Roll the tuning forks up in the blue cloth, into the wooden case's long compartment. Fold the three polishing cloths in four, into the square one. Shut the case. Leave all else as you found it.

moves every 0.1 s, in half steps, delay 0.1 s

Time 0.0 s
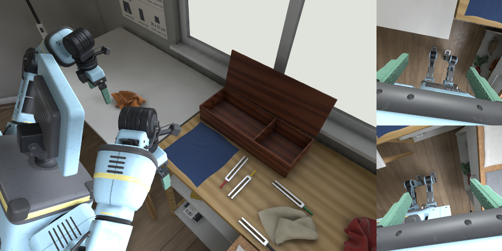C549 R470663346500600500568500426110e455633274 L413662430500600500569500427110e351643458

hold
E510503
E534510
E567519
E598527
E616532
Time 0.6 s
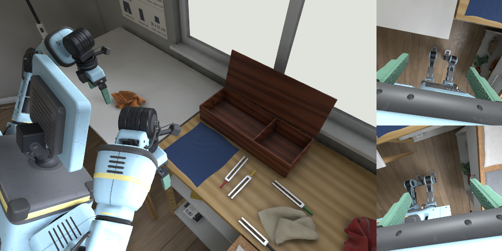C549 R470663346500600500568500426110e455633274 L413662430500600500568500427110e351643458

E618532
E601528
E570519
hold
hold
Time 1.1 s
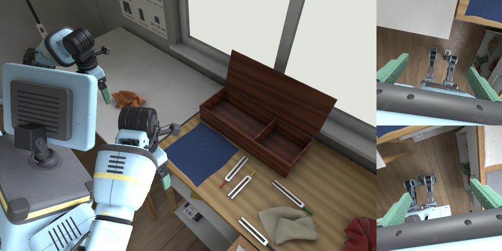C549 R470663346500600500568500426110e455633274 L413662430500600500568500427110e351643458

hold
hold
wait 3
E500495
E500481
E500459
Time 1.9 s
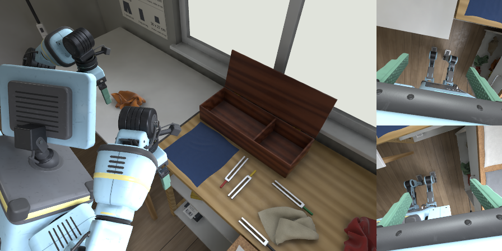C549 R470663346500600500568500426110e455633274 L413662430500600500568500427110e351643458

E500434
E500409
E500387
E485381
E432418
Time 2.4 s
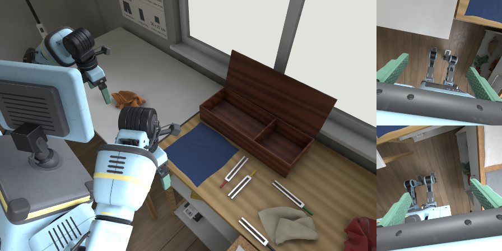C549 R470663346500600500568500426110e455633274 L413662430500600500568500427110e351643458

E380457
E342486
E327496
E324499
E327500
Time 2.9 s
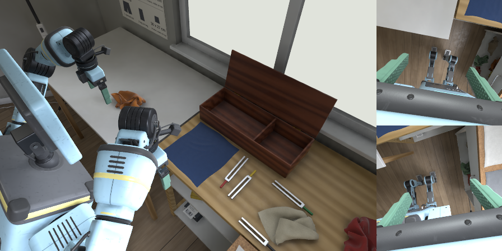C549 R470663346500600500568500426110e455633274 L413662430500600500568500427110e351643458

E379544
E434587
E476613
E493611
E498594
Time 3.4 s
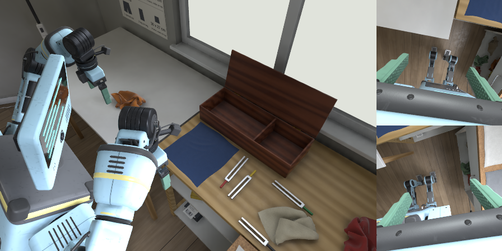C549 R470663346500600500568500426110e455633274 L413662430500600500568500427110e351643458

E499570
E499544
hold
hold
hold
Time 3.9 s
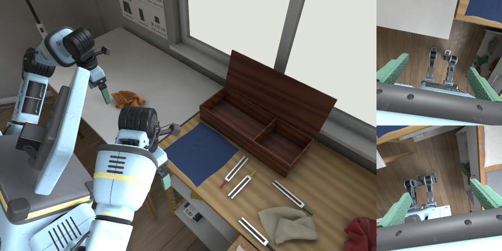C549 R470663346500600500568500426110e455633274 L413662430500600500568500427110e351643458

hold
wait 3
E491498
E466493
E433487
E403481
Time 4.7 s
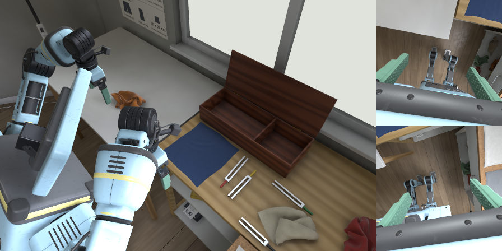C549 R470663346500600500568500426110e455633274 L413662430500600500568500427110e351643458

E386477
E388477
E407481
E441488
hold
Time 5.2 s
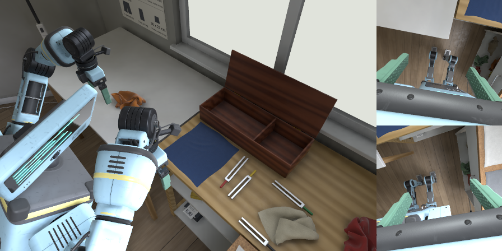C549 R470663346500600500568500426110e455633274 L413662430500600500568500427110e351643458

hold
hold
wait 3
E501501
E516503
E544507
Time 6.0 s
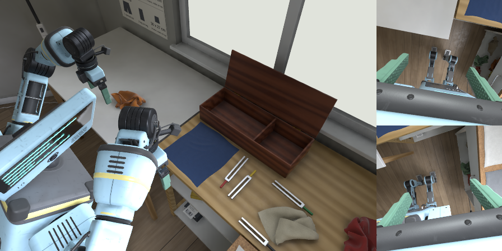C549 R470663346500600500568500426110e455633274 L413662430500600500568500427110e351643458

E579513
E607517
E621519
E616518
E594515
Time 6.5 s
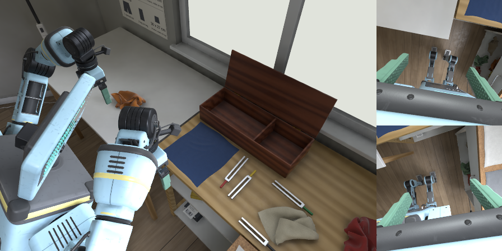C549 R470663346500600500568500426110e455633274 L413662430500600500568500427110e351643458

E560510
hold
hold
hold
hold
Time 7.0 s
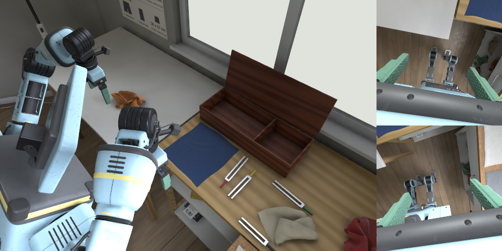C549 R470663346500600500568500426110e455633274 L413662430500600500568500427110e351643458

hold
hold
hold
E503503
E506507
E506507
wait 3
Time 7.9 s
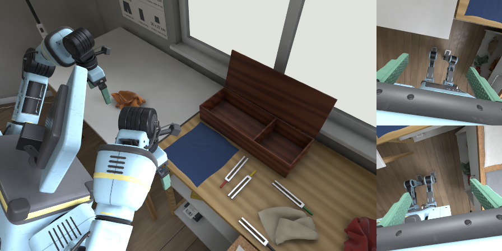C549 R470663346500600500568500426110e455633274 L413662430500600500568500427110e351643458

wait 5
R502498498502500500500
R503498495504498499500
R506496491506496499500
R509496488509496498500e497508479
R511494486511496496500e494510474
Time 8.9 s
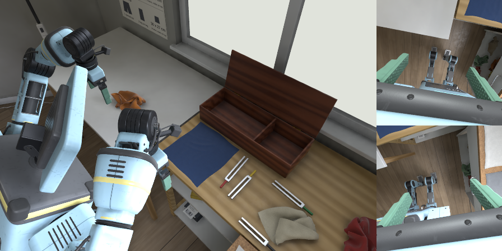C549 R471662344500600503569502428110e455634271 L413662430500600500568500427110e351643458

R512492482513494497500e497516469
R515492481515492497500e500522465
R517494479517490496500e499526461
R517494477520488494500e499532457
R518492475522488493500e500536455
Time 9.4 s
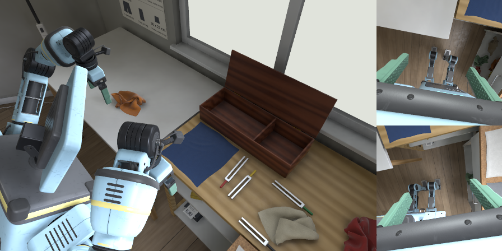C549 R475660339503598518574510434110e455641261 L413662430500600500568500427110e351643458

R520492476524486493500e502542453
R520492476526484492500e504548454
R522494476527482490500e506552456
R521494478527480488500e509558459
R518496482530478486500e513564462
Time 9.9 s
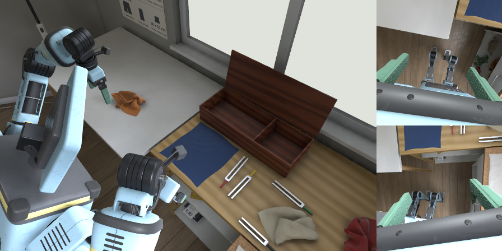C549 R481658333506590542585518450110e456654248 L413662430500600500568500427110e351643458

R519496488531476482500e516568467
R518494492531474480500e520572474
R517494498531474478500e523574481
R513494505532472476500e527576490
R510490510534470475500e533578499
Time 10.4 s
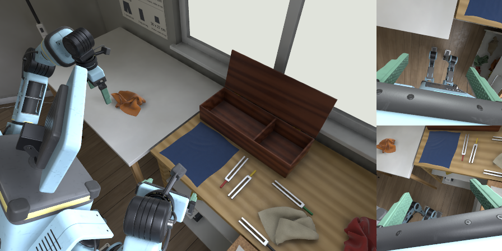C549 R485657330508572569597512477110e462675242 L413662430500600500568500427110e351643458

R506484518535468471500e537578508
R498480526534468467500e542568522
R492476535535468465500e546566533
R486470542535468463500e550560544 Le500500500
R482464545535468463500e553554555
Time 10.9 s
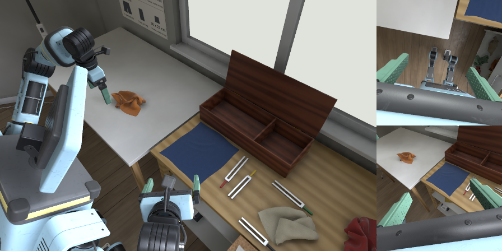C549 R485651337500543590598484508110e474694249 L413661430500600500568500427110e351643458

R476460550534472469500e556544570
R479462555531478482500e554538578
R487468559523484499500e552530588
R492488572510488519500e548522597
R494520589491492533500e539514591
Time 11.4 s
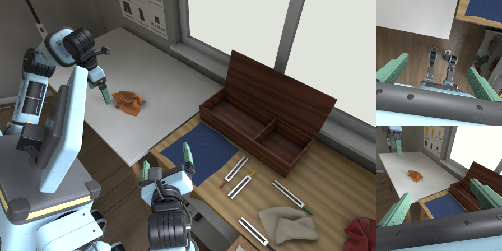C549 R480642352486519597591464521110e489703271 L413661430500600500568500427110e351643458

R495552597472494541500e528504576
R492570590460498540500
R488578579455502535500
R484580572454504531500
R481582567455506529500e509486549
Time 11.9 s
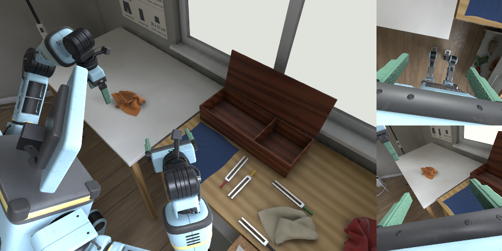C549 R478658376473541587596506527110e495701290 L413662430500600500568500427110e351643458

R480582561454508524500e507482543
R479580555454510521500e506482546
R477578546455512517500e504480546
R479576540456514513500e503480544
R480572532457516509500e501476543
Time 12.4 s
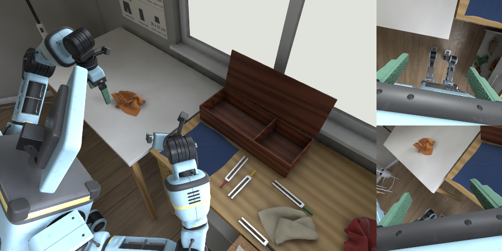C549 R472680392469568566594534509110e496696302 L413662430500600500568500427110e351643458

R484570527458518505500e499478539
R487568522461518501500e498476536
R488564516461518499500e497474532
R492560510464520496500e496478536
R494554507468520495500e495480530
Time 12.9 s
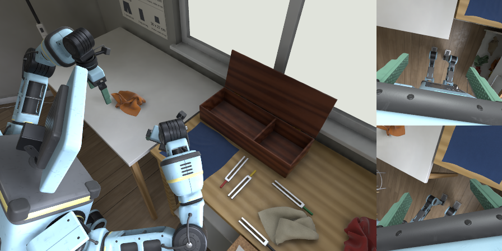C549 R468699398475588540591535479110e496690313 L413661430500600500568500427110e351644458

R500550502469520493500e494478525
R502542500473518492500e494478525 Le498498502
R502542498476518490500e497482524
R503538497477518491500e493482523
R505528495479516491500e494482519
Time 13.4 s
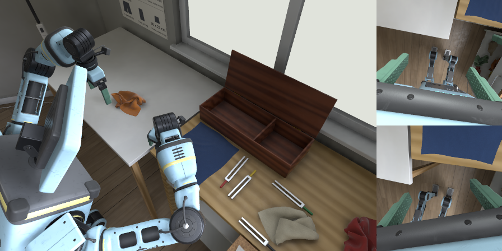C549 R468712399488598518587519455110e494684319 L413662430500600500569500427110e351643458

R506526493481514492500e494486517
R508522494486512491500e495488513
R507520495488510491500e496488509
R505514495489510493500
R505510495491508494500
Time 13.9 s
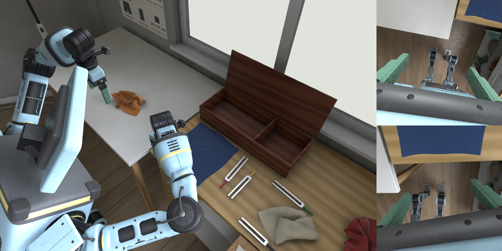C549 R470719397497600504582505442110e493681323 L413661430500600500568500427110e351643458

R503510497495504495500
R502506498497502497500
hold
hold
hold
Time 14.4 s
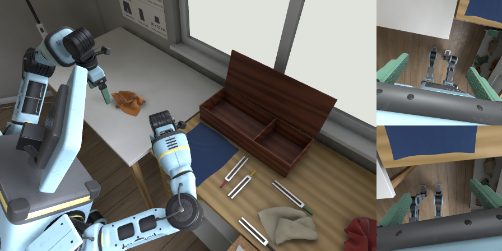C549 R471720396500600500580500439110e493681324 L413662430500600500568500427110e351643458

hold
L499504504500504500500
L500514510500510500500
L500522516500516500500
L500530520500524500500e490518518
L496540526500530500500e485520521
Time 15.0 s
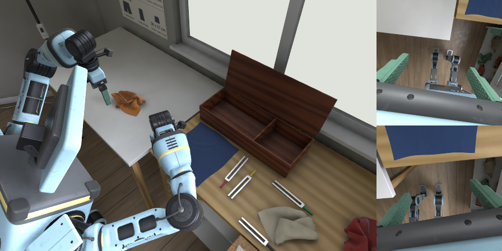C549 R471720396500600500580500440110e493681324 L413666433500600500559500419110e350646461

L493548529500536500500e482528527
L493556533500542500500e481534531
L490560535502546500500e478538532
L488566534502550500500e477542532
L487570532500552500500e473544531
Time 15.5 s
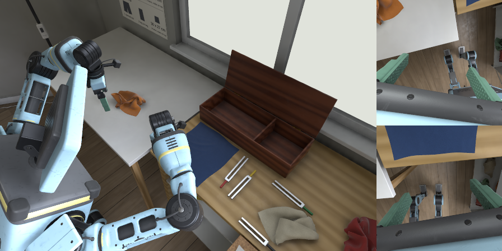C549 R471720396500600500580500440110e493681324 L411682442500600501521501402110e344656469

L483574529500554500500e471546530
L477574528500556500500e467546527
L476574523500556502500e468544524
L475572519500556502500e469544522
L474566515500554500500e467544519
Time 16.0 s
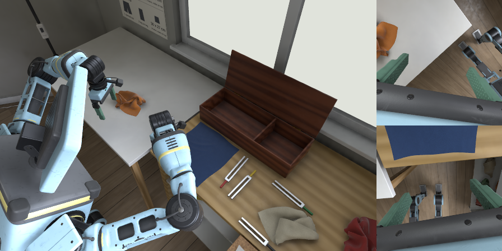C549 R471720396500600500580500440110e493681324 L405703449500600500469500405110e336669476

L475560511500550500500e468538515
L476556507500544500500e473532510
L478548505500538500500e475530509
L479540503500534500500e476526507
L484530500500528500500e483518504
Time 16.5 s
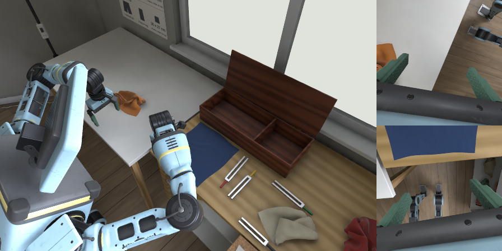C549 R471720396500600500580500440110e493681324 L399717451500600500433501426110e328678479

L488522499500518500500e487508501
L494512501500510500500e491508502
Le498506502
L498502500
hold
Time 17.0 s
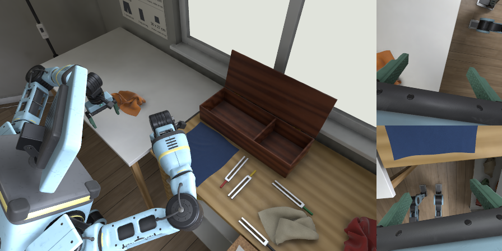C549 R471720396500600500580500440110e493681324 L397720451500600500426500432110e326680480

hold
E501501
E512515
E535542
E561574
E580595
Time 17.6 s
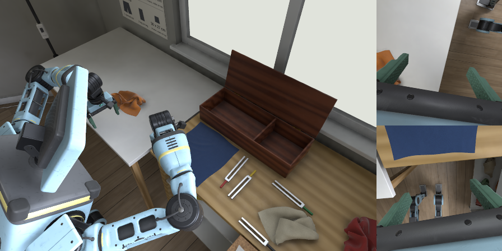C549 R471720396500600500580500440110e493681324 L397720451500600500427500432110e326680480

E581597
E565577
hold
hold
hold
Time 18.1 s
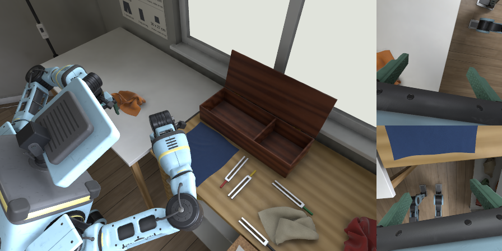C549 R471720396500600500580500440110e493681324 L397720451500600500427500432110e326680480

hold
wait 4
R500502500
Re500492497 L501502498e498492499
Re500486497 Le498488499
R500500500e500486497 Le498486499
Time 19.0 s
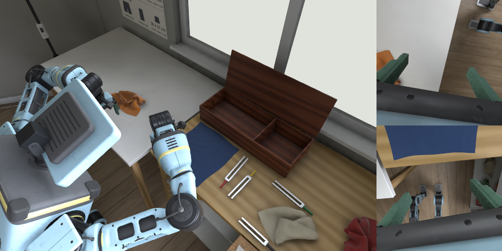C549 R471720396500600500580500440110e492679324 L397720451500600500427501432110e326678480

Re500486497 Le496484499
Re500484497 L500502503499500502500e498482499
Re498482496 Le498480499
R500502500e498482496 L500502500e497480500
Re498480496 Le496478499
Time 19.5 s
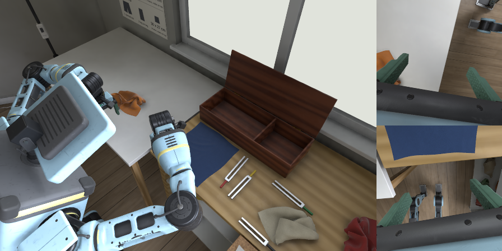C549 R470721396500600500580500440110e492675323 L397721451499600500426500432110e325673479

Re498476496 Le496474499
Re498476496 Le496474499
Re497476498 Le497474498
Re497480498 Le497478498
Re497480498 Le497478498
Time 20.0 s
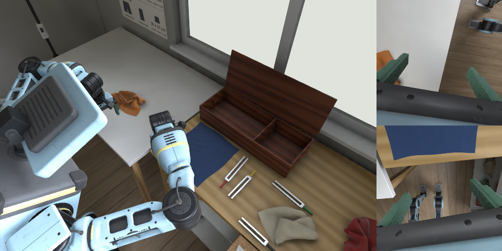C549 R470721396500600500580500439110e491669322 L397721451499600500426500432110e324666479

Re497480498 L503498500e498480496
R501500498e494480498 L501498498498500499500e498478496
Re494476498 Le496472495
R500500500e496480499 Le498476496
Re497488500 L500500500e500486497
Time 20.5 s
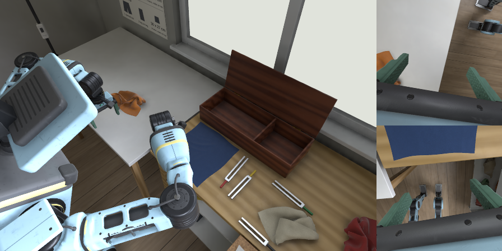C549 R471720396500600500580500440110e490663322 L397720451500600500426500432110e324660478

R500498500e497492500 Le500492497
hold
hold
hold
hold
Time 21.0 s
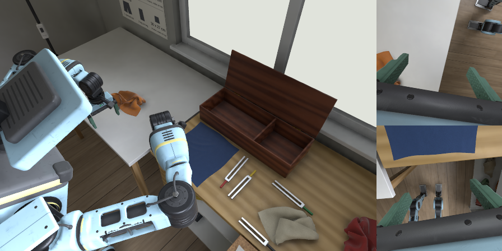C549 R470721396499600500580500440110e490662322 L397721451500600500426500432110e324659478

hold
hold
E498488
E492463
E486434
E483417
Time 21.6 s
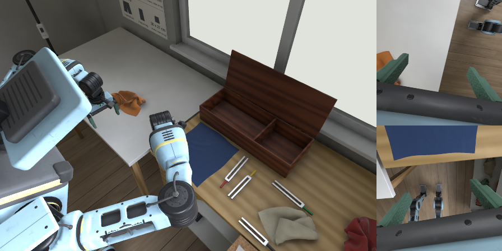C549 R471720397500600500580500440110e490662322 L397720451500600500426500432110e324659478

E484421
E489446
hold
hold
hold
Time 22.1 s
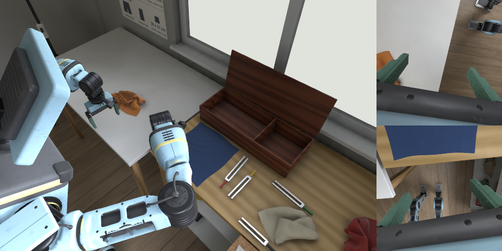C549 R471720397500600500580500440110e490662322 L397720451500600500426500432110e324659478

hold
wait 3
B503497500
B509493500
B516487500
B522481500
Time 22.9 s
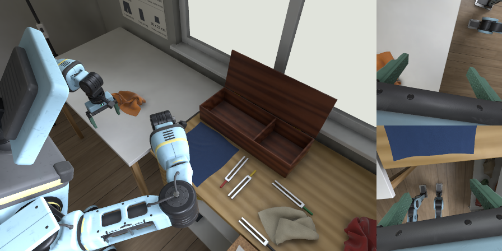C549 R473720397500600500580500440110e494662322 L399720451500600500426500432110e329659478

B528476500
B533473499
B537470499
B540467500
B542465500
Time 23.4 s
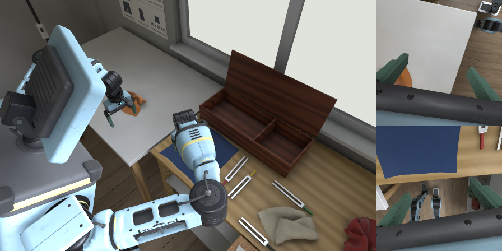C549 R496720398500600500580500439110e518662323 L423720452500600500426500432110e353659479

B542464500
B542465499
B541466499
B538468500
B534472500
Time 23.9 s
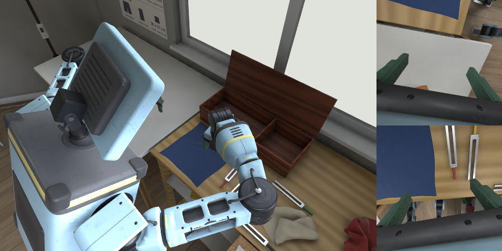C549 R527720399500600500579500439110e548662324 L453720453500600500426500433110e383659480

B530476500
B524480500
B518484500
B512489500
B506495500
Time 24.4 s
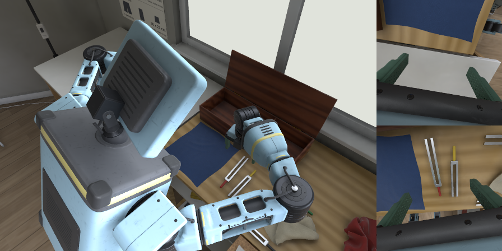C549 R545720400499600500579500439110e564662325 L472720454500600500426500433110e399659481

hold
hold
hold
hold
hold
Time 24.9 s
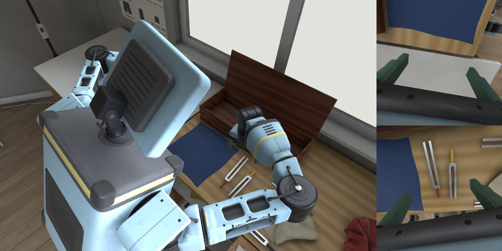C549 R545720400500600500579500439110e564662325 L472720454500600500426500433110e399659481

hold
hold
R494522501500502500486
R492548502500502500473
R486566503500504500500
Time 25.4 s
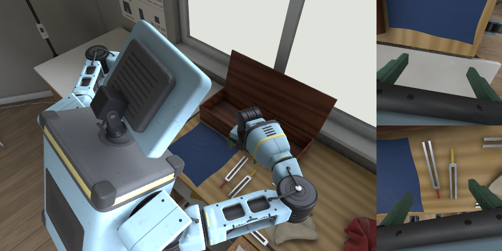C549 R545725400500600500579500439090e564664325 L472720454500600500426500433110e399659481

R485572505500504500479
R485576505500504500500
R485572505501504498486e494530513
R486560503501504498500
R490546501
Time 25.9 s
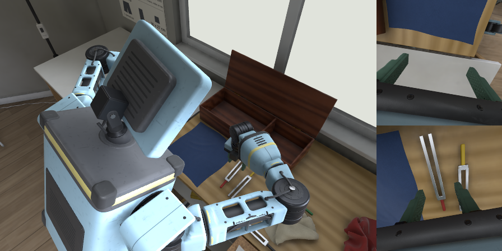C549 R541744401500600500576500435056e563673329 L472720454500600500426500433110e399659481

R494526501
hold
hold
hold
R502512501500500500496
R502526501500500500492
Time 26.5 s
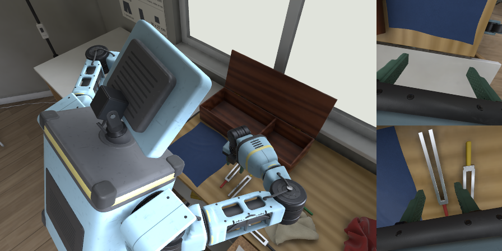C549 R540748401500600500576500435054e562676329 L472720454500600500426500433110e399659481

R501534503
R502534504500500500496
R502532504
R501526503
R499514502
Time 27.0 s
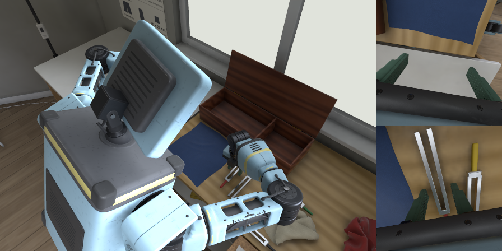C549 R540757402500600500576500435044e561681331 L472720454500600500426500433110e399659481

hold
hold
R501504498
R501508498
hold
hold
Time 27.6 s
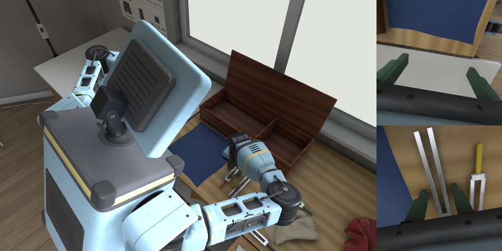C549 R540758402500600500576501435044e561681331 L472720454500600500426500433110e399659481

R501510498
R501512498
R501514498
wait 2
R501506498
R501498498
hold
R500498500
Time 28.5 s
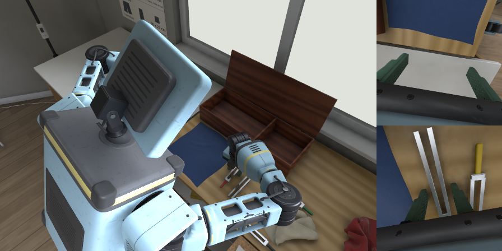C549 R540758402499600500576500435044e561681331 L472720454500600500426500433110e399659481

hold
hold
R500500500500500500460
R500500500500500500460
R500500500500500500460e501492503
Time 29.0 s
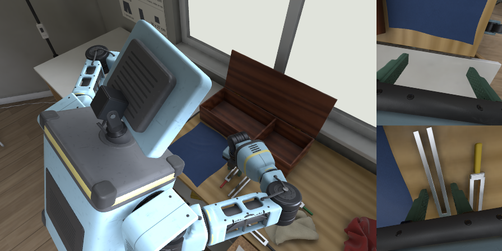C549 R540757402500600500576500435028e561681331 L472720454500600500426500433110e399659481

R500500500500500500472
hold
hold
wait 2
R499482502
R496464502
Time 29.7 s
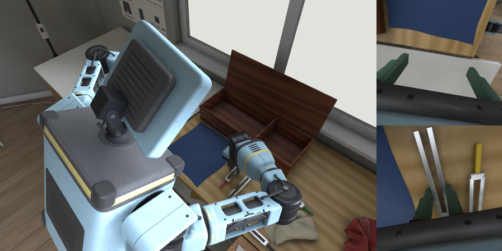C549 R540756402500600500576500435024e561680331 L472720454500600500426500433110e399659481

R495458504
R493466503
R492480505
R490492505500496500500
R487498506500490500500
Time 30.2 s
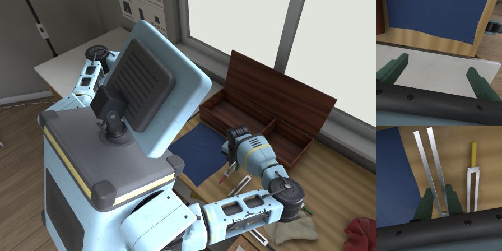C549 R538749403500600500577500436024e562676332 L472720454500600500426500433110e399659481

R486498507500486500500
R483498508500484500500
R482498510500480500500
R479498510500476500500
R479500510500474500500
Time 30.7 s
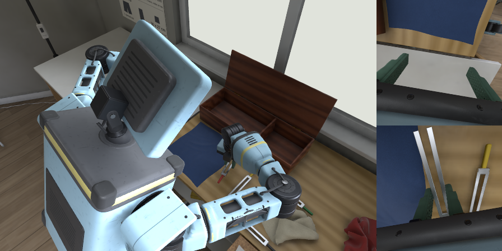C549 R533748406500600500587500451024e560676335 L472720454500600500426500433110e399659481

R477500509500470500500e493494519
R476500511500468500500e492490523
R474498514500468500500e490496522
R472498513499466502500
R472496513500464500500
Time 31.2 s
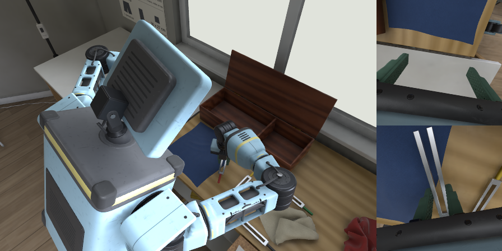C549 R527748409500600500598500479024e558675340 L472720454500600500426500433110e399658481

R472500513500462500500
R471500515500462500500
R471500515500462500500
R470498514500462500500
R470498514500462500500
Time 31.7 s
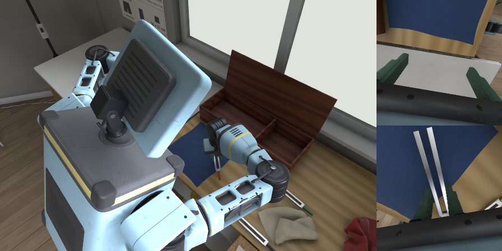C549 R519748413500600500599500516024e555676346 L472720454500600500426500433110e399659481

R469500515500464500500e485494526
R470500517500466500500
R471498515500466500500
R471498515500468500500
R471500515500470500500
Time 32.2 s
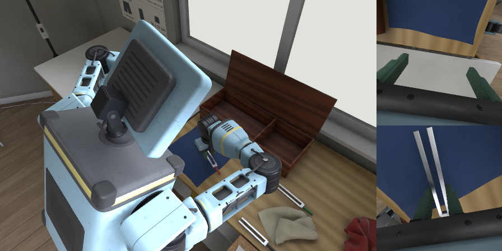C549 R511748417500600500588500547024e551675353 L472720454500600500426500433110e399659481

R472500513500472500500
R472500513500476500500
R474500514500478500500
R475498513500482500500
R476498511500486500500
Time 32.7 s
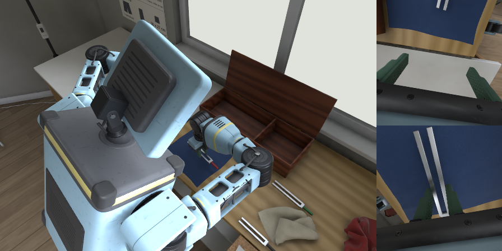C549 R503748421500600500575500566024e546676359 L472720454500600500426500433110e399659481

R479500510500490500500
R481502511500494500500e485496516
R481510511
R482520510
R483528508
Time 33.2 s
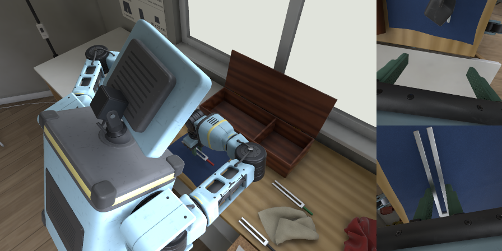C549 R498750424500600500572500570024e542677363 L472720454500600500426500433110e399659481

R488526507
R495516504
R497504501
hold
hold
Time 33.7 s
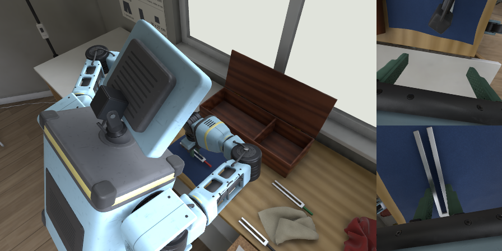C549 R496754425500600500572500570024e540679364 L472720454500600500426500433110e399659481

R503504502
R506508506
R507510507
R509510508
R507510507
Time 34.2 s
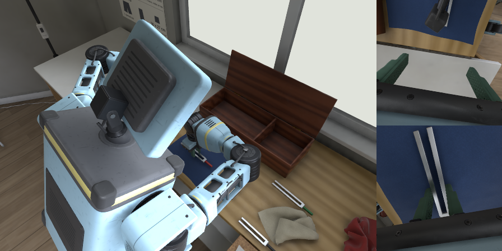C549 R497756426500600500572500570024e540681364 L472720454500600500426500433110e399659481

R506508506
hold
R502500501
hold
hold
R500500500500500500518
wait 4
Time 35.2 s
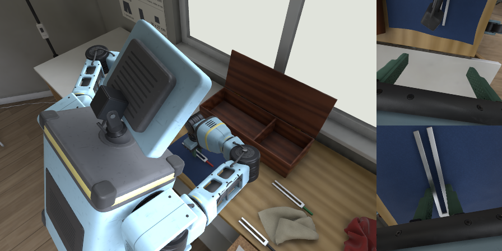C549 R498757427500600500572500570024e539681364 L472720454500600500426500433110e399659481

hold
hold
hold
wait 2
R500482500
R500462500
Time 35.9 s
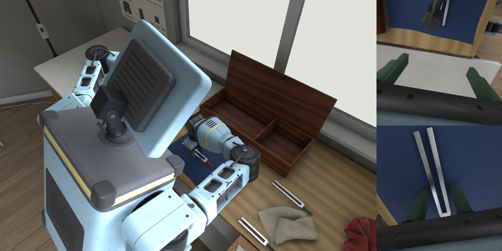C549 R498756427500600500572500570042e540681364 L472720454500600500426500433110e399659481

R500456500
R501464498
R506474499e507476500
R512484493e510482495
R522488488
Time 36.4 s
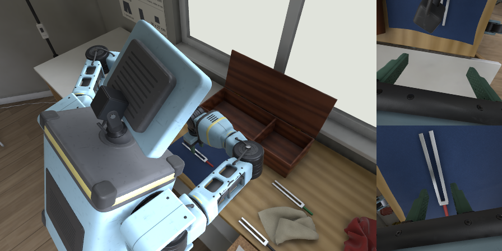C549 R500747426500600500572500570042e542675364 L472721454500600500426500433110e399659481

R531488485
R541490477
R551492473500502500503
R558492469
R566492464
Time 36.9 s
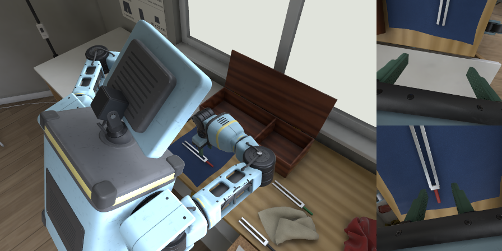C549 R512744420500600500572500569045e550673354 L472720454500600500426500433110e399659481

R571492460498502499500e537486446
R575492458e536484445
R580494457e535488439
R584494454499502502500e532492435
R587494454e529492433
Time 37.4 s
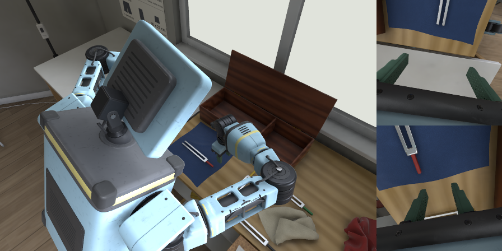C549 R533742408500600500573500568045e560670338 L472720454500600500426500433110e399659481

R586496451500502500500e524494432
R586496451e521494435
R586496451500502500500e518494435
R585496453e514496442
R582496453e510496447
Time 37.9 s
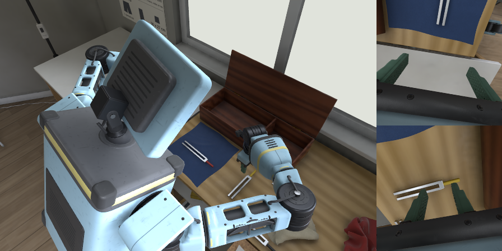C549 R557741394500600500574500567045e566669320 L472720454500600500426500433110e399659481

R579496456e507496452
R576498456498502499503e505498456
R569498459e503498462
R563500462500502500500e502500471
R557498468
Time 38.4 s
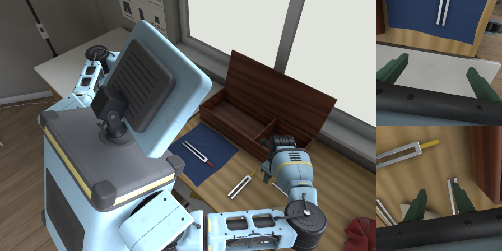C549 R577740383500600500575500566048e567668308 L472720454500600500426500433110e399659481

R548500469
R543504470
R539508473
R536516473
R535522475
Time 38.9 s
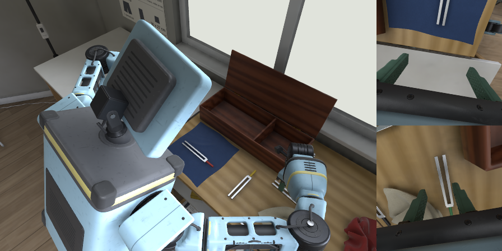C549 R589742375500600500575500566048e567669303 L472720454500600500426500433110e399659481

R533524478
R529524481
R522520484
R518514488
R509508494
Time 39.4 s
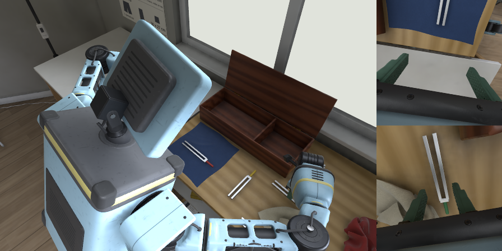C549 R596748370500600500575500566048e567672302 L472720454500600500426500433110e399659481

hold
R500500500
hold
R500502500500500500497
R498510503e502496508
R496522507
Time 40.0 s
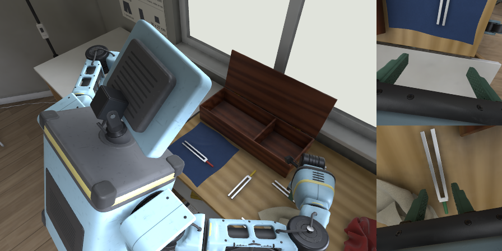C549 R596749370500600500575500566045e567672302 L472720454500600500426500433110e399659481

R493528510500502500500
R492532509500502500497
R493530507
R496522507500502500500
R498512503
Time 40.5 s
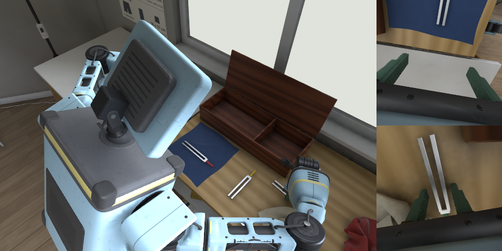C549 R594757372500600500576500565042e566676305 L472720454500600500426500433110e399659481

R499504502
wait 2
R500500500500500500460
R500500500500500500460
R500500500500500500462
hold
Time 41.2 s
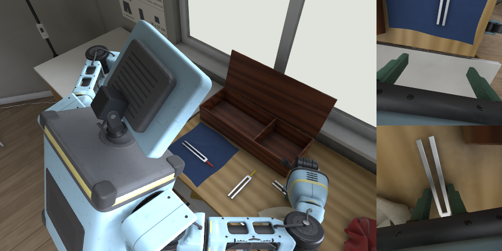C549 R594757372500600500576500565025e566676305 L472720454500600500426500433110e399659481

hold
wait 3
R498482499
R496464500
R494458498
R488464497
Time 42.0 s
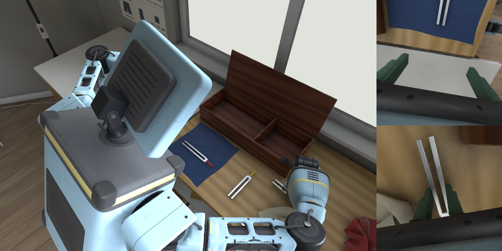C549 R594752372500600500576500565024e567673303 L472720454500600500426500433110e399659481

R480474501
R468484505
R452490512
R437490517e500488500
R424492522e500488507
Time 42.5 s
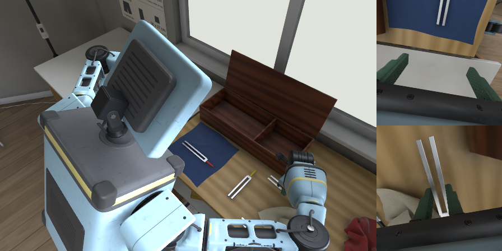C549 R584747374500600500576500565024e567671302 L472720454500600500426500433110e399659481

R416494527e501494517
R411498531
R412496534
R418496535
R421498537
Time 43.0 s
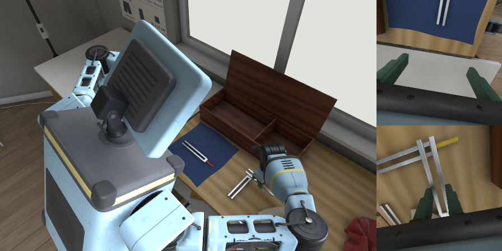C549 R561745382500600500576500565024e567671308 L472720454500600500426500433110e399659481

R427500539e495500552
R432500542500498500500e493498555
R432500547e490502560
R428500549
R427500550500498500500
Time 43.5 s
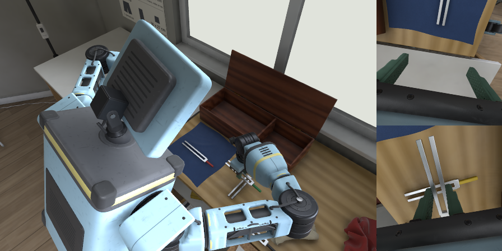C549 R541745393500600500576500565024e564671324 L472720454500600500426500433110e399659481

R428500553500496500500
R427500555502496501500
R428500556e470502573
R429500554500496500500
R433500552
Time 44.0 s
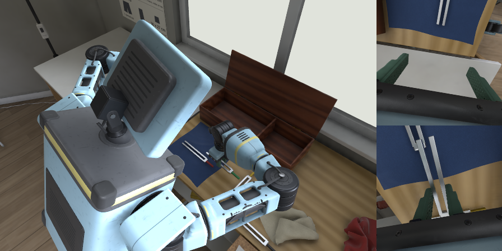C549 R521746408500600500574500567024e557673344 L472720454500600500426500433110e399659481

R438500548
R443500544501498498500
R451500540503496499500
R457500534502496501500
R465500528e472498532
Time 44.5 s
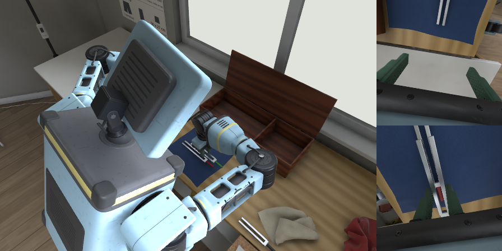C549 R506746421500600500572500569024e547676358 L472720454500600500426500433110e399659481

R474502521
R482506517
R485514512
R489520510
R491524506
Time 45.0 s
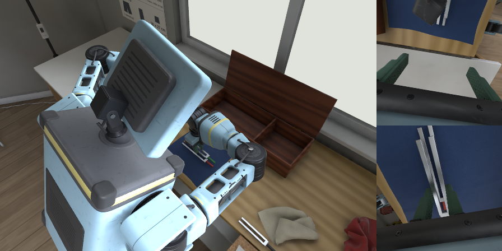C549 R500748426500600500572500570024e542677363 L472720454500600500426500433110e399659481

R494522506
R495516504
R496510502
hold
hold
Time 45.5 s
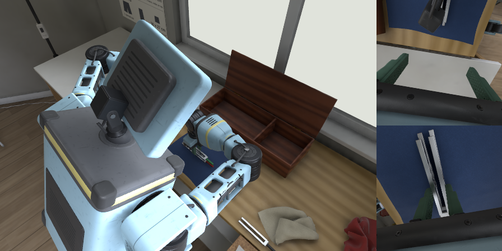C549 R498752427500600500571500570024e540680364 L472720454500600500426500433110e399659481

hold
R501502498
R503506499
R502508501
R500508500
R500508500
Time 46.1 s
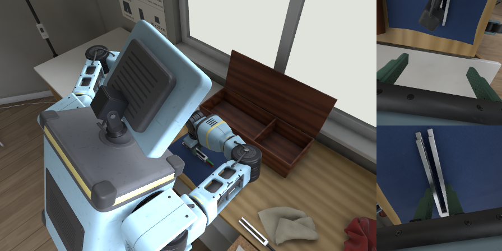C549 R498754427500600500571500570024e540681364 L472720454500600500426500433110e399659481

R500506500
hold
hold
hold
R500502500498500499518
hold
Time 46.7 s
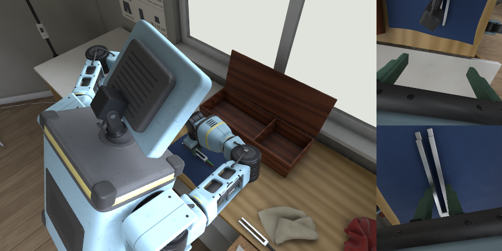C549 R498755427500600500572500570024e540681364 L472720454500600500426500433110e399659481

R500502500500500500500
hold
hold
hold
R500482500
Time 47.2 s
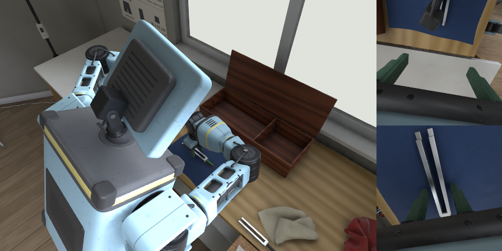C549 R498755427500600500572500570042e540681364 L472720454500600500426500433110e399659481

R500468500
R500464500
R498470499
R501480498500498500500
R504490498500496500500e506484499
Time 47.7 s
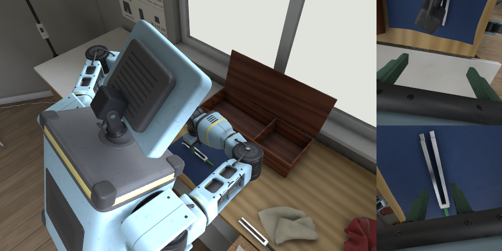C549 R498747427500600500571500570042e541677364 L472720454500600500426500433110e399659481

R506496494500492500500e507488497
R510496492500488500500
R515496488500484500500
R518496483500480500500
R519498481500478500500
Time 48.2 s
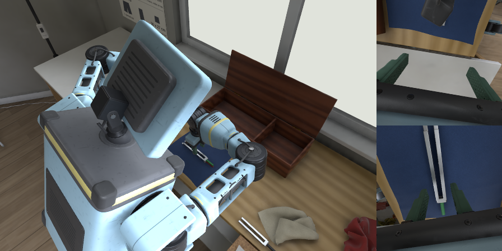C549 R502746424500600500561500579042e544675361 L472720454500600500426500433110e399659481

R523498479500474500500
R526498479498472499500
R528498475498470499503
R529498473499468502500
R532496473499466502500
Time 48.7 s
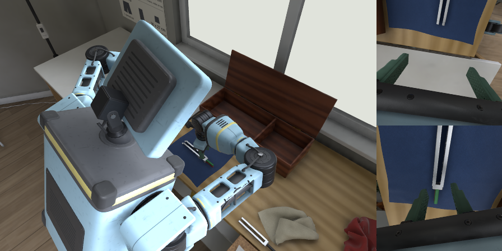C549 R509745417500600500538500593045e550674354 L472720454500600500426500433110e399659481

R533496471500464500500
R534498470500464500500
R534498470500464500500e522486466
R535498468498462499500
R537498469498462499500
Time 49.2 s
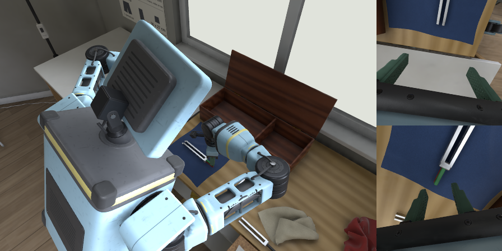C549 R518745409500600500503500600045e557671345 L472720454500600500426500433110e399659481

R537500469499464502500
R537498469500464500500
R535498468500462500500
R535498468500464500500
R534500470500466500500
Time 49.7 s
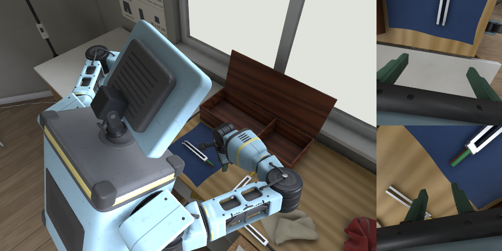C549 R528744400500600500468500595045e562670333 L472720454500600500426500433110e399659481

R533500471500468500500
R533500471497470501500e511488469
R532500473498472499500
R531498475500474500503
R528498475500476500500
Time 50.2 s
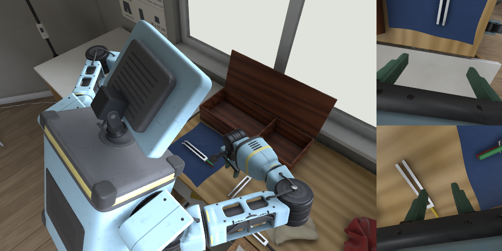C549 R537744392500600500443500582048e565668323 L472720454500600500426500433110e399659481

R527500477500478500500
R525500480500482500500
R521500482500488500500
R517500485500492500500
R515502488498494499500
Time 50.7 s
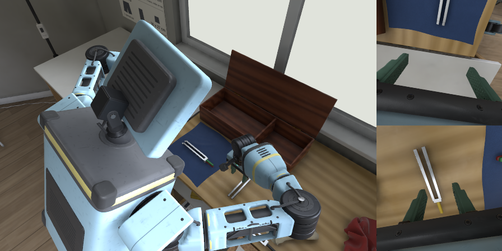C549 R543744387500600500431500572048e566668316 L472720454500600500426500433110e399659481

R513510491
R512516493
R509522494
R508520495
R504512498
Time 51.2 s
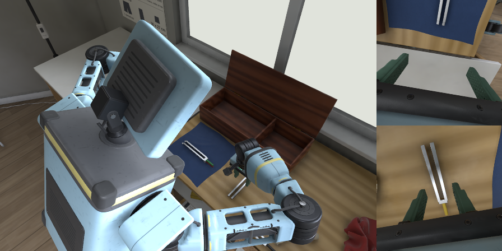C549 R546748385500600500430501571048e566670315 L472720454500600500426500433110e399659481

R501504498
hold
hold
R500510500500500500497
R498522499500500500496
R499528497e498506506
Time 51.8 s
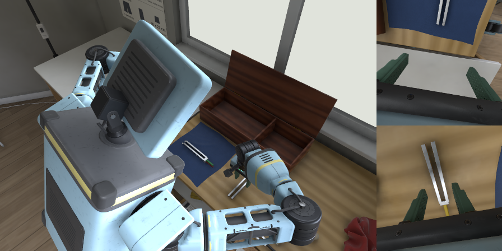C549 R546750385500600500430501571044e566671315 L472720454500600500426500433110e399659481

R501530498500498500500
R500528500
R498522499
R498512499500500500497
R498504499500500500497
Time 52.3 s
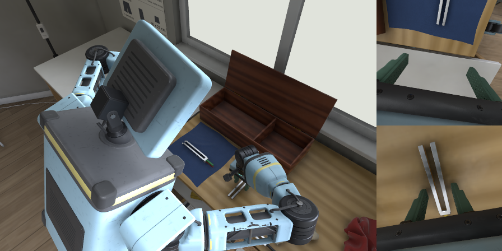C549 R546757385500600500429501571041e566673316 L472720454500600500426500433110e399659481

R500500500
hold
R500500500500500500460
hold
hold
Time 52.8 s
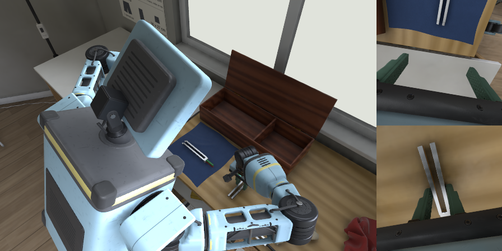C549 R546757385500600500429501571024e566674316 L472720454500600500426500433110e399659481

hold
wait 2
R500480500
R499462502
R498458503
R498464503
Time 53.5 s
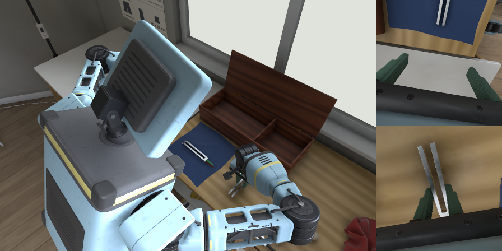C549 R545751385500600500429501571024e566671315 L472720454500600500426500433110e399659481

R497476505502502501500
R493490507500504500500
R489494510500508500500
R488494511500512500500
R484494514500516500500
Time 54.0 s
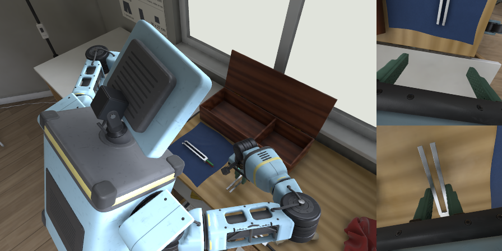C549 R543747387500600500434500575024e566669317 L472720454500600500426500433110e399659481

R482496517500520500500
R478496519500522500500
R477496521500526500500
R476496523500528500500e494496527
R473496523500530500500e493498529
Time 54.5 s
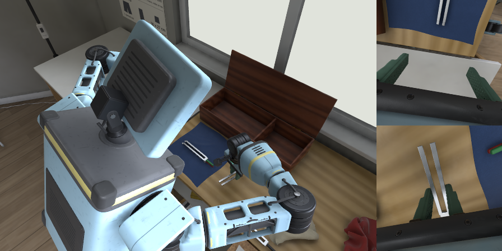C549 R537746392500600500452500588024e565670323 L472720454500600500426500433110e399659481

R472496525500532500500e492500531
R471498527500534500500e491502532
R470496528503536499500
R467496529503536499500
R467498529500536500500
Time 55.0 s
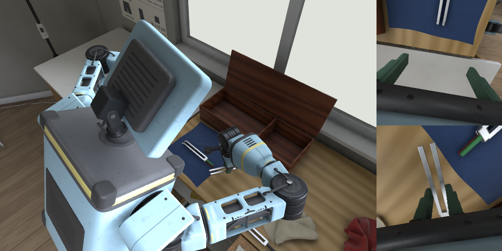C549 R529745400500600500484500599024e562671332 L472720454500600500426500433110e399659481

R467498529500538500500
R466496530500538500500
R464496529500538500500
R465498528500538500500e482500536
R467500529502536501500e482500536
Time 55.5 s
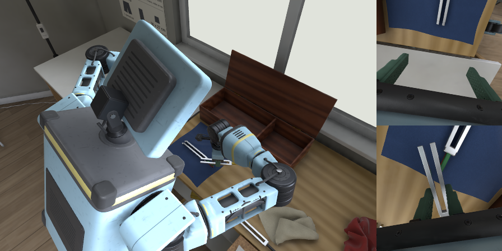C549 R520745408500600500520500598024e557672343 L472720454500600500426500433110e399659481

R469498530502536501500
R467498529500534500500
R467498529501532498500
R468500527501532498500
R472498525500530500500
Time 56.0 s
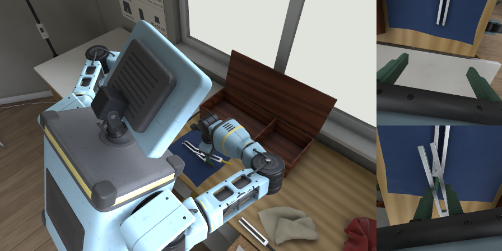C549 R511745416500600500551500586024e552674352 L472720454500600500426500433110e399659481

R473498523500526500500
R476500523500522500500
R476500523502520501500
R478498519502518501500
R479498518500514500500
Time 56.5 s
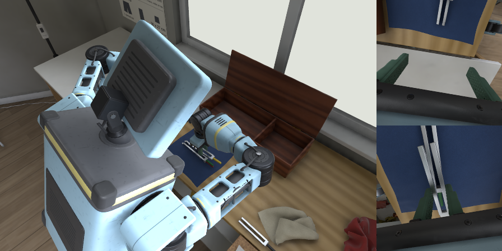C549 R504744422500600500568500573024e547675358 L472720454500600500426500433110e399659481

R481500514500508500500
R485502512500504500500e486496515
R488506511
R488510511
R489518510
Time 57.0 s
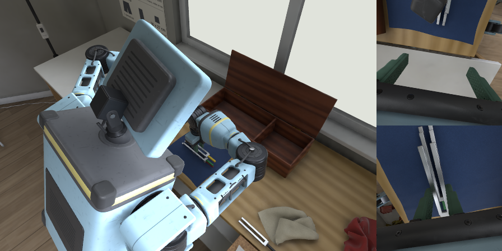C549 R500746425500600500571500570024e543676362 L472720454500600500426500433110e399659481

R492522509
R492524505
R495520504500502500500
R498514503
R500512500
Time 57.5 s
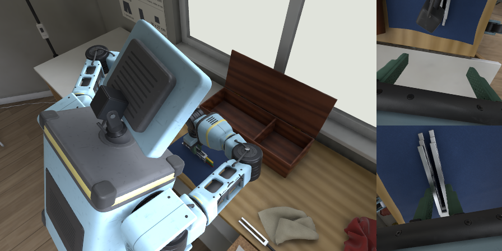C549 R498751427500600500572500570024e540679364 L472720454500600500426500433110e399658481

R501510498
R500506500
R500502500
hold
R500500500
hold
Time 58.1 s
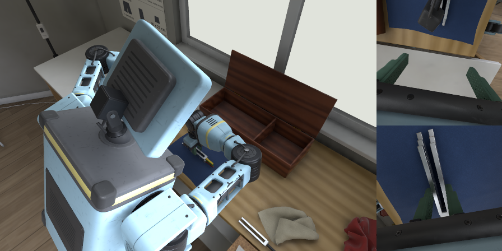C549 R498753427500600500572500570024e540680364 L472720454500600500426500433110e399658481

R500500500500500500518
hold
hold
hold
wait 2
R500484500
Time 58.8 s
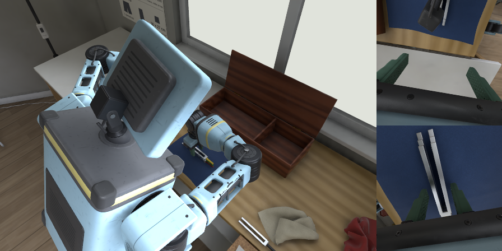C549 R498753427500600500572500570042e540680364 L472720454500600500426500433110e399659481

R500470500
R500466500
R498470499
R500478496
R506490487e512486493
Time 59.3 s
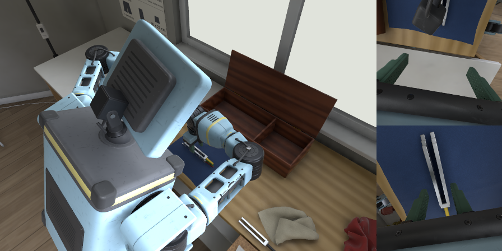C549 R498745426500600500572500570042e542676364 L472720454500600500426500433110e399658481

R515494476
R524494466
R529494455
R535496446500500500503
R540496438500502500500
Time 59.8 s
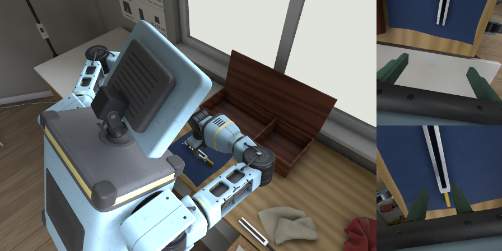C549 R505744416500600500572500570042e550674354 L472720454500600500426500433110e399659481

R543496430
R546496425e544484428
R551496421
R553496418
R555498414498502499500
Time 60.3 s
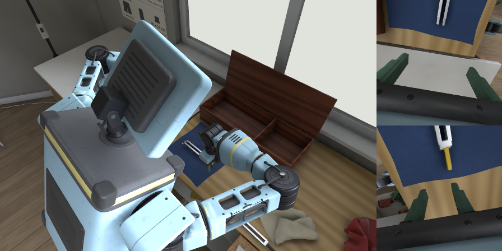C549 R518742395500600501572500569045e562671333 L472720454500600500426500433110e399659481

R554498413
R554498413e521488397
R554498413499502502500e513486394
R553498415
R550500418
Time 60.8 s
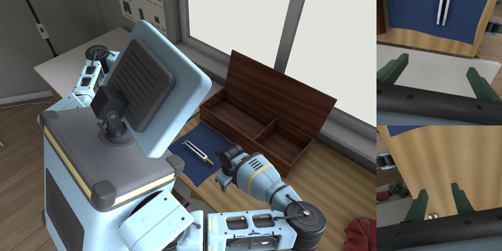C549 R533742371500600500573500568045e567669303 L472720454500600500426500433110e399659481

R547500423498500499503
R543500430
R539498435
R534498443500502500500
R528500449
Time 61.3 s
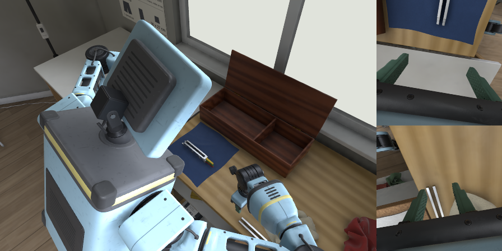C549 R545741352500600500574500567048e563668279 L472720454500600500426500433110e399659481

R524504456
R522510462
R518516464
R517520466
R516520468
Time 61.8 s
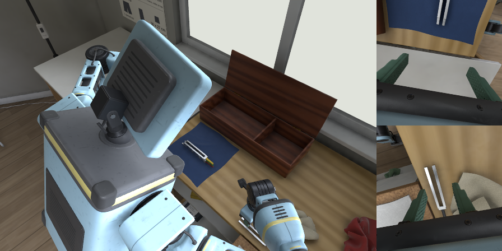C549 R550745341500600500574500567048e558669267 L472720454500600500426500433110e399659481

R516520472
R512518477
R508514484
R504508491
hold
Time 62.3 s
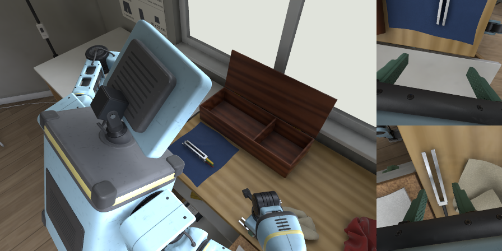C549 R553749336500600500574500567048e555670262 L472720454500600500426500433110e399659481

hold
hold
R498508499500498500493e503496507
R497518498500498500486
R498522499500498500500
R497524498
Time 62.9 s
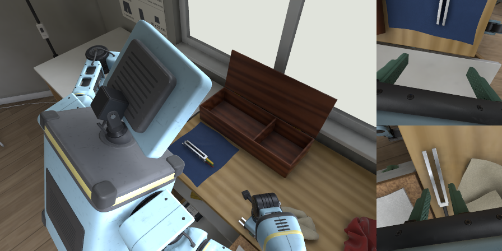C549 R553751336500600500573500568034e556670263 L472720454500600500426500433110e399659481

R499524497
R501520498
R500516500
R500512500
R500506500
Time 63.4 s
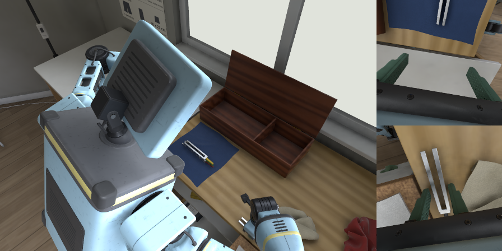C549 R552757335500600500573500568034e556671264 L472720454500600500426500433110e399659481

hold
hold
R500500500500500500466
hold
hold
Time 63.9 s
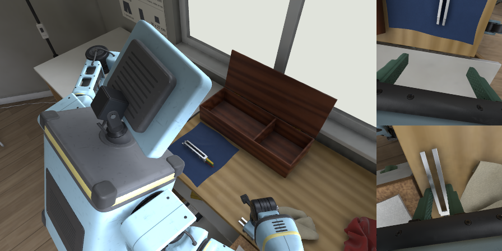C549 R552757335500600500573500568024e556671264 L472720454500600500426500433110e399659481

hold
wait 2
R499488502
R497476501
R494466501
R494464501
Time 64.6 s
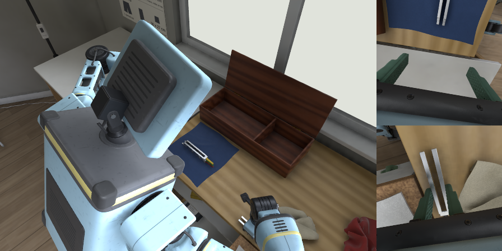C549 R552753335500600500573500568024e556670263 L472720454500600500426500433110e399659481

R496468502
R495474504
R492484509
R489490517
R484492528
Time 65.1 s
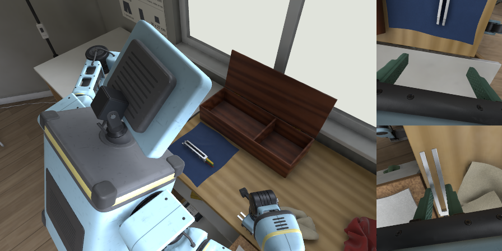C549 R550747337500600500573500568024e556669264 L472720454500600500426500433110e399659481

R477492540
R470494550e527496558
R465494558
R462494566500498500500
R458494573
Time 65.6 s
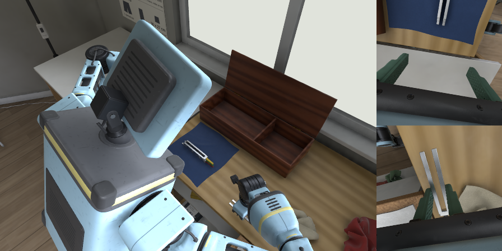C549 R542745352500600500573500569024e563669281 L472720454500600500426500433110e399659481

R454494579
R452494586e515500610
R450496589e507500614
R449496591e499504612
R447496590e491506611
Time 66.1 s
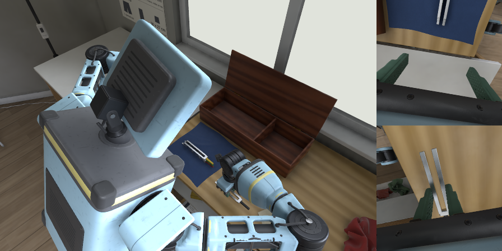C549 R528744375500600499572501569024e567670311 L472720454500600500426500433110e399659481

R447496590503498499500e482504610
R449496591
R450496589
R452496586
R452498581
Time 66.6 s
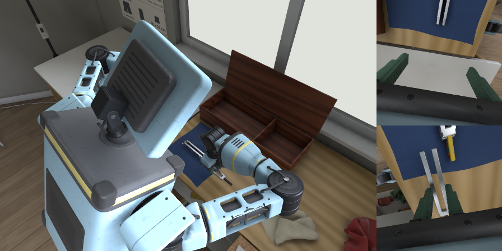C549 R514743400500600500572500570024e559672339 L472720454500600500426500433110e399659481

R456498576
R460498569500498500500e458498568
R465498561
R469498552
R476500541
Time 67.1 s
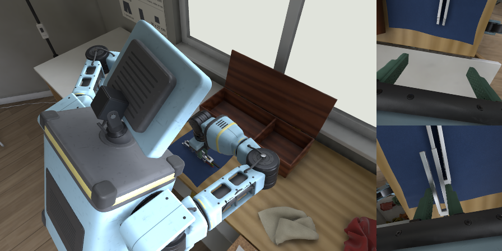C549 R503743418500600499571501570024e548673357 L472720454500600500426500433110e399659481

R480500535
R485504526
R490510520
R490518515
R491522513
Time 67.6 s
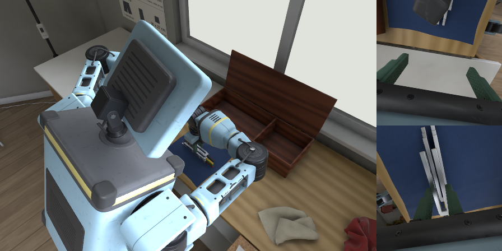C549 R499745425500600500571500570024e543676363 L472720454500600500426500433110e399659481

R492522512
R497520508
R498516503
R499510502
R500508500
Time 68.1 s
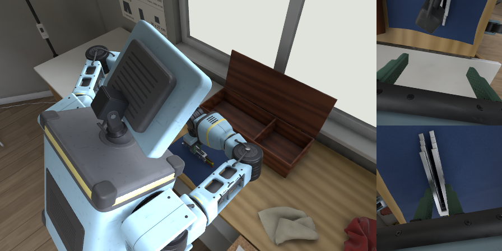C549 R498750427500600500571500570024e541679364 L472720454500600500426500433110e399659481

R500506500
hold
hold
R501502498
hold
R500502500
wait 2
R500502500500500500518
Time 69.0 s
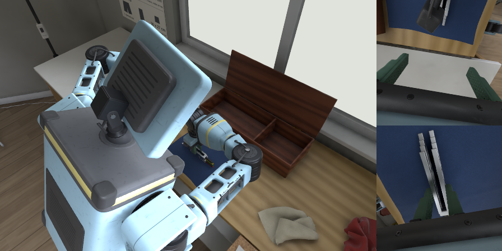C549 R498751427500600500571500570024e541679364 L472720454500600500426500433110e399659481

hold
hold
hold
hold
hold
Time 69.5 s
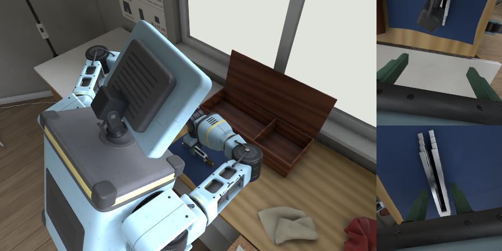C549 R498751427500600500571500570042e541680364 L472720454500600500426500433110e399659481

hold
R500484500 L493508493500500500490
R500466500 L486516484500500500480
R500462500e503472502 L482522479
R498468496 L480526475500500500483
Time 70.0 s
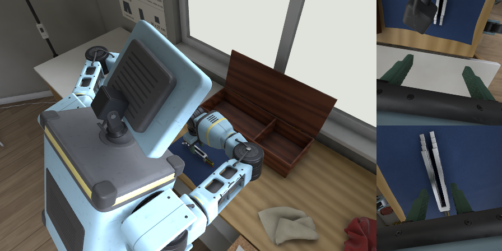C549 R498745427500600500571500570042e541676364 L470723451500600500426500433090e398660481

R500478478 L481530466
R500488455500500500497 L484532454500498500487
R499496431 L490536441500496500500
R499498413 L493538436500496500487
R495498416 L499538440500496500500
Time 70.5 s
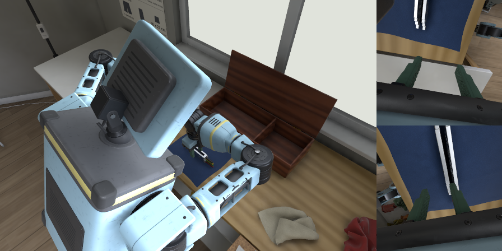C549 R498742412500600500571500570039e549674356 L466733438500600500428500431050e403665481

R491498432 L505538448500498500495e545518496
R488506456 L506540461e541518495
R486516474497500501497 L507540471499500502495
R486524481 L509540475
R488526485500500500500e497510501 L511536479500500500496
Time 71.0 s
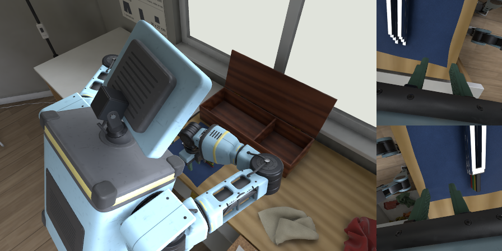C549 R495745401500600500571500570036e552676351 L468744427499600500428499430040e413671480

R490526486e497510501 L508530484
R494522491e497510501 L506524487
L503514492
hold
R500500500
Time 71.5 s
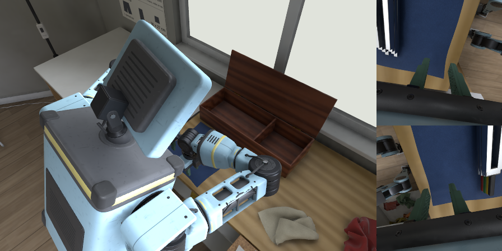C549 R493749398500600500571500570036e552677351 L469749424500600500428500430036e417675479

hold
R500504500500500500496 L502502501498500499496
R498514499 L502514501
R496526495500500500496 L502526501500498500492
R496530495 L502530501
R497528498 L502528501
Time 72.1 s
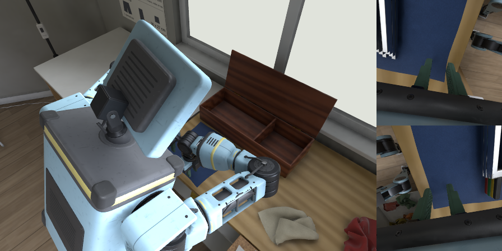C549 R493754398500600500571500570028e551680351 L469754424500600500429500430028e417678478

R498520499 L502520501
R498514499 L502514501
R500510500 L500508500
R500508500 L500506500
L500504500
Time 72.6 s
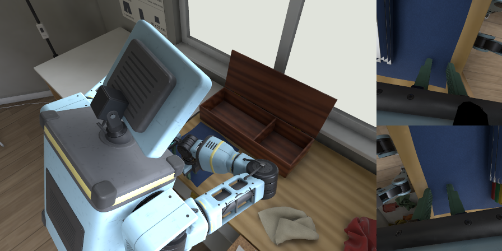C549 R492757398500600500571500570028e551683351 L470757425500600500429500430028e418680478

R500506500 L500504500
hold
hold
hold
L500504500
L500508500
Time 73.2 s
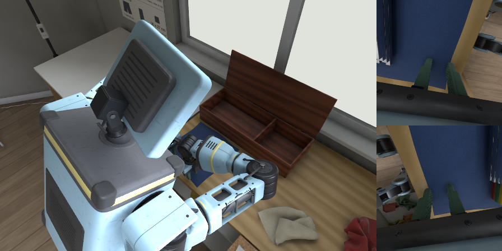C549 R492757398500600500571500570028e551683351 L470758424500600500429500430028e418680478

hold
hold
R502506501500500500496 L502506501500500500496
R503506502500500500490 L503506502500500500491
hold
R505506503501500498497 L502506504500500500497
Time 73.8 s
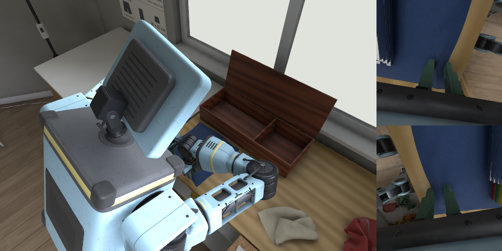C549 R492757398499600500571501570018e551683351 L470758424500600500429500430019e418680478

L504506505
R505506503498500499496 L504506505500500500496
R507506504 L504506505
R507506504500500500497 L504506505500500500497
R506506502
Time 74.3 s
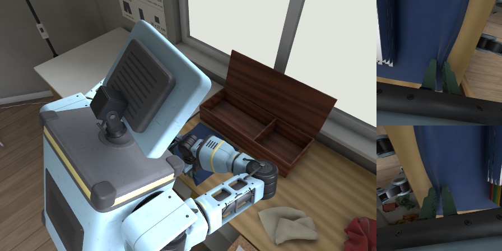C549 R493757399500600500571501570008e551683351 L471758425500600500429500430009e418680478

R506506502501500498497 L502506504500500500497
L504506505
R505506503 L504506505
L504506505
R506506502
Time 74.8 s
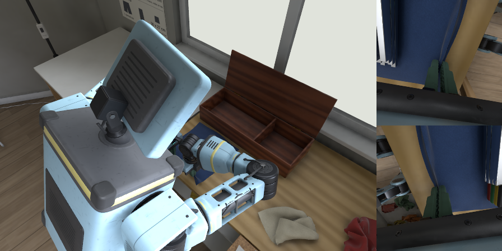C549 R494757399500600500571500570002e551682351 L471758426500600500429500430006e418680478

hold
hold
hold
R503498502 L502498504
R505490503 L502490504
R505482503 L503482502
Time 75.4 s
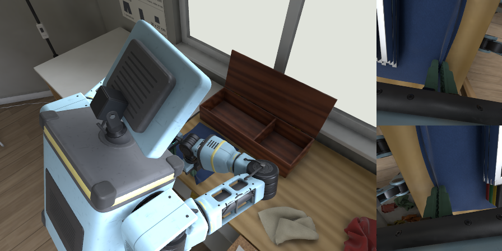C549 R494757400500600500571500570002e551682351 L472758426500600500429500430006e418680478

R503478502 L503478502
R503478502499500502500 L504480505499500502500
R504480505495500504500 L504482505496500502500e504480500
R507482507494502506500 L506482506494500506500e503482502
R507482507493502507500 L507482507493500507500
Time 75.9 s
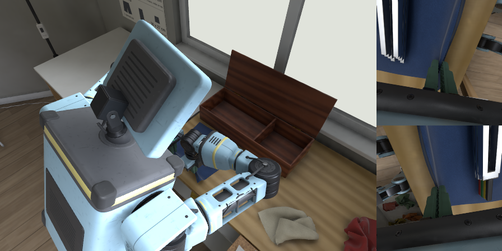C549 R496751401498600498571503570002e552679350 L473752427499600498429498430006e418675478

R509484508493500507500 L509482508493500507500
R511484509493498507500e501486503 L508482510492500509500
R510484511490500508500 L510484511492500509500
R510482511490500508500 L511484512492500509500
R513482513491500511500 L514484511492502509500
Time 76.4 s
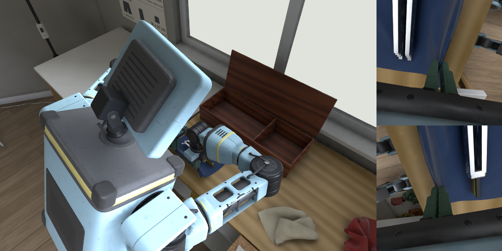C549 R498746403491599490571513569002e552677351 L475747430491599491429487430006e419673478

R515484514491500511500 L514484511489502510500
R515488514491500511500 L515486514489500510500
R515490514489500510500 L514488516491500511500
R515490514489500510500 L515490514491500511500
R515492514488500511500 L516492515488500511500
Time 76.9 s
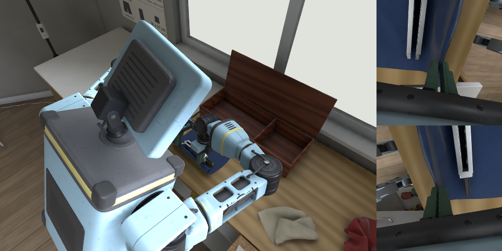C549 R502742407481596481569527568002e551677352 L479744434481596482431474433006e422673478

R516494515488500511500 L515494514488500511500
R516494515490500512500 L515494514490500512500
R516494515490500512500 L516494515490500512500
R515496514488500511500 L515496514488500511500e523500491
R515500514488500511500 L514500516488500511500
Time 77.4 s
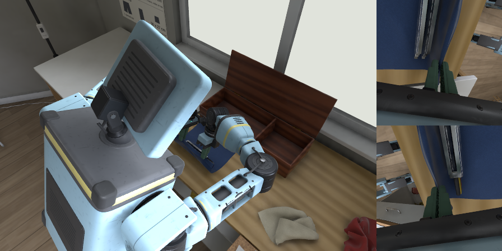C549 R507741411470591471565541564002e548679356 L484742438470591471435459436006e428674476

R515504514488500511500 L515504514488500511500
R515508514487502513500 L513508513487500513500
R513508513488500511500 L515508514490500512500
R511510509489500510500 L512508510491500511490
R507508507493500507500 L507506507493500507500
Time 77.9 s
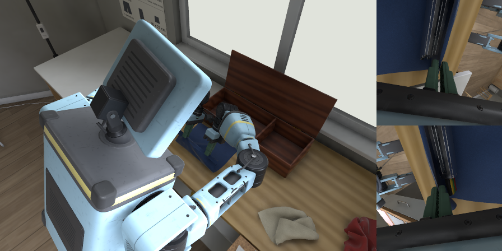C549 R511742415460583461559556558002e542683362 L487743441460583461441444442006e435678472

R504504505 L504504505
hold
R500500500500500500500 L500500500500500500500
hold
hold
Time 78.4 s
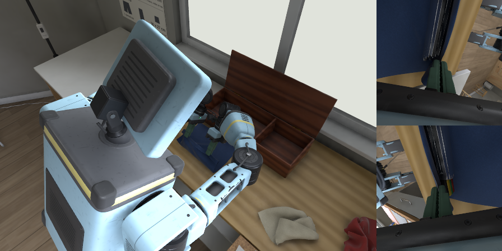C549 R511743416458581459558559557002e540683363 L488744442458581459442441443002e436678471

hold
hold
hold
hold
hold
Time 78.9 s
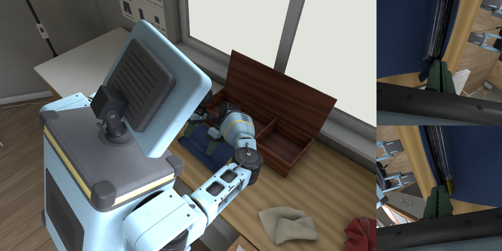C549 R511743416458581459558559557002e540683363 L488744442458581459442441443002e436678471

hold
hold
R503504502499500502500 L502506501499500502500
R505508503495500504500 L504510505495500504500
R506512506494500506500 L506512506494500506500
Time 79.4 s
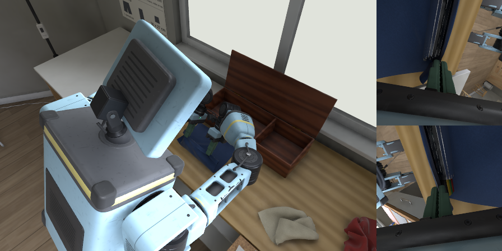C549 R512743416457580458557560556002e539684364 L488745442458580458443440444002e437679470

R507512507494500506500 L507512507494500506500
R507512507494500506500 L507512507494500506500
R507512507494500506500 L506512506494500506500
R506512506495500504500 L506510506497502505500
R504508505498500503500 L504508505498502503500
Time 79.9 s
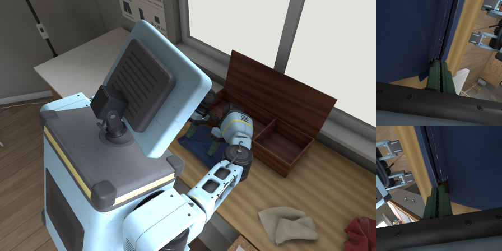C549 R514747418453575454554566552002e531687370 L490748444453575453446434448002e442683467

R502504501499500502500 L503506502499500502500
hold
R500500500 L500500500
hold
hold
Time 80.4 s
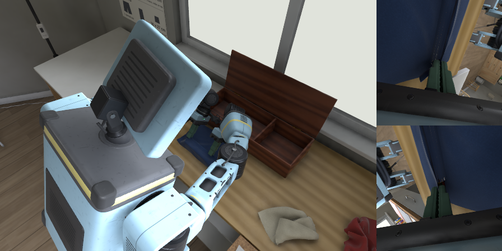C549 R514748419452574453553567552002e530687370 L490748445452574453447433448002e443683466

hold
hold
R500500500500500500520 L500502500500500500520
hold
L500500500
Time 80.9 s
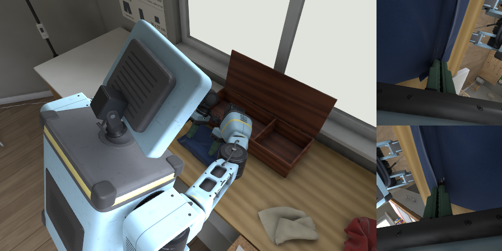C549 R514748419452574453553567552010e530687370 L490749445452574453447433448015e443684466

hold
hold
hold
hold
hold
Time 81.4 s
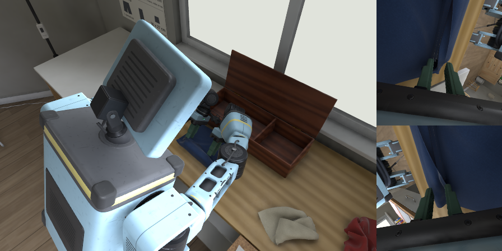C549 R514748419452574453553567552022e530687370 L491749445452574453447433448022e443683466

hold
R506498506 L504498505
R512494510500500500503 L511494509500500500503
R515492514 L516492513
R515490514 L515492514
R511490512 L511490512
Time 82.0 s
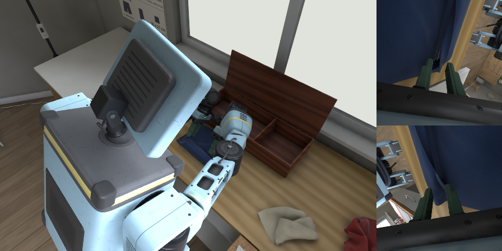C549 R517746421452574453553567552025e523686375 L493747447452574453447433448025e446683464

R509490508501500498507 L509488508501500498507
R504488505503500495500 L505488503504500498500
R503486499507500493506 L502486501507500493506
R501484498512500489500 L501482498512500489500e475470524
R498480499515500484506e570472457 L498480499515500484506e467464529
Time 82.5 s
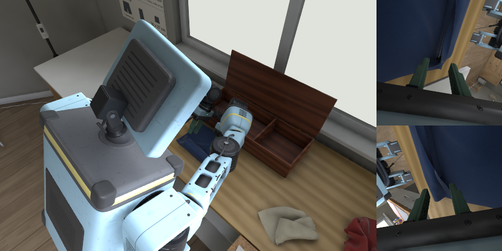C549 R518743422455578456556563554038e531683371 L495744448455578456444437445038e444679467

R497480498516500482500e558468461 L497480498516500482500
R498482499518500483506e547470468 L497482498516500482506
R500488500516500486500 L498488499514500485500
R500488500511500490500 L500488500512498489500
R500492500506500494500 L500494500506498494500
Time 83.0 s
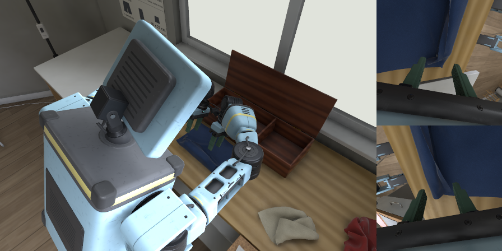C549 R518738422468590469564544563050e542676363 L494739448468590469436455438050e436672472

L500496500501500498500
R500500500
L500500500
L498502499501500498500
R492502497507500500500 L496504495501498491500
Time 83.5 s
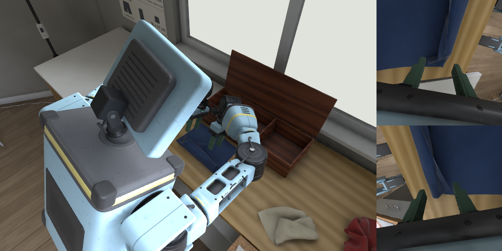C549 R518738422470591470565542563050e543676362 L494739448470591470435458437050e435672473

R486504496516502498503 L493504488501498484503
R483506494524504496500 L490504482502498478500
R479506491528504497500 L490506479503496473504
R475506491531504496500 L488506478502494471500
R472506492531504496504 L486506477503494469500
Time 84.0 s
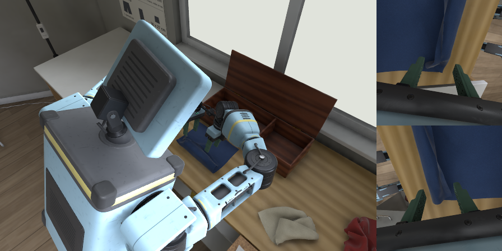C549 R513739420472595489568528568053e552676352 L492740444489595472430472434055e422672478

R472506492531504496500 L486506474503496469500
R475508491530504498500 L487506475503496469504e446502510
R477508492527504498500 L490506479503496473500
R480506494523502498503 L493506481501496477500
R483506496517502499500 L495508485501498484500
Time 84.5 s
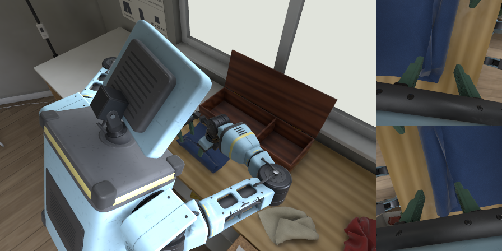C549 R506741418475595517571506570060e557678341 L489742438517595475428495431059e408674480

R487508499510502499500e504502491 L498508489500498488500
R492512502506500499500 L500512493
R493514503 L502514494
R493518503 L503518495
R494520506 L506520494
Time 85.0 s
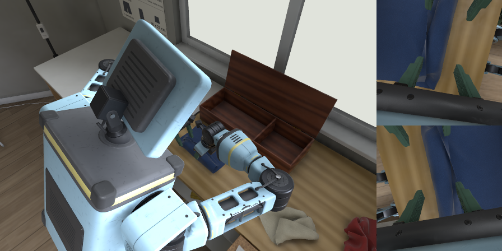C549 R503744418476594524571500570060e557680341 L489745435524594475429500430059e407676480

R494522506 L506522494
R495522504 L506522494
R495522504 L504520493
R497520505 L503520495
R497516505 L504516498
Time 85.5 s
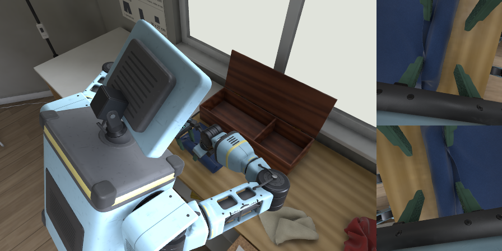C549 R502749419476594524571500570060e556684342 L490750433524594475429500430059e409680479

R496512502 L504512498
hold
R500502500
hold
hold
R499504502 L501506498
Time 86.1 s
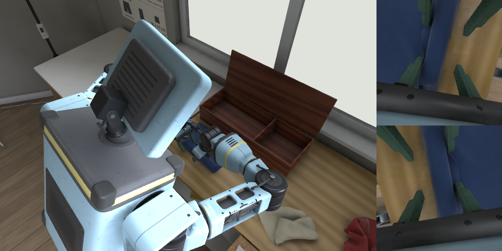C549 R501752420476594524571500570060e555685343 L491753433524594475429500430059e410680479

R498510503 L502512497
R496516502 L503516495
R496516502 L505516496
R497514505 L505514496
R498512503 L502510497
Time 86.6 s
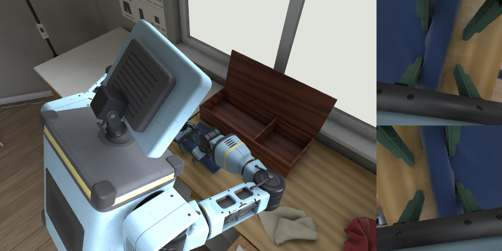C549 R500755421476594524571500570060e554687344 L492756432524594475429500430059e411683478

L501506498
hold
hold
R501500503500500500494 L501500503500500500496
R502500504500500500489 L502500504500500500490
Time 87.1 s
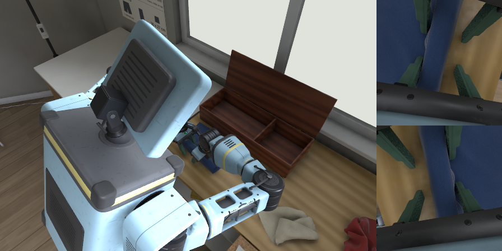C549 R500756421476594524571500570054e554687344 L492757432524594475429500430055e412683478

R502500504 L504500505
R503500502500500500494 L505500503500500500494
R503500502e502490504 L503498502
R505500503500500500495e502492504 L503498502500500500495e504492500
R504500505 L502500504
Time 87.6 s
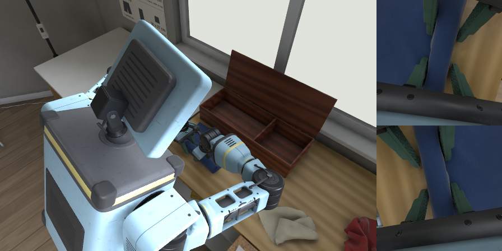C549 R501756422476594524571500570038e554686345 L493757433524594475429500430038e412683478

R502500504500500500493 L503500502500500500494
R503500502 L503500502
R503500502 L505500503
R503500502
hold
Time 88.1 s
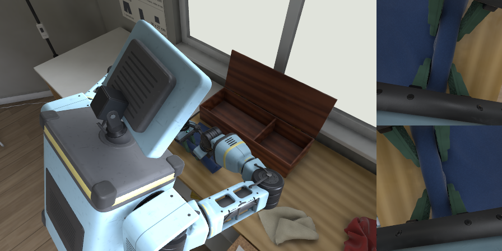C549 R502756423476594524571500570031e554686345 L494757433524594475429500430032e413682478

hold
hold
R500500500500500500490 L500500500500500500490
R500500500500500500490 L500500500500500500490
R500500500500500500490 L500500500500500500490
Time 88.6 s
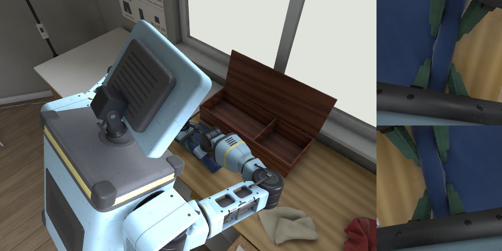C549 R502756423476594524571500570027e554686345 L494757433524594475429500430028e413682478

R500500500500500500490 L500500500500500500490
R502500501500502500490 L500500500500500500490
L499500502500500500490
hold
L498500499
R500500500
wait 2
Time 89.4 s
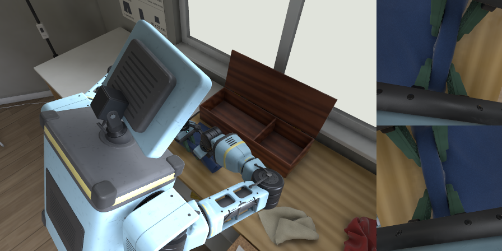C549 R502756423476594524571500570027e554686345 L494757434524594475429500430027e413682478

hold
R500502500501500498490
R503504499501500498490 L500502500500502500490
R503506499498500499490 L500504500500502500490
R502508501498500499490 L500502500500500500490
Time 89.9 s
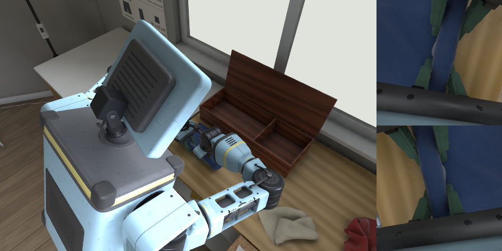C549 R502755423476594524571500570026e554686345 L494757434524594476429500430027e413682478

R502506501500500500490 L498502499499500502490
hold
hold
hold
hold
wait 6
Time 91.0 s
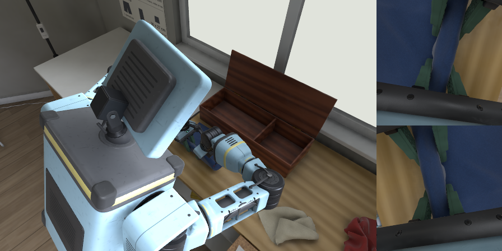C549 R502755423476594525571500570026e554686345 L494757434524594476429500429027e413682478

hold
hold
L498502499
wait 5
R498504499496500502500 L498498499495502504500
R497500498491500506500 L497496498491502506500
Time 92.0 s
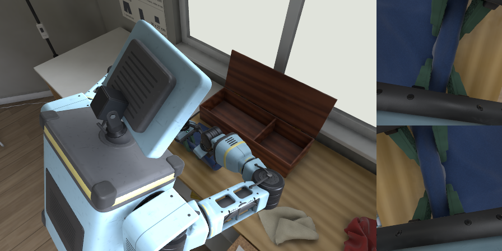C549 R502755423475594524571502570026e554686345 L494757434523594475429499430027e413682478

R498498496490500508500 L498494496489502510500
R498496496489500510500 L498490496488500511500
R496494495488500511500 L496490495487500513500
R493498493487500513500 L494492494487502513500
R491496492486500515500 L493492493484502514500
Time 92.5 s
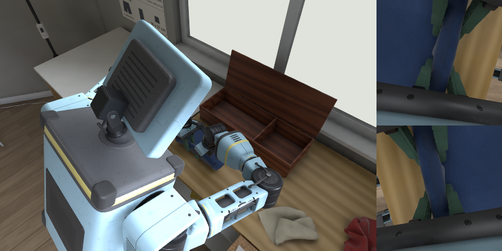C549 R501754422465593514571516569025e553687346 L492755432513593465430484431025e415682478

R488496492485500516500 L491492492483500515500
R488496492485500516500 L489494491483500515490
R489496491485500516500 L490494489483500515500
R489496491486500515490 L490494489482500517490
R489496491486500515500 L490494489482500517490
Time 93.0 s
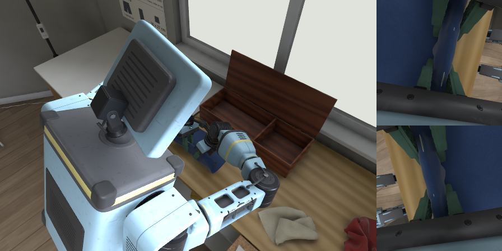C549 R498752419451587500566537565023e551690348 L490754430500587451434463435022e418684477

R489496491485500516500 L489494491484500518490e515502495
R489494491485500516500 L489494491484500518490
R489494491486500515500 L491494492483500515490
R489496491484500514500e490504512 L489494491482500517500
R488496490483500515500 L488492490481500519500
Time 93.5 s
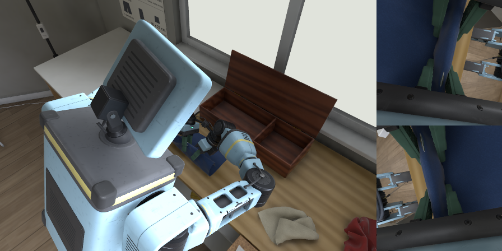C549 R495751417438577487559557557023e548693350 L487752427487578439441444442021e421686475

R488496490485500516500 L489492488481500519500
R489496491486500515500 L490494489482500517500
R493496493488500511500 L493494493484500514500
R495498497493500507500 L496496495489500510500
hold
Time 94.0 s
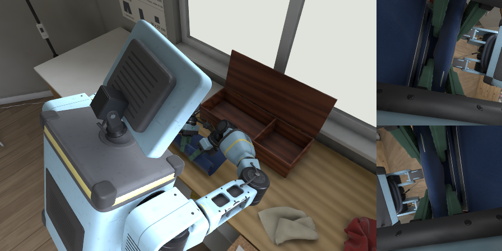C549 R493750414428566478550571550023e545696352 L485751425477567429449430450021e424690473

hold
hold
hold
hold
hold
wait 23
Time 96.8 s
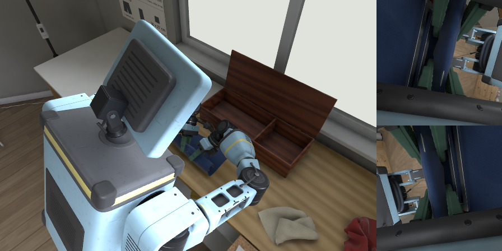C549 R493750414428566478550571550023e545696352 L485751425477567429449430450021e424690473

hold
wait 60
L498500499500500500500
R498502499504500493500 L498500499505500496500
R498504499510500488500 L498500499509500489500
R500502500515500484500 L499502497513500487500
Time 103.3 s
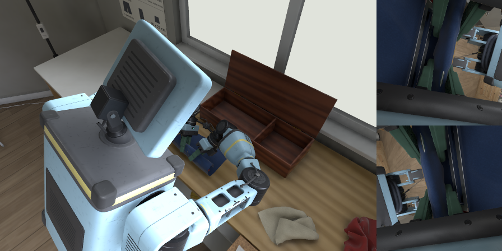C549 R493750414431570480553567552023e546696351 L484751425480571432446434447021e422689474

R500504500519500481500 L499502497515500484500e481482511
R499502502519500481500 L498502499515500484500
R501502503516500482500e516478489 L498502499515500484500
R501502503515500484500 L498502499514500485500
R499502502515500484500 L498502499513500487500
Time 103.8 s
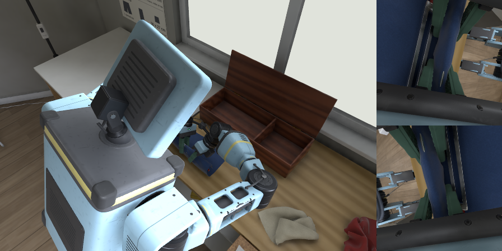C549 R492751414444582492562549561023e550691347 L484752425492583445437453438021e417684477

R500502500514500485500 L499504497510500488500
R502504501514500485500 L501504498510500488500
R501504503514500485500 L500504500512500489500
R501504503513500487500 L498504499512500489500
R500504500513500487500 L498506499512500489500
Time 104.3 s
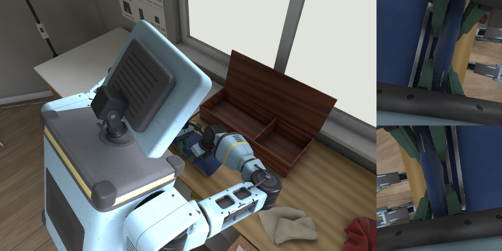C549 R492752414454589503567532566023e553689345 L484753425503589455432469433021e413683478

R500504500513500487500 L498506499512500489500e493490503
R502504501514500485500 L498504499512500489500
R502502501514500485500 L500504500512500489500
R502504501514500485500 L498506499512500489500
R501504503514500485500e504486500 L500506500512500489500
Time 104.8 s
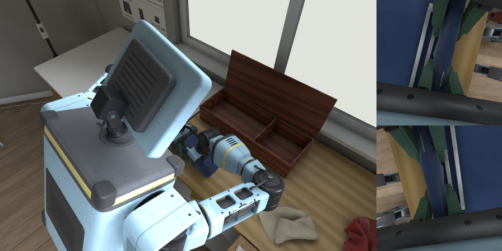C549 R492753414466593514570515569023e554687344 L484754425515593467430486430020e411681479

R499502502513500487500 L498506499509500489500
R500502500509500489500 L498504499507500493500
hold
hold
hold
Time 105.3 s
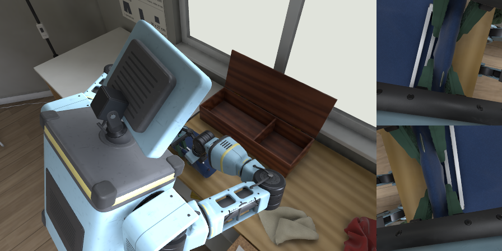C549 R492754414472594520571506570023e554685344 L484755425521594472429495430020e409681479

hold
hold
hold
hold
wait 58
R500500500503500499506
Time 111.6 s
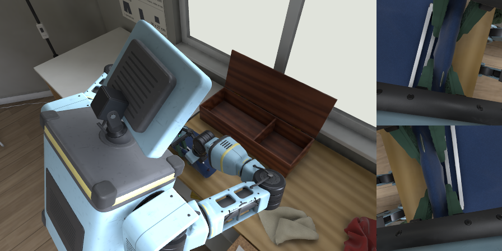C549 R492754414472594520571506570023e554685344 L484755425521594472429495430020e409681479

hold
R500500500501500498510 L500502500499500502510
L500500500500500500504
hold
L500500500
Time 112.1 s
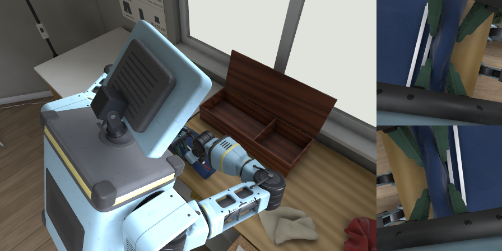C549 R492754414473594521571505570034e554685344 L484755425521594472429495430024e409681479

R500500500500500500490
hold
hold
R500500500
hold
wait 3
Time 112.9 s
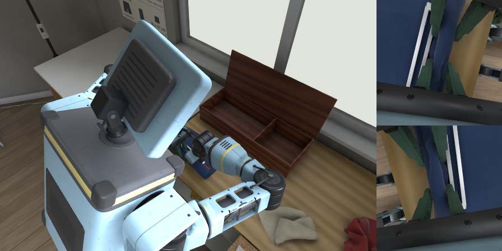C549 R492754414473594521571505570027e555685344 L484755425521594472429495430024e409682479

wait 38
R500500500500500500510 L500500500500500500504
hold
R500500500500500500504 L500500500500500500504
hold
hold
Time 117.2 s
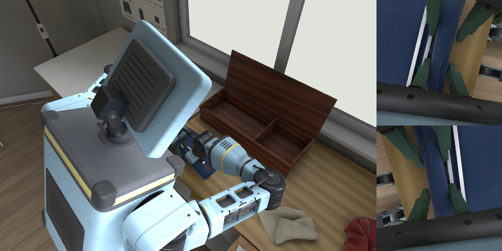C549 R492754414473594521571505570032e555685344 L484755425521594472429495430033e409682479

hold
hold
hold
hold
hold
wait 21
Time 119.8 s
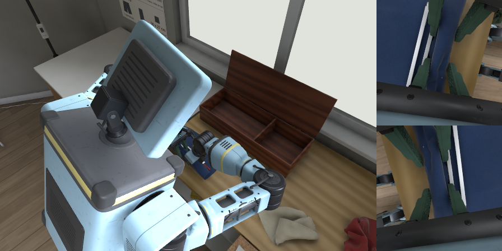C549 R492754414473594521571505570032e555685344 L484755425521594472429495430033e409682479

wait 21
R500500500500500500504 L500500500500500500504
hold
R500500500500500500508 L500500500500500500504
hold
R500500500500500500504 L500500500500500500504
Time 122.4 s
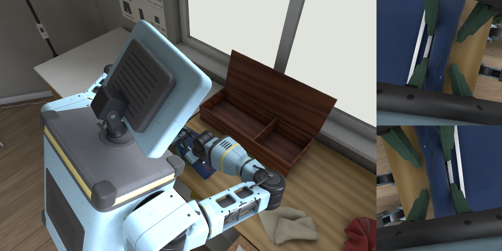C549 R492754414473594521571505570040e555685344 L484755425521594472429495430040e409682479

hold
R500500500500500500504 L500500500500500500504
hold
hold
hold
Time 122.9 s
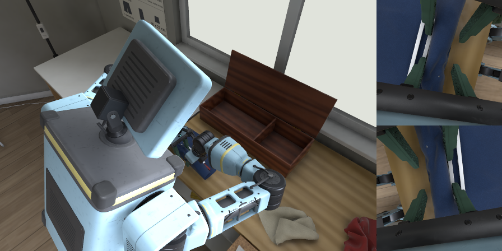C549 R492754414473594521571505570048e555685344 L484755425521594472429495430048e409682479

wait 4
R500496500 L500496500
R500492500 L500492500
R500488500 L500488500
R500488500 L500486500
R500486500 L500486500
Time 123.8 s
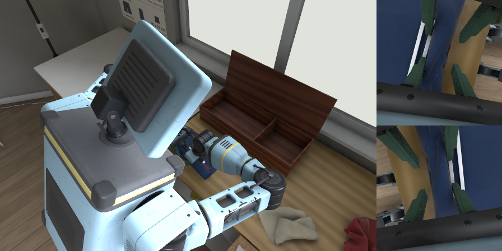C549 R492752414473594521571505570048e555684344 L484753425521594472429495430048e409680479

R500484500 L498484499
R500484500 L500482500
R500482500 L500482500
R500482500 L500482500
R502482501 L500482500
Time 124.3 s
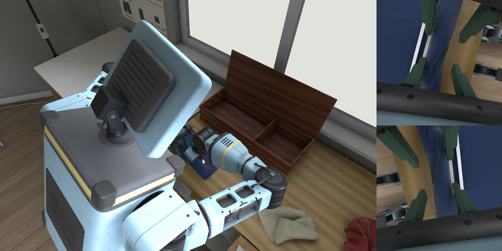C549 R492747414473594521571505570048e555682344 L484748425521594472429495430048e408678480

R506480499498500499500 L498482506501502503500
R512476496497500498500 L497478512504502505500
R522474495494500494500 L497474519506500506500e502472504
R528474494493500493500 L495474526507500507500
R530474493491500492500 L492476531509500508500
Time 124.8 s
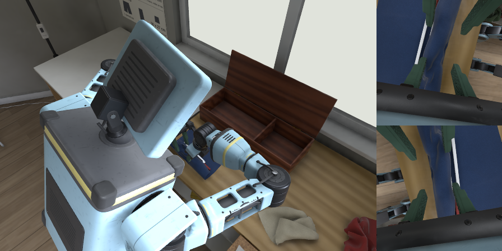C549 R496741413476595518571505570048e557677343 L484742428518595475429495430048e408673480

R531476492491500492500e503470499 L492476531509500508500
R526480493493500493500e503472499 L494480527507500507500
R520484494494500494500 L497486519506500506500
L498494511
R504496500
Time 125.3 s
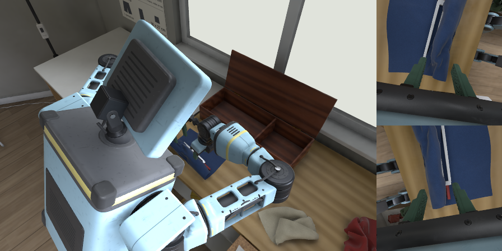C549 R503736412482598512572505570048e557671343 L482737435511598481429495430048e408669481

hold
R500500500
R501502498 L497500501500502500503
R506504487503500502500 L491502503498500496500
R513506475508500505504 L483506508494500491500
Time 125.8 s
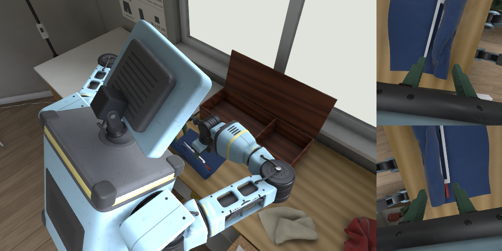C549 R504736410481597512572505570048e558672341 L481737436512597481429495430051e406669481

R520508465513500509500 L475508510491500487500
R524510459515500510500 L470508514491500485503
R525510457515500510500 L470508514489500484500
R524508459515500510504 L472508513491498485500
R520506465513500509500 L476508511491498487500
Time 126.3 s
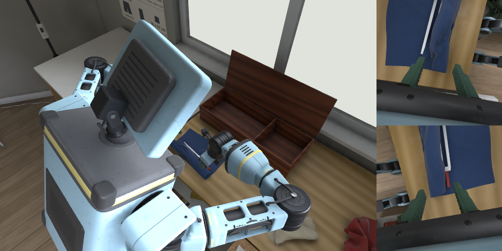C549 R510738400473593526571501570056e565676320 L474739439525593472429499430054e388672480

R515506474510500507500 L480506509495500490500
R509504487
L498500503498500499503
hold
hold
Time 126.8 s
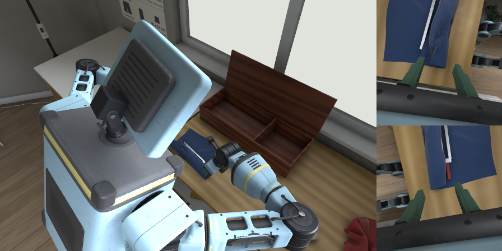C549 R512739396470591530571500570056e566678313 L471740441530591470429500430057e382673479

hold
hold
R500508500489500502500e500492519 L500508500498500511500
R498518499478498505497 L501514503495502523496
R498524499470498507500 L503520507494504532500
R498526499467498507500 L506520506493504533496
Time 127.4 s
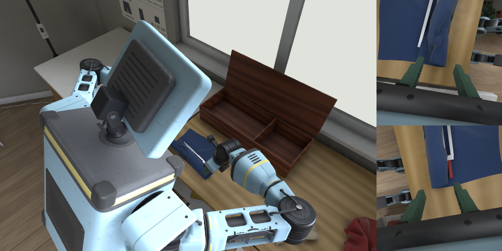C549 R512742396467593516571513570053e565677320 L471743441516593467429487431053e390674481

R497526501472498506500 L504520505494502527500e557498504
R497524501481498504500 L502520501497502519500
R494524501489498502500 L501522498500500512500
R493524500 L502524494500500504500
R493524500 L500522493
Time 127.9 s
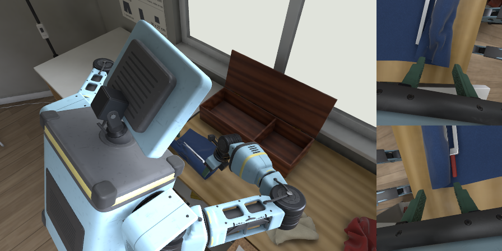C549 R511749396464593501569527568053e562681328 L472749441500593464431474432052e400675481

R491522499 L499520490
R491518499 L499518490
R493514500 L500516493
hold
hold
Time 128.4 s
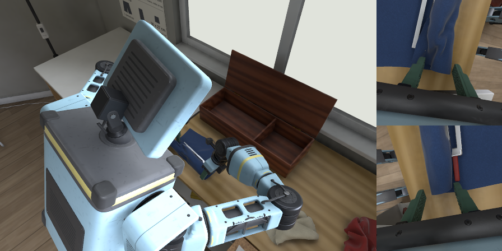C549 R509754396464593501569526568053e562683329 L472753439500593464431474433052e401677480

hold
hold
R500500500500500500490 L500500500500500500491
hold
hold
hold
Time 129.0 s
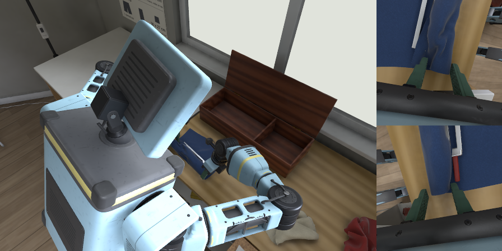C549 R509753396464593501569526568043e562683329 L472753439500593464431474433043e401677481

R500500500500500500491 L500500500500500500491
hold
hold
hold
R500500500500500500492 L500500500500500500492
hold
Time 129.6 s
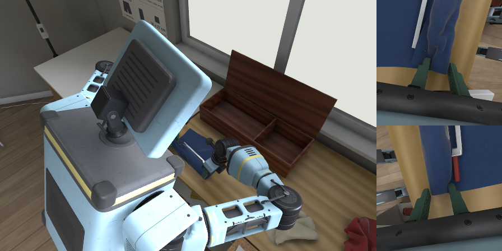C549 R509753396464593501569526568026e562683329 L472753439500593464431474433026e401677481

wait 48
R500500500500500500490 L500500500500500500490
hold
hold
hold
R500500500500500500493 L500500500500500500493
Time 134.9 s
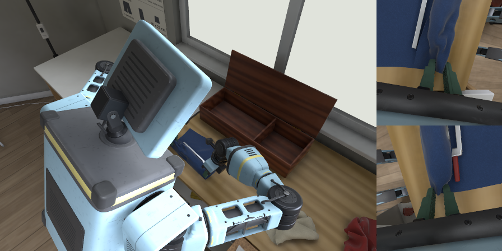C549 R509753396464593501569526568016e562683329 L472753439500593464431474433016e401677481

hold
hold
hold
R500500500500500500495 L500500500500500500495
hold
hold
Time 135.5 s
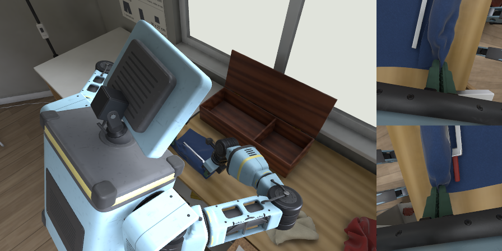C549 R509753396464593501569526568002e562683329 L472753439500593464431474433003e401677481

hold
hold
L500500500500500500490
hold
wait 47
R500498500504500498500 L500498500502500497500
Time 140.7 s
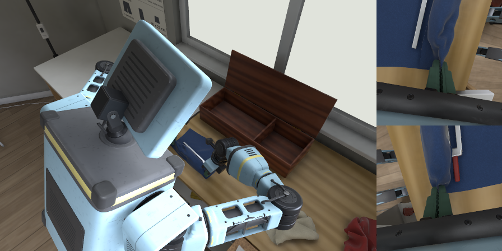C549 R509753396464593501569526568002e562683329 L472753439500593464431474433002e401677481

R498496499505500496500 L498494499504500493500
R498492499508502495500 L498492499505500492500
R498490499509502497500 L499492497504500491500
R499490497510500495500 L498492499504498491500
R499490497512500493500e505486489 L497490498505498489500
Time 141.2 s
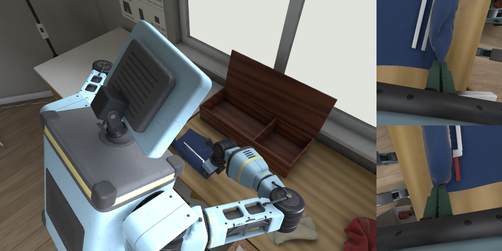C549 R508751396468594508570518569002e563682325 L471751439508594467430482431002e397676481

R497490498512500493500 L497490498506500487500
R497490498510500495500 L497490498506500487500
R497490498510500495500 L497490498505500489500
R498488499510500495500 L498488496505500489500
R498490499510500495500 L498490496505498492500
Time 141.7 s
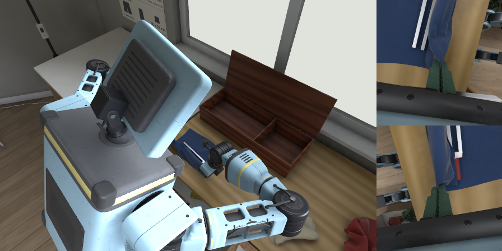C549 R508749395473595518571507570002e564679322 L471748438519594472428494431002e391675480

R498492499510500495500 L498492499505498492500
R499494497508500495500 L498494499503500492500
R499496497504502498500 L498494499502500494500
hold
R500498500
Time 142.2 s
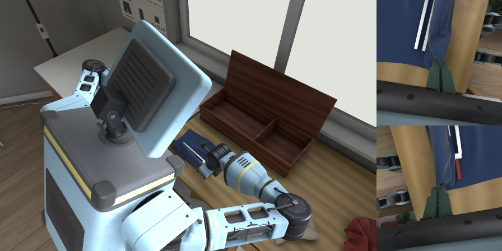C549 R507747395476594524572501570002e564679320 L470747438524594475429500430002e388675480

hold
hold
R500500500
R500500500501500498500
R499500497505500496500 L496502500505500496500
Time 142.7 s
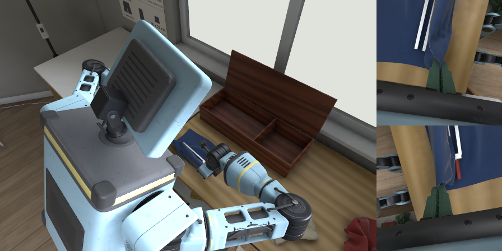C549 R507747395476594524572500570002e564679320 L470747438524594475429500430002e388675480

R496500495507500493500 L492502497509500494500
R494500491509498489500 L492502495511500490500
R492500490512500489500 L492502495510500488500
R492500490512500489500 L490502493510500488500
R493500488513500487500 L488502492513500487500
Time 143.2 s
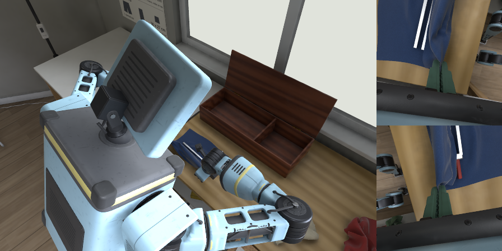C549 R506747393485593533571487569002e564680318 L468747437533593484429513431002e383676479

R493500488511500486500 L490504493513500487500
R492500490510500488500e499504502 L490504493512500489500
R491500492512500489500 L490504493512500489500
R493502493512500489500 L492504495510500488500
R493504493509500489500 L493506493509500489500e488506497
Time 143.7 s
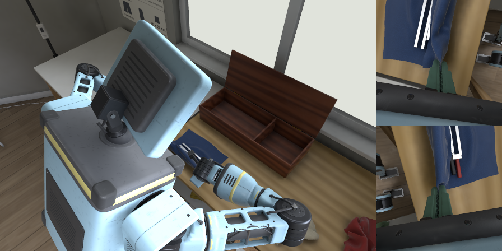C549 R504747391496590544569471567002e564683317 L466749435544590494432529433002e378679478

R491506492509500489500 L493506493511500490500e492506497
R491508492510500488500 L495504497508500491500
R493508493509500489500 L497504498506500494500
R496506495506500494500 L498504499
L500500500501500498500
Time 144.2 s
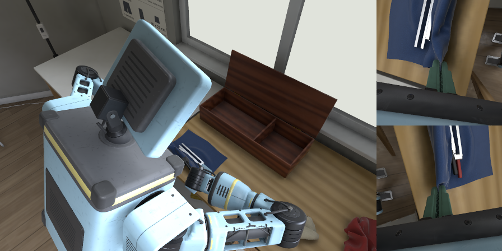C549 R502749389503586551566460564002e563688318 L464750434549587500434538435002e377680477

L500500500
hold
hold
hold
R500498500500500500524 L500500500500500500524
hold
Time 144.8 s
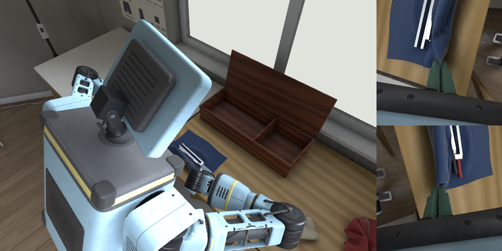C549 R502749389503586551566460564003e563688318 L465750434549587500434538435009e377680477

hold
hold
hold
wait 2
R503496495498500503500 L495494504498500503500
R507490493494500506504 L490488508493500507504
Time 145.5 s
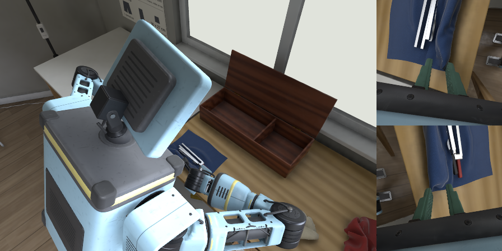C549 R502749389503586551566460564026e563688317 L464750434549587500434537435026e376680477

R509484489492500509500 L489486510491500511500
R508484488491498511500 L487484509490500512505
R508484491489498510500 L490484508488500511500
R506484494488500511500 L494486506487500513500
R502486504485502516500 L502488504485500516500
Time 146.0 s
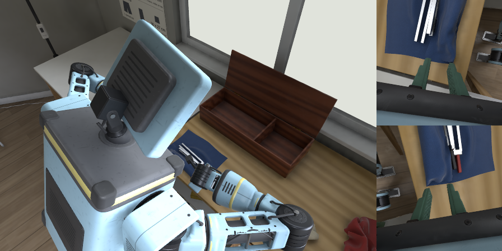C549 R504745386495590543568471567030e565681313 L461746436540591491431524432032e374675477

R504490512481500519503 L512490500484500518500
R505492525479500522500 L522490500481500519500
R507490533478500524500e498476532 L529490502479500522500
R505490537477500525500e497478538 L534490503479500522500e561488513
R505490537478500524500 L533490500481500519500
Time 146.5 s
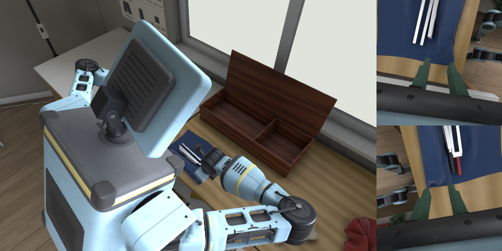C549 R505742392477594525571498570033e565674320 L467743437523594475429499430032e386672480

R504490531481500519500 L529492500483500515500
R502492523486500515500 L522494500487500513500
R501498513492500509500
R501500503 L503500499
L500500500500500500500
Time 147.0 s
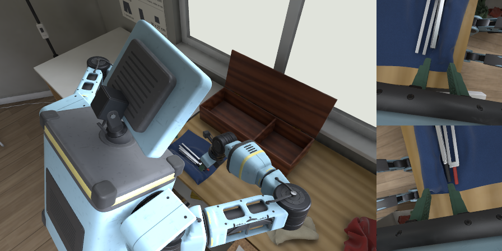C549 R506740398464593513570518569033e564675325 L472741437512593464430483431032e394672481

hold
hold
hold
hold
R501502520503500492495
R503504540506500483490
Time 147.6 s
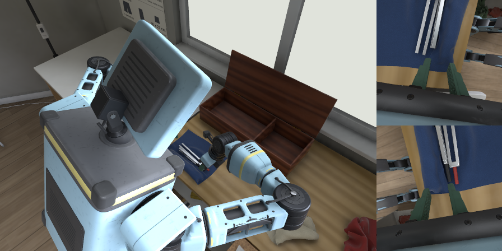C549 R506740398465593513570517569033e563674327 L472741436512593464430483431032e394672481

R501506553509500475500
R502506563510502470496
R503506569511502469500
R504504572512500467495
R503506569511500469500e463482569
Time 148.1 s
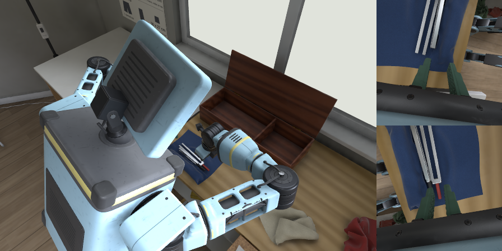C549 R507742415490597521572493569014e557671344 L472741437512593464430483431032e394672481

R502506563510500473496
R503506554507500481500
R502510544503500488500
R503516535503500492500
R503524528
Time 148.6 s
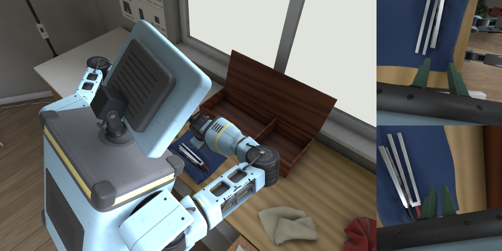C549 R508744430508596527569475568010e548671357 L472741437512593464430483431032e394672481

R505532522
R504536519502500501497
R503536514
R501530510500500500500
R500522504
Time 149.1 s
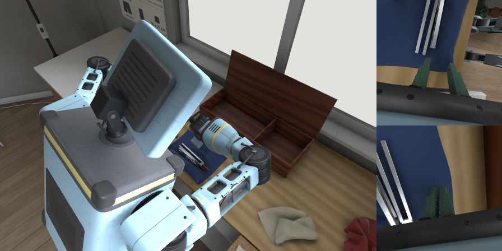C549 R509753436508596528569474568004e545677360 L472741437512593464430483431032e394672481

R502514501
R500510500
R500510500
R500508500
R500506500
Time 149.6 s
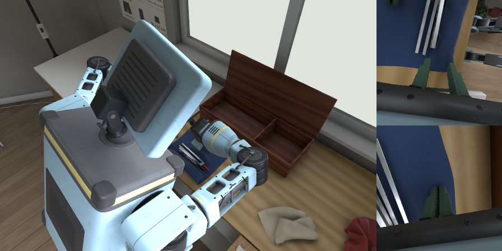C549 R509756436508596528569474568004e545679360 L472741436512593464430483431032e394672481

hold
hold
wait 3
R505506503e498496503
R509506508
R514506511
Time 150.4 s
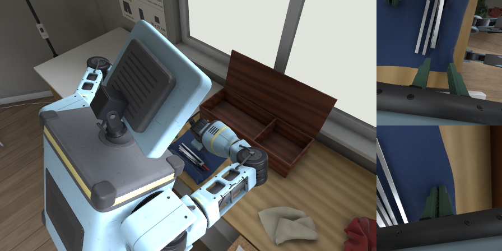C549 R509757437508596528569474568004e544678360 L472741436512593464430483431032e394672481

R516506513
R521506516
R522506517
R522506517
R522506517
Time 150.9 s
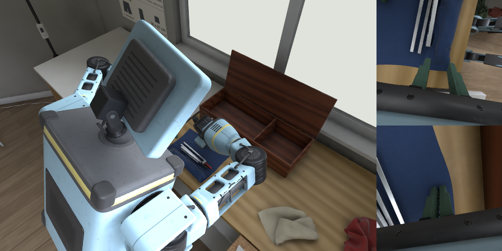C549 R513757440508596528569474568004e544679361 L472741436512593464430483431032e394672481

R521506519
R520506517
R519506515
R517506514
R514506511
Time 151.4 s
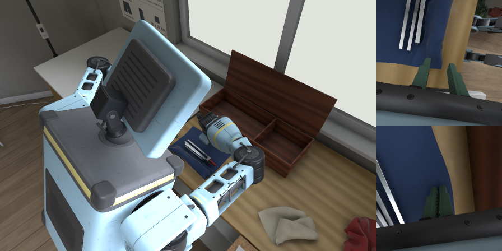C549 R518757445508596528569474568004e542679362 L472741436512593464430483431032e394672481

R512506508
hold
hold
R504506500
hold
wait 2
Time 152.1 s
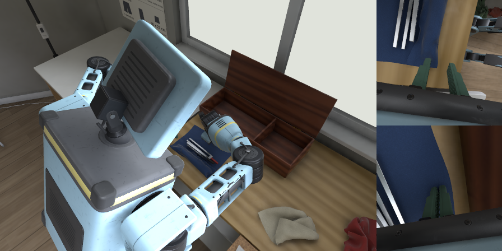C549 R520757446508596528569474568004e542680363 L472741436512593464430483431032e394672481

R502496497
R502484494
R500474493e510478495
R496470488500500500506e512474493
R496472476498500506500 L505500503
R500474467495500511506 L512500508
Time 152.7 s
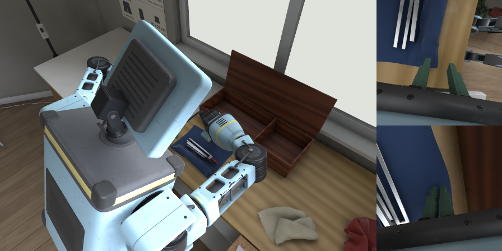C549 R519751444508596528569475568009e545675360 L472741437512593464430483431032e395672481

R500478452494500517500 L520500513
R500478438492500523507 L529500518
R499478428489500531500 L532500521
R498478425487500535506 L535500523
R498480425488498533500 L535500523
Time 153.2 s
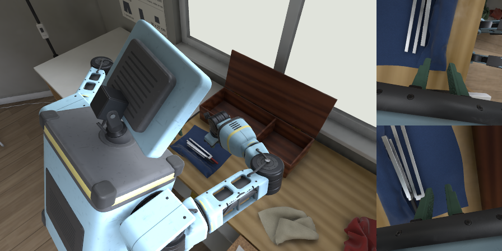C549 R519744428487597521572495569028e556675345 L479741441512593464430483431032e401672481

R499484431489498531506e530504439 L531500522e526496500
R499486442491500525500 L526500519
R498488458493500519500 L520500513
R500494478495500511500 L510500507
hold
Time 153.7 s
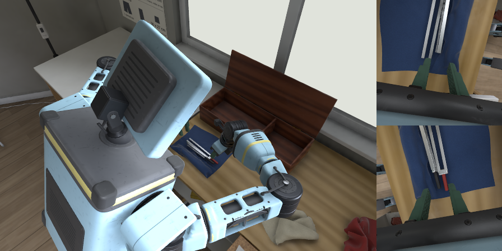C549 R519740412465593513571517569035e562676333 L487741446512593464430483431032e406672481

R500500500
hold
R498502499500498500497 L500502500
R497512493495498492500 L496512500508502503500
R496522488492498483500 L488524500516502508497
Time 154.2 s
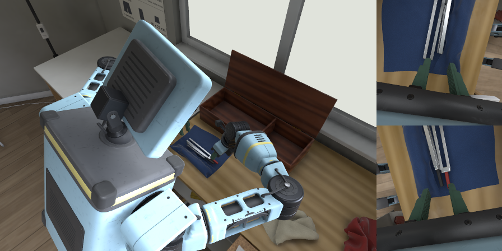C549 R519741412467594511570517569032e561676333 L486742446511594467430484431032e406672481

R492530483489498476500 L484532499523502512500
R490534482487498472495 L481536500527504513500
R493536481487496472500 L481536500529504514500
R493534481488496474500 L483534501527502513495
R494530484490498479500 L487530499521502509500e529496495
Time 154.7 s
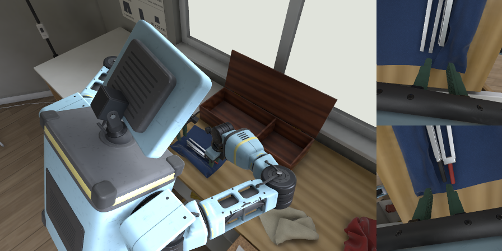C549 R517750407490599500571507570027e558674341 L482752446499600490429493430024e414672480

R495524490493498486500 L491524499513502506500
R498518496 L496518500507500504500
R499514497498500499497e496500507 L497514501
R500510500 L500512500
R500508500 L500510500
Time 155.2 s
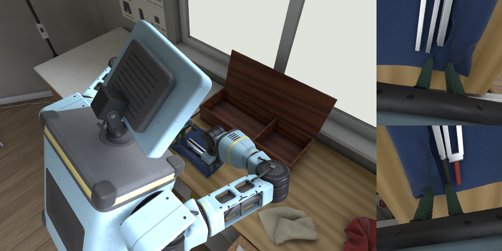C549 R516755405496600496571505570024e556674345 L480756446496600497429495430024e417672479

R500510500 L500508500
R500510500 L500506500
L500506500
R501512498 L502504501
hold
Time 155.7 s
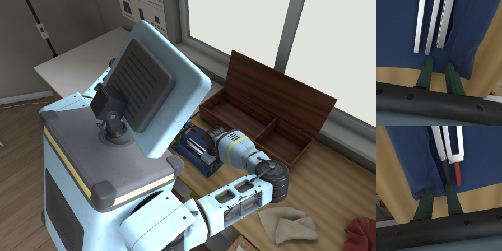C549 R516756405495600496571506570024e556675345 L480758446496600497429495430024e417673479

hold
R503512499499500497496 L502502501500500500496
R504512500499500497492 L503502502500500500490
R505512503 L505502503500500500496
R505510503501500498496 L504502505500500500497
R505510503
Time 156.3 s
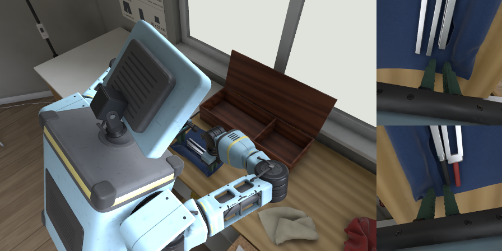C549 R516756406496600496571506570013e556675345 L481758446496600497429495430011e418674479

R507510504501502498496 L502502504500500500497
L504502505
R506512502 L505502503500500500497
R508512503501500498497 L505502503
R507512504 L505502503
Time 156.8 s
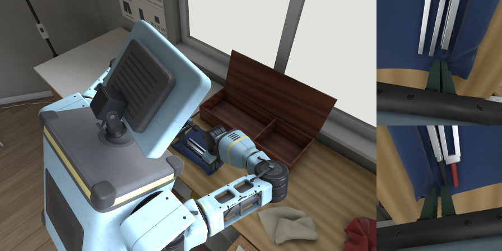C549 R517756406496600496571506570002e556675345 L481758447496600497429495430002e418674479

R507512504 L505502503
R508512503 L504502505
hold
hold
hold
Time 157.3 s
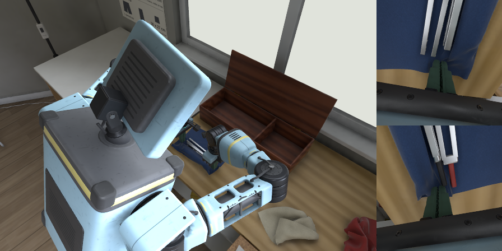C549 R517756407496600497571505570002e556675345 L482758447496600497429495430002e418674479

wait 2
R504510500
R503506499 L502498501
R503502499 L500492500
R501496498 L498488499
R499490497 L497486498
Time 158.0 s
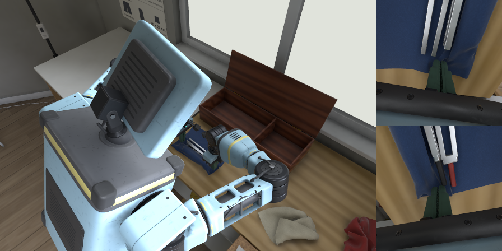C549 R518755407496600496571505570001e556675345 L482757447496600497429495430002e418673479

R497484498 L498484496
R497484498500500500495 L498486496
R498488499 L498488499
R498490499 L498492499
hold
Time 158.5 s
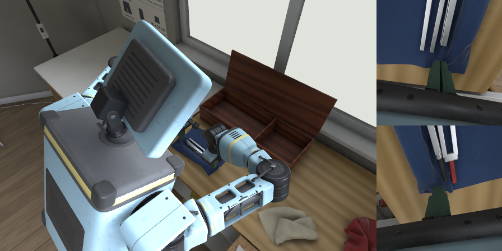C549 R517752406496600497571505570000e556673345 L481753447497600497429495430002e417671479

hold
L500500500
hold
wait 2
R501486510504500505500
R501474520510500511510
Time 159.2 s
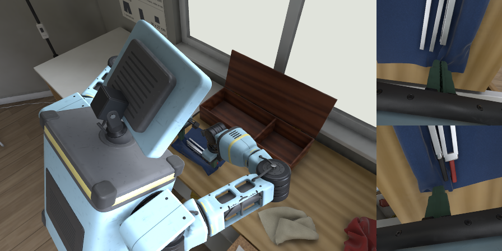C549 R517751406496600497571505570000e557673344 L481753447496600497429495430002e417671479

R505470525513502513507
R503476528513502513500
R500486533514500511500
R495496537513500509500e498504503 L500500500
R492502542512500508500
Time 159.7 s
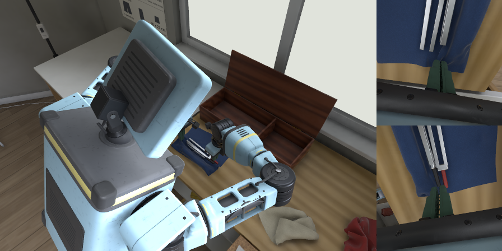C549 R518745414485598509571505570004e558673342 L481753447496600497429495430002e417671479

R490504548512500508500
R487506553513500509500
R484506554512500508500
R484508554510502507500
R484510551510500507500
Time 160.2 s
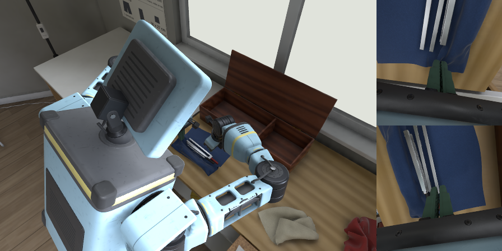C549 R514746428478596519571502570004e554678348 L481753447496600497429495430002e417671479

R485508545511500505500
R487510539509500504500e484508521
R488510530
R491512521503500502500
R492516512
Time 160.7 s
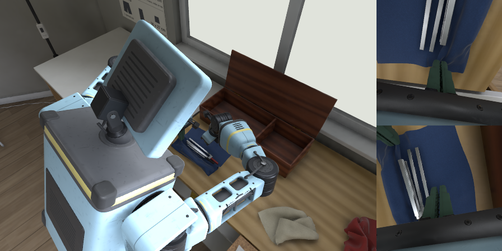C549 R510749439474593526571500571004e549682354 L481753447496600497429495430002e417671479

R494520506
R498522503
R499522502
R499518502
R500514500
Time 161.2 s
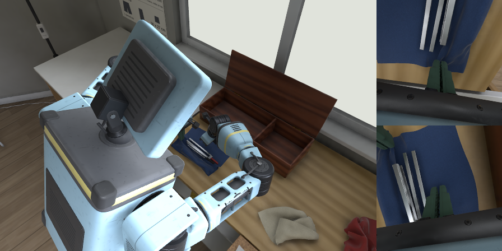C549 R509755440473593527571500570004e547685355 L481753447496600497429495430002e417671479

R500510500
R500508500
R500506500
hold
R500506500
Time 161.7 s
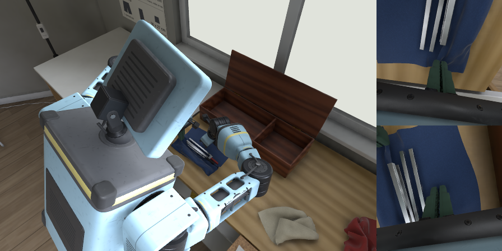C549 R509756441473593527571500570004e547686355 L481753447496600497429495430002e417671479

hold
hold
hold
L500500500
L498500499
L498498499
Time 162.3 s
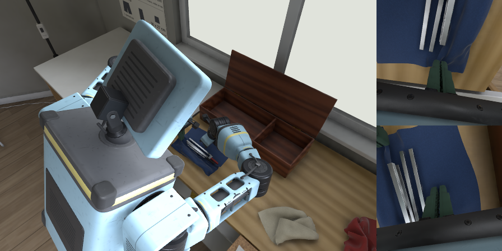C549 R509756441473593527571500570004e547686355 L481753446496600497429495430002e417671479

L497498498
L497498498
L497500498
L495498497
L493498496
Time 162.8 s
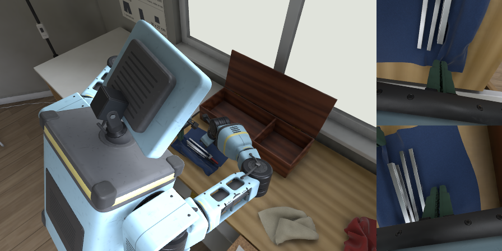C549 R509756441473593527571500570004e547686355 L480752446496600497429495430002e416671479

L495498497
L495498497
L493498496
L493498496
L495498497
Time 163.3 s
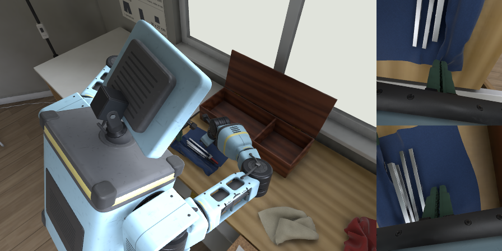C549 R509756441473593527571500570004e547686355 L478752444497600497429495430002e415671480

L497498498
L497500498
L497500498
hold
hold
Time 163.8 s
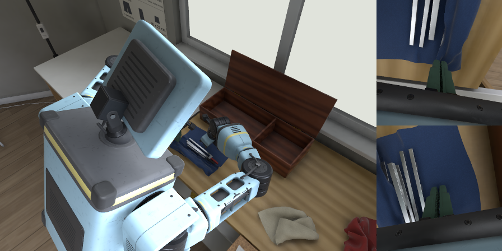C549 R509756441473593527571500570004e547686355 L477751444496600497429495430002e414671480

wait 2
L500500500
L497498501
L496498500
L494498498
L494498498
L494498498
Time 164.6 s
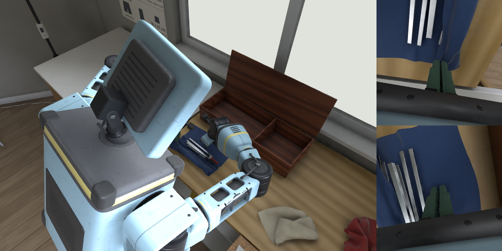C549 R509756441473593527571500570004e547686355 L476751443497600497429495430002e413670480

L494498498
L494498498
L494498498
L494498498
L494496498
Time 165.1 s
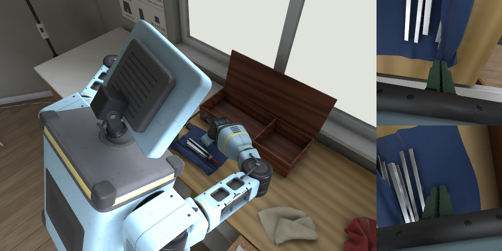C549 R509756441473593527571500570004e547686355 L474750443497600497429495430002e412670480

L494498498
L494498498
hold
L496498500
Le500492500
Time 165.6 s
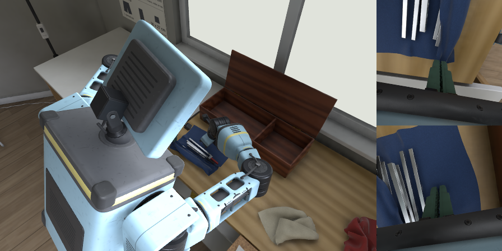C549 R509756441473593527571500570004e547686355 L473749442497600497429495430002e410670480

hold
hold
hold
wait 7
L498494496
L494490494
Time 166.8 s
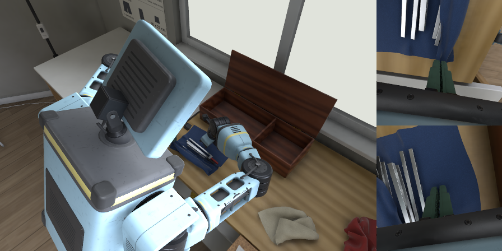C549 R509756441473593527571500570004e547686355 L473749442496600497429495430002e411669480

L493486493501500498500
L492482490502500497500
L492482490504500498500
L492484490
L491488487502500497500
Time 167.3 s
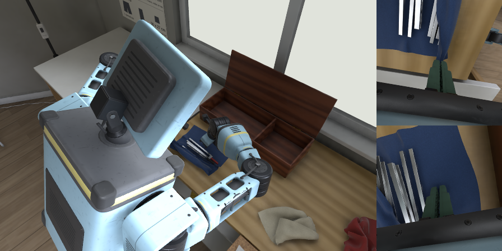C549 R509756441473593527571500570004e547686355 L470745439498600499429498430002e409667481

L491492487502500497500
L490498489504500498500
L490500489505500496500
L490504486506500494500
L488506485506500494500
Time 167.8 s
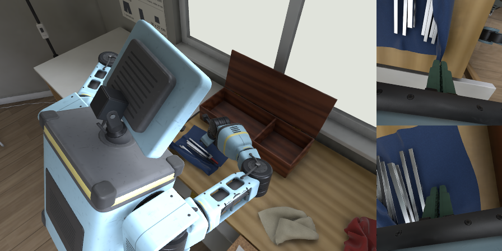C549 R509756441473593527571500570004e547686355 L468743436502600502429503430002e408667481

L486506484506500494500
L488506485506500494500
L490506486504500493500
L490506486504500493500
L492506490505500496500
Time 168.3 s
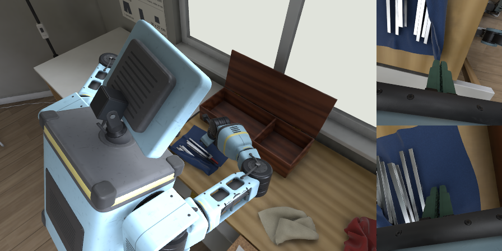C549 R509756441473593527571500570004e547686355 L465745432508599508429511430002e408669481

L494504494504500498500
hold
L498500499
hold
hold
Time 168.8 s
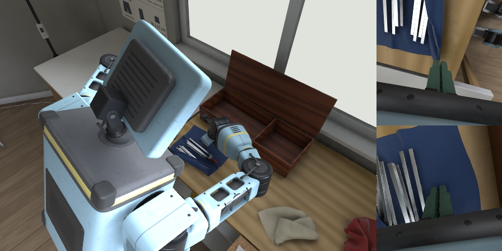C549 R509756441473593527571500570004e547686355 L464745430510599510430514430002e408670481

hold
hold
R499492497494500501500
R496480495488500504500
R495466497485500505500
R495462497485500505500
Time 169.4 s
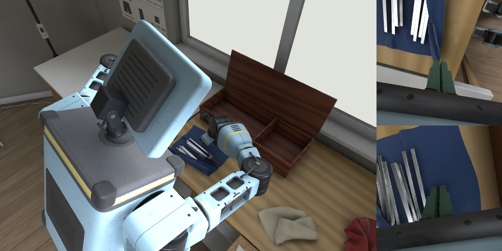C549 R509754440472593521571506570004e546684357 L464745430510599510430514430002e408670481

R493468496487500506500
R493476496491500503500
R490486493494500501500 L500502500497500498500
R482494491 L498500499493500496500e482494503
R472498484e504492498 L498500499489502495500
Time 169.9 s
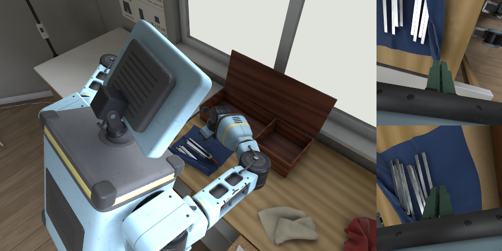C549 R507747438469594513571514569004e545681358 L464746430511599508430513430002e406669481

R465498480e506490499 L498498499485502493500
R460498477 L498498499482502491500
R457500475 L498498499479502491500
R456498476 L500496500479502491500
R459500476 L499498497482500491500
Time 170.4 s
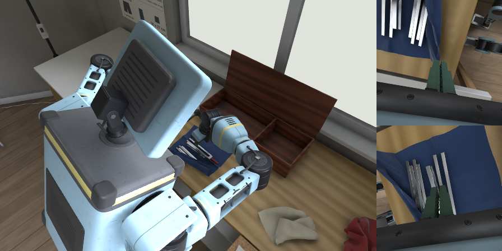C549 R496746433469594513571514569004e547680357 L463745430518598492429507430002e394670481

R465500480 L499498497485500493500
R470500483 L498498499491502496500
R476506489
R481510493e495500504
R485516493e495500504
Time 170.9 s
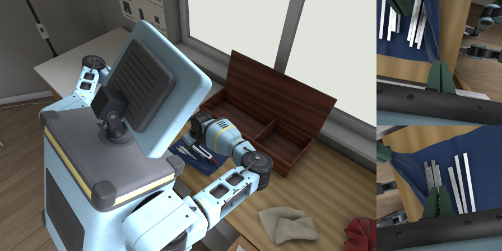C549 R488747428469594513571514569004e546680358 L463745430522596483429504430002e389670481

R487520494
R487520494
R491514496
hold
hold
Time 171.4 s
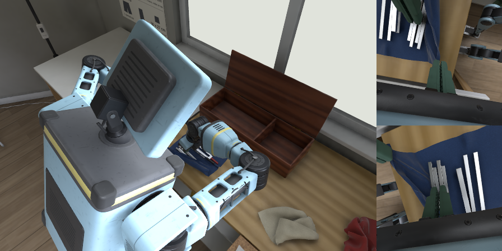C549 R485751427469594513571514569004e545682358 L463745430522596483429504430002e389670481

R500500500
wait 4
R499498502 L497504498498500499500
R497494501 L495510497495500497500
R496492500502500501500 L493512496492500497500
R496492500 L493514493492500497500
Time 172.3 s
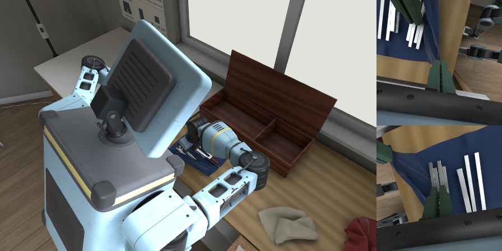C549 R484750427469594513571514569004e545682358 L462746430523595481429503430002e387671480

R496492502502500501500 L493514493493500496500
R494490501502500501500 L492514495493500496500
R493492500502500504500 L490516493492500497500
R493496500 L493514493495500497500
R490498501502500501500 L496514495495500497500
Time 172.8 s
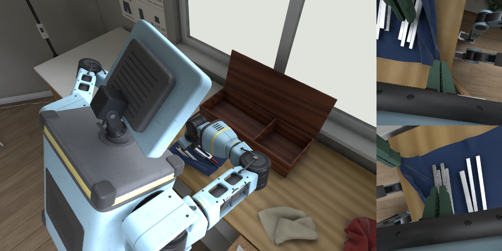C549 R483748427467593515570514570004e546682358 L460750428526593474429500430002e382674479

R487498501503500499500 L495514497495500497500
R487500501506500499500 L495516497
R487500501506500499500 L495516497497500498500
R486500500506500499500 L496514495
R486500500 L495512497498498496500
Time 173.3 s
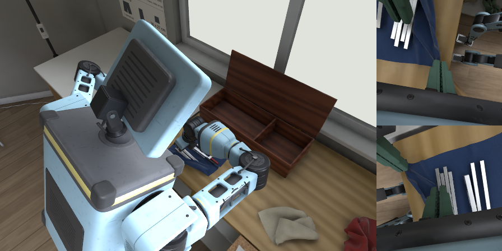C549 R479748427467593518571511570004e545682358 L459754427528591471428500430002e380676479

R488502500503502499500 L497512498
R491502499503502499500 L497508498
L498504499
hold
hold
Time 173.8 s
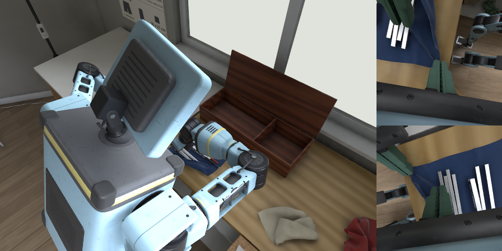C549 R477748427468592521571509570004e545682359 L458757426530591470429500430002e379677478

hold
hold
R494504498496498500500
R488508497491498499500
R483512496489500498500
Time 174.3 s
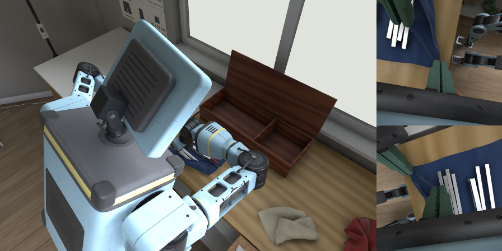C549 R476749427468593518571510570004e543682360 L458757426530591470429500430002e379677478

R483514496488500497500
R486516496485498497500
R489516495485498497500
R493514496488498497500
R498514496489498495500
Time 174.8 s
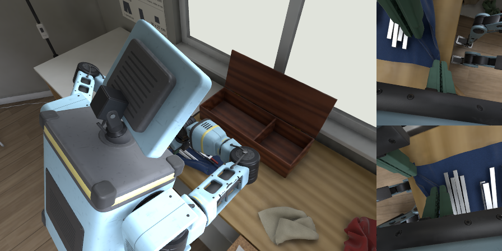C549 R472753426470595506570518569004e538684365 L458757426530591470429500430002e379677478

R499514494489498495500
R500510496489498495500
R502506494490498493500
R504504491491498492500e489488514
R508502488492498490500
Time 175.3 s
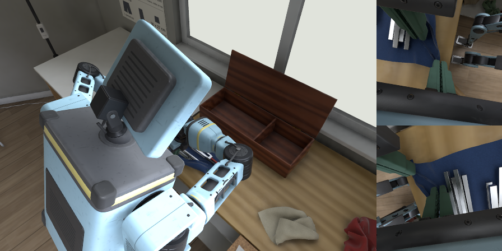C549 R472756424475597496570521568004e534683369 L458757426530591470429500430002e379677478

R511500486490496489500
R515500481489496491500
R516500479489498491500
R517500478489498491500
R517500478491498492500
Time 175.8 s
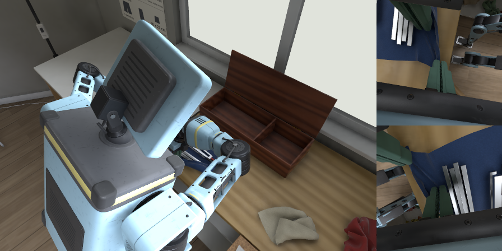C549 R476756419484598486570521568004e533681370 L458757426530591470429500430002e379677478

R514500478493498493500
R513500480493498493500
R514500478493498493500
R514500478494498494500
R516500479494498494500
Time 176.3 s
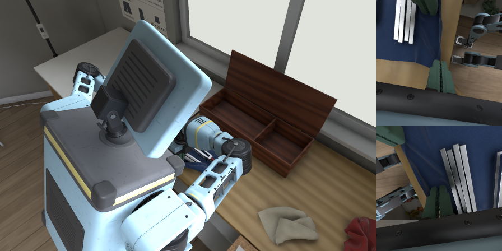C549 R480756413491597479570521568004e534679369 L458757426530591470429500430002e379677478

R517500478494498494500e507488497
R515498476494498494500
R517498478496498495500
R517500478495498497500
R517500478495500497500
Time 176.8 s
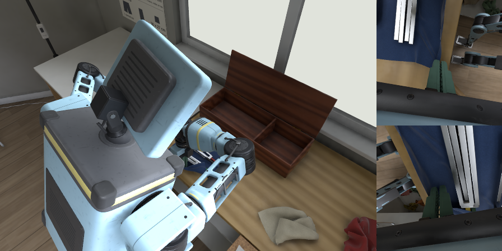C549 R484756407497597475570520569004e537677368 L458757426530591470429500430002e379677478

R513500480495500497500
R511500483496498495500
R510500488
R509500489498500499500
R504500493498500499500
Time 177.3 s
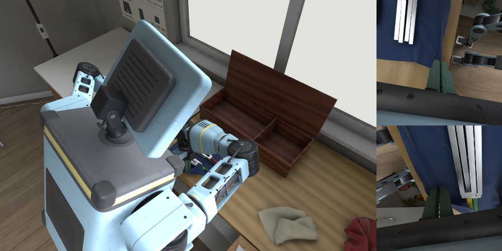C549 R488756402500596472570521569004e539677366 L458757426530591470429500430002e379677478

R501500498
hold
hold
hold
hold
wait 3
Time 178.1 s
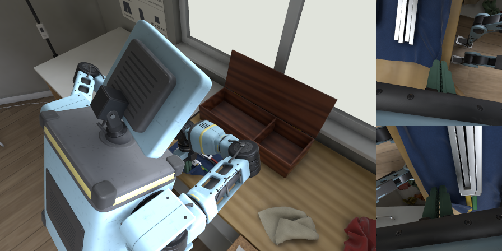C549 R488756402500596471570521569004e539677366 L458757426530591470429500430002e379677478

hold
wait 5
R503500495
R507500490
R509500489
R510500488
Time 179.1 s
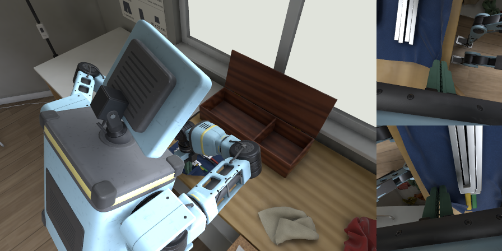C549 R489756400500596471570521569004e541676365 L458757426530591470429500430002e379677478

R511500486
R513500484
R512500482e512490489
R514500483
R513500484
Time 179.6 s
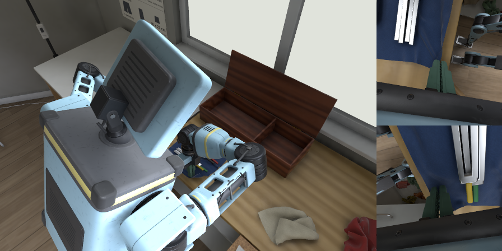C549 R493756396500596471570521569004e544675361 L458756426530591470429500430002e379677478

R514500483
R514498483
R511500483
R511500483
R514500483
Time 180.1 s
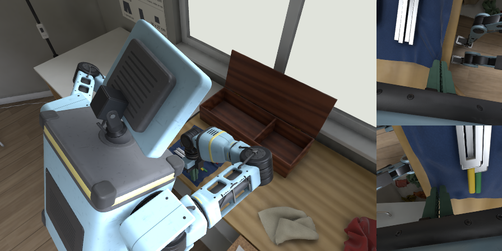C549 R496756391500596471570521569004e548674357 L458757426530591470429500430002e379677478

R515500481
R513500480
R512498482
R512498482
R513500484
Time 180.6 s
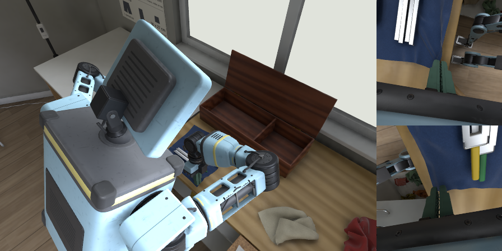C549 R500755386500596471570521569004e552674352 L458757426530591470429500430002e379677478

R511500486
R509500487
R507500490
R503500495
hold
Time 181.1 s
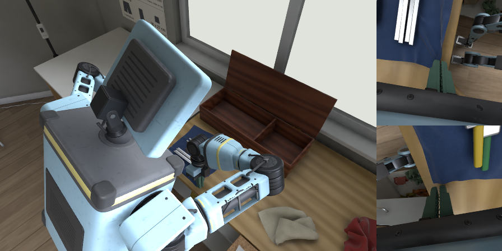C549 R502755383500596471570521569004e554673349 L458757426530591470429500430002e379677478

hold
R504486500506500502500
R509470501514502504500e520474473
R512464503518504505500
R512466508518504505506
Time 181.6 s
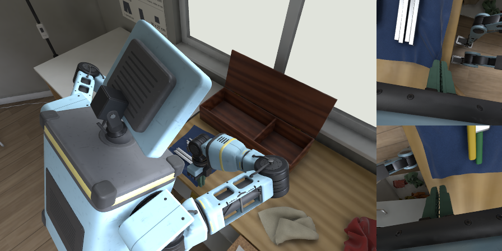C549 R504750383498598479570516569004e557669344 L458757426530591470429500430002e379677478

R511472516515502503500
R508480524510500499506
R505482537508500498500
R503484547509500497506
R501486553509500497500
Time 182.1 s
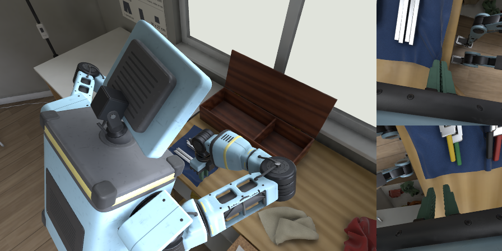C549 R506744391498600491571508570022e558666343 L458757426530591470429500430002e379677478

R501488558508500498506
R500488559507500500500
R499490561507500500506e479492532
R499492557507500497500
R499492549506500499506
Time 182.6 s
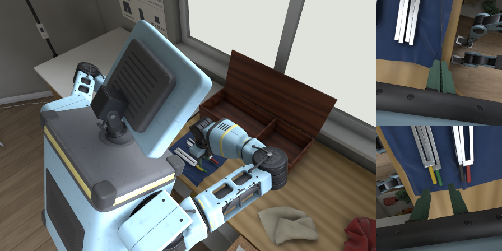C549 R506741407500600497571502570034e553664351 L458756426530591470429500430002e379677478

R498494539504500500500
R499494531504500498500
R499496516
hold
hold
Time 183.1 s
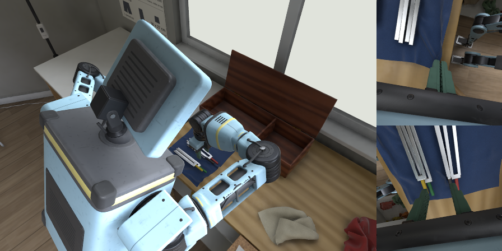C549 R505740414501600500571500570040e550664355 L458757426530591470429500430002e379677478

hold
R490506508500500500508
R479510518500498500515
R469512525500496500500
R467512529500496500507
R467516529
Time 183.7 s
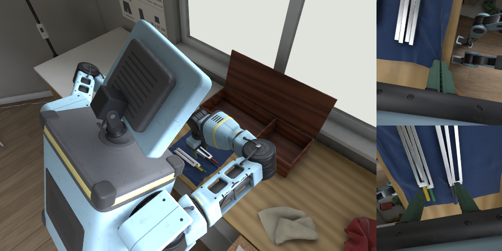C549 R500742418500600500570500572061e545667361 L458757426530591470429500430002e379677478

R469516525502498501508
R475516520502496501500
R484516514
R491518506e488504511
R499518502
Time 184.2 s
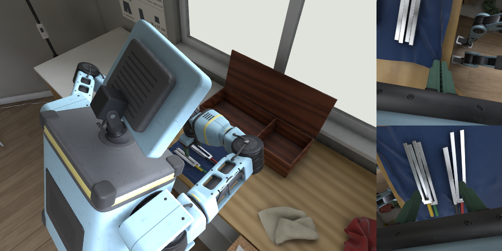C549 R494747424500600500568500573070e540670366 L458757426530591470429500430002e379677478

R502518501
R500520500
R500516500
R500512500
R500508500
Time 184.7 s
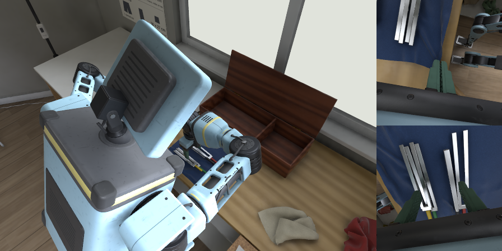C549 R494751424500600500568500573070e540673366 L458757426530591470429500430002e379677478

hold
hold
hold
R498500499
R498500496
R496500495
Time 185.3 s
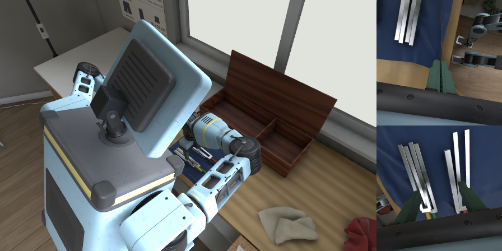C549 R493752423500600500568500573070e540673366 L458757426530591470429500430002e379677478

R496500495
R495500497
R497500498
R498500496
R496500495
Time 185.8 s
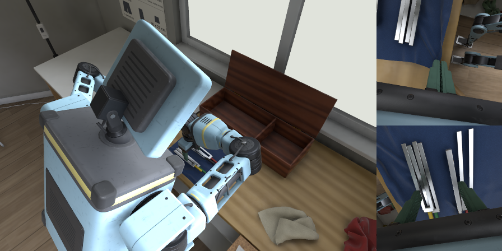C549 R492752422500600500568500573070e540673366 L458757426530591470429500430002e379677478

R496500495
R495500497
R497500498
R496500495
R496500495
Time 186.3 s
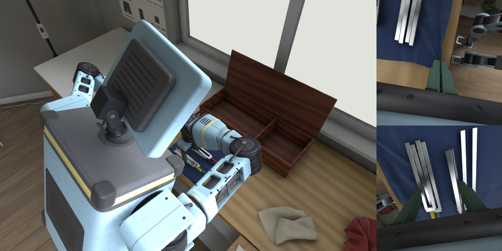C549 R491752421500600500568500573070e540673366 L458757426530591470429500430002e379677478

R498500496
hold
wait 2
R503496499
R506490499
R507486500
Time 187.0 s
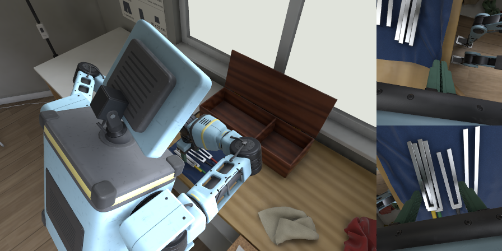C549 R492751421500600500568500573070e540672365 L458757426530591470429500430002e379677478

R509484501
R510486499
R514488500500500500489
R521488504
R527490510500502500487
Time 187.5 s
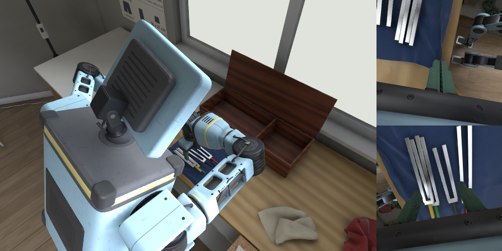C549 R495748421500600500568500573059e542670364 L458757426530591470429500430002e379677478

R534494514500506500500
R539494518500506500489e505492496
R534494517500504500500
R527496513500504500500
R515498507
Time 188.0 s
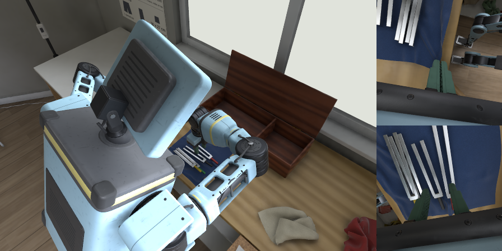C549 R504746425500600500571500570036e544669362 L458757426530591470429500430002e379677478

R505500503
hold
R500500500
R498500499
R490504501500498500500
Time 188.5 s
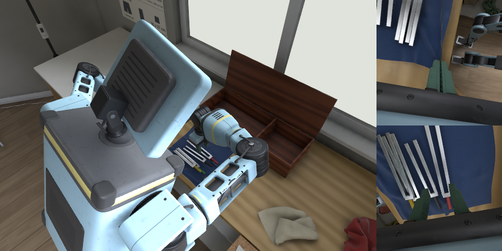C549 R505746425500600500572500570036e544669362 L458757426530591470429500430002e379677478

R482510503500494500497
R472514503500492500500
R467514503500492500500
R469516504500492500500
R472516503500492500500
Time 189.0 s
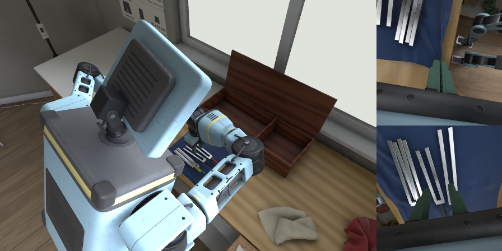C549 R498749426500600500567500575033e540672366 L458757426530591470429500430002e379677478

R477516502500494500500
R483516501500496500497
R493516500
R500516500
R500516500
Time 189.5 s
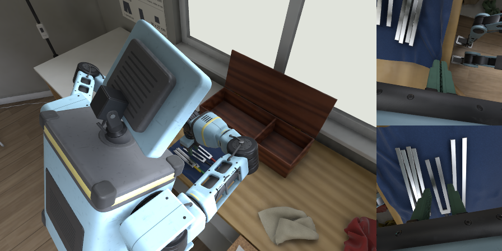C549 R494753427500600500564500577030e538675367 L458757426530591470429500430002e379677478

R500516500
R500512500
R500510500
hold
hold
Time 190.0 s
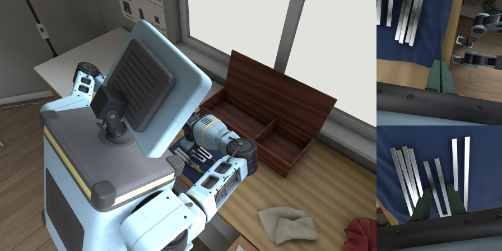C549 R494757427500600500564500577030e537677367 L458757426530591470429500430002e379677478

hold
R500500500500500500470
hold
hold
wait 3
R500500500500502500500
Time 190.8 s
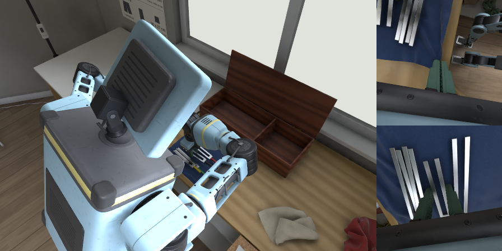C549 R494757427500600500564500577024e537677367 L458757426530591470429500430002e379677478

R500500500500504500500e498492503
R500498500500506500500
R500498500500508500500
R500500500500506500500
R500500500500506500500
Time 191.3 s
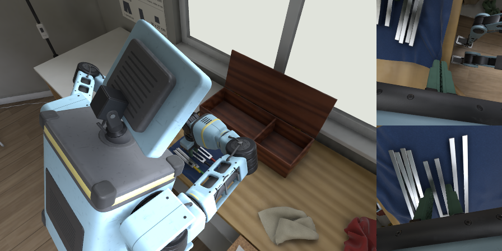C549 R494756427500600500568500573024e537676368 L458757426530591470429500430002e379677478

hold
hold
hold
R500500500500500500510
R500500500500500500506
hold
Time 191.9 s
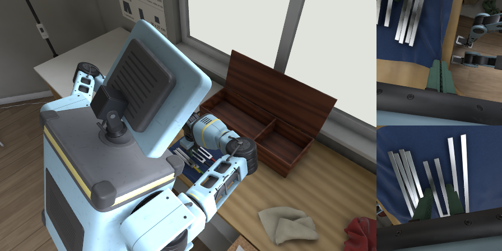C549 R494756427500600500570500572034e537676368 L458757426530591470429500430002e379677478

hold
hold
hold
R500492500
R500484500
R500482500
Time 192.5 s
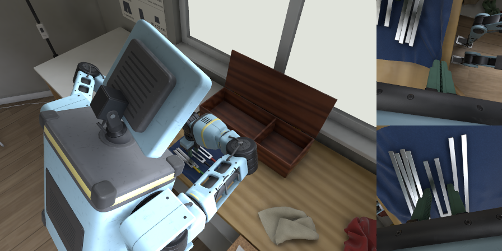C549 R494755427500600500570500572030e538675367 L458757426530591470429500430002e379677478

R502484501
R509490504
R521496509500502500500
R533498512
R539498513500504500500
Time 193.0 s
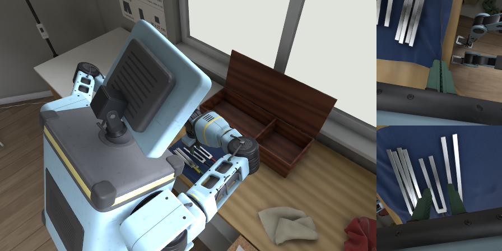C549 R498752428500600500570500571030e539674367 L458757426530591470429500430002e379677478

R535498513
R525500509500502500500
R513504506
R503508502
R500514500
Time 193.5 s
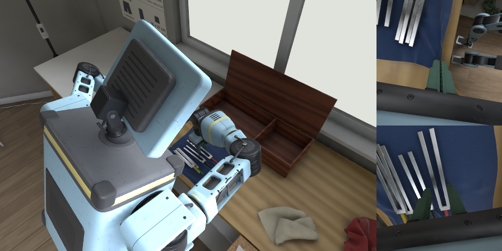C549 R504753430500600500572500570030e540675366 L458757426530591470429500430002e379677478

R500518500
R500516500
R500512500
R500508500
hold
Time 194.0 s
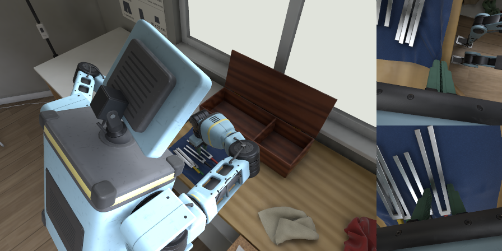C549 R504757430500600500572500570030e539677366 L458757426530591470429500430002e379677478

hold
hold
R500500500500500500470
hold
hold
hold
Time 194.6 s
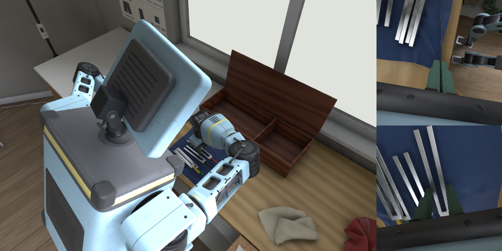C549 R504757430500600500572500570024e539677366 L458757426530591470429500430002e379677478

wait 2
R500494500
R500488500e501486503
R500484500
R497484501
R500488500
R500490500
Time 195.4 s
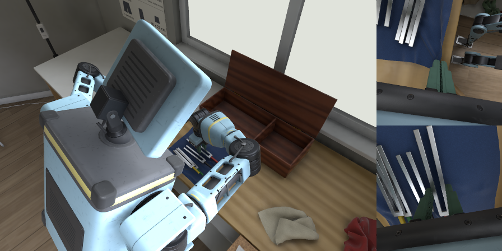C549 R504753430500600500571500570024e540674366 L458757426530591470429500430002e379677478

R494494494
R484496487500498500500
R475498479
R472498477500496500500
R475500479
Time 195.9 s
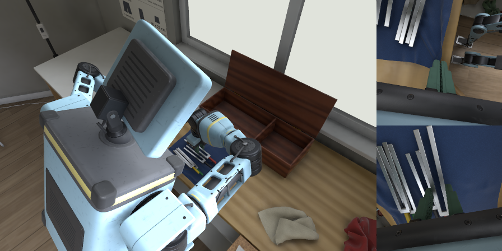C549 R500752427500600500571500571024e540674365 L458757426530591470429500430002e379677478

R482500484498498499500
R489502491
R497504498
R500508500
R500508500
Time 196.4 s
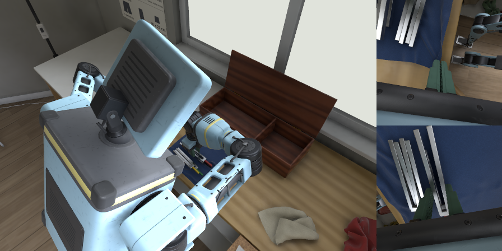C549 R497753424500600499569500572024e540674365 L458757426530591470429500430002e379677478

R500506500
R500506500
hold
hold
R500500500500500500500
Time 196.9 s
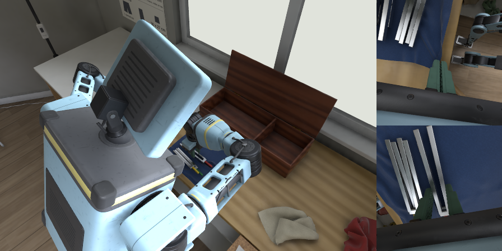C549 R497754424500600500569500572024e540675365 L458757426530591470429500430002e379677478

hold
hold
hold
R500502500500500500512
hold
R500500500
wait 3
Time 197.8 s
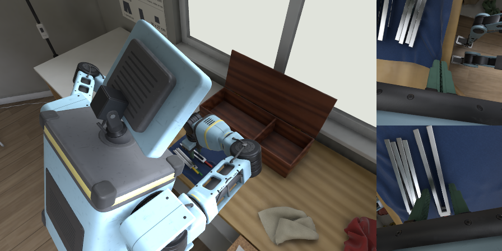C549 R497754424500600500569500572036e540675365 L458757426530591470429500430002e379677478

R500478500e502480501
R497460498500502500503
R491466485498506496500
R480484468496512495503
R472492458494516494500
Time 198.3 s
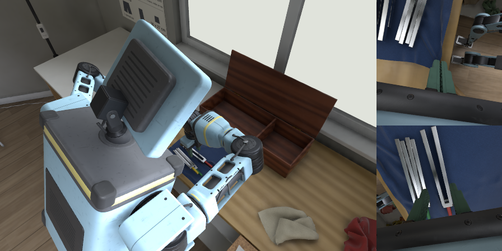C549 R494748421502600498573499569042e541670365 L458757426530591470429500430002e379677478

R468498453493516496500
R469506463
R477514476498502499500
hold
R497504498e498494503
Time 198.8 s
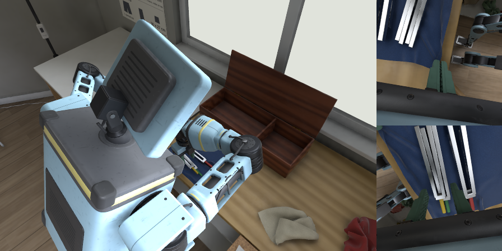C549 R488749412504600495578500563042e540671366 L458757426530591470429500430002e379677478

hold
hold
R505514492502500501497
R509528482502500501496
R507526485
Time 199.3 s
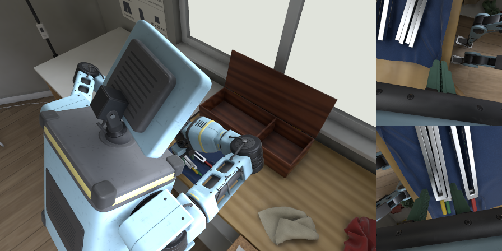C549 R489753410504600496578500563038e541672365 L458757426530591470429500430002e379677478

R503518495
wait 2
R500500500
hold
R500500500500500500494
hold
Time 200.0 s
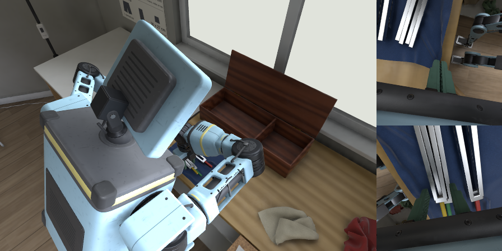C549 R489755410504600496578500563038e541673364 L458757426530591470429500430002e379677478

hold
hold
R500500500500500500494
hold
R500500500500500500494
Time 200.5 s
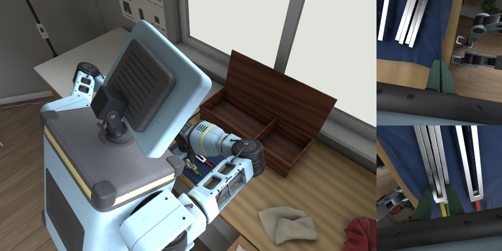C549 R489755410504600496578500563026e541673364 L458757426530591470429500430002e379677478

hold
R500500500500500500490
R500500500500500500490
R500500500500500500490
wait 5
R500492500
R502484501
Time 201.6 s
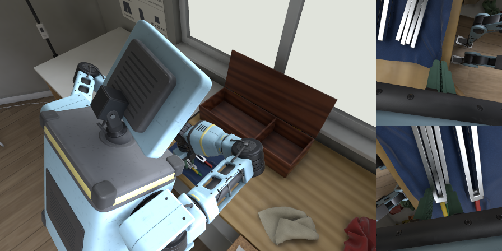C549 R489754410504600496578500563024e542673364 L458757426530591470429500430002e379677478

R503480502502498501500
R505478503
R508478505502498501500
R508482505501496503500
R506490502
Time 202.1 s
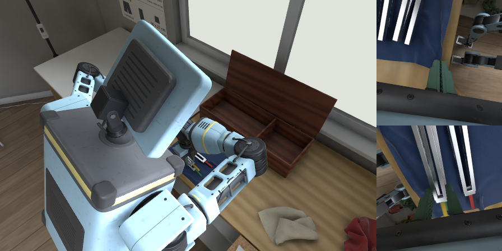C549 R491749411503600497576500565024e543670363 L458757426530591470429500430002e379677478

hold
hold
hold
R510500507502498501500
R520500513502496501500
R528500516502496501500
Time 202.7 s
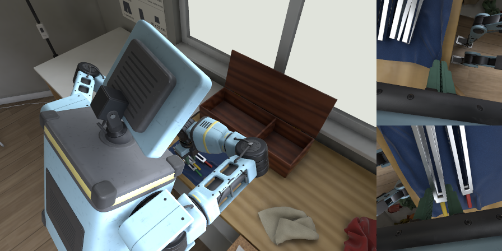C549 R493748412502600498575500566024e544670362 L458757426530591470429500430002e379677478

R530500517502494501500
R531500518503494502500
R531500518503494502500e508496491
R528508516502492501500e507498493
R525514513502494501500e502506497
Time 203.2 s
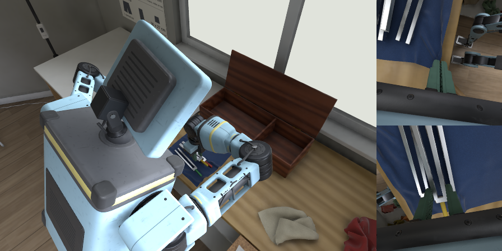C549 R501749416501600500571500570024e547670359 L458757426530591470429500430002e379677478

R515512507
R505502503500498500500
hold
hold
hold
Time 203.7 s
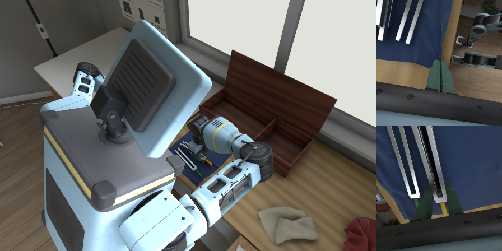C549 R503751418500600500569500572024e547671359 L458757426530591470429500430002e379677478

hold
R501502498
R500506496
R500506496
R501504498
hold
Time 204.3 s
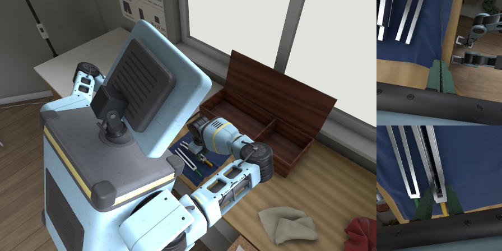C549 R503752417500600500569500572024e547671359 L458757426530591470429500430002e379677478

R500502500
hold
hold
R500500500500500500505
hold
R500500500500500500510
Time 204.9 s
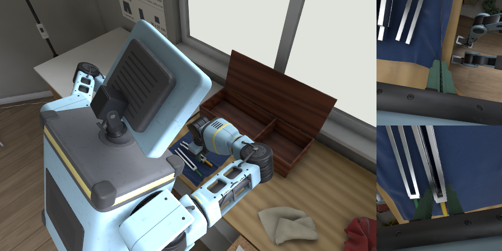C549 R504752417500600500569500572025e547671359 L458757426530591470429500430002e379677478

hold
hold
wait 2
R500500500500500500492
hold
hold
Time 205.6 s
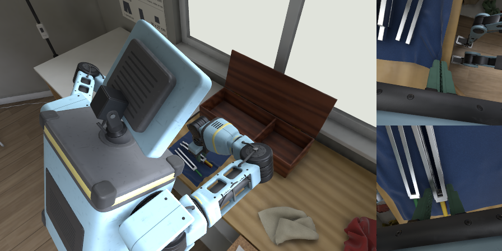C549 R504752417500600500569500572026e547671359 L458757426530591470429500430002e379677478

R500500500500500500505
hold
hold
hold
R500500500500500500505
hold
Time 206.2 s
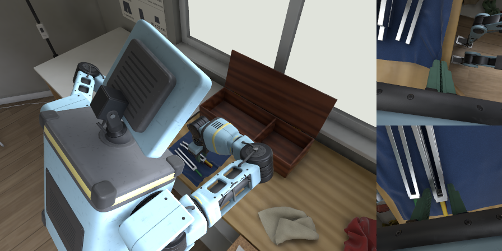C549 R504752417500600500569500572036e547671359 L458757426530591470429500430002e379677478

hold
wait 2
R500490500
R500480500
R500478500
R498482499
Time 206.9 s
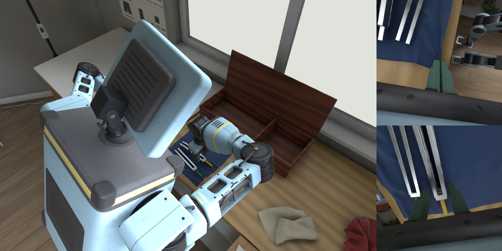C549 R504749417500600500569500572036e547670358 L458757426530591470429500430002e379677478

R488490500500502500500
R477498499500506500500
R462500497500508500500
R451500495500510500500
R451500495500512500500
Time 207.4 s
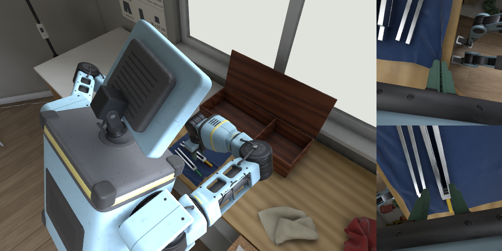C549 R497747417500600500573500569036e545670361 L458757426530591470429500430002e379677478

R458502495500510500500e483498520
R472512496500506500500
R481520497500504500500
R487526499
R489528498
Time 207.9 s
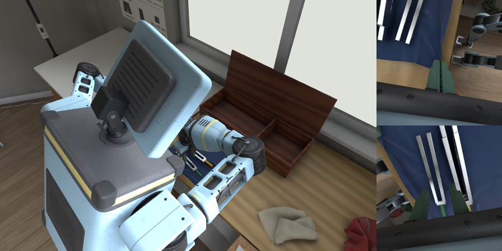C549 R488750416500600500577500563036e541672365 L458757426530591470429500430002e379677478

R494518498
hold
hold
hold
R502506501
R502512501500502500500
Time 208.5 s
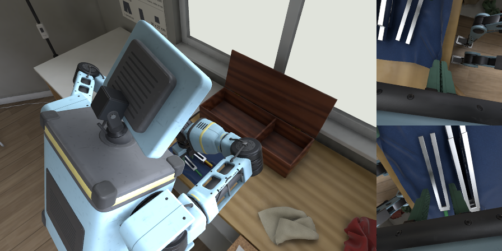C549 R487754415500600500577500563036e541674365 L458757426530591470429500430002e379677478

R500514500
R500512500
hold
R500502500
hold
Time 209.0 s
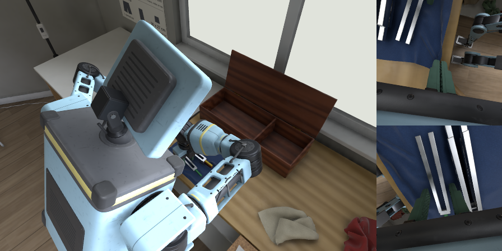C549 R487756415500600500578500563036e540675365 L458757426530591470429500430002e379677478

hold
R500500500500500500495
hold
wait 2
R500500500500500500495
hold
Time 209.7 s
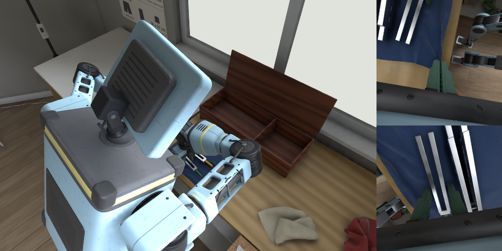C549 R487756415500600500578500563026e540675365 L458757426530591470429500430002e379677478

hold
hold
R500500500500500500494
hold
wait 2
R500500500500500500490
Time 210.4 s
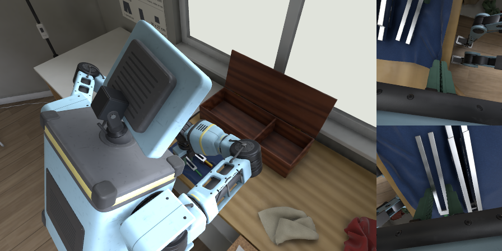C549 R487756415500600500578500563025e540675365 L458757426530591470429500430002e379677478

R500500500500500500490
R500500500500500500490
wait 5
R500494500
R500486500
R500482500
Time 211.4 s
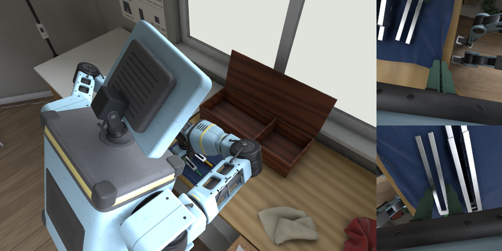C549 R487755415500600500578500563024e540674365 L458757426530591470429500430002e379677478

R502478501
R505472503500498500500
R506470506500496500500
R511472509500494500500
R515478514500492500500e500480500
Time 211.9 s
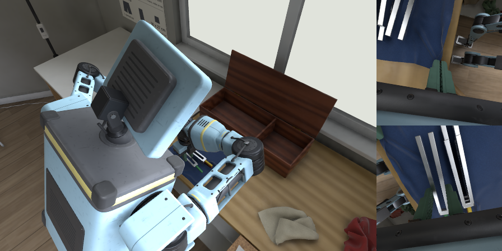C549 R489748417500600500576500565024e542671365 L458757426530591470429500430002e379677478

R518488516499490502500
R521496519500490500500
R521500519500490500500
R523500520500492500500
R521508519500496500500
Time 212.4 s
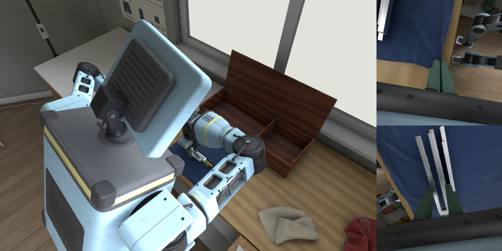C549 R495747422500600500570500571024e542669364 L458757426530591470429500430002e379677478

R516516515
R509512508
hold
hold
hold
R500502500
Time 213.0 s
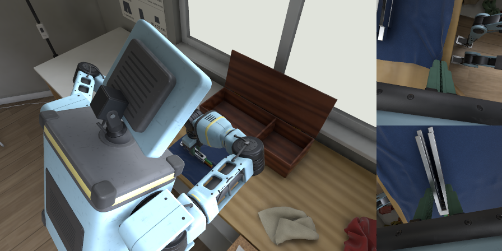C549 R497749424500600500570500572024e541671364 L458757426530591470429500430002e379677478

R500506500
R500506500
R500506500
hold
hold
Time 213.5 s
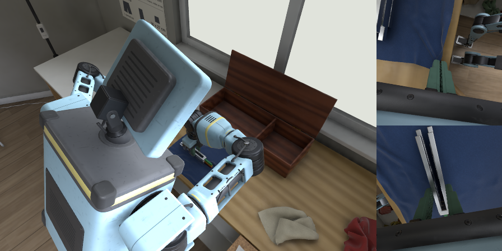C549 R497750424500600500570500572024e541672365 L458757426530591470429500430002e379677478

hold
R501502498
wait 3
R500502500500500500505
hold
R500502500500500500510
hold
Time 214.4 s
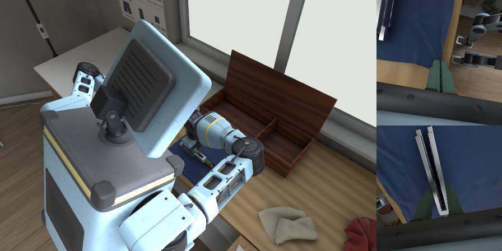C549 R497750424500600500570500572031e541672365 L458757426530591470429500430002e379677478

hold
R500500500
hold
hold
R500500500500500500503
R500500500500500500503
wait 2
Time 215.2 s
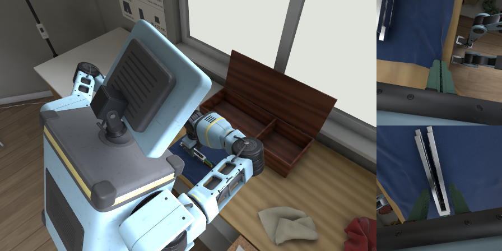C549 R497750424500600500570500572037e541672365 L458757426530591470429500430002e379677478

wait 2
R500488500
R500476500
R500474500
R500478500500500500497
R501484491503500502500
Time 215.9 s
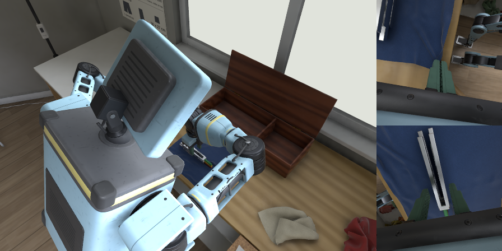C549 R497745423500600500570500572034e542669364 L458757426530591470429500430002e379677478

R502492478506500506500e525490476
R506496461508502510500
R509496449511502512496
R508498443513502513500
R505500441513502513500
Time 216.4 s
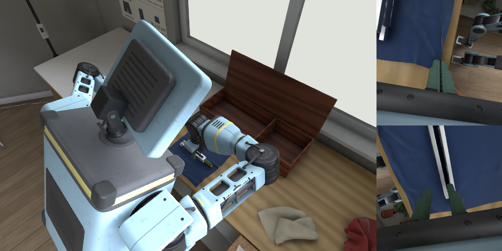C549 R499744412491599509571500571030e553669351 L458756426530591470429500430002e379677478

R501504443511502512500
R498512444511500512497
R496518443513500513500
R496522443511500512500e527520432
R495522452510500511500e518518443
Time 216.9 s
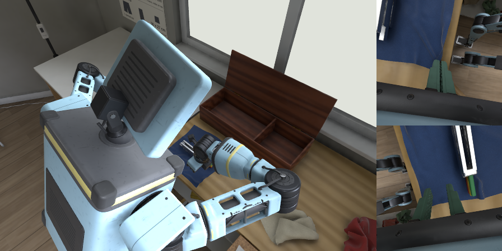C549 R498747397480596521571500570027e562673332 L458757426530591470429500430002e379677478

R497516465506500509500
R499508480504500505500
hold
hold
R499500502
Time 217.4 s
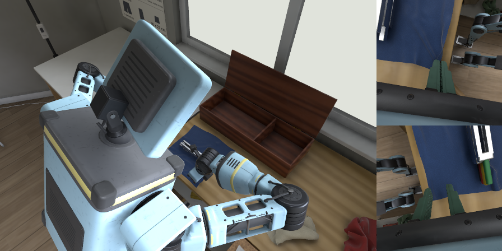C549 R498749392476594525571500570027e564676326 L458757426530591470429500430002e379677478

R500502500498500499497
R499504497493500493497
R502508494487500487500
R501510491483500482500
R499512490480500480500
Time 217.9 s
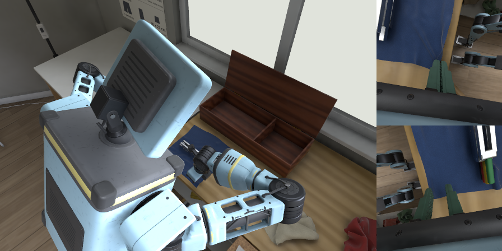C549 R498750390484597516571500570024e562674332 L458757426530591470429500430002e379677478

R499512490480500480500
R500512488481500481500
R501514491484500485500
R500514496488500490500
R499516497
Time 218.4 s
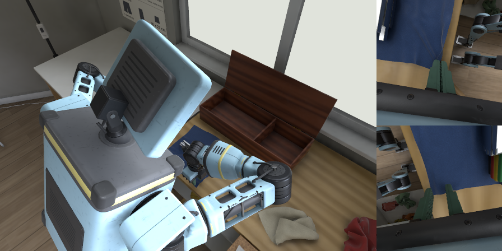C549 R498754388499600500571500570024e556674344 L458757426530591470429500430002e379677478

R499516497
R498516499e497504505
R500512500
R500506500
R500504500500500500497
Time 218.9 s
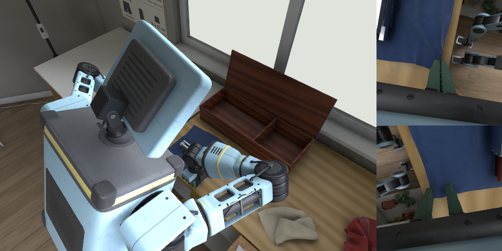C549 R497757388500600500571500570024e556675345 L458757426530591470429500430002e379677478

R500504500500500500496
hold
hold
R500504500500500500503
hold
hold
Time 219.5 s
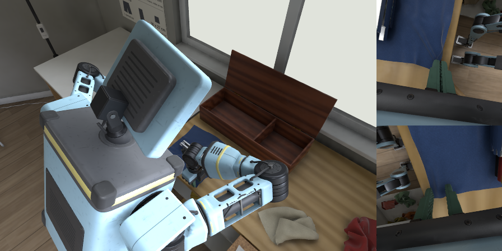C549 R497757388500600500571500570023e556675345 L458757426530591470429500430002e379677478

hold
R502504501500500500496
R503504502500500500492
hold
R503504502500500500497
hold
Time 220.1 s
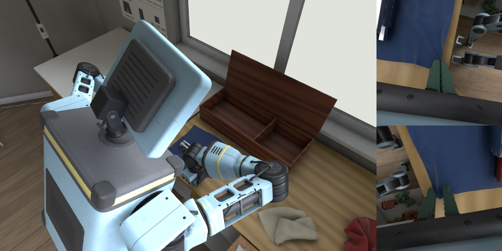C549 R498757388500600500571501570013e556675345 L458757426530591470429500430002e379677478

R505504503501500498497
hold
R503504502500500500497
R505504503
hold
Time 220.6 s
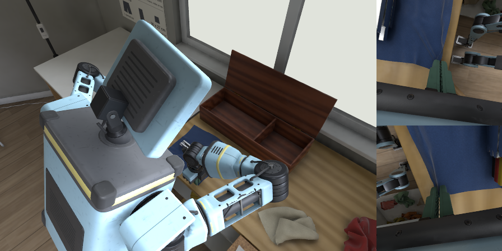C549 R498757389500600500571500570004e556675345 L458757426530591470429500430002e379677478

R503504502
R503504502
R505504503
hold
R503504502
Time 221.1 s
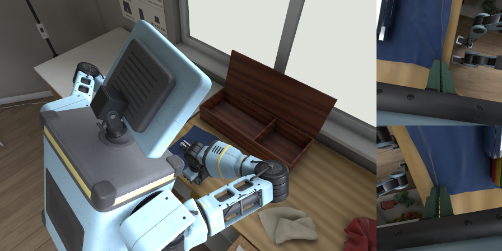C549 R499757389500600500571500570004e556675345 L458757426530591470429500430002e379677478

hold
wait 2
R502498501
R502492501
R500490500500500500495
R500488500
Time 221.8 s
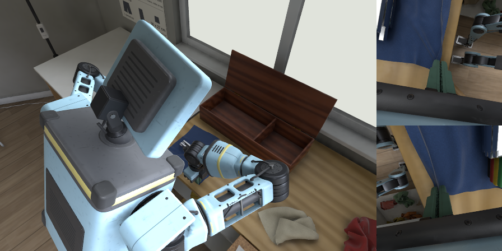C549 R499756390500600500571500570002e556674345 L458757426530591470429500430002e379677478

hold
hold
hold
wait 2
R504488505501500503500 L507484504497500501500
R510474511503500507500 L512466510496500502500
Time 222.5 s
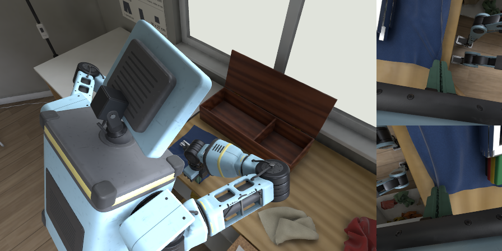C549 R499755390500600500571500570002e557673344 L458756426530591470429500430002e379676478

R513468513503502509500 L516458515498502503500e508472505
R513468513502502511500 L519458515497502505500
R515470514502500511500 L519462515495500504500
R513474513500500512500 L516470515495500504500
R513478513498500511500 L515474517494500506500
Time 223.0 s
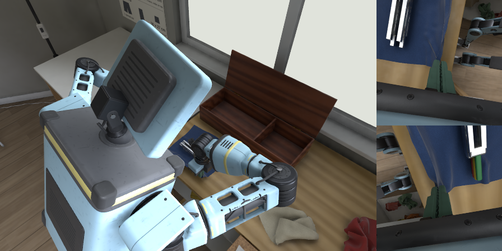C549 R503746393490600502571505570002e560669338 L463745430527590467429495430002e381670479

R515480514496500509500 L516476515493500507500
R517480514498500511500 L518478516493500507500
R519484515497502512500 L520480517493500507500
R520486517496502514500 L525482521492500509500
R522488521496502517500e502502494 L527486525488500511500
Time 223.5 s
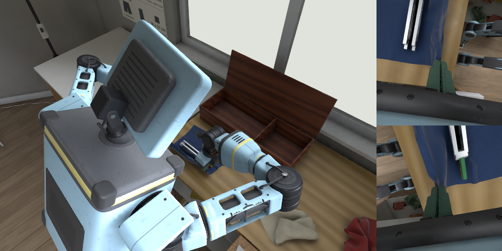C549 R508741397480598500571515569002e561669335 L468739435520590461430486431002e387668480

R524490522494502520500 L529488528487500513500
R525492523493502522500 L531492529487500513500
R524498522491502521500 L532498528486500515500
R523502520491502518500 L532502528486500515500
R520506517491502518500 L528506527486500515500e552506500
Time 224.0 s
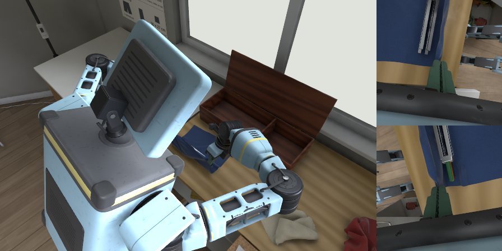C549 R514739404462592494567532566002e560673336 L476737443509586450433468433002e398669481

R517506518491504518500 L527508525486500515500
R515510514491504518500 L524512522487500513500
R514512511491502518500 L520516517487500513500
R511516509491502518500 L516522515487500513500
R510518511492504516500 L513524513488500511500
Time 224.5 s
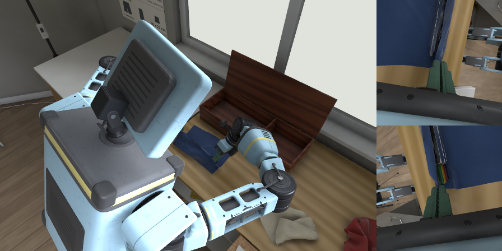C549 R519742408446583487562550561002e558680340 L483740448498579438438450439002e411674480

R509518508493504515500 L511524509491500511500
R507516504492502512500 L507522507491500511500
R505516503493502510500 L504524505491500511500
R502516504492504512500e487512516 L503524502492500509500
R503514502491502511500 L500526500492500509500
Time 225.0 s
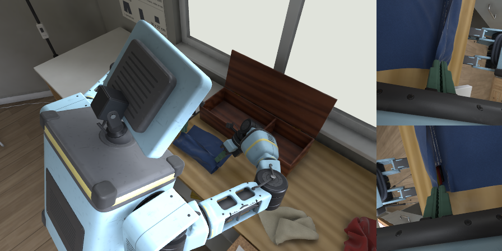C549 R521746409435575483556561556002e554686344 L485747451490572431444438445002e419680477

R503510502492500509500 L500526500490500508500
R500506500 L498518499494500506500
R499502502499500502500
R500500500
hold
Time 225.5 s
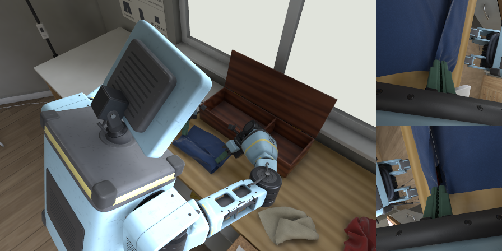C549 R521748410431570480553567552002e552687347 L485751450486567427447433448002e422683476

hold
hold
R502504501503500495500 L502504501503500495500
R502510501508500491500 L503508502508500491500e492490505
R502512501512500489500 L503512502512500489500
R503514502512500489500 L505512503513500487500
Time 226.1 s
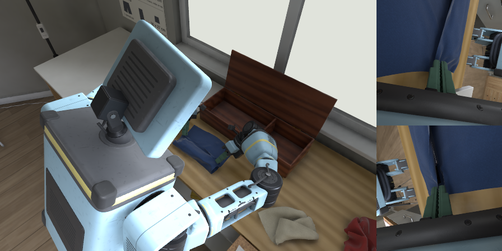C549 R521750410434574483556562555002e553687345 L485752451489571430444438445002e420681477

R503512502512500489500 L502512504512500489500
R501508503508500491500 L502508504508498491500
R502504501505500496500 L502506501
L502502501501500498500
hold
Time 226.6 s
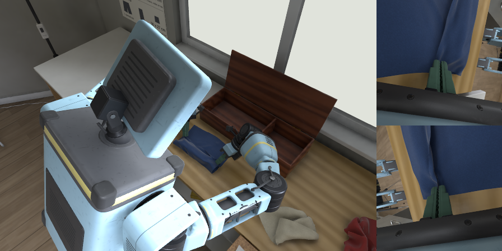C549 R522752411440579489560553560002e555686342 L486755451495577436440447441002e418681478

hold
hold
R500500500501500498510 L500500500501500498505
R500500500502500497507 L500498500503500499508
R500498500502500497500 L500496500503500499500
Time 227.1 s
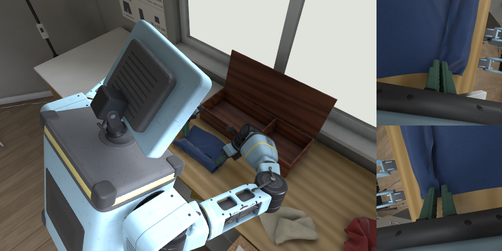C549 R522752411441580490561552560012e555686342 L486754451496577437439448440009e417681478

R502498501502500497500 L500496500502500497504
L500498500502500497500
R500498500501500498500 L500498500
R500498500501500498510 L500498500
R500500500500500500505
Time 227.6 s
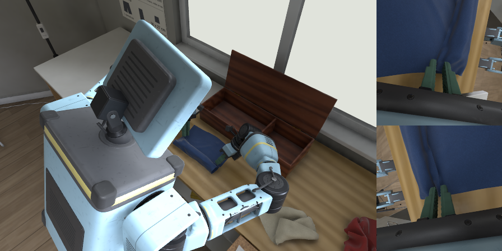C549 R522751411443582491562550561009e556685341 L486754452497578438438450439013e416680478

hold
hold
hold
hold
hold
hold
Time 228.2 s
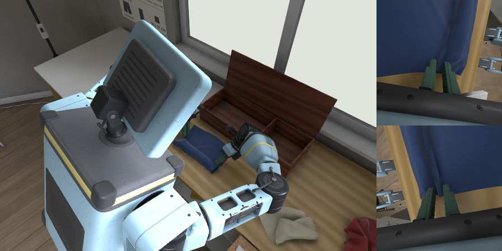C549 R522752411442581491562550560013e556685341 L486754452497578438438450439013e416680478

hold
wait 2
R508488503504500493503 L503490507507502497503
R516478505508498488505 L505480515513502494505
R521476509510498485500 L507476519518502490500
R521482511511498483500 L510480518521504490500
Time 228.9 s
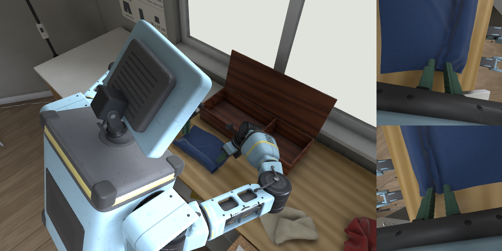C549 R525748412449586495565543563018e557682340 L487750454500583445435458436018e415677479

R522488517511498479500e506468502 L512488518523504491500e500470504
R523496520509498475503 L518494516526502493503
R523498524511496472500 L522496514530502493500
R523500527512496470500 L525498513535504494500
R520500527511498469500 L525498513536504492500
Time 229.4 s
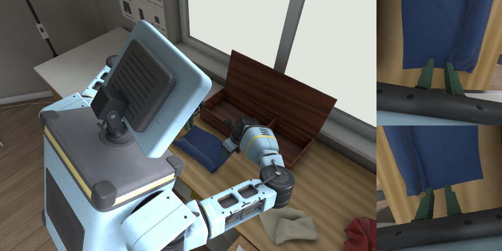C549 R531747418471596503570519569021e558675342 L492748459505595469431481430021e417669479

R520500525510498470503 L524498511531504492503
R516498522510498478500 L519500507525502495500
R512498518506498483500 L515500507519502496500
R508500510504500491500 L508498505511500498500
R503500502502500497500
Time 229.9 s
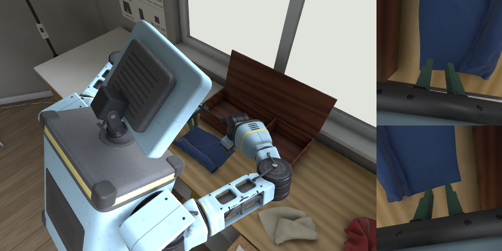C549 R535746423490599510571501570024e557671345 L497748461510599490429500430024e420665479

L500500500
hold
R500502500498500499503 L499502502502500501500
R498510506493500493500 L496512509506500506500
R497520512489500488503 L493520519511500512503e523494494
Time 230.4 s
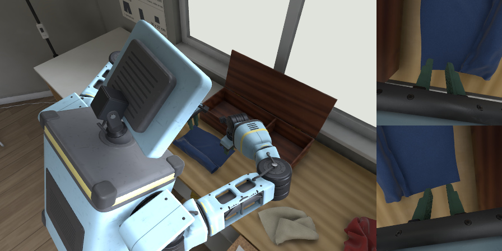C549 R535747423492599508571500570027e556671346 L497749462508599492429500430024e421665478

R494526513487500487500 L492526523513500513500
R496528509489500488500 L495526523512500510500
R498526506e482506524 L496526514
R501522503498500499500 L500522504
R502520501 L500520500
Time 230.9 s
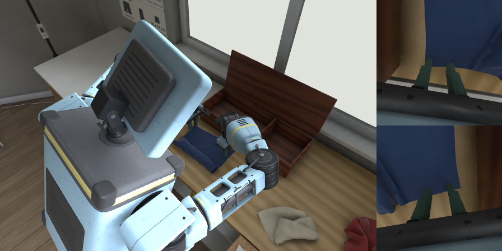C549 R534754425500600500571500570030e550673354 L495755466501600500429500430027e426666477

R500520500 L500520500
R499514502 L501514503
R499510502 L502510501
L500506500
hold
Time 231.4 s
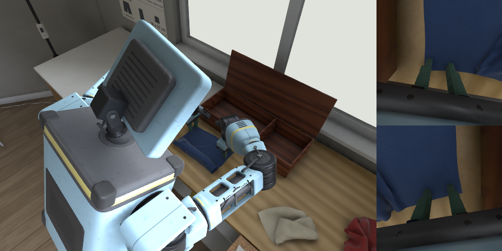C549 R534758426500600500571500570030e549675355 L495758466501600500429501430027e426668476

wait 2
R501502498500500500496 L498506499499500502496
R499502497500500500492 L498506499499500502492
R497502498 L497506498
R497502498500500500497 L496506495500500500497
L496506495
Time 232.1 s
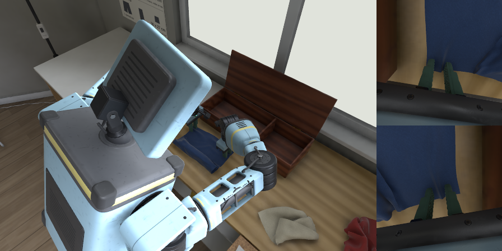C549 R533758425500600500571500570019e550675354 L495758466501600500429501430017e426668477

R498502499500500500496 L495506497499500502497
R497502498 L495506497
R497502498500500500496 L495506497499500502496
R497502498 L495506497
R497502498500500500497 L495506497500500500497
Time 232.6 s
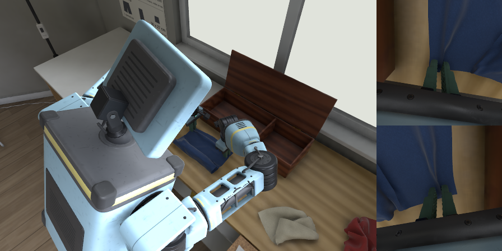C549 R533758424500600500571500570011e550675354 L495758465500600500429500430009e426668477

L495506497
R499502497500500500497 L495506497
R498502496 L495506497
R497502498 L495506497
R497502498 L495506497
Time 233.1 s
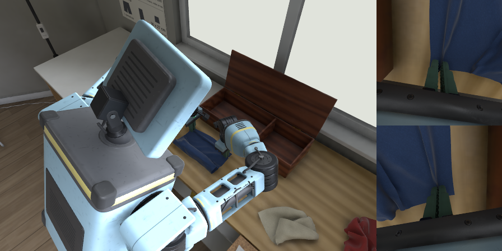C549 R532758424500600500571500570002e550675354 L494758465501600501429501430006e426668477

L495506497
R498502499 L495506497
hold
hold
hold
R500494500 L497500498
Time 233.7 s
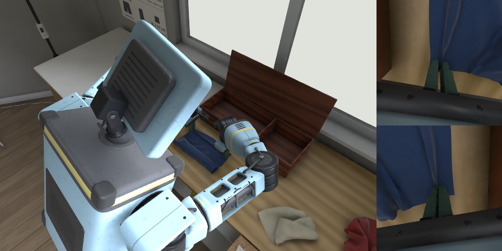C549 R532758423500600500571500570002e551675354 L494758464501600501429501430006e425668477

R498488499 L497492498
R498484499 L497486498
R498484499 L498486499500500500490
L498492499
R500498500
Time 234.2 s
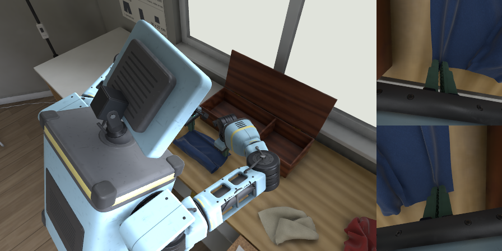C549 R531754423500600500571500570002e551673353 L493756464500600500429501430002e424666477

L500500500
hold
hold
L500500500
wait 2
R495488497503500499500 L496488495499500497500
R489476491506500499500 L490474489499500494500e480480506
R484468487509500501500 L486466484499500490500e471474508
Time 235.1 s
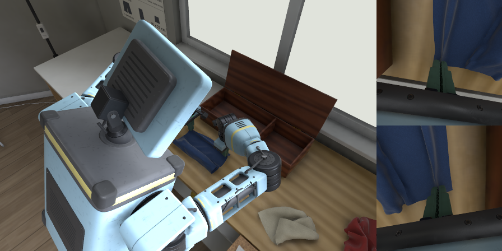C549 R530752422500600502571498570002e553671351 L492753463502600500429502430002e422664478

R483468486512500500500e518472476 L486464481500500488500
R482468484514500500500 L482466479501502487500
R481466481516498498500 L480464480501502484500
R480470480518498497500 L476466478502500482500
R478472479519498496500 L474472474503500481500
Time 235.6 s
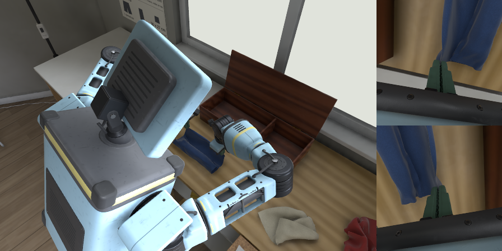C549 R525743417502599517570487570002e558665343 L487743457517599501429513430002e410659480

R476480475519498496500 L473480471506502480500
R473484471519498493500 L473484471506502480500
R473490471519498493500 L471488472506502480500
R474492474519498493500 L472492473506502483500
R475498477518498495500e507504481 L476500475506504483500
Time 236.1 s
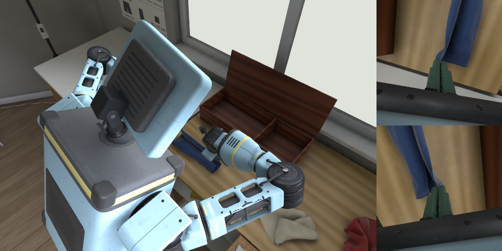C549 R518738410507593535568470567002e562663334 L479739449535594506432530433002e396661481

R480504480518496495500 L479504477505504482500
R483508482518496495500 L481506481505502482500
R485510483515496495500 L483508482505502484500
R487512487515496495500 L486512484505504484500e473518497
R489512488514496497500 L487512487503504485500
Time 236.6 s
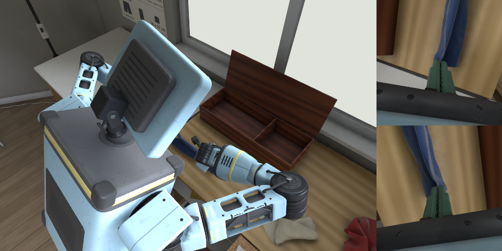C549 R513740405510586550564456563002e563668330 L474741444550586509436544437002e387666481

R490516489514496497500 L487514487501504487500
R490518489514496497500 L487520487501504487500
R490524489512498496500 L489528488506502487500
R489524491510498492500 L490532489509500489500
R492516495506500494500 L493522493
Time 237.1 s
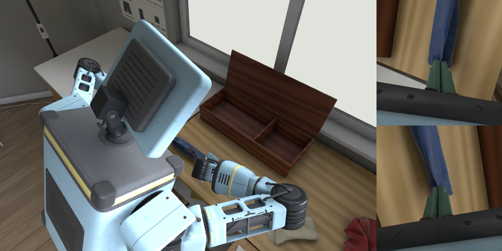C549 R510745402512579560560447559002e563677326 L471747441560579511440554441002e382674479

hold
L500500500
hold
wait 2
R501502498501500498500 L498502499
R499506497 L498504496499500502500
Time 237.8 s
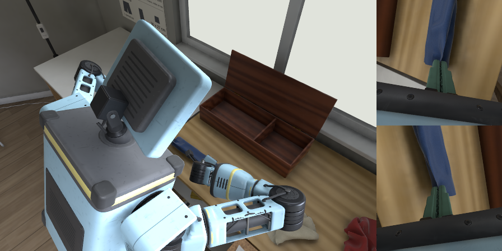C549 R510746402512579560560445559002e563679326 L471748440560579512440554441002e382675479

R496508495501500498500 L496506495496500502500
R496508495 L496506495496500502500
R496508495501500498500 L495506497498500503500
R496508495502500497500e498504506 L496506495498500503500
R495506497 L498504496
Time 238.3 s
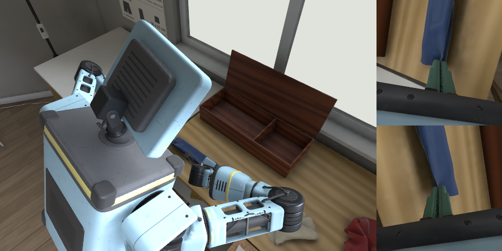C549 R509748401514578561559444558002e562681327 L470749439558581510439551440002e382675479

R497504498 L497504498499500502500
hold
hold
hold
hold
R500500500500500500508 L500500500500500500510
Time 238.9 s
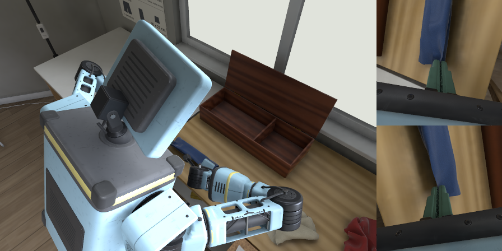C549 R509749400514577562559443558002e562681327 L469750439557581509439550439002e382676479

L500500500500500500508
hold
R500500500500500500497
hold
R500500500500500500506
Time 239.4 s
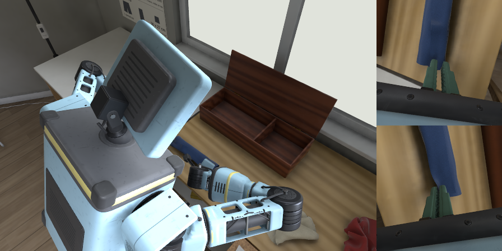C549 R509749400514577562559443558004e562681327 L469750439557581509439550439010e382676479

hold
hold
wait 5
R493502493499500502503 L494502494495502504503
R488504485497500505505 L488502490489502510504
R486504481493500507500 L486502489487500513500
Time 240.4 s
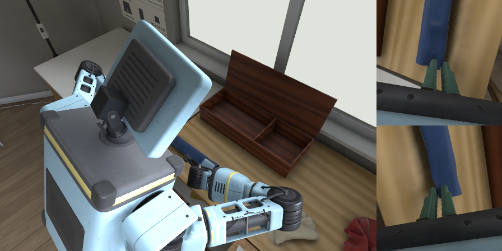C549 R508749399514578561559444558014e562682326 L468750438556583507437547438014e382675479

R488504482489500510500 L485502486486500515500
R491500485486500515500 L486500489485500516500e507478504
R494494484484500518504 L487496494485500516504e507470504
R495488485479500522500 L486490496482500517500e504470500
R496484488478500524500 L486488496482500517500e498480499
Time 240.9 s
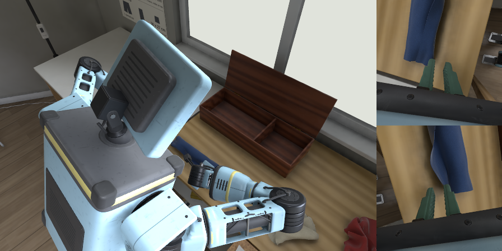C549 R505749394503586551565460564018e564676324 L464750435543590495432529433018e383668480

R496486488480500520500 L488488497486500515500e496488500
R497488491483500515500 L491490499490500512500
R499492494491500511500 L496494500493500507500
R501498498498500503503 L500498500496500502503
hold
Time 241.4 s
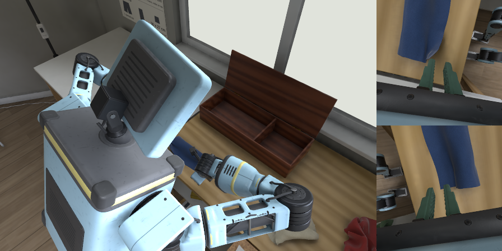C549 R504746392490592538570479568018e565670323 L462747435533593485430514430018e382666480

hold
hold
hold
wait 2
R506496506491500499511 L505496503504500505513
R511492512485502497522 L510492507506500513526
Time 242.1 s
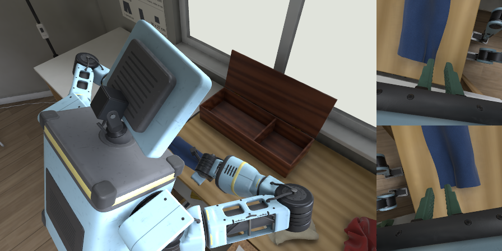C549 R505746392490593536570481569029e565669324 L462747435532594486430513430030e384666480

R518490516482502495500 L514490511508500517500
R522492517477502495512 L517492514509498520515
R523490520476504496500 L519492515509498520500
R525494521476504496506e485472542 L522494517509498520509
R529498526475500494500 L526500522508496522500
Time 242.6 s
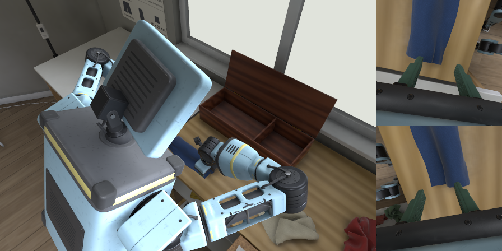C549 R511744397495599516571492570061e561662335 L468745439515599493429506430069e399661481

R533500531477498492507 L531502525509496523509e575480494
R530502531481498493500 L533504523510496518500
R525508523484498495500 L529508518506498513500
R514518511 L514518511502498508500
R504524505 L505524503
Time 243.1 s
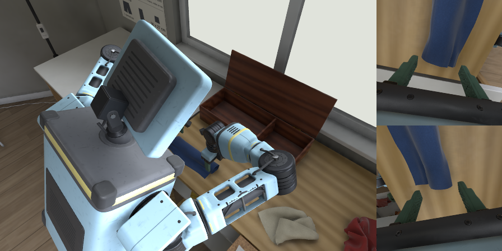C549 R517746404499600500570501572068e557661344 L475747444500600499431499428078e414659480

R500528500 L500528500
R500528500 L500526500
R500518500 L498518499
hold
hold
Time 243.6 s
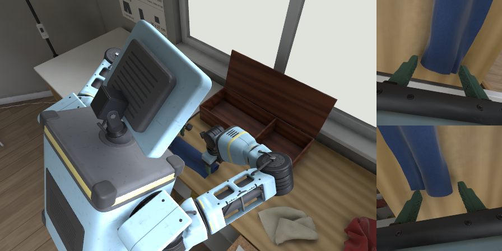C549 R518751404500600500570500572068e557665345 L475752444500600500431500428078e415662480

hold
hold
R500506500 L502506501
R500514500 L502512501
R500520500 L500518500
R500520500 L500520500
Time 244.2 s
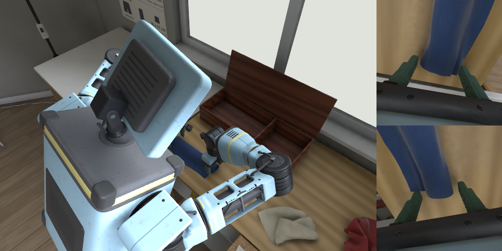C549 R518754404500600500570500572068e556666345 L475755444500600500431500428078e416663480

R500518500 L502518501
R500514500 L502512501
R500508500 L500506500
L500502500
hold
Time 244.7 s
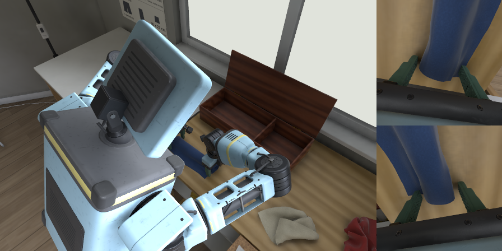C549 R517757404500600500570500572068e556668346 L475758444500600500431500428078e416665479

hold
R500500500500500500494 L500500500500500500494
hold
hold
L502500501
R500500500500500500495 L502500501500500500493
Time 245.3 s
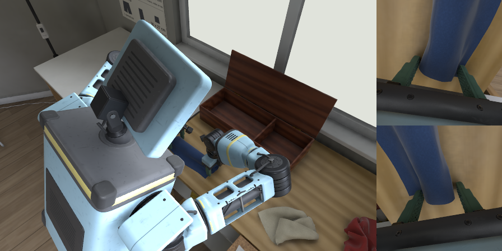C549 R517757404500600500570500572062e556668346 L475758444500600500431500428072e416665479

hold
hold
hold
R500500500500500500494 L500500500500500500493
L501500503
hold
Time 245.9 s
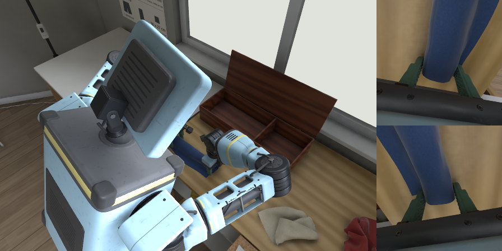C549 R517757404500600500570500572051e556668346 L475758445500600500431500428058e416665479

hold
R500500500500500500494 L500500500500500500494
hold
hold
hold
R500500500500500500494 L502500501500500500493
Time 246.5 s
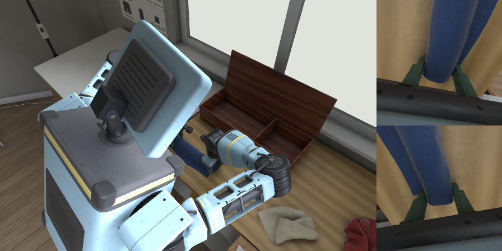C549 R517757404500600500570500572045e556668346 L475758445500600500431500428052e416665479

hold
hold
hold
R500500500500500500494 L500500500500500500494
hold
hold
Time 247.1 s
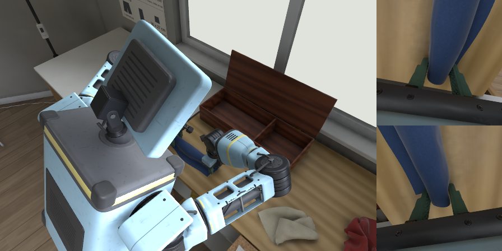C549 R517757404500600500570500572033e556668346 L475758445500600500431500428039e417665479

L502500501
R500500500500500500495 L502500501500500500493
hold
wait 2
R500500500500500500494 L500500500500500500494
hold
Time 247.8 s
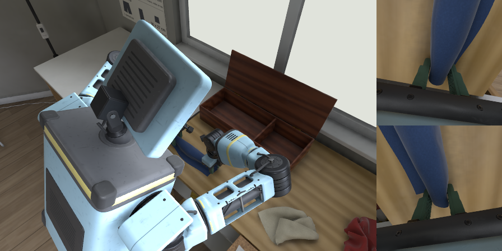C549 R517757404500600500570500572022e556668346 L476758445500600500431500428026e417665479

L502500501
hold
hold
R500500500500500500494 L500500500500500500493
hold
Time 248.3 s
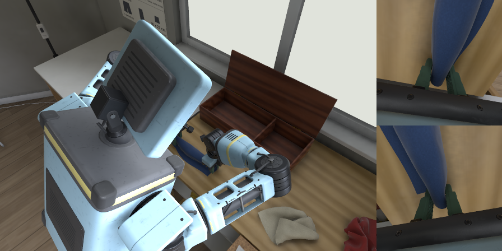C549 R518757404500600500570500572017e556668346 L476758445500600500431500428020e417665479

hold
hold
R500500500500500500495 L500500500500500500494
Le506490499
L501500503
hold
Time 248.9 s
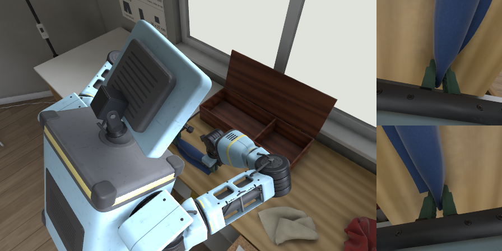C549 R517757404500600500570500572012e556668346 L476757445500600500431500428013e417664479

hold
R500500500500500500496 L500500500500500500495
hold
R500500500500500500495 L502500501500500500495
hold
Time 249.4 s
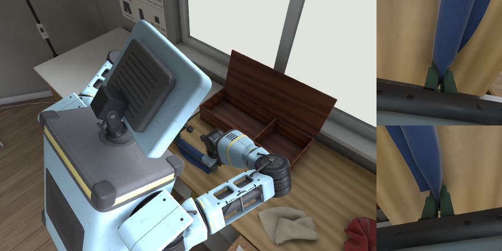C549 R517756404500600500570500572004e556668346 L476757445500600500431500428004e417664479

hold
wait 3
R500500500 L500498500
R500496500 L500496500
R499494502 L502494501
R499494502 L502492501
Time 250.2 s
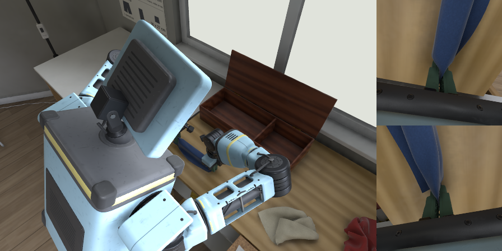C549 R517756404500600500570500572004e556668346 L476757445500600500431500428004e417664479

R500492500 L500492500
R500490500 L498492499
R500488500 L500490500
R500488500 L500488500
R499486502e498484503 L501486498
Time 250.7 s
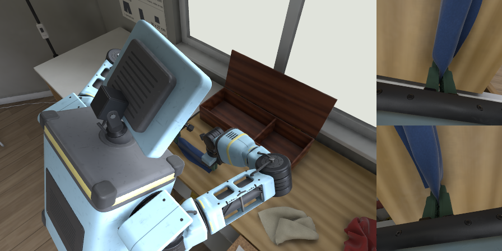C549 R517754404500600500570500572004e556666345 L476755446500600500431500428004e417662479

R499484502 L501484498
R500480500 L500480500
R500478500 L501478498
R500478500 L501478498
R497480501 L500480500
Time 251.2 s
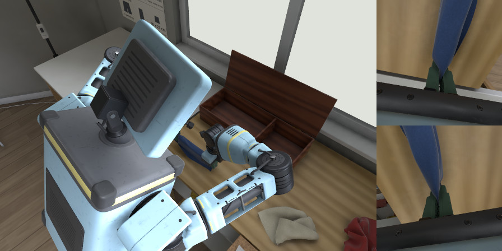C549 R517749404500600500570500572004e556662345 L476750445500600500431500428004e416660479

R499482502 L500482500
R500486500 L500486500
R500492500
hold
hold
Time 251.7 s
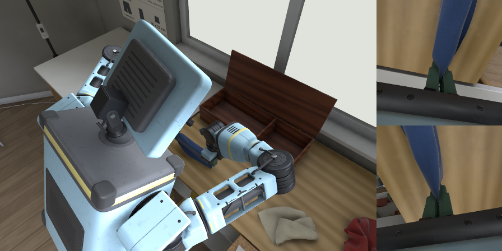C549 R517745404500600500570500572004e557661345 L476746445500600500431500428004e415658479

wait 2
B502500500
B505500500
B507500500
B508500500
B509500500
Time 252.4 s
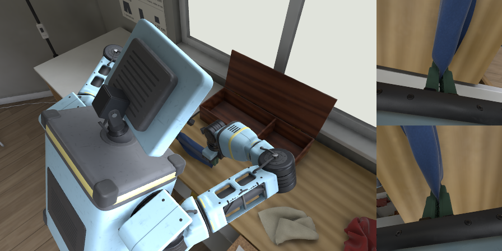C549 R519745406500600500570500572004e559661346 L478746447500600500431500428004e417658481

B509500500
B509500500
B508500500
B506500500
hold
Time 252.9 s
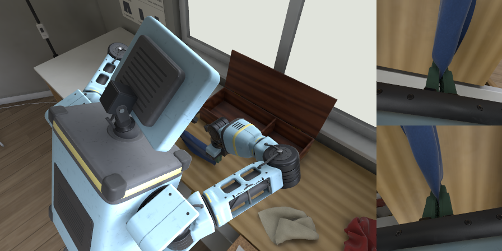C549 R523745409500600500570500572004e562661350 L482746450500600500431499428004e420658484

hold
hold
hold
hold
hold
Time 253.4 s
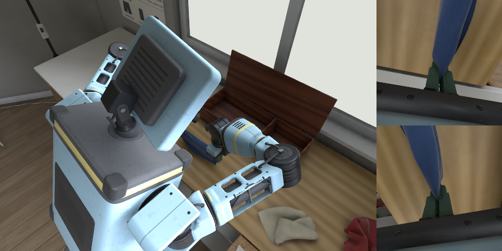C549 R523745409500600500570500572004e562661350 L482746450500600500431500428004e420658484

hold
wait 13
R500496500 L500496500
R505486503 L505486503
R509472508501500498500 L509472508501500498500
R511462512504500498500 L512462510502500497500
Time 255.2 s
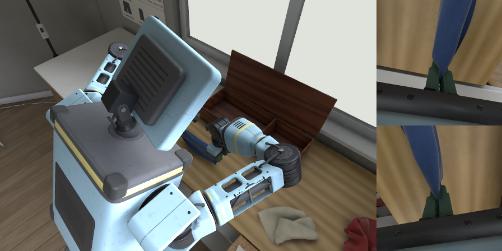C549 R523743410500600500570500572004e562659349 L482744451500600500431500428004e420657484

R511456512 L514456511502502497500
R514452511502500497500 L516454513504502498500
R516452515502500497500 L518454516504500498500
R518456516504502498500 L518458516502500497500
R518464516504502498500e498476496 L520462517502500497500e502478497
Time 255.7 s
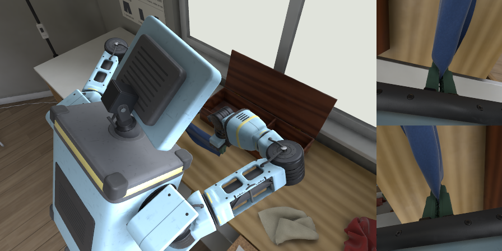C549 R528731414503600503570496572004e562653347 L487732455503600503430504428004e418652484

R521468519504500498500 L521470519504502498500e505480496
R521474519504500498500 L523474520504502498500e507484497
R525476521502500497500 L525476521502500497500
R527476525502500497500 L529476526503500495500
R527478525504500498500 L530478527503500495500
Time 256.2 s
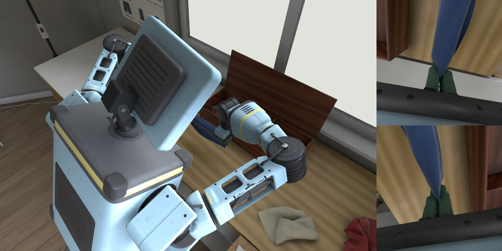C549 R534724419506600505570492571004e561650348 L493725460505600505430507429004e420648483

R529478526505502496500 L530480527505500496500
R530480527505502496500 L532482528505500496500
R532484528505500496500 L534484529
R532490528 L534488529502502497500
R532494528502500497500e492496512 L534494529505502496500e518496497
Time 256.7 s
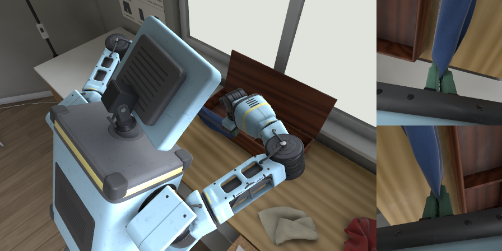C549 R542719426509599509570487570004e560649349 L502720468508599508430512429004e424647482

R533496531505502496500 L534498532505500496500e520496494
R534498532505502496500 L536498533503500495500e522500495
R538502534505500496500 L538500534504500493500
R539502535506500494500 L541502536506500494500
R539500535506500494500 L543502537505500496500
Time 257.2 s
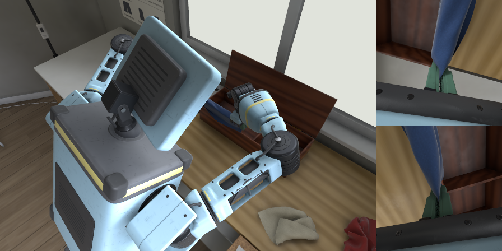C549 R552719435512599512570483569004e558651354 L512719477512598512430517431004e431648480

R539500535505500496500 L541502536503502495500
R539502535505500496500 L538502537504502493500
R538504534503500495500 L538504534506500494500
R534504532503500495500e482508524 L534504532505500496500e528504490
R532508528505502496500e485508524 L532508528502500497500
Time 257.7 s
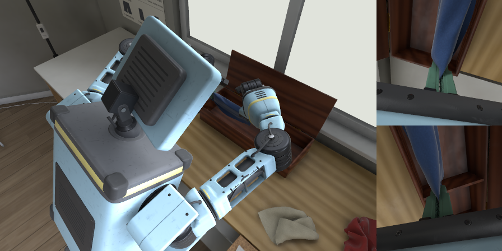C549 R563720445516598515569478569004e554655360 L523721487516597516430523432004e438652477

R529516526505502496500 L530514527503500495500
R525528523504500498500 L527530525
R524538522504500498500 L525540523504500498500
R523550520502500497500 L523548520502500497500
R518546516502500497500 L519546515502500497500
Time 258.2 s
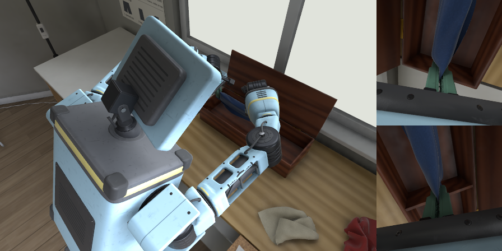C549 R570727451518597518569474567004e550663366 L530728494518597518431526433004e446659475

R513534513 L515536514
R507518507 L507518507
R502506501501500498500 L502504501501500498500
hold
hold
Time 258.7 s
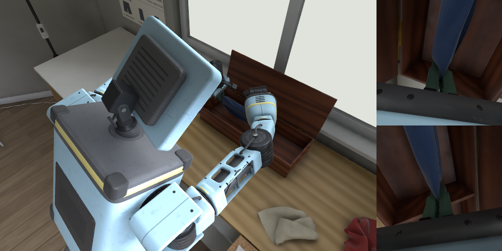C549 R573734454520596519569472567004e548667368 L533735496520596519431527433004e448663474

hold
R502510501 L502510501
R503520502501500498500 L503522502501500498500
R504530505 L504530505e508512495
R504532505503500499500 L504530505501500498500
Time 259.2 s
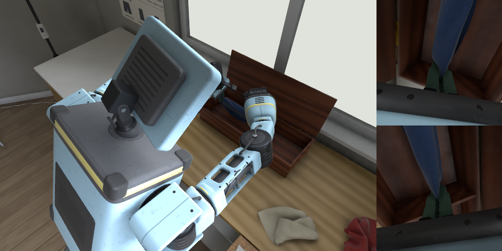C549 R573737454520596519569472567004e547669369 L533738496520596519431528433004e449665473

R502532504 L503532502
R502530501501500498500 L502530501501500498500
R502524501 L502524501
R500520500 L500520500
R500518500 L500518500
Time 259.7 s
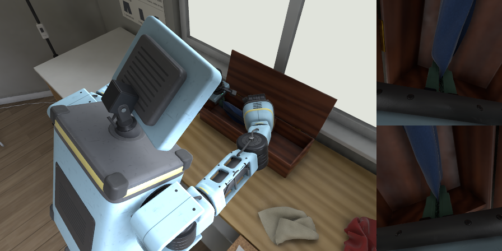C549 R574745455521596520568471567004e545674371 L534746497521596520431529433004e450669472

R500516500 L500516500
R498516499 L498516499
R498514499 L498514499
R498510499 L498510499
R498508496499500502500 L498508496499500502500
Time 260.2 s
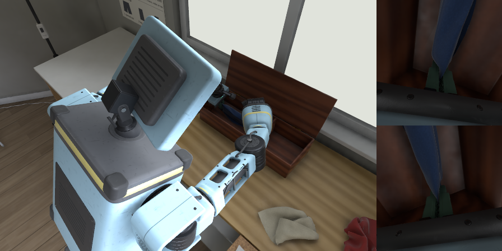C549 R574750455521596520569471567004e544677371 L534751497521596520431529433004e451672472

R494508494497500505500 L494508494497500505500
R493508493494500506500 L493506493495500504500
R492508495494500506500 L493506493495500504500
R492508495495500504500 L492508495494500506500
R494508494495500504500 L494508494494500506500
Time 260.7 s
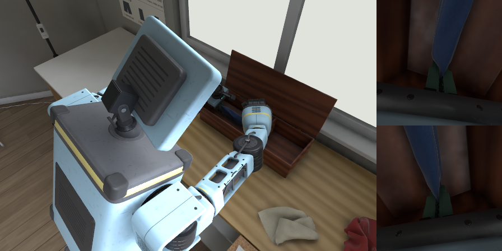C549 R572752453517597517570476568004e542679372 L532753495517597517430524432004e451674471

R496506495497500505500 L496506495497500505500
R496506495497500505500 L495506497498500503500
R496508495495500504500 L495508497496500502500
R495508497 L497508498496500502500
R497506498 L498506499498500503500
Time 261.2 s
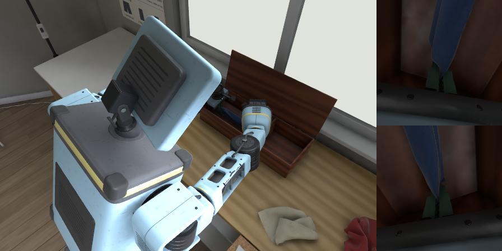C549 R571754452513598513570481568004e540680374 L531755494514598513430519431004e452675470

R499504497499500502500
hold
hold
R499504497497500501510 L498502499499500502510
R499502497497500501506 L498500499499500502506
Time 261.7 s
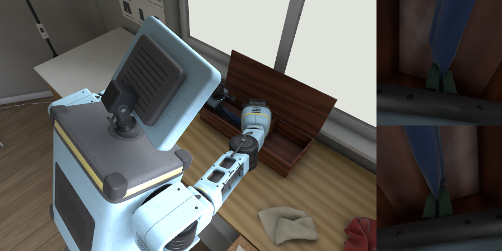C549 R571754452513598513571482568004e539681374 L531755494513598512430518431005e453675469

L499498497
R500494500499500502505 L500496500499500502500
L500496500499500502504
R500496500499500502509 L501496498499500502513
L500496500
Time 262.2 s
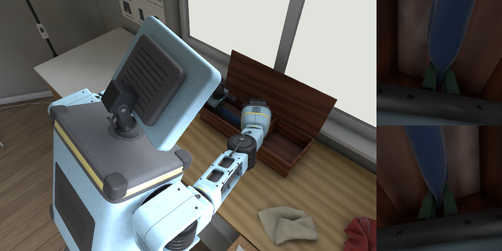C549 R571754452511599511571484569021e538681375 L531755493511599511429516431021e453675469

R498496499500500500508 L498496499500500500508
hold
R498496499499500502509 L498498499497500501509
L498498499
R498498499499500502508 L500498500499500502508
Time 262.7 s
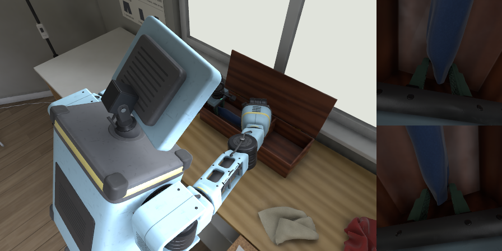C549 R570753451510599511571485569040e538680375 L530754493511599510429515431040e453675469

L500498500
hold
hold
hold
R500492500498500499503 L499490502500500500503
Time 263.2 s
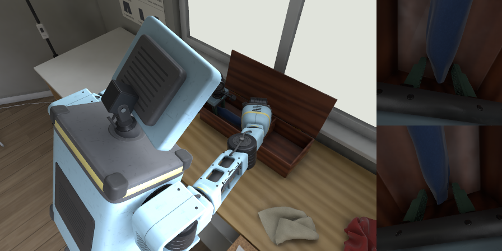C549 R570752451510599510571486569048e538680375 L530754493510599510429514431048e453675469

R501482498500500500505 L497482501500500500505e497482505
R501476498501498498500 L497476501501500498500
R502474497501500498503e518474490 L500474500501500498503
R501472498e515474491 L499472502
R503470499501500498500e516476489 L498468503501500498500
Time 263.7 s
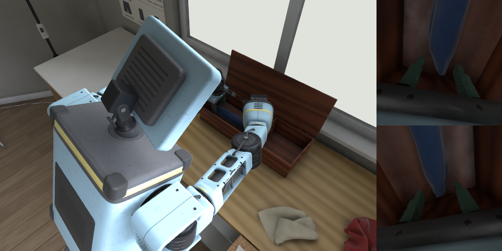C549 R570746451511599511571485569056e542675373 L530747494511599511429515431056e452670471

R501468498502500497500 L496466502504500498500
R500458500505500496500 L497460501505500496500
R499458497505500496500 L497460498506500494500
R499458497506500494500 L497458501506500494500
R499462497506500494500 L497462501504500493500
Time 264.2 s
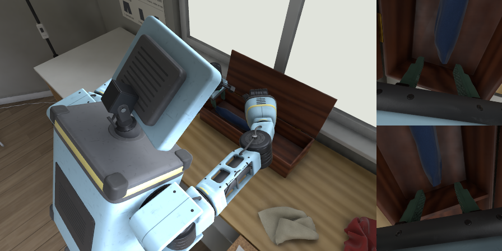C549 R570735450515598515570479568056e549667368 L529736494515598515430521432056e447663474

R499472497505500496500 L497470501503500495500
R498484499 L498486499
L500496500
L500500500500500500500
L500500500
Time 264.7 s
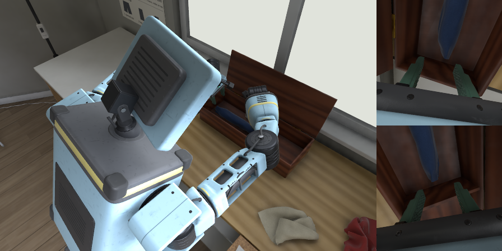C549 R570731450517597517570476568056e551664365 L529732494517597517431524432056e444660476

R499496497 L498496499
R495478485501508503500 L488480492495502497500e480482509
R491458470502520504500 L478462483488504492500
R489452457501526506500 L467454477485504490500
R488462452500528507497e526462460 L466458471482504491500
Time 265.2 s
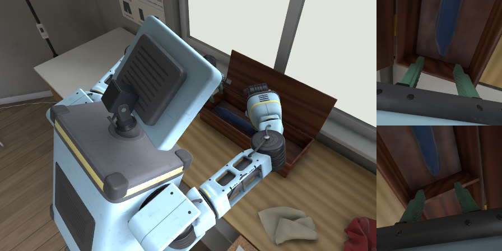C549 R569724444517597516578477558056e556658359 L524726491522597510430523432056e436656479

R491478447500530507497e526468455 L471472472484504492500
R496494443502532508500e529480452 L472486470484504495497
R503504436502532508500 L471494467484502495497
R508500432503532507500 L473492468485502493500
R510502426501534506500 L471496467486502496500
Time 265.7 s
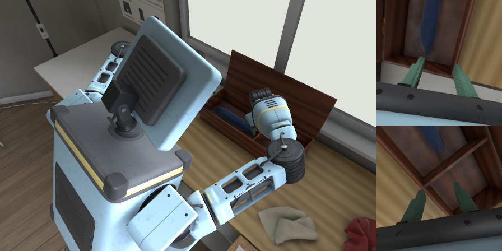C549 R568721427515598513593482532053e564652344 L516721482529596495430517431053e424656483

R511504424500534507496 L473496468486502496500e467502507
R514504423502534508500 L473496468486502496500e465500506
R515502422503536507500 L475496469487502494500e465504506
R515504422503534507500 L475498469489502495497e468508505
R514504426502534508496 L476496470489502495500e466506504
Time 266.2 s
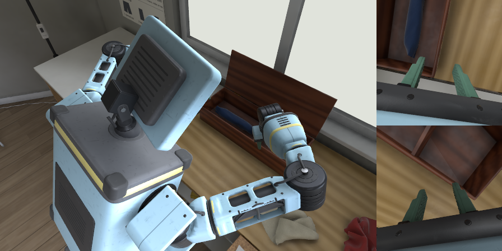C549 R572722406513599511599487499049e570651325 L509720474533593483429512430050e414657485

R513502432502534508500 L478496471488502497500
R510504437501532506500 L480498475488502497500
R509506442500532504500e503498447 L482500476489502495500
R508506443498534506497e501498451 L485498476488502492500
R508510443498534506500e500500452 L485500476488500492500
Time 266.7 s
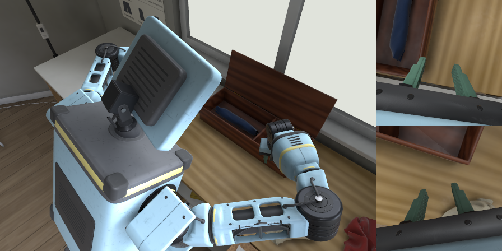C549 R575723389510599508594493467042e571652309 L504719467537589472429508430050e406660486

R508512443500536504500 L485500476489500495500
R506516442498536506500 L486500477489500495500
R506518442498536506496 L487500475488502492500
R507520445497536505500 L486502477488502492500
R506520447497536505500 L486502477490500493500
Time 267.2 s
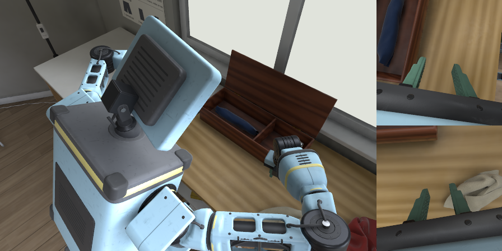C549 R577728373507600504578497437038e570654296 L500719460542583463429505430050e400663486

R506520449500536504500 L488502478490500493500
R505520451500536504497 L491502477489502495500
R506520454500534504500 L491502480489500495500
R505520456500530504500 L491502480490500493500
R504520457500528504500 L490502482492500495500
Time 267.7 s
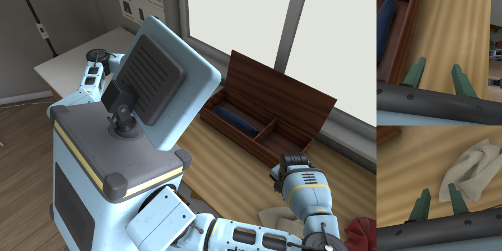C549 R578733360504600502553500415035e568658284 L497720454547576455429502430050e395666486

R505518463498528503497e492504476 L492502483493500496500
R504516467498524503500 L495500485493502496500
R504514472500520504500 L494502487493502496500
R502514475501518503500 L494504491494500498500
R503508481499514502500 L495498492497500498500
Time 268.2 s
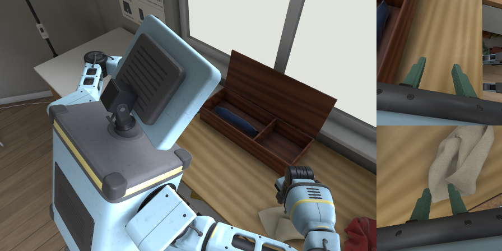C549 R579737351500600501533501406032e566660278 L495721450549572450429500430050e392668485

R502504489499508502500
R499500497500502500497 L499502497498500499500
R500500500500500500497 L500502500
hold
hold
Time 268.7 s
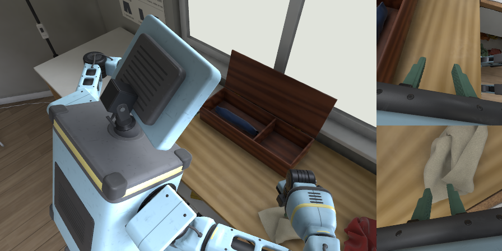C549 R579738349500600500530500405029e565661277 L495721450550571449428500430050e391668485

hold
R500504500492500497500
R501508498484500495503
R501510498479500491500
R501510498475500491500
R499512497470500490500e518488561
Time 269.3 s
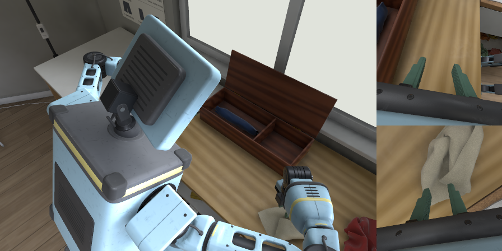C549 R579740349504599488530487405032e568660285 L495721450550571449428500430050e391668485

R499514497469500492500
R501512498469500489500
R499514497469500489500
R499514497469500489503
R501512498470500490500
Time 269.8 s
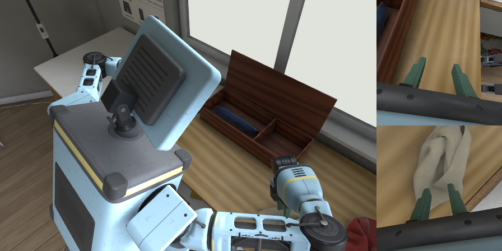C549 R579744348513591460527458413032e572659303 L495720450550571450428500430050e391669485

R501510498474500493500
R500508500477500492500
R500506500480500494500
R500504500486500496500e498502537
R498504499492500497500
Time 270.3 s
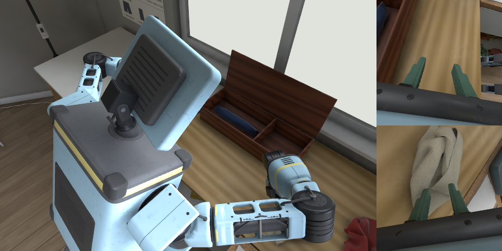C549 R580746348519578440523438425035e572661316 L495721450550571449428500430050e391669485

R500500500
hold
hold
R498512496500500500505
R498522492500500500509
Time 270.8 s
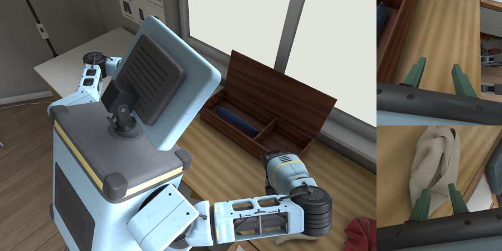C549 R579747348519577439523436427039e572662317 L495720450550571449428500430050e391669485

R499524490
R501520491
R500514488
R502510489
R504506491
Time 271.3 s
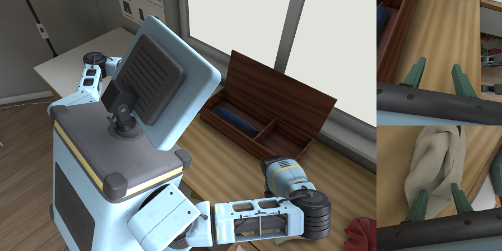C549 R579752345519577439523436427044e572664316 L495721450550571449428500430050e391669485

R505502489e501508484
R504500486e501510479
R503500485e501510479
R503500485 Le502492501
R505500489
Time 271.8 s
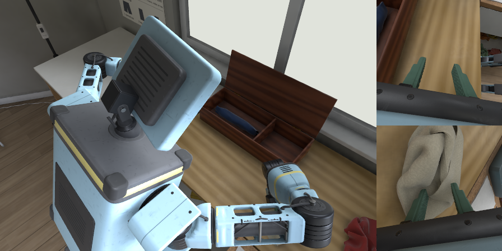C549 R580752341519577439523436427044e572666311 L495721450550571449429500430050e391668485

R504500493
hold
hold
hold
R500504500508500503497
R500506500517500506495
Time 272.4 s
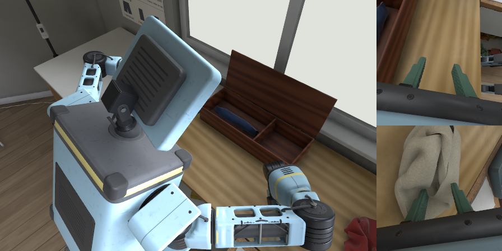C549 R581752340519577439523436426044e572666309 L495721450550571449428500430050e391668485

R498508499523500508500
R500510500526500507497
R500510500530500510500
R500508500531500511497
R500508500530500510500
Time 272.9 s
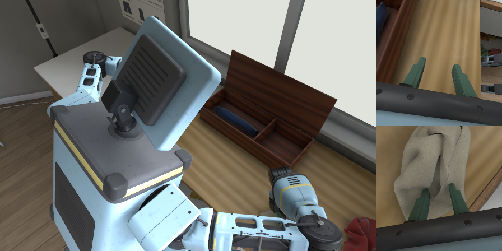C549 R581755340512591460527458413033e571666294 L495721450550571449428500430050e391668485

R499508502526500507497
R499506502522500507500
R501504503518500505500
hold
hold
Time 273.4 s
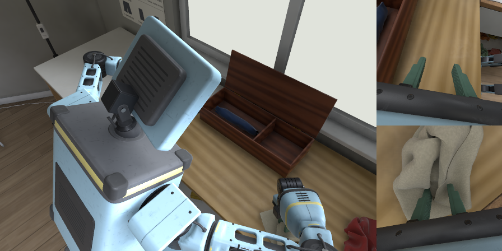C549 R581756341507598480529479407030e568667284 L495721450550571449428500430050e391668485

R500500500
R500500500500500500503
R500500500500500500497
hold
R499502502
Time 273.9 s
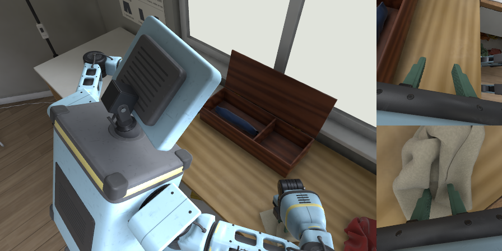C549 R581756341507598480529479407027e568667284 L495721450550571449428500430050e391668485

R498502503500500500497
R498502503500500500495
hold
R500500504500500500497
hold
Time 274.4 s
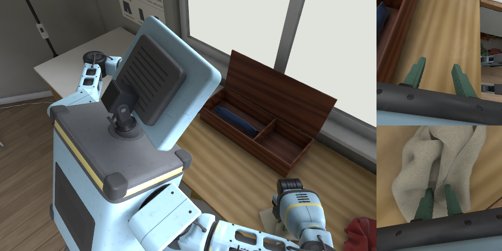C549 R580756342507598480529479407019e568667285 L495720450550571449428500430050e391668485

R500500504500500500497
hold
R498500503500500500496
R498500503
R500500504500500500497
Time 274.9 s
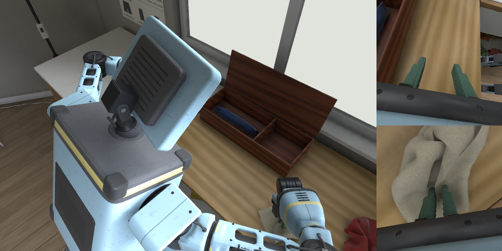C549 R580756343507598480529479407012e569667285 L495721450550571449428500430050e391668485

hold
R498498503500500500497
R498498503
R500498504500500500496
R500500504
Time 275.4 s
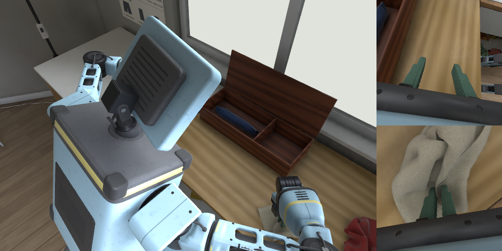C549 R580756344507598480529479407009e569667286 L495721450550571449428500430050e391668485

R500500504
R498500503
R498498503
hold
hold
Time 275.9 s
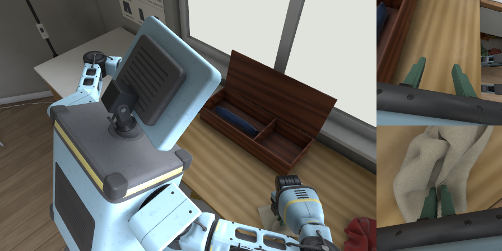C549 R579756345507598480529479407009e569667287 L495721450550571449428500430050e391668485

hold
R500492500e500490500
R500482500
R500476500
R500474500
R500476500
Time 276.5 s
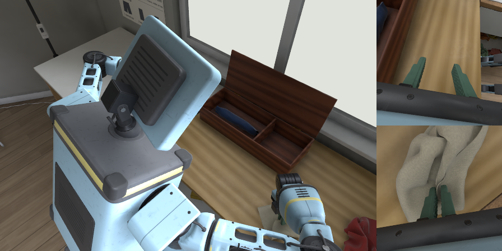C549 R580752345507598480529479407009e569664286 L495721450550571449428500430050e391668485

R500482500
R500490500
hold
hold
hold
R498486503503492502500
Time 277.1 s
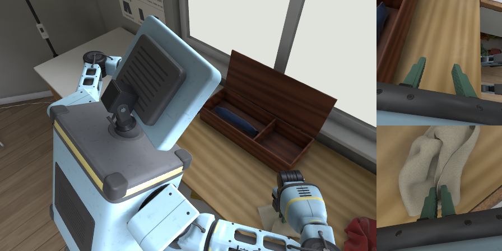C549 R579748345507598480529479407009e569664285 L495721450550571449428500430050e391668485

R495472508508484505500
R492462512510480507500
R491458513512478508500
R490454515513476506500
R487456516513476506500
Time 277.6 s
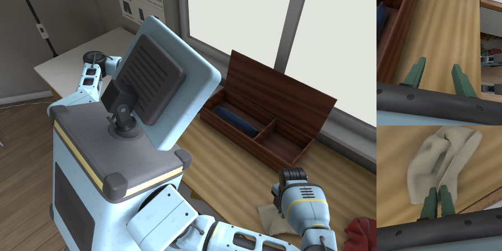C549 R578739347504599490545489411009e566662279 L495720450550571449428500430050e391668485

R488456518513474509500
R486460517512474508500e494486487
R487464516507474504500
R487466516503472502500
R487468520500468500500
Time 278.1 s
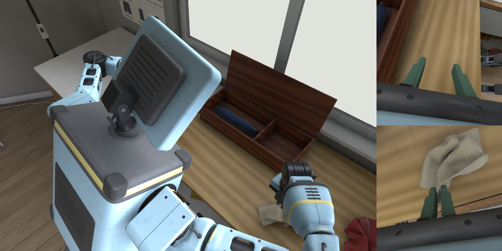C549 R574728352500600500566500425009e565659276 L495721450550571449428500430050e391668485

R484468521500468500500
R484468521500466500500
R484468521499466502500
R483470522499466502500
R485470524500466500500
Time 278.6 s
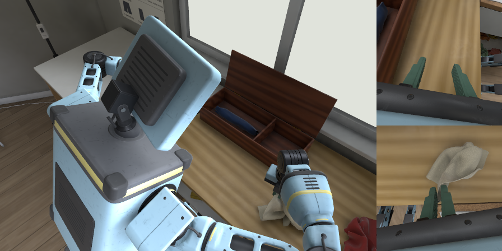C549 R570719357500600500586500449009e567656281 L495721450550571449428500430050e391668485

R483472522500468500500e503482521
R483474522500468500500e504482519
R484476521500470500500e504484524
R485478519500472500500
R488478518500476500500
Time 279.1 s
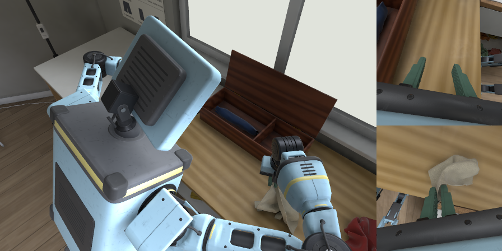C549 R566712363500600500597500478009e568651287 L495721450550571449428500430050e391668485

R490482515500478500500
R491486511500482500500
R493488510500486500500
hold
R499498502500498500500
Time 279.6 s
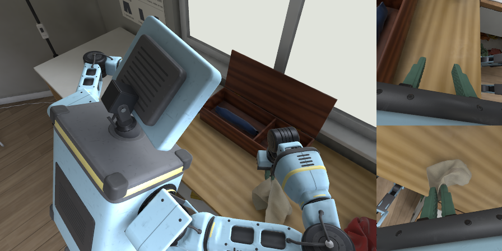C549 R563708367500600500600500495009e568650290 L495720450550571449428500430050e391668485

hold
hold
hold
hold
hold
hold
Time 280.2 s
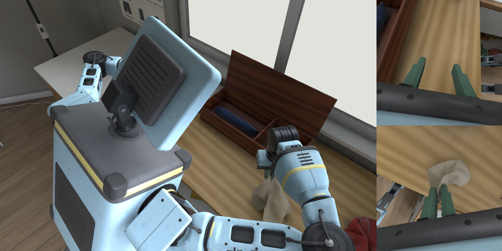C549 R563708367500600500600500495009e568650290 L495721450550571449428500430050e391668485

hold
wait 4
R499498502
R495488508504492500500
R490474515509486504500
R485464519512482508500
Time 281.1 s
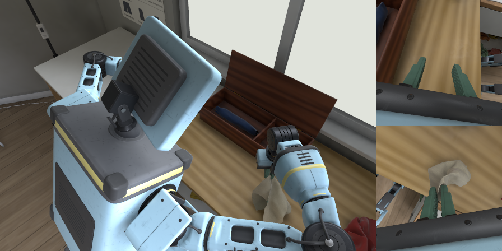C549 R562706368499600502600501499009e568649290 L495721450550571449428500430050e391668485

R482458524513478509500
R478456526515474507500
R477452528516472508500e498486503
R477452528516472508500e498486503
R477452528516472508500e500490504
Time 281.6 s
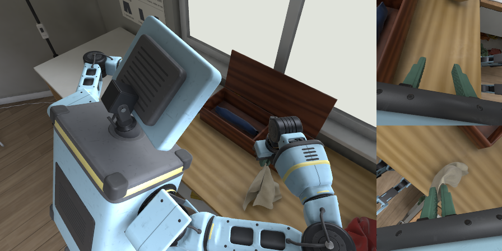C549 R557694375490598515597507523009e568646290 L495720450550571449428500430050e391668485

R478458526515474510500e502498508
R479460525517474511500e500494504
R481468526520478510500e500500500
R481466526524482511500
R481468526528482511500
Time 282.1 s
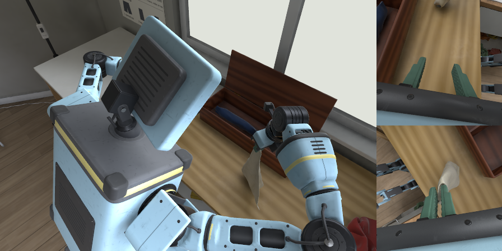C549 R551683382476593527588509546009e568646291 L495720450550571449428500430050e391667485

R480470527530480512500
R478470526529480514500
R479470525527482513500
R480474523526484512500
R484476521524486511500
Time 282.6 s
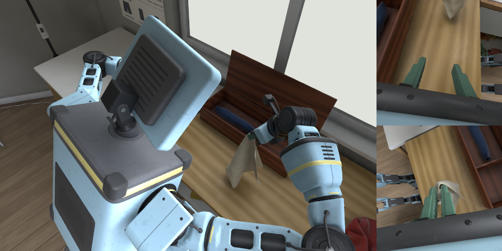C549 R545674389459580545577504563008e569650290 L495721450550571449428500430050e391667485

R487482516519488507500
R491486511513490506500
R496492507507496504500
R498498503503500502500
hold
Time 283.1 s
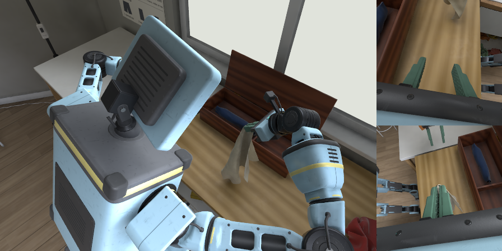C549 R543670393451571551572500570003e569652290 L495721450550571449428500430050e391667485

hold
hold
hold
hold
hold
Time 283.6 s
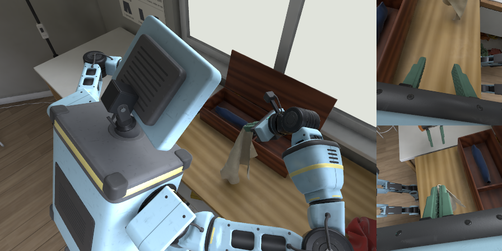C549 R543671393451570551572500570003e569652290 L495721450550571449428500430050e391667485

hold
hold
hold
hold
hold
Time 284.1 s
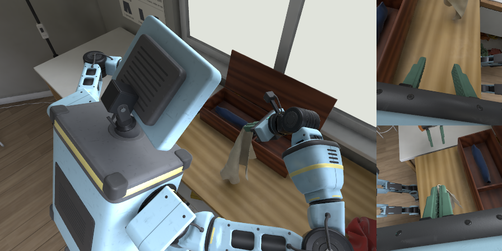C549 R543671393451571551572500569003e569652290 L495721450550571449428500430050e391667485

hold
hold
hold
hold
hold
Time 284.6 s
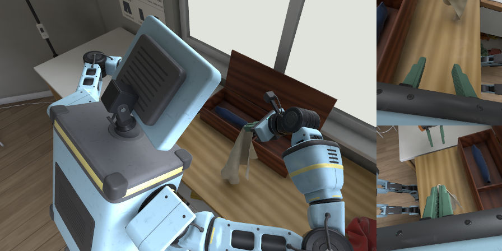C549 R543671393451571551572500569003e569652290 L495721450550571449428500430050e391667485

hold
hold
hold
hold
hold
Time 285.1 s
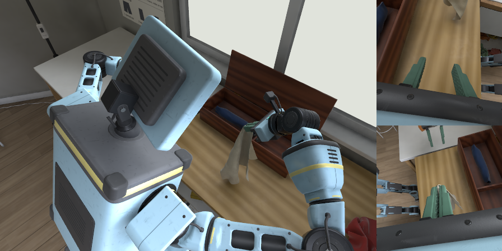C549 R543671393451571551572500569003e569652290 L495721450550571449428500430050e391667485

hold
hold
hold
hold
hold
R500500500500494496500
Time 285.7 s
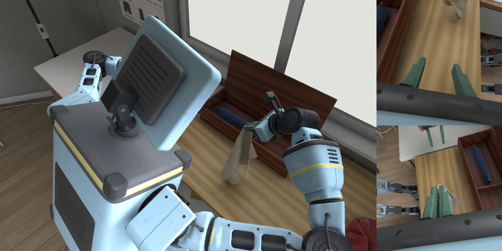C549 R543671393451571551572500570003e569652290 L495721450550571449428500430050e391667485

R499500502500488488500
R498502503500484486500
R497500505501484484500e501486517
R500502504502482482500
R498500503501480479500
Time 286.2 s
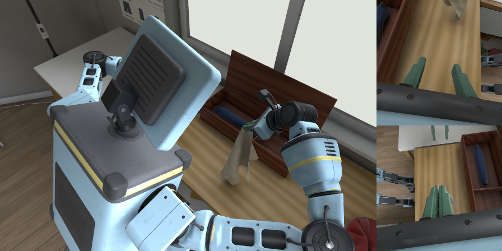C549 R543671394454577545560490579003e570650295 L495720450550571449428500430050e391667485

R498502503500478478500
R498502506501478479500
R498502506501478479500
R500500504501478477500
R500500504501478477500e498482518
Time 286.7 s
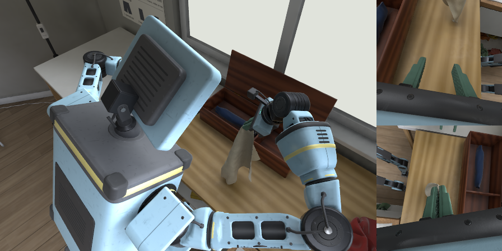C549 R542671395462585537539479590003e570647301 L495721450550571449428500430050e391667485

R500500504502478478500
R500500504501478479500
R498502503501478479500
R498500503500476481500
R497500501500472486500
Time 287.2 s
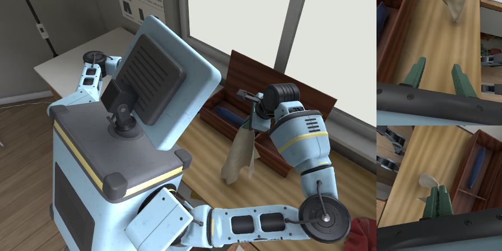C549 R542672396472591530514472595003e570644306 L495721450550571449428500430050e391667485

R497500501499470487500
R499500502499470487500e497490519
R499498502499468487500
R497498501499468487500
R497498501499468487500
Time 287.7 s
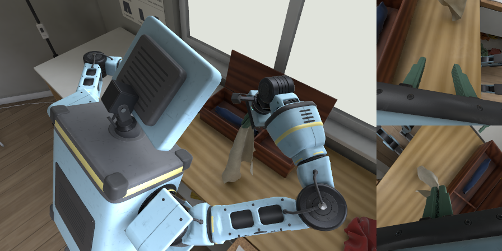C549 R541671396476595522482473595003e569642312 L495720450550571449428500430050e391668485

R499500502499468487500
R499500502500468486500
R499500502500470486500
R499498502499470487500e496490514
R499498502500472488500
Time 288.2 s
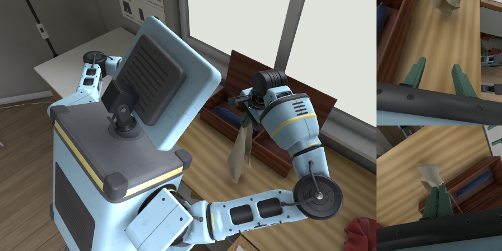C549 R541671397483597515451478585003e568641317 L495721450550571449428500430050e391668485

R500498500500474488500
R500500500499474490500
R499500502498478492500
R499498502498482492500
R499498502500484493500
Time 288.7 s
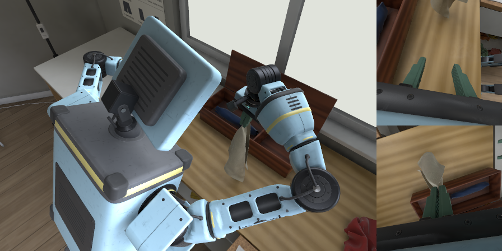C549 R541671397489599511432484571003e568640320 L495721450550571449428500430050e391668485

R500500500500486496500
hold
R500500500
hold
hold
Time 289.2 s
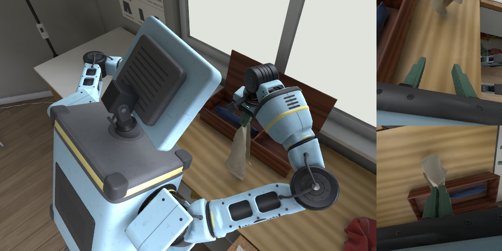C549 R541671397490599510427486567003e568640321 L495721450550571449428500430050e391668485

R500500500501500498500
hold
hold
hold
hold
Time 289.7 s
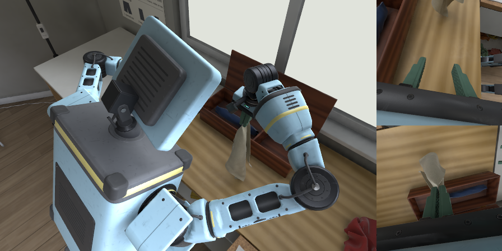C549 R541671397491599511427486567003e568640321 L495721450550571449428500430050e391668485

hold
hold
hold
hold
hold
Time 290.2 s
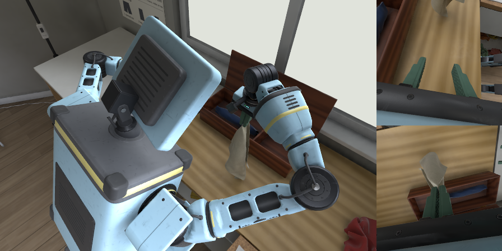C549 R541671397491599511427486567003e568640321 L495721450550571449428500430050e391668485

hold
hold
hold
hold
hold
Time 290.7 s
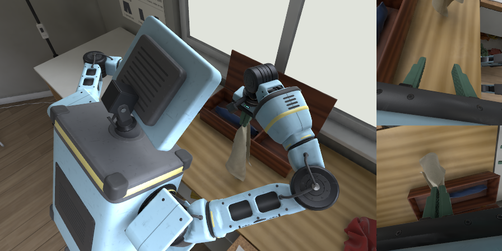C549 R541671397491599511427486567003e568640321 L495721450550571449428500430050e391668485

hold
hold
hold
hold
hold
hold
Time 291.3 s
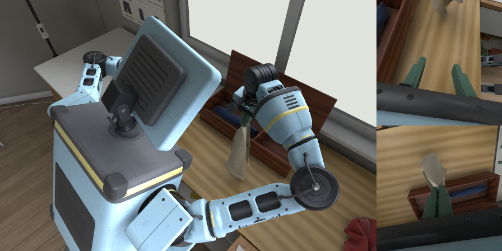C549 R541671397491599511427486567003e568640321 L495721450550571449428500430050e391668485

hold
hold
hold
hold
hold
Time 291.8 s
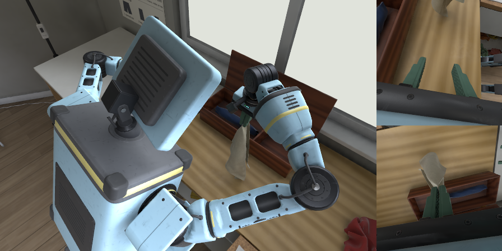C549 R541671397491599511427486567003e568640321 L495721450550571449428500430050e391668485

hold
hold
hold
hold
hold
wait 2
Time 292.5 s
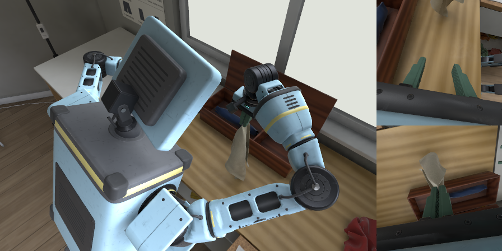C549 R541671397491599511427486567003e568640321 L495721450550571449428500430050e391668485

hold
hold
hold
hold
hold
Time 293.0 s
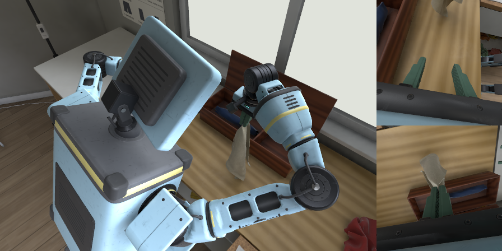C549 R541671397491599511427486567003e568640321 L495721450550571449428500430050e391668485

hold
hold
hold
hold
hold
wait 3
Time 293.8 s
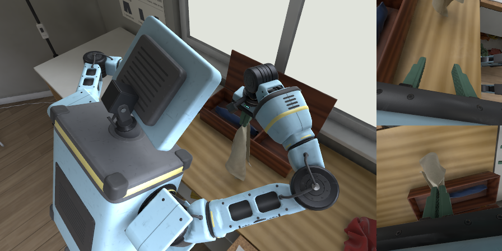C549 R541671397491599511427486567003e568640321 L495721450550571449428500430050e391668485

hold
hold
hold
hold
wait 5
R500500500500492500500 L504500493498502499500
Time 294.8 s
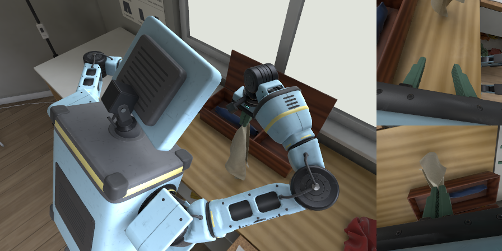C549 R541671397491599511427486567003e568640321 L495721450550571449428500430050e391668485

R500500500501482498500e498494503 L511500486495504497500
R499500502502476497500 L516500479493504496500
R499498502502472497500 L517498478493504493500
R499500502502468497500 L519500474493506493500
R499498502504466498500 L521498471491508492500
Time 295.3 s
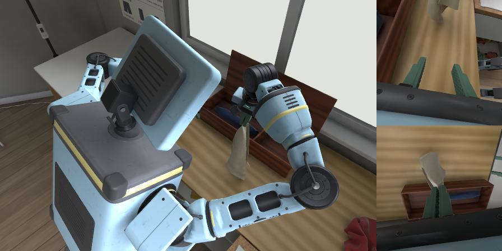C549 R541671397491599510413487548003e568640322 L499720444550565443425500433050e395670486

R499500502505464496500 L522498469491508492500
R500500500503462495500 L524498470491506492500
R498500499502462497500 L521500471491506492500
R499498502502464497500e500500500 L521500471491508492500
R499498502505466496500 L521498471490506493500
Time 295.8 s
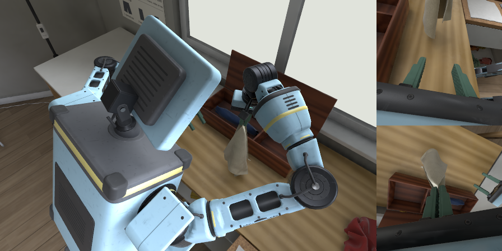C549 R540670397491599510402489514003e568642323 L505720436550556434421500439050e402676485

R499498502505468496500 L520498473490506493500
R499500502502470497500 L518498476493506493500
R499500502501474498500 L514500478494504494500e516512498
R499500502501478498500 L511500483494504494500e513506499
R498500499501484498500 L509500487495504497500e513506499
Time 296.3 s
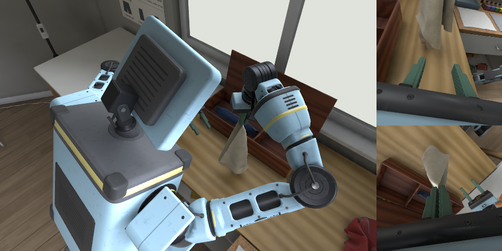C549 R540670398491599510401492487003e568643324 L509720429550548428418500443050e407680485

R498500499501492498500 Le506506499
R500500500
hold
L500500500
hold
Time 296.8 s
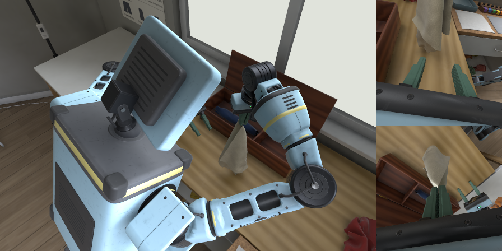C549 R540670398491599510402493483003e568643324 L510720428550547427417500444050e408681485

hold
hold
hold
hold
hold
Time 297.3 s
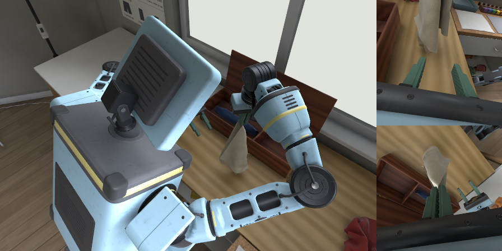C549 R540670398491599510402493484003e568643324 L510720428550547427417500444050e408681485

hold
hold
hold
hold
hold
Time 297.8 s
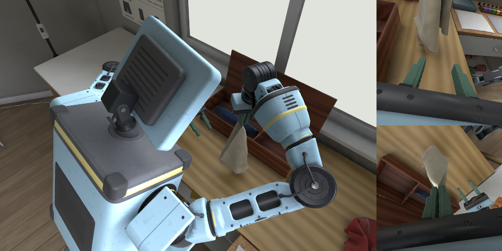C549 R540670398491599510402493484003e568643324 L510720428550547427417500444050e408681485

hold
hold
hold
hold
hold
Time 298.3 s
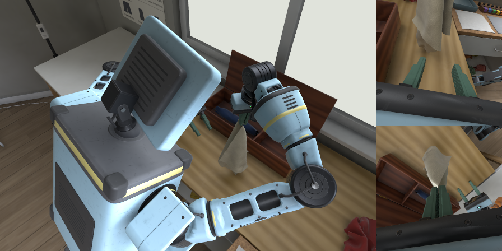C549 R540670398491599510402493484003e568643324 L510720428550547427417500444050e408681485

hold
hold
hold
hold
hold
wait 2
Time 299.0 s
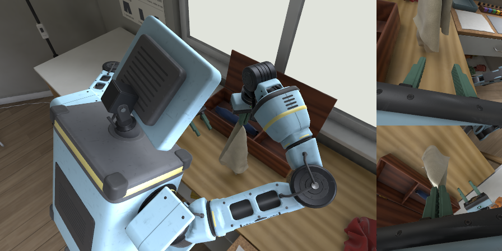C549 R540670398491599510402493484003e568643324 L510720428550547427417500444050e408681485

hold
hold
hold
hold
hold
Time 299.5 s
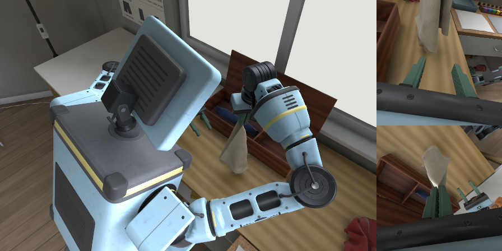C549 R540670398491599510402493484003e568643324 L510720428550547427417500444050e408681485

hold
hold
hold
hold
hold
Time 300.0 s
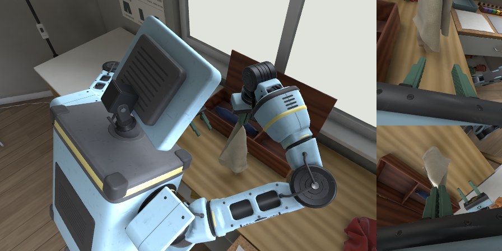C549 R540670398491599510402493484003e568643324 L510720428550547427417500444050e408681485

hold
hold
hold
hold
hold
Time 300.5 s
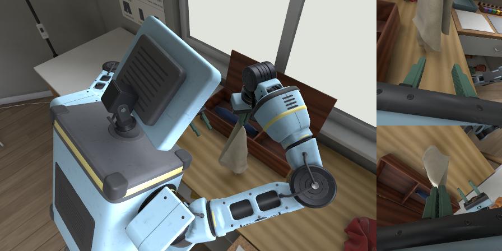C549 R540670398491599510402493484003e568643324 L510720428550547427417500444050e408681485

hold
hold
hold
hold
hold
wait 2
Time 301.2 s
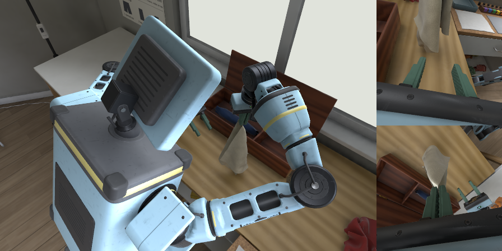C549 R540670398491599510402493484003e568643324 L510720428550547427417500444050e408681485

hold
hold
hold
hold
L504502491498492496497
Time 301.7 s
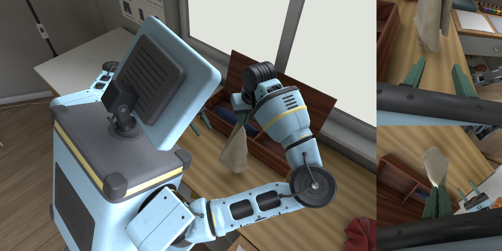C549 R540670398491599510402493484003e568643324 L510720428550547427417500444050e408681485

L507504478494486491500
L508506469492480490500
L510506466490476489495
L509506463490474486500
L510508459490472486497
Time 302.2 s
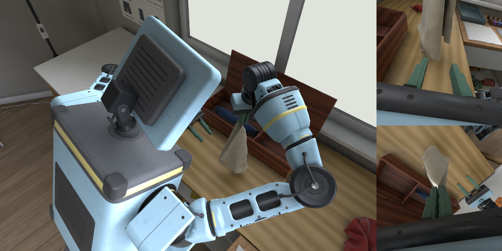C549 R540670398491599510402493484003e568643324 L512722420567536435430503429042e405684484

L511506457488472485500
L511504457488472485497e553462503
L512506460487472487500e564466501
L510508466489472488497
L508508469491474487500
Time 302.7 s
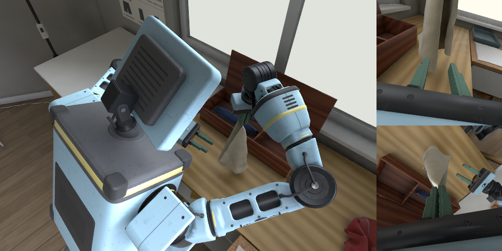C549 R540670398491599510402493484003e568643324 L515723408585519452451502413033e418679484

L506506473493476488497
L505504477494482491500
L505504482494486494500
hold
hold
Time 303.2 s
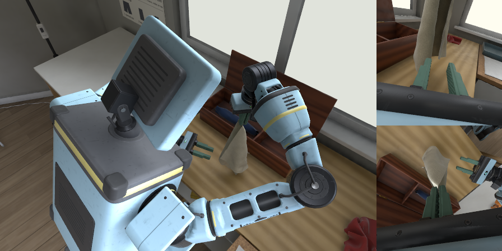C549 R540670398491599510402493484003e568643324 L516724402593511465465500406030e425687481

hold
hold
hold
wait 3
L505500492
L511498483
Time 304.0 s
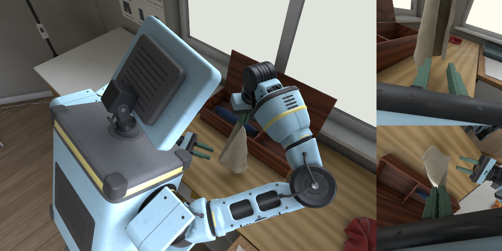C549 R540670398491599510402493484003e568643324 L516724403593511465465500406030e426687480

L514498478
L515500476
L520502480
L525502483
L529504488
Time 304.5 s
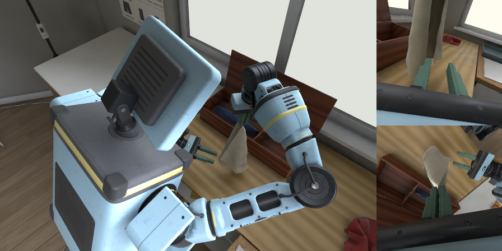C549 R540670398491599510402493484003e568643324 L521724397593511465465500406030e434688477

L530506491
L526506493
L520504494
hold
L503502499
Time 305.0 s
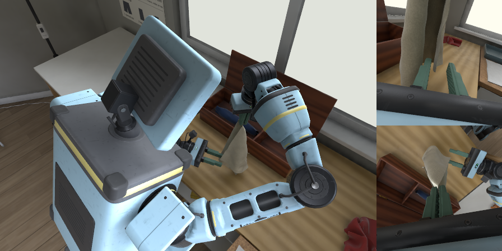C549 R540670398491599510402493484003e568643324 L528725394593511465465500406030e439689475

hold
L500500500
L500500500500500500492
L507500497
L512502496500500500485
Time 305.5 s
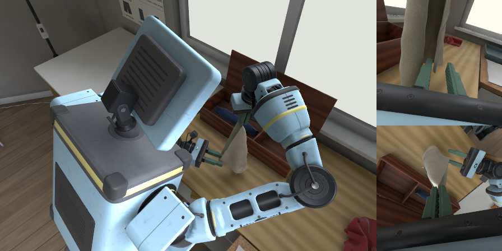C549 R540670398491599510402493484003e568643324 L529726394593511465465500406022e439690474

L509502497
hold
hold
L500500500500500500489
hold
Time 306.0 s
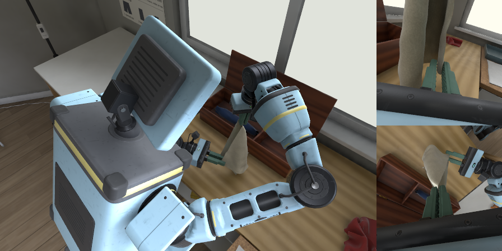C549 R540670398491599510402493484003e568643324 L530726394593511465465500406002e440690474

hold
hold
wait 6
R503502499498506503500 L497498505501500503500
R504502500497514505500 L494496513504502505500
R506504499496520507500 L493494519506504509500
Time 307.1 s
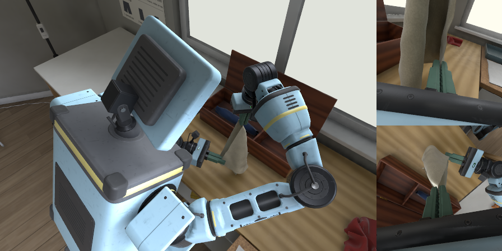C549 R540670398489599510401491489003e568644324 L529725395593513465464501407002e439688475

R506504499496522507500 L490494520506504509500
R508504498495524508500 L491494521506504509500
R510504499495526508500 L490494522507506512500
R509504501496528509500e500496493 L489494524507506512500
R507504500495530511500 L488492526507504512500
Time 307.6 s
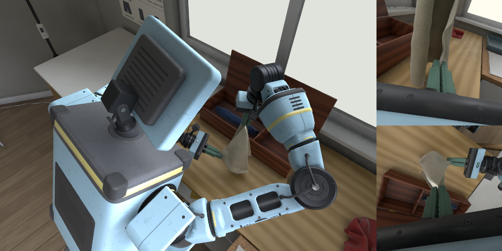C549 R543672398483598508402483513003e569644323 L527724401589524462460503409002e436676479

R508504498493530510500 L488492526509506513500
R509504501493530510500 L488490526509506513500
R509506501493530510500 L488492526509506513500
R507506500493528510500 L489492524509506513500
R507506500493528510500 L489492524509504513500
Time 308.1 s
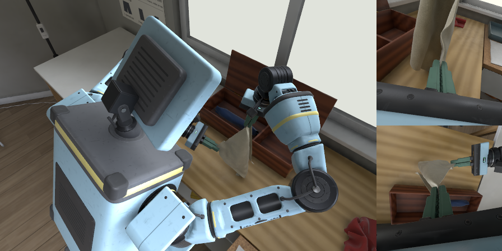C549 R545673398476597508412475541003e569646321 L523721409584537460455505411002e433661481

R506506502493530510500 L489490524507504512500e497438493
R506508502493530510500 L491490525507506512500e499430490
R507510500495530511500e502504489 L491488525509506513500
R509510501495532511500e500500486 L491488525510506514500
R506508502493532510500 L492486523510506514500e497432482
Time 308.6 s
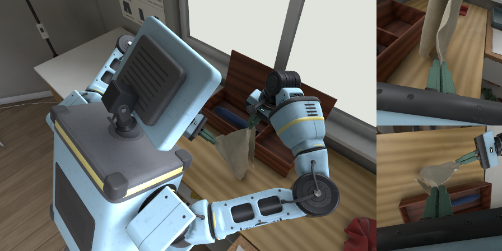C549 R547675398469594511431470566003e570646319 L521718416577550459450507414002e431643479

R506512502493532510500 L489490524509506513500e499440480
R505510503493530510500 L493486526509506513500e497444479
R505512503493530510500 L493488526509506513500e492450483
R505512503493532510500 L492486523509506513500
R502510504493532510500 L492484523509506513500
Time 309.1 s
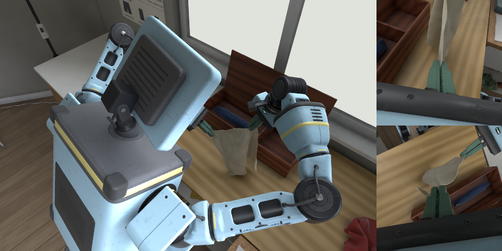C549 R548678399463592515457469585003e570648316 L518714423568562460444507417002e430629474

R502512504493532510500 L494486525509506513500
R504512505495532511500 L494486525509506513500
R504512505494532513500 L492486523510506514500e488480492
R504514505492530512500 L493484522510506514500
R504514505493530510500 L494484525509506513500
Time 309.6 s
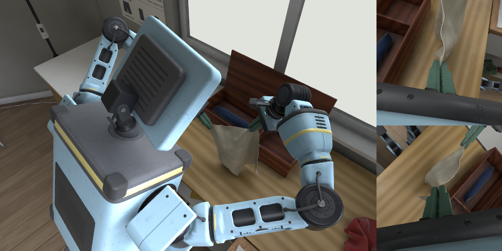C549 R549682400459589521488472595003e571651314 L516710430557573463439507421002e426623471

R502514504493532510500 L495482523507506512500e485500505
R502514504493532510500 L494484520509506513500e488506507
R502512504493530510500 L496484521509506513500e491506506
R504512505493528510500 L496484521509506513500e496502502
R504514505495530511500 L497484519509506513500e497500501
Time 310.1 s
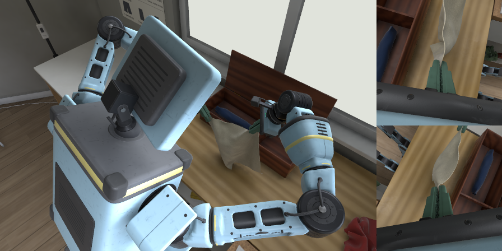C549 R550685401457586527519479596003e571652310 L515706436546582466434505425002e423624473

R501514506495530511500 L497484519507506512500
R501514506493530510500e500502488 L497484519509506513500
R500514507493532510500e499498490 L497482519509506513500e506500499
R500516507493532510500e499500490 L497482519509506513500e506504502
R499516509493530510500 L499482521509506513500e508500498
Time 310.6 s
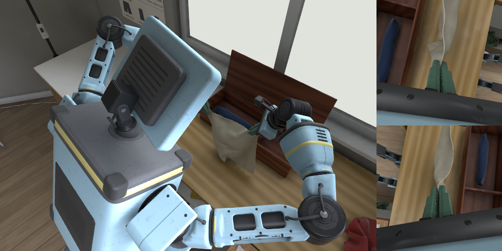C549 R550689403458584535549488587003e571653307 L514701442534589471430503429002e424624472

R499516509493528510500 L498482518510506511500e509498497
R500514507495528508500 L499484516508504510500e508502498
R498512506495526508500 L499484513506504509500e508502498
R498512506496522507500 L499486513505504510500e510504499
R498508506498518506500 L500488512505504508500e510504499
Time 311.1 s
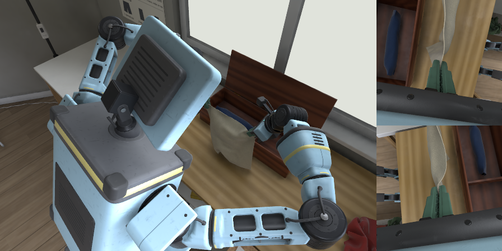C549 R550693405461582541569497572003e571654306 L514696446524594476427501432002e427624472

R500506504498514506500 L499494509504504505500e506506502
L500496504502502504500e502504501
R500502500
hold
hold
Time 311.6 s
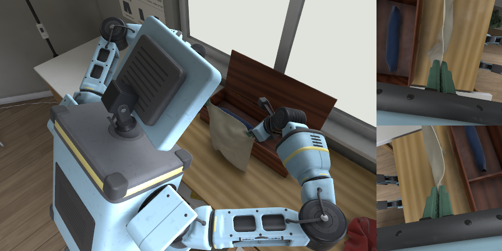C549 R549694406461582543574500568003e571654305 L514695447520595477426500433002e428625472

hold
hold
hold
hold
hold
R516500515 L516500515e510518507
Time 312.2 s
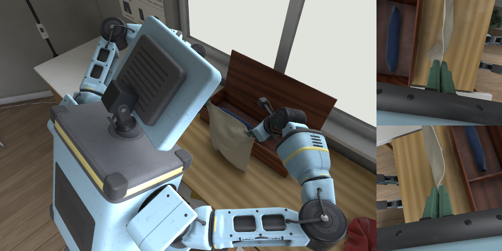C549 R549694406461582543574500568003e571654305 L514695447521595477426500433002e428625472

R531500529 L533500531e522532510
R535504534 L535504534500500500500
R529506526 L528506527
R508510505502502497500 L507512507502500497500
R487516487504502493500 L485516486506500494500
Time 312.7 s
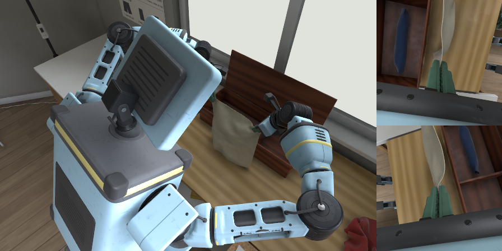C549 R557695412461582543574500568003e572655311 L521696454521595477426500433002e432631473

R471522474507500493500 L471522472507500493500
R466524468507500493500 L466522468507500493500
R469518471506500494500e498500463 L468518472506500494500
R471510474505500496500e497496467 L471510474503500495500
R473506475503500495500e497498472 L473506475503500495500e476502508
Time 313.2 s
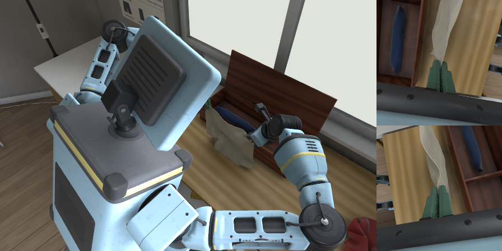C549 R549700405467581548574491567003e571656301 L513701447527595483426509433002e425628474

R473506475503500495500e496500473 L473506475505500496500e477506509
R475504477 L473506475e480506509
R476508475502500497500 L473508475502500497500e482512510
R475508477505500496500 L475510477505500496500e481504507
R473512475506500494500 L475512477506502494500
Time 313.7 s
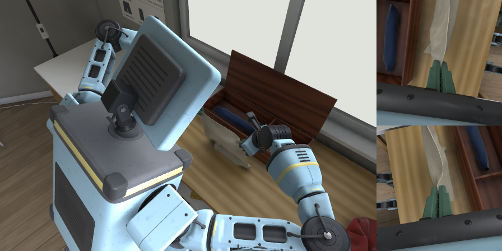C549 R542702398470581550573486567003e570657294 L506703440531594486427514433002e419630477

R473516475504500493500 L473514475506502494500
R475518477503500495500 L472518477505500496500e488504504
R475520477504500498500 L474520478503500495500e492520509
R475520477504500498500 L475520477502500497500
R474520478 L475520477
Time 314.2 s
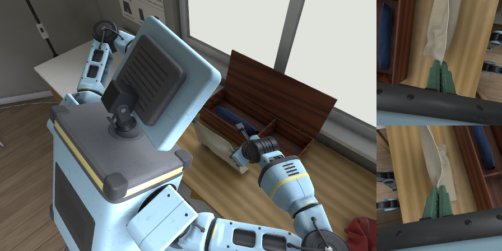C549 R534707392474580554573480566003e569659287 L498708433535593490428520434002e417632478

R475522477 L475520477
R475522477 L475520477
R476522478 L475522479
R478524479 L477524480
R480526480 L480526480
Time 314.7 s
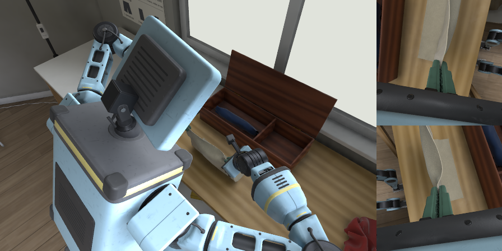C549 R527713386474580555573479566003e568662283 L491714427535593490428521434002e417633479

R479530481496500502500 L480530480498500503500
R480534483493498507500e501506498 L480534483496500507500
R484536485491498511500e500508507 L484536485492500509500
R487536487488500511500e502508511 L487534487488500511500
R491536492488500511500 L493534493487500513500
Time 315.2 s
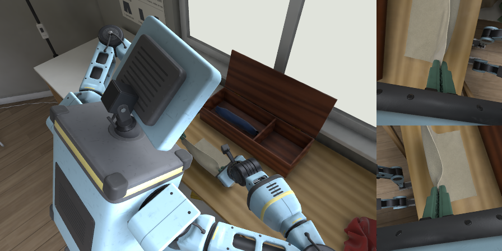C549 R522722381469581550573487567003e568665283 L486722422530594486427514433002e420638480

R497532498491500511500 L497532498490500512500e511518505
R500526500491500511500 L500526500491500511500e511510502
R502520501492500509500 L502520501493500507500
R500512500 L500512500495500504500
hold
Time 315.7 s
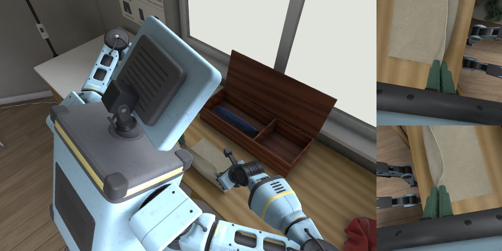C549 R521729380461582543574500567003e569667286 L486730422521595478426501433002e423642481

hold
hold
hold
hold
R512504510494500506500 L509502513495500508500
R523508520487500513500 L518506524489500514500
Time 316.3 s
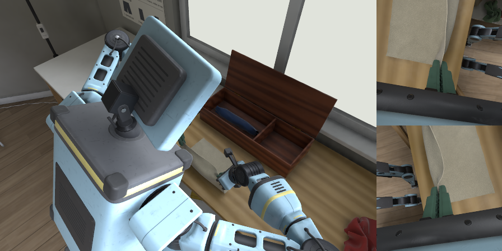C549 R522729380461582542574500568003e569667287 L486730422520595477426499433002e423643481

R529510526484500518500 L525510531485500516500
R529512526484500518500 L527512532482500517500
R527512525486500515500 L526512526483500515500
R525514523489500514500 L524514522487500513500
R523516520490500512500e504508534 L522516521491500511500e522522495
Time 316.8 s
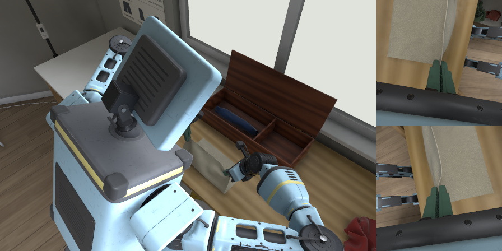C549 R529732387449580531572521566003e571670297 L492733430506593463428478434002e426652482

R523518520491500511500e503506535 L522516521491500511500e524520496
R521518519491502511500 L521518523491500511500e521524497
R520520517489500510500 L520520520491500511500
R520520517492500509500 L520520517490500508500
R518522516493500507500 L516522515488498504500
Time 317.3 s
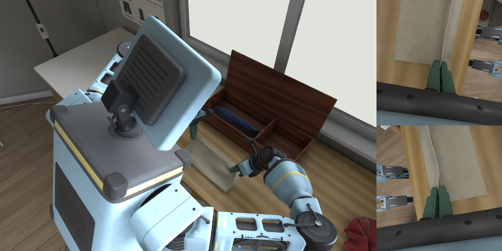C549 R535737393440577523569535563003e572673307 L498738435497589455431465437002e432659481

R516522513493500507500 L514522516489496502500
R515520514493500507500 L514522516489496502500
R516524513493500507500 L515524514488498504500
R514526511494500506500 L515526514491498503500
R512532510494500506500 L514530511491498503500
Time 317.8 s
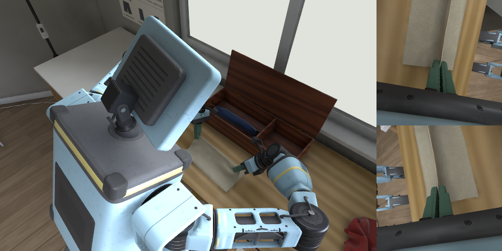C549 R540744396434573518566544561003e571678314 L502745439495583445434456440002e435668480

R512536510494502506500 L514534511491498503500e518530490
R512536510495500504500 L512536510492498502500e518528490
R511528509496500502500 L509530508494498501500
R504516505 L504516505
hold
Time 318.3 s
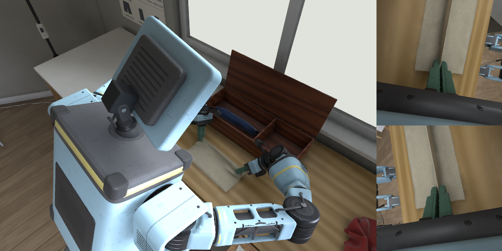C549 R543752399431571515564550558003e570683320 L505753442494579439436450442002e439675478

R500500500500500500500 L500500500
hold
hold
R500500500500500500504 L500500500500500500510
L500498500500500500505
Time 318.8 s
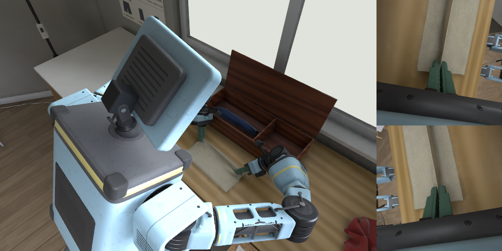C549 R543752399431571515564550558004e570683320 L505753442494579439436450442002e439675478

R503498499500500500506 L500498500500500500508
L502498501
R502498501500500500504 L502498501499500502506
R501498503 L502498501
hold
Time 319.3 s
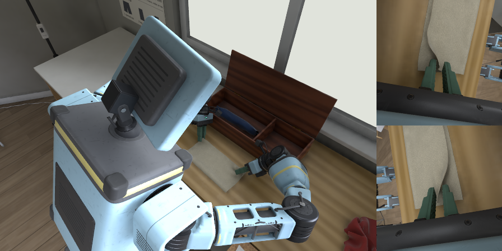C549 R543752399431571515564550558014e570683320 L505753442493579439436450442014e439675478

hold
hold
R505500496 L497500505501500498500
R510498492 L492498512
R515498488501500498500 L489496517500498496500
R518498488504500498503e503490488 L489496517500498496503
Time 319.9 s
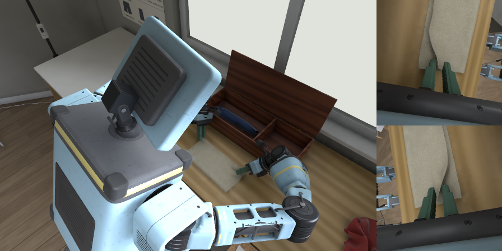C549 R544752398431571515564550558014e570683319 L504752444494579439436451441014e437675479

R516496486504500498500 L488496518500498496500
R518492483503500495500 L487494520502498494505
R519482479508500491500 L483486520508498488500
R520468477514500485505 L480472520515500481503
R518464476519500479500 L476464518519500479500e440454519
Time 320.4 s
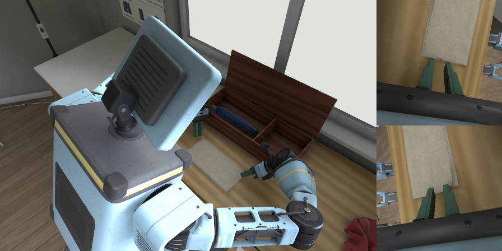C549 R549749393436574519567542561022e571679310 L501750449502582443433459438023e427671483

R513466480520502477500 L477464514519500479500
R504480486508512484500 L482470510514500483500
R499496494494522491500 L486478507506500487500
R496502500487528494500 L488480504502500489500
R496502500486530496503 L488482504501500491504
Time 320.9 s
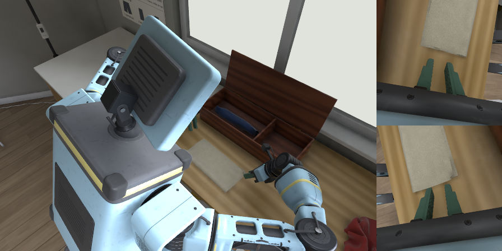C549 R551743390451582530579527555022e571673300 L496741453517587453428478435022e414663486

R494502498486530496500e502476497 L487482501501498491500
R494502498484530495500 L489484502501498491504
R493500500484532495500 L488484504503500492500
R492502502484532495500 L488484504503500492500
R490504501484532495500 L489486502502500494500
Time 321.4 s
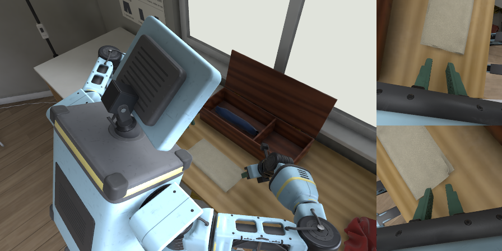C549 R550743389464588531592529525025e572667300 L492737454524586455427486434027e405662486

R490502501484532495503 L490486501502500494503e477490499
R492500502484534495500 L490486501500500493500e477490499
R492502502484534495503 L490488501500500493500
R490504501484532495500 L487490501500500496500
R491500503485532493500 L492486502502500494500
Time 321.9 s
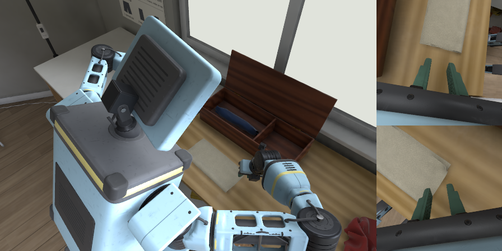C549 R547744390478594526596525491029e572663305 L489733454530584455426491433030e399661486

R489500502485532493500e500480529 L490490501
R489500502486530496500e499482531 L490490501500498496503
R489500502486530496503 L492490502500498496500
R490502501486530496500 L493492500500500496500
R492502502487528494500 L493492500
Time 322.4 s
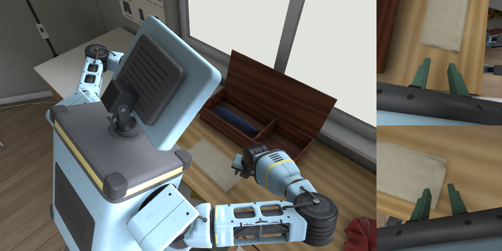C549 R544744390489598518590517460032e572660314 L487730454534583456426495433033e394660485

R491500503489526495500 L493492500502500497503
R489500502488524497500 L493492500502500497500
R490500501488522497500 L493492500500500496500
R492500502491522496503 L494494498
R492500502492520497500 L496494500499500497503
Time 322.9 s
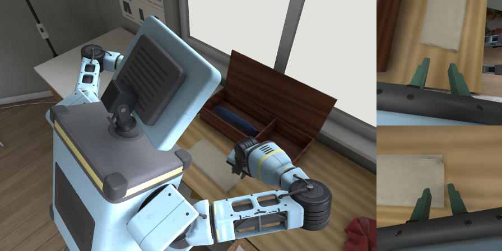C549 R541745391496600508579507439032e571659322 L485728454537583457426498433036e390660485

R493500500492518497500e495490523 L497494501
R493500500492516497500 L496494500501500498500
R494500501495512497500 L496496500501500498500
R496502500494510498500 L497498501
L499498502501500498500
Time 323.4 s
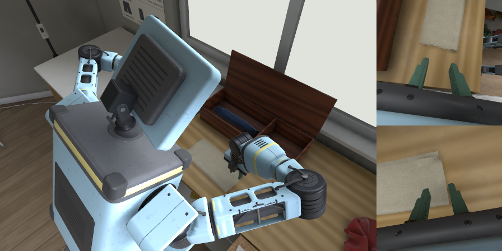C549 R539745391500600501569501427035e570657327 L484727454538582458426500433039e388660485

hold
hold
hold
R498518499505500503503
R497534498507500507500
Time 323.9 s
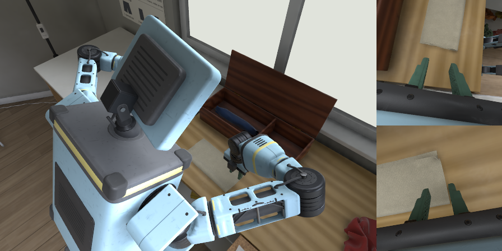C549 R539746391499600502567502426038e570658327 L483726455539582458426500433039e388660484

R498540496507500507500
R497538498508500505500
R496532500505500503500
R498522499
R500516500
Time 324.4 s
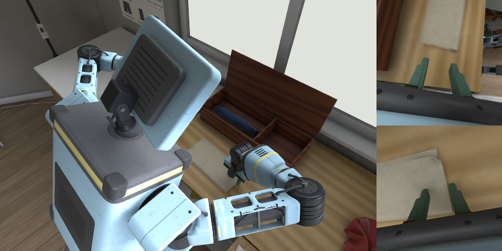C549 R538755390494600506567509426038e571665325 L483726455539582458426500433039e388660484

R502514501
R502510501
R500508500
Re501496503
hold
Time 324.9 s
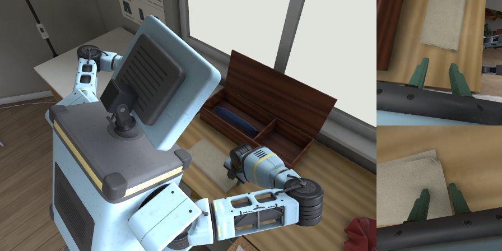C549 R539757390495600506567508426038e571666325 L483726454539582458426500433039e388660484

hold
hold
R499504502502500501496
R498504503502500501492 L500500500
R495504504
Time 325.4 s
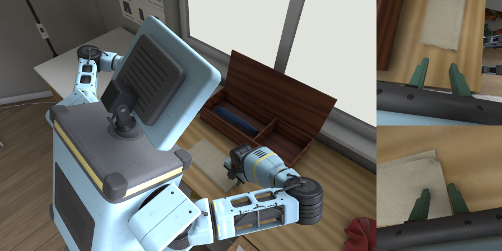C549 R539757390495600506567508426030e571665326 L483726454539582458426500433039e388660484

R494504506502500501494 L500500500
R493504507
R494504506502500501495
R494504506
R495504504502500501496
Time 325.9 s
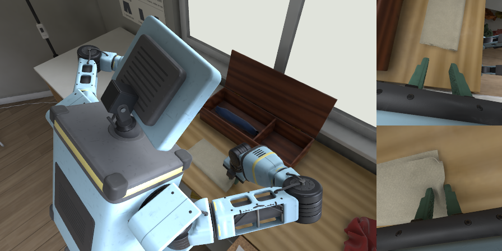C549 R538757391495600506567508426021e571666327 L483726454539582458426500433039e388660484

R494504506
R497504505502500501494
R494504506
R495504504499500502496
hold
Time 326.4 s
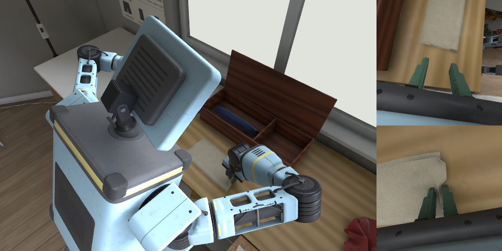C549 R537757392494600507567509426010e570666328 L483726454539582458426500433039e388660484

R498504503500500500497
hold
R496504502500500500495
R495504504
hold
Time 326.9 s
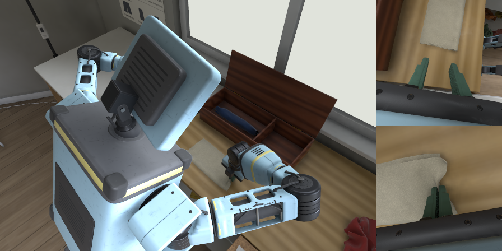C549 R536757393494600507567509426002e570666328 L483726454539582458426500433039e388660484

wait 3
R497498501
R496490502
R498484503
R499480502
R499482502
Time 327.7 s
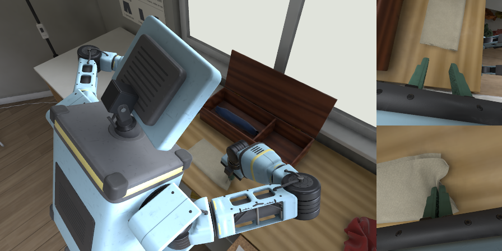C549 R536755394494600507567509426002e570665328 L483726454539582458426500433039e388660484

R499486502
R500492500
hold
hold
hold
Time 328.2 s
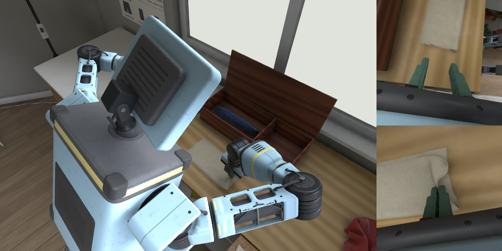C549 R536752394494600507567509426002e570664328 L483726454539582458426500433039e388660484

R501512498496500495500
R502520497493500493512
R504516498
R503508499497500498521
R500504500
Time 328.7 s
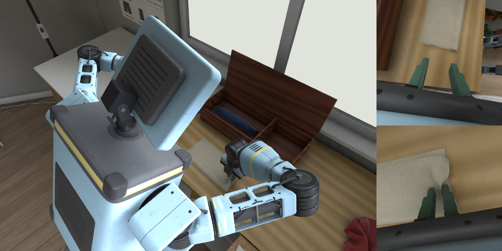C549 R536755393498600503567504426028e569665331 L483726454539582458426500433039e388660484

hold
hold
R500502500
R500504500e500498500
R500508500e498496506
R500510500e500500504
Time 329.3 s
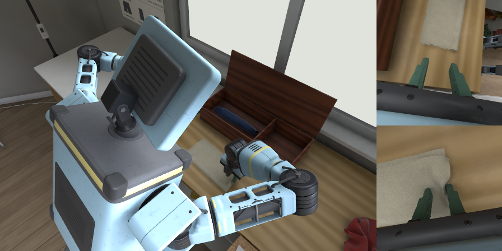C549 R536757393498600503567503426028e569665332 L483726454539582458426500433039e388660484

R500510500
hold
hold
hold
R500504500502500501497
R499504502502500501492
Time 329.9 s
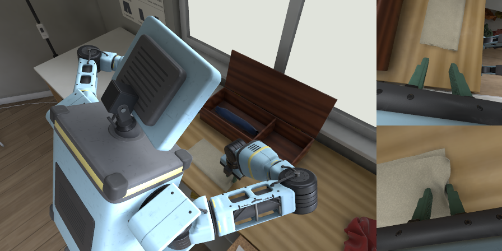C549 R536757393498600503567503426026e569665332 L483726454539582458426500433039e388660484

R496504502
R496504502500500500497
R496504502
R496504502500500500496
hold
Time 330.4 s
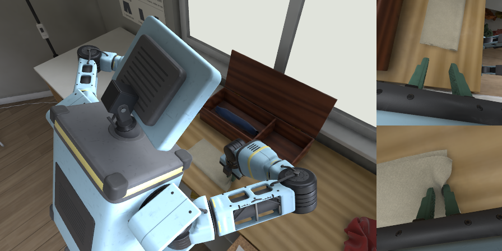C549 R535757394498600503567503426014e569665333 L483726454539582458426500433039e388660484

R498504503500500500496
hold
R496504502500500500497
R496504502
R496504502499500502497
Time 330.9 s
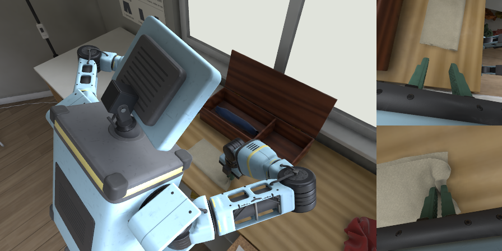C549 R535757395498600503567503426009e569665334 L483726454539582458426500433039e388660484

R496504502
hold
R496504502
hold
hold
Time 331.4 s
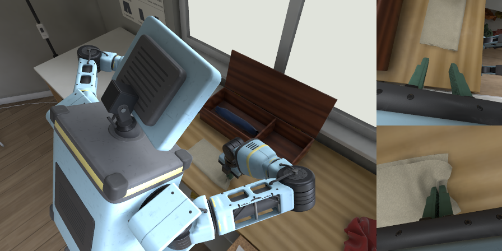C549 R534757395498600502567503426003e569665335 L483726454539582458426500433039e388660484

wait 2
R499496502
R497488501
R498480503
R498478503
R499480502
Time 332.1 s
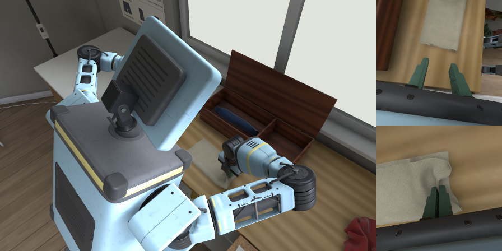C549 R534754396498600503567503426003e569664334 L483726454539582458426500433039e388660484

R500484500
hold
hold
hold
hold
R505504492498500496500
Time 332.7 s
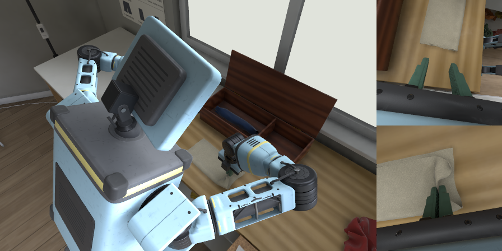C549 R534752396498600502567503426003e569663334 L483726454539582458426500433039e388660484

R511506486496500495508
R513504487
R508502491498500499516
R504500493
R505500496500500500511
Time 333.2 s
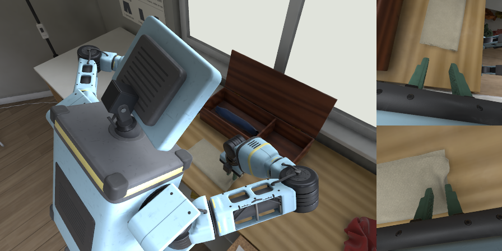C549 R536752393500600500567500426023e569662332 L483726454539582458426500433039e388660484

R504498498
R502498497
R502494497
R502492497
R502488497e499486497
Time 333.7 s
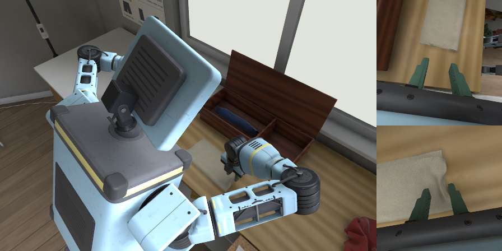C549 R537751392500600501567500426034e570662331 L483726454539582458426500433039e388660485

R502486497500500500503
R503486499
R500490500
R500494500
hold
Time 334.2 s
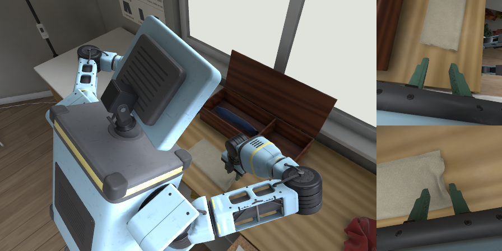C549 R537748392500600501567500426037e570659330 L483726454539582458426500433039e388660484

hold
hold
R500500500
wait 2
R503498495 L502504497500492504500
R507496493 L507508493499484509500
R511494490 L509510489500482512500
R512494489 L509510489499478513500
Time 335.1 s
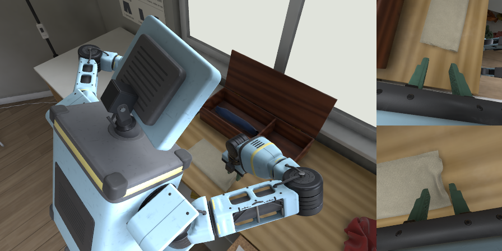C549 R538748391500600501567500426037e570659328 L484727453538584461431497427039e390659485

R510492488 L511510490499476513500
R511492486 L512512489500474514500
R513492487 L510514488501472517500e537478502
R514492485 L511514486501470517500
R515492484 L514514485498470518500
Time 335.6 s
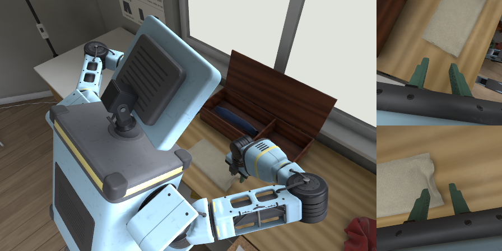C549 R542745387500600501567500426037e571658322 L487731450535589470452489413039e399655485

R515490484 L513514484498470518500
R515490484 L511516486500468519500
R515490484e500488481 L511516486500468519500
R516492482 L511516486500468519500
R516492482 L513516484500468519497
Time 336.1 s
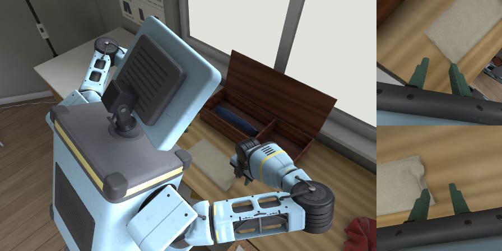C549 R546743382500600501567500426037e571656316 L491735446527594478483482403039e412651485

R516492482 L513516484500468519500e553490491
R518490483 L511516486500468519500e553488489
R518492483 L509516487500470519500e547494490
R516492482 L509516487499472516500e543496489
R517494480 L509520487501470513500
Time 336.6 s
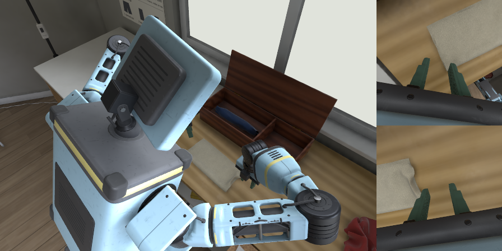C549 R551741378500600501567500426037e572655309 L494739442516597484515482403036e425649482

R521490482 L510518488505470510500
R521494478 L510524488507468512500
R522492476 L512524489509468513500
R522492476 L510524488507468512500
R524492477 L509524489507468512500
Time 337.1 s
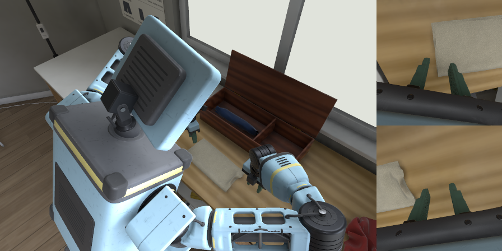C549 R557738372500600501567500426037e571655300 L497745438508599493545490411036e438650477

R520492480 L507524490506472509500e541504481
R519494481e497496479 L507520490506476509500e535502482
R515494484 L507516493505480508500e529504485
R512494489 L506512494504484505500
hold
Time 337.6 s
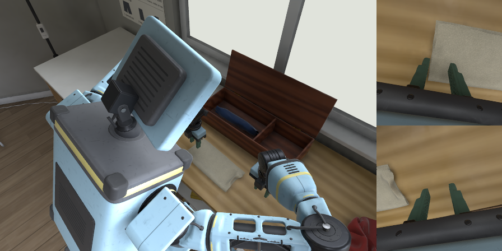C549 R562736367500600501567500426037e570654294 L499751436501600500566499424036e447652473

R503500499
L500500500500500500500
hold
hold
L504508498
L508516495
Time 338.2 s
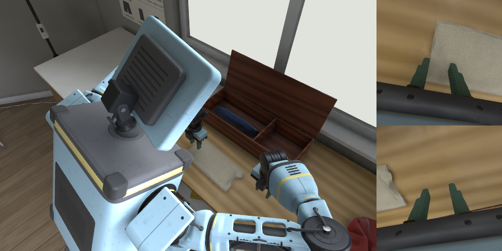C549 R562736366500600501567500426037e570654294 L499752435500600500567500426036e448652472

L509518497
L508518498e504524500
L506520499e500532504
L501520498e496530507
L500516500
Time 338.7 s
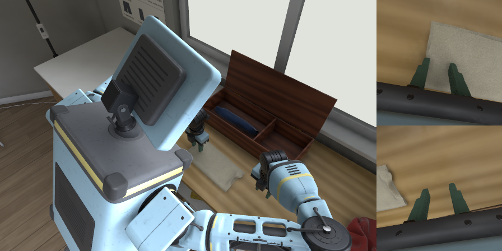C549 R562736366500600501567500426037e570654294 L501757434500600500567500426036e449659473

L500512500
hold
hold
hold
hold
L501510498498500499496
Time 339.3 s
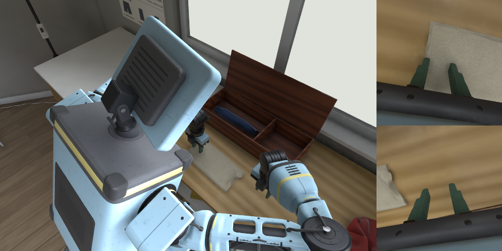C549 R562736366500600501567500426037e570654294 L501758434500600501567500426036e449660473

L501510498498500499492
L502510497
L502510497498500499496
L502510497
L502510497498500499496
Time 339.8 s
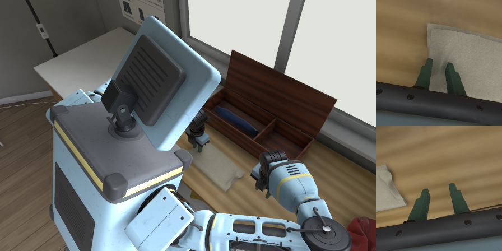C549 R562736366500600501567500426037e570654294 L501758434500600501567500426026e449660472

L503510495
L503510495497500501495
hold
L502510497498500499495
L502510497
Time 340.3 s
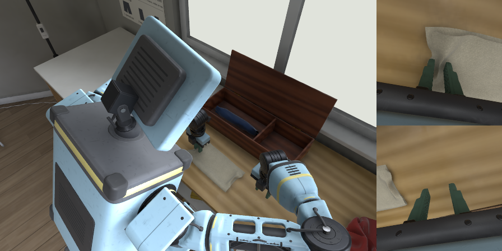C549 R562736366500600501567500426037e570654294 L502758433500600500567500426015e450660472

L502510497498500499496
L503510495
L503510495500500500497
hold
L500510496498500499497
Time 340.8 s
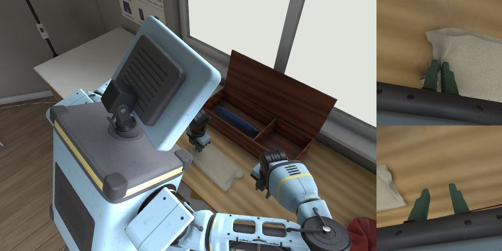C549 R562736366500600501567500426037e570654294 L503758433500600500567500426008e451660472

L500510496
L500510496
L502510497499500502500
L502510497
hold
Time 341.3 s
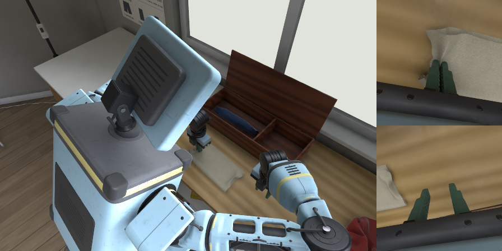C549 R562736366500600501567500426037e570654294 L503758432500600500567500426004e451660471

L499510497
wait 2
L499502497
L500494496
L502484497
L501476498
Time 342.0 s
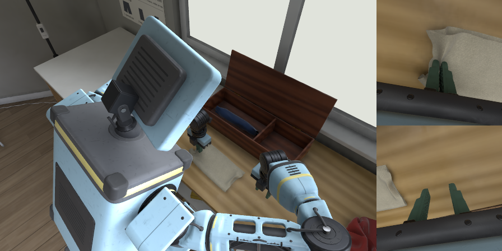C549 R562736366500600501567500426037e570654294 L504757432500600500567500426004e451660471

L501478498
L501484498
hold
L500498500
hold
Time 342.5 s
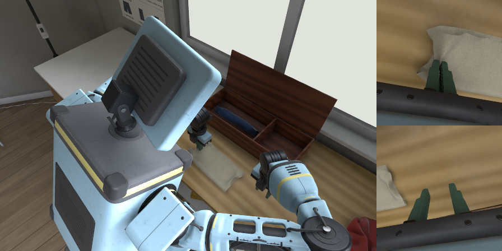C549 R562736366500600501567500426037e570654294 L504753431500600500567500426004e450657472

hold
hold
R503500495 L506488494e506488494
R508500491 L513474487e512480489
R510500488 L517468480
R511502486 L517468480
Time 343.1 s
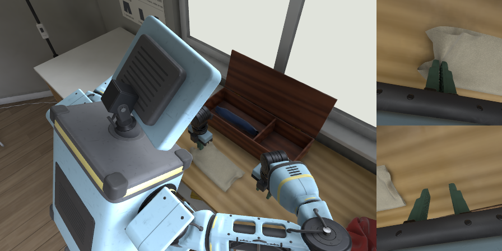C549 R563736365500600501567500426037e570654292 L506749429500600500567500426004e452654470

R510500488 L519470481
R508500491 L516474482
R507500493 L516476482
R507500493 L516478482
R507500493 L516480482
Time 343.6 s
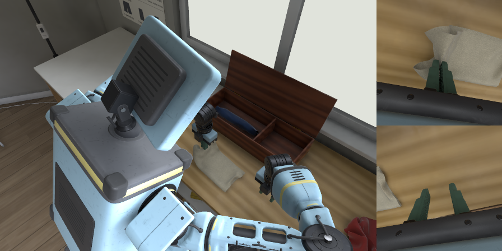C549 R566736362500600501567500426037e569655289 L510741424500600500568500426004e456651467

R507500493 L520484480502500501500
R508500491 L523486475
R509500489 L527486470503500502500
R512500489 L529490469505500503500e540494459
R512500489 L531494467506500506500e541492455
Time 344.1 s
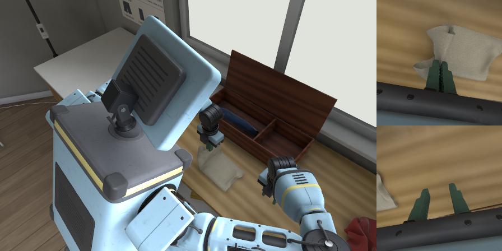C549 R568736360500600501567500426037e568656286 L517737417499600502568502426004e463650460

R510502488 L532502466506500506500e541504455
R510502488 L532508466507500504500
R510500488 L531516467505500503500
R510498488 L529518469505500503500
R510500488 L527524470504502505500
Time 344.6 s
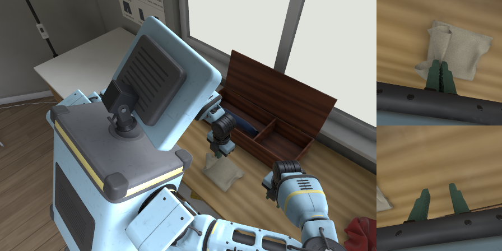C549 R571736356500600501567500426037e567657282 L525739408494600507568509427004e474653447

R510500488 L525528473506502506500
R509500489499500502500 L522530476507500504500
R510500488e496510488 L519532481505500503500
R512500489e496510488 L516532486503500502500
R513502487e496506488 L513532487
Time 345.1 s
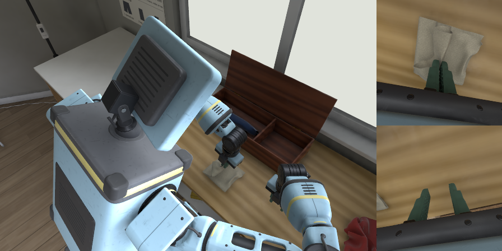C549 R574736353500600500567501426037e566659279 L531747401489599512566516427004e480662436

R512500489 L509528489502500501500e504532486
R508500491 L505524492e504534491
R505500496 L504512498e500516496
Le501506498
hold
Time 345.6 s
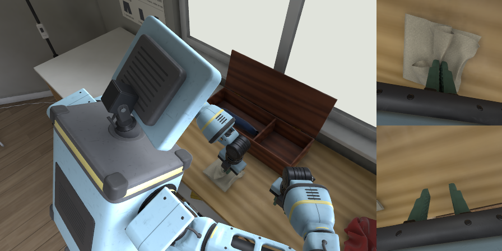C549 R576736351500600500567501426037e566658278 L533752399488598513566517427004e481667434

hold
L501500498500500500504
L501502498498500499506
L502502497
L502502497498500499500
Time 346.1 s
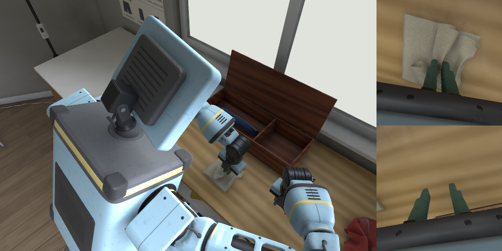C549 R576737351500600500567500426037e566658278 L533753399489599512566516427009e481668434

L501500498498500499500e495522511
Le487542520
L502500501e487550516
L502500501501500498500e489550510
Le487552509
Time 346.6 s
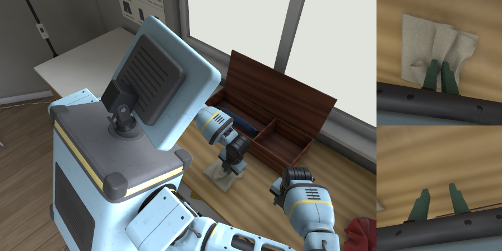C549 R576737351500600500567500426037e566659278 L534753399489599511567515427009e479678437

Le486552503
L501500498500500500505e488552497
L503500499498500499500e492532497
L504504498e496514500
L506502494498500496500e498504499
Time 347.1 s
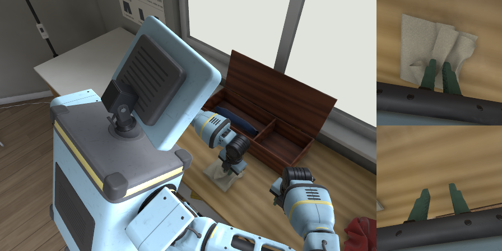C549 R576736351500600500567500426037e566659278 L534753399490599510567514427014e476688437

L507502490496500495500
L510500488496500495500
L514504483495500497500
L516502482495500497500
L515500484496500495500
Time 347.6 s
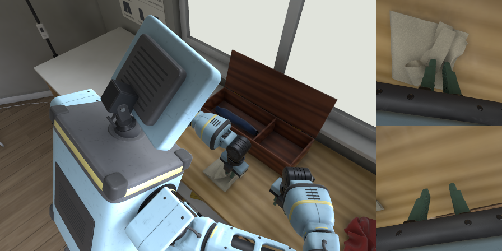C549 R576737351500600500567500426037e566658278 L537753395494600506567509427014e477689435

L516500482494500494500
L516500482494500494500
L516500482494500494500
L517498480496500495500
L515498484495500497500
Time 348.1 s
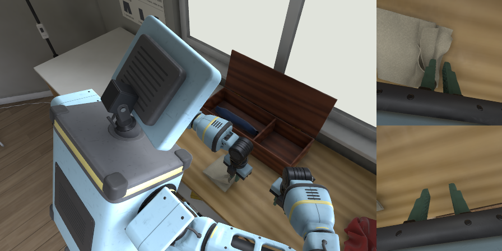C549 R576736351500600500567500426037e566658278 L541753390499600502568502426014e478690432

L510496488
L507490493
L506482494
L504474498
L501468498501500498500
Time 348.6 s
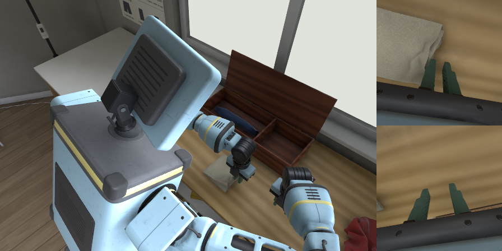C549 R576736351500600500567500426037e566658278 L544749387499600500568500426014e479688430

L501468498
L501474498e504482505
L500486500
L500496500
R500498500
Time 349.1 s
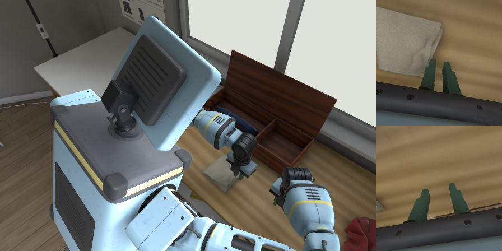C549 R576736351500600500567500426037e566659278 L544744387500600500568500426014e480685431

hold
L499500502500500500504
R499500502 L487492513
R495500504 L471484527500500500504
R492500509 L461476539
R491500511 L455474545500500500504
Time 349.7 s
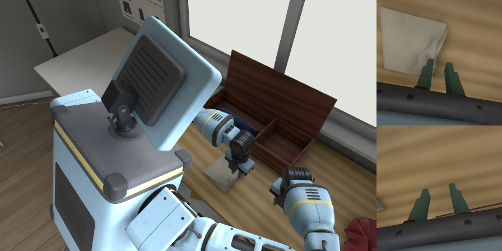C549 R576736351500600500567500426037e566658278 L540742391500600501568500426022e476685439

R491500511 L450472548e464488567
R491500511 L446470551499500502504e459486567
R488500511 L444472554e454488563
R487500513 L442476553e452492560
R486502515 L443482551e451494557
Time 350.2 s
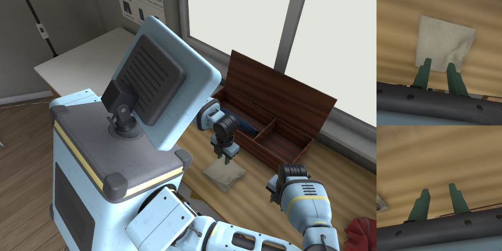C549 R573736354500600500567500426037e567658281 L525734405501600500568500426030e465682457

R484502518 L445484552e448494555
R480500523 L444482554e443492551
R477500525498500499500 L439484554500500500504e440492549
R474500529 L438486555
R471500531 L437486557
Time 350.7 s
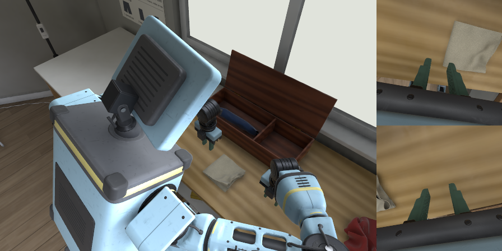C549 R567737360500600499567500426037e569657288 L509729420501600500568499426034e448680472

R468500534499500497500 L437484557
R467502536 L434488558501500503500
R466502538 L434488558
R465502539498500499497 L434488558502500501503e417484530
R465500539 L433490557e412484526
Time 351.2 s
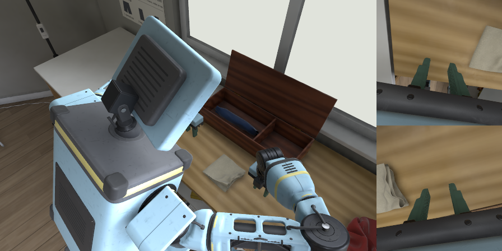C549 R559737370501600499567498426037e571656301 L492725436500600500568500426034e426677482

R465500539498500499500 L433490557500500500504e409488520
R463502538498500499500 L433494557499500502500e408490514
R465502537 L434494558
R466504535498500499500 L435496556
R470502535 L436496554
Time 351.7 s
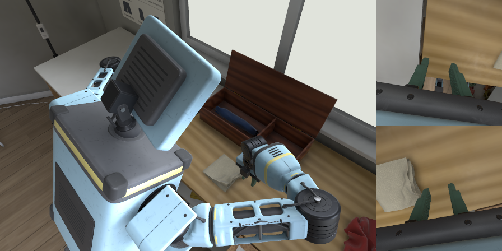C549 R549737380503600497567496426034e572655315 L473723452500600500568500426039e401674486

R470502535499500497500 L438498553
R469502533 L436500551
R469504533497500498500e491496551 L436502551
R469504533497500498500e486496558 L435500549
R468504534498500496500e486500555 L435500549
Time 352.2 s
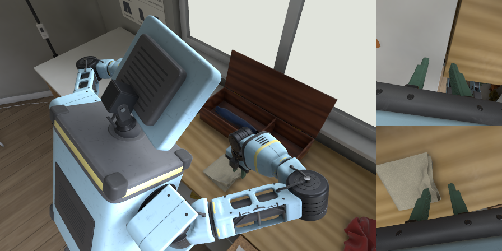C549 R540738390505600495567493426034e569655330 L455723467500600500568500426039e377672482

R468506532498500496500e485500550 L435500549
R469508533497500498500 L435500549500500500500
R469508533497500498500 L435500549
R469512530497500498500 L435502549
R472506532 L438498548
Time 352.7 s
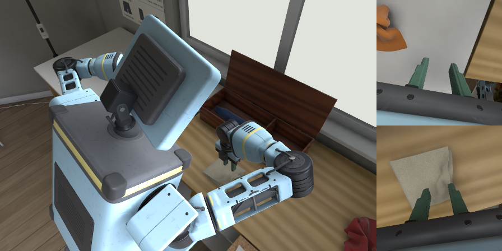C549 R532740399508599491567489426034e564657344 L437723481500600500567500426039e358666473

R474510529499500497500 L438500548
R475512527 L439500551
R477512525498500499500 L440500552
R479512522 L440500552e469494475
R480516520e484508528 L437504557e473498475
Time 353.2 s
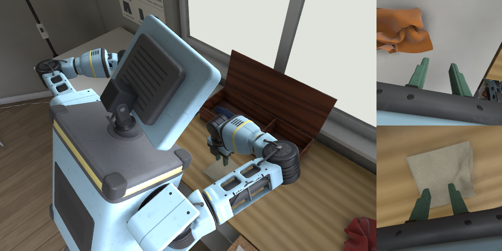C549 R525743406509599490566486427034e560660353 L420723495500600500567500426039e348663465

R483522520 L435508560e477500480
R486520517 L443510556501500498500e485494483
R489522510 L452512548e489498491
R494514506 L471508527e496498495
L491500511
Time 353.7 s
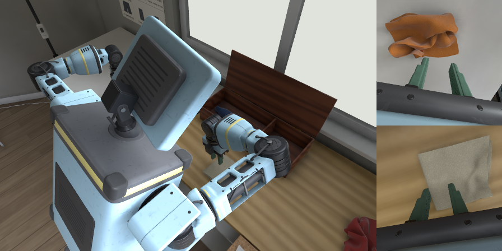C549 R521749411509599490567486427034e556663358 L405725509501600500567499426039e344662461

hold
hold
R498508503
R495516504
R493520503
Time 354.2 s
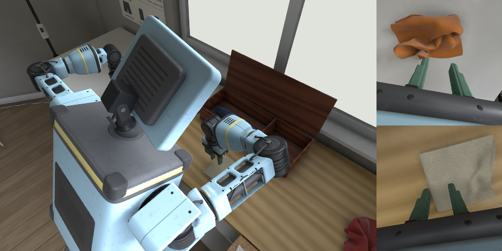C549 R520750411509599490566487427034e556664359 L404725510500600500567500426039e344662461

R493518503
R496518502
R499518502
R500516500
R500514500
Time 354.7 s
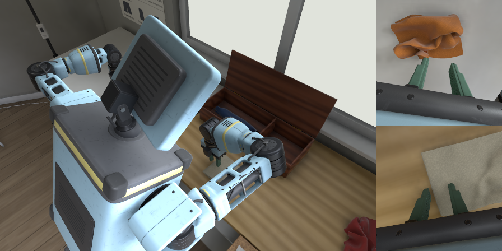C549 R519755412509599490567487427034e555668360 L404725510500600500567500426039e344662461

R500512500
R500508500
R500504500
hold
hold
R501504498498500499496
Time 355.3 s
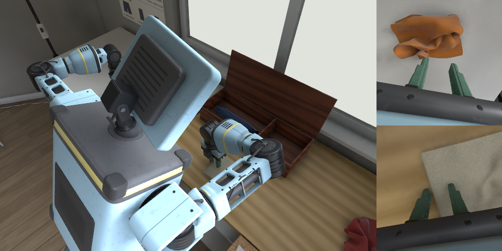C549 R519757412509599490567487426034e555669361 L404725510500600500567500426039e344662461

R502504497498500499492
hold
R504502498500500500496
R505502496
R505502496501500498496
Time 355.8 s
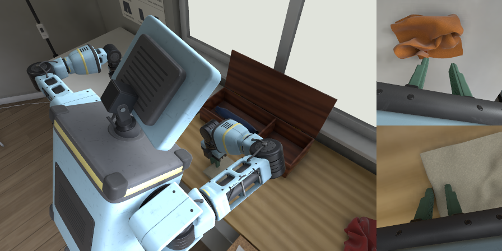C549 R519757411509599490567487427022e555669360 L404725510500600500567500426039e344662461

hold
R502502497498500499496
R503502495
R504502498500500500495
R504502498
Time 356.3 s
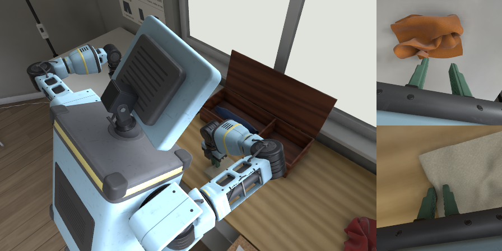C549 R520757411510599490566486427012e555668360 L404725510500600500567500426039e344662461

R502502497500500500497
R502502497
R505504496500500500497
hold
R503508495
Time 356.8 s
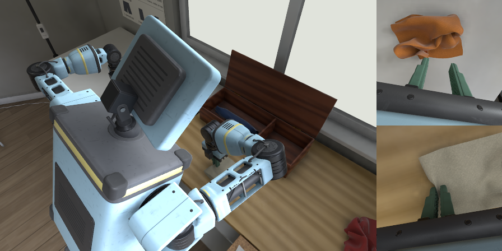C549 R521756410510599490567486427007e556668359 L404725510500600500567500426039e344662461

R503508495
hold
hold
R502508497
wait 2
R503496495
R503486495
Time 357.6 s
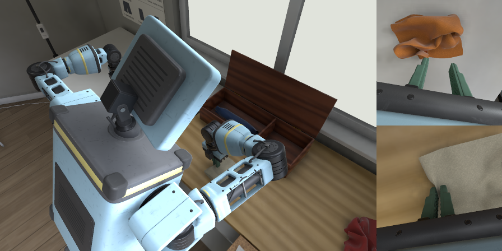C549 R521756410510599490567486427006e556668358 L404725510500600500567500426039e344662461

R503476495e503480495
R504470498500500500495e504474493
R504472498
R502478497
R501486498
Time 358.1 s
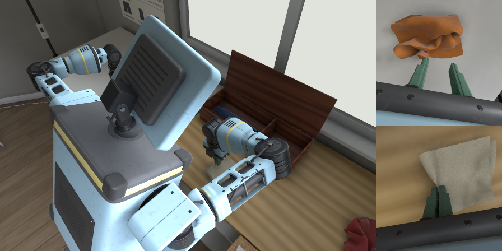C549 R522750409510599490567486427003e558663357 L404725510500600500567500426039e344662461

hold
hold
R499500502
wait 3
R505490496501496503500
R511476490501494503500
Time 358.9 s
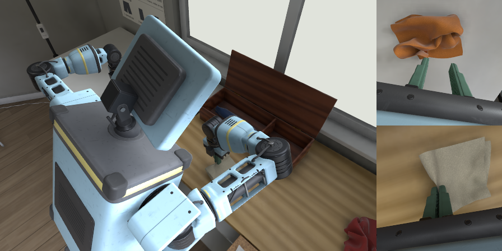C549 R522748408509599490567486427003e558662356 L404725510500600500567500426039e344662461

R516466486501492503500
R517464485502490504500
R518462483502488504500
R518458483502488504500
R519458486502486504500
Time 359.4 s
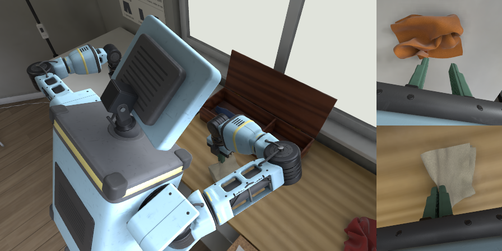C549 R526739405507600493574490433003e563656347 L404725510500600500567500426039e344662461

R519462486502486504500e514472464
R518466488503484502500
R519468489503482499500
R523468491501478498500
R523466494502476497500
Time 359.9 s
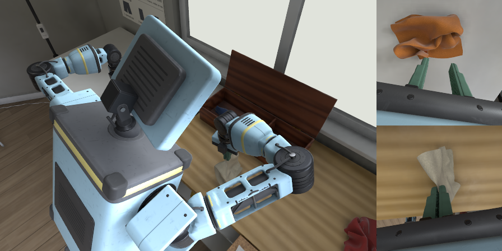C549 R532729401506600497584493445003e566650338 L404725510500600500567500426039e344662461

R522468495504474498500
R524468496504474498500
R525468497504472498500
R525470497505470496500
R525472497505470496500
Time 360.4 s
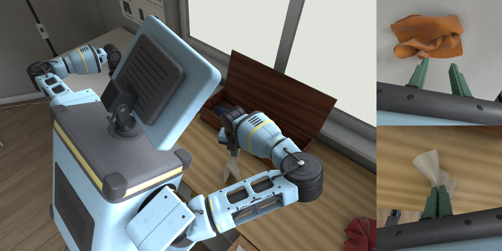C549 R539720400509600503595493468003e568647330 L404725510500600500567500426039e344662461

R524472499503470495500
R524474499503470495500e503486473
R526474500504472498500e502488475
R527474503502472497500e501490479
R528474501501470491500
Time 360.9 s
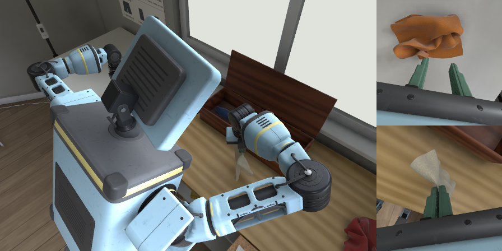C549 R546712400510599509599490496003e568644323 L404725510500600500567500426039e344663461

R529476502499466490500
R531478503498466489500
R534476506499466487500
R533476507500464488500
R533476507499464490500
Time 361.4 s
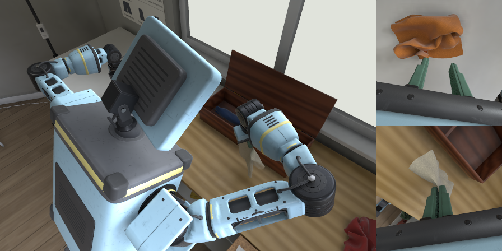C549 R554706401517598513594480527003e569642320 L404725510500600500567500426039e344663461

R533478507499464490500
R531480508500466488500e499490487
R528482508500468488500
R526482507499472490500
R525486506498476492500
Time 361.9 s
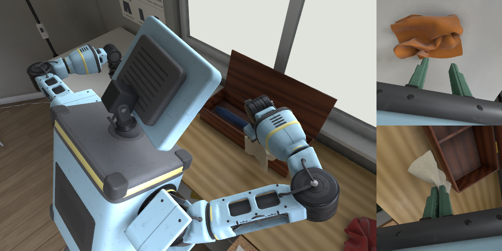C549 R563700403521596519578472556003e568641317 L404725510500600500567500426039e344662461

R518488505499480494500
R514490504500484496500
hold
hold
R500500500
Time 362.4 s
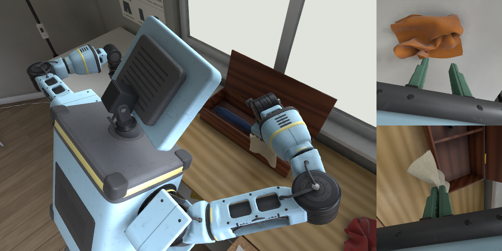C549 R567697404522595522568469566003e569641316 L404725510500600500567500426039e344662461

hold
hold
hold
hold
hold
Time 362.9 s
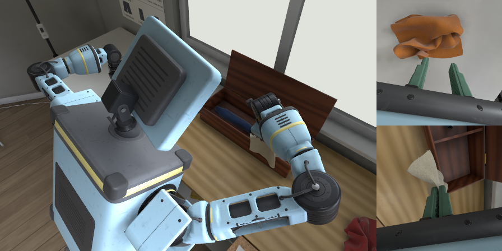C549 R567697404522595522568469566003e569641316 L404725510500600500567500426039e344662461

hold
hold
hold
hold
hold
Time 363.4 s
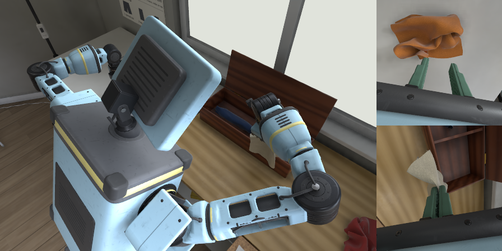C549 R567697404522595522568469566003e569641316 L404725510500600500567500426039e344662461

hold
hold
hold
hold
R503500502
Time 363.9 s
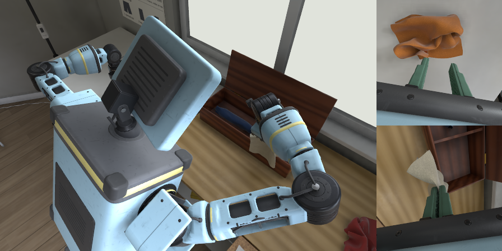C549 R567697404522595522568469566003e569641316 L404725510500600500567500426039e344662461

R516500513501498498500
R527500525502498497500
R539500535503500495500
R547500542506500494500e497502527
R550500544506498494500e497504527
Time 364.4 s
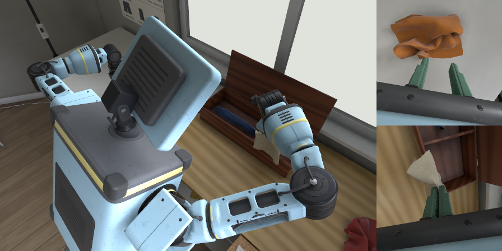C549 R575698411525594525567465566003e568642321 L404725510500600500567500426039e344663461

R550498544506498494500e497506531
R547498542506500494500e496506528
R543502540504500493500
R541504536504500493500
R536508533506500494500
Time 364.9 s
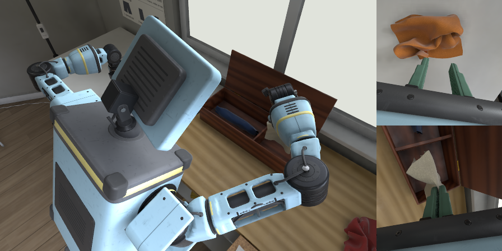C549 R588698423529591529565459564003e567645330 L404725510500600500567500426039e344662461

R531512529506500494500
R530518527505500496500
R527522525505500496500
R524526522506500494500
R520534517507500493500e500512512
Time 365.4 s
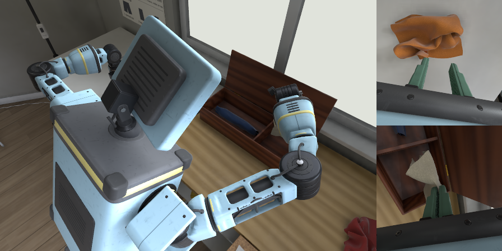C549 R595703430533588533563453562003e567650335 L404725510500600500567500426039e344662461

R516542515507498493500e501518506
R516544513507498493500e503524507
R516542513506500494500
R516536515506500494500
R520526520504500493500
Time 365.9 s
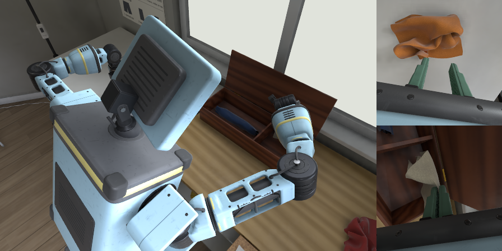C549 R600714434538584538560446560003e567655338 L404725510500600500567500426039e344662461

R524520522503500495500
R523516524505500496500
R520516517
R513516513
R509518508501500498500
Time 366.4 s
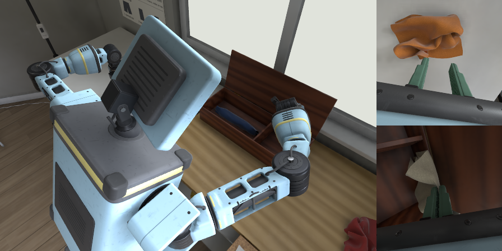C549 R605720439540582540558443558003e565660343 L404725510500600500567500426039e344662461

R504520505
R502520501
R500520500
R500518500
R502512501
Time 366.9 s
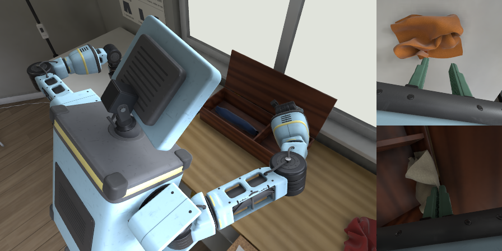C549 R606725440540582541558443558003e565664344 L404725510500600500567500426039e344662461

R502506501
R500502500
hold
hold
hold
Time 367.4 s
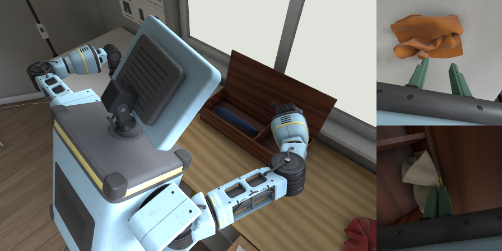C549 R606726440541582541558442558003e565664345 L404725510500600500567500426039e344662461

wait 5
R493500493499500502500
R485500486498500503500
R481500481495500504500e506486487
R478500479494500506500e506484487
R476500478494500506500
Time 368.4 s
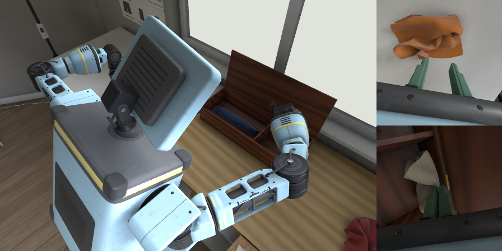C549 R602726436538584538560446560003e566662341 L404725510500600500567500426039e344662461

R476504478493500507500
R478504479492500509500
R480506480492500509500
R480512480489500510500
R479516481488500511500
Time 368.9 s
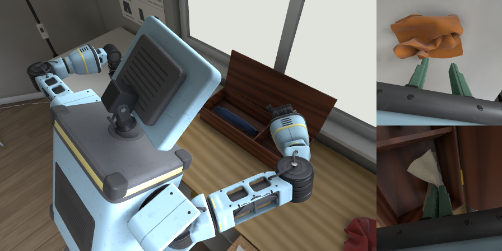C549 R596727430531590531563456563003e567661339 L404725510500600500567500426039e344662461

R480518483488500511500
R481518481488500511500
R481520481487500513500
R481522481486500515500
R480524483485500516500
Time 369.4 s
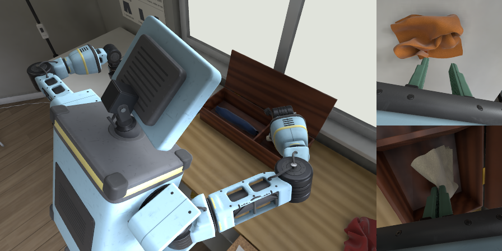C549 R591733425520596520568471568003e567663340 L404725510500600500567500426039e344662461

R480526483485500516500
R485522486487500513500e493504515
R489516488490500508500
R494508494495500504500
hold
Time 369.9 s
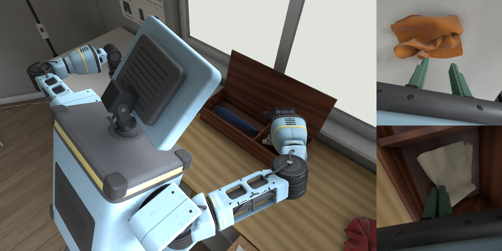C549 R587738422510599510570486570003e565665343 L404725510500600500567500426039e344662461

R500500500
hold
R498500499499500502500
R498506496498500503500
R493514493495500504500
R490518489493500507500
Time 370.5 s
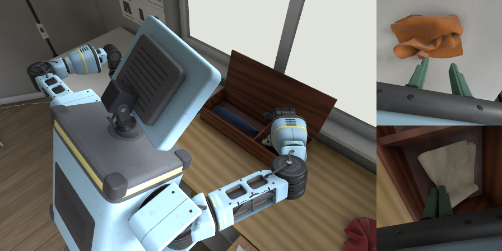C549 R586739421508599508570488570003e565666343 L404725510500600500567500426039e344662461

R490520489493500507500
R491520492493500507500
R491522492494500506500
R494522494495500504500
R498524496496500502500
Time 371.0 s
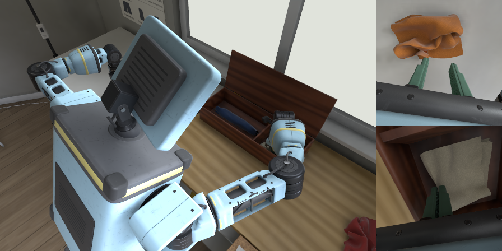C549 R584745418502600502571497571003e564669345 L404725510500600500567500426039e344662461

R497524498498500503500
R497524498498500503500
R498518499
R498514499497500501500
R500508500
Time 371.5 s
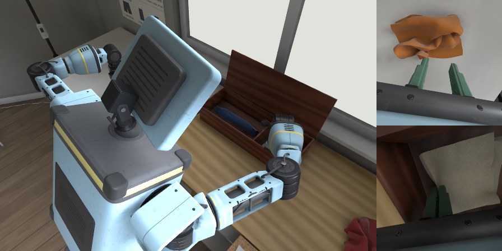C549 R584751418500600500571500571003e563673347 L404725510500600500567500426039e344662461

hold
hold
hold
R501500498500500500510
R500500500500500500505
R500500500500500500504
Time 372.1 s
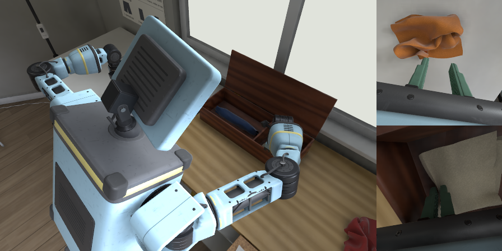C549 R584751418500600500571500571009e563673347 L404725510500600500567500426039e344662461

hold
hold
hold
R500498500500500500505
hold
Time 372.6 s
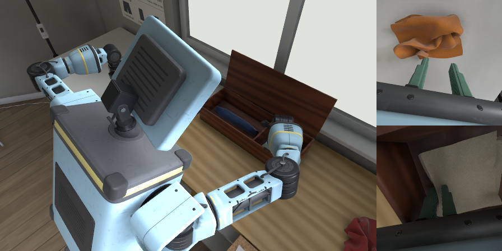C549 R583751418500600500571500571016e563673347 L404725510500600500567500426039e344662461

R498498499
R498494499
R498490499
R498482499
R498478496500500500503
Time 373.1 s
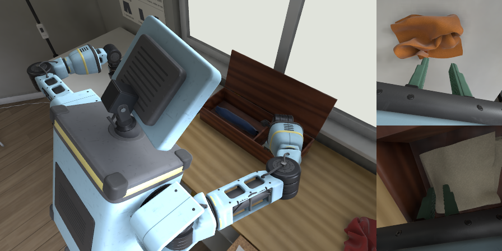C549 R583749417500600500571500571016e564672346 L404725510500600500567500426039e344662461

R497474498
R498472499e503478495
R502468501
R503466502
R504462505
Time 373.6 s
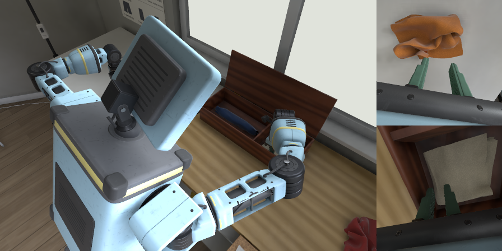C549 R583740417500600500571500571019e565667345 L404725510500600500567500426039e344662461

R504462505502500501504
R506460506
R508462505500500500505
R506470506
R502478504
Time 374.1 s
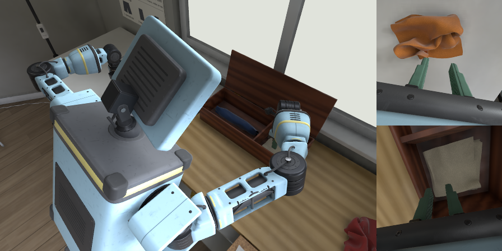C549 R585730419500600501571500571025e564663345 L404725510500600500567500426039e344662461

R503486502
hold
hold
hold
R488486490504502505500 L507514490500506500500
R478468479510502511503e519478453 L513528480500512500496
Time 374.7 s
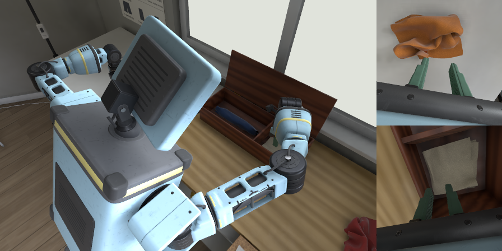C549 R585728419500600501571500571025e565662343 L404726510500600500567500426039e344662461

R473456471515504514500 L518538471500516500500
R470454469518504516500 L520542470500516500494
R468460468519504519500 L517540473500516500500
R467470469519504519500 L515536476500514500500
R469486471520502520500 L514530483500512500500
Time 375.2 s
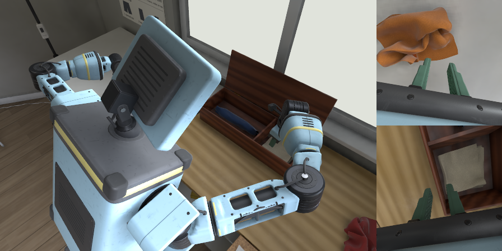C549 R577717411486598516573499568028e571658324 L409736502500600500555500417032e345663462

R475496469520500520500 L510524488500510500500
R477500469522500521500 L509522489500508500500
R476500470524500522500e504520431 L507520490500508500497
R476502470524500522500 L505518492500508500500
R477500469524500522503 L505518492500508500500
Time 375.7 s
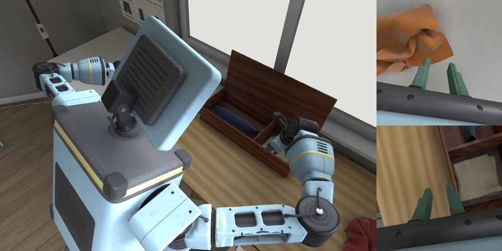C549 R570716402468588536574499567028e572664305 L411743499500600500548500412029e347664464

R478500471525500523500 L507516493500506500500
R477502473525498523500 L506514494500504500500
R477502476524498522500 L503514495500504500500
R476502478524500522500 L502516497
R474504481525500523500 L502516497
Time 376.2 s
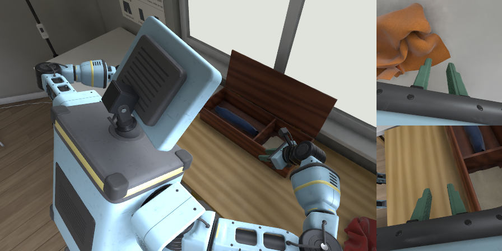C549 R563716395451568554574499567031e570673290 L413747497500600500543500410029e348665465

R473506483525500523500 L501514498
R475510484527500525500e486526467 L503512499
R475512484526500526500 L503512499
R476514482526500526500 L501514498
R478518483527500525500 L501514498
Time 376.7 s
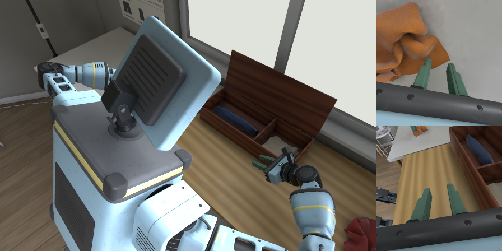C549 R556718390438540568574500567031e565681281 L413751497500600500543500410029e349666466

R481516485526500522500e484544485 L501512498
R483512486523500520500e483546489 L500510500
R483510489518500516500e484540492 L500508500
R488508492513498513500e487530494 L500506500
R493506496507498507500
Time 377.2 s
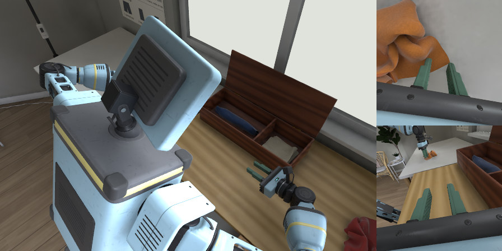C549 R551721387434513574574500567031e561691278 L414754496500600500543500410029e350666466

hold
hold
R500500500
L502502501
L503516499
L504530498
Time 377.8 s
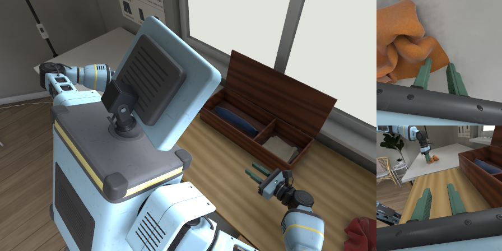C549 R551722386433510573574500568031e561692278 L414755497500600500543500410029e350667467

L501526498
L501516498
L500510500500500500497
L500512500
hold
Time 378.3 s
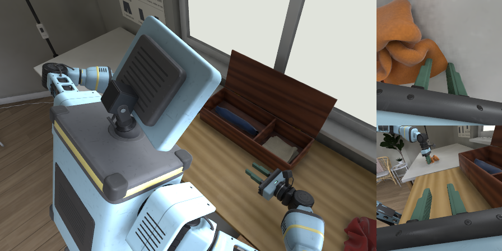C549 R551722386433510573574500568031e561692278 L414758496500600501543501410027e351668468

L498512499498500499500
hold
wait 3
L500510500498500499497
L500508500498500499493
hold
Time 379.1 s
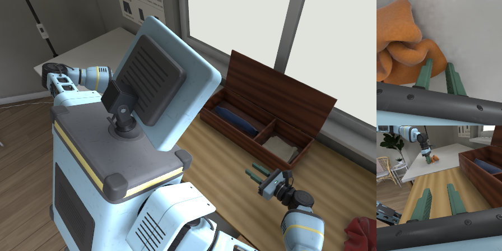C549 R551722386433510573574500568031e561692278 L414758496500600500543500410020e351668468

L499508497500500500496
hold
L499508497497500501496
hold
L498508499498500499497
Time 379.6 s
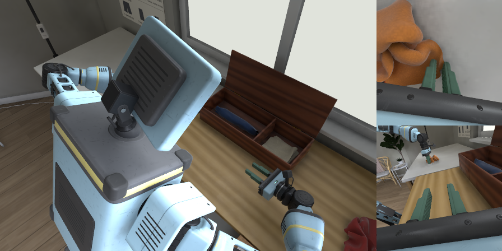C549 R551722386433510573574500568031e561692278 L414758496500600500543500410013e351668468

hold
L498508499500500500497
hold
L499508497499500502506
hold
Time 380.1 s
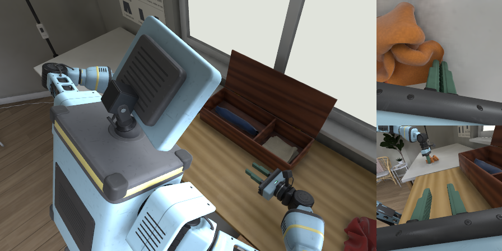C549 R551722386433510573574500568031e561692278 L414758496500600501543501410008e351668468

L498508499498502499497
hold
hold
L498508499499498502504
L498508499499498502495
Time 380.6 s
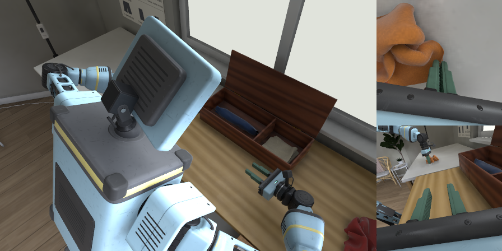C549 R551722386433510573574500568031e561692278 L414758496500600500543500410004e351668468

hold
hold
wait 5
L497494501
L496480502
L497466505
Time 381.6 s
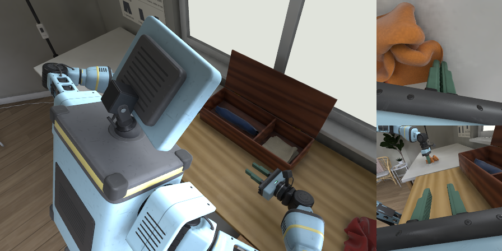C549 R551722386433510573574500568031e561692278 L414757497500600500543500410002e351667467

L498456506
L497452508500502500500
L499450509
L500450507500502500500
L502448508501506498500
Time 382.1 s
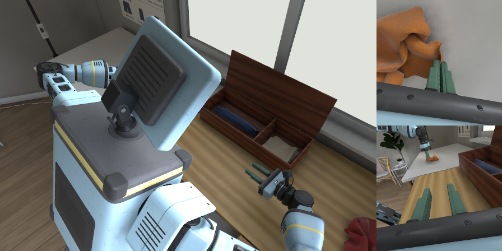C549 R551722386433510573574500568031e561692278 L414745499500600500543500410002e348664465

L503442509502510497500
L505440510500514496500
L507438512500518496500
L507436514500520496500
L509434513502520494500
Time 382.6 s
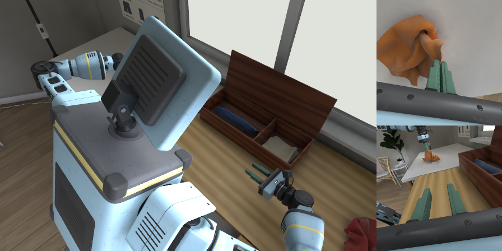C549 R551722386433510573574500568031e561692278 L415728502504600501531500405002e346662463

L511434512503522495500e499502502
L511434512503522495500e504506505
L514436511502520494500
L516436508502520494500
L519432503503520495500
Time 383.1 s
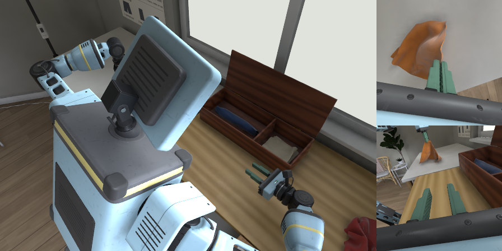C549 R551722386433510573574500568031e561692278 L418710505510599501512500401002e347663464

L528428494502520497500
L535426489500520496500
L543428485502520494500
L548430481502522494500
L550434475502522494500
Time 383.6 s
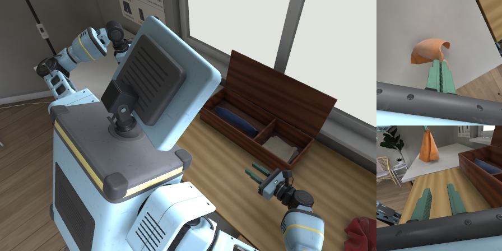C549 R551722386433510573574500568031e561692278 L428689502515599501492502400002e355662471

L551440473502520494500
L551450473503520495500e540490526
L550460470502520494500e539486525
L548468469502518494500
L548474467502518494500
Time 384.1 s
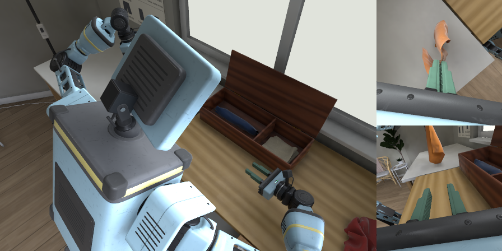C549 R551722386433510573574500568031e561692278 L442675494521598499474505404002e367660477

L551476461502520494500
L555480459500520496500
L557480456500518496500
L558482454502518494500
L559484452502518494500e548488514
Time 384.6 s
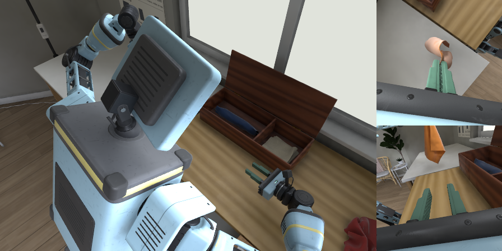C549 R551722386433510573574500568031e561692278 L457669483525597496457508410002e380658482

L558486451502518494500e547484511
L555488452503516495500
L554490454500516496500
L551492454500514496500
L547496457500512496500
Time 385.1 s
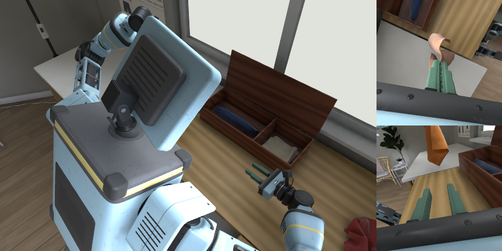C549 R551722386433510573574500568031e561692278 L472665470529596493444511418002e394655485

L544498457502512497500
L542500458501510498500
L542502458499510497500
L543504459500510496500
L543504459500510496500e543490497
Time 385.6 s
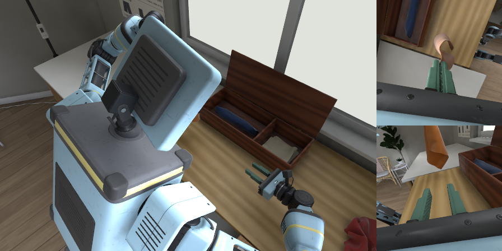C549 R551722386433510573574500568031e561692278 L484665458531595491436514424002e407654485

L542504458499508497500
L540504459499508497500
L538506460501508498500
L535504463502508497500
L534504465500508496500
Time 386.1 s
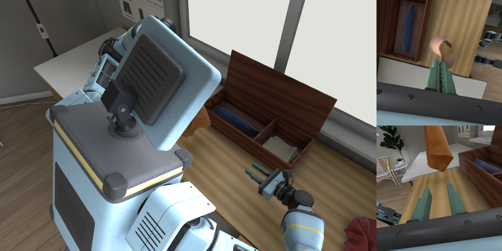C549 R551722386433510573574500568031e561692278 L496666446532594490431516430002e419652484

L529506469499506497500
L526504474500504500500
L521502478501504498500
L516502482501504498500
L508502491
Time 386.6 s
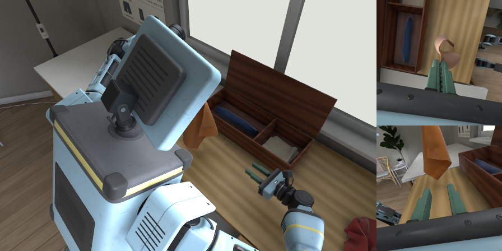C549 R551722386433510573574500568031e561692278 L503668439533594489428518433002e427652482

hold
hold
hold
L500500500
hold
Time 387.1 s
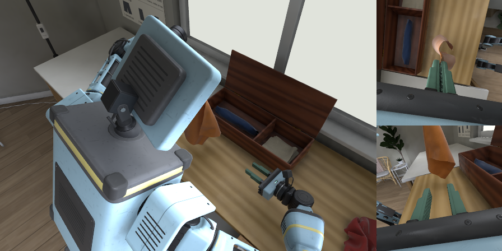C549 R551722386433510573574500568031e561692278 L503668438533594488427518434002e427652482

hold
hold
hold
hold
hold
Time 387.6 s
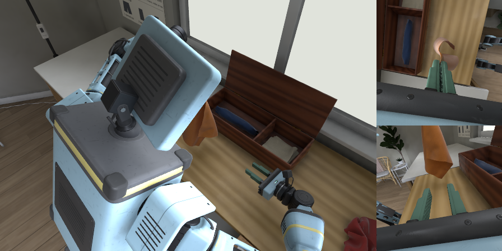C549 R551722386433510573574500568031e561692278 L503668438533594488427518434002e427652482

hold
hold
hold
hold
hold
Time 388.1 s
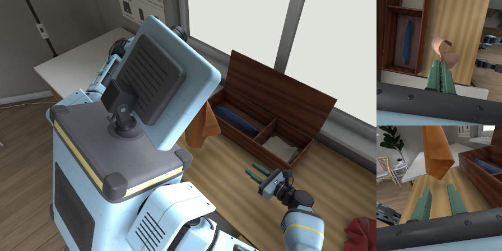C549 R551722386433510573574500568031e561692278 L503668438533594488427518434002e427652482

hold
hold
hold
hold
hold
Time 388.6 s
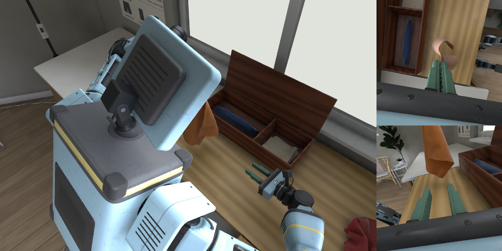C549 R551722386433510573574500568031e561692278 L503668438533594488427518434002e427652482

hold
hold
hold
hold
hold
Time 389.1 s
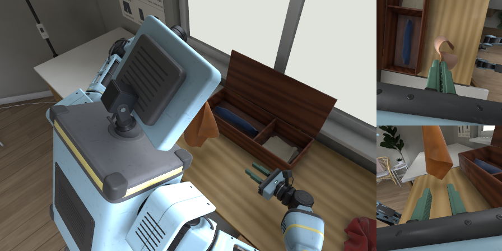C549 R551722386433510573574500568031e561692278 L503668438533594488427518434002e427652482

hold
hold
hold
hold
hold
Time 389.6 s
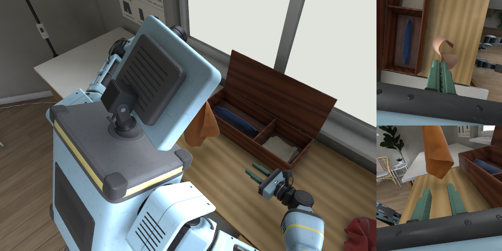C549 R551722386433510573574500568031e561692278 L503668438533594488427518434002e427652482

hold
hold
hold
hold
hold
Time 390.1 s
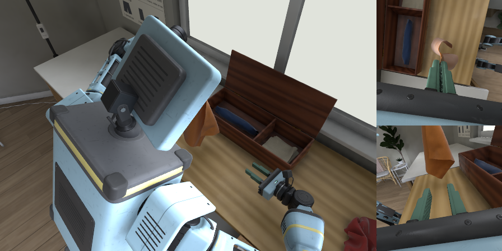C549 R551722386433510573574500568031e561692278 L503668438533594488427518434002e427652482

hold
hold
hold
hold
hold
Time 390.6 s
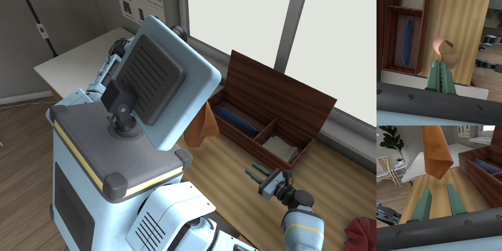C549 R551722386433510573574500568031e561692278 L503668438533594488427518434002e427652482

hold
hold
hold
hold
hold
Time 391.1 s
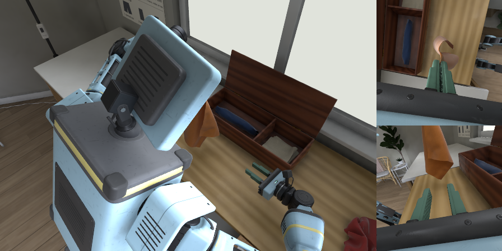C549 R551722386433510573574500568031e561692278 L503668438533594488427518434002e427652482

hold
hold
hold
hold
hold
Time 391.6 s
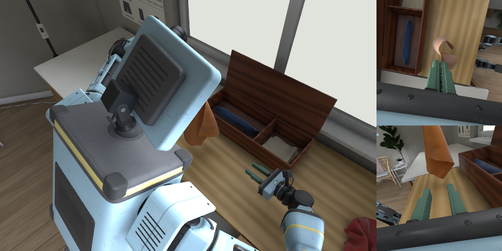C549 R551722386433510573574500568031e561692278 L503668438533594488427518434002e427652482

hold
L500500500499494502500
L500500500498486506500
L501500498497482508500
L501500498497478508500
L501500498497476508500
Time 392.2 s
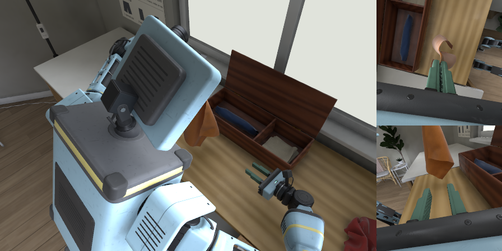C549 R551722386433510573574500568031e561692278 L504668438530595490434513426002e429650481

L499500497496474509500e505484496
L498502499496472509500
L501500498496470509500
L501500498495470511500
L499500497495468511500
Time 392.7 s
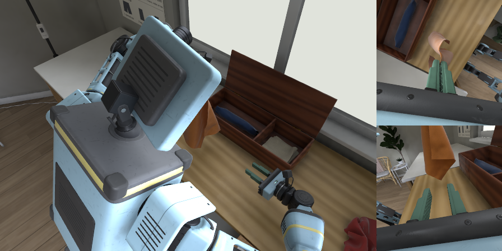C549 R551722386433510573574500568031e561692278 L504668437524597494455506411002e432647479

L499500497495466511500
L499500497494466513500e507474490
L499500497494468513500e500462488
L499500497495468511500
L500500496495466511500
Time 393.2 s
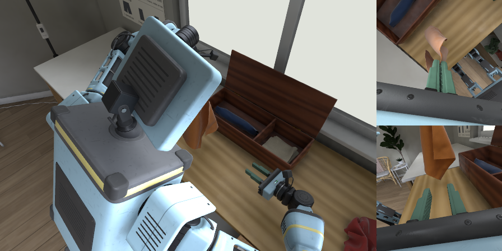C549 R551722386433510573574500568031e561692277 L503668437514599496485498401002e434640477

L500502496495466511500
L499500497497468512500
L499500497497470512500
L500500496495472511500e504478491
L499500494495472511500e497472491
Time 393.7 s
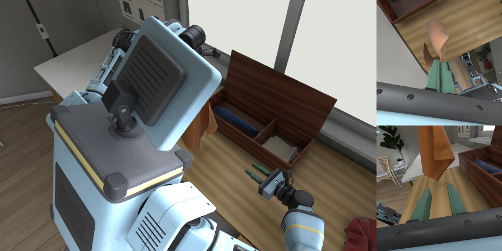C549 R551722386433510573574500568031e561692278 L503668435504600494517494402002e437637474

L499498497495474508500
L499500497497476508500
L499498497497478508500
L499500497497482508500
L501500498497486505500e500490496
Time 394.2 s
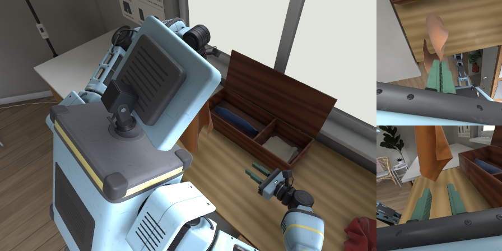C549 R551722386433510573574500568031e561692278 L503668435497600491539493408002e438634473

L501500498498488503500
hold
hold
hold
hold
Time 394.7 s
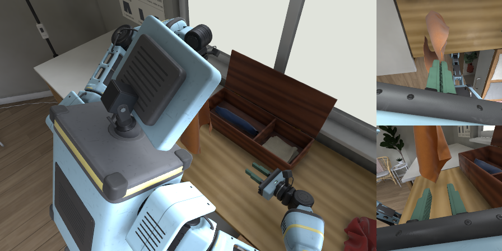C549 R551722386433510573574500568031e561692278 L503668434496599490546493411002e438633472

hold
hold
hold
hold
hold
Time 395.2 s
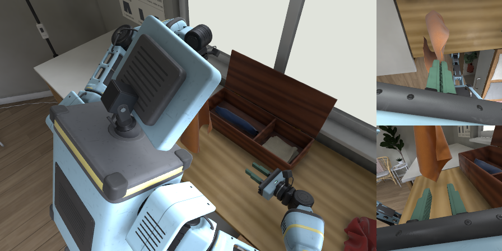C549 R551722386433510573574500568031e561692278 L503668434496599490545493411002e438633472

hold
hold
hold
R499500502 L500500500500498500500
R490498512500504500500 L498500499500492500500
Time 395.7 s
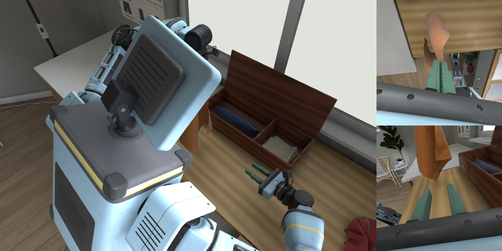C549 R551722386433510573574500568031e561692278 L503668434496599490546493411002e438633472

R478498524500506500500e493518500 L499500497500486500500
R468498532500508500500e492526502 L499500497500480500500
R465498537500508500500e491526506 L499500497500476500500
R463494543500510500500e491530511 L499500497500474500500
R458494547500512500500e489536514 L498498496500472500500
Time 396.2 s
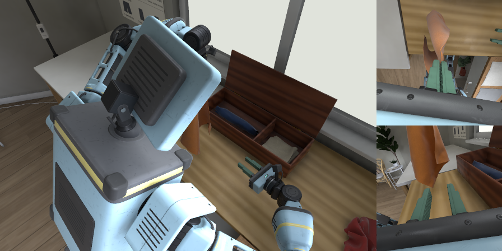C549 R542721395438510578579500562031e559698279 L503668434498599489562493422002e436632472

R455498547500512500500e486540517 L498500496500470500500
R454496549500512500500e489538521 L498498496500470500500
R454496549500512500500 L498500496500470500500
R456496550500512500500 L498502496500470500500
R457494548500510500500 L500500496500472500500
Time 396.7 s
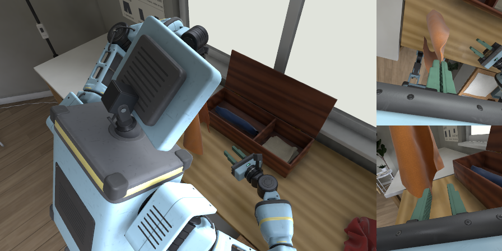C549 R530720409448510585585500553031e557707286 L503668433501599489582493443002e434630472

R460496543500510500500 L499500497500474500500
R463496538500510500500 L499500497500476500500
R468496534500508500500 L499500497500478500500
R474498529500506500500 L499500497500482500500
R481500521500506500500 L498500499500486500500
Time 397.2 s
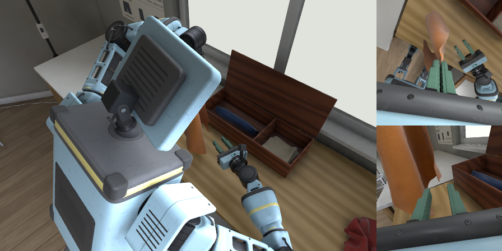C549 R520719420454510588589500546031e560707295 L502668432503599490592493462002e433629472

R491500511
hold
hold
hold
hold
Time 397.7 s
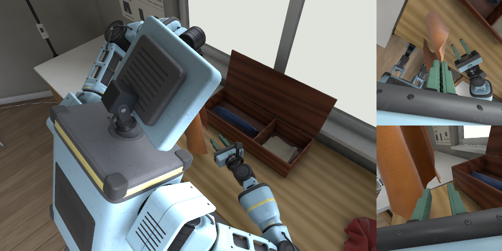C549 R519719421456510589590500544031e561706297 L502668432503599490593493465002e432629472

hold
hold
hold
hold
hold
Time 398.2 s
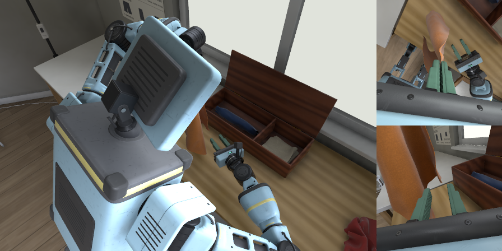C549 R519719421456510589590500544031e561706297 L502668432503599490593493465002e432629472

hold
hold
hold
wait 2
R491502513
R483504530
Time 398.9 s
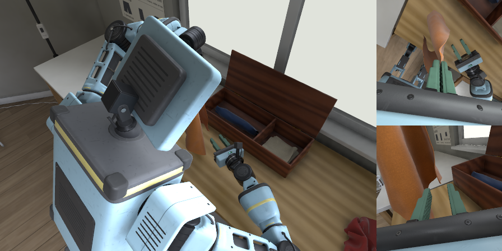C549 R519719422456510589590500544031e561706298 L502668432503599490593493465002e432629472

R479506544 L500500500
R479508548
R476508549
R477508547498500499497
R480506539
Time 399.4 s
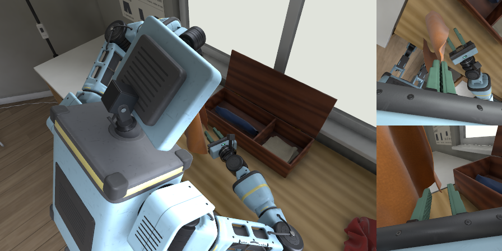C549 R512721435456510589589500545028e562705314 L502668432503599490593493465002e432629472

R486504529
R493504515
hold
hold
R500498500
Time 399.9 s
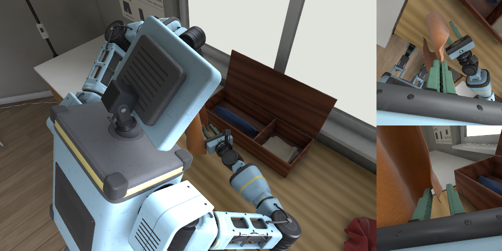C549 R510722439456511589590500545028e562704318 L502668432503599490593493465002e432629472

hold
hold
hold
hold
R500500500500500500473
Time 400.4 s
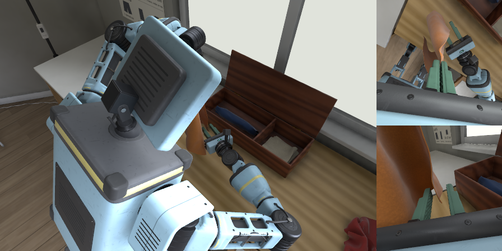C549 R510721439456511589590500545028e562704318 L502668432503599490593493465002e432629472

hold
hold
hold
hold
hold
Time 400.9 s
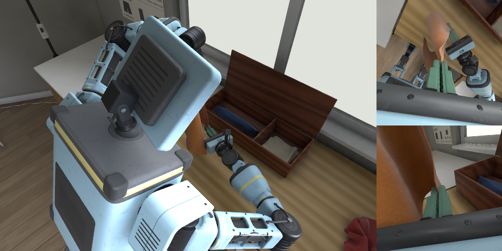C549 R510721439456511589590500545002e562704318 L502668432503599490593493465002e432629472

hold
hold
hold
hold
hold
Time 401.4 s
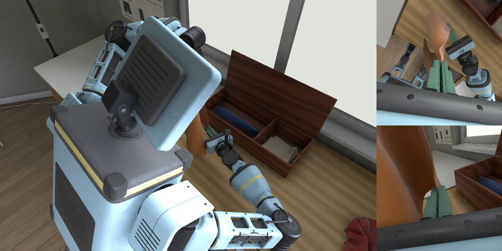C549 R510721439456511589590500545002e562704318 L502668432503599490593493465002e432629472

hold
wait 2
R506496494497500498500 L501500503499506497500
R514492490493498496500 L500500507502514494500
R520490487490498493500 L499500509503520492500
R521490482488496492500 L501500510502522489500
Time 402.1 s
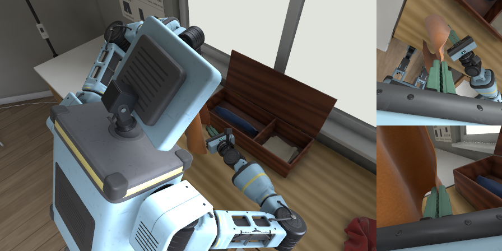C549 R513720437455516588589499545002e566695318 L502668433506599490589490456002e431630473

R525488480488496490500 L500502512503524488500
R526488479486496489500 L500502512503528488500e483504508
R526486479485496490500 L500500512505528489500e483504508
R527486480487496491500 L500500512505528489500
R526486481487496491500 L501500513502528489500
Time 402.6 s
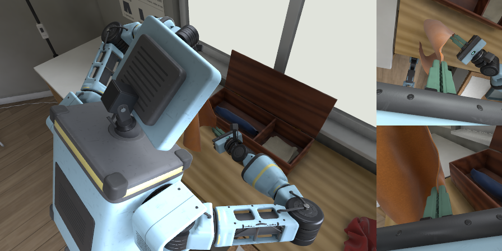C549 R520717431454531583587497549002e571676316 L502668436515598491574483434002e427632476

R524484482485498490500e506424499 L502500511502528489500
R521484482487498491500e503424499 L502502508503526488500
R520484484487496491500e500438496 L502502508505526489500
R520484484487496491500e499446494 L503502509504526491500
R521482485488496490500e497448493 L503504509502524489500
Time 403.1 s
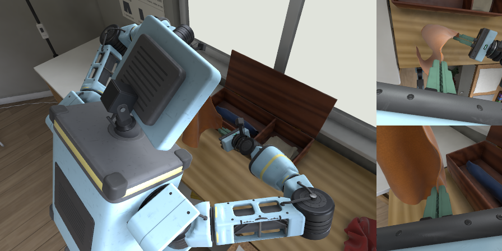C549 R526713426455545577586497552002e572659315 L503669439522597489552479417002e424636478

R520480484489496491500 L502506508502524489500
R520480484488496492500 L502504508502524489500
R518484483487496491500 L505506508504524491500
R519482486487496491500 L505506508504526491500
R516482486487498491500 L505508508502526489500
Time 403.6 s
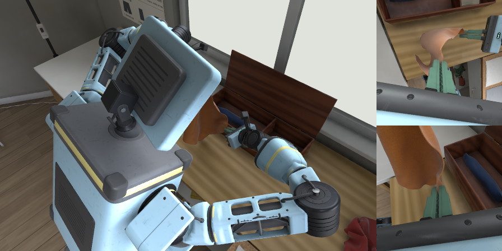C549 R531708421457557570583496555002e570647313 L504670441528595486529477407002e421641481

R516484486487498491500 L505508508503524488500
R516484486487496491500 L506510506503524488500
R517486485488496492500e497486493 L507510504504526491500e491514503
R517488485488496492500e497490493 L508512505504526491500e492512505
R518488488489496491500e497490498 L508514505502524489500
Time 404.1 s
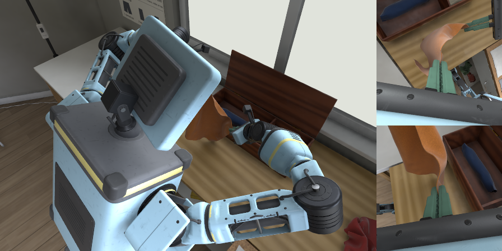C549 R536704417460568561581496558002e569641312 L506673443534592481504478402002e419646483

R516486489488496490500 L506518506502524489500
R515486488487496491500 L506518506504524491500
R514488485487496491500 L508518505502524489500
R516490486488498492500e496490502 L508520505502524489500
R515490488488498492500e498494503 L507520504505526489500
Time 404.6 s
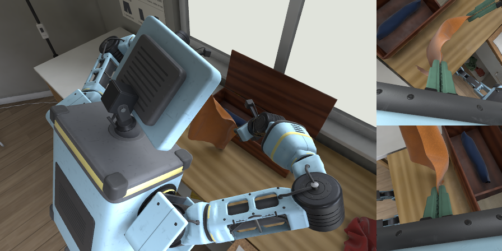C549 R540700414464578551579496561002e567636312 L508678445538589474479481404002e417652484

R514488490487496491500e497492505 L508518505505526489500
R514486490487496491500 L508520505502526489500
R512486489487496491500 L509522504502526489500
R514482490486496489500 L512522503503528488500
R513484487484496487500 L513524501504530486500
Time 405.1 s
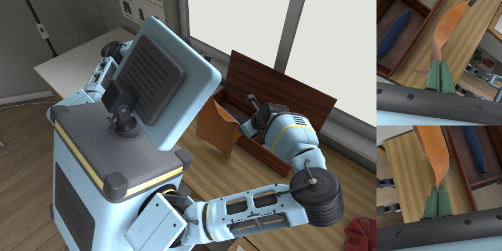C549 R544696411470587539577497564002e565632314 L510684446540586467453488412002e417659485

R515486488485496490500e497494512 L513526501504530486500
R514486490485496490500e499498513 L513526501503528488500
R511486490487496491500 L513524501502526489500
R510486492488498492500 L512520500504524491500
R507488493490498493500 L509516501504520491500
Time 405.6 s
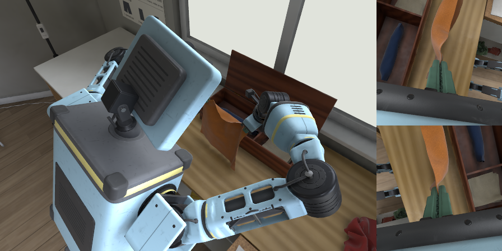C549 R547692408477594527575499567002e564630317 L514691446539583460431497428002e419665485

R506492494492498495500 L507512500502514494500e503504499
R504496498 L504506500499508497500
hold
hold
hold
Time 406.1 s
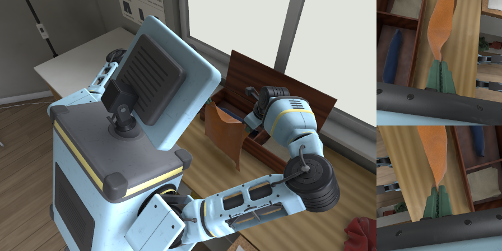C549 R548691407479595523574500567002e563628318 L515693446539582457426500433002e419666485

hold
hold
hold
hold
hold
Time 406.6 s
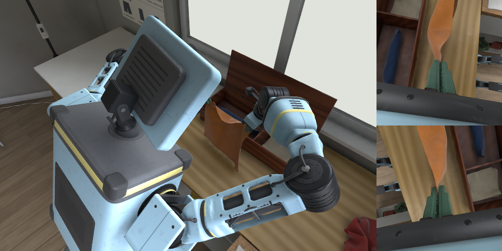C549 R548691407479595523574500567002e563628318 L515693446539582457426500432002e419666485

hold
hold
hold
hold
hold
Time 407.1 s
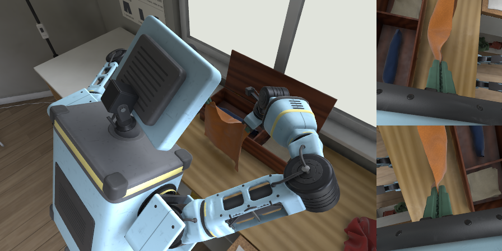C549 R548691407479595523574500567002e563628318 L515693446539582457426500432002e419666485

hold
hold
hold
R512502508 L508502510
R524504515 L518504521
R530506520 L523506527
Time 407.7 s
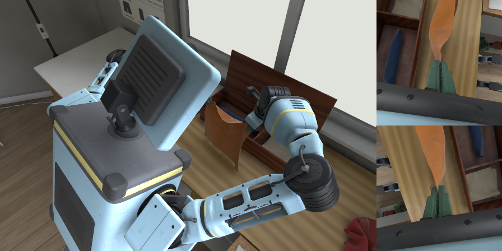C549 R551692409479595523574500567002e564629320 L516693448539582457426499432002e421666484

R532506521 L527506529
R527508517 L521506526
R518508512e499502513 L512508518
R506510502501498498500 L501512506503500499500
R495512492502500497500 L492514495504500498500
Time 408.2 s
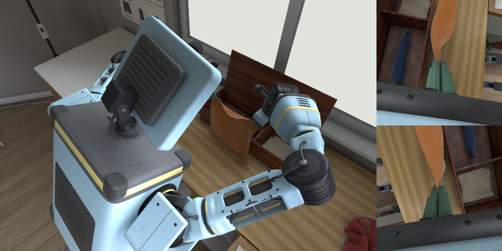C549 R557694413479595523574500568002e564631323 L521695454539582458426500433002e424667484

R486518484505500496500 L483518486503500495500
R481520478505500496500 L476520482504500493500
R477518476503500495500 L475518479506500494500
R475516477504500493500 L475516477505500496500
R475512477505500496500 L475512477503500495500e471500505
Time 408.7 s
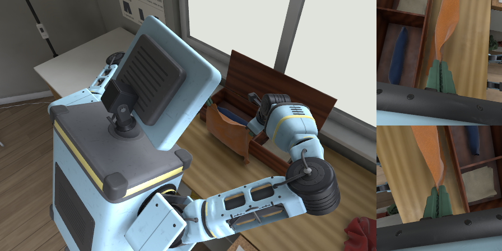C549 R551699407484595527574493567002e565631316 L515700449543582462427507432002e417670485

R475508477505498496500e506510473 L475508477503502495500
R475506477503498495500 L474506478505502496500
R473506475503500495500 L473506475504500498500
R471508474504500498500e504508476 L471508474502500497500
R473508475505500496500e507518474 L471508474503500495500
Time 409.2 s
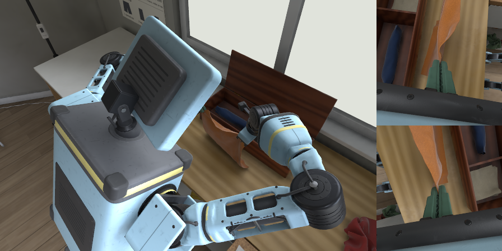C549 R544701400488594531573488567002e566633309 L507702442546581464427512433002e409670486

R473510475503500495500 L473510475505500496500
R473512475503500495500 L475514477505500496500
R475516477506500494500 L475516477504500493500
R475518477506500494500 L475518477504500493500
R475520477e505512484 L473520475505500496500
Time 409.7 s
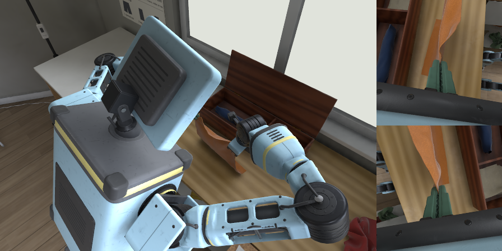C549 R537705394493593535573481566002e566634304 L500706436551580468428519434002e403672486

R475522477502500497500e509522487 L475522477
R475522477e507520490 L475522477
R474520478 L475520477
R474520478 L475520477
R475522477 L475522477
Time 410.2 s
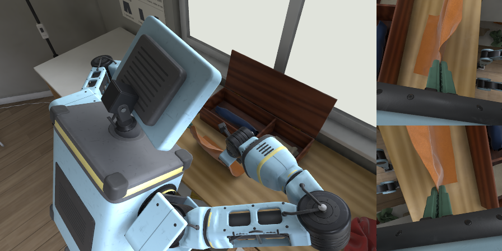C549 R529710387494593536572479566002e568639301 L493712429551580469428520434002e399674486

R478524479 L478524479
R479526481 L479526481
R479530481498500503500 L479530481498500503500
R481534481493500507500 L480532483494500506500
R485536483491500511500 L484536485492500509500
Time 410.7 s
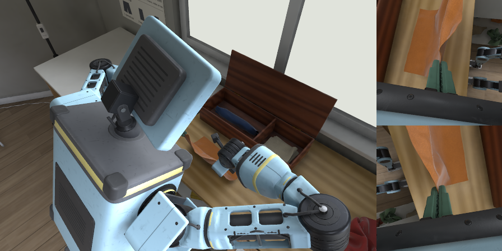C549 R523718382491594534573483566002e569642302 L487720423549581467427517433002e396678485

R486538489490498512500e505512515 L487536487491500511500e501508498
R493536493488498511500 L493534493488500511500
R498532499489500510500 L498530499488500511500
R500526500491500511500 L500526500491502511500
R500520500492500509500 L500520500492502509500
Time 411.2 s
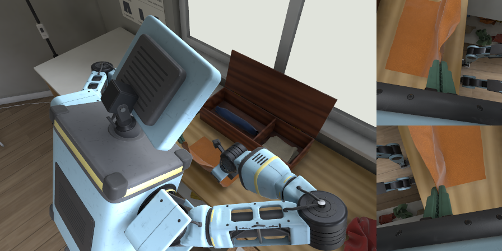C549 R522727380481595525574497568002e570646305 L485729422541582459426503433002e396681484

R500512500 L500512500
R500504500 L500504500499500502500
hold
hold
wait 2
R506502506497500505500 L505502508497500505500
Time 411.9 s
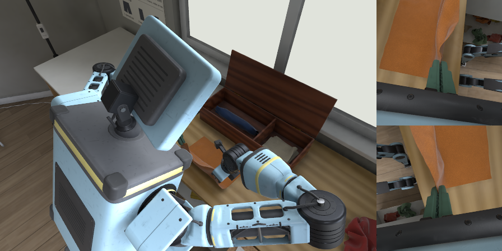C549 R522729380480595523574500567002e570647306 L485730422539582457426500433002e397681484

R514504511491500511500 L511502516492500509500
R518506516487500513500 L516504522487500513500
R519506519486500515500 L520504525486500515500
R520504520487500516500 L520504525486500515500
R522506521487500516500 L520506525487500513500
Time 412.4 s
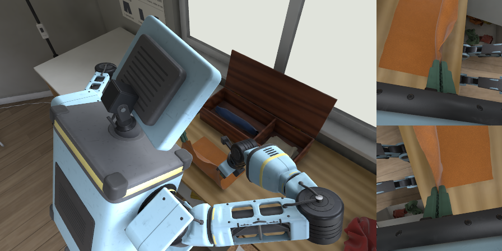C549 R526730384469594514573514567002e571650311 L489731427530581450427486433002e401682484

R522510521490500515500 L521510526489500514500
R524514522492502516500e501516524 L523512524489500514500
R525516523493502515500e501520524 L524516525488500511500
R524520525493502515500e500526529 L524520525488500511500
R524522522494502513500e501532524 L523522524491500511500
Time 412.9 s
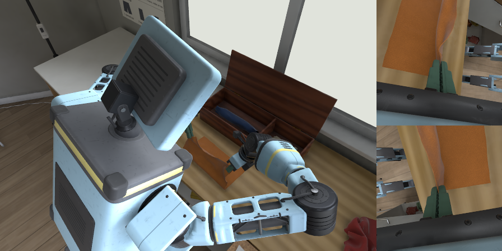C549 R532733390456590506570530564002e571656318 L495735434520578440430469436002e409685483

R523522520495502511500e499526523 L521522523493500510500
R520524517496502509500e498524525 L520524520496498507500
R519524519497502508500e499526521 L519524519495498504500
R516526515500502507500e499528516 L515526517495500504500
R516524515501502506500 L516522515498500503500
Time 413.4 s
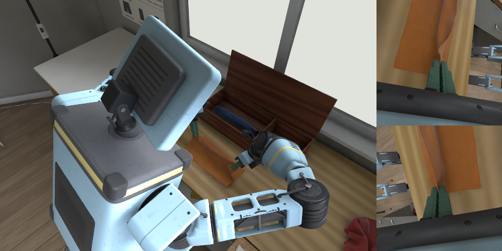C549 R538740396447585503568540562002e571664323 L500741439515575435433460438002e416689482

R513520513500502504500 L514520511498500503500
R509518508500502504500 L509518508
L506508506
L502502501
hold
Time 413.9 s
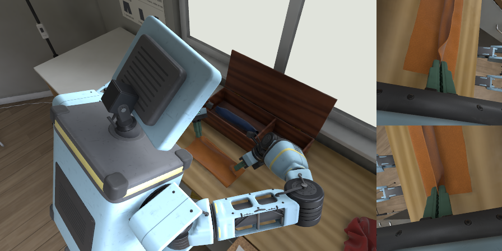C549 R540744398444583504567542561002e571667325 L503745442513574434433458439002e419691481

R500500500
hold
hold
R503510502 L502510504
R507520504 L506520506e509502497
R508526505 L508526505
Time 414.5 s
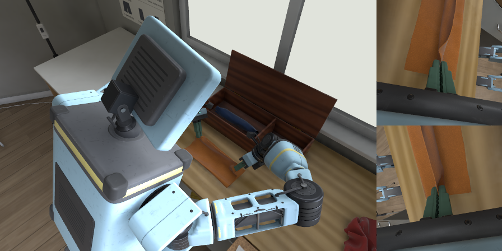C549 R541746399444583504567542561002e571668326 L504748442513574434433458439002e420691480

R506526506 L508526505
R506524506 L507526504
R507520504 L507518504
L503510502
R500504500
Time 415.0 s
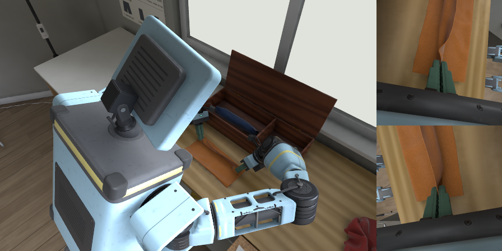C549 R543752400444583505567542561002e570672328 L505753443513574434433458439002e423694479

hold
hold
R500500500500498500512 L500500500500500500512
hold
hold
hold
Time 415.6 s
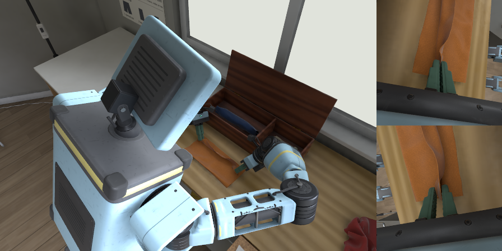C549 R543752400444583504567542561014e570672328 L505753443513574434433458439002e422694479

hold
hold
hold
hold
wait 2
R513496491 L490496515
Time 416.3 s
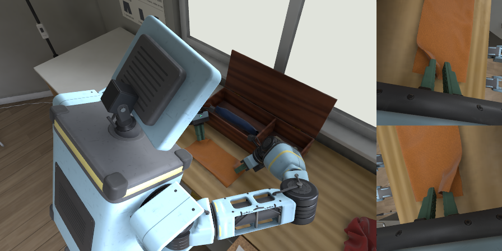C549 R543752400444583504567542561014e570672328 L505753443513574434433458439014e422694479

R525494480500500500503 L480494530
R531492475e505490477 L476492537
R530486472500502500500e506486475 L474488533500498500506
R526472471497508498500 L472474529504490505500
R520460470493514496503 L473460520507480512506
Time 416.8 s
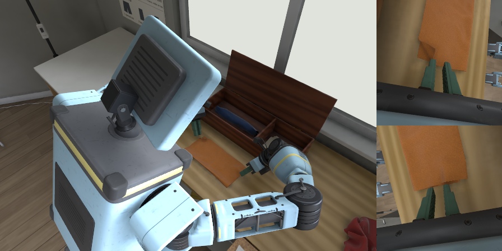C549 R550749394444583505568542560017e571669321 L500751451514575435434458437020e415691481

R514454471494518494500 L475454513509474513500
R509458475494518494500 L478460508509474513500e462462514
R504474486497512498500 L488476504505484508500
hold
L502500501
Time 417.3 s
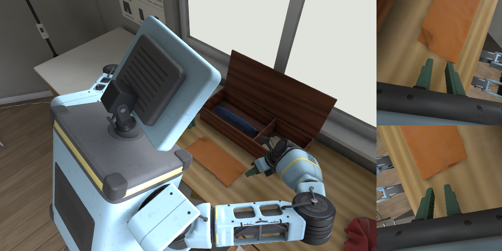C549 R552739388449585508577541549020e572663312 L494741454519580443451457424024e408684484

hold
hold
hold
R504496493498504496500 L503500495502494504500
R510492488496510495503 L507500493507486507503
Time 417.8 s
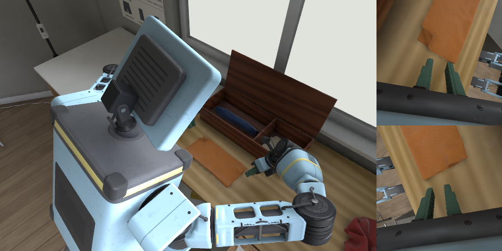C549 R552739388449585508577542548020e572663312 L495741454519580443452457424024e408684484

R514488483494514494500e499478483 L509500489509482508500
R513488480494516491500 L510500485508478510500
R514488478494518491500 L511500483507476512500
R515488476494520491503 L510502485509474513503
R516486475494520491500 L511500483510472514500
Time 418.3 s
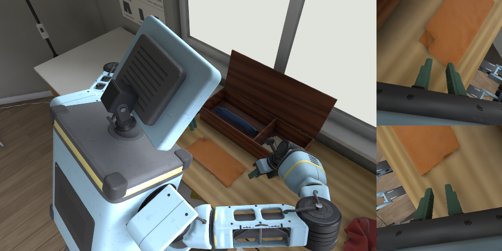C549 R556736383457589510586538534026e572657305 L498741451521586453472459413030e410681484

R517484473492520490500 L512500482510472514500
R517484473492522490500 L512500482510470514500
R517486473492522490503 L512502482510470514500
R517486473492522490500 L514500483510470514500e532484499
R519486474490522489500e495496471 L514500483510470514504e534482498
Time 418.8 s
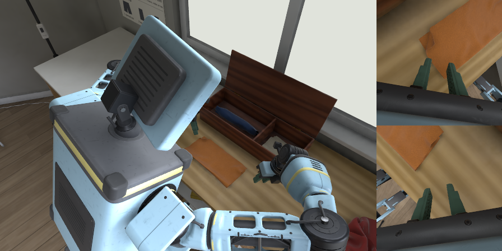C549 R561732376468594512594531513029e570653296 L501741446521593468503467406030e417678484

R518488476490522489500 L514500483510472514500
R515490476492522490500 L513502484510474514500
R515490476493522488500 L515504484509472513500
R514492478493522488504 L516508482509472513500
R516492479490522489500 L517514480510470514500
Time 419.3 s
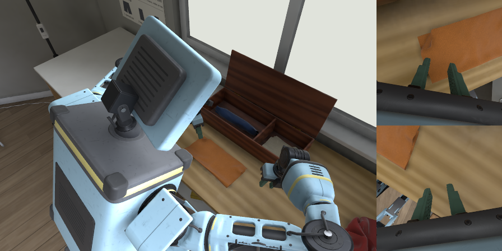C549 R565729369480598510597521490029e569652289 L505742441516597482532478408034e428676482

R517494478490524489500e496502483 L520518480512470515500
R517494478491526487500e496506481 L520520480512470515500
R515494476490524489500e497510482 L519522479510470514500
R513492480490522489500 L516524482509474513500
R512494482492522490503 L515526484507478512500
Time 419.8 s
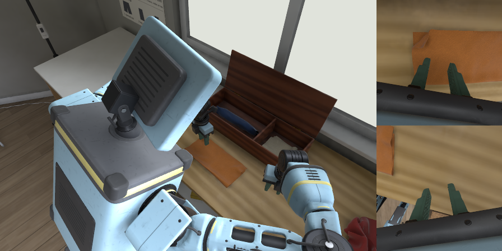C549 R570727363493600505594508467033e568653285 L510747435506600495559493419034e443677476

R510496485494520491500 L510526488506484509500
R509496487494516491500 L507522493504490505500
R505496492496514495500 L504522498
R503498492498512499500 L503524507500498500500
R502500494500512500500 L502520511e501504498
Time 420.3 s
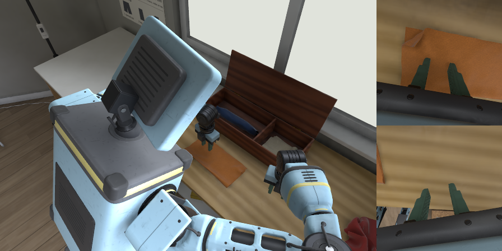C549 R572726359500600500587500451036e567652284 L512754433500600499567499426034e447680472

R503500495500512500500 L504514512
R502500497500512500500 L504508517
R500500496500514500500 L502504523
R499498497500516500500 L502500530
R499498497500518500500 L502498534
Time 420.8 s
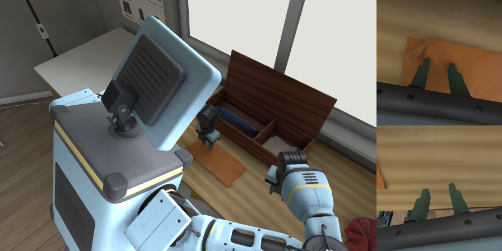C549 R572726358500600500581500441036e567653283 L513757438500600499567499426034e446681473

R499500497500518500500 L499498538
R502500497500516500500 L498500539
R501500498500514500500 L498500537
R501500498500512500500 L499500531
R499500497500510500500 L500500522
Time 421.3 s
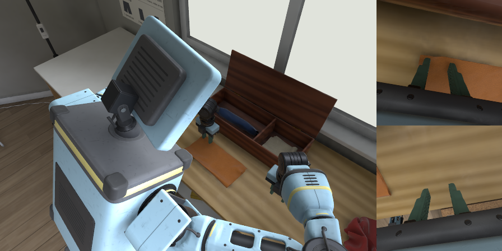C549 R572726357500600500570500429036e567653282 L513756448500600499568499426034e443680475

R499500497500506500500 L499498513
R500500500 L497488505
R500500500500502500500 L494476498
L489470491e493478507
R500500500 L485472486
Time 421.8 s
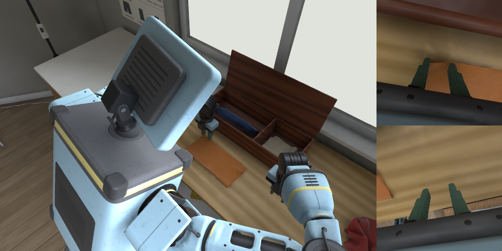C549 R572726357500600500567500426036e567653282 L512753450500600499568499426034e441677477

L481484478
L479498470
L474506462
L473506457
L476506460
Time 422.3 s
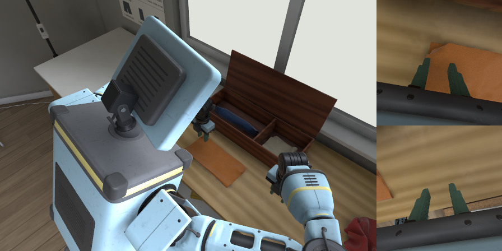C549 R573726357500600500567500426036e567653282 L506751442500600499568499426034e439677478

L482506469
L490504482
hold
L500500500
hold
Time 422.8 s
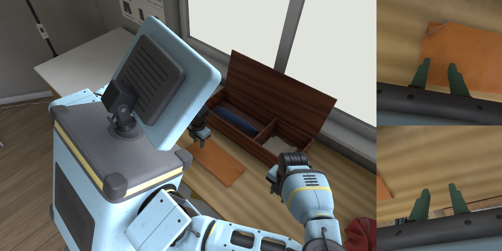C549 R573726357500600500567500426036e567653282 L503752437500600499568499426034e439678477

L500502500
L502512501
L502522501e504504498
L502526501
L502522501
L500520500
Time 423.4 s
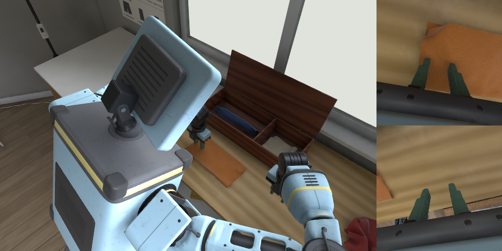C549 R573726357500600500567500426036e567653282 L503756437500600499568499426034e440680477

L501514503
L500508500
L500510500
hold
hold
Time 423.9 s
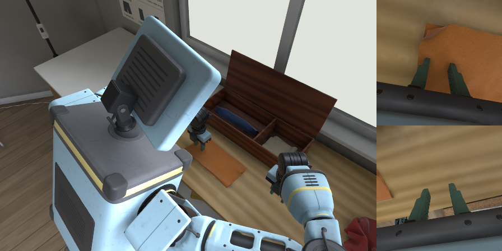C549 R572726357500600500567500426036e567653282 L503758437500600500568500426034e440681476

L500510500498500499496
L501510498498500499490
L503510495
L503510495498500499495
L503510495
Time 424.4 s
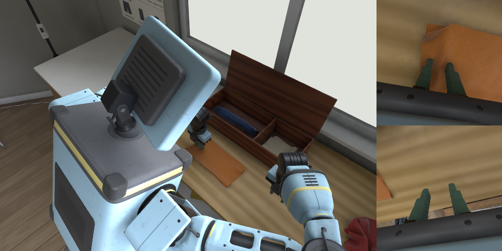C549 R572726357500600500567500426036e567653282 L504758437500600500568500426021e440681476

L503510495498500499494
L504510493
L504510493498500499495
hold
L502510494497502501497
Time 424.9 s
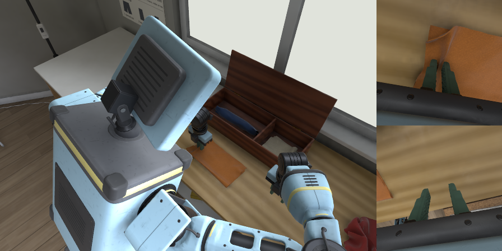C549 R572726357500600500567500426036e567653282 L505758436501600500568500427011e441681476

L502510494
L503510495498500499495
L503510495
L502510494
hold
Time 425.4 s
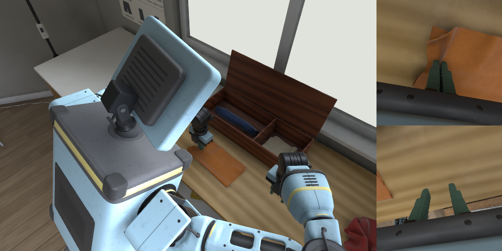C549 R572726357500600500567500426036e567653282 L505758435501600500567499426002e442681475

hold
hold
L500498496
L504484493
L506470494
L504464493
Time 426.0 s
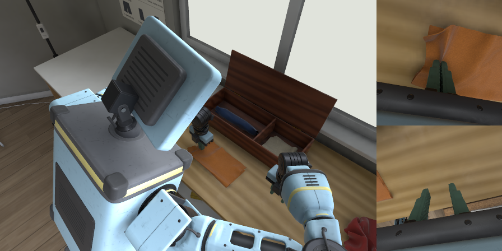C549 R573726357500600500567500426036e567653282 L506755434501600499567499426002e443680475

L503466495
L505474496
L502486497
hold
hold
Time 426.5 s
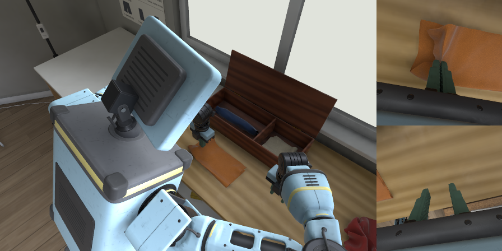C549 R572726357500600500567500426036e567653282 L507749433501600499568499426002e443677475

hold
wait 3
L499510502e503496499
L498520503e501504498
L498524503e499512497
R500500500 L498526503
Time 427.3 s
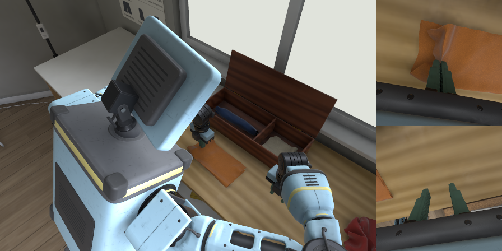C549 R572726357500600500567500426036e567653282 L507752433501600499568499426002e443678475

L495524504
L494518506500500500513
L493510507
L491504511502500501526
L490502512
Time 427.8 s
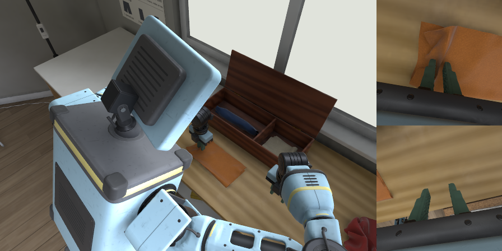C549 R572726357500600500567500426036e567653282 L505756435500600500567500426029e441680476

L491500511500500500515
L490492508500500500500
L494484506
L498488503
hold
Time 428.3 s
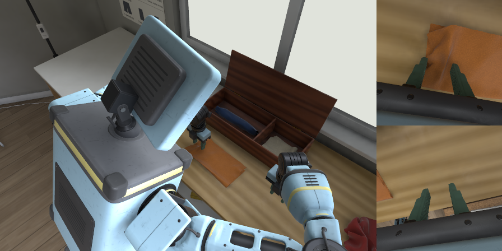C549 R572726357500600500567500426036e567653282 L503754437500600500568500426044e439679477

hold
L505504496500500500497
L508506491500500500495
L509510489
L507512493
L503514495
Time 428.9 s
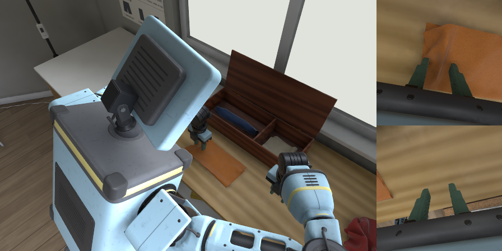C549 R573726357500600500567500426036e567653282 L504756436500600500567500426039e441681476

L501514498
L500514500
L500514500
hold
hold
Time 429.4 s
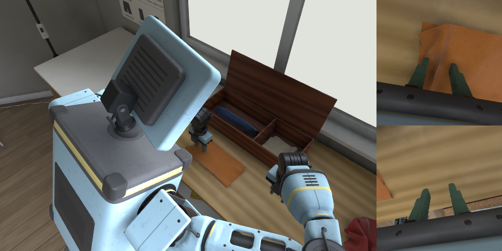C549 R572726357500600500567500426036e567653282 L505758435500600501567500426040e442682475

hold
hold
L500514500498500499495
hold
hold
hold
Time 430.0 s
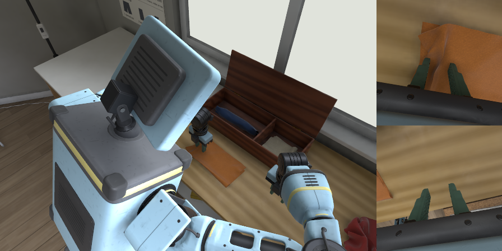C549 R572726357500600500567500426036e567653282 L505758435499600501567501426035e442682475

L501514498498500499495
hold
hold
L501512498
L502512497498500499495
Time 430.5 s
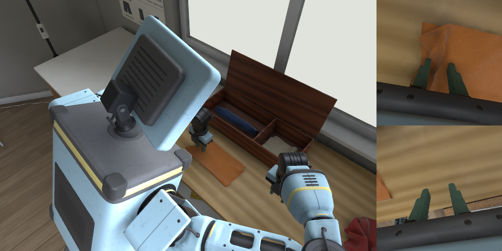C549 R572726357500600500567500426036e567653282 L505758435499600501567501426031e442682475

hold
hold
hold
L501514498498500499495
hold
L502512497
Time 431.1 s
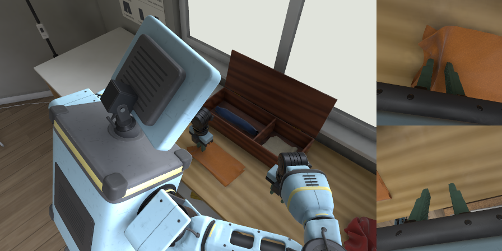C549 R572726357500600500567500426036e567653282 L505758435499600501568501426022e443682475

hold
L501514498499500497495
hold
L499514497
hold
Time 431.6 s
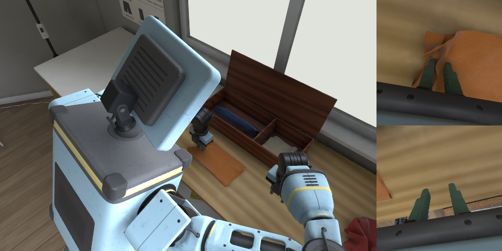C549 R572726357500600500567500426036e567653282 L505758435500600501568501426018e443682475

L500514496498500499494
Le503500499
hold
hold
L502512497497500501496
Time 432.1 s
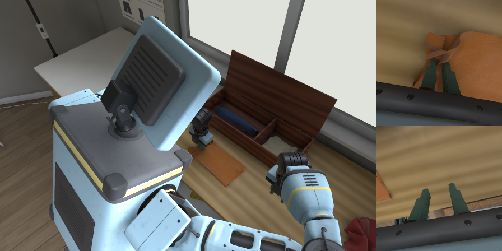C549 R572726357500600500567500426036e567653282 L506758435500600501568501426013e443681475

hold
L502512497498500499500
hold
L499512497498500499497
L500514496
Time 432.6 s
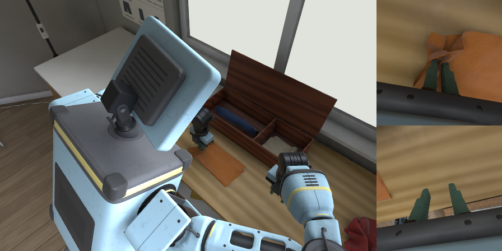C549 R572726357500600500567500426036e567653282 L506758434499600501568501426004e444681474

L500512496498500499503
hold
L499512497498500499495
hold
hold
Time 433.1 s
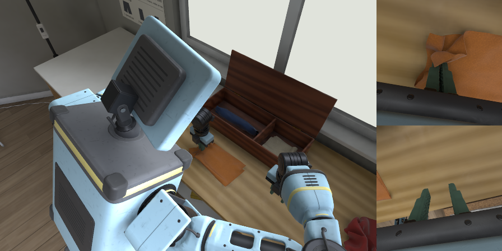C549 R572726357500600500567500426036e567653282 L506758434500600501568501426002e444681474

hold
hold
hold
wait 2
L500504496
L502496494
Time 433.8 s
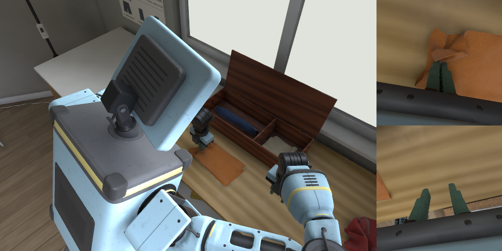C549 R572726357500600500567500426036e567653282 L506758434500600501568501426002e444681474

L503484495
L504476498
L504472498
L503474495
L504474493
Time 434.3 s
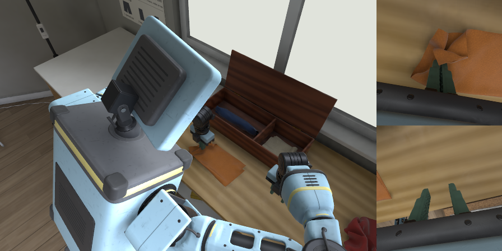C549 R572726357500600500567500426036e567653282 L507753433500600500568500426002e444678475

L507476493
L508476491
L509478489
L509482489
L507488493
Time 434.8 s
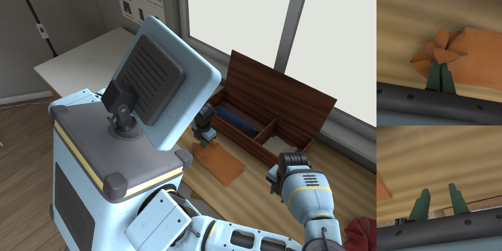C549 R573726357500600500567500426036e567653282 L509746430500600500568500426002e446676474

L504494498
hold
L500500500
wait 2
L495506504
L492514509
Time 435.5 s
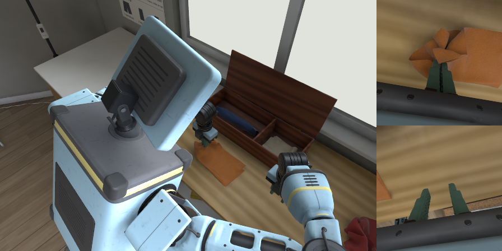C549 R573726357500600500567500426036e567653282 L510745430500600500568500426002e447675474

L490520512
L488522511
L488522511e490504505
L491520511
L495522508
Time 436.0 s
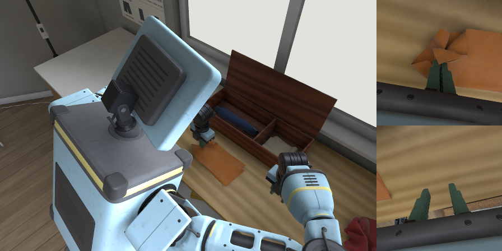C549 R572726357500600500567500426036e567653282 L507751433500600500568500426002e444677475

L494524506
L495520504
L497516505500500500510
L496512507500500500508
L493506507500500500517
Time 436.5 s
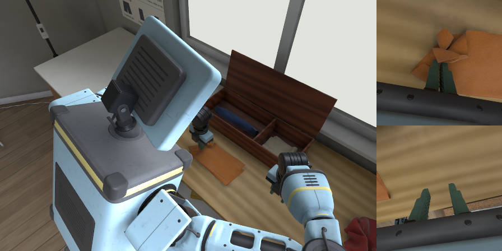C549 R573726357500600500567500426036e567653282 L505756435500600500567500426010e442680475

L493504507
L493502510500500500514
L493502510
L492500512
L490500515
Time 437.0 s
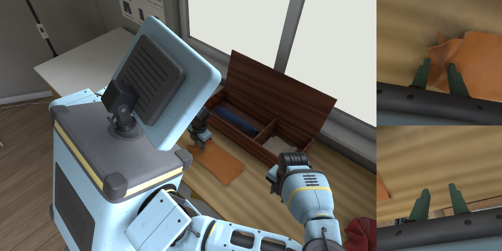C549 R573726357500600500567500426036e567653282 L503756438500600500567500426033e439680477

L488500518
L487502520
L485502524500500500503
L484500525e479490510
L483500527
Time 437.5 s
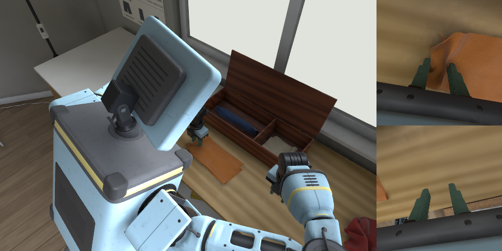C549 R572726357500600500567500426036e567653282 L499757444500600500567500426036e434679479

L483500527
L483502527
L482500524
L483500522
L484494521499504497500
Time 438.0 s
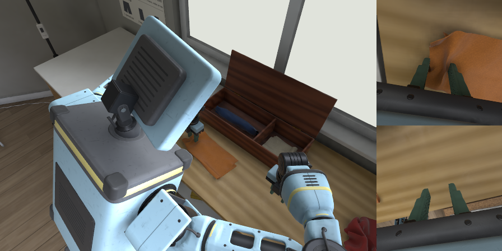C549 R572726357500600500567500426036e567653282 L495757451500600500567500426036e427678482

L483486520500510493500
L482476517500514488500
L485472516500518486500
L489474514499518487500
L491478511499514490500
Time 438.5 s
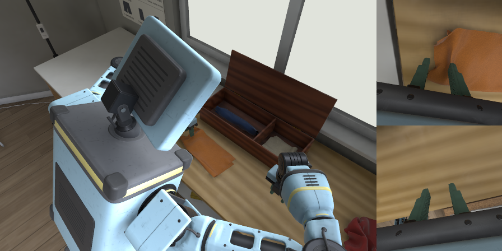C549 R572726357500600500567500426036e567653282 L490751456510599499556493418036e415675485

L495486504
L500496500501502498500
hold
hold
R491504518500494500500 L502500501499504502500
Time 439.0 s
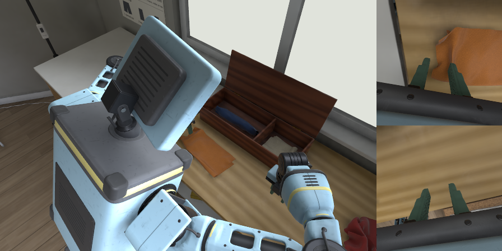C549 R573726357500600500567500426036e567653282 L490749456513599499553492416036e413675485

R480510535500488500497e511488538 L503498502499510502500e507490500
R474512548500484500500e512486551 L505496503501512503500
R471512553500482500500e513490558 L507494504502514504497
R468516558500480500500e513496565 L508494503501516503500
R465518561500478500500e510496573 L508492503502516501500
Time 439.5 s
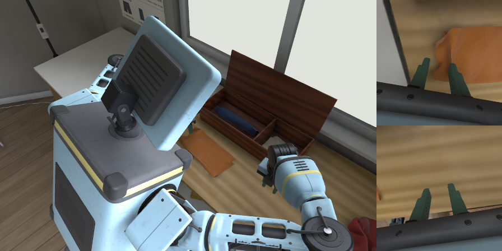C549 R565729370500600500578500437033e570651296 L491748457510599498543494410033e416672485

R462518566502478501500 L508494503502516504500
R461518568502478501497 L509494504502518504500
R463520569500476500497 L509494504501518503500
R464522567501476498500 L509496504501518503500
R463522564501478498500e493504574 L509496504502518504497
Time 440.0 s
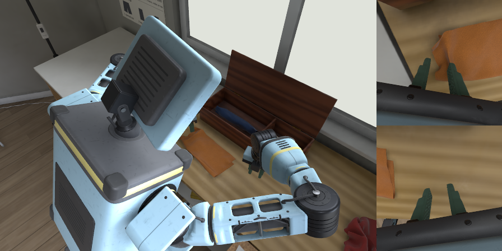C549 R555735388500600500590500456030e571652318 L494746458506600498528496404033e420671484

R464520563500478500500 L509498504502518504500
R465524561500478500500 L510500507501518503500
R465528561500478500500 L512504508501518503500
R466532564502476501500 L513506506502518504500
R465534565502474501500e476522570 L516506505502518504500
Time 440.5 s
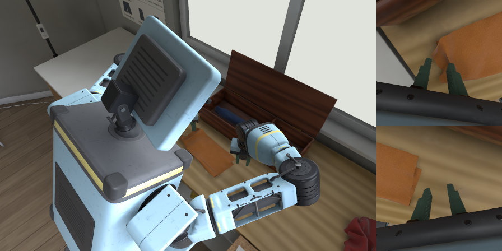C549 R545742405500600500597500476030e567657338 L497747459503600498510498401030e424671483

R467534562500476500500 L515508507503518502500
R469532556501480498500 L512508508502516501500
R474528545501484498500 L508506505501514503500
R481518533500486500500 L509504504501510503500
R491510518
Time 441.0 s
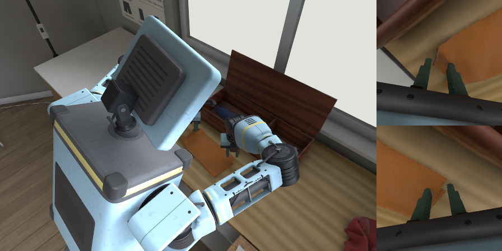C549 R538750419500600500600500494030e560663353 L500748461500600500496500400030e428672482

L500500500500502500500
hold
hold
R504506498 L495506508
R506512494 L490514515
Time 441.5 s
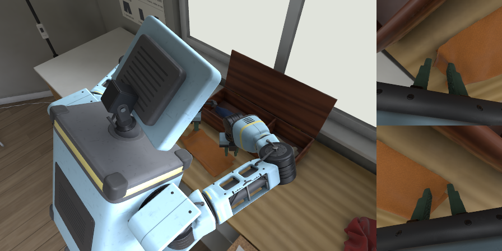C549 R537751420500600500600500495030e560664353 L500749461500600500495500400030e428672482

R503516495 L492520512
R501518498 L498522503e503504499
R501520498 L501524498
R501522498 L503524499
R500520500e497506505 L500520500
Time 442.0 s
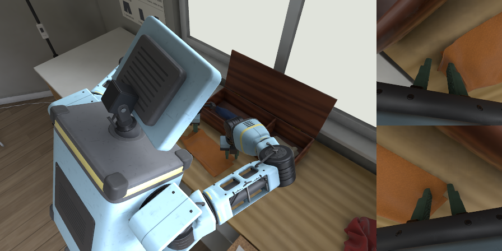C549 R538756419500600500600500495030e560667353 L499755463500600500495500400030e428675482

R499518502 L500516500
hold
R501508498500500500497
hold
hold
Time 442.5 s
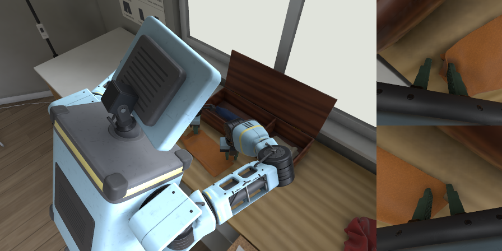C549 R538757419499600500600501495027e560668354 L499757463500600500495500400030e428676482

hold
hold
R503508499501500498497 L500500500500500500495
hold
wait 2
R503508499498500499495 L502502501500500500496
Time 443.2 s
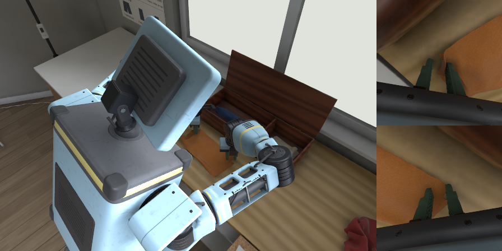C549 R538757419500600501600500496024e560668353 L499757463500600500495500400025e428676482

hold
hold
hold
R504508498501500498496 L500500500500500500496
hold
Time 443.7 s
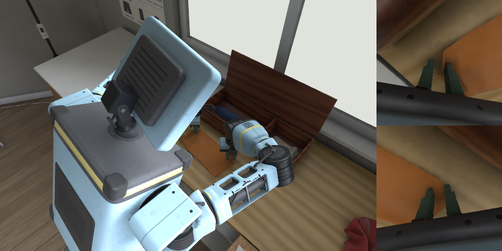C549 R538757419500600500600500496016e560668353 L499757463500600500495500400017e428676482

hold
hold
R504508498498502499496 L502500501500500500496
hold
hold
hold
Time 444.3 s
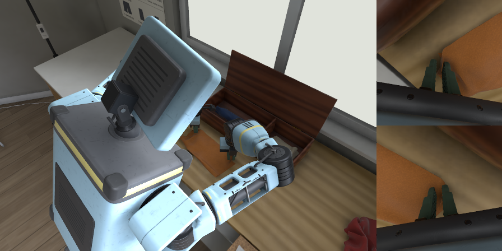C549 R538757419500600500600500495013e560668354 L499757463500600500495500400013e428676482

R504508498500500500496 L502500501500500500497
hold
hold
R502508497499500497500
R502508497499500497497
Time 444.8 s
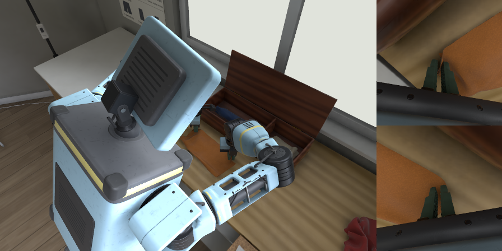C549 R538757419500600501600500496008e560668353 L499757463500600500495500400009e428676482

hold
R504508498498500499504 L500502500500500500497
hold
L500500500500500500505
hold
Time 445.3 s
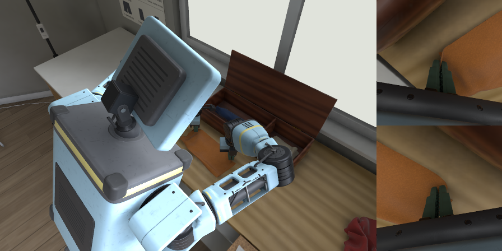C549 R538757419500600500600500496004e560668354 L499757463500600500495500400005e428676482

R501508498500500500495 L502500501500500500495
hold
hold
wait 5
R502498497500500500500 L498494499
R500490496502498501500 L498488499499504497500
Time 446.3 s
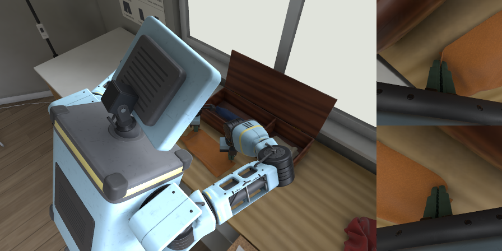C549 R538757419500600500600500496002e560667353 L499757463500600500495500400002e428676482

R498480496504494500500 L498484496498506496500
R492472497506492502500 L496482495498506496500
R492468497506492502500 L496480495497508493500
R493468496505492503500 L496478495497510493500
R492468495507490504500e509480482 L495476492495510492500
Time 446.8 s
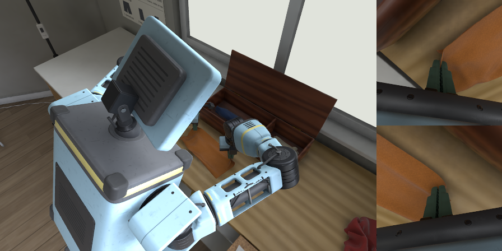C549 R536751418499600505600501502002e563663349 L498752462505600498489498401002e424674483

R491470492509488504500e512478474 L495472490495512490500
R489468488511484505500e514482466 L491470487493516488500
R487466487513482506500e517484459 L489468484494518487500
R487464487516480505500 L490464482494520484500
R488462485517478506500 L489460484492522483500
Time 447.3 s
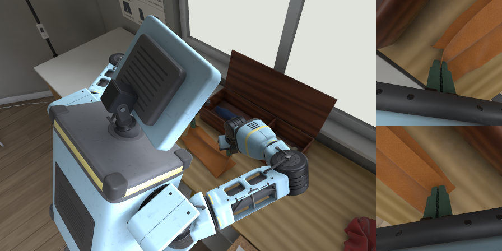C549 R534741415493599515599505516002e566658340 L496744458515599491475495403002e414671485

R491460485517478506500 L491458485491522485500
R491458487517478506500 L493456486492524483500
R496456488516478508500 L494454487492524483500
R499450490516478508500 L498450489492522483500e470482502
R505442489517478506500e508486451 L505440489493522486500e477480502
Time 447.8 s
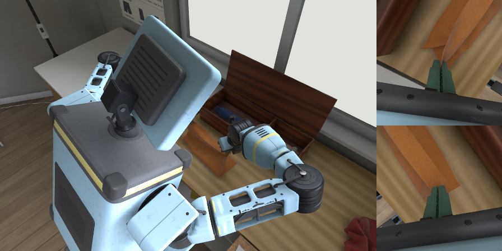C549 R532729412482594529592506538002e570657326 L494731454527594479453494412002e404668486

R508432488517476506500 L509430487491522485500e486486500
R513420487517476506500 L514422485492522483500e488484500
R515420481515478507500 L516420482492522483500e498484499
R516422482515482507500 L519422481493520486500e507482500
R516436482511484505500 L517434480495516490500
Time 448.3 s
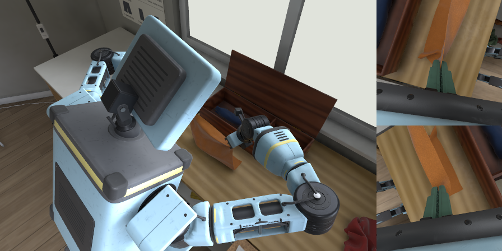C549 R535709408470587538582503557002e571653311 L497710450536587466436497423002e402663486

R523444486509488504500 L523444486497512491500
R529452492507492504500 L529454492497508493500
R535464497503492502500 L535464497498506496500
R541468503504494500500 L543466504498506496500
R543470507503496502500 L545470508498506496500
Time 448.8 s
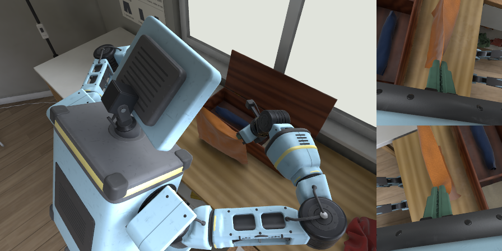C549 R542695405464583541576501565002e571653306 L505697448538583460429499430002e410660486

R542474508503496502500e499492502 L542474508499504494500
R535478508503496499500 L536478507
R527484506503498499500 L527484506499502497500
R515494503 L514492504
hold
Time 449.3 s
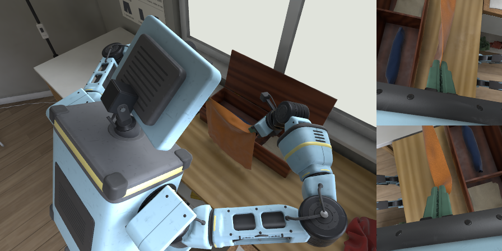C549 R552690407461582543574500567002e571652306 L515691450539582458426500432002e418659485

hold
hold
hold
hold
hold
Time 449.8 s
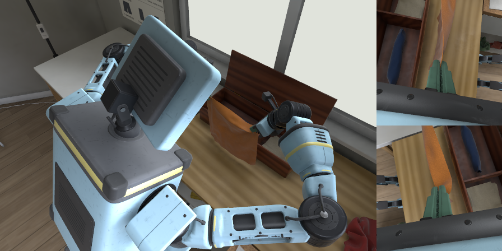C549 R552689407462582543574500567002e571652306 L515691450539582458426500432002e418659485

hold
hold
hold
hold
hold
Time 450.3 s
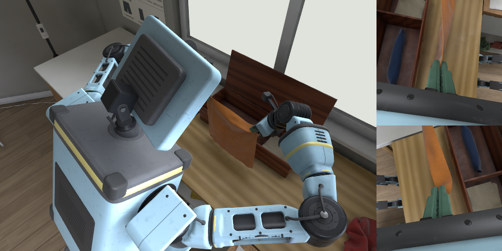C549 R552689407462582543574500567002e571652306 L515691450539582458426500432002e418659485

hold
hold
hold
hold
hold
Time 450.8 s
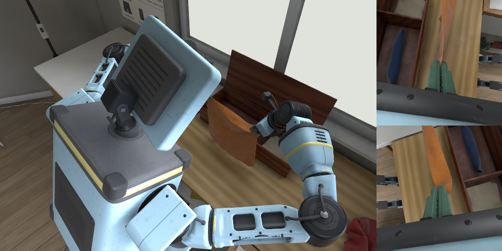C549 R552689407462582543574500567002e571652306 L515691450539582458426500432002e418659485

hold
hold
hold
hold
hold
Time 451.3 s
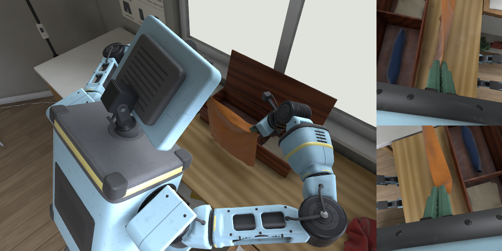C549 R552689407462582543574500567002e571652306 L515691450539582458426500432002e418659485

hold
hold
hold
hold
hold
R505502510 L505502510
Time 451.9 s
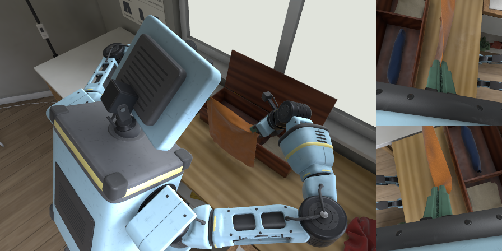C549 R552689407462582543574500567002e571652306 L515691450539582458426500432002e418659485

R511504519 L511504519
R512506522 L512508522
R510508518 L509510520
R502512508501500498500 L499512509
R491514499502500497500 L489514498502500497500e486500503
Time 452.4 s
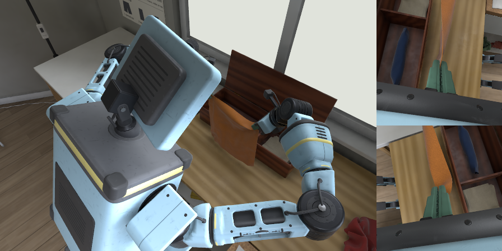C549 R555691411461582543574500567002e571653311 L517693454539582458426500432002e419660485

R482518488503500495500 L482516491505500496500
R478520483505500496500 L476518485505500496500
R476518482505498496500 L474520481503502495500
R474518481505498496500e498496473 L474520481503502495500
R474514481505500496500e498496470 L475512479505500496500
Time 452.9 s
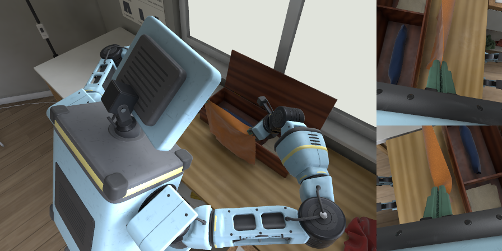C549 R549696408465582546574494567002e571655305 L512698451542582460426505433002e412662486

R474508478503500495500 L474508478505500496500
R473508475503500495500 L472510477505500496500
R472508477503500495500 L470510476503500495500
R472508477505500496500 L470506476503500495500
R472508477505500496500 L473506475503500495500
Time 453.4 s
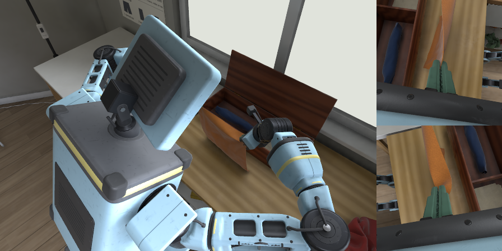C549 R542699402469581549573488567002e571655298 L504700445546581464427512433002e404662486

R473510475503500495500 L473510475505502496500
R473514475503498495500 L473514475505500496500
R475516477506498494500 L475518477506500494500
R475518477506500494500 L475520477506500494500
R475520477e495500478 L475520477e478502500
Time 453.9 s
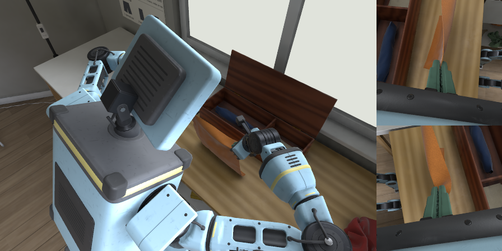C549 R534702395472580553572481566002e570657291 L497704438550580468427519434002e397664486

R475520477501500498500 L475520477501500498500e485500497
R476520478501500498500 L476520478
R476520478 L476520478
R476522478 L476522478
R478522479 L478520479
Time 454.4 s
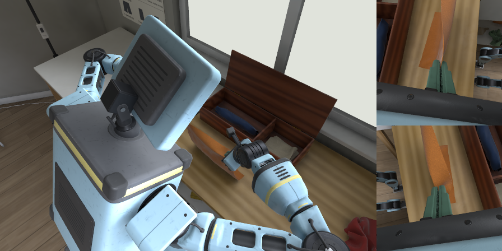C549 R527708389474580554572479566002e569658286 L490709432551580469428520434002e393665485

R479524481 L479522481
R480526483 L480526483
R482530484496500502500 L480530483498500503500
R482534484494500506500 L482534484494500506500
R485538486492500509500 L485536486492500509500
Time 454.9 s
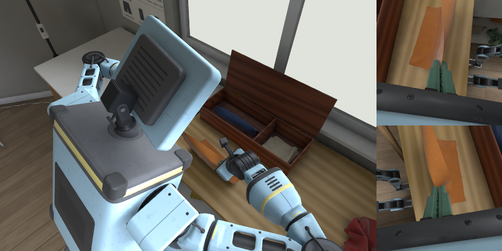C549 R522715384473581553573481566002e568662285 L484717426550581468427518434002e391669485

R489538488490500512500 L488536490490500512500
R493536493488500511500 L494534494490500512500
R497532498488500511500 L498532496488500511500
R498528499491500511500 L500528500491500511500e511506502
R498522499493500507500 L500522500493500507500e509502501
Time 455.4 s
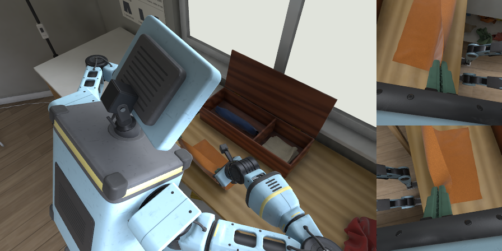C549 R519725382464582545574496567002e569666287 L482726424541582460426504432002e393673485

R501512498495500504500 L500510500495500504500
hold
R500500500
hold
hold
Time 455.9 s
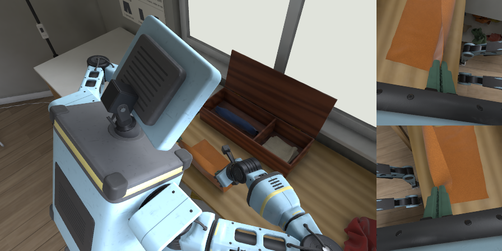C549 R519727381462582542574500567002e569666288 L482728424539582457426500432002e393673485

hold
hold
R503502502498500503500 L505504503497502505500
R506506502496500507500 L510506507491502511500
R508508503492502509500 L513506509487502513500
R509510504491502511500e503496514 L517508511487502513500
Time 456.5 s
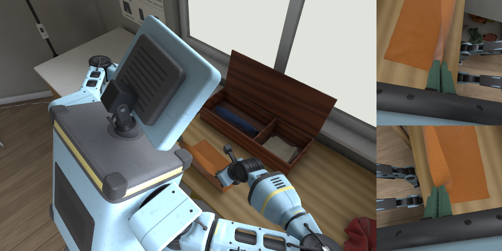C549 R520728382459582540574505567002e570667289 L484729426533581452426491433002e396674485

R510510507491502511500 L518510512487504516500
R512510508492502509500 L520510513487504516500
R515514510492504509500 L524512515487502513500
R517516511493504507500 L524514518488502511500
R519518515495502508500 L526518522490502512500
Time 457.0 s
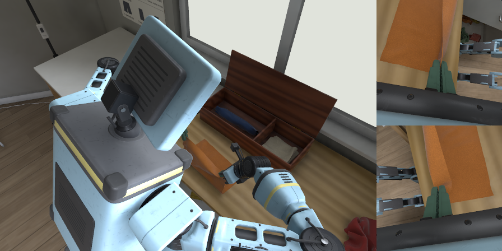C549 R524731384452581535575517564002e571667293 L490733430521579442426474438002e405677485

R521520519495502508500 L528520523490502512500
R521522519494502506500 L529522521491502511500
R520522517495502504500 L527522520492502509500e539510494
R521522516497502505500 L524522518495502508500
R520524513498502503500 L521522519495500508500
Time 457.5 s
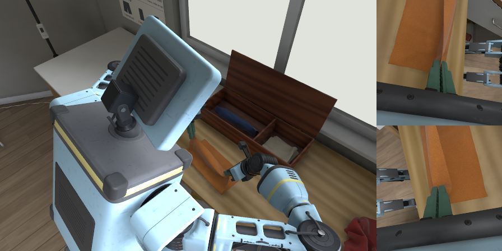C549 R530737389448579532575525561002e571671299 L497739435512575435428461442002e416681484

R518524512 L521526516496500507500
R516524513499500502500 L519526515496500507500
R512522510498500503500 L516520513495500504500
R510516507 L511514509496500502500
R505508503 L505508503
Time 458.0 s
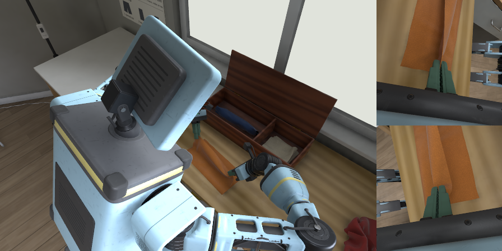C549 R534743392446578531575527561002e571675302 L502745439508573432431455444002e422685482

L502504501
hold
hold
R506508506 L506508506
R512518510 L511516512
R516522513 L515520514501500498500
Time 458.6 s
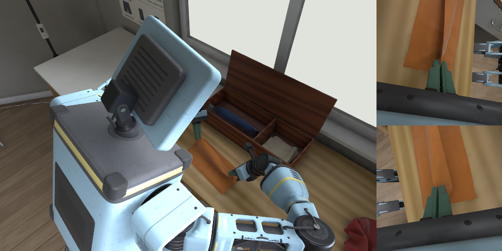C549 R535745393446579531575527561002e571676304 L502746440508573432431455444002e424686481

R513522513e500506519 L516522513
R510522511501500498500 L512524510504500498500
R509522508500500496500 L507522507504500498500
R507520504502500497500 L506518506502500497500
R505514503502500497500 L504514505502500497500
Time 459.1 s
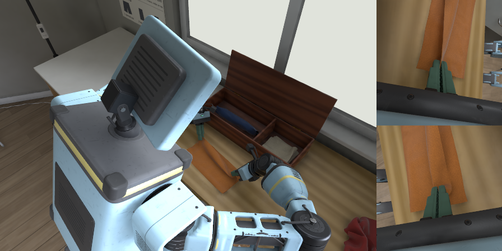C549 R538751396448579531575526561002e571678307 L506752443509574433430458443002e426689479

R503508502 L503508502
hold
hold
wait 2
R500500500500500500512 L500500500500500500512
hold
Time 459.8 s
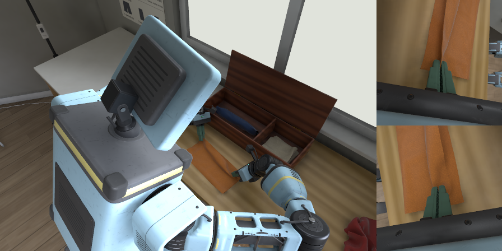C549 R538752396448580532575524561002e571679308 L506754443510575434429459443002e427689479

hold
hold
hold
hold
hold
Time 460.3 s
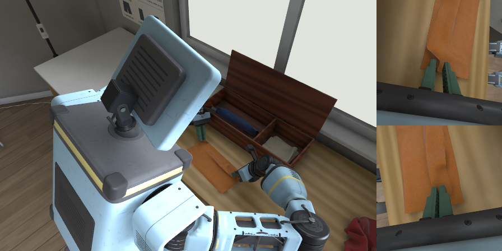C549 R538752396448580532575524561014e571679308 L506754443510575434429459443014e427689479

hold
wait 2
R512492496500500500504 L491498513
R525486495500500500506 L482494529500500500503e482488510
R530480491 L477492535e479486510
R529476488500500500503 L476486534501500498503e475488510
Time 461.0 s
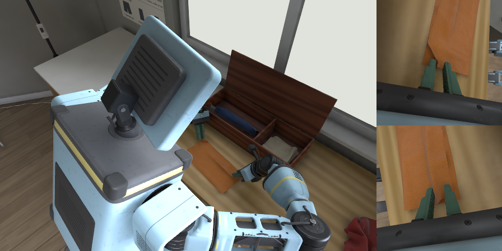C549 R542750395448580532575524561020e571678306 L504753447510575434429459443017e424688481

R526464481500500493500 L472472529506500494500e461480513
R518456476498498489503 L469462523510500492504e451470516
R513454475495496485500 L473454516513498491500
R510460480495496485500 L476458511513498491500
R507476490498498489500 L487474506509500494500
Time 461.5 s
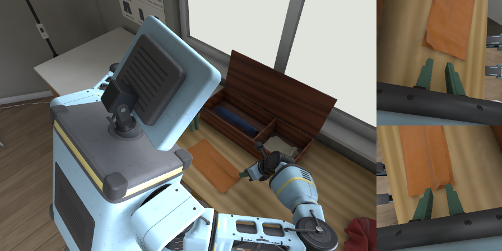C549 R548740390456585529576518562026e571670299 L496744454515579440427468439024e411680484

R502494497
hold
hold
R503498495503500502503 L509498482506500502500
R506498487507500504504 L518498461512502503500
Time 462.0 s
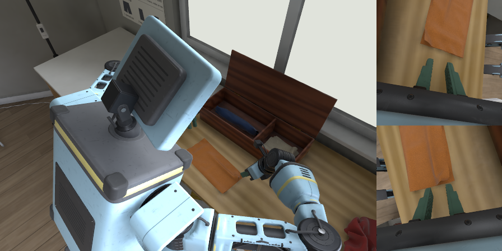C549 R548738389458586529576516562027e571670298 L495742454517580443427471438024e411679485

R509498482511500505500 L525496447517502504500
R510498480514500504500 L526498441519502503503
R509498479513502506500 L531496434521504504500e559476493
R509498479515502507504 L533496431523504505500e571470489
R510498478516502508500 L532496428525504506500
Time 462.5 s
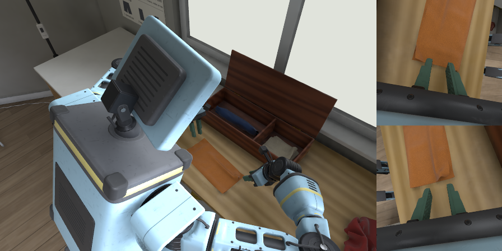C549 R551737384454580538576513563034e569672287 L503741438513590458426480436027e425674483

R510498478516502508500 L533498426523504505500
R507498478516502505500 L531498430521504504500
R506498480516500505504 L527498432518502505500
R505498482515500507500 L526500434518502505500e575480461
R505498484515502507500 L525504435518502505503e578482453
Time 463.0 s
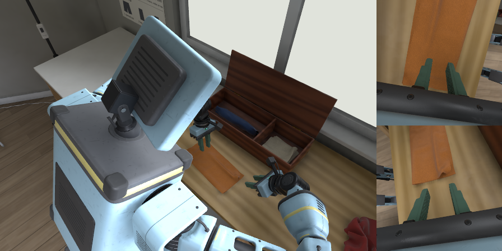C549 R553737378450570550576508564038e565674277 L511740418507597476425490435027e448669474

R505498484517502506500 L523506434517504504500e574486448
R504502483517502506504 L520510432517504504500
R504502483517502506500 L522512433517502504500
R501504484516502508500 L519516434517502504500
R500504486515502507500 L520516436515502503500
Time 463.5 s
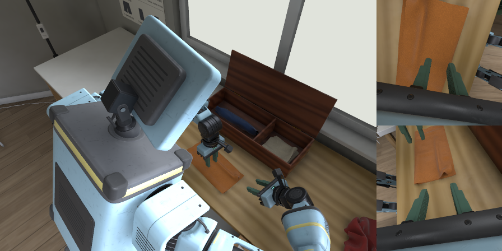C549 R554737373447558562577503564042e562676271 L518743399503600493423498436030e467668457

R498504484513502506504 L520518439511502502500
R495506485509502504500 L518520443507502500500
R494508487506500502500 L516524449504502500500e535510446
R491510487 L517534456
R490514486 L517540463
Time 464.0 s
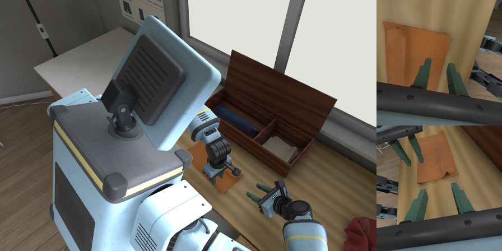C549 R553738370446550567578500563046e559677267 L523749384502600501422502437030e478671442

R491508492 L510526478
hold
hold
hold
L504514500
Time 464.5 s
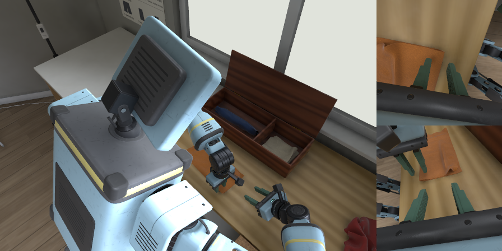C549 R551740368446550567578500563046e559677266 L524753380502600501422502437030e479674439

L507528497
L504526498
L501518498
R500500500
hold
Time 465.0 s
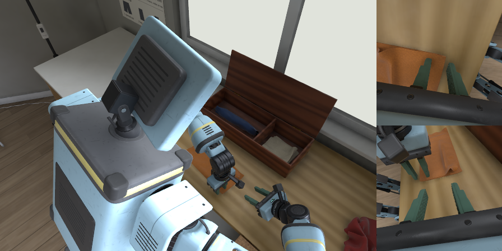C549 R551740368446550567578500563046e559677266 L525758379502600501422502437030e479677437

hold
L499504502502500501500
L501504503502500501496
hold
L502504504499500502495
L502504504
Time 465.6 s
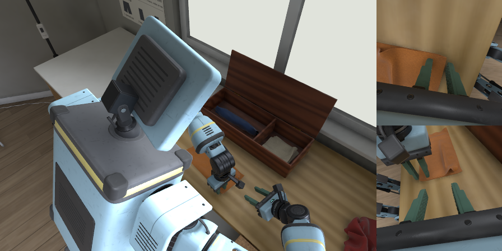C549 R551740368446550567578500563046e559677266 L525758380502600501422502437022e479677437

L502504504500498500495
L504504505
L504504505500500500495
L504504505
L504504505500500500496
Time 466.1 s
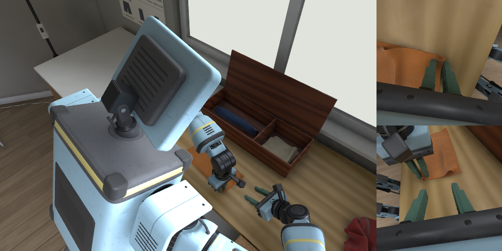C549 R551740368446550567578500563046e559677266 L526758380502600501422502437013e479677437

hold
L502504504502500501497
L504504505
L504504505
L504504505
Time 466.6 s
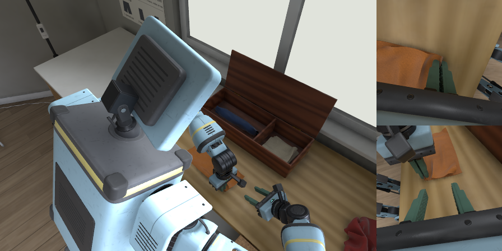C549 R551740368446550567578500563046e559677266 L527758381502600501422502437003e479677437

hold
hold
hold
hold
L500496504495500497500
L497486505490500493500
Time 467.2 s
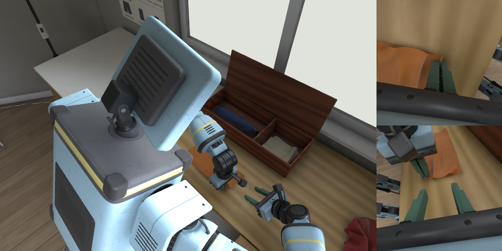C549 R551740368446550567578500563046e559677266 L528757382503600500422502437003e479677438

L495476504487500491500e481486537
L496470502484500487500e478484541
L495470504484500487500
R500502500 L494472506484500487500
L494474506484500487500
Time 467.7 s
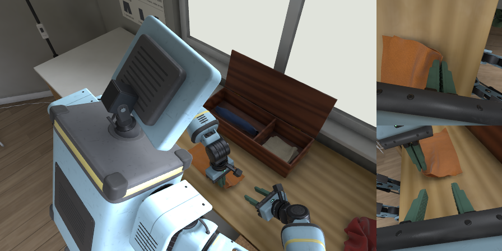C549 R551740368446550567578500563046e559677266 L526750383514598486422502437003e472674449

L493478507485500490500
L493478507485500490500
L495478508486500489500
L492480509486500489500
L492480509485500490500
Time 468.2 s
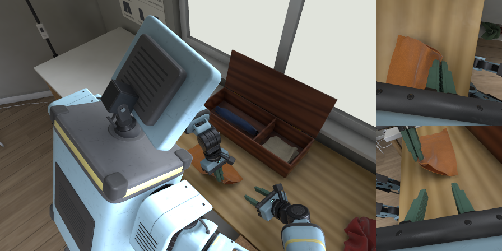C549 R551740368446550567578500563046e559677266 L524744385524593473423501437003e464675460

L493480510485500490500
L492478512484500487500e464500534
L489478514484500487500
L489478517484500487500
L488476518483502486500
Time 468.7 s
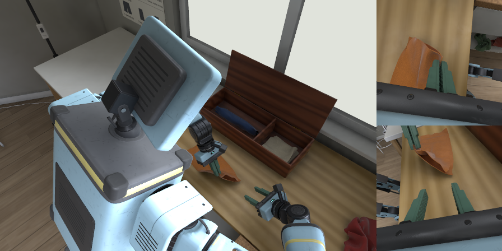C549 R551740368446550567578500563046e559677266 L522738389534585459423500437003e454676469

L487478520484502487500
L487482516486500489500
L491486511488500492500
L496492507
L498498503498500499500
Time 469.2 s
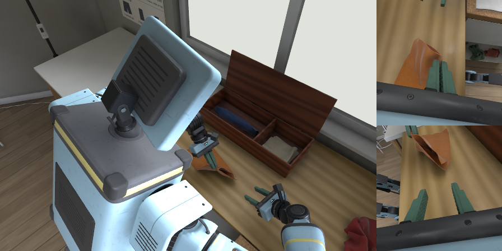C549 R551740368446550567578500563046e559677266 L519733393540577450422500437003e443678475

hold
L500502500
hold
hold
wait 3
R492496509504494493500
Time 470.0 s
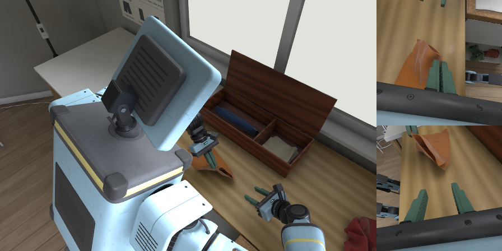C549 R551740368446550567578500563046e559677266 L519734393540576450422500437003e443679475

R484490518507488485500e506494509
R477486525509482479500e511492516
R474484529511480476500
R471486531512478474500
R472486532511478476500
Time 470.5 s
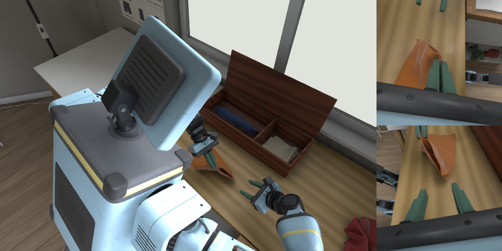C549 R545736375445555563564480574046e562676270 L519734393540576450422500437003e443679475

R472488532509482479500
R471492531507486481497
R471500531507488485500
R471508531505490489500
R473514530504494491500
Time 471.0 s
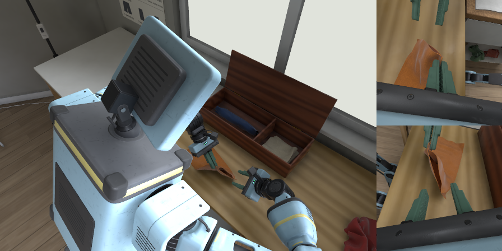C549 R537735384446560559549465580043e565678278 L519734393540576450422500437003e443679475

R473516530504494493500e512506534
R477516525503494495500
R483512520
R489508510499498497500
R498502503501500498500
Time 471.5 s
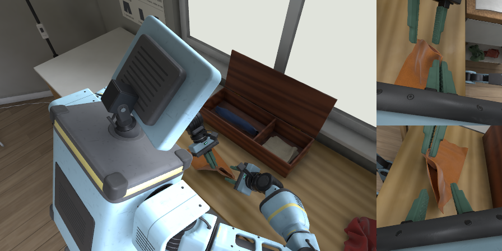C549 R532739390446561558544461581043e567680285 L519734393540576450422500437003e443679475

hold
hold
R495506504500500500497
R488514511
R483518515
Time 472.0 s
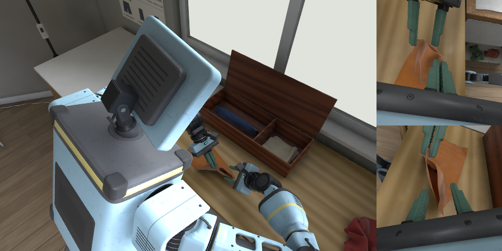C549 R530740391447561559544461581040e567681286 L519734393540576450422500437003e443679475

R483520515
R485518512
R487514509
R494508506
R498502503
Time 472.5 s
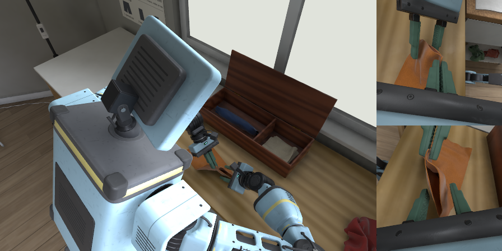C549 R527744394446561559544461581040e568683290 L519734393540576450422500437003e443679475

hold
hold
R500500500500500500460
hold
hold
hold
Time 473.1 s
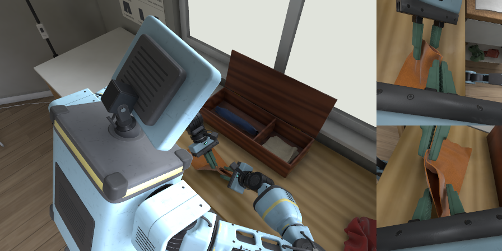C549 R527744394447561559544461581013e568683291 L519734393540576450422500437003e443679475

hold
hold
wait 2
L500500500500500500515
hold
hold
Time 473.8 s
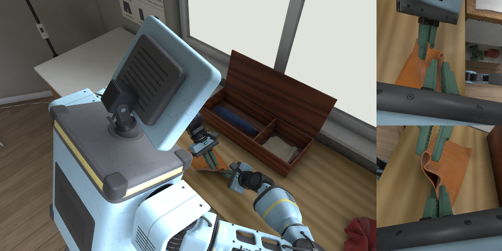C549 R527744394447561559544461581003e568683291 L519734393540576450422500437018e443679475

hold
hold
hold
hold
hold
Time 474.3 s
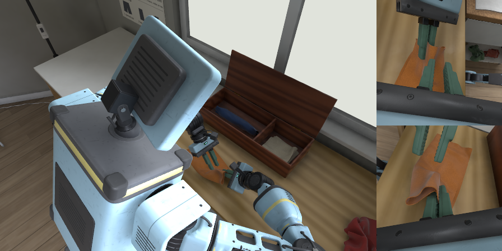C549 R527744394447561559544461581003e568683291 L519734393540576450422500437018e443679475

hold
L497492505
L492482509
L489474514
L486472517500500500503
L484472518
L481472521
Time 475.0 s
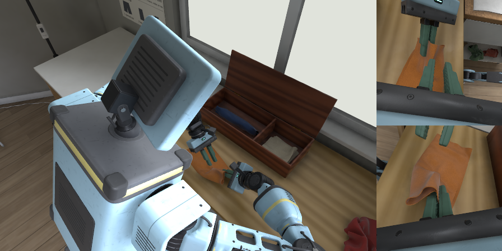C549 R527744394447561559544461581003e568683291 L516728396541576450422500437021e438675478

R500498500498496496500 L475472527
R502496501495492492500 L470472535e458476518
R501492506496488488500 L462472544e440476523
R501488506495484482500 L455470555500500500503e425480523
R498486506492478478500e511470535 L452472560e420484520
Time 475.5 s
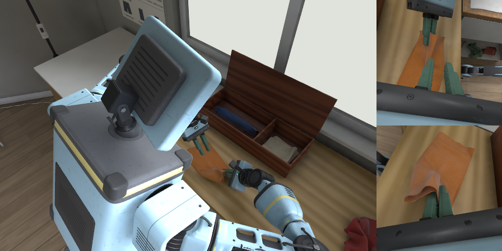C549 R527743395447566554536460584003e570680294 L508720406541576450422500437021e424669484

R500486507492476478500e512468541 L448476562
R502486508492478478500e509470541 L448482562
R502486508492478478500e507476538 L449488560
R500486507491478480500 L450496558
R499488509491480480500 L450502558
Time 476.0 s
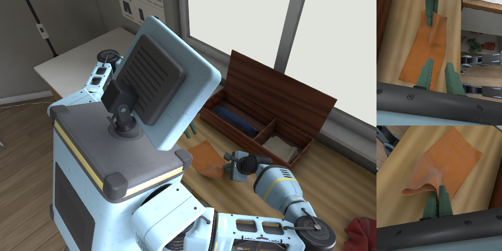C549 R527739397452579538509462592003e572673305 L494714424541576450423500437024e400668486

R498486511493482481500 L452502560
R498486511493480481500 L452500560
R497488512494480480500 L451502561
R497488515494480480500 L451502561
R496488514493480481500 L452504560e440492483
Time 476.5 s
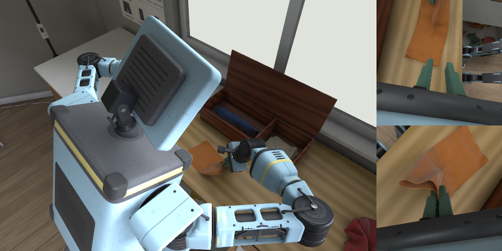C549 R527736399463590524484468594003e572667317 L480715441541576450423500437024e380669483

R496488514493480481500 L453504558
R494490513493482481500 L454504556
R492492512493482481500e491474544 L454504556500500500500
R492494512495482482500e489474543 L454504556
R492494512494482484500 L454506556498500499503
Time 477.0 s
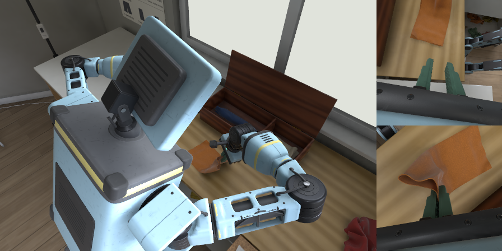C549 R525733403476596513463479590003e570660329 L467716457541576450423500437024e367667477

R491494511494482484500 L451510557497498498500
R487492513495482482500 L453510558498496496500
R487494513495484482500 L453510558496496495500
R489496514494484484500 L455510554495496497500
R490496512494486487500 L459510549495496497500
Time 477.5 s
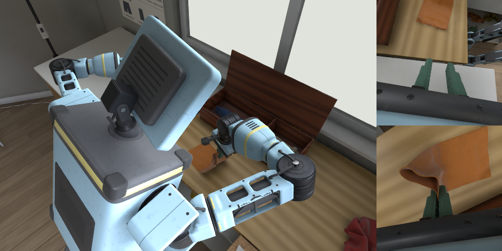C549 R522732406490599504446491584003e565656341 L454719473544573449424500435027e358667472

R491496511494486487500 L465508544497496498503
R492496509496488488500 L472508536497496498500
R496496507498492492500 L478506526
R498498503 L489504514
L498500503501500498500
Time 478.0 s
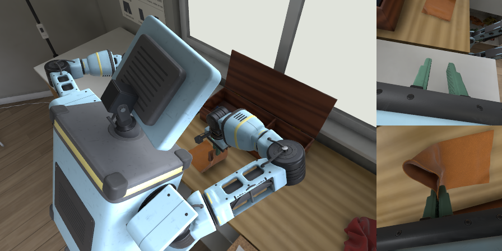C549 R520731409500600500437500578003e562654348 L446721482547571448426499433030e355667471

hold
hold
hold
hold
hold
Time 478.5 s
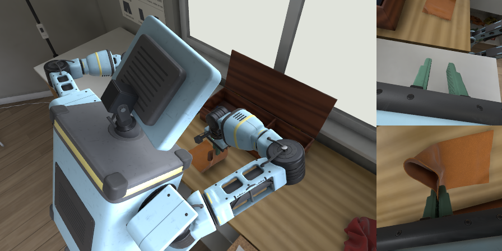C549 R520731409500600500437499578003e562654348 L446721483548571448426500433030e355667470

hold
R493502507493500496500
R485502516489502491500
R477504521486504489500
R476504523484504487500e455490562
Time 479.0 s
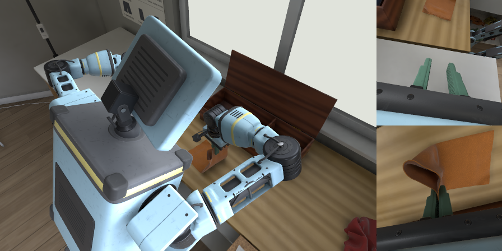C549 R518731411504600495438506578003e558653355 L446721483548571448426500433030e355667470

R476504523484504487500
R478504524486504489500
R479510522486502489500
R481512521488500490500
R483514520489500491500
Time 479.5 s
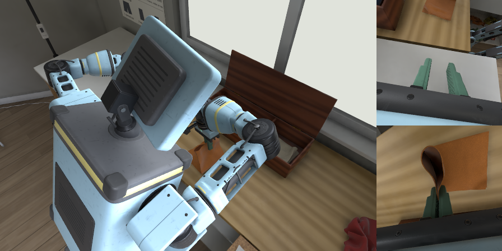C549 R512733417514597480442524578003e545654370 L446721483548571448426500433030e355667470

R483516520489500491500
R484518521491500492500
R484520521
R486520517498500499500
R487522516
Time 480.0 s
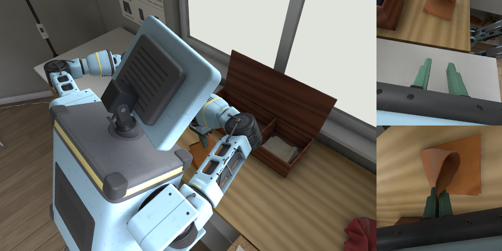C549 R507738423520594473444534576003e536659378 L446721483548571448426500433030e355667470

R489522517
R487524516
R489522514
R490522512e480512513
R492522512
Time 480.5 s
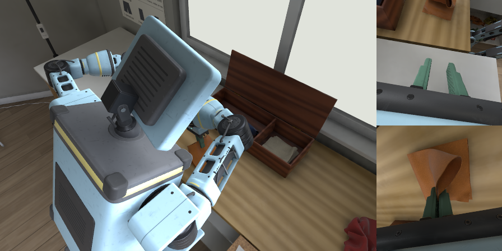C549 R504744427520594473444534576003e531664382 L446721483548571448426500433030e355667470

R493522510
R495522508503500502500
R495522508
R494518506503500502500 L500500500
R495512504
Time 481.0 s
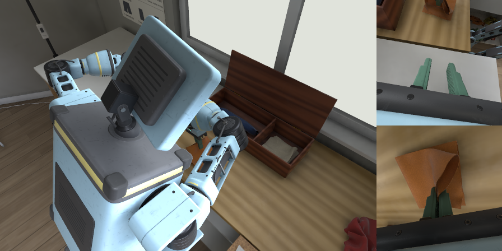C549 R502750430519595474444532576003e529668383 L446721483548571448426500433030e355667470

R499506502
hold
hold
R500500500
R500500500500500500513
hold
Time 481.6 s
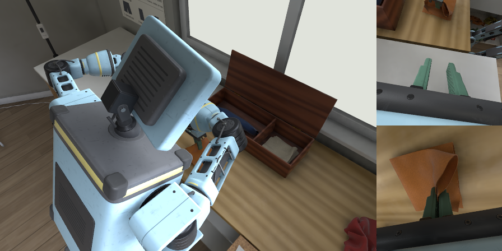C549 R502751430519595475444531577004e529669383 L446721483548571448426500433030e355667470

hold
hold
hold
hold
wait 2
R496500507505500503500
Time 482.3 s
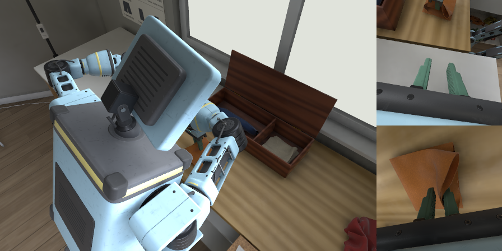C549 R502751430519595475444531577016e529669383 L446721483548571448426500433030e355667470

R491500513508500505500
R487500516511500509500
R486502517512500510503
R487502520513500509500
R483500522515500510500e507496497
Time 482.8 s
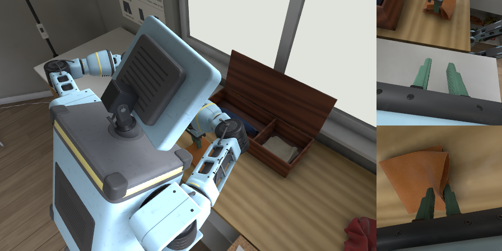C549 R499752435511598485442519579019e531669382 L446721483548571448426500433030e355667470

R477498528516500513497
R477498533516500513500
R479500529514500511500
R483500522513500509504
R492488509508500505500
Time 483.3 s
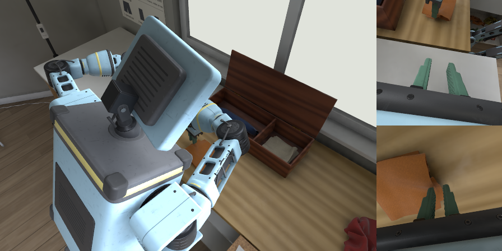C549 R493751442501600499441501581018e532670381 L446721483548571448426500433030e355667470

R500474496503500502504
R508458488500500500500
R508448484e520462487
R510448485e518460488
R508460488
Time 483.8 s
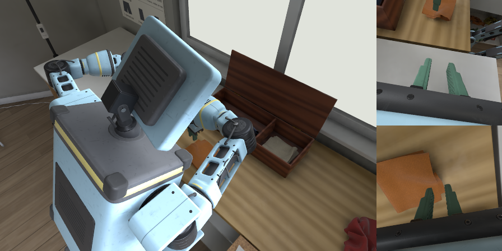C549 R494740439500600500441500581022e536663378 L446721483548571448426500433030e355667470

R504478493
R499494497499500502503
hold
hold
hold
hold
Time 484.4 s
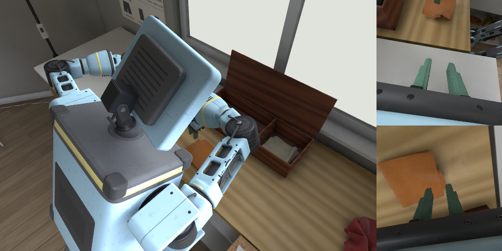C549 R495737438500600500441500581025e538661377 L446721483548571448426500433030e355667470

R504500498500508500500
R506498494500516500500
R507498493501522498500
R505498492500526500500
R507496490500528500500
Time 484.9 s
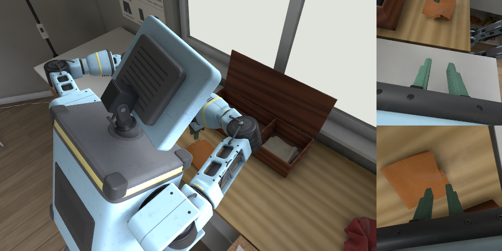C549 R496737437500600500454500589025e539660376 L446721483548571448426500433030e355667470

R509496489500528500500e510490492
R509496489500530500500e510488492
R509498489500534500503e511492490
R510496488500536500500e511494490
R509496487500536500500e508488491
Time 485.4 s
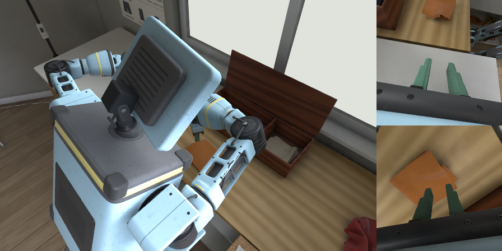C549 R499736434500600500484500599028e542658374 L446720483548571448426500433030e355667470

R509498487500536500500
R510498488500536500500
R510498488500536500500
R510496488500538500500
R510498488500538500500
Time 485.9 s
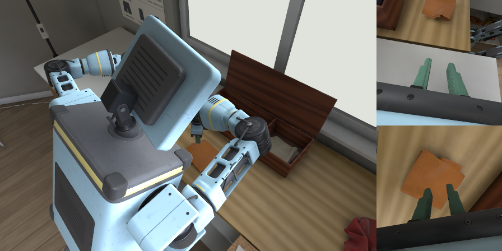C549 R501735430500600500519500598028e545656371 L446721483548571448426500433030e355667470

R509498489500536500503e508490491
R508498488500534500500e508490491
R508498488500534500500e508492491
R508500491500532500500e507496493
R508502491500532500500e508496491
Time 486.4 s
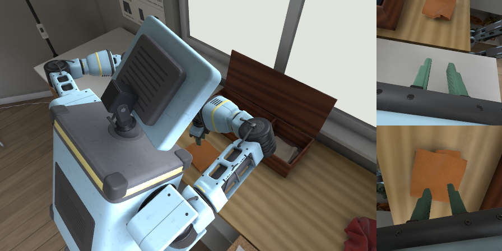C549 R504735427500600500550500587031e547654368 L446721483548571448426500433030e355667470

R508502491500532500500e508496491
R508502491500534500500e508496491
R508504488500534500500e508496491
R508504488500532500503e508496491
R508502491502532501500e504492493
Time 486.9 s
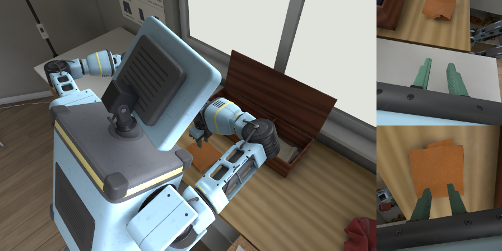C549 R506736424501600500575500566031e549653366 L446721483548571448426500433030e355667470

R508504491500534500500
R507506490500534500500
R507510490499532502500
R508506491500532500500
R507506490500532500500
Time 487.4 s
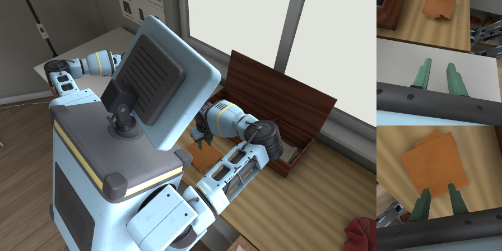C549 R508737422500600500592500539034e551653364 L446721483548571448426500433030e355667470

R505506492502532501500
R507506493500532500500
R507506493500532500500e502494497
R505506492500532500503
R504506493500532500500
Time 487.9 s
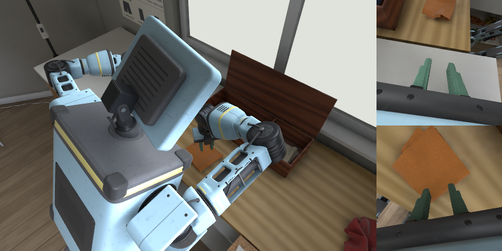C549 R510739419500600500600500509037e552652363 L446721483548571448426500433030e355667470

R506506494500530500500
R504510493502530501500
R504510493502532501500
R504510493501534503500e503498495
R503510495501534503500
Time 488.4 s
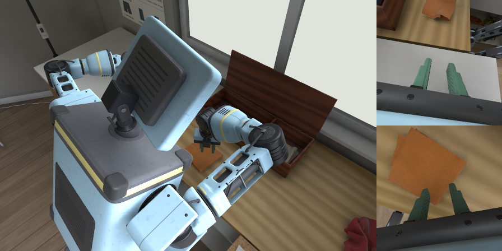C549 R511741418499600501598501478037e553653361 L446721483548571448426500433030e355667470

R503510495501534503500
R504512493501534503500
R505512496502534501500
R503512495502534501500
R503512495502532501500
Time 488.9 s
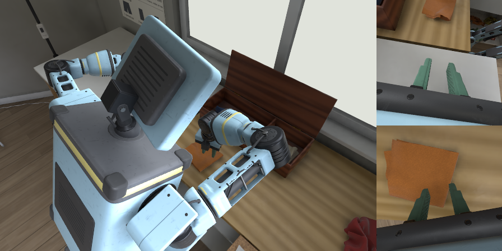C549 R512744416498600502585503448037e554654360 L446721483548571448426500433030e355667470

R503512495501532503500e501498498
R503512495501530503500e500498500
R504510498502526501500e505506496
R504508498502524501500e506510494
R502508497502522501500e501502498
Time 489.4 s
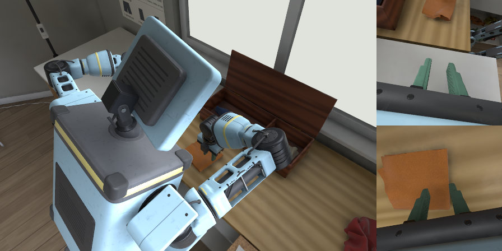C549 R513747415497600503568505427037e556655359 L446721483548571448426500433030e355667470

R501506498500518500500
R501506498499512502500
hold
R500500500500502500500
hold
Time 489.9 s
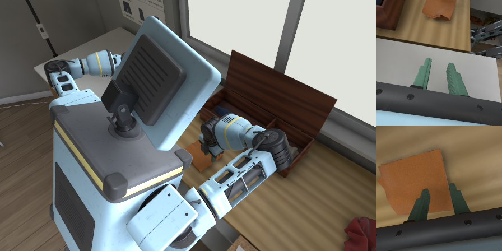C549 R513748415496600504560505420037e556655359 L446721483548571448426500433030e355667470

hold
R501512498
R505522496
R506526494
R505526496
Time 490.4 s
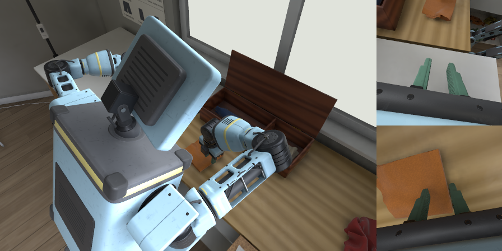C549 R514752414497600504560505420037e556658359 L446721483548571448426500433030e355667470

R501524498
R498520499
R500516500
R502512501
R500508500
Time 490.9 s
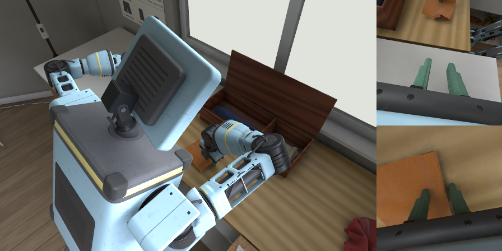C549 R514757414497600504560505420037e556661360 L446721483548571448426500433030e355667470

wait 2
R500504500500500500497
R499504502500500500492
R498504503
R498504503498500499495
R497504505
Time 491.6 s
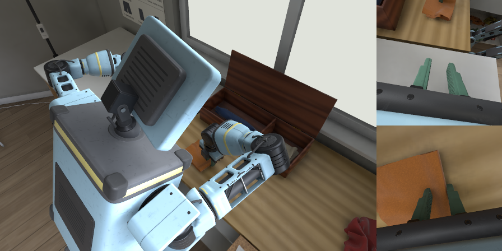C549 R513757415496600504560506420024e555662360 L445721483548571448426500433030e355667470

R496504502500500500494
R496504502
R496504502500500500495
R495504504
R495504504500500500494
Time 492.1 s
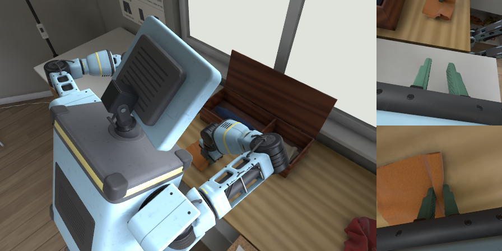C549 R513757416497600504560506420015e555662361 L446721483548571448426500433030e355667470

R495504504
R495504504500500500495
R495504504
R497506505499500502494
R497506505
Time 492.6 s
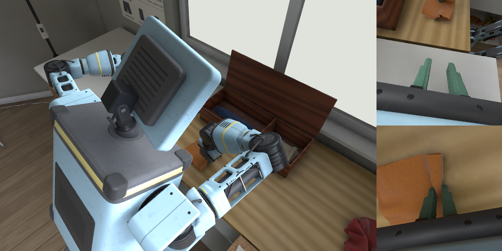C549 R512757417497600504560506420011e554662362 L446721483548571448426500433030e355667470

R495506504
hold
hold
hold
R500500500
R499492502
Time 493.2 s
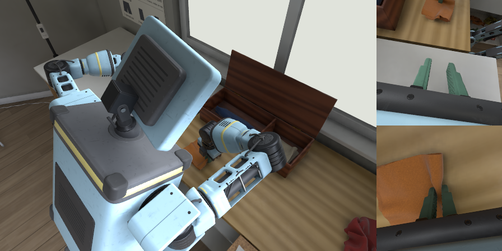C549 R511757417496600504560506420011e554662362 L446721483548571448426500433030e355667470

R499486502e495482504
R499480502e496478502
R497476501e502486497
R499476502e502488497
R498474503
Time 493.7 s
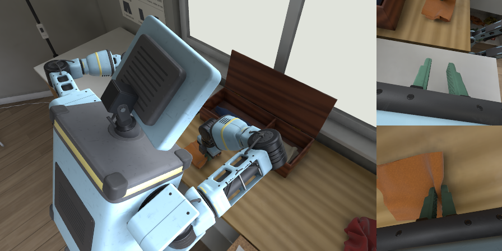C549 R511752418496600504560506420010e554658362 L446721483548571448426500433030e355667470

R495472504498500499500
R495472504498498499500
R496470507498498499500
R496470507497498498500
R495468508499496497500
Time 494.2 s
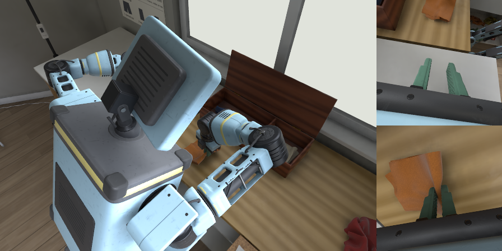C549 R510744419497600503561504421010e553654362 L446721483548571448426500433030e355667470

R496466507499496497500
R497466505498498499500
R502462504498498499500
R505458503498498499500e495470497
R507452504498498499500
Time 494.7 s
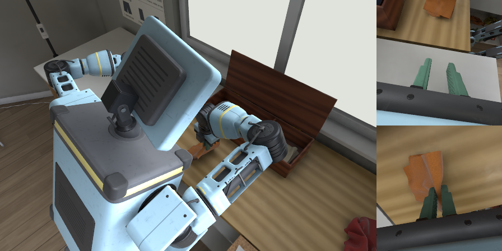C549 R510734420499600502563502422010e552648362 L446721483548571448426500433030e355667470

R508448505498498499500
R508452505
R510454507498498499500
R508462505
R507472504
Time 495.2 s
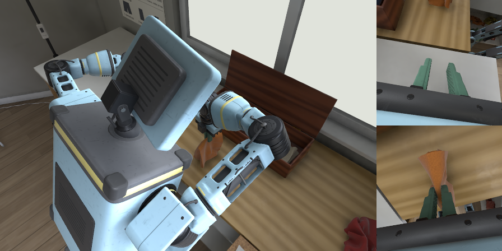C549 R512721422500600500565500424010e551642360 L446721483548571448426500433030e355667470

R503486502
hold
hold
hold
hold
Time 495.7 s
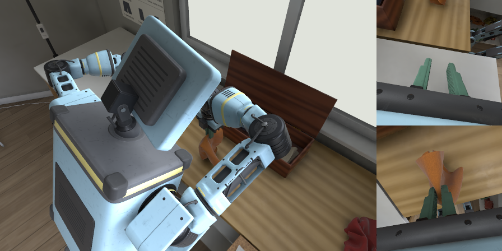C549 R513719422500600500565500424010e552641359 L446721483548571448426500433030e355667470

hold
hold
hold
hold
hold
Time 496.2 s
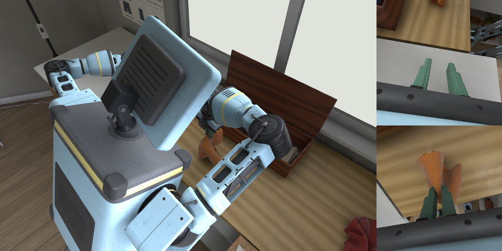C549 R513719422500600500565500424010e551641359 L446721483548571448426500433030e355667470

hold
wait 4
R507480504502500501500
R513458509504498505500
R517444514506498506500e506478480
R521438516506498506500e504474479
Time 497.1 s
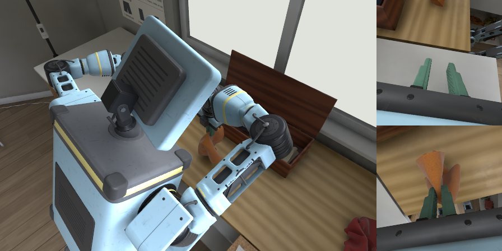C549 R515713424498600502565503424010e553638356 L446721483548571448426500433030e355667470

R522434517507498507500
R526436519507498507500
R527448520507498507500
R529458521508498505500
R533472523508498505500
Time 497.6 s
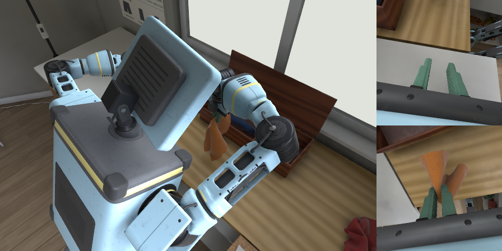C549 R522696429491599509566513426010e554635352 L446721483548571448426500433030e355667470

R536480528508496505500
R540486533509496504500
R543486537509498504500e498506506
R544488538508498503500
R546490539508498503500
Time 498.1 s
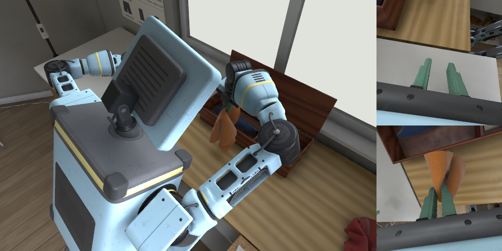C549 R533691438487598517567522429010e555638353 L446721483548571448426500433030e355667470

R546494539509498504500
R547496538509498504500
R545498536508500503500
R544502535508500503500
R545506536508500503500
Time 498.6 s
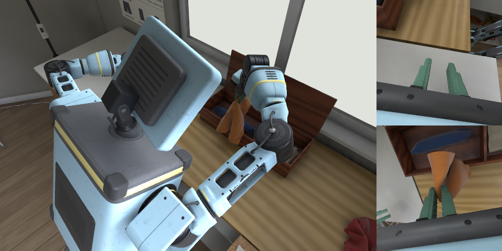C549 R545690448483596524568529432010e553644359 L446721483548571448426500433030e355667470

R544506538507500504500e478518531
R543506537507500504500e472516536
R540506533508500503500
R533506526506500502500
R523506520
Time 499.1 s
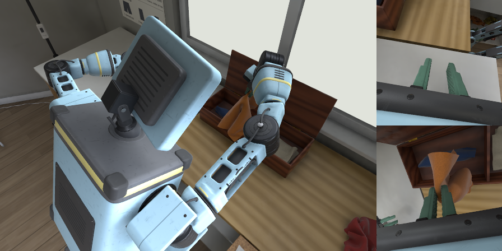C549 R557692458479593530567536435010e546650369 L446721483548571448426500433030e355667470

R512502510502500501500
hold
hold
hold
hold
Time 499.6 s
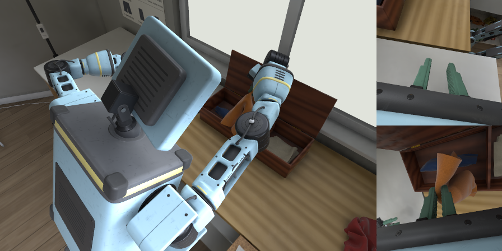C549 R559692460478592531566537435010e543651371 L446721483548571448426500433030e355667470

hold
hold
hold
hold
hold
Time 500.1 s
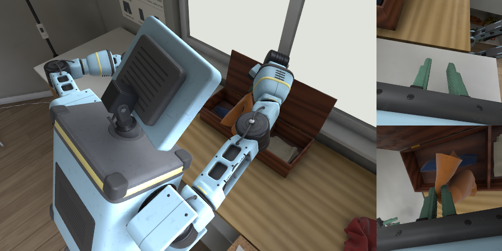C549 R559692460478593531566537435010e543651371 L446721483548571448426500433030e355667470

hold
hold
hold
hold
hold
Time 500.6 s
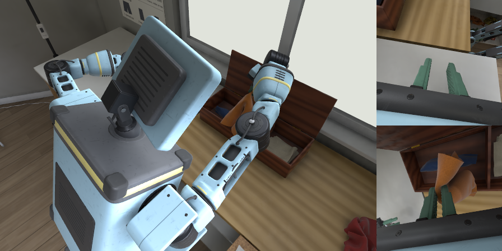C549 R559692460478593531566537435010e543651371 L446721483548571448426500433030e355667470

hold
hold
hold
R490492489 L513504491493500496500
R480484475497500501500 L524506482486500489500
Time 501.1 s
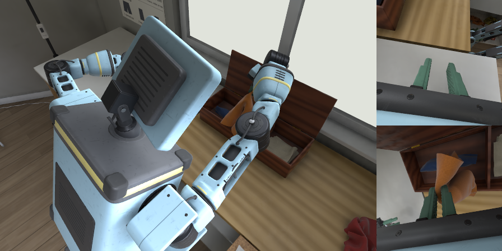C549 R558692459478593531566537435010e545650369 L447721482549569446426500433030e355667471

R476476463496500500500 L532508476484500485500
R472472458494500501500 L536510473480498483500
R467470455e532472454 L539512473479500481500
R465470454496500502500e527468451 L540510471481500481500
R469474452495500504500 L539506473483500482500
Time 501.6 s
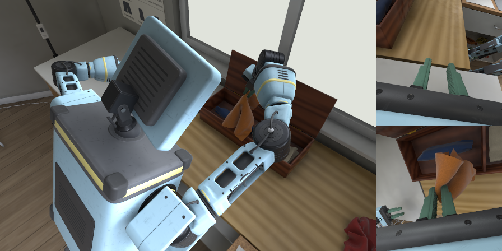C549 R550684447478594528566535434010e555643356 L457724474558550436426500433030e361670474

R469476452 L535506475484500485500
R471480453496500500500 L531506477484500487500
R474480452 L529502481488498490500
R474482448e515480455 L528500482489498491500e521508509
R474482445497498501500e513476454 L531500482490500489500
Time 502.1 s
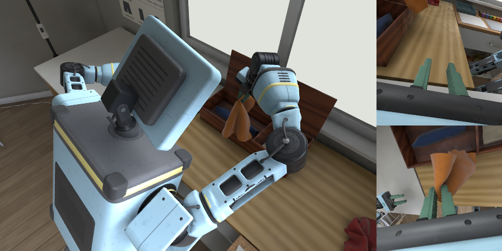C549 R542678434478594525566533433010e560637343 L465725468564533430426499432030e366674477

R475484443e513482454 L530500483492500490500
R476486444498500499500 L527502484491500492500
R478486445498500499500 L527500484493500493500
R477486447 L524502485493500493500
R481488452 L520500487493500493500
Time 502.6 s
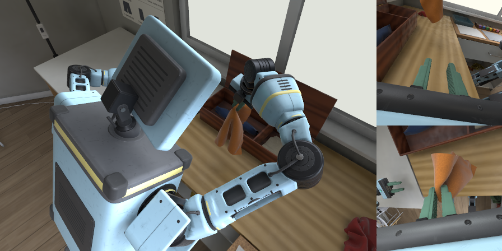C549 R536674418479595524566532432010e563634330 L473725464566523428426500432030e371680478

R485490457498500499500 L518500488493500496503
R487492465 L515500491495500497500
R488492474 L513500494498500496500
R494496487 L507500497
L503500499
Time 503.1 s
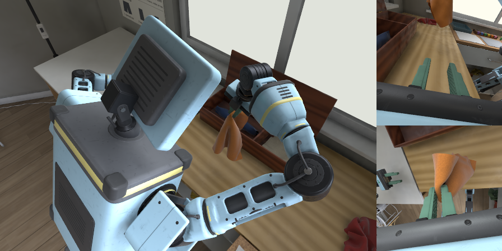C549 R533672410479595523567531432010e564633324 L477725461566518427426500433033e373685478

hold
hold
hold
hold
hold
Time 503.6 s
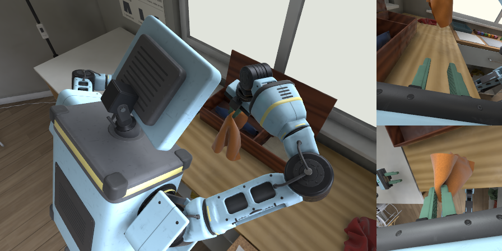C549 R533672410479595523567531432010e564633324 L477725461566518427426500432033e373685478

hold
hold
hold
hold
hold
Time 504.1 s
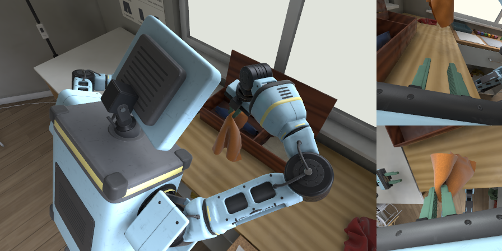C549 R533672410479595523567531432010e564633324 L477725461566518427426500432033e373685478

hold
hold
hold
hold
hold
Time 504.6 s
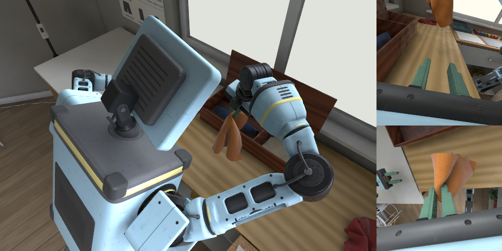C549 R533672410479595523567531432010e564633324 L477725461566518427426500432033e373685478

hold
hold
hold
hold
hold
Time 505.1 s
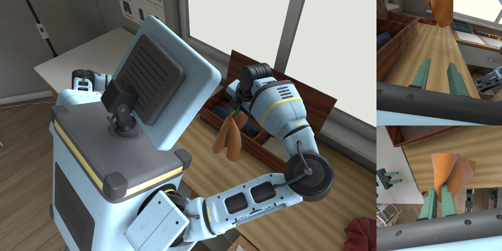C549 R533672410479595523567531432010e564633324 L477725461566518427426500432033e373685478

hold
hold
hold
hold
hold
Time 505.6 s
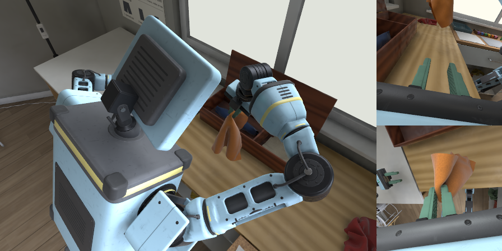C549 R533672410479595523567531432010e564633324 L477725461566518427426500432033e373685478

hold
hold
hold
hold
hold
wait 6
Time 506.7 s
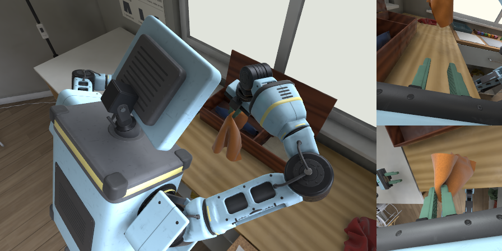C549 R533672410479595523567531432010e564633324 L477725461566518427426500432033e373685478

hold
R499500497499492497500 L504500493498500499500e499512497
R499498497499484497500e498496503 L510500488e502516497
R500498500500480496500 L514502483e506514499
R501498498502478494500 L516500482e508516498
R501500498502476494500 L519502479e508518498
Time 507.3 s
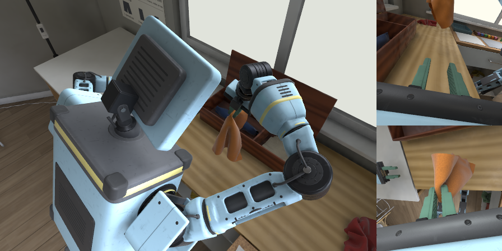C549 R533672410480596520577529443010e564633325 L480726458566517427426500433033e374688477

R501498498502472494500 L520502477498500499500e509520497
R501500498502470494500 L521502475e510524495
R502498497502470494500 L522502476e509526494
R502498497503468492500 L523502472498500499500e510528495
R501498498503466492500 L523502472e512528493
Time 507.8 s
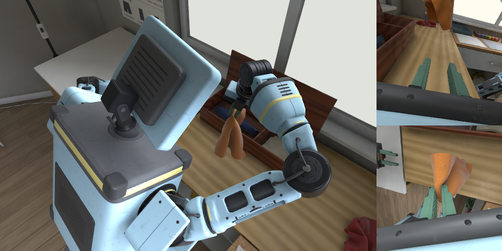C549 R533672409480597517591524468010e564634327 L486726451567515427426500433033e377695476

R501498498501464491500 L526502471e514528493
R501498498501464491500 L526502471e515530491
R502498497503464492500 L526502471498500499500e515532491
R504496498503464492500 L526502471e516530489
R504498498501464491500 L526502471498500499500
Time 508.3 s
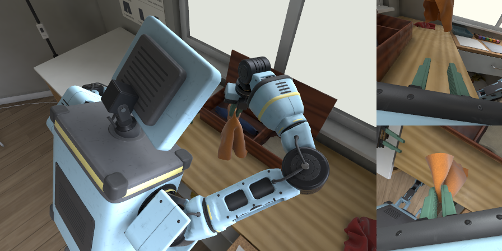C549 R534671408483598512598517502010e564634329 L493727443567514427426500433033e381703473

R501498498501464491500 L524502470
R501500498503464492500 L524502470498500499500
R502498497503464492500 L526500471
R502498497503466492500 L525502473
R503498499503468492500 L523502475499500497500
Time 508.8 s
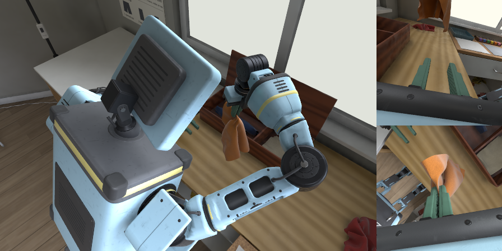C549 R534670408487599509593509535003e564635331 L500727435567513427426500433033e387708472

R503498499503470492500 L521502475
R501498498502470494500e497494501 L520502477
R501498498502472494500 L519502479
R503498499502476494500 L519502479498500499500e518504502
R501498498502478494500 L515502481e516502501
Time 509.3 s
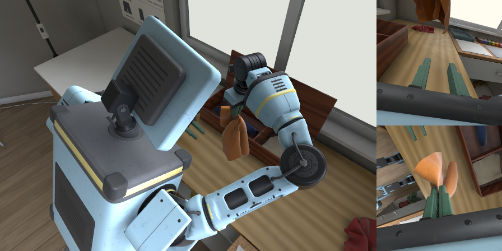C549 R535670407491599508580503559003e563635332 L505728428567511426426500433033e392711472

R501500498500480496500 L514500485
R500500500500484496500 L510500488
R502500501500488496500 L508502491
L505500496
R500498500500498500500
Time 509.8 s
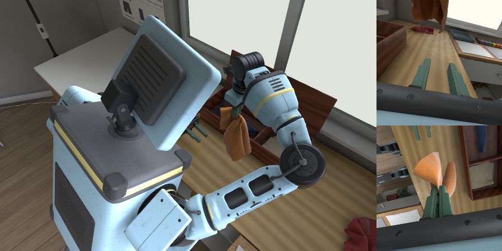C549 R535670407493599508572499570003e563635333 L508728425567511426426500433033e395712471

hold
hold
hold
hold
hold
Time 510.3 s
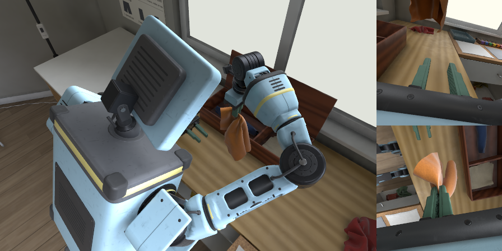C549 R535670407493599508572500570003e563635333 L508728425567511426426500433033e395712471

hold
hold
hold
hold
hold
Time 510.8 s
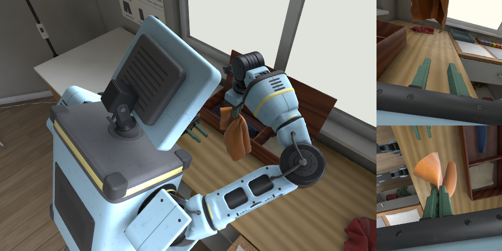C549 R535670407493599508572500570003e563635333 L508728425567511426426500433033e395712471

hold
hold
hold
hold
hold
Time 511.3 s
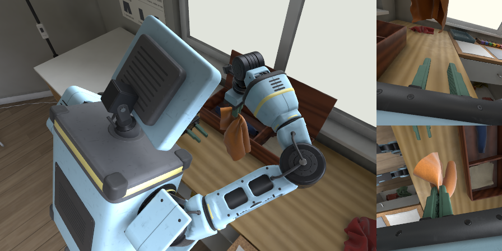C549 R535670407493599508572500570003e563635333 L508728425567511426426500433033e395712471

hold
L500496500
L502480501
L503460502
L505442503
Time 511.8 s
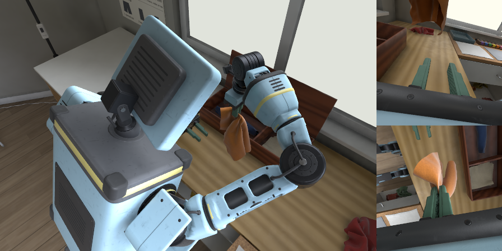C549 R535670407493599508572500570003e563635333 L509723426567511426426500433033e395710472

L506432506
L506426506e506462523
L506424506e508458524
L506428506e509462520
L507434504e509468515
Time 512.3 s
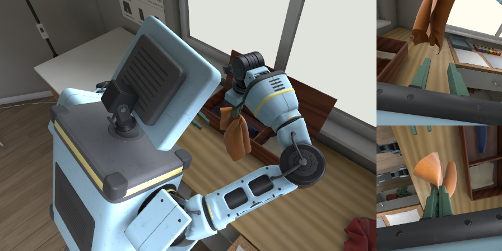C549 R535670407493599508572500570003e563635333 L510703427567511427426500433033e397700478

L505446503e509474513
L502460504
L501478503
hold
hold
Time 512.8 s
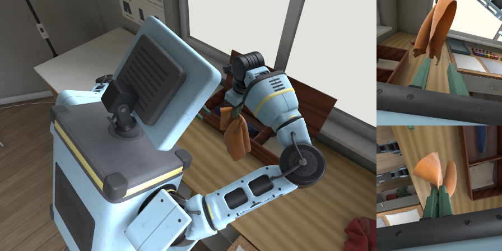C549 R535670407493599508572500570003e563635333 L511694428567510427426500433033e398696480

hold
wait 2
L517506496500500500496
L533512493500500500492
L543516489
L546516487500500500496
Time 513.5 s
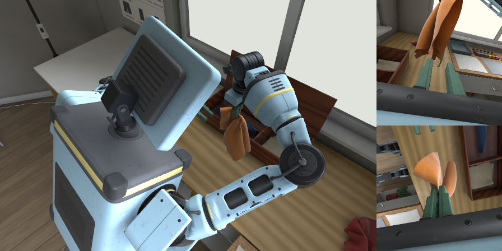C549 R535670407493599508572500570003e563635333 L517696427567510426426500433025e404698480

L543514489
L533512493
L517506496
hold
hold
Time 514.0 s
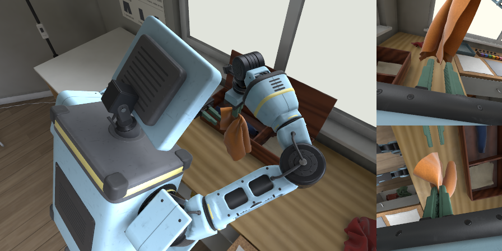C549 R535670407493599508572500570003e563635333 L524699425567510426426500433021e411700478

L500500500
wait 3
L503502495
L505502489e506494502
L508502484
L511504483
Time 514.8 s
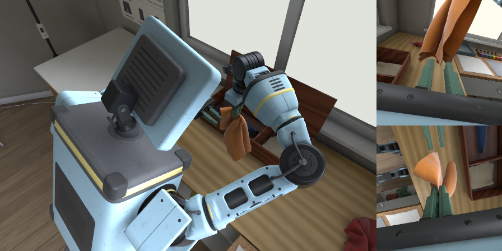C549 R535670407493599508572500570003e563635333 L525699422567510426426500433021e413699478

L515506481
L517504480
L517502480
L515502484
L508500491
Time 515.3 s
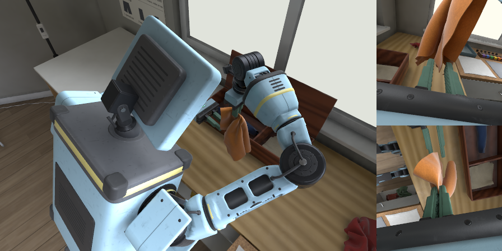C549 R535670407493599508572500570003e563635333 L530700417567510426426500433021e418700477

hold
hold
hold
L500500500500500500479
hold
hold
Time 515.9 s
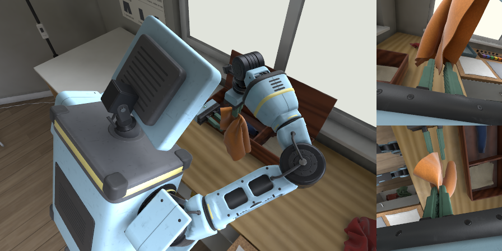C549 R535670407493599508572500570003e563635333 L530700417567510426426500433004e418700477

hold
hold
hold
L494492506506500506500
L488484511511500512500
L482476512518500516500
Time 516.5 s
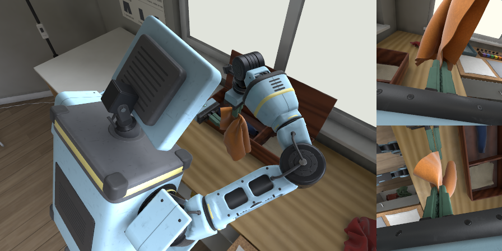C549 R535670407493599508572500570003e563635333 L529698418566516427426500433002e418695479

L480474513521500519500e493410529
L478468516522500521500e494406525
L476466518522500521500e494412517
L478466516522500521500e495420511
L479464515520500520500e498426506
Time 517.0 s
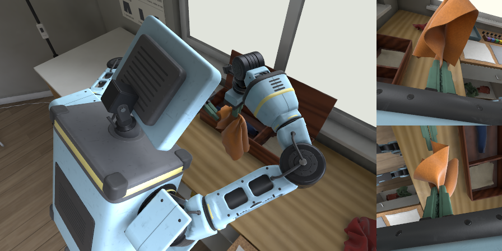C549 R535670407493599508572500570003e563635333 L523689423561542433426500432002e416672485

L481460511521500519500
L482454510521500519500
L482450510520502520500
L483448508520502517500
L485454505516500515500
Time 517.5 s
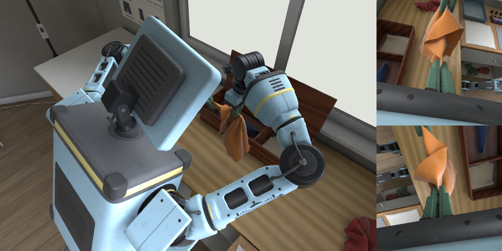C549 R535670407493599508572500570003e563635333 L518676426551564443426500433002e418654484

L488466504513500513500
L493482503
L499494502502500501500
hold
hold
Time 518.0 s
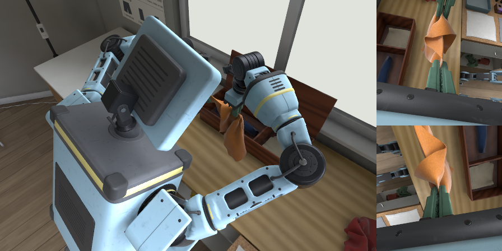C549 R535670407493599508572500570003e563635333 L516671426548571448426500433002e419649483

hold
hold
hold
R500500500500500500523
hold
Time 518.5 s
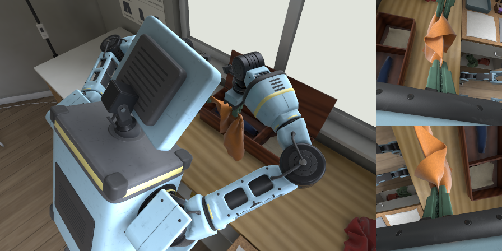C549 R535670407493599508572500570004e563635333 L516671426548571448426500433002e419649483

hold
hold
hold
hold
hold
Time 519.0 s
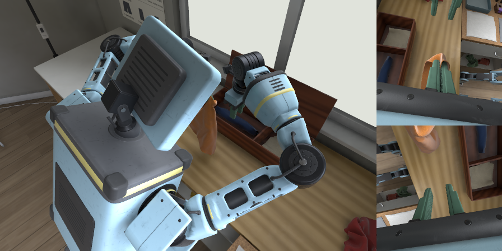C549 R535670407493599508572500570026e563635333 L516671426548571448426500433002e419649483

hold
hold
R508494491506500506500 L498498503506500506500e505482496
R516486482512500510500 L493494507514500511500e508468491
R525480473516502515500 L491490506519500515500e515464488
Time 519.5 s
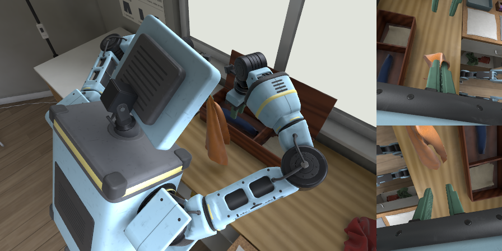C549 R537668406489599512572499570026e565636328 L515670428545575451426500433002e420645482

R527482470517502518500 L488494507519500519500e519464486
R526478471520500517500 L489490510520500517500
R526488471520500517500 L489494510520500517500
R528500471520502517500 L489494510518500516500
R531512467520502517500 L490494508516500515500
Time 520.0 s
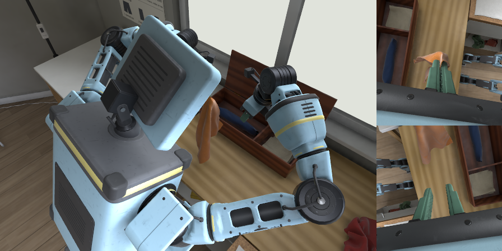C549 R544664397474592530573498569026e570644311 L512669430531589466426500433002e425636478

R533526464520500520500 L490494508515500514500
R534538462520500520503 L490494505515500514500
R534548462521502519500 L490494505515500514500
R531554463521502519500 L490496505515500514500
R528560468520500520500 L488496507515500514500e511474483
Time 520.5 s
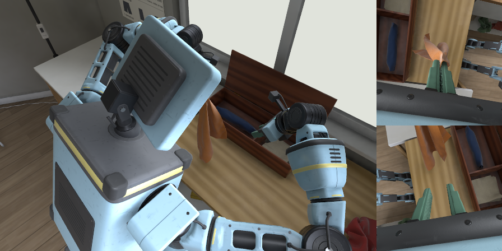C549 R553675387459578548574498567029e569659289 L509667431519596479426500432002e429630474

R523562472520500520500 L490496505514500511500
R516560479521502519500e480532442 L490496505514500511500
R508556488521502519500e481526452 L491496506513500513500
R499556497522500521500 L491498506513500513500
R495558504522500521503 L492500505512500510500
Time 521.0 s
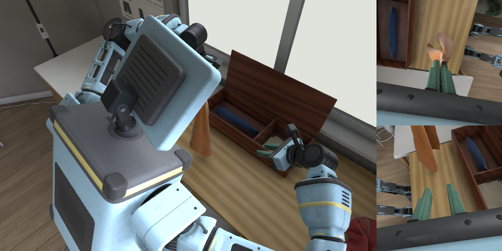C549 R556691383446557562574499567029e565669275 L507666433508599491426500432002e433624470

R493564507524502522500 L494500506512500510500
R488566507525502523500 L492496505513500513500
R488566507525502523500 L493498503513500513500
R487564509525502521500 L493500503512500510500
R486560510521502519500 L494500506512500510500
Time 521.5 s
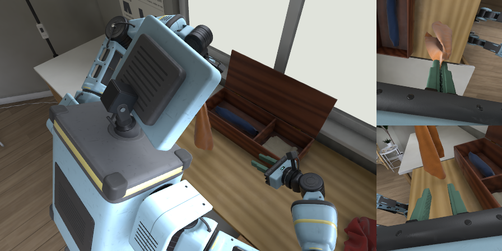C549 R553709385437528573576499565032e562680273 L505666434497600504426500432002e437621466

R487554509520500517500e492554509 L495498504511500509500
R490544505516500515500e489556510 L496498502507500507500
R493532503512502510500e488548507 L496498502506500506500
R496516502508500505500
hold
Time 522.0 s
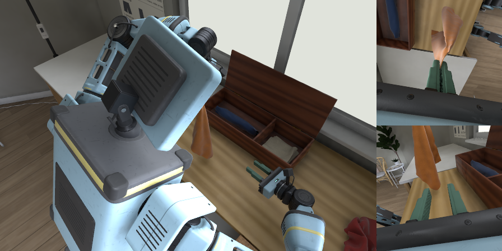C549 R551719386436510576576500565032e560693275 L504666435491599510426500432002e440620463

L500500500
hold
hold
hold
hold
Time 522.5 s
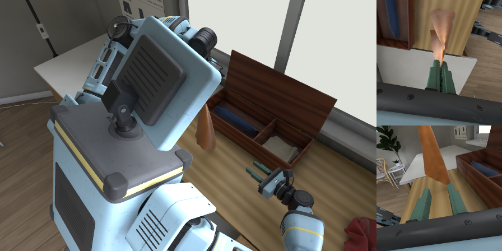C549 R551719386435510576576500565032e560693275 L504666435491599510426500432002e440620463

hold
hold
hold
hold
hold
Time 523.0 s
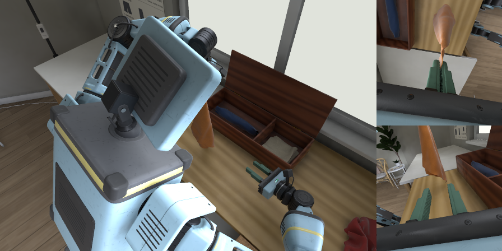C549 R551719386435510576576500565032e560693275 L504666435491599510426500432002e440620463

hold
hold
hold
hold
hold
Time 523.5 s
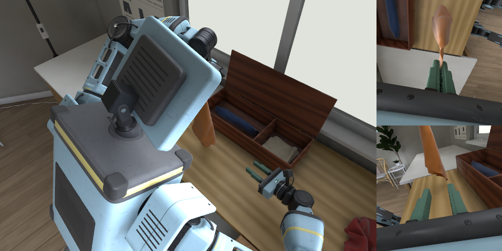C549 R551719386435510576576500565032e560693275 L504666435491599510426500432002e440620463

hold
hold
hold
hold
hold
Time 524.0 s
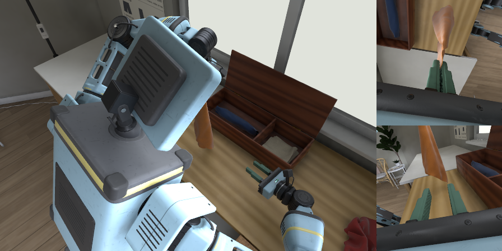C549 R551719386435510576576500565032e560693275 L504666435491599510426500432002e440620463

hold
hold
hold
hold
hold
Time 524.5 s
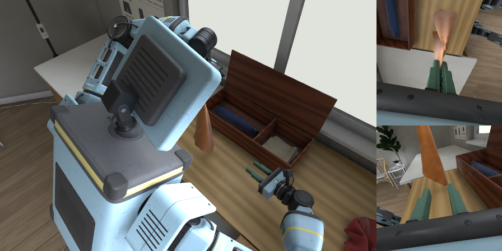C549 R551719386435510576576500565032e560693275 L504666435491599510426500432002e440620463

hold
hold
hold
hold
hold
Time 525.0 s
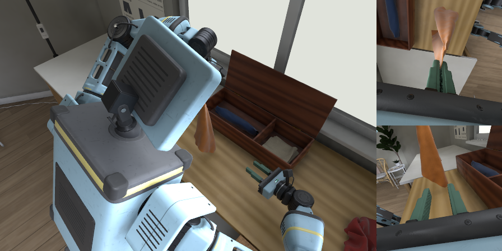C549 R551719386435510576576500565032e560693275 L504666435491599510426500432002e440620463

hold
hold
hold
hold
hold
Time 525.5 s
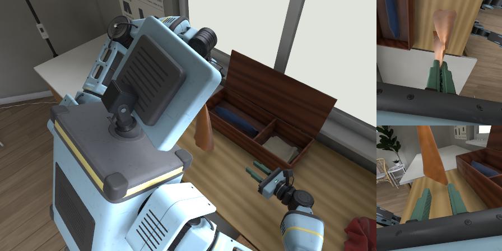C549 R551719386435510576576500565032e560693275 L504666435491599510426500432002e440620463

hold
hold
hold
hold
hold
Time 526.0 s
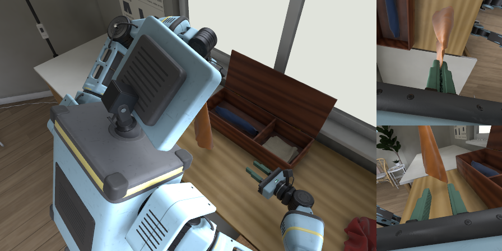C549 R551719386435510576576500565032e560693275 L504666435491599510426500432002e440620463

hold
hold
hold
hold
hold
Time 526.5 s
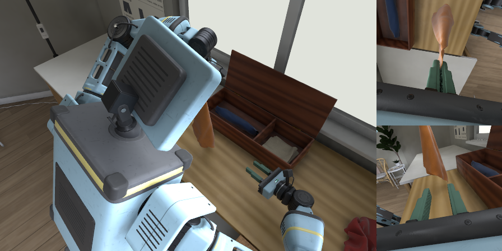C549 R551719386435510576576500565032e560693275 L504666435491599510426500432002e440620463

hold
hold
hold
hold
hold
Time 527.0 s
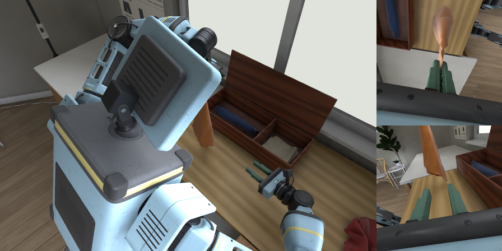C549 R551719386435510576576500565032e560693275 L504666435491599510426500432002e440620463

hold
hold
hold
hold
hold
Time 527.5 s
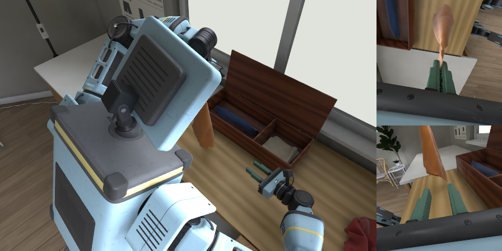C549 R551719386435510576576500565032e560693275 L504666435491599510426500432002e440620463

hold
hold
hold
hold
hold
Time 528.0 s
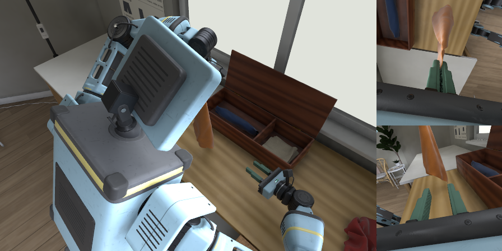C549 R551719386435510576576500565032e560693275 L504666435491599510426500432002e440620463

hold
hold
hold
hold
hold
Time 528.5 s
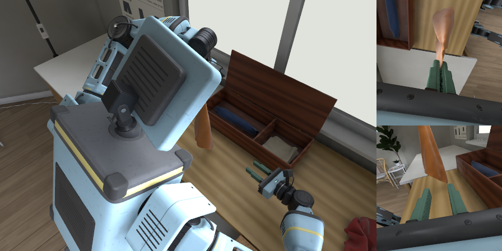C549 R551719386435510576576500565032e560693275 L504666435491599510426500432002e440620463

hold
hold
hold
hold
hold
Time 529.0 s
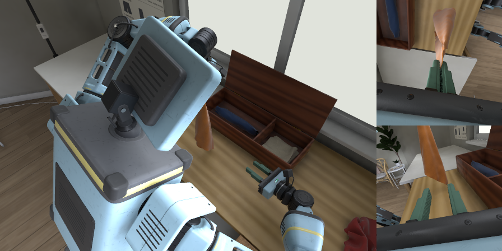C549 R551719386435510576576500565032e560693275 L504666435491599510426500432002e440620463

hold
hold
hold
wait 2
L500500500499492502500e498492496
L500500500499484502500
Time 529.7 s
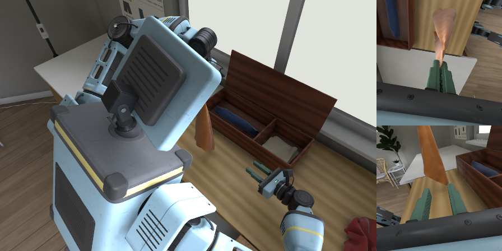C549 R551719386435510576576500565032e560693275 L504666435490599510428499431002e440619463

L500500500499480502500
L500500500499478502500
L500500500498474503500
L500500500500472504500
L500500500500470504500
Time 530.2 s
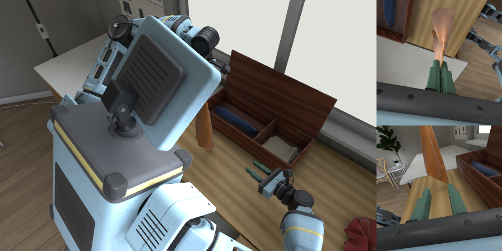C549 R551719386435510576576500565032e560693275 L504666435486599506445497416002e440619462

L498498499499470502500
L500500500499468502500
L500500500500466504500e500492493
L501500498498466506500
L501498498498466503500
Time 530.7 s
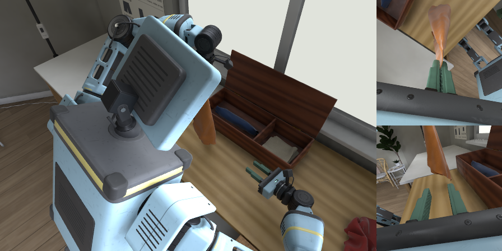C549 R551719386435510576576500565032e560693275 L504666435481598500474495404002e441618461

L500500500498464503500
L500500500500464504500
L500500500500464504500
L501500498498466503500e495492497
L499500497498466503500
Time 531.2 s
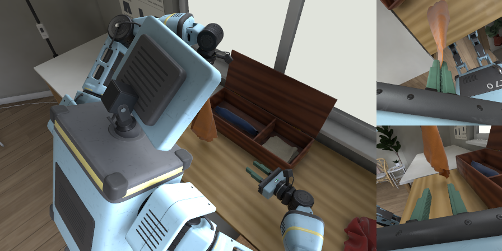C549 R551719386435510576576500565032e560693275 L504666435479597492508493401002e441617460

L499500497500466504500
L500500500498466503500
L500500500498468503500
L501500498498468503500
L499500497498468503500
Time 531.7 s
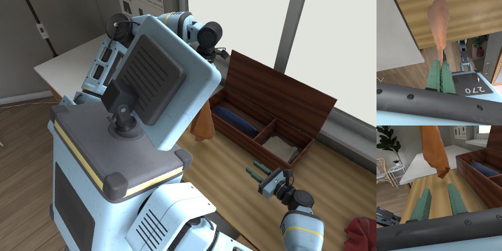C549 R551719386435510576576500565032e560693275 L504666434480597484539493408002e439617461

L499500497500466504500e495510511
L499500497498466506500
L500500500497466505500
L500500500498464503500e490514515
L499500497498462503500
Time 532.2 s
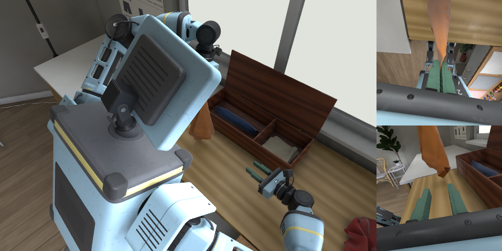C549 R551719386435510576576500565032e560693275 L504666434483595476567493426002e437619464

L499500497497462505500
L499498497497464505500e490514515
L498502499498464506500
L500502500497464505500
L500500500498466503500e487510513
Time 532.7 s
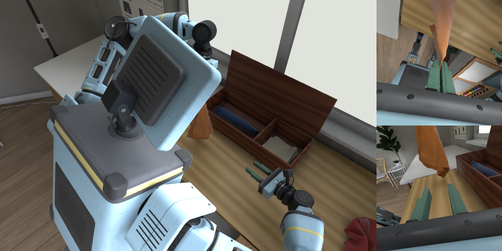C549 R551719386435510576576500565032e560693275 L504666433488594468589495454002e434622467

L498500499498468503500
L500500500498470503500e490512512
L500500500500472504500e492514512
L501502498498474503500e492514512
L501500498498476503500
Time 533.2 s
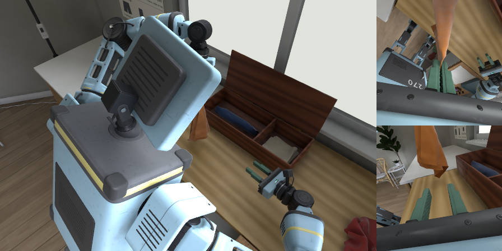C549 R551719386435510576576500565032e560693275 L504666433495593464598498481002e431625471

L500500500498478503500
L500500500499482502500
L500500500499486502500
hold
hold
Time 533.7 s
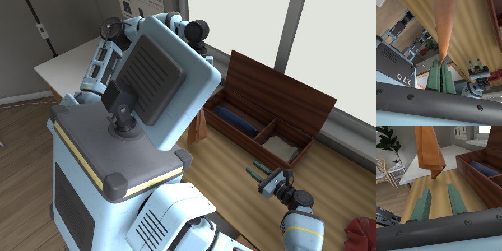C549 R551719386435510576576500565032e560693275 L504666433498593462600500496002e429625471

hold
hold
hold
hold
hold
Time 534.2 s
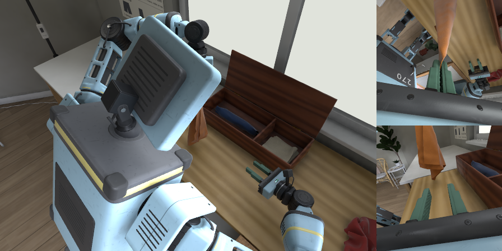C549 R551719386435510576576500565032e560693275 L504666433498593462600500495002e429625471

hold
hold
hold
hold
hold
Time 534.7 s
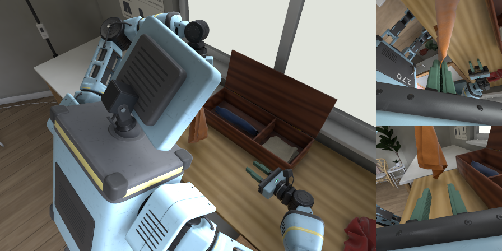C549 R551719386435510576576500565032e560693275 L504666433498593462600500495002e429625471

hold
hold
hold
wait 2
R493502503500502500500 L500500500498492499500
R487504506500504500500 L499500502495484497500
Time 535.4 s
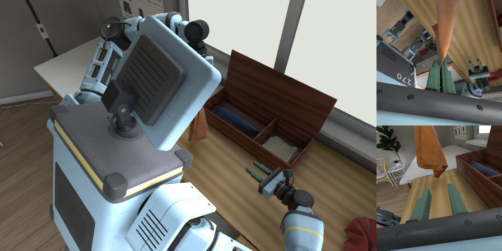C549 R551719386436510576576500565032e560693275 L504666433499592462600500496002e429625472

R480506509500504500500e493512496 L499500502492478497500
R479506510500504500500e491518496 L499500502491474496500e475518517
R476508511499504502500e489520495 L501500503489472495500e473528523
R475508513500506500500e489520495 L501502503489470495500
R474508514500506500500e487522494 L501502503489466495500
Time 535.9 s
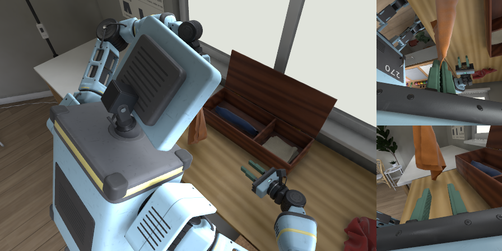C549 R546721389439510578579500561032e557697274 L504666434512589456598497519002e422629476

R472508513500506500500e486524496 L501500503489466495500
R472508513500508500500e486522496 L500498504487466494500
R471510512500508500500e485524497 L500500504487464494500
R470510514500506500500e484526499 L500500504487466494500
R472508513500506500500e486524500 L500500504489468495500
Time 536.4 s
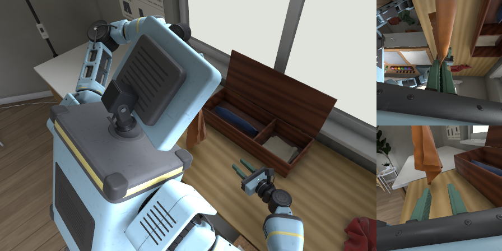C549 R538723393444510582583500556032e553704273 L504666435531582453586496551002e410631479

R475508513500506500500e490518501 L501500506489468495500
R476508511500504500500e494512501 L501500506490470493500
R479506510500504500500 L500500504492474495500
R480506509500504500500 L501500503492478497500
R486506507500504500500 L501500503494482498500
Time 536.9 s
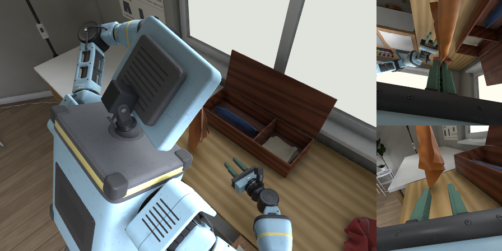C549 R531725396448510585585500552032e551707274 L504666436548576456569499572002e402632479

R490504505 L501500503497486498500
R493502503500502500500 L499500502497492498500
hold
hold
hold
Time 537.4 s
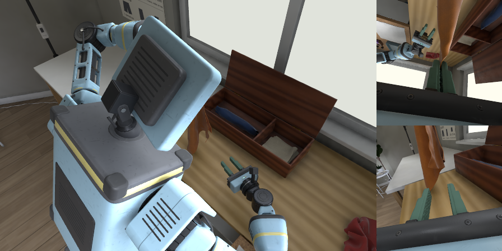C549 R529726397450510586586500550032e551708274 L504666436553574458562500578002e400632479

hold
hold
hold
hold
hold
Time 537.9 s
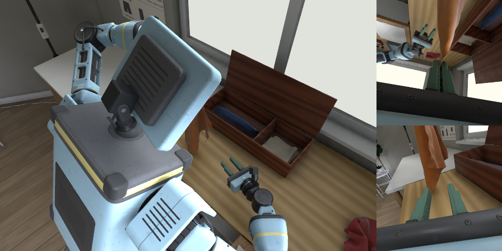C549 R529726397450510586586500550032e551708274 L504666436553574458563500578002e400632479

hold
hold
hold
hold
hold
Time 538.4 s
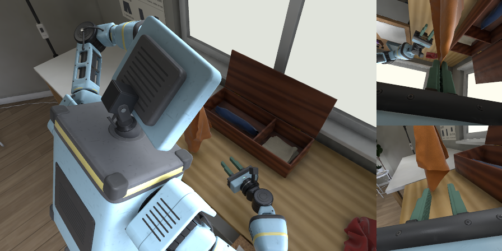C549 R529726397450510586586500550032e551708274 L504666436553574458563500578002e400632479

hold
hold
hold
hold
hold
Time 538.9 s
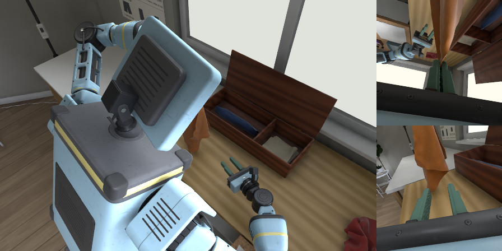C549 R529726397450510586586500550032e551708274 L504666436553574458563500578002e400632479

hold
hold
hold
hold
hold
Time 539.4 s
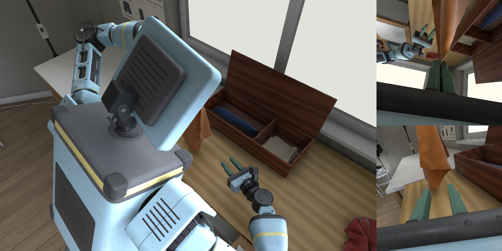C549 R529726397450510586586500550032e551708274 L504666436553574458563500578002e400632479

hold
hold
hold
hold
hold
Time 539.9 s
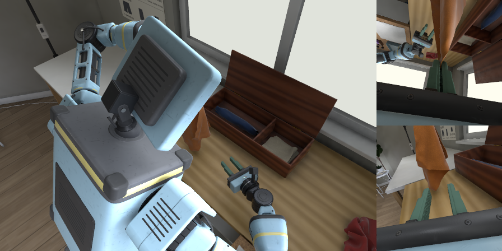C549 R529726397450510586586500550032e551708274 L504666436553574458563500578002e400632479

hold
hold
hold
hold
hold
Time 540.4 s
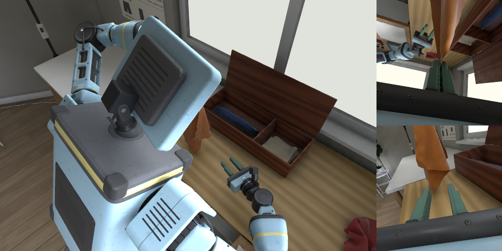C549 R529726397450510586586500550032e551708274 L504666436553574458563500578002e400632479

hold
hold
hold
hold
hold
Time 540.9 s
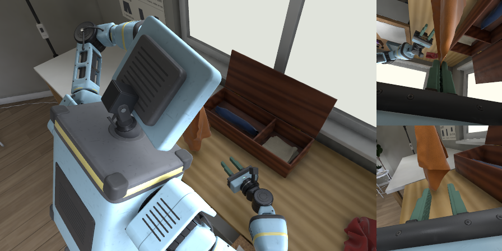C549 R529726397450510586586500550032e551708274 L504666436553574458563500578002e400632479

hold
hold
hold
hold
hold
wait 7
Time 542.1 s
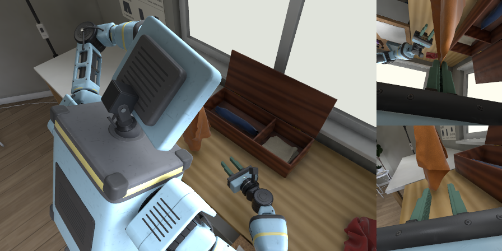C549 R529726397450510586586500550032e551708274 L504666436553574458563500578002e400632479

hold
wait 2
L501500498500508500500
L501500498500516500500
L503500499500522500500
L501500498500526500500
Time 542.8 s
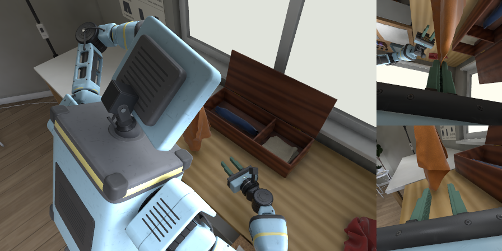C549 R529726397450510586586500550032e551708274 L504666436549574454569500573002e402634480

L502500497500530500500
L502498497500532500500
L501500498500534500500
L501500498500536500500
L501500498500538500500e544504498
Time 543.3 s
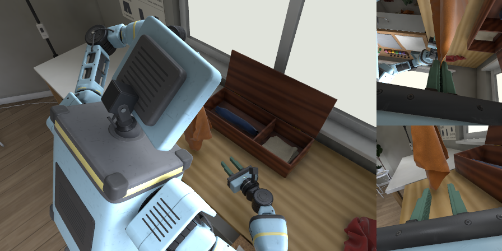C549 R529726397450510586586500550032e551708274 L504666435533574441587500549002e412638481

L501500498500538500500
L501500498500538500500
L500500500500538500500
L502498501500538500500
L502500501500536500500
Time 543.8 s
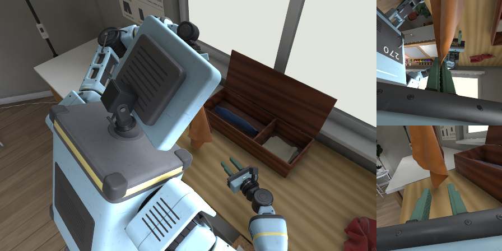C549 R529726397450510586586500550032e551708274 L504666435510574433599500515002e424640480

L502500501500532500500
L500500500500530500500
L499500502500528500500e538496486
L500500500500524500500
L500500500500518500500
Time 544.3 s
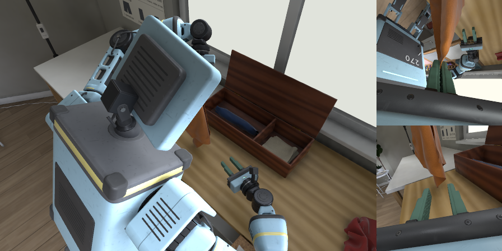C549 R529726397450510586586500550032e551708274 L505666435490574433599500485002e434640476

L499500502500514500500
L501500503500508500500
hold
hold
hold
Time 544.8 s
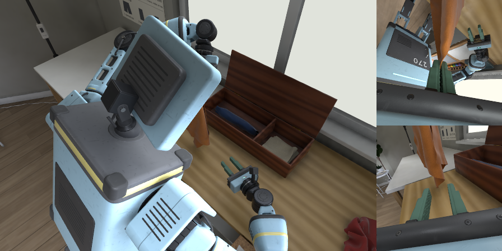C549 R529726397450510586586500550032e551708274 L505666436484574434597500477002e437641475

hold
hold
hold
hold
hold
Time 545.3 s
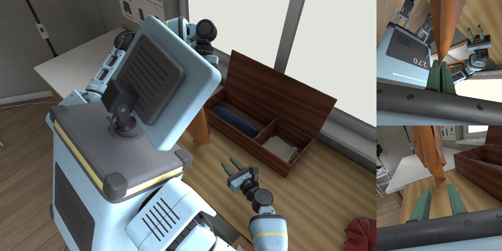C549 R529726397450510586586500550032e551708274 L505666436484574434597500477002e437641475

hold
hold
hold
R494496513500500500497
R487492527500500500496
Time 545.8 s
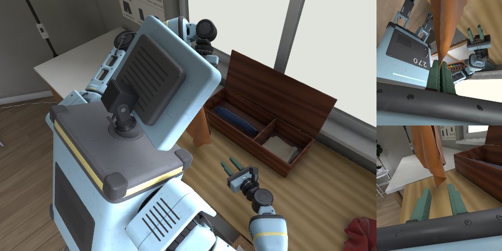C549 R529726398450510586586500550032e551708275 L505666436484574434597500477002e437641475

R483488537500502500500 L500500500
R482484543
R480482546498502499500
R477484550498504499500
R477486550500504500496e523492548
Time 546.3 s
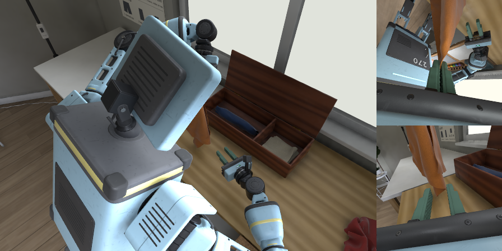C549 R524722410452511587587500549028e555709286 L505666436484574434597500477002e437641475

R477486547500502500494
R479490544
R481494540
R483498534
R485500531
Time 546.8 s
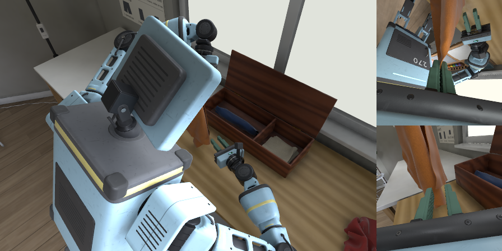C549 R518719422452510587588500548022e560708298 L505666436484574434597500477002e437641475

R485504526
R487504520
R495502511
hold
hold
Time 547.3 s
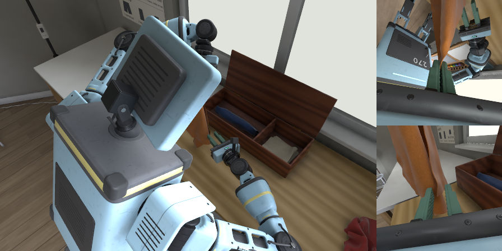C549 R516720426452510587588500548022e560708304 L505666436484574434597500477002e437641475

hold
R498500503
R496502507
R495504508
R496502509
R497502515
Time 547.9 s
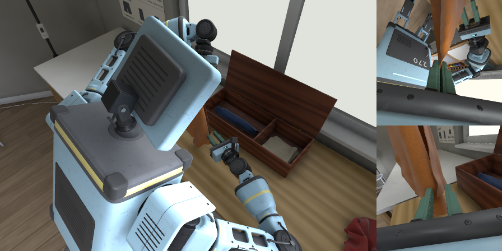C549 R515720428452510587588500548022e561708306 L505666436484574434597500477002e437641475

R498502518500500500497
R500502519500500500497
R501502517
R502502511
hold
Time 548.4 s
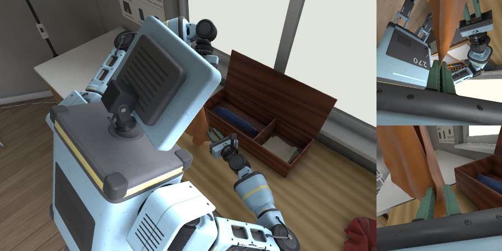C549 R515721433452510587588500548019e560709310 L505666436484574434597500477002e437641475

hold
hold
hold
hold
hold
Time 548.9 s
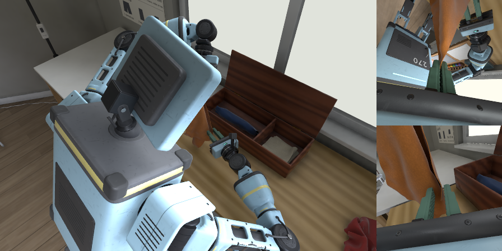C549 R515721433452510587588500548019e560709310 L505666436484574434597500477002e437641475

hold
hold
hold
hold
hold
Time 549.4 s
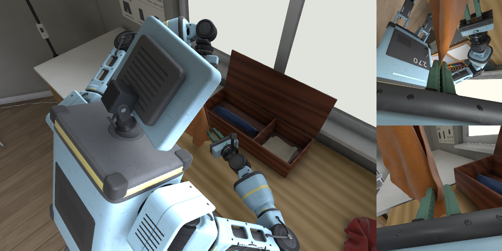C549 R515721433452510587588500548019e560709310 L505666436484574434597500477002e437641475

hold
hold
hold
hold
hold
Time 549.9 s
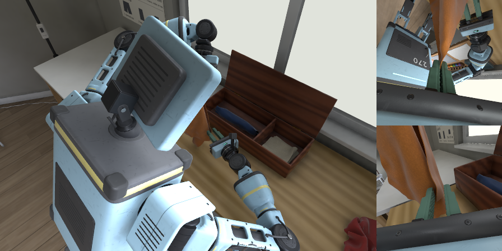C549 R515721433452510587588500548019e560709310 L505666436484574434597500477002e437641475

hold
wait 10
R497500505500500500497
R495500508
hold
hold
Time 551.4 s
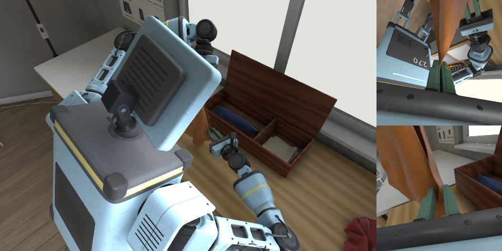C549 R514721434452510587588500548016e560709311 L505666436484574434597500477002e437641475

hold
hold
hold
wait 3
R500500500500500500484
hold
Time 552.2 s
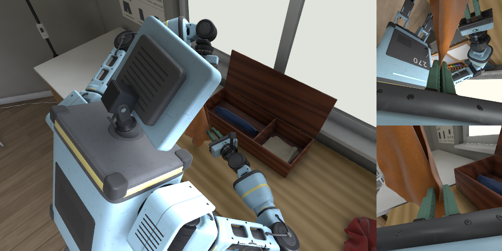C549 R514721434452510587588500548016e560709311 L505666436484574434597500477002e437641475

hold
hold
hold
hold
hold
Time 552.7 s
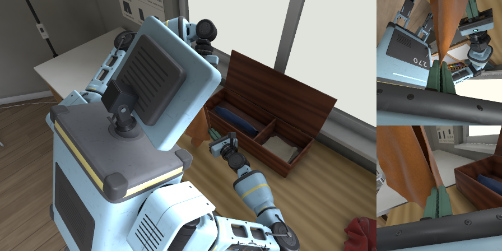C549 R514721434452510587588500548002e560709311 L505666436484574434597500477002e437641475

hold
hold
hold
hold
hold
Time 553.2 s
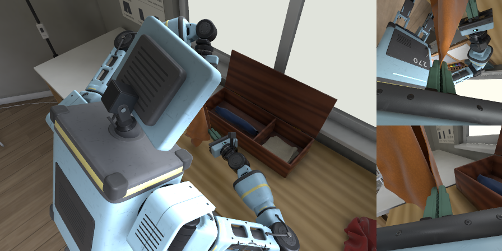C549 R514721434452510587588500548002e560709311 L505666436484574434597500477002e437641475

hold
hold
hold
hold
hold
hold
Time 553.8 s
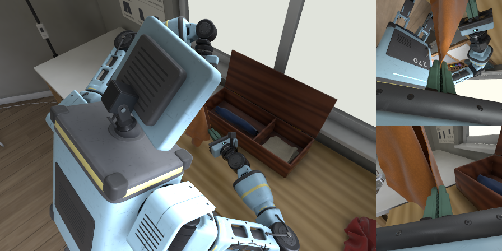C549 R514721434452510587588500548002e560709311 L505666436484574434597500477002e437641475

hold
hold
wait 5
R505498496497500498500 L501500503503508495500
R513494491492500495500 L498500506504516491500
R520488487491498492500e533432500 L500500507503522488500
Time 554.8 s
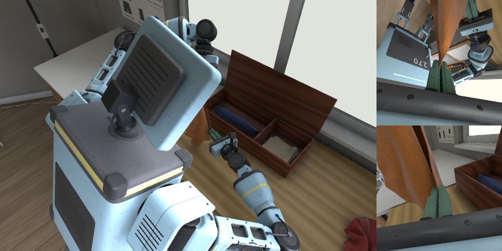C549 R515721433453513587588500548002e563704311 L505666436484575436596498473002e438641475

R521488485489498491500e532430499 L499502509504524486500
R522488484487496491500e528428497 L498502511505526484500
R524488482485496490500e525426497 L500502512504528483500
R525484480486496489500e521426497 L501500510504530483500
R525486480485498490500e516430494 L501502510504530483500
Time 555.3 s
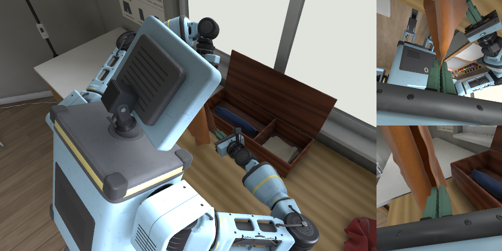C549 R521717428452527583586498550002e570684310 L504667439480580443586486450002e440641474

R525484483485498490500 L500500512506528483500
R522484484486496489500 L501500510506526483500
R520484484486496489500 L501502510504526483500
R520484484487498491500 L502502508503526485500
R520484484487498491500 L502504508504526486500
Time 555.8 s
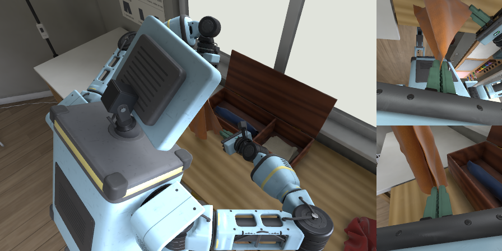C549 R527713424453542577585497553002e572669309 L505667442479585452567476429002e442641473

R519484486487496491500 L502504508505526484500e498496499
R519482486488496490500 L502504508505526484500
R520482487488498490500 L502504508504524486500
R519482486487498491500 L503506507503524485500e493492500
R518482488487496491500 L503506507504526483500e494482498
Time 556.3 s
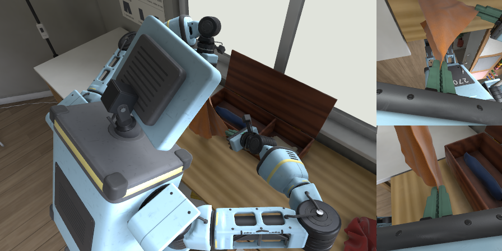C549 R532709419456555570583496555002e572660307 L505668444481590460544471415002e441640473

R518482488487496491500 L503506507505526484500
R518482488487498491500 L502508508504524486500
R518486488487498491500 L503510509503524485500
R518486488488496490500 L505510508504526483500
R516488486488496490500e496472502 L504512505505526484500e492504505
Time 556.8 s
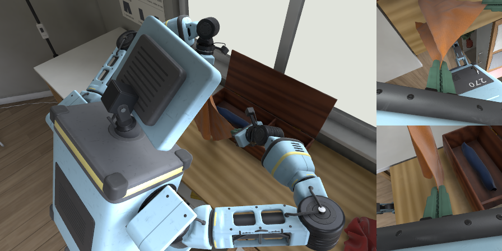C549 R537704416459568561581496558002e571653307 L506670446486594467517470406002e440640474

R516488486487496491500e495472504 L504514505504524486500e495502504
R515488488487498491500 L504516505503524485500e491504506
R516486489487498491500 L506518506504526483500e490510508
R518490488487496491500 L503520507505526484500
R515490488488496490500 L504520505504524486500
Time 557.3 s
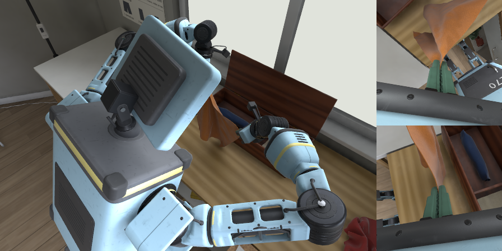C549 R542701412464578551579497561002e570647308 L507675447493596474490473404002e437643476

R514486490489498491500 L507518504503526485500
R514488490487498491500 L507520504504526483500
R516486489487496491500 L506522506505526484500
R516484489485496490500 L507524504504528483500
R515484488486496489500 L508524503504530483500
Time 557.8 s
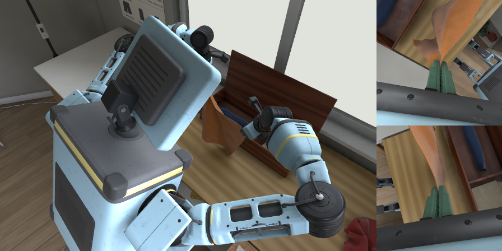C549 R546697409470586540577498564002e569641311 L509681449501598479463480409002e435647478

R514484490484496487500e490470515 L509524504505530482500
R515484491483498489500e489470517 L509526504505530482500
R515484491485498490500e491476518 L508526503505528482500e486514510
R514486490487496491500e491480513 L509524501504526483500
R513484491488496490500e491480513 L509520501503524485500e491524506
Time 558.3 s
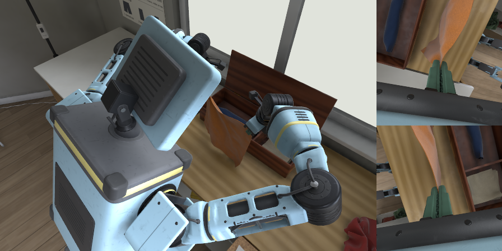C549 R550693406478594526575499566002e566635315 L511688450512597481437493423002e432652480

R509490494489498491500 L506518502503520488500e497526505
R507492497492498495500 L505514503504514491500
R504496498 L502506501502508494500
R501498498
L501500498
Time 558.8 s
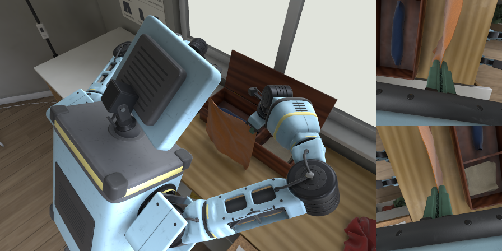C549 R552691405482597519574500567002e565632317 L513691450518596481426500433002e430656481

hold
hold
hold
hold
hold
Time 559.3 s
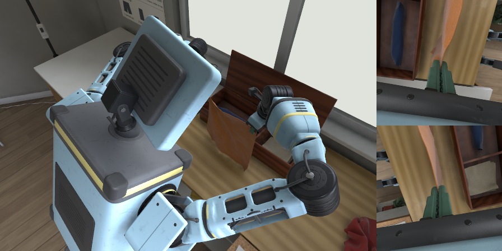C549 R552691405482597519574500567002e565632317 L513691450518596481426500432002e430656481

hold
hold
hold
hold
hold
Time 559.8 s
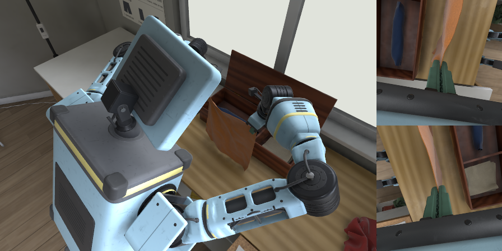C549 R552691405482597519574500567002e565632317 L513691450518596481426500432002e430656481

hold
hold
hold
hold
hold
hold
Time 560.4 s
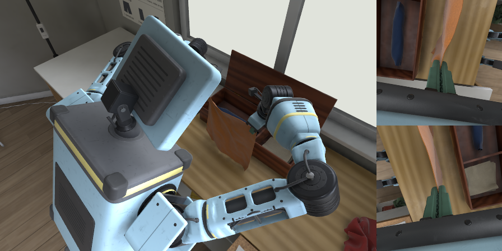C549 R552691405482597519574500567002e565632317 L513691450518596481426500432002e430656481

hold
hold
R513500509 L511502512
R524500518 L521504523
R525502521 L523506524
R521504516 L519508519
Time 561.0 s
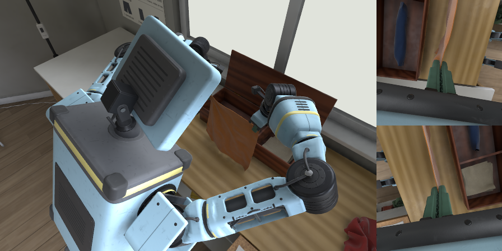C549 R556691408482597519574500567002e565634320 L516692453518596480426500432002e433657481

R508506505501500498500 L506510509
R496510495502500497500 L493514496504500498500
R486516484503500495500 L484518487505500496500
R482520479506500494500e501494472 L478520483505500496500
R481522478506500494500 L475520479503500495500
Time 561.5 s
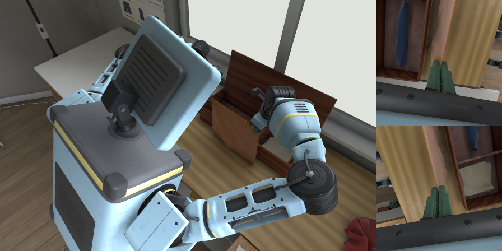C549 R555695406485596522574496567002e566634317 L514696452520597483426503432002e430659482

R476518478505500496500 L475518479504500493500
R476514478503500495500 L475514479505500496500
R476510478503500495500 L474508478505500496500
R475508477505500496500 L472508477505500496500
R472506473505500496500 L473506475503502495500
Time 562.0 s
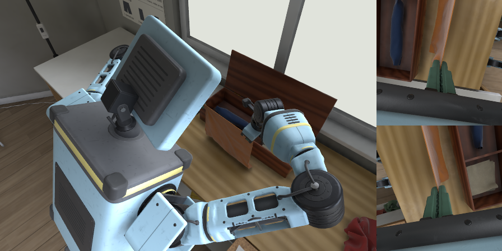C549 R548698400490596526574490567002e566634310 L507700446525596488427510433002e424661484

R472506473503500495500 L473506475503502495500e481498504
R473508475503500495500e496492481 L472508477505500496500e481494504
R475512477503500495500e496492481 L472512477505500496500
R475512477503500495500 L473514475503500495500
R474516474503500495500e503510481 L473518475503500495500
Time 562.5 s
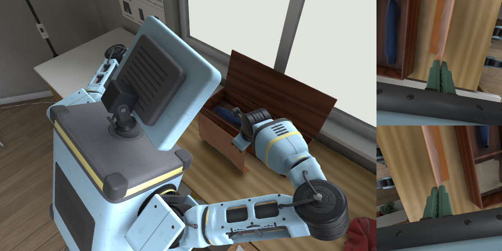C549 R541701393494595530573484566002e566633304 L500702439529595491427516434002e419661485

R475518477505500496500e507522481 L474518478505500496500
R476522478505500496500e507522485 L475520477505500496500
R476522478 L475520477
R475520477 L475520479
R475520477 L475520479
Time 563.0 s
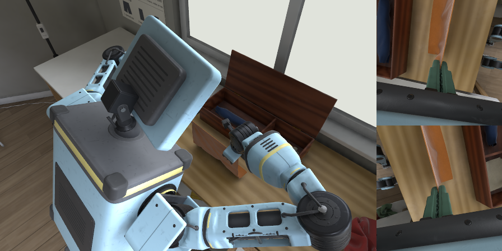C549 R533706387497594533573479566002e567637300 L493708433532594494428521434002e416663485

R476520478 L475520479
R478522479 L475522479
R480524480 L479524481
R481526481 L480524483
R483530482496500502500e502504504 L480530483498500503500
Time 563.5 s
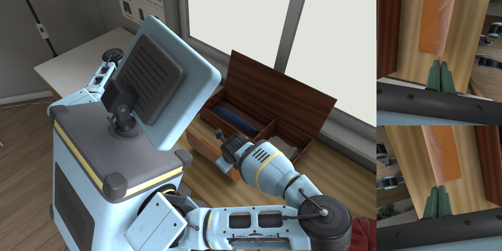C549 R527713381497594533573480566002e568640299 L487714427532594494428520434002e414667486

R482534484494500506500 L482534484496500507500
R485536486492498509500 L485534486492500509500
R489536488490498512500 L489534491488500511500e497514498
R494536494488500511500 L493534496488500511500e497512498
R498534496489500510500 L495532497490500512500
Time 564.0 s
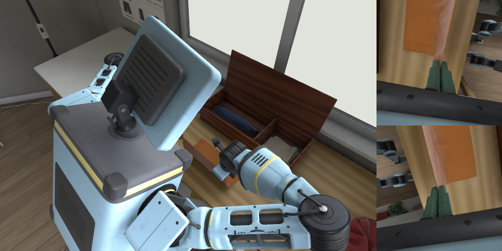C549 R524722378488596525574492567002e569643303 L483723424524596486426509433002e414671485

R498528499491500511500 L498528499491500511500
R500520500492500509500 L500522500492500509500
R501512498 L500512500
hold
hold
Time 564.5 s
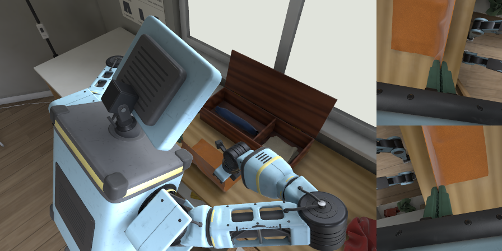C549 R524727378483597520574500568002e570646305 L483728424517597481426500432002e415674485

hold
hold
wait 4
R504502505495500504500 L504502505495500504500
R510504511491500511500 L507504507491500511500
R512506515489500514500 L511506509487500513500
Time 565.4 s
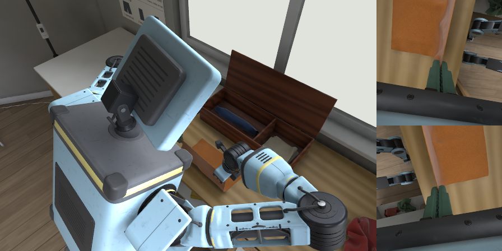C549 R524727378481597517574503567002e570647306 L483728424515597479426497432002e415674485

R515506514486498515500 L513506513487500513500
R516506515486498515500 L515506514486498515500
R517510518487500516500 L515508514486498515500
R519512519489500514500 L518512516487500513500
R521516519490500512500e502516527 L520514517486498510500
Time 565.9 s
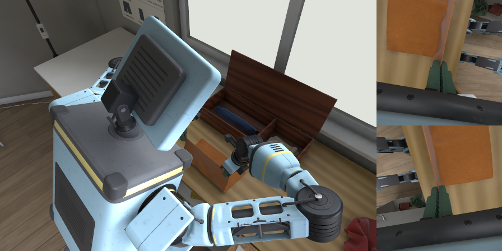C549 R528729383467594505572521567002e571651312 L487731428503594467428479433002e419677484

R524520522491500513500e502520527 L521518519486498510500
R525520523491500513500e502526527 L520520520487498509500
R525522523492500512500e500526529 L520522520488498507500
R522524521492500512500e499526531 L519524519490498508500
R520522517493500510500e498520525 L517522518491498506500
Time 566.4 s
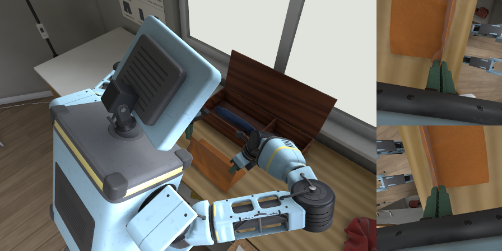C549 R535735389455589497568536564002e571658320 L493736433495589455432464436002e423681482

R518522516497500508500 L515520517491498503500
R515522514497502508500 L515522514491498503500
R513524513496502507500 L513522513492498505500
R516522513497500505500 L513520513495498504500
R516522513498500506500 L513522513496498502500
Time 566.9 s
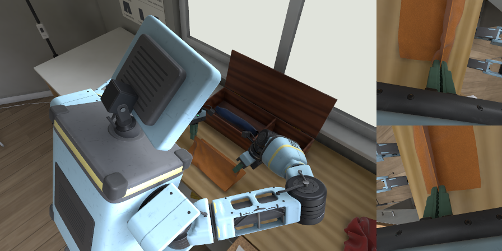C549 R539741393448585494565543562002e571664326 L497742437492585448435456438002e426685480

R515522514498502506500 L515522514494498501500
R516522513 L515522514
R514522511499500502500 L513522513497498501500
R514522511501500503500 L513522513
R511522509 L510522511
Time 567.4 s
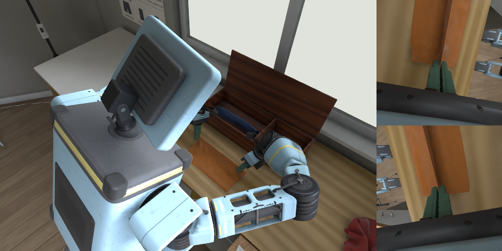C549 R543747397445583494563547562002e569670331 L501748441492583445437453439002e429689478

R509522508 L507522507
R507520504 L506520506500500500500
R505514503e498502511 L504514505e508500498
L502506504
hold
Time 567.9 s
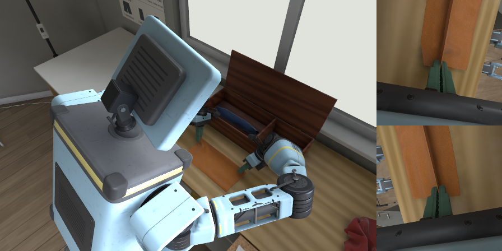C549 R545752399444583494563547562002e569672333 L503753442492583445437453439002e431690477

R501500498
hold
R501500498498500499512 L500502500500500500512
hold
R500500500
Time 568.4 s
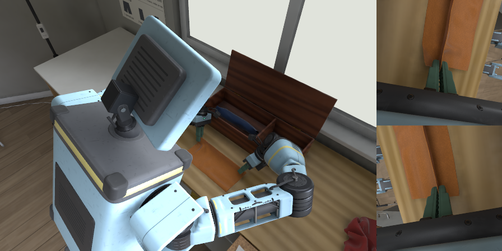C549 R545752399445583494564547561014e569672333 L503754443492583445436453438014e431690477

hold
hold
hold
R514498490 L492496512
R527494480500500500503 L485494524500500500503
R532490476 L480490530
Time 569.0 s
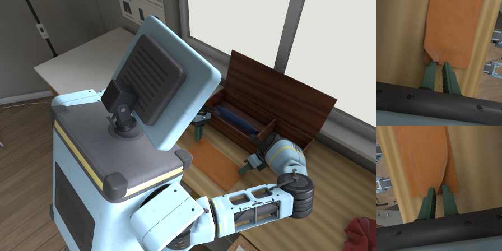C549 R548752396445583494564547561016e569672331 L501753445492583445436453439017e430690478

R529486478500502500507 L478486531500500500503
R515474481498508499500 L473474530502500494500
R503460485496518495507e509464468 L467462526506500487504
R494454487492528490500e508452462 L462456523509500482500
R491456487491532487505e506456461 L461454520509500479500
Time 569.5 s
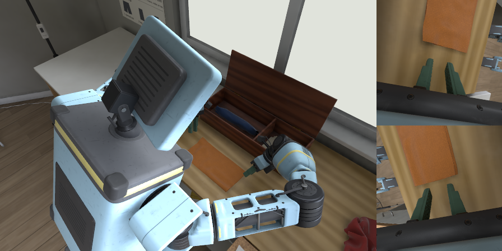C549 R552743392448585498573546551030e571665323 L493745453499586448433461437024e417685483

R489468491491532487500e503462473 L463462521505498482500
R487482499492530490505 L464474522501498487500
R481488507494528491500 L463480524502500489500
R476490511492528490505 L463482524502500489503
R471490515492528490500 L462482523502500489500
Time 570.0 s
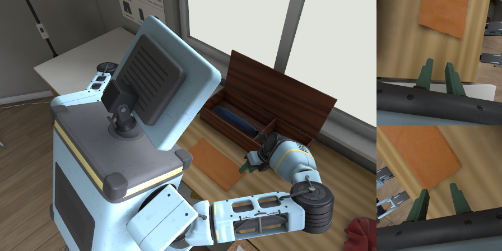C549 R547738392458590505588540524045e571656318 L483737459512587452429473435027e399681485

R469492518492528490505 L463482521501500491500e449482498
R467494522492528490500e492468528 L464486522501500491500e450482496
R465494525492528490505 L467488522501498491500
R465494525492528490500e490480534 L470488521501498491500
R466496523494528491505e491492532 L471488519501500491503
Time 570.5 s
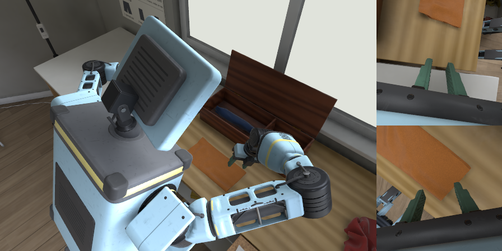C549 R538736398469595508595532496055e569649326 L473733466520586453427481434027e385677483

R469498523495528490500e488486533 L475492517501500491500
R471498522493526488504 L478492516503500492500
R473500523492528490500 L481492514503500492500
R473504520492528490504 L482494512501500491500
R471506522494528491500e480488546 L485496512501498491500
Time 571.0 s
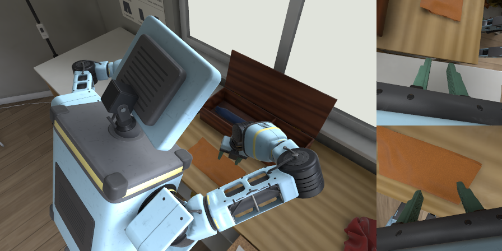C549 R530736404480598508593521470068e565644337 L467731470527585454426488434030e376675481

R471508522492530490504e482496543 L485496512503498492500
R471510522493532488500e479500548 L486496510503500492500
R471510522493530488504e472492551 L486496510503500492500
R473506523492528490500e465484554 L489494510503500492500
R475510520492528490504e469494549 L487496509502500494500
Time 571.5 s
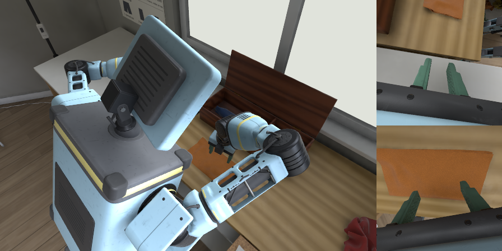C549 R522739410492600504582509443076e558642351 L463730473534583456426495433030e370673479

R478508519495524490500e471494541 L490494508502500494500
R480510516495520492504e471494538 L491498506502498494500
R484508514496518495500 L494498506
R486506510498514496500 L495498504499500497500
hold
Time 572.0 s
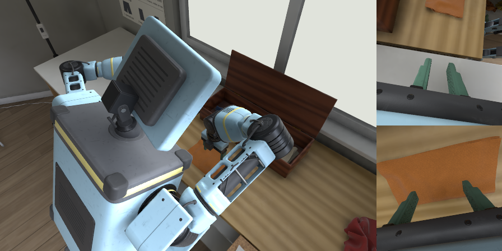C549 R517741414499600501570501429084e551641360 L461729475538582457426499433030e366673477

R497500501498502499500
hold
hold
R501516498
R502532497
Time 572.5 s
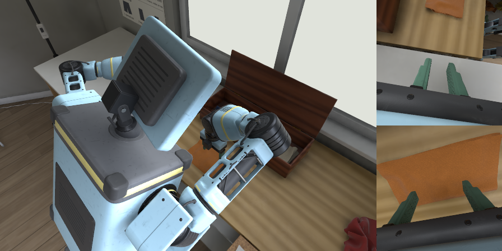C549 R517742414500600500569500428084e550642361 L461729475538582457426499433030e366672477

R502544497e508536505 Le498500499
R502546497e513548501
R502544497
R501540498
R500532500 L499500502501500498500
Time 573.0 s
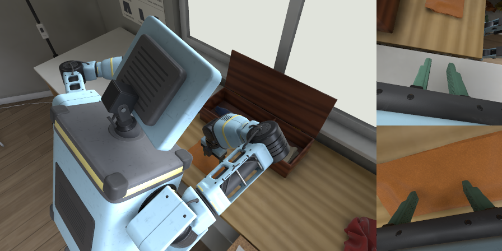C549 R517754413500600500569500428084e552652363 L461729475538582457426499433030e366673477

R499524497e506526499
R501518498e508526495 L500500500
R500514500e508524495
R500508500
hold
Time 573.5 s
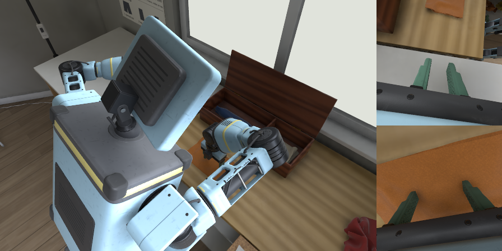C549 R517757413500600500569500428084e554657362 L461729475539582458426500433030e366673477

hold
hold
R500508500500500500495
hold
hold
hold
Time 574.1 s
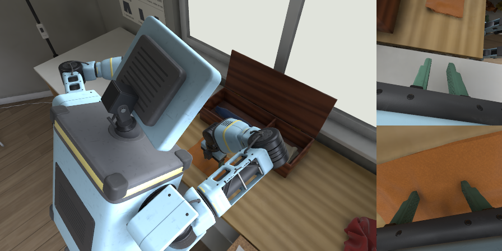C549 R517757413500600500569500428079e554657362 L461729475539582458426500433030e366673477

R501508498500500500494
hold
hold
hold
R501508498500500500495
hold
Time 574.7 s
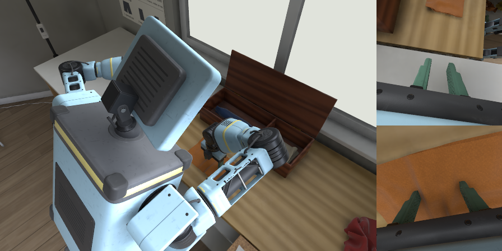C549 R517757413500600500569501428069e554657362 L461729475539582458426500433030e366673477

hold
hold
R501508498498500499495
hold
hold
hold
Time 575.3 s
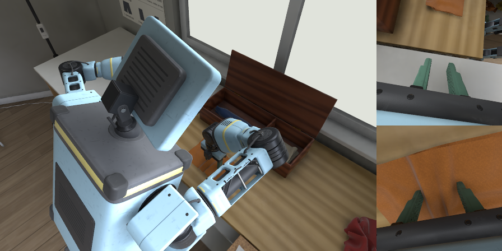C549 R517757413500600500569500428064e554657362 L461729475539582458426500433030e366673477

R501508498500500500494
hold
hold
hold
R499508497500500500495
hold
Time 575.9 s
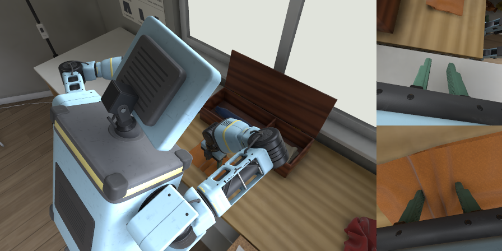C549 R517757413500600501569501428054e554657362 L461729475539582458426500433030e366673477

hold
hold
R501508498498500499495
hold
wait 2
R499508497499500502494
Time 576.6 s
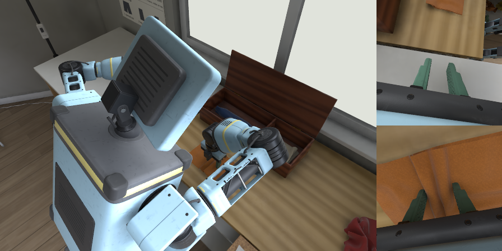C549 R517757413500600501569500428049e553657362 L461729475539582458426500433030e366673477

hold
hold
hold
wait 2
R498508499500500500505
R496508502500500500510
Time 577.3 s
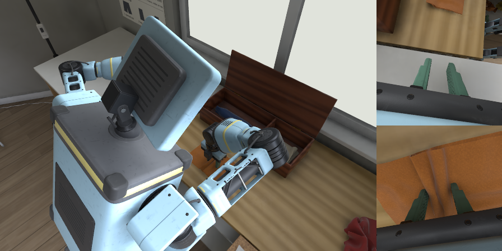C549 R517757413500600501569501428048e554657362 L461729475539582458426500433030e366673477

R496508502
R496508502500498500505
R495508504
R495508504500500500505
R495508504
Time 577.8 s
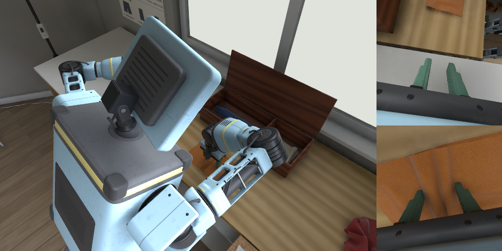C549 R516757414500600501569500428063e553658363 L461729475539582458426500433030e366673477

R495508504500500500505
R494508506
R495508504
hold
R497508501
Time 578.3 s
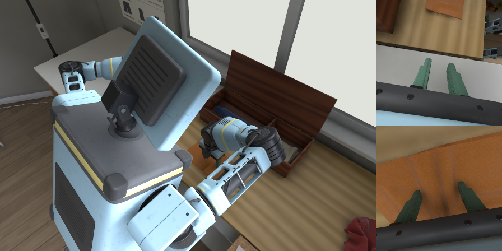C549 R515757415500600501569500428068e552658363 L461729475539582458426500433030e366673477

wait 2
R498508499499500502495
R499508497499500502490
R502508497
R503508495500500500497
R504508493
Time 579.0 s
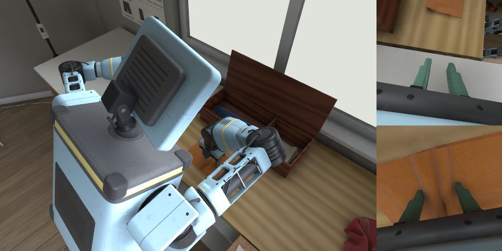C549 R515757415499600500569501428056e553658363 L461729475539582458426500433030e366673477

R504508493498500499496
R504508493
R503508495500500500496
R504508493
R504508493498500499496
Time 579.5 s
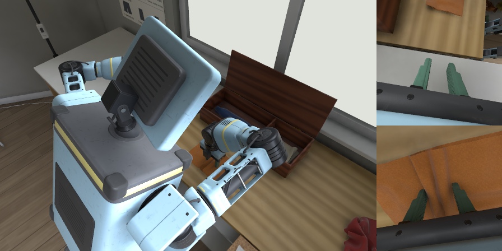C549 R516757414500600501569501428048e553658362 L461729475539582458426500433030e366673477

R507508493
hold
hold
R503508495
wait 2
R502508497500500500508
hold
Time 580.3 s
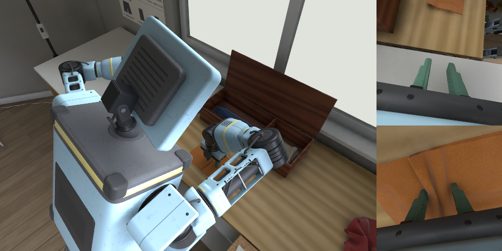C549 R517757413500600501569501428044e554658362 L461729475539582458426500433030e366673477

hold
hold
R502508497498500499509
hold
R501508498500498500509
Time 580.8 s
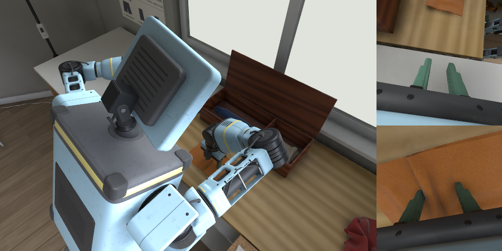C549 R517757413500600500569500428061e554658362 L461729475539582458426500433030e366673477

hold
R499508497500500500509
hold
R501508498497500501508
hold
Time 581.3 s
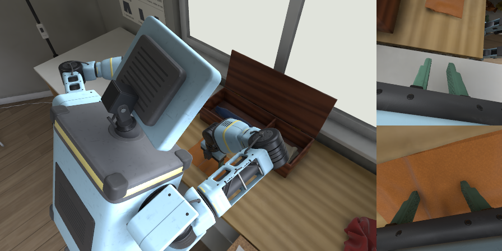C549 R517757413500600501569500428084e554658362 L461729475539582458426500433030e366673477

R501508498500500500500
hold
hold
R501500498
R499490497500500500492
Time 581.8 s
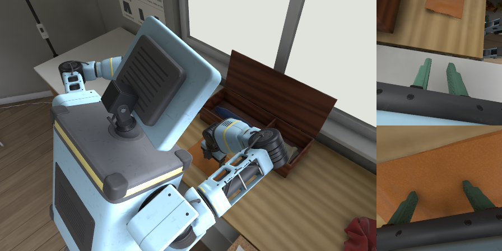C549 R517757413500600500569500428086e554658361 L461729475539582458426500433030e366673477

R500482500
R500478500500500500480
R500486500
R500492500
hold
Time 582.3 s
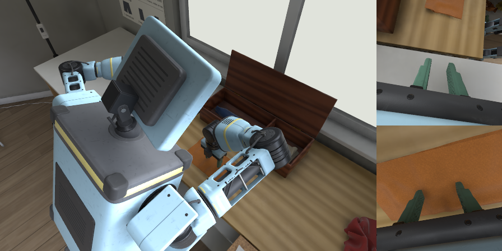C549 R517753413500600500569500428060e554655360 L461729475539582458426500433030e366673477

hold
R500500500500500500484
Re495492504
hold
hold
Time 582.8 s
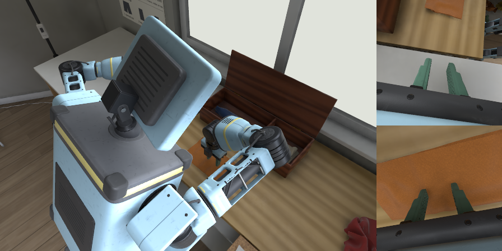C549 R517753413500600501570500428044e554654361 L461729475539582458426500433030e366672477

hold
R500504500
R500508500
R500514500
R500520500
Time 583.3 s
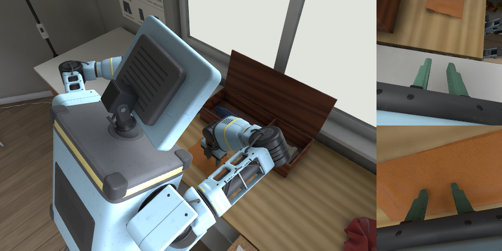C549 R517755413500600500569500428044e554655361 L461729475539582458426500433030e366672477

R500522500
R500520500
R500512500
hold
hold
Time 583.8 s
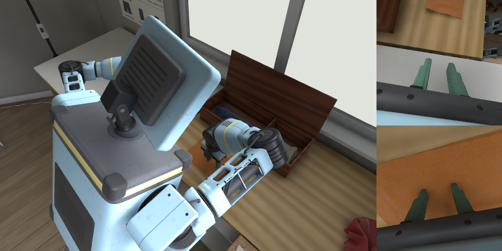C549 R517757413500600501569500428044e554657362 L461729475539582458426500433030e366672477

R500510500500500500495
hold
hold
hold
R501510498498500499496
hold
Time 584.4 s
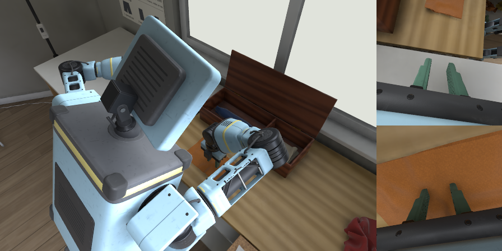C549 R517757413500600500569500428036e553657362 L461729475539582458426500433030e366672477

R501510498500500500495
hold
R502510497500500500496
hold
R501510498498500499495
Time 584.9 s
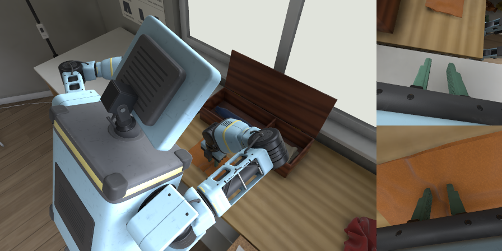C549 R517757413500600501569501428029e554657362 L461729475539582458426500433030e366672477

hold
R501510498500500500495
hold
hold
hold
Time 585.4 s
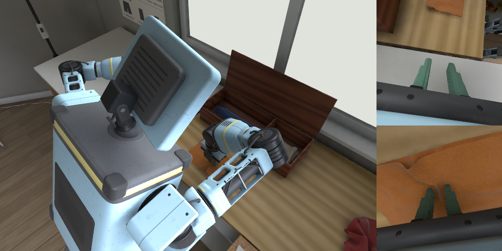C549 R517757413500600501569501428021e554657362 L461729475539582458426500433030e366672477

hold
hold
R501510498498500499495
hold
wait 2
R502510497499500502495
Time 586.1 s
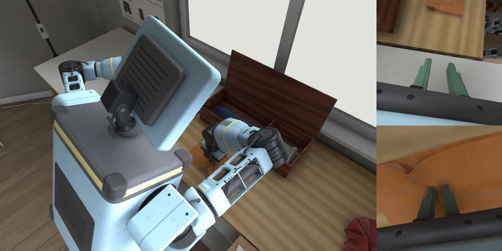C549 R517757413500600500569500428017e553657362 L461729475539582458426500433030e366672477

hold
hold
hold
R501510498498500499496
hold
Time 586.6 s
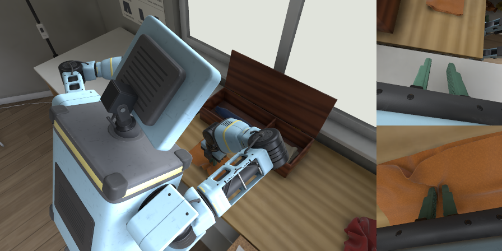C549 R517757413500600500569500428008e554658362 L461729475539582458426500433030e366672477

R501508498
R501508498500500500500
R501508498500500500497
hold
R502508497500500500505
hold
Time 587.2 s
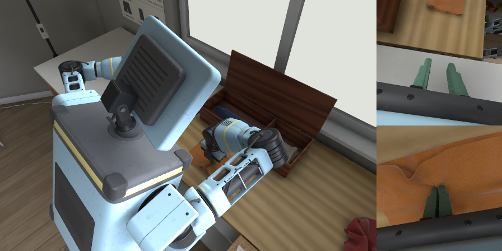C549 R517757413500600500570501428003e554658362 L461729475539582458426500433030e366672477

R502508497498500499495
hold
R501506498
hold
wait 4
R501506498500500500510
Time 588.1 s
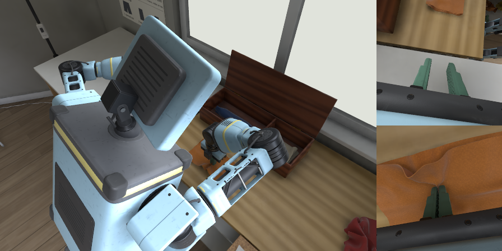C549 R517757413500600500570500428002e554658362 L461729475539582458426500433030e366672477

hold
hold
hold
R499506497500500500507
hold
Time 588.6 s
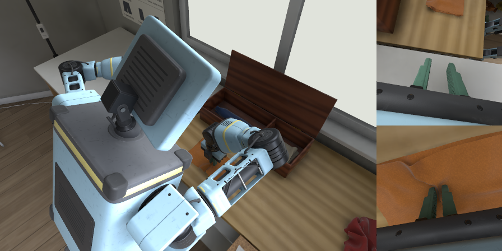C549 R517757413500600501570501428018e554657362 L461729475539582458426500433030e366672477

hold
hold
R501506498498500499507
hold
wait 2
R501506498500500500507
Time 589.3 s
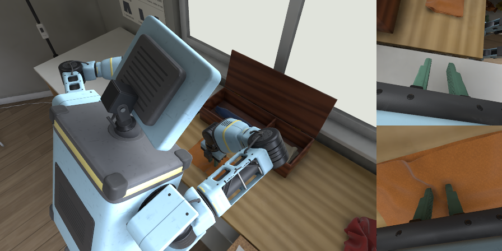C549 R517757413500600500570500428025e554657362 L461729475539582458426500433030e366672477

hold
hold
hold
R500506500500502500508
hold
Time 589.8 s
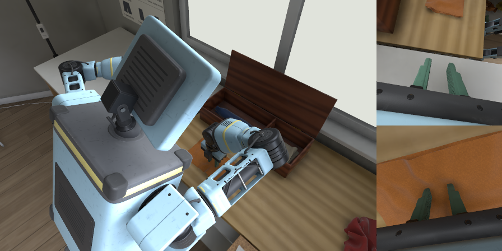C549 R517757413500600500569500428038e554657362 L461729475539582458426500433030e366672477

hold
hold
R498506499500500500508
hold
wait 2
R500506500499498502503
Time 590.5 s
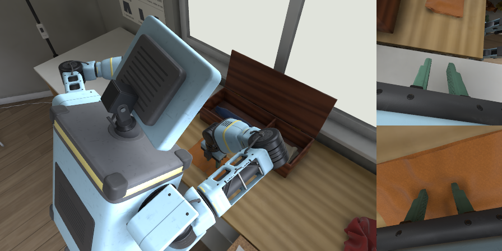C549 R517757413500600501569500428045e554657362 L461729475539582458426500433030e366672477

hold
R501502498
R501496498
R500480500
R500462500
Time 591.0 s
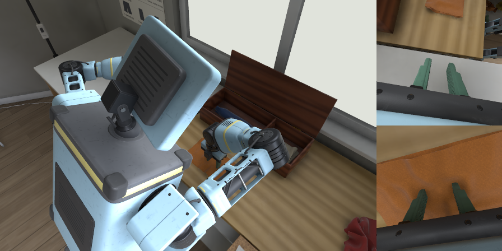C549 R517757413499600500570500428048e554657361 L461729475539582458426500433030e366672477

R503448495e503462488
R510442488e507452478
R511452486e512468474
R507478493e506486487
Re500500500
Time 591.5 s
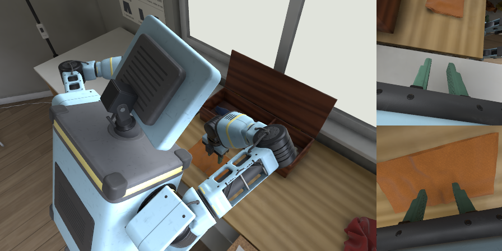C549 R519744411500600500570501428048e556648356 L461729475539582458426500433030e366672477

R500500500
hold
R506498494503498499500 L502500497
R516494486507490500500 L505502492502500501500
R527490477512484500500 L510502488502500504500
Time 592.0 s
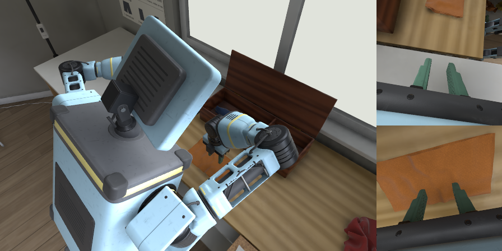C549 R520743410500600502571501430048e558647353 L461729474539582458426500433030e366673477

R534488470514480500500 L511502486502500504500
R537486464517476499500 L513502484503500502500
R538484463519474500500 L514502483505500503500
R539484461520474499500 L516502479505500503500
R540486459520472499500e536520397 L516502479504500505500
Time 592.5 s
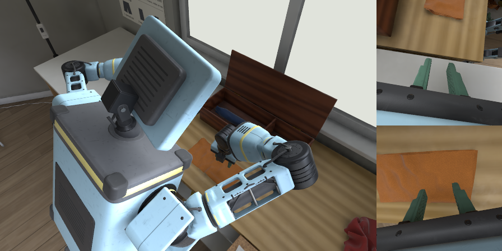C549 R530739401498598518584511447048e567645333 L465729470536584461426500433030e369674478

R542486461519472500500e531532389 L516504479504500505500
R541488462519472500500e520530392 L520504477505500503500e521500509
R536488466520472499497e511526398 L521504475505500503500
R531492467520474499500e503530407 L519502474504500505500
R526498471519474500500e499536413 L520506473506498506500
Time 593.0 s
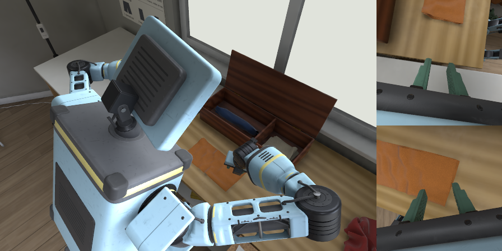C549 R540736391492593535595518475045e571653304 L470730463533587464426500432030e375675481

R522498476519474500500e494534425 L525506469507498504500
R521500478519474500500e491524432 L528508464506500506500
R519500479519472500500e489514443 L532506458507500507500
R517502478519472500500 L535508453509500508500
R519500479520472499500 L539510451509500508500
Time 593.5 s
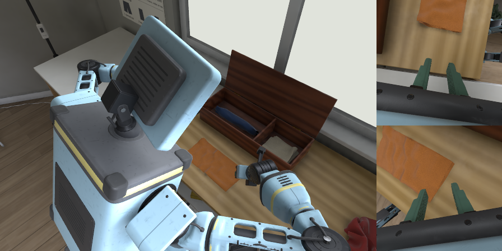C549 R546735384481585548598520503045e569660286 L478732453528591470427500432030e388677484

R517502480520472499500 L541512448509500508500
R515502481519474500500 L542512446509500508500
R514502483519474500500 L543512444509498508500e587508501
R513500484520474499500 L542512442509498508500e593506496
R511502483518476497500 L545512441509500508500e595508490
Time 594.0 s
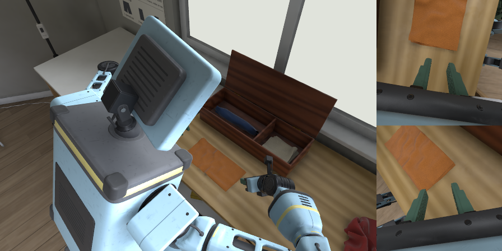C549 R550735379468575557594517531045e565666275 L489735438521595479427500431030e411680485

R511502483517478499500 L545512441510500507500
R509502487516480501500 L541514443510500507500
R507504490514482500500 L540514445509500508500
R504502491510482499500 L539512447507500507500
R504502491510484499500 L539510447507500507500
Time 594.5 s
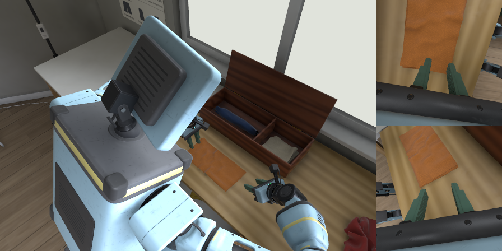C549 R553736375457567561586510550045e563669272 L501738422513598487427501431030e436683478

R503504492510486499500 L538510448507500507500
R503504492510488499500 L539510447508500505500
R503502495510488499500 L537510446508498505500e573496454
R503504495509488501500 L537510446507498507500
R502502494509488501500 L539510447506500506500
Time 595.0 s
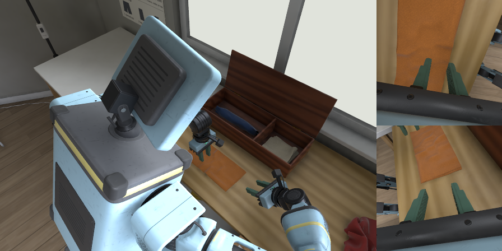C549 R554737373449561560579505561045e563672272 L512741407507600495428502431030e456683465

R502504494507490500500 L537512446506500506500
R502504497506492499500 L534514448507500504500
R502506497504492500500 L534514451505500503500
R502506494504494500500 L533516452503500502500
R503506495 L531518456503500502500
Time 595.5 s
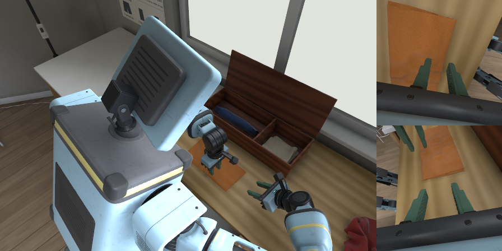C549 R554738372444557559573501568045e563673273 L521745393502600500428502431030e470685449

R502506497501498498500 L529528459
R501506498 L527540462
R503504499500500500500 L519536474
R503502499 L508516488
L501504498
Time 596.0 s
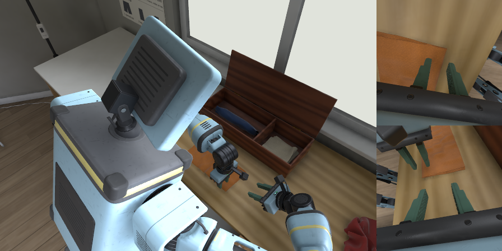C549 R555739371443557559572500569045e563674273 L528753383501600502428502431030e475689439

hold
hold
hold
L501512498e502500497
L500524496e502506494
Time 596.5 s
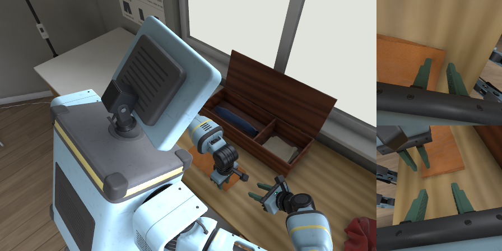C549 R555739371443557559572500569045e563674273 L528753383502600502428502431030e475690439

L500524496e500508493
L501516498
L500508500
L500506500
L500504500
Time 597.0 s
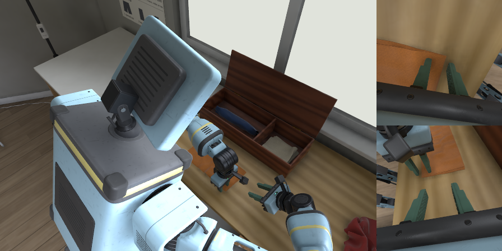C549 R555739371443557559572500569045e563673273 L528758382502600502428502431030e475691438

hold
R500500500
hold
L500504500499500502496
L502504501
L501504503499500502495
L502504504500500500500
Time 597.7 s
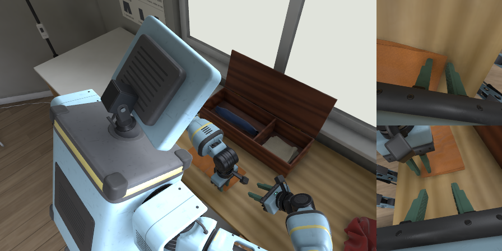C549 R555739371443557559572500569045e563674273 L528758383501600501428502431021e475691438

L502504504500500500496
L504504505
L504504505499500502495
hold
L502504504500500500496
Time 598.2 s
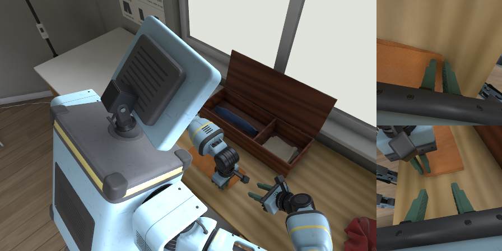C549 R555739371443557559572500569045e563673273 L529758383501600501428502431013e475691438

L504504505
L504504505500500500497
L504504505
L504504505
L504504505
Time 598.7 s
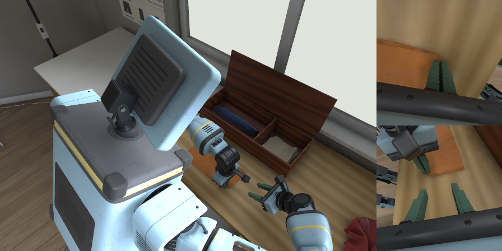C549 R555739371443557559572500569045e563673273 L530758384502600501427502431003e475691438

hold
L502504504
hold
hold
hold
L499496502498498496500
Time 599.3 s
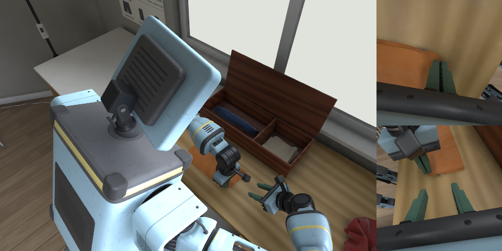C549 R555739371443557559572500569045e563673273 L530758385502600501427502431003e475691438

L498486503491498492500
L497474505488500490495
L495470504487500487500
L495470504485500486500
L495472504484500487500
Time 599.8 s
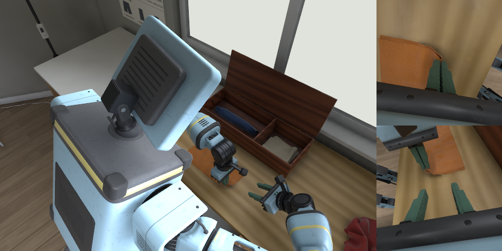C549 R555739371443557559572500569045e563673273 L530752386511599492428502430002e469691448

L495474504484502487500
L494476506487502487500
L493478507486500489500
L493480507486500489500
L493480507486500489500
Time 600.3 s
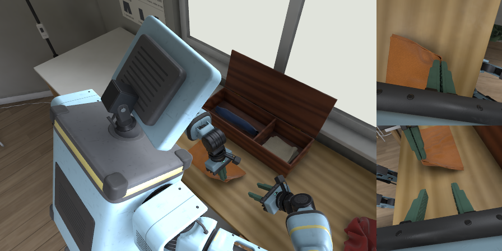C549 R555739371443557559572500569045e563673273 L528745387522595478428501431002e461692457

L492478509487500487500e468500532
L491478511487500487500
L490480512486500489500
L489480514484500487500
L487478516485500486500
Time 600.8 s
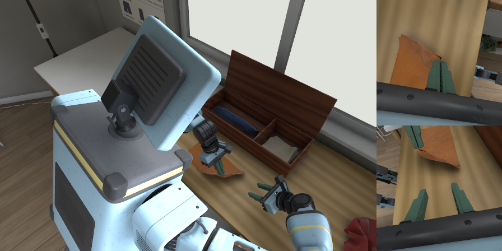C549 R555739371443557559572500569045e563673273 L526740390533588466428500431002e451694465

L486478517485500486500
L485478516484502487500
L486482515486502489500
L490486512489500491500
L496492507
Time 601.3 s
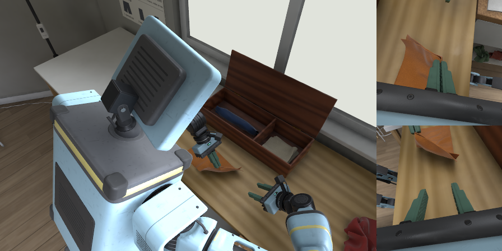C549 R555739371443557559572500569045e563673273 L522734395543578455428500431002e439696472

L499498502498500499500
hold
hold
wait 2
R496496507503494495500
R491492513507488490497
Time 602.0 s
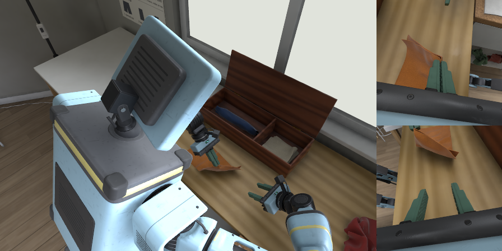C549 R555739371443557559572499569045e564673273 L522733395544577454428500431002e439696472

R489488521507484485500
R488484523508480484500
R485484524510478480500e510488521
R484484525510478480500
R484482528510478480500
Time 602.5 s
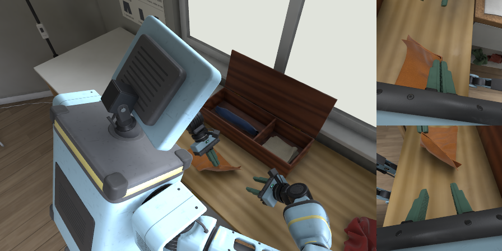C549 R551735377443561554557483580042e566672279 L522734395544577454428500431002e439696472

R482484529511476479500
R482486529511476479500
R482488529512478482497
R480492527510482485497
R475496527507484485500
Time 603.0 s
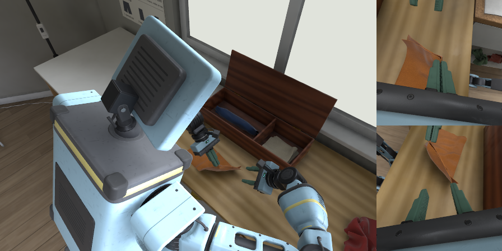C549 R546732385443567549534465587042e569671286 L522733395544577454428500431002e439696472

R474502529506486487500e508496531
R472506529508488488500e508494531
R469510530507488490500
R469512530505490492500
R474512526504492491500
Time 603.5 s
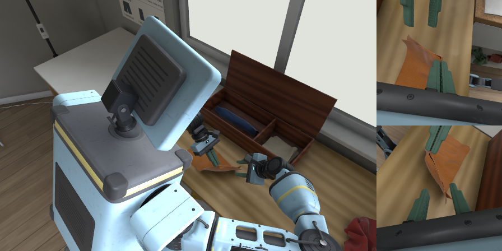C549 R538733393445570546518457588039e571671295 L522734395544577454428500431002e439696472

R478512519503494492500
R489506510
R496502502
hold
hold
R495508504500498500497
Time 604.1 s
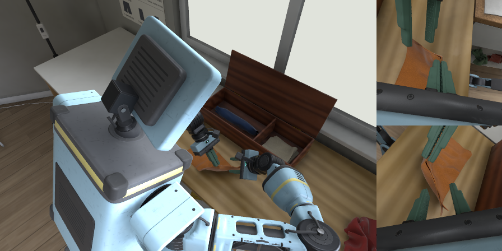C549 R535735396447571545513455588039e571671299 L522733395544577454428500431002e439696472

R490516508
R486520510
R484522511
R485520509
R488516507e501500513
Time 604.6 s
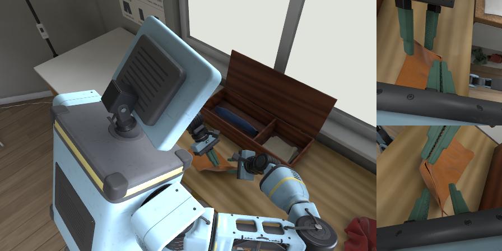C549 R531740399446571545513455588036e572674303 L522734395544577454428500431002e439696472

R495508504
R499502502
hold
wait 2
R500500500500500500464
hold
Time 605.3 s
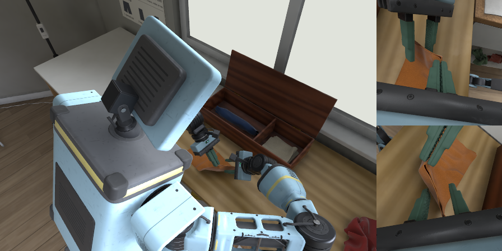C549 R530741399446571545513455588032e572673304 L522733395544577454428500431002e439696472

hold
hold
hold
hold
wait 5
L500500500500500500516
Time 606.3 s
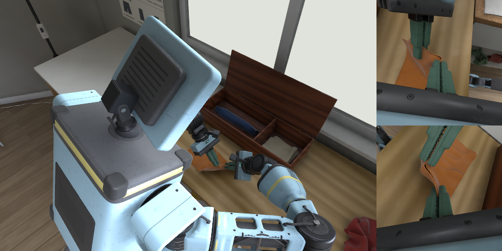C549 R530741399446571545513455588003e572673304 L522733395544577454428500431002e439696472

hold
hold
hold
hold
hold
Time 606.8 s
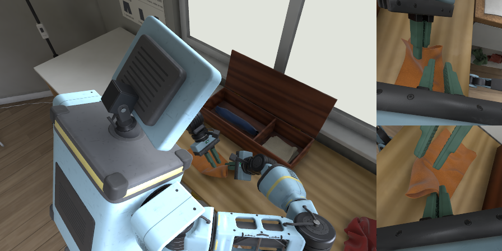C549 R530741399446571545513455588003e572673304 L522733395544577454428500431018e439696472

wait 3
L495492504
L490482508
L487474513
L486472515500500500503
L484472518
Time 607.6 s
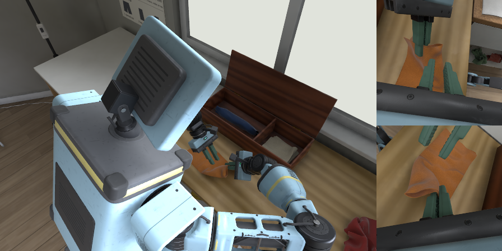C549 R530741399446571545513454588003e572673304 L519728398544577454428500431021e436694474

L481472521
R500498500499498497500 L474472526
R499496502499496494500 L468472534e459474523
R497492505497492491500 L459472545
R497490505494488487500 L452470552500500500503
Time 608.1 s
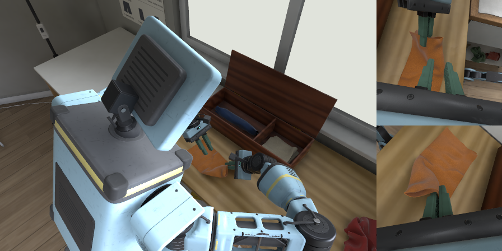C549 R530740400448574542508455589003e572671306 L511720407545577454428500431021e426688480

R495488504492484483500 L447474556
R494486506493482481500 L446476558
R496488507493484481500 L446482558
R496490507493484481500 L446488558500502500500
R496490507495484482500 L450496556
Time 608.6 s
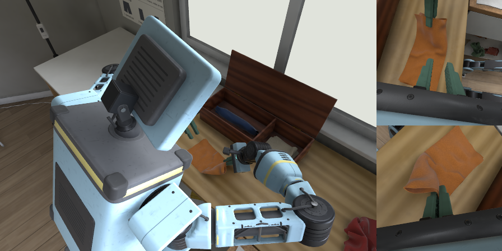C549 R529737401456585530487461591003e572665315 L496715423545577454428500431024e404683484

R495490504494486484500 L454500553e426480500
R495492504494486484500e496472533 L454502553
R494492506494486484500e493472536 L453500555
R494492506494486484500e493476533 L453502555
R494492506495486485500e492476531 L455502555
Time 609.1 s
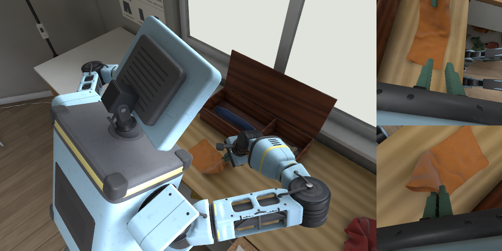C549 R527735403466592519469470590003e571658324 L483715439544577454428500431024e383678483

R495492508495486485500e492478531 L455504554
R495492508494486484500 L455504554
R493492507494486484500 L454504553
R492492509494486484500 L454504553
R491494511494484484500 L451508554502500501500
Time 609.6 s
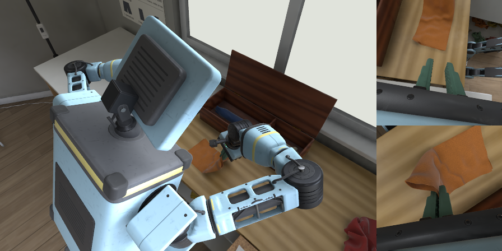C549 R525733405478597511454480586003e568652333 L470716454544577454428500431024e368673478

R491494511494484484500 L447512556504500505503
R488496511495484482500 L445516560507502507500
R487494513495484482500 L445522560511502509500
R484494514494486484500 L448524559511502509500
R485496512495488485500 L451524554510502511503
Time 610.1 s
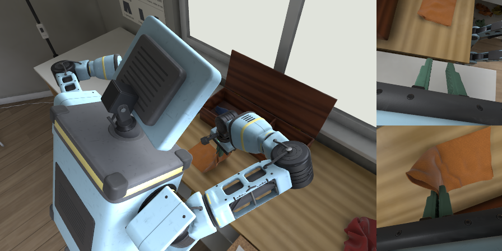C549 R522731408493600503439493579003e563648345 L455721470539582459427500432027e359670473

R491496511496488488500 L459520545510502511500
R493496507497492491500e484482525 L469514533507502507500
R495498504499496494500 L484508518505500503500
hold
hold
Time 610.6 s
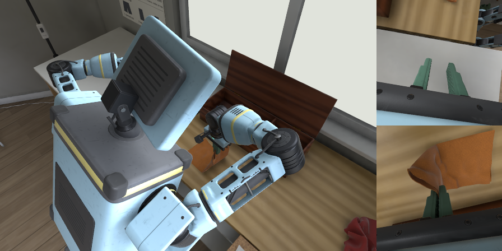C549 R520731410500600500434500575003e559645350 L448724478534586463426500433030e357668472

hold
hold
hold
hold
hold
hold
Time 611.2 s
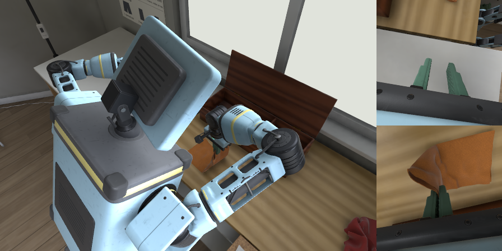C549 R520731410500600500434500575003e559645350 L448724477534587463426500433030e357668472

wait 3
R494502506493500496500
R487502513489500491500
R480502520485502486500
R479504522484502485500
R477506521483502486500
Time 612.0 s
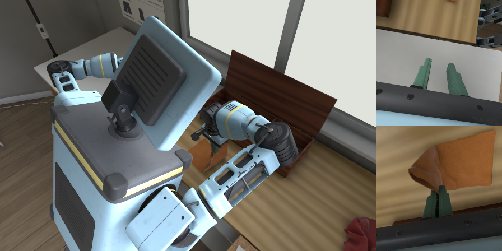C549 R517731413507599492435511575003e551645361 L448724477534587463426500433030e357669472

R480506520484502487500
R481508519487500487500
R481510519489500488500
R483514520489500491500
R484516518489500491500e457514537
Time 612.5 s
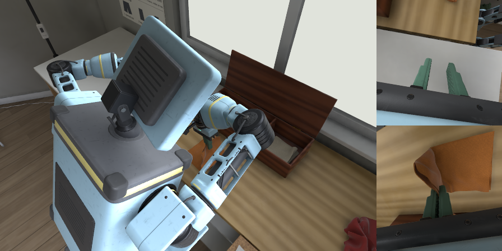C549 R512734418519596478438529573003e540648374 L448724477534587463426500433030e357669472

R484518518493500493500e459514533
R484520518496500495500
R485522516
R485522516
R485522516e487532513
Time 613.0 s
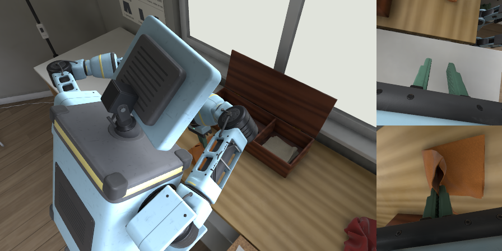C549 R507739423523594473440535571003e532653380 L448724477534587463426500433030e357668472

R486524515e491538511
R489522514e491536511
R490522512e486524510
R491522511e487522509
R492522509e492526505
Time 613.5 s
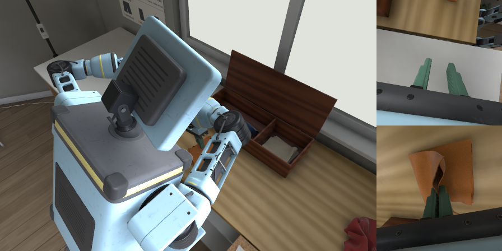C549 R504745427523594473440535572003e529662383 L448724477534587463426500433030e357668472

R493524507502500501500e500532500
R493520507503500502500e500526500
R494518506
R497514505502500501500
R498508503
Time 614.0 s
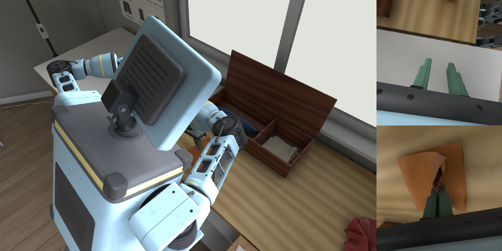C549 R502751429522594475439533572003e528668383 L448724477534587463426500432030e357668472

hold
hold
hold
R500500500500500500513
hold
hold
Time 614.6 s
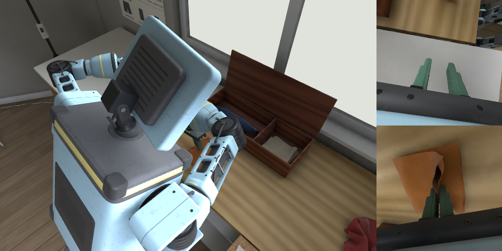C549 R502751430521595475439533572016e528668383 L448724477534587463426500433030e357668472

hold
hold
hold
hold
hold
R496500507504500505500
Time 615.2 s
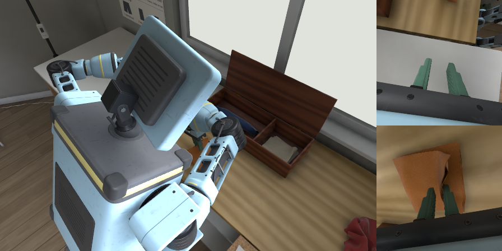C549 R502751430521594475439533572016e528668383 L448724477534587463426500433030e357668472

R491500513509500508500
R489500517511500509500
R487500520512500510503
R489500521512500510500
R488502523512500510500
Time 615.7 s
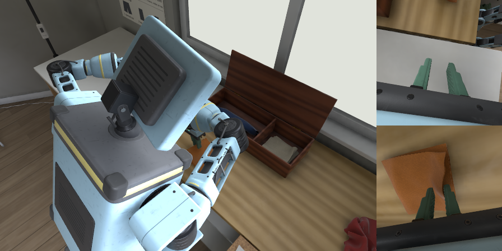C549 R499751434513598485437520575019e530669382 L448724477534586463426500433030e357668472

R485502526514500511500
R484500528514500511500
R484500528512498510500
R484502528512500510500
R485500524509500508500e497500501
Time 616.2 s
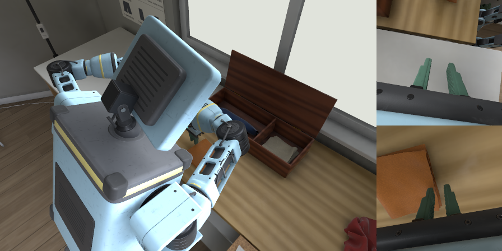C549 R494752442502600497435504576019e531671381 L448724477534587463426500433030e357668472

R490496515507500504500
R498486503505500503500
R503474492502500501503
R507458485
R507446481
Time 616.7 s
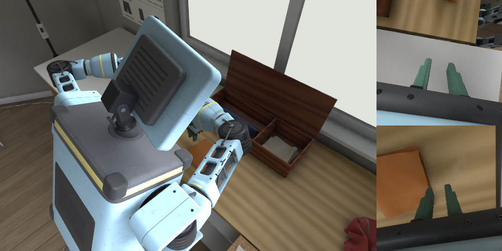C549 R494746442500600500435500576022e534667380 L448724477534586463426500433030e357668472

R507448481
R505460484
R504478491499500502500e509480494
R499492497499500502503
R500500500
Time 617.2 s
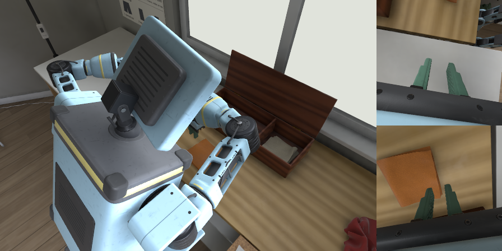C549 R495737439500600500435500576025e538661377 L448724477534586463426500433030e357669472

hold
hold
hold
R505498496500508500500
R508498491501516503500 L501502498
R511496486502522504500 L504502498502500501500
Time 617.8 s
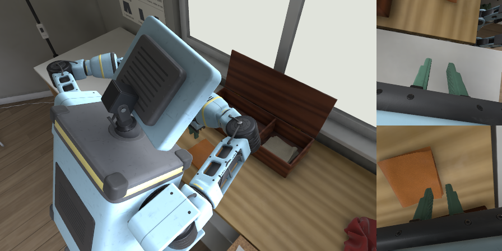C549 R496737438499600500440499580025e539661376 L448724477534586463426500432030e357669472

R513496484502524504500
R514496485501526506500 L501500498
R515496484501528506503 L501500498
R516496482501530506500 L502502497502500501500
R517494480501532506500
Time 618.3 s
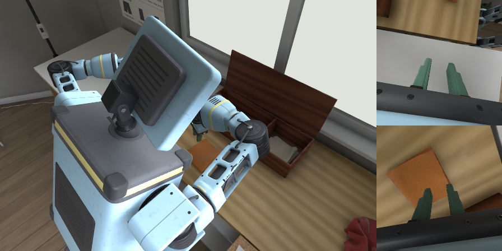C549 R500736433495600503463495593028e546660371 L449724477533587464426500432030e358669472

R517496480501534506500e522488476 L502500497
R517496480501534506500 L504500498501500503500
R519496479501536506500 L504502498
R521496478501536506500 L502504497
R521494478501536506500 L503502495502500501500
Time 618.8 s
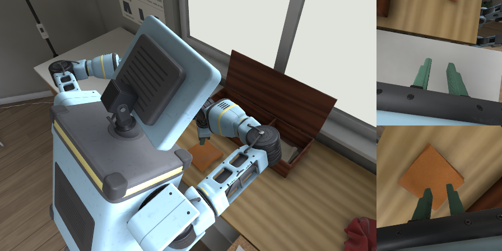C549 R505734428491599507496493600028e553658363 L450725476532588464426500433030e358669473

R519496479501536506500 L503502495
R519496479503536507500 L505500496502500501500
R520498480503536507503e523492467 L505502496502500501500
R520498480501536506500e518490471 L506502494
R517498480500534507500e518498471 L504502493502502501500
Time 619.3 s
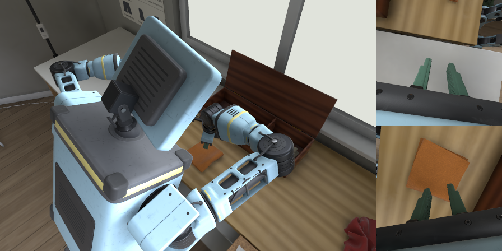C549 R511733422489599512531492595031e559657354 L451725474531589466426500433030e359670473

R516498482501532510500e519498467 L507502493503500502500
R517502480499532513500 L509506489503500502500
R519498481499530513500 L511506486503500502500
R517504478499530513500 L512510482502500504500
R517500478500532514500 L515506481505500503500
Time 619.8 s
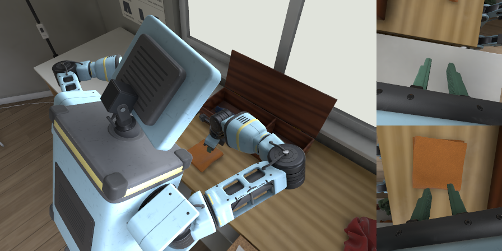C549 R515733416482597516559498581031e564658344 L454727471529590468426500433030e362671475

R517500480500532514503 L519508479505500503500
R517500480499532516500 L522510474505500503500
R517502480499532516500 L522512474507500504500
R517502480500532514500 L522512469506502506500
R520500480499532513500e513502458 L523512467506502506500e535512516
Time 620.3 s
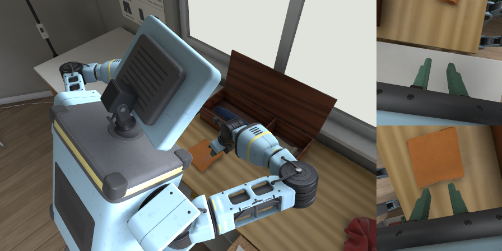C549 R520733411474594523580508559034e569661332 L460730464525593473426501433030e368675478

R519500481497532515500e510500459 L526512467507500504500e535510516
R519500481500532514500 L526512467507500504500
R517502480500532514500 L527512465507500504500
R516504482500532514503 L527514465506500506500
R515502484500532514500 L527514465506500506500
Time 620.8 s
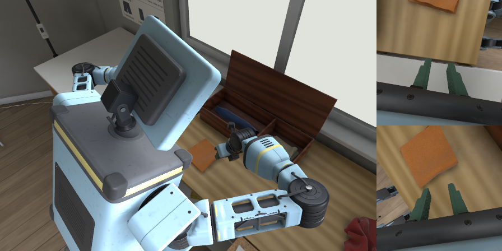C549 R525734406469590531593521532037e572663320 L467733454520596479425501433030e380679481

R515502484499532516500 L530512465507500504500
R515500484497530519500 L529512462507502504500
R514500483496528521500 L530512460507502504500
R515502484496526521500e501506465 L533514460507500507500
R515502484496526524500 L535514456507500507500e576516504
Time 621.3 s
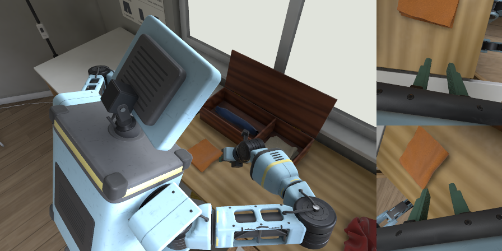C549 R529734401463585538592538504037e572666309 L476737443515598485425502434030e396685483

R515502484496526524500 L538514453508500505500
R514504483495526523503 L540512449508500505500
R515504484496526521500 L541514448507500507500
R514504485498526522500 L540516449506500506500
R511506486496526524500 L540516449507502504500
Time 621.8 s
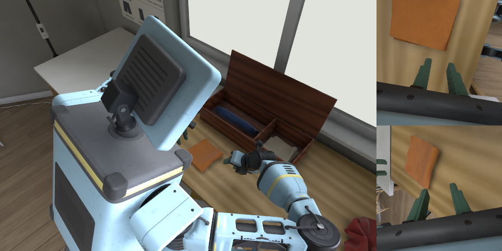C549 R533735397456577545580557480040e571670299 L486741429510599492425502434030e419691481

R509506489495526523500 L541518448508502505503
R509506494496524521500 L540518449508500505500
R508506495498524522500 L539520451507500504500
R503512495498524525500 L540526449505500503500e569512463
R500516496497522527500 L538532448504500505500
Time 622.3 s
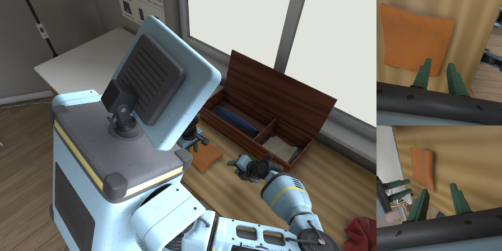C549 R535737395451569554558572461040e570674292 L497746415505600499424503435033e441695471

R499516497497518527500 L535530453504500505500
R498514499498514522500 L528526461505502503500
R498508499500508512500 L515516476
L504506493
R500500500
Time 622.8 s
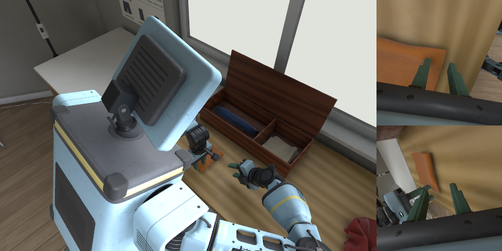C549 R535739394447561558541579455040e569678290 L503752406502600502424503436033e450698464

hold
L500502500
L500512500
L500522500
L500526500
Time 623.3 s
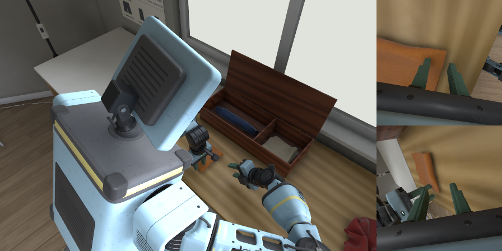C549 R535740394447561558542579455040e569678290 L503755407502600502424503436033e450699463

L500524500
L500516500
hold
hold
hold
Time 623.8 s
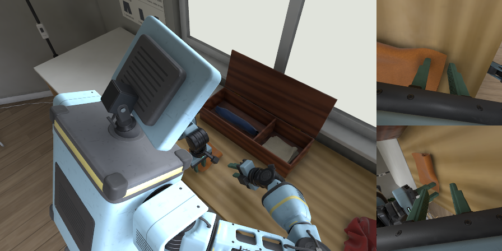C549 R535740394447561558542579455040e569678290 L503758407503600502424503436033e449701463

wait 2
L501504503499500502495
L502504504499500502490
L503504502
L503502502502500501495
L502504504
L502504504500500500495
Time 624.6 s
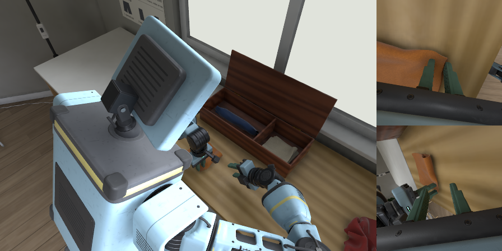C549 R535740394447561558542579455040e569678290 L504758407502600502424503436018e450701463

L502502504
L502504504499498502496
L504504505
R500500500 L503504502500500500497
L504504505
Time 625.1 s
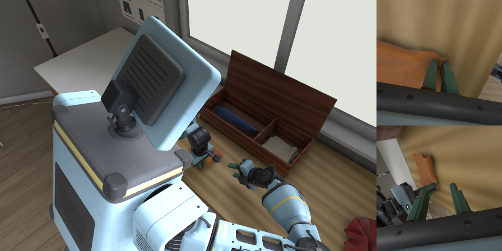C549 R535740394447561558542579455040e569678290 L505758408502600501424503435007e449701463

L504504505
L504504505
hold
L502504504
hold
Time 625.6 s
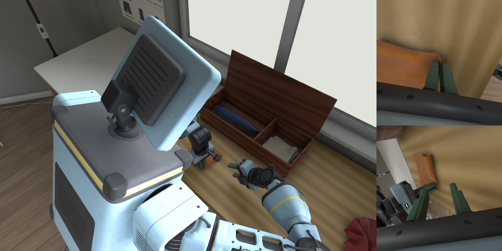C549 R535740394447561558542579455040e569678290 L506758409503600501424503435006e449700463

hold
hold
L500496500498500499500
L499490502497500498500
L499484502493500496500
L498478499491500492495
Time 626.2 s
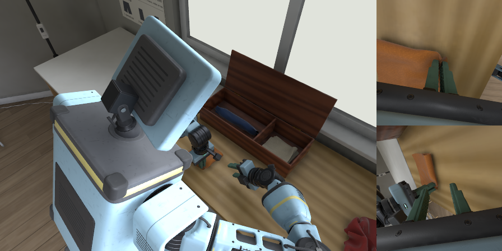C549 R535740394447561558542579455040e569678290 L506756409504600499424502435005e448700464

L498478499489500491500
L499478502488500490500
L501476503485500486500
L499476502484502485500
L499476502483502486500
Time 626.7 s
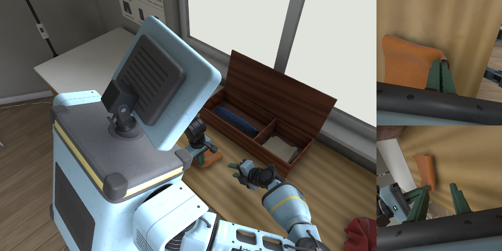C549 R535740394447561558542579455040e569678290 L506750409515598487424503435002e440700470

L499478502483500486500
L499480502484500485500
L499480502484500485500e461498516
L499482502484500487500
L501482503484502487500
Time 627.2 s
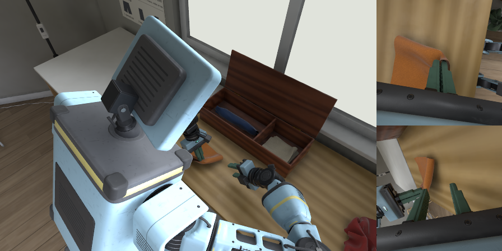C549 R535739394447561558542579455040e569678290 L505744410527592472424503435002e429700474

L499484502484502487500
L499484502486500489500
L499488502489500491500
L501490503493500493500
L502494501496500495500
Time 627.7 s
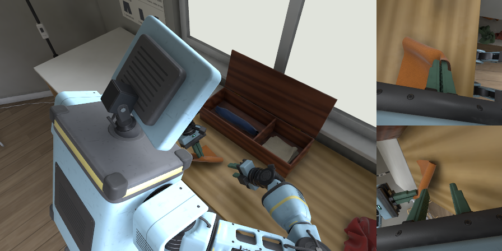C549 R535740394447561558542579455040e569678290 L505740411536585461424503435002e421701476

hold
hold
hold
R492500505497506505500
R485500512492510512503e505494515
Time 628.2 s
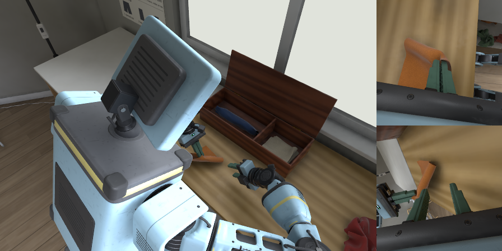C549 R535740394447561559540579453040e569678290 L505739411537584460424503435002e421701476

R480500516490512515500
R478500519489514517500
R474500519487516520500
R473498520486518522500
R473500520486518522500
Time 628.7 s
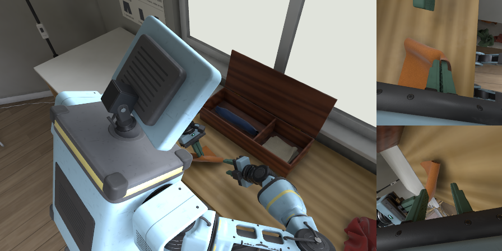C549 R528739399445558559518578440043e570678296 L505739411537584460424503435002e421701476

R471500522486518522500
R471500522486518522500
R473500520486518522503
R476500518488516518500
R480500516489514517500
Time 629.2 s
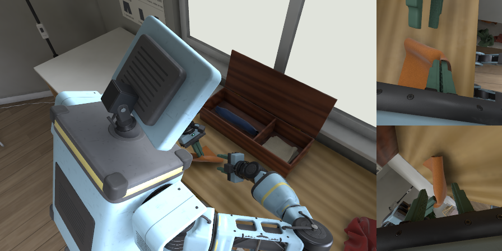C549 R521740405443555561492570429046e571678304 L505739411537584460424503435002e421701476

R482500512491512513500e503488521
R486500510493510510500e503488518
R494500506
hold
hold
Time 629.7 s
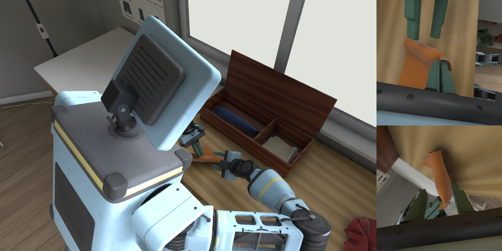C549 R518740407443554562481565427046e571676307 L505739411537584460424503435002e421701476

R492510509
R483520520
R477528525 L499500502
R475530527
R478528524
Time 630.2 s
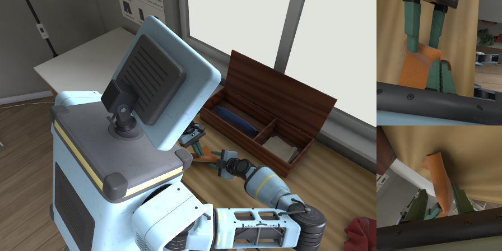C549 R513745412443554562482565427046e571680315 L505739411537584460424503435002e421701476

R484520518
R492512509
R496504502
hold
hold
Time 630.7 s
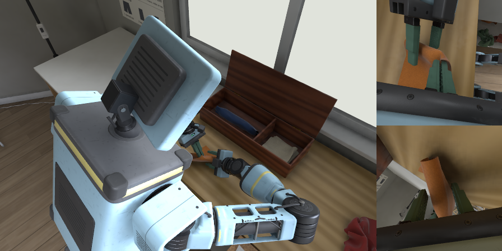C549 R511748415443554562481566427046e570681319 L505739411537584460424503435002e421701476

R500500500500500500493
hold
hold
hold
R500500500500500500492
hold
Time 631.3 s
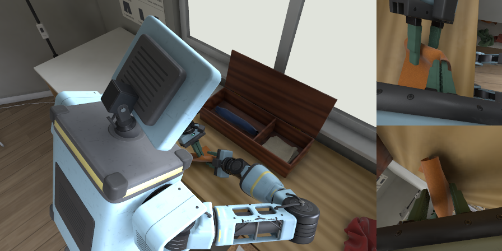C549 R511748415443554562482566427032e570681319 L505739411537584460424503435002e421701476

R500500500500500500492
hold
R500500500500500500492
hold
hold
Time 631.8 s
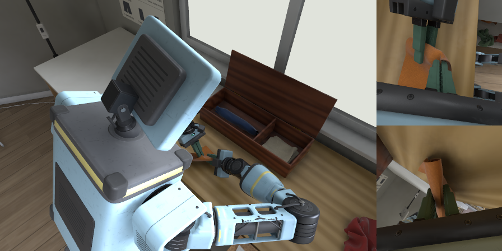C549 R511748415443554562482566427015e570681319 L505739411537584460424503435002e421701476

hold
R500500500500500500494
hold
hold
hold
R500500500500500500495
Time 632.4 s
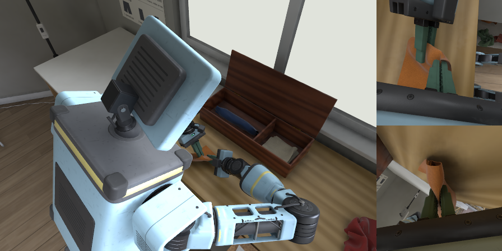C549 R511748415443554562482566427008e570681319 L505739411537584460424503435002e421701476

hold
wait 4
L500500500500500500510
hold
hold
hold
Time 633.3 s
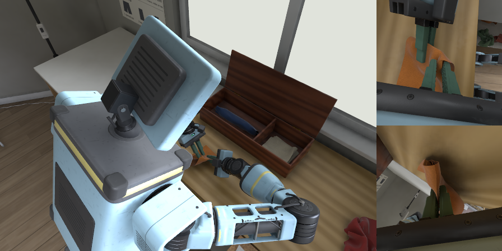C549 R511748415443554562482566427004e570681319 L505739411537584460424503435012e421701476

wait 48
L496490502
L491480506
L491474511
L489470514
L485468516
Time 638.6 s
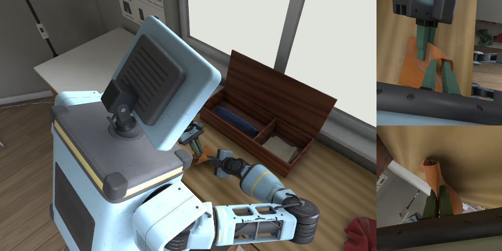C549 R511748415443554562482566427004e570681319 L504735412537584460424503435012e419698478

L482470517500500500505
L477470525498500499500
L467470533495500497508
L457472544492500495500
L449474550491502492503
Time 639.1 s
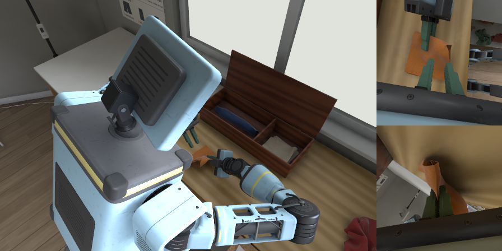C549 R511748415443554562481566427004e570681319 L497726420539582458424503435021e406693481

L445474555491502492500
L443476556492500495500
L440478559497500498500
L437482564502500501503e418456490
L434484569504500505500e420450487
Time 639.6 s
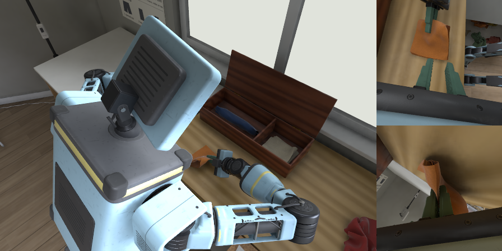C549 R511748415443554562481566427004e570681319 L481720436543578453424503435027e380684481

L430484572506500506500
L431486570504500505500
L437490564504500505503
L449490553
L461492539503500502500
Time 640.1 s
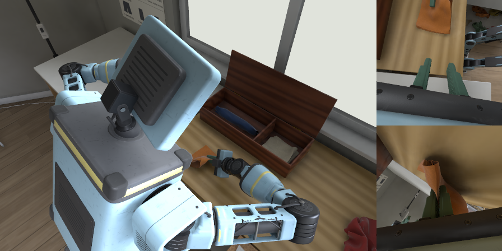C549 R511748415443554562481566427004e570681319 L463716455540581457424503435030e362672475

L479496522
hold
hold
hold
R499496502498496496500
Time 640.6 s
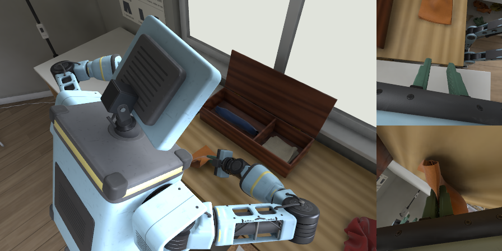C549 R511748415443554562481565427004e570681319 L459715459539582458424503435030e360671474

R498490503497494491500
R500486504494492487500
R500486504493490486500
R498484506492488483500
R498482506492488483500
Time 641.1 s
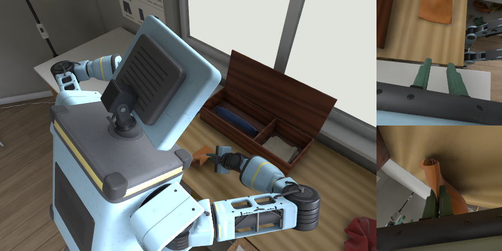C549 R511745416445562556494563423004e570668328 L459715459539582458424503435030e360671474

R498482506492488483500
R498482506492488483500
R500482507491488480500
R500482507490488482500
R498482506492488483500
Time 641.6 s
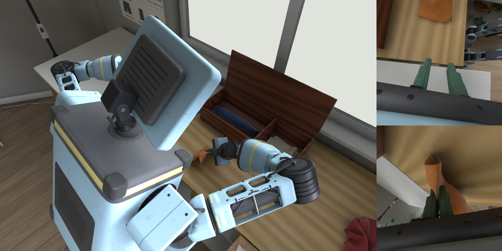C549 R510740418451575544513557419004e566652339 L459715459539582458424503435030e360671474

R500484504494488484500e477452533
R500484504492488483500e475456531
R498486506492488483500e476464530
R497486505492488483500e473466530
R498484506492488483500e474464526
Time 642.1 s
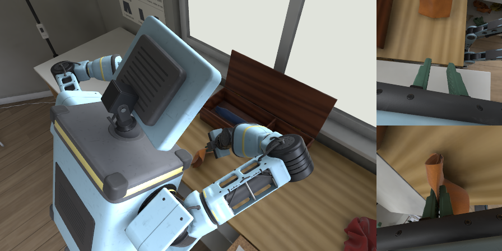C549 R510736419459585533531547417004e559640347 L459714459539582458424503435030e360670474

R498488503492488483500e474472526 L498502499
R498478506495488482500e470464524
R500482504492488483500e470468524
R501480506492488483500
R500480504492488483500
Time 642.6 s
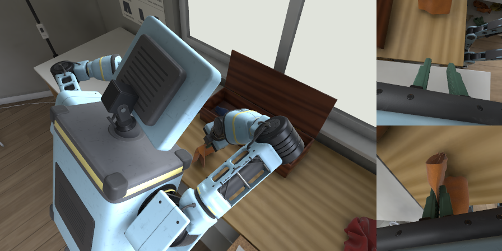C549 R510732420471593523547535419004e552632353 L459715459539582458424503435030e360671474

R501476506492488483500
R503472507492488483500
R506466506492488483500e483484508
R507460507492488483500e491490503
R509456508491488485500e488486504
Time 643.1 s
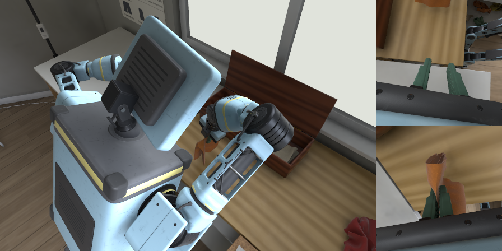C549 R511724422484598513561520423004e547627356 L459715459539582458424503435030e360671474

R511456509494490487500
R511456509495494490500
R514454511499496494500
R519456515
R524454515503500502500
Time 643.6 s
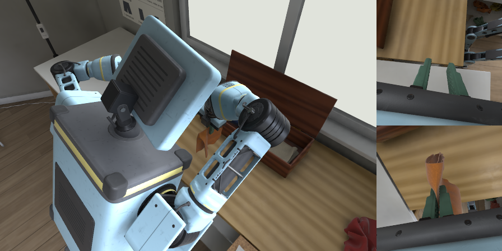C549 R514711425493599508567511427004e545623355 L458715459539582458424503435030e360671474

R525454516e504492486
R525454516501500503500e502492489
R524458515
R522468514502500501500
R517478511
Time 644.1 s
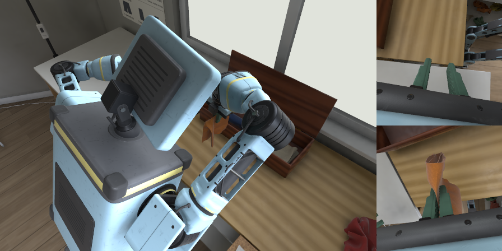C549 R521699429491599510567514427004e546621352 L459715459539582458424503435030e360671474

R508486505
hold
R500500500
hold
hold
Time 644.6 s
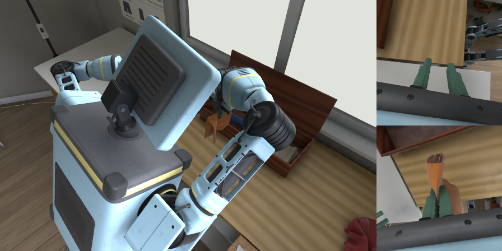C549 R523697430490599510567514427004e546621352 L459715459539582458424503435030e360671474

hold
hold
hold
hold
hold
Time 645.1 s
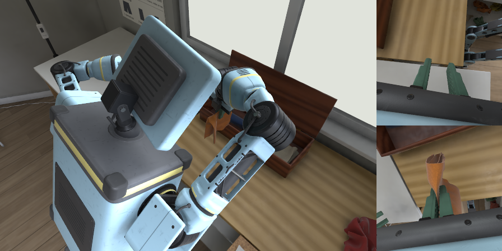C549 R523697430490599510567514427004e546621352 L459715459539582458424503435030e360671474

hold
hold
hold
R514500511502500501500
R529500521503498502500
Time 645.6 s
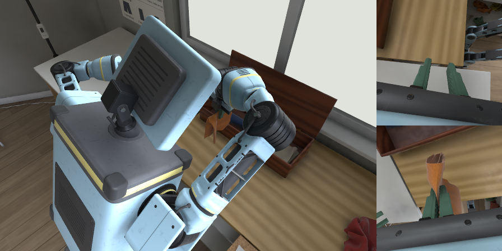C549 R523697430490599511567514427004e546622352 L459715459539582458424503435030e360671474

R540502530506498502500
R545502536508498503500e507522512
R549500539508498503500
R551500540509496501500
R549502539509496501500
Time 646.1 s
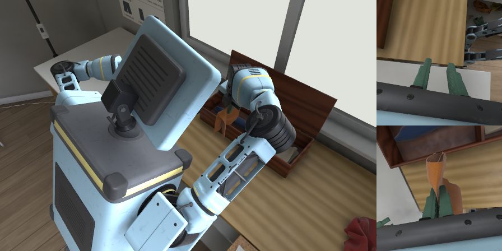C549 R535697440487598516568520429004e549630355 L459715459539582458424503435030e360671474

R547502538508498503500
R547504535508500503500
R546506532507500504500e496528524
R546508532507500504500
R546510532508500503500
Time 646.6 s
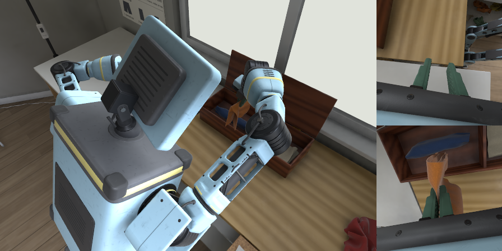C549 R548698449484596523568528432004e549639361 L459715459539582458424503435030e360671474

R545514529506498502500
R546516525505498503500
R539518518505500503500
R531518511506500502500
R527522503504500500500
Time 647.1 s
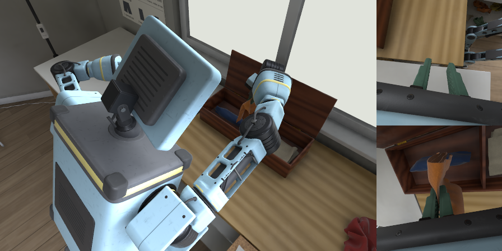C549 R560703456480594528567533434004e547649367 L459715459539582458424503435030e360671474

R524526499503500502500
R522530495503500502500
R522532492503500502500
R522532488
R521530485502500501500
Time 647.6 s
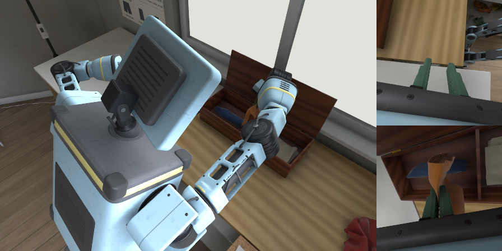C549 R566710455479593531567537435004e549655366 L459715459539582458424503435030e360671474

R518526483
R519520481
R519518481e512500489
R520518480
R520514480
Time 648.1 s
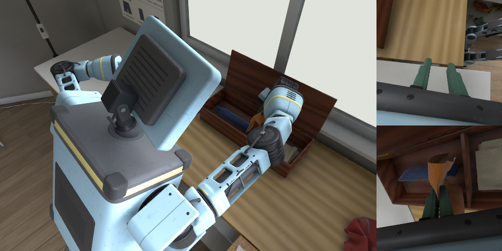C549 R572717450479593531567537435004e553657362 L459715459539582458424503435030e360671474

R520514477
R519516479
R520516480
R517516480
R516516482
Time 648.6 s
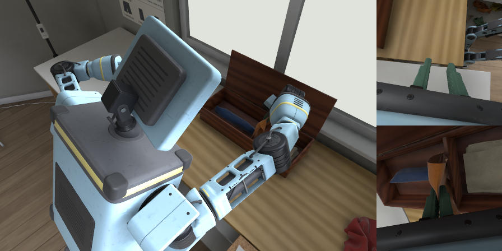C549 R577721444478593531567537435004e557659357 L459715459539582458424503435030e360671474

R518516483
R518516483
R515518484
R515518484
R514518485
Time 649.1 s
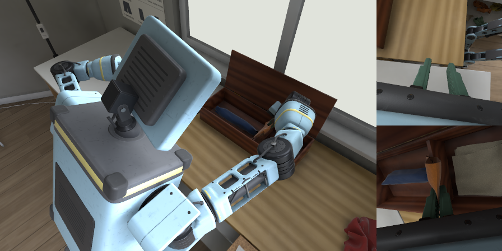C549 R582726440478593531567537435004e559662354 L459715459539582458424503435030e360671474

R514516485
R514518485
R513520487
R510522488
R510520488
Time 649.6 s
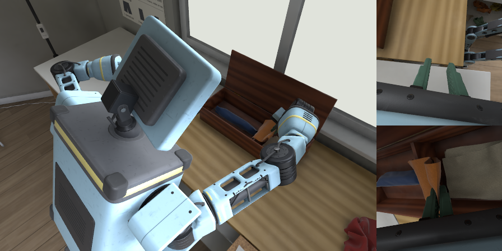C549 R585731436478592531566537435004e561665352 L459715459539582458424503435030e360671474

R510520488
R512520489e501506503
R512518489
R510516488498500499500
R511518486497500498500
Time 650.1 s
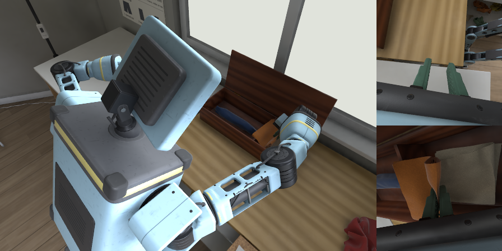C549 R588736433479593531566537435004e561667351 L459715459539582458424503435030e360671474

R513514487497500498500
R511512490497500498500
R507510493
hold
hold
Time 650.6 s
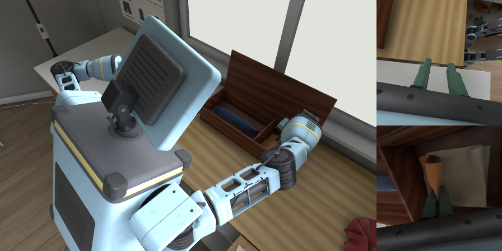C549 R591740430480594529567534434004e561669351 L459715459539582458424503435030e360671474

hold
hold
R503504495
R508508491498500499500
R510512488
R510512488
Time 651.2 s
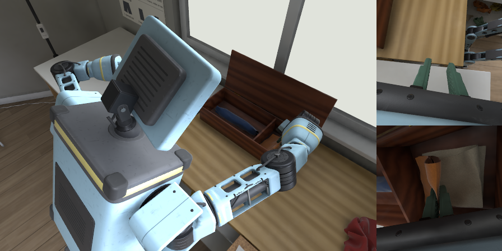C549 R592741428480594528567534434004e561670351 L459715459539582458424503435030e360671474

R512512489499500497500
R509514489
R509516489498500499500
R509514489498500499500
R507512493
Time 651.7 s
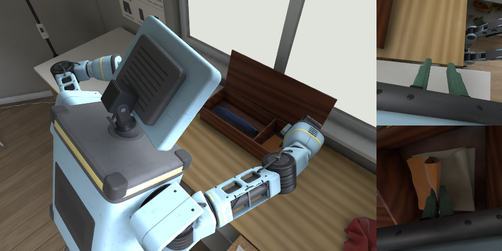C549 R595745425482594527567532433004e562672350 L459715459539582458424503435030e360671474

R506510494498500499500
R502506497498500499500
hold
hold
hold
R503500499500500500510
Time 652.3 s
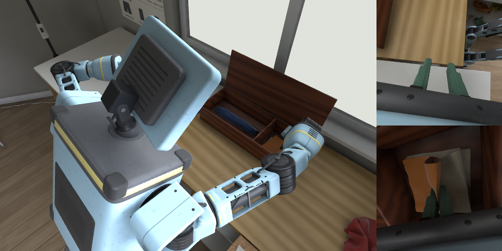C549 R596746424482595526568531433004e562673350 L459715459539582458424503435030e360671474

R505498496500500500516
R504498493
R507498493
R507496493
R504492493
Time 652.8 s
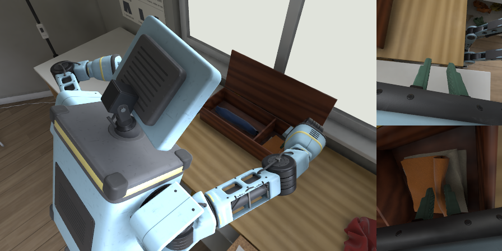C549 R597746423482595526568531433020e562672349 L459715459539582458424503435030e360671474

R503486495
R505484496500500500503
R505482496
R503480495
R503478495
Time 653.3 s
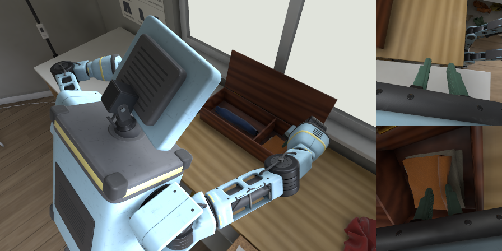C549 R598741421482595526568531433023e563670347 L459715459539582458424503435030e360671474

R506476494498500499500
R506476494
R503474492497500498500e504474493
R503472492498500496500e505468492
R504470493498500496500
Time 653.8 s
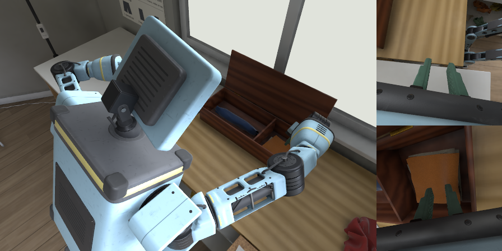C549 R600734419484596525568528433023e565664345 L459715459539582458424503435030e360671474

R505466489497500498500
R504462483494500498500
R503456481492500497500
R501458479493500496500
R502464482495500497500
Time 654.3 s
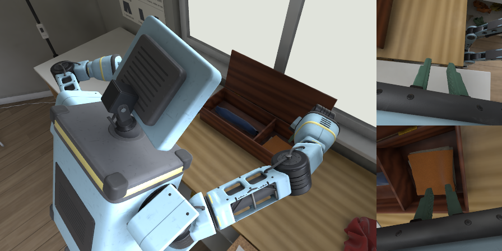C549 R601724415488597520569523431023e566656341 L459715459539582458424503435030e360671474

R503472485496500500500
R500484493
hold
R500500500
hold
R502500497500500500504
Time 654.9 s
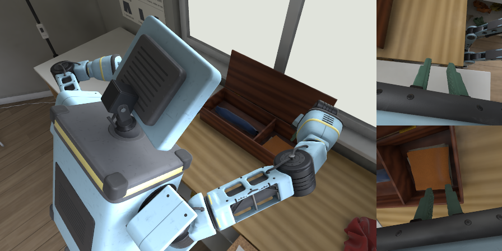C549 R601720413488598518569521431023e566653339 L459715459539582458424503435030e360671474

R509496482499504497500
R517492463498508496500
R524488449498508496500e511478457
R527486439497510498504e510478452
R529484433497512498500e510480444
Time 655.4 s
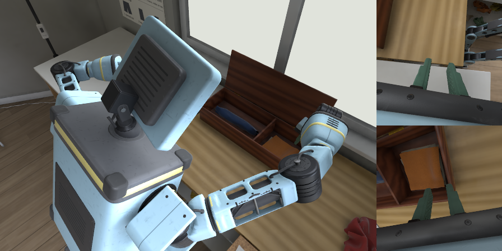C549 R605718404491598517566518427031e568649330 L459715459539582458424503435030e360671474

R532486428498512496503
R533488423498512496500
R533488423496512495500e510502437
R533490423496512495500e506502439
R531494422498512496504e502496442
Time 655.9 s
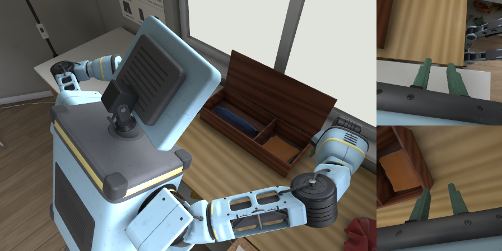C549 R614714384497599515557514419034e570647312 L459715459539582458424503435030e360671474

R528498420497514498500e500502441
R527504417497514498503e501518436
R529502411498514496500e497516431
R528504404498516496500e492510431
R527504399499518497500e490508431
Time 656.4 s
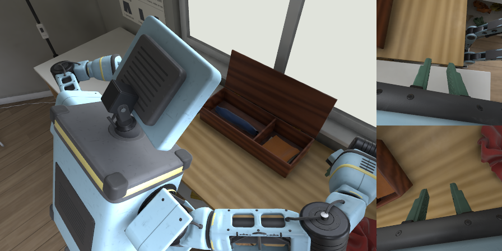C549 R622714361502599513546510412041e569650294 L459715459539582458424503435030e360671474

R527508399499518497504
R525506402498516496500
R522506407498516496503
R522506414498514496500
R520504425499512497500
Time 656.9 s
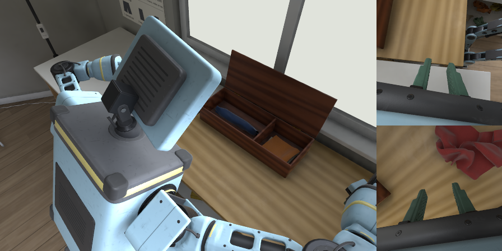C549 R629715334508599511532508406048e565654277 L459715459539582458424503435030e360671474

R516504439498510499500
R511504453498508499500
R506502475
R502500494498502499503
hold
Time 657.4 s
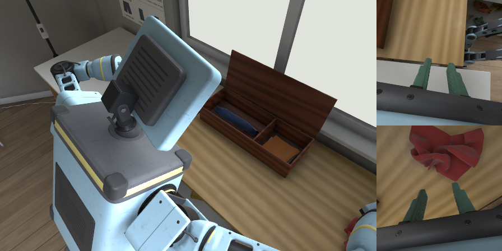C549 R632716321510599510525507404048e563656272 L459715459539582458424503435030e360671474

R500500500500500500500
R500500500
hold
hold
R494516491498492499500
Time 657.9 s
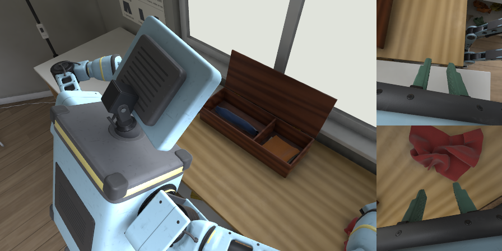C549 R632716321510599510525507403051e563656272 L459715459539582458424503435030e360671474

R489534481497482501500
R485548471497476501500
R482554469497472498500
R479560465496470500500
R481560464496468500500
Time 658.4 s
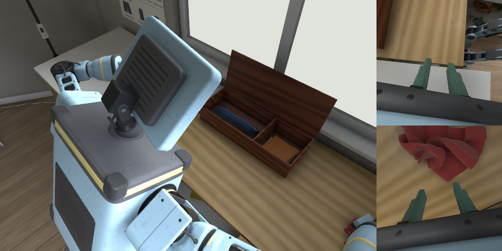C549 R627729314509599508547503412051e560661266 L459715459539582458424503435030e360671474

R481558466497468498500
R482554469497472498500
R486544474496478500500
R489532481497484501500
R495516490500490500500
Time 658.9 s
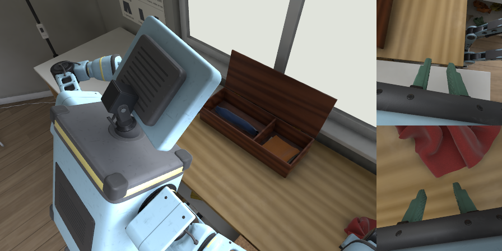C549 R623742306508599507566500425051e557665262 L459715459539582458424503435030e360671474

R498506496
hold
R500500500
R502500501499500502496
R506504506496494502500
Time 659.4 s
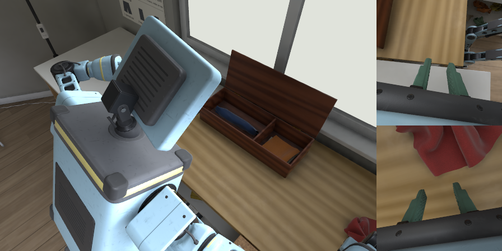C549 R623743306507599507568501426047e557665262 L459715459539582458424503435030e360671474

R510510511496484502497
R513516513495478504500
R514518516494474506497
R514518519492474505500
R515520517492476505497
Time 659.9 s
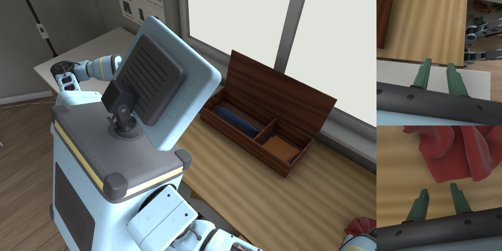C549 R626747310502600503581500442041e563665271 L459715459539582458424503435030e360671474

R515520514495482504500
R511520512496488502500
R507522507
R506524506500498500500
R504524505
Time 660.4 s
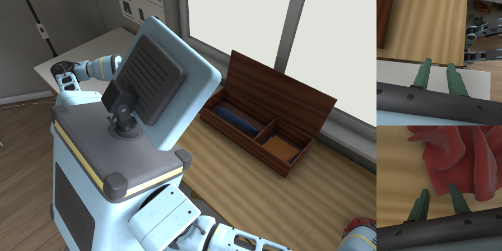C549 R629753312499600500587500450038e567667279 L459715459539582458424503435030e360671474

R504522505
R503520502
R502516501
hold
hold
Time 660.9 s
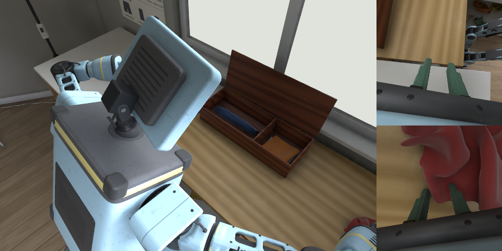C549 R630758313500600500587500450038e567669282 L458715459539582458424503435030e360671474

hold
R502502501500500500493
R503502499500500500488
hold
R501502498500500500494
R502502497
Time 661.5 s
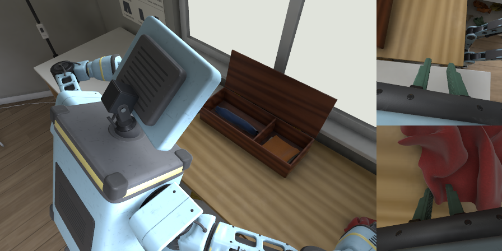C549 R630758313500600500587500450020e568670282 L459715459539582458424503435030e360671474

R504502498500500500495
R504502498
R504502498500500500495
hold
R502502497500500500496
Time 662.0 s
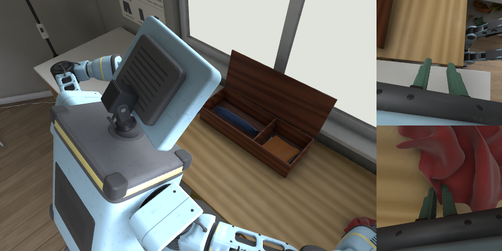C549 R631758313500600500587500450012e568670283 L458715459539582458424503435030e360671474

R502502497
R504502498500500500495
R504502498500500500495
R504502498500500500495
R501502498500500500495
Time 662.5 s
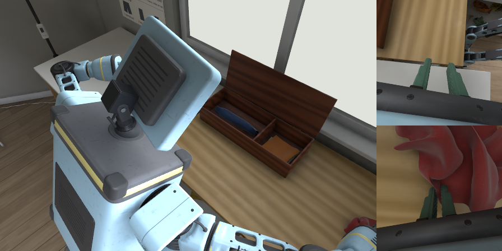C549 R632758312500600500587500450009e568670283 L459715459539582458424503435030e360671474

R501502498
hold
hold
hold
R492496502
R483490504
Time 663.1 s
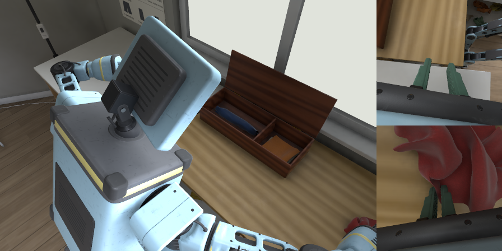C549 R632758312500600500587500450009e568670282 L459715459539582458424503435030e360671474

R478482505
R475480505
R472480506
R470480507
R469480508
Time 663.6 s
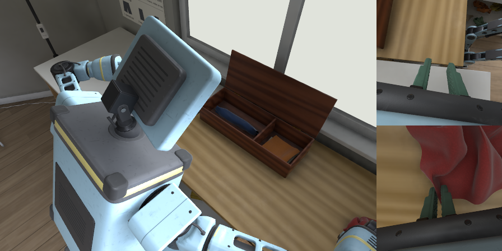C549 R625753314501600500587499450009e565666275 L459715459539582458424503435030e360671474

R469482508e491484480
R466484509e490488479
R465484511
R462486511501500503500
R461484513
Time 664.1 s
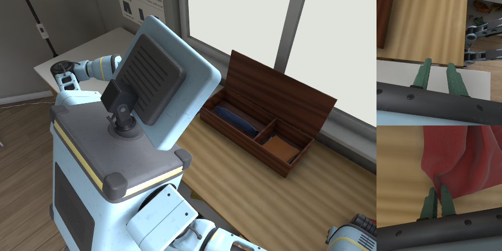C549 R615748316500600500587500450009e561664268 L459715459539582458424503435030e360670474

R460488514
R459490516
R456492517
R454494520
R450496522
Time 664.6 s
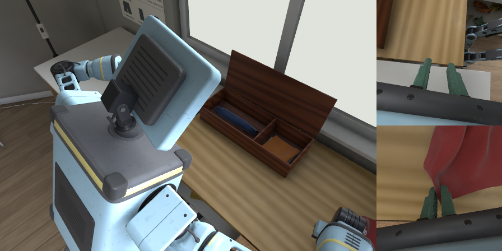C549 R604745321500600500587500450009e558665263 L459715459539582458424503435030e360670474

R447496523
R447496523
R451496521
R459498519
R471498515
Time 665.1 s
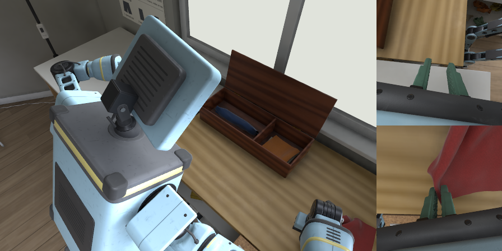C549 R590744327500600500587500450009e557665261 L459715459539582458424503435030e360670474

R485500509
hold
hold
hold
hold
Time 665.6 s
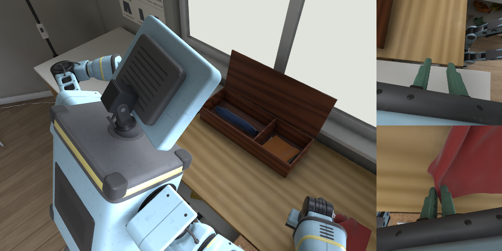C549 R587744328500600500587500450009e557665261 L459715459539582458424503435030e360670474

hold
R501514498
R503526499
R503530499
R503528499
R503518499
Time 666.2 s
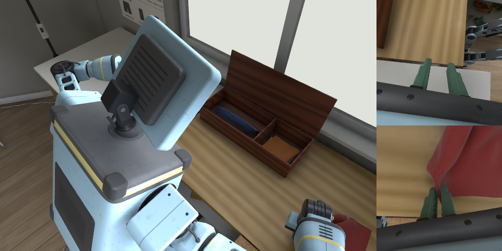C549 R588750328499600500587501450009e558666263 L459715459539582458424503435030e360670474

hold
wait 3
R500500500500500500519
hold
hold
hold
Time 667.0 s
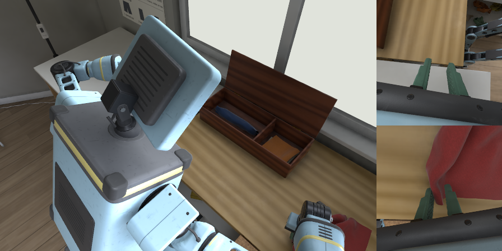C549 R588750328499600500587501450028e558666263 L459715459539582458424503435030e360670474

hold
hold
R503490495500506500500
R507480490500512500500
R510474485500516500500
R512472482500518500500
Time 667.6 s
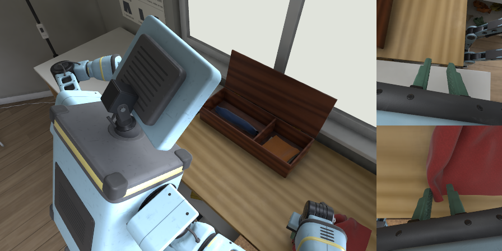C549 R589747326500600500583500444028e557666261 L459715459539582458424503435030e360670474

R515476481500520500500
R516484479500522500500
R517492478500522500500
R520498477500522500500
R521500475500522500500
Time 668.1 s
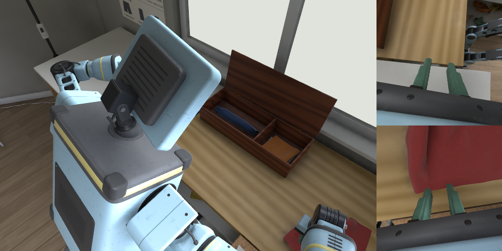C549 R594743320500600500570501428028e554666257 L459715459539582458424503435030e360670474

R522500474500522500500
R523500472500524500500
R524502470500526500500
R525502469500526500500
R528502468498524499500
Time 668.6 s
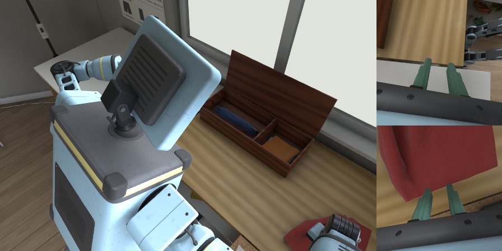C549 R600743312499600501551501414028e552666255 L459715459539582458424503435030e360670474

R528500468498524499500
R527500470500524500500
R526502471500524500500
R526502471500524500500
R524506470500524500500
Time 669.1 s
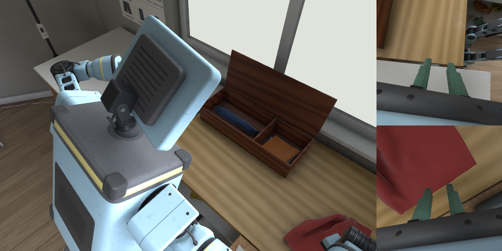C549 R608743304500600500530500405028e552667255 L459715459539582458424503435030e360670474

R525510469500524500500
R528514468500526500500
R528516468498526499500
R525520469498524499500
R523520472500522500500
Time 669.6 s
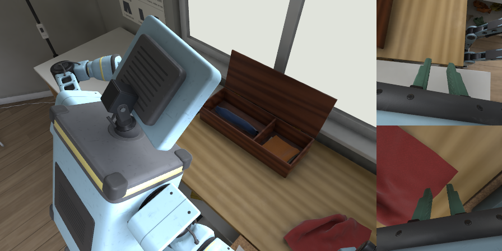C549 R615747295499600500506500400028e553667257 L459715459539582458424503435030e360670474

R520518477500518500500
R515514484501514498500
R508506491
hold
R501500498
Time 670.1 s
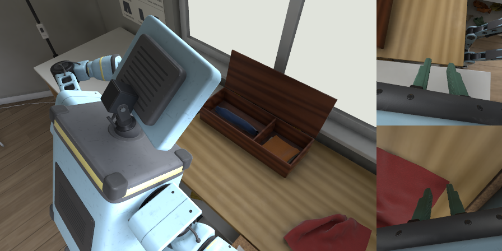C549 R618750291500600501496501400028e554667258 L459715459539582458424503435030e360670474

hold
R500502500
R500510500
R500518500
R501526498
R503528499
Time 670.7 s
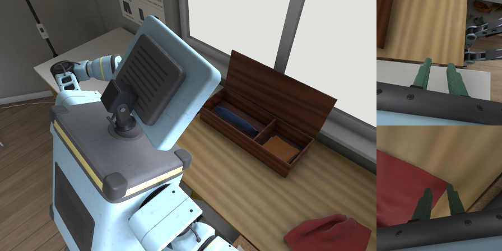C549 R618754291500600501495501400028e555668259 L459715459539582458424503435030e360670474

R501526498
R501520498
R500512500
hold
hold
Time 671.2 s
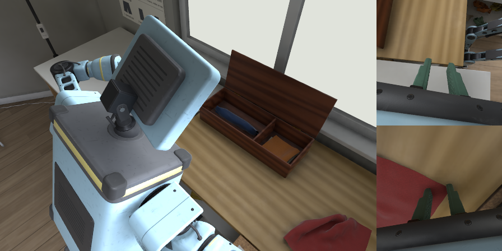C549 R619758291500600501495501400028e556669261 L458715459539582458424503435030e360670474

R500508500499500502496
hold
hold
hold
R499508497500500500495
hold
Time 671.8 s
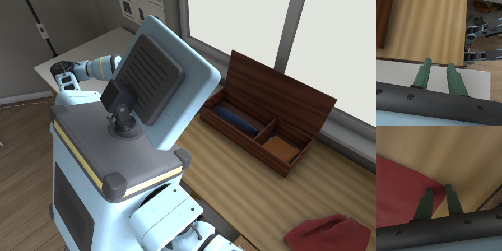C549 R619758291500600501496500400020e556669261 L458715459539582458424503435030e360670474

R498508499500500500496
hold
R498508499499500502495
hold
R500508500500500500497
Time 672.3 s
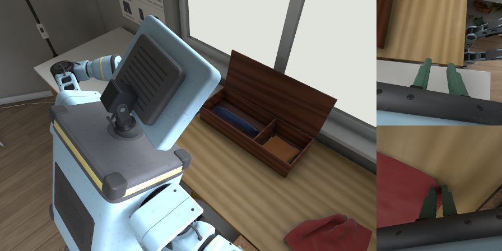C549 R619758291500600500495500400012e556669261 L458715459539582458424503435030e360670474

hold
R499508497500500500497
hold
hold
hold
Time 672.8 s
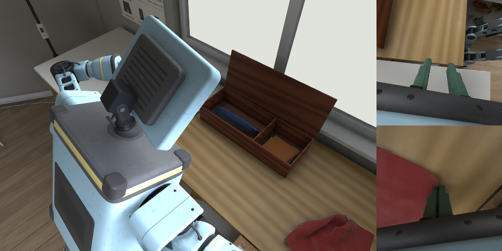C549 R619758291500600501495501400003e556669261 L458715459539582458424503435030e360670474

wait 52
R500498500
R499490502
R501478506
R500470507
R499466509
R501466510
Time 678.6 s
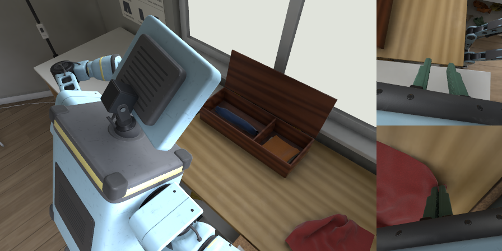C549 R619751292500600501495501400002e555668259 L459715459539582458424503435030e360670474

R502464511
R501464510
R500462512
R497462512499498502500
R497460515501494503500
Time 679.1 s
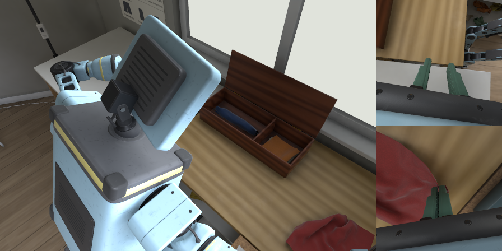C549 R619741296500600500496500400002e554666258 L459715459539582458424503435030e360670474

R498456518502492501500
R497454519502490501500
R497452519502488501500
R496450521502488501500
R494448525501488503500
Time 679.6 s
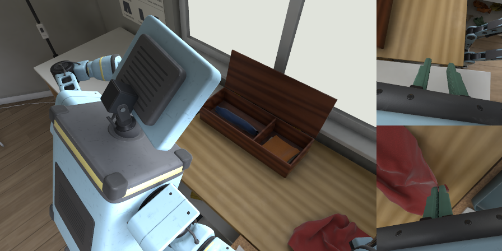C549 R618728301499600502506502400002e554665258 L459715459539582458424503435030e360670474

R494448525502486504500
R492448523503484502500
R491448525503484502500
R490448527503484502500
R489446528502484501500
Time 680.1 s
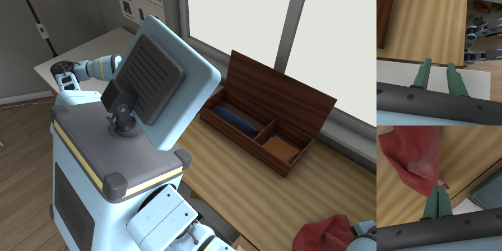C549 R616713308497600504520505402002e556663259 L459715459539582458424503435030e360670474

R486444529502482501500e507484507
R482442531503480502500e508482510
R480440535503478502500e510484514
R478440538502476501500e508486517
R477438540503476499500e509484520
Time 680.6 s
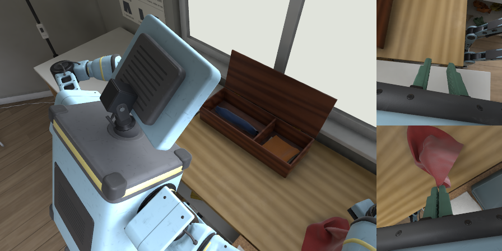C549 R611697317495600506539507408002e558659263 L459715459539582458424503435030e360670473

R476440541504476500500e509480520
R472444539503476502500
R472448539504476500500
R471454538504476500500
R468458539504476500500
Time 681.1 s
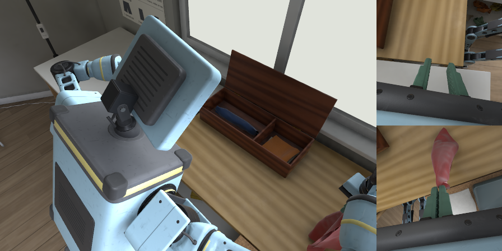C549 R603682328493599508559510420002e560654268 L459715459539582458424503435030e360670474

R467460540503476499500
R466462542503476499500
R466462542504476500500
R465464544504474500500
R463468543503474499500e505474522
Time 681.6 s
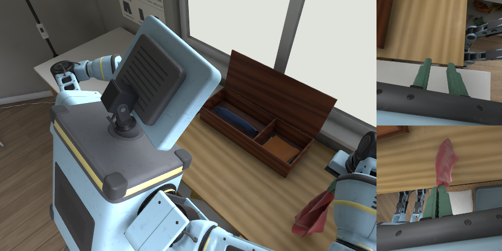C549 R594671339492599509576512437002e563650274 L459715459539582458424503435030e360670474

R463472543503478499500e505476522
R463474543503480499500
R465482539503480499500
R466488538503482499500
R466492538503486499500
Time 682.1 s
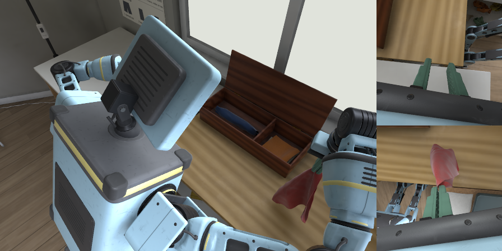C549 R584665350491599510588513453002e564645280 L459715459539582458424503435030e360671474

R467496536504488498500
R467498536504488498500
R467498536504488498500
R467498536504488498500
R468498534502490497500e501484517
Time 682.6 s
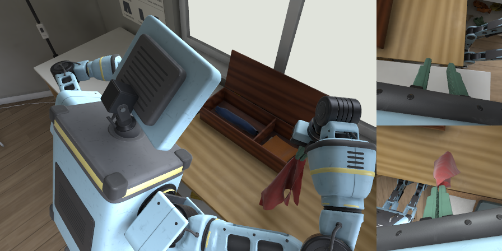C549 R574665360492599512593512464002e566643285 L459715459539582458424503435030e360671474

R471498531501492498500
R474498526503494499500
R480498520503494499500
R485498516501494498500
R491500511
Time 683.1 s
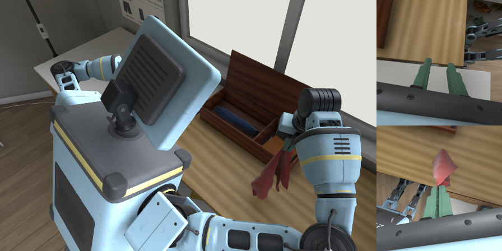C549 R568664367493599513595511471002e566640290 L459715459539582458424503435030e360670474

hold
hold
R501500498
hold
hold
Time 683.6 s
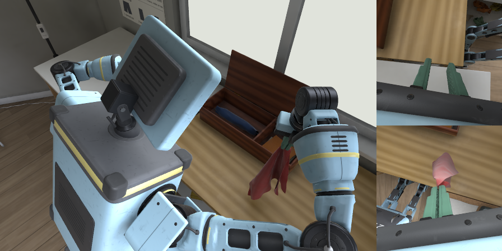C549 R568664368493599513595511471002e566640290 L459715459539582458424503435030e360670474

hold
hold
hold
hold
hold
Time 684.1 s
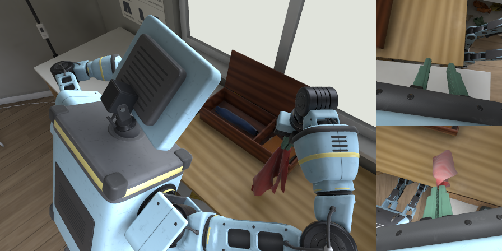C549 R568664368493599513595511471002e566640290 L459715459539582458424503435030e360670474

hold
hold
hold
hold
hold
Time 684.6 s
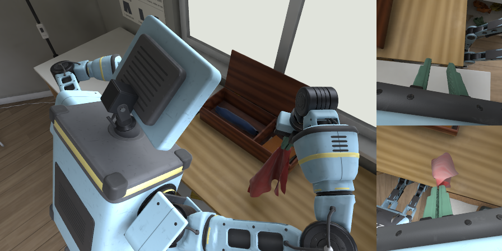C549 R568664367493599513595511471002e566640290 L459715459539582458424503435030e360670474

hold
hold
hold
hold
hold
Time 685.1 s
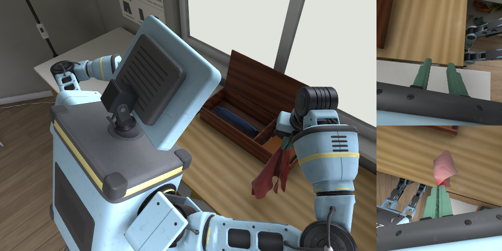C549 R568664367493599513595511471002e566640290 L459715459539582458424503435030e360670474

hold
hold
hold
hold
hold
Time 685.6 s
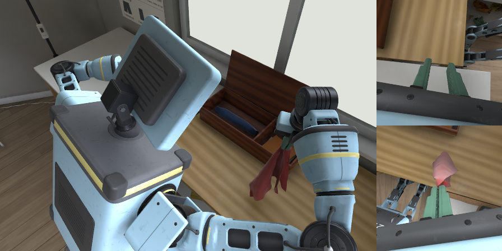C549 R568664368493599513595511471002e566640290 L459715459539582458424503435030e360670474

hold
hold
hold
hold
hold
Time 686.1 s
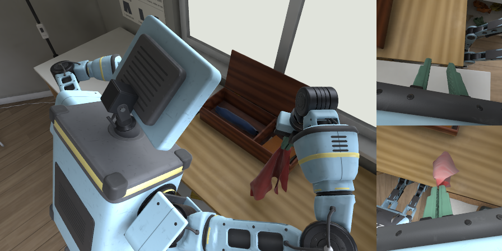C549 R568664368493599513595511471002e566640290 L459715459539582458424503435030e360670474

hold
hold
hold
hold
hold
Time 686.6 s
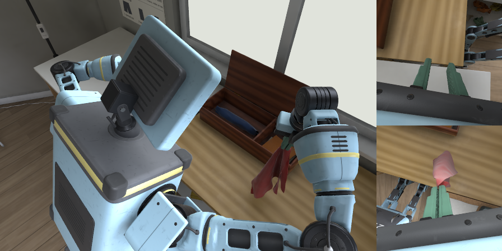C549 R568664368493599513595511471002e566640290 L459715459539582458424503435030e360670474

hold
hold
hold
hold
hold
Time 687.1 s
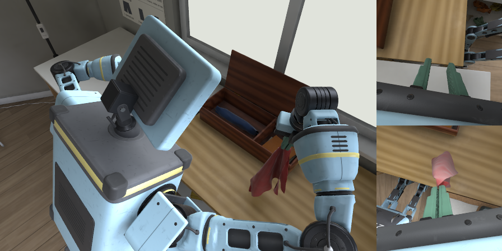C549 R568664368493599513595511471002e566640290 L459715459539582458424503435030e360670474

hold
hold
hold
hold
hold
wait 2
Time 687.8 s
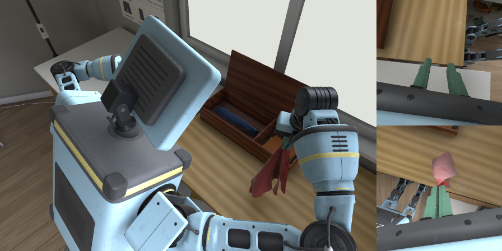C549 R568664368493599513595511471002e566640290 L459715459539582458424503435030e360670474

hold
hold
hold
hold
hold
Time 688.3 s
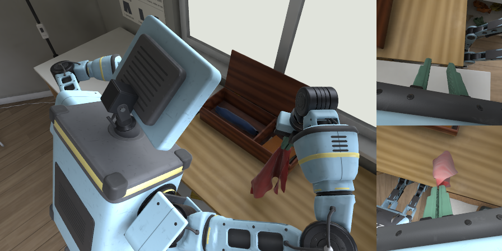C549 R568664368493599513595511471002e566640290 L459715459539582458424503435030e360670474

hold
hold
hold
hold
hold
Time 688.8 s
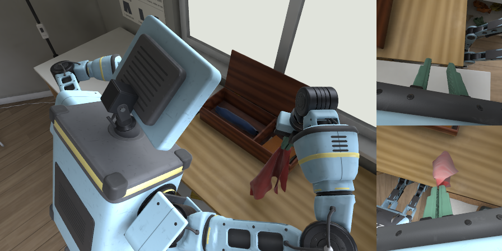C549 R568664368493599513595511471002e566640290 L459715459539582458424503435030e360670474

hold
hold
R499500502500504500500 L505502496498500499500
R497500505499510502500 L508502491497498498500
R496500507498512503500 L512502489496498495500
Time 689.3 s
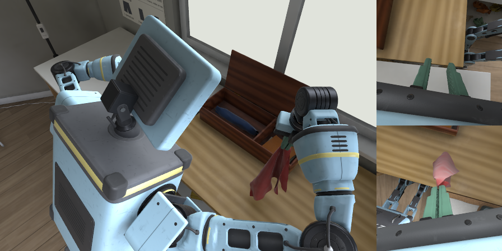C549 R567664368493599513594511467002e566640290 L460715458540581457425503434030e360671474

R496500507500512504500 L512502489496498495500
R495500508501514503500 L513504487496496495500
R493500507499516502500 L514504485496496495500
R493498507498518503500 L515502484496496495500
R493498510500518504500 L516502482497494493500
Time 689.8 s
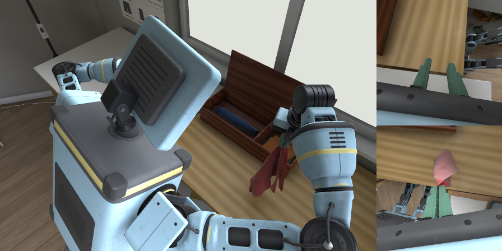C549 R566664370491599513588513454002e566639292 L463716454545577456427504432030e361672474

R493500510500518504500 L518504483497494493500
R492500509500518504500 L518504483494496494500
R492500512498520506500 L519504481494496494500
R492500512497520505500 L519504481495494492500
R492500509498520503500 L517504480495494492500
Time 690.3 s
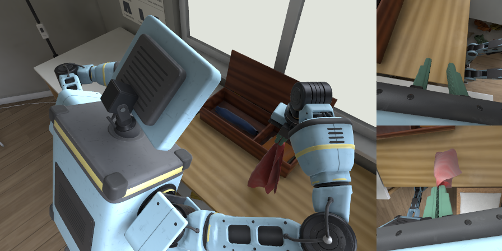C549 R564664373489599513577516439002e566638294 L469717449552572455431506428030e362674475

R492498509500520504500e498492503 L516504482495496492500
R492498509500520504500e497488505 L519504481495496492500
R492500512500522504500 L519504481494494494500
R492500512498520506500 L518502483494494494500
R493500510497520505500 L518502483495496492500
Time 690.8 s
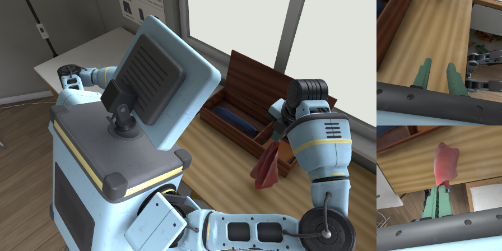C549 R562664376487598514563519424002e566637296 L474718444559567454435506425030e364677475

R493500510498520503500 L518504483495496492500
R492500509500518504500 L515504484494494494500
R492500509500518504500 L515504484494494494500
R493500510498518503500 L517504485497496493500
R493500510498518503500 L517504485497496493500
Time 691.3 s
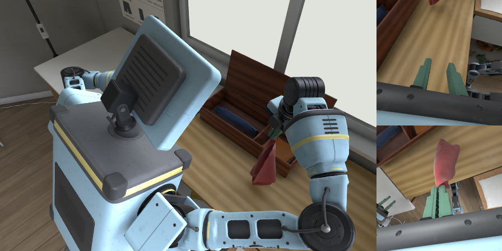C549 R560664378486598514547519414002e566636298 L478719439565561454438507422030e366680476

R492500509498518503500 L514504485494496494500
R492498509498518503500 L515506484494496494500
R493498510500518504500 L515506484497494493500
R493500510500520504500 L513504484497494493500
R495500508498520503500e496490502 L513504484494496494500
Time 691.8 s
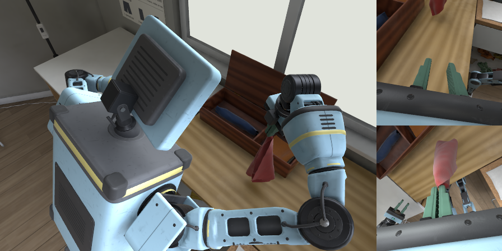C549 R558664381485598515530519407002e566635299 L482721435571555455443508419030e368683476

R493500507498518503500 L515506484494496494500
R492500509500518504500 L514506485496496495500
R493500510500518504500 L513504484497496493500
R493500510498518503500 L514504483495494492500
R492500509497518505500 L513504484494494494500e509510501
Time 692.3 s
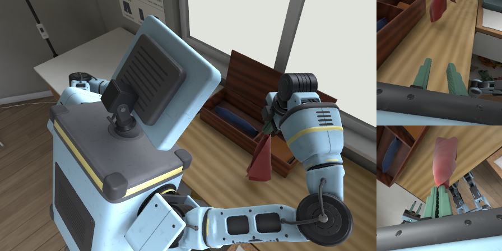C549 R556664384485597516513518402002e565633301 L486722430576548456446507416030e370688476

R492500509497518505500 L513504484496496495500
R493500510498520503500 L514504485497496493500
R493500510500520504500 L513506484495496492500
R493498510500518504500 L513504484494496494500
R493498510498518503500 L514504483494494494500
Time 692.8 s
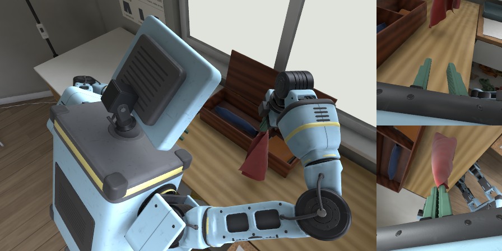C549 R554664386483597517494516402002e565632303 L490723426580542457450507414030e373693475

R493500510498518503500 L514504485496494495500
R492500509498518503500 L513502484497496493500
R492500509500520504500e495488504 L513502484495496492500
R492500509500520504500 L514502483495494492500
R492500509497520505500 L515502484495494492500
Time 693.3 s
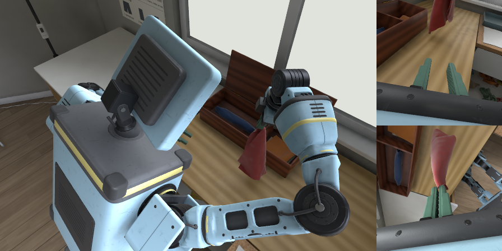C549 R552664389483597519475514404002e564630304 L494724421585535460455506411030e375701472

R492500512497520505500 L515502481494494491500
R492500512497522505500 L515502481494494491500
R491500511497522505500 L515502481494494491500
R491498511497522505500 L515502481495494492500
R490500512497524505500 L515502481495494492500
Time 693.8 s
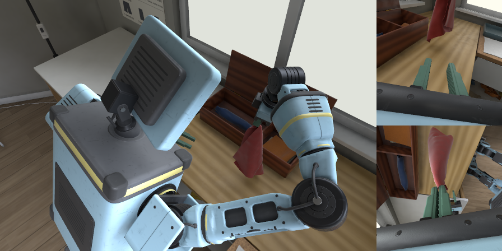C549 R549664392482597519456509411002e564628307 L498725416589526463460504408030e377714465

R490500512497522505500 L515502481494494491500
R491500511497520505500 L514502483493494493500
R492500512498520506500 L514502483494494494500
R493500510498520506500 L514502483495494492500
R493500510498520503500 L513500484495494492500
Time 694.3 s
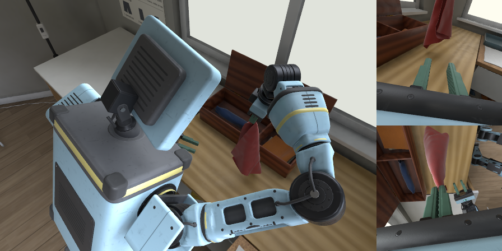C549 R547664395481596520438504422002e563627309 L502725411593518466466502406030e378725455

R492500509498518503500e493486507 L510500485495496492500
R493500507498514503500 L509502487496496495500
R496498507498512503500 L508502488496496495500
R497500505498512503500 L508500491498496496500
R497500505499508502500 L506500494498498496500
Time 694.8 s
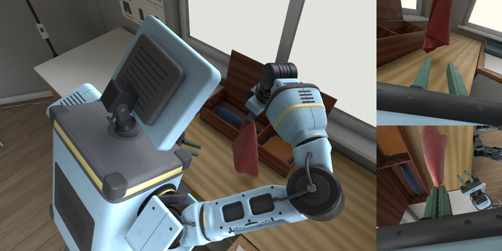C549 R545664397481596520427500431002e562625310 L504725407595512470469500405030e379731447

R498500503500504500500 L502500497
R500500500500502500500
hold
hold
hold
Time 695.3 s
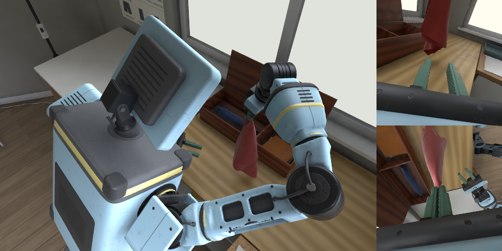C549 R545664397481596521426500433002e562624310 L504725406595510470470500405030e379732446

hold
hold
hold
hold
hold
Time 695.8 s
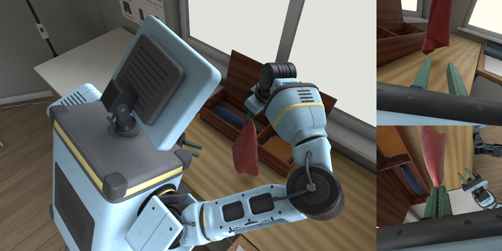C549 R545664397481596521426500433002e562624310 L504725407595510470470500405030e379732446

hold
hold
hold
hold
hold
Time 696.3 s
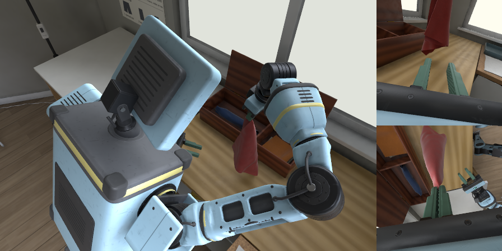C549 R545664397481596521426500433002e562624310 L504725407595510470470500405030e379732446

hold
hold
hold
hold
hold
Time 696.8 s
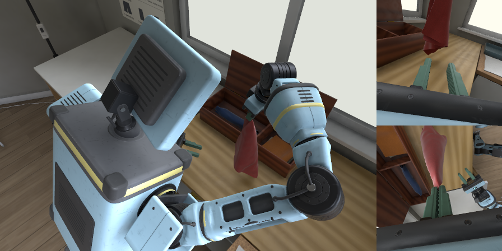C549 R545664397481596521426500433002e562624310 L504725407595510470470500405030e379732446

hold
hold
hold
hold
hold
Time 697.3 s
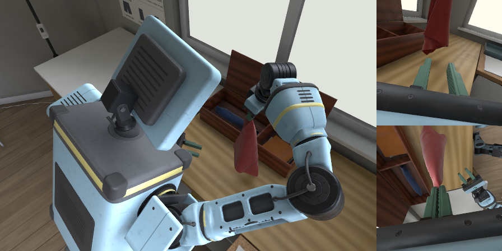C549 R545664397481596521426500433002e562624310 L504725407595510470470500405030e379732446

hold
hold
hold
hold
hold
hold
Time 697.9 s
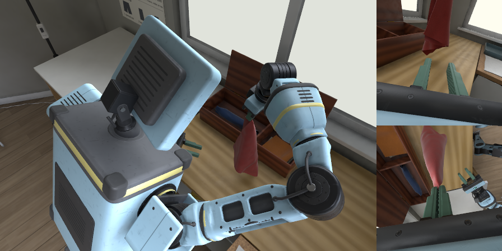C549 R545664397481596521426500433002e562624310 L504725407595510470470500405030e379732446

hold
hold
hold
hold
hold
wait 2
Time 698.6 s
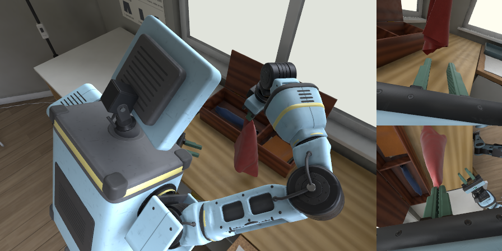C549 R545664397481596521426500433002e562624310 L504725407595510470470500405030e379732446

hold
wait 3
R500500500498498499500 L505500503502504501500
R500500500498496496500 L510498507501508503500
R499500502499496494500 L514496511502512504500
R500500500497496493500 L515496514502514504500
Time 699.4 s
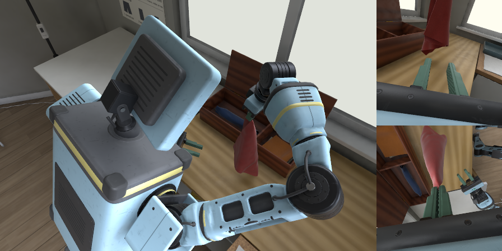C549 R545664397483597519427501431002e562624311 L506725407593512466466500406030e383728454

R500500500497494493500 L516496515502514504500
R500500500497492493500 L518496516503516507500
R500500500495492492500 L519494519503518507500
R501500498495494492500 L519494519504518505500
R500500500497494493500 L516494515504514505500
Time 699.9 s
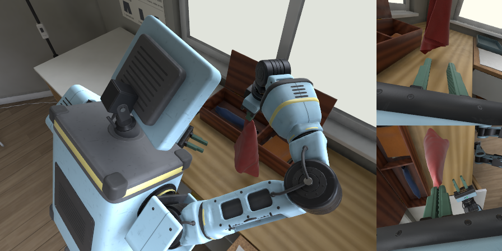C549 R545664397488598515432503427002e561622313 L511724412586517453452501412030e394709473

R500500500496496495500 L512494510502512504500
R500498500496496495500 L511496509502512504500
R501498498499496494500 L513496513502510504500
R501500498499496494500 L513496513502510504500
R500500500498496496500 L512496510502510504500
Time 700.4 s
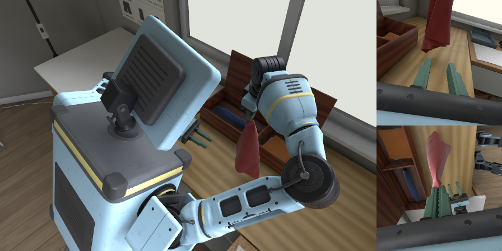C549 R545664397493599512435505424002e560621315 L514722416580521444442501418030e408684484

R500500500498494496500 L514496511501510506500
R500500500497494493500 L515498514501514506500
R500500500497494493500 L515496517504516505500
R500500500497494493500 L515496514504514505500
R500500500496496495500 L511496512502510504500
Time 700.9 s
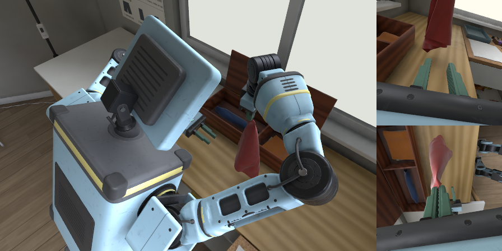C549 R545664397497600509440506420002e559620317 L518721420572525435433500426030e423661484

R500500500498498496500 L508498510502508504500
R500500500499498497500 L507498507502506501500e519484493
L503498502502504501500e507498497
L500500500e500502500
Le500502500
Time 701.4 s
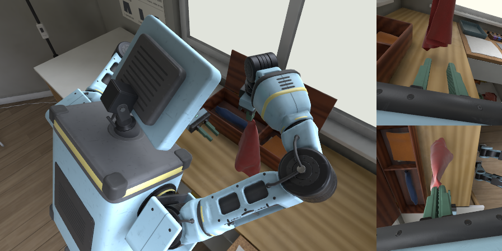C549 R545664397500600508442506419002e559619317 L520720421567528431428500430030e427656482

hold
hold
hold
hold
hold
R500500500500492500500
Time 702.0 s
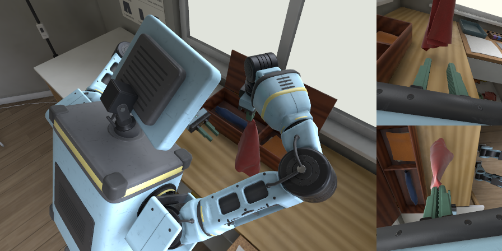C549 R545664397500600508442506419002e559619317 L520721422567528431428500430030e427657482

R500500500500484500500
R500500500500480500500
R500500500500478500500
R500500500500476500500
R500500500500474500500e499500502
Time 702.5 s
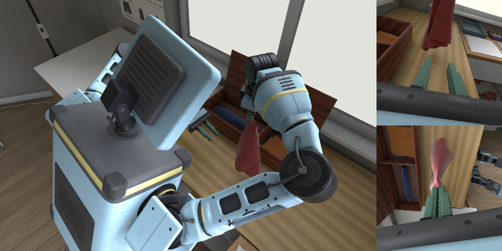C549 R545664397498600508456506410002e560621318 L520721422567528431429500430030e427657482

R500500500500470500500
R500498500500470500500
R500498500500470500500
R500502500498468499500
R500500500500468500500
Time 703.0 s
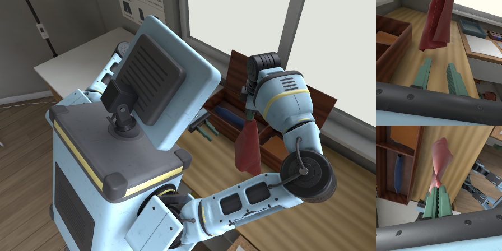C549 R545664397496600507483506402002e560623319 L520721422567528431429500430030e427657483

R500500500500468500500
R500500500500468500500
R500500500500470500500
R500500500500474500500
R500500500500474500500
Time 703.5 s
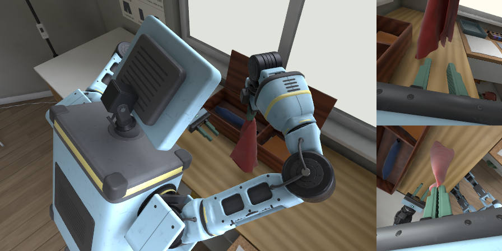C549 R545664397495600506513506401002e562625320 L520721422567528431429500430030e427657483

R500500500500476500500
R500500500500480500500e499498502
R500500500500484500500
R500500500500488500500
hold
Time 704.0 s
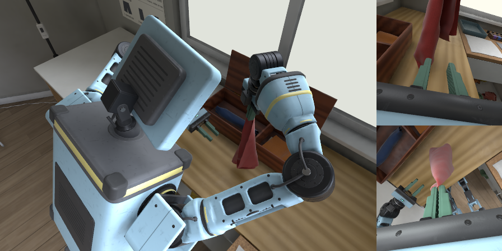C549 R545664397493600505531507405002e562626320 L520721422567528431429500430030e427657483

hold
hold
hold
hold
hold
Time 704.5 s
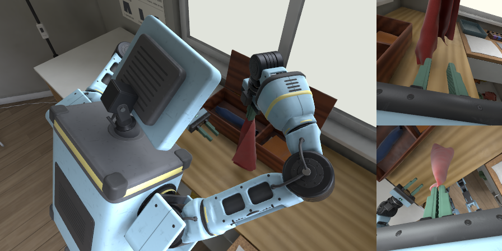C549 R545664397493600505533507406002e562626320 L520721422567528431429500430030e427657483

hold
hold
hold
hold
hold
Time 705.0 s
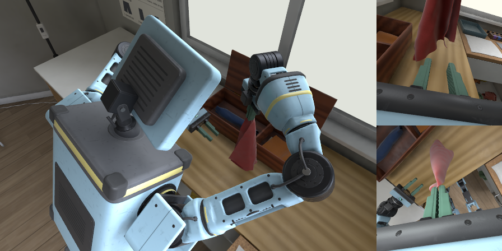C549 R545664397493600505533507406002e562626320 L520721422567528431429500430030e427657483

hold
hold
hold
hold
hold
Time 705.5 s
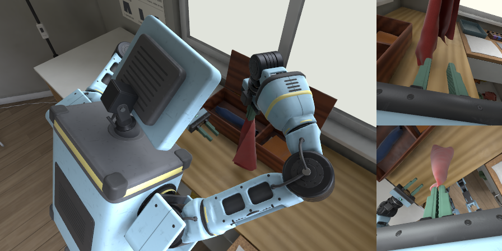C549 R545664397493600505533507406002e562626320 L520721422567528431429500430030e427657483

hold
hold
hold
hold
hold
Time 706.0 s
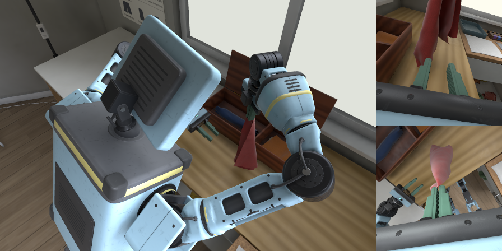C549 R545664397493600505533507406002e562626320 L520721422567528431429500430030e427657483

hold
hold
hold
hold
hold
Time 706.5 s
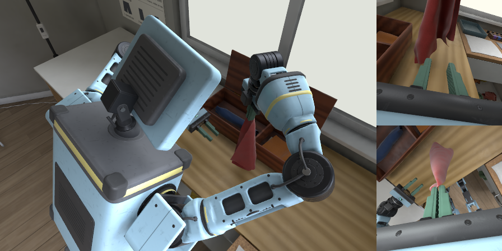C549 R545664397493600505533507406002e562626320 L520721422567528431429500430030e427657483

hold
hold
hold
hold
hold
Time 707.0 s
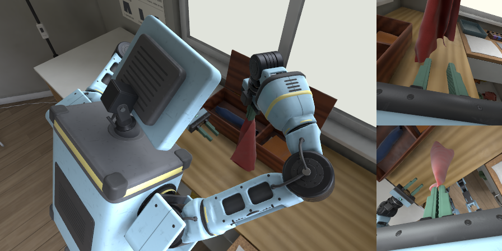C549 R545664397493600505533507406002e562626320 L520721422567528431429500430030e427657483

hold
hold
hold
hold
hold
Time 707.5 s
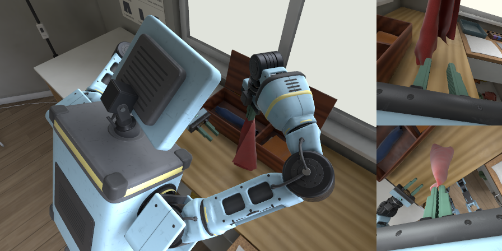C549 R545664397493600505533507406002e562626320 L520721422567528431429500430030e427657483

hold
hold
hold
hold
hold
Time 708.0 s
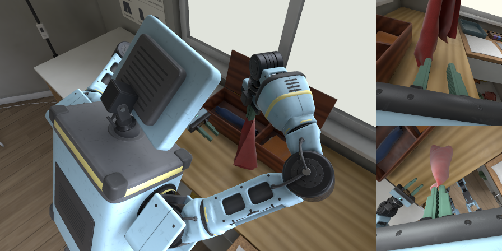C549 R545664397493600505533507406002e562626320 L520721422567528431429500430030e427657483

hold
hold
hold
hold
hold
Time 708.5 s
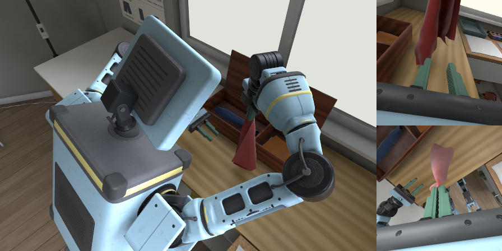C549 R545664397493600505533507406002e562626320 L520721422567528431429500430030e427657483

hold
hold
hold
hold
hold
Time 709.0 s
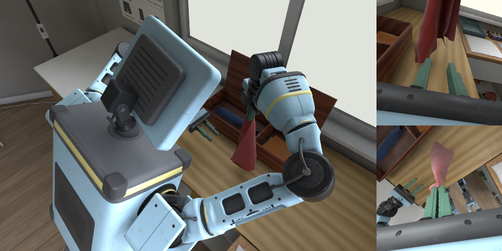C549 R545664397493600505533507406002e562626320 L520721422567528431429500430030e427657483

hold
hold
hold
hold
hold
hold
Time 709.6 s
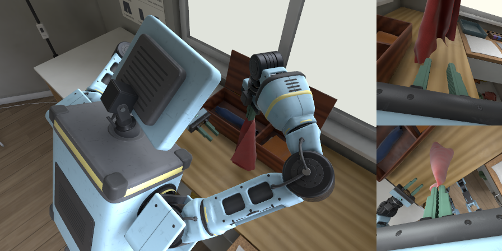C549 R545664397493600505533507406002e562626320 L520721422567528431429500430030e427657483

hold
hold
hold
hold
hold
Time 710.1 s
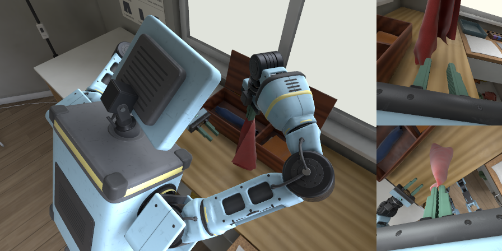C549 R545664397493600505533507406002e562626320 L520721422567528431429500430030e427657483

hold
hold
hold
hold
hold
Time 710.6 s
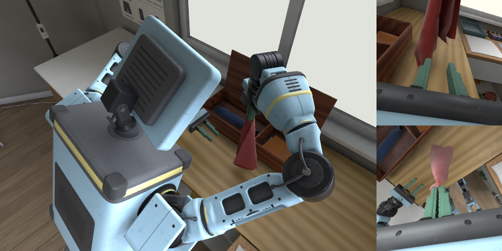C549 R545664397493600505533507406002e562626320 L520721422567528431429500430030e427657483

hold
hold
hold
hold
hold
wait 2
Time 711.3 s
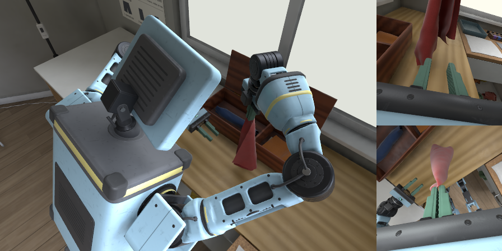C549 R545664397493600505533507406002e562626320 L520721422567528431429500430030e427657483

hold
hold
hold
hold
hold
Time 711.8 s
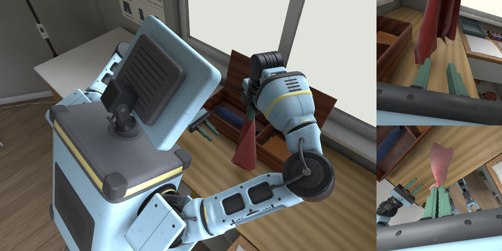C549 R545664397493600505533507406002e562626320 L520721422567528431429500430030e427657483

hold
hold
hold
hold
hold
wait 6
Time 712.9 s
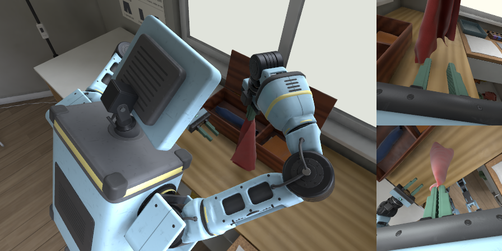C549 R545664397493600505533507406002e562626320 L520721422567528431429500430030e427657483

hold
hold
hold
hold
hold
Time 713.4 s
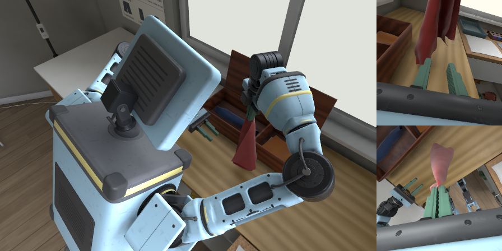C549 R545664397493600505533507406002e562626320 L520721422567528431429500430030e427657483

hold
hold
hold
hold
hold
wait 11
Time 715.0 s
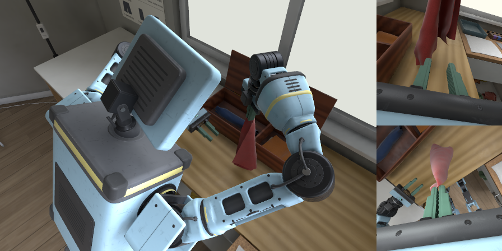C549 R545664397493600505533507406002e562626320 L520721422567528431429500430030e427657483

hold
hold
hold
hold
hold
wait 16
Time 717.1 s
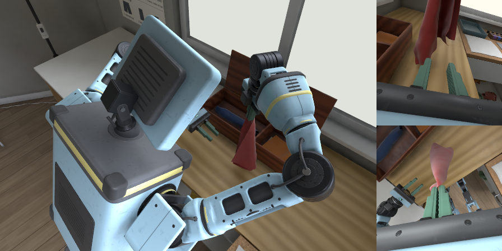C549 R545664397493600505533507406002e562626320 L520721422567528431429500430030e427657483

hold
hold
hold
hold
hold
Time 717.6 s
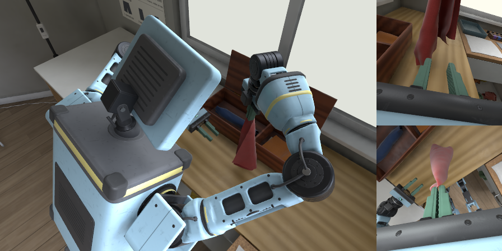C549 R545664397493600505533507406002e562626320 L520721422567528431429500430030e427657483

R500500500501502498500
R500500500501506498500 L499500497498498499500
R500500500500508500500 Le484520506
R500500500499508502500 L498500496500496500500
R500500500500510500500 L498500496500496500500
R500500500500512500500 L498500496500496500500
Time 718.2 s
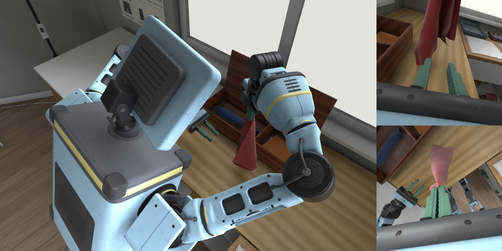C549 R545664397494600505527507404002e562626320 L520721421569527433430500428030e424660484

R500500500500512500500 L498500496500496500500
R500498500500512500500 L498500496500496500500
R500498500500512500500 L498500496500496500500
R500500500500512500500 L496500495500496500500
R500500500500514500500 L498500496500496500500
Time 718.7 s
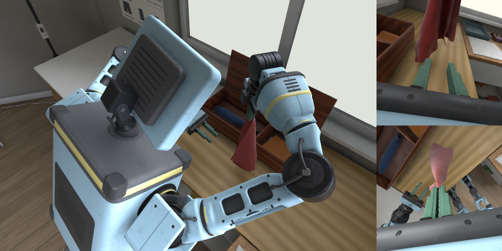C549 R545664397495600506515506401002e562625320 L519721420571527436433500426030e421664484

R500500500500514500500 L499500494498496499500
R500500500500514500500 L497500493498496499500
R500500500500516500500 L496500495501494498500
R500500500500516500500 L496500495500494500500
R500500500500516500500 L496500495500496500500
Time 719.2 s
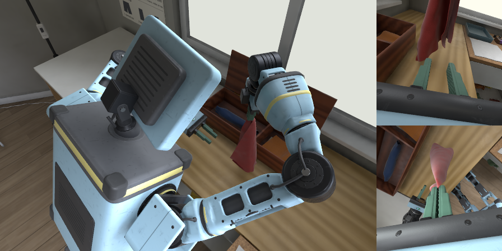C549 R545664397495600506501506400002e561624319 L518721418575527439437500423030e416670485

R500500500500516500500 L499500494500496500500
R500500500500516500500e495490497 L497500493500494500500
R500500500500516500500 L497500493498494499500
R499498502500518500500 L496500495499494497500
R500500500500518500500 L496500495501494498500
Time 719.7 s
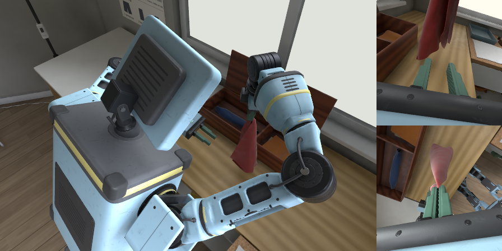C549 R545664397496600507485506401002e560623319 L518721417578526442440500420030e411680484

R500500500500516500500 L496500495500494500500
R500500500500516500500 L497500493500496500500
R500500500500518500500 L497500493500496500500
R500500500500518500500 L496500495500494500500
R500500500500516500500 L496500495500494500500e478552483
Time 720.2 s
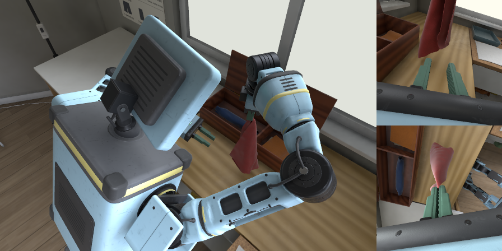C549 R545664397498600507469506405002e560622318 L517721415580526446445500417030e406692482

R500500500500516500500 L496500495498494499500e480548483
R500500500500516500500 L498500496498494499500
R500500500500516500500 L499498494501494498500
R500500500500516500500 L497500493501494498500
R500498500500516500500 L496502495
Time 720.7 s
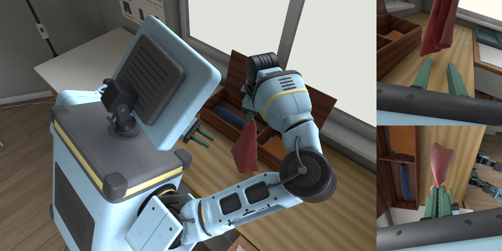C549 R545664397499600507455506411002e559621318 L516721414584525451449500414030e402702477

R500498500500516500500e494490498 L496500495500496500500
R500500500500514500500 L499500494500494500500
R500500500500514500500 L499500494498494499500
R500500500500514500500 L498500496498496499500
R500500500500514500500 L498500496500496500500
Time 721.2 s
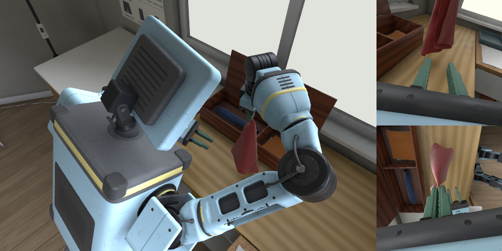C549 R545664397500600508442506419002e558619318 L515721412586525455454500411030e400708474

R500500500500512500500 L498500496500496500500
R500500500500512500500 L498500496500496500500
R500500500500512500500 L498500496500496500500
R500500500500510500500 L498500496500496500500
R500500500500508500500 L498500496
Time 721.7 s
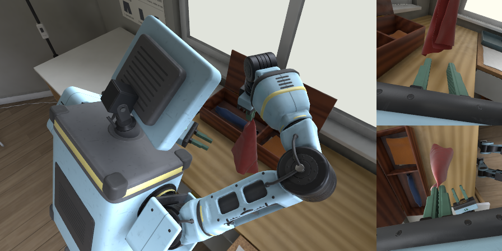C549 R545664397501600507433506426002e558619318 L515721411587525458457500410030e398712471

R498500499500508500500 L498500496498498499500
R500500500500508500500 L499500497498496499500
R500500500500508500500
R500500500500508500500 L498500499
L498500499500498500500
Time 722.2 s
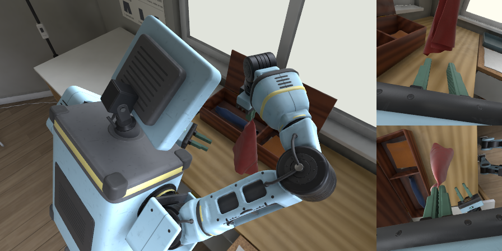C549 R545664397501600507427506431002e557618317 L514721410589524460459499409030e398715469

R500500500500502500500
hold
L500500500
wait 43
L504500500500508500500
L511502505500516500500
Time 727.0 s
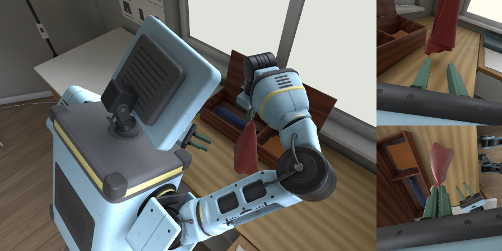C549 R545664397501600507426506433002e557618317 L514721410589524460459499409030e398714470

L513502509500522500500
L515500507500524500500
L514500504500522500500
L512500508500516500500
L512500508499512502500
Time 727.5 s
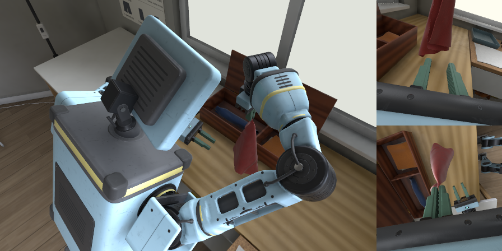C549 R545664397502600507426506433002e557618317 L518721412579523444442500419030e410689482

L510502507499514502500
L514502511500518500500e584372502
L516504515502524501500
L517504514502528501500
L517504511500530500503e563452476
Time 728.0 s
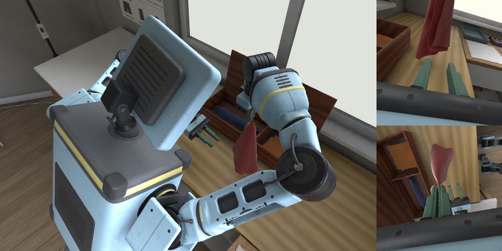C549 R545664397501600507426506433002e557618317 L522721415568524431429500430030e431660481

L518504509500528500500e556480476
L518504505500526500500e546498480
L524506499500526500500e547508478
L529506495500528500500e552518474
L531508492500528500500e552526471
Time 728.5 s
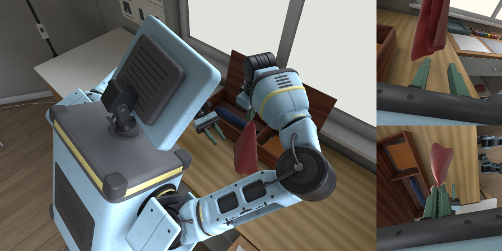C549 R545664397502600507426506433002e557618317 L527722416547524415413500452033e445659475

L531508492500526500500e551528469
L529508488500524500500e546534470
L528508490501522498500e541536469
L524504492501518498500e535534472
L519504493500514500500e528528475
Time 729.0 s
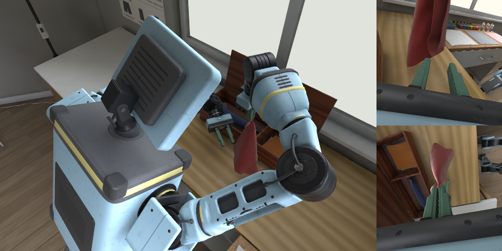C549 R545664397501600507426506433002e557618317 L535724414526524406404500474033e458668466

L512504496500508500500e518518483
hold
hold
hold
hold
hold
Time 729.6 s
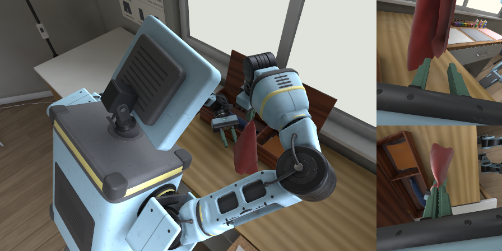C549 R545664397501600507426506433002e557618317 L537725413521524405402500479033e460670464

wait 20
L502502489
L506506480500500500497
L508508472
L509508468
L510510466
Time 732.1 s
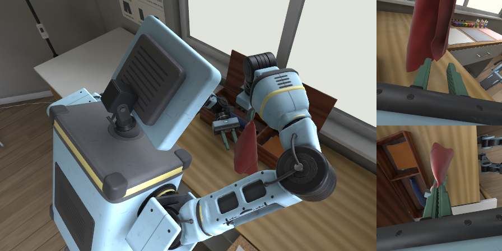C549 R545664397501600507426506433002e557618317 L539726408521524405402500479030e462671462

L510510466
L508508472
L506504480500500500497
L504502491500500500497
hold
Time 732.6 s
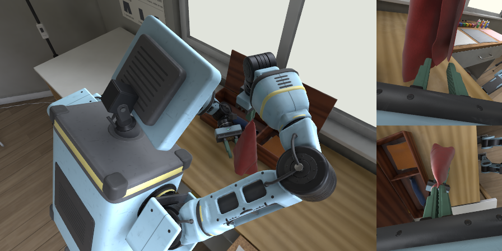C549 R545664397501600507426506433002e557618317 L541728401521524405402500479027e464673460

hold
L500500500
hold
hold
hold
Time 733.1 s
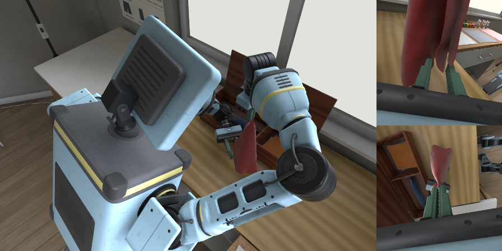C549 R545664397501600507426506433002e557618317 L541728401521524405402500479027e464673460

hold
hold
hold
hold
hold
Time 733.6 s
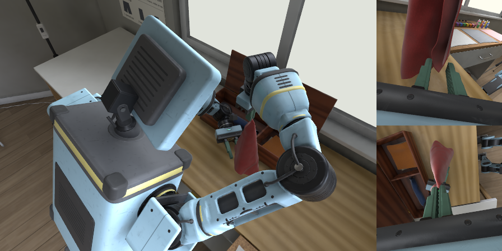C549 R545664397501600507426506433002e557618317 L541728401521524405402500479027e464673460

hold
hold
hold
hold
hold
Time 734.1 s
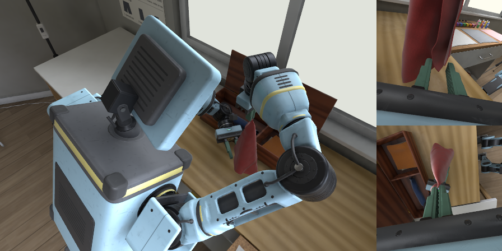C549 R545664397501600507426506433002e557618317 L541728401521524405402500479027e464673460

hold
hold
hold
hold
hold
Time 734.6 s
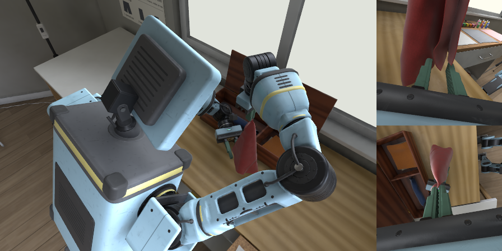C549 R545664397501600507426506433002e557618317 L541728401521524405402500479027e464673460

hold
hold
hold
hold
hold
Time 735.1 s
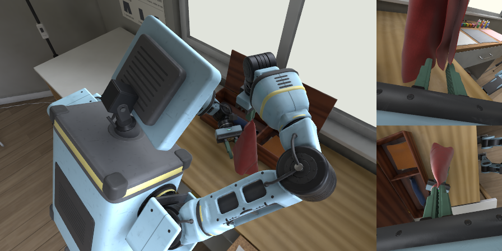C549 R545664397501600507426506433002e557618317 L541728401521524405402500479027e464673460

hold
hold
hold
hold
hold
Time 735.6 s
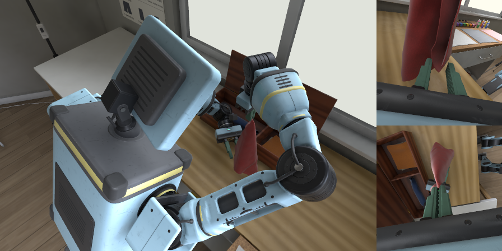C549 R545664397501600507426506433002e557618317 L541728401521524405402500479027e464673460

hold
hold
hold
hold
hold
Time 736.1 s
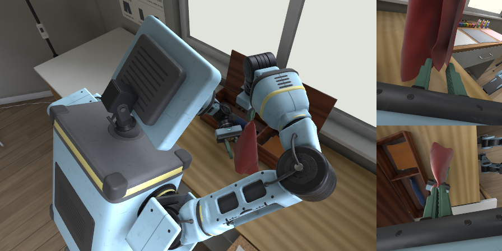C549 R545664397501600507426506433002e557618317 L541728401521524405402500479027e464673460

hold
hold
hold
hold
hold
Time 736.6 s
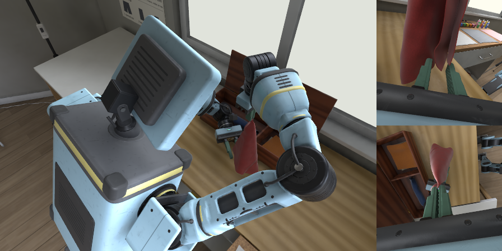C549 R545664397501600507426506433002e557618317 L541728401521524405402500479027e464673460

hold
hold
hold
hold
hold
hold
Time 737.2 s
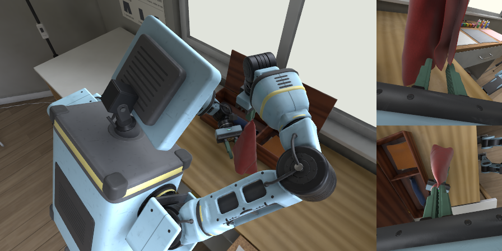C549 R545664397501600507426506433002e557618317 L541728401521524405402500479027e464673460

hold
hold
hold
hold
hold
hold
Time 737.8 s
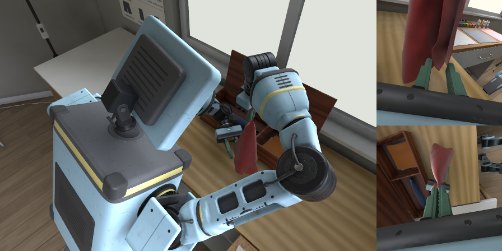C549 R545664397501600507426506433002e557618317 L541728401521524405402500479027e464673460

hold
hold
hold
hold
hold
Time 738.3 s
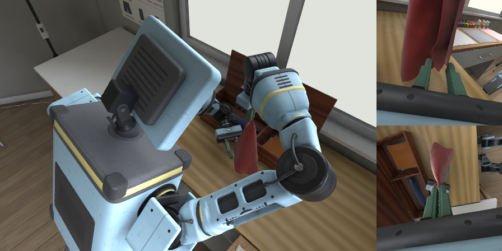C549 R545664397501600507426506433002e557618317 L541728401521524405402500479027e464673460

hold
L500500500500500500495
hold
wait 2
L500500500500500500495
hold
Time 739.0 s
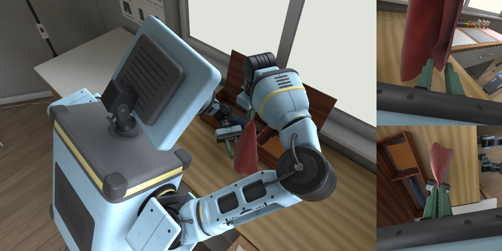C549 R545664397501600507426506433002e557618317 L541728401521524405402500479017e464673460

L500500500500500500494
hold
hold
hold
L500500500500500500497
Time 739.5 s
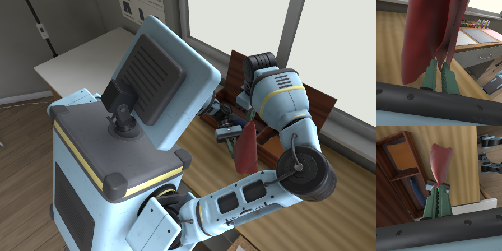C549 R545664397501600507426506433002e557618317 L541728401521524405402500479011e464673460

L500500500500500500504
hold
hold
L500500500500500500495
hold
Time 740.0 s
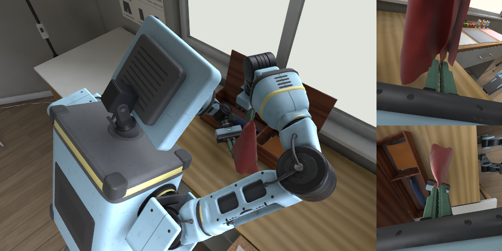C549 R545664397501600507426506433002e557618317 L541728401521524405402500479002e464673460

hold
hold
hold
hold
hold
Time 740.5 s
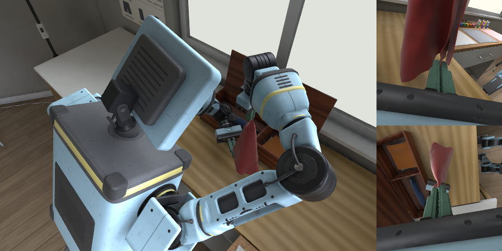C549 R545664397501600507426506433002e557618317 L541728401521524405402500479002e464673460

hold
R503502499502500501500 L493496510503498502500
R507504497504500505500 L486492522508494505500
R509506497506500506500 L480488530513494509500
R509506497506500506500 L477488533516494508500e469460530
R511508498507500507500 L474488536518492509500e462462533
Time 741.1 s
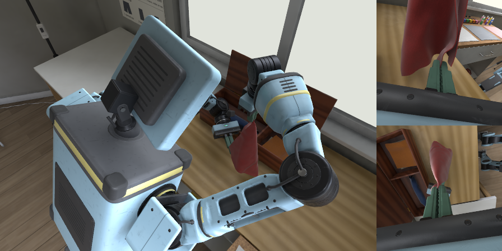C549 R547665397498599511426506433002e559620315 L537726407524534409403497474002e459665465

R511508498506500509500 L472486539518492509500
R511510498506500509500 L475482539518492509500e467450522
R511510498507500507500 L477484535515492510500e466458519
R510510499507500507500 L478484534515492510500e469460515
R507510500506500506500 L479484532516492508500e474460512
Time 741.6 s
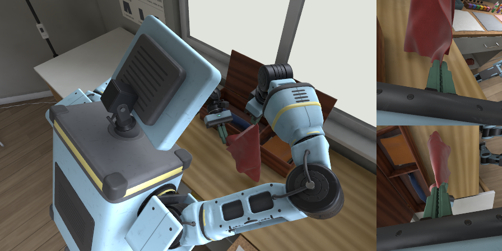C549 R550667396490598518426505433002e562625310 L530722417527550418406494465002e449654472

R507512500506500506500 L480482530516494508500e473460509
R507514500507500507500 L482480529515494510500e476456504
R508514503507500507500 L483480530515492510500e477458502
R506516502505498508500 L482482529516492508500e473464504
R505514503505500508500 L482478529516492508500e475464503
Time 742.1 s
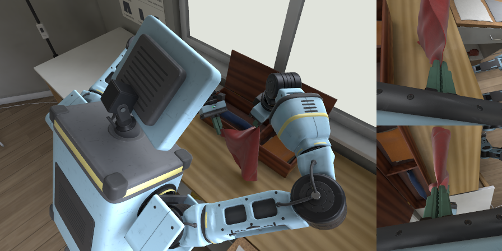C549 R552671396483596523426503433002e564629307 L525717426529564429410493457002e442643473

R504514505507500507500 L482478529516494508500e476466501
R504516505507500507500 L484478528515494507500e479468499
R502518504506500506500 L484480525513492509500e477470499
R501516506506500506500 L485478526515492510500e481470497
R503518507507500507500 L485478526515492510500e483474496
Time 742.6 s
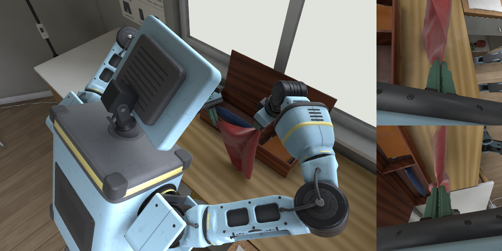C549 R553676398477593529426503433002e566634305 L521710433528576441414493450002e436634473

R503518507507500507500 L487476525516494508500e480470494
R501518506506500506500 L485476524516494508500e483472494
R501518506506500506500 L487476525516492508500e485474493
R503520507507500507500 L487476525515492510500e484478495
R502522508506498509500 L488474523515492510500e487480494
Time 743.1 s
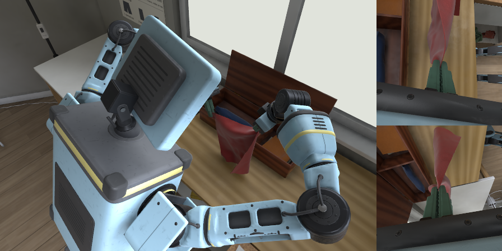C549 R553681400471589534426502433002e568639304 L517704441525586455418494443002e431627472

R501522510506498509500 L489472524518492509500e489476491
R499524513507500507500 L489468524518492509500e490476489
R496524514507500507500 L488468523520492510500e493476488
R496524514507500507500 L489470521518492509500e492480490
R499522513507500507500 L493472519516492508500e495486492
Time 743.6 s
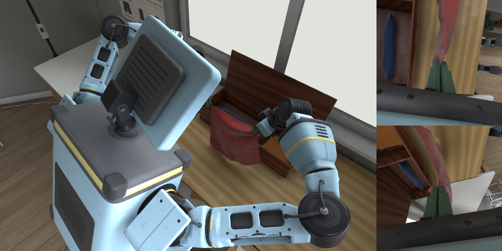C549 R552687403464584540426501433002e569644304 L514695447521594472423498436002e428621469

R498520511505500508500 L492480516513492509500e499492494
R497512508504500505500 L494482513510494507500e499492494
R498508503 L497488508
L498496503502500501500
L500500500
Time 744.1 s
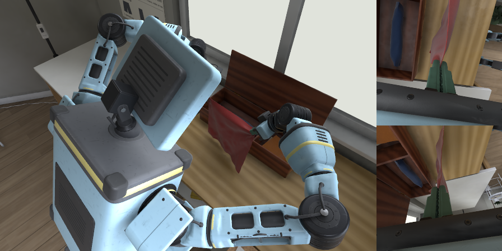C549 R552690405461582542426500432002e570647304 L513691450517597480426500433002e428619468

hold
hold
hold
hold
hold
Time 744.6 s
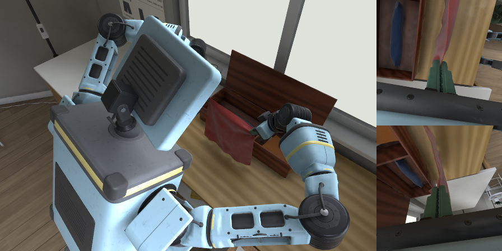C549 R552691405461582542426500433002e570647304 L513691450517597481426500433002e428619468

hold
hold
hold
hold
hold
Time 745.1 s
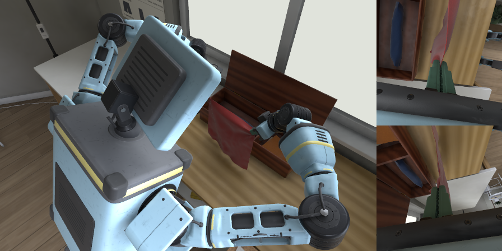C549 R552691405461582542426500433002e570647304 L513691450517597480426499433002e428619468

hold
hold
hold
hold
hold
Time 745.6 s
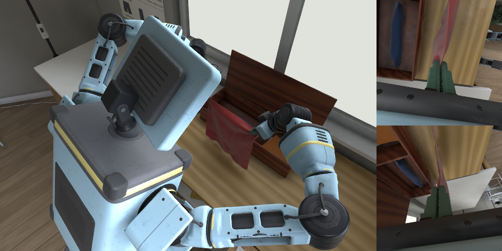C549 R552691405461582542426500433002e570647304 L513691450517597480426499433002e428619468

hold
hold
hold
hold
hold
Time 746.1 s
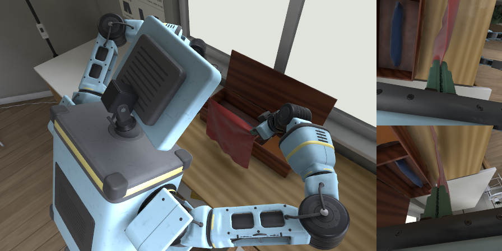C549 R552691405461582542426500433002e570647304 L513691450517597480426499433002e428619468

hold
hold
hold
hold
hold
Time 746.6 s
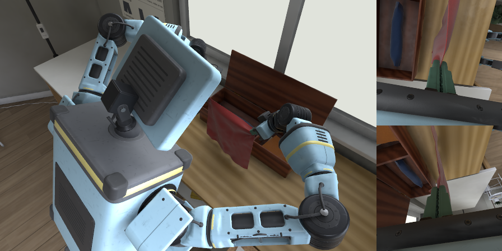C549 R552691405461582542426500433002e570647304 L513691450517597480426499433002e428619468

hold
hold
hold
hold
hold
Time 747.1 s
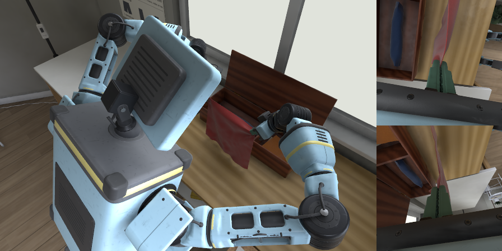C549 R552691405461582542426500433002e570647304 L513691450517597480426499433002e428619468

hold
hold
R511500512 L511502512494500494500e496522517
R522500521497500498500 L522504521490500489500e495544530
R524502525 L524506525488498490500
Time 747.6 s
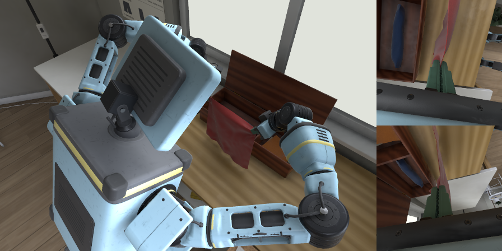C549 R554690407462583542426500433002e570646307 L515691452521595477426500433002e428624471

R519502519498500496500 L520508520489498491500
R508504505 L508510505495500492500
R497510493e498494492 L495512492
R485518486501500498500 L485518486501500498500
R480520483 L480520483
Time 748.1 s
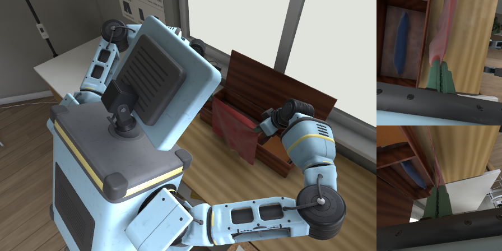C549 R555693408463584541426501432002e570646308 L516695453526593473426501433002e426628474

R478522479 L475518479501500498500
R476518478 L476516478
R476514478 L476512478
R475510477 L475510477
R473508475 L473508475e480500506
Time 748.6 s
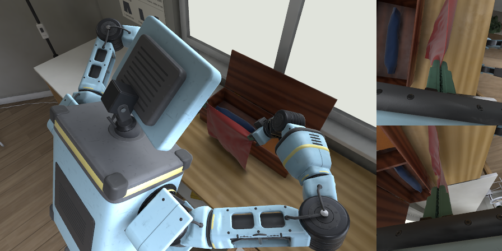C549 R549698402464584541426501432002e570647302 L509699447526593473426502433002e421627475

R473506475 L471506474e479510510
R473506475 L471506474e480508509
R473510475 L473510475
R473510475 L475510477499500502500
R473514475499500502500 L473514475498500503500
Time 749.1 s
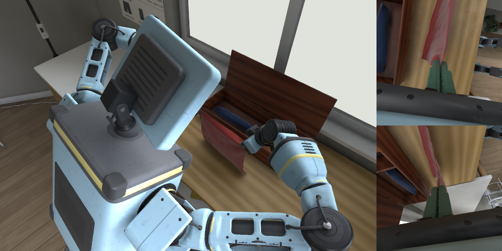C549 R541700395464584541426501432002e569648296 L502701440526593473426501433002e416628477

R475516477496500502500 L473516475496500502500
R475518477495500504500 L475518477496500502500
R475520477497500505500 L474520478497500505500
R476520478497500505500 L476520478497500505500
R476520478495500504500 L476520478497500505500
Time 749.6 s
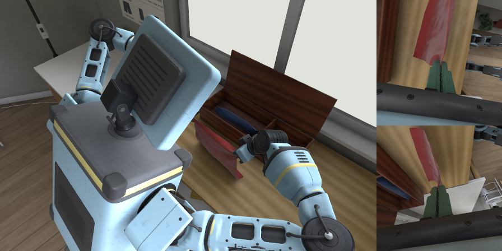C549 R534705389461584539426497433002e569650292 L495707434523593470426497433002e415629477

R475520479 L475520479495500504500
R477522480498500503500 L477520480
R479522481497500505500e497500493 L479522481498500503500
R481524481e498502496 L481522481497500505500
R482524484496500502500 L481524481
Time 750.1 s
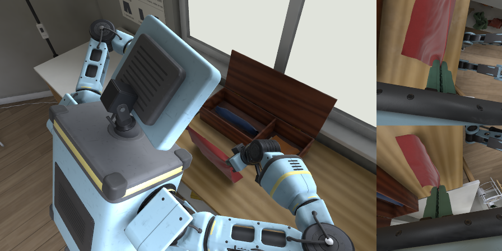C549 R528711383458583536426493433002e569652289 L489712428520592467426492433002e414630478

R481530481495500504500 L480530483498500503500
R480534483 L482532484496500502500
R485538486498500503500 L484536485495500504500e513508501
R488536490497500505500 L489536491497498505500
R494534494495500504500 L494534494497498505500
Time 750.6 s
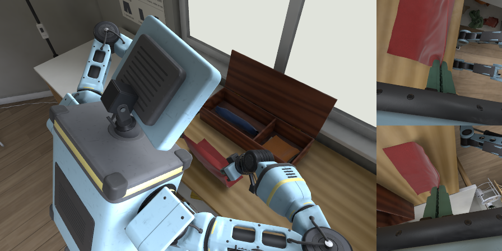C549 R524720379456583534427488433002e569656289 L484722424517592465427488433002e417632478

R498534496 L497532498498500503500
R498528499498500503500 L500528500496500502500
R500522500498500503500 L500522500
R500512500 L500510500499500502500
hold
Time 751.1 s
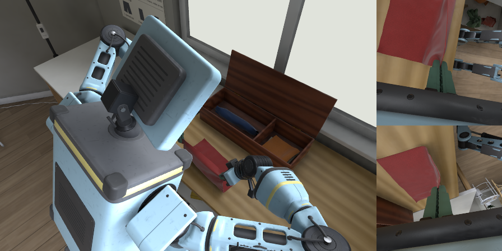C549 R523727379453583532427484433002e570659290 L484728424515591462427484433002e420636479

L500500500
hold
hold
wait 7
R505504503498502503500 L507504507500502504500
R507508507493504507500 L513508513496504509500
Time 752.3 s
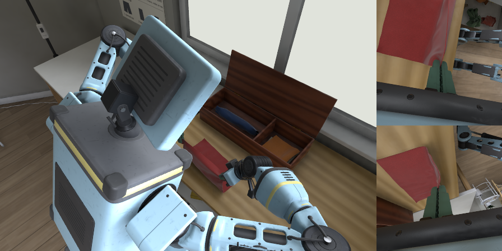C549 R523727379453583532427484434002e570659291 L484728424514592462427484434002e421637479

R510512511492504509500 L518512516495506511500
R510514514492504509500 L519512519495506511500
R510514511493504507500 L519512519493504510500
R510512511493502507500 L517514518493502507500
R511514512495502508500 L518514516493502507500
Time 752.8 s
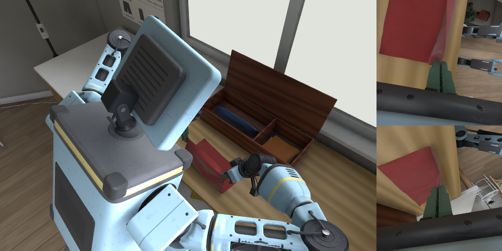C549 R526730382448581527426474438002e571661296 L489732429503590457426473438002e426644481

R513514513495502508500 L518514516495502508500
R512516510493502507500e503504521 L516514515496502507500
R511514512494504506500 L515516517496502507500
R511514512497504505500 L514516516494502506500
R510516511496502507500 L513516513494502506500
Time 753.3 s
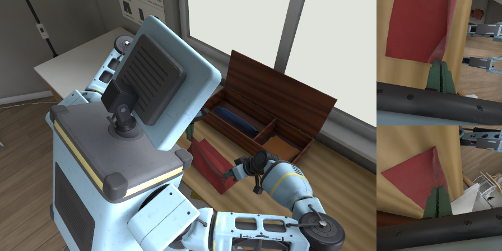C549 R529734385443578524427465441002e572663301 L493736433496588453427465441002e431651480

R511516509494502506500 L513514513496502507500
R509516508495500504500 L513514513497502505500
R506516509497500505500 L511516509497502505500
R506514509497502505500 L510516511497502505500
R509516508497502505500 L510516511495500504500
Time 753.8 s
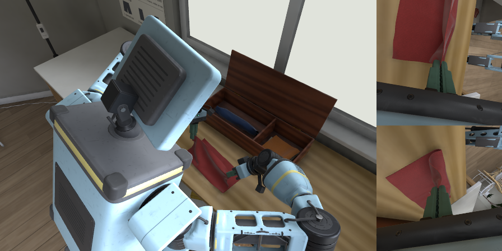C549 R531738388439576522428459444002e572667305 L496740436490586449428459444002e436656479

R509516508497502505500 L511516509495500504500
R509516508 L512518510498502503500
R509520508496500502500 L512518510498502503500
R511522509 L513522513498500503500
R513524513499500502500 L515524514
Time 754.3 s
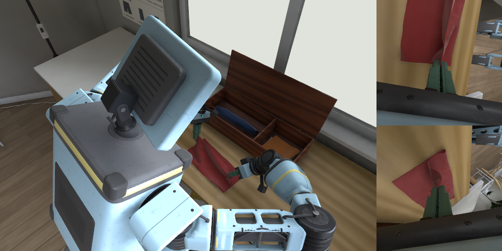C549 R534743390436575520430454446002e572670309 L500745439486583447429454446002e440662478

R514522511499500502500 L515524514499500502500
R511520509499500502500 L511520512
L506512506
hold
R500500500
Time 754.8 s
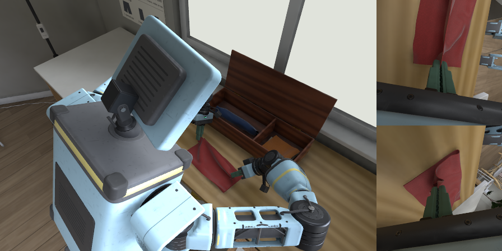C549 R537748392435574519430453446002e572673312 L502750442486583446430453447002e443665477

L500500500
hold
R502504501499500502500 L503504502499500502500
R502510501 L504510505498500503500
R503514502498500503500 L504514505498500503500
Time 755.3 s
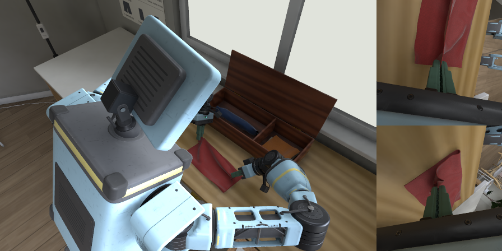C549 R537749393435574519430452446002e572674313 L503751443485582446430452447002e444667476

R505516503 L506516506498500503500
R503514502499500502500e500502512 L506514506
R503512499499500502500e499500509 L505510503497500501500
R502504501e500502504
R502502501 L501502503
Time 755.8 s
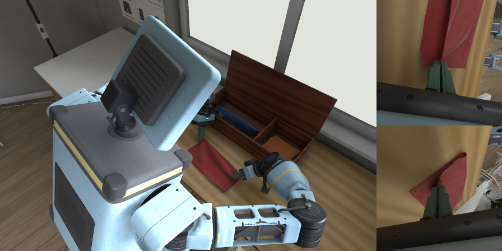C549 R538752393433572518431450447002e571676315 L504753443484582445431451447002e445669475

L501502503498500503500
hold
hold
R502500501499500502513 L501500503496500502513
hold
hold
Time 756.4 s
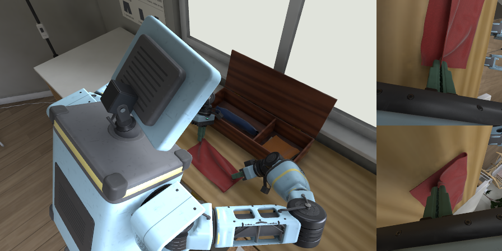C549 R538752393433572518432450447012e571676315 L504754443484582445431451447009e445670475

hold
hold
hold
R504500498 L500500507
R508500495 L498500511
R513500494 L496498517499500502500
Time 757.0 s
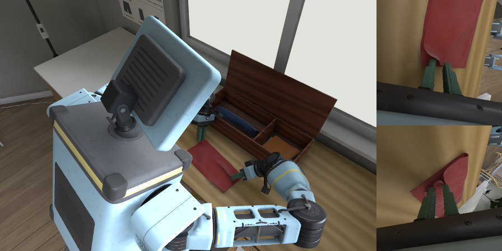C549 R539752392433572518432450447015e571676315 L504754443484582445431451447015e445670475

R516498494 L495498523
R516498494 L493496522
R517498492 L492496523
R518496488 L492496523
R519494486 L491494525
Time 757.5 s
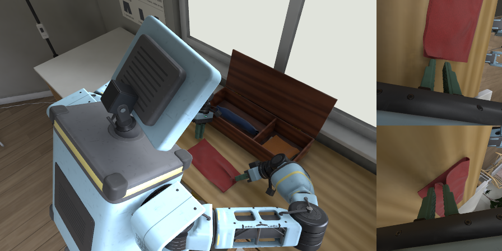C549 R543751390433572518432450447015e572676312 L501753448483582446431451447015e443669476

R521492485 L489488528
R525488480498500499503 L485482531497498501503
R524482477 L484476532497498501500
R522478476500500500505 L481474526497500501504
R520476477 L483468520
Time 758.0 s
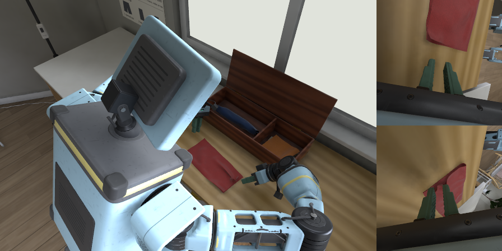C549 R549747384433572518431450447015e572673306 L497748456484581444431450447020e438666479

R516476479500500500507 L484464511
R512476482 L483462508
R511476483e499482483 L483462508500500500504
R508480484 L487466506
R505484489 L491474503
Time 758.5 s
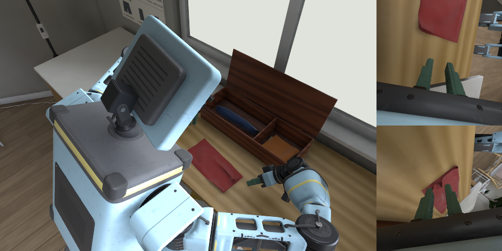C549 R553741379434573518431450447022e572669301 L493738458484582444431450447024e432660481

L494488501
R501498498500500500503
L500500500
hold
R500500500
hold
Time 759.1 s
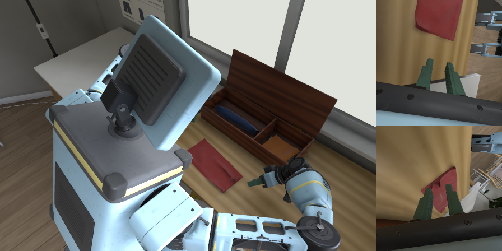C549 R553740378434573518431450447025e571669300 L492736458484581444431450447024e431659481

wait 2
L504500493497502498500
L513498484494502491500e503498499
L521498475491500487500e503498499
L529494466488500482500e500504500
L538490456483500475500e502512501
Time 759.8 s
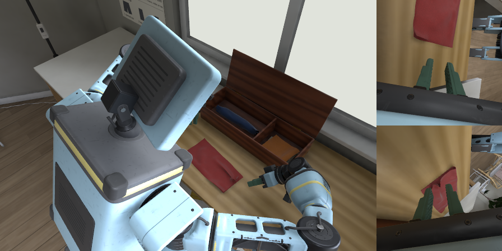C549 R553740378434573518431450447025e572669300 L497736453490579439426453451024e432660481

L547486449482500469500e499514502
L553482444479498465500e499514502
L559474438477494462500e499516502
L564464437475492458500e497516501
L568456439476488456500e497518501
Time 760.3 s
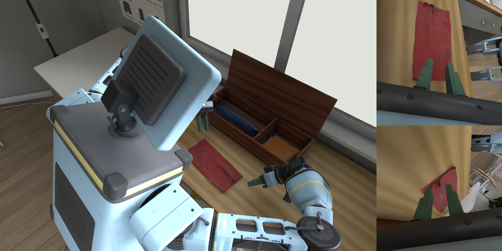C549 R553740378434573518431450447025e572669300 L512730437517563424414471457024e432663481

L570452443476484456500e494522501
L571446448477480454500e496524502
L570440457479476455500e494524501
L568438468481470459500e494526501
L565442480486466462500e493526500
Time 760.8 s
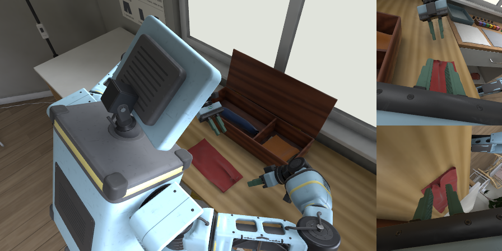C549 R553740378434573518431450447025e572669300 L532714423553533422418497443024e431669481

L559452490489464469500e493530500
L552454500494462477500e493528500
L542470508495460485500e490530501
L532482513500460493500e491530499
L520498513503464502500
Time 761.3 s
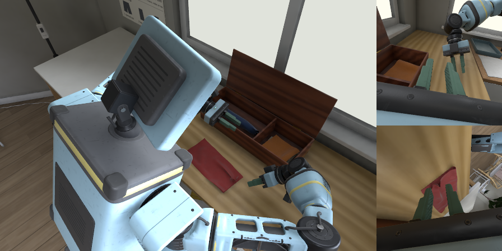C549 R553740378434573518431450447025e572669300 L545705423582517445443507418024e430676481

L510510511506470509500e492530497
L499520509509474515500e492528497
L486532500512480522500e491528496
L474538495514488526500e491526496
L464542489515494529500e492524497
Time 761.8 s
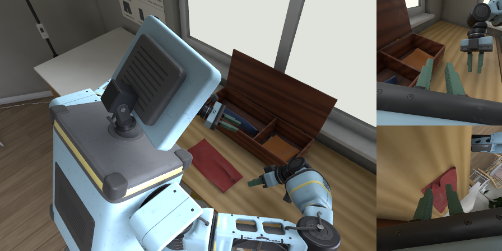C549 R553740378434573518431450447025e572669300 L543711424587535466461508408024e427684480

L454544482515500531500e492522497
L447542475515508531500e493520496
L442538472515514531500e493518496
L437536472514518530500e493518496
L434530469512520529500e492518497
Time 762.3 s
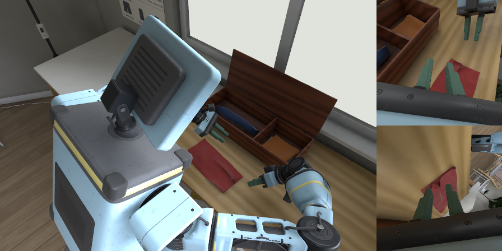C549 R553740378434573518431450447025e572669300 L528722418570563466451509413024e425690480

L436526470512522526500e495514497
L439520473509522523500e494512498
L441514476506522520500e494510498
L446514480505522518500e497510498
L456508483506518513500e498506499
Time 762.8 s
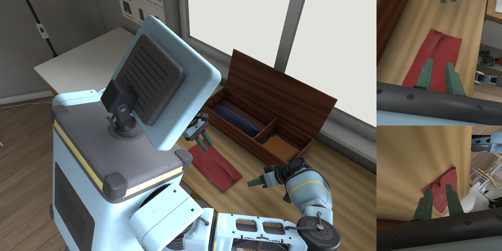C549 R553740378434573518431450447025e572669300 L511727411548578460433503426024e423693479

L465506487504514512500e499506497
L475502491502512508500e499504497
L484502495501508506500e498502499
L492502497
hold
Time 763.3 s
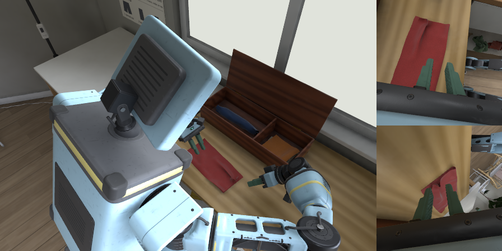C549 R553740378434573518431450447025e571669300 L505728409539582458426500433024e423694479

hold
hold
R501498498507496497500 L505502496502500501500
R502498497512490493500 L508506491505500503500
R503500495515486491500 L511508486507500504500
R503498495517486492503 L513508484506500506503
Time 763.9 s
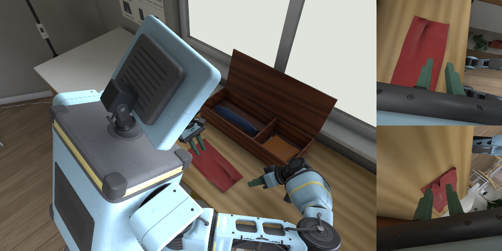C549 R553740378435574519432455441025e571669298 L506729407537584460426500433024e427694477

R503498495518486490500 L513508484506500506500
R502498494519484489500 L514510483508500505500
R502496494522482488500 L516512482507500507500
R503496495523480486500 L517510480507500507500
R504498493523480486500 L517512480509500508500
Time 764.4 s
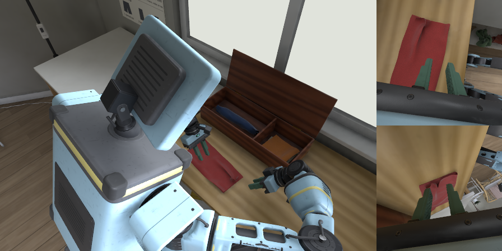C549 R554739376440576524439475424028e570669292 L510731403532588465426500433027e437694473

R503498492525480487503 L516512479509500508500
R502496494525480487500 L516512479509500508500
R503496492525480487500 L517512480509500508500
R504498493526478486500e495498478 L517512480509500508500
R503498495526478486500e494498480 L516512479509500508503
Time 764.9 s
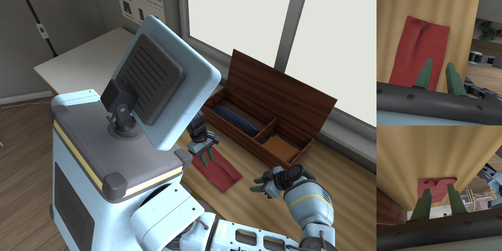C549 R555738374444577531454502411031e569670286 L515735397525593473426500433027e449693467

R503496495526480486500 L516514479509500508500
R502496494526480486503 L516512482508500505500
R502500494525478487500 L514514483507500507500
R502498497525478487500 L514512483509500508500
R502498497523480486500 L513512484508500505500
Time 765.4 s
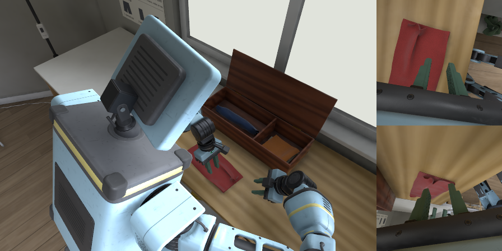C549 R556737373448576539475530408034e567671280 L519738391518596480426500433030e459692459

R500498496523482486500 L510512485508500505500
R501498498523482486500 L509512487507500507500
R502500497522482488500 L509512489507500507500
R501502498525480487503 L509514489507498504500
R499502497526478486500 L508514488507498504500
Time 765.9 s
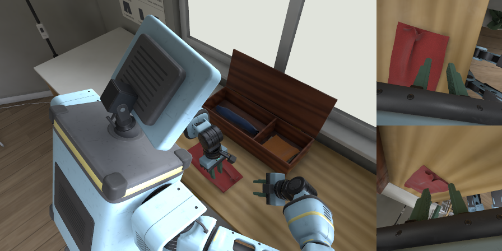C549 R556737372450573546497552415034e565672275 L522742388512599488426501433030e465691453

R500504496526478486500 L508516488508500505500
R499504497526478486500 L509516489508500505500
R501504498525480487500 L509516489507500504500
R501504498525480487500 L508514491507500504500
R499504497523480486500 L505514492507500504500
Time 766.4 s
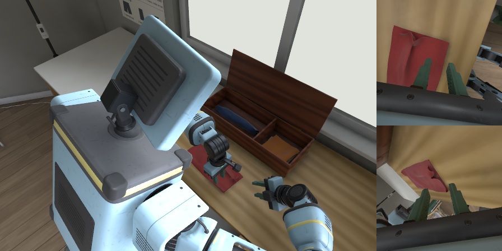C549 R556738371449567553521570432037e563675272 L524746384507600495426502432030e470691446

R499504497522482488503 L505514492507500504500
R499502497521484490500e500500500 L505514492507500504500
R499502497518486490500 L504510493505500503500
R500502500513490491500 L503508495503500502500
R500502500509492494500 L502506497503500502500
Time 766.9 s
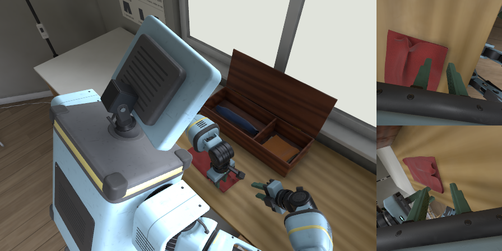C549 R556739371447562558538578451040e562675271 L525749382503600501426503433030e473692441

R500502500507494497500 L501504498
hold
hold
hold
L501510498
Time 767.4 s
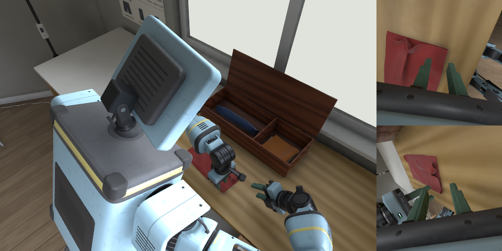C549 R556739371447561558541579455040e562676271 L525750382502600502426503433030e473692440

L501522498
L501528498
L501530498e500506496
L499526497
L499520497
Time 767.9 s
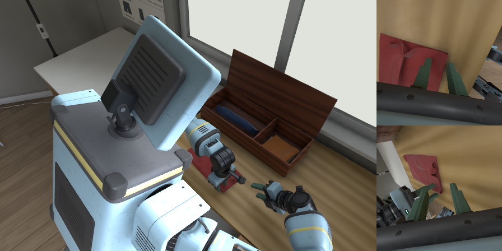C549 R556739371447561558541579455040e562676271 L526757382502600502426503433030e473694439

L500512500
L500504500
hold
hold
L500504500499500502496
hold
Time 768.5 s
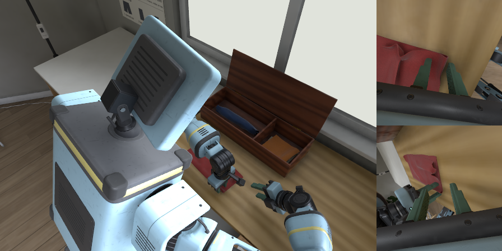C549 R556739371447561558541579455040e562676271 L526758381503600502426503433028e473695438

L500504500500500500494
hold
L499504502499500502495
hold
hold
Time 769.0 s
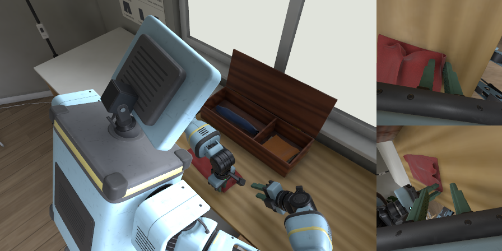C549 R556739371447561558541579455040e562676271 L526758381503600501426503433018e473695439

hold
L499504502502500501495
hold
hold
hold
L500506500500500500496
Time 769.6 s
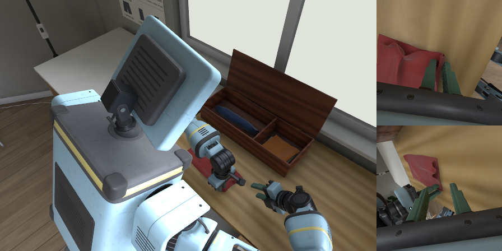C549 R556739371447561558541579455040e562676271 L526758381502600502426503433013e473695438

hold
hold
L501504503
L501504503499500502497
L501506503499500502497
hold
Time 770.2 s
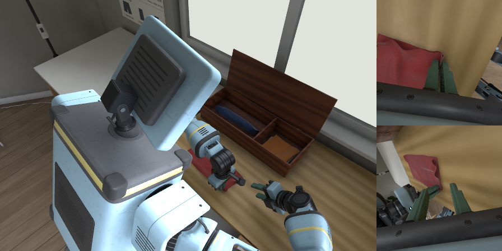C549 R556739371447561558541579455040e562676271 L526758382502600501426503433006e473695439

hold
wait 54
L501498503499500497500
L501488503496500495500
L498480503494500494495
L498476503493500493500
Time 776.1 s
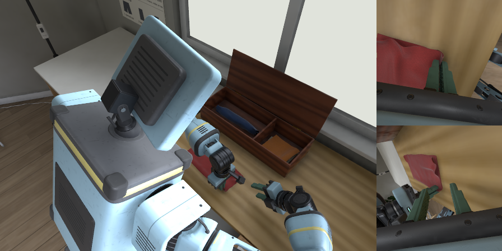C549 R556739371447561558541579455040e562676271 L526756382505600499426503433003e472694441

L498476503491500492500
R500500500 L498476506489500491500
L497476505488500490500
L496476507486502489500
L495476508486502489500
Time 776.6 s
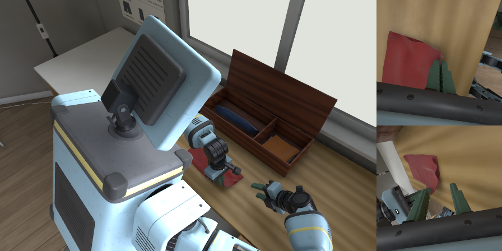C549 R556739371447561558541579455040e562676271 L525749383515598488426503433002e467694449

L493474510485500486500
L492476509485500486500
L493478510484500487500
L493480510486500489500
L491480511485500486500
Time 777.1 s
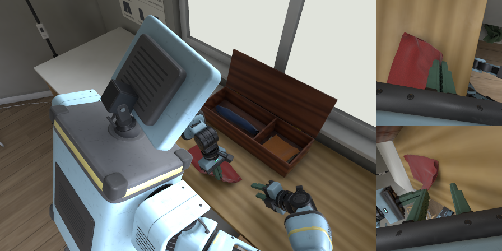C549 R556739371447561558541579455040e562676271 L523742386527593475426503432002e457696458

L490480512484502485500
L490480512484502485500
L490480515485500486500e457504530
L490480515485500486500
L490482512484502487500
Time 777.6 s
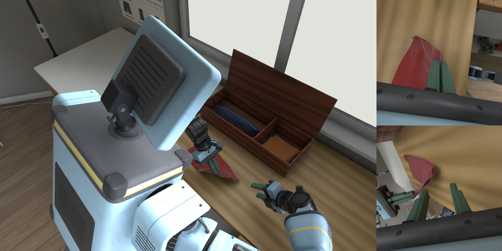C549 R556739371447561558541579455040e562676271 L521737390539584461426503433002e445698467

L491486511486500489500
L493488510489500491500
L495490508493500493500
hold
L499498502498500499500
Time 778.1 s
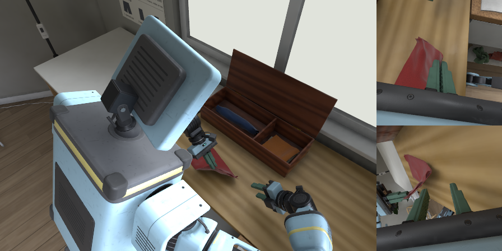C549 R556739371447561558541579455040e562676271 L519734393545577454426503432002e438700470

L500500500
hold
hold
R493498503495506504500
R487494509492510509500
R484492511490512512500
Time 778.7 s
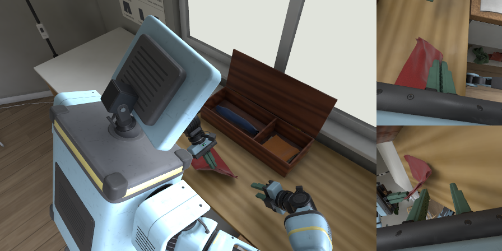C549 R555739371447561558538579452040e562675271 L519734393545577454426503432002e437701470

R482492512487516516500
R480490513485518516500
R477490514485518516500
R478490516485518516500
R476490518484520518500
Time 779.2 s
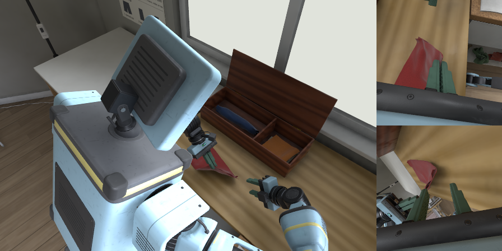C549 R549736375447561559518576437040e563675272 L519734393545577454426503432002e437701470

R476490515484520518500
R476492515485520516497
R478494516485518516497
R478496516486516517500
R479500515487516516500
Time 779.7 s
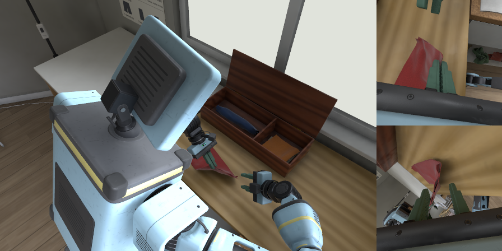C549 R543734379447562559494566425037e564674275 L519734392545577454426503432002e437701470

R479500515487516516500
R478500516486516515500e508492517
R476500518487518513500e509490520
R478500516489516514500
R480500513489514514500
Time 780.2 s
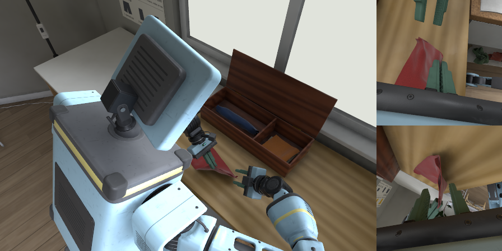C549 R537734384448561559472554420037e566673279 L519734393545577454426503432002e437701470

R482498512491512511500
R487500509493508507500
R494502506
R499500502
hold
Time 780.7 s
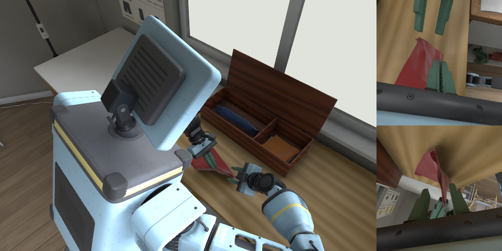C549 R533734386448561559463546419037e567673282 L519734393545577454426503432002e437701470

hold
R493510507
R485520516
R480526520
R478526519
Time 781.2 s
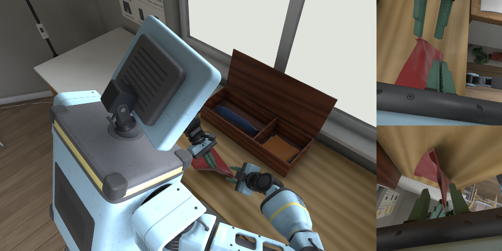C549 R531737389448561559463546419037e568674286 L519734393545577454426503432002e437701470

R479524518
R484518514
R490510508
hold
hold
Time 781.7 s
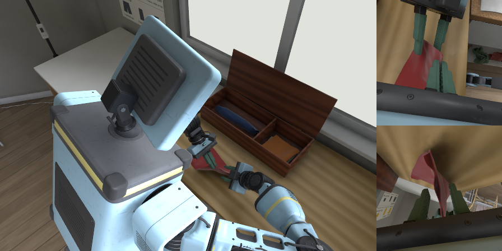C549 R527742392448561559463546419037e569676290 L519734393545577454426503432002e437701470

hold
R500500500500502500493
hold
hold
hold
R501500498500500500493
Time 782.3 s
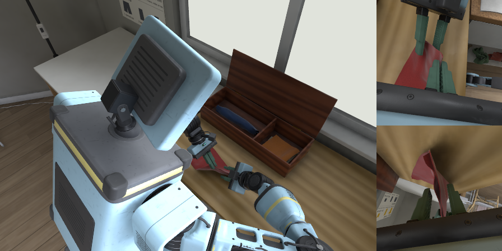C549 R527742392448561560462546420030e569676290 L519734393545577454426503432002e437701470

hold
R500500500
hold
R500500500500500500492
hold
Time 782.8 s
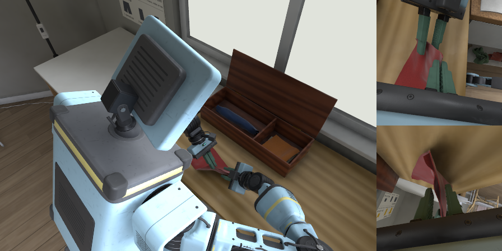C549 R527742392448561560462546420015e569676290 L519734393545577454426503432002e437701470

R500500500
hold
R500500500500500500494
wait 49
R500500500500500500495
hold
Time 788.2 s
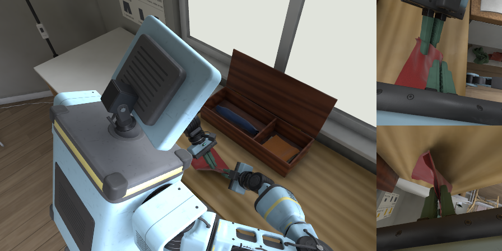C549 R527742392448561560462546420008e569676290 L519734393545577454426503432002e437701470

hold
hold
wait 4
L500500500500500500511
hold
hold
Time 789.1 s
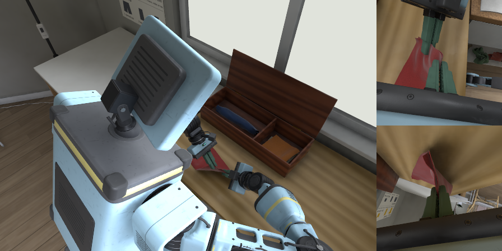C549 R527742392448561560462546420003e569676290 L519734393545577454426503432014e437701470

hold
hold
hold
hold
hold
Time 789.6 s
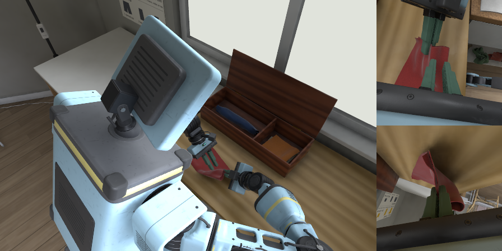C549 R527742392448561560462546420003e569676290 L519734393545577454426503432013e437701470

hold
hold
hold
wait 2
L495490504
L490480508
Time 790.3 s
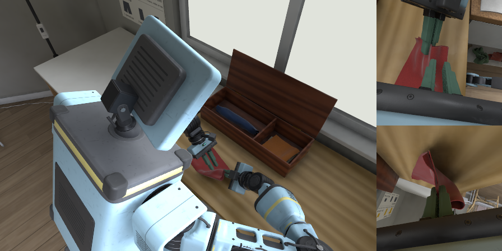C549 R527742392448561560462546420003e569676290 L519734393545577454426503432013e437700471

L487474513
L486472515
L482474517
L479476522500500500503
L473476530
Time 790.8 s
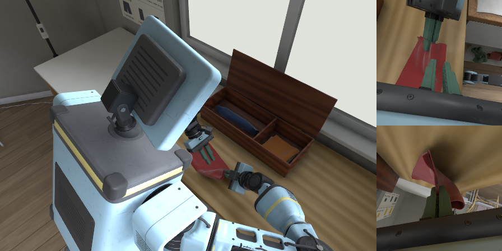C549 R527742392448561560462546420003e569676290 L514726397545576454426503432014e432696475

L466480542
L454482556498502499503
L447482568498502499505
L440484575498500499500e398470525
L436486578498500499500e390466519
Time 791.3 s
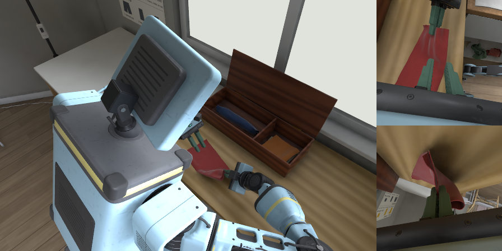C549 R527741392448561560462546420003e569676290 L503721412546576453426503433021e411690482

L437488576497500498500
L436492573497500498504
L437492571500500500500
L436494570
L435496572502502504500
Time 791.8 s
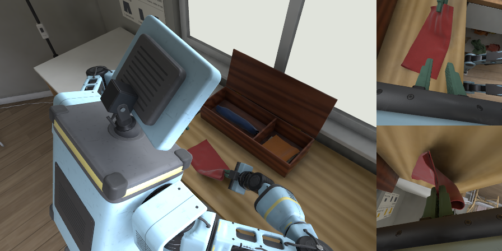C549 R527742392448561560462546420003e569676290 L485718433547574452426503432025e383682482

L432496575504500505503
L429496578504500505500
L430498576504500505500
L433498574505500503500
L436498570505500503500
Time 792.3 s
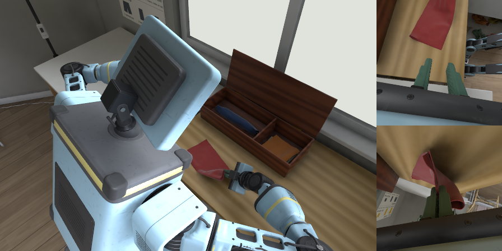C549 R527741392448561560462546420003e569676290 L466717454544578455426503432028e362672475

L442498565504500505500
L450498556502500504504
L459500545503500502500
L468500534503500502500
L484500518
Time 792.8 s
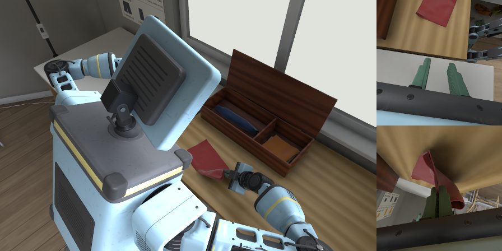C549 R527742392448561560462546420003e569676290 L451716470542580458426503433032e354666470

L496500507
hold
hold
R499498502498496496500
R500498504497492493500
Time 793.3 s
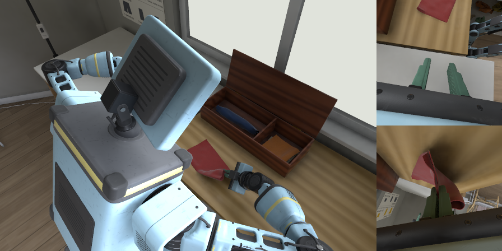C549 R527741392448562559464546419003e569676291 L450716471542581458426503433032e354666470

R498496506495492492500
R498494506497492491500
R497494505495490490500
R497492505493488488500e507478526
R498492506494488487500e507474530
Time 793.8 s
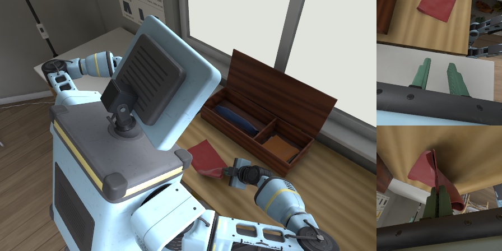C549 R526740394449569551476545414003e571672296 L450716471541581458426503433032e354666470

R498492506494488487500
R497492508494486487500
R497492508494486487500
R497492508494486487500
R497492508493486486500
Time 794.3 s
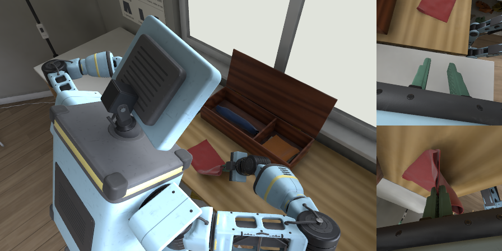C549 R526738396453578541492543410003e572666304 L450716471541581458426503433032e354666470

R499492509494486484500
R499492509495486485500
R497492508494486487500
R497492508493486486500
R497492508493486486500
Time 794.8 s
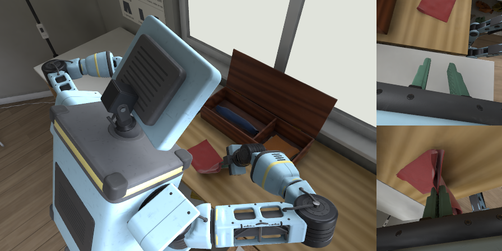C549 R525736398460586530510537408003e572661313 L450716471541581458426503433032e354666470

R497494508494488487500
R495494508496488488500
R495494508494486487500
R495494511495486485500e492474538
R495494511495486485500
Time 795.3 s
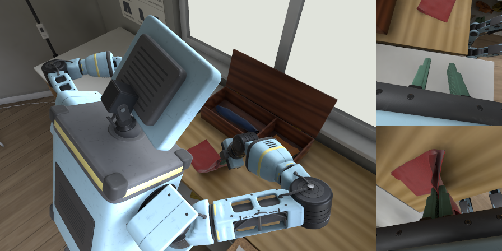C549 R524734400468592521526530408003e571656322 L450716471541581458426503433032e354666470

R495494511494486484500
R494494513493486486500
R492494512493486486500
R492494512494486484500
R494494513494486484500
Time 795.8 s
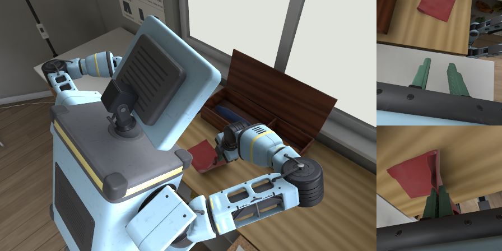C549 R522733403480597511542519411003e567650334 L450716471541581458426503433032e354666470

R494494513493486486500
R492496512494486487500
R492496512494486487500
R495494511494488487500
R496494509496488488500
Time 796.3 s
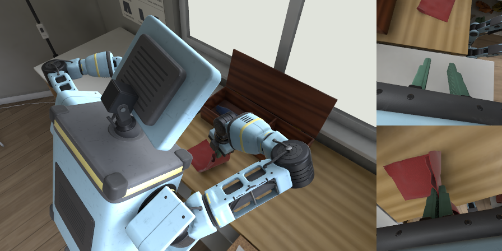C549 R521731407491600504555508417003e563646344 L450716471541581458426503433032e354666470

R496496509498490489500
R496498507497492491500
R496498507495492492500
R497498505496494495500
R498498503
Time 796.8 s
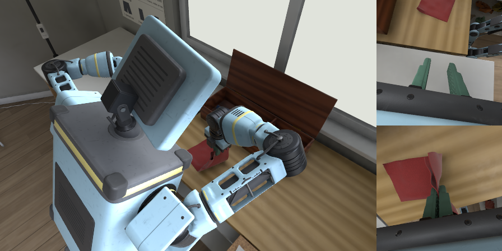C549 R520731409499600500562500422003e559645349 L450716471541581458426503433032e354666470

hold
hold
hold
hold
hold
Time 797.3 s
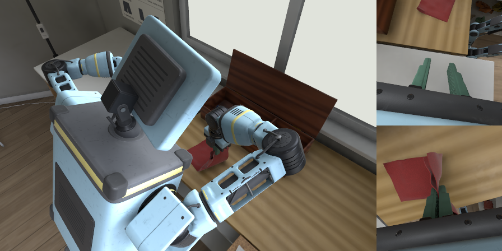C549 R520730409499600500562500422003e559644350 L450716471542581458426503433032e354666470

hold
hold
hold
R495500504498500496500
R487502509493502493500e478490531
R482502512489504491500
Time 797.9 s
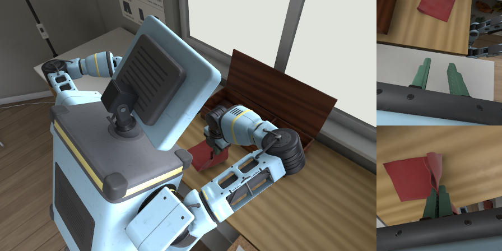C549 R519730409501600499562498421003e557644353 L450716471541581458426503433032e354666470

R481502514488506490500
R480504516485506490500
R480504516487504491500
R480504516489504491500
R480504516489504491500
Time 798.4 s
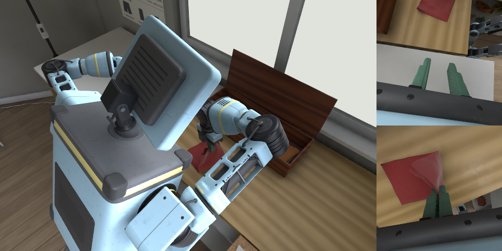C549 R514731413510599486557483420003e548644365 L450716471541581458426503433032e354666470

R483506515488504492500
R487508516490502493500
R490510515490500493500
R490510515491498492500
R490512515493500493500
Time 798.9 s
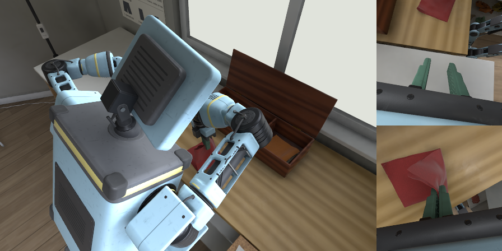C549 R510733418516596476554471421003e539648374 L450716471541581458426503433032e354666470

R490514515492500495500
R490516515
R489516514497500498500e476512518
R491514513e479506515
R490514515e482510512
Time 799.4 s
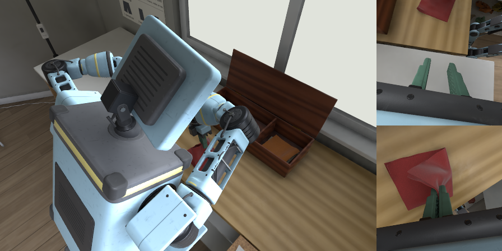C549 R507738422520593470553464423003e532652380 L450716471541581458426503433032e354666470

R491516513e488520511
R491518513e493526507
R491518513e493528507
R491518511e493528507
R492518509e494526506
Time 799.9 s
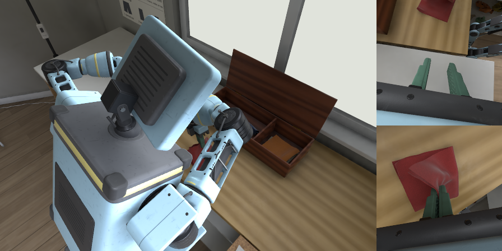C549 R505742426520594471553465423003e530658382 L450716471541581458426503433032e354666470

R493516510
R496516509
R495518508e493520503
R495518508502500501500e499526502
R495516508e501526498
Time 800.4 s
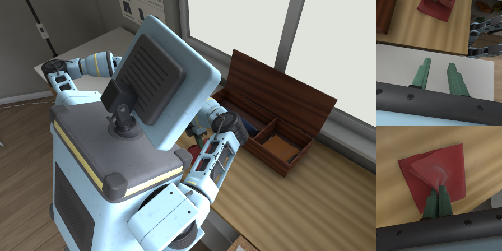C549 R503747428519594471553465423003e528665383 L450716471542581458426503433032e354666470

R496516507504500500500
R496514507
R498512503502500501500
R498508503
hold
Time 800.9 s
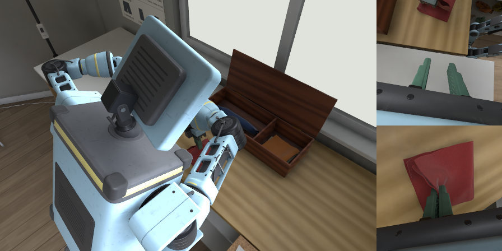C549 R502751430519595473553467422003e528668383 L450716471542581458426503433032e354666470

R497502501
hold
R500500500
hold
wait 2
R497502498
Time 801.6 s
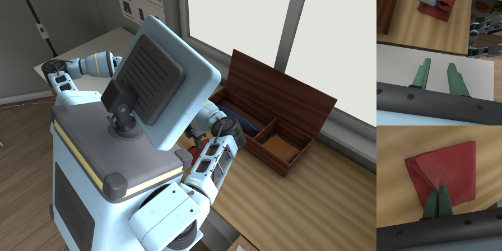C549 R502751430518595473553467422003e527668384 L450716471542581458426503433032e354666470

R495502497
R495502497
hold
hold
hold
R500500500500500500513
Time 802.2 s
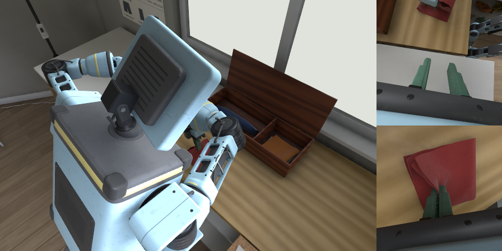C549 R501751429518595473553467422003e527668384 L450716471542581458426503433032e354666470

hold
hold
hold
hold
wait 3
R496500507505500503500
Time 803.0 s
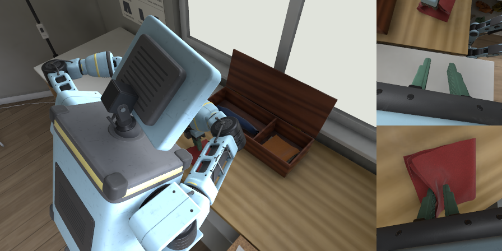C549 R501751429518595473553467422016e527668384 L450716471542581458426503433032e354666470

R491500513510500507500
R491500518511500509500
R490500520512500510500
R487500520513500509500
R486498522513500509500
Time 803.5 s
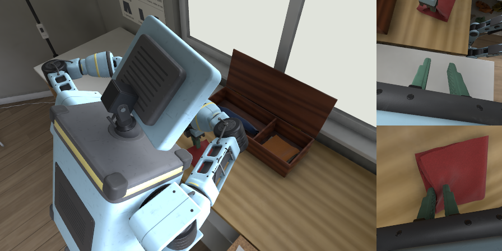C549 R498751434511598484555480419016e530669382 L450716471542581458426503433032e354666470

R487500525515500510500
R485500526515500510500
R483500527513500509500e500500500
R483500527513500509500e500500500
R485500524512500508500e500502500
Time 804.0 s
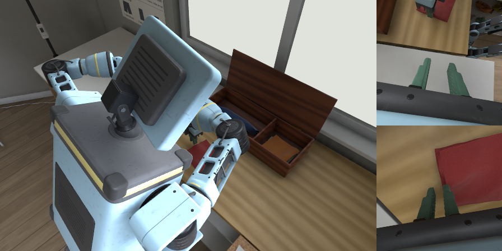C549 R494751441502600497556496417016e531669382 L450716471542581458426503433032e354666470

R492500516507500504503
R497492508503500502500
R501482498
R504470493
R507460490500500500503
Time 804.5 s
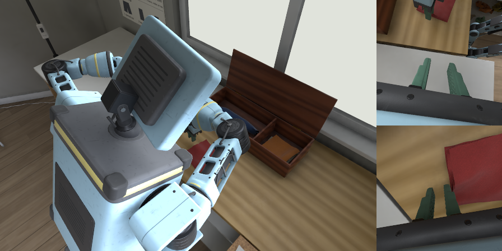C549 R493747443500600500556500417019e532667381 L450716471542581458426503433032e354666470

R507456490
R507456490
R505464492
R504472493e506476494
R502484497
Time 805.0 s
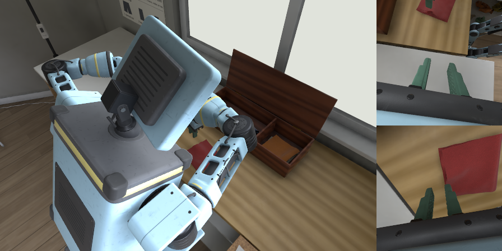C549 R494737440500600500556500417022e536660378 L450716471542581458426503433032e354666470

R501494498500500500503
hold
hold
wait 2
R514498483506500506500 L513506484503500502500
R530496465512500510503 L525512469507502504500
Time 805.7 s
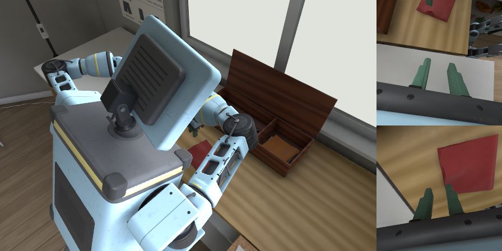C549 R495736440500600501557501418025e539659376 L450717471541581458426503432032e354666470

R543494452517500511500 L535516456507502507500
R546494444520500513500 L539520451509502508500
R547492438521500516500e581494404 L541522448511504509500e546524528
R546492437521500516504 L543522444511504509500
R545494441522500514500 L545522445512502508500
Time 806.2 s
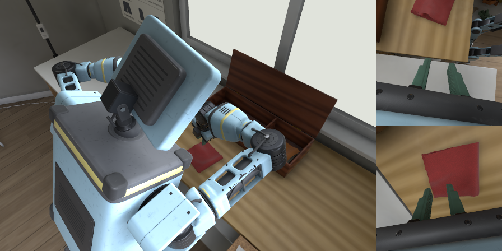C549 R507734425487597519555523419032e560658352 L461722458534587465424503435032e366673477

R542496446519500515500 L545524446512502508500
R536498452517500514500 L544522447511504509500
R530500457517500514503 L542524446511504509500
R528504461517500511500e523514417 L543524444512502508500
R527504462517500511500 L546524444512502508500
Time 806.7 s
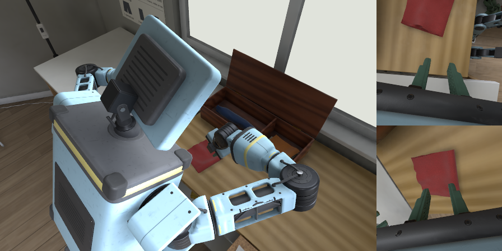C549 R517733411475590537550544426035e571663326 L473728442526593473422504437032e388683482

R526504464517500511500 L546524444511504509500
R524508463514500511504 L545524446511504509500e603524500
R522508466514500511500 L545524448512502508500e600520493
R521506468515502510500 L544526450512502508500e597522486
R518508471513502509500 L539526451509502508500e590520482
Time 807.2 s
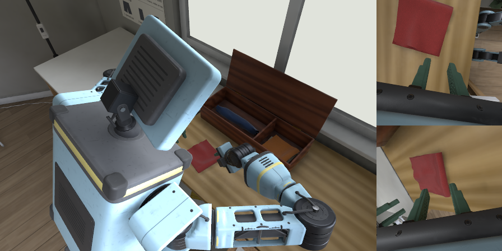C549 R523735402467580550545560433039e572668305 L485735427518597483420504440032e416691481

R516508475513500509500 L535526456509502508500
R515508476513500509500 L532526461512504508500
R515508476512500508503 L529528462512504508500
R512508477511500509500 L528532464509502508500
R513508480511500509500 L526534467509502508500
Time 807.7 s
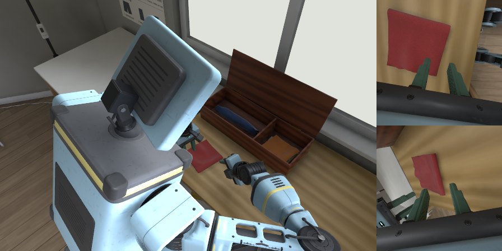C549 R528737395461570559539571441042e570673291 L495743415510599493418504443032e436695473

R512510482510500507500 L524532470510504507500
R508510484510500507500 L523530472510502507500
R507506485508500505500 L520524477508502505500
R507506490507500504503 L514518483505502503500
R505502496 L505510492
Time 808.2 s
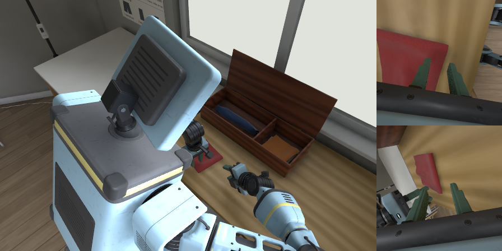C549 R530739390457562566534578448042e567676283 L501751408503600501417503445032e448698465

L501504498502500501500
R500500500
hold
hold
hold
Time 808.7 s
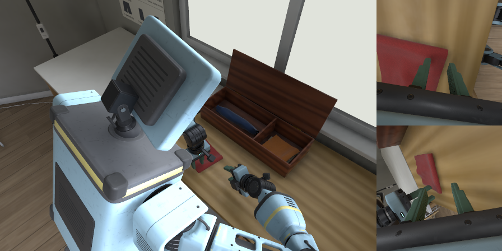C549 R531739390457561566534579449045e567676283 L501752407503600502417503445032e449698465

L497514501
L497526501
L496530500
L496528500
L497518501
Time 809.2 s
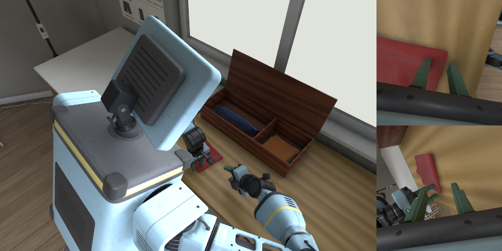C549 R531739390457561566534579449045e567676283 L500758407503600502417503445033e447701464

hold
hold
L500504500499500502500
L500504500499500502495
hold
L502504501499500502495
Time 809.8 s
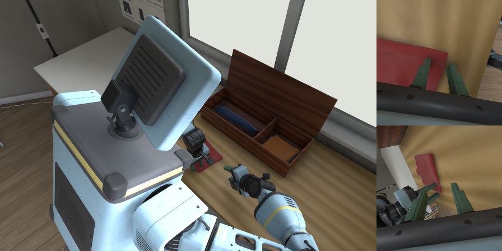C549 R531739390457561566534579449045e567676283 L500758407503600502417504445028e447701464

L503504502
L503504502500500500495
L503504502
L502504504499500502495
L502504504
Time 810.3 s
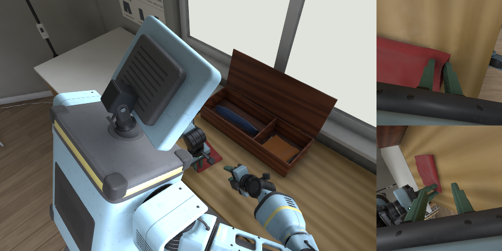C549 R531739390457561566534579449045e567676283 L501758408504600502417504445014e447701464

L503506502502500501496
L505506503502500501500
L502504504499500502497
L502506504
L503506502
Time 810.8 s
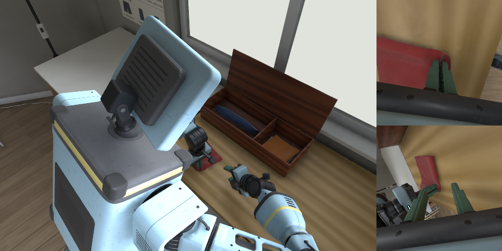C549 R531739390457561566534579449045e567676283 L502758408503600501416503445003e447701464

L503506502502500501495
L504506505
hold
hold
hold
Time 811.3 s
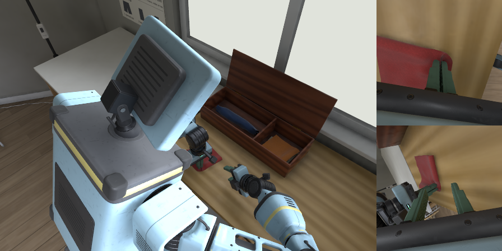C549 R531739390457561566534579449045e567676283 L503758409503600501416503445002e448701464

hold
L499498502498500499500
L499490502495500497500
L500484500493500496500
L500480500492500495500
L500478500488500492500
L498478499485500490500
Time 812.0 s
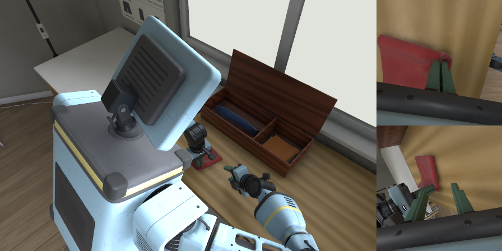C549 R531739390457561566534579449045e567676283 L503754409507600495416503445002e444700467

L499476502483500489500
L499476502482500488500
L500478500480502487500
L501478503480502487500e462496518
L501478503482500488500
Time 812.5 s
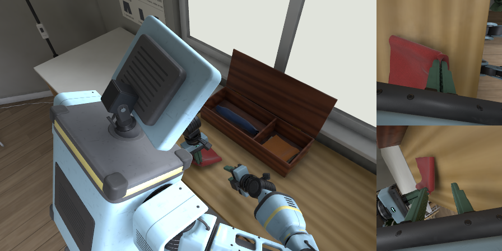C549 R531739390457561566534579449045e567676283 L503748409517596478416503445002e434700472

L501480503484500487500
L499482502483500489500
L498482503483500489500
L498484503483502489500
L499484502485502490500
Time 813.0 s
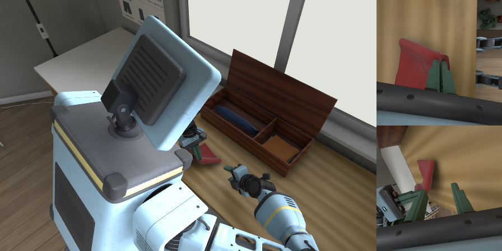C549 R531739390457561566534579449045e567676283 L503742410528589464417503445002e424701475

L499488502488500492500
L501490503492500495500
L500494500495500497500
L500498500
hold
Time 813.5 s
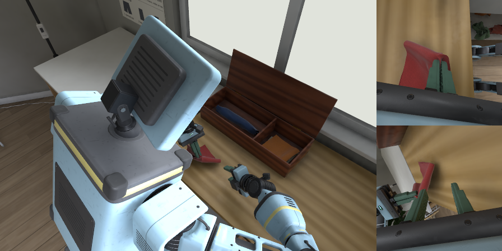C549 R531739390457561566534579449045e567676283 L503739411532584456417503445002e420701476

hold
hold
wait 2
R491502506496504507500
R483502515493508515500e508498522
R479502522493512519500e509498530
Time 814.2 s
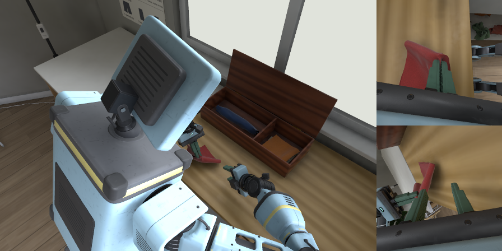C549 R529739391455561566528579446045e568676285 L503739411532584456417503445002e420701476

R475502524490514522500
R471502527489516524500
R472502529488518526500
R472504529488516526500
R472502529490516527500
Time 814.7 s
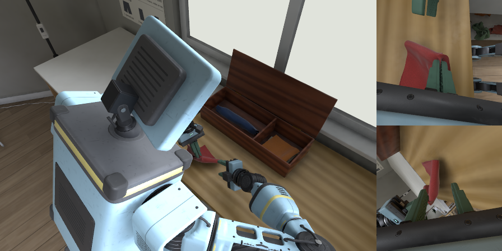C549 R521740399452557567501576435045e570677295 L503739411532584456417503445002e420701476

R474502526489516524500
R476502523490514522500
R481502519494512517500
R486502515494508513500
R492500509496504507500
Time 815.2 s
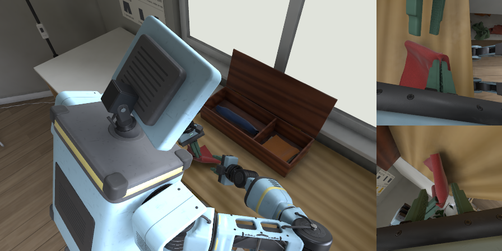C549 R515740405449553568479569431045e571678303 L503739411532584456417503445002e420701476

hold
hold
hold
R492510509
R481520521e502488549
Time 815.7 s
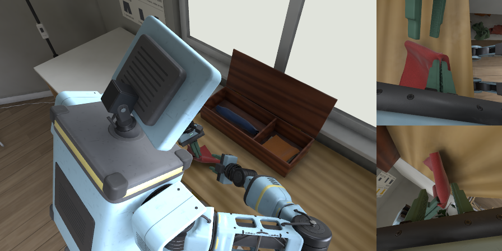C549 R514741406449553568478568430045e571678306 L503739411532584456417503445002e420701476

R476528530e502476575
R477528533e497464589
R480526527e494470579
R486518522501500498500e492484557
R492514512e495494530
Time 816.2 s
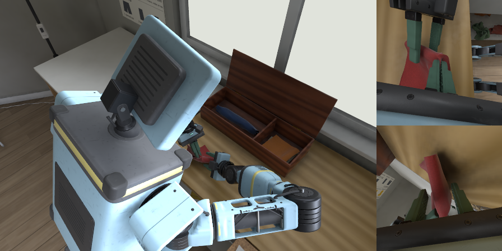C549 R508748414449553568478568430045e570672325 L503740411532584456417503445002e420701476

Re498498511
hold
hold
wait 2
R500500500500500500494
hold
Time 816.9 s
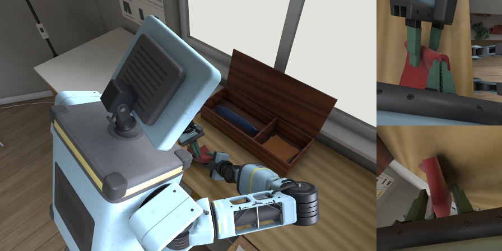C549 R508749414449553568478568430045e570671327 L503739411532584456417503445002e420701476

hold
hold
R500500500500500500492
hold
R500500500500500500492
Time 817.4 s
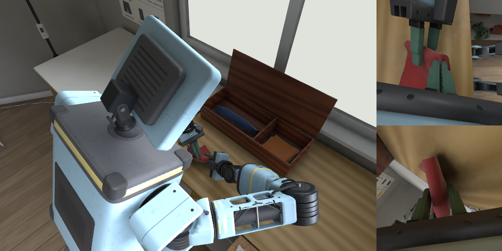C549 R508749414449553568478568430031e570671327 L503739411532584456417503445002e420701476

hold
R500500500500500500492
hold
hold
hold
R500500500500500500494
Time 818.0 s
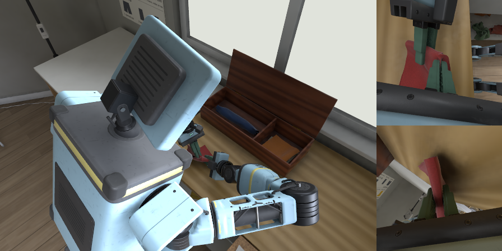C549 R508749414449553568478568430015e570671327 L503739411532584456417503445002e420701476

hold
hold
hold
R500500500500500500495
hold
hold
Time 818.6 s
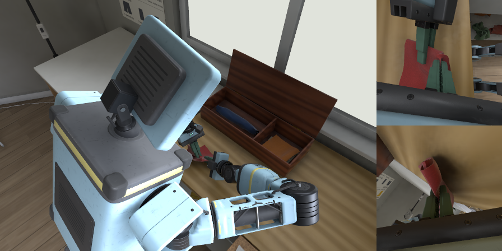C549 R508749414449553568478568430004e570671327 L503739411532584456417503445002e420701476

hold
hold
hold
L500500500500500500510
hold
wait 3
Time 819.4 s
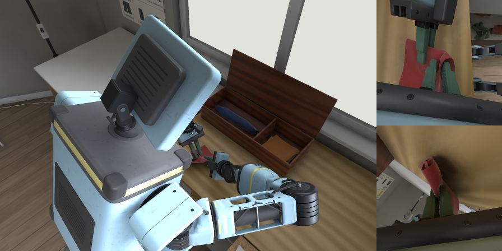C549 R508749414449553568478568430004e570671327 L503739411532584456417503445012e420701476

hold
hold
hold
L498490503
L495480508
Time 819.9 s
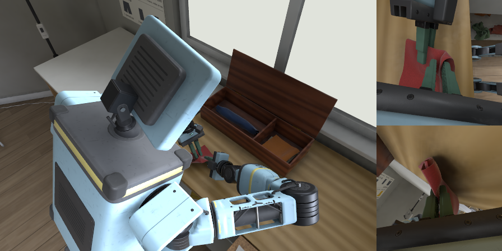C549 R508749414449553568478568430004e570671327 L503739411532584456417503445012e420701476

L490474512
L489472514
L487468516
L484468521500500500505
L476472530498500499500
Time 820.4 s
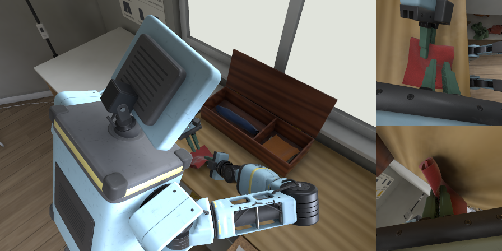C549 R508749414449553568478568430004e570671326 L499731415532584456417503445018e416696479

L467472536495502497503
L458472547492502495500
L450470556490500493504
L445474560490500493500
L445476560490500493503
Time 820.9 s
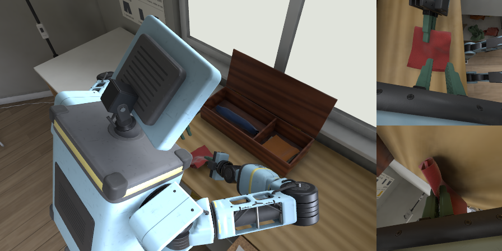C549 R508749414449553568478568430004e570671326 L487723429536579450417504445025e395690482

L446480558494496498500
L446484558501492503503e428458494
L443488559504492505500
L441488562503492507503
L440488564501490506500
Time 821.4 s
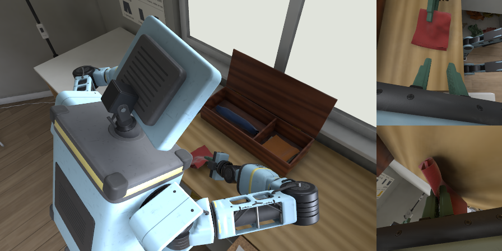C549 R508749414449553568478568430004e570671327 L472718446538579452420502440034e373680479

L442490560502490504503
L447490556504492505500
L453492551504492505504
L462494540502494504500
L472496529501496503500
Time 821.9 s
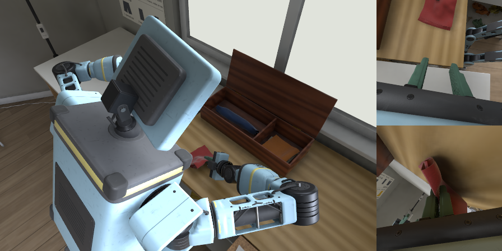C549 R508749414449553568478568430004e570671327 L458716461539582457425501434041e359671473

L485498516
hold
L500500500
hold
R500498500
R499494502498496496500
R498490503495494492500
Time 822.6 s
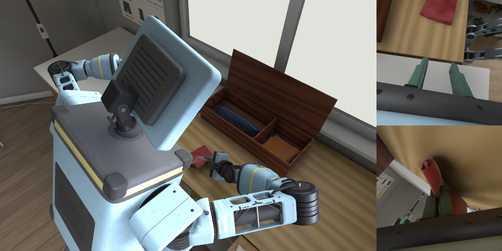C549 R508748414449553568478568430004e570670327 L456715463539582458426500433041e358669472

R498488503493492488500
R500486504493490486500
R500484504491488485500
R498482506489486484500
R497480505490486482500
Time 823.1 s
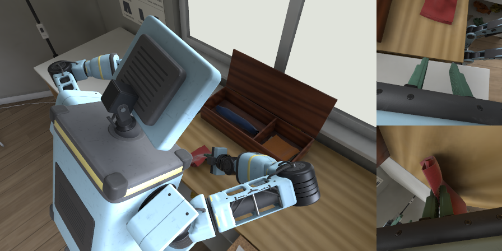C549 R508745415450564559494565424004e567655337 L456715463539582458426500433041e358669472

R497480505490486482500
R498482506490486482500
R500482504491488485500
R500482504491488485500
R498484506492486483500
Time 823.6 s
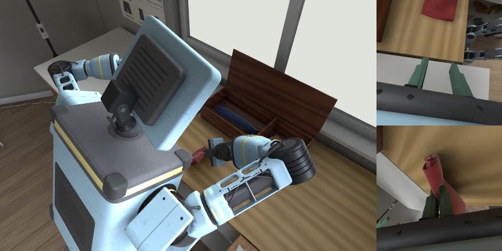C549 R507740416455576546513557419004e561643344 L456715463539582458426500433041e358669472

R498484506490486482500
R498484506489488484500
R498486506491488485500
R500486507492486483500
R501486506492486483500
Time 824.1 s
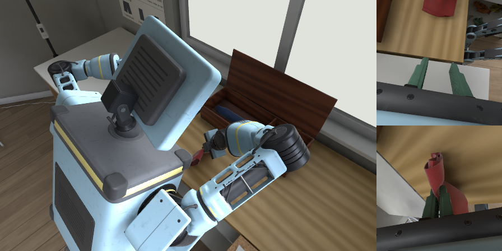C549 R507736418463586534532547418004e556636350 L456715463539582458426500433041e358669472

R501484506491488485500
R501482506489488484500
R501480506489488484500
R503478507492488483500
R504476505492488483500
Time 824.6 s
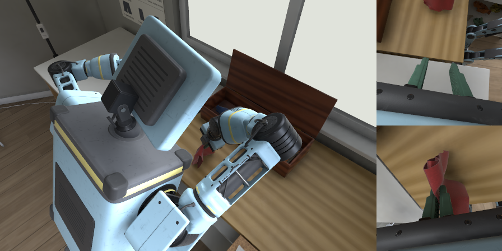C549 R508731419474594522549533419004e551631354 L456715463539582458426500433041e358669472

R506470506491486485500
R509464508491486485500e476476511
R511460509489488484500
R512456510490488482500
R514454511493488486500
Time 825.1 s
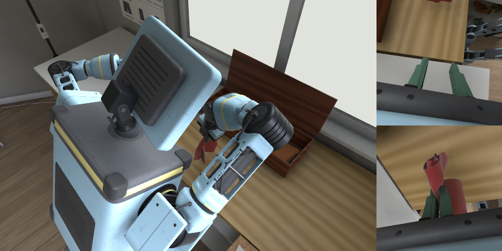C549 R510721422487598511562517424004e544624357 L456715463539582458426500433041e358669472

R516452513495492490500e498492496
R518454512498496496500e514506490
R522456514e515502484 L500500500
R525456516503500502500e511500486
R527454517e507494485
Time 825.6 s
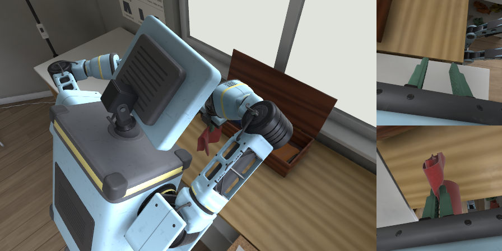C549 R515709425492599509567512427004e546624354 L456715463539582458426500433041e358669472

R527454517502500501500e504494491
R525458516e503496492
R523468512e502498494
R518476509502500501500e502500497
R510486507e501498498
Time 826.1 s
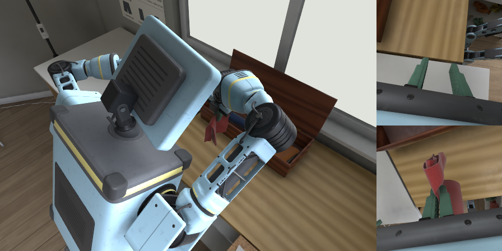C549 R522698429491599510567514427004e547623352 L456715463539582457426500433041e358669472

hold
hold
hold
hold
hold
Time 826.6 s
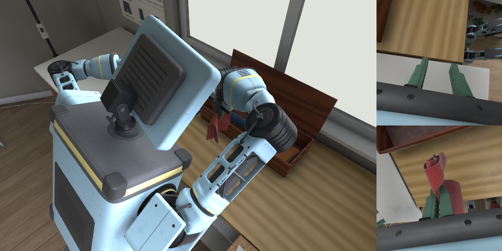C549 R523697430491599511567514427004e547623352 L456715463539582458426500433041e358669472

hold
R512500510502500501500
R528500523503500502500
R540502530505498503500
R545500536508498503500
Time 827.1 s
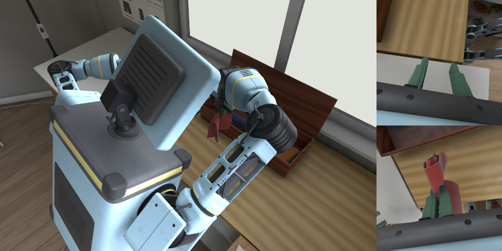C549 R527697433489599512567516427004e549626353 L456715463539582458426500433041e358669472

R549500539508498503500e503522514
R549502539508498503500
R549502539508500503500
R550502537508500503500
R547504535506498502500
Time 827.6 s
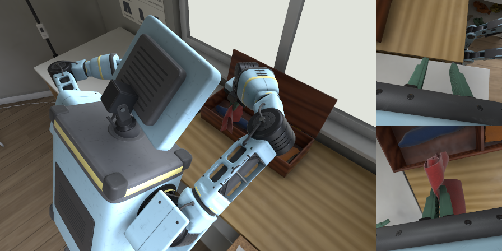C549 R540697444486597519567524429004e550634357 L456715463539582458426500433041e358669472

R545506534506498502500
R547508535508500503500
R549510531507500504500
R545514529507500504500e487530527
R543516525508500503500e487528527
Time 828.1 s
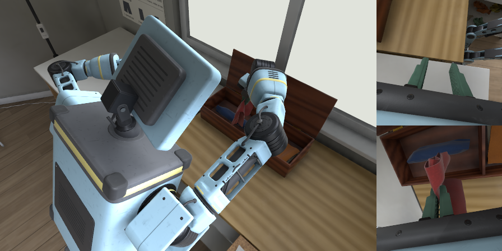C549 R553699453482595525567530432004e548644364 L456715463539582458426500433041e358669472

R537516519506500502500
R533520512503500502500
R529520507503500502500
R523526501503500502500
R522530495503500502500
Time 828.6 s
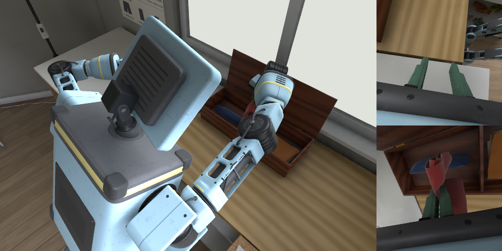C549 R563705457479594529566535433004e546652369 L456715463539582458426500433041e358669472

R524532492503500502500
R521532490
R520530487502500501500
R520526484
R518520483
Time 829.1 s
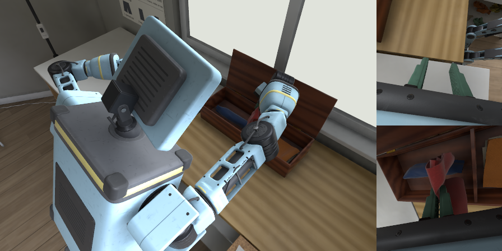C549 R569713454478593531565537434004e550657366 L456715463539582458426500433041e358669472

R517518480
R519518479
R521516478
R521514478
R520516480
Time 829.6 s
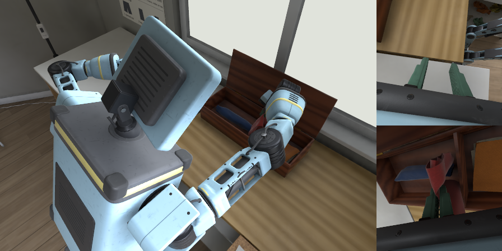C549 R574718448478593531565537434004e554659361 L456715463539582458426500433041e358669472

R517516480
R517516480e509500487
R517516480
R518516483
R515518484
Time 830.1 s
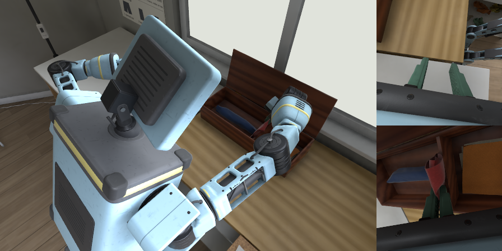C549 R579723443478593531565538434004e557661357 L456715463539582458426500433041e358669472

R517512485
R515514484
R515516484
R514518485
R514518485
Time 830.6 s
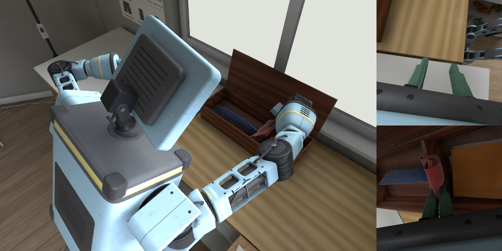C549 R583727439478592531565538434004e559663354 L456715463539582458426500433041e358669472

R513518487
R513518487
R511520486
R510520488
R510518488
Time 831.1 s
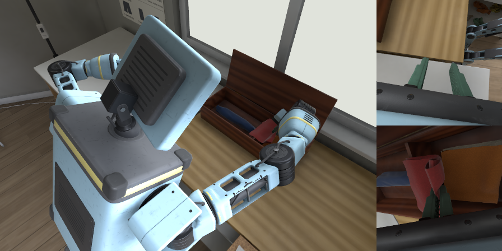C549 R587732435478593531565538434004e560666352 L456715463539582458426500433041e358669472

R512516489
R512514489
R511514486498500499500
R511512486
R509512489499500497500
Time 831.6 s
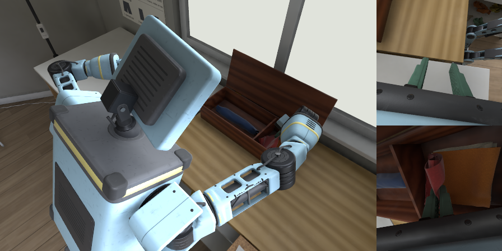C549 R590736431478593530565537434004e561669351 L456715463539582458426500433041e358669472

R507508493
R505504496
hold
hold
hold
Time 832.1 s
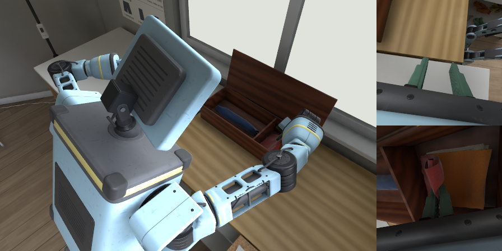C549 R591738430479593530565536434004e562669350 L456715463539582458426500433041e358669472

R502504497
R505508492498500499500
R509512489
R510514488
R512514489498500499500
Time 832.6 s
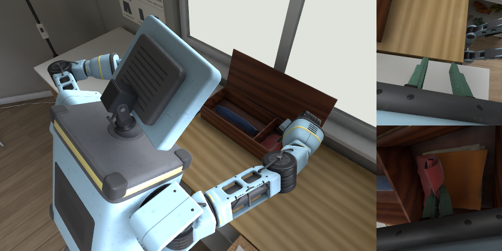C549 R593740428480593530566535433004e562671349 L456715463539582458426500433041e358669472

R512512489
R508512491498500499500
R508514491498500499500
R506514494497500498500
R503512495
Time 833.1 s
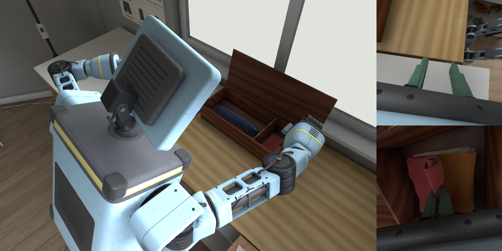C549 R595744425481594528566533432004e561673350 L456715463539582458426500433041e358669472

R502506497
hold
hold
hold
R501498498500500500510
R505498496500500500516
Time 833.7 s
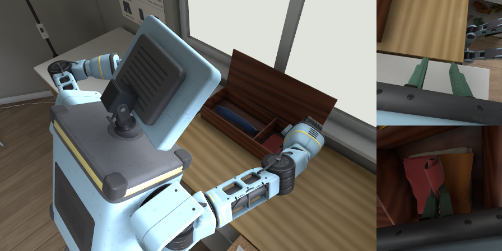C549 R596745425481594527566533432006e561673350 L456715463539582458426500433041e358669472

R507498493e502492497
R507498493
R506492494
R504490493
R504488493
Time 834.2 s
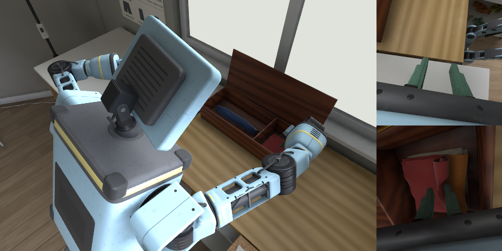C549 R597743423481594527566533432020e562672349 L456715463539582458426500433041e358669472

R505484496499500497503
R505480496
R504480493498500499500
R504480493498500499500
R505478496
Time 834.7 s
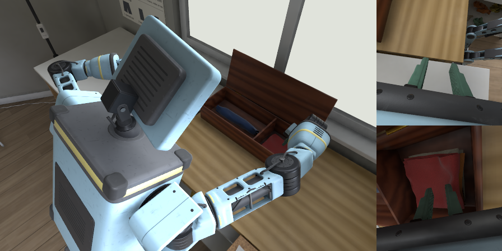C549 R598739422483595527566531432023e564668346 L456715463539582458426500433041e358669472

R503478495498500499500
R502476494498500496500
R504472493
R505470492498500496500
R505464489497500493500e505464482
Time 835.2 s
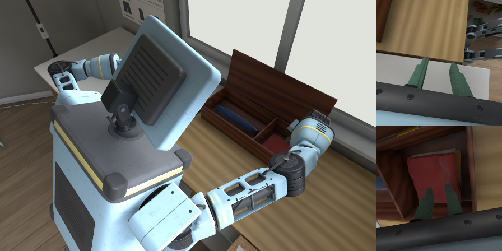C549 R600732420485596525567529432023e565663343 L456715463539582458426500433041e358669472

R504456486498500492504e506454475
R502450482498502489500
R502450482496502488503
R501456484498500489500
R501466487498500492500
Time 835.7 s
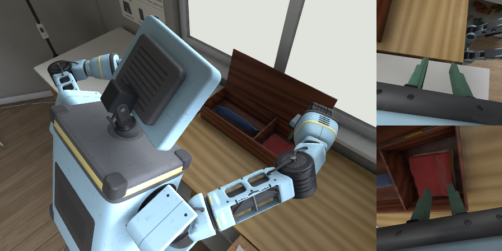C549 R600719416495597523569520430030e567651336 L456715463539582458426500433041e358669472

R500480493
R501494498498500499500
hold
hold
R502494501500494496503
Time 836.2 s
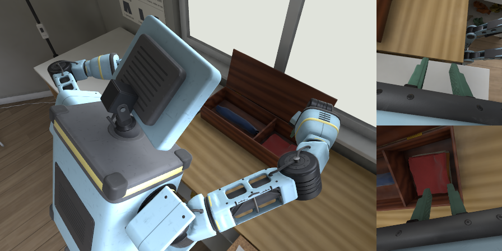C549 R601716415498598522569517430030e567649335 L456715463539582458426500433041e358669472

R503488502498488492507
R505484503498486489500
R504484505499482487503
R505482503499480487500
R508480503497480486503
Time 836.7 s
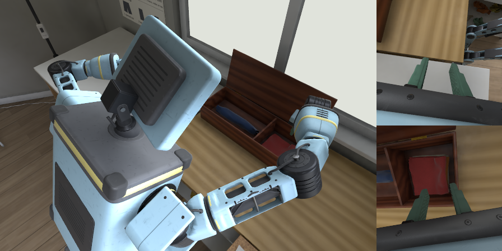C549 R602712415504598521579510440040e566646335 L456715463539582458426500433041e358669472

R507478504497478486500
R507478507498476484504
R508476505496476483500e492478505
R508476505496476483503
R507474507497474482500
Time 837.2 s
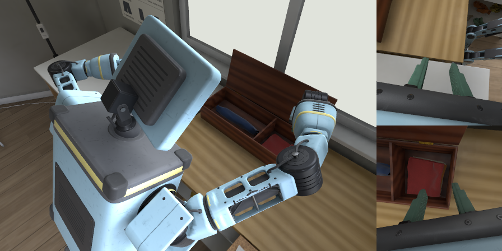C549 R604706417514597520591496459050e565642336 L456715463539582457426500433041e358669472

R507476507497474482503
R510474507496476483500
R510476507496476483504
R509476508496474483500
R507476507496474483503
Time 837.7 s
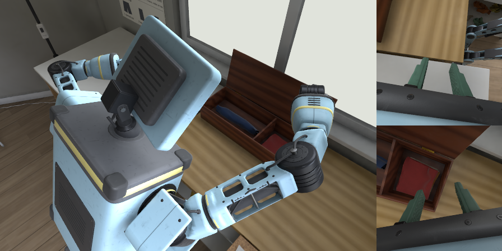C549 R606700419525594522596479482057e564639335 L456715463539582458426500433041e358669472

R507476507496476483500
R510478507498478484500
R512478508498478484500
R511478509498478484505e495486497
R511476509498476484500
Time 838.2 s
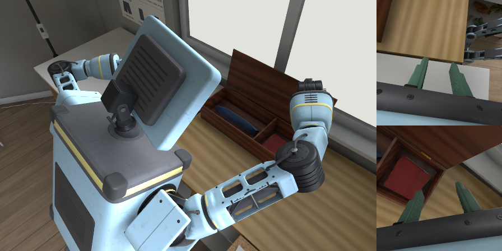C549 R609693421533591527593464505065e563636334 L456715463539582458426500433041e358669472

R511476509496476483500
R512478510496476483500
R512476510498476482505
R514476511497476482500
R514476511496474483500
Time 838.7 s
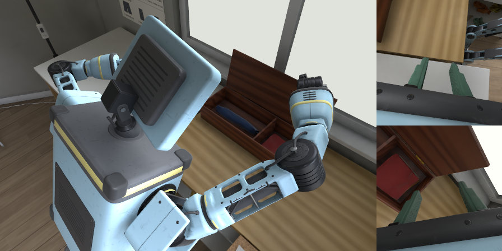C549 R612687423541585533583450527070e563634333 L456715463539582458426500433041e358669472

R512478510498476484500
R512478510498478484505
R512478510497480486500
R512480510497480486500
R511484509499482487500e498494499
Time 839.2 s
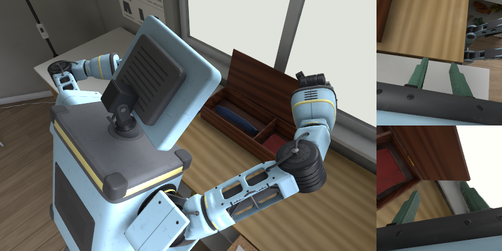C549 R616680427545580540567441545075e563635332 L456715463539582458426500433041e358669472

R507486507499484490505
R506486506498488492500
R505492503499492494500
R503496502500494496500
hold
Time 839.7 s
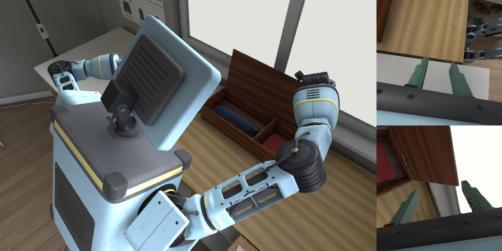C549 R617677428546577545556436553080e563634332 L456715463539582458426500433041e358669472

R500500500500500500500
hold
R501500503
R509504508501500498500
R515506514502500497497
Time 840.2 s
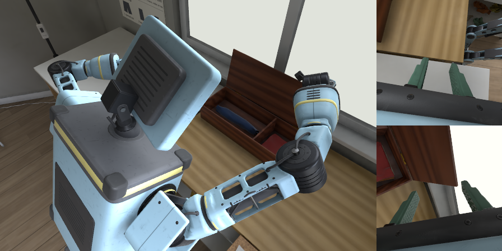C549 R618677429546577545555436553080e563635333 L456715463539582458426500433041e358669472

R520510520504500498500
R525512523505500496500
R525514523503500495500
R524514522
R520516520501500498500
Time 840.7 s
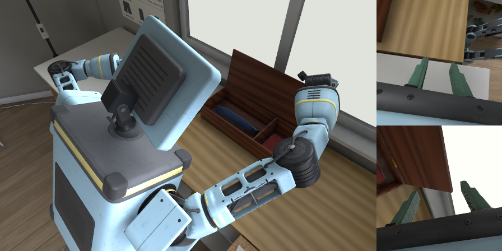C549 R624680434548574547553432551077e562640340 L456715463539582458426500433041e358669472

R520522517501500498496
R520526517
R517526518500500500496
R515522514
R510518511
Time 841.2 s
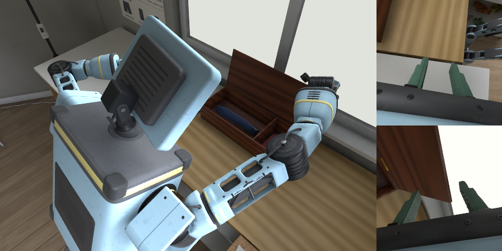C549 R629687439548574547553432551072e560648349 L456715463539582458426500433041e358669472

R506510506
hold
hold
hold
R494498494499500502482
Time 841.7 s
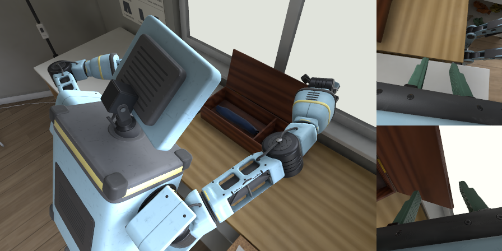C549 R630688440549573547553432551072e560649351 L456715463539582458426500433041e358669472

R489496488498500503476
R486494484498500503500
R485494486495500504486e503480485
R484498485494500506500
R481500485494500506496
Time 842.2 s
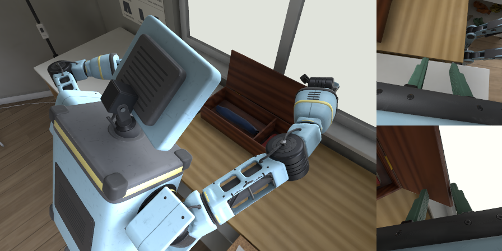C549 R626687437546576545555436553042e561645346 L456715463539582458426500433041e358669472

R483500482494500506500
R483500482494500506496
R481500481497500505500
R480500480497500505497
R478500479495500504500
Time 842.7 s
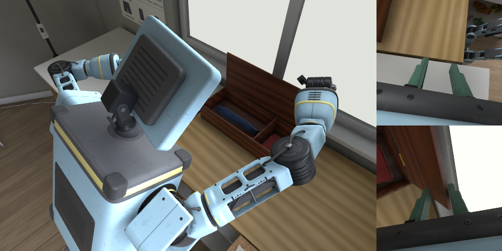C549 R621687431542580541558441556031e563641340 L456715463539582457426500433041e358669472

R478502479495500504497
R476504478497500505500e505484474
R476506478498500503500e503480473
R476508478e504486467
R476508478500500500497e506490466
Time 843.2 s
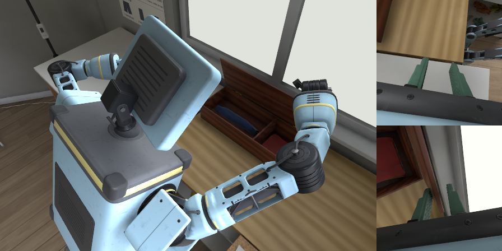C549 R615688425540583539560444557028e564637332 L456715463539582458426500433041e358669472

R478508479501500498500
R480510480
R480510480504500498500
R478514479504500498500
R478516479505500496500
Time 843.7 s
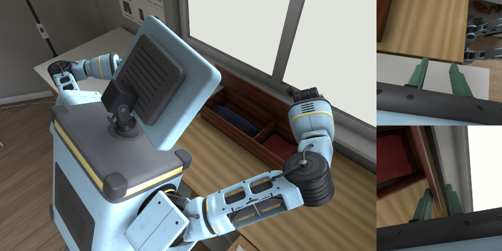C549 R609691419542581541558441556026e566635323 L456715463539582458426500433041e358669472

R478520479507500493497
R477522476509500489500
R478522479510500488500e511520457
R481520481509500489500e514532464
R485516486510500492500
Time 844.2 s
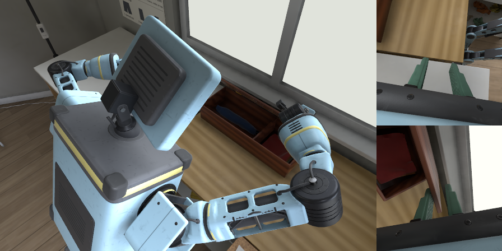C549 R602697413549573547552432551023e568639312 L456715463539582458426500433041e358669472

R493508493
hold
hold
R495508497503500495500
R489518491508500491500
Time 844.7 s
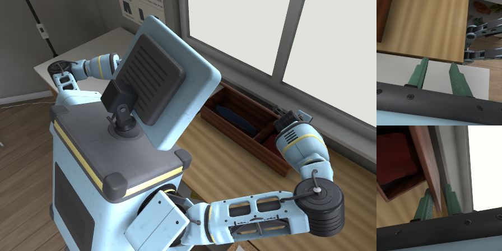C549 R601698412552569550550428548023e569641310 L456715463539582458426500433041e358669472

R485526483510500488500
R483528482513500487500
R482528484513500487500
R484526485512500489500
R486524489509498489500
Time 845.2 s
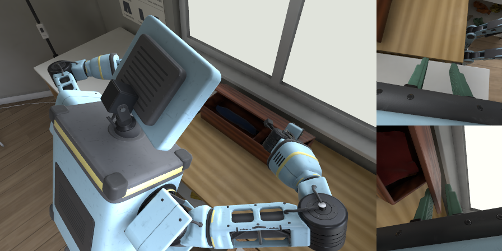C549 R596706407559557557542418539023e570649303 L456715463539582458426500433041e358669472

R488524490508498491500
R489522491508500491500
R492522490507500493500
R493524493506500494500
R493522493506500494500
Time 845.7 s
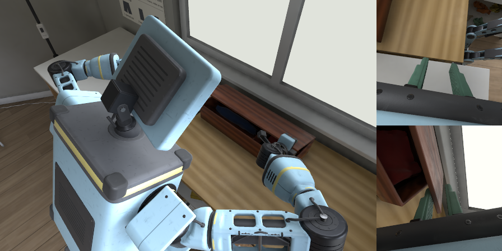C549 R593712405563548561535413533023e571656300 L456715463539582458426500433041e358669472

R493522493504500493500
R494524494504500493503
R494524494506500494500
R494526494506500494500e501518503
R494526494505500496500
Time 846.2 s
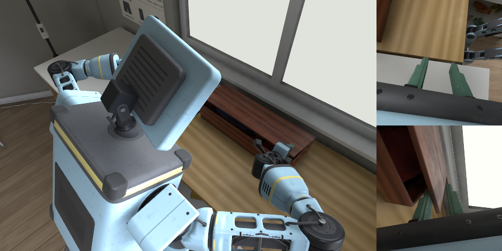C549 R592719403565542563530409529026e572663300 L456715463539582458426500433041e358669472

R495526497503500495500
R495524497503500495500
R497516498
R498508499501500498500
hold
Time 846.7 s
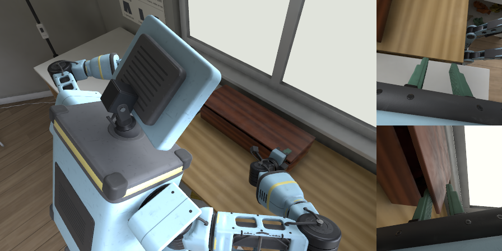C549 R591724402566538564527407526026e572667301 L456715463539582458426500433041e358669472

hold
hold
R498502499500500500503
R498506496500500500504
R496508495
R494508494
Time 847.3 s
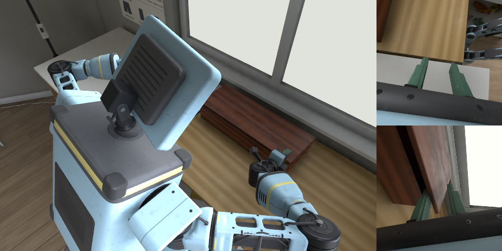C549 R590725402566538564527407526031e572668301 L456715463539582458426500433041e358669472

R493508496
R495508497500500500503
R495506497
R497506498
R498508499
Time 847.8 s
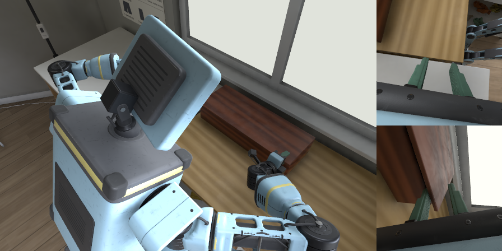C549 R589727401566538564527407526034e572669300 L456715463539582458426500433041e358669472

R498508499
R500510500
R500512500
R500512500500500500503
R500510500
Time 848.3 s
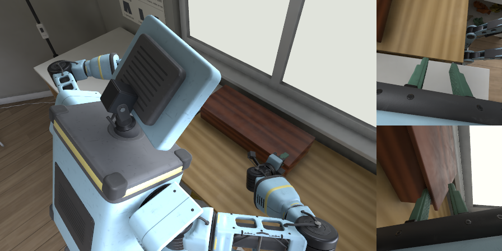C549 R589730400566538564527407526034e571671301 L456715463539582458426500433041e358669472

R500510500
R500508500
hold
hold
hold
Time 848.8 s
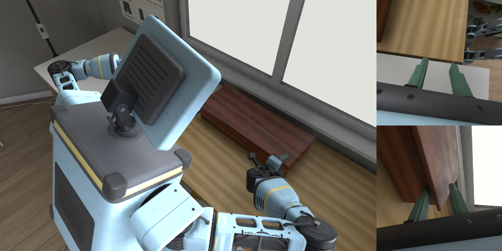C549 R589732400567538564527407526037e571672301 L456715463539582458426500433041e358669472

R493500493500500500503
R486500489499500502505e500494496 L500500500500498500503
R482500484e500492493
R481496481497500501500 L500500500500500500500
R478496479496500502500 L500500500
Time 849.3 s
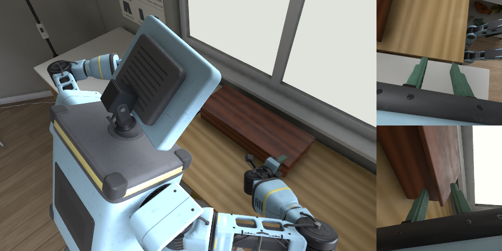C549 R585732397566539564528408527042e571671299 L456715463539582458426500432044e358669472

R478498479498500503514 L500500500500500500513
R479492477496500507500
R482488472492500509513 L500500500500500500512
R486480467488500511500
R489476462486500515512e489482450 L500500500500500500511
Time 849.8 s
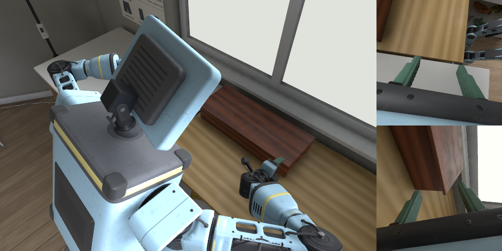C549 R580729390563548561534412533068e570667292 L456715463539582458426500432069e358669472

R492470461486500515500
R493470460486500515507 L500500500500500500508
R494466461486500515500
R494464461485500516508 L500500500500500500507
R497460460485500516500
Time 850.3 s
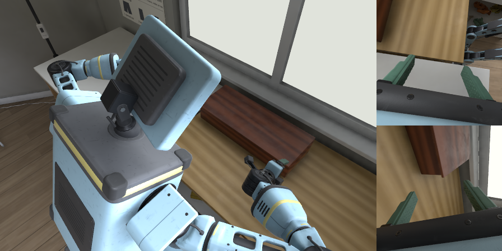C549 R578720379555564554546423545096e566661278 L456715463539582458426500432095e358669472

R498458458485500516507 L500500500500500500508
R498458458486502515500
R499460461487500513508 L500500500500500500507
R501468469490500512500
R500474478492500509500
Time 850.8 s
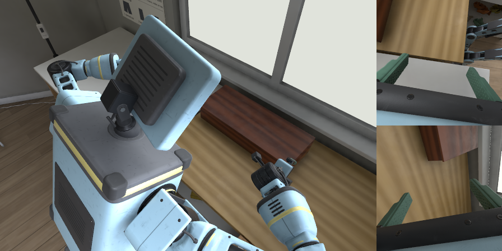C549 R577709368546577545555436553110e560658267 L456715463539582458426500432110e358669472

R500486488494500506500
hold
hold
hold
hold
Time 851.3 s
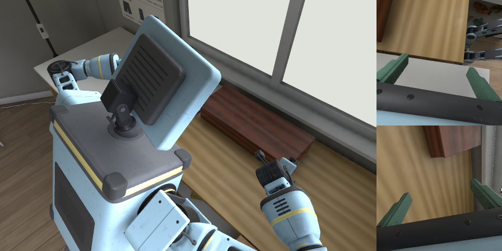C549 R577707367544579543557439555110e560657266 L456715463539582458426500432110e358669472

hold
hold
hold
hold
hold
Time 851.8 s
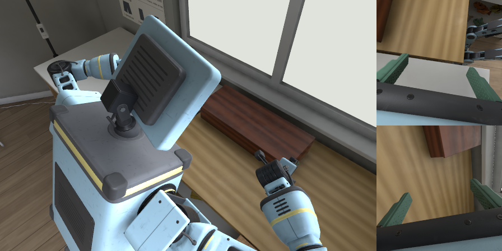C549 R578707367544579543557439555110e560657266 L456715463539582458426500432110e358669472

hold
hold
hold
hold
hold
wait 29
done
